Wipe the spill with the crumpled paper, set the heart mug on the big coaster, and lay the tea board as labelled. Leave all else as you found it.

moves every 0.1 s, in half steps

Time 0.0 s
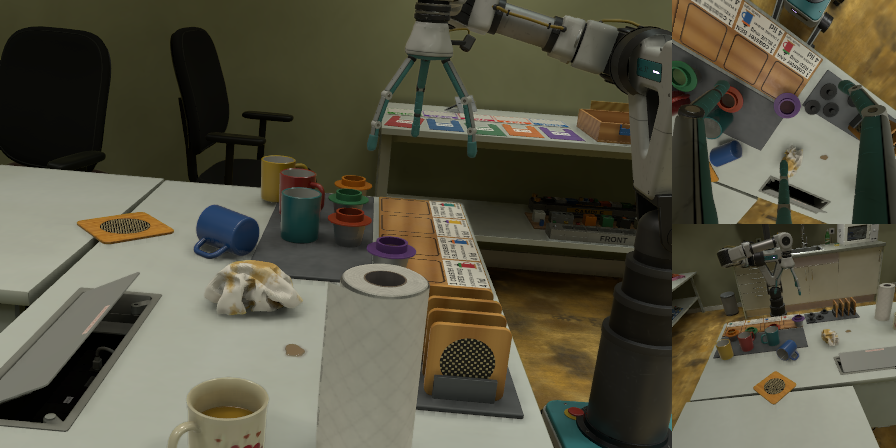C518 R539563576500600500498500400175t500404700i583548700m417548700e560505665

R501498499
B501502500
B503508500
B505517499
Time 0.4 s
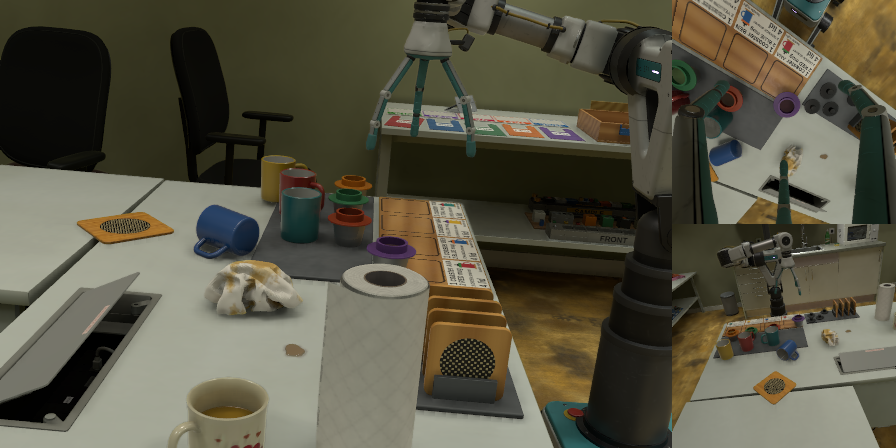C518 R538563576500600499498499400175t500404700i583548700m417548700e559505663

B508526499
B510534499
B513541499
B515547498
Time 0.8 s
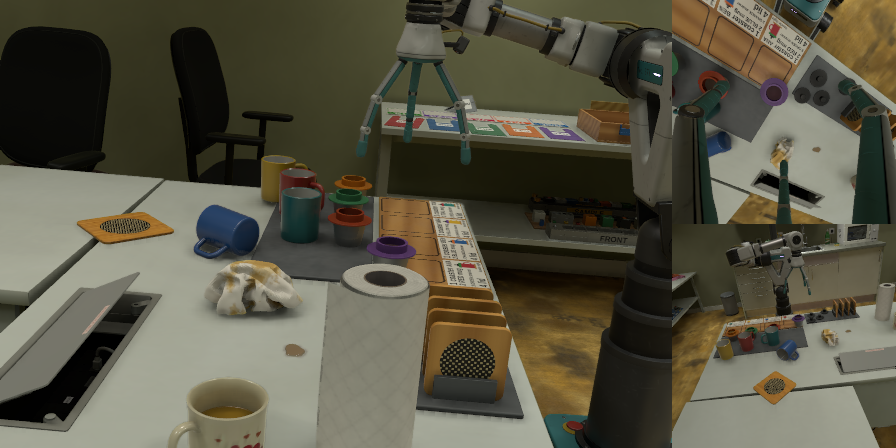C518 R533563560500600500497500400175t500404700i583548700m417548700e555505649

B517552498
R501498499 B518557498
B520561498
B521565498
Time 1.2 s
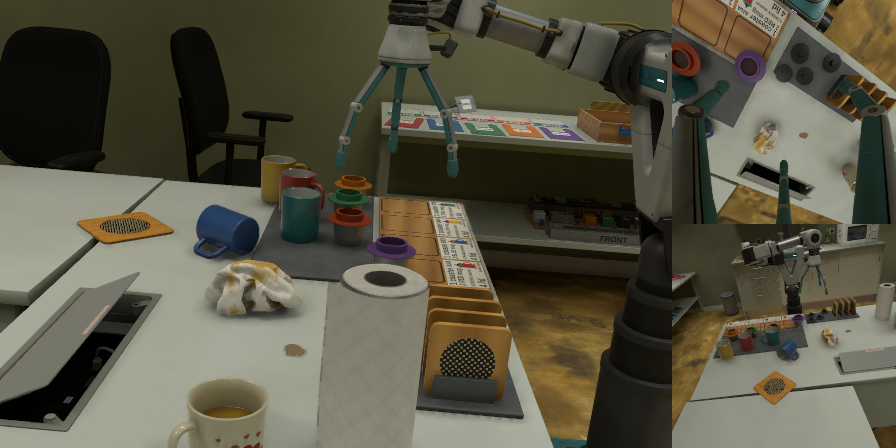C518 R524563536500600500497500400175t500404700i583548700m417548700e547505626

B522567498
B522568498
B522568498
B521567498
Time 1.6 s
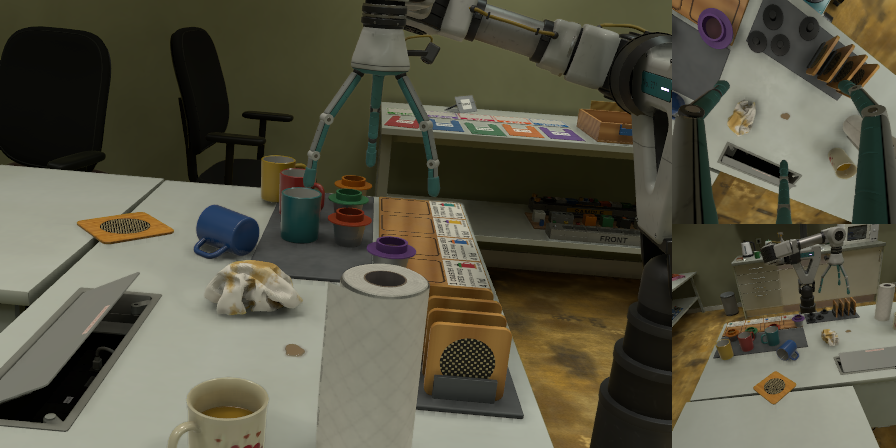C518 R513563507500600500496500400175t500404700i583548700m417548700e537505598

B521565498
B520561498
B518557498
B516552498
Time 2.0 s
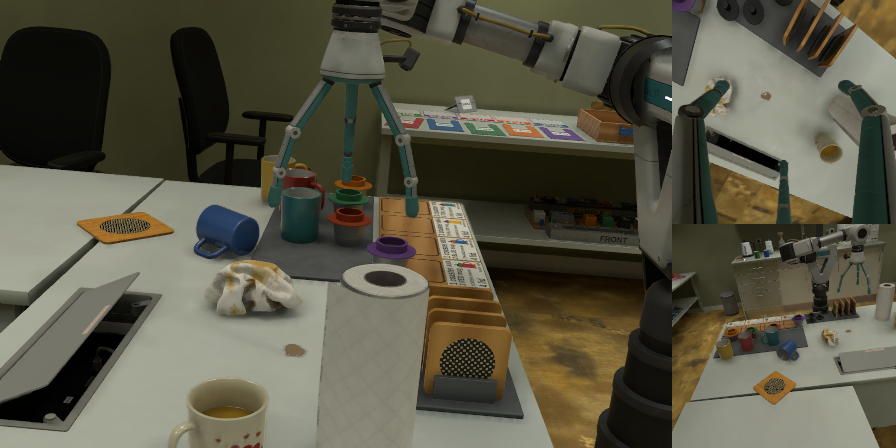C518 R504563483500600500496500400175t500404700i583548700m417548700e528505574

B515547499
B513540499
B510532499
B508524499
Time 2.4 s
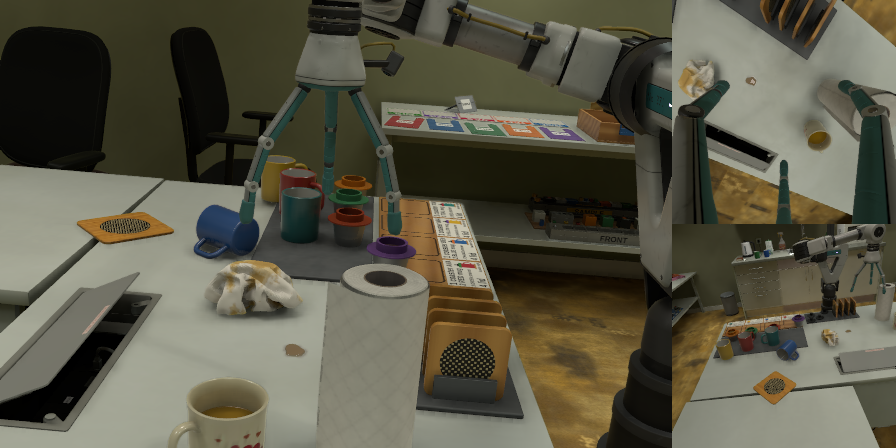C518 R498564467500600500495500400175t500404700i583548700m417548700e522505557

B505516499
B502508500
hold
hold
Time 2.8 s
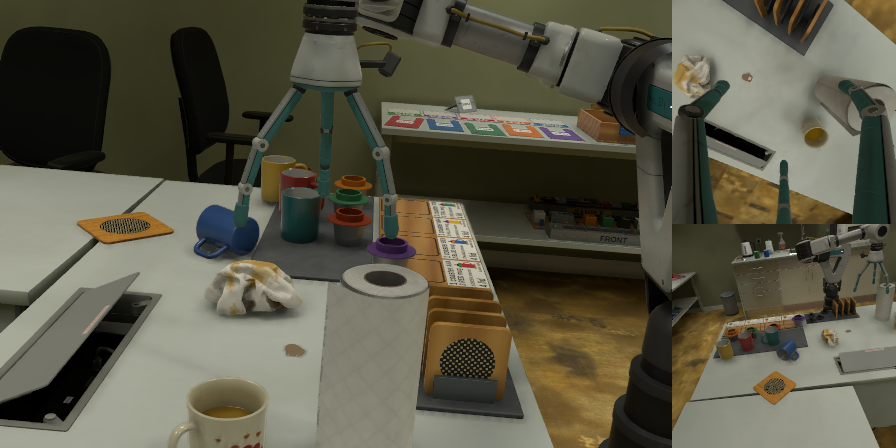C518 R497563464500600500495500400175t500404700i583548700m417548700e520505553

hold
hold
hold
R494506520t500504500i497498500m503498500 B500500500
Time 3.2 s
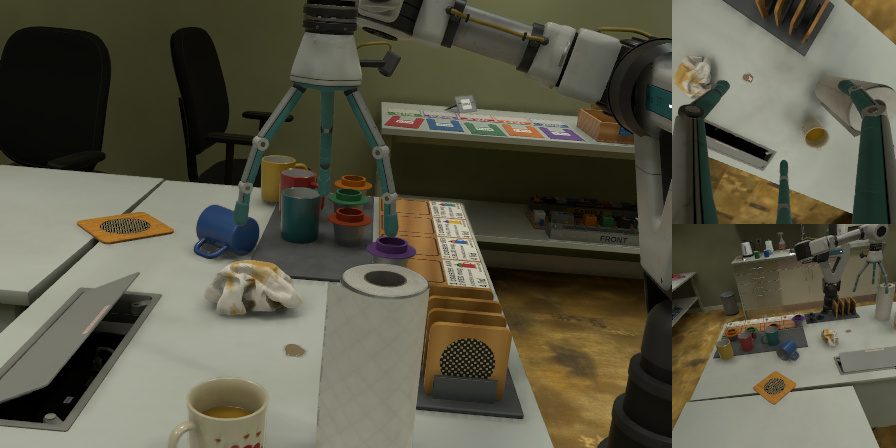C518 R497563465500600500495500400175t500404700i583548700m417548700e520505553

R484514544t500509500i492495500m508495500
R473526578500502500500t500512500i490494500m510494500
R466532599t500511500i490495500m510495500
R461538612t500511500i490495500m510495500
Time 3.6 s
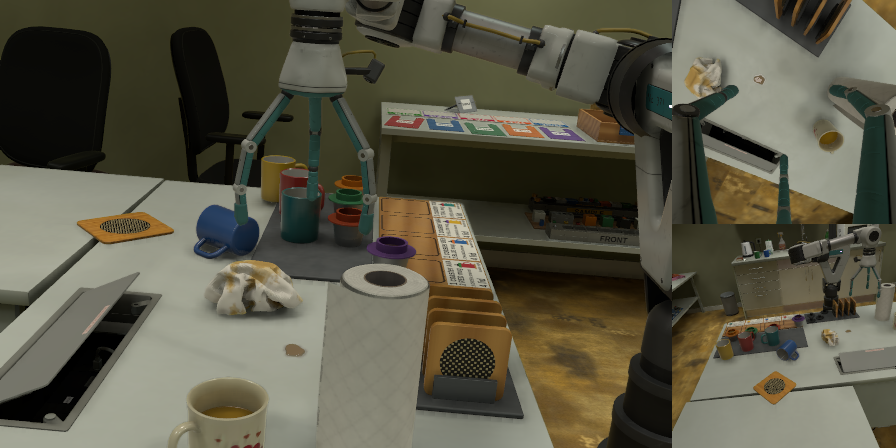C518 R493568477500600499494499400149t500419700i570541700m430541700e522508561

R460540616501504501500t500511500i491495500m509495500e528530591
R461542617t500510500i491495500m509495500
R461542617t500507501i490494501m510494501
R460542616500502500500t500501500i500499500m500499500
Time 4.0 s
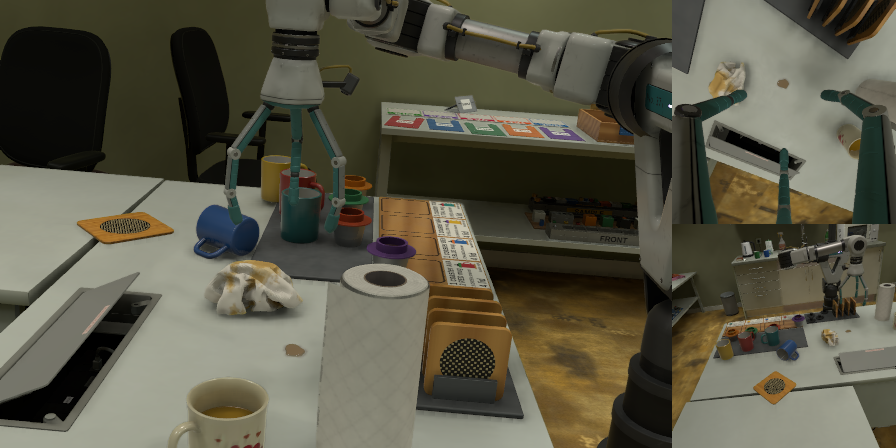C518 R486574496500600500493500400123t500431700i558534700m442534700e527513576

R460544616500502500500t500502500i497498500m503498500
R461548614503504500500t500514500i484491500m516491500
R461550614503504500500t500500499i500500499m500500499e538528564
R461554612
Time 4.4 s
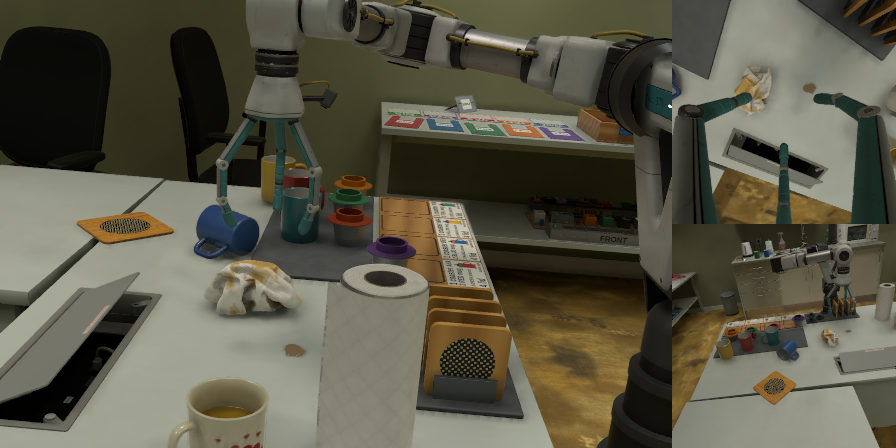C518 R479583515500600500491500400112t500435700i553531700m447531700e532519587

R463554605501502501500
R471554585501502501500t500498500
R480550562
R490534535
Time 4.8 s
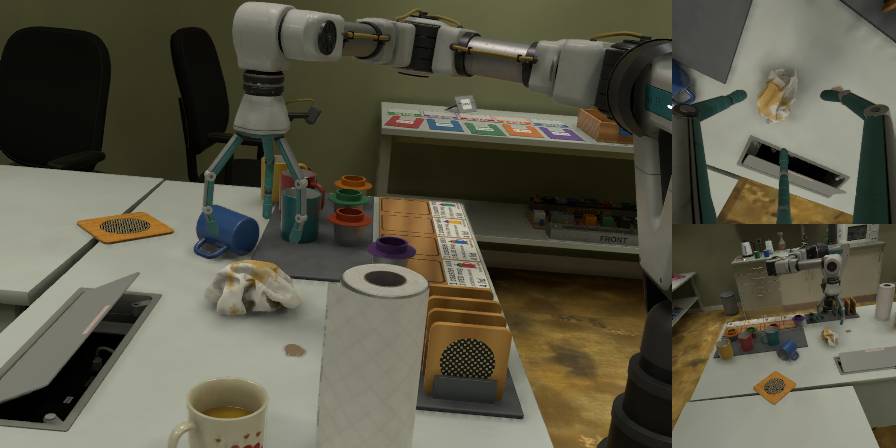C518 R474591529500600500490500400124t500431699i559534699m441534699e537523595

R496518516
hold
hold
hold
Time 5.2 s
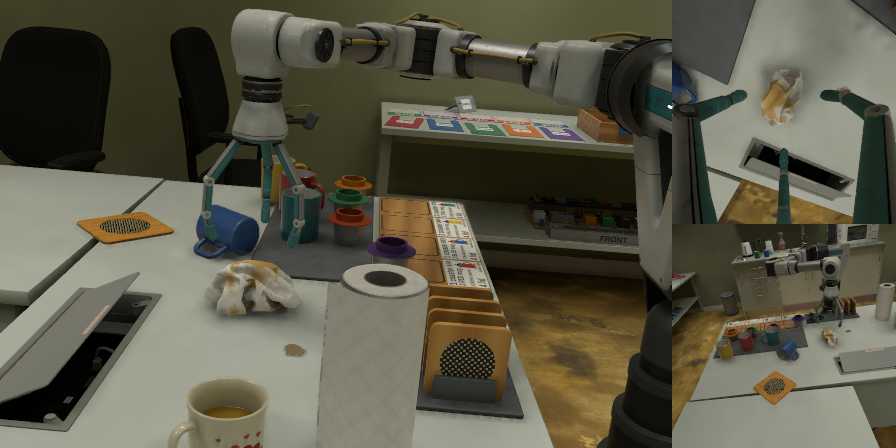C518 R474593530500600500490500400124t500431699i559534699m441534699e538525596

hold
hold
R504494496
hold
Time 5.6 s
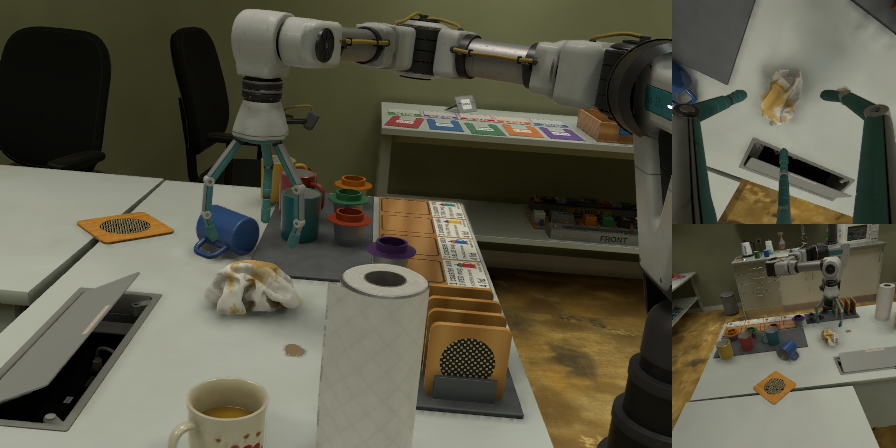C518 R474593530500600501490501400124t500431699i559534699m441534699e538525596

R503494494
hold
hold
hold
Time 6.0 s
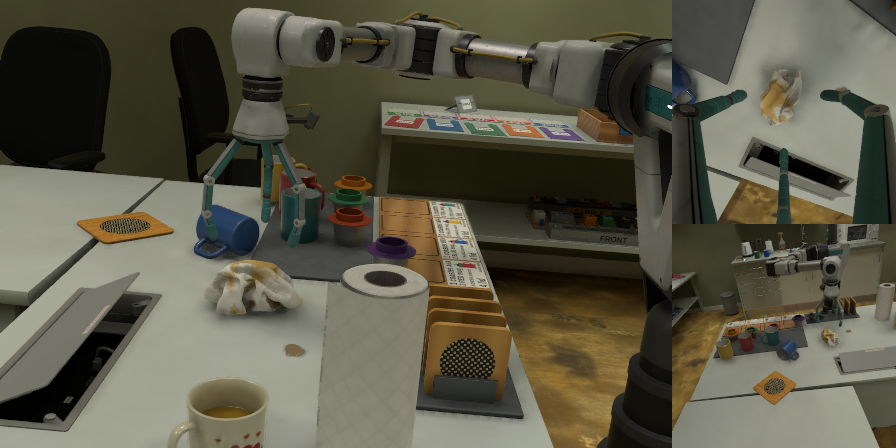C518 R474593530500600501490501400124t500431699i559534699m441534699e538525595

R506528506500498500500t500503500i497499500m503499500
R507560513500494500500t500506500i495497500m505497500
R508600517499492499500i495497500m505497500e515546516
R506620514497492500500t500506500i495497500m505497500e513554513
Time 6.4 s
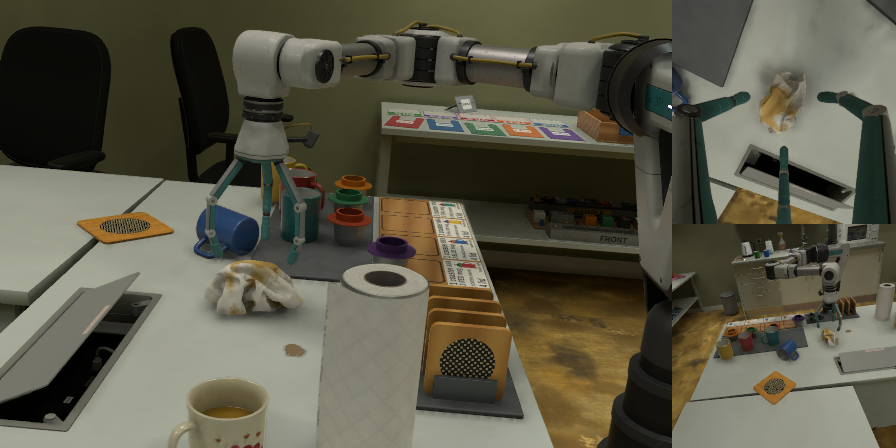C518 R474603532500600500493500400113t500436699i554531699m446531699e539528597

R504618510499494501500t500502500i497499500m503499500e510552507
R504600504t500510500i488493500m512493500
R503564500t500502500i499499500m501499500
hold
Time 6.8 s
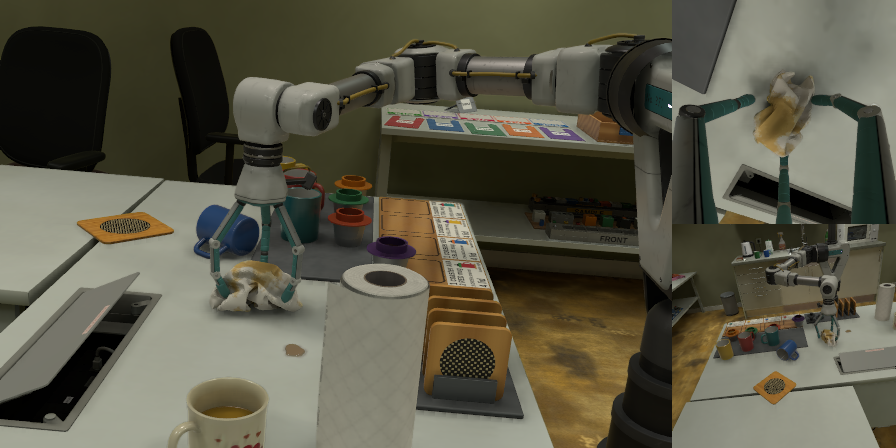C518 R475618533500600500495500400099t500443699i548528699m452528699e540536597

Rt500497500
R501502499
hold
hold
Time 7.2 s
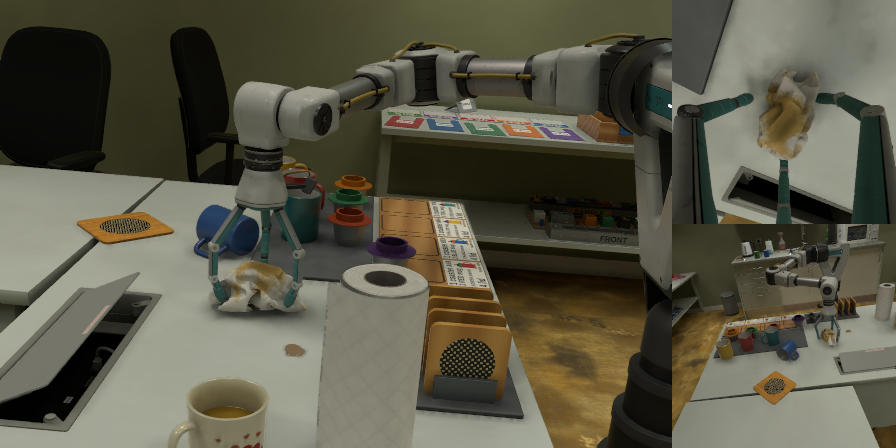C518 R475619533500600500495499400105t500441699i551529699m449529699e540536597

hold
hold
hold
hold
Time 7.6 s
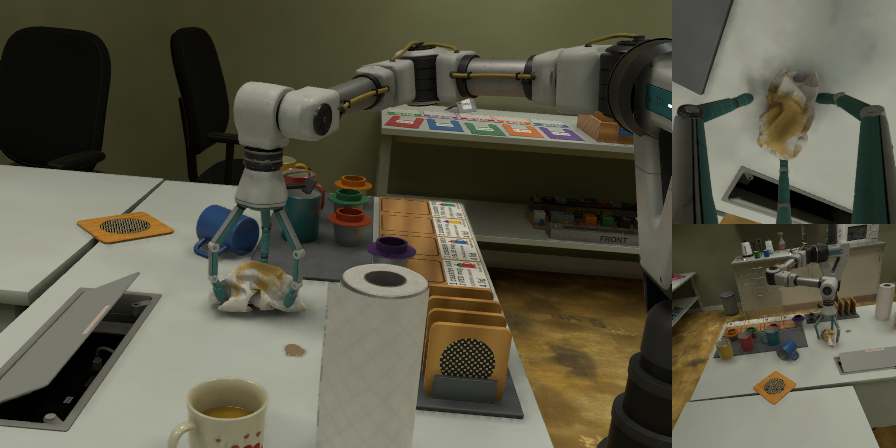C518 R475619533500600500495499400105t500441699i551529699m449529699e540536597

Rt500506500i495497500m505497500
Rt500512500i490494500m510494500
Rt500512500i489494500m511494500
Rt500512500i489494500m511494500
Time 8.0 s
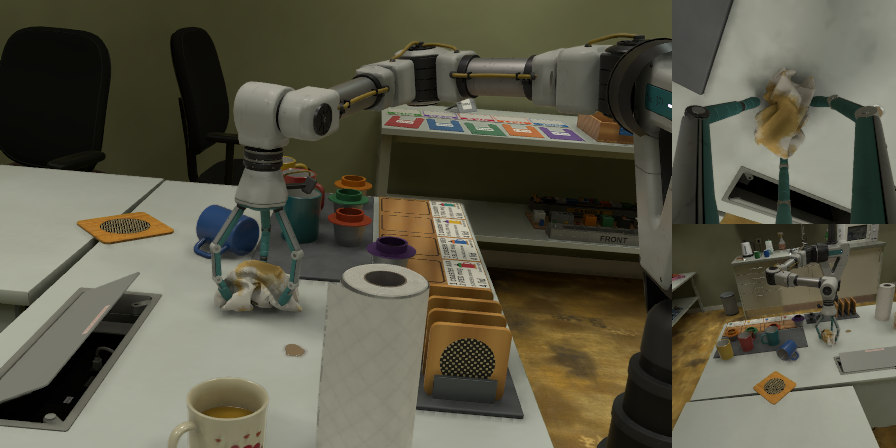C518 R475619533500600500495499400084t500452699i542524699m458524699e540536597

Rt500512500i489494500m511494500
Rt500512500i490494500m510494500
Rt500512500i490494500m510494500
Rt500512500i490494500m510494500
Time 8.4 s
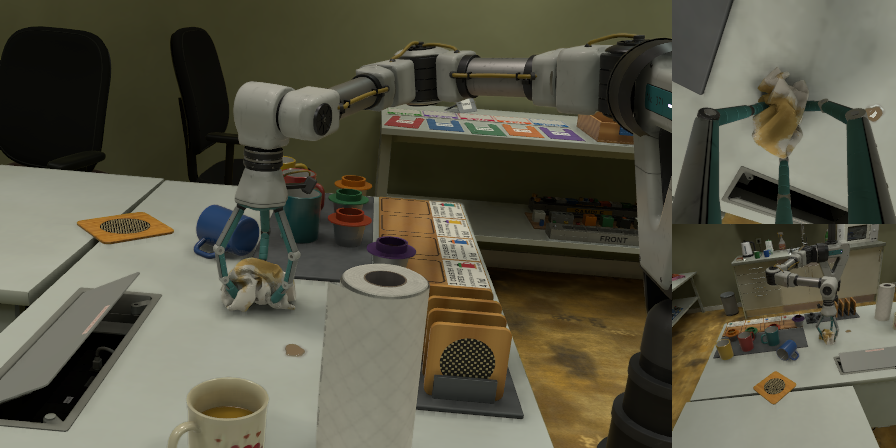C518 R475619533500600500495499400050t500470699i528516699m472516699e540536597

Rt500512500i490494500m510494500
Rt500512500i490494500m510494500
Rt500512500i490494500m510494500
Rt500506500i490494500m510494500
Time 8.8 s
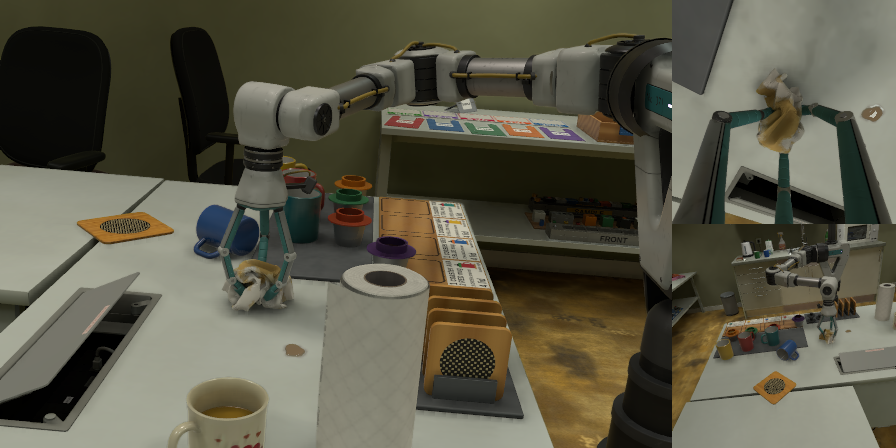C518 R475619533500600500495499400024t500484700i517509699m483510699e540536597

Rt500505500i496498500m504498500
Rt500503500i496498500m505498500
Rt500505498i495497498m505497498
Rt500510496i486492495m513492495
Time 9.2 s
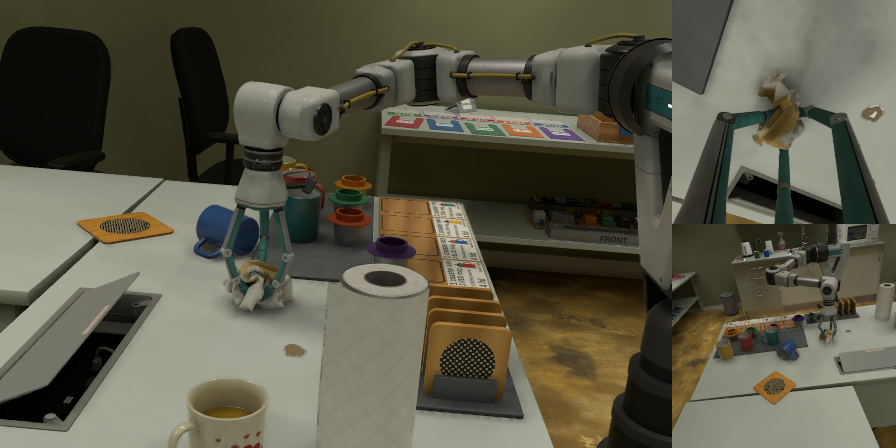C518 R475619533500600500495499400008t500490698i509505699m491505699e540536597

Rt500516494i480489491m519489491
Rm517490492
Ri484491493m516491493
Rt500511496i485491494m515492494
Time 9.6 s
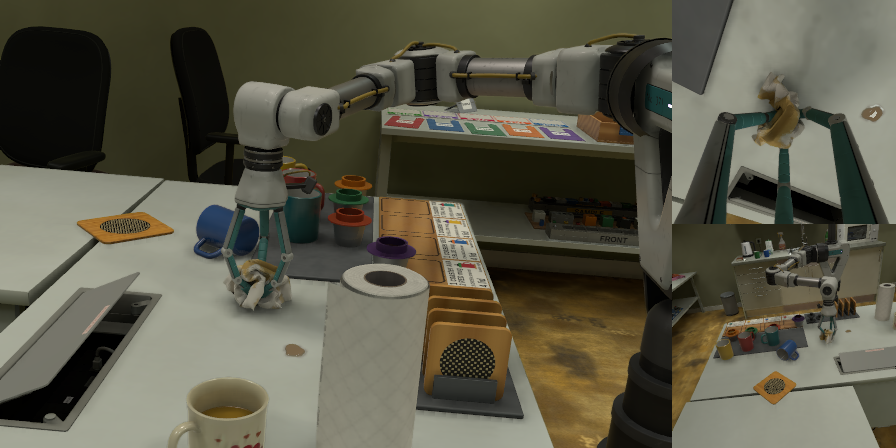C518 R475619533500600500495499400003t500493698i507504698m493504698e540536597

Rt500510496i486492494m514492494
Rt500509497i487492495m513493495
Rm512493495
Ri488493495
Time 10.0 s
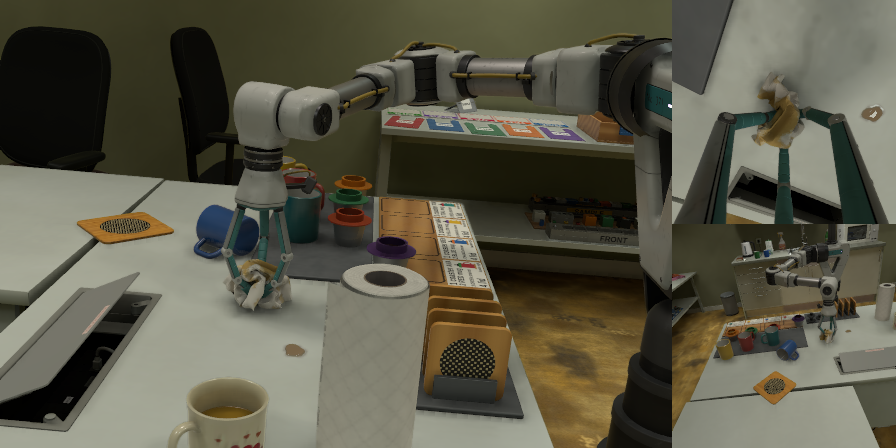C518 R475619533500600500495499400003t500493698i507504698m493504698e540536597

R504494496t500511496i486492494m514492494
R513480479501500499500t500513496i483490493m517491493
R523464455t500513495i483490492m517490492
R537460424
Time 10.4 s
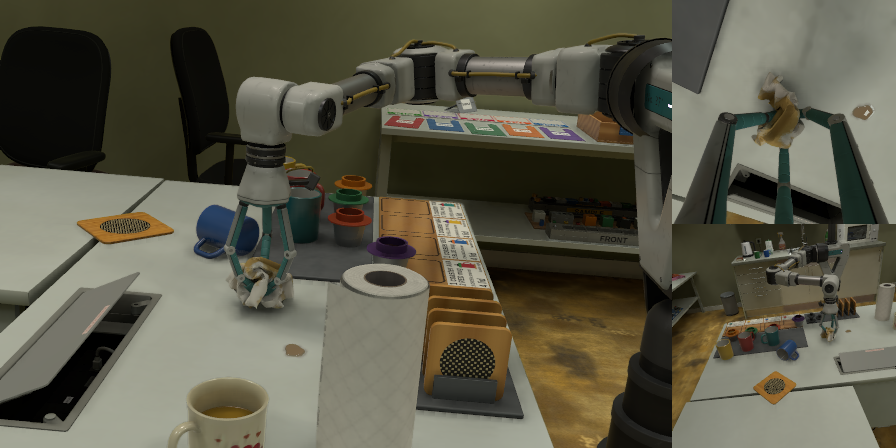C518 R477616529500600500495500400002t500493698i507504698m493504698e539536596

R550468400t500514495i482489492m518490492
R557484384e466496457
R560498379
R558516383
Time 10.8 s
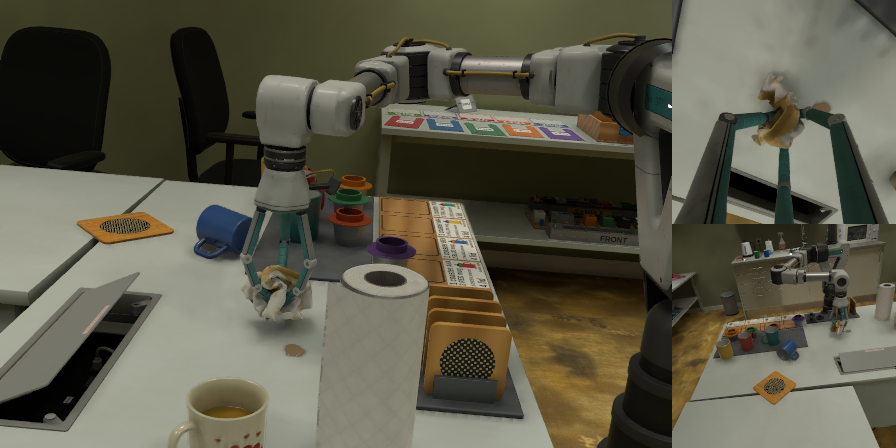C518 R485614511500600500495500400002t500493698i507505698m493504698e534535590

R554532390
R543540415
R531542441
R524534468
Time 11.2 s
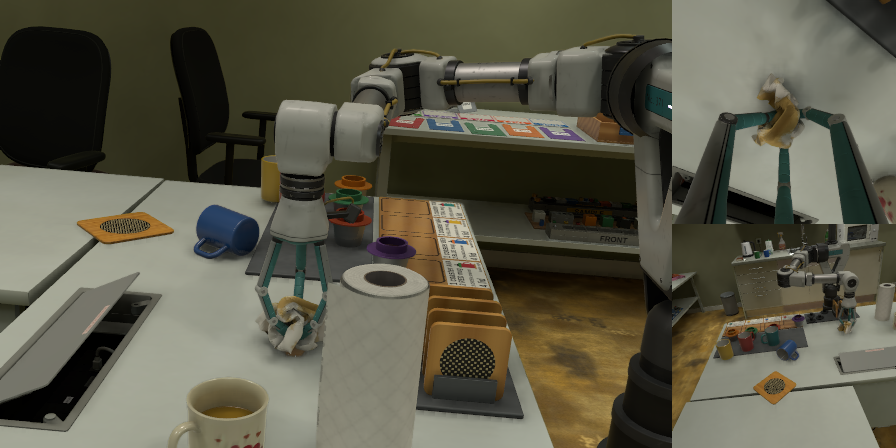C518 R492620498500600500495501400002t500493698i507505698m493504698e529539582

R520524486
R507514507
R491508520
R475502511
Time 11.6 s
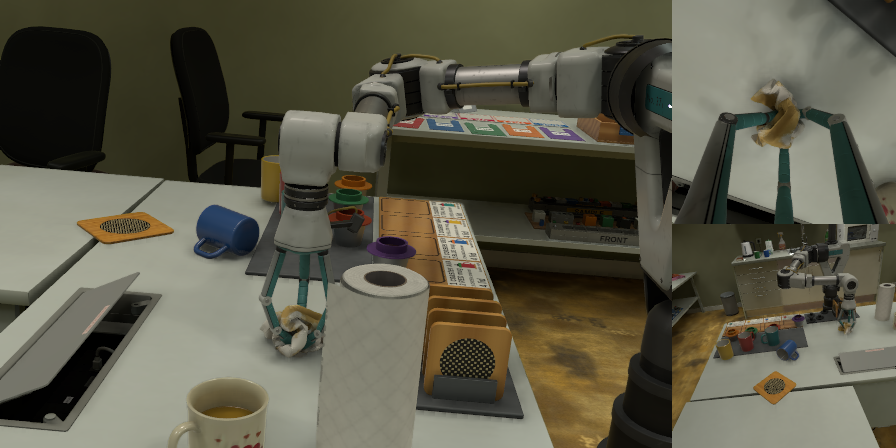C518 R492623499500600500495500400002t500493698i507505698m493504698e530541582

R469500491
R480498466
R502498453
R527498462
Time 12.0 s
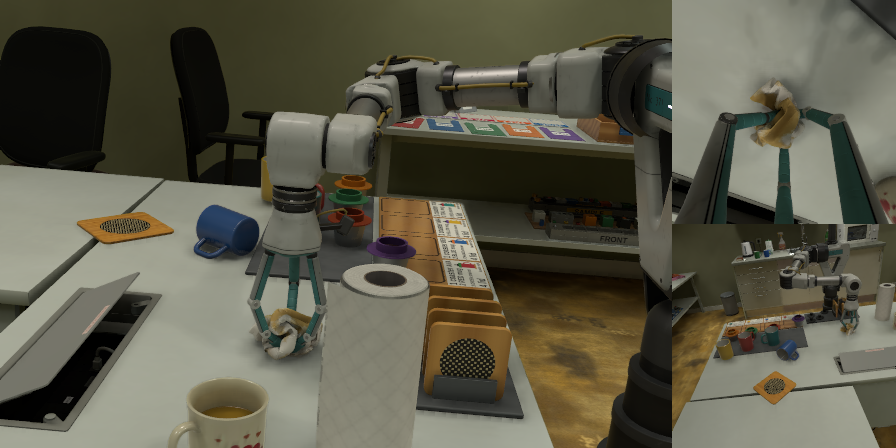C518 R490623495501600500495500400002t500493698i507505698m493504698e528541578

R545498480e501500501
R549498507
R538498530
R515498544
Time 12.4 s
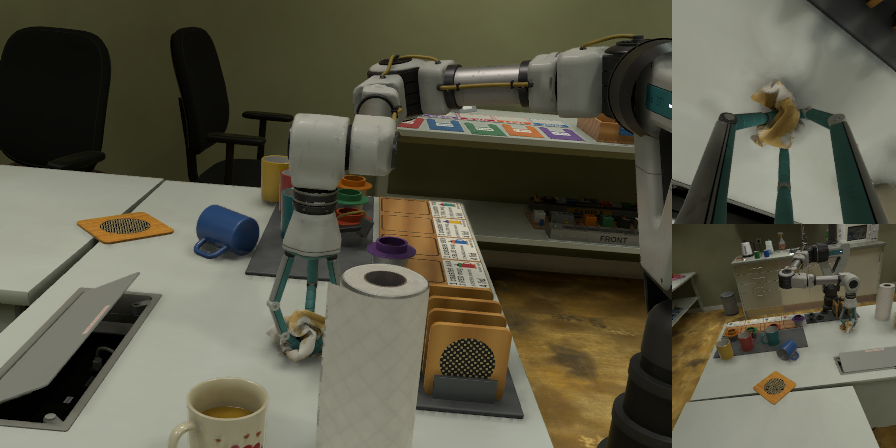C518 R496623496500600500495500400002t500493698i507505698m493504698e529541580

R490498547
R467498532
R453498513
R453498487
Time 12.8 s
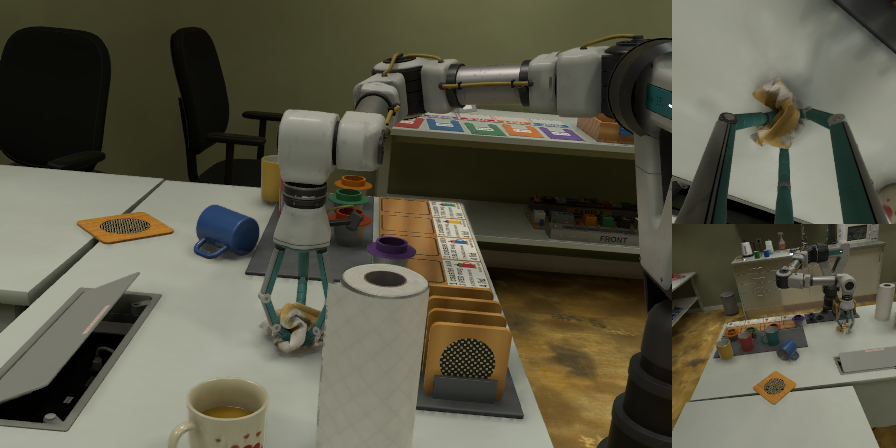C518 R491623501501600500495500400002t500493698i507505698m493504698e531541584

R465498465
R486498449
R509498446
R531498458
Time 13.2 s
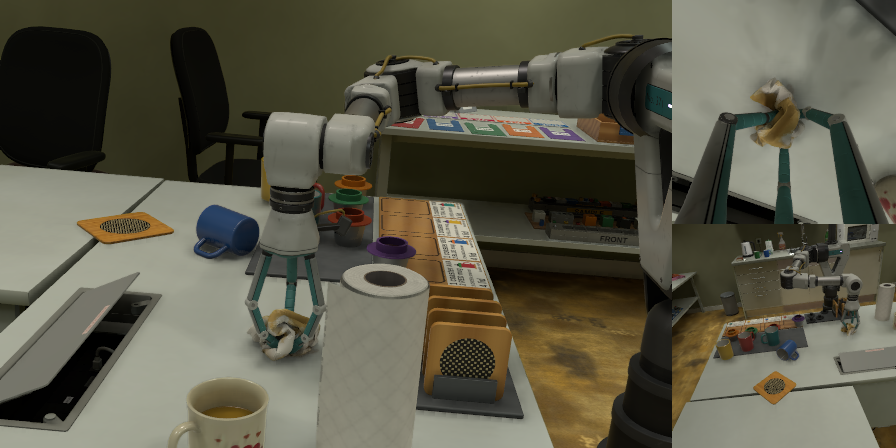C518 R489623494501600500495500400002t500493698i507505698m493504698e527541577

R548498475e500500500
R554498500
R549498524
R531498543
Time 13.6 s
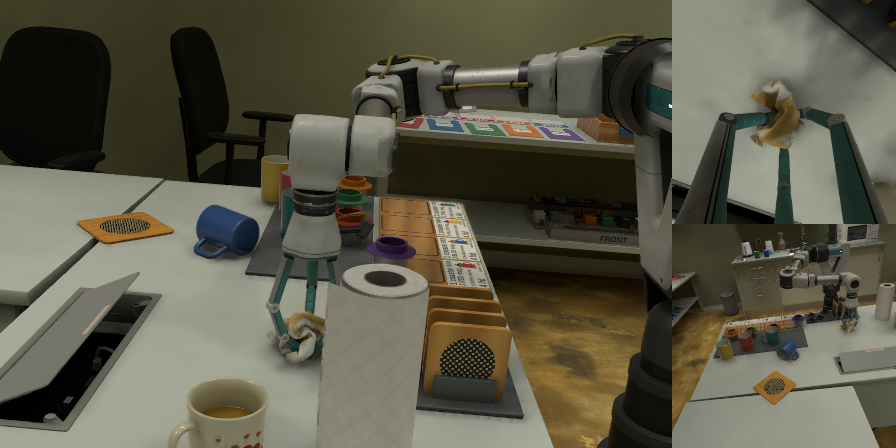C518 R496623493500600500495500400002t500493698i507505698m493504698e528541579

R511498551
R486498548
R467498538
R453498518
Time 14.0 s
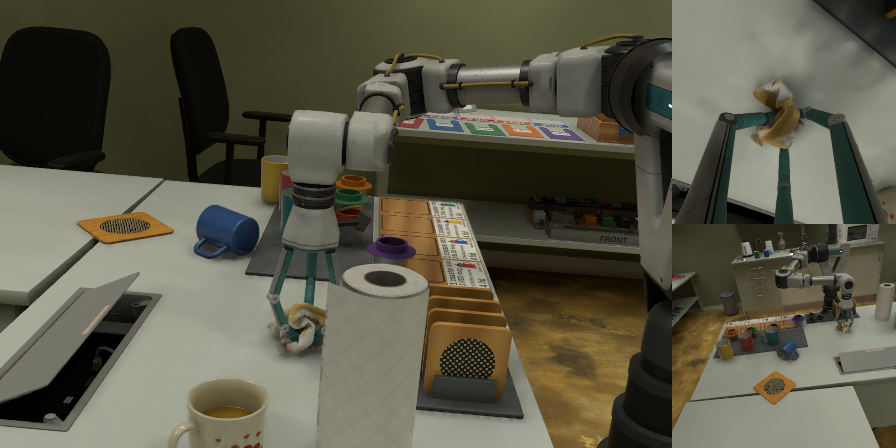C518 R494623502500600500495500400002t500493698i507505698m493504698e532541585

R448498498
R453498473
R468498456
R487498445
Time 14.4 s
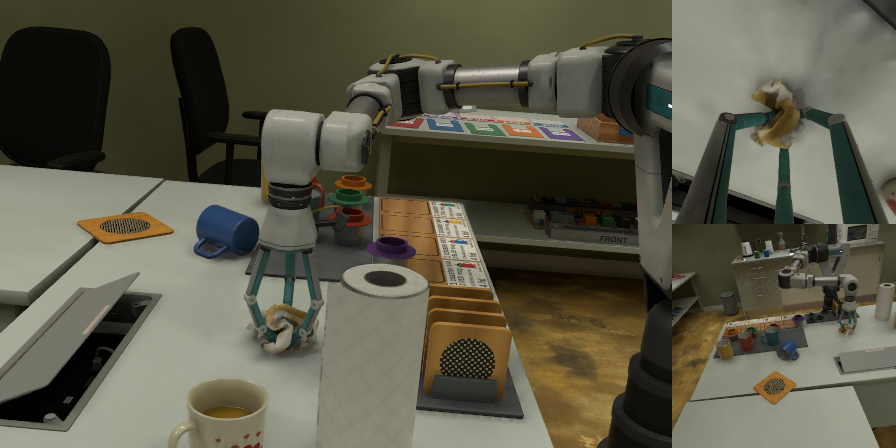C518 R487623498501600500495500400002t500493698i507505698m493504698e529541580

R509498443e480498463
R531498452
R548498466
R555498490
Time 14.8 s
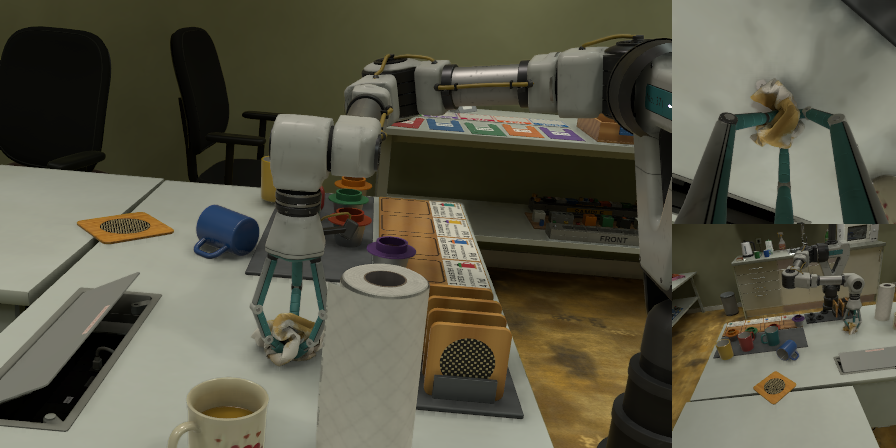C518 R491623491500600500495500400002t500493698i507505698m493504698e526541575

R557498512
R545498534
R528498548
R504498552
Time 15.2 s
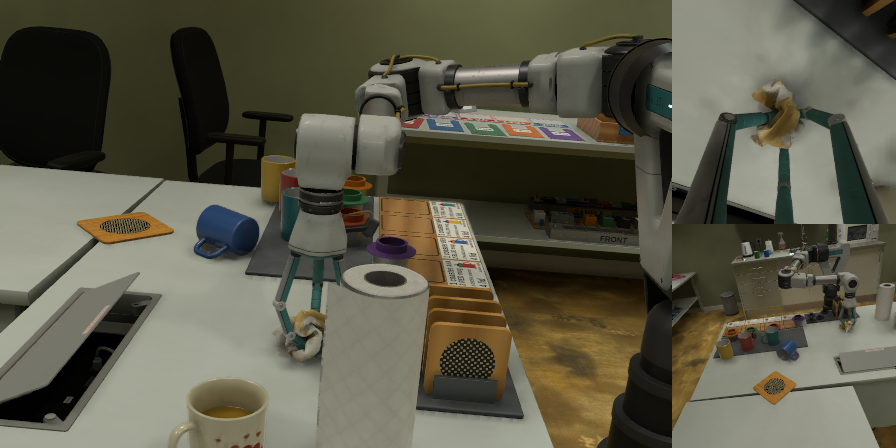C518 R498623495500600500495500400002t500493698i507505698m493504698e529541581

R483498551
R463498537
R450498518
R448498493
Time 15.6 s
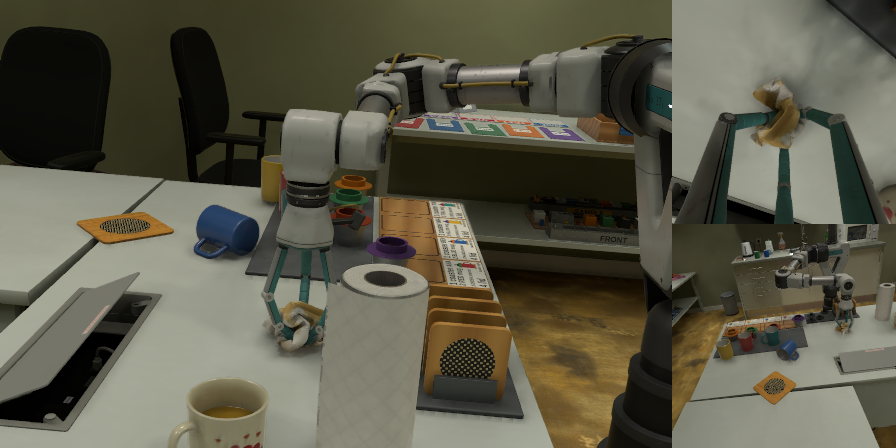C518 R492623502501600500495500400002t500493698i507505698m493504698e532541585

R455498472
R473498453
R495498446e478500457
R520498449e485500470
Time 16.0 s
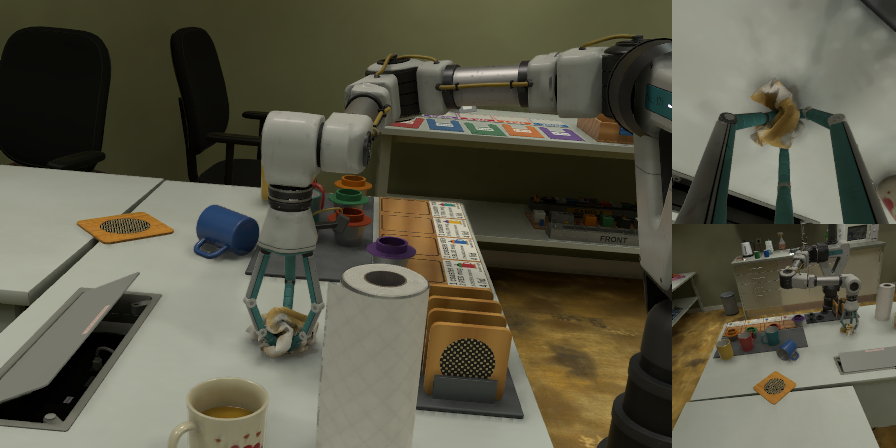C518 R488623495501600500495500400002t500493698i507505698m493504698e528541578

R538498462
R551500483
R552498507
R539498531
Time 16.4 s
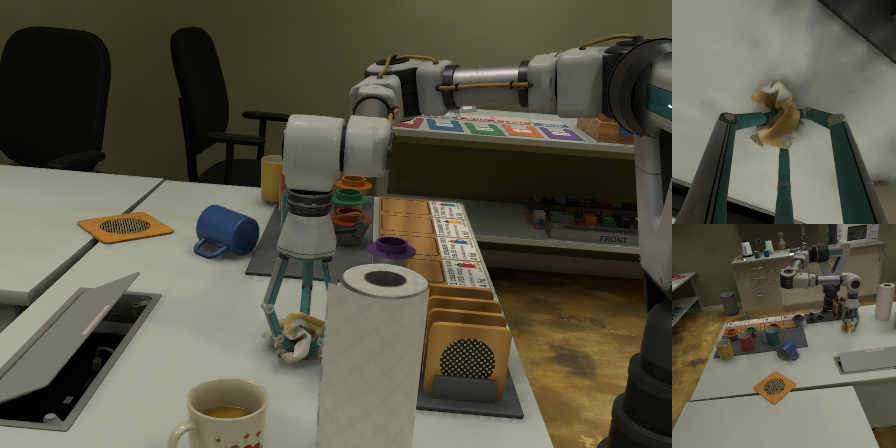C518 R495623493500600500495500400002t500493698i507505698m493504698e528541578

R522494545
R500480554
R483462557
R464448569
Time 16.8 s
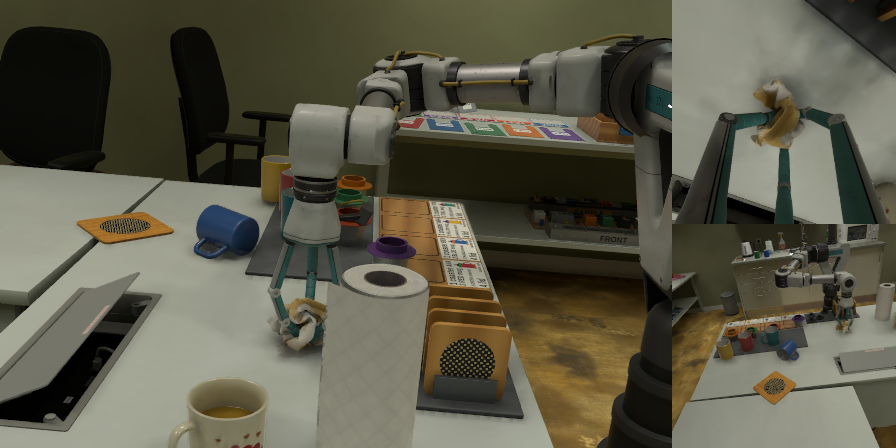C518 R495620502500600500495500400002t500493698i507505698m493504698e531540585

R449446585
R437454599e531466548
R430464606
R430484609
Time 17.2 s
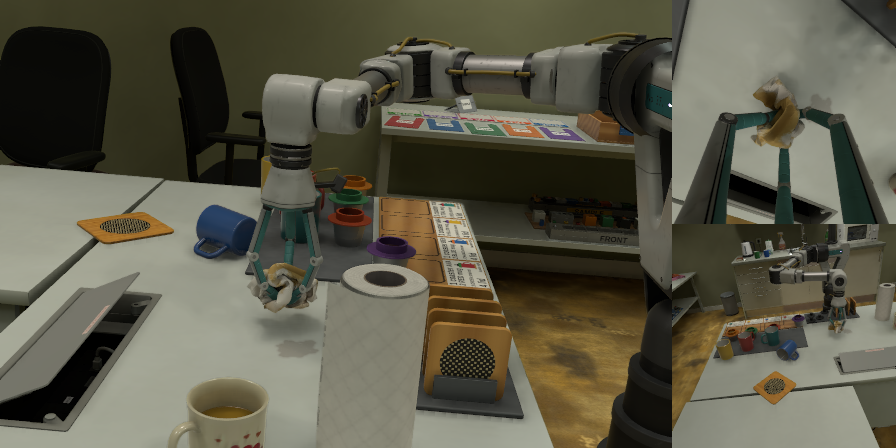C518 R485613518501600500495500400002t500493698i507505698m493504698e536535592

R430500606
R443524587
R459538563
R477534537
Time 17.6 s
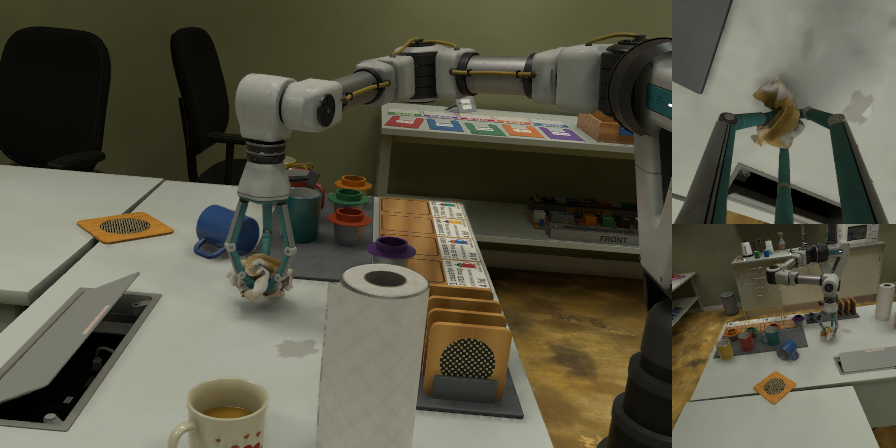C518 R476617531501600500495500400002t500493698i507505698m493504698e540535597

hold
hold
hold
hold
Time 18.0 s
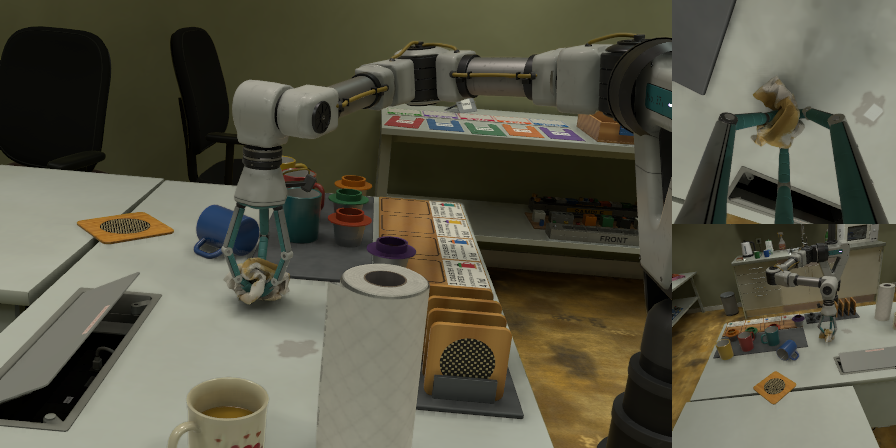C518 R475618533501600500495500400002t500493698i507505698m493504698e540536597

Rt500513495i483489492m517490492
Rt500504497i491494495m509495495
Rt500488501i508504500m492504500
Rt500477502i519511502m481511502
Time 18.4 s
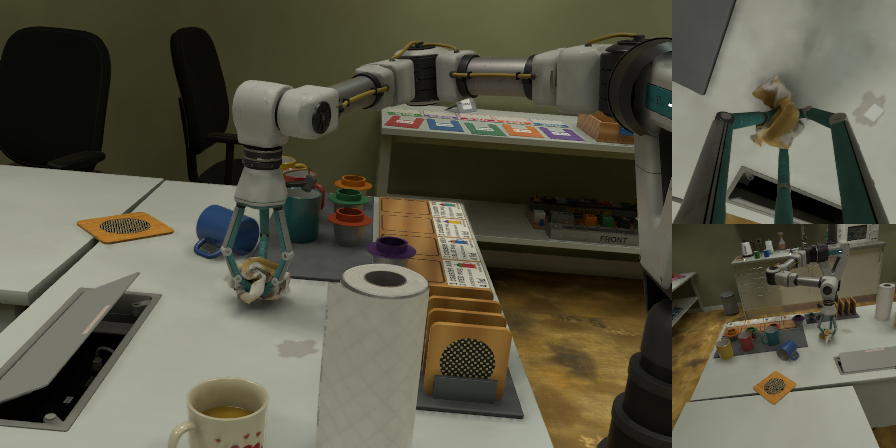C518 R475619533500600500495500400011t500486698i510506697m490505697e540536597

Rt500476502i521513502m478513502
Rt500487500i513508501m487508501
Rt500497500i504502500
hold
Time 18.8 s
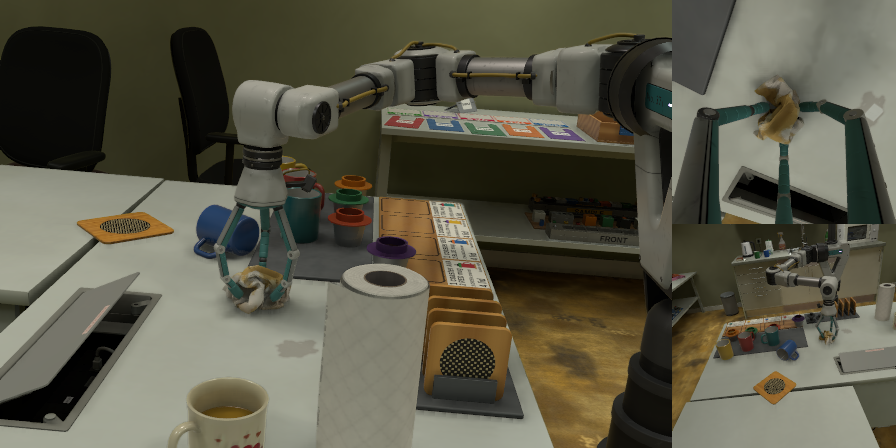C518 R475618533500600500495500400051t500468699i527516699m473516699e540536597

hold
hold
R501468499t500497500i503502500m497501500
R501438496t500491500i508504500m492504500e499470504
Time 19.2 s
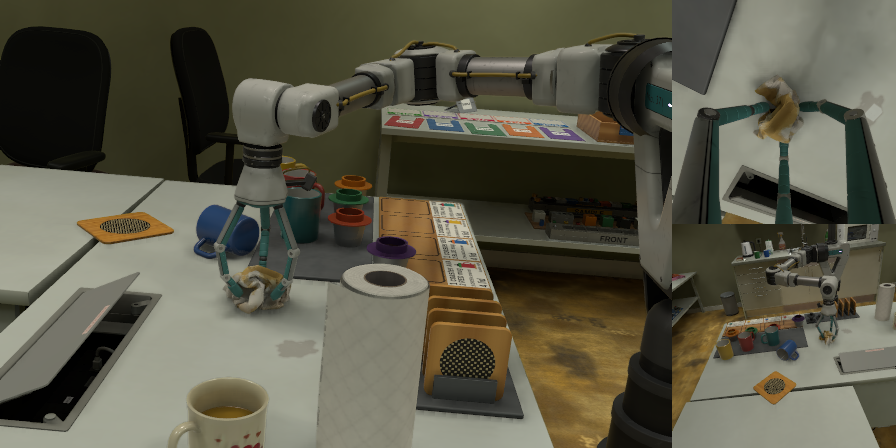C518 R475617533501600500495500400054t500467699i529517699m471517699e540536597

R501416493500498500500t500486500i512507500m488507500e497460503
R503414483500494500500t500484500i514508500m486508500
R503426452500484500500t500484500i515509500m485509500
R503436415500474500500t500484500i515509500m485509500
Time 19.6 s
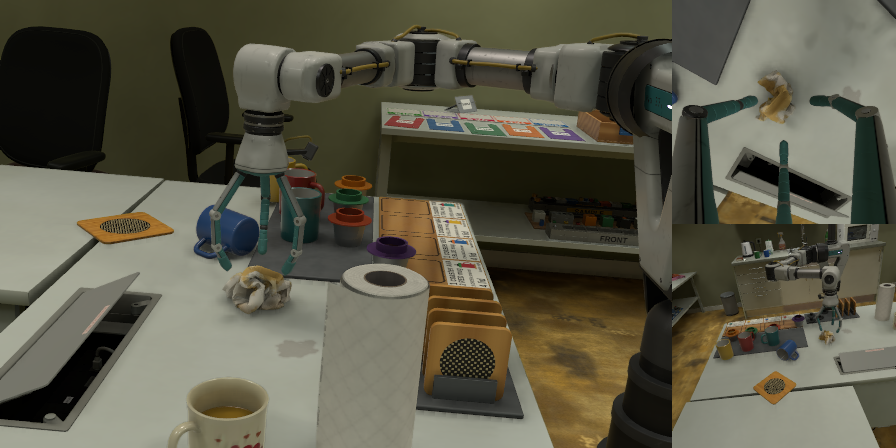C518 R475604529500600500500500400096t500445700i547527700m453527699e539530597

R505450383500464500500t500487500i512507500m488507500
R505456363500456500500e442480416
R506464356500452500500e441480406
R508468354501450501500
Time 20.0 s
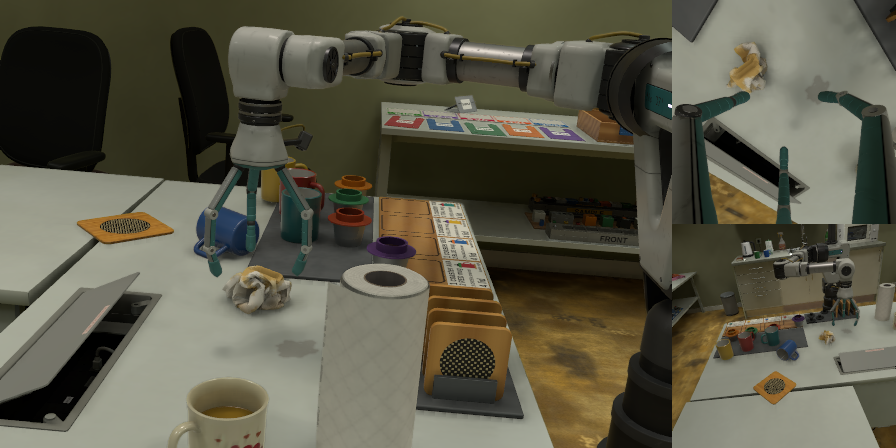C518 R475597508500600500524500403116t500435700i556532700m444532699e530527584

R506472356501450501500
R506474356500448500500
R506476359500448500500
R508478360500448500500e464490390
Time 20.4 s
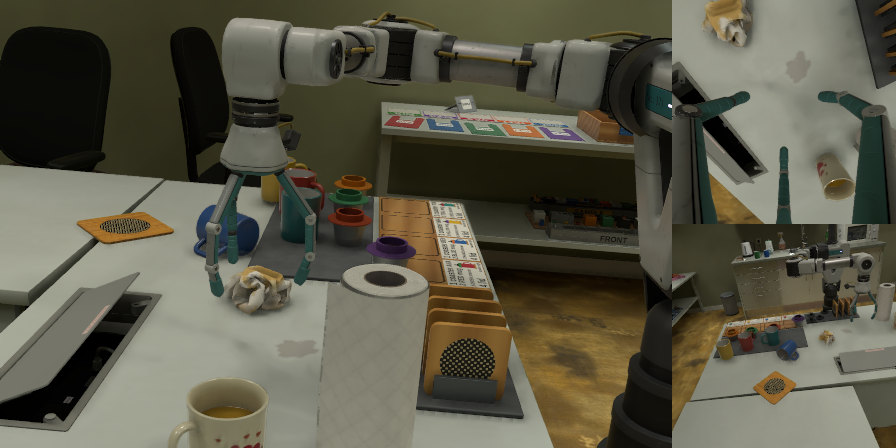C518 R476594485500600501550500414116t500435700i556532700m444532699e522525567

R506480361500448500500e469488387
R506480361499448501500e474488383
R506482359499448501500e479492377
R506484356499450501500e486494373
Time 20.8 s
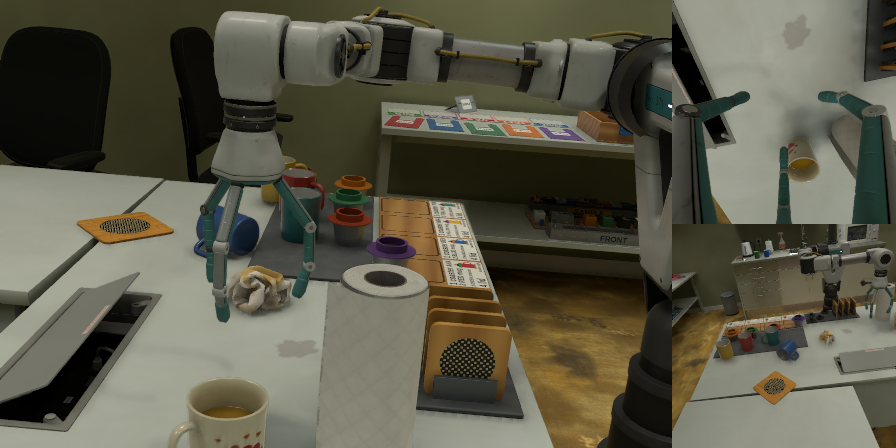C518 R476591463500600501573500432116t500435700i556532700m444532699e517522548

R506486353499450501500e492496364
R506488353499450501500e499496357
R506494350499452501500e509498350
R508498354499454501500
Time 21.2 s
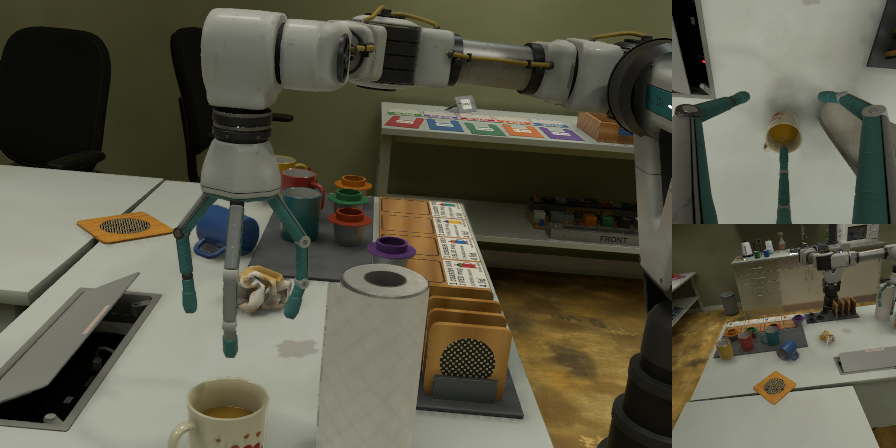C518 R477589442501600500587500451116t500435700i556532700m444532699e517521525

R508508374499462501500
R506516401500470503500
R503516441500482503500
hold
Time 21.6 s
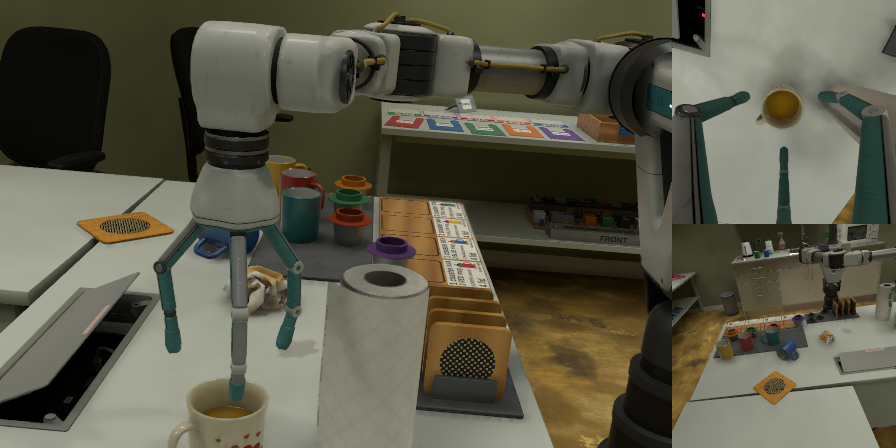C518 R477592424500600501595500469116t500435700i556532700m444532699e520523506

R501502490
hold
hold
hold
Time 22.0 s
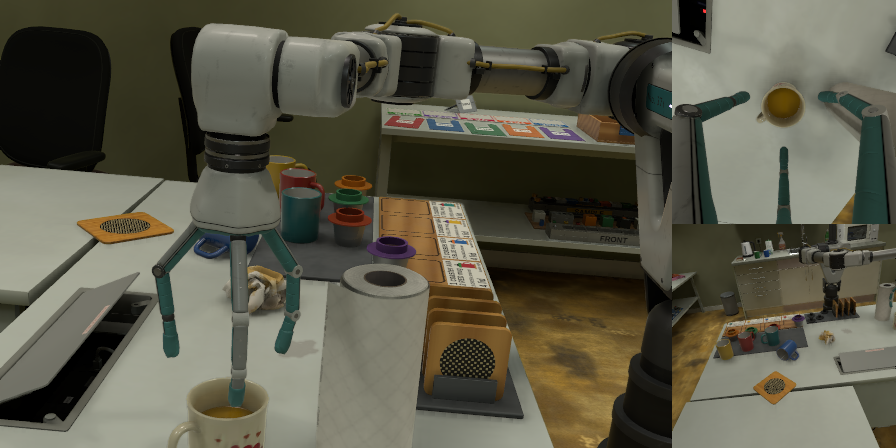C518 R477592423499600500595501470116t500435700i556532700m444532699e521523505

R501518501499500499500t500505500i496498500m505497500
R501542501
R501568501t500505500i496498500m505497500
R501580499t500505500i496497500m505497500
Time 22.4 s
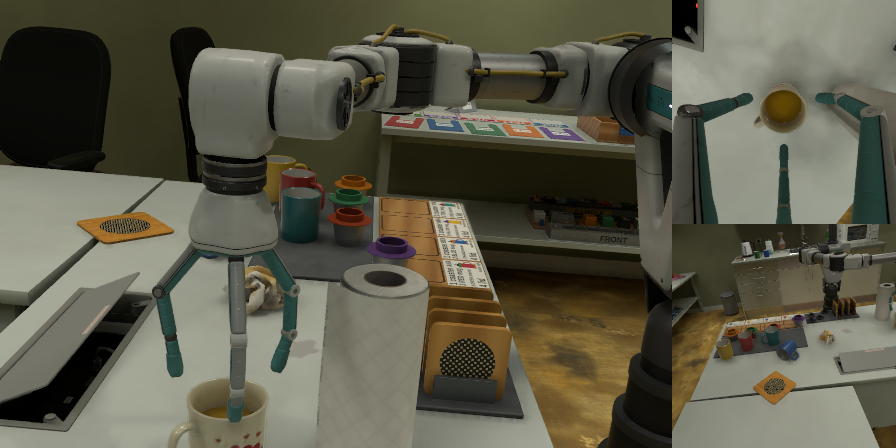C518 R477599424500600500595500470106t500441700i552530700m449529699e520526505

R503574500t500505500i496497500m505497500e501538496
R503558500t500505500i496497500m505497500
R503534500t500505500i496498500m505497500
Rt500505500i496498500m505497500
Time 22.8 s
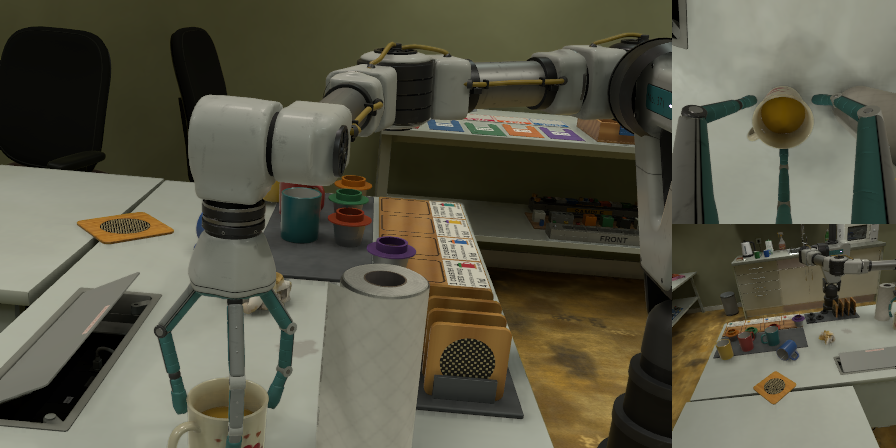C518 R477608424500600500595500470092t500448700i547527700m456525699e521531505

Rt500505500i496498500m505498500
Rt500505500i496498500m504498500
Rt500505500i496498500m504498500
Rt500505500i496498500m504497500
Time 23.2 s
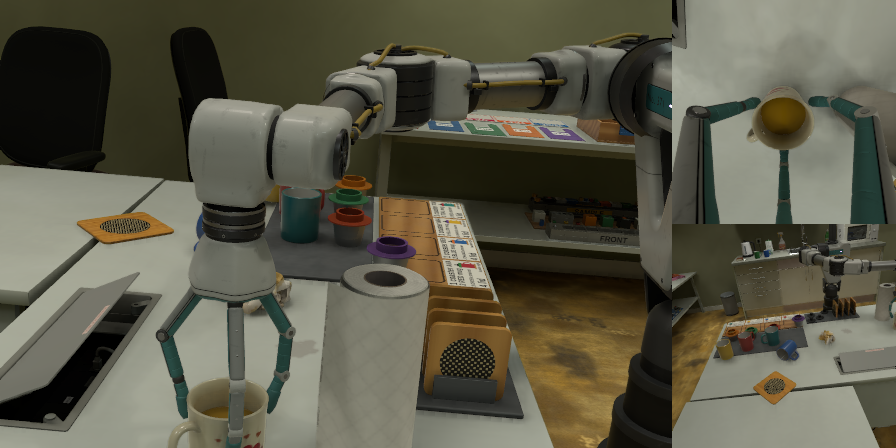C518 R477609424500600500595500470081t500454700i542524700m461523699e521532505

Rt500501500i496498500m504497500
Ri496497500m500499500
Rt500499500i496497500
Ri499500500
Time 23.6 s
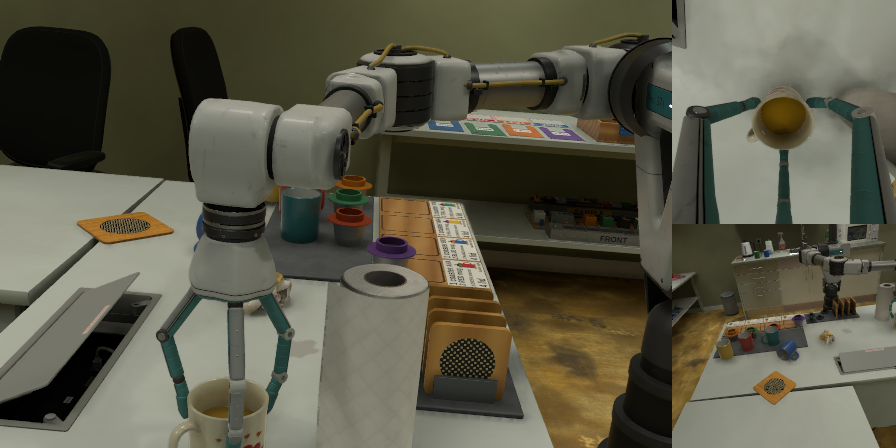C518 R477609424500600500595500470078t500453700i539522700m461522699e521532505

Rt500512498i486493498m515492498
Rt500525495i471484493m530483493
Rt500533492i460477487m540477487
Ri461476487
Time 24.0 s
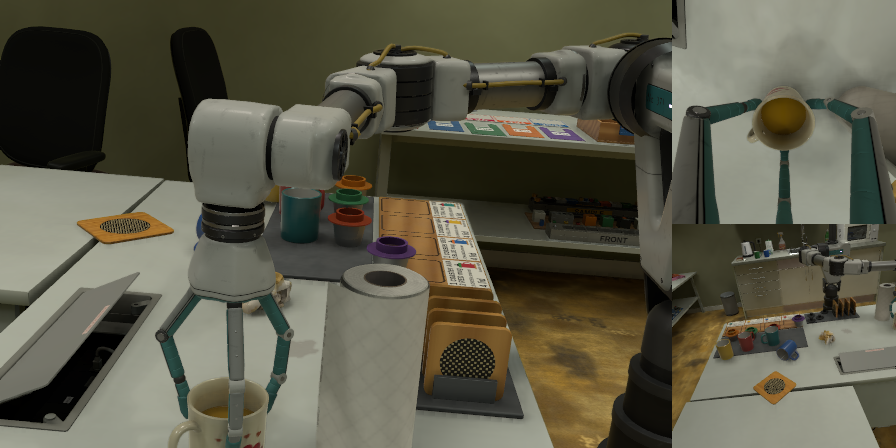C518 R477609424500600500595500470073t500457698i536522699m464522699e521532505

R503486500t500531494m539476488
R503468500t500530494
R500450514
R500438537500502500500
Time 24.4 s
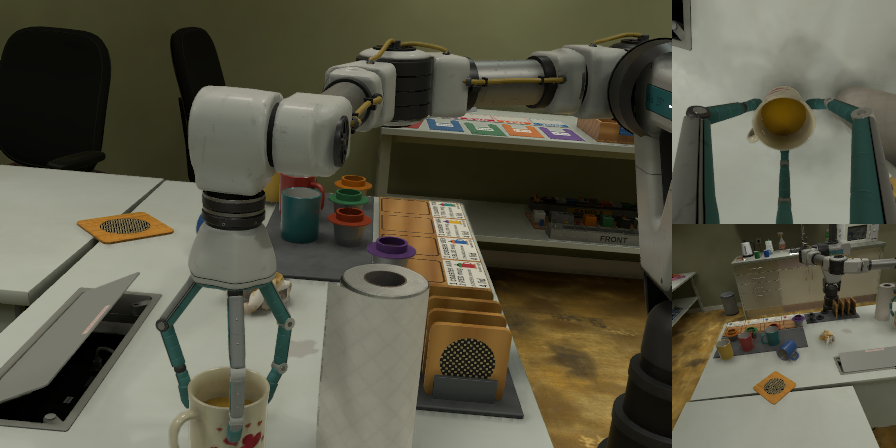C518 R477606424500600500595500470073t500457698i537522699m464522699e520530506

R496436569500506500500
R494438602500508500500e478470606
R491444624500508500500e480472624
R490450640500508500500e485474636
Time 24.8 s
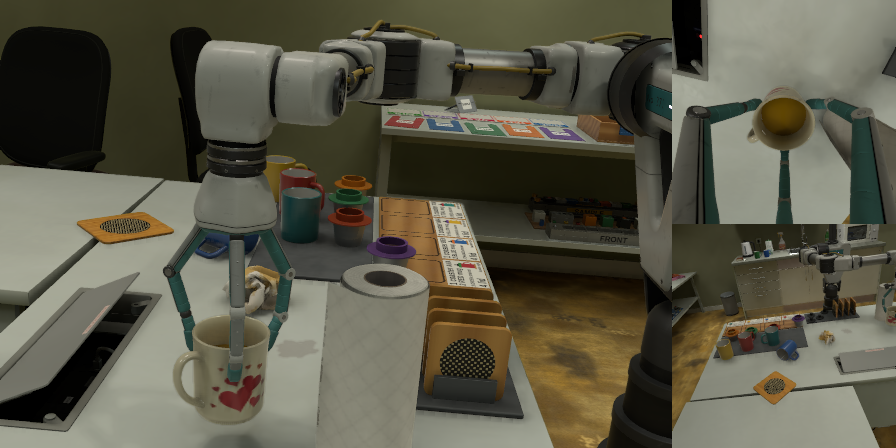C518 R476596440500600500594500466073t500457698i537522699m464522699e517526521

R490456646500508500500e494480636
R491460647501510499500e502484633
R491462647501510499500e509486629
R491464647501510499500e515488623
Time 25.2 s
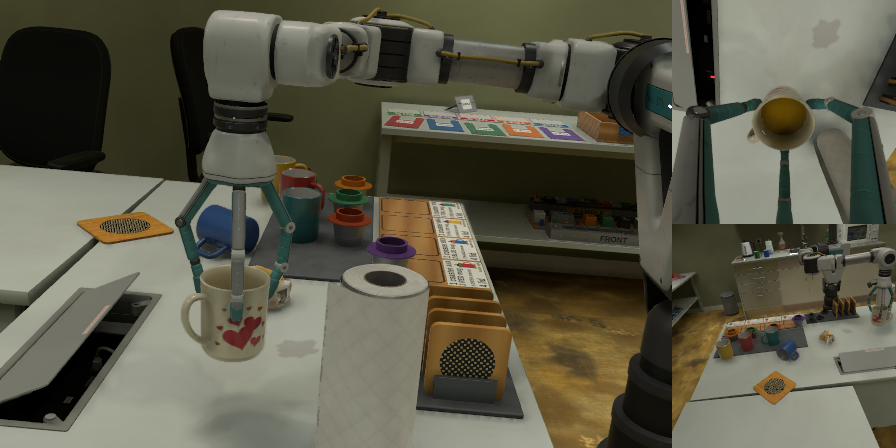C518 R474590464500600500592500461073t500457698i537522699m464522699e517523543

R491468647501510499500e522490622
R491470647500510500500m538475488e528490619
R490472646500510500500e535492618
R490472646500510500500e538492609
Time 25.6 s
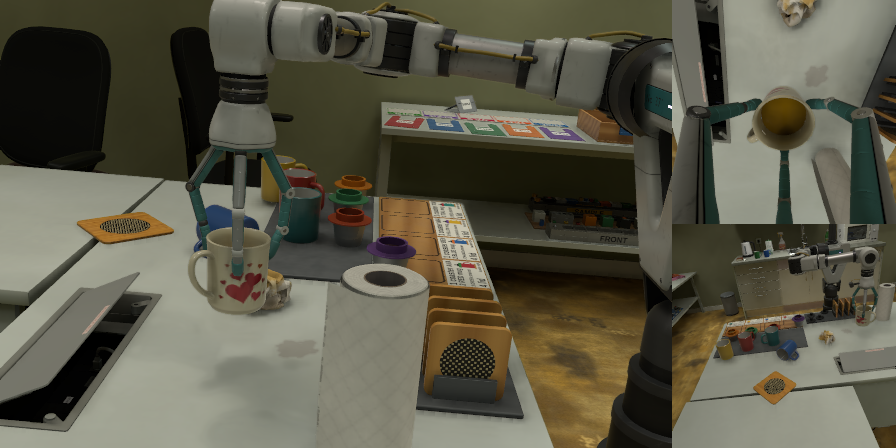C518 R472587485500600499590500457073t500457698i536522699m464522699e521521564

R490472646501512499500e542492602
R491474647501512499500e546494598
R491474647503512500500e548496591
R491476647501510501500e551496588
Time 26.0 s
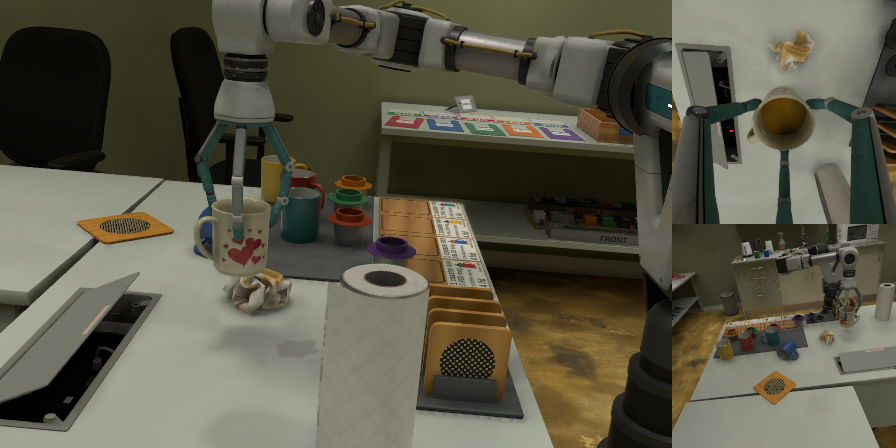C518 R470583512500600499587500450073t500457698i536522699m464522699e528520580

R490476646501510501500e552498584
R491478647500512500500e552500578
R491478647501512499500e553500571
R490478648501512499500e551500562
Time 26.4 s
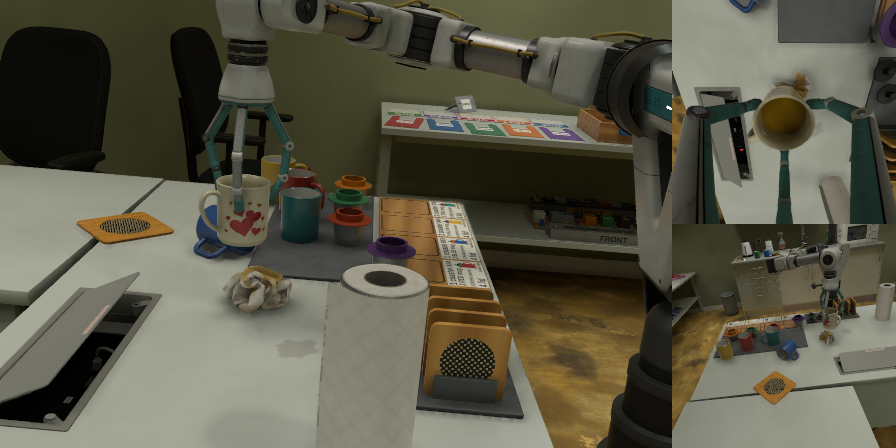C518 R468580536500600499583499445073t500457698i536522699m464522699e537520594

R488478647503512500500e549500555
R491480647501512501500e549498553
R491482647501512501500e546498547
R491482647501510501500e545498543
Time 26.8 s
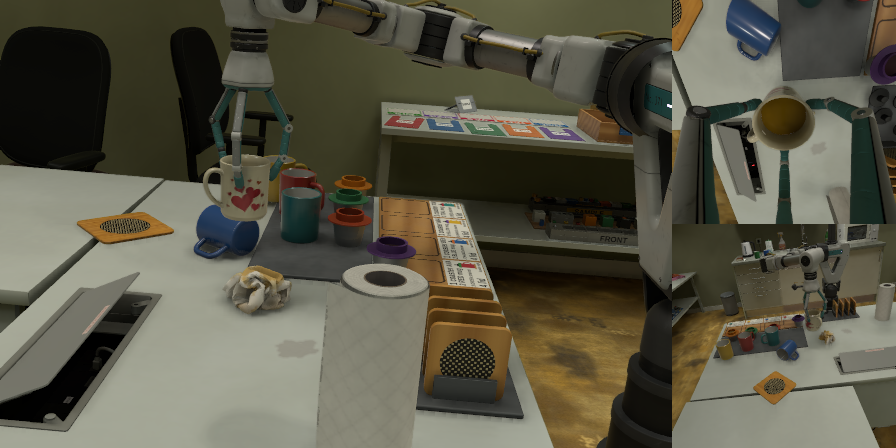C518 R465578560500600500580500439073t500457698i536522699m464522699e545519603

R491482647501510501500e538500535
R488482647501510501500e530500527
R490484648501510499500e525500520
R491484647501510499500e520500514
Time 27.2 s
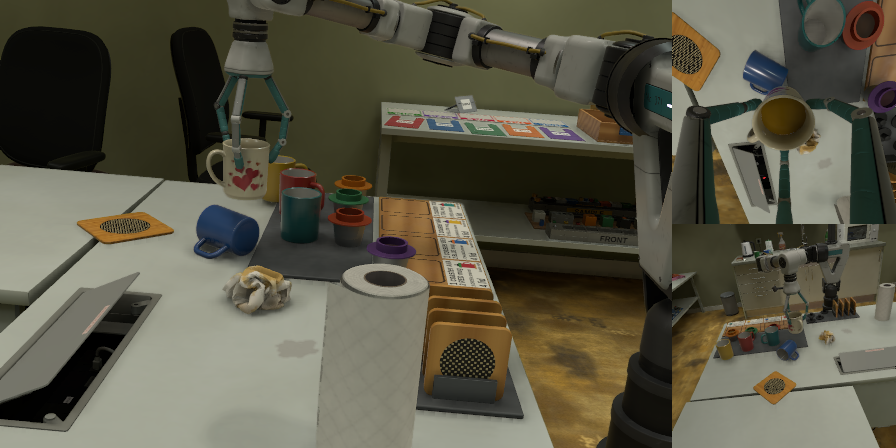C518 R463576585500600499576499435073t500457698i536522699m464522699e551519608

R491488647503510500500e516500510
R491488647501510501500e504498504
R490490648501510501500e496498496
R491492647501510501500e482496487
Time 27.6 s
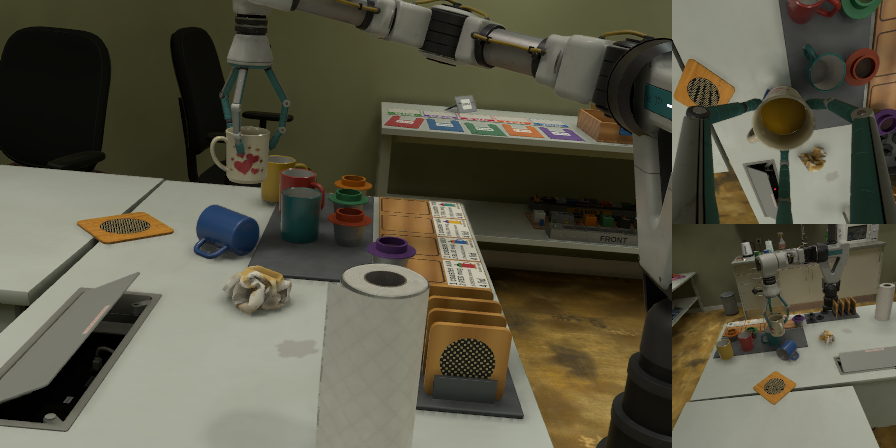C518 R461575606501600499573499432073t500457698i536522699m464522699e553519609

R492496643501510501500e473496479
R492500634501508501500e462496467
R494504613501506501500e453498459
R497510585e458502460
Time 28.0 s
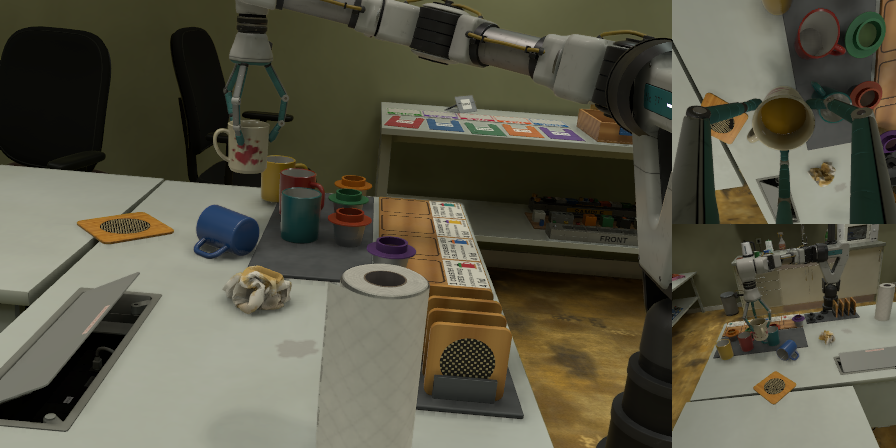C518 R459577631500600499569499428073t500457698i536522699m464522699e549518606

R500510554504504501500i462475487m538474487e463504469
Re477504480
hold
hold
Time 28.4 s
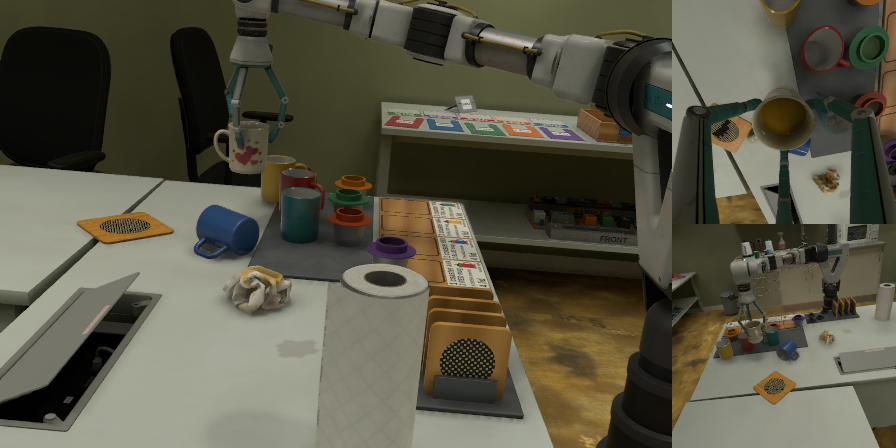C518 R459578636500600500568500427073t500457698i536522699m463522699e546518603

hold
R504494496500500500500
hold
R506494494 B500498502
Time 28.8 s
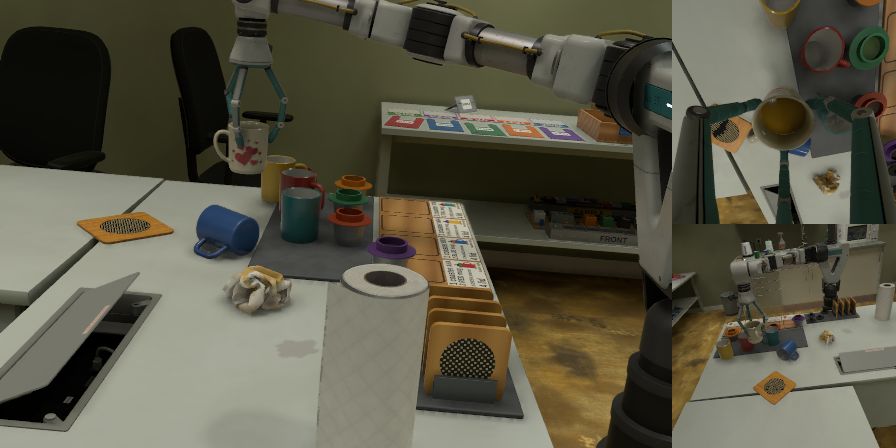C518 R459579636500600500568500427073t500457698i536522699m463522699e545518603

B499491508
B498481516
B496470525
B496461533
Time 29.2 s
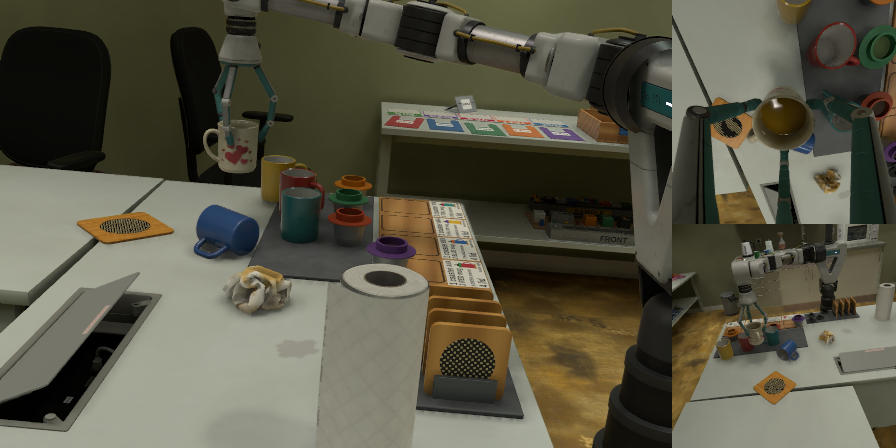C518 R453578635500600500571500430073t500457698i536522699m463522699e541518606

B495454539
B495448545
B495443550
B495439553
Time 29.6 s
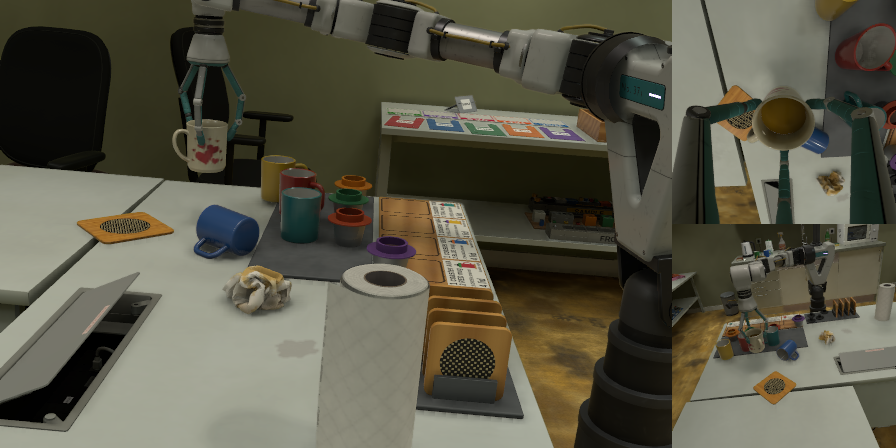C518 R435579633500600500581500441073t500457698i536522699m463522699e528518616

B494437555
B494437555
B495438554
B495441552
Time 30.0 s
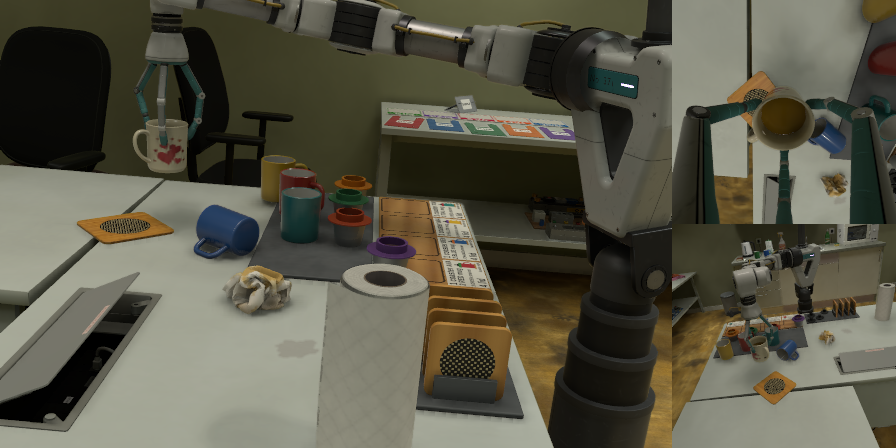C518 R416579628500600500590500455073t500457698i536522699m463522699e511518626

B495445548
B496451543
B496458537
B496467529
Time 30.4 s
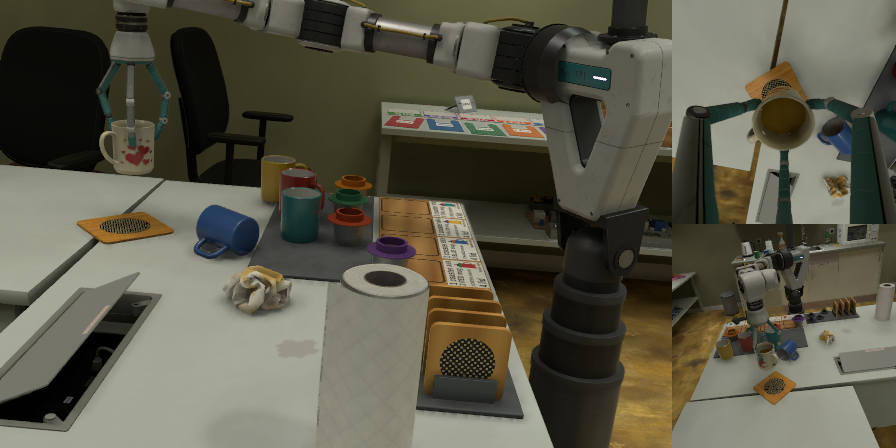C518 R402579621501600500594500467073t500457698i536522699m463522699e496518632

B497476521
B499485513
hold
R511492494
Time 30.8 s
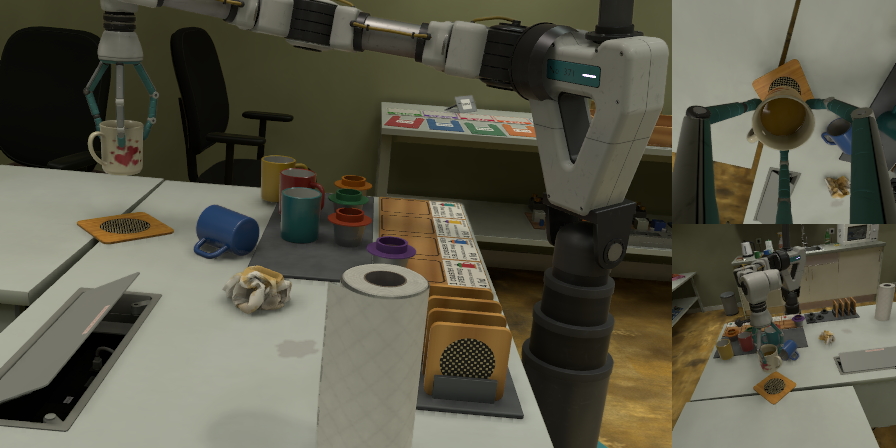C518 R398579619500600500595500470073t500457698i536522699m463522699e491518633

hold
R511492497i463474488m539475487
hold
hold
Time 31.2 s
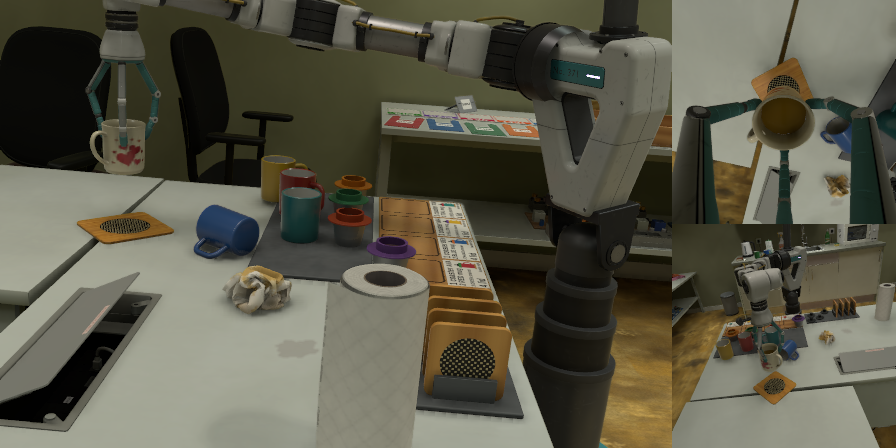C518 R399578619500600500595500470073t500457698i537522699m464522699e491518634

R506496503
hold
hold
hold
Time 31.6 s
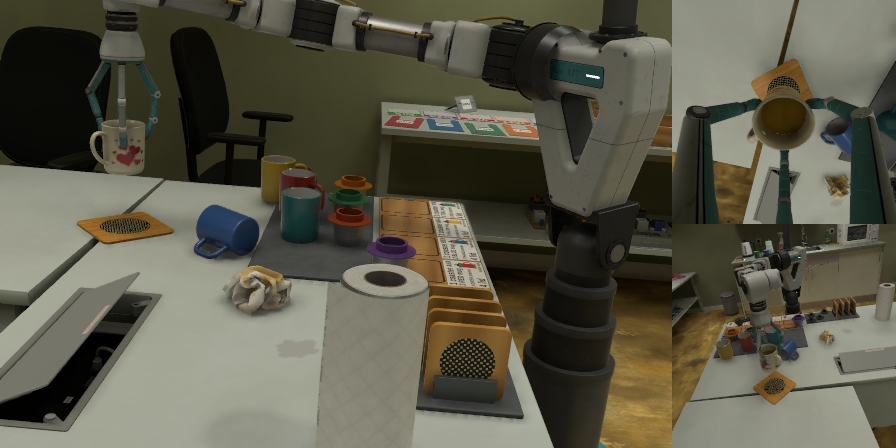C518 R399579619500600500595500470073t500457698i537522699m464522699e491518634

R507510499
R504530499
R504558499
R503580497
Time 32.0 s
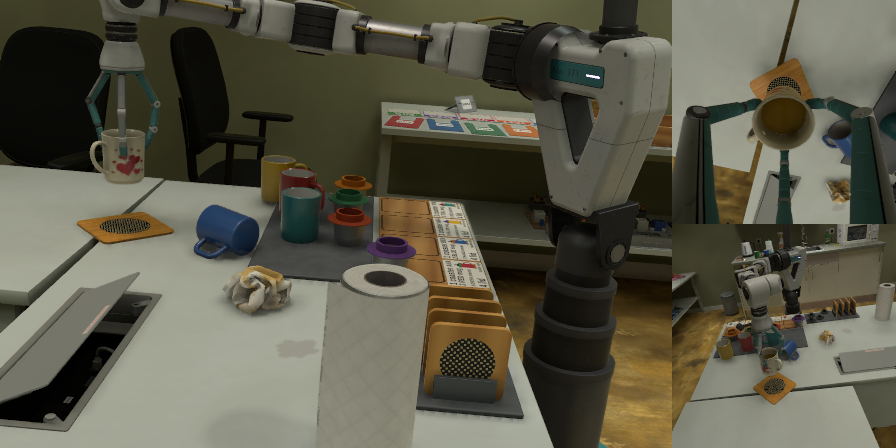C518 R399583619500600500595500470073t500457698i537522699m464522699e491520634

R504594496
R506600497499500501500
R506588497
R507572499
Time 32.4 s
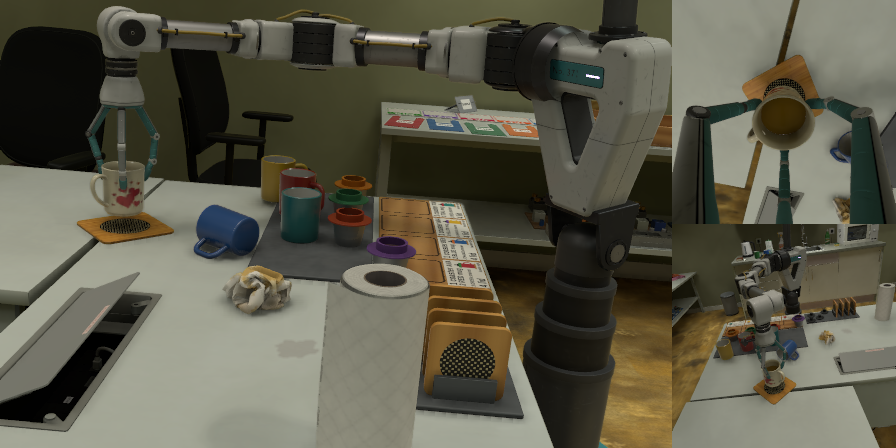C518 R399601619500600500595500470073t500457698i537522699m464522699e491528635

R507548499
R507530499
R506514500t500529494i462475487
hold
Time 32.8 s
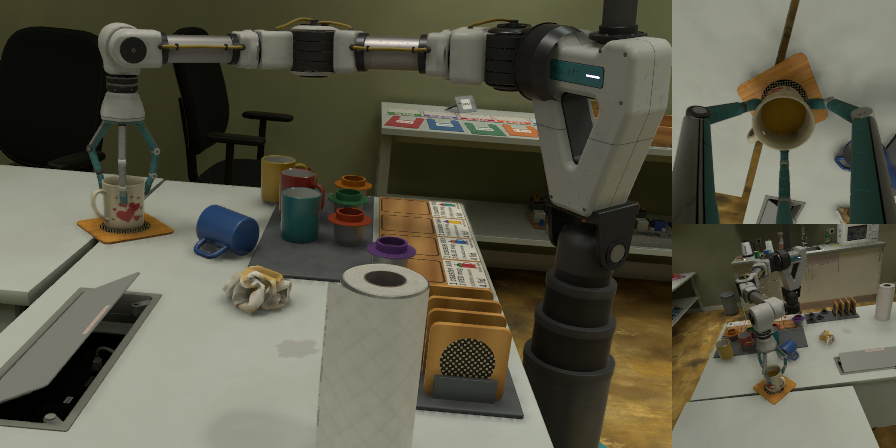C518 R399607619500600500595500470073t500456698i537522699m464522699e491532636

hold
hold
R506498497t500515498i480487496m520487495
Rt500501500i500500501m500500501
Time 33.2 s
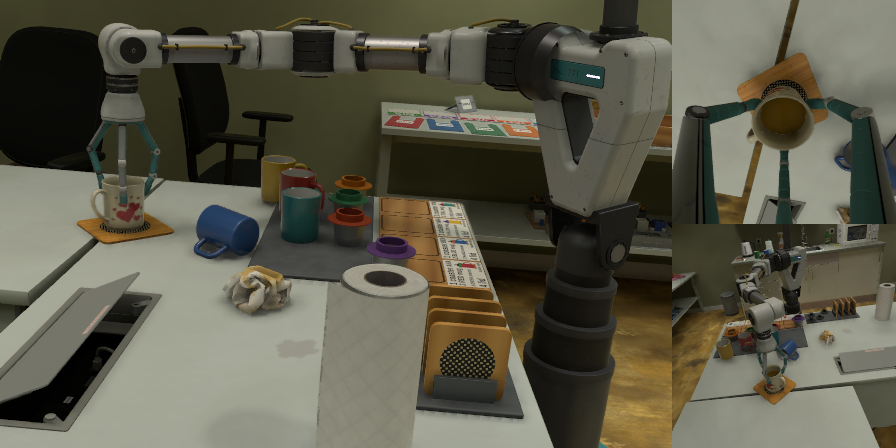C518 R399607619500600499595500470074t500455698i537521699m463522699e491532635

Rt500499500i501501500m499501500
Rt500499500i501501500m499501500
Rt500499500i501501500m499501500
Rt500498500i502501500m498501500
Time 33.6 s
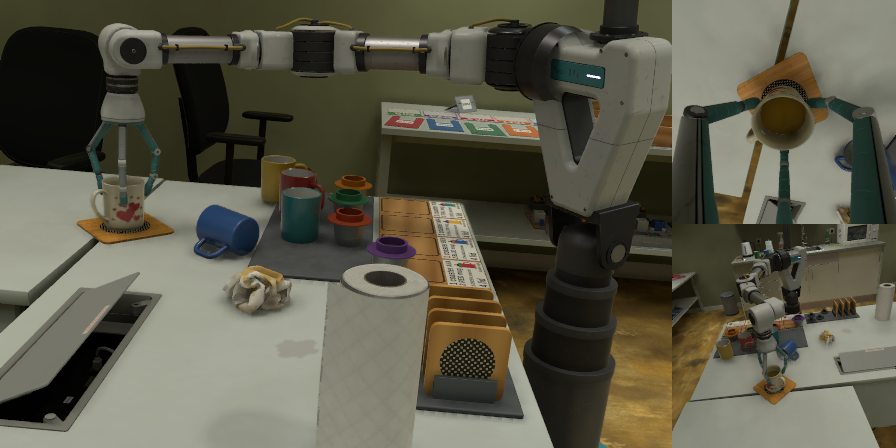C518 R399608619500600500595500470079t500453699i539523699m462523699e491532635

R506496500t500494500i506503500m494503500
Rt500495501
Rt500498501
hold
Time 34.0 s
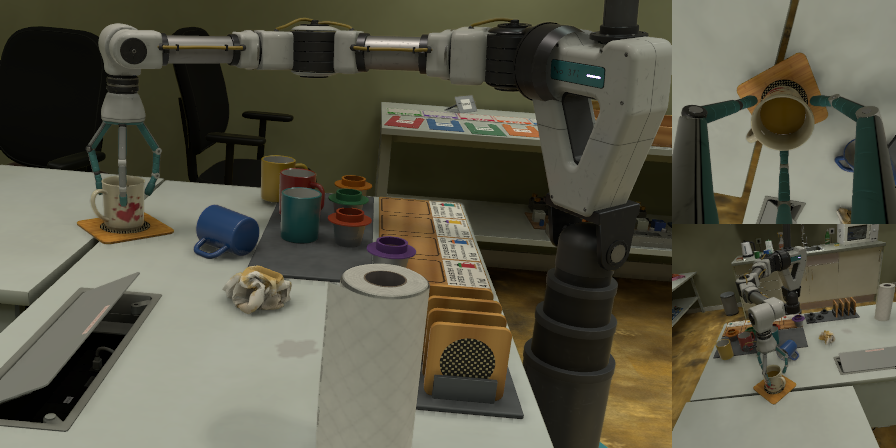C518 R399608619500600500595500470090t500448699i545526699m456526699e491532636

hold
hold
R504468499t500495500i505503500m495503500e494484486
R507438499500502500500t500490500i509505500m491505500e494470489
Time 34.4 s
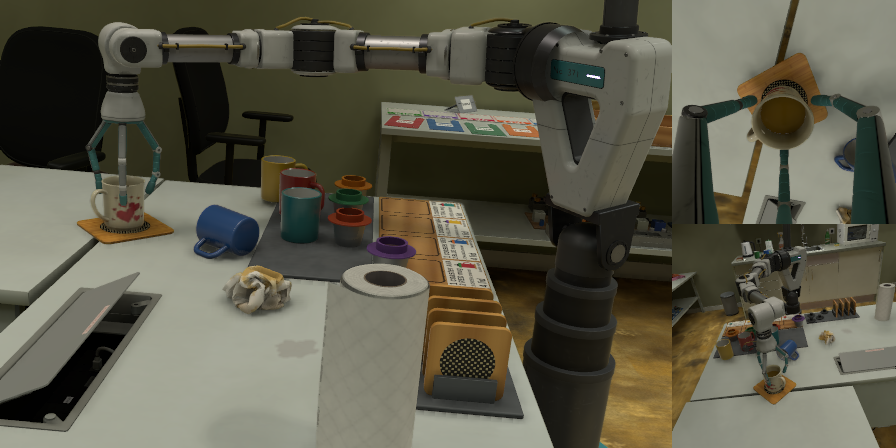C518 R399606619500600500595500470096t500445700i547528700m453527699e491532636

R523410494499506496500
R544402490497514492500i504502500
R576418483493520487500
R603442476492526483500
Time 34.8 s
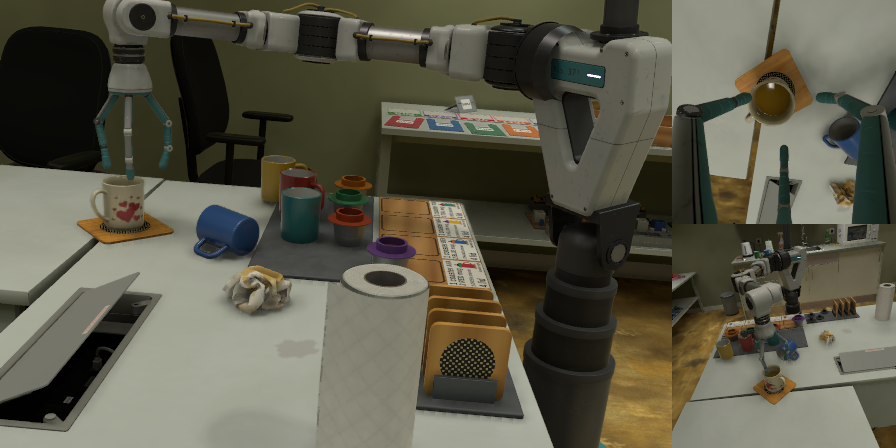C518 R404593617503600498593496464109t500439700i553531700m448531699e493525640

R626472474490528482500
R634496471490530479500e546506589
R634520468490530479500
R629534468490528479500
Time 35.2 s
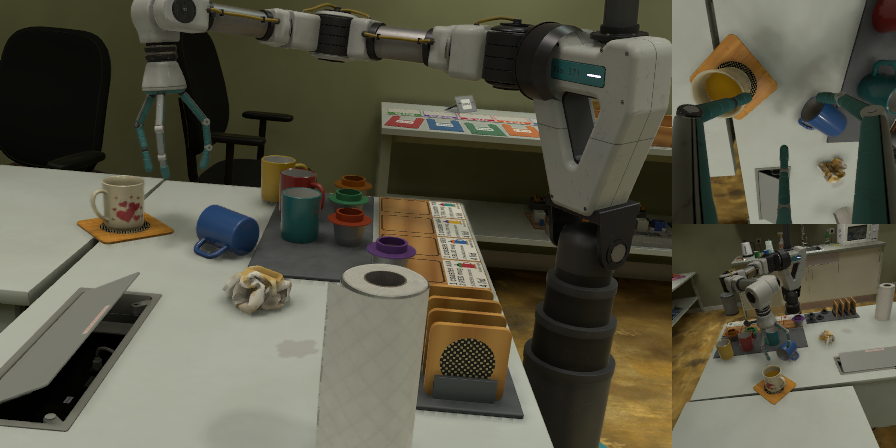C518 R427592612513599491584484449110t500439700i553531700m447531699e501526656

R608546472492524483500
R579548478493518487500
R547534485494512491500
R525518492
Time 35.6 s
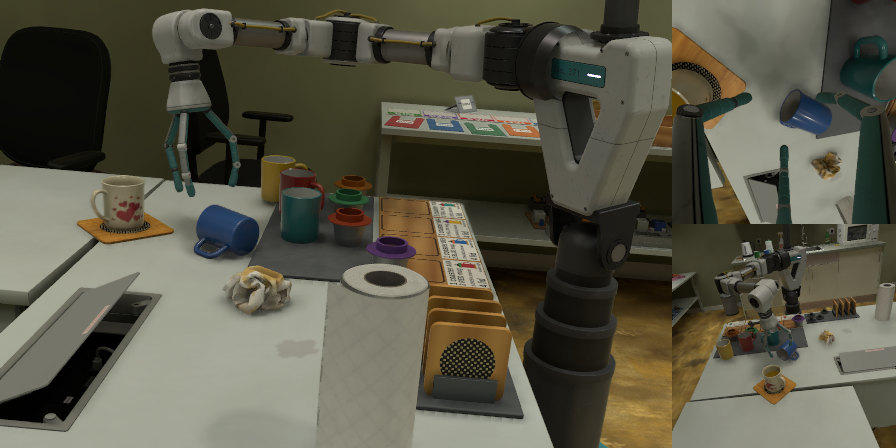C518 R439599609518597486578477442110t500439700i553531700m447531699e506528665

hold
hold
hold
hold
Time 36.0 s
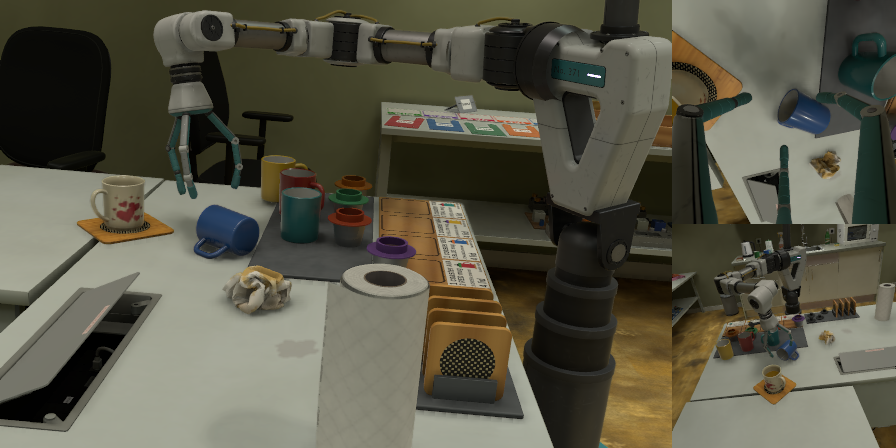C518 R440599608519597485577476441110t500439700i553531700m447531699e507529665

R506518497t500501500i498499500m502498500
R510542493t500506500i492496500m508495500
R517568489t500502500i498499500m502499500
R520582486t500504500i496497500m504498500
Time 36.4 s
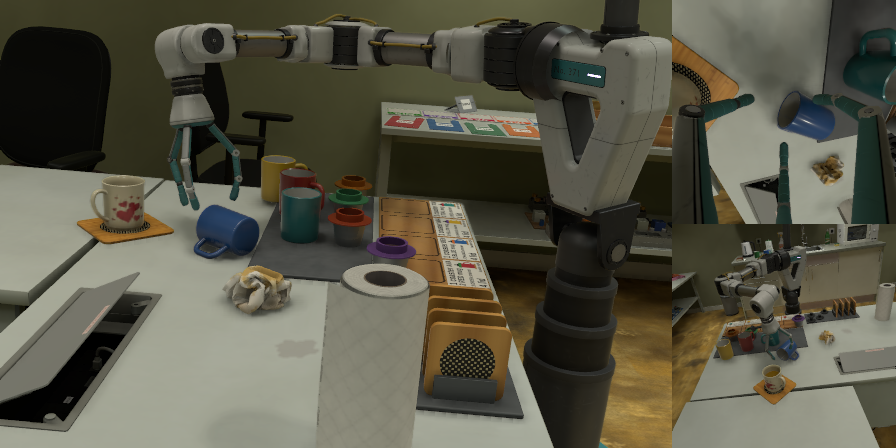C518 R441605607519597485577476441099t500443700i548528700m452527699e507530665

R520576486t500499500i502501500m497502500
R517562489500500500500i502501500e496514496
R510536493
hold
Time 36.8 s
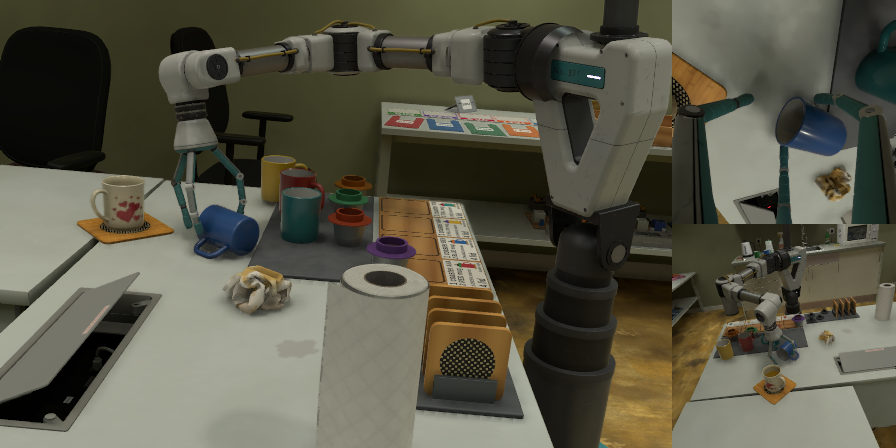C518 R443617605520597486577476441103t500442700i550529700m450529699e507533665

hold
hold
hold
Ri492496500m508496500
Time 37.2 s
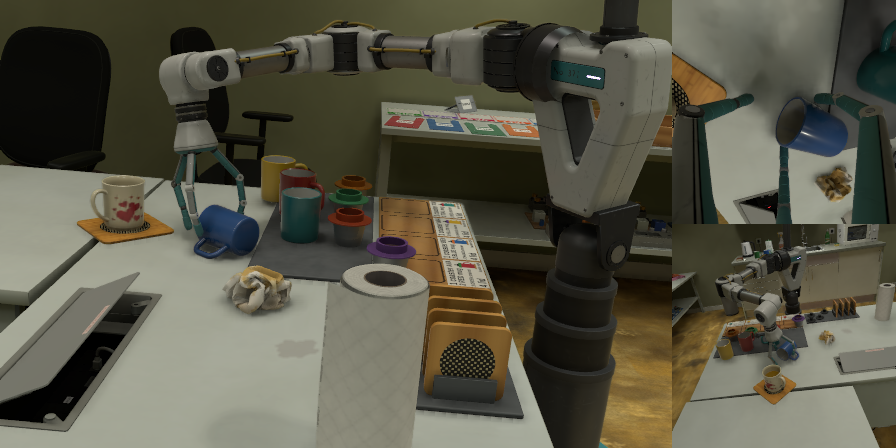C518 R443617605519597485577476441103t500442700i550529700m450529699e507533665

hold
Ri492496500m507495500
Ri493496500m507495500
Ri493496500
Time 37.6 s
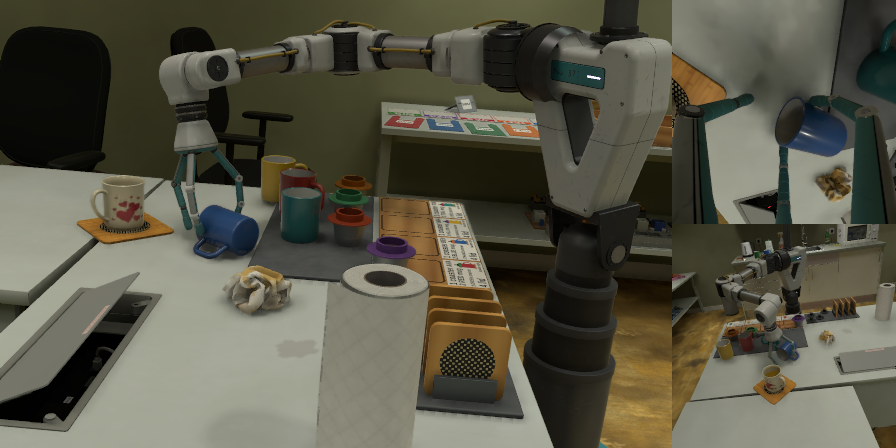C518 R443617605519597485577476441093t500442700i544525700m456524699e507533665

R503498500
Rm507498500
Ri494499499
hold
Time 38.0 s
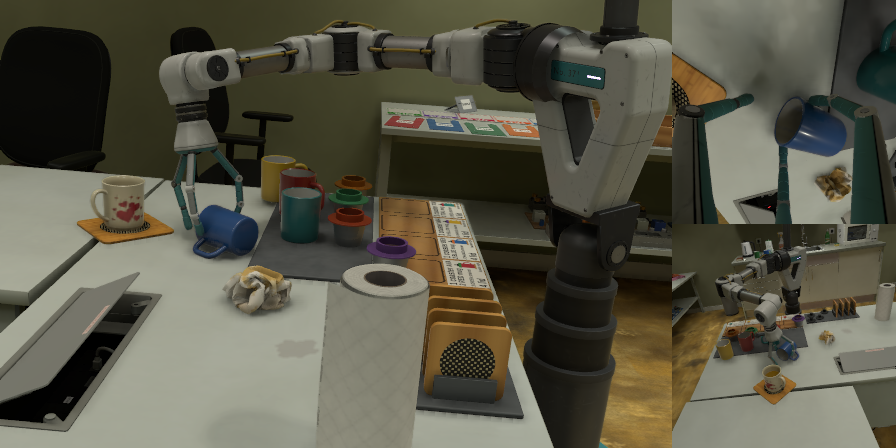C518 R443617605519597485577476441093t500442700i544524700m456524700e507533665

Rm507499499
hold
hold
R506482497507500507500
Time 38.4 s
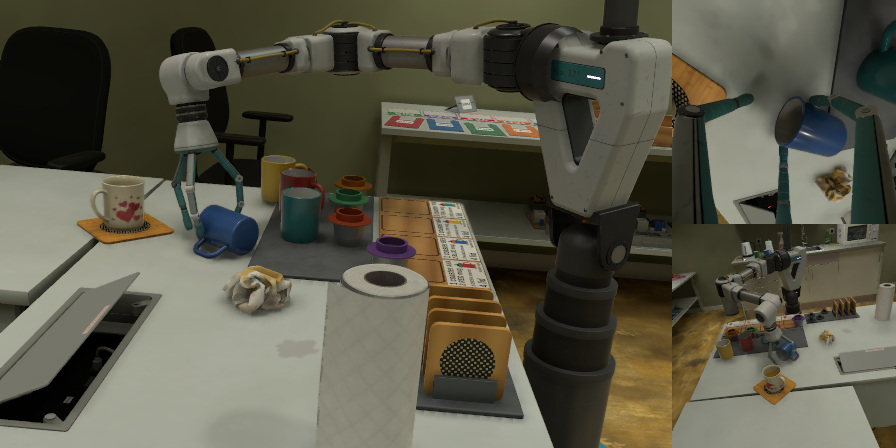C518 R444617605519597485577476441093t500442700i544524699m456524699e507533665

R509468494514500517500
R513452490521500527500
R517444489525500531500
R521442485527500535500
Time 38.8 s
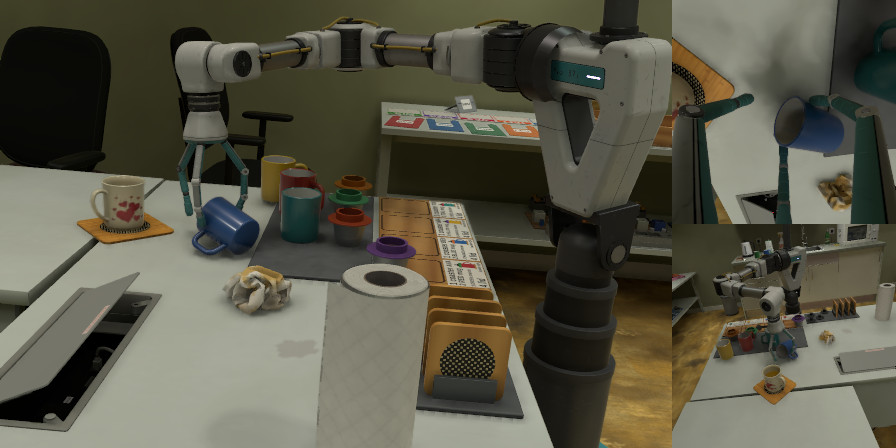C518 R444611605506600497579494439093t500442700i544524699m456524699e509531668

R523442480527500535500
R528446477528500537500
R530452476527500535500
R530460476525500531500
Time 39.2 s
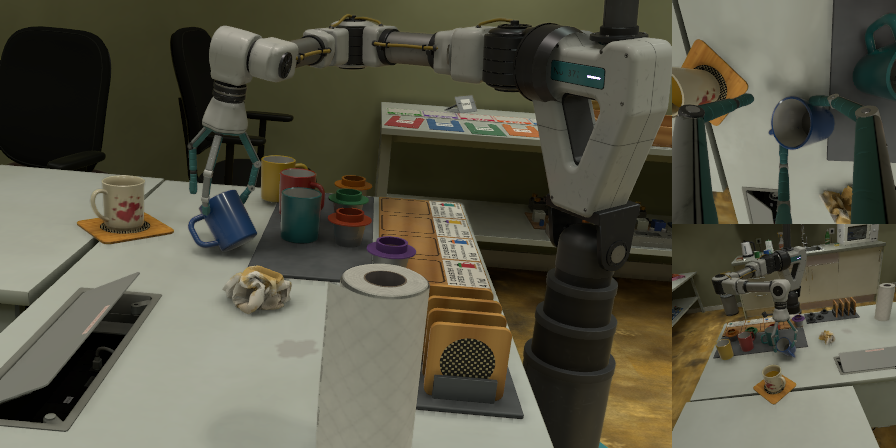C518 R447603603485598512578519440093t500442700i544524699m457524699e510530670

R527470479520500526500
R518480485514500517500
R511488492
hold
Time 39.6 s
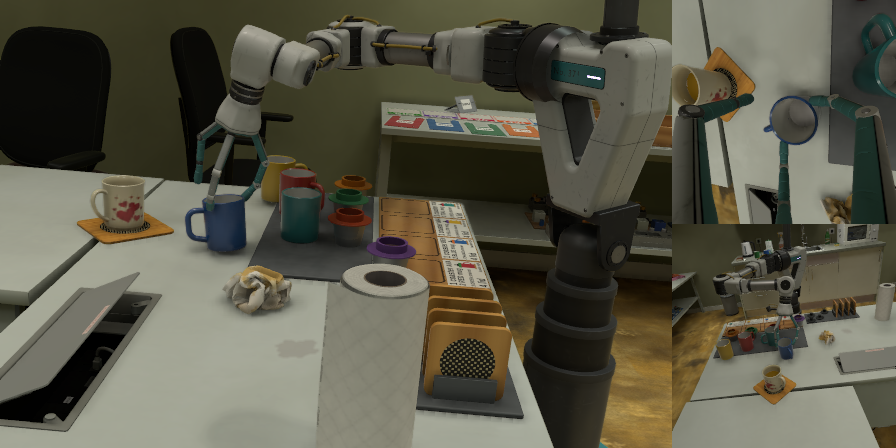C518 R449600601476595520575531442092t500442700i543524699m457525699e509530668

R504494499500500500500
hold
hold
R507498496
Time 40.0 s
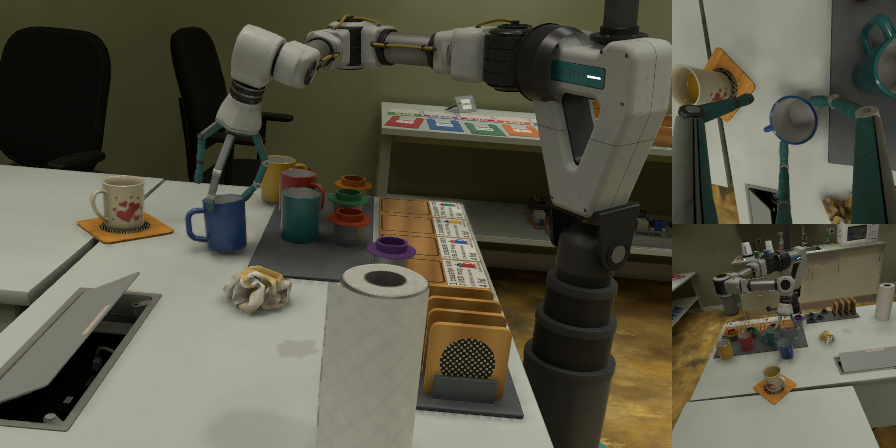C518 R449600601476595520575531442092t500442700i543524699m457525699e509530668

R511502494
R517504492
R518504493
hold
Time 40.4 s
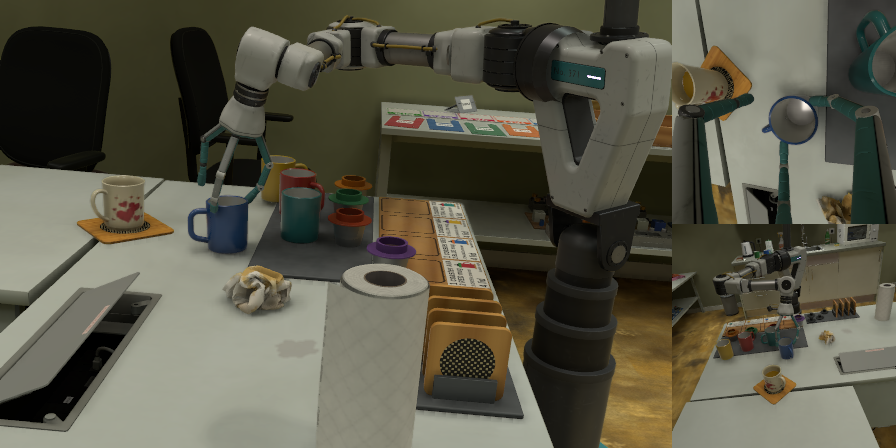C518 R451601600476595519575531442092t500442700i543524699m457524699e509530668

hold
R504500499
hold
hold
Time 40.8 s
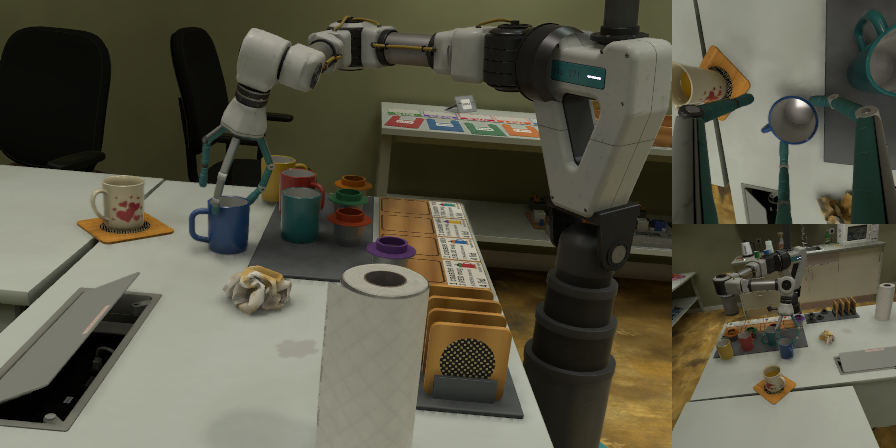C518 R451601600476595519575531442092t500442700i543524699m458524699e509531668

hold
Ri497499500m503499500
Ri499500500m500501500
Rt500499500i501501500m499501500
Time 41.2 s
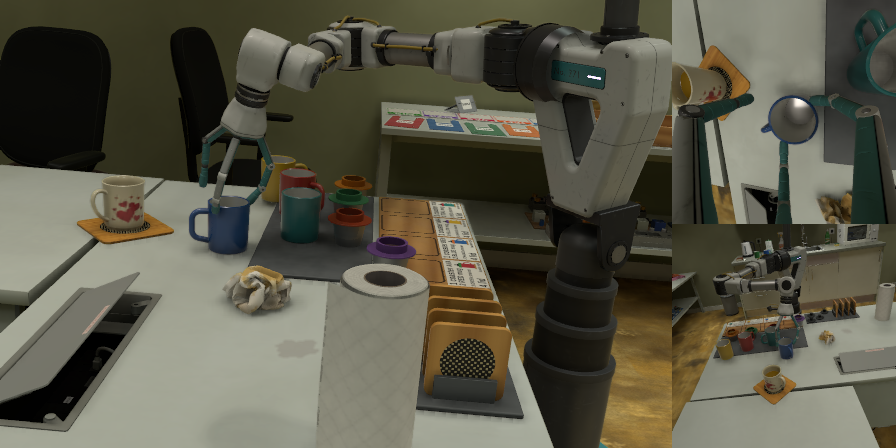C518 R451601600476595519575531442093t500442700i544525699m457524699e509531668

Rt500498500i501501500m498501500
Rt500499500
Rt500502500
Rt500504500
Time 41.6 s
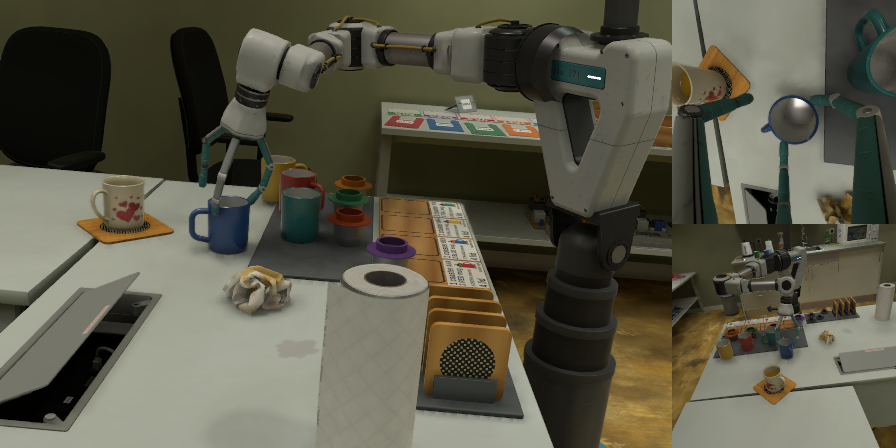C518 R451601600476595519575531442094t500442700i545525699m456525699e509531668

hold
hold
hold
R510476493
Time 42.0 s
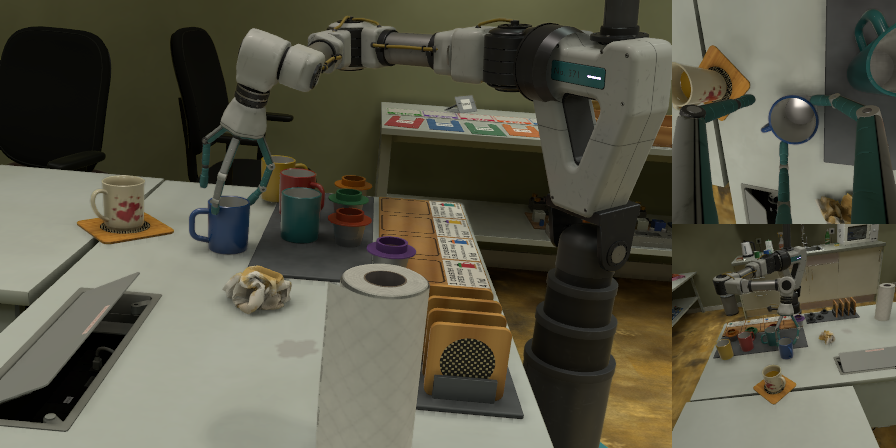C518 R451601600476595519575531442093t500444700i545525699m456525699e509531668

R516456487497500500500t500494500i507504500m493504500
R521444476492506497500t500488500i513508500m485509500
R523446466482514493500t500484500i517510500m482510500
R521456453473520487500m488507500e500480500
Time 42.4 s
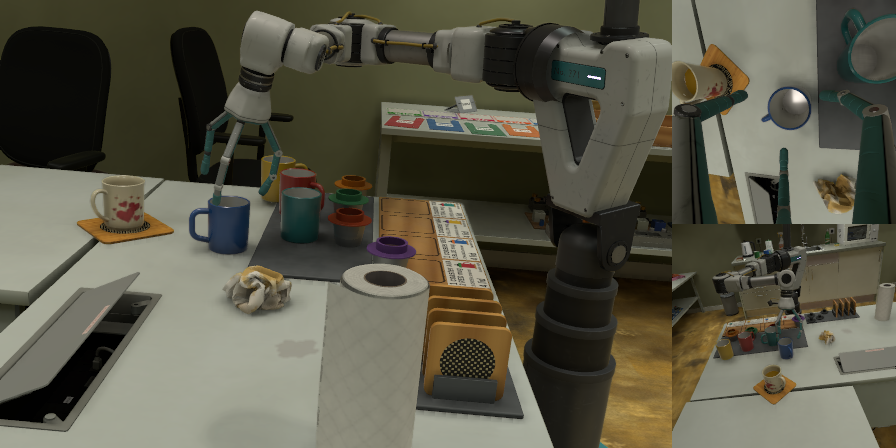C518 R454594596479597515574526437128t500429700i561534700m439535699e509529668

R519464445468524484500
R517470441463526483500
R517476441462526481500i500501500
R517480441460526483500
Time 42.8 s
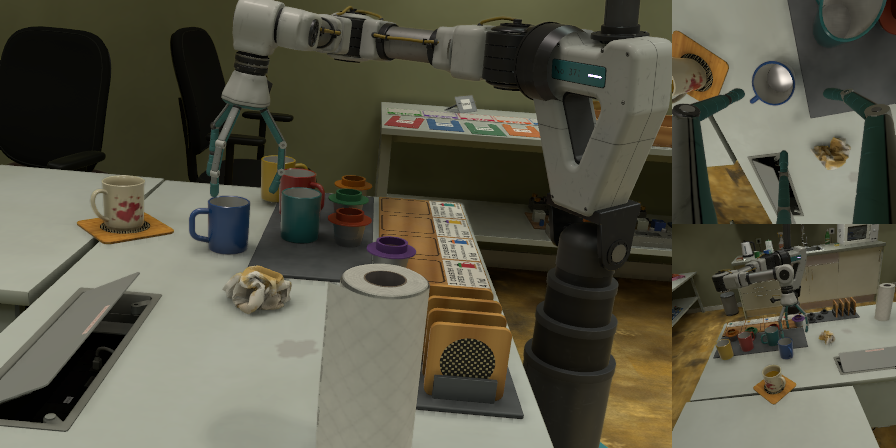C518 R457590586489599497565505424133t500427700i563536699m437536699e509526668

R517482443460526483500
R517484443460526483500
R516484445460528483500
R516486445462528481500
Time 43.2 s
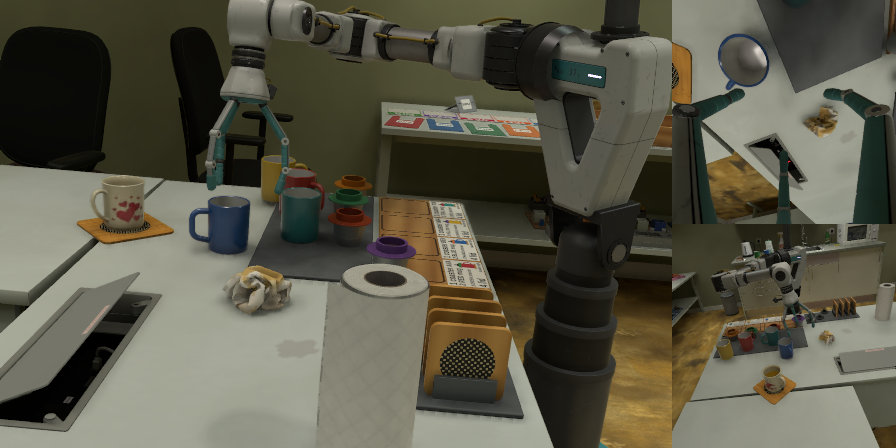C518 R460588576496598480554485417133t500427700i563537699m437536699e510527669

R516488445462526481500
R517490446463526483500
R514490446462526484500
R517492446462526484500
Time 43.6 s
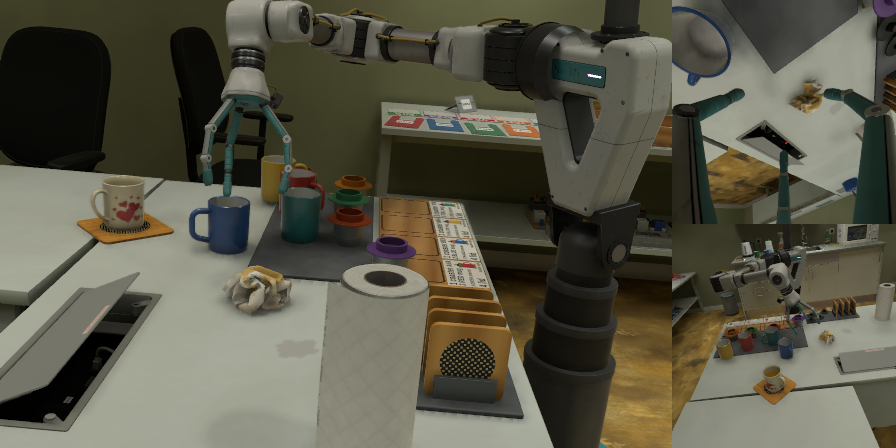C518 R462586567501592460539463416133t500427700i563537699m437536699e512528672

R519492445460526483500
R517492443460526483500
R519494442460526483500
R519494439460528483500
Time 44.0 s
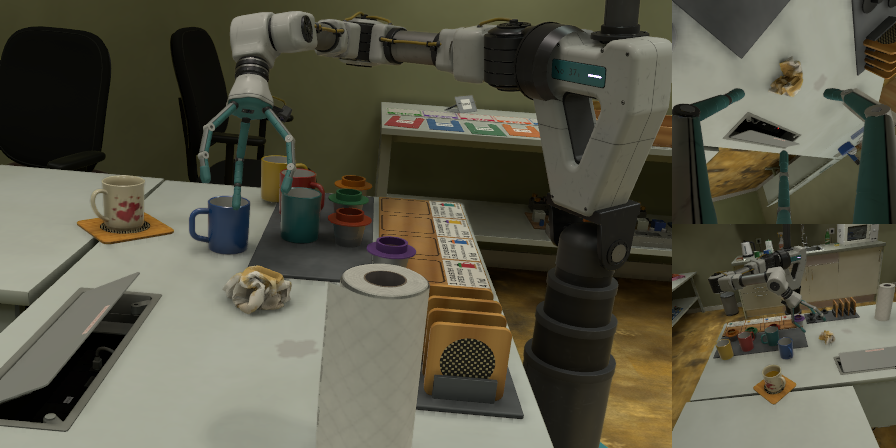C518 R465584555502579439520440423133t500427700i563537699m437536699e515529675

R520494438460528483500
R521494434460526483500
R521494434462526484500
R520496438469522486500
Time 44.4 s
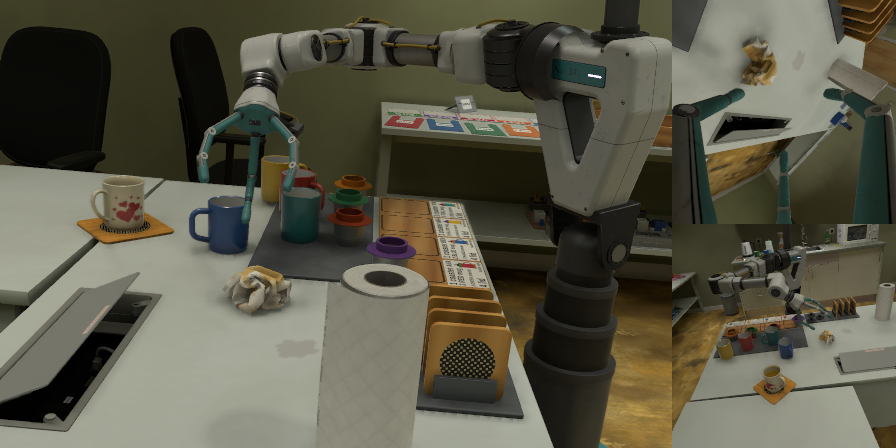C518 R468583543498565424503424435133t500427700i563537699m437536699e518531677

R517496449475518489500
R513496465482512493500
R509498480490506496500e500498500
hold
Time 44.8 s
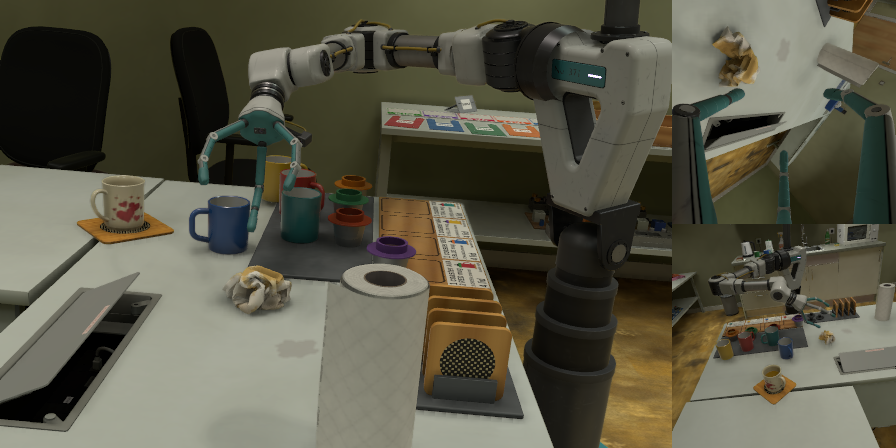C518 R469582538495557418496418443133t500427700i563537699m437536699e518533677

hold
hold
hold
hold
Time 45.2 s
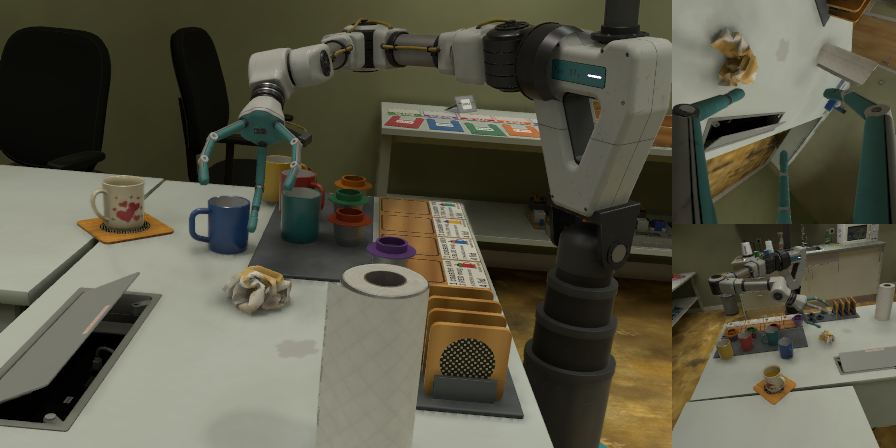C518 R469582538496557418495418443133t500427700i563537699m437536699e518532677

B498501500
B492507500
B484515500
B476523501
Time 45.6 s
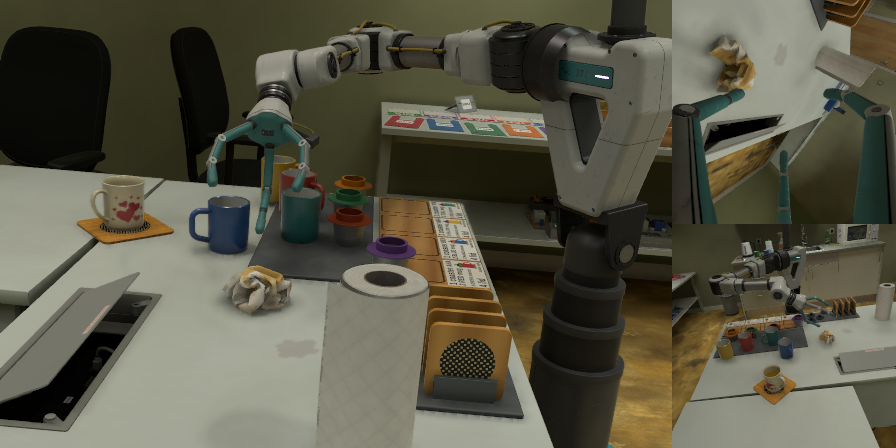C518 R474582537496557418495418443133t500427700i563537699m437536699e522532676

B468530501
R507496493 B462536501
B457540501
B453542501
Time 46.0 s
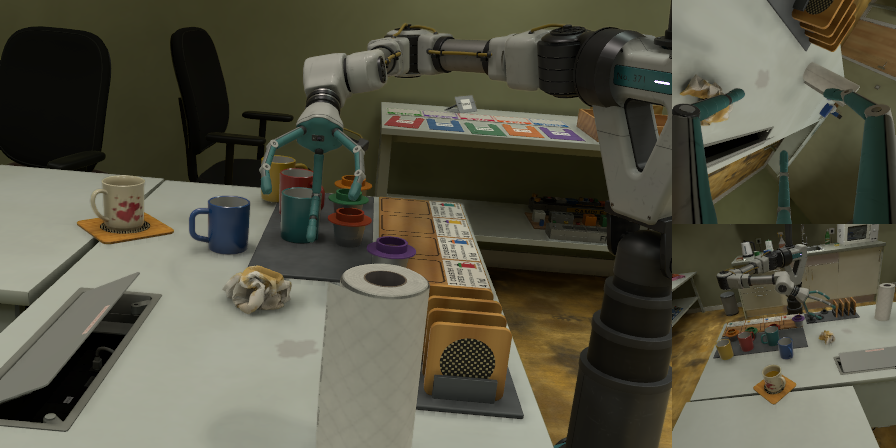C518 R497582529496557418496418443133t500427700i563537699m437536699e541532669

B450544501
B450545501
B451545501
B453543501
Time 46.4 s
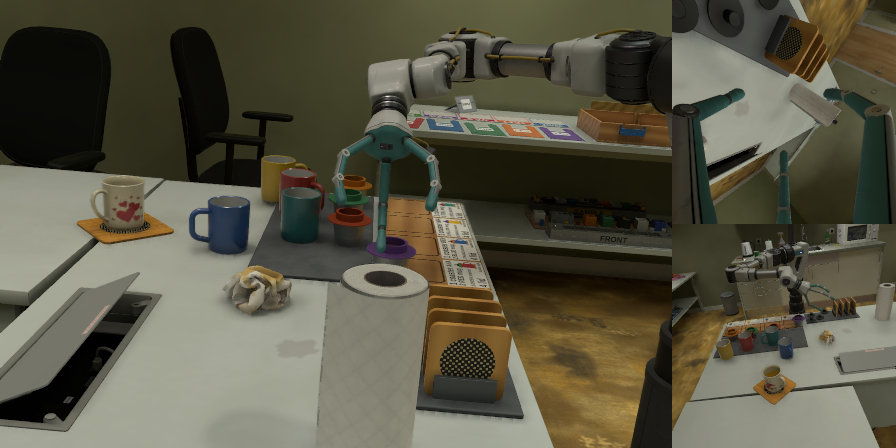C518 R522582522496557418496418443133t500427700i563537699m437536699e569532661

B457539501
B463534501
B469528500
B476522500
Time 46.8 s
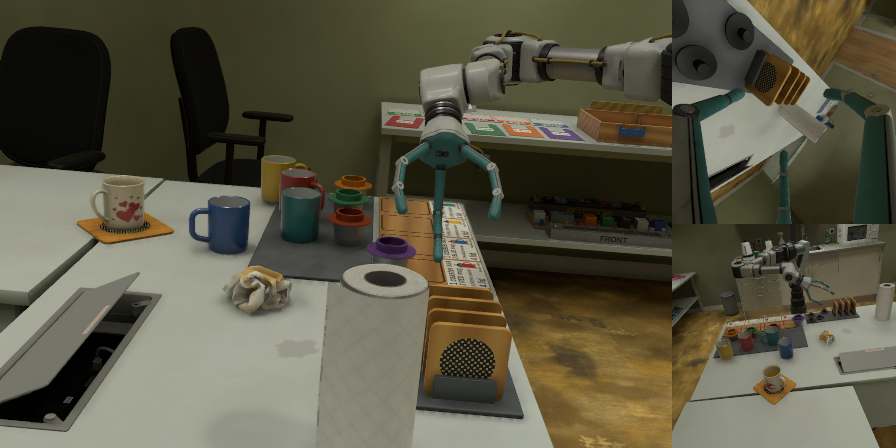C518 R545582515496557418496418443133t500427700i563537699m437536699e590532655

B484514500
B493507500
hold
hold
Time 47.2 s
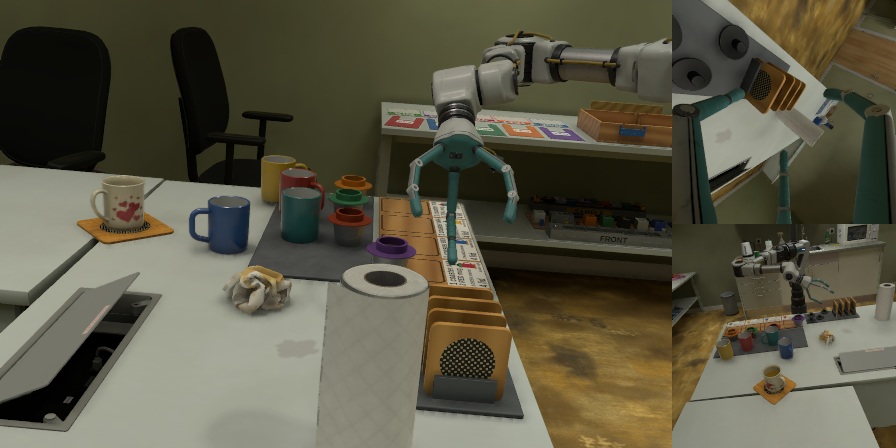C518 R548582514496557418496418443133t500427700i563537699m437536699e596532654

hold
hold
hold
hold
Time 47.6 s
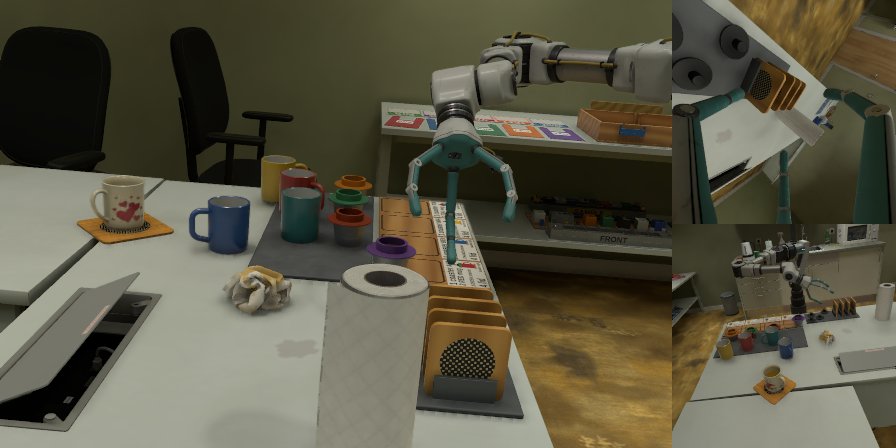C518 R548582514496557418496418443133t500427700i563537699m437536699e596532654

hold
hold
hold
Rt500512501i501500500m499501500
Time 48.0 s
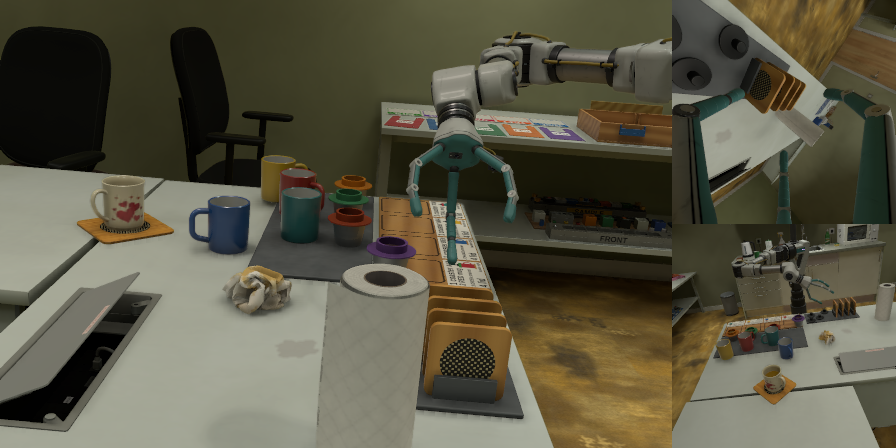C518 R548582514496557418496418443133t500427700i563537699m437536699e596532654

hold
Rt500512501
Rt500512500
Rt500512500
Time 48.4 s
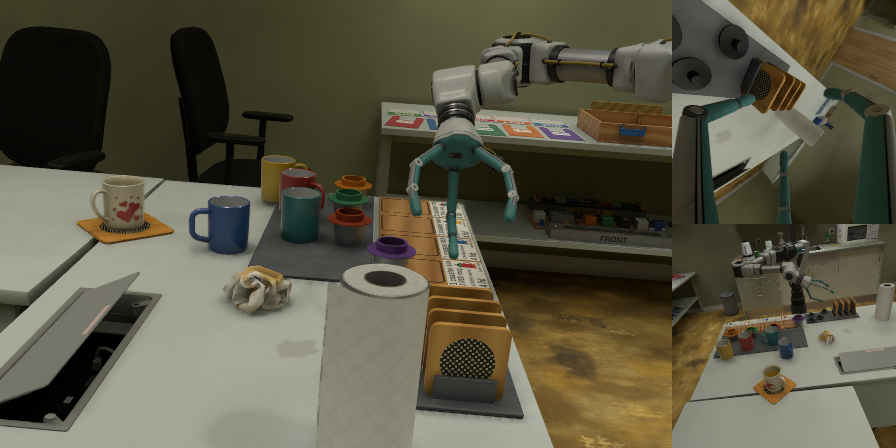C518 R548582514496557418496418443122t500446701i564537699m436537699e596532654

Rt500512500
Rt500510500
Rt500509500
Rt500509500
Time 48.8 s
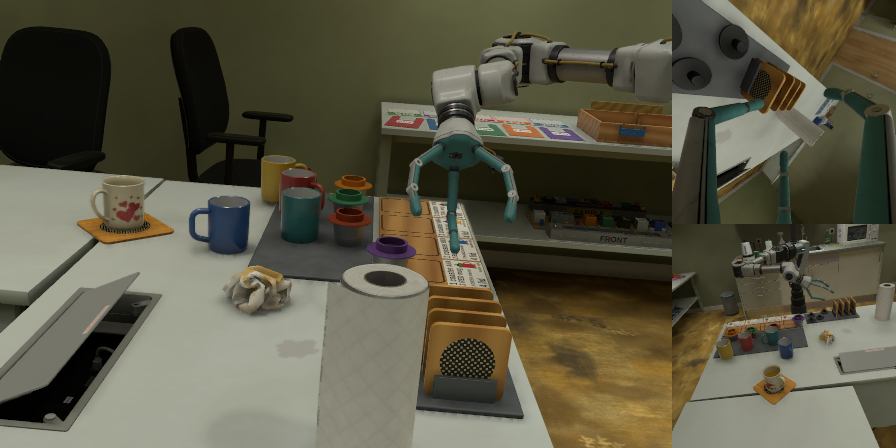C518 R548582514496557418496418443113t500460701i564537699m436537699e596532654

Rt500508500
Rt500508500
Rt500508500
Rt500507500
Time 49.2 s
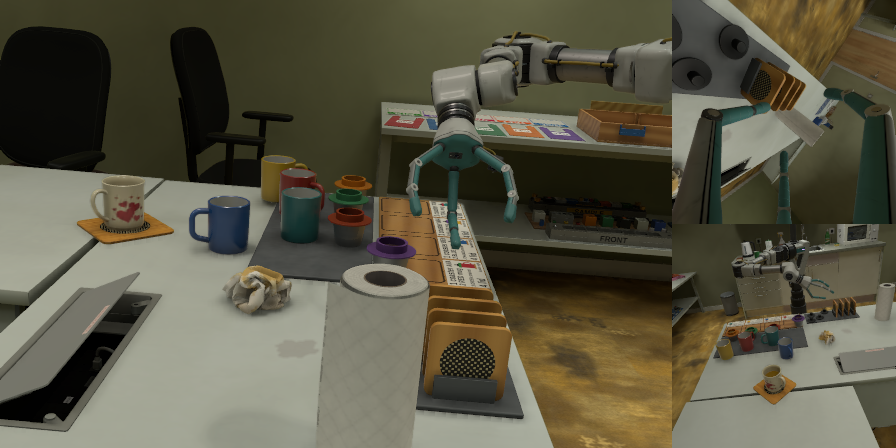C518 R548582514496557418496418443105t500471701i564537699m436537699e596532654

Rt500507500
Rt500508500
Rt500508499
R504498496t500508499
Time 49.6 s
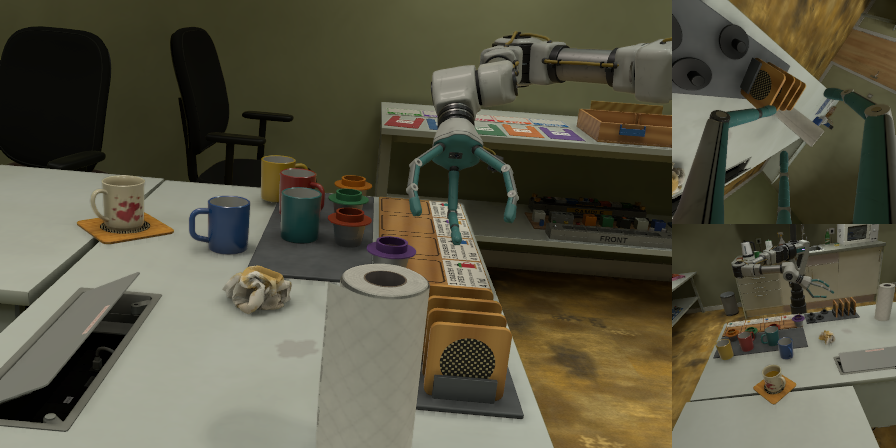C518 R548582514496557418496418443098t500481700i564537699m436537699e596532654

Rt500508499
Rt500507499
Rt500507499
Rt500507499
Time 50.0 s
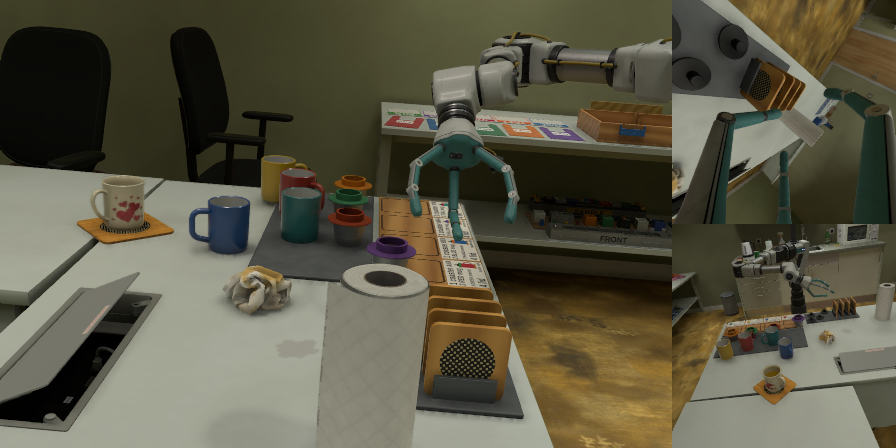C518 R549582514496557418496418443093t500489699i564537699m436537699e596532653

Rt500507499
Rt500507499
R503510497
R504530493
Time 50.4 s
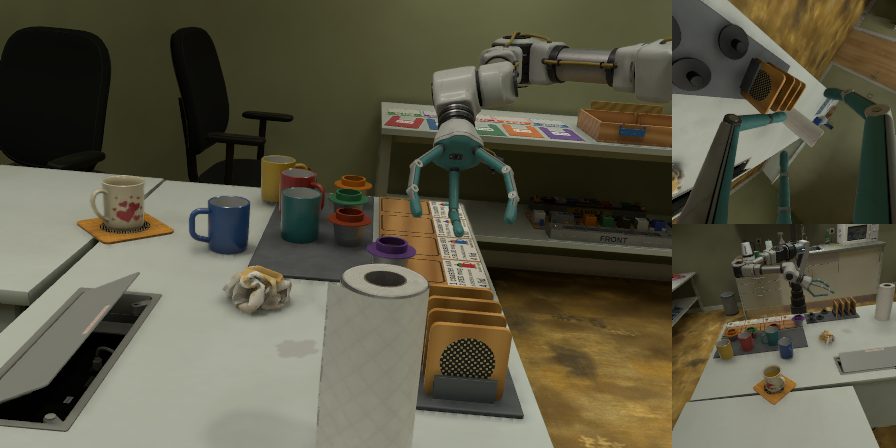C518 R549582514496557418496418443087t500498698i564537699m436537699e596532653

R504560487
R504588482
R504606473500500503500
R503610469
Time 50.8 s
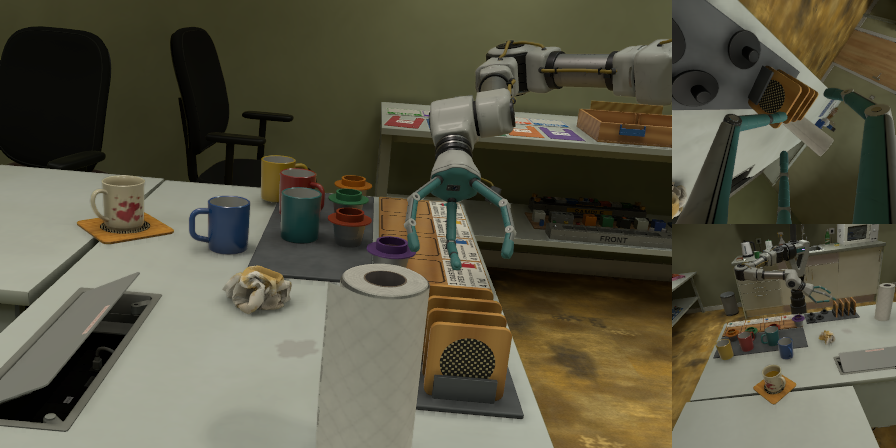C518 R548597511496557418496418443086t500499698i564537699m436537699e593536651

R503598466
R503578469
R504552476
R503528486
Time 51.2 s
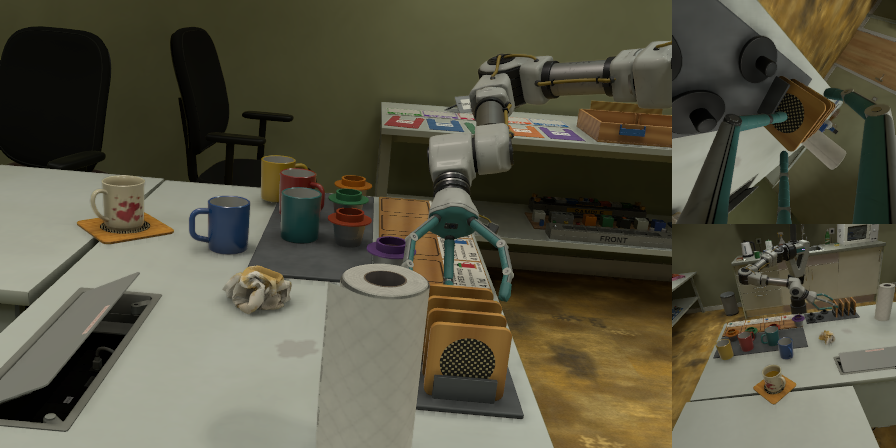C518 R549609506496557418497418443086t500499698i564537699m436537699e590542646

hold
hold
hold
hold
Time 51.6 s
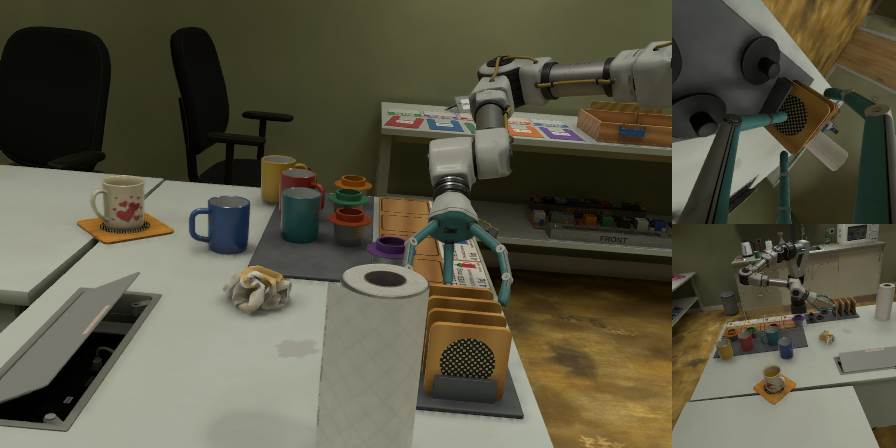C518 R548610506496557418497418443086t500499698i564537699m436537699e590543645

Ri484491501m516491501
hold
Ri486492500m514492500
Ri485493500m516491500
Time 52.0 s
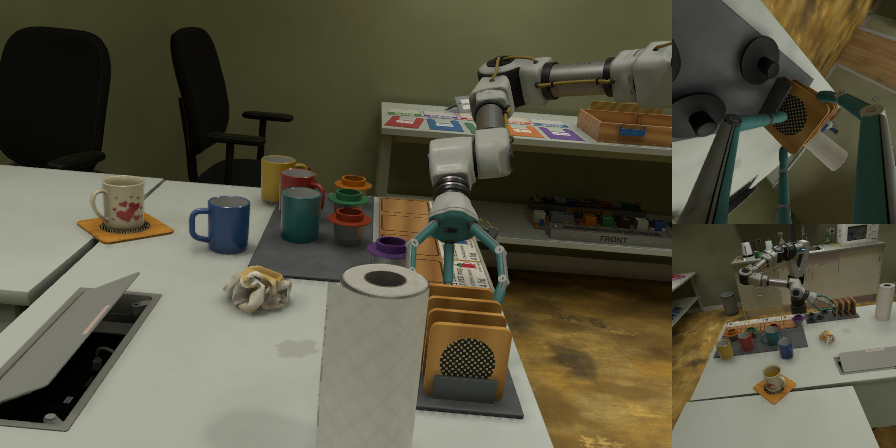C518 R548610506496557418497418443073t500499698i555530700m444531700e590543645

Ri483493500m518492500
hold
R504500499i484495500m517494500
hold
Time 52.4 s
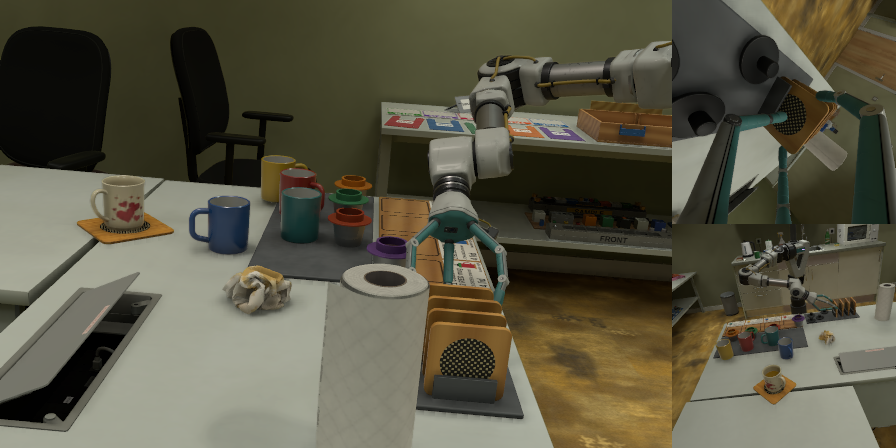C518 R548610506496557418497418443071t500499698i555529700m445529700e590543645

hold
R504470499e499484501
R504440499503500500500
R503416503504494504500
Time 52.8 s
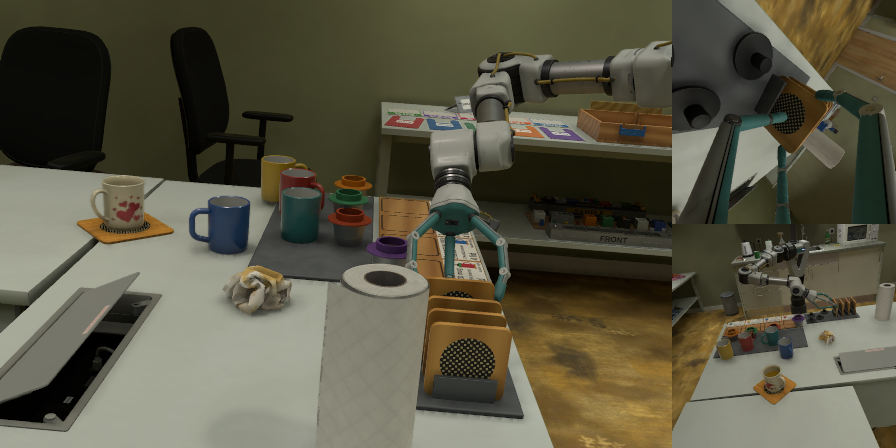C518 R548605506496557418497418443070t500499698i555527700m445527700e590541646

R501412510510488510500
R501422527517478514500
R501434544523470520500
R503450559525466523500
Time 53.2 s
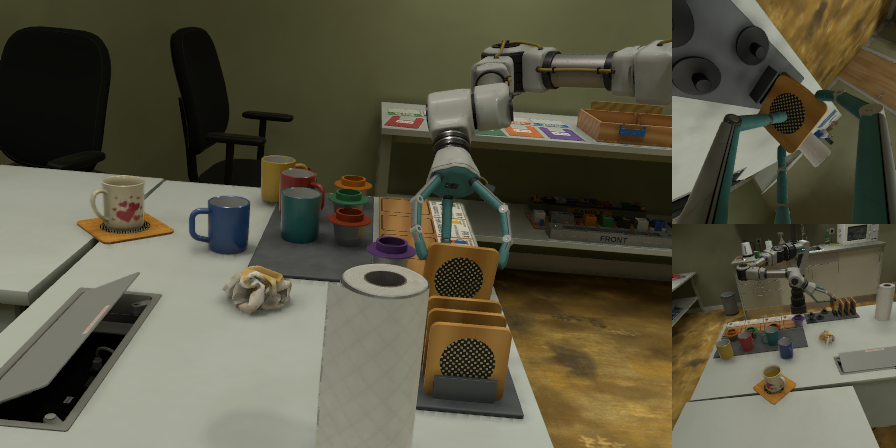C518 R548594511500564424511424436070t500499698i555527700m445527700e590536647

R501460566527464524500
R501472569528462523500
R500478568528462523500
R501482566528462523500
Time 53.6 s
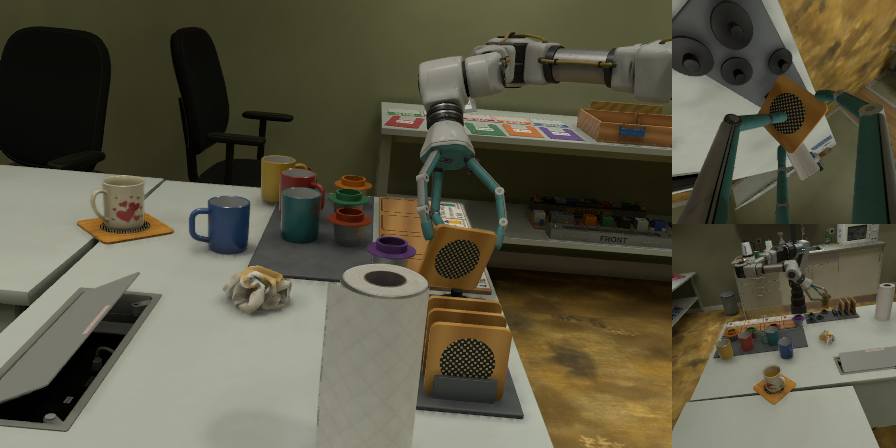C518 R548591521505574433531435430070t500499698i555527700m445527700e591532649

R501486566527462524500
R503490565528462526500
R501492564528462526500
R503494562530462524500
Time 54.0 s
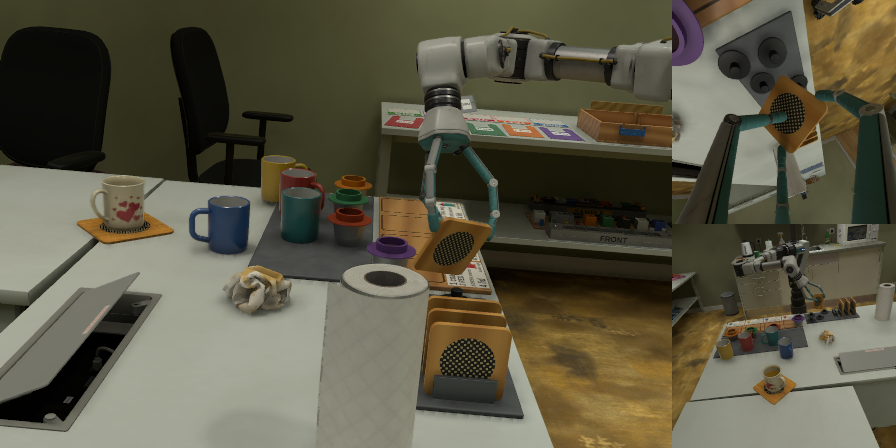C518 R548590535507585448557454432070t500499698i555527700m445527700e592530650

R503494559530464524500
R504496561530464524500e503486503
R504500561528464526500
R504500561527462524500
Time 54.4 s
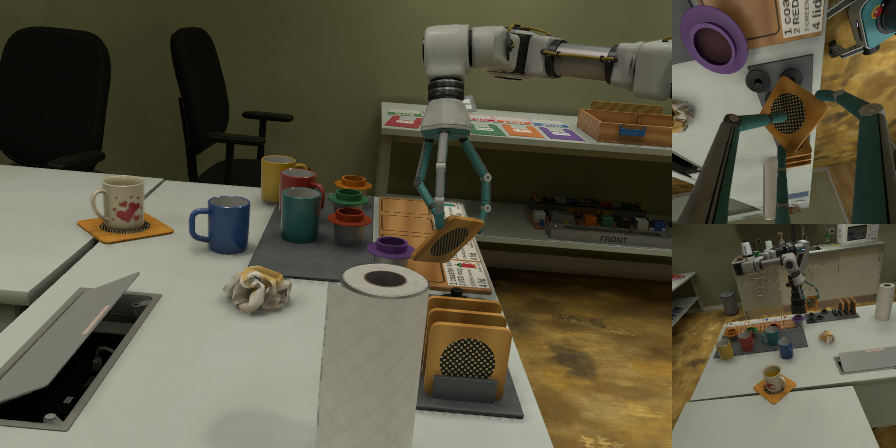C518 R548590544504592462573471438070t500499698i555527700m445527700e593528651

R504502561527462524500
R504504564530462524500
R504506564530464524500
R507508564530464524500
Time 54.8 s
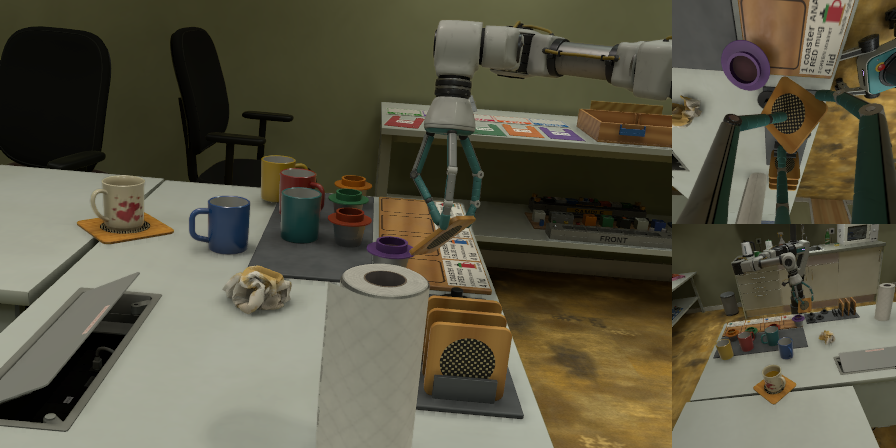C518 R548592557497598478588493454070t500499698i555527700m445527700e595528653

R507510564528464526500
R507514566528462526500
R505518568527462524500
R507524569528462523500
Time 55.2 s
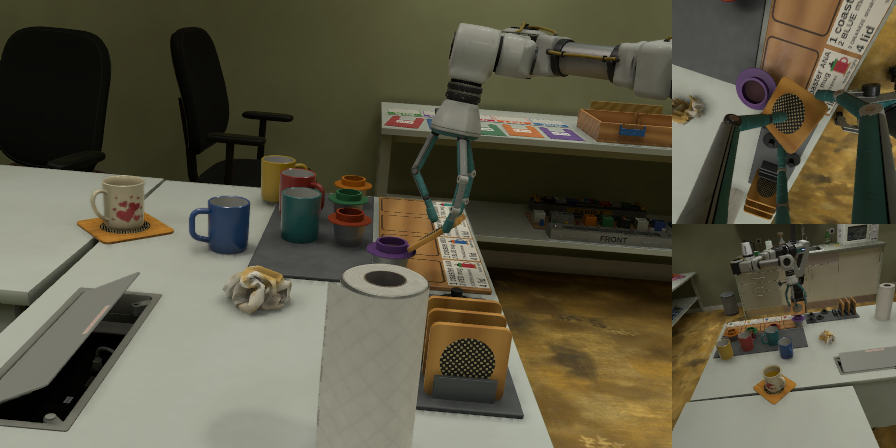C518 R548595569486599491596511474070t500499698i555527700m445527700e598528656

R507530569528464523500
R508534557524468521500
R507534541520474517500
R506526523513484513500
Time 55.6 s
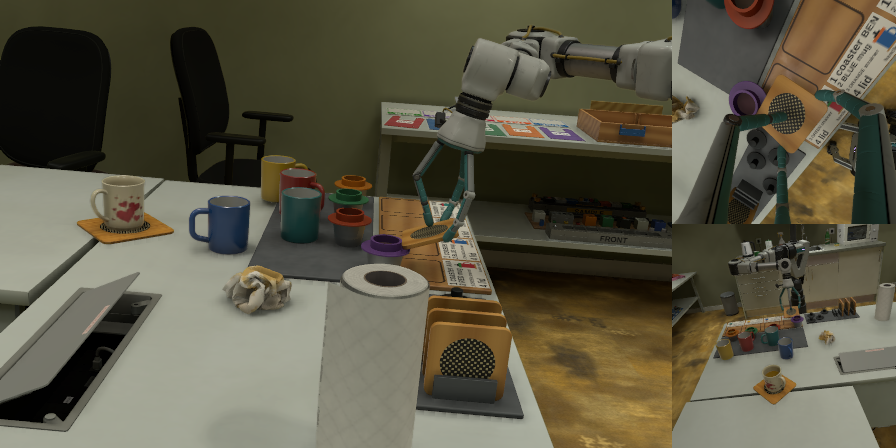C518 R548600578476597501597524493070t500499698i555527700m445527700e604529660

hold
R503504503503498503500
hold
hold
hold
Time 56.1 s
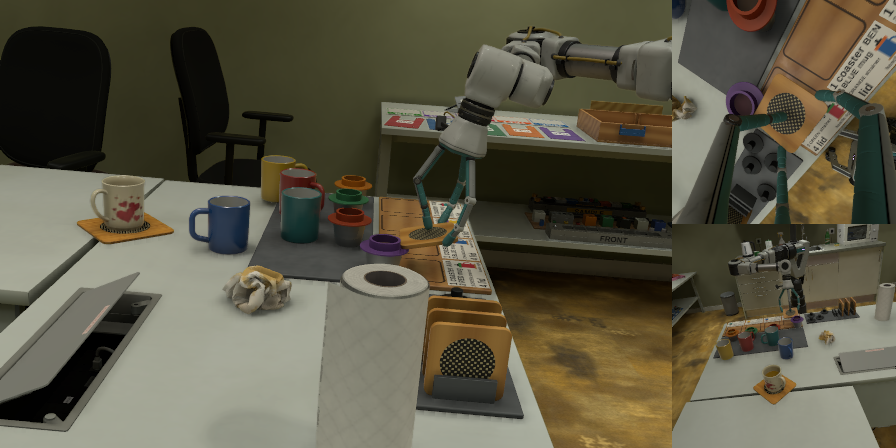C518 R548602579474597502596526495070t500499698i555527700m445527700e605529661

hold
hold
R500498500
hold
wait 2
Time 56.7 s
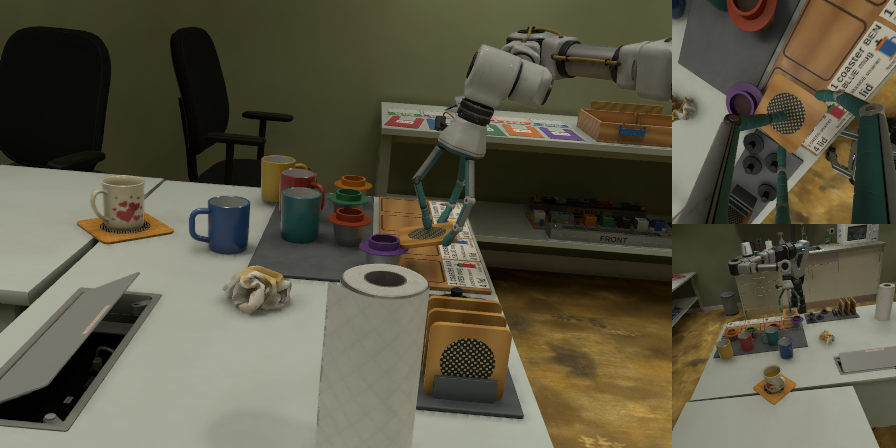C518 R548602579474597502596526495070t500499698i555527700m445527700e605529661

R492514500
R482532501
R473550501
R473556501503498500500
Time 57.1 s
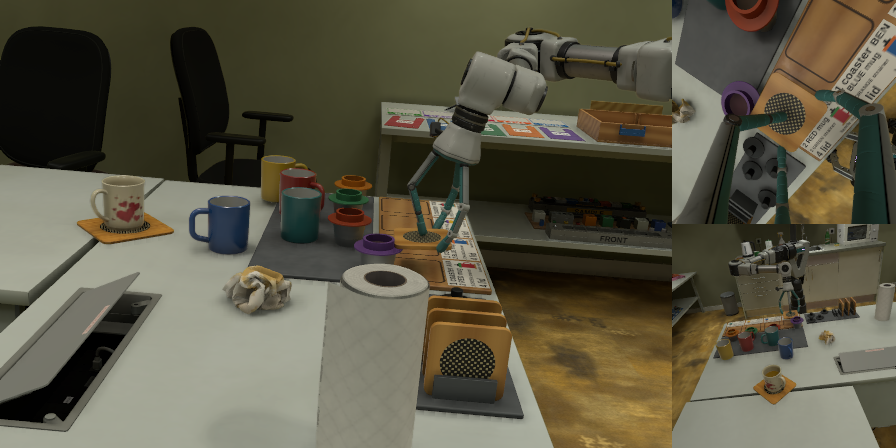C518 R545606580474597502597526495070t500499698i555527700m445527700e604530660

R479554501
R489550500
R497542500
R504532499
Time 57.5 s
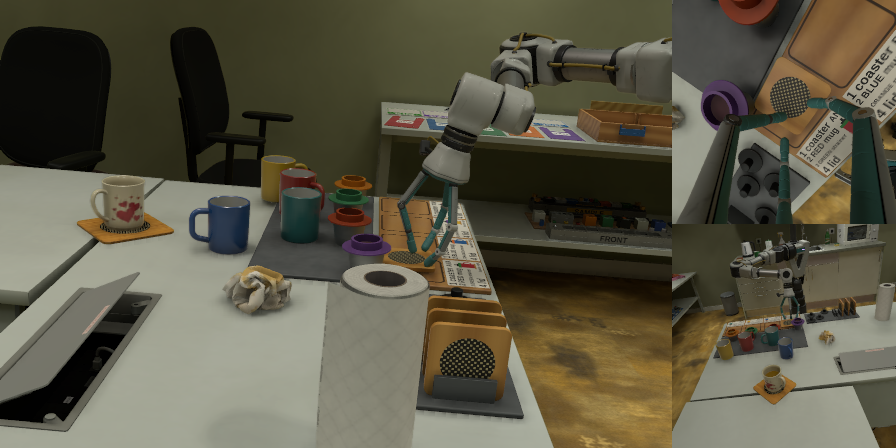C518 R542615580474597503597526496049t500499698i539524700m461524700e602532659

hold
hold
R504500499
hold
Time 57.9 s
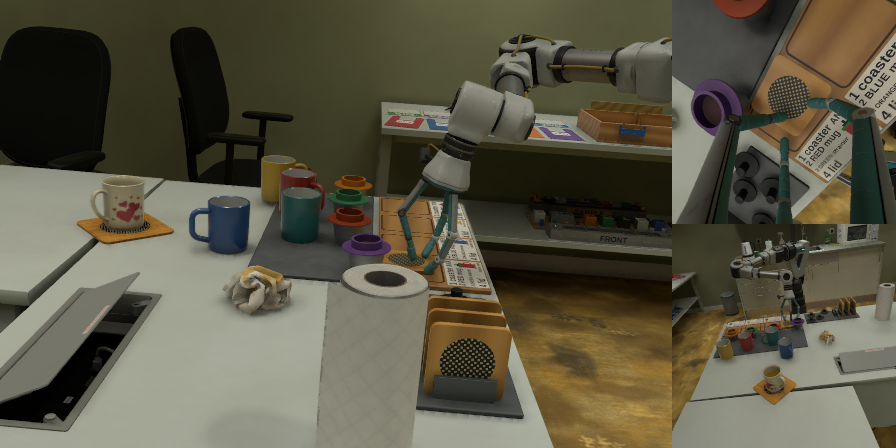C518 R542617580474597503597526496049t500499698i539524700m461524700e602533659

R497494503
R483488514
R467482527497502500500
R457486537
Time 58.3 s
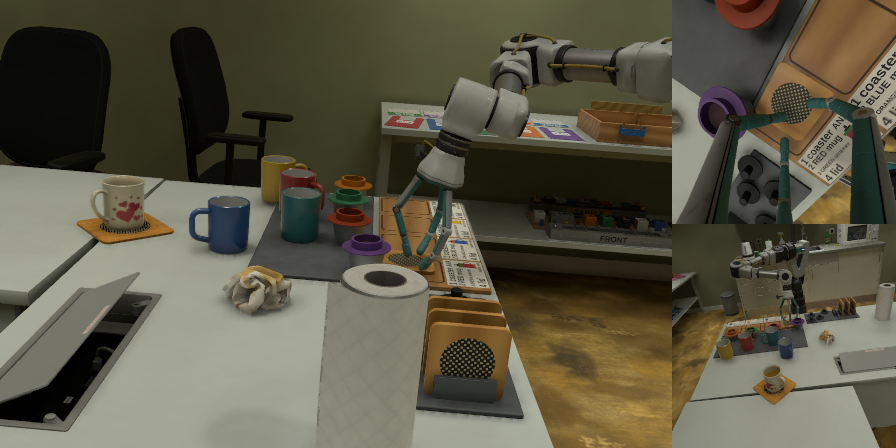C518 R539616582474597503597526496049t500499698i539524700m461524700e602532659

R456490538496502501500
R469496528
R484496515499502501500
hold
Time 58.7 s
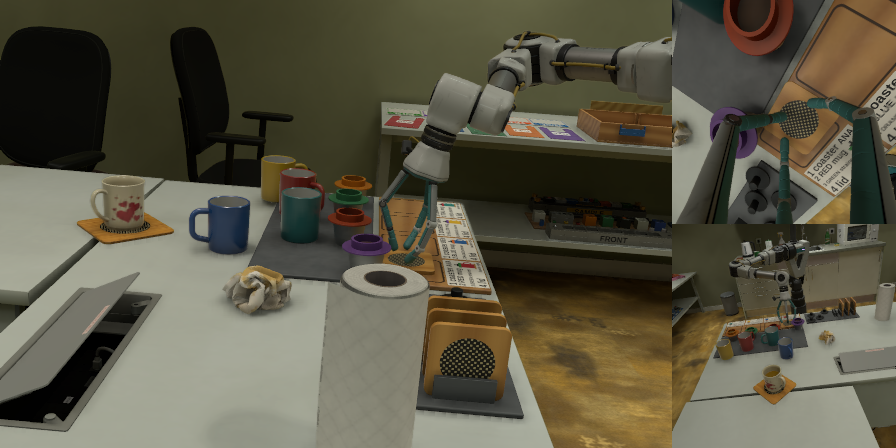C518 R534615587474597501596526495049t500499698i539524700m461524700e604531661

hold
hold
Ri518509500m482509500
hold
Ri518509499m482509499
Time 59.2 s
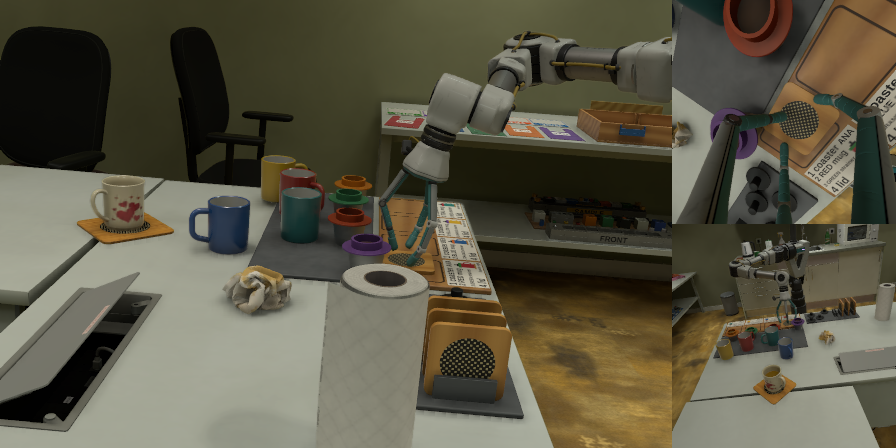C518 R534615587474597502596526494070t500499698i553531700m447531700e604531661

Ri511506499m489506499
hold
hold
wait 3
R501504499
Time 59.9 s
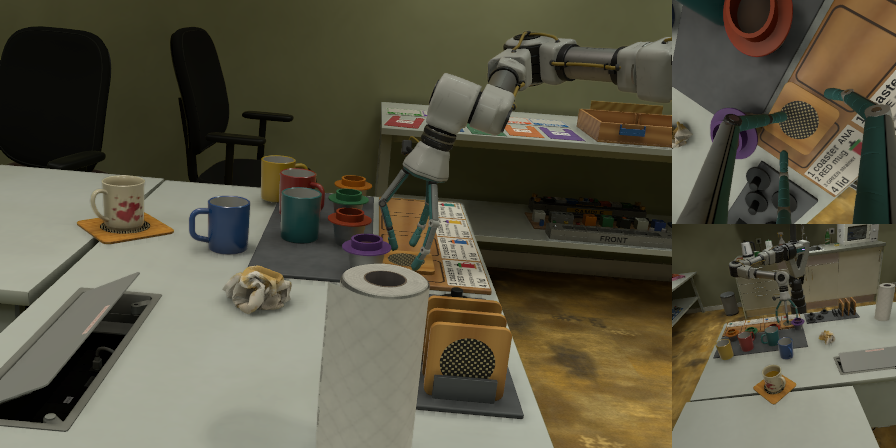C518 R534615587474597502596526494086t500499698i564537699m437536699e604531661

R501510499
R501514499500498500500
R503514497
R503510497
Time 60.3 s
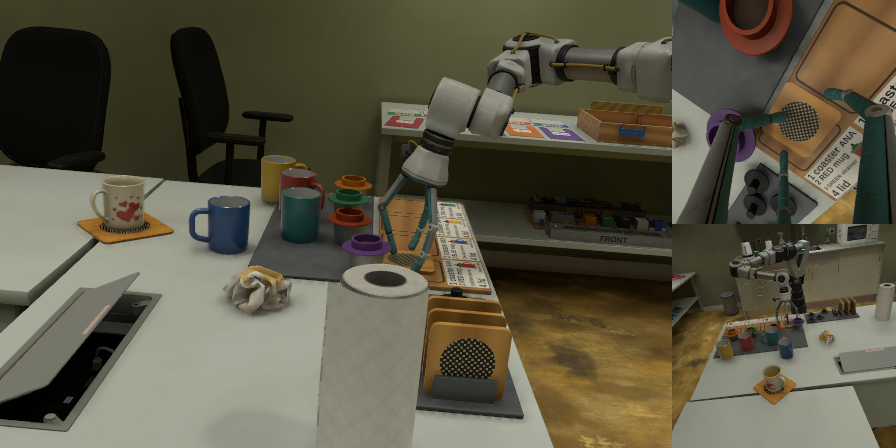C518 R534618587474597501596526495086t500499698i564537699m437536699e604532660

hold
hold
hold
hold
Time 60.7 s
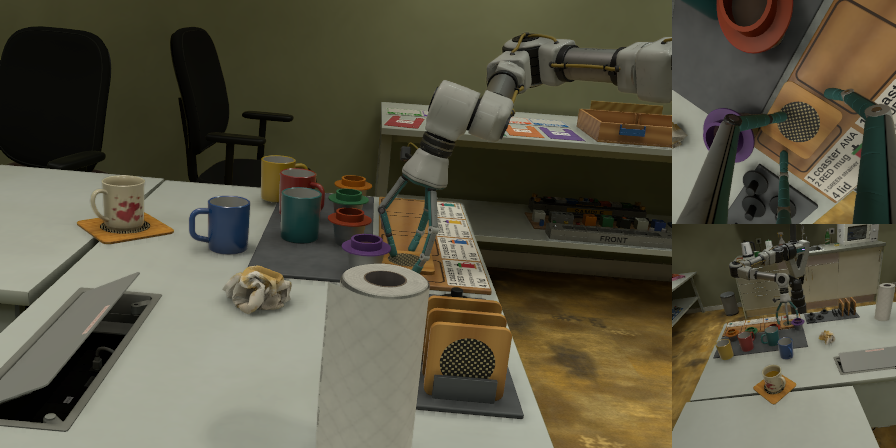C518 R534618586474597501596526495086t500499698i564537699m437536699e604532660

hold
Ri502501500m511494500
Ri486492501m513492501
Ri483490501m512493500
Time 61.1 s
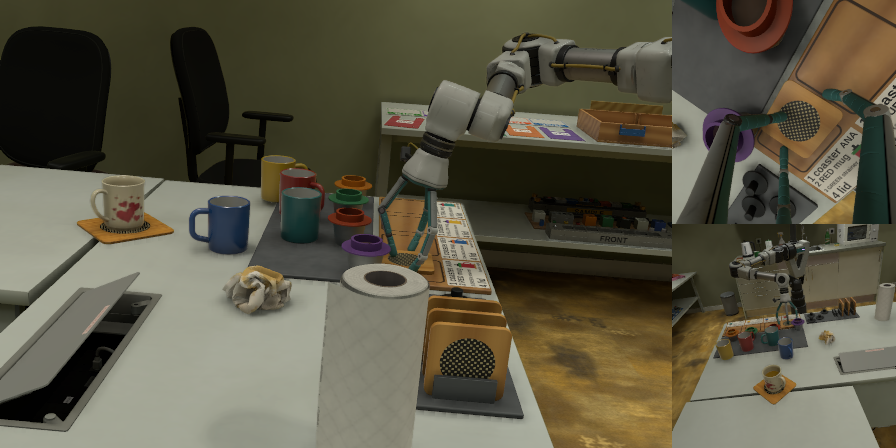C518 R534619586474597501596526495074t500499698i558533700m446530700e604532660

Rm507496500
Rm511496500
Rm517496500
Rm521497500
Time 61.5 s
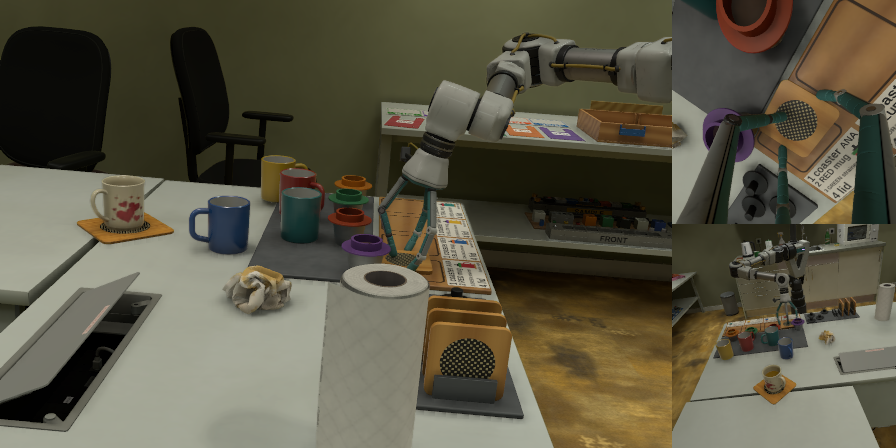C518 R534619586474597501596526495071t500499698i557529700m447528700e604532660

Rm522498500
Rm523500499
Ri488498501m522501499
hold
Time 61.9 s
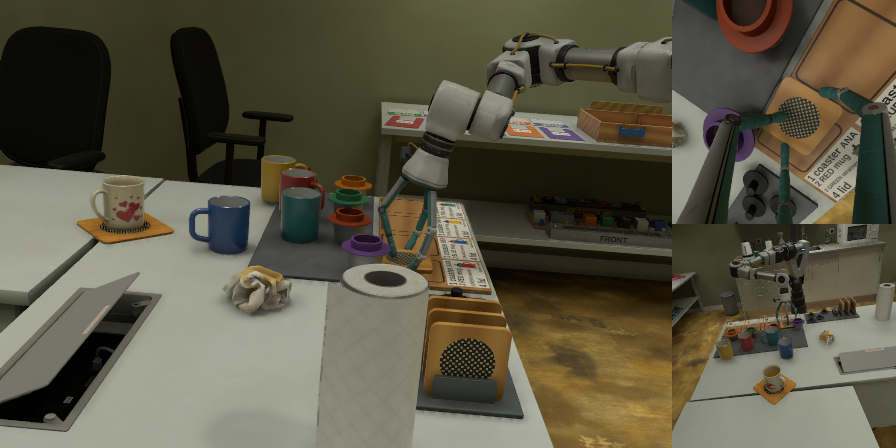C518 R534618586474597501596526495071t500499698i562530700m453530700e604532660

hold
R506498489
R510498479
R514498469
R514498466
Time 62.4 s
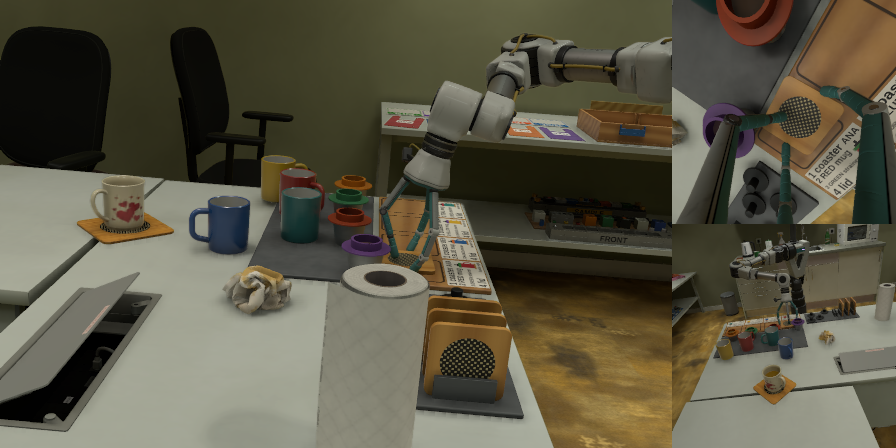C518 R534619585474597501596526495072t500499698i564530700m454531700e603532659

R514498466
R514498469
R511496477
hold
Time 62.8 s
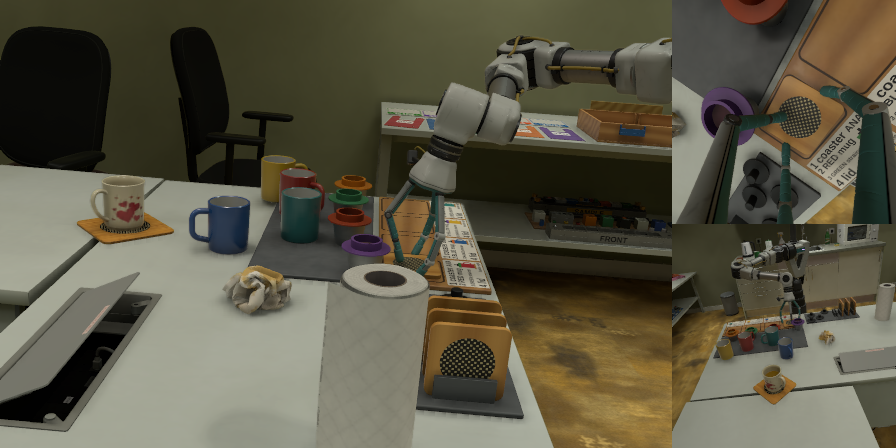C518 R537618579474597501596526495072t500499698i564530700m454531700e600534657

hold
R503498497
R503498497
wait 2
Ri503502500m488507500
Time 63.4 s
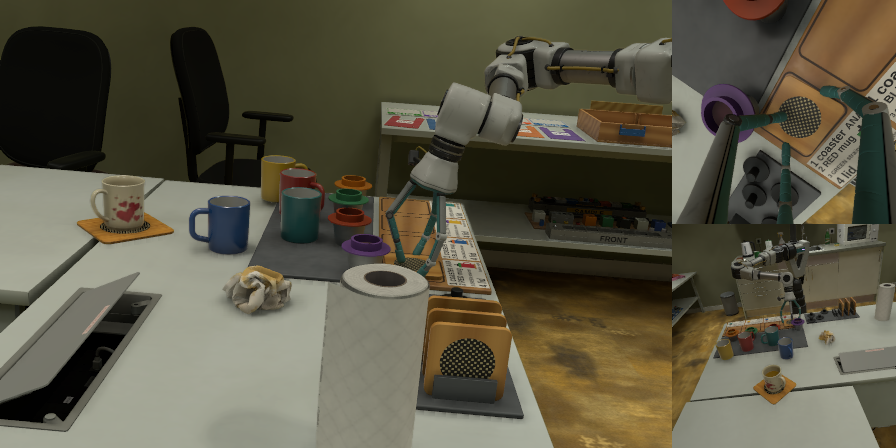C518 R537618579474597501596526495072t500499698i564530700m454531700e600534657

Ri505503500m483510498
Ri506503500m482510498
Ri502501500m483509497
Ri498501500m494502500
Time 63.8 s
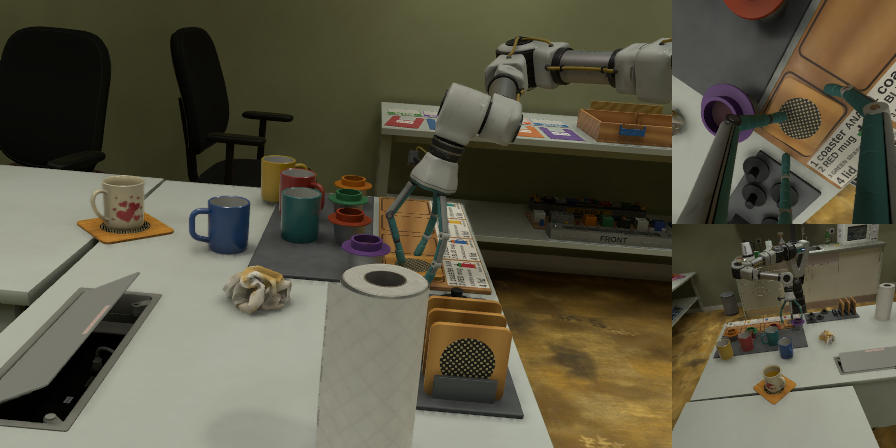C518 R537618579474597501596526495093t500499698i568533700m432543698e600534657

Ri496502500m501497501
Ri497503500m505494502
hold
Ri498502500m502497501
Ri499501499m502498500
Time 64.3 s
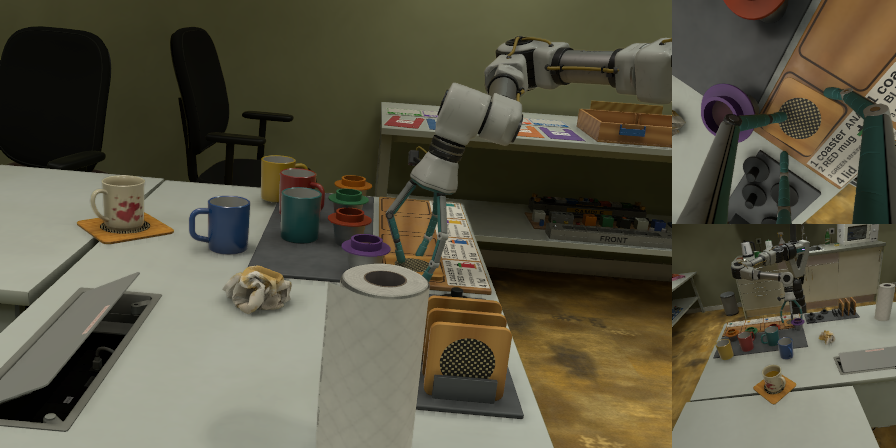C518 R537618579474597501596526495087t500499698i564536700m436537700e600534657

Ri499501499m501499500
hold
hold
R508478497500502500500
R514458494497504497500m499500500
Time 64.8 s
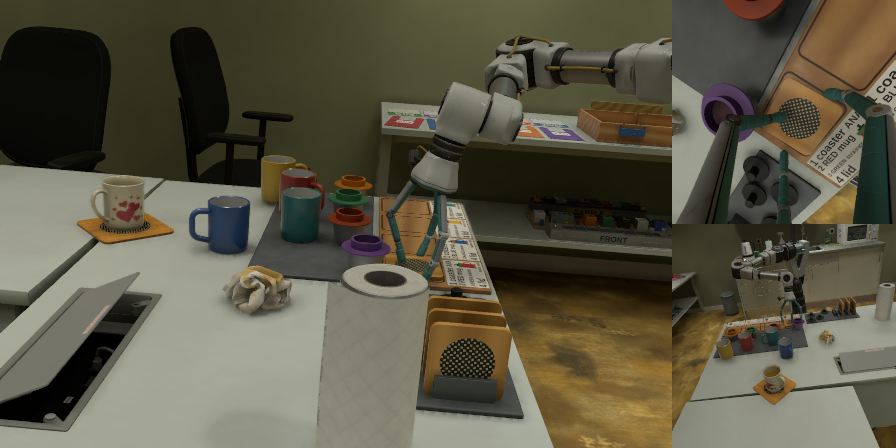C518 R537617579474597501596526495086t500499698i564537699m437537700e600534657

R518446479492512491500
R517448463486520486500
R514456446479528482500
R512464438476532479500
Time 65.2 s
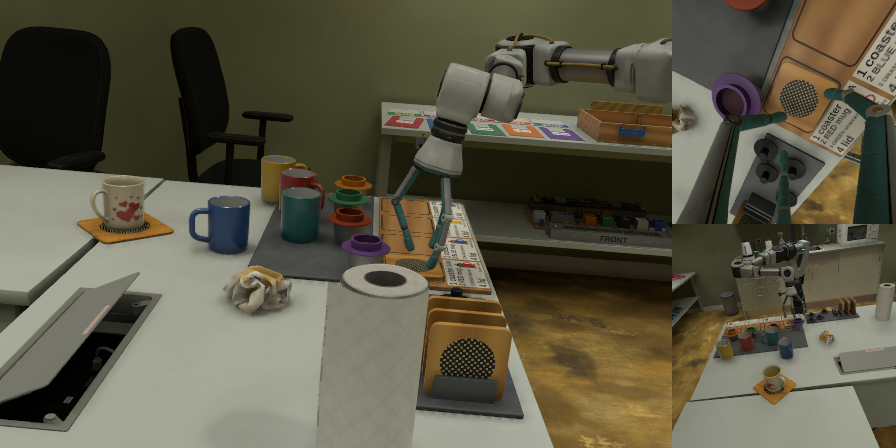C518 R540610572481598496597518482086t500499698i564537699m436537700e599532656

R512468435475536477500
R510474434473536476500
R509476435473536476500
R507478436473536476500e482496482
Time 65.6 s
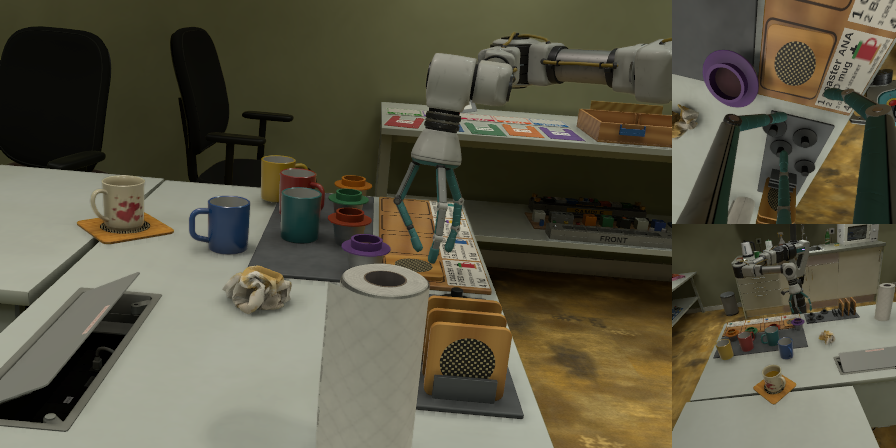C518 R542606563491599486593503464086t500499698i564537699m436537700e595532652

R509480438473536476500e485494484
R507482439473536476500
R509484441473536476500
R509484441473536476500
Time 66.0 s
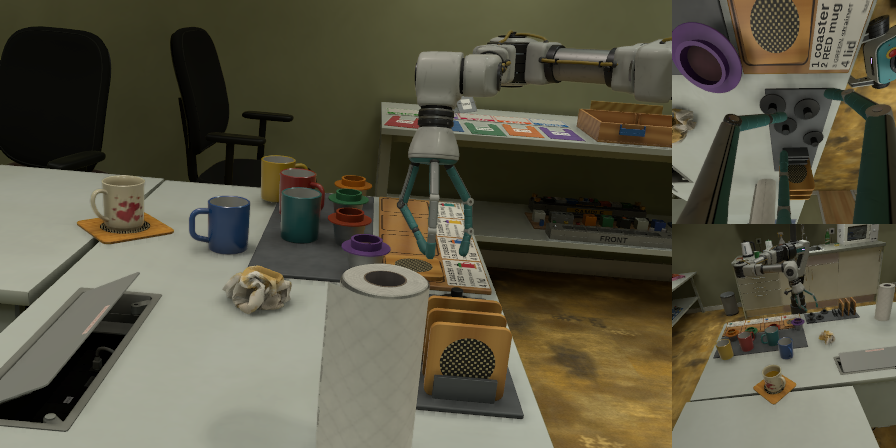C518 R544603551501596470582482445086t500499698i564537699m436537700e592532650

R509486441473536476500
R509486443473536476500
R509486443473536476500
R509486443473536476500
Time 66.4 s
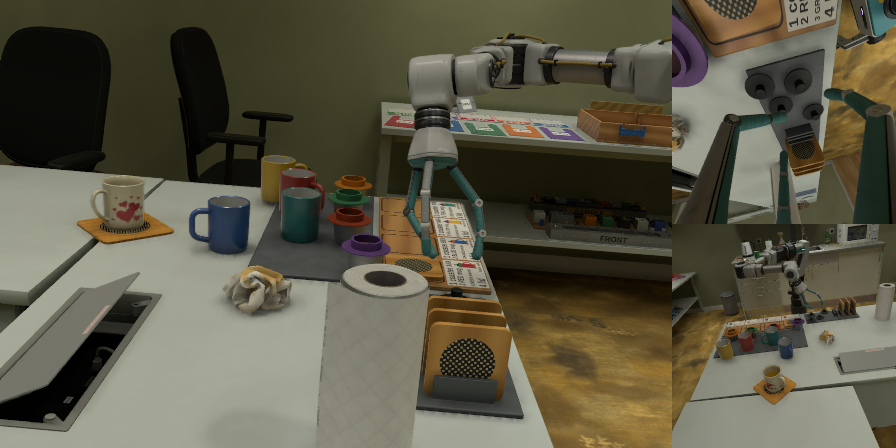C518 R545601540506590456565463434086t500499698i564537699m436537700e591533649

R509488441473536476500
R509490441473536476500
R510488439473536476500
R510488439472536477500
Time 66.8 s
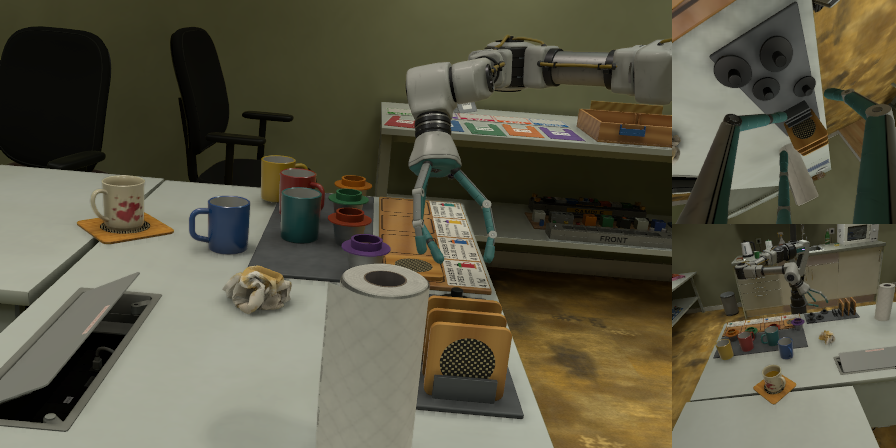C518 R546599531507582444548448430086t500499698i564537699m436537700e591534649

R512488438472536477500
R512490435472536477500
R513490434473536476500
R513490431473536476500e497506497
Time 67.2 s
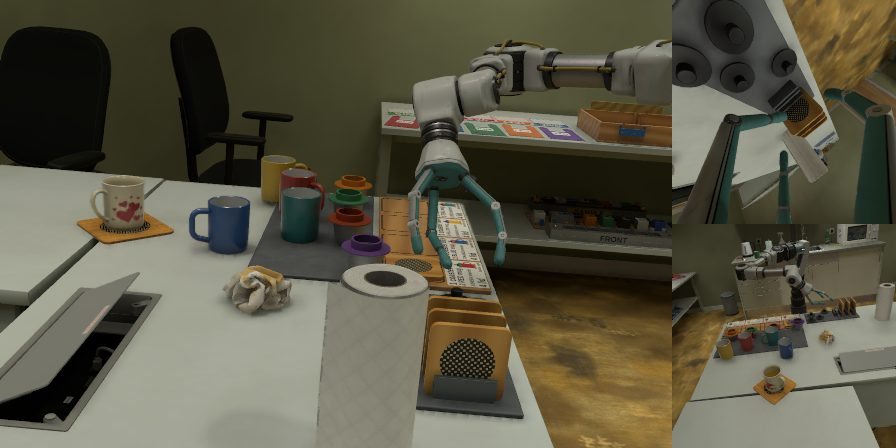C518 R547597519504571429523430432086t500499698i564537699m436537700e591536649

R513488428473536476500e493510490
R513488428475534477500
R514490432477530480500
R512492443482524484500
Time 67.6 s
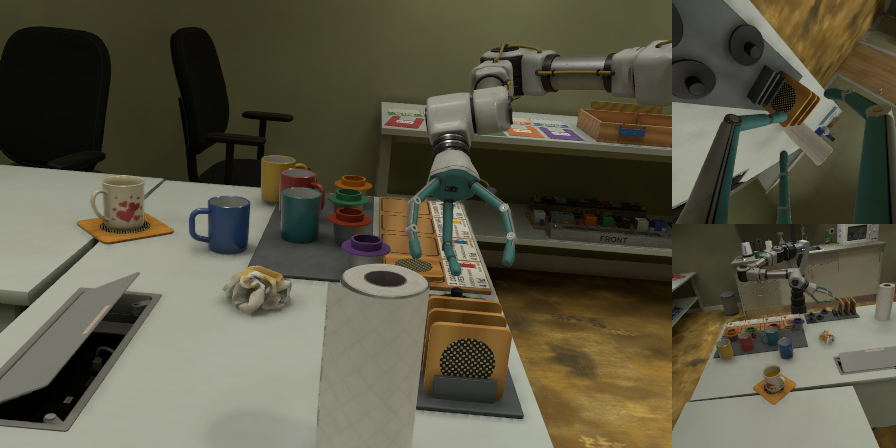C518 R548595507499561421501421439086t500499698i564537699m436537700e590538647

R510494462487516490500
hold
hold
hold
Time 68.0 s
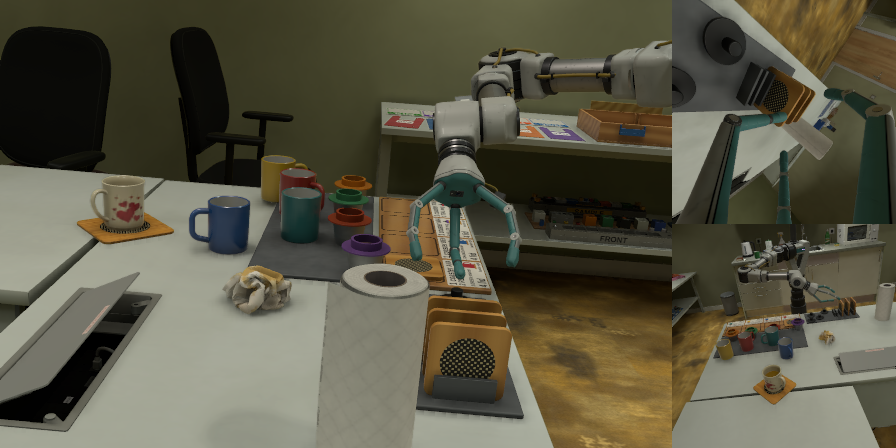C518 R549595504496557418496418443086t500499698i564537699m436537700e589540646

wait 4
R504498499
hold
hold
R506516486
R506536475500500503500
R507560462
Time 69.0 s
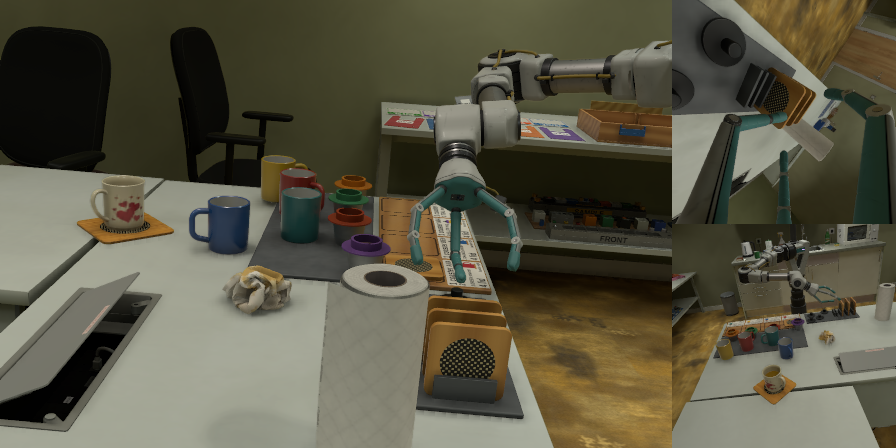C518 R549597502496557418496418443086t500499698i564537699m436537700e589541645

R504574456500500503500
R503570460
R504558467
R503534480
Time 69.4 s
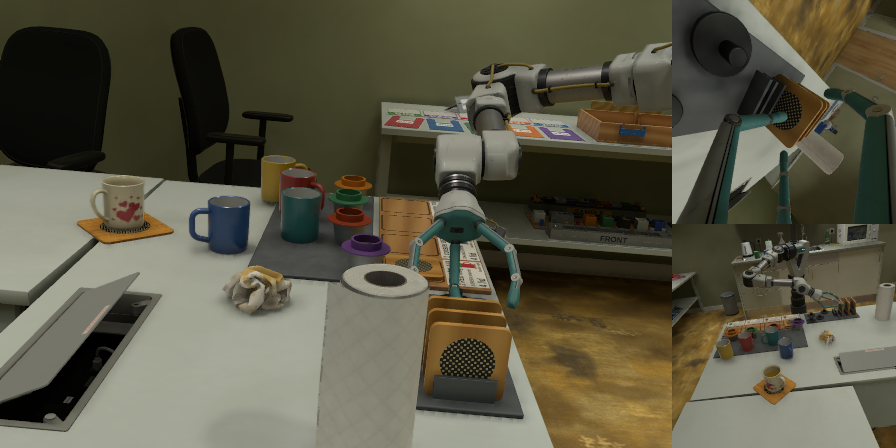C518 R549608496496557418497418443086t500499698i564537699m436537700e586547639

R504516490
hold
hold
hold
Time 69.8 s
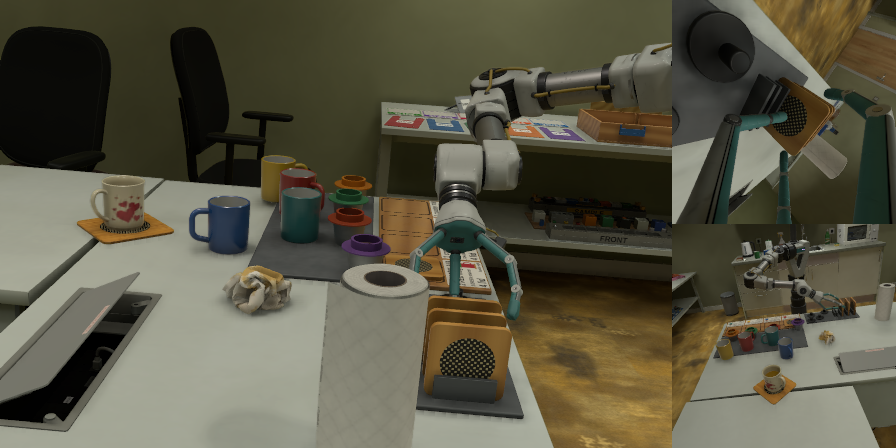C518 R549610495496557418497418443086t500499698i564537699m436537700e585549638

hold
Ri484490501m515492501
hold
Ri486492500m513493500
Ri484493500m515492500
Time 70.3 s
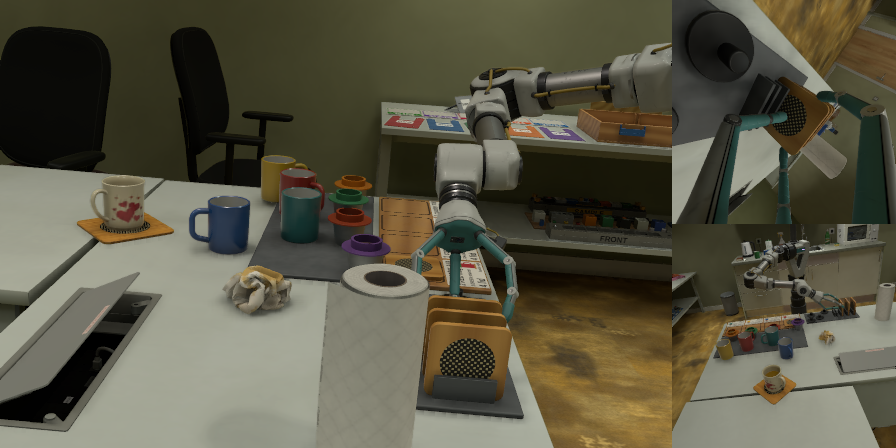C518 R549610495496557418497418443073t500499698i555530700m444531700e585549638

Ri482493500m517493500
hold
Ri483494500
hold
Rm516495500
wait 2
R503470500
R501440501501500501500
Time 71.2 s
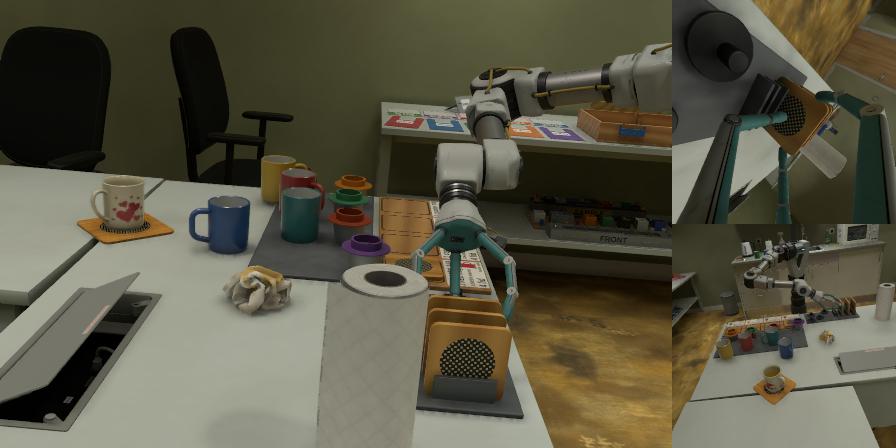C518 R549610495496557418497418443071t500499698i554528700m444529700e585549638

R501412513506494506500e500452517
R501406530510488510500
R503416562517478514500
R504434589523470520500
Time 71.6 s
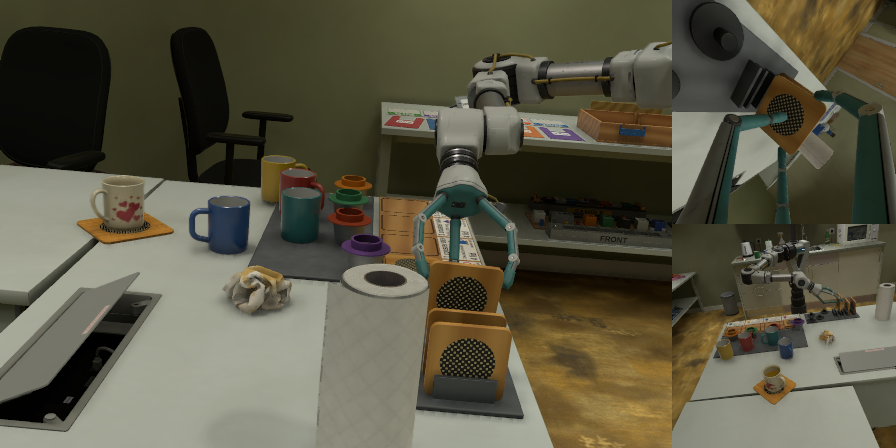C518 R549597499497561421503421439070t500499698i554526700m444528700e586541641

R505450608525464523500
R505464613528462523500
R505474613528462523500
R502480610528462523500
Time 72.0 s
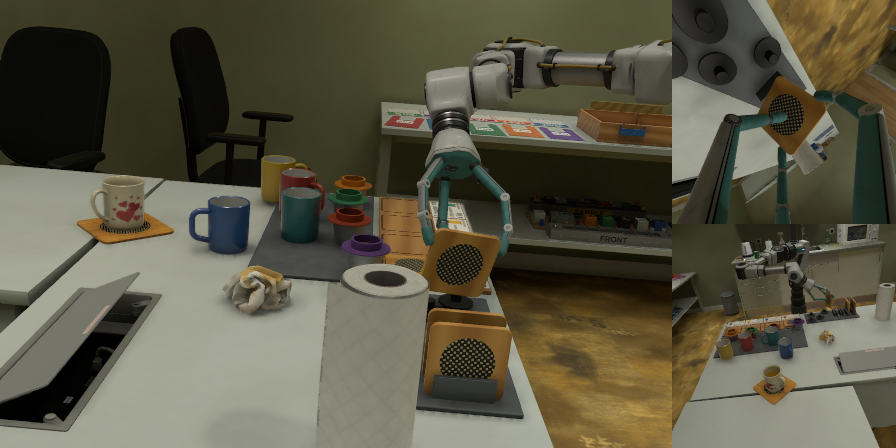C518 R549591518503571430525432431070t500499698i554526700m444528700e591534649

R502484607528462523500
R502488605530462524500
R504492603530462524500
R504494600528462526500
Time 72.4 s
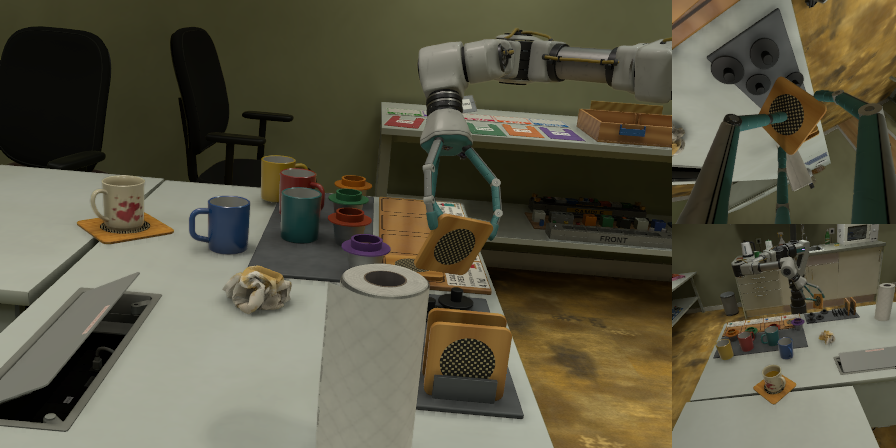C518 R550590536506582443548448430070t500499698i554526700m444528700e596531654

R504494600528462526500
R505496599530462524500
R505498599530464524500
R505498599530464524500
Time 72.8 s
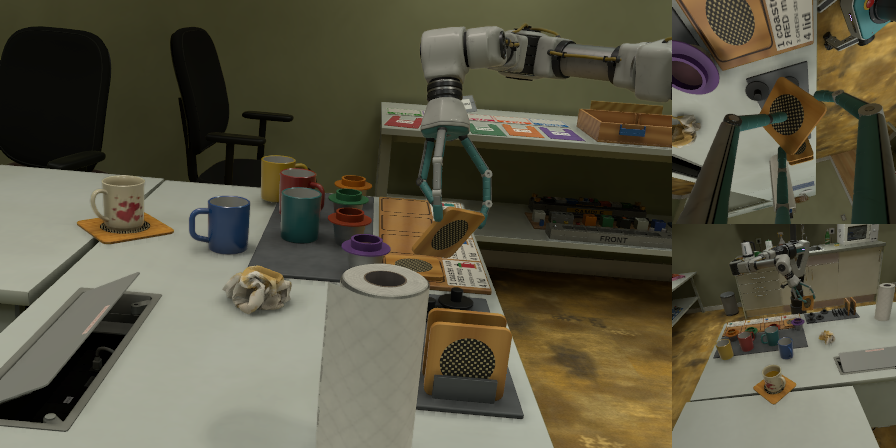C518 R550590553505591458569466436070t500499698i554526700m444528700e601529658

R505500599528464523500
R505500599528464523500
R505504599528464523500
R507506600528464526500
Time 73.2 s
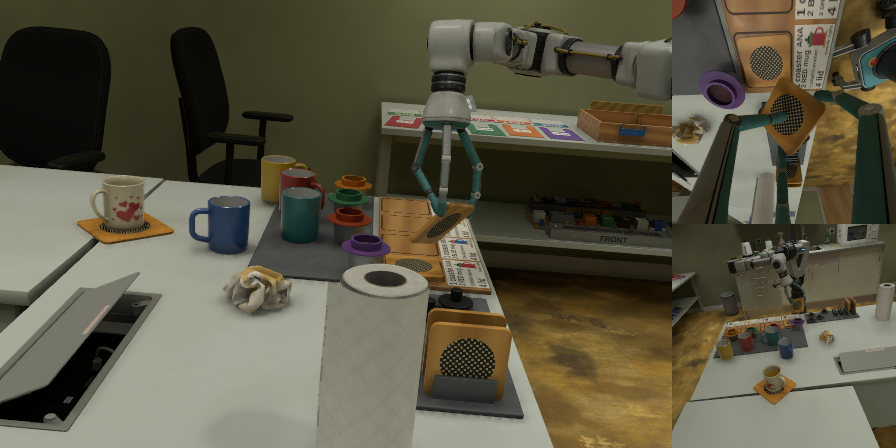C518 R550591570499596473584485447070t500499698i554526700m444528700e607527663

R508508602528462526500
R508510605528462526500
R508512608530462524500
R509516612530464524500e573490537
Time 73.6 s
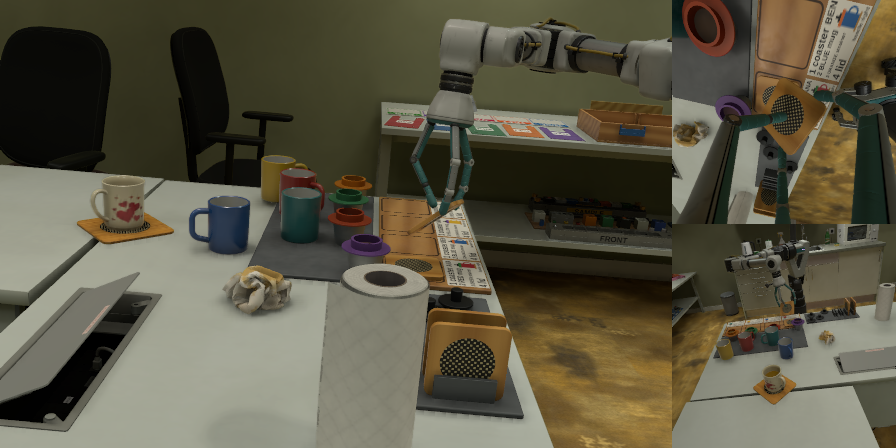C518 R550593588490599486594505466070t500499698i554526700m444528700e617525669

R508522616530464524500
R508526616527466524500
R510534600524468521500
R508538579520474517500
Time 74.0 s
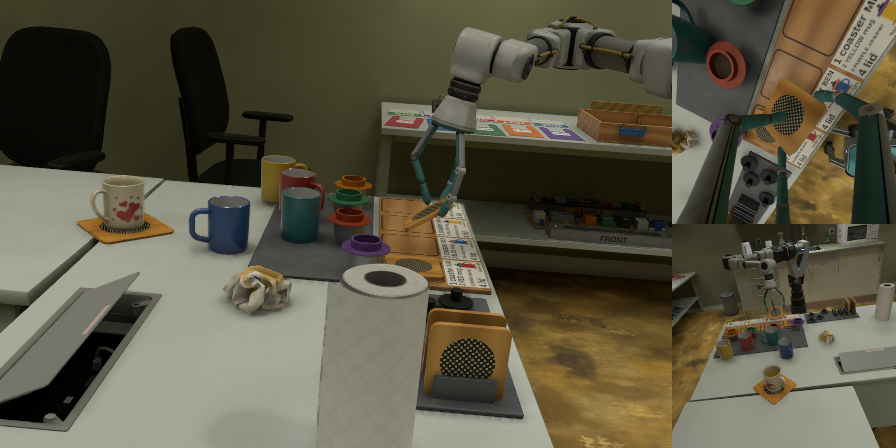C518 R550598608478598498597521486070t500499698i554526700m444528700e630522674

R507528547
R503516523
R501504507503498503500
hold
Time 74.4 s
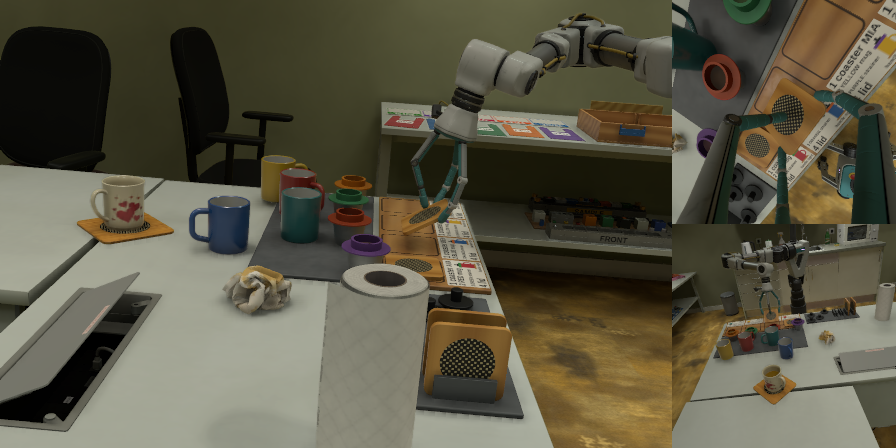C518 R550602614474597502596526494070t500499698i554526700m444528700e635521676

hold
hold
R486506500
R469518503
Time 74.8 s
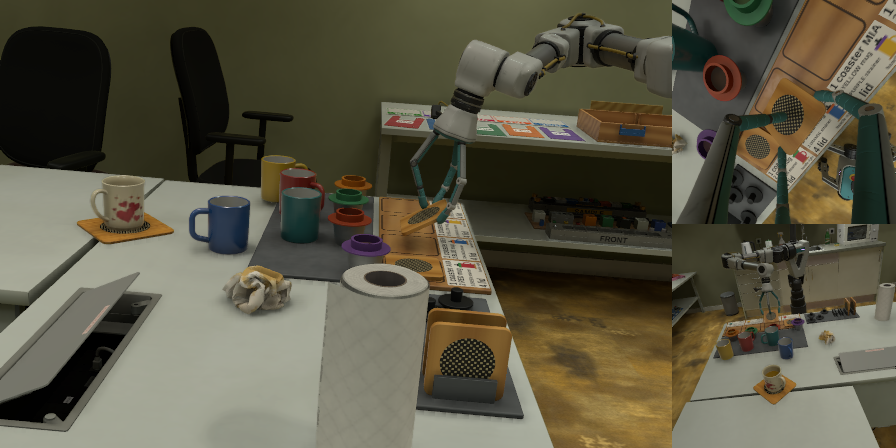C518 R549602614474596502596526494070t500499698i554526700m444528700e635521676

R456528504
R453534504
R469536503
R486540503
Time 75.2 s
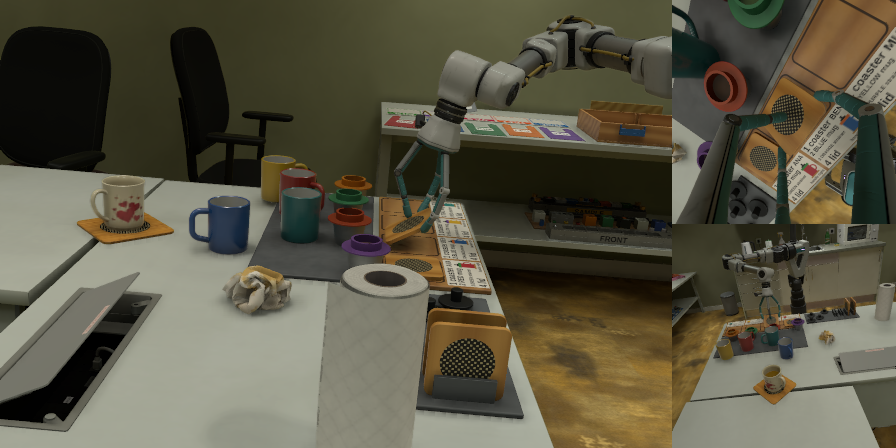C518 R542608615474597502596526494070t500499698i554526700m444528700e629522674

R506544500
R516546499
R517540497
R513532499
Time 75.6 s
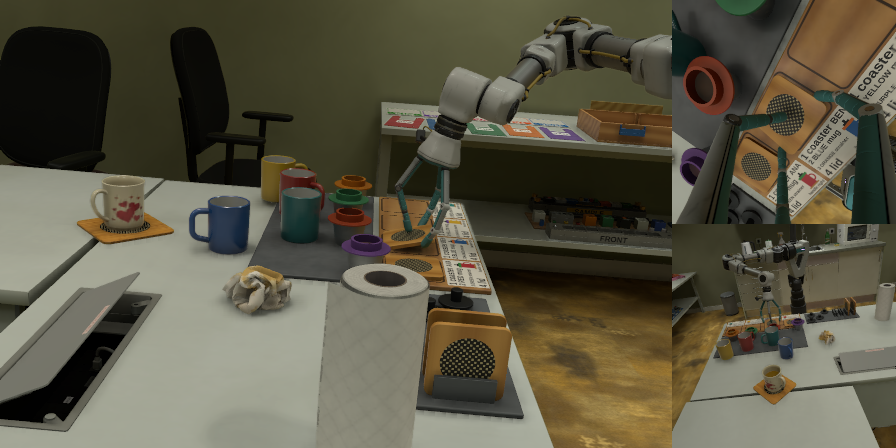C518 R543616615474596502596526494070t500499698i554526700m444528700e628522674

R508518500
hold
hold
R504498499499500499500
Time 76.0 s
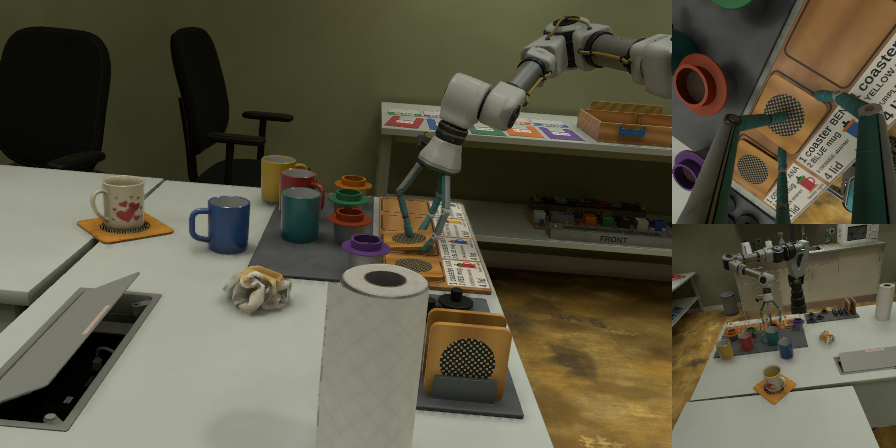C518 R544618615474596502596526494070t500499698i554526700m444528700e628522674

hold
hold
R501496499
hold
Ri513508499m489506500
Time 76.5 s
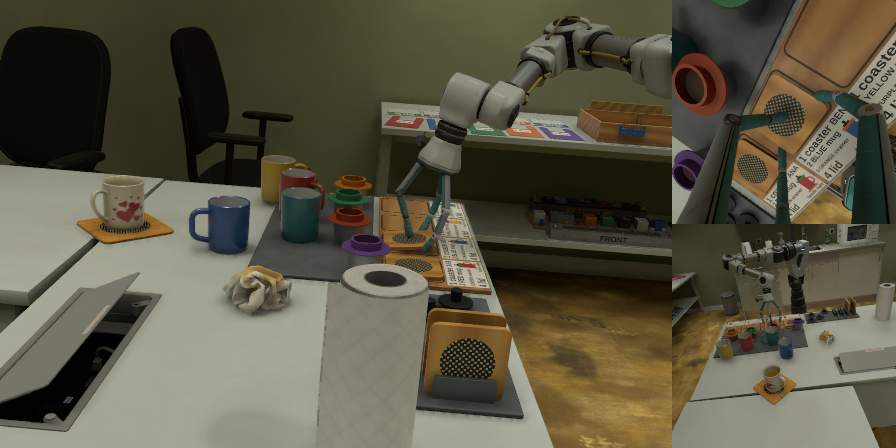C518 R544618615474597502596526494070t500499698i554526700m444528700e628522674

Ri517510498m487508499
Ri518510497m484509497
Ri508505499m495504499
Ri497501501m503501500
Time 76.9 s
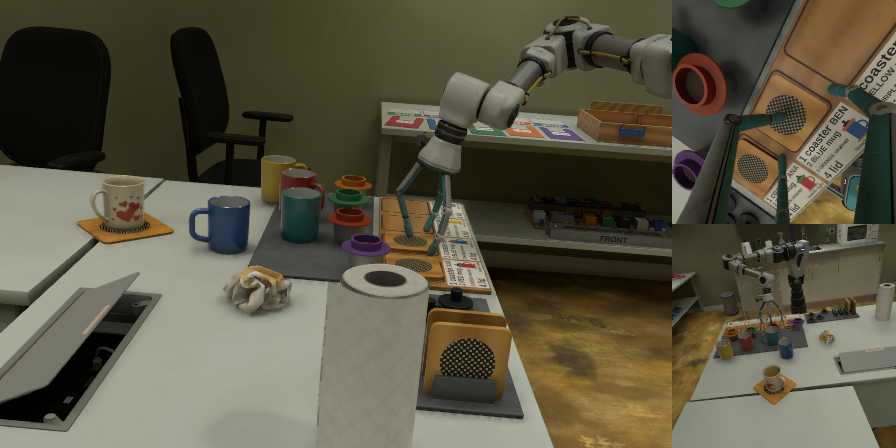C518 R544618615474597501596526494095t500499698i571537698m430537699e628522674

Ri494500502m506499501
Ri494499501m505499501
hold
Ri498500500m501500500
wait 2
R506476497500502500500
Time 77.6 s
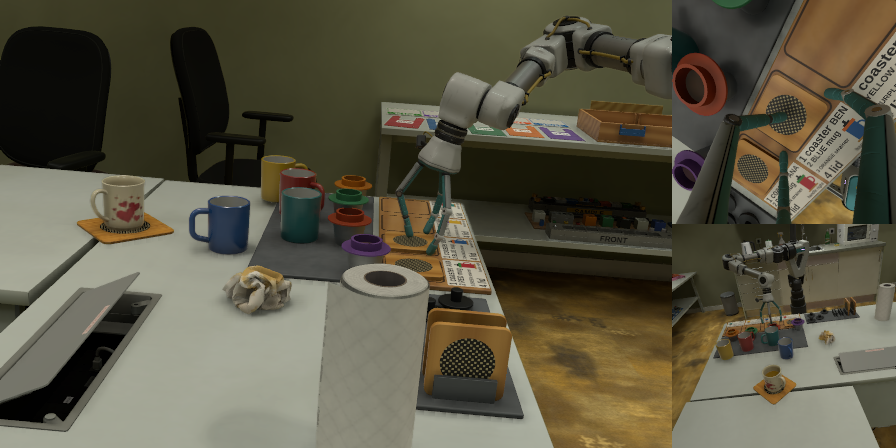C518 R544618615474597501596526494087t500499698i564537699m436536699e628522674

R509458492499504499500e510504504
R509446466492510494500
R507448436486518489500
R506456407480526483500
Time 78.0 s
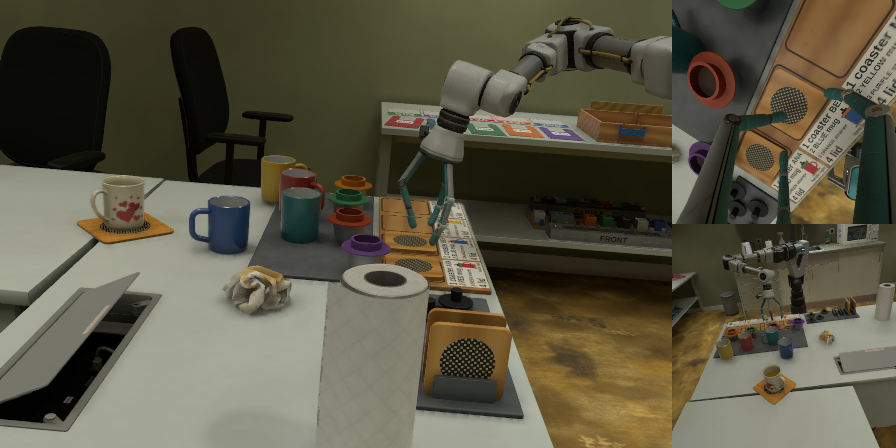C518 R545611611477597499597523489087t500499698i564537699m436536699e628523673

R505464391477532480500
R503470387475534477500
R503474387473536476500
R502476391473536476500
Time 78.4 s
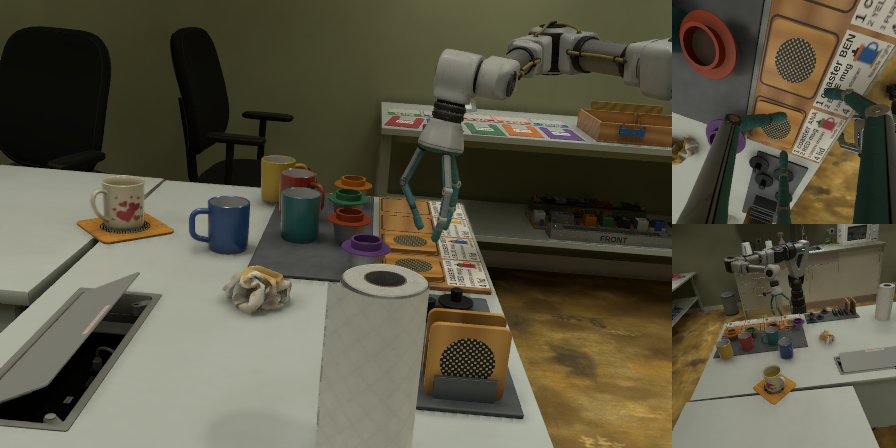C518 R546607593487599490595509469087t500499698i564537699m436536699e616526669

R502478391473536476500
R502480397473536476500
R503482398473536476500
R503484401472536477500
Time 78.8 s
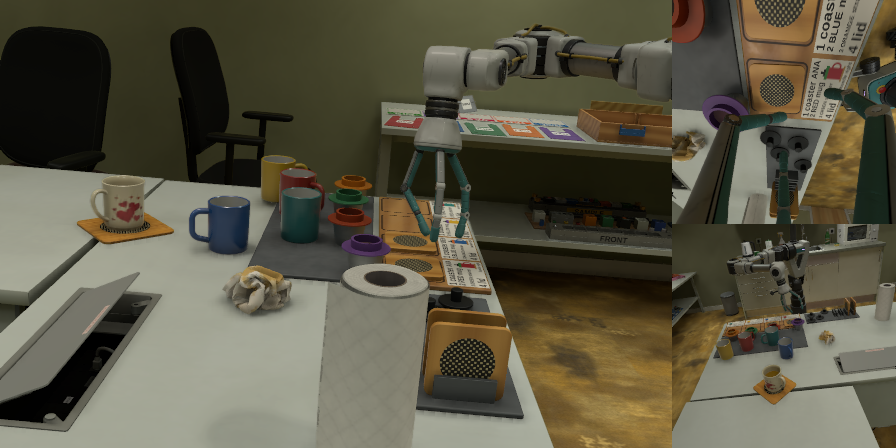C518 R547604575497597477586490450087t500499698i564537699m436537699e607528663

R503486401472536477500
R502486402472536477500
R503488404473536476500e468502476
R503488404473536476500e470502476
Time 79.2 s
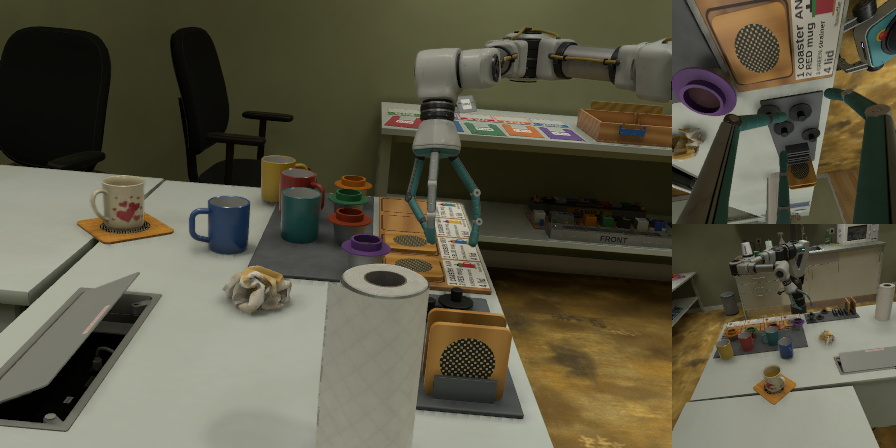C518 R547602558503592462572471437087t500499698i564537699m436537699e601530658

R503488404472536477500
R505488402472536477500
R505490402472536477500
R505490400472536477500
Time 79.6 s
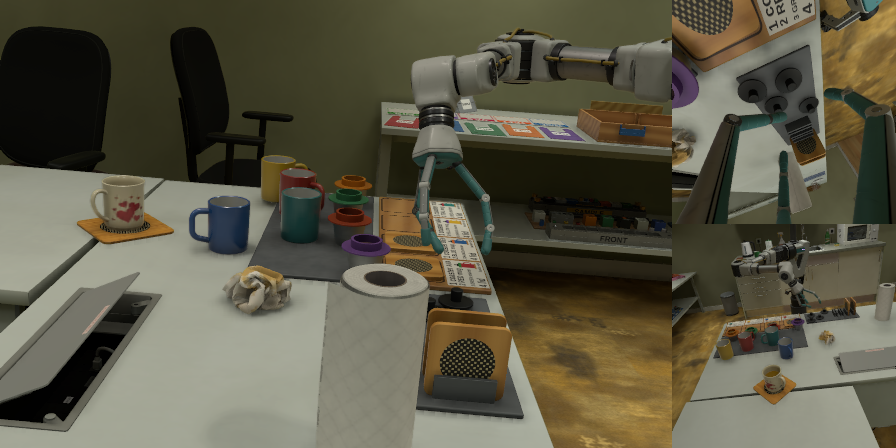C518 R548600544506586449556455430087t500499698i564537699m436537699e597531654

R505490400473536479500
R506490398475536477500
R506490395473536476500
R507490391472538477500
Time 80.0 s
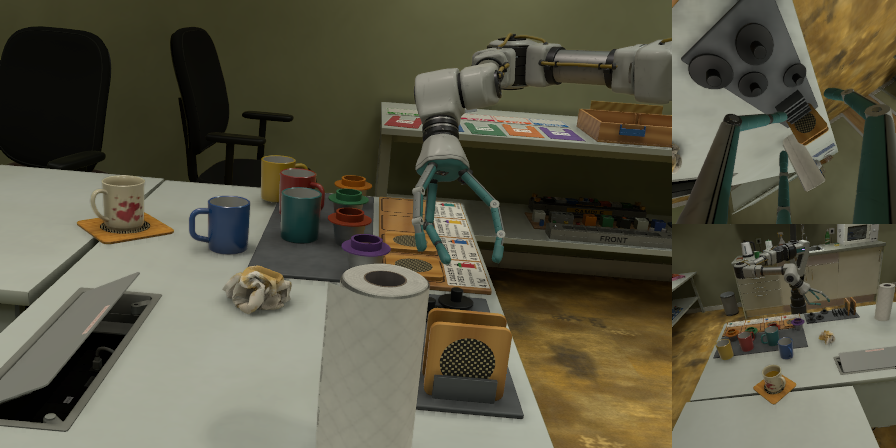C518 R548598525504576435532437429087t500499698i564537699m436537699e592533650

R507490388472538477500
R509490384472536477500e469524460
R509490381473536479500
R509490390476530482500
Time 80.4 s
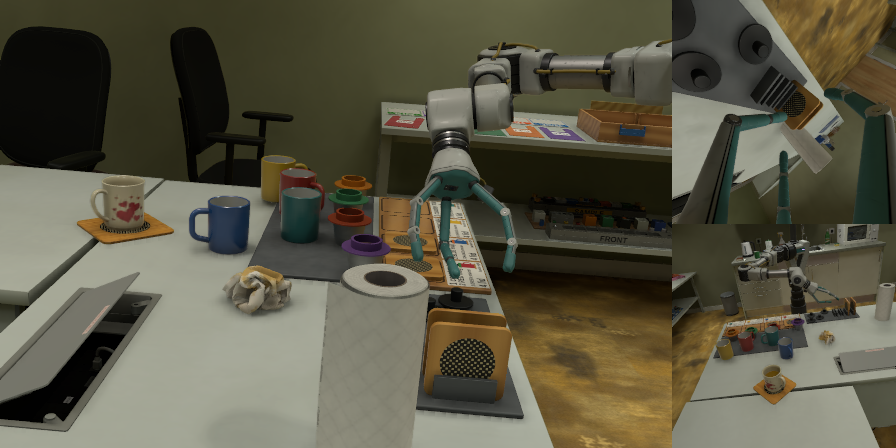C518 R548596506499565424509424435087t500499698i564537699m436537699e587537643

R509490407479524484500
R507492439486516489500
hold
hold
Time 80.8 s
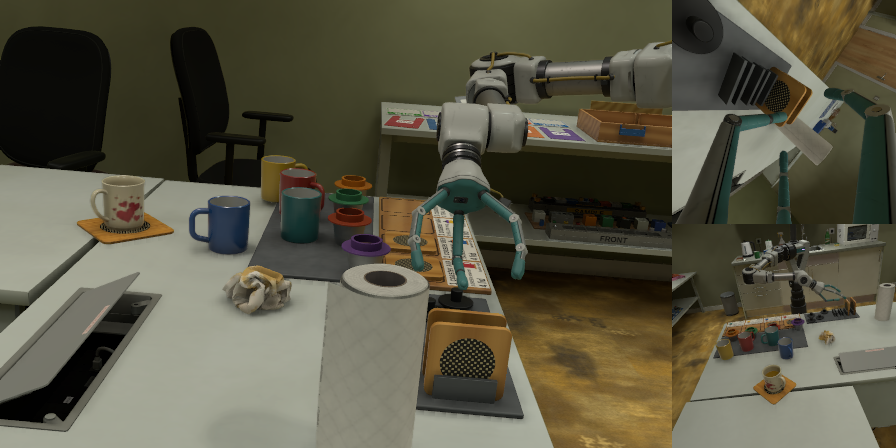C518 R548595494495559419497419441087t500499698i564537699m436537699e583542638

hold
R504498499
hold
R504508493
R504526482500500503500
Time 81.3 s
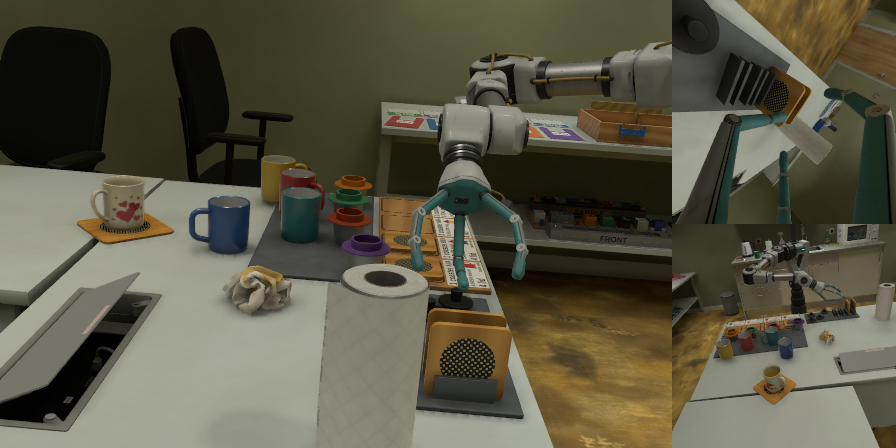C518 R548595493495558419496419442087t500499698i564537699m436537699e583542638

R506550469
R504570459499500501500
R503574458
R503566463
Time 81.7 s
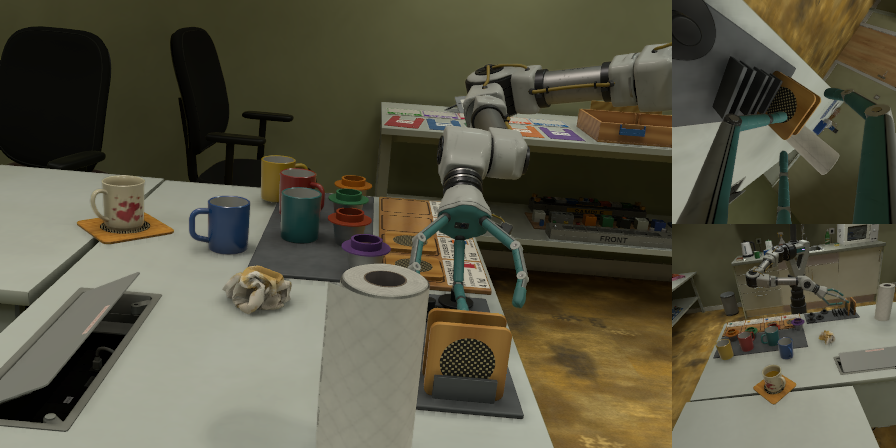C518 R548604488495558419496418442087t500499698i564537699m436537699e581548632

R503546475
R503526486
hold
hold
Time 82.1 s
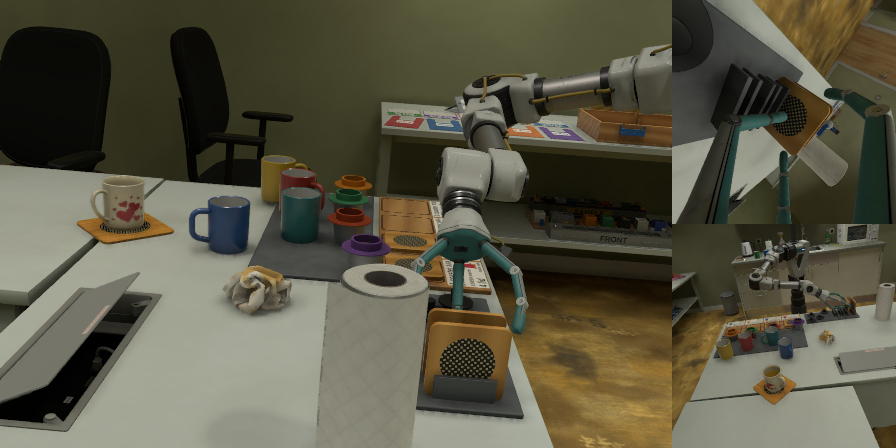C518 R549611484494557418496418443087t500499698i564537699m436537699e581552629

hold
hold
Ri484491501m516491501
hold
Ri486492500m514493500
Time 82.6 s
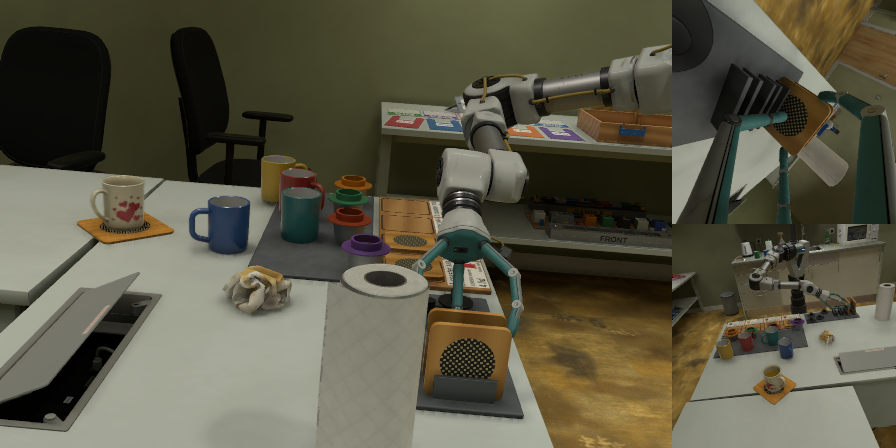C518 R548611484494557418496418443073t500499698i555531700m444531700e581552629

Ri485492500m516493500
Ri484493500m518493500
Rm517494500
Ri484495500
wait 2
R503470500e497480506
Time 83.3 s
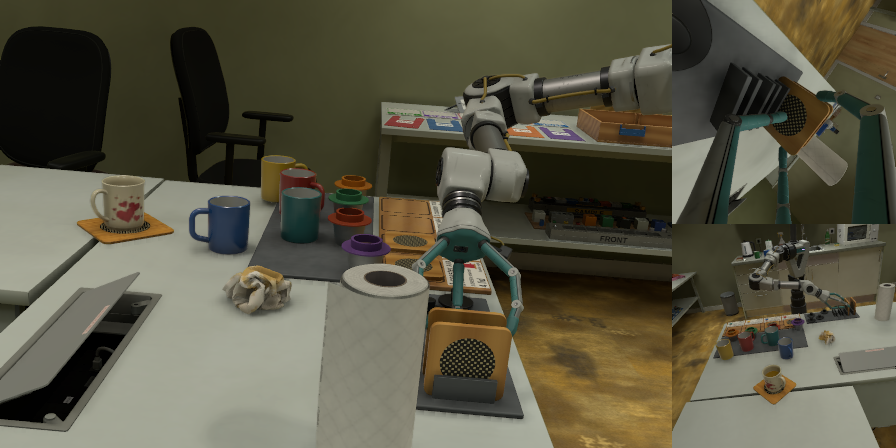C518 R548610484494557418496418443071t500499698i555529700m445529700e581552629

R503440503501500501500e496466510
R504414513504496504500e497448520
R506410531507492507500e504440530
R504422566511484511500
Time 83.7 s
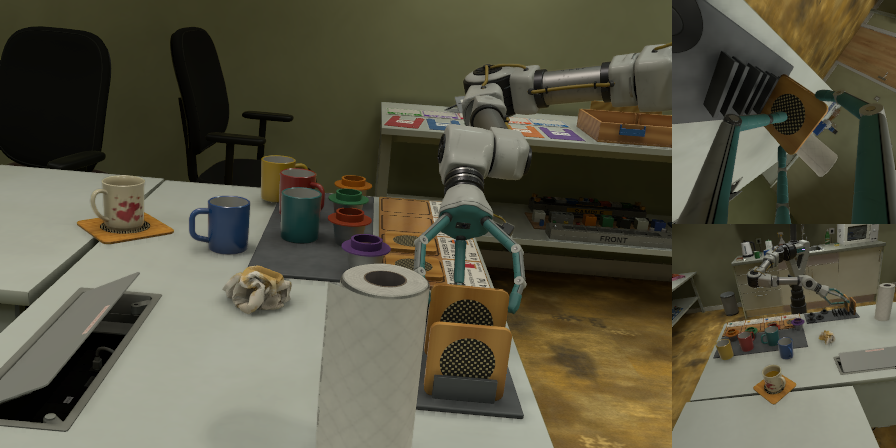C518 R548602486494558419498419442070t500499698i555527700m445527700e580546632

R504438603517478514500
R507452629521472518500
R507464640523468520500
R509472643525464520500
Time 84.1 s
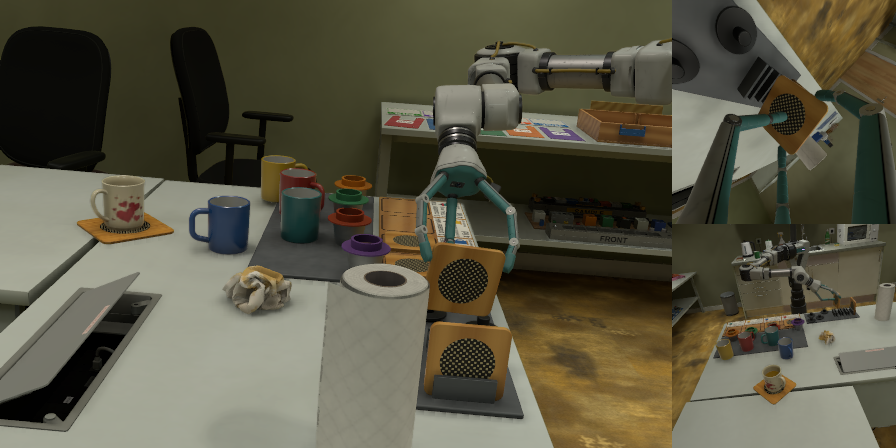C518 R548593502498565424511425435070t500499698i555527700m445527700e587536643

R508478644527464521500
R508482644528462523500
R505484644530462524500
R507488643530462524500
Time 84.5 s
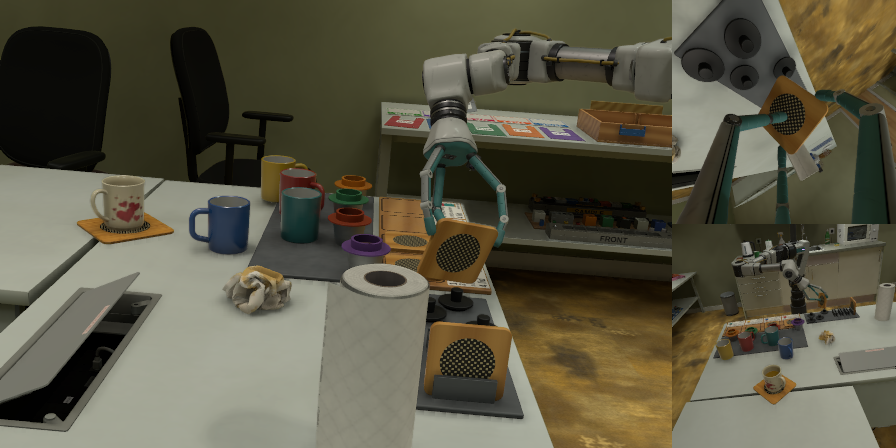C518 R550590529504577436536439430070t500499698i555527700m445527700e596530654

R507490640530462524500
R507492640528462523500
R507494637530462524500
R507496637530464524500
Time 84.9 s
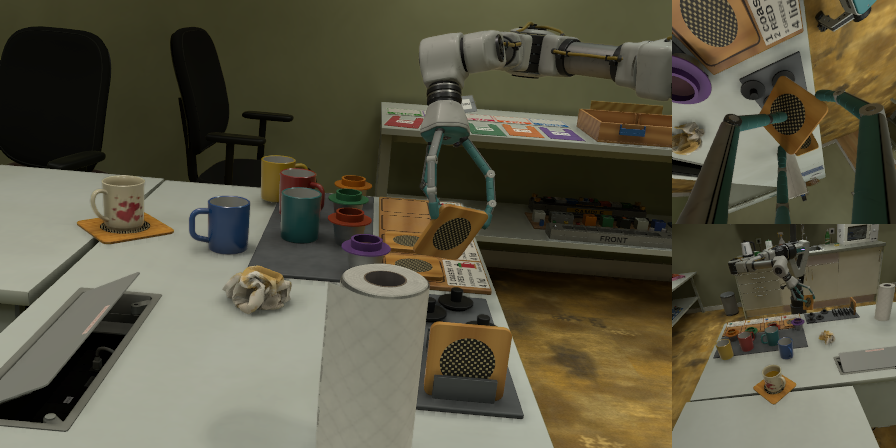C518 R550590553505586449558456431070t500499698i555527700m445527700e605527661

R508498636530464524500
R509498634530464524500
R508500636530462524500
R509502637530462524500e566494536
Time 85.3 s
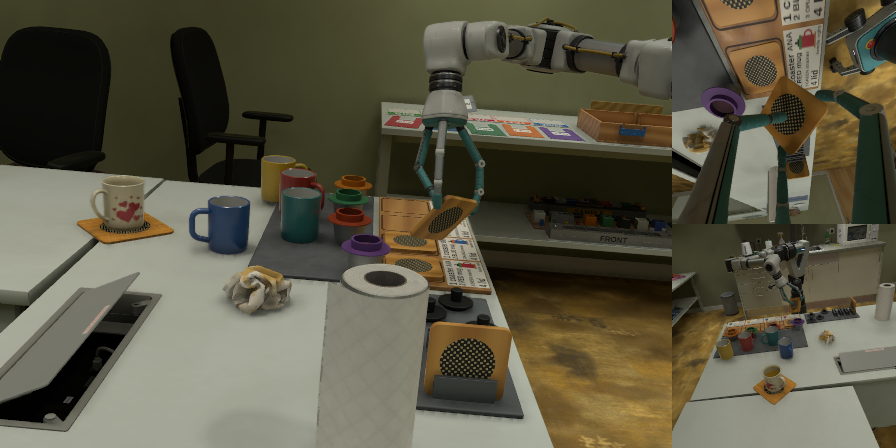C518 R551591576501593464576476440070t500499698i555527700m445527700e615525668

R511504639531462523500e568496534
R511506639530464521500e578496536
R511506641528464523500e585492534
R511508644528464523500e588490531
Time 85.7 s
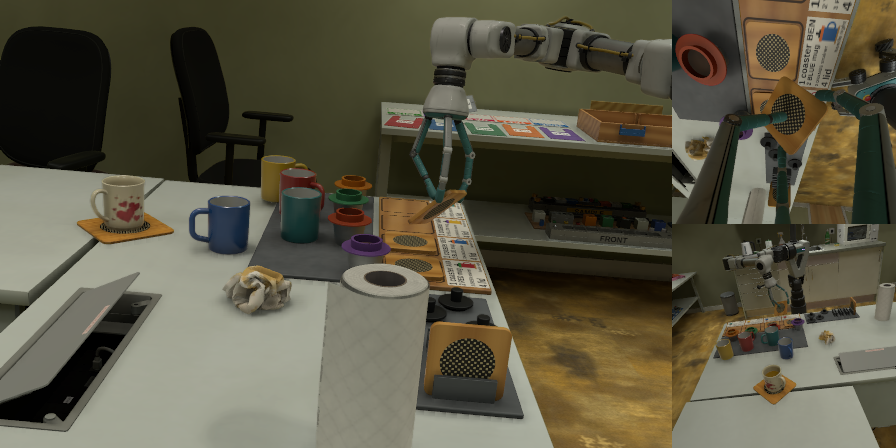C518 R552592600495598479589495455070t500499698i555527700m445527700e627524673

R511510644528464523500
R511514644528464523500
R511518644528466523500
R511522644525468523500e599486517
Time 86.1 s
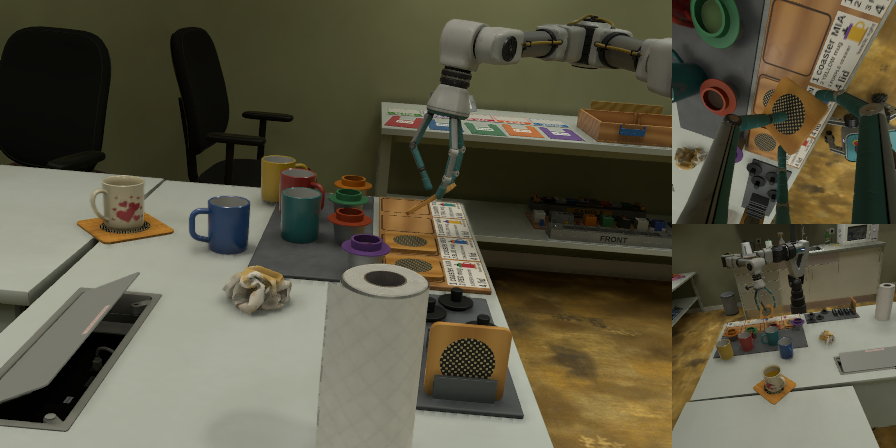C518 R552595624485599492596512474070t500499698i555527700m445527700e642521678

R512526640524470521500e593488512
R511530619520474517500e578488507
R510532592517480514500e554492503
R505526554511488509500
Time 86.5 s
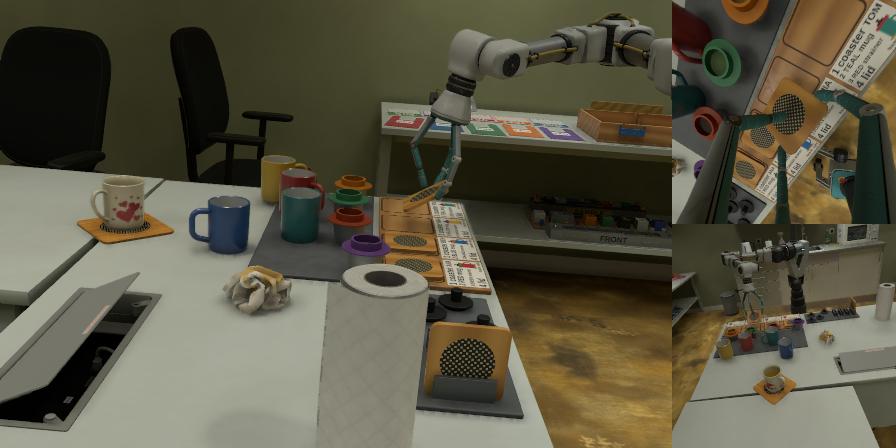C518 R553599643477597499597523489070t500499698i555527700m445527700e656519679

R504514527
hold
hold
hold
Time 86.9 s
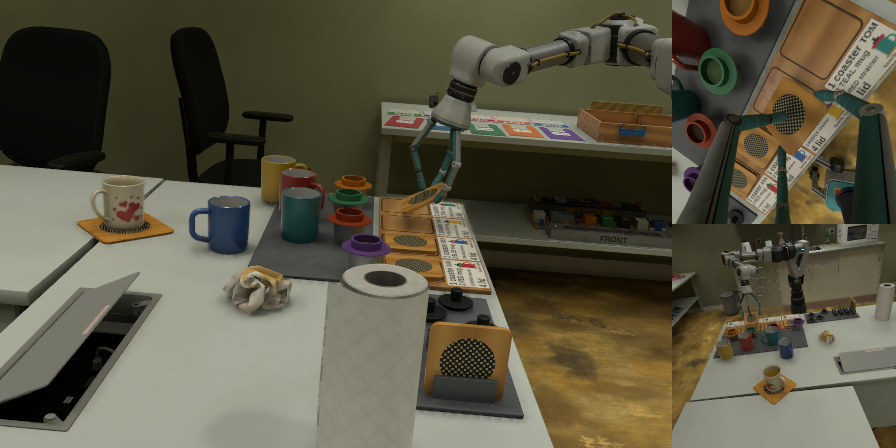C518 R553602649474597502596526494070t500499698i555527700m445527700e658519680

hold
R484506499
R466516500500498500500
R451526498
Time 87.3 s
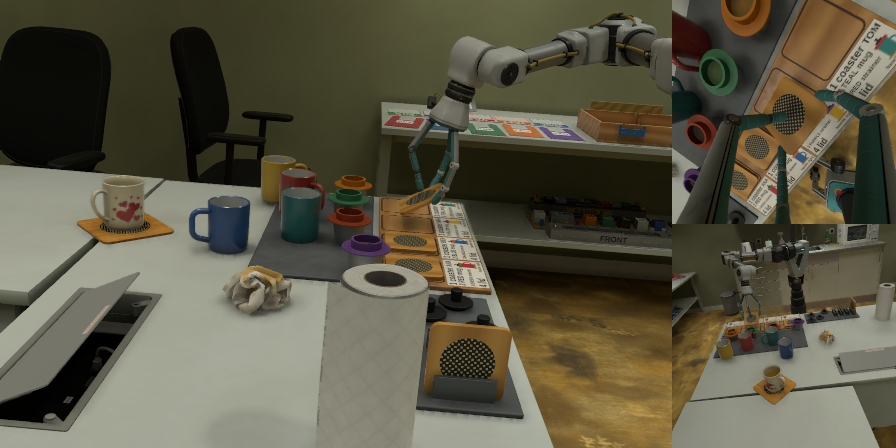C518 R551603649474597502596526494070t500499698i555527700m445527700e655519679

R448532498
R463536500
R482538501
R501542499
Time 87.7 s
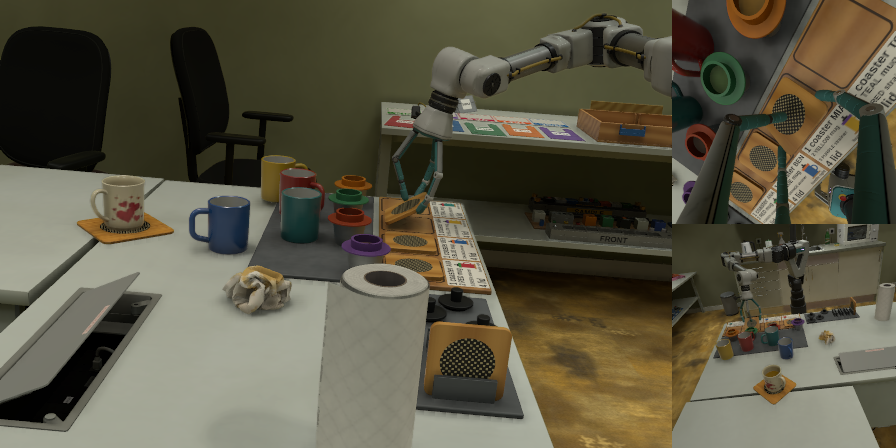C518 R544609649474597502596526495070t500499698i555527700m445527700e648520679

R516546499e496506499
R517542497
R514534497
hold
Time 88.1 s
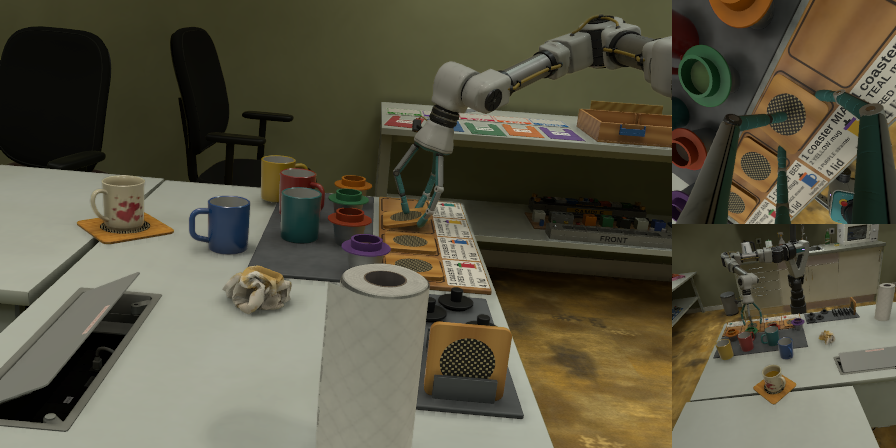C518 R545616649474597502596526495070t500499698i555527700m445527700e648521679

hold
hold
R503498500
hold
hold
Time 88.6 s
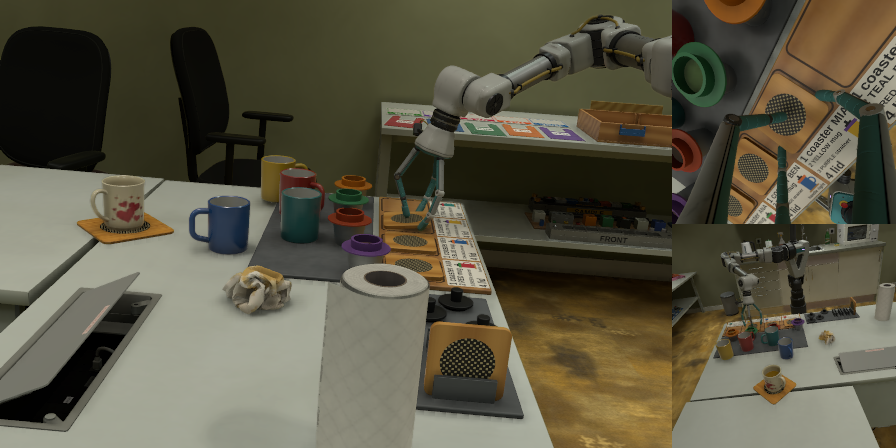C518 R546618649474597502596526495070t500499698i555527700m445527700e648521679

Ri512507500m488507500
Ri515509498m485509498
Ri518510497m482510497
Ri506505499m494505499
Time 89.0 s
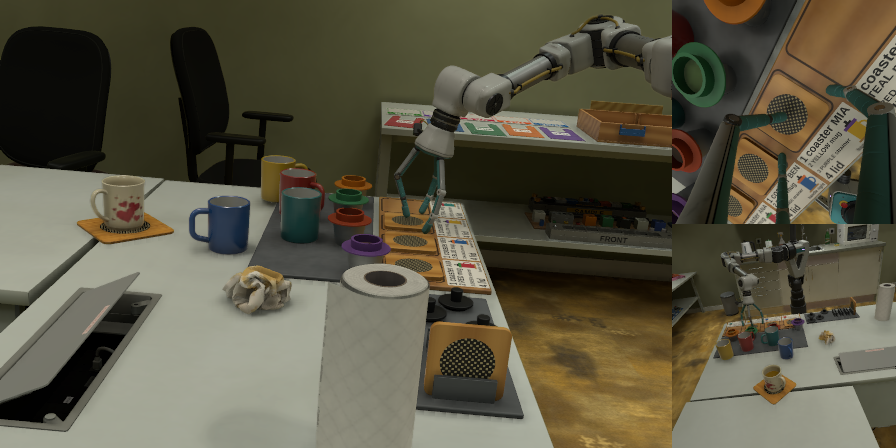C518 R546618649474597502596526495092t500499698i569536698m431536699e648521679

Ri497501501m503501501
Ri493499501m507499501
Ri494499501
hold
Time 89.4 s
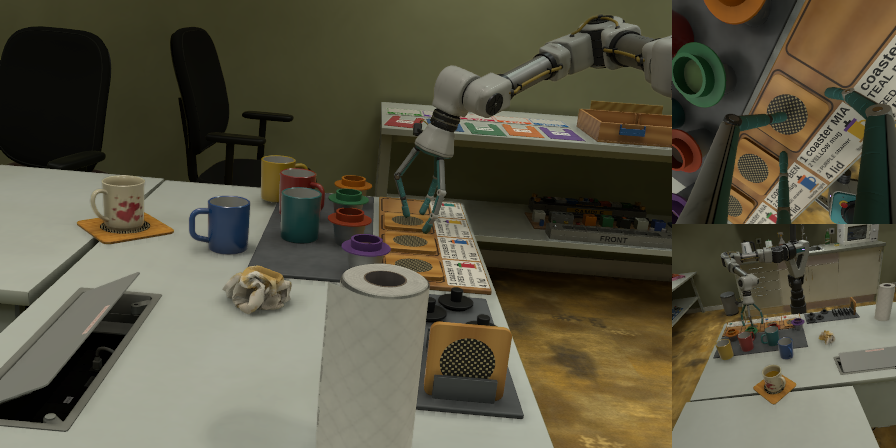C518 R546618649474597502596526495088t500499698i565537699m435537699e648521679

hold
R506478497
R509458489499502499500
R509448463494506494500
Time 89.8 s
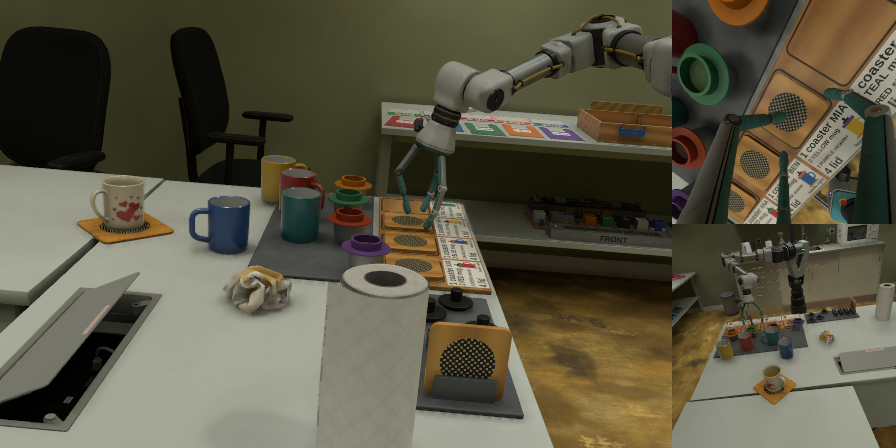C518 R546614648474597501596526494087t500499698i564537700m435537699e649520679

R509452432489514491500e473510496
R505460397483520486500e451516493
R503466376480526483500e435520488
R502470363477528480500
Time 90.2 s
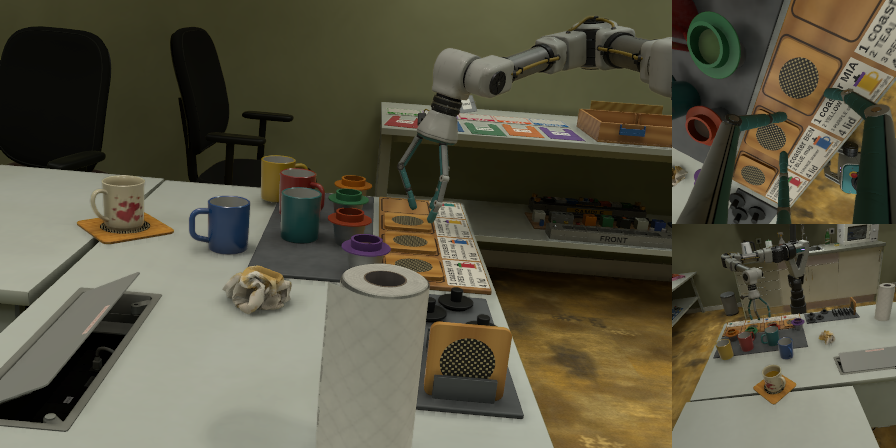C518 R547608632481598495597518481087t500499698i564537700m435537699e643522678

R502472357477532477500
R502476357476532476500
R502478357475534477500
R501480359475534477500
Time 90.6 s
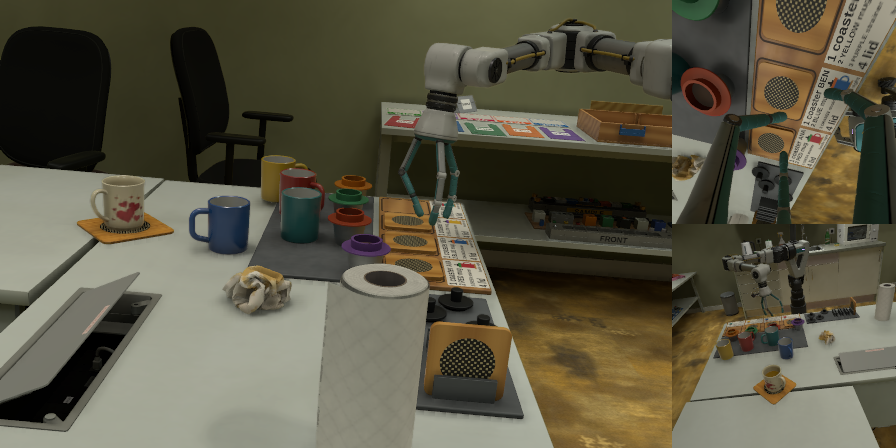C518 R548605608492598485593502462087t500499698i564537700m435537699e630524674

R501480359473536476500
R501482361473536476500
R501484361473536476500
R503486364473536476500
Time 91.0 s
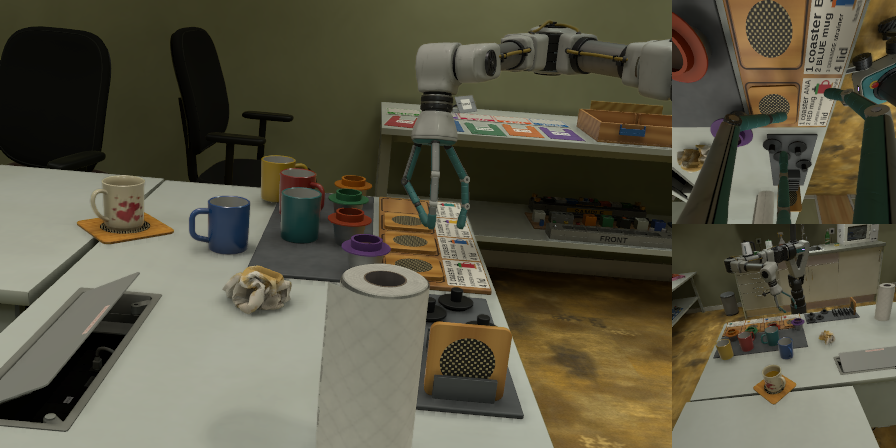C518 R548603585500596472582483446087t500499698i564537700m435537699e617526669

R502486366473536476500
R503486367472536477500
R503486367472536477500
R503488367472536477500e449504466
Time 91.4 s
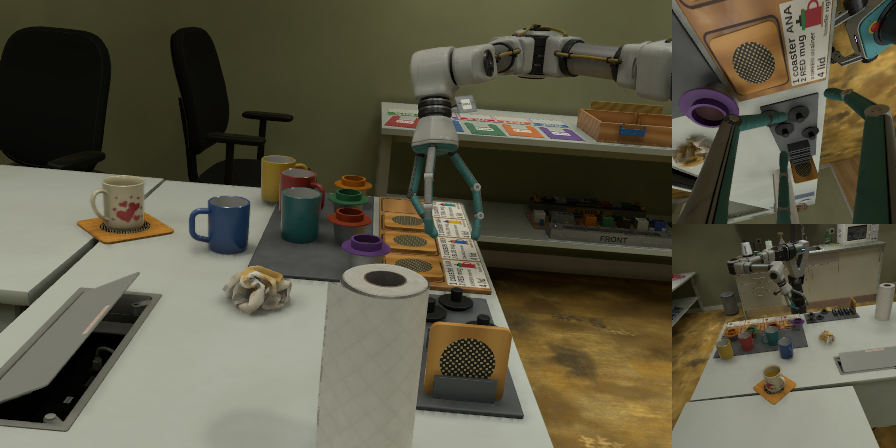C518 R548601566505591459569467435087t500499698i564537700m435537699e607528663

R503488367473536476500
R502488366473536476500
R503488364473536476500
R505490363472536477500
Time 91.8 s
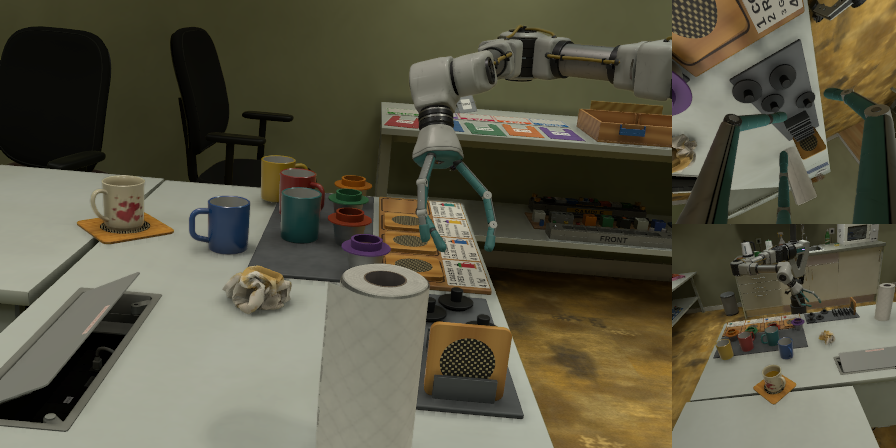C518 R548599540507582443546447429087t500499698i564537700m435537699e598529656

R505490360472536477500
R506490359472536477500
R508490357472536477500
R506490356473534479500e451520442
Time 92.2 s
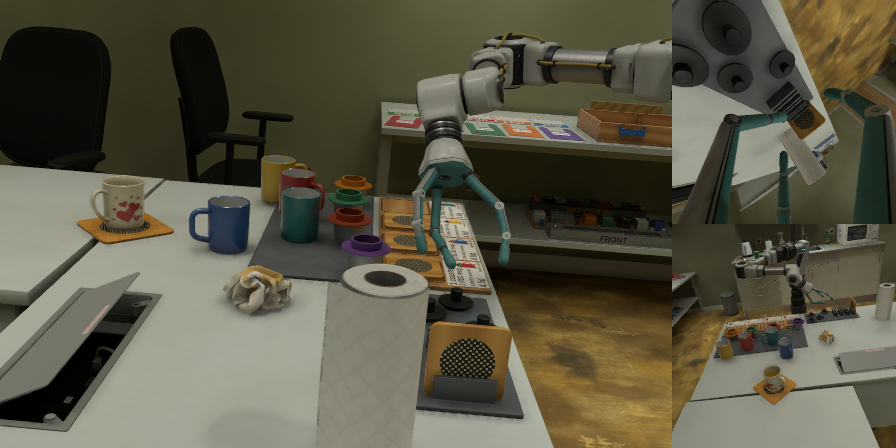C518 R548597517504572430524432431087t500499698i564537700m435537699e590532648

R506490356473534479500e449520435
R506490356476532479500
R508490360477530480500
R509492376480526483500
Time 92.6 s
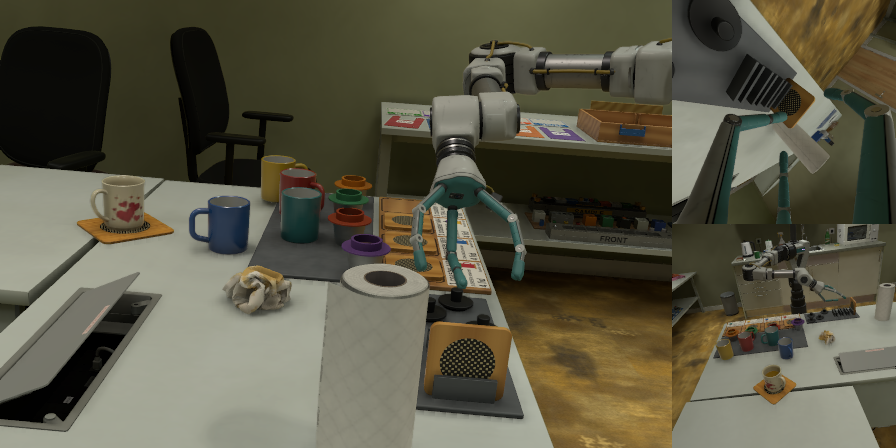C518 R548595496500563423506423437087t500499698i564537700m435537699e582536637

R507492400484520487500
R507494436
R504494467494506497500
hold
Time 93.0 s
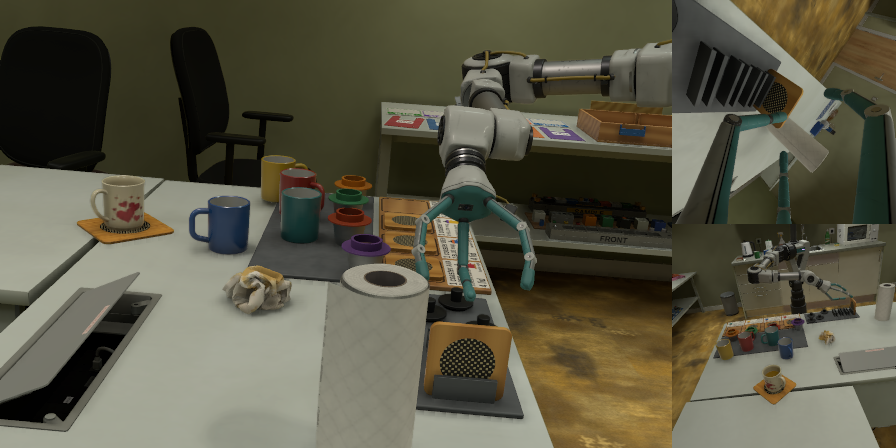C518 R549594483497558419496419442087t500499698i564537700m435537699e578540629

R503496497497502500500
hold
hold
hold
R501518487
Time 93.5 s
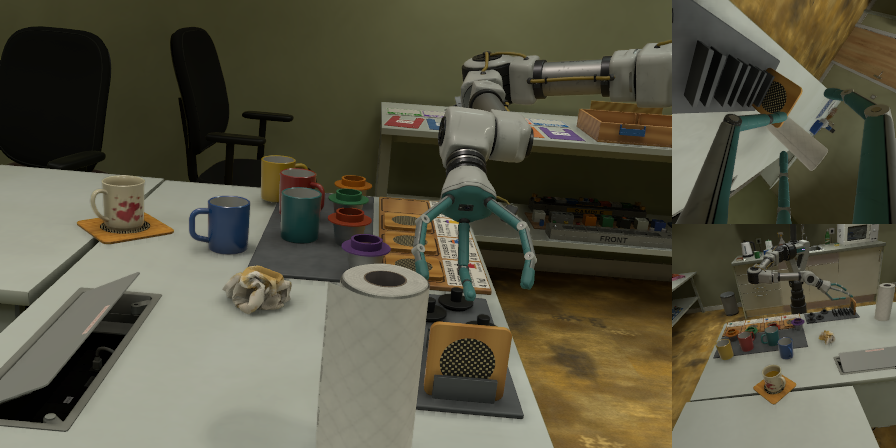C518 R549594483496557418496418443087t500499698i564537700m435537699e578541629

R500540475500500503500
R499566462500502503500
R497578455
R499574459
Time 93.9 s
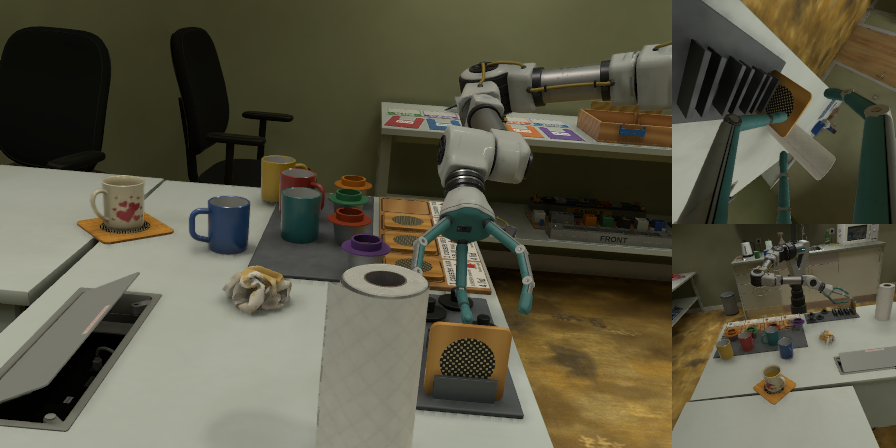C518 R548601479495557418496418443087t500499698i564537700m435537699e577546624

R500560466
R503536480
R504516490
hold
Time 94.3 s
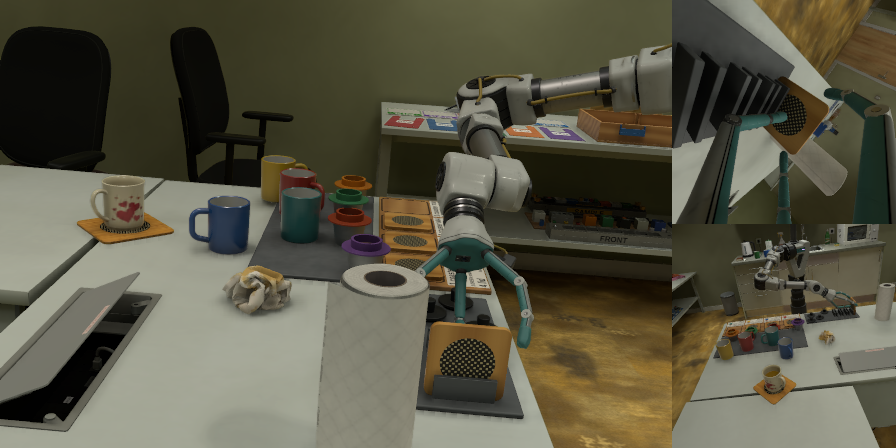C518 R548610474495557418496418443087t500499698i564537700m435537699e576552620

hold
hold
Ri490494500m510495500
Ri485491501m517491501
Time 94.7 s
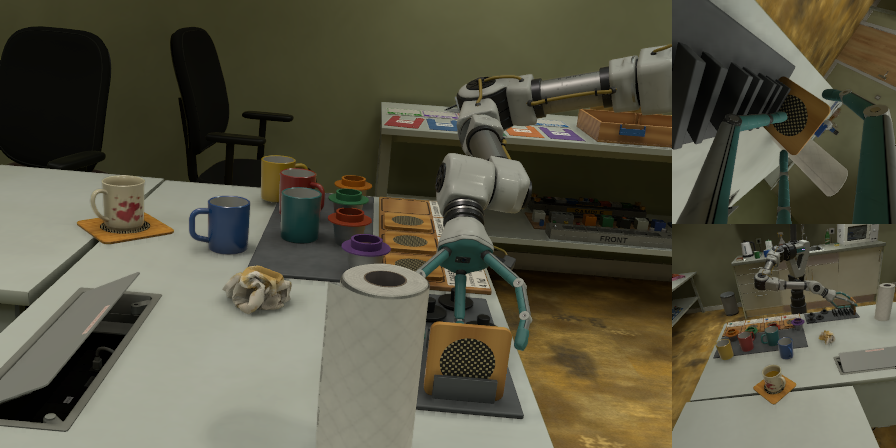C518 R548611474495557418496418443083t500499698i561535700m438535699e576552620

Ri486492501m516491501
Ri486492500m516491500
Ri483492500m518492500
hold
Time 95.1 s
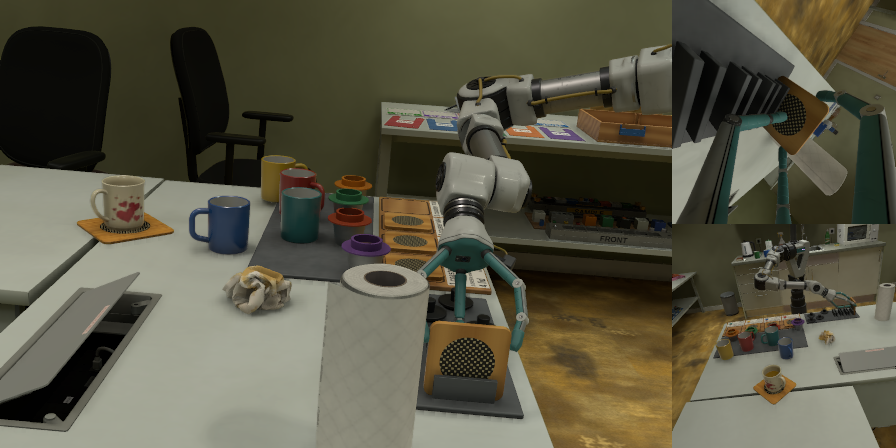C518 R548610474495557418496418443071t500499698i555529700m445529700e576552620

Ri483495500m517494500
Rm517495500
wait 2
R503472500e494478503
R503444500e493462507
R504420510503498503500
R504416527506494506500
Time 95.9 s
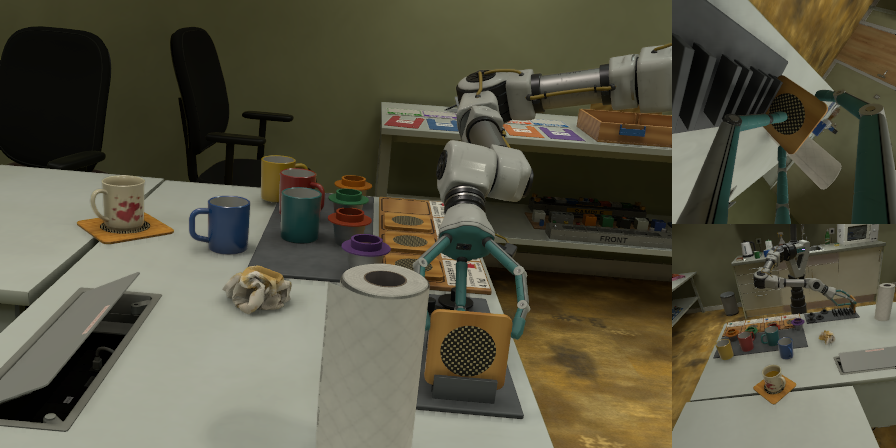C518 R547604474495557418497418443070t500499698i555528700m445527700e575548621

R505426562510488507500
R505440596513482510500
R507454623516478513500
R508464636517476514500
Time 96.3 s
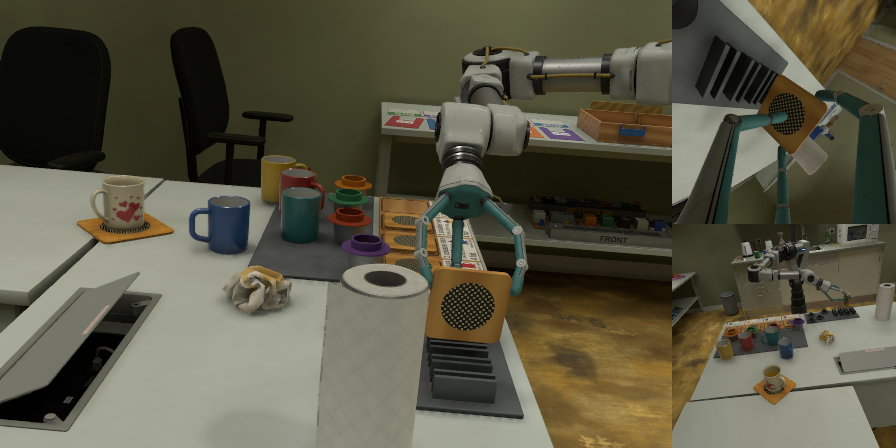C518 R548594487498562422505422438070t500499698i555528700m445527700e578537631

R509472640518476516500
R508478641520474517500
R508482641520472517500
R508484641521472516500
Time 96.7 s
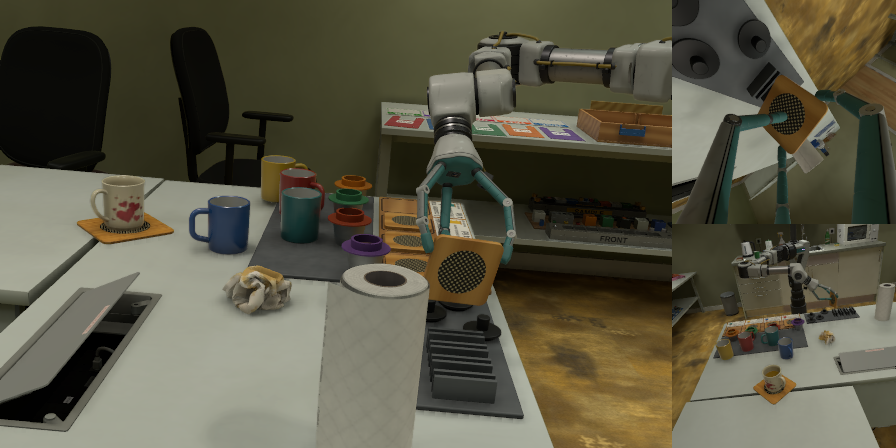C518 R549591511502569428521429432070t500499698i555528700m445527700e588531645

R508486641523472517500
R508486641523472517500
R508490641523470520500
R508492641524470518500
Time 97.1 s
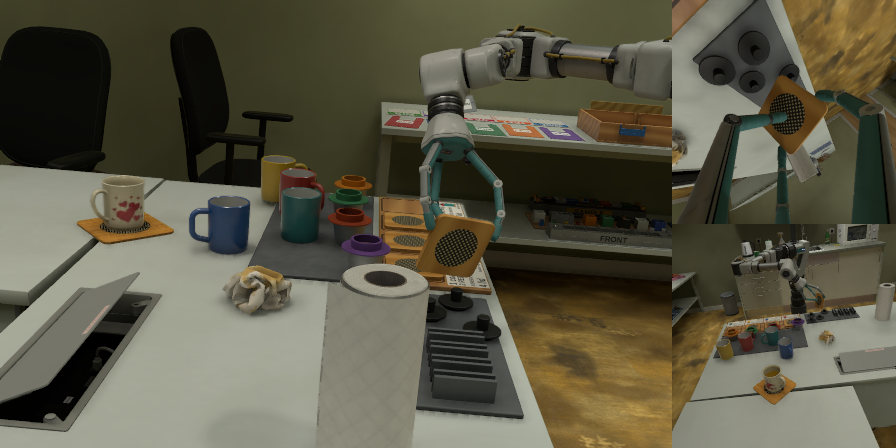C518 R550590534505578437538440429070t500499698i555528700m445527700e598528656

R508492641524470518500
R508492641524470518500
R508494641524470518500
R508494641523470520500
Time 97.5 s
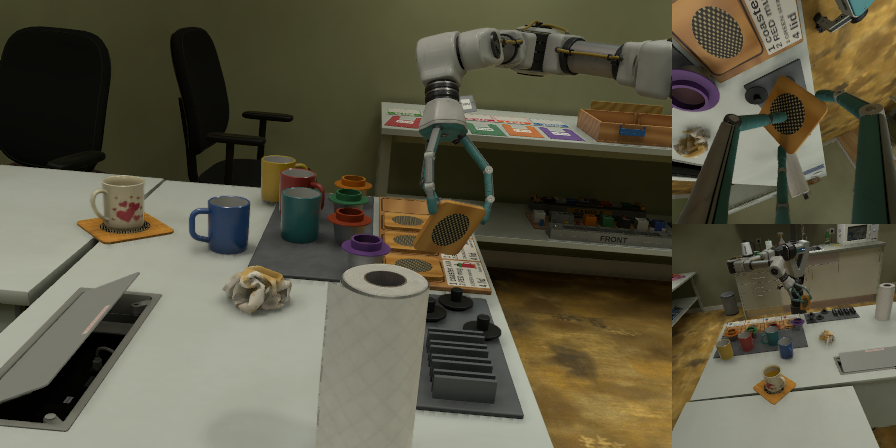C518 R551590558506585448556454431070t500499698i555528700m445527700e608526664

R508496641524470518500
R508496641524470518500
R508498641524468518500e565500534
R508500641525468520500e566504533
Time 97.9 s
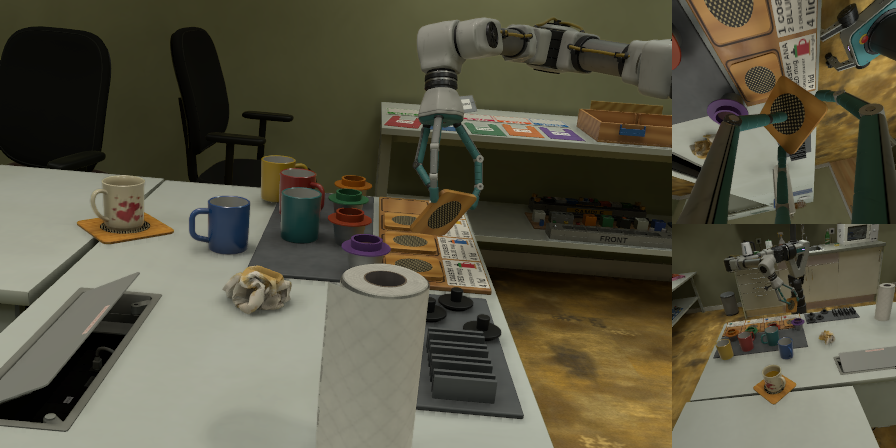C518 R551590579504591459569468436070t500499698i555528700m445527700e619525670

R509500640524470521500e569506530
R511500641523470520500
R511502641524470518500
R511504641524470518500
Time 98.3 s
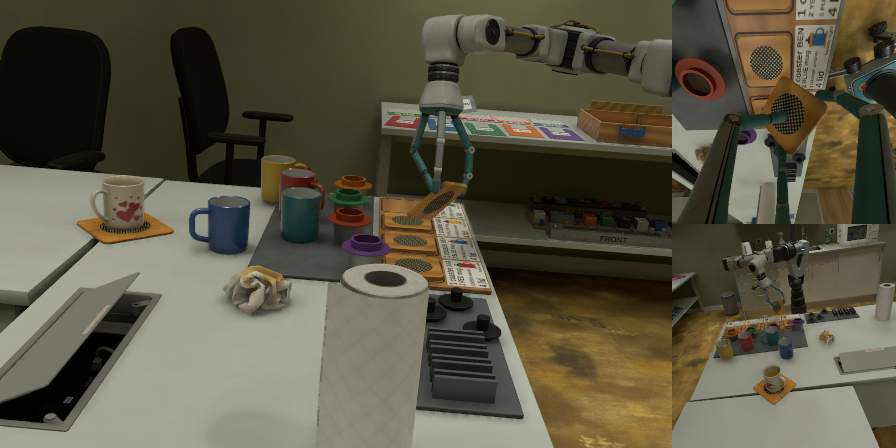C518 R552591606499596472584486447070t500499698i555528700m445527700e631526675

R509504640524472518500
R511504641523472520500e573498517
R512504643521472518500e575502516
R512506643521472518500e575502513
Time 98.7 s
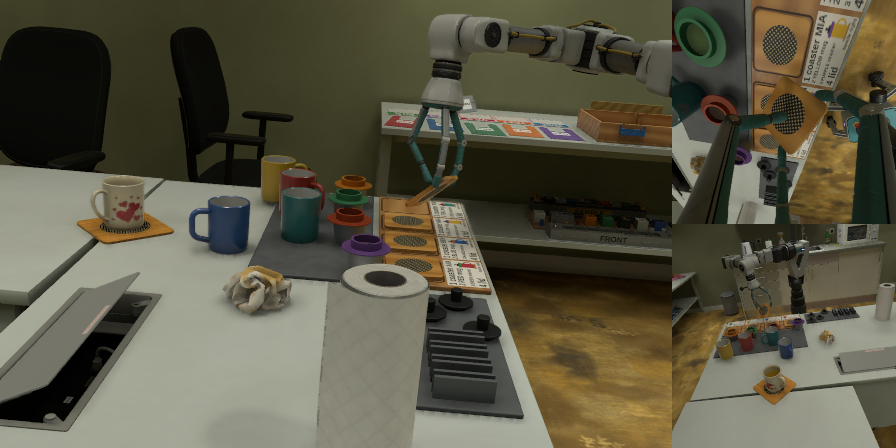C518 R553592630492598483592501461070t500499698i555528700m445527700e643525678

R511508641523472517500e573500512
R511510641523474517500e571498509
R511512641523474517500e565498506
R511514641520476517500e559500503
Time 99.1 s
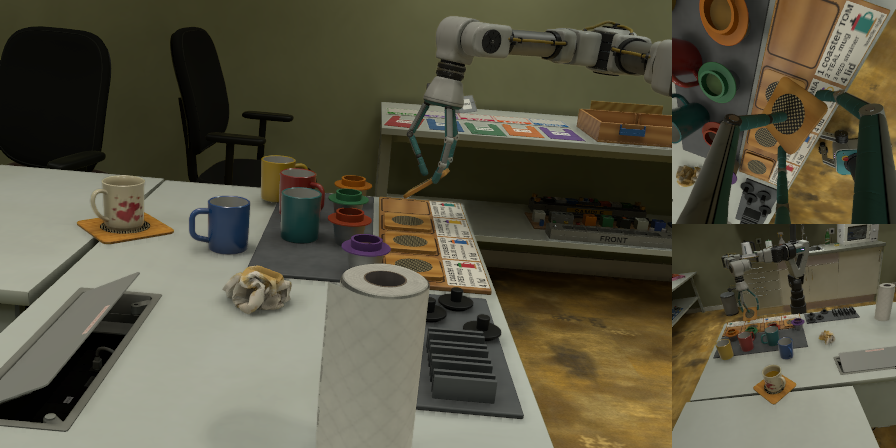C518 R553594653484599493596513476070t500499698i555528700m445527700e655525680

R511518641518476516500e555500502
R511522636518478516500e548502500
R509528617516482513500e537504500
R508530591513486510500
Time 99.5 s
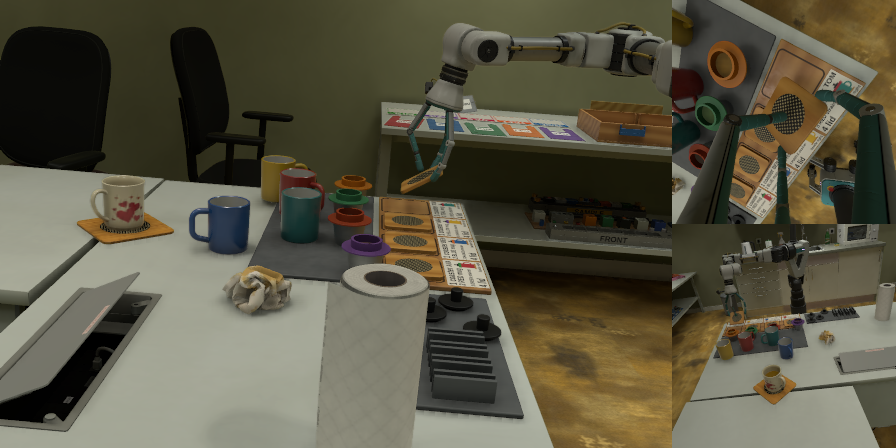C518 R554598676477597500597523490070t500499698i555528700m445527700e664525680

R505522554508490509500
R504510527
hold
hold
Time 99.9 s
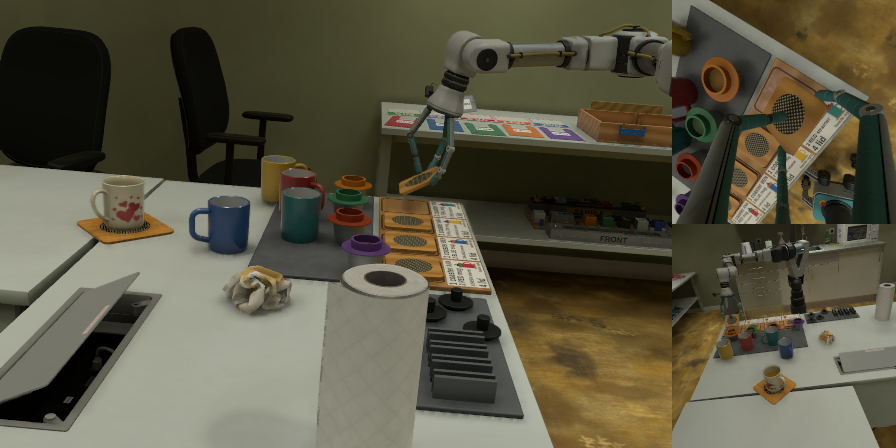C518 R554601683474596502596526495070t500499698i555528700m445527700e666525680

hold
hold
R486508497
R469520500499502499500
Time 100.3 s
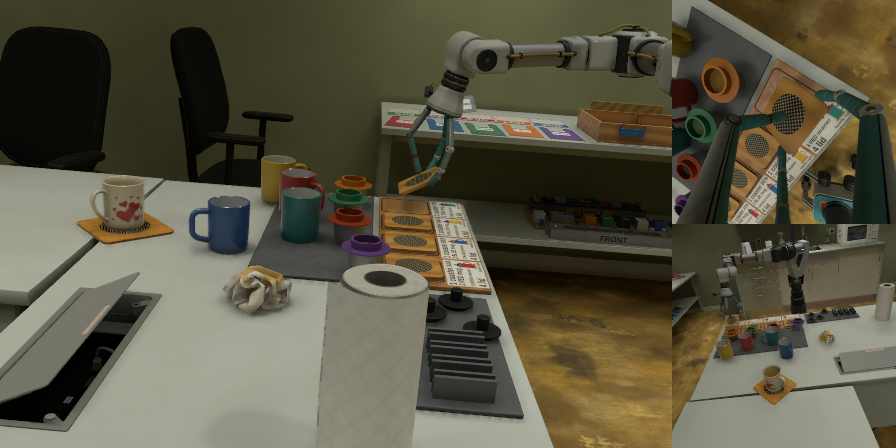C518 R554601683473596502596527495070t500499698i555528700m445527700e666525680

R455532500
R450536501
R463538500497500500500
R482538501
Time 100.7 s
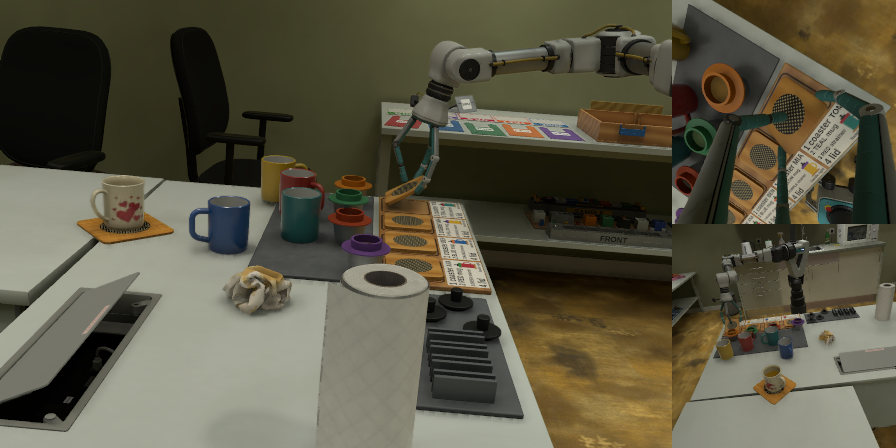C518 R546608683474597501596526494070t500499698i555528700m445527700e658526680

R501544499e487512499
R514546497
R517542497
R514530497
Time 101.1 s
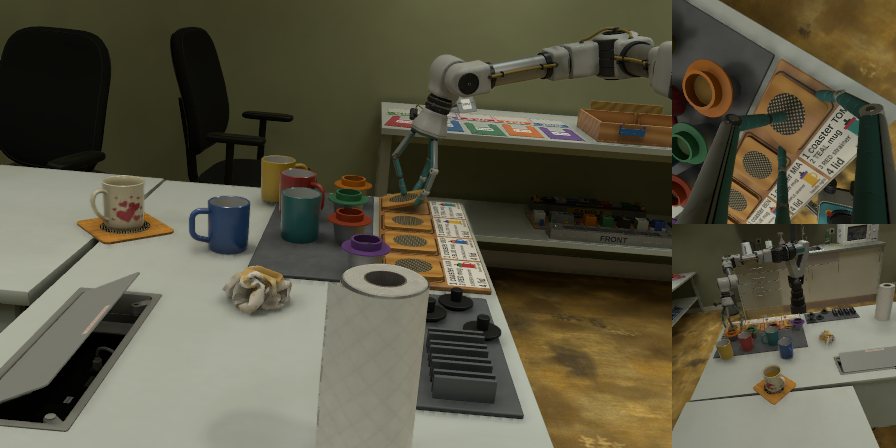C518 R547616683474597501596526494070t500499698i555528700m445527700e657527680

R510518499
hold
R504502499
hold
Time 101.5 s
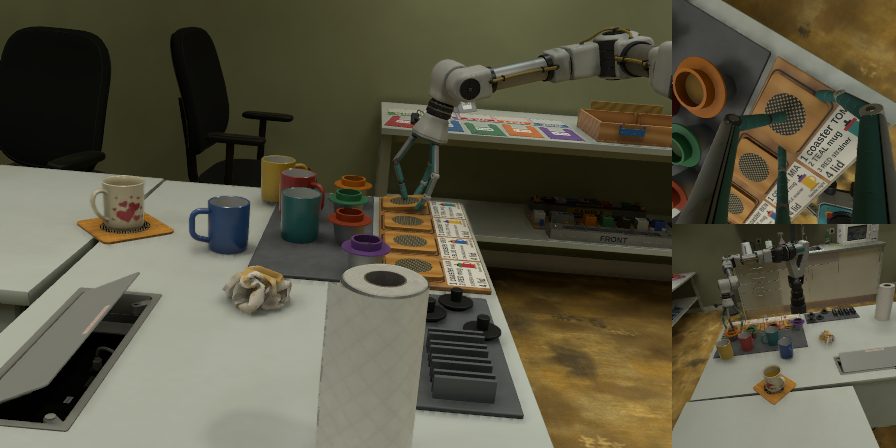C518 R548618683474597501596526494070t500499698i555528700m445527700e658527680

hold
hold
Ri512507500m488507500
Ri515509498m485509498
Ri518510497m482510497
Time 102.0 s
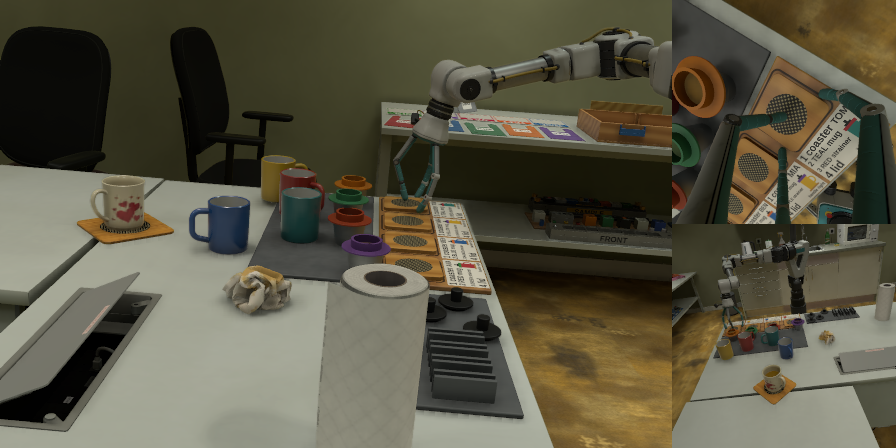C518 R548618683474597501596526494084t500499698i564533700m437533700e658527680

Ri506505499m494505499
Ri497501501m503501501
Ri493499502m507499502
Rm505499501
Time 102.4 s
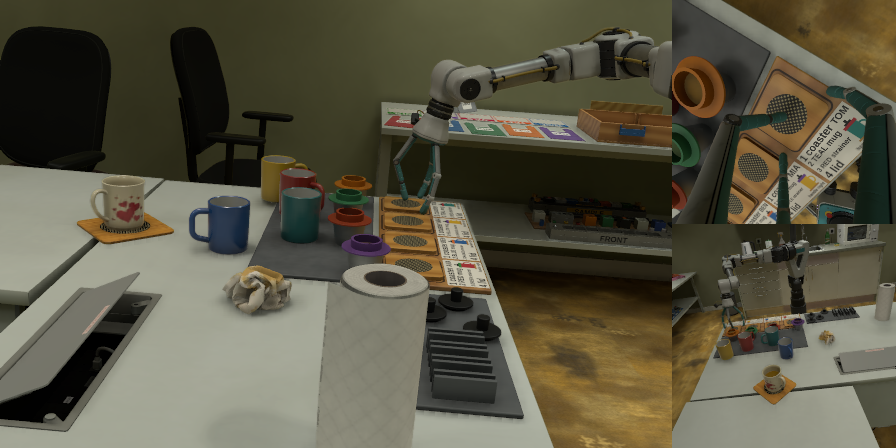C518 R548618683474597501596526494090t500499698i567538699m433537699e658527680

Ri497499500
hold
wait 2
R506476497t500460502i475486500m525486500
R506456492t500459503i480489500m520489500
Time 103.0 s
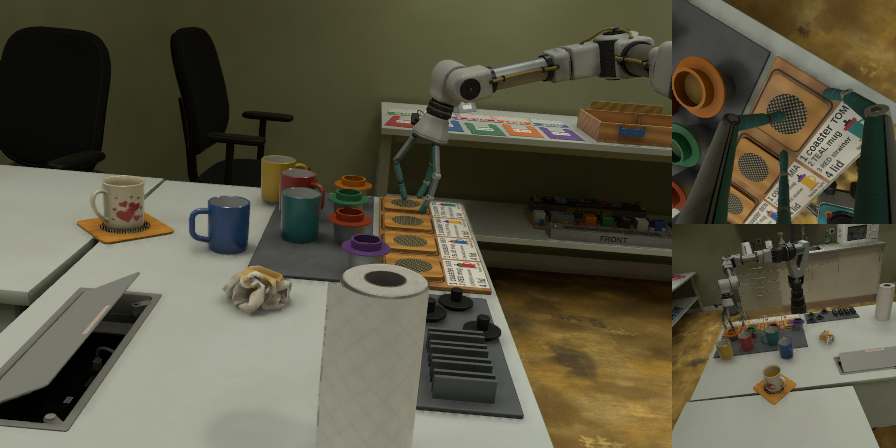C518 R548617683474597500596526494084t500488699i558533700m442533700e658527680

R497442469500502497500t500458501i491495500m509495500
R485440439500502494500t500472499i508505500m492505500e467498498
R468444408500502492500t500481499i510506500m491505500e443502497
R457448388499502490500e426502494
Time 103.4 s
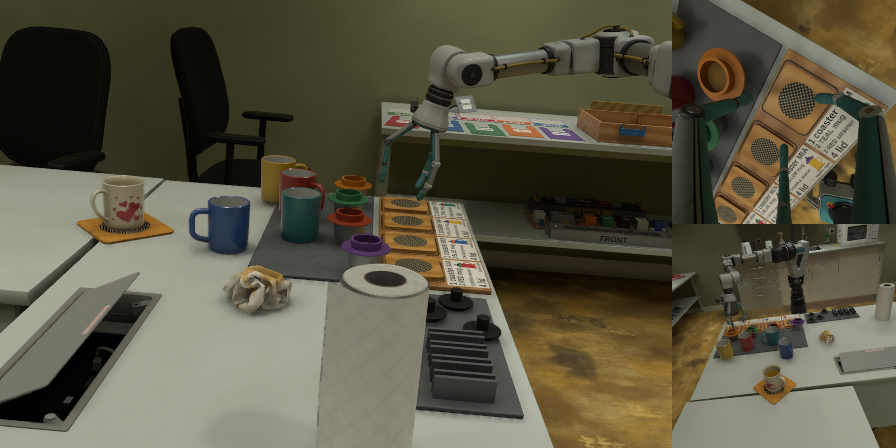C518 R546609676477597501597523493109t500439700i553530700m447530700e655526680

R452452375500504489500e411500490
R448456371499504487500e400500484
R448460368499504487500e390502477
R445462368499504487500
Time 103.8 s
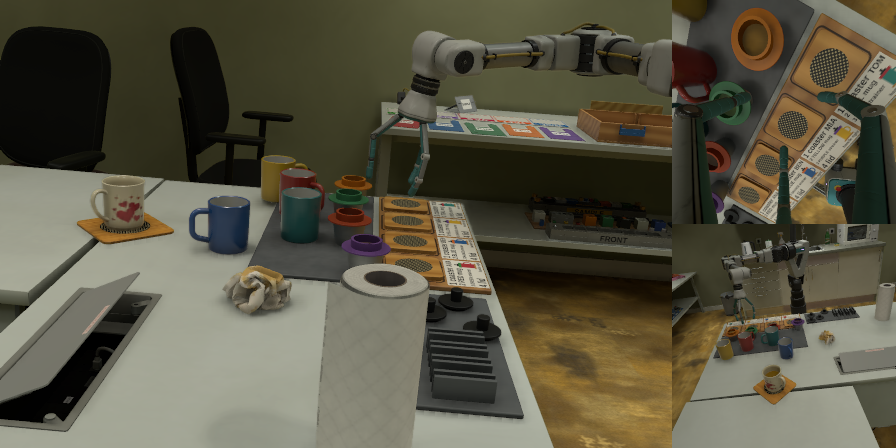C518 R538602656483599501598517491113t500437700i555532700m446531700e641526678

R447466370499504487500
R447466370499504487500
R448468368499504487500
R447468367499504487500
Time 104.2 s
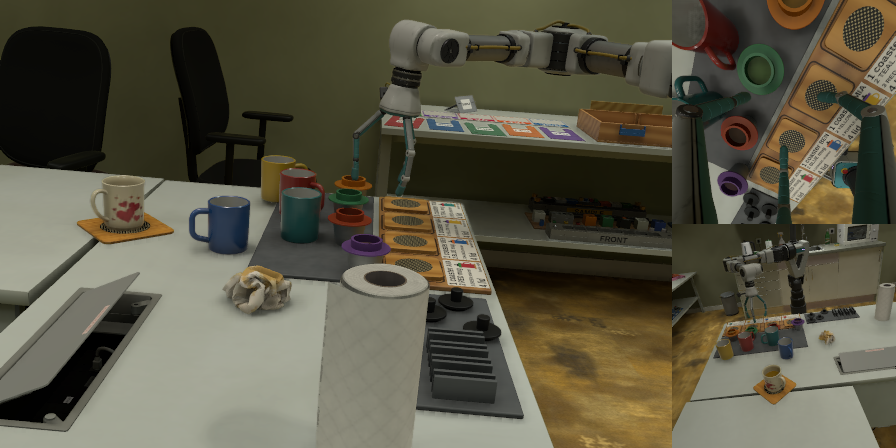C518 R531598638489599500599511489113t500437700i555532700m446531700e622526671

R447470367499504487500
R445470368499504487500
R447470370499504487500
R450470373499502490500e396494415
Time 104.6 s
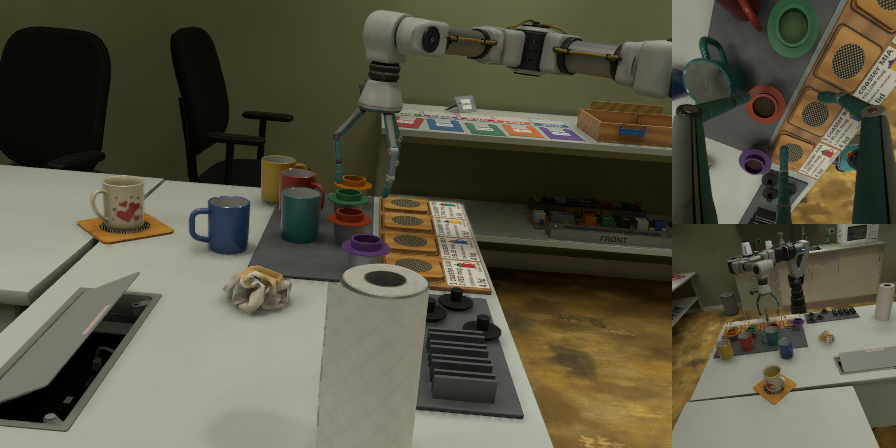C518 R521593614498600500599502486113t500437700i555532700m446531700e603526660

R457474388500502492500e414490422
R466480409500502494500
R478486443
hold
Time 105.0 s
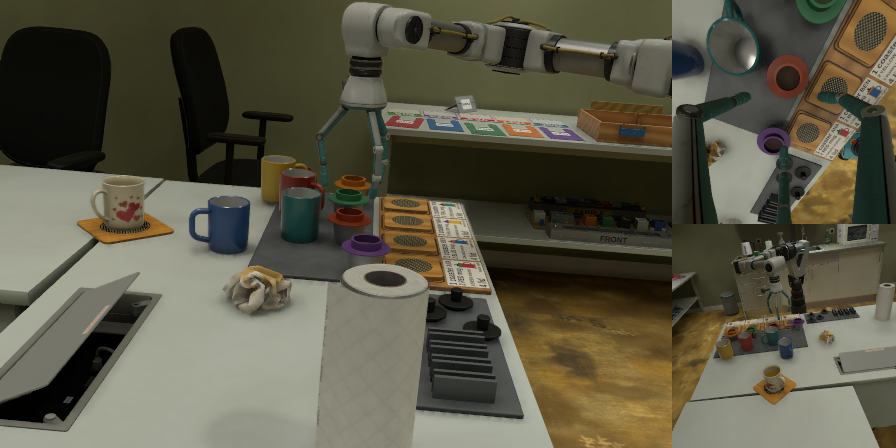C518 R514590598502600500599498485113t500437700i555532700m446531700e591525648

R499494490
hold
hold
hold
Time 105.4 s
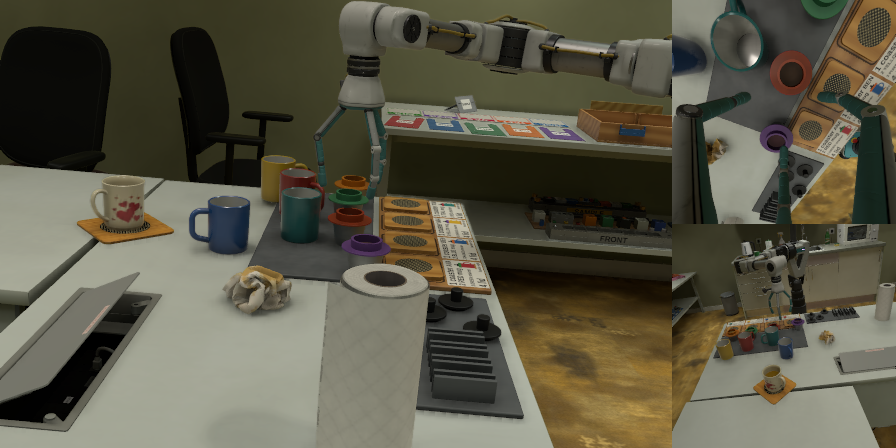C518 R514589597502600500599498485113t500437700i555532700m446531700e590525648

B502496500
B508486499
B516473499
B522461499
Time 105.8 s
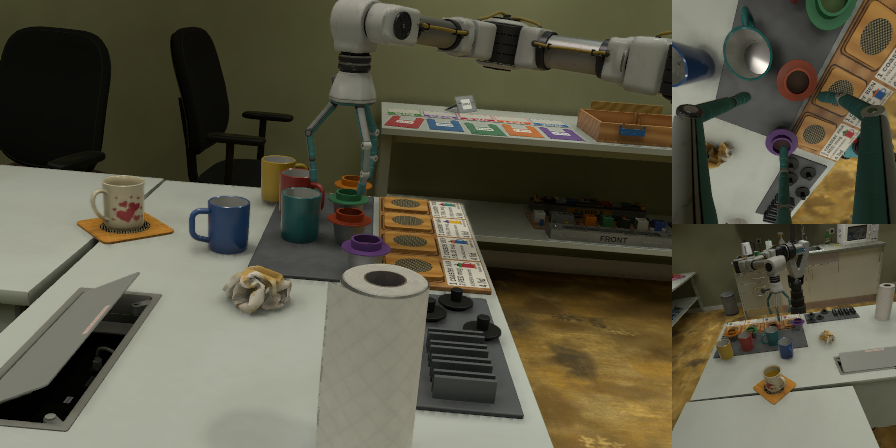C518 R507588601501600500599499485113t500437700i555532700m446531700e585525651

B526454499
B526454498
B523461498
B516473499
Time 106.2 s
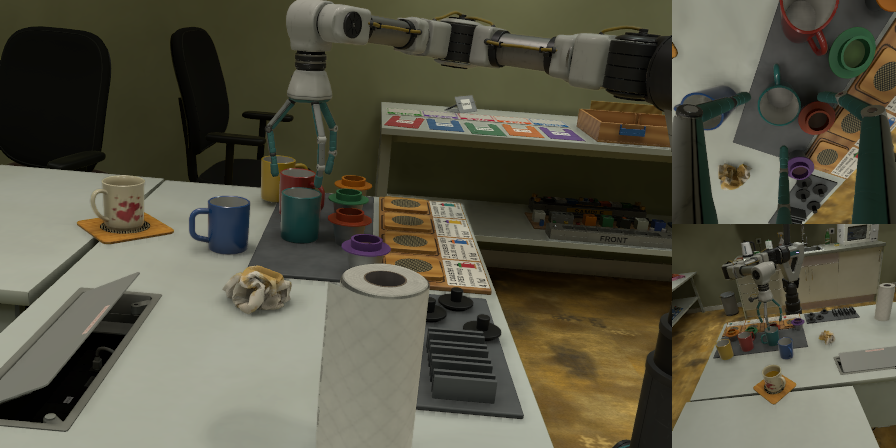C518 R490591615503600499599497484113t500437700i555532700m446531700e567525664

B508488500
hold
hold
hold
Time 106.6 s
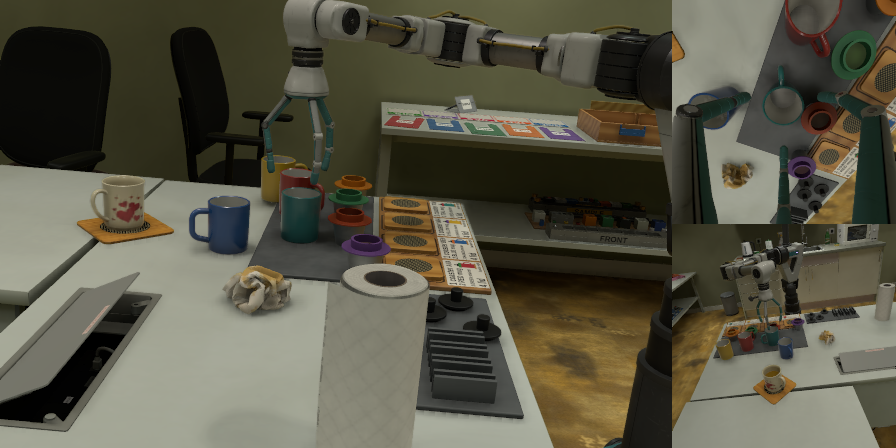C518 R488589614502600500599498484113t500437700i555532700m446531700e564525665

hold
R497504508499500499500
hold
R501500504
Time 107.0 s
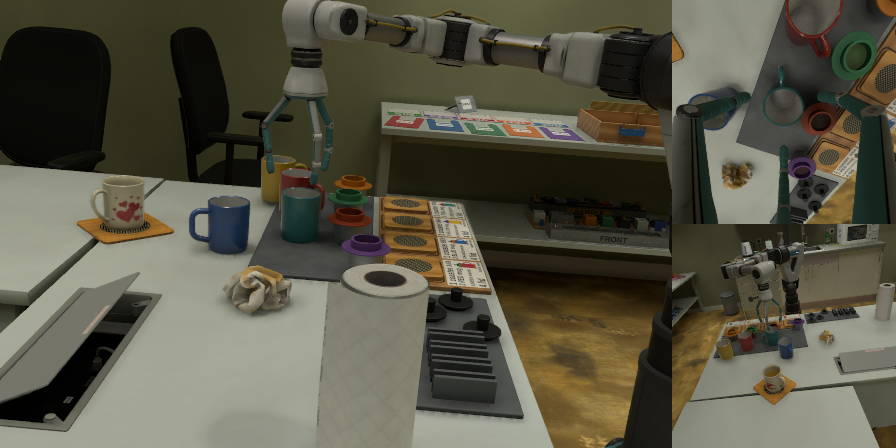C518 R488589615502600499599498484113t500437700i555532700m446531700e564525665

hold
hold
R506518494501500504500t500501500i499500500m501500500
R507540493503500506500t500504500i496498500m504498500
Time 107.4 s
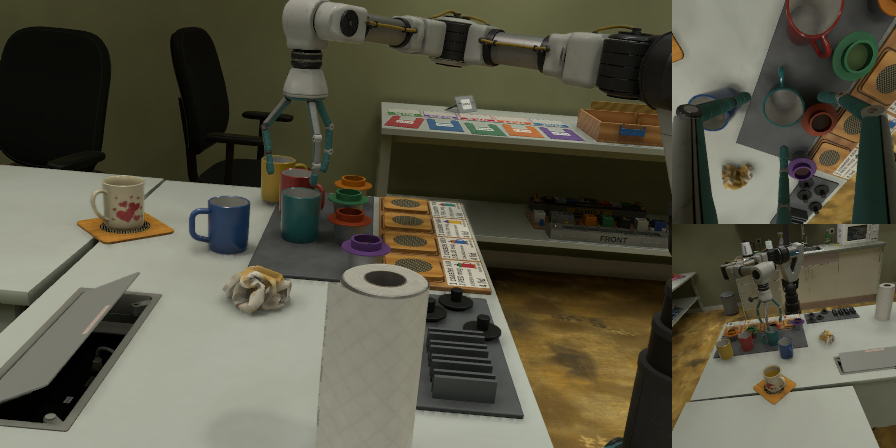C518 R488591615501600500599499484113t500437700i555532700m446531700e564525666

R507568496504500507500
R506580497t500505500i496498500m504498500
R504576499t500505500i496498500m504498500
R503560500t500505500i496498500m504498500
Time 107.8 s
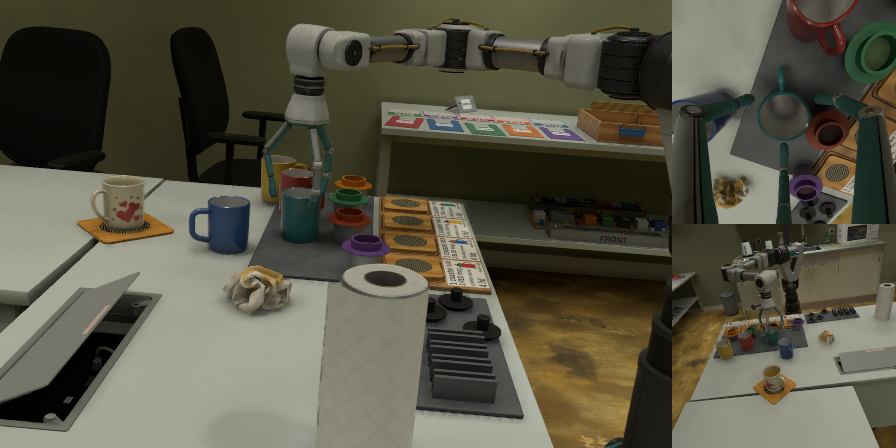C518 R488603615499600501599501484100t500444700i549529700m452528700e565528667

R503536500t500505500i496497500m504497500
Rt500505500i496497500m504497500
Rt500505500i496497500m504497500
Rt500505500i496498500m504498500
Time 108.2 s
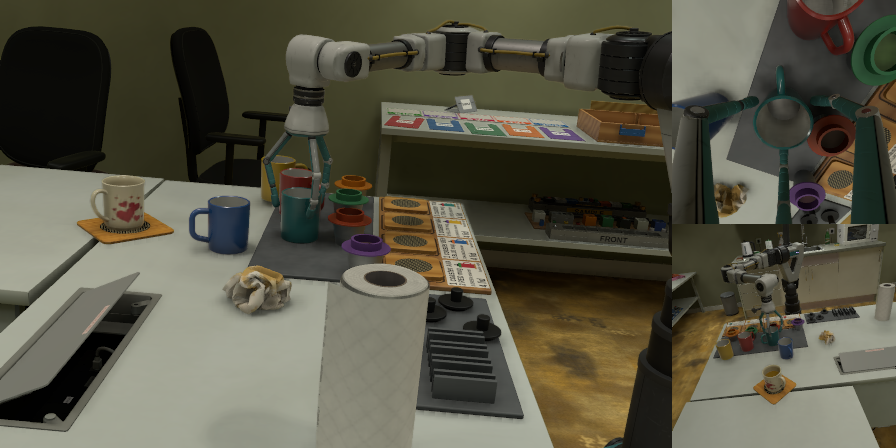C518 R488607615499600501599501484088t500451700i544525700m456525700e565529667

Rt500505500i496498500m504498500
Rt500505500i496498500m504498500
Rt500505500i496497500m504498500
Rt500505500i496497500m504498500
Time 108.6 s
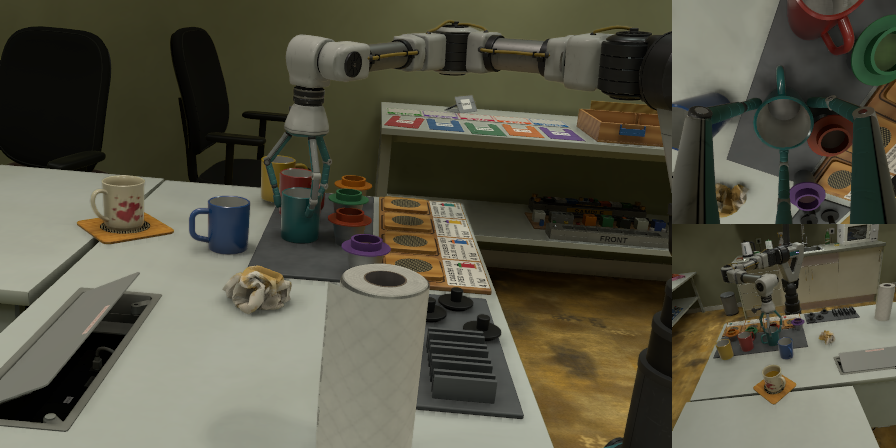C518 R488607615499600501599501484077t500456700i539523700m461523700e565529667

Rt500499500i496497500m504497500
Ri495498500m500499500
Rt500506499i493497499m506496499
Rt500519497i480489496m521489496
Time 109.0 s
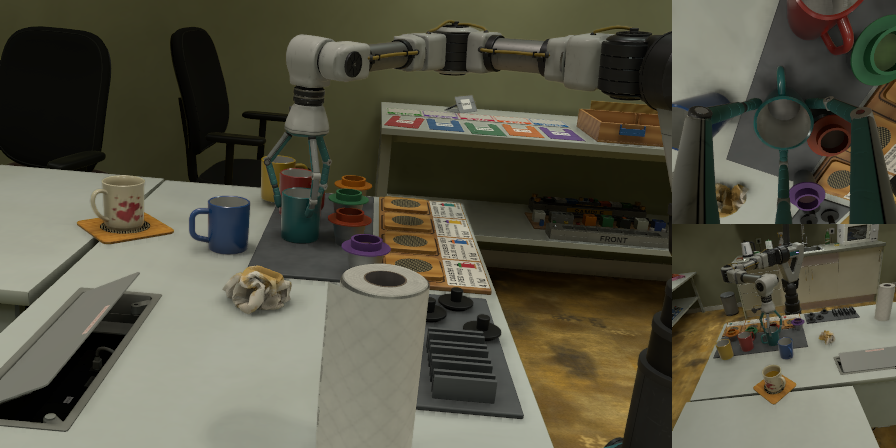C518 R488607615499600501599501484074t500457699i537521700m462521700e565529667

Rt500529494i467481491m534481491
Rt500529493i464478489m537479489
Ri463478488
hold
R503494500
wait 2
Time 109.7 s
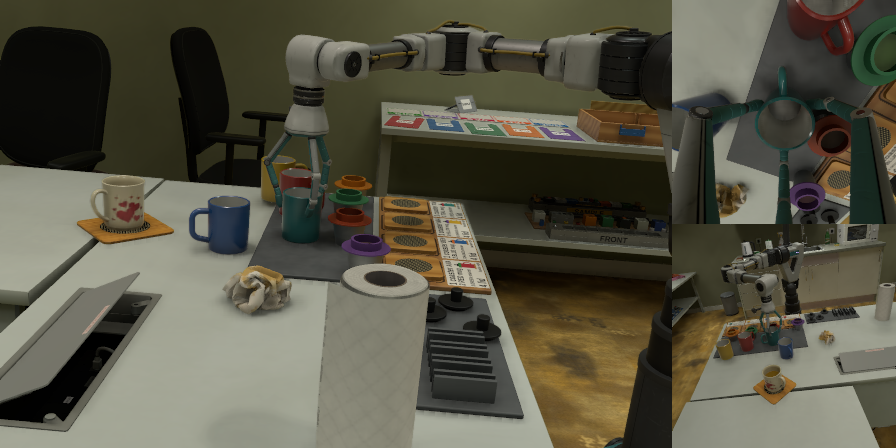C518 R488607615499600501599501484071t500460699i536522699m463522699e565529667

R501464499
R503430500
R511394509500504500500
R525378523500508500500
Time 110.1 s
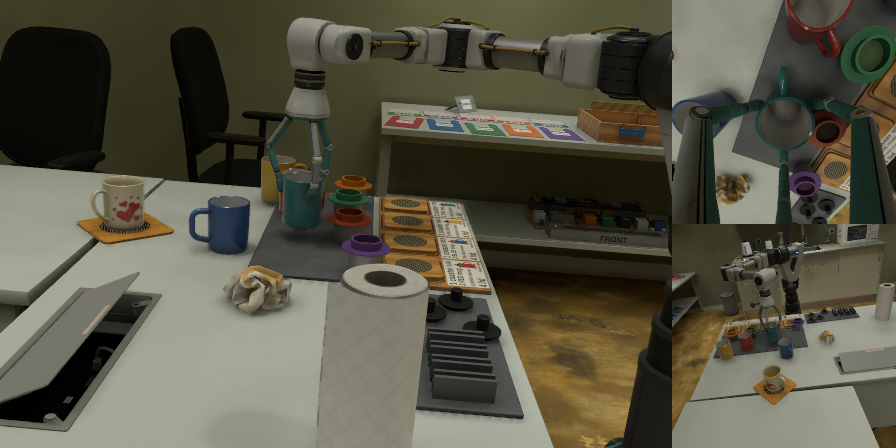C518 R488596616499600501599501483071t500460699i536522699m463522699e565528667

R546380547500514500500i464478489m537479489
R568398571500518500500
R586426592500520500500
R594448604499520499500
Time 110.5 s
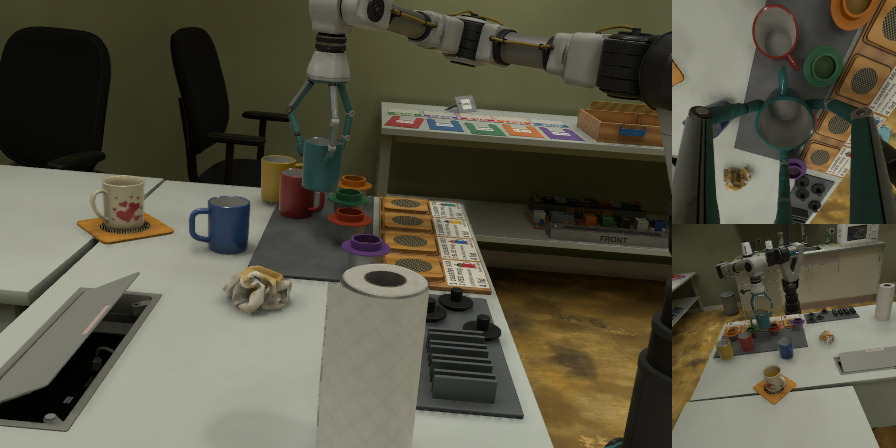C518 R499581627498600501597502474071t500460699i536522700m463522699e574525675

R600466609500520497500
R601480611500522497500
R601490611501522499500e617508564
R603498612501524499500i464479489m537480489e623512558
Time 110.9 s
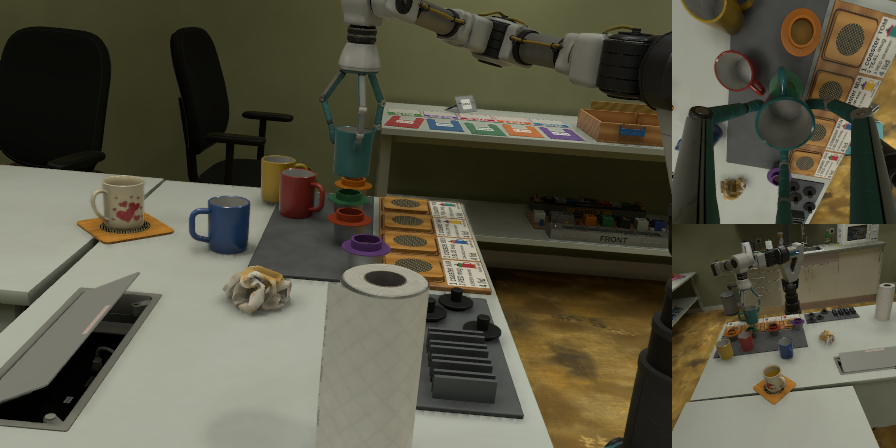C518 R514579645499600501593501463071t500460699i536522700m463522699e592525687

R601504611500522500500e623520550
R601508611499522499500
R603516609499522499500
R601522608499522499500
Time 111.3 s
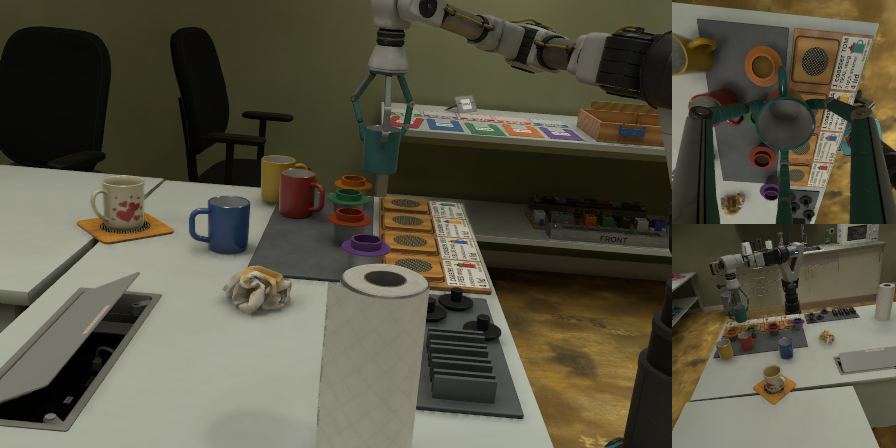C518 R528580661499600500588501453071t500460698i536522700m463522699e613528695

R600528606501520499500
R596532605501520499500e619514512
R582538588501516499500
R562540565500512500500
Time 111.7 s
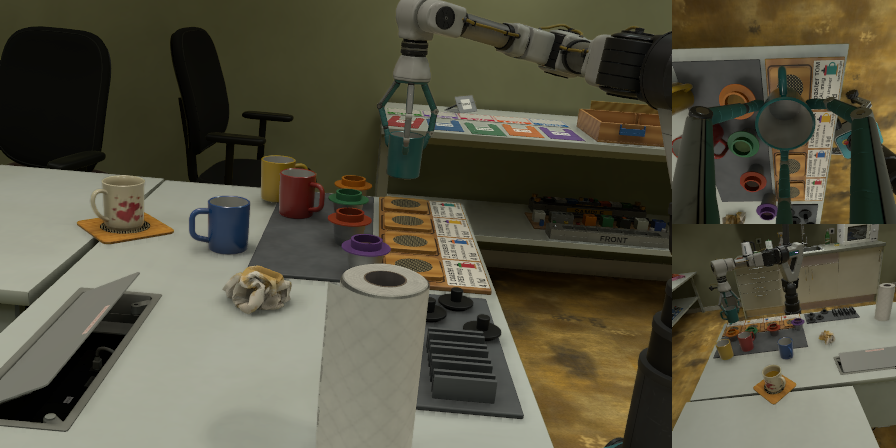C518 R545587680500600500582500442071t500460698i536522700m463522699e633530697

R538528538
hold
hold
Rt500526495i463480489m538480489
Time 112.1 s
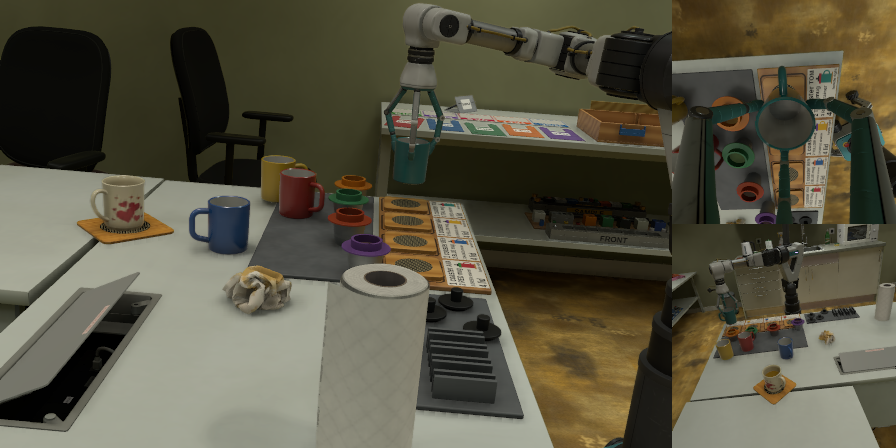C518 R548590683500600500581500441071t500460699i536522700m463522699e639530697

hold
hold
R501518499500502497500
R499542499
R499562499e494506500
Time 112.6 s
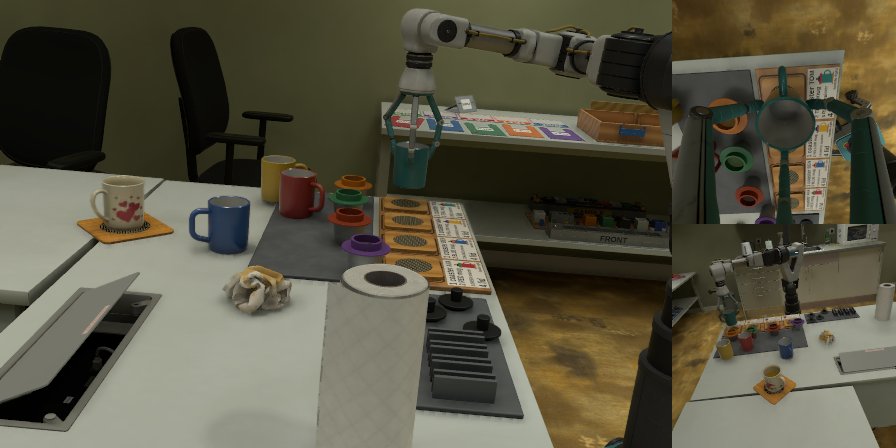C518 R548595683501600500580499440071t500460699i536522700m463522699e638530697

R500568500e497508500
R501556499
R504538499
R504520499
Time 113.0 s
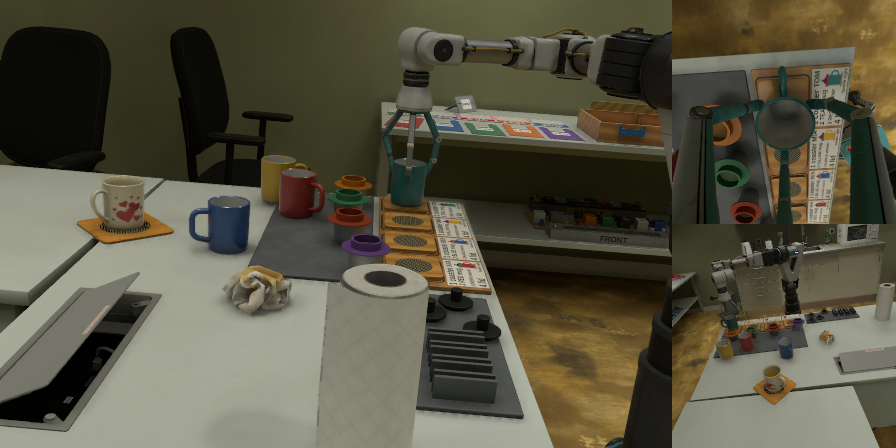C518 R547604683501600500580499440071t500460699i536522700m463522699e638531697

hold
hold
Rm538481489
hold
R501498499
R501496499
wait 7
Rt500518497i473486494m528487494
Rt500505499i492496499m508496499
Rt500499500i501500500m499500500
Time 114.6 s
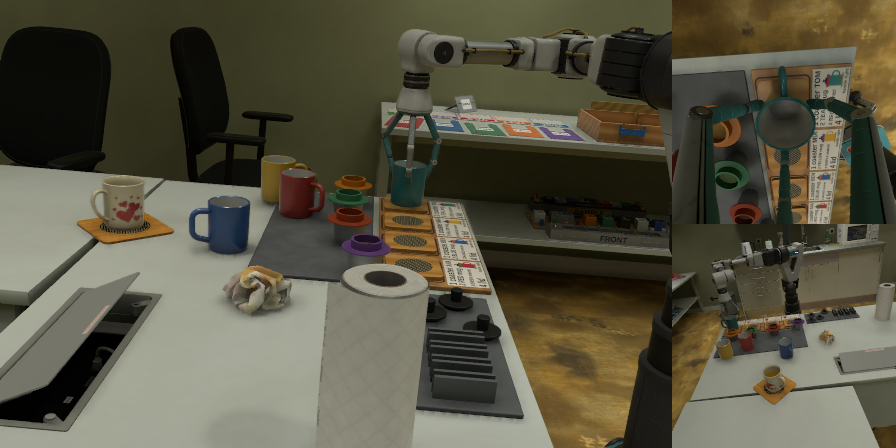C518 R547604683501600500580499440074t500459698i538523700m462524700e639531697

Rt500499500i501500500m499500500
Rt500498500i501501500m499501500
Rt500498500i501501500m499501500
Rt500493500i505503500m495503500
Rt500493501i505502500m494502500
Ri503501500m497501500
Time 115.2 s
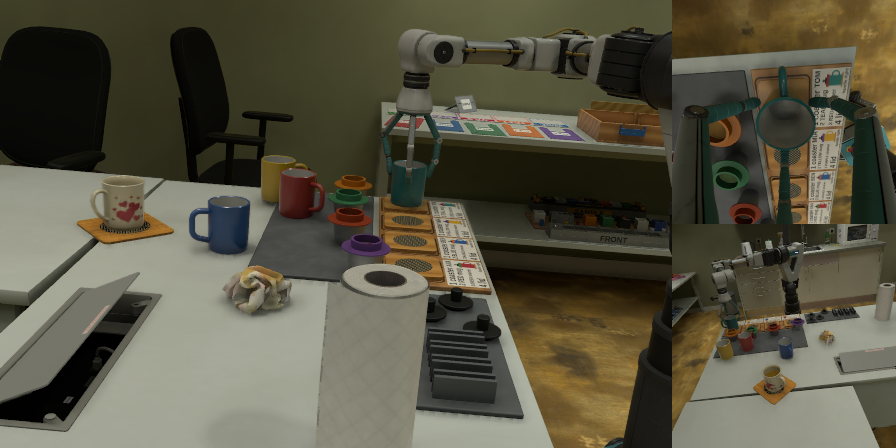C518 R547604683501600500580499440086t500452699i543526700m457526700e639531697

Rm499499500
Ri500499500
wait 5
R501498499
hold
hold
R501472499t500496500i503502500m497502500
R499446499t500491500i508504500m493504500
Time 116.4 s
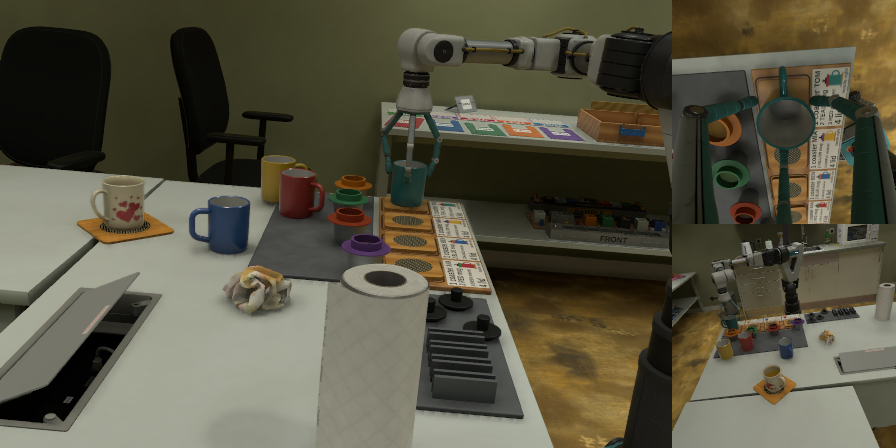C518 R547603683501600500580499440092t500447700i545526700m454526700e638531697

R484420499499508501500t500488500i511506500m490506500
R462412498499516501500e452498500
R429420500500528500500
R400434498500534500500
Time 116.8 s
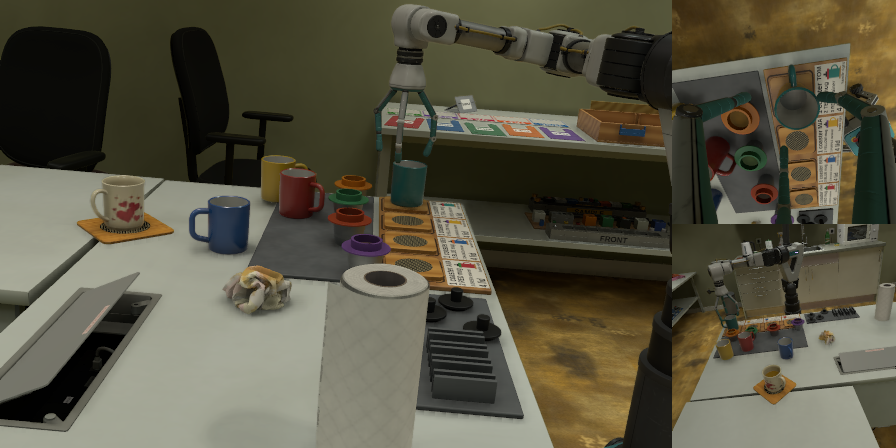C518 R540590683500600500574499433113t500437700i555531700m446531700e633530697

R377452498500540500500
R368466498500544500500
R364478500500546500500
R363484498501548501500
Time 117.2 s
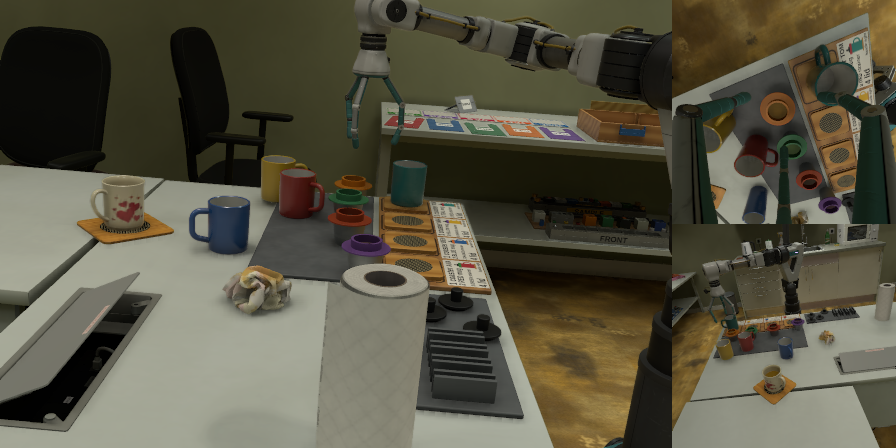C518 R522585684501600499558499419113t500437700i555531700m446531700e612527694

R363490498501548501500
R363494498500548503500
R364500500501546504500
R364506500503544503500
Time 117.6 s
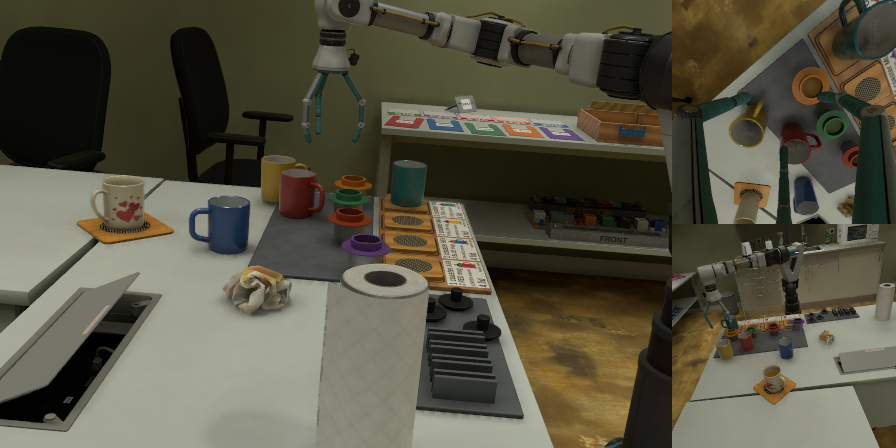C518 R496584684501600498532498405113t500437700i555531700m446531700e591525686

R366514498503542503500e362492409
R371520498501540501500
R394526498503534503500
R422528498503526503500
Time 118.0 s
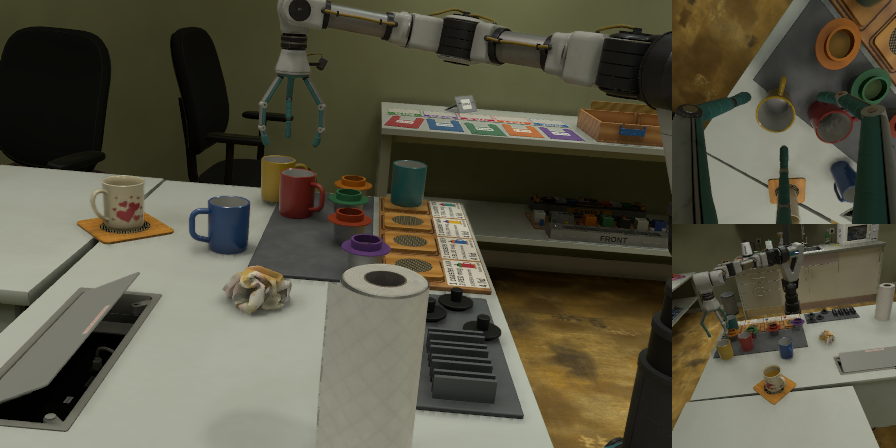C518 R476589683501600499511498401113t500437700i555531700m446531700e569524671

R456522498503516503500
hold
R497502500
hold
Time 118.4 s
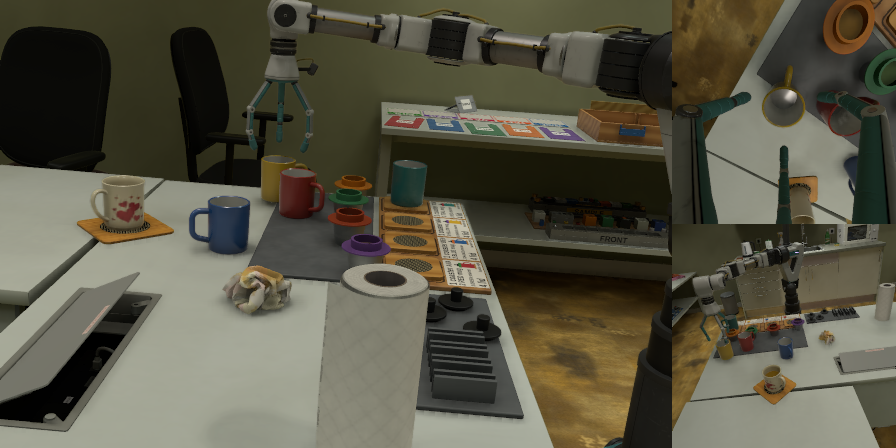C518 R471591684500600499506499400113t500437700i555531700m446531700e563524665

hold
hold
R506506497501510501500t500505500i496498500m504498500
R507516499501518501500
R507522499503526500500t500505500i496498500m504498500
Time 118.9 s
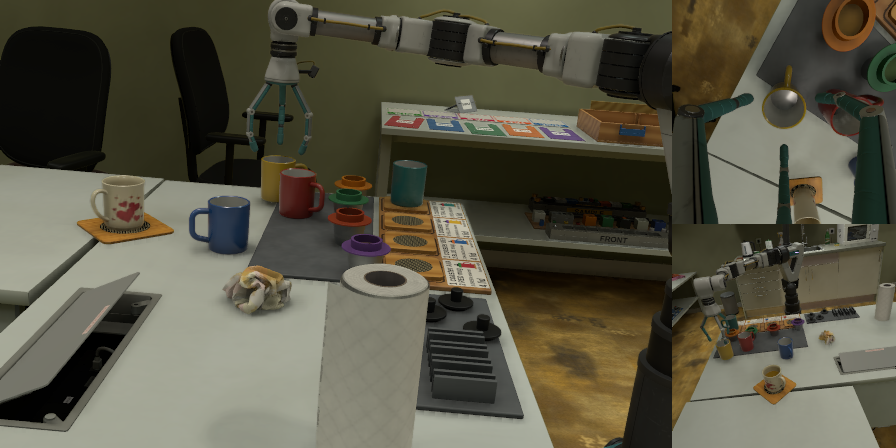C518 R471593684499600500500500400105t500442700i551530700m449530700e564525665

R506528497503528500500t500505500i496498500m504497500
R506540497501522499500t500505500i496498500m504497500
R506556497t500505500i496498500m504497500
R506562497t500505500i496498500m504498500
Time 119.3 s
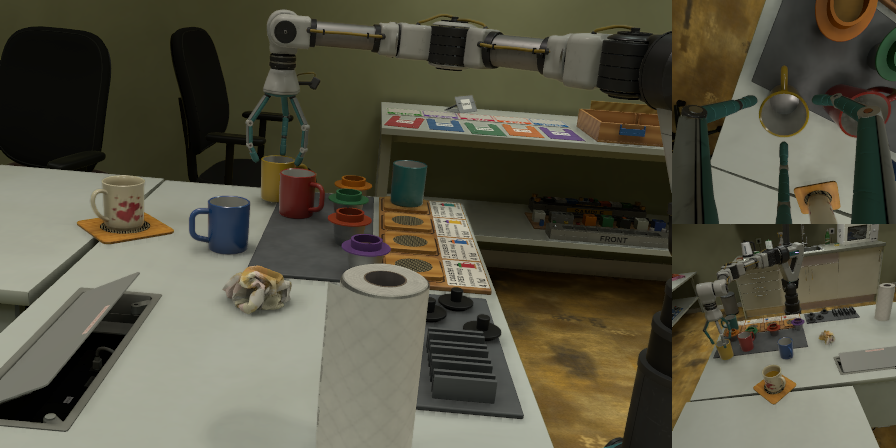C518 R471600684500600501489501401094t500448700i547527700m454526700e564527665

R504558499t500505500i496497500m504498500
R504538499t500505500i496497500m504498500
Rt500505500i496497500m504498500
R506504497t500505500i496498500m504498500
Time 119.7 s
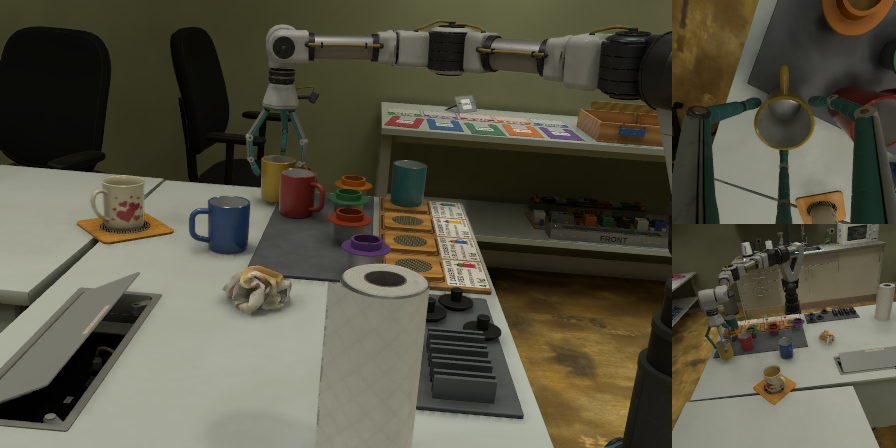C518 R471607684500600501488501401083t500454700i542524700m458524700e563529665

Rt500505500i496498500m504498500
Rt500505500i496498500m504497500
Rt500500499i496498500m504497500
Rt500499500i499500500m500500499
Rt500511498i487492498m513493498
Rt500523496i474485494m526485494
Rt500530493i463479489m537479490
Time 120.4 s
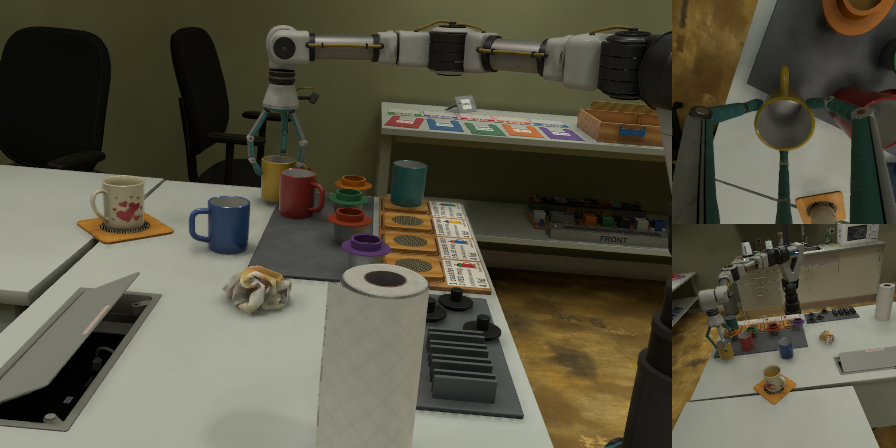C518 R471607684500600501488501401072t500459699i538522700m463522699e563529665

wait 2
Ri463478489
hold
R507494496
hold
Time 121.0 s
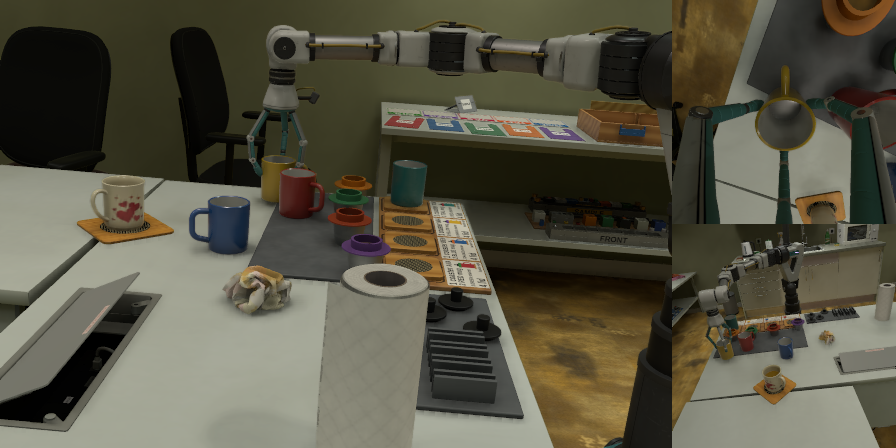C518 R472607684500600501489501401071t500460698i537522699m463522699e564529665

hold
hold
R506494497
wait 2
R506464497
R507430496501498501500m537480489
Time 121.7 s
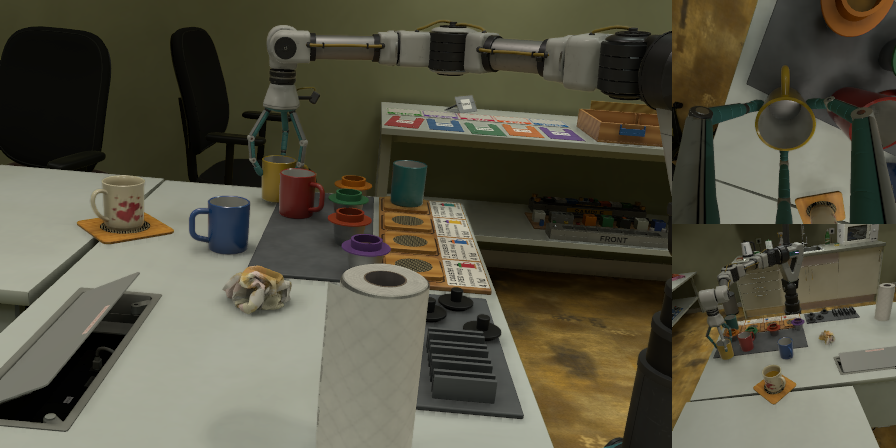C518 R472606684500600501488501401071t500460698i537522699m463522699e564529666

R517392492501490501500
R531372486500480500500
R557372475500470500500
R582386461500460500500
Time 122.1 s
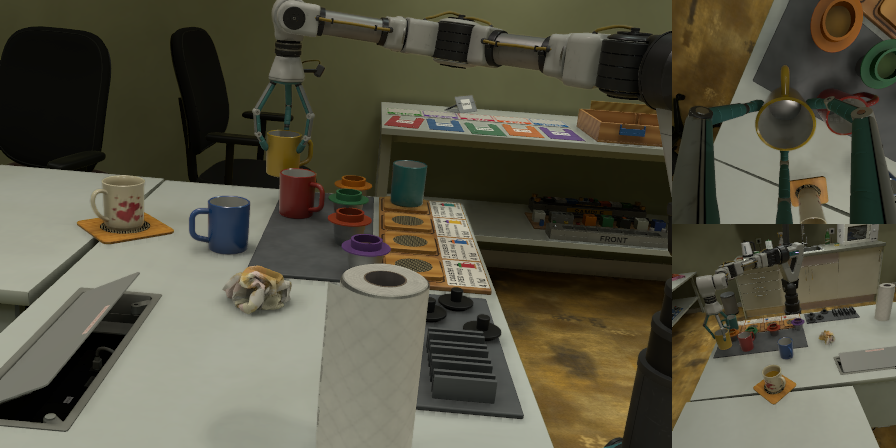C518 R474591683500600501495501400071t500460698i537522699m464522699e568525670

R608408449500454500500
R623428442499452499500
R629448440499450499500
R633464438499448499500
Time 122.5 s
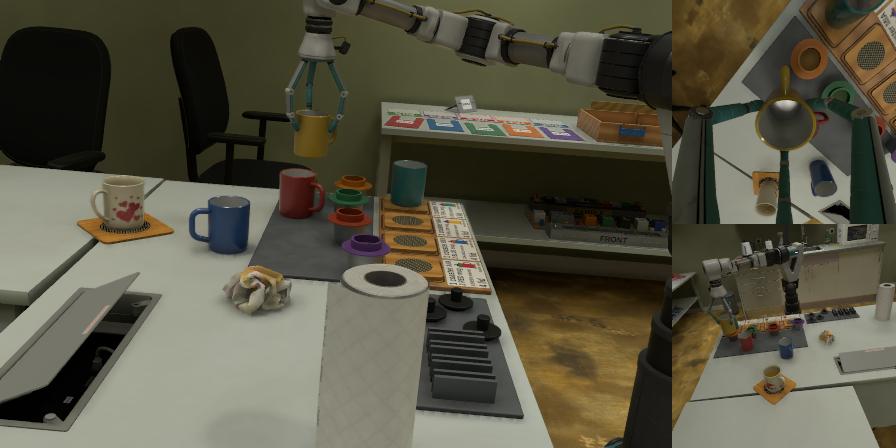C518 R492576674499600501523502403071t500460698i537522699m464522699e584524682

R633478438499448499500e590510551
R635488437497448497500e590516546
R633498435499448496500t500527494i463479489e588518537
R633506435499448496500e586518533
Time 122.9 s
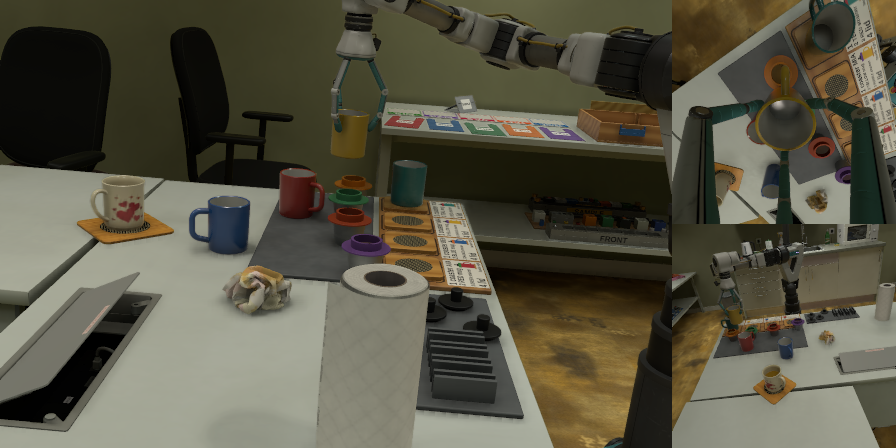C518 R513574664498600501549502413071t500460698i537522699m464522699e600526690

R635518434500448497500e589520530
R633530435499450499500
R628546438499452499500
R618562442497454497500
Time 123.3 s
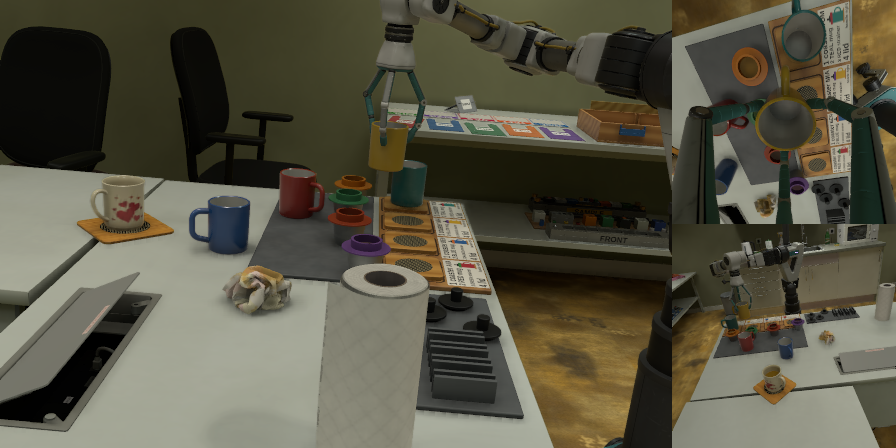C518 R534579655498600501572502430071t500460698i537522699m464522699e614529695

R591570455499462496500
R561568471497470497500
R533548485499482499500e528506503
hold
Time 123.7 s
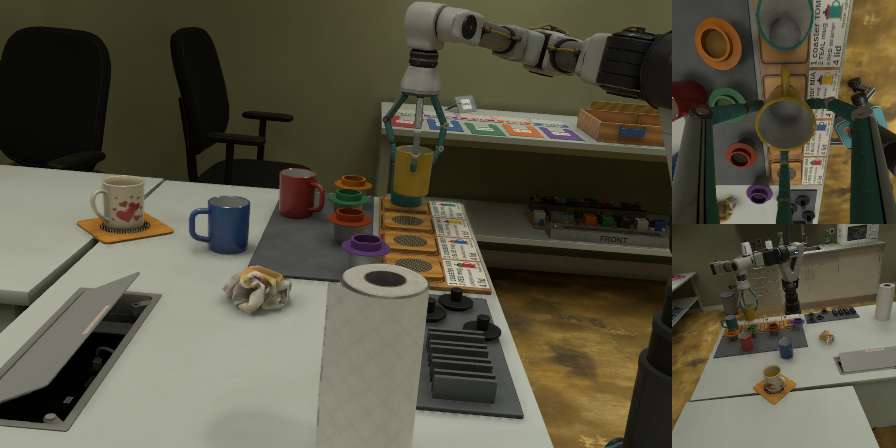C518 R546590649499600500583501445071t500460698i537522699m464522699e624530697

hold
hold
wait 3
R501496499
R500498500
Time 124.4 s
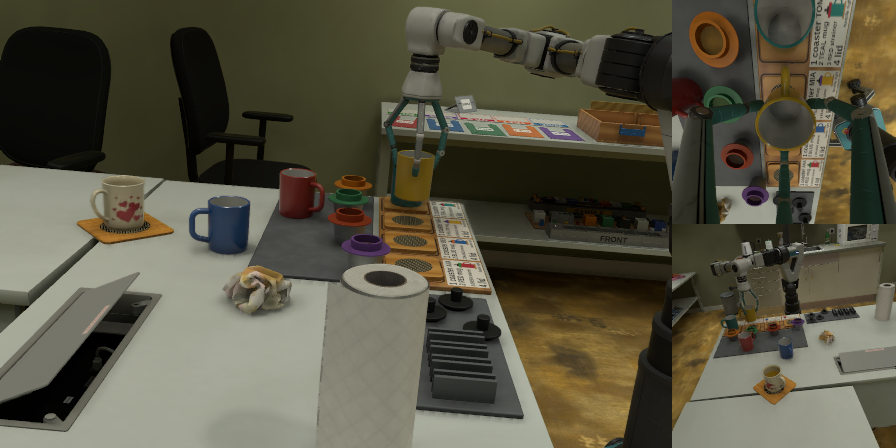C518 R546591649500600500584500446071t500460698i537522699m464522699e624531697

hold
Rt500526495i462479489m537481489
hold
hold
R500516500499504499500i463480489m537480489
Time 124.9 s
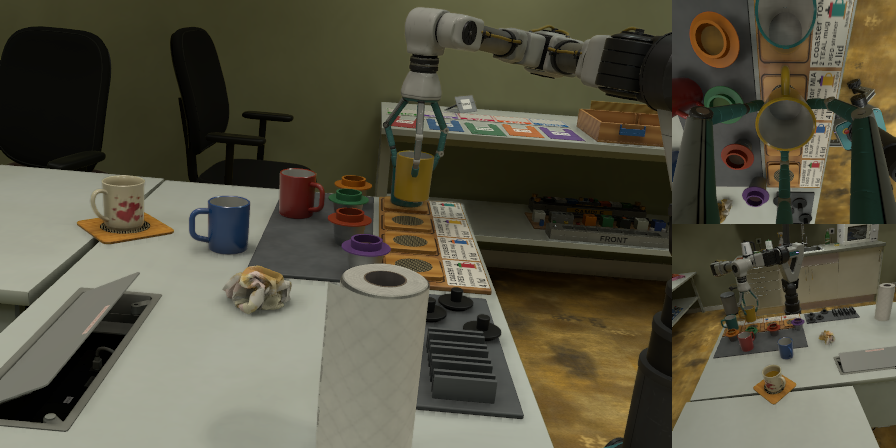C518 R546592649500600500584500446071t500461698i537523699m464522699e624531697

R500538500499506499500
R500556500499506499500
R500562500e504498501
R503552500e503504500
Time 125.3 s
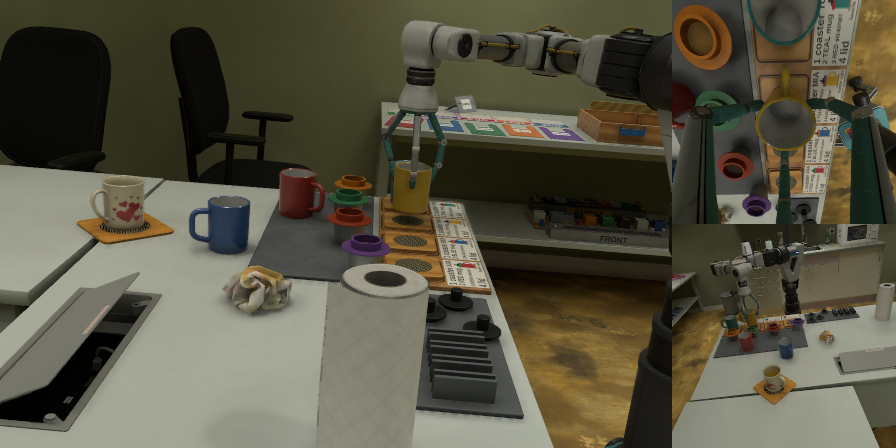C518 R545598649501600499583499444071t500461698i537523699m464522699e624530697

R503536500
R503520500
R503506497500500500500
hold
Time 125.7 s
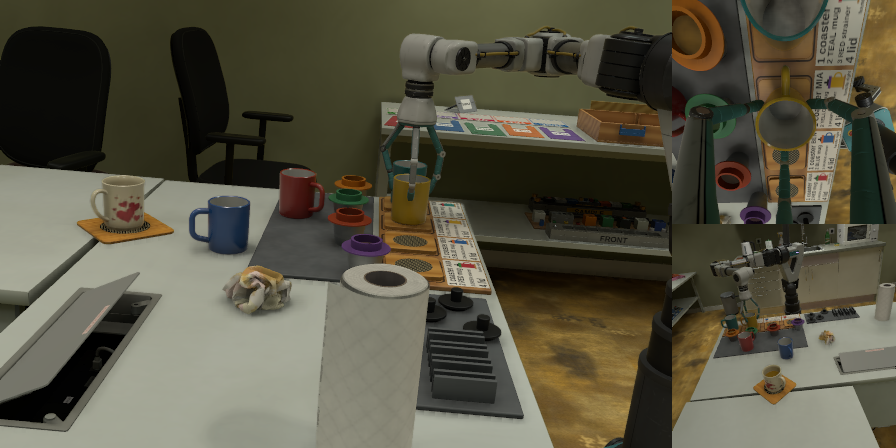C518 R545605649500600499582499443071t500461698i537523699m464522699e624530697

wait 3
R503498500t500513498i481490496m520490496
Rt500501500i500500501m500500501
Rt500499500i501500500m499500500
Rt500498500i501500500m499500500
Rt500498500i501500500m499500500
Rt500498500i502501500m498501500
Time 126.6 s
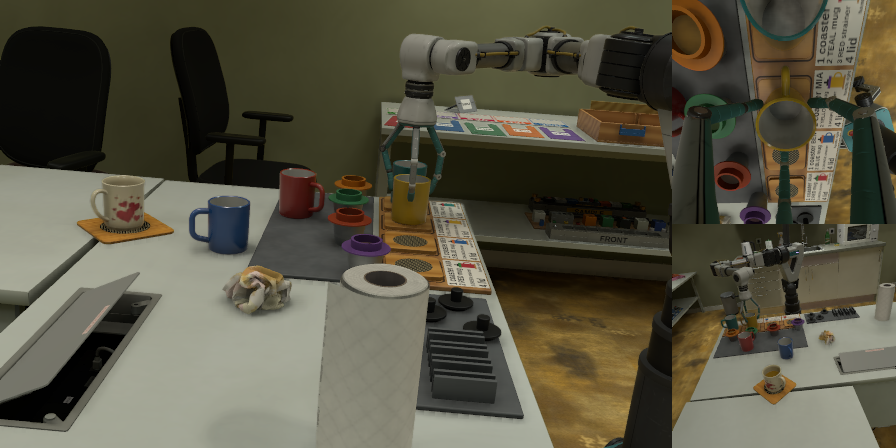C518 R545605649501600499582499443077t500458698i540524700m461524700e624530697

Rt500492501i506503500m494503500
Ri504502500m495502500
Ri502500500m498500500
Rm500499500
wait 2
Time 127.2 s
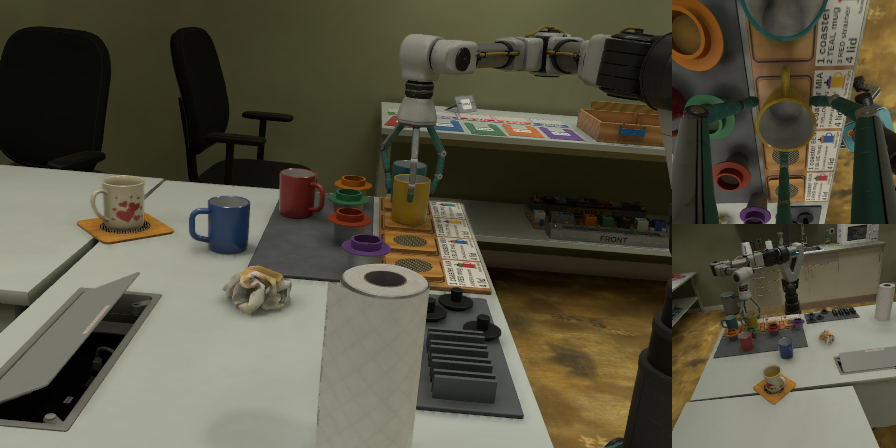C518 R545605649501600499582499443088t500450699i544525700m456525700e624530697

R501468499t500494500i504502500m495503500
R499440496t500488500i509505500m490505500
R483418486t500488500i510506500m490506500
R462416476
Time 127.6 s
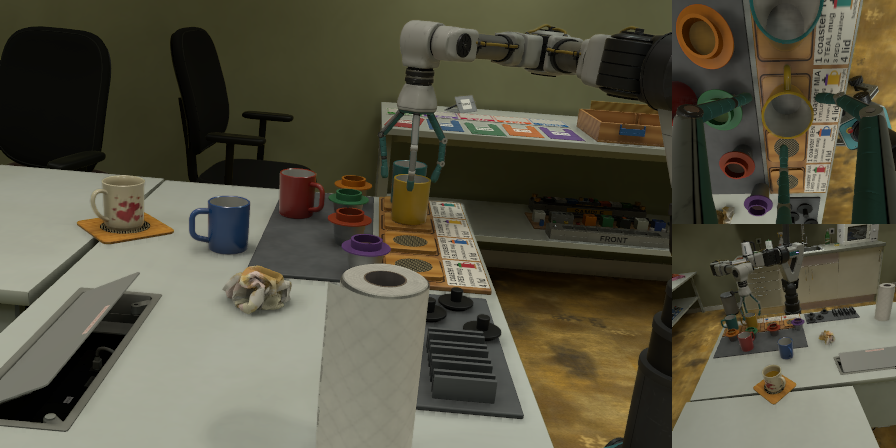C518 R544596648500600499582499443111t500438700i553531700m447531700e623530696

R431426459
R405442445
R389456433
R380468430
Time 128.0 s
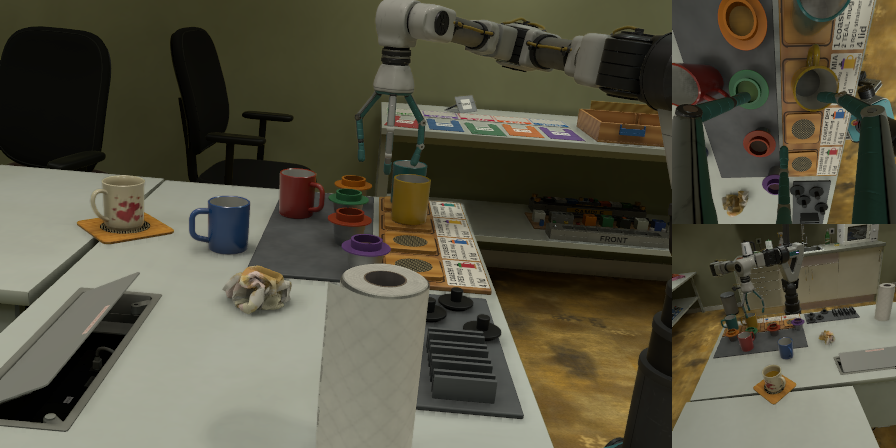C518 R529587640501600499582499443113t500437700i554532700m446532700e606527693

R377476427501500501500
R377484427
R376488426
R374492427e383484425
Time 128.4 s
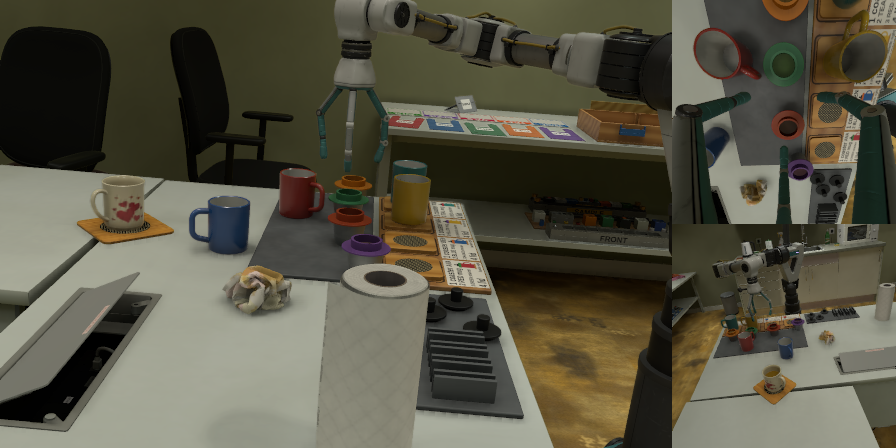C518 R508585628501600500582499443113t500437700i554532700m446532700e585525683

R374496427e387480415
R374496427
R376498429
R376502429501500504500
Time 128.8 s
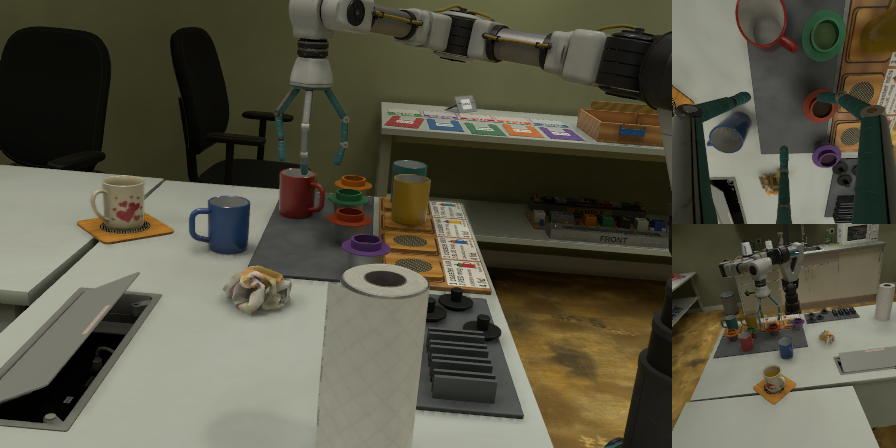C518 R487585617501600500582499443113t500437700i554532700m446532700e566522668

R376508429
R376510429
R379516429
R383520430e423500348
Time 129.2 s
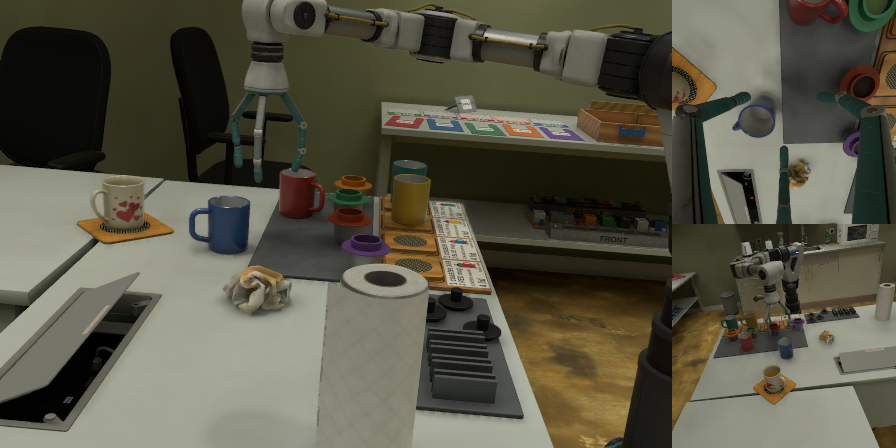C518 R467587606501600500582499443113t500437700i554532700m446532700e552522648

R401526440503500503500
R425530456
R458522474
R480512489
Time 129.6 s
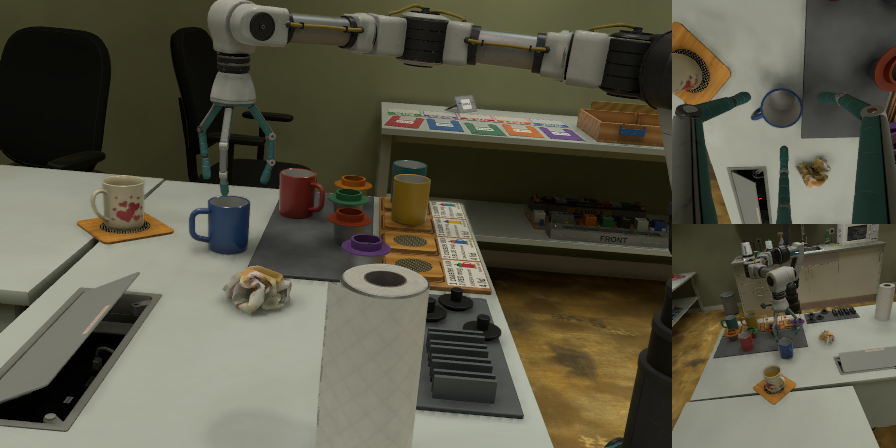C518 R455592599501600501582500443113t500437700i554532700m446532700e543522628

hold
hold
hold
hold
hold
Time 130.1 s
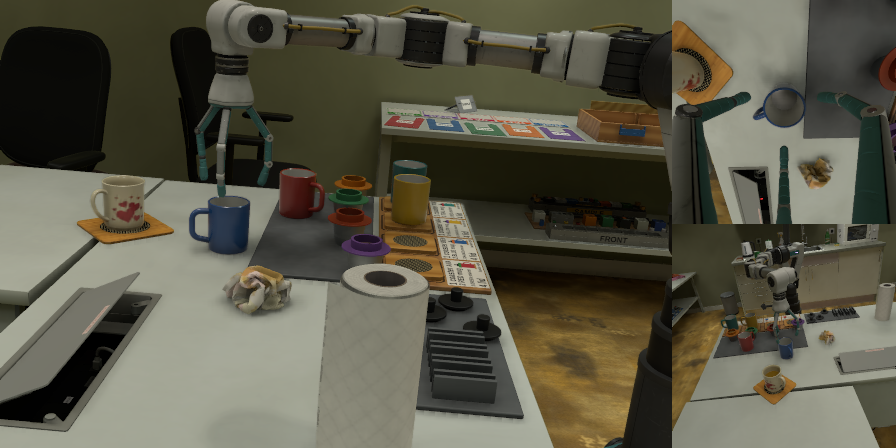C518 R454593598500600501582501443113t500437700i554532700m446532700e543523627

hold
R507496499
hold
hold
R506496500
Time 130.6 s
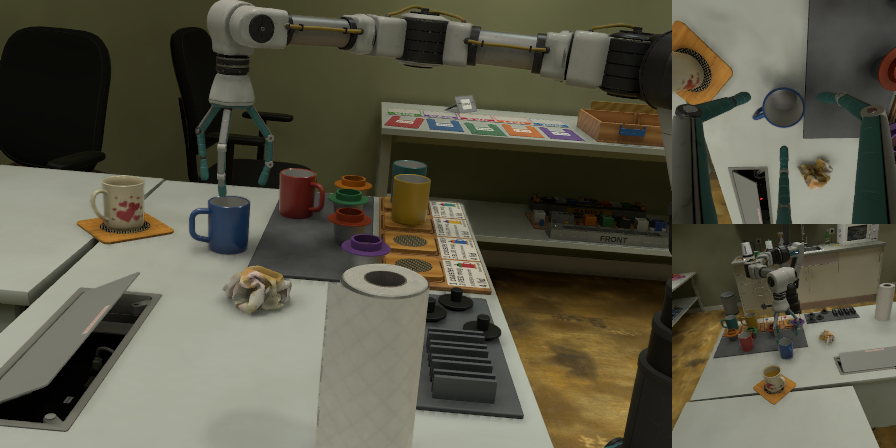C518 R454593598500600501582501443113t500437700i554532700m446532700e543523627

hold
hold
R504518501499500499500t500505500i496498500m504498500
R503540500
R503564500t500505500i496498500m504498500
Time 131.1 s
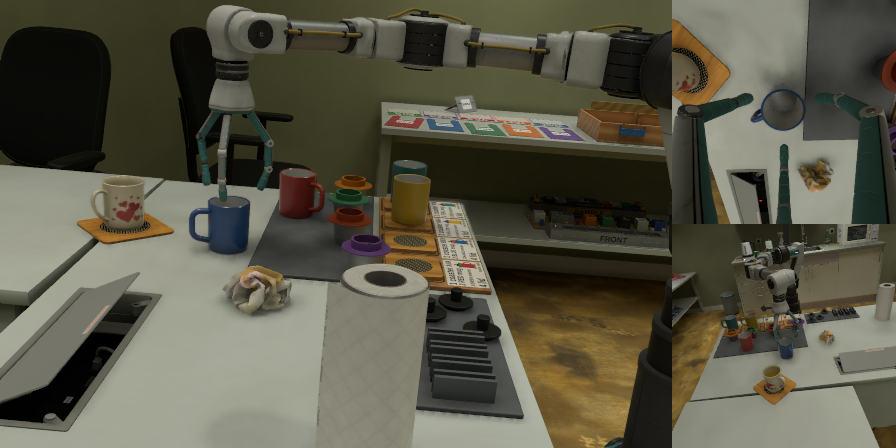C518 R454596599501600501582500443105t500441699i551530700m449530700e543524627

R503576500t500505500i496498500m504497500
R506570500t500505500i496498500m504497500
R504554499t500505500i496497500m504497500
R504532499t500505500i496497500m504498500
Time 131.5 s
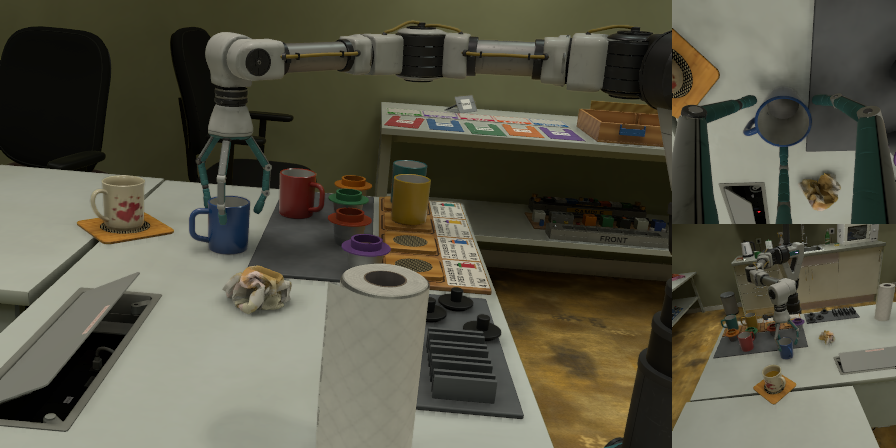C518 R454607599501600501582500443094t500448699i547527700m454527700e543529627

Rt500505500i496497500m504498500
Rt500505500i496498500m504498500
Rt500505500i496498500m504498500
Rt500505500i496498500m504498500
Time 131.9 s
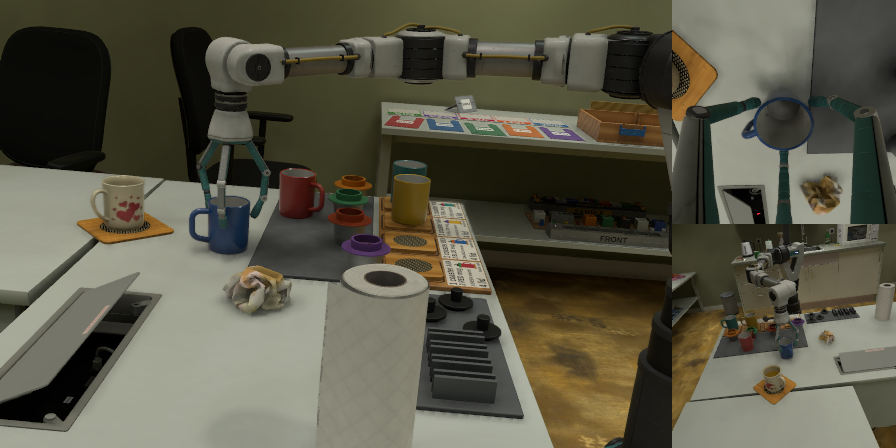C518 R454609599501600501582500443082t500454700i542524700m458524700e543530627

Rt500505500i496498500m504497500
Rt500505500i496497500m504497500
Rt500499500i496497500m504497500
Rt500499500i495497500m501500500
Rt500505499i494497499m505497499
Rt500517497i481489496m519489496
Rt500527494i468482491m533481491
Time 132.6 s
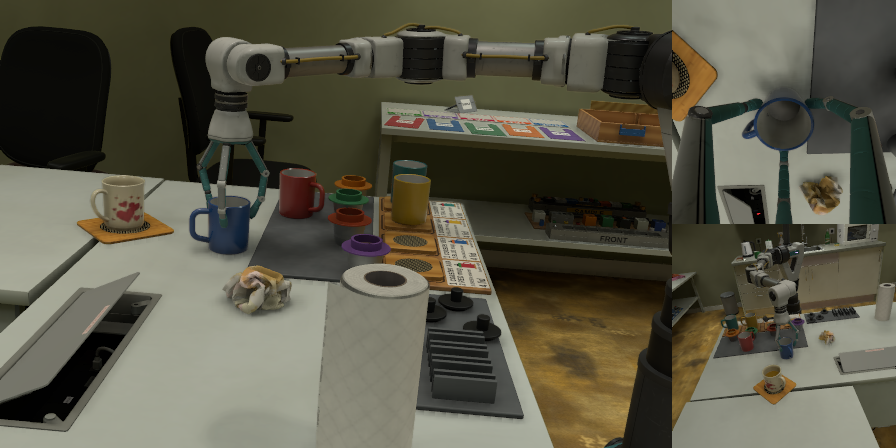C518 R454609599501600501582500443073t500458699i537521700m462522699e543530627

Rt500530493i463479488m537479489
Rt500528494i464480489m537478489
hold
R504492499
R507474499500502500500i464480489
R514454500500508500500e500480506
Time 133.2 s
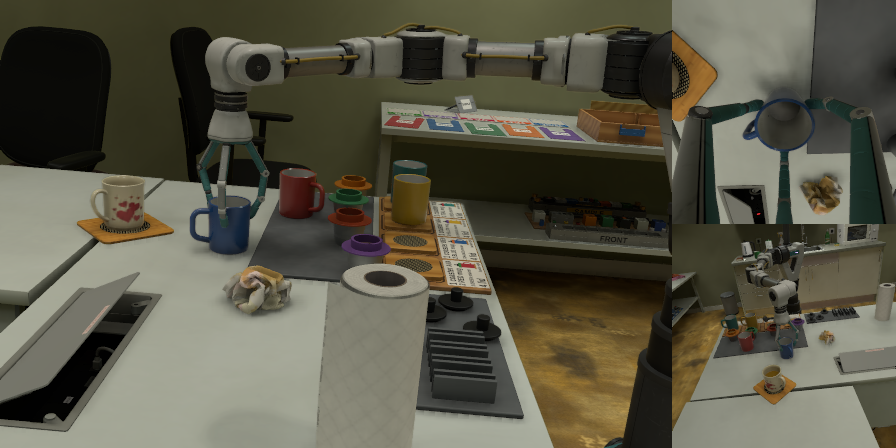C518 R454609599501600501582500443071t500460698i536521699m463522699e543530627

R533440504500520500500e511472537
R555436510500532500500
R573442512499540501500
R583450513499546501500
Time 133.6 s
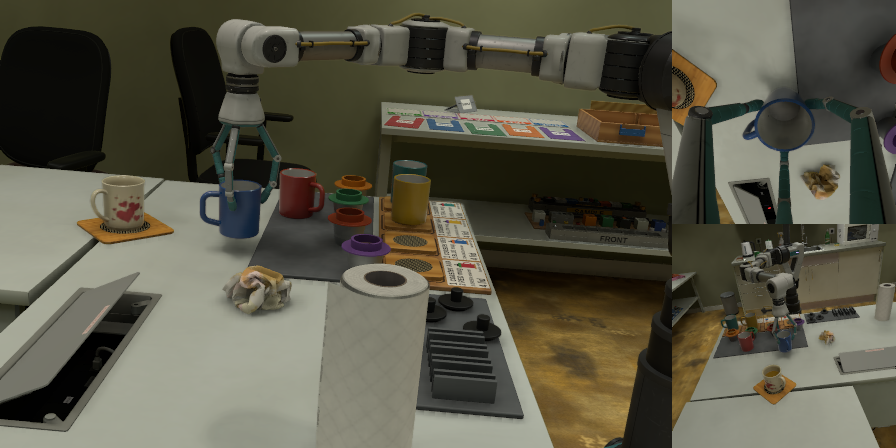C518 R460600600501600501573500432071t500460698i536521699m463522699e546525637

R586456513500548500500
R583460513499550499500
R582464512499550499500
R582468512499550499500
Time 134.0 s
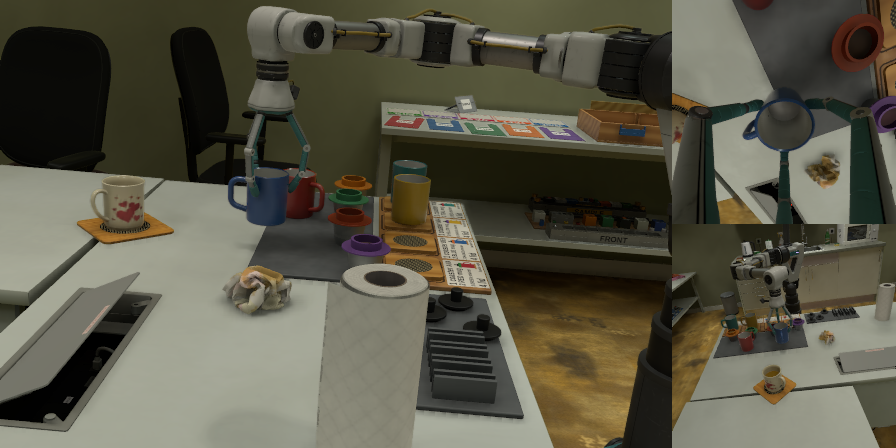C518 R473594602500600500552500415071t500460698i536521699m463522699e553524651

R581470513500550500500i463481489m537478489
R579470512500550500500e538492552
R578472513500550500500
R576474512499550499500
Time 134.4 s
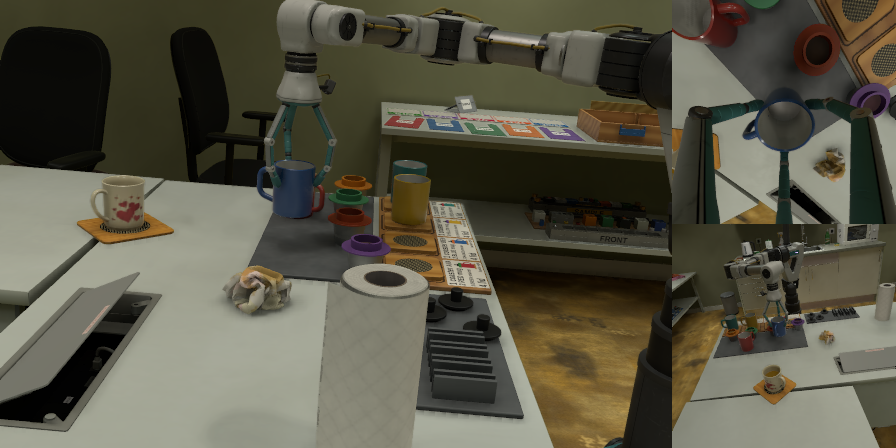C518 R486590604500600500527500404071t500460698i535521699m462522699e560523660

R576476512499550499500
R576476512499550499500
R576476512501548499500
R576478512500548500500
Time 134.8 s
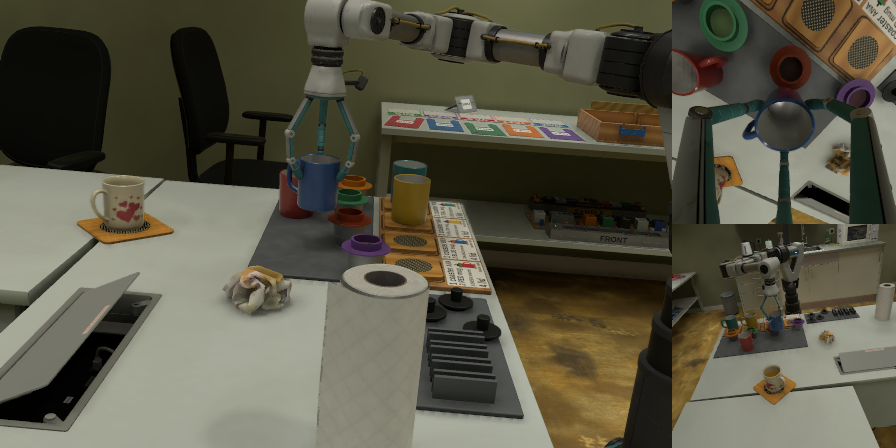C518 R498587606500600500499500400071t500460698i535521699m462522699e566523668

R576480512500550500500
R576482512499550499500m538479489
R579482512499550499500
R579482512499550499500
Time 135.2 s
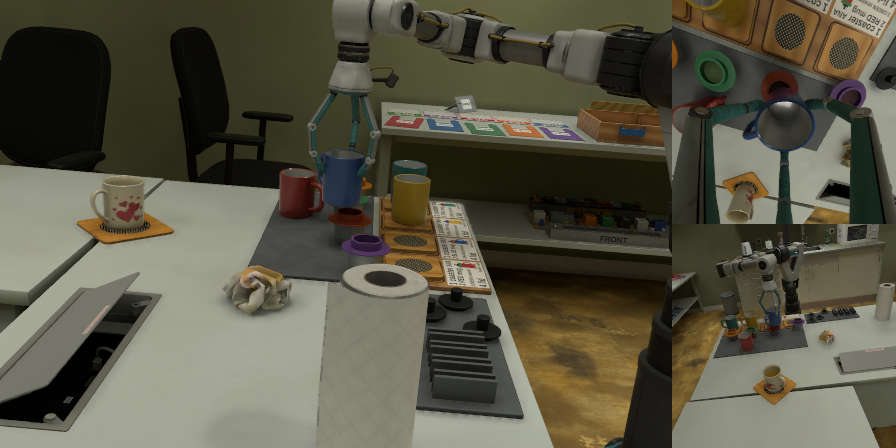C518 R510584608500600499472499404071t500460698i536521699m463523699e573523675

R579484512500550500500
R581486513501550499500
R582490512501548499500
R585492512501548499500
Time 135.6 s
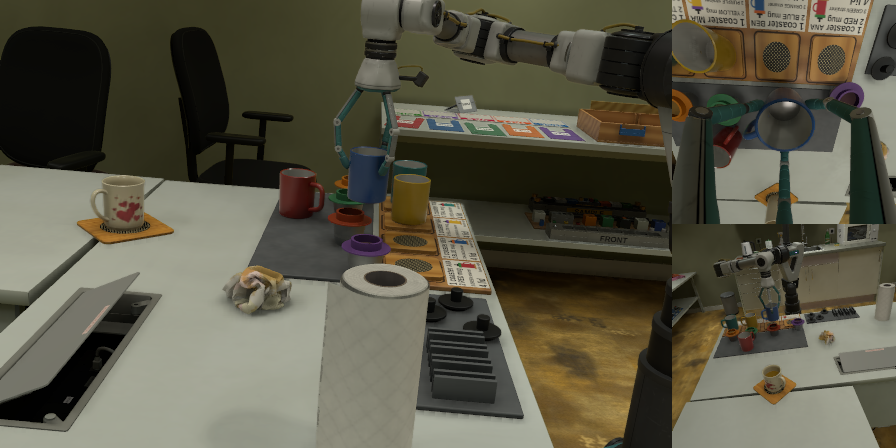C518 R522583610500600500447499415071t500460698i536521699m463523699e581524680

R586496513500550500500
R589502513500550500500e561512536
R589514513499550499500e562516537
R583526513499548499500t500526495i462481489m538479489e562516534
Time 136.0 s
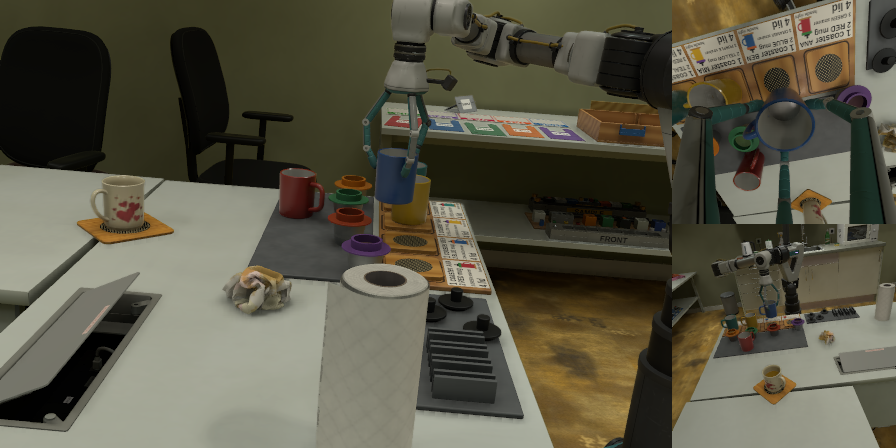C518 R534583612499600500428499431071t500460698i536521699m463523699e590525686

R566536510499542499500e555514530
R547540507500534500500
R525532503
hold
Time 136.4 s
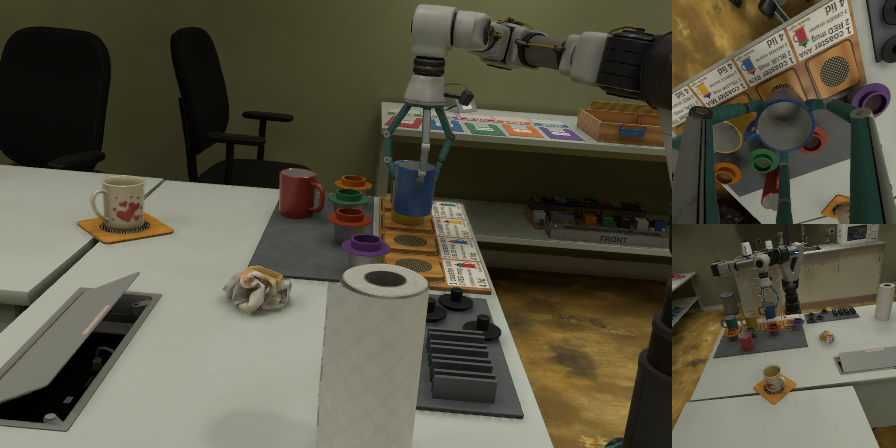C518 R544589614499600500414499449071t500460698i535521699m463523699e597527689

R504504499500504500500
hold
hold
hold
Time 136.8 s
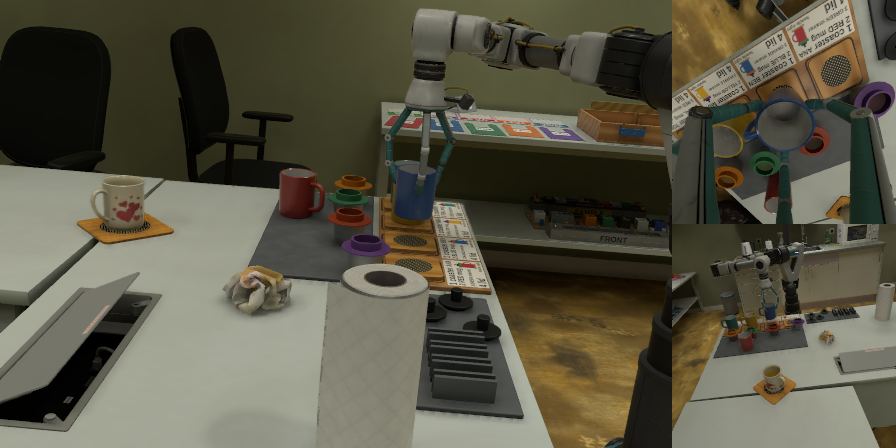C518 R544591614499600500413499451071t500460698i535521699m463523699e597527689

R503518500
R504540501501500501500
R504560501
R504564499
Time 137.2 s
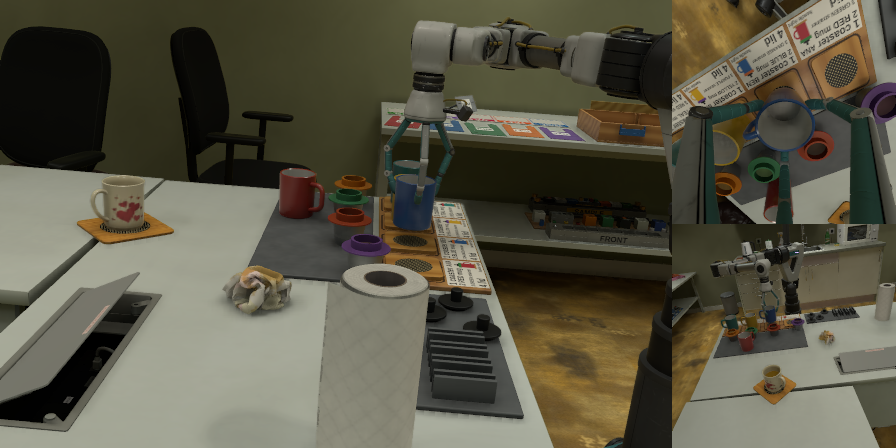C518 R545598615499600500413499451071t500460698i535521699m463523699e598527690

R504554499i462482489m538480489
R504538499
R503518500
hold
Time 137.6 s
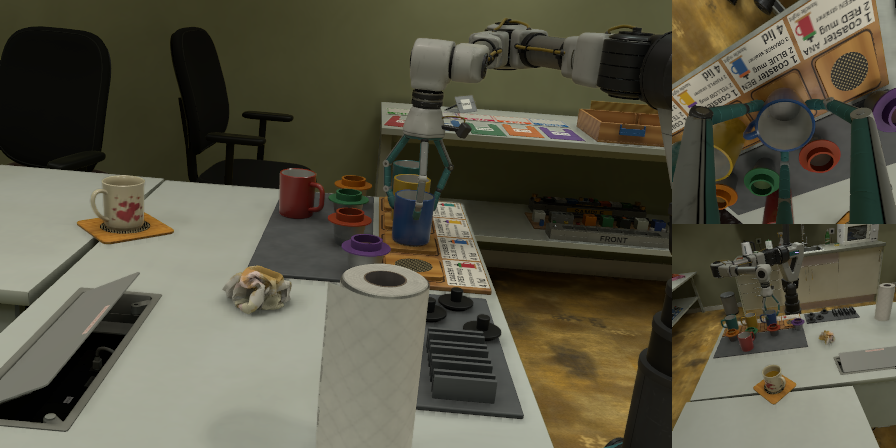C518 R545605615499600500413499451071t500460698i535522699m463523699e598527690

hold
R501498499
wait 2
Rt500513498i480491496m520490496
Rt500501500i500500501m500500501
Rt500499500i501500500m499500500
Rt500498500i501501500m499500500
Rt500498500i501501500m499501500
Rt500498500i502501500m499501500
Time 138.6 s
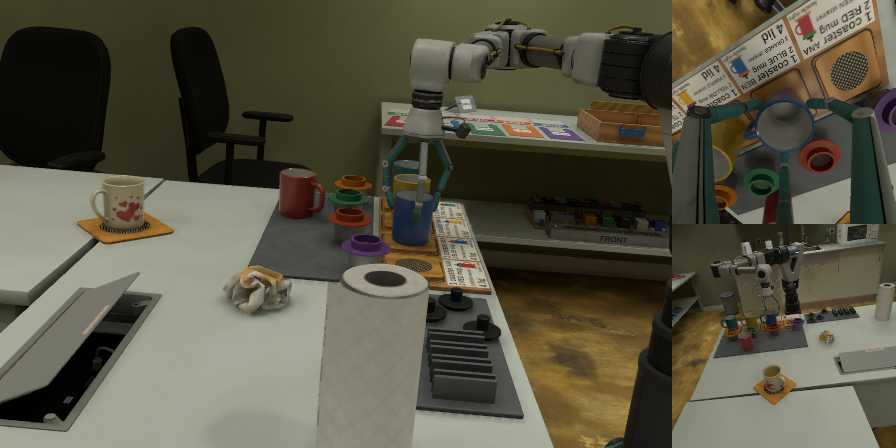C518 R545605615499600500413499451077t500457699i538523700m460525700e598527690

Rt500493501i506503500m495503500
Ri505502500m495502500
Rm498500500
hold
Rt500499500i501500500
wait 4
R501498499
hold
hold
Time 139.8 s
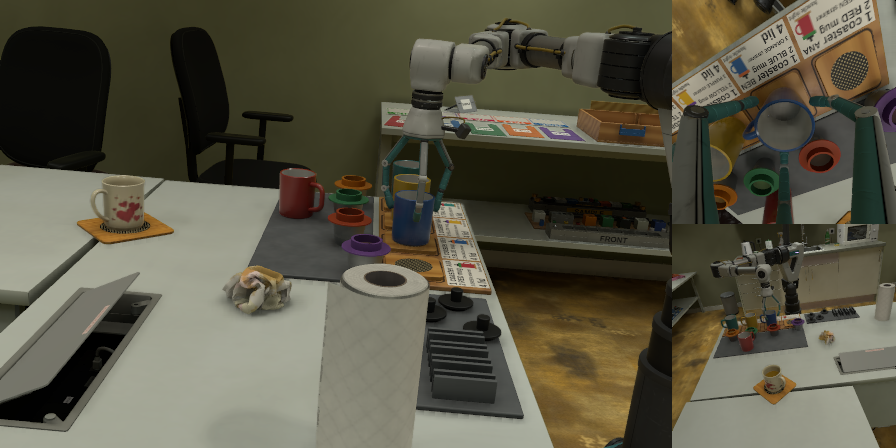C518 R544605615499600500413499451088t500450700i543525700m456526700e598527690

R501474499t500494500i505503500m495502500
R500450500t500489500i510506500m490505500
R491434506t500489500i510506500m490506500
R477434514t500493500
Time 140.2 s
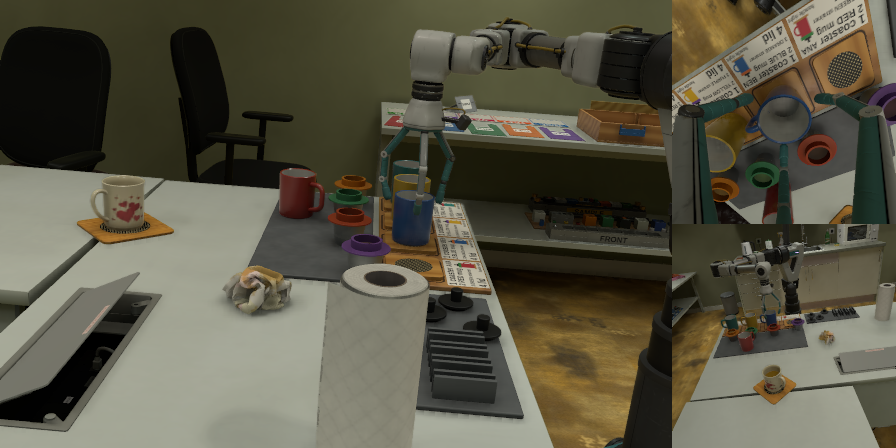C518 R544599615499600500413499451108t500439700i552530700m448530700e598527690

R450442532500502500500
R425450549
R406458562500504500500i501500500
R397466569500504500500
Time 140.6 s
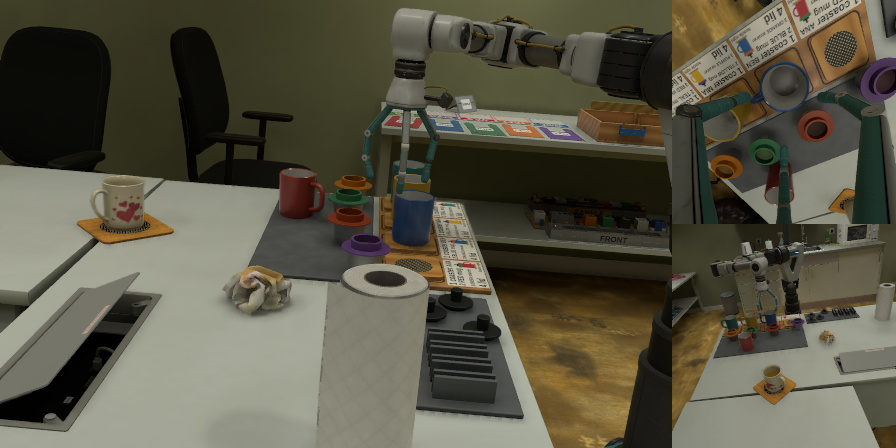C518 R536592620499600500412499452113t500437700i554532700m446532700e596526689

R392472573500506500500
R391478575500506500500
R389482576
R391486575501504501500
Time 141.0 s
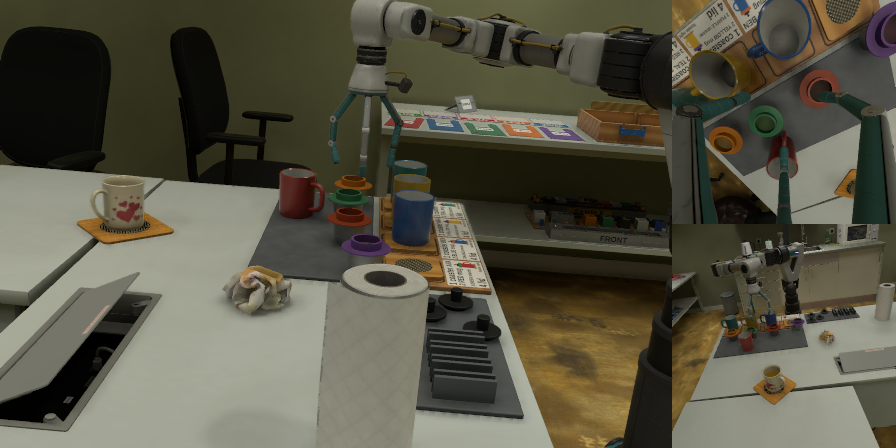C518 R516587633500600499411500455114t500437700i555532700m446532700e591525686

R391488575501504501500
R389494573501506501500
R389500573
R395506570501504501500e435494457
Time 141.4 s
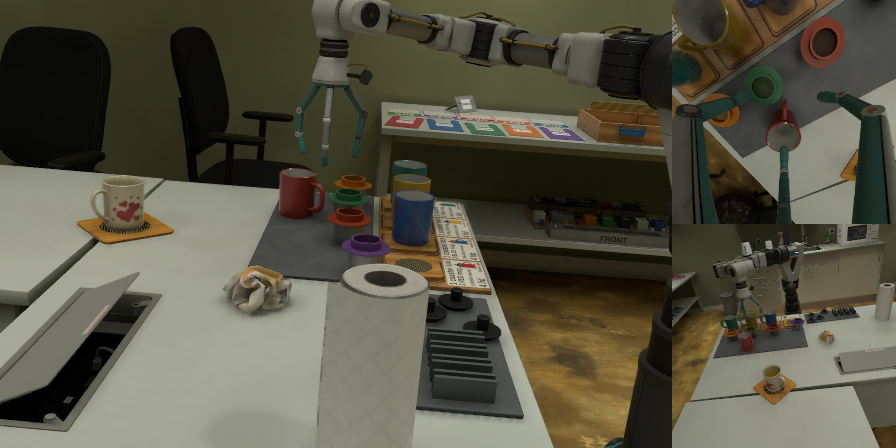C518 R497587645500600499410500457114t500437700i555532700m446532700e582525681

R412516559501504501500e445492462
R435520545
R463518528
R484508513
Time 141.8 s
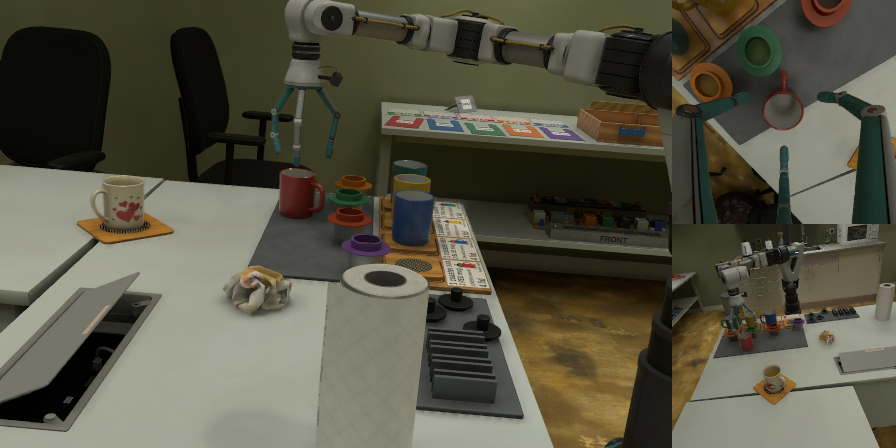C518 R485590654501600499409500459114t500437700i555532700m446532700e575524676

hold
hold
hold
hold
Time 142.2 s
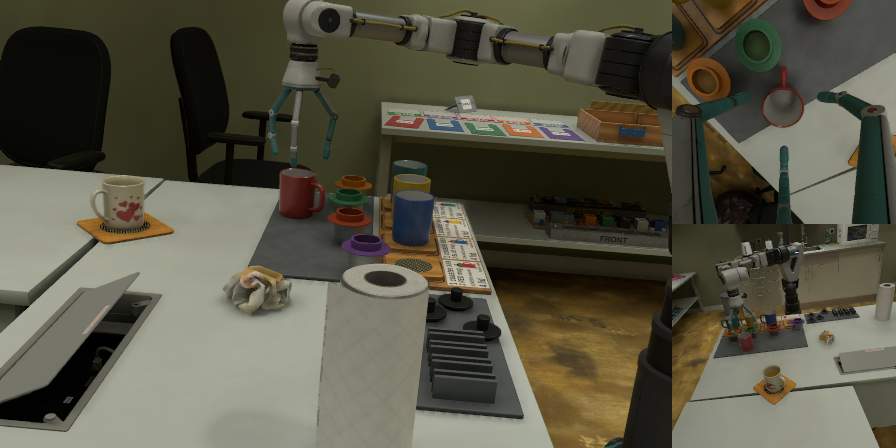C518 R484591654500600500409500459114t500437700i555532700m446532700e575524676

hold
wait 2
R506516500t500505500i496498500m504498500
R507538501499500499500
R507564501t500505500i496498500m504498500
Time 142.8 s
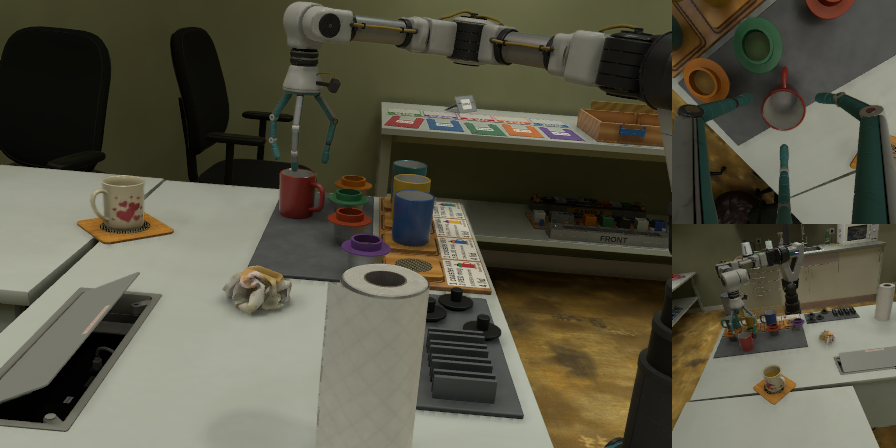C518 R484593654500600500409500459107t500441700i552530700m448530700e575525676

R504576501t500505500i496498500m504497500
R504572499t500505500i496498500m504497500
R504556499t500505500i496498500m504497500
R504532499t500505500i496497500m504498500
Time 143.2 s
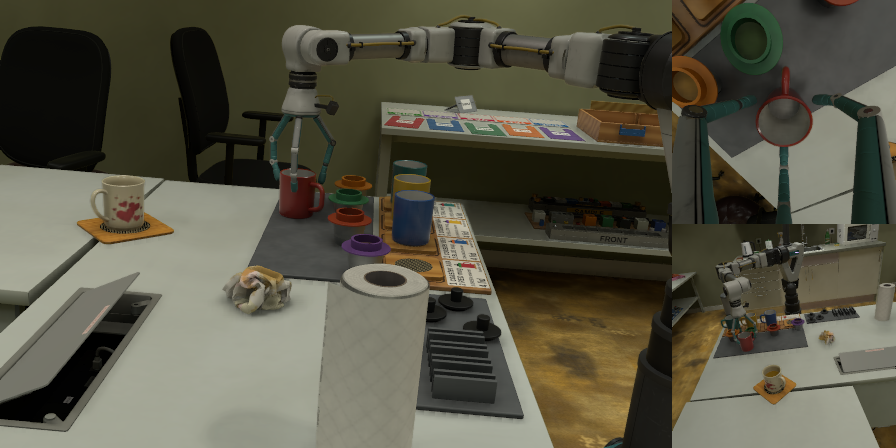C518 R485606655501600499409500459094t500447700i547527700m454527700e575527676

Rt500505500i496497500m504498500
Rt500505500i496497500m504498500
Rt500505500i496498500m504497500
Rt500505500i496498500m504497500
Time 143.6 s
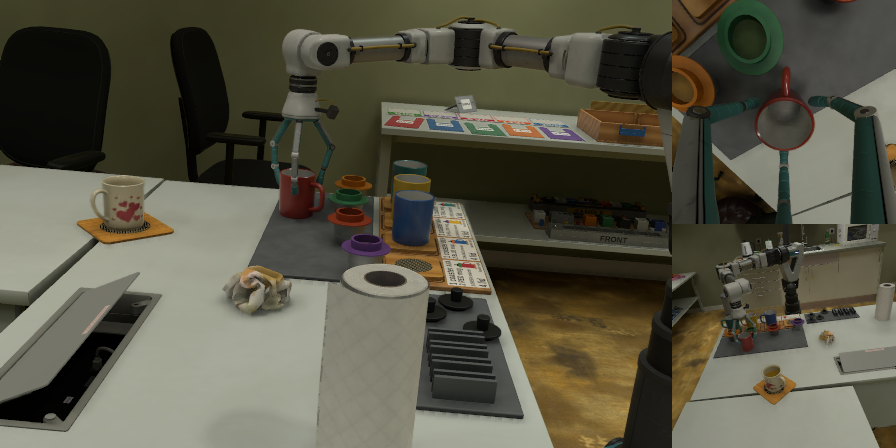C518 R485607655501600499409500459082t500454700i542524700m459524700e575527676

Rt500505500i496498500m504497500
Rt500505500i496498500m504498500
Rt500505500i496498500m500500499
Rt500500499i496497500
Rt500505499i493496499m508496499
Rt500516497i481488496m523487496
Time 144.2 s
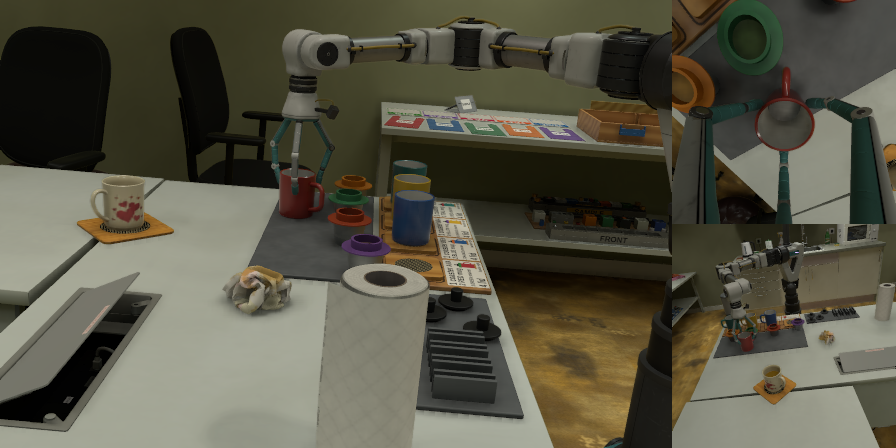C518 R485607655501600499409500459074t500458699i537522700m461523699e575527676

Rt500527494i468481491m535480492
Rt500530493i465479490m537478490
hold
Rm535477490
Ri465479490
R501494499
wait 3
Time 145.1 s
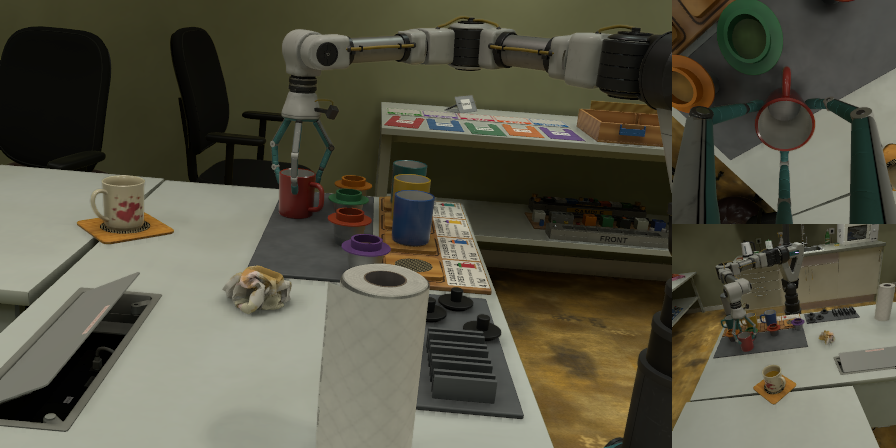C518 R484607655501600499409500459071t500460699i536522699m462523699e575527676

hold
R503466497
R503438497
R509416492501494501500
R518414482500484500500
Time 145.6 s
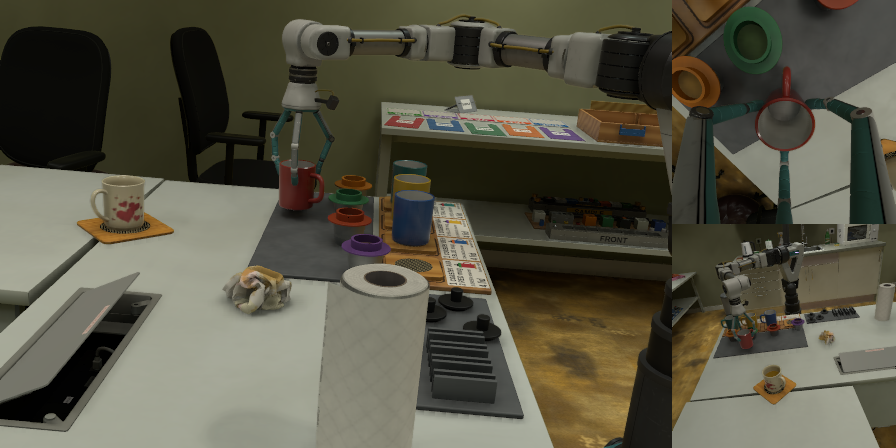C518 R484600654500600499409500458071t500460699i536522699m462523699e575526676

R533424462500472500500t500528494m535476490
R544432445500460500500
R554442435500452500500
R557448432500450500500
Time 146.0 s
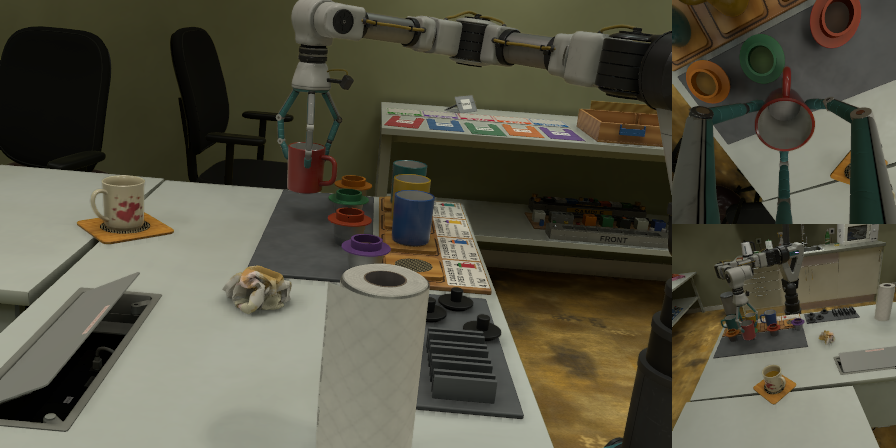C518 R490589647500600499419500442071t500460699i536522699m462522699e578525678

R555456431500448500500
R554460432500448500500
R554464432500448500500
R553466434500448500500
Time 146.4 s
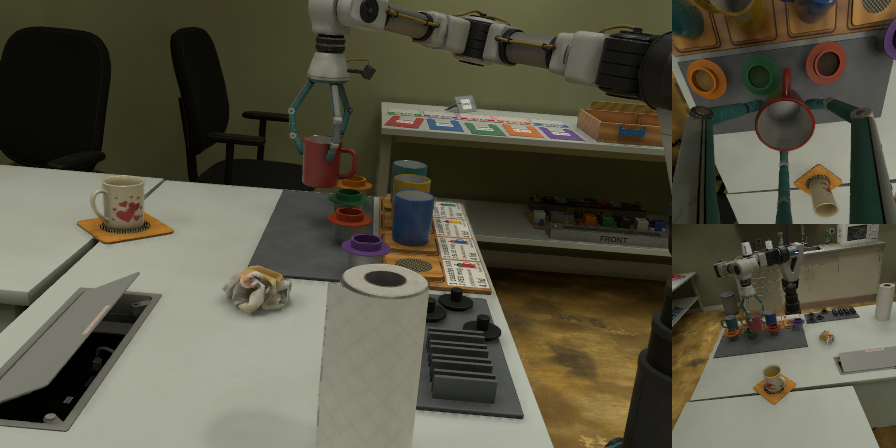C518 R498583636500600500439500421071t500460699i536522699m462522699e580524679

R553468434501448499500
R551470435501448499500
R551472435500448497500
R551474435499448499500
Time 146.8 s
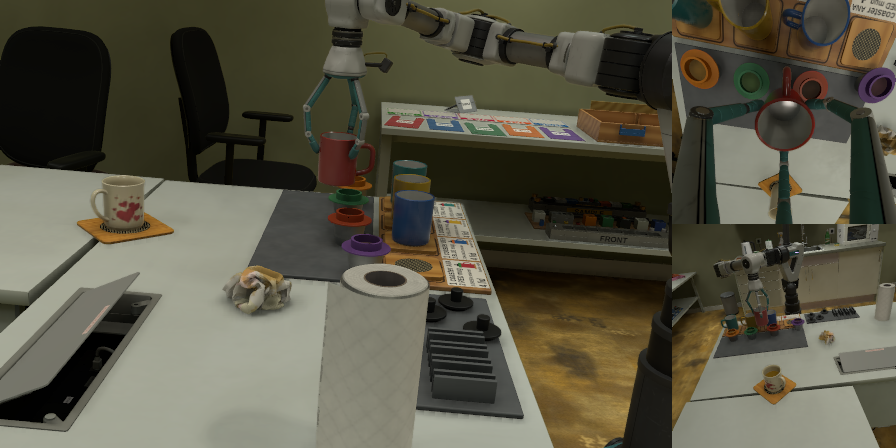C518 R506579626500600500464500407071t500460699i536522699m462522699e579524679

R551474438500448500500
R553476437500448500500
R553478437500450500500
R551480435500450500500
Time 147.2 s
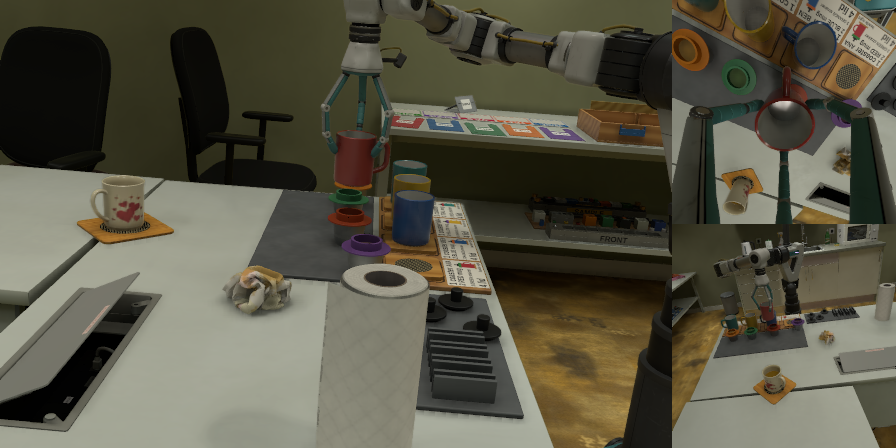C518 R514576616500600501492501400071t500460699i536522699m462522699e578523678

R551482435500448500500e489490491
R551486435500448500500e487488490
R551488435500448500500
R554490435499448499500i466478489m535476490
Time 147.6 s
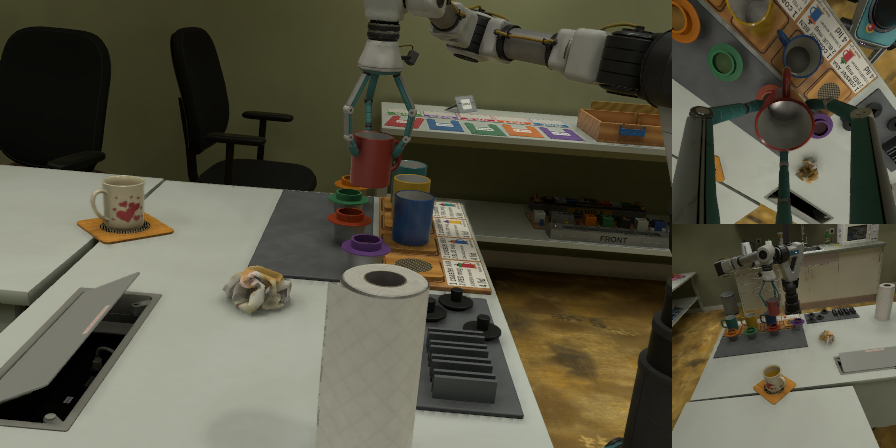C518 R522574606499600501521501402071t500460699i536522699m462522699e576522677

R554494432499448499500
R554496432499448499500
R555502431500448500500
R555510431500448500500e475492477
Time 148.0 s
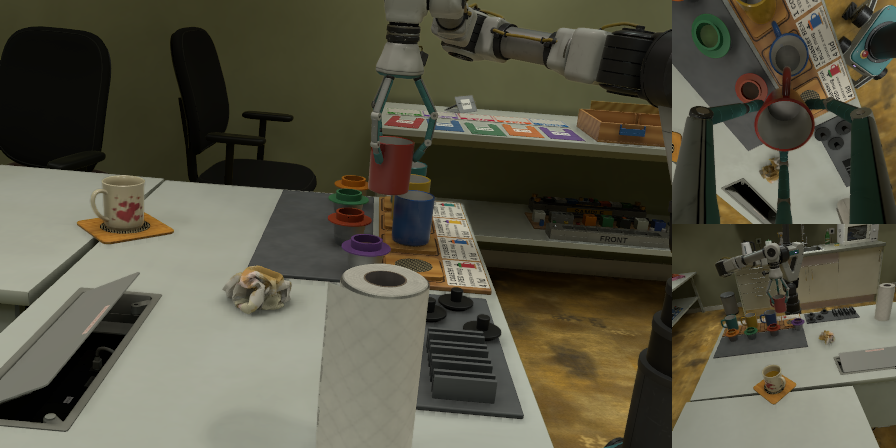C518 R530574595500600500548500412071t500460699i536522699m462522699e572521674

R555520431500450500500
R554532432500450500500
R550548439500450500500
R543562449500450500500
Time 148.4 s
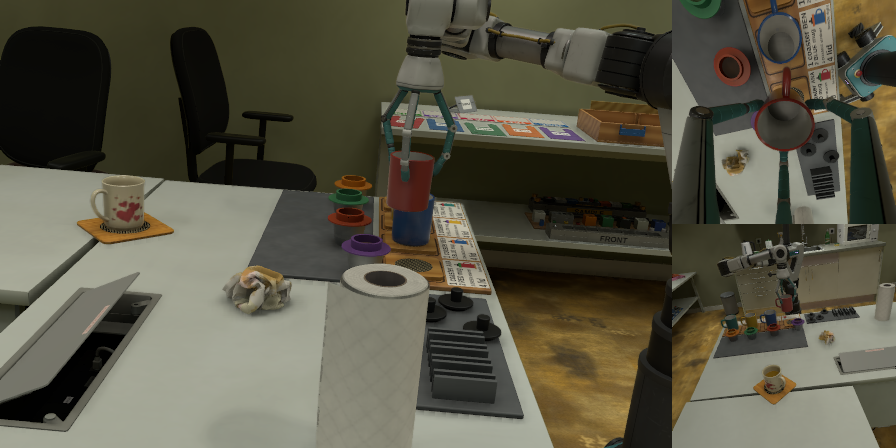C518 R538579584500600501571501429071t500460699i536522699m462522699e568521669

R530566465500456500500
R520562477500464500500
R511542489500476500500i467477490
hold
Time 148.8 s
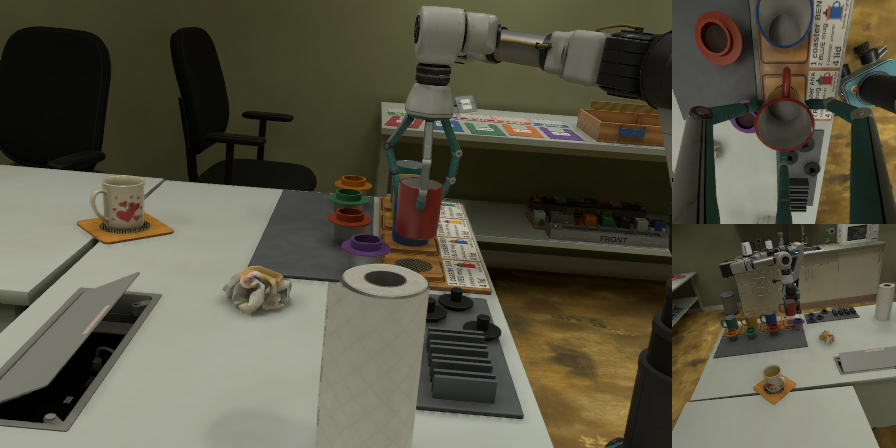C518 R542589580500600501584501445071t500460699i536521699m462522699e566523667

hold
hold
hold
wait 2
R504518501499500499500
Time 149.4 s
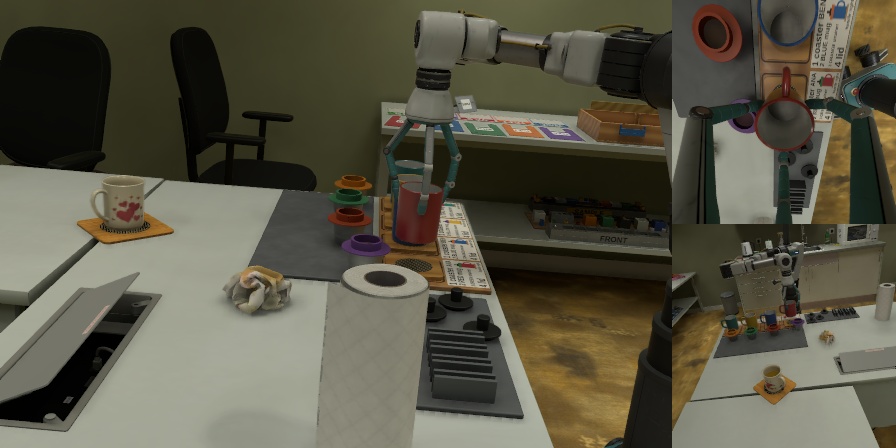C518 R542591580500600501586501448071t500460699i536521699m462522699e566524667

R503540503
R503560503
R503564503
R503554500
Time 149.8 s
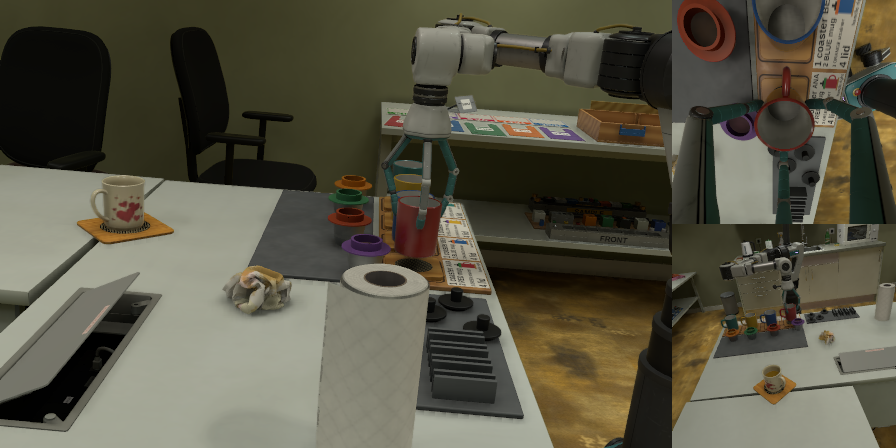C518 R542599580500600500586500448071t500460699i536521699m462522699e566526668

R503538500500500500500
R501520499
hold
hold
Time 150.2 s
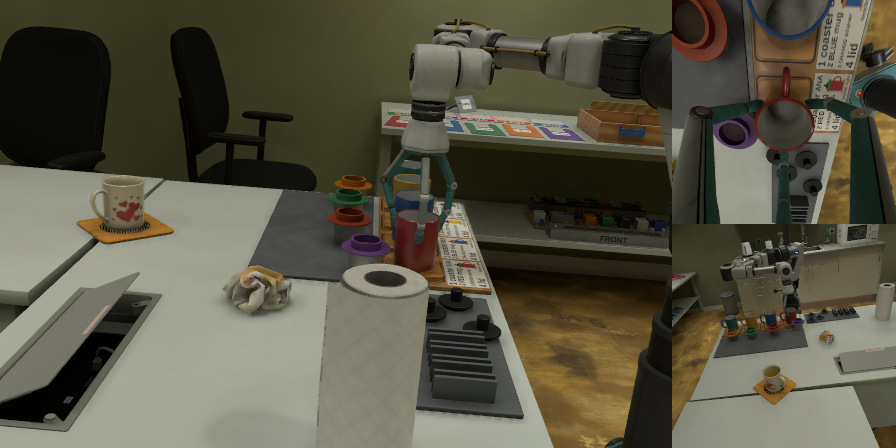C518 R542604580501600500586499448071t500460699i536521699m462522699e567528668

R504498499
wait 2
Rt500514498i483488497m518487497
Rt500501500i500500501m500500501
Rt500499500i501500500m499500500
Rt500499500i501501500m499501500
Rt500499500i501501500m499501500
Rt500498500i502501500m498501500
Rt500492500i506503500m495503500
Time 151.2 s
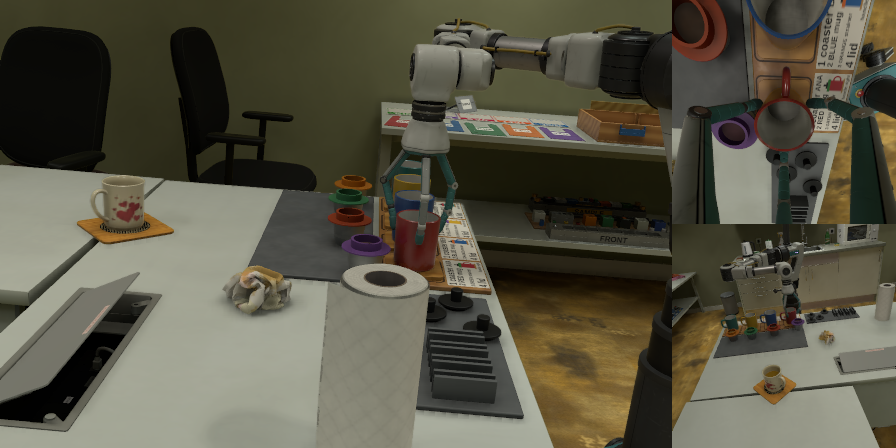C518 R542605580501600500586499448078t500456699i539523700m459524700e567528668

Rm496502500
Rm499501500
Ri501500500
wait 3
R501498499t500500501
R501500499
hold
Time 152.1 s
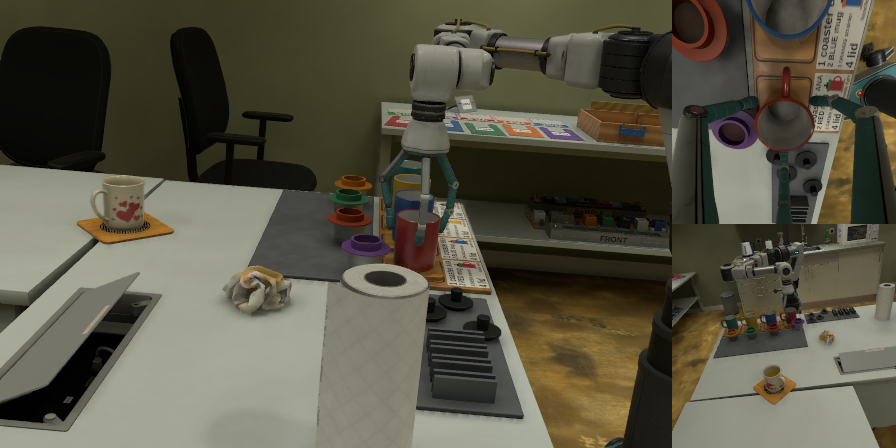C518 R542605580501600500586499448089t500449700i544525700m456526700e567528668

hold
hold
R503472500e504486504
R501448499
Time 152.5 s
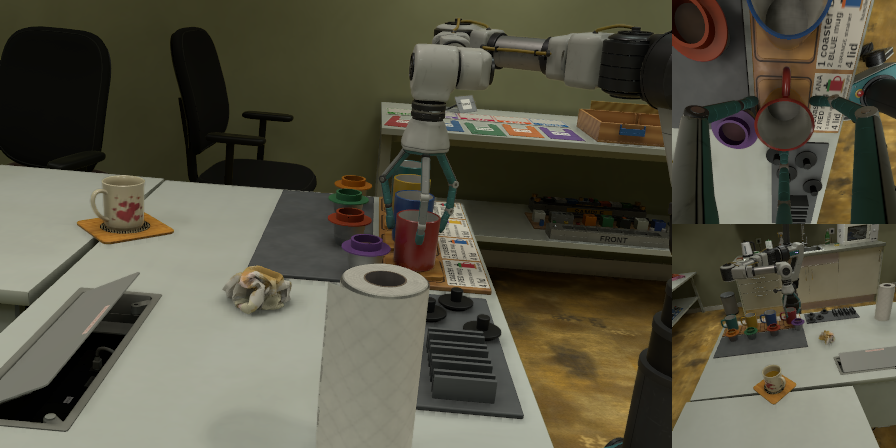C518 R542603580501600500586499448089t500449700i544525700m456526700e567528668

R492426494500494500500
R475422489499486499500
R444434477500474497500
R417450467500466497500
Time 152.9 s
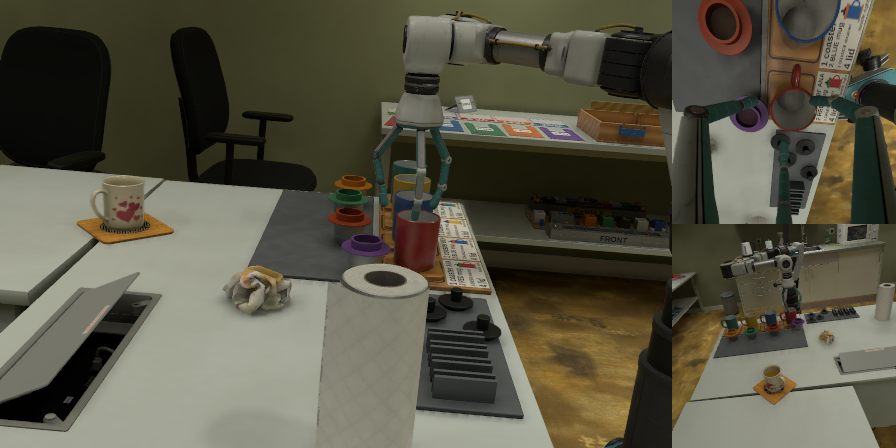C518 R536592578501600499590498456089t500449700i544525700m456526700e565524666

R398478460500460494500
R395504460499460496500e451498436
R418528469500466497500
R445540479500474500500
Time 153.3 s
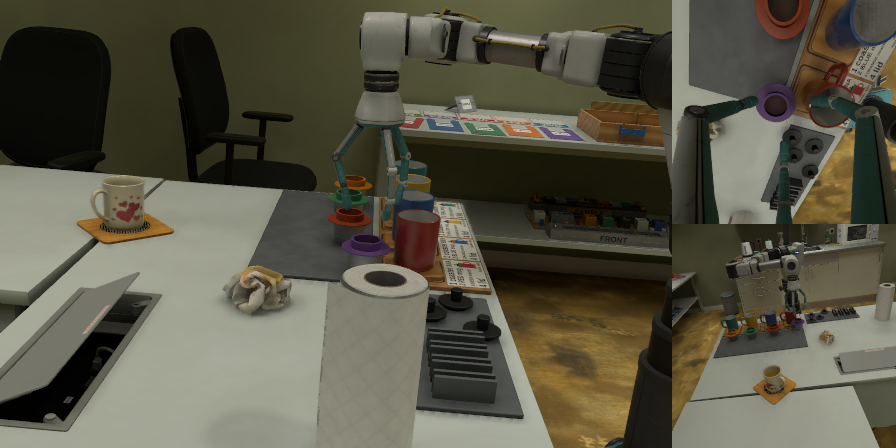C518 R521593572505600500597495476089t500449700i544525700m456526700e557523656

R473532490500484500500
R490520496
hold
hold
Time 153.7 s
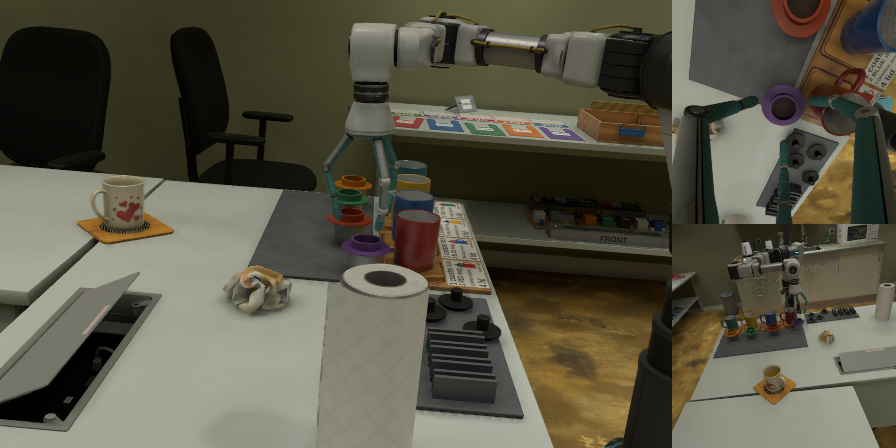C518 R518597572505600500598495480089t500449700i544525700m456526700e555525654

hold
hold
R506508497500494506500t500505500i496498500m504497500
R508520497501490507500
R510536496501486510500t500505500i496498500m504497500
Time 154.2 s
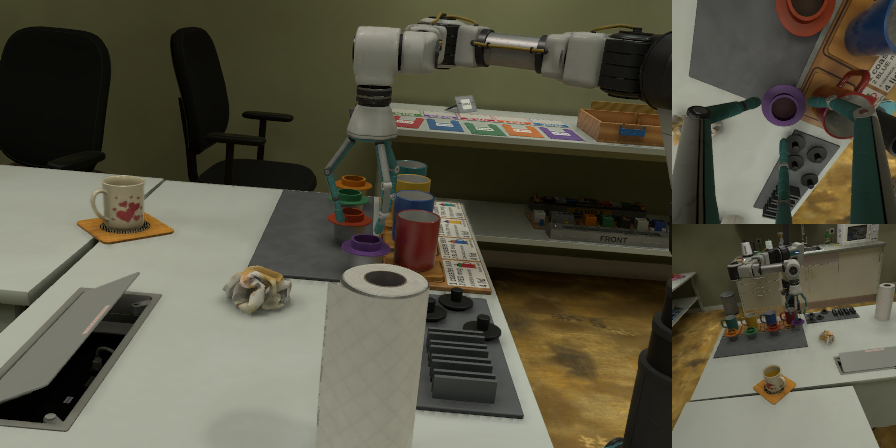C518 R519599571502600500599498484080t500454700i540523700m459523700e555525654

R508544497500486508500t500505500i496497500m504498500
R507546499500490506500t500505500i496497500m505498500
R504538499t500505500i496497500m505498500
R503526500t500506500i495498500m504497500
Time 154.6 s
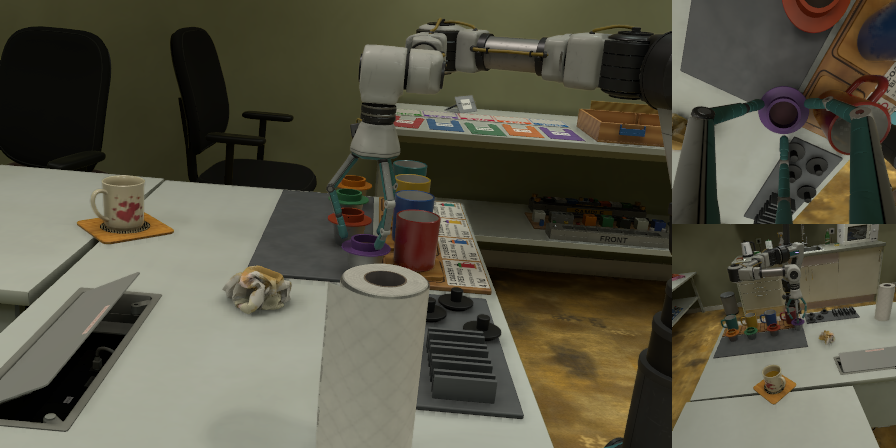C518 R519606571500600501599501489068t500460700i536520700m465521700e556528655

Rt500506500i495498500m504497500
Rt500506500i495498500m505497500
Rt500506500i495497500m505497500
Rt500506500i495497500m505497500
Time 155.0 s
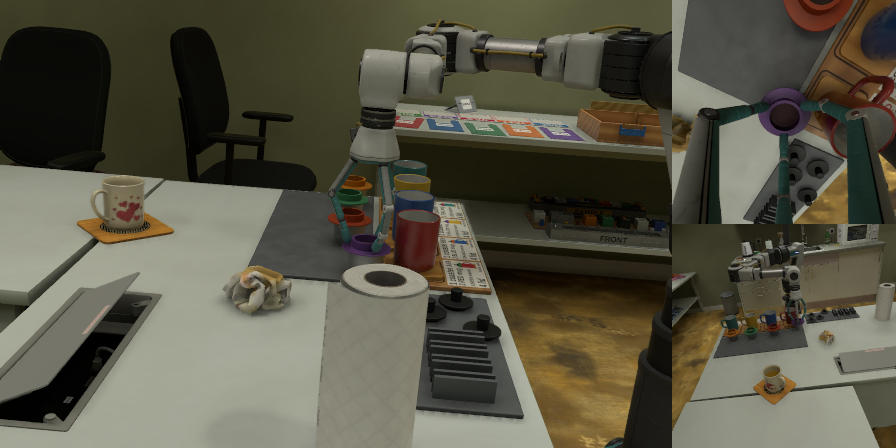C518 R519607571499600501599501489056t500467700i530518700m470517700e556529655

Rt500506500i495497500m505497500
Rt500502499i498499499m502499499
Rt500508497i490494497m510495497
Rt500514496i482489495m517490495
Rt500518495i478486493m522487493
hold
Ri478486493
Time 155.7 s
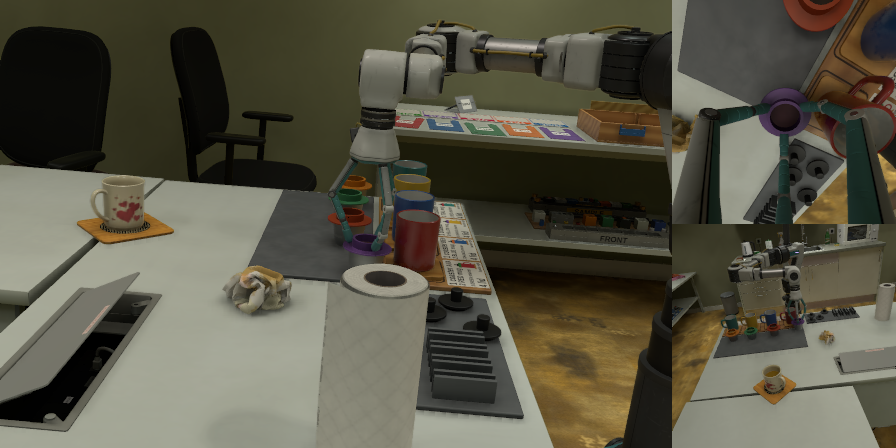C518 R519607571499600501599501489050t500471699i528517699m473516699e556529655

R504480499
R504450499
R504414501501502501500e503470506
R506382506500506500500e506460509
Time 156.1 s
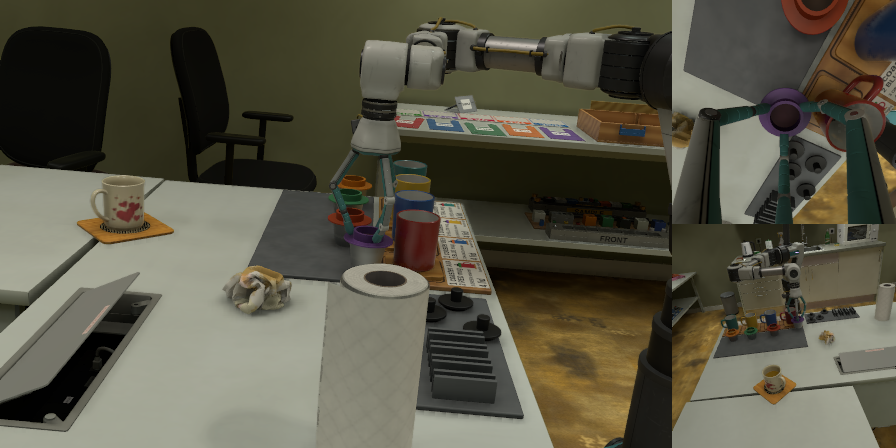C518 R519602571499600501599501489050t500471699i528517699m473516699e556527655

R510366521500510500500e515456521
R518362541500514500500e525458531
R528374568500516500500
R536392591500518500500
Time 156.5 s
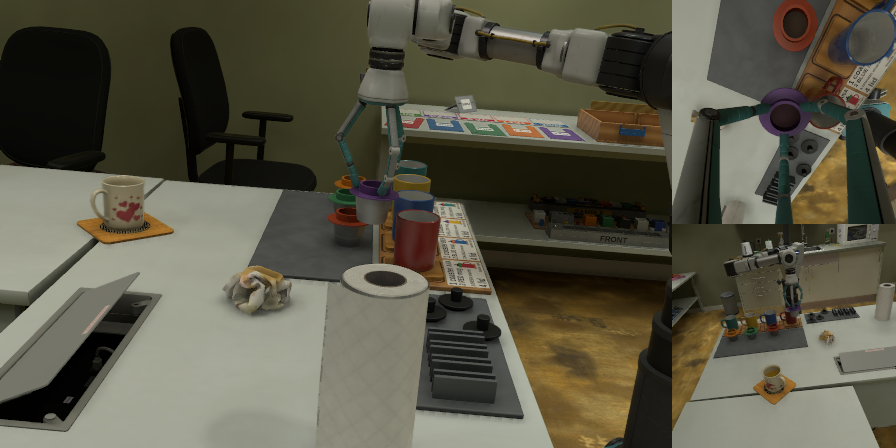C518 R521583575499600500599501483050t500471699i528517699m473516699e559520660

R542414610500518500500
R546432623500520500500
R549452632501520499500
R550466636501520499500
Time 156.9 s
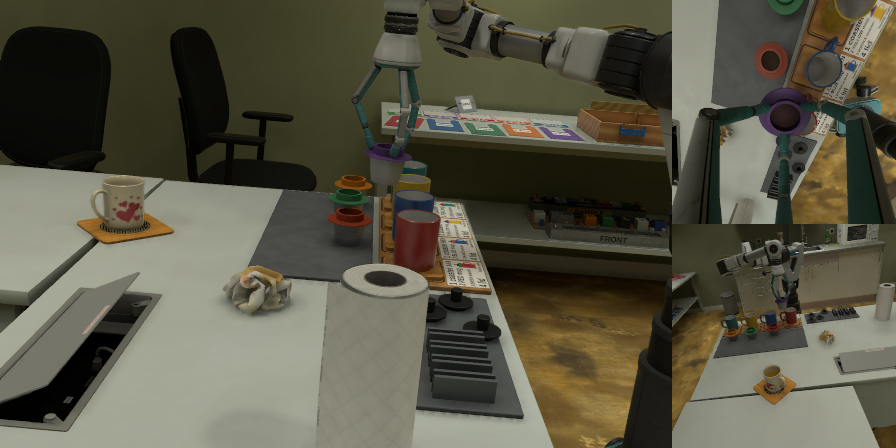C518 R528569596499600500596501472050t500471699i528517699m473516699e572520673

R552480637501520499500
R553490639501520499500
R553500639500520500500
R553510639501520499500e626540564
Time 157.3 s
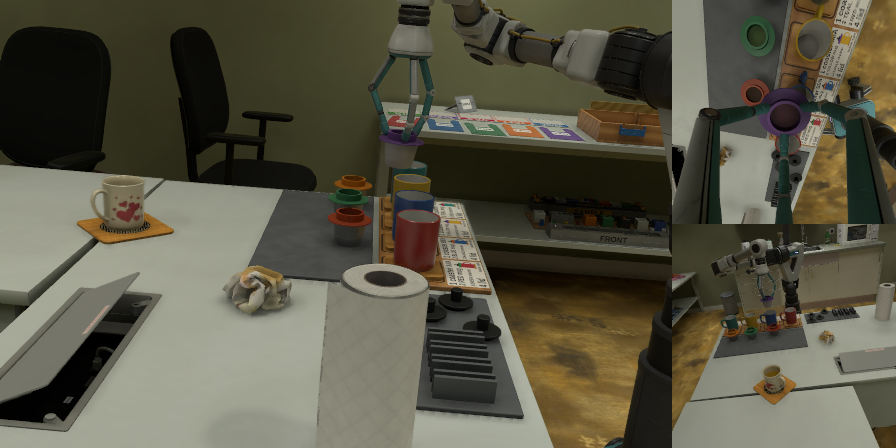C518 R535567618499600500592501461050t500471699i528517699m473516699e590524686

R552520637501520499500
R550530636501518499500e636526546
R546538620500516500500e633506537
R538542598500514500500e617480527
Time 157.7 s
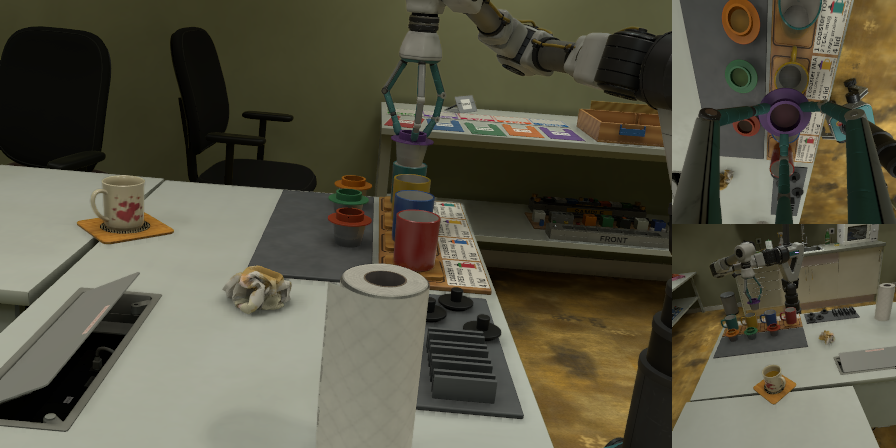C518 R542571638499600500588500453050t500471699i528517699m473516699e612529694

R525536565e583470516
R514522534
hold
hold
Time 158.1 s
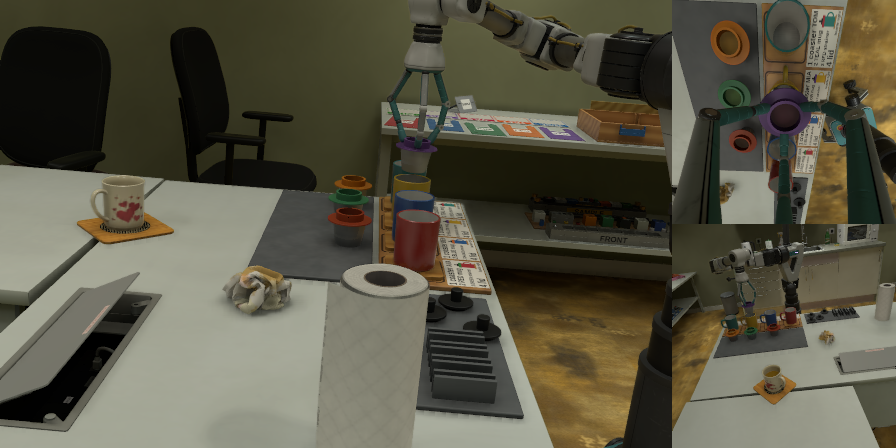C518 R546577648499600500586500448050t500471699i528517699m473516699e622525696

R503498500
hold
R501502499
R499524499500500497500
R496550501501500493500
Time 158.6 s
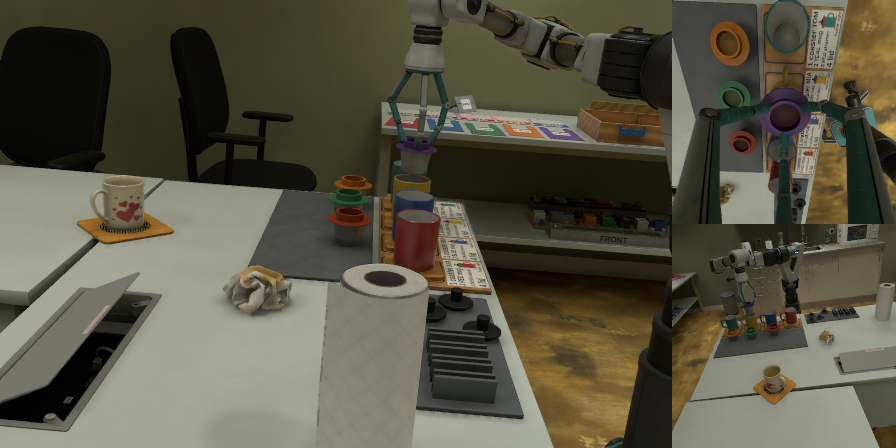C518 R546578649500600500586500448050t500471699i528517699m473516699e622525696

R496574501
R499584501500500494500
R503570500
R504550499e507504501
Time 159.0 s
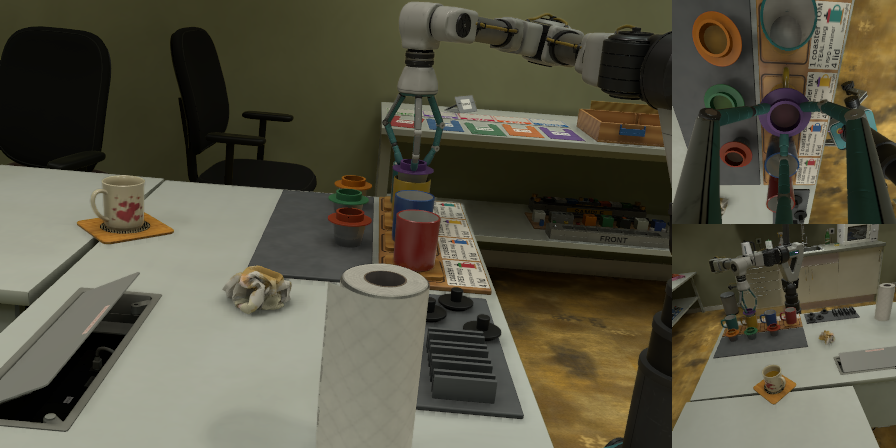C518 R545590649504600500586497448050t500471699i528517699m473516699e622524696

R503526497
hold
Rt500516497i478485493
R503498500
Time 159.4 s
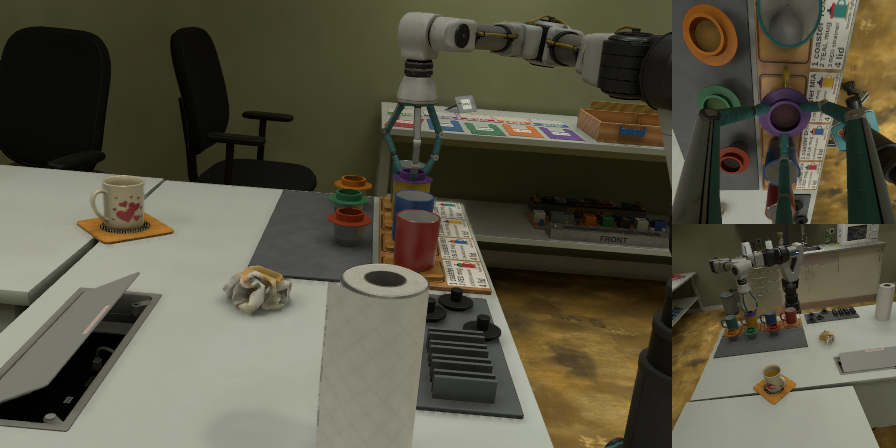C518 R545594649503600500586497448050t500471699i528517699m473516699e622525696

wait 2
Rt500508498i489493497m511494497
Rt500500499i500500501m500500501
Rt500499500i501500500m499500500
Rt500499500i501501500m499501500
Rt500498500i501501499m499501499
Rt500498500i502501500m498501500
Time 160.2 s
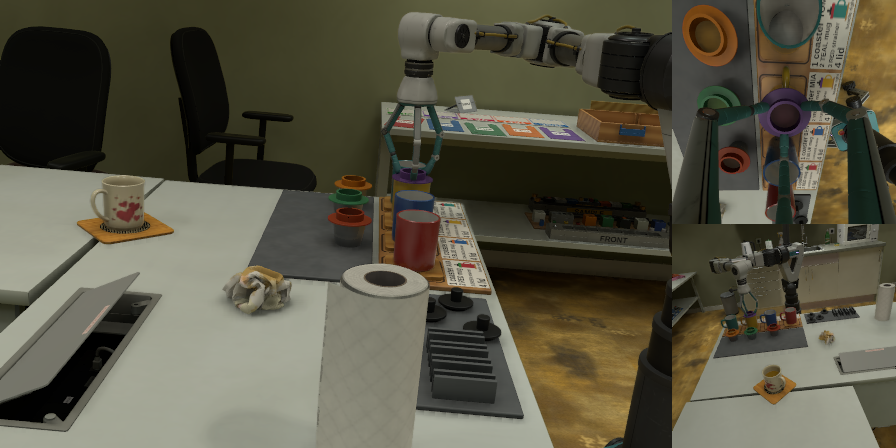C518 R545594649503600500586497448055t500467699i530518699m471518699e622525696

Rt500493500i505502500m495503500
Ri503501500m496502500
Ri502501500m497501500
hold
hold
Rt500499501
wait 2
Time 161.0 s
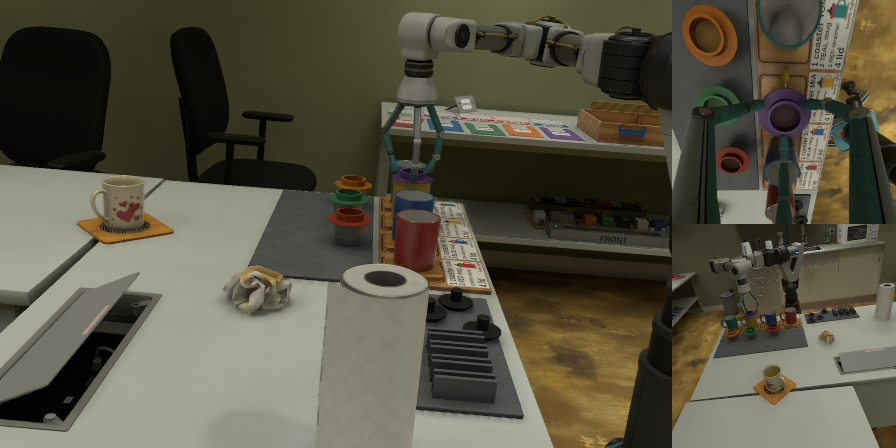C518 R545594649503600500586497448066t500460700i534520699m466519699e622525696

R500476497t500495500i505503500m495503500
R493456499499502501500
R466448497500504503500t500496500
R435456497500506503500
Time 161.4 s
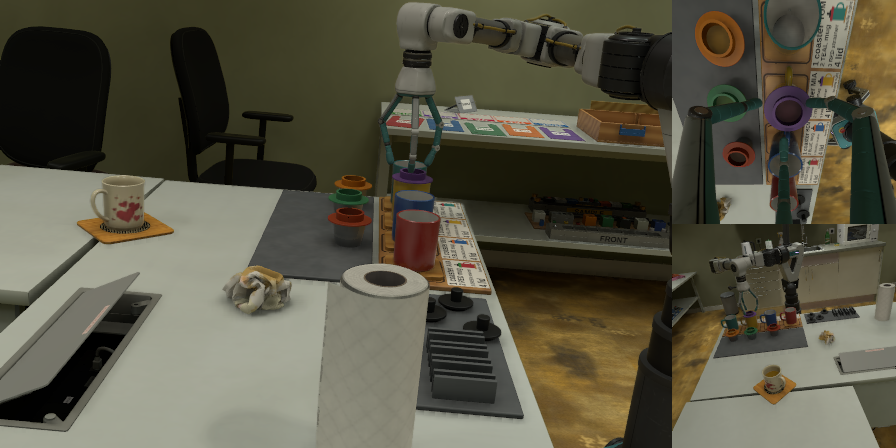C518 R544589649503600500585498448076t500455700i538522699m462522699e621524696

R402478495500506503500
R383500495500508503500
R376520497501508504500
R381536497501510504500
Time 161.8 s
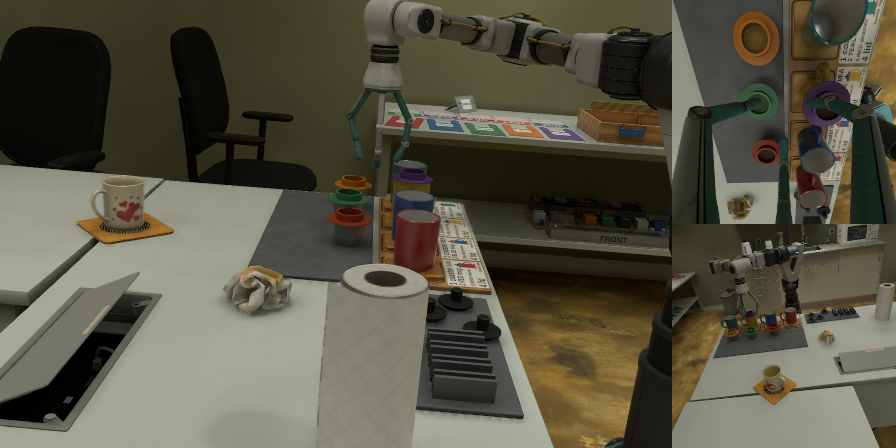C518 R524589648502600499583498444077t500455700i539522699m461522699e606524693

R407546497501508504500
R434548498500506506500
R466536500
hold
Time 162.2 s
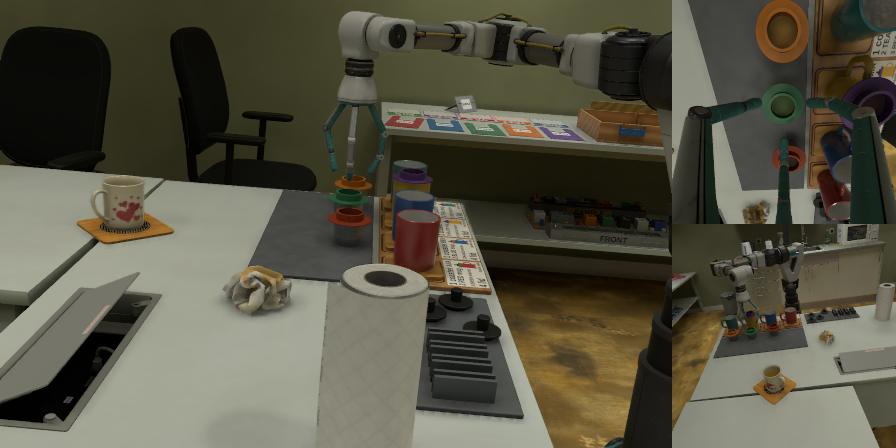C518 R513596648500600499581500441077t500455700i539522699m461522699e597525689

hold
hold
hold
R501522499500500500500t500503500i498499500m502499501
R504546499t500505500i496497500m504498501
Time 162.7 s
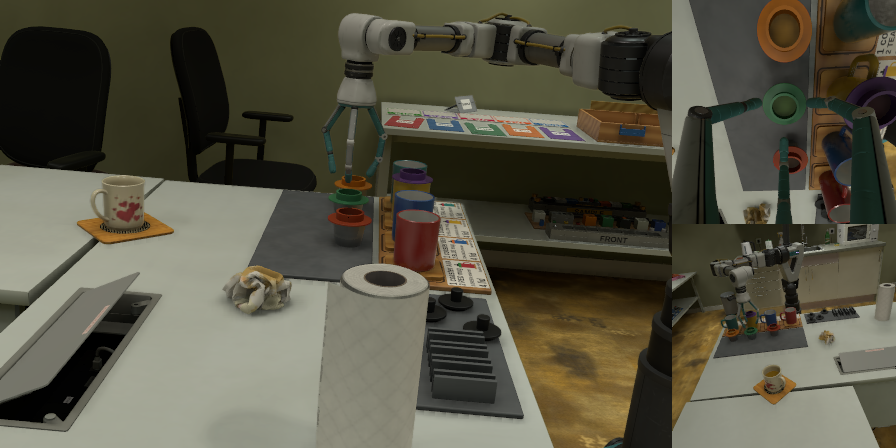C518 R512597648499600499581500441076t500456700i538522699m462522699e596525689

R504562499t500505500m504498500
R504558499t500505500i496498500m505497500
R504538499500500500500t500505500i496498500m505497500
R503520500t500506500i496498500
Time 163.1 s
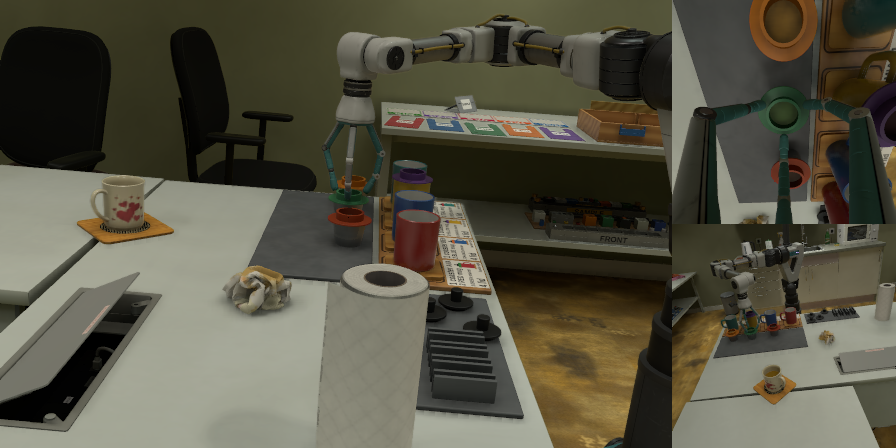C518 R513607648500600499581500441062t500463700i533519700m468519700e596525689

Rt500506500i496498500m505497500
Rt500506500i496498500m505497500
Rt500506500i496497500m505497500
Rt500501500i496497500m500500499
Rt500507498i492496498m508495498
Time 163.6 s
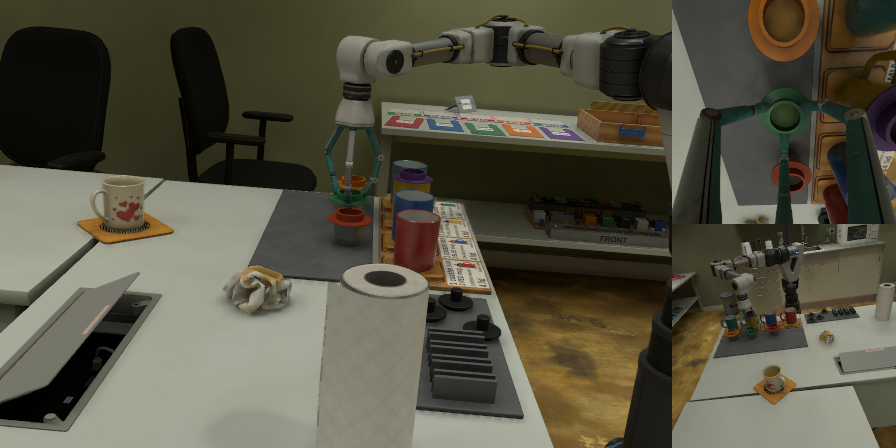C518 R513608648500600499581500441053t500469700i529517700m471517700e596525689

Rt500513496i485491496m516490495
Rt500519495i479488494m524486493
Rt500517495i479487494
R503482497m522485493
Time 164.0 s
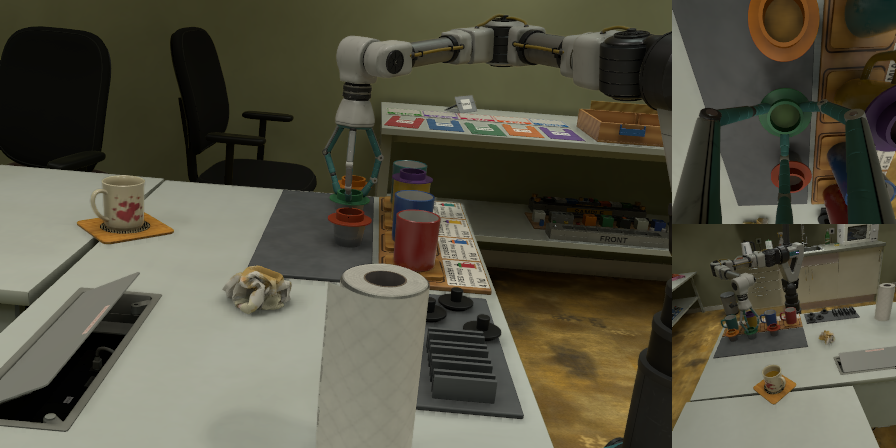C518 R513608648500600499581500441050t500471699i528517699m473517699e596525689

R503454497t500516496
R507424487
R514398469
R526390444
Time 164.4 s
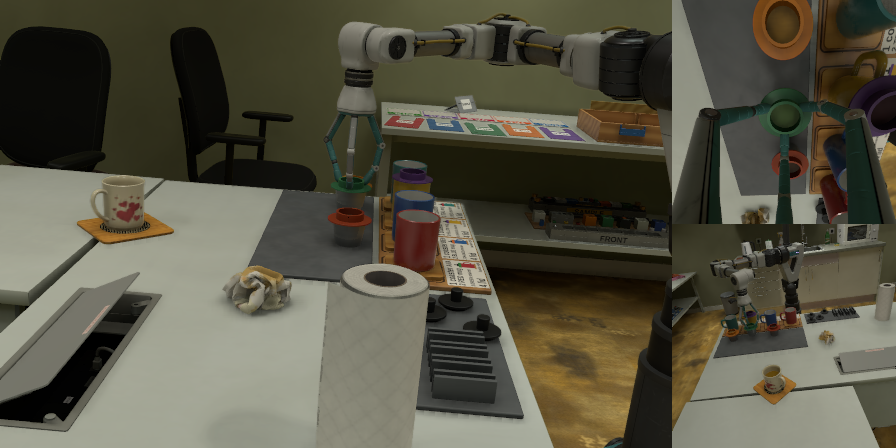C518 R513599647499600499581500441050t500471699i528517699m473517699e596524689

R534394421
R544406403
R550422391501500499500
R553434383
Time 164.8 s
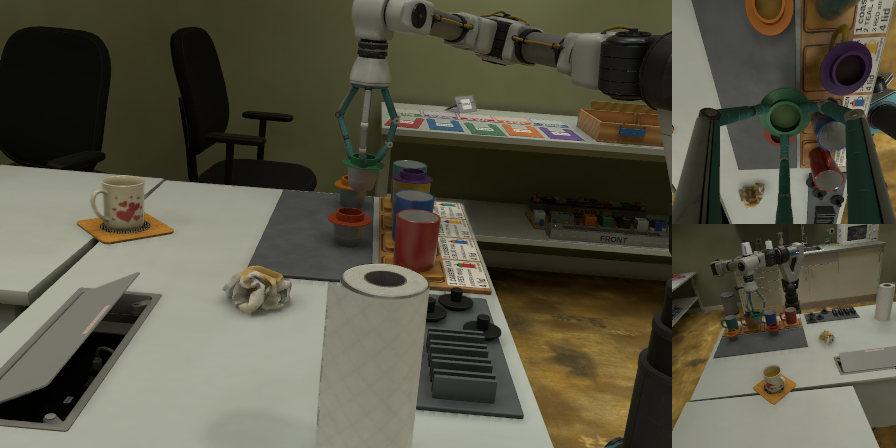C518 R519583633499600500581501441050t500471699i528517699m473517699e593524687

R554446379
R554456376
R557464373
R558470372i479488493
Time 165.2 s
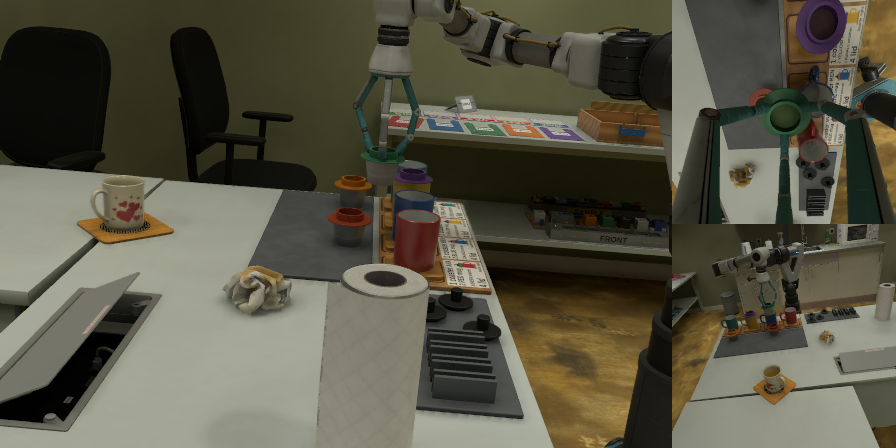C518 R527576613499600500581501441050t500471699i528517699m473517699e584524682

R558476372
R558486372e431484447
R558494372e431480439
R553504383e438484443
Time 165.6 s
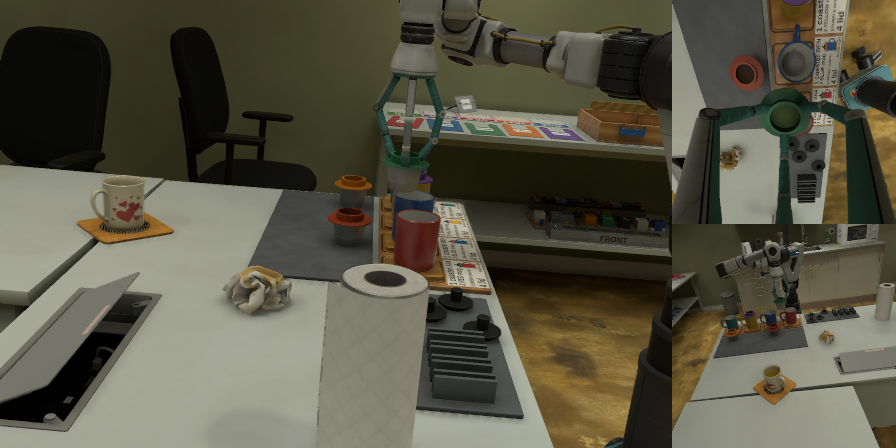C518 R536573593500600500581501441050t500471699i527517699m472517699e572523673

R544518405e452494455
R531522435
hold
hold
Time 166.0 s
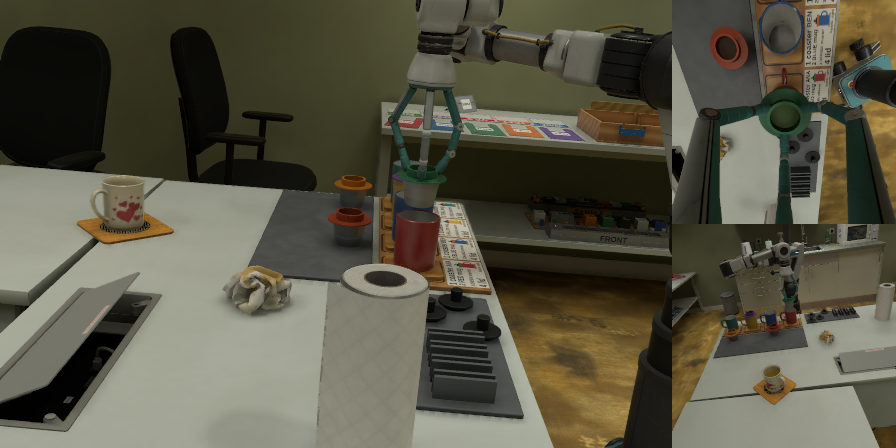C518 R542576580500600501581500441050t500471699i527517699m472517699e565522666

hold
hold
hold
R501524501
R501552501
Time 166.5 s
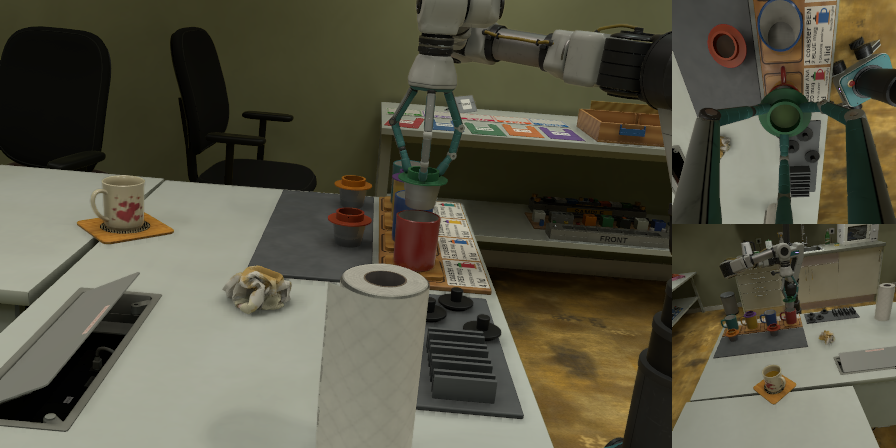C518 R542577580500600500581500441050t500471699i527517699m472517699e565522666

R503578503499500499500
R503586503
R504572501
R503552500
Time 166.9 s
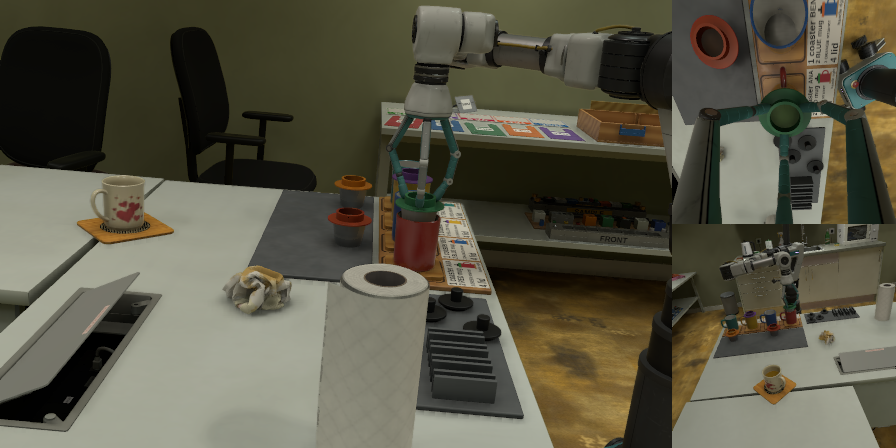C518 R542589580501600500581499441050t500471699i527517699m472517699e566526668

R503528497
hold
hold
hold
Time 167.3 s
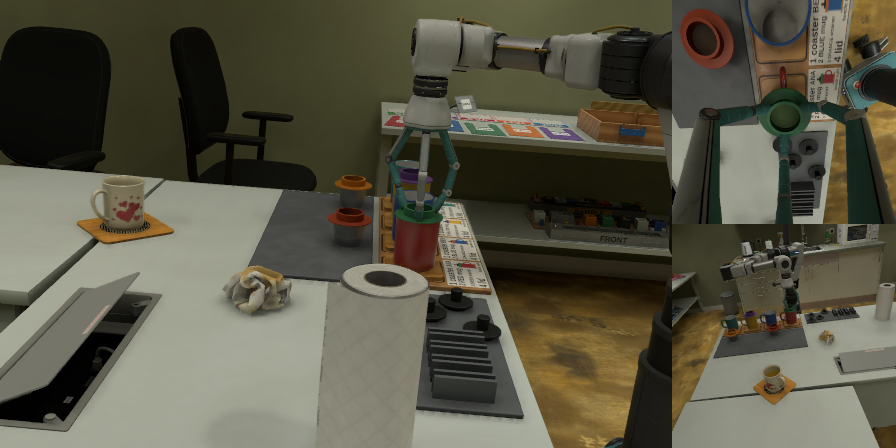C518 R542594580501600499581499441050t500471699i527517699m472517699e566528668

hold
Rt500508498i490494497m511493497
Rt500499500i500500501m500500501
Ri501500500m499500500
Rt500499500i501501500m499501500
Rt500499500i501501500m499501500
Rt500498500i502501500m498501500
Rt500493500i505502500m495502500
Rm496502500
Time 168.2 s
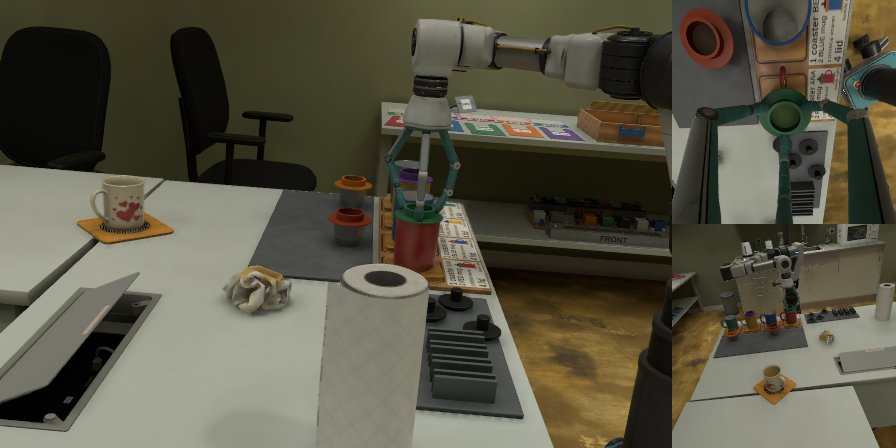C518 R542594580501600499581499441059t500465699i531519699m468519700e567528668

Rm498501500
Ri501500500
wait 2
R501478501t500494501i505503500m495503500
R497458506t500493501
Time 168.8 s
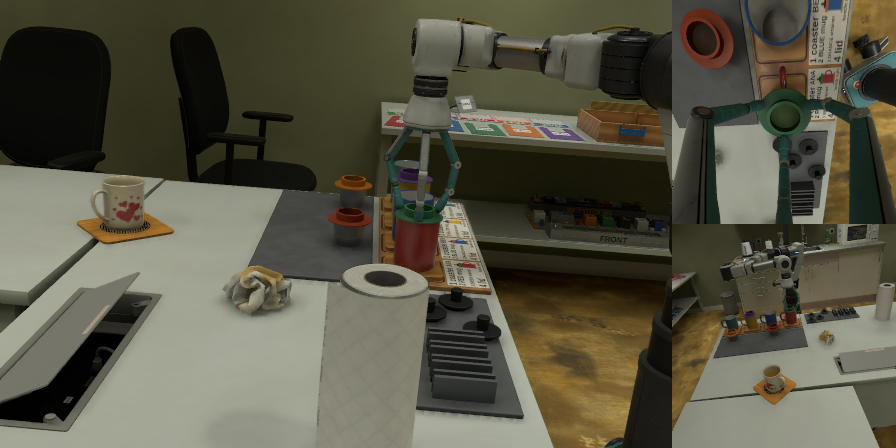C518 R542594580501600499581499441068t500460699i535521699m465520700e566528668

R479450524
R459456547m498501500
R438472570
R423488587501500501500
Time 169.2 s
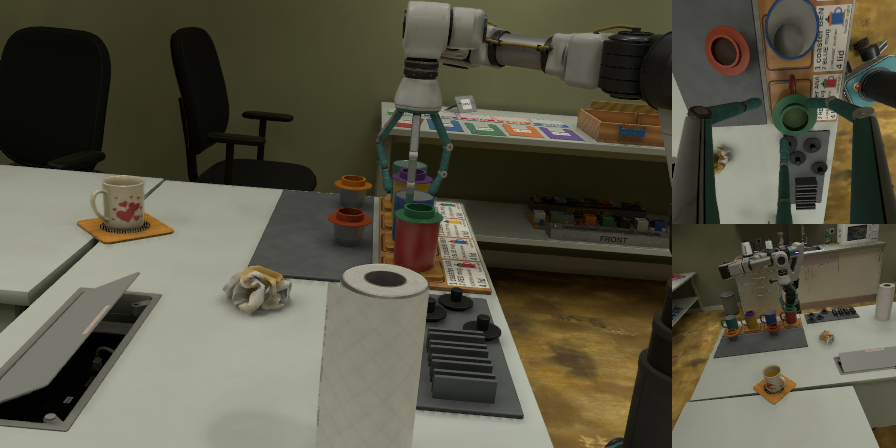C518 R536587586501600499581499441078t500455700i539523699m461523700e569526671

R418504596
R413516597
R415528596
R420538590
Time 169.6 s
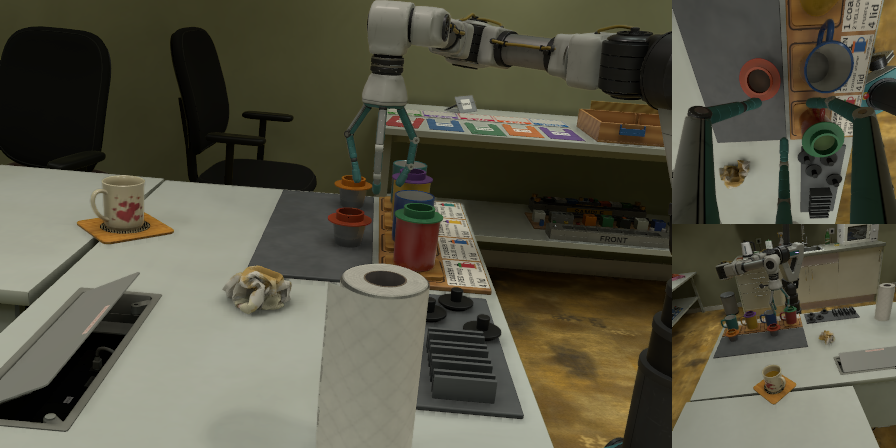C518 R522589601501600499581499441078t500455700i539523699m461523700e575526676

R438544573
R456544552
R476530530
R490516513
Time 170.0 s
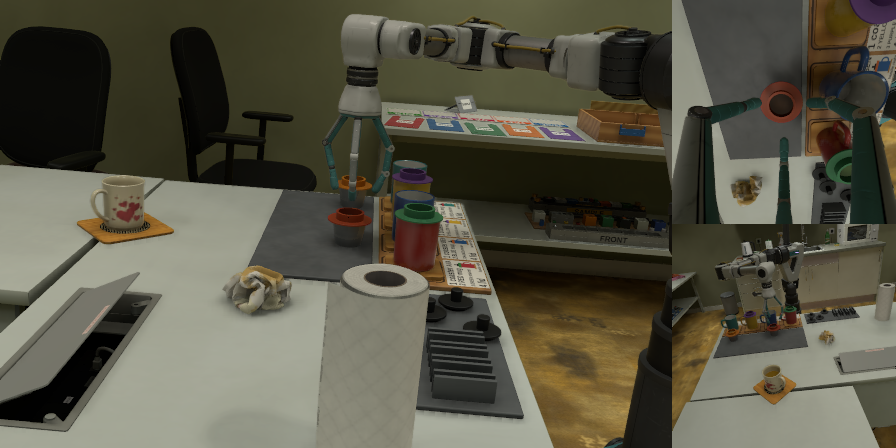C518 R514596611501600499581499441078t500455700i539523699m461523700e577527678

hold
hold
hold
R504522496499500501500t500503500i498498500m502498500
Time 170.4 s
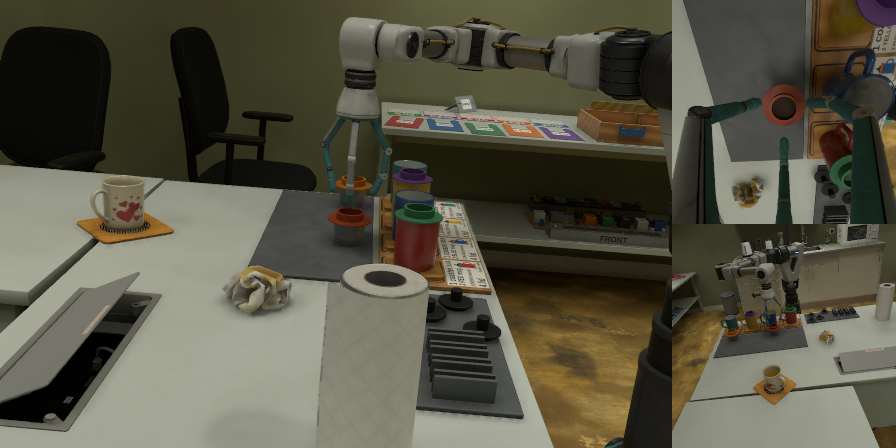C518 R512597612500600500581500441078t500455700i539523699m461523700e577528678

R504544496t500505500i496497500m504497500
R504560496t500505500m504497500
R503556497t500506500i496498500m505498500
R503538497t500506500i496498500m505498500
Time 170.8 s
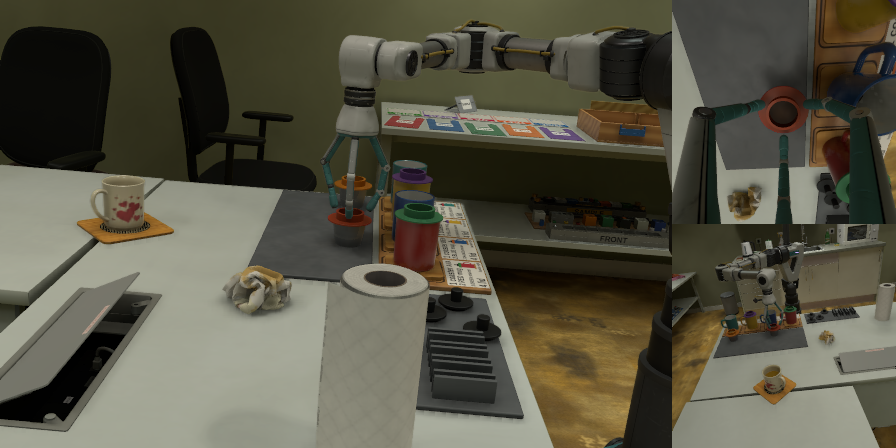C518 R513606611500600499581500441065t500462700i534520699m466520700e577529678

Rt500506500i496498500m505498500
Rt500506500i496498500m505497500
Rt500506500i496498500m505497500
Rt500506500i496498500m505497500
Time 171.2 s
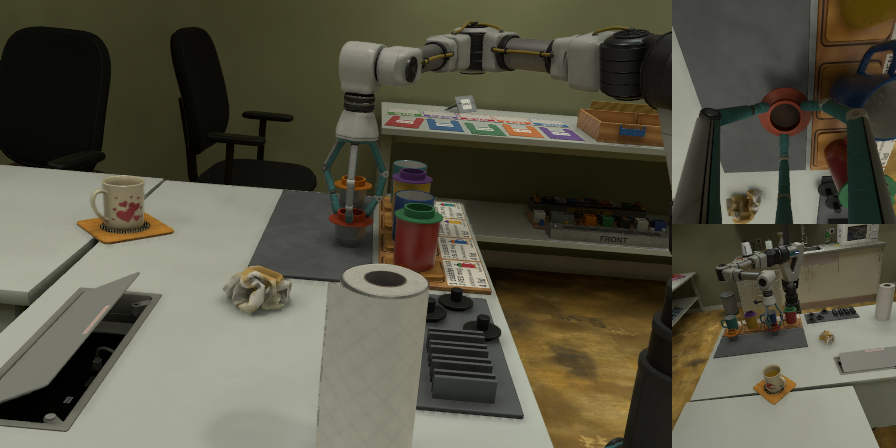C518 R513608611500600499581500441053t500469700i530518700m472517700e577529678

Rt500502500i499500500m501499500
Rt500507498i492495498m509495498
Rt500514496i483490496m517490495
Rt500518495i478486494m523486493
hold
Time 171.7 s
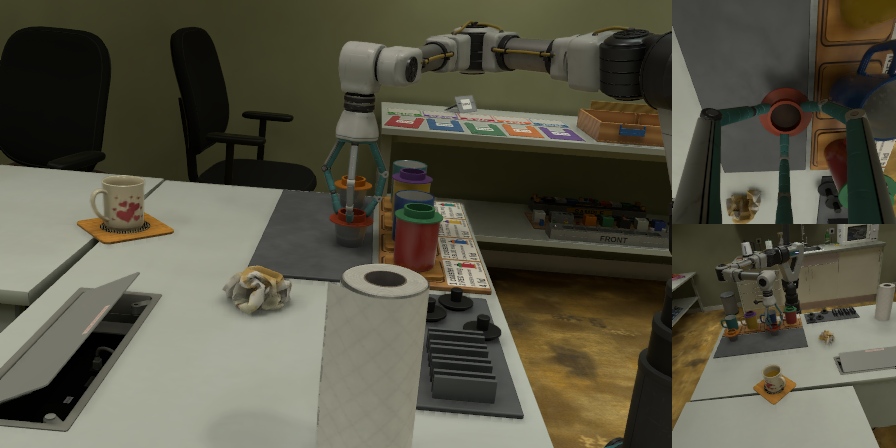C518 R513608611500600499581500441050t500471699i529517699m473516700e577529678

R501482499m521487493
R501456499
R504422501501502501500
R510394510501504501500
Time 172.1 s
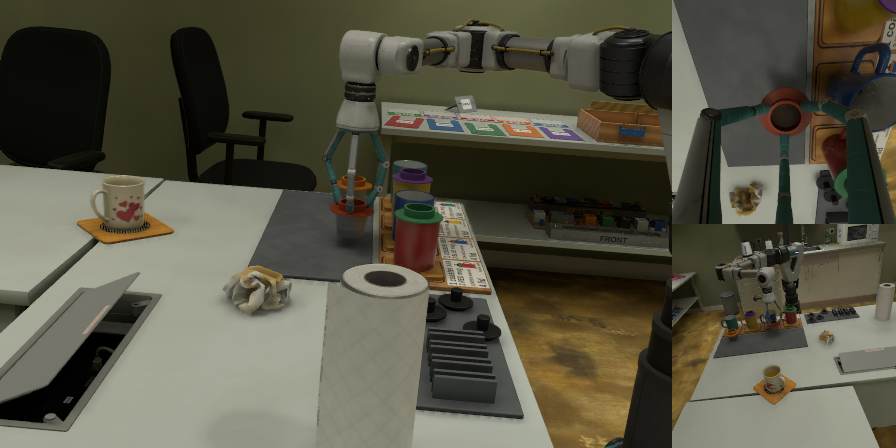C518 R513601612499600499580500441050t500471699i529517699m474516699e578529678

R518380527500508500500
R528382551500510500500
R541396575500512500500
R551414594501514499500
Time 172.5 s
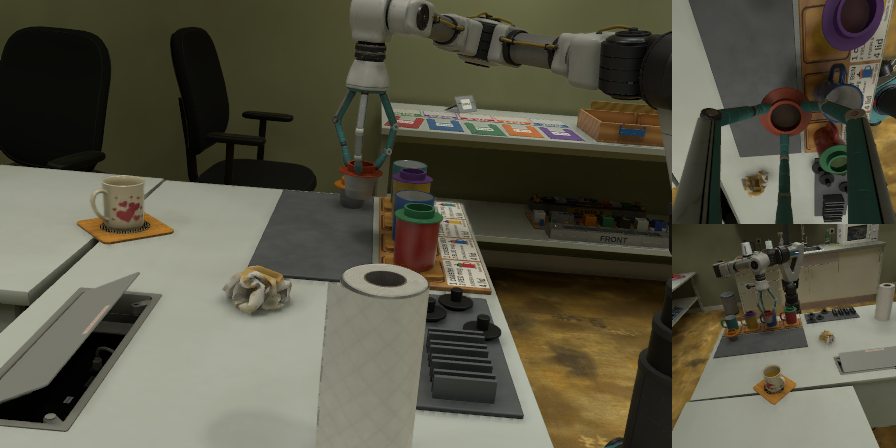C518 R517583620499600499577500436050t500471699i529517699m474516699e583525682

R558432606501516499500e586492550
R560444612501516499500e595500550
R562458616500516500500e597506544
R563466620500516500500
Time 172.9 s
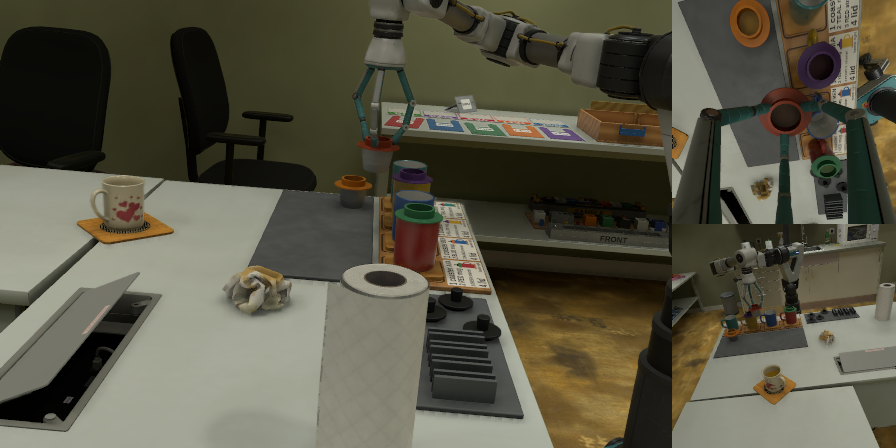C518 R525575636499600500572501430050t500471699i529517699m474516699e598524690

R566474620500518497500
R566482620500518497500
R565488622501516499500e613478526
R566494623501516499500e622450520
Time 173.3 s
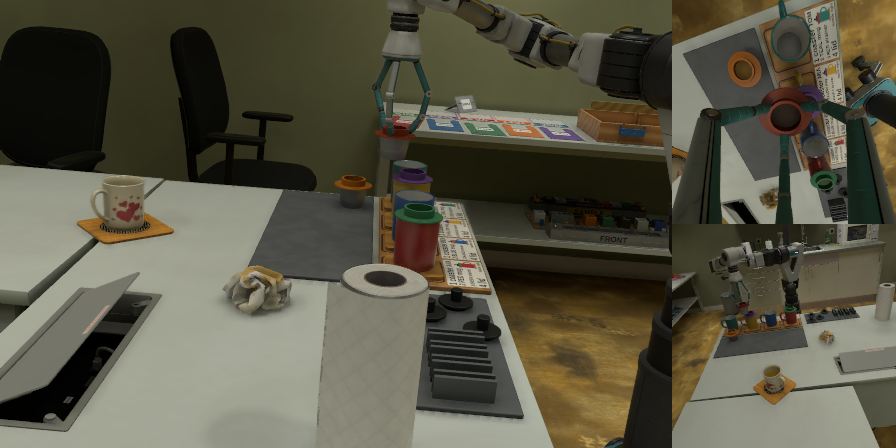C518 R536572658500600499564500423050t500471699i529517699m474516699e615525695

R566498623503516500500e620442513
R563502620503514500500
R555512609501512501500
R545524588500510500500i478487493
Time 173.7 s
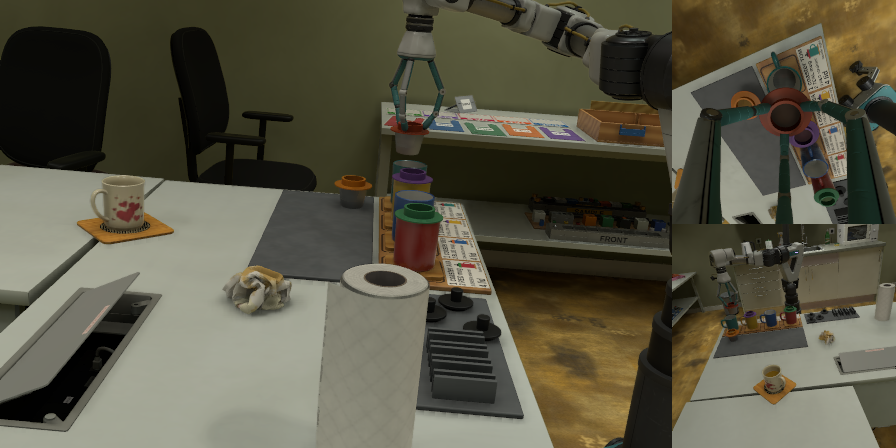C518 R545574677500600500558500418050t500471699i529517699m474516699e633517697

R534526560500508500500
hold
R510506513
hold
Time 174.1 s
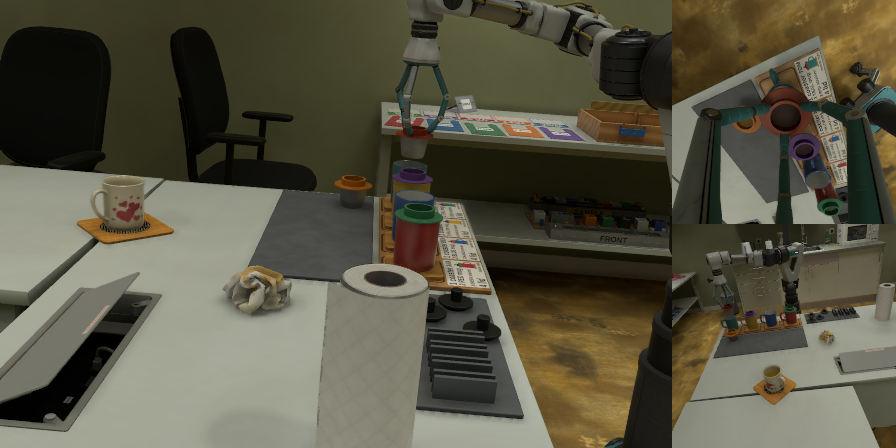C518 R548577683500600499556500417050t500471699i529517699m473516699e640516697

R501498499
hold
hold
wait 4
R499524499
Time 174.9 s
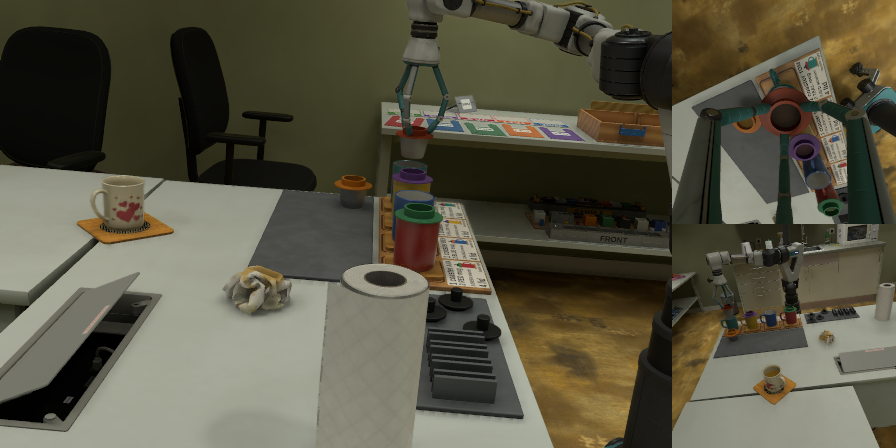C518 R548577683500600500555500417050t500471699i529517699m473516699e640516697

R494550500
R494576500
R497584500e493510501
R501572499
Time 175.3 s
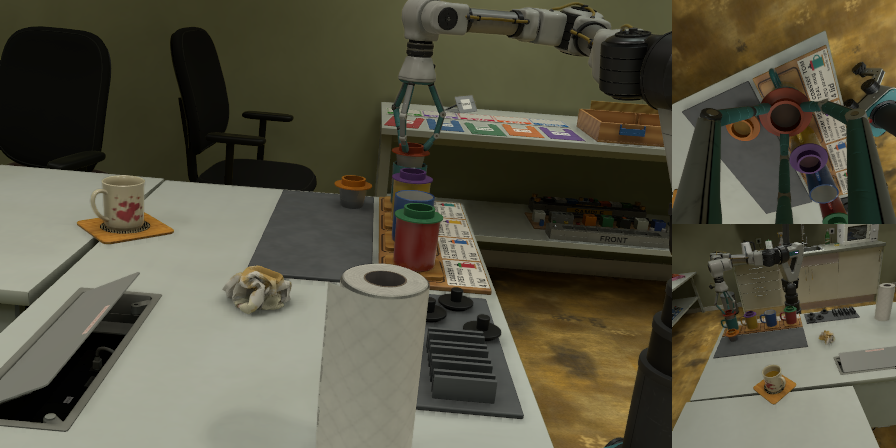C518 R547589683500600500556500417050t500471699i529517699m473516699e639517697

R503552497500500500500
R503528497
hold
R503502500
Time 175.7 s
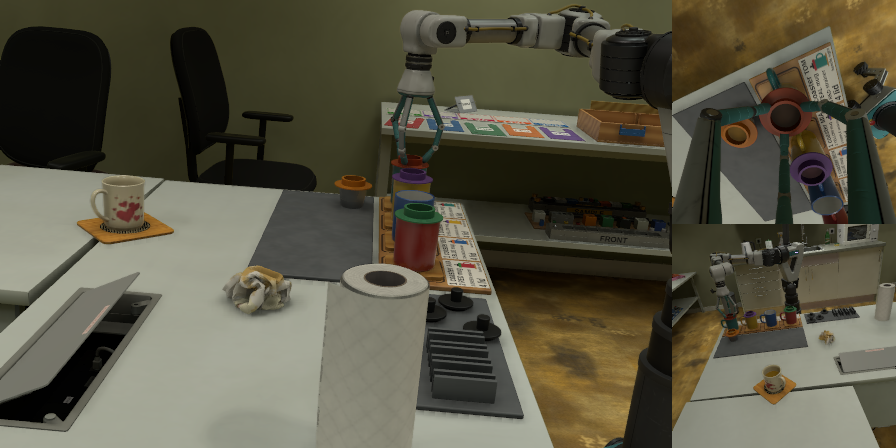C518 R547594683500600499556500417050t500471699i529517699m473516699e639517697

Rt500516496m521488494
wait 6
R503498500t500508498i489493497m511494497
Rt500500501i500500501m500500501
Rt500499500i501500500m499500500
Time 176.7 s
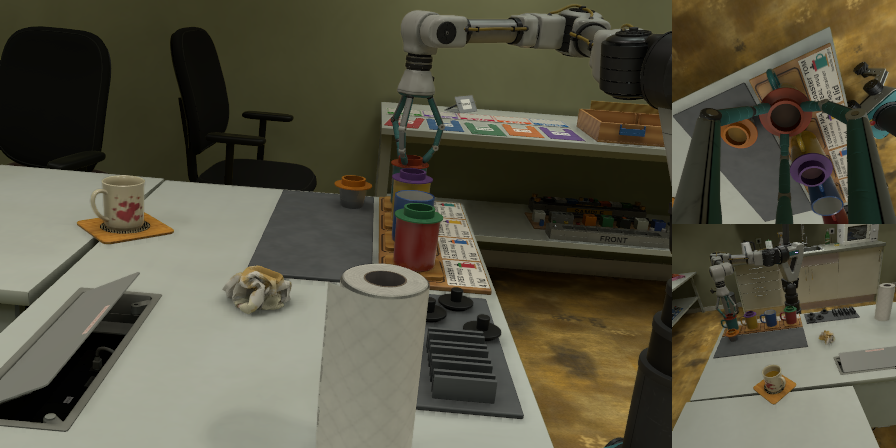C518 R547594683500600500556500417053t500470700i530518700m472517700e639517697

Rt500499500i501501500m499501500
Rt500498499i501501499m499501499
Rt500498500i502501500m498501500
Rt500492500i505503500m495502500
Ri504502500m495502500
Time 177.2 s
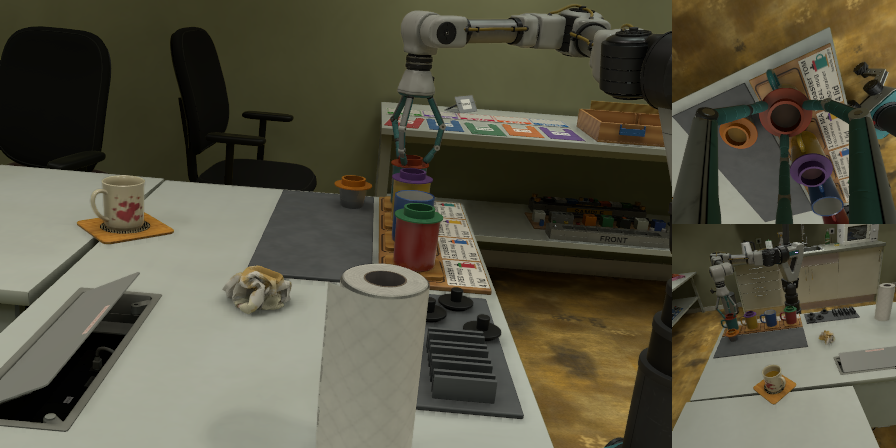C518 R547594683500600500556500417063t500463700i534520699m468519700e639517697

Ri502500500
Ri499499500
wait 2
R500476497t500494500i505503500m495502500
R494456497
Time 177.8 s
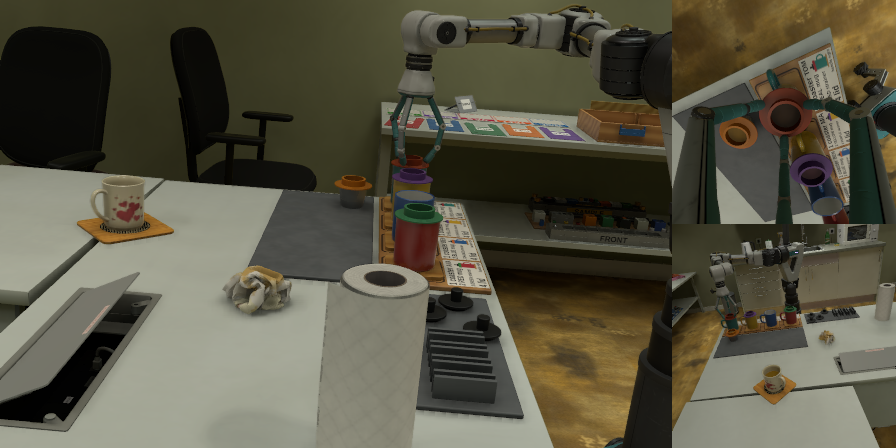C518 R547594683500600500556500417069t500459699i535520699m465521699e639517697

R467448493m496502500
R436456490e426508500
R405478484e398514497
R384498483e378520491
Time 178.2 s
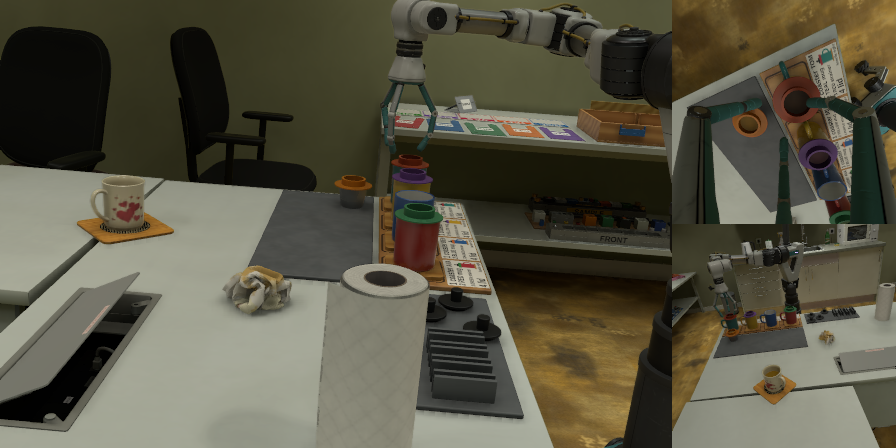C518 R539587682500600499556499417077t500455699i539523699m461522699e631518697

R378520480503500500500
R383536481
R408546484
R436548490
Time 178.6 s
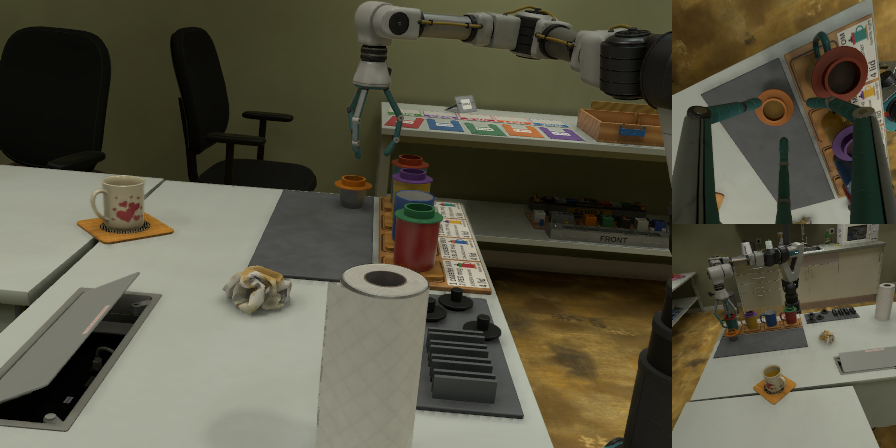C518 R520592680501600500556500417077t500455699i539523699m461522699e611520694

R467534493
hold
hold
hold
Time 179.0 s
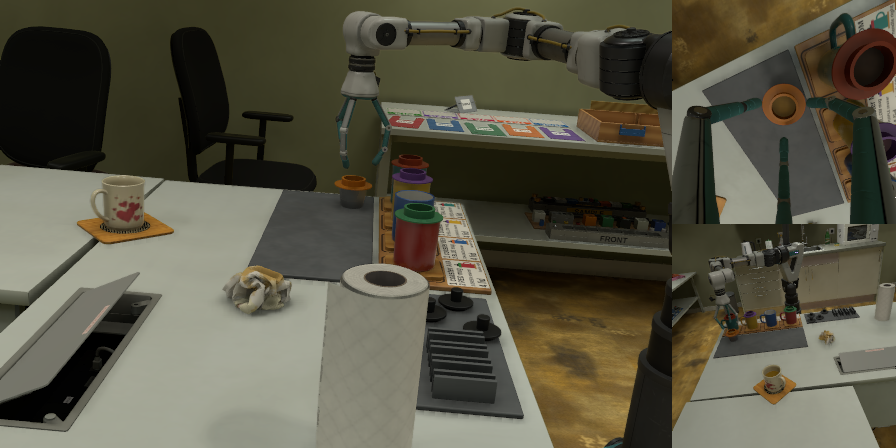C518 R516597679501600501556500417077t500455699i539523699m461522699e607521693

hold
hold
R503522500499500501500t500505500i496497500m504498500
R503546500
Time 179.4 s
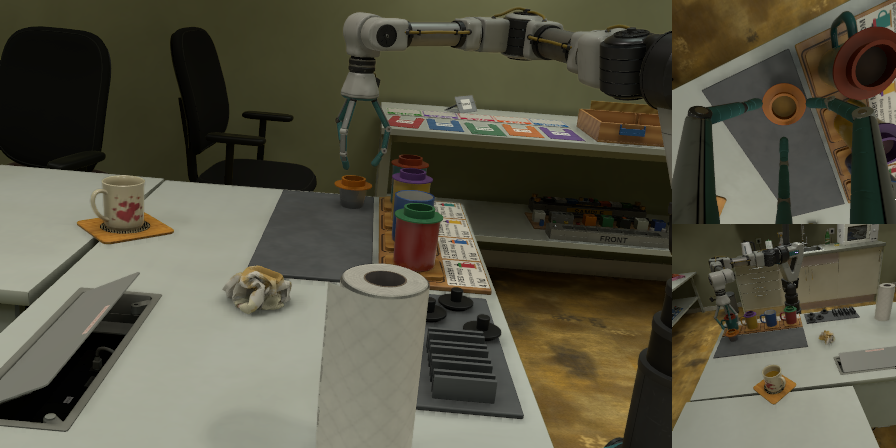C518 R516598679500600500556500417072t500458699i537521699m463521699e607521693

R503560500t500505500i496498500m504498500
R503558500t500505500i496498500m504497500
R504538499t500505500i496498500m504497500
Rt500505500i496498500m504497500
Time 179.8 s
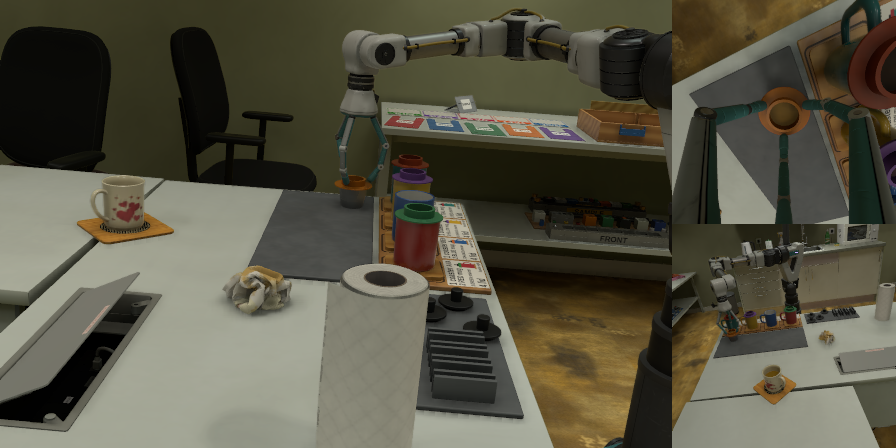C518 R516607679500600500556500417061t500464699i532519699m468518700e607521693

Rt500505500i496498500m504498500
Rt500505500i496498500m505498500
Rt500505500i496497500m505498500
Rt500501500i500499500m501500500
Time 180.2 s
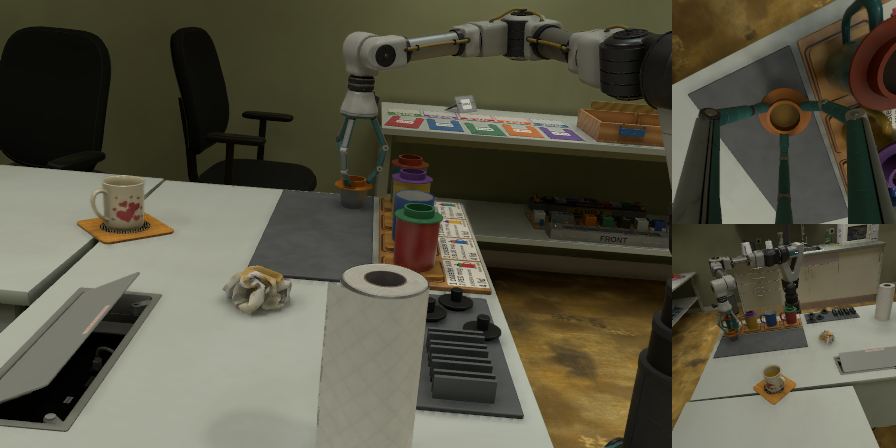C518 R516607679500600500556500417053t500469700i530517700m472517700e607521693

Rt500506498i492495498m508495498
Rt500512497i484491496m516490496
Rt500517495i477487493m522487493
hold
R501482499t500516496
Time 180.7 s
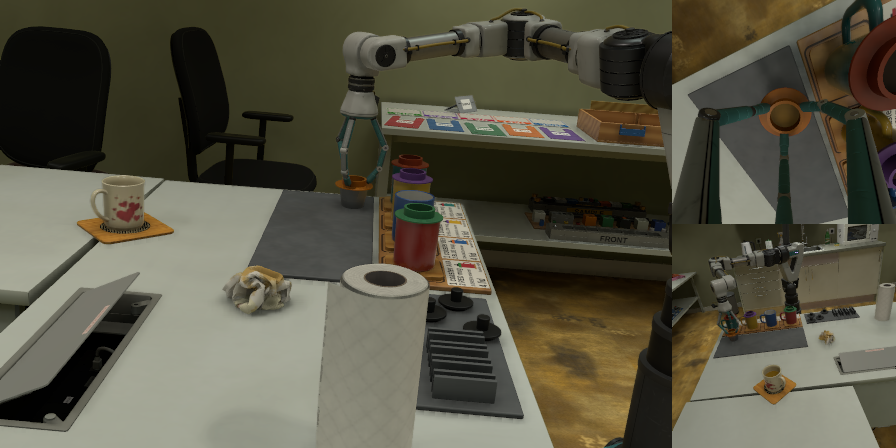C518 R516607679500600500556500417050t500471698i528517699m473516699e607521693

R501456499m520487494
R503420494
R509390489e504504501
R516376470
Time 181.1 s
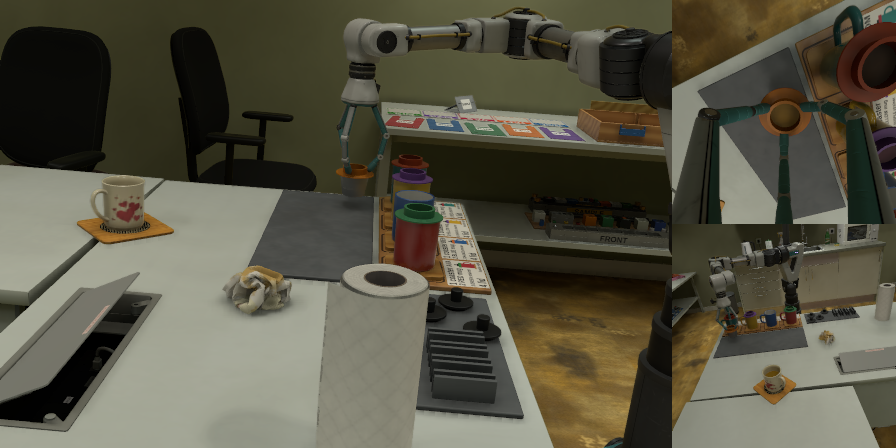C518 R516598678500600500556500417050t500471699i528517699m473516699e608520693

R527378448
R537394421
R547410403
R553430388
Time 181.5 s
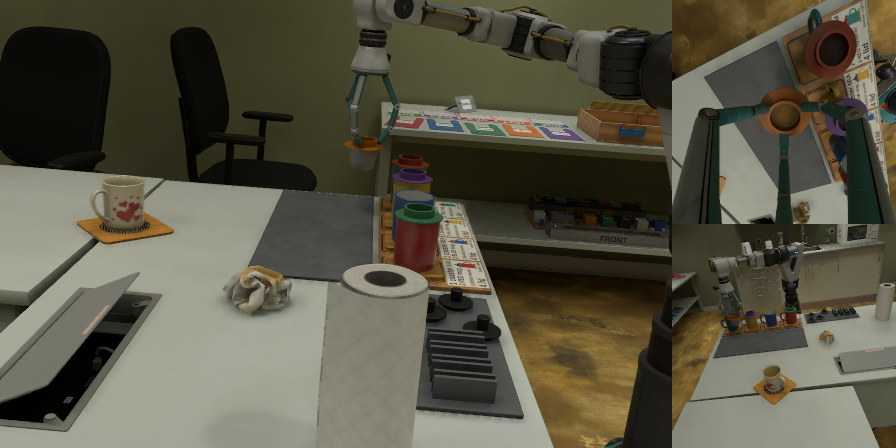C518 R520580668499600500555501417050t500471699i528517699m473516699e609521694

R556444380e493506499
R557458373e484506496
R558468372e482510496
R560478370
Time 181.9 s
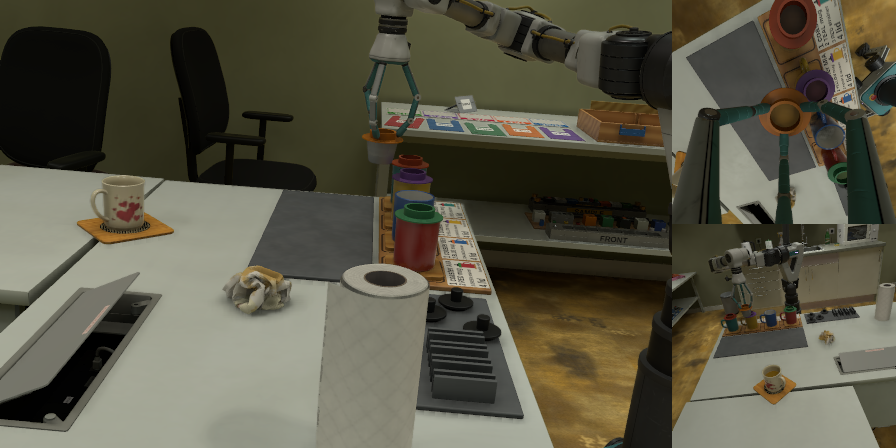C518 R529573648499600501555501417050t500471699i528517699m473516699e607521693

R560486370
R560496370t500515497i479486494m521488494
R560506370
R553518383
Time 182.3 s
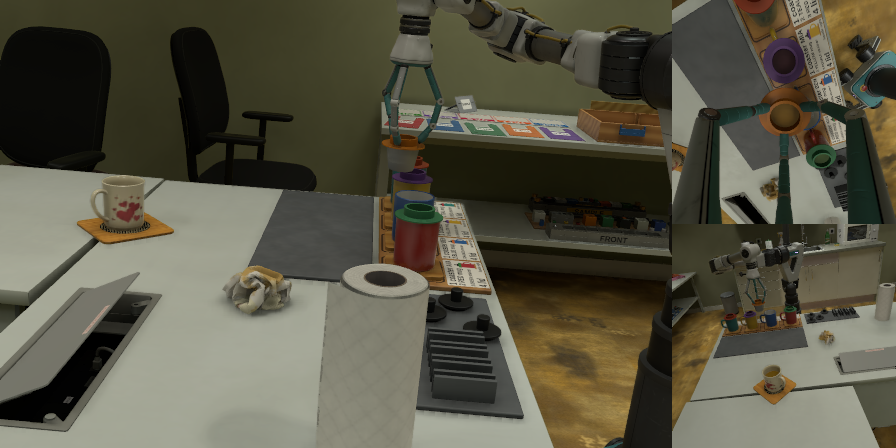C518 R538572628499600501555501417050t500470699i528516699m473516699e601522691

R544528405
R530528436
hold
hold
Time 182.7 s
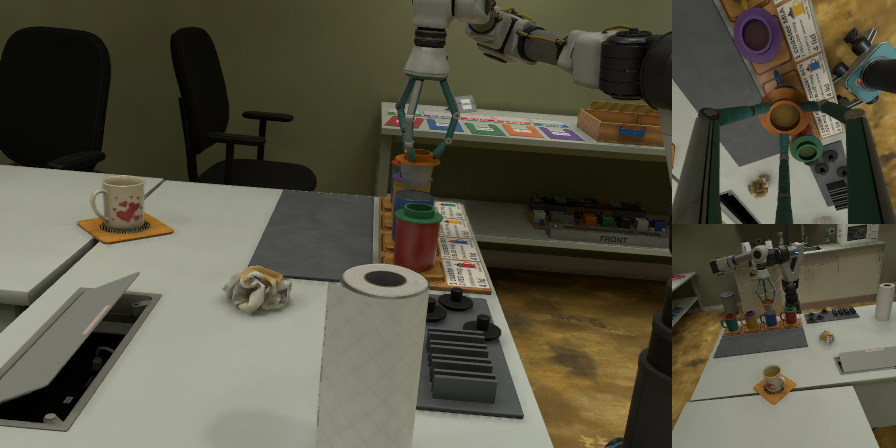C518 R544576615500600501555501417050t500470699i528516699m473516699e595522688

hold
R504498499
hold
R504502499
R501524499497500500500
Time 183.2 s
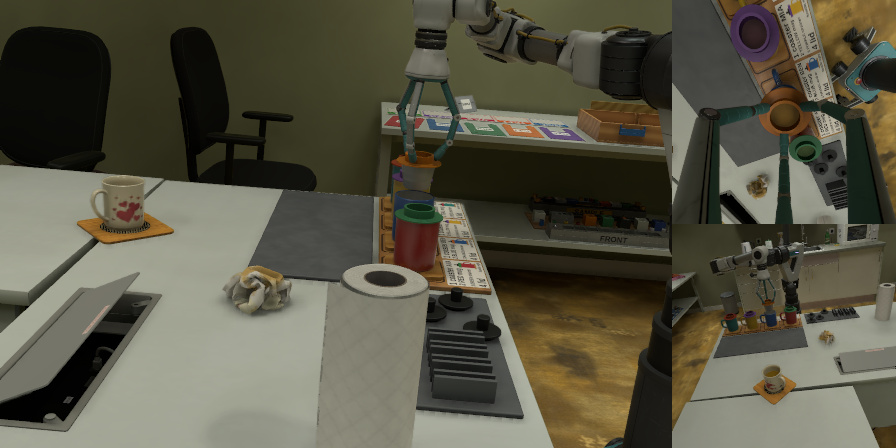C518 R544577615500600500556500417050t500470699i528516699m473516699e595522689

R499550499
R499574499
R501582499
R503570500
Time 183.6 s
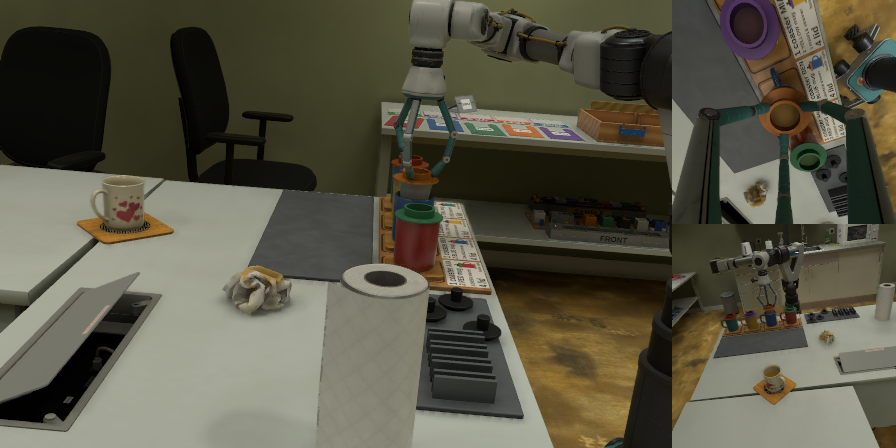C518 R543587615500600499555499417050t500470699i528516699m473516699e597522689

R504550499
R504526499
hold
hold
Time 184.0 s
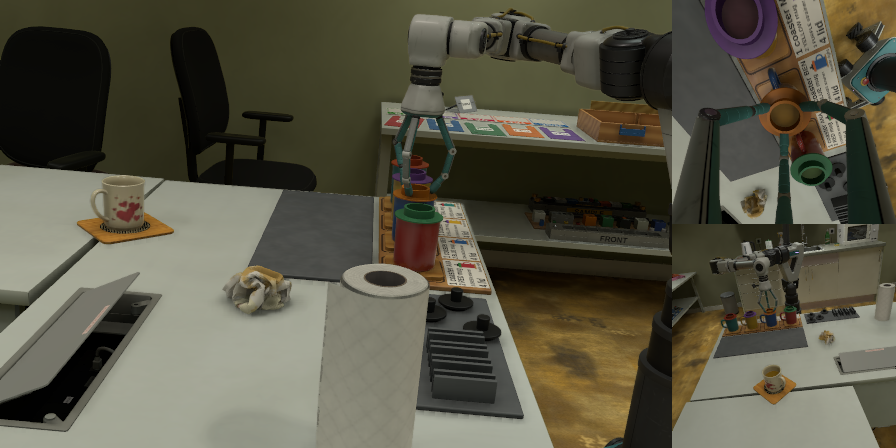C518 R544594615500600499555499417050t500470699i528516699m473516699e598522690

hold
Rt500512498i484491496m515491496
R501498499t500504499i494497499m505497499
Rt500499500i501500500m499500500
Rt500499500i501500500m499501500
Rt500498500i502501500m499501500
Rt500498500i502501500m498501500
Rt500494500i505503500m495503500
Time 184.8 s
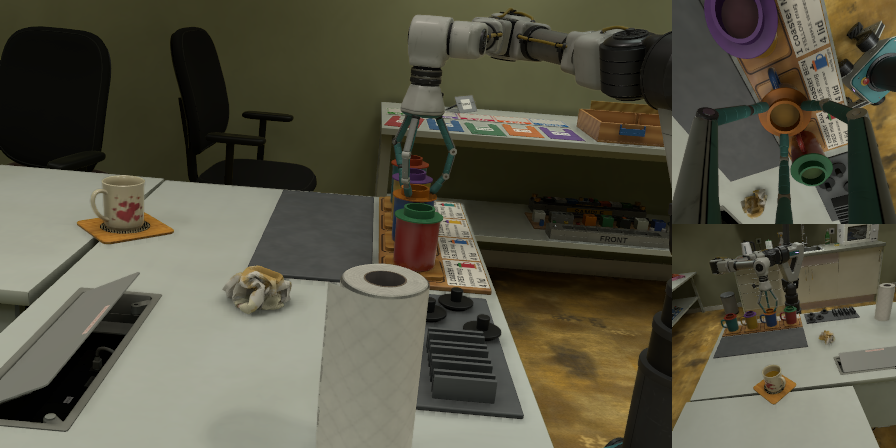C518 R543594615500600499555499417057t500467699i531518699m470518699e598522690

Rt500494500i504502500
Ri502501500
Rm499500500
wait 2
R503470494
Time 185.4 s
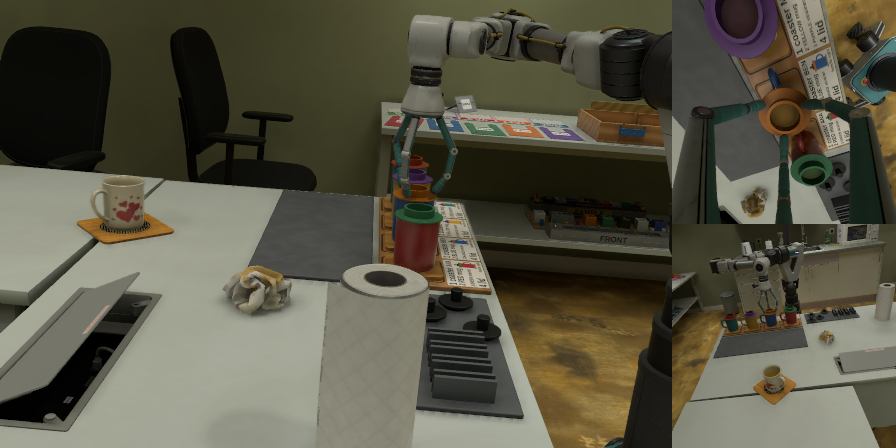C518 R544594615500600499555499417065t500461699i534520699m466520699e598522690

R501444484
R497428452
R495432415
R491452380501500499500
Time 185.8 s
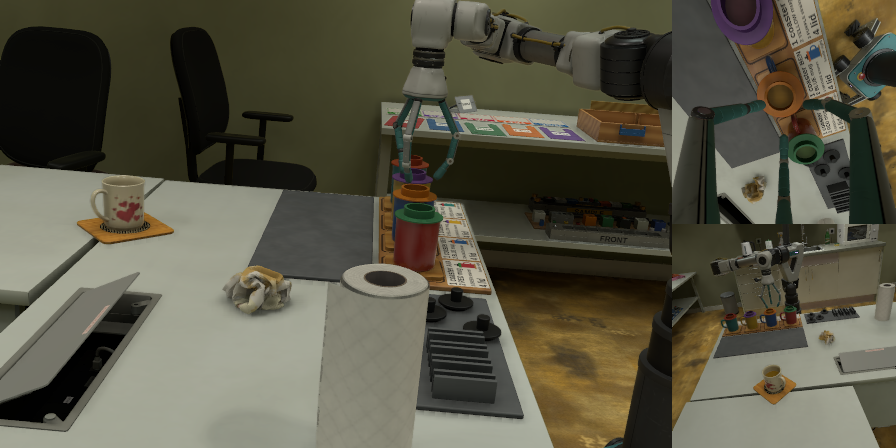C518 R543585609500600499555499417065t500461699i534520699m466520699e592523687

R488474360e366524413
R488492351
R489506350
R489520350
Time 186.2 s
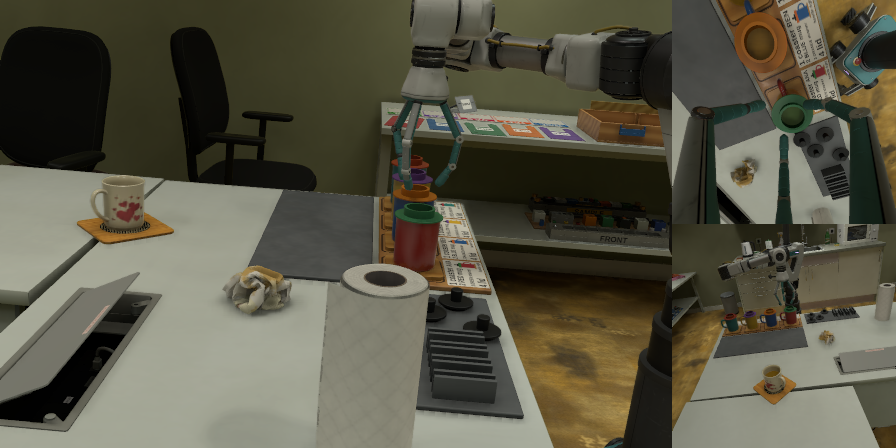C518 R540583583501600500555500417065t500461699i534520699m466520699e570527671

R491532351500500500500
R491544354
R491554360500500500500
R491568368e438540389
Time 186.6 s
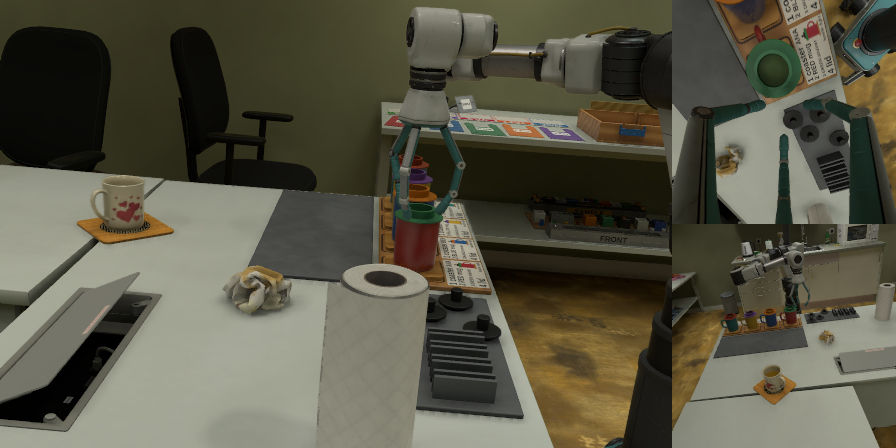C518 R538590560501600500555500417065t500461699i534520699m466520699e553533651

R492582381e454542402
R495586412
R497580443
R502554473
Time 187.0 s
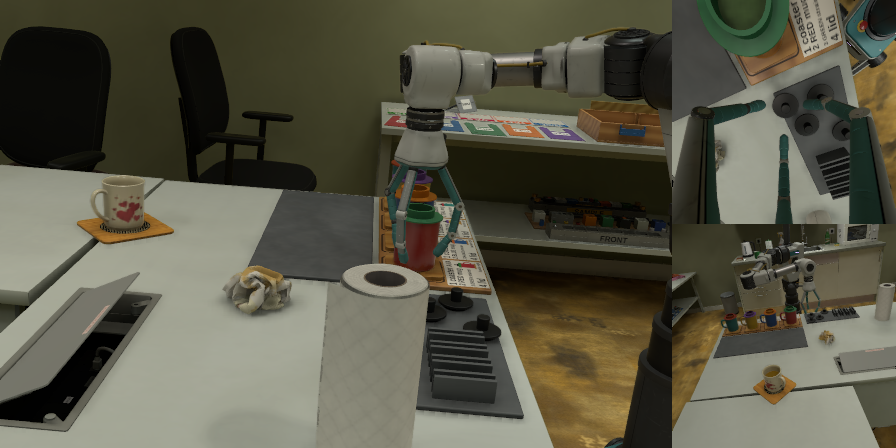C518 R537604546501600501555500417065t500461699i534520699m466520699e547539637

R503528489
hold
hold
hold
hold
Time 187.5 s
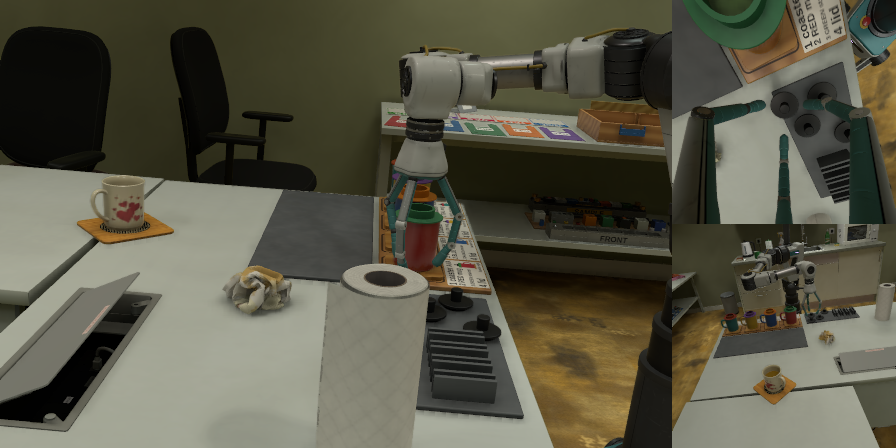C518 R537606546501600500555500417065t500461699i534520699m466520699e547541636

R503524497t500504500i496498500m504498500
R504548496501500501500
R504566496t500504500i496498500m504497500
R504562496t500504500i496498500m504497500
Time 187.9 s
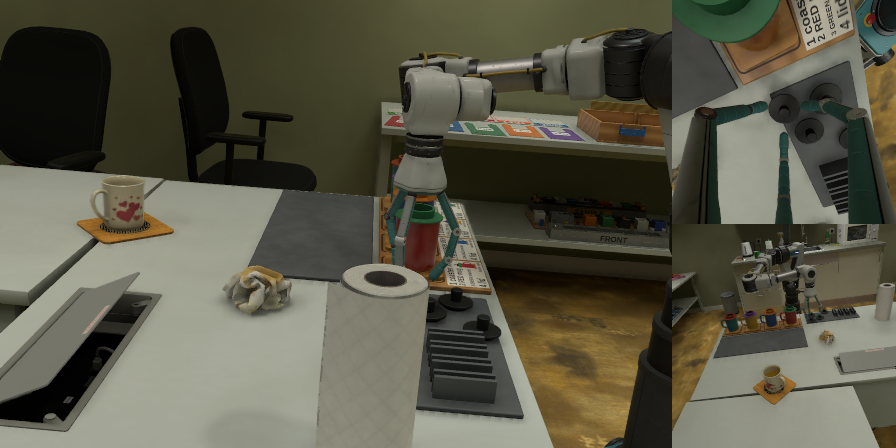C518 R537614545501600501555500417056t500466699i530518699m470517700e547544636

R504544499t500504500i496498500m504497500
Rt500504500i496497500m505498500
Rt500504500i496497500m505498500
Rt500504500i496497500m504498500
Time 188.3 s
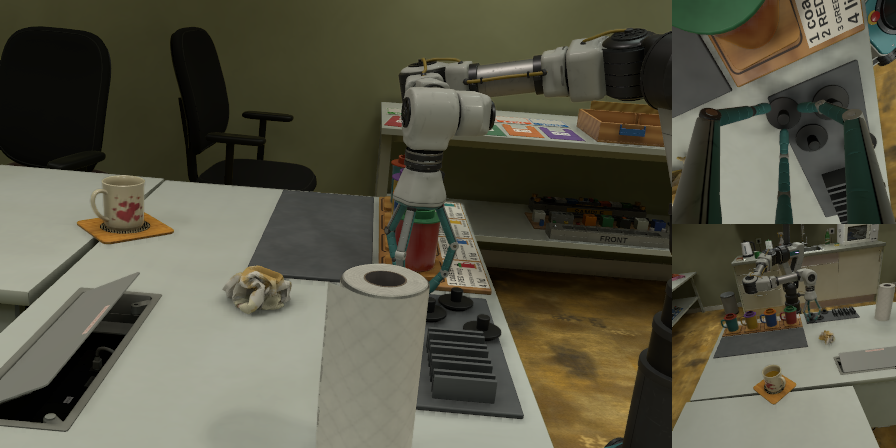C518 R537618545500600501555500417044t500471699i525514699m476514699e548547636

Rt500504500i496498500m504497500
Rt500504500i496498500m504497500
Rt500504500i496498500m504497500
Rt500504500i496498500m504498500
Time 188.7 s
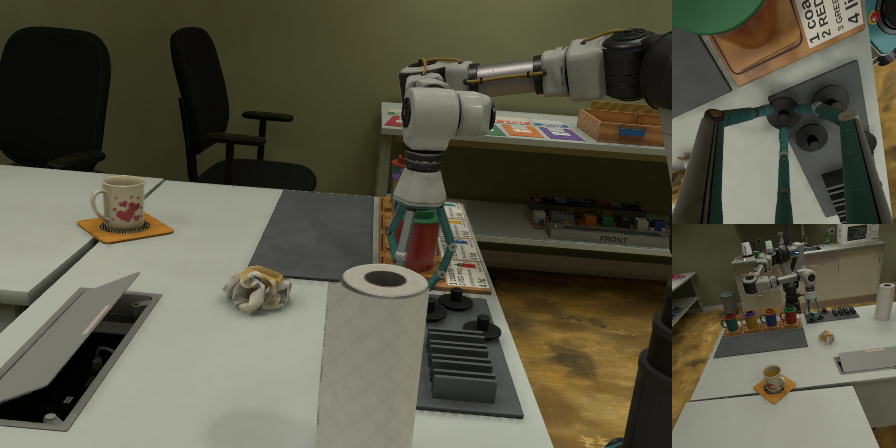C518 R537618545500600501555500417032t500477699i520512699m481510699e548547636

Rt500504500i496498500m504498500
Rt500504500i496498500m504498500
Rt500504500i496498500m504498500
Rt500504500i496498500m504498500
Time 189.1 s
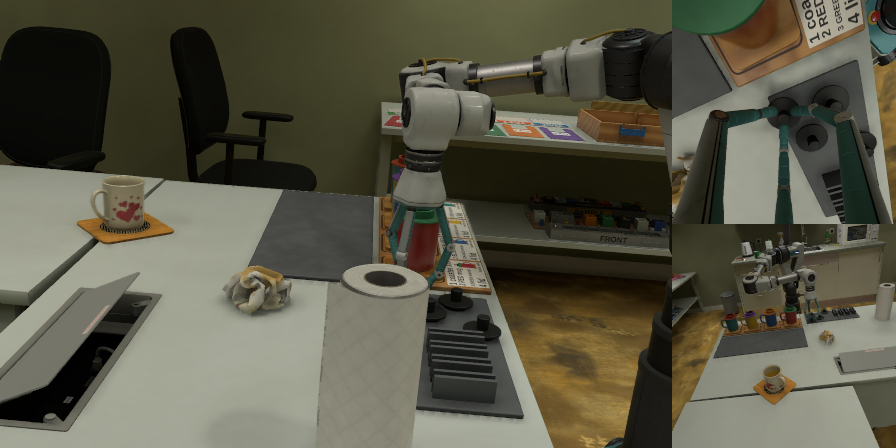C518 R537618545500600501555500417021t500482699i515509699m486508699e548547636

Rt500504500i496498500m504498500
Rt500504500i496498500m504498500
Rt500504500i496497500m504497500
Rt500502499i496497498m504497498
Rt500507497i490494495m511494495
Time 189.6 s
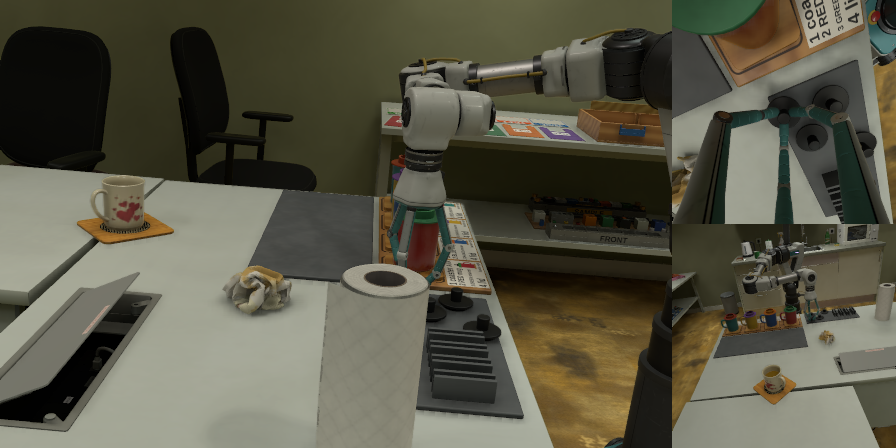C518 R537618545500600501555500417016t500485699i513507700m489507700e548547636

Rt500512495i484491493m517490492
R500482503t500513496i484491494
R499454510i484491494
R496418518
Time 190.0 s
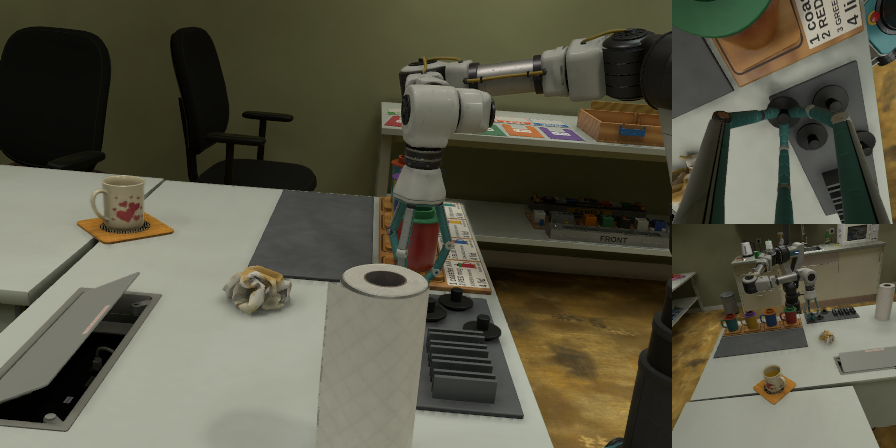C518 R537616546500600501555500417014t500486698i512507699m490506699e548546636

R497390528
R498372541e507438541
R501368555e513434547
R507374572e524438564
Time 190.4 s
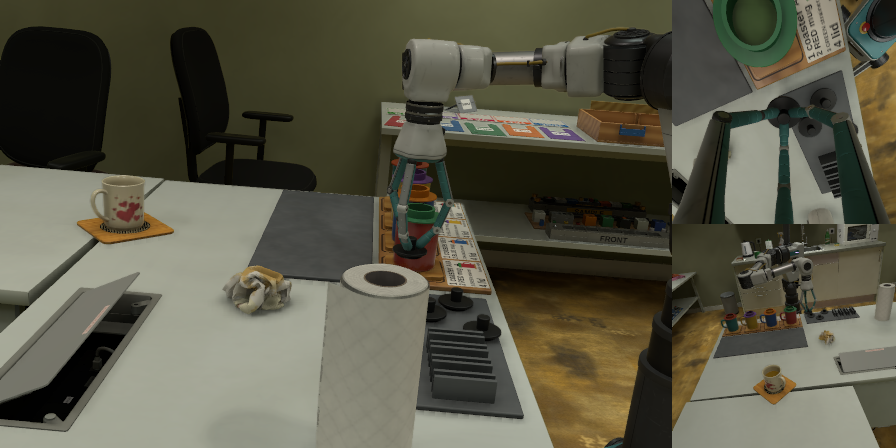C518 R536600550500600500555500417014t500486698i512507699m490506699e549537641

R515384589e536446577
R524406603e551454591
R531428616
R534462610
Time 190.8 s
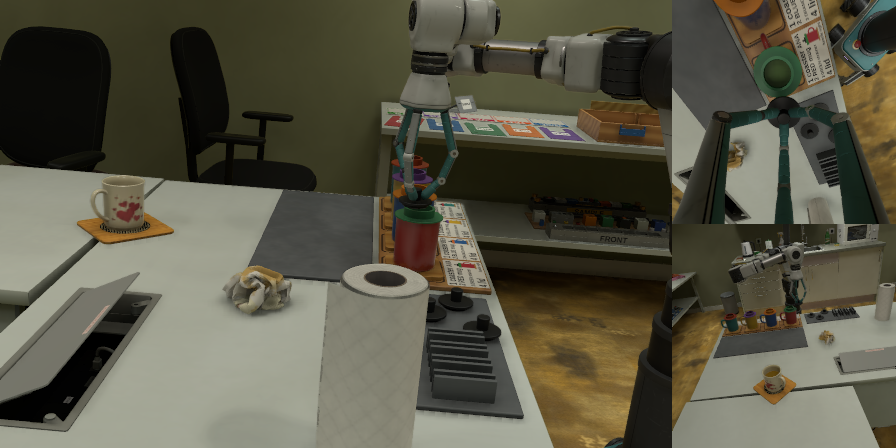C518 R539582567500600500555500417014t500486698i511507699m490506699e556529655

R528496591
R521516558
R513516530
hold
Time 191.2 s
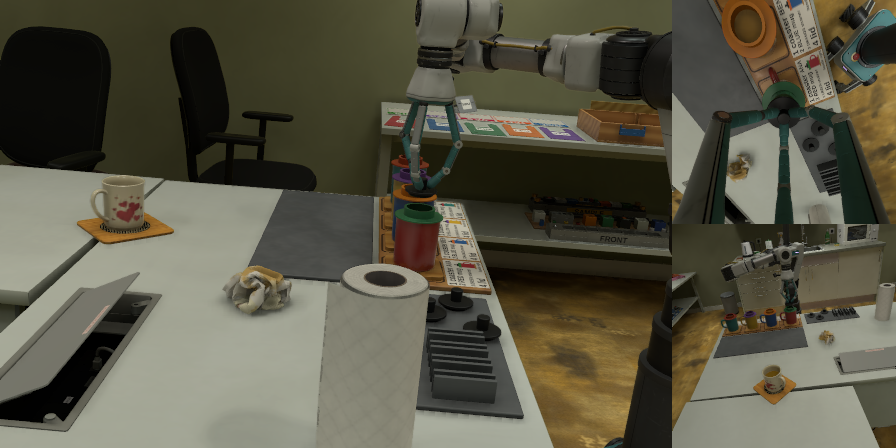C518 R542582579500600500556500417014t500486698i511507699m490506699e564528666

hold
hold
hold
R501516496503500500500
R501534496507500499500
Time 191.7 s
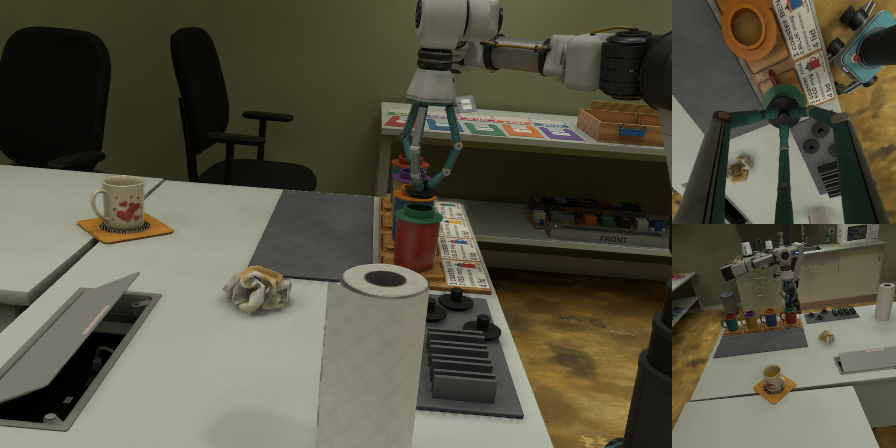C518 R542583580500600501555500417014t500486698i511507699m490506699e564528666

R503540494
R503534497506500500500
R503520497
hold
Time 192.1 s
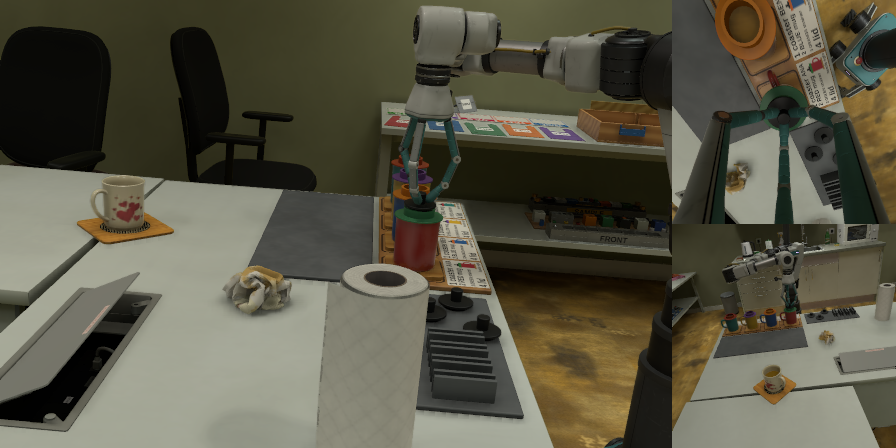C518 R542589580501600504555503417014t500486698i511507699m490506699e563530664

hold
hold
hold
R503498500t500506498i492495497m508495497
Rt500501500i500500501m500500501
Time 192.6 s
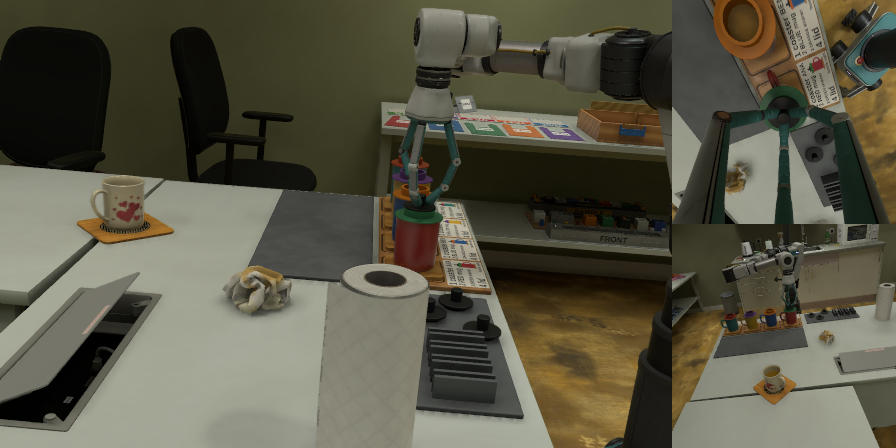C518 R542590579501600504555503417014t500486699i512507699m490506699e563530664

Rt500499500i501500500m499500500
Rt500498500i501501500m499501500
Ri501501499m498501499
Rt500498500i502501500
Rt500497500i502501500m498501500
Rt500498500i503501500m496502500
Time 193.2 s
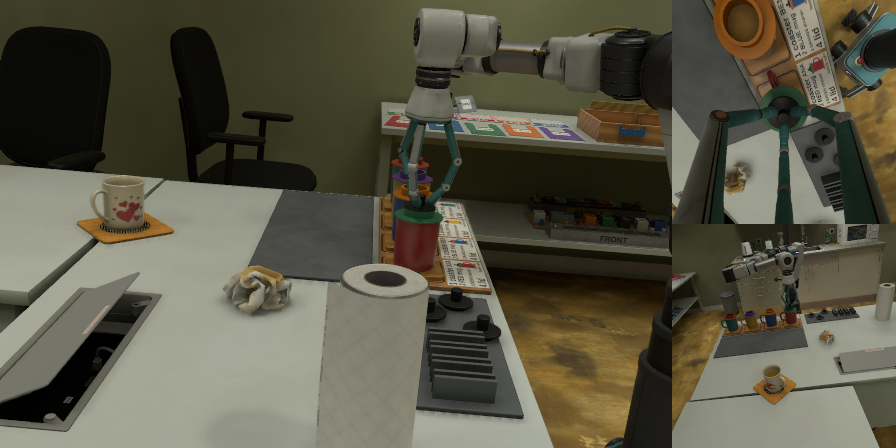C518 R542590580501600504556503417021t500481699i515509699m487508699e563530664

hold
Rt500499500i502501500m497502500
Rt500499501
hold
hold
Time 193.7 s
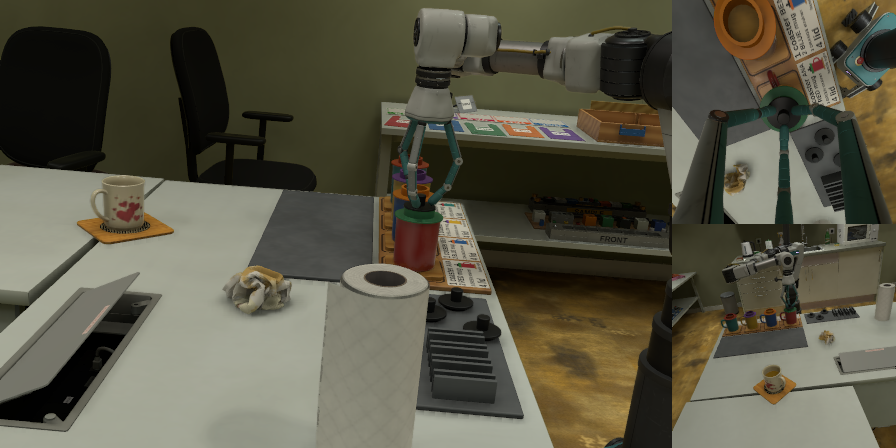C518 R542590580501600504555503417028t500480700i517510699m483510699e563530664

R503474497t500494500i506503501m494503501
R504456493t500491500i508505501m492504501
R511454472499500501500i507504500m493504500
R520470446
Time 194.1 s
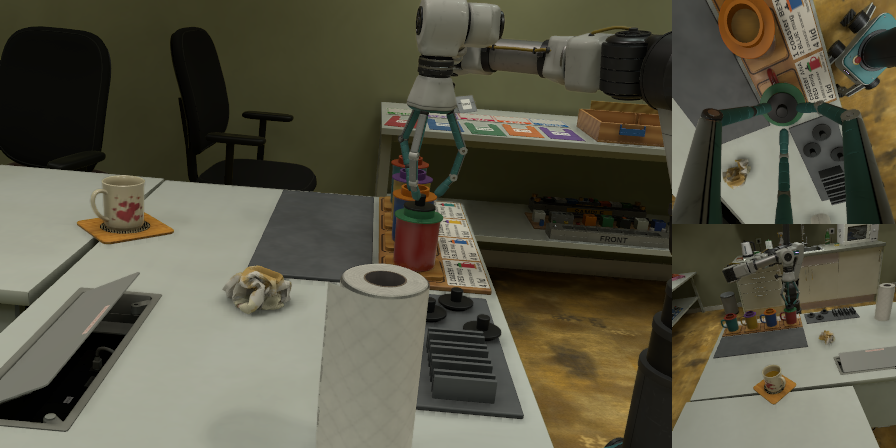C518 R543584577500600504555503417045t500471700i525514700m475514700e562529663

R531500415497500500500
R539526394497500497500e445516419
R544548383497500497500
R544560380496500499500
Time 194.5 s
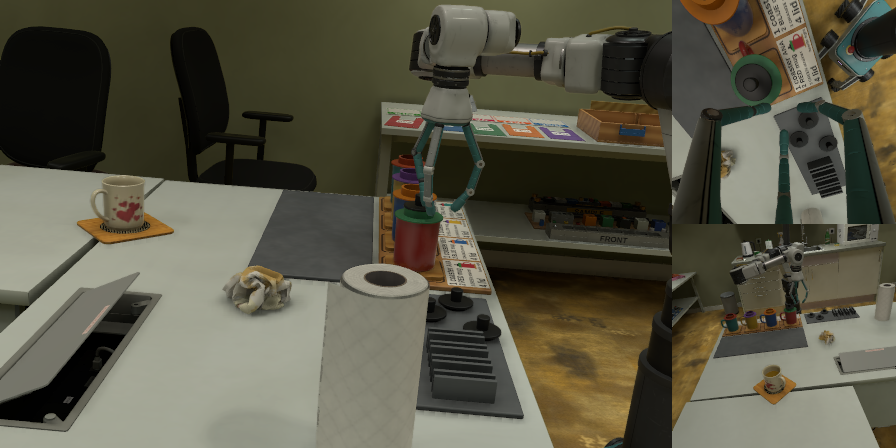C518 R548589561501600503556501417046t500471700i526515699m475515699e553531651

R543572384496500499500
R540578393494500500500
R533578414
R524568439496500499500
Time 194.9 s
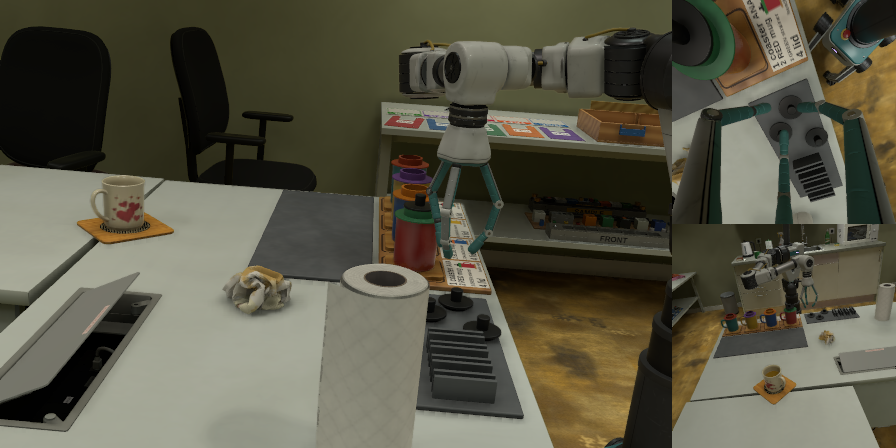C518 R554601545502600501556500417046t500471700i526515699m475515699e546539636

R516546465
R509524483497500500500
hold
hold
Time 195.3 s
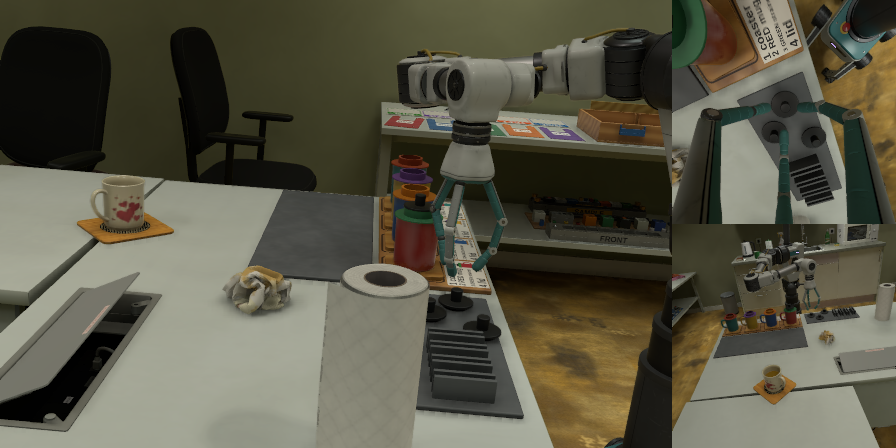C518 R555606541502600499556498417046t500471700i526515699m475515699e546543632

R503498500
hold
R504512499t500506500i496498500m504498500
R508536497501500504500
R510558496t500506500i496498500m504498500
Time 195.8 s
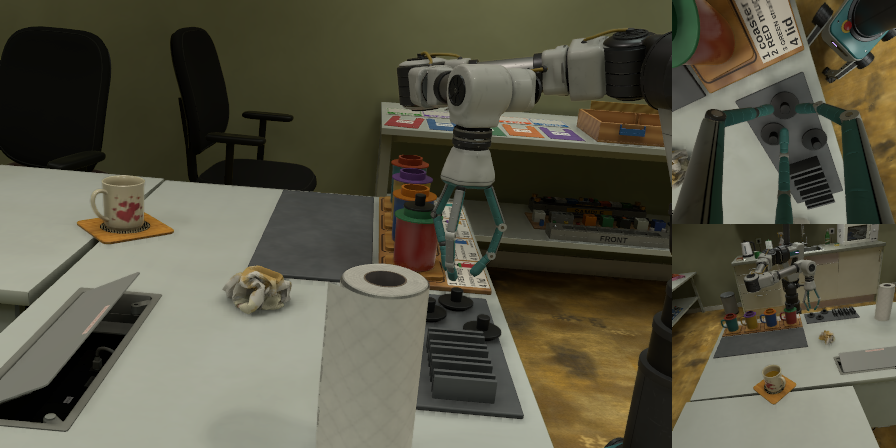C518 R556609541501600500556499417037t500476700i522513699m478513699e546544632

R508568497501500504500t500506500i496498500m504497500e507530501
R504556499t500506500i496498500
R503536500t500506500i496498500m504498500
Rt500506500i496498500m504498500
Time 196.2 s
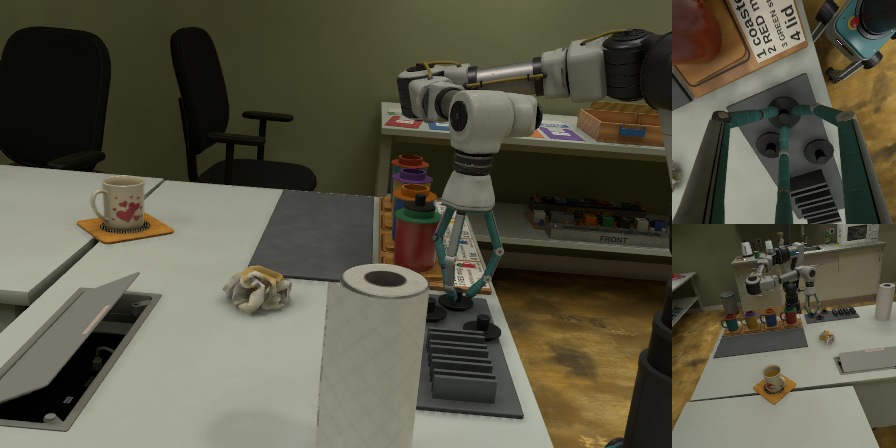C518 R556618541500600500556500417025t500484700i518510699m482510699e547548632

Rt500506500i496498500m504498500
Rt500506499i496498500m504498500
Rt500506499i496498500m504498500
Rt500502500i496497500m504498500
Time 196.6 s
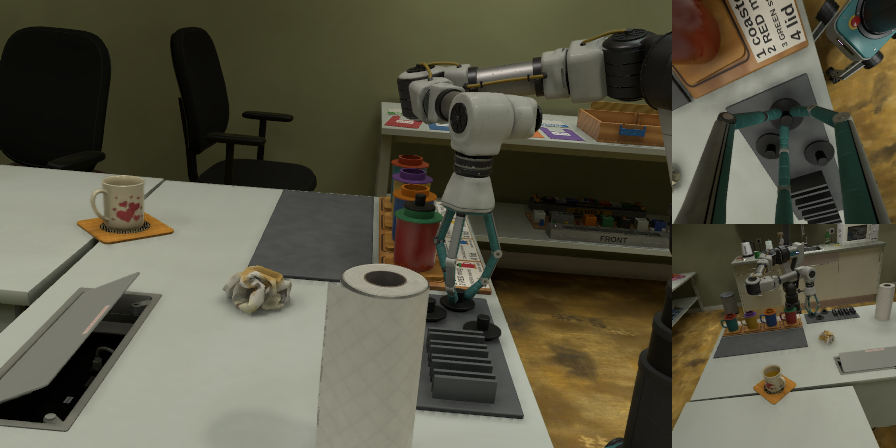C518 R556618541500600500556500417016t500490700i514509700m486509700e547549632

Rt500503499i496497498m504497498
Rt500508497i490494496m510493496
Rt500513494i484491493m516490493
Rt500513495i483490493m517491493
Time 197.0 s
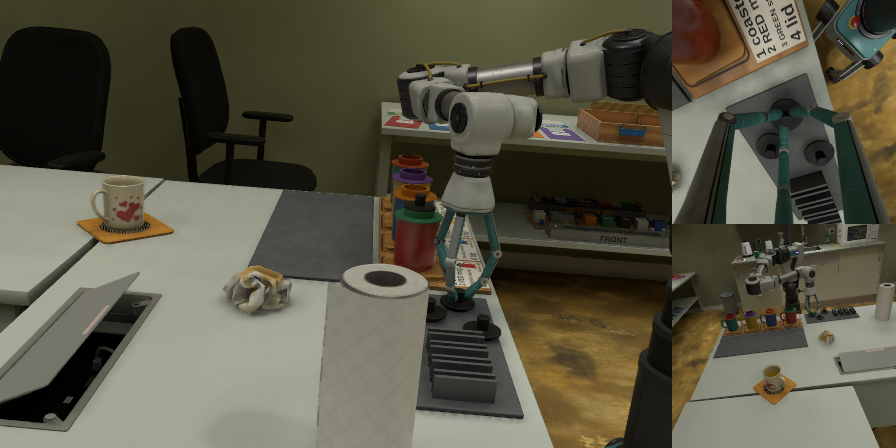C518 R556618541500600500556500417013t500492698i513508699m487507699e547549632

hold
R503492497t500511496
R503468497
R501438499
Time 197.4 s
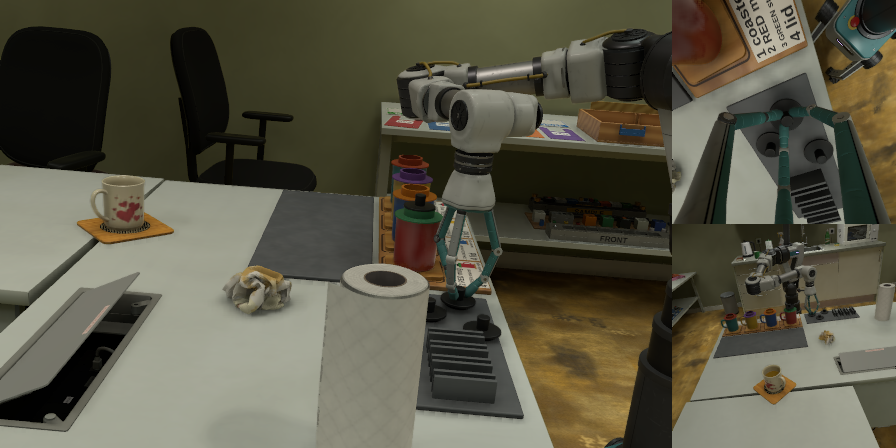C518 R556616541500600500556500417013t500492698i513508699m487508699e547548632

R503404503
R501380510
R498368524
R494368542
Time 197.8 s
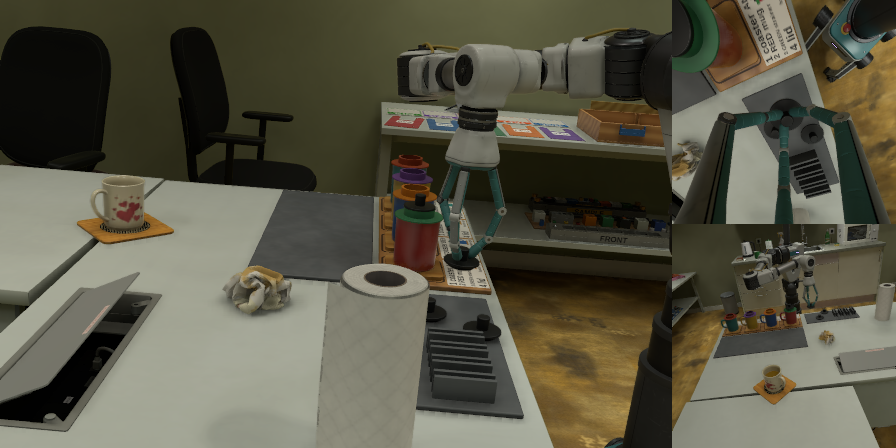C518 R555598543500600500555500417013t500492698i513508699m487508699e545540633

R490380566
R486394588e534438588
R484412606
R483428619
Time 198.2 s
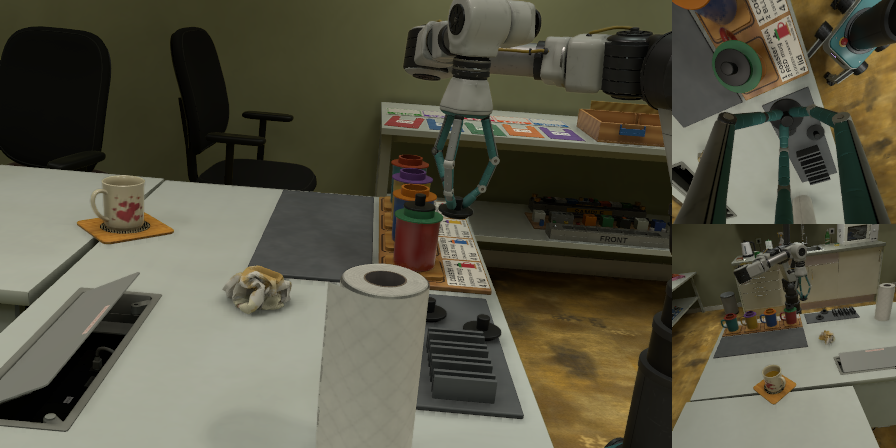C518 R553581557500600499556500417013t500492698i513508699m487508699e549530644

R480446627i483491493m517492493
R478460631
R478472634
R480482639
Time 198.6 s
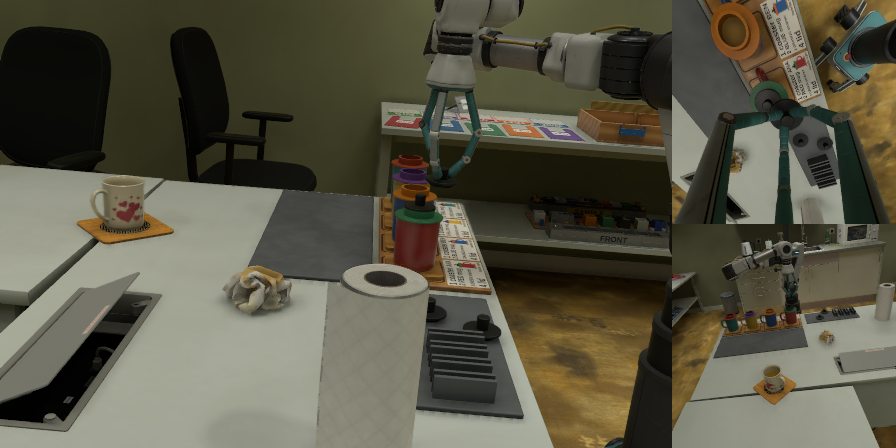C518 R549575579500600499556499417013t500492698i513508699m487508699e562526664

R480494639
R483504639
R484516637
R485524630
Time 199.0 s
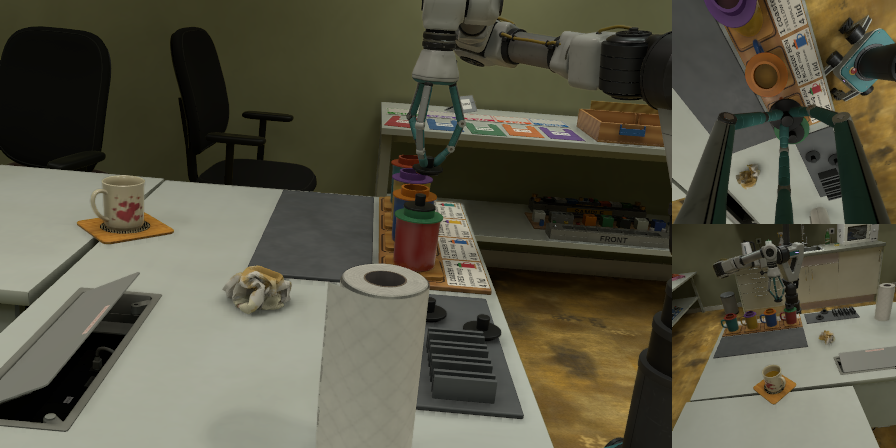C518 R545577601500600499556499417013t500492698i513508699m487508699e581524680

R490534609
R493536581
R497528548
hold
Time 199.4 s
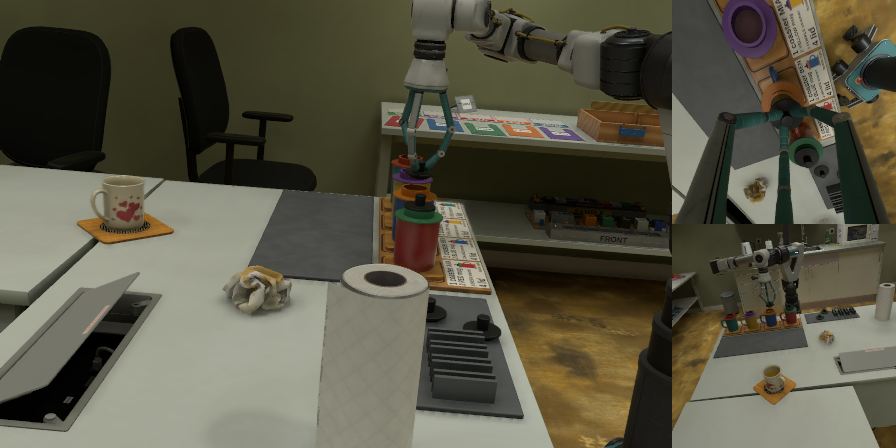C518 R544582614500600500556499417013t500492698i513508699m487508699e595522688

Rt500510497i482491493m518493494
hold
hold
hold
R499518501500500497500
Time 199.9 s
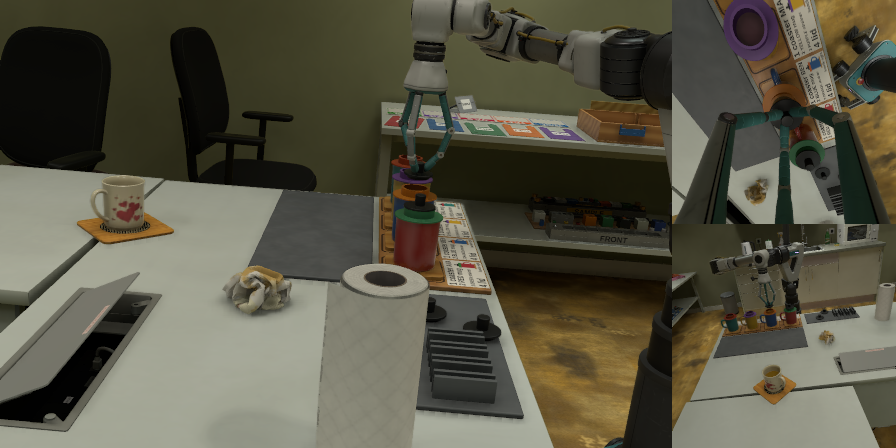C518 R544582615500600500556500417013t500492699i513508699m487508699e596522689

R497536506499500496500
R497544506
R499536504e508508506
R501520501e506508503
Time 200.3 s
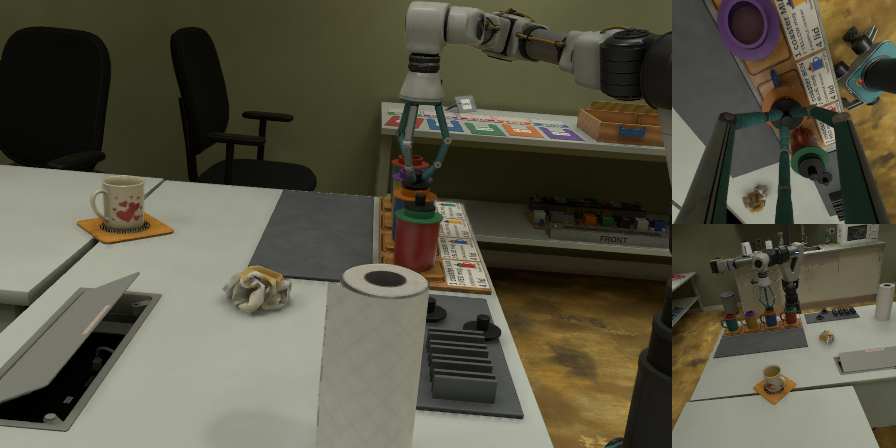C518 R543589616502600499556498417013t500492699i513508699m487508699e597522689

Re504506501
hold
hold
hold
Rt500505499i490496497m509496497
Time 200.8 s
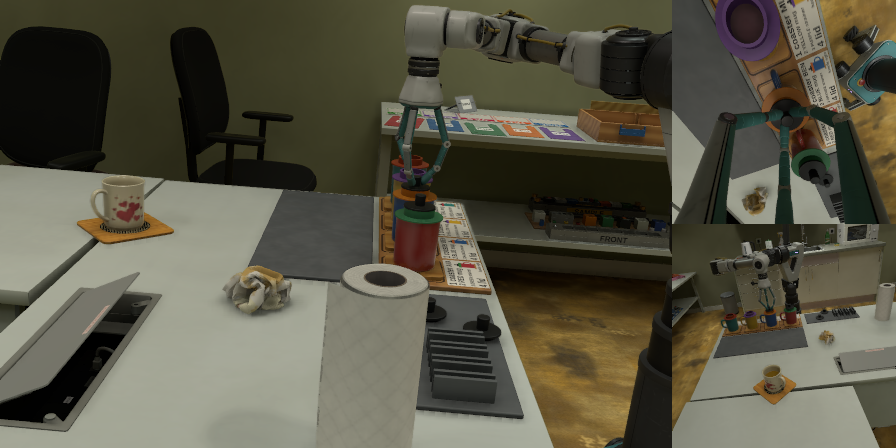C518 R543590616502600499556498417013t500492699i513508699m487508699e597523689

Rt500499500i500500501m500500501
Ri501500500m499500500
Rt500499500i501501500m499501500
Rt500498500i501501499m499501499
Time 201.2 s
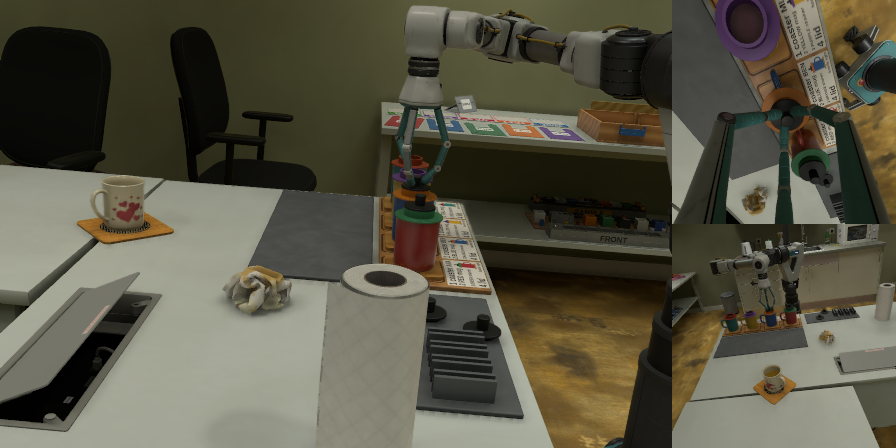C518 R543590616502600499556498417017t500490699i515509700m486509699e597523689

Rt500497500i502501500m498502500
Rt500491500i505502500m495502500
Ri504502500
Rt500494500i501501500m498500500
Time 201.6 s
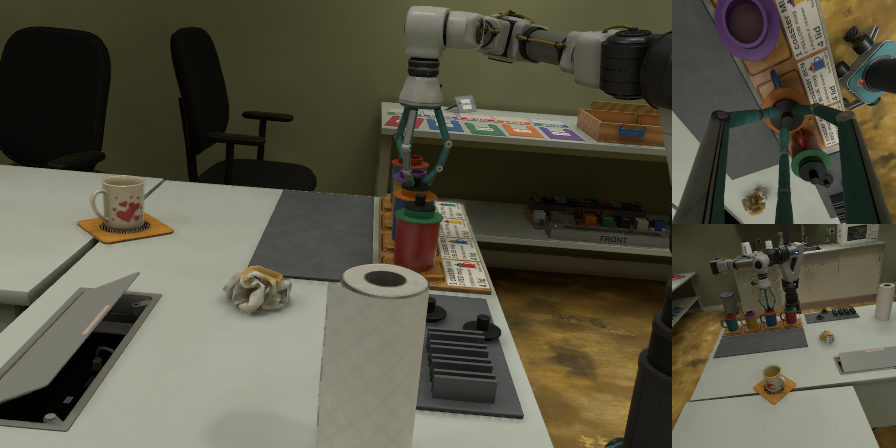C518 R543590616502600499556498417028t500482699i519511699m481511699e597523689

Ri499499500
hold
Rm501499500
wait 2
R501472499t500493500i505504500m495503500
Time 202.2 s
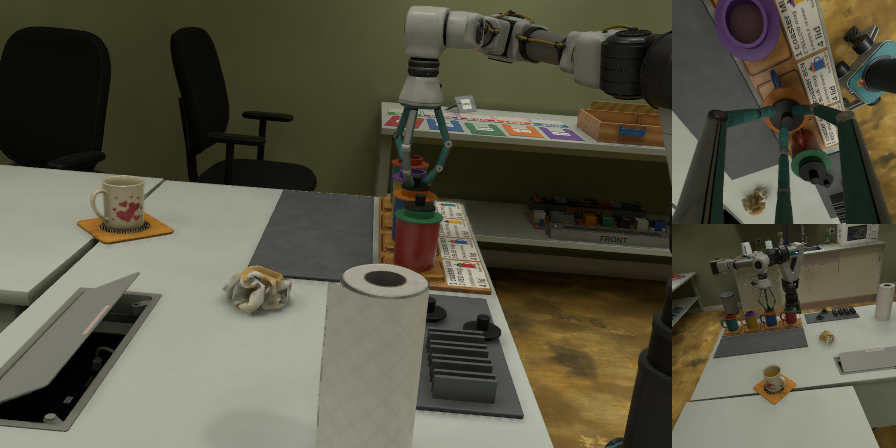C518 R543590616502600499556498417029t500480699i518510699m482510699e597523689

R503448492t500491500i507505500m493505500
R502430465
R503432432m497502500
R502450397i501500500
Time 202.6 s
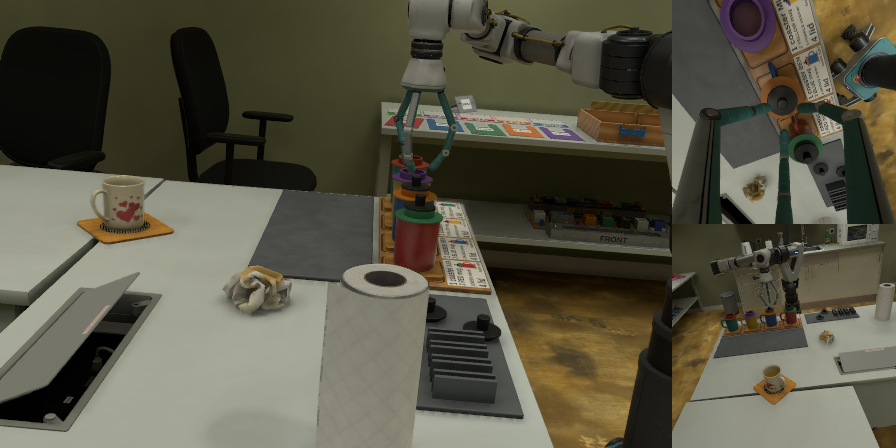C518 R543580609502600499555498417045t500471699i525515699m475515699e592523687

R500468376
R502486363
R502498357
R503510356
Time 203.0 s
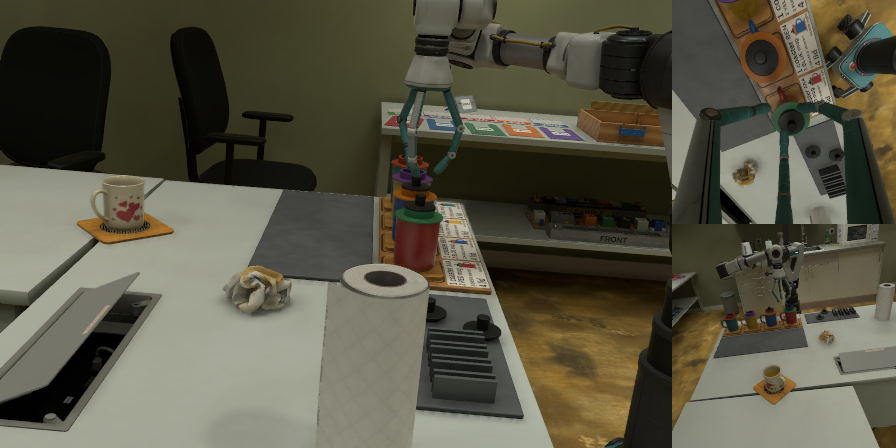C518 R543578591502600500556499417045t500471699i525514699m475515699e573525674

R503518356
R502524357
R502530360
R503536361e427524389
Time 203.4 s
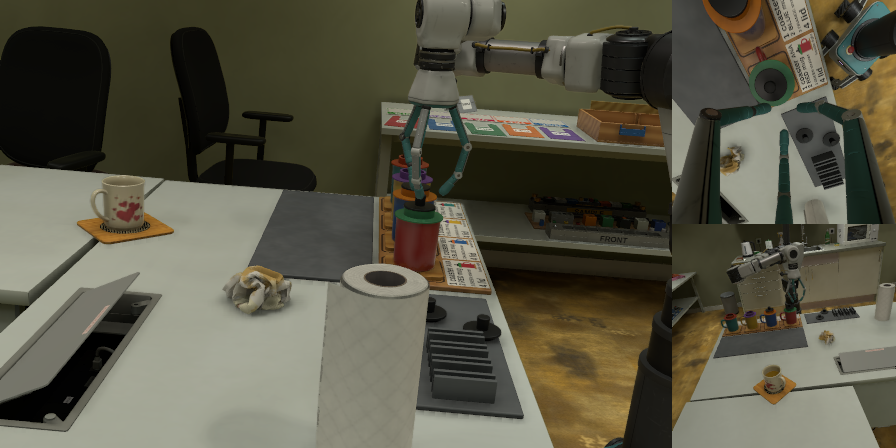C518 R542582565502600500555499417045t500471699i525514699m475515699e556530656

R503542364
R502548366
R503558370
R503570378
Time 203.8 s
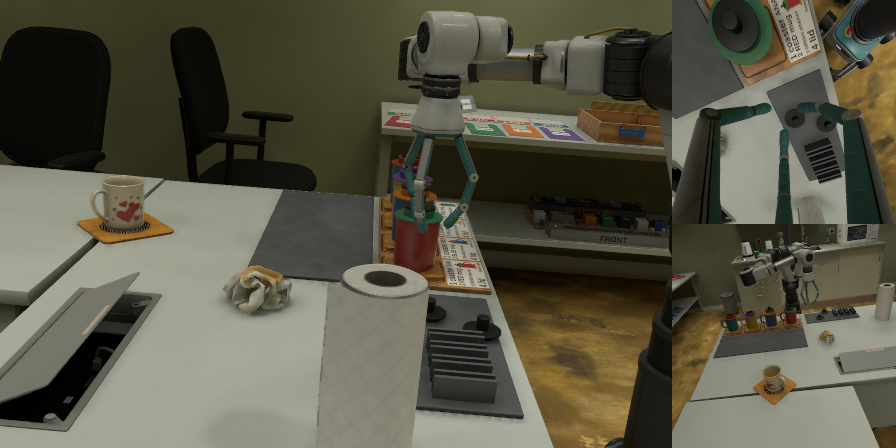C518 R542591544502600500555499417045t500471699i525514699m475515699e546534636

R503580390
R503580418
R503574446
R502550473
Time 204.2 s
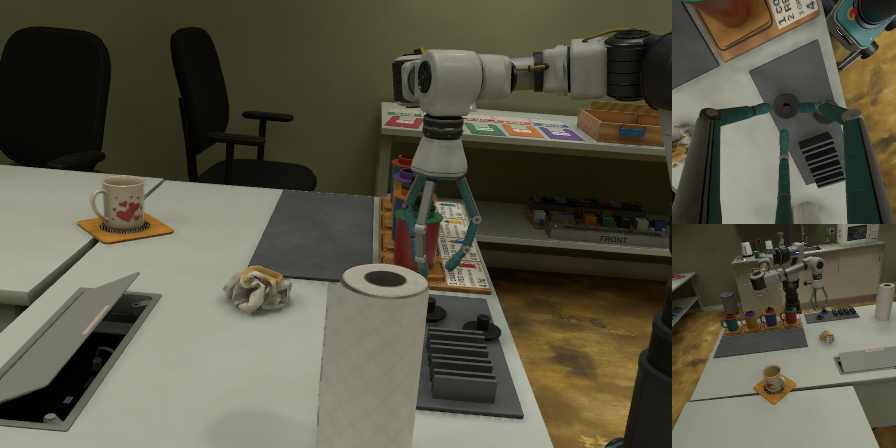C518 R542602531502600500555499417045t500471699i525514699m475515699e543542622

R503526489
hold
hold
hold
hold
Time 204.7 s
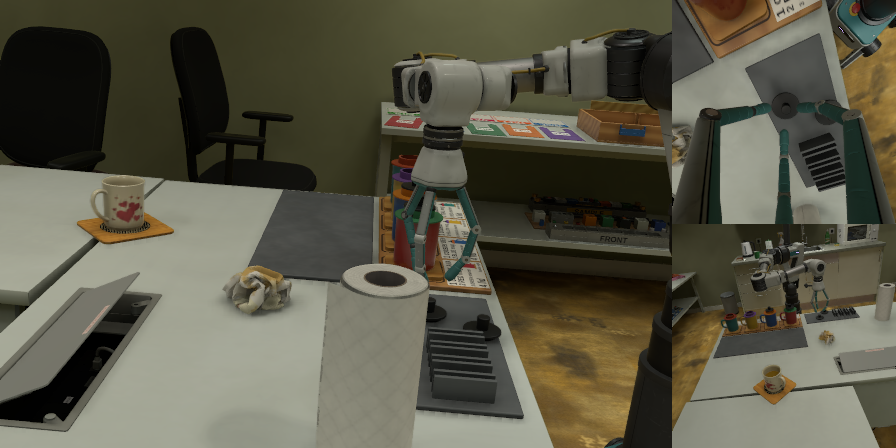C518 R542606530502600499556498417045t500471699i525514699m475515699e543544621

R506522494500500503500t500504500i496498500m504497500
R509546489500500506500
R510566490t500504500i496498500m504498500
R507566493t500504500i496498500m504498500e507528499
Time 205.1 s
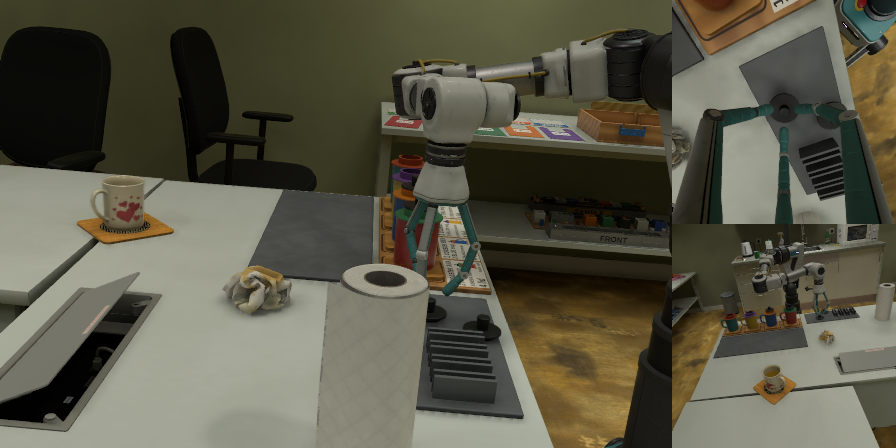C518 R543612529500600499556499417037t500475699i521512699m479512699e543547621

R503546497i496497500m504498500
Rt500504500i496497500m504498500
Rt500504500i496498500m504498500
Ri496498500m504498500
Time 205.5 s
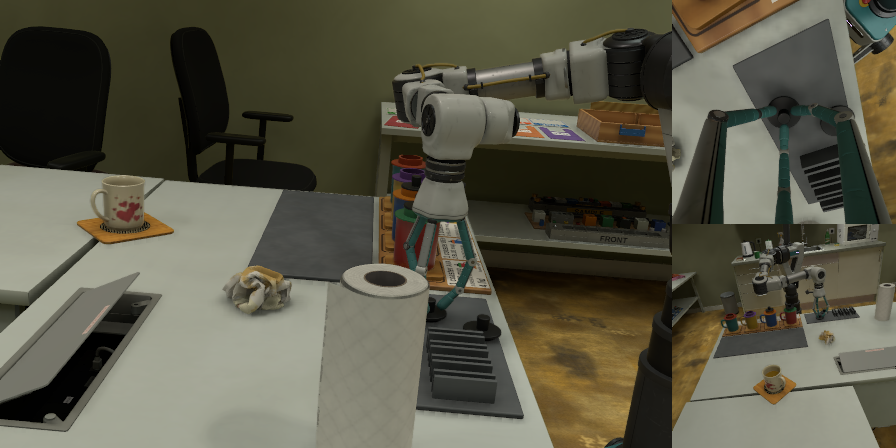C518 R543618529500600499556500417024t500481699i516509699m484509699e544549621

R503498500t500504500i496498500m504498500
Ri496498500m504498500
Rt500504500i496498500m504498500
Rt500504500i496497500m504497500
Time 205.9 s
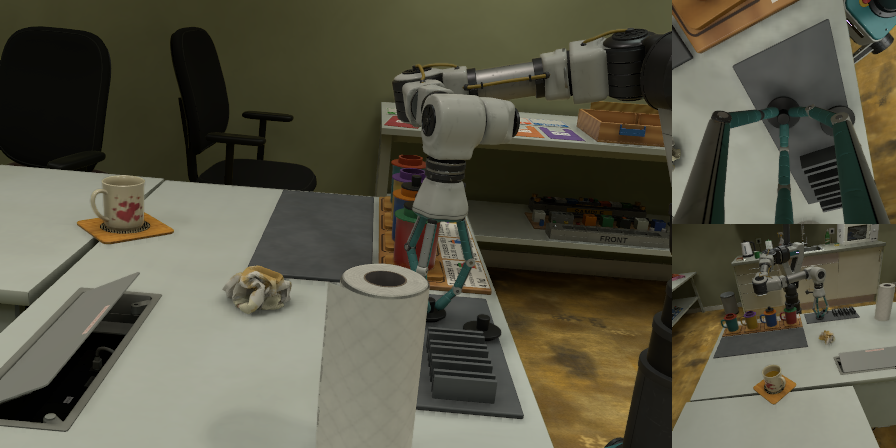C518 R543618529500600499556500417017t500484699i512507700m488508700e544549621

Rt500501500i497498499m503498499
Rt500506498i490494496m509494496
Rt500511496i484491493m515491493
Rt500513495i483491493m517491493
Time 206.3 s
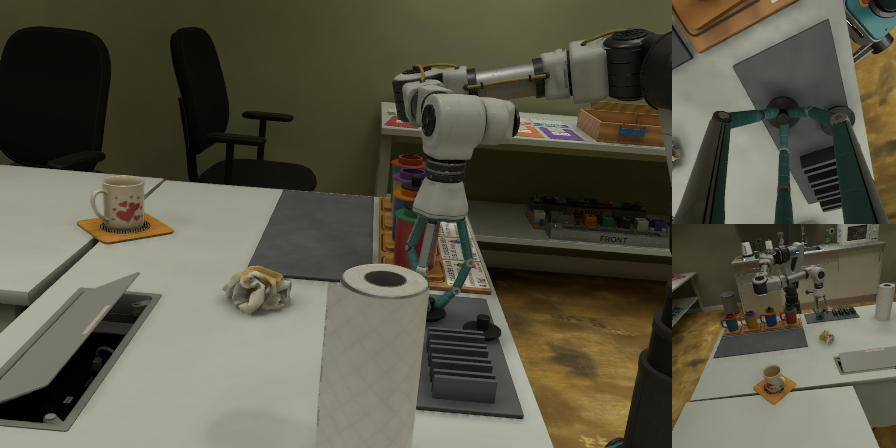C518 R543618529500600499556500417014t500485699i511506699m489506699e544549621

R503482500
R503452500i484490493
R501418510t500511496m516490493
R504388527
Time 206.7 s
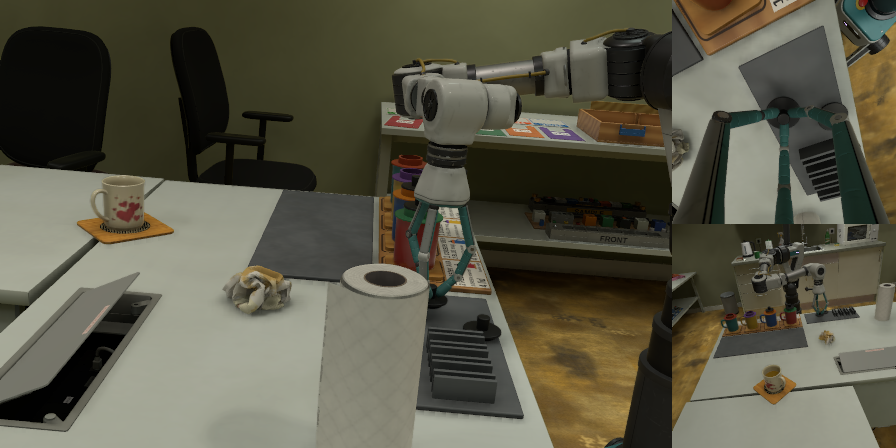C518 R543610530499600499555500417014t500486698i511507699m489507699e543546621

R503376551
R505378574
R505390596
R507402612
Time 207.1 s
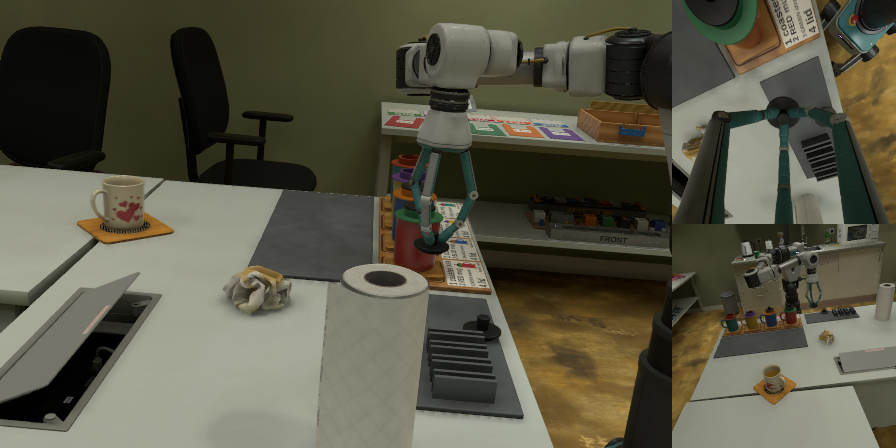C518 R543592541499600499555499417014t500485698i511506699m489507699e544537630

R507414623
R507426629e555454620
R505436636
R505444639
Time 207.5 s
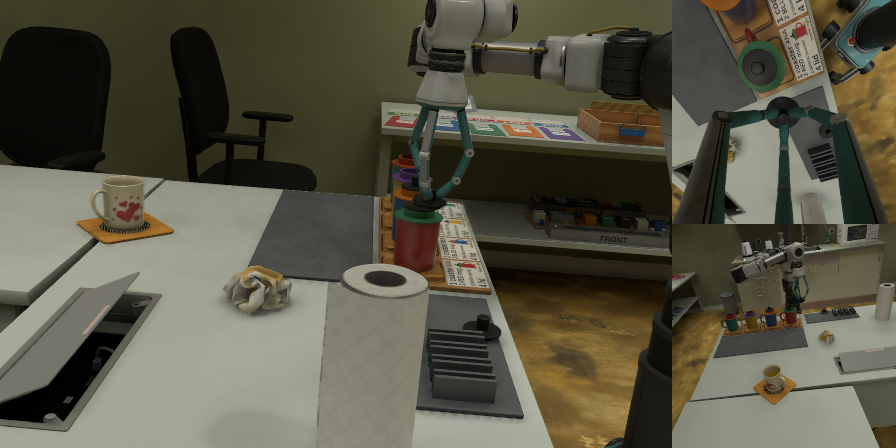C518 R544581560499600499556499417014t500485698i511506699m489507699e552530649

R507450640
R508456641
R507462643
R507468646
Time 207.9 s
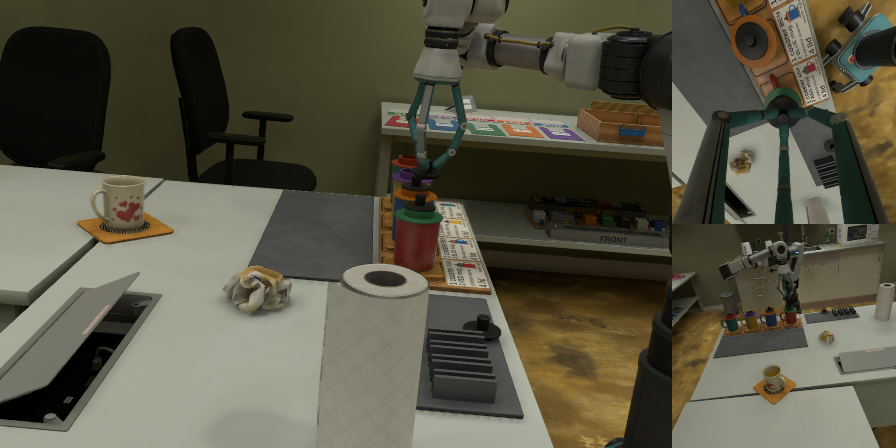C518 R544573586499600499556499417014t500485698i511506699m489506699e567526669

R505474647
R508480647
R508486647
R508492647
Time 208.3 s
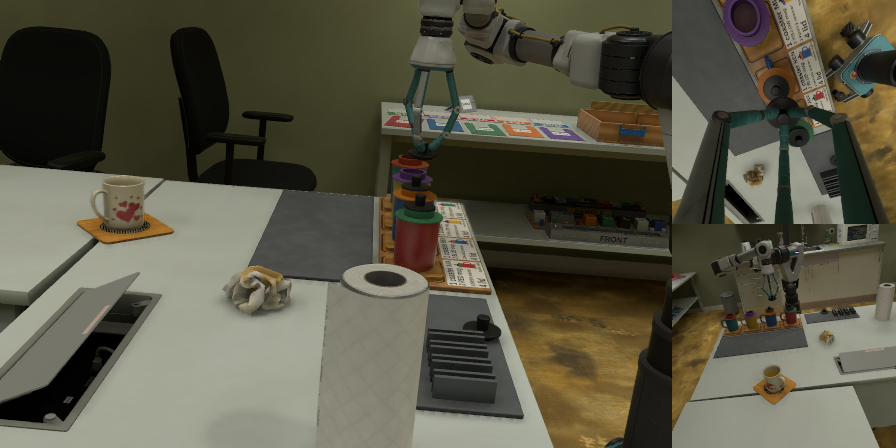C518 R545571610500600499556499417014t500485698i511506699m489506699e588523685

R507498649503500500500e637492561
R507506649e630498549
R507518646e627498540
R507532640
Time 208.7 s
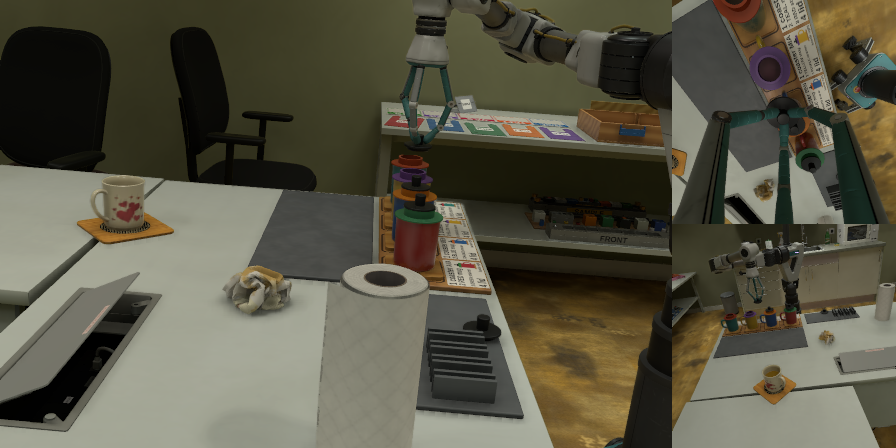C518 R545573634500600499556499417014t500485698i511506699m489506699e609522694

R505546622
R505556591
R504550555
R504532527
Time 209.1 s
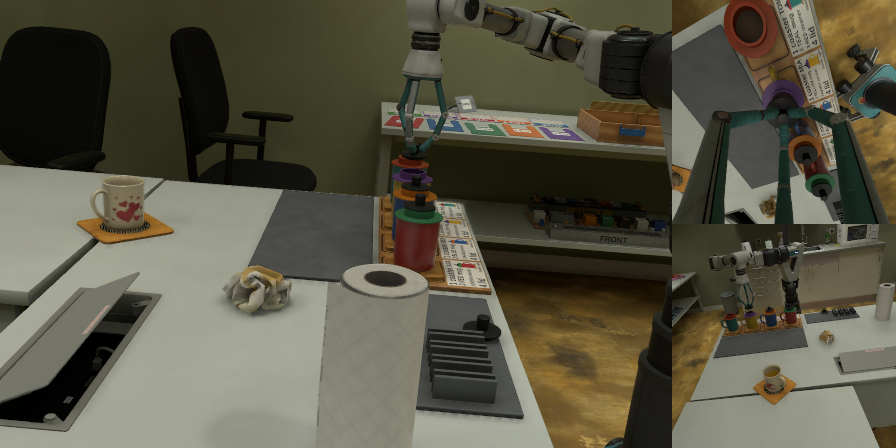C518 R546581648500600499556499417014t500485698i511506699m489506699e623520696

Ri484489493
hold
hold
hold
R503518497
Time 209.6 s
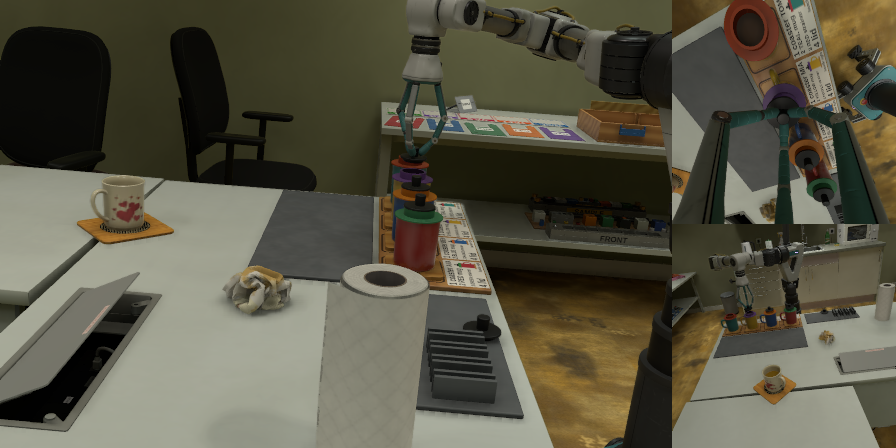C518 R546582649500600500556500417014t500485698i511506699m489506699e624520697

R506536497
R506542497e506504500
R506534497
R503520497
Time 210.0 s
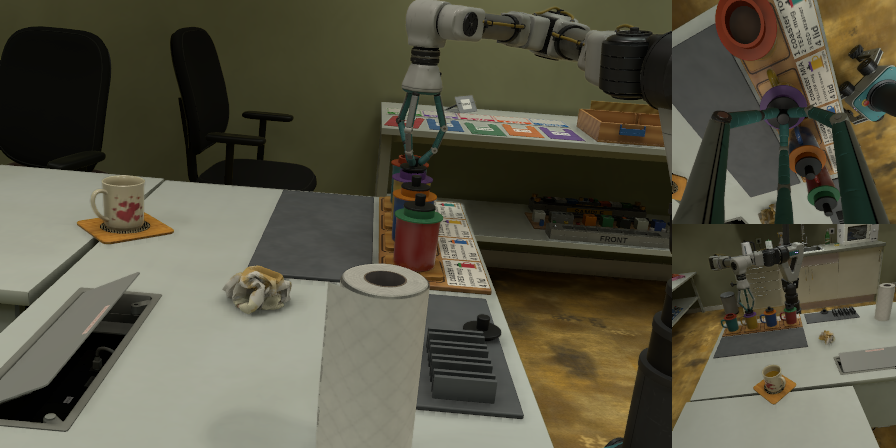C518 R546588649500600500556500417014t500485698i511506699m489506699e625520697

hold
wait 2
Rt500509497i488492495m512494495
Rt500503499i496497498m504498498
Rt500499500i501500500m499500500
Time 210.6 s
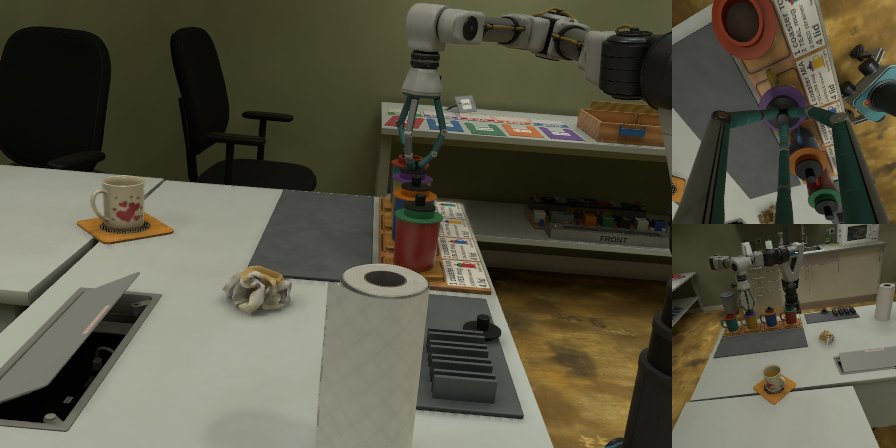C518 R546589649500600500556500417014t500485698i511506699m489507699e625520697

Rt500499500i501501500m499500500
Rt500498500i501501500m499501500
Rt500498500i502501500m498501500
Rt500497500i502501500m498501500
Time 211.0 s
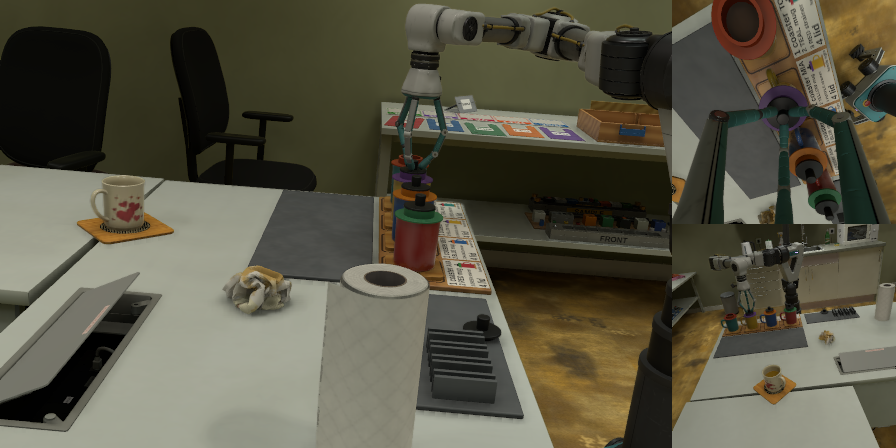C518 R546590649500600500556500417019t500482699i513507699m487508699e625520697

Rt500498500i504502500m496502500
hold
Ri503502500
Rt500500501m499501501
hold
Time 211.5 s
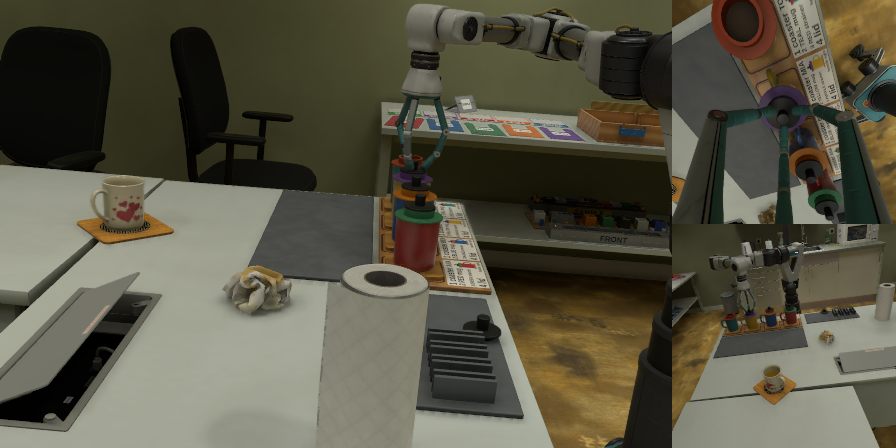C518 R546590649500600500556500417028t500480700i518510699m483510700e625520697

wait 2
R503474497t500497500i502501500m497501500
R503450492t500491500i507504500m493504500
R502434465t500491500i507504500m492504500
R500436432
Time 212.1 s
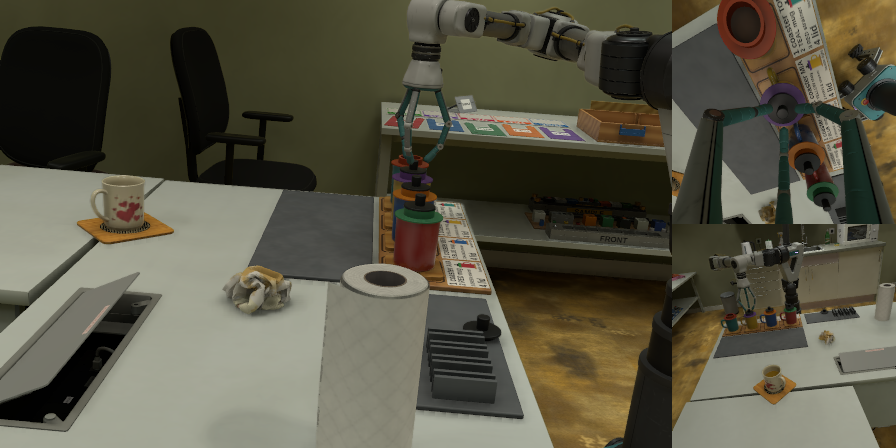C518 R546584647499600500555500417042t500472700i524513699m477513700e624520696

R499452397
R498466376
R499480363499500499500
R501488359
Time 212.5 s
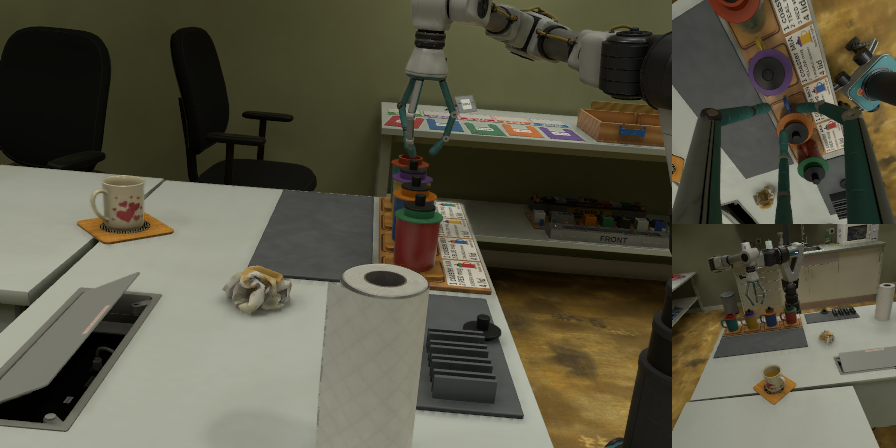C518 R545578630500600500556500417046t500470700i525514699m474514700e610521694

R503494356499500499500
R506498356
R509502356
R512506356499500499500
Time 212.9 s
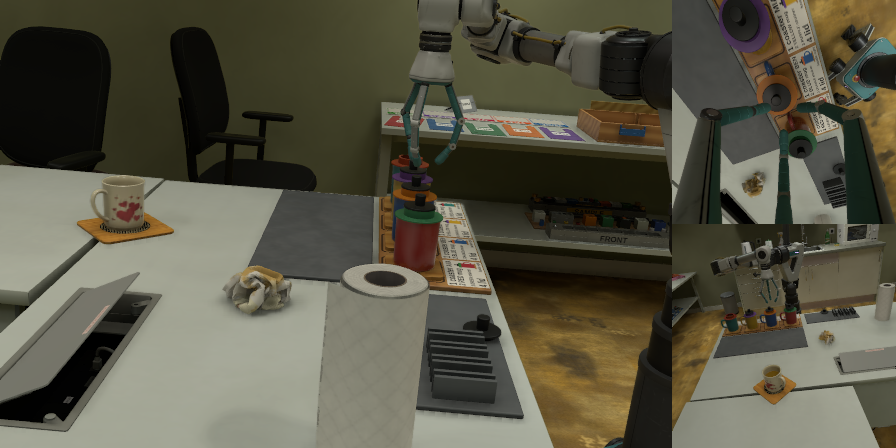C518 R546578607500600500555500417046t500470700i525514699m474514700e589523685

R515510356e383516422
R519512357
R520514359
R523516359
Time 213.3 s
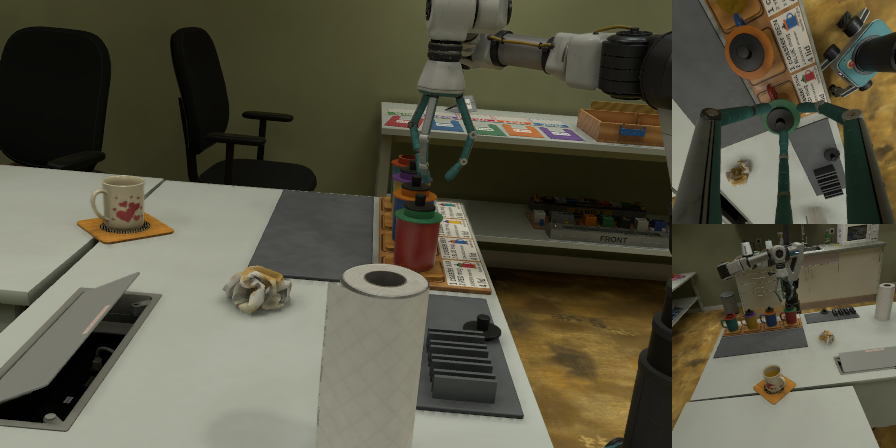C518 R547579587501600500555499417046t500470700i525514699m474514700e569526670

R525520360499500499500
R527522360
R527526360e423520382
R529528362
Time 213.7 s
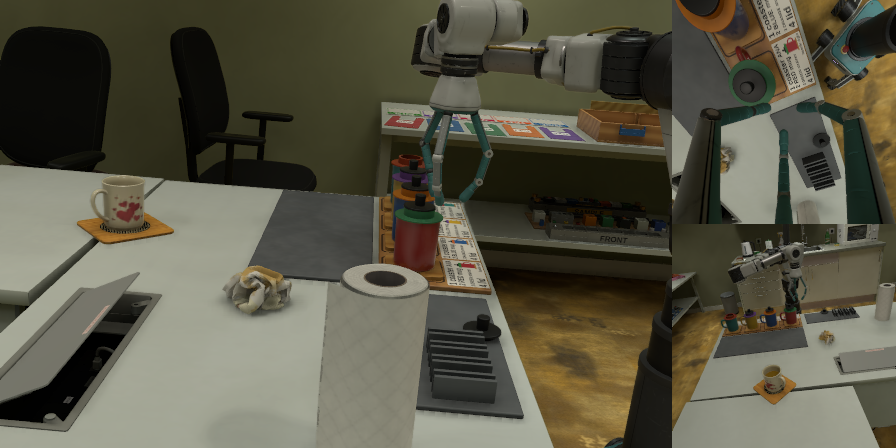C518 R551584561502600500555499417046t500470700i525514699m474514700e553530650

R530532363
R532534364
R533540366
R533546369
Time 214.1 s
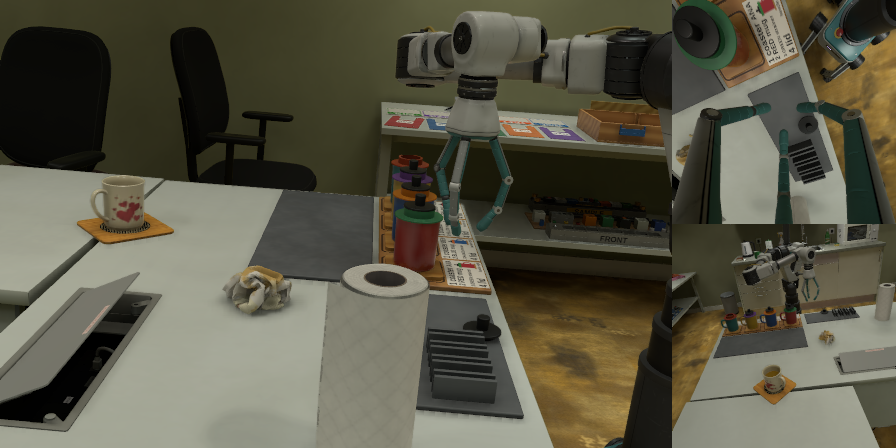C518 R556589539502600500555499417046t500470700i525514699m474514700e543533628

R533556374
R529564384499500499500e486538392
R523568410
R517564438
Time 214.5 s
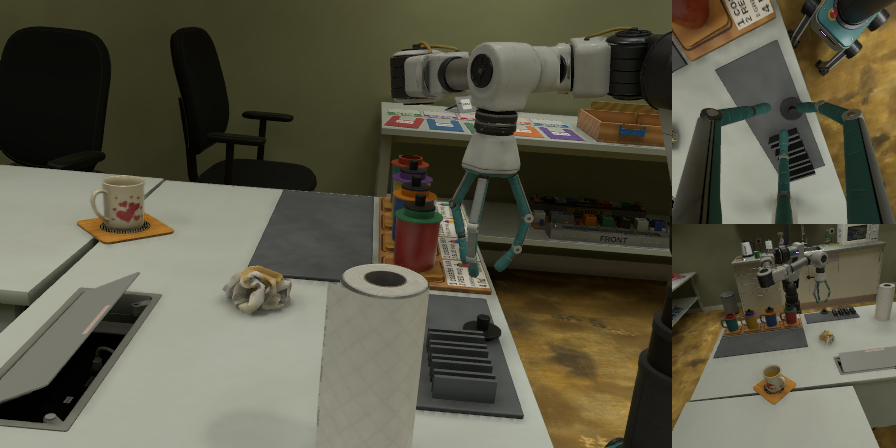C518 R560599520502600500555499417046t500470700i525514699m474514700e540539609

R511546469
hold
hold
hold
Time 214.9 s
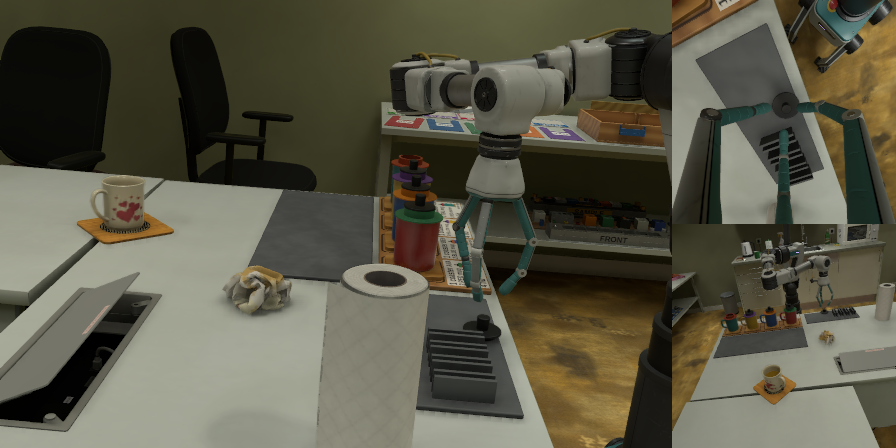C518 R561605516503600499555498417046t500470700i525514699m474514700e541543606

hold
R501498499
R504512496500500503500t500505500i496498500m505497500
R510540490501500504500
R513562487501500507500t500505500i496498500m505497500
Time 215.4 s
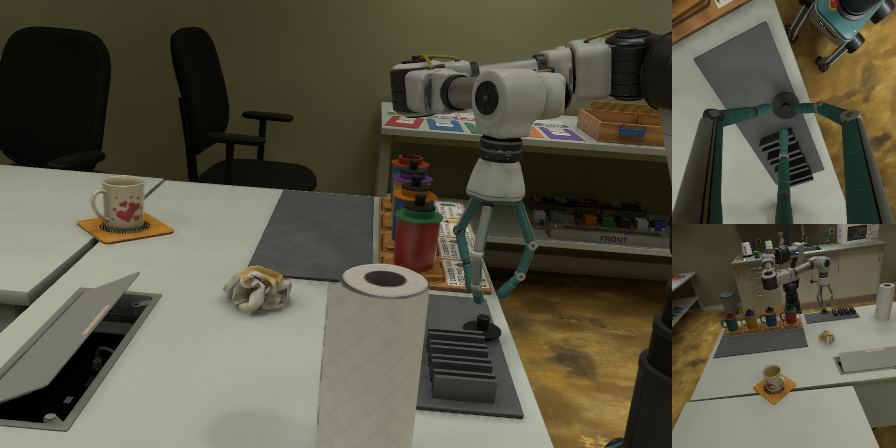C518 R561607516502600499555499417038t500475700i522513699m478512700e541544605

R510570490501500504500t500505500i496498500m505497500
R506558494t500505500i496498500m505497500
R504536499t500505500i496498500m505497500
Rt500505500i496498500m505497500
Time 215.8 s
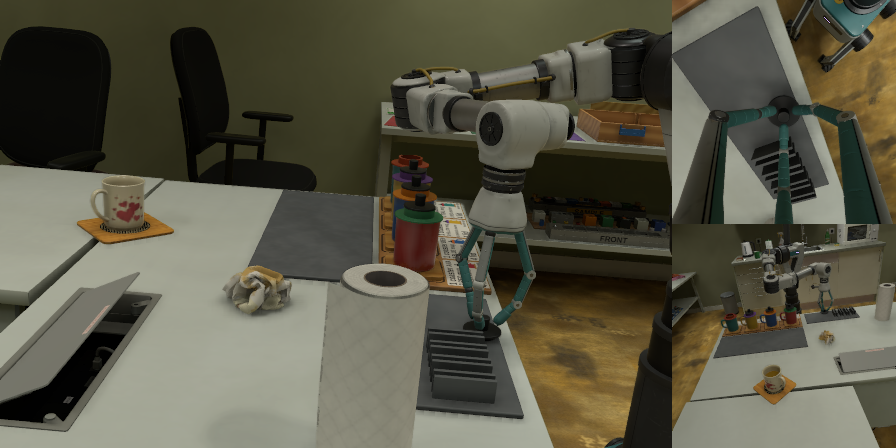C518 R562617515500600500555500417026t500481700i518510699m484509700e542549604

Rt500505500i496498500m505497500
Rt500505500i496498500m505497500
Rt500505500i496498500m505497500
Rt500500499i496497500m501500499
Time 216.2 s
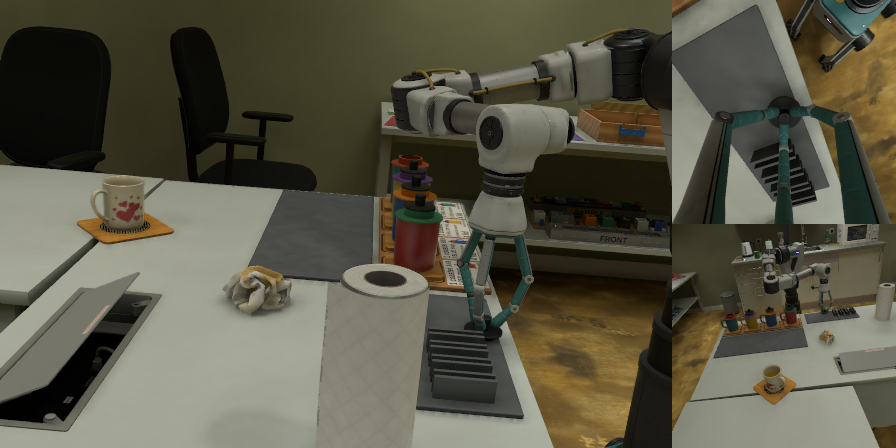C518 R562618515500600500555500417016t500486700i514508700m488507700e542550604

Rt500504498i496497498m506497497
Rt500509497i490494496m512493495
Rt500511497i489494495m514492495
Ri488494496
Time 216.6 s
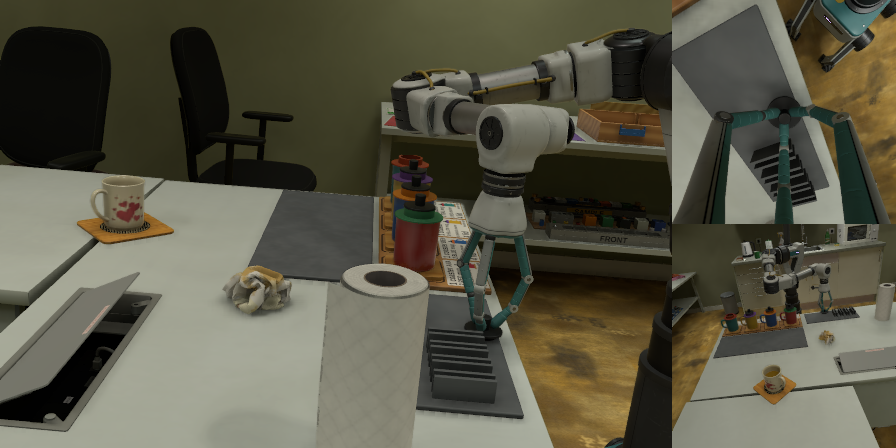C518 R562618515500600500555500417014t500487699i513508699m490506699e542550604

hold
R501492499
R500468500i488493495
R500438506
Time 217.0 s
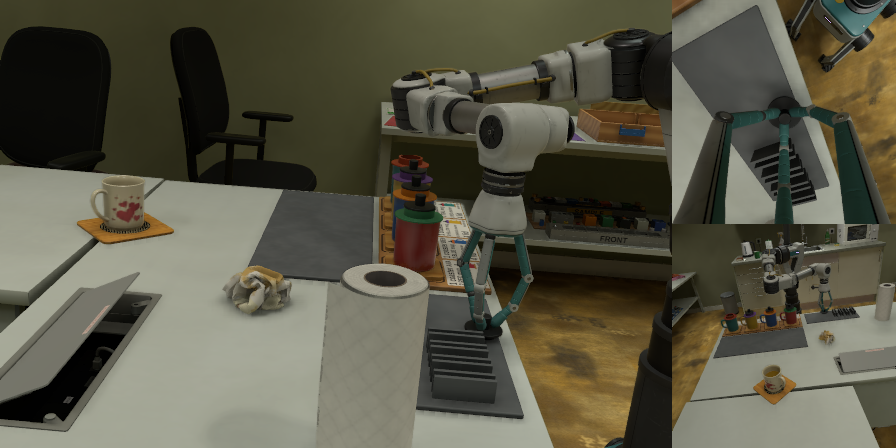C518 R562618515500600500555500417014t500487699i513508699m490506699e542549604

R494408523
R491392545
R481392572
R477402593e504438598
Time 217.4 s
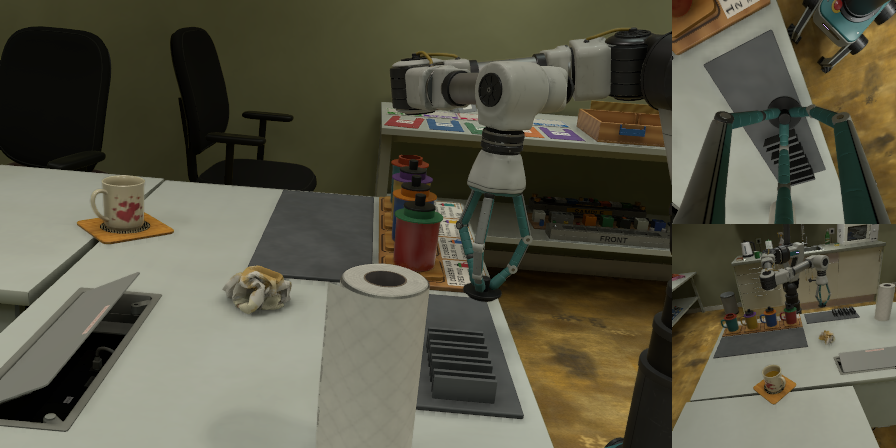C518 R560602521500600499555500417014t500487699i513508699m490506700e541541610

R473416612
R470428620
R471440627
R470448631
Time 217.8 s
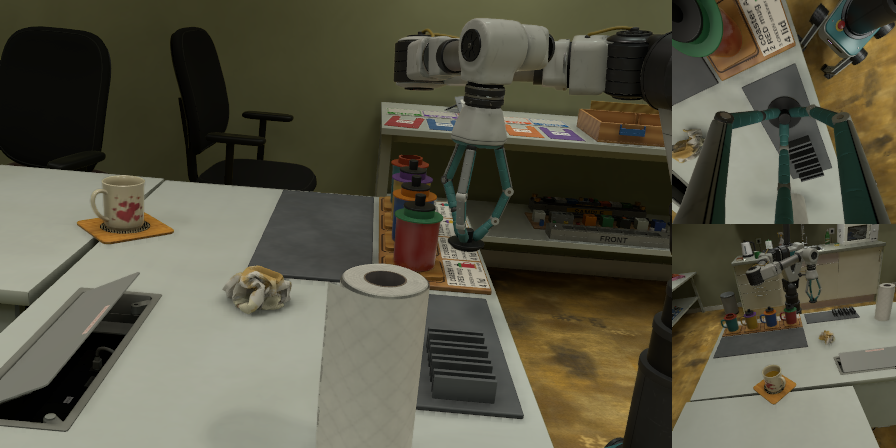C518 R555590539500600499555500417014t500487699i513508699m490506700e544533629

R471456633
R471460636
R474466636
R477470639
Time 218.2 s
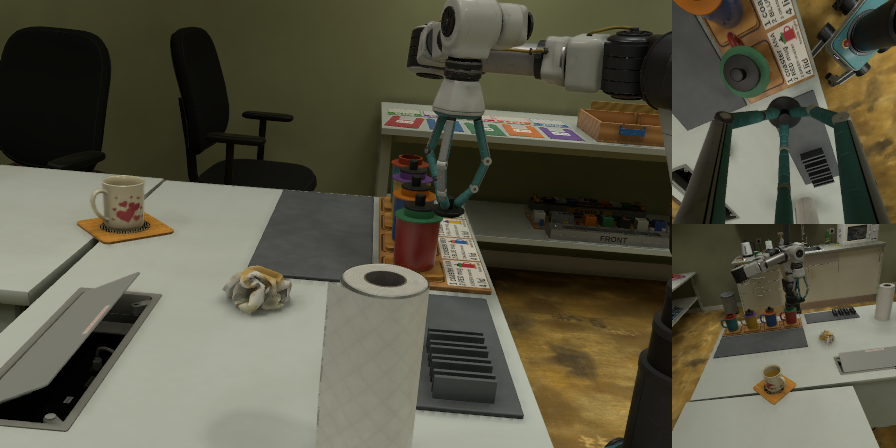C518 R550583561500600499555499417014t500487699i513508699m490506700e553529651

R480474639m512491495
R483476641
R485478641
R488480641
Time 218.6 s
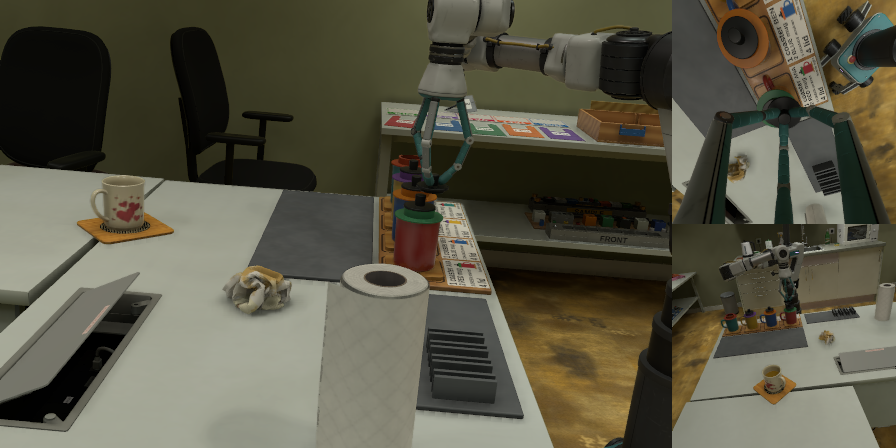C518 R547580584500600499555499417014t500487699i512508699m489506699e569527671

R491484641
R494486641
R495488643
R498490643e628486564
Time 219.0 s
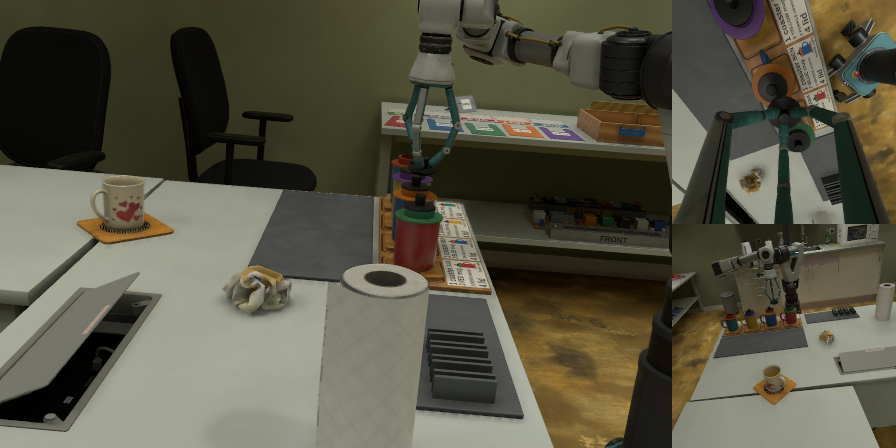C518 R545578604500600499555499417014t500487699i512508699m489506699e589523686

R501492643e627490554
R504492643e624496546
R505496644
R508496644
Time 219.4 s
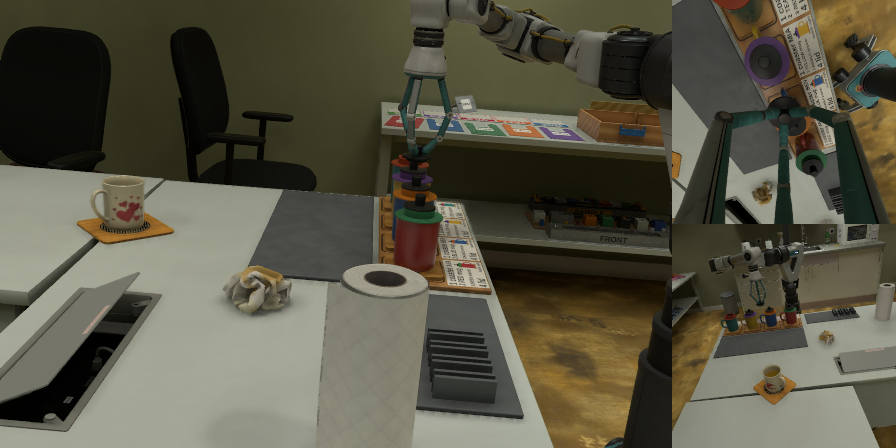C518 R545577630500600499555499417014t500487699i512508699m489506699e609522694

R508500644
R509502643
R509504643e590498512
R512506643e581504507
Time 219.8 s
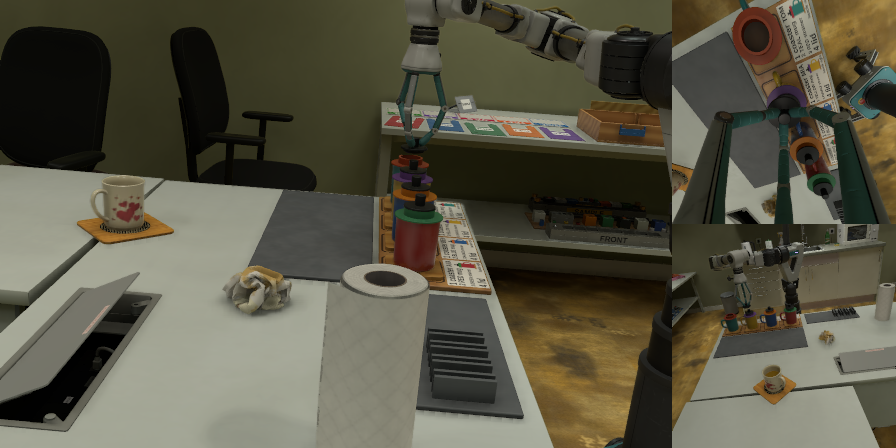C518 R545578654500600499555499417014t500487699i512508699m489506699e626520697

R514510641
R515514637
R512520617
R510522592
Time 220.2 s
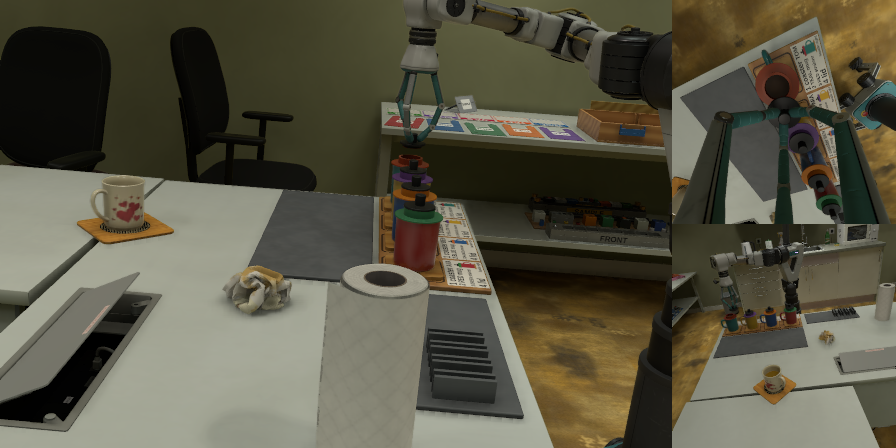C518 R547580674500600499555499417014t500487699i512508699m489506699e636520697

R507518555m513493495
hold
hold
hold
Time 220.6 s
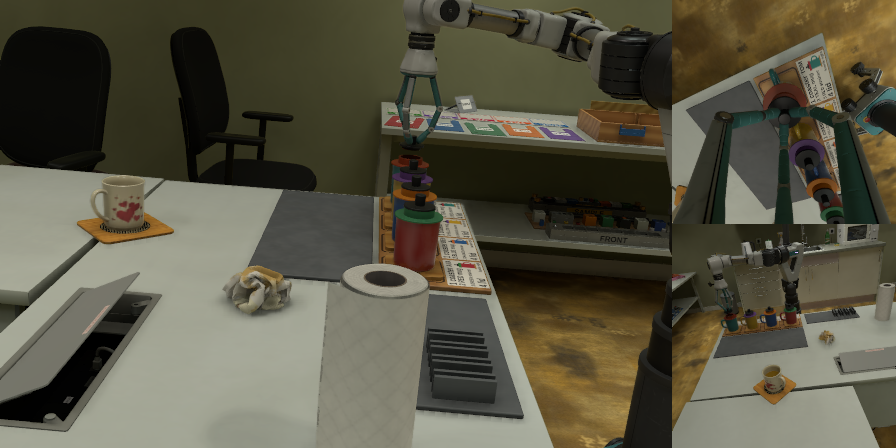C518 R548583683500600499555500417014t500487699i512508699m489506699e639520697

hold
hold
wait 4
R501514496
R501532496503500500500e499510501
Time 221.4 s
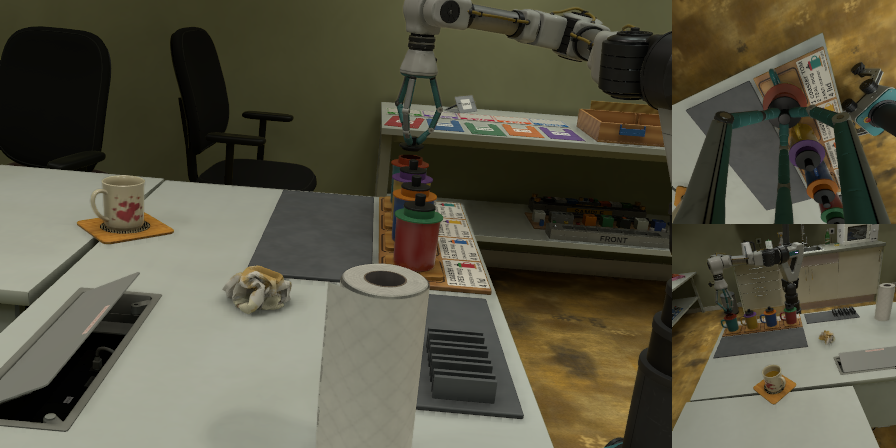C518 R548584683500600500555500417014t500487699i512508699m489506699e639520697

R501538496e494508500
R503532497
R503518497
hold
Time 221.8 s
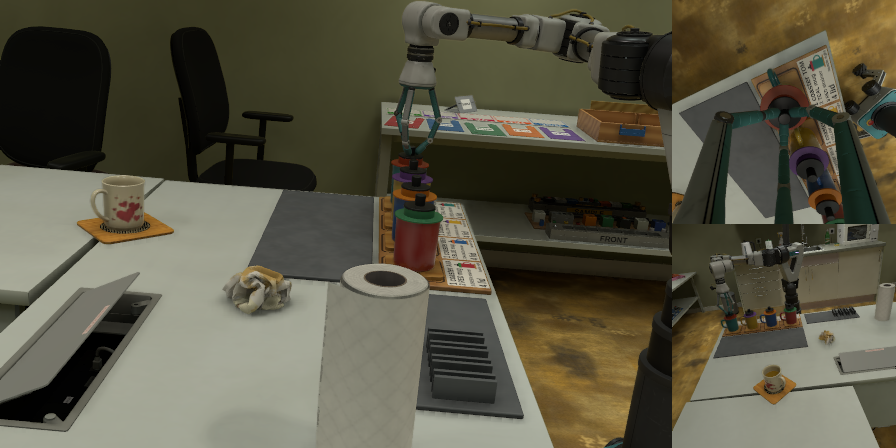C518 R548589683500600501555501417014t500487699i512508699m489506699e639521697

hold
hold
hold
Rt500504499i494496498m506496498
Rt500501500i500500501m500500501
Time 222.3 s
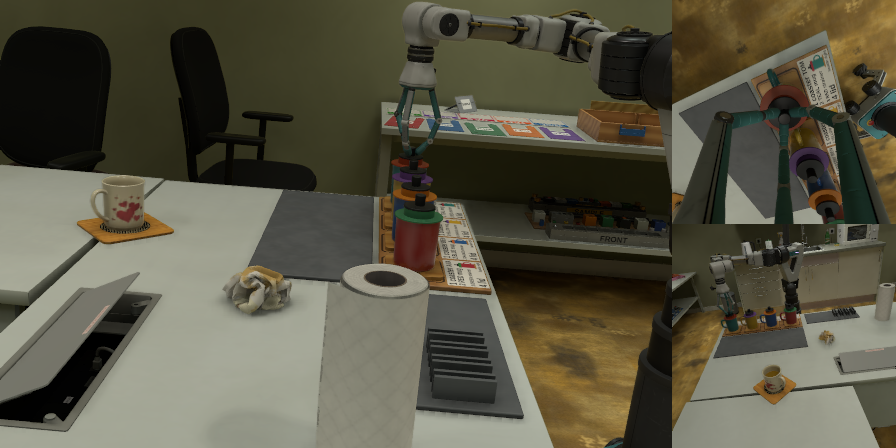C518 R548590683500600501555501417014t500487699i513508699m489506700e639521697

Rt500499500i501501500m499501500
Rt500499500i501501500m499501500
Rt500498499i501501499m498501499
Rt500497500i502501500
Rt500495500i504502500m495503500
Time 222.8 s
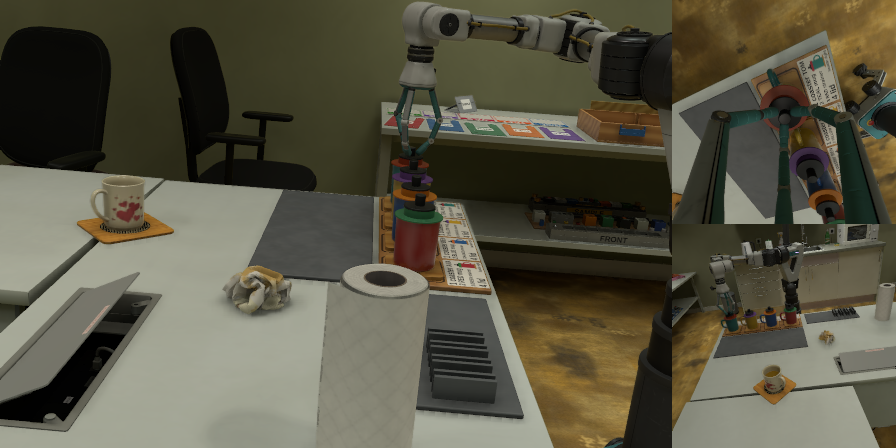C518 R548589683500600501555501417020t500484699i515509699m487508699e639521697

Ri503501500
hold
hold
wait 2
R501478499t500494500i505503500m495503499
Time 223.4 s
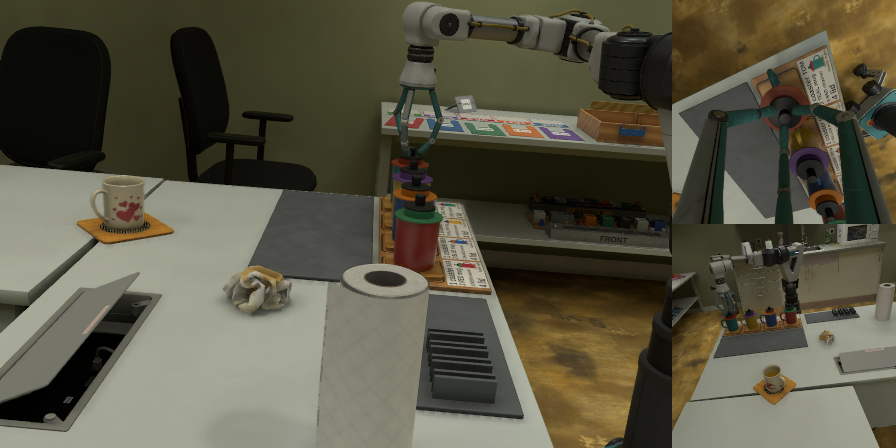C518 R548589683500600501555501417028t500480699i518511699m482510700e639521697

R501454499t500488500i510505500m490506499
R501424499t500484500i513508500m486508500
R504404499t500484500i515508500m485508500
R503392500t500484500i515509500m485508500e489460497
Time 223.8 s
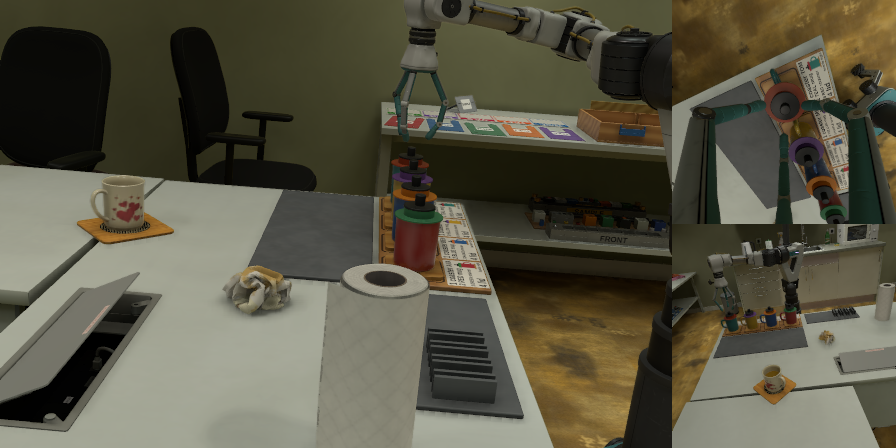C518 R548578683500600501555501417067t500460699i534520699m466520699e638520697

R503392500t500486500i513507500m488507500e489440494
R503406497t500492500m492505500e492432491
R503426497e494440491
R503452497e496460493
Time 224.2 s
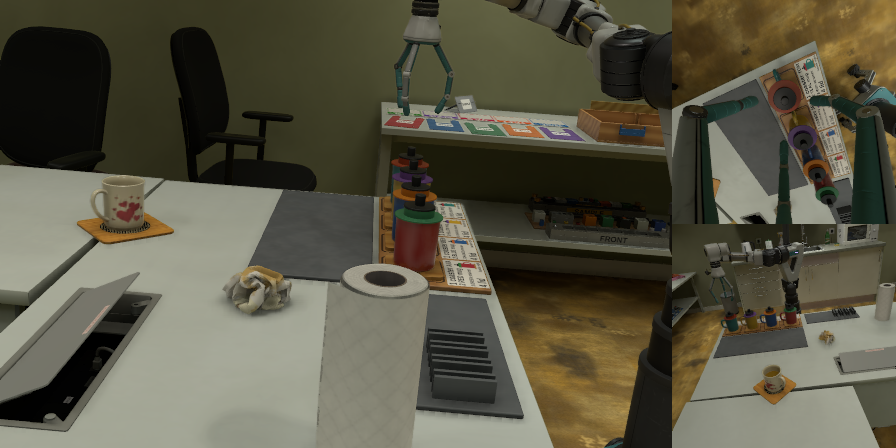C518 R548564683500600501555501417089t500449699i544525699m456526699e638510696

Re496478496
hold
hold
hold
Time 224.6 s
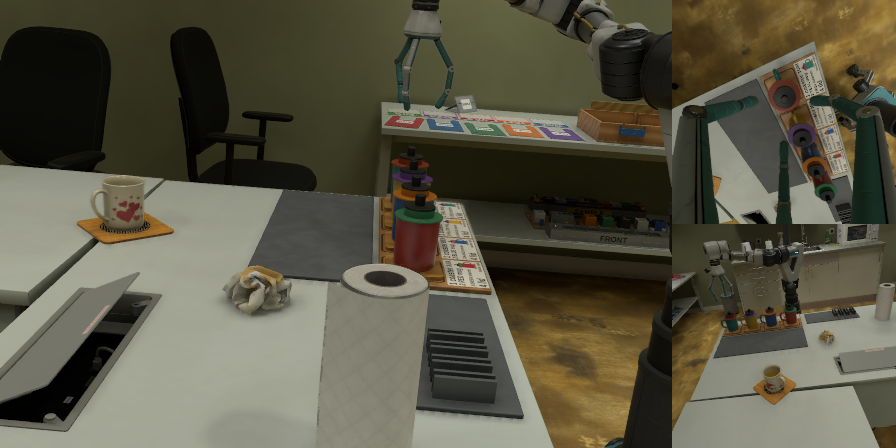C518 R548562683500600501555501417090t500449699i544525699m455526699e638507695

hold
hold
hold
hold
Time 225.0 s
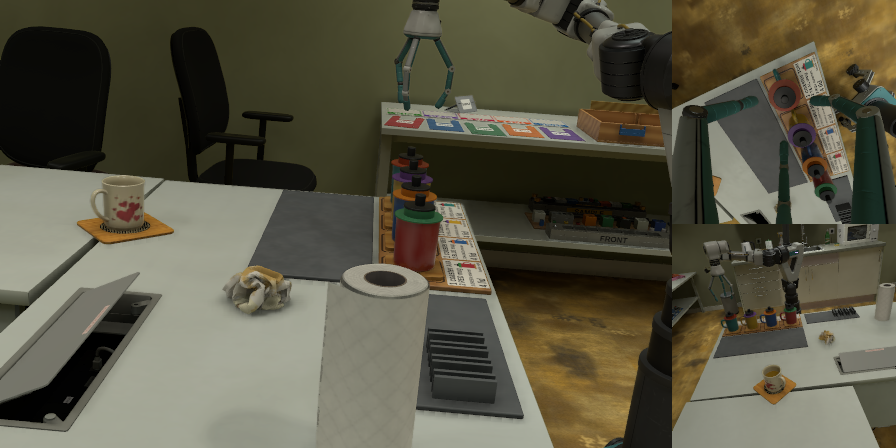C518 R548562683500600501555501417090t500449699i544525699m455526699e638507695

hold
hold
hold
hold
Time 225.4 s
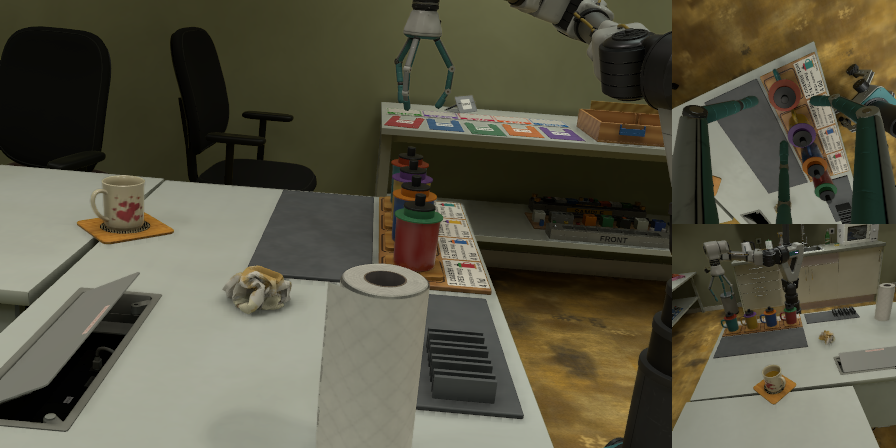C518 R548562683500600501555501417090t500449699i544525699m455526699e638507695

done
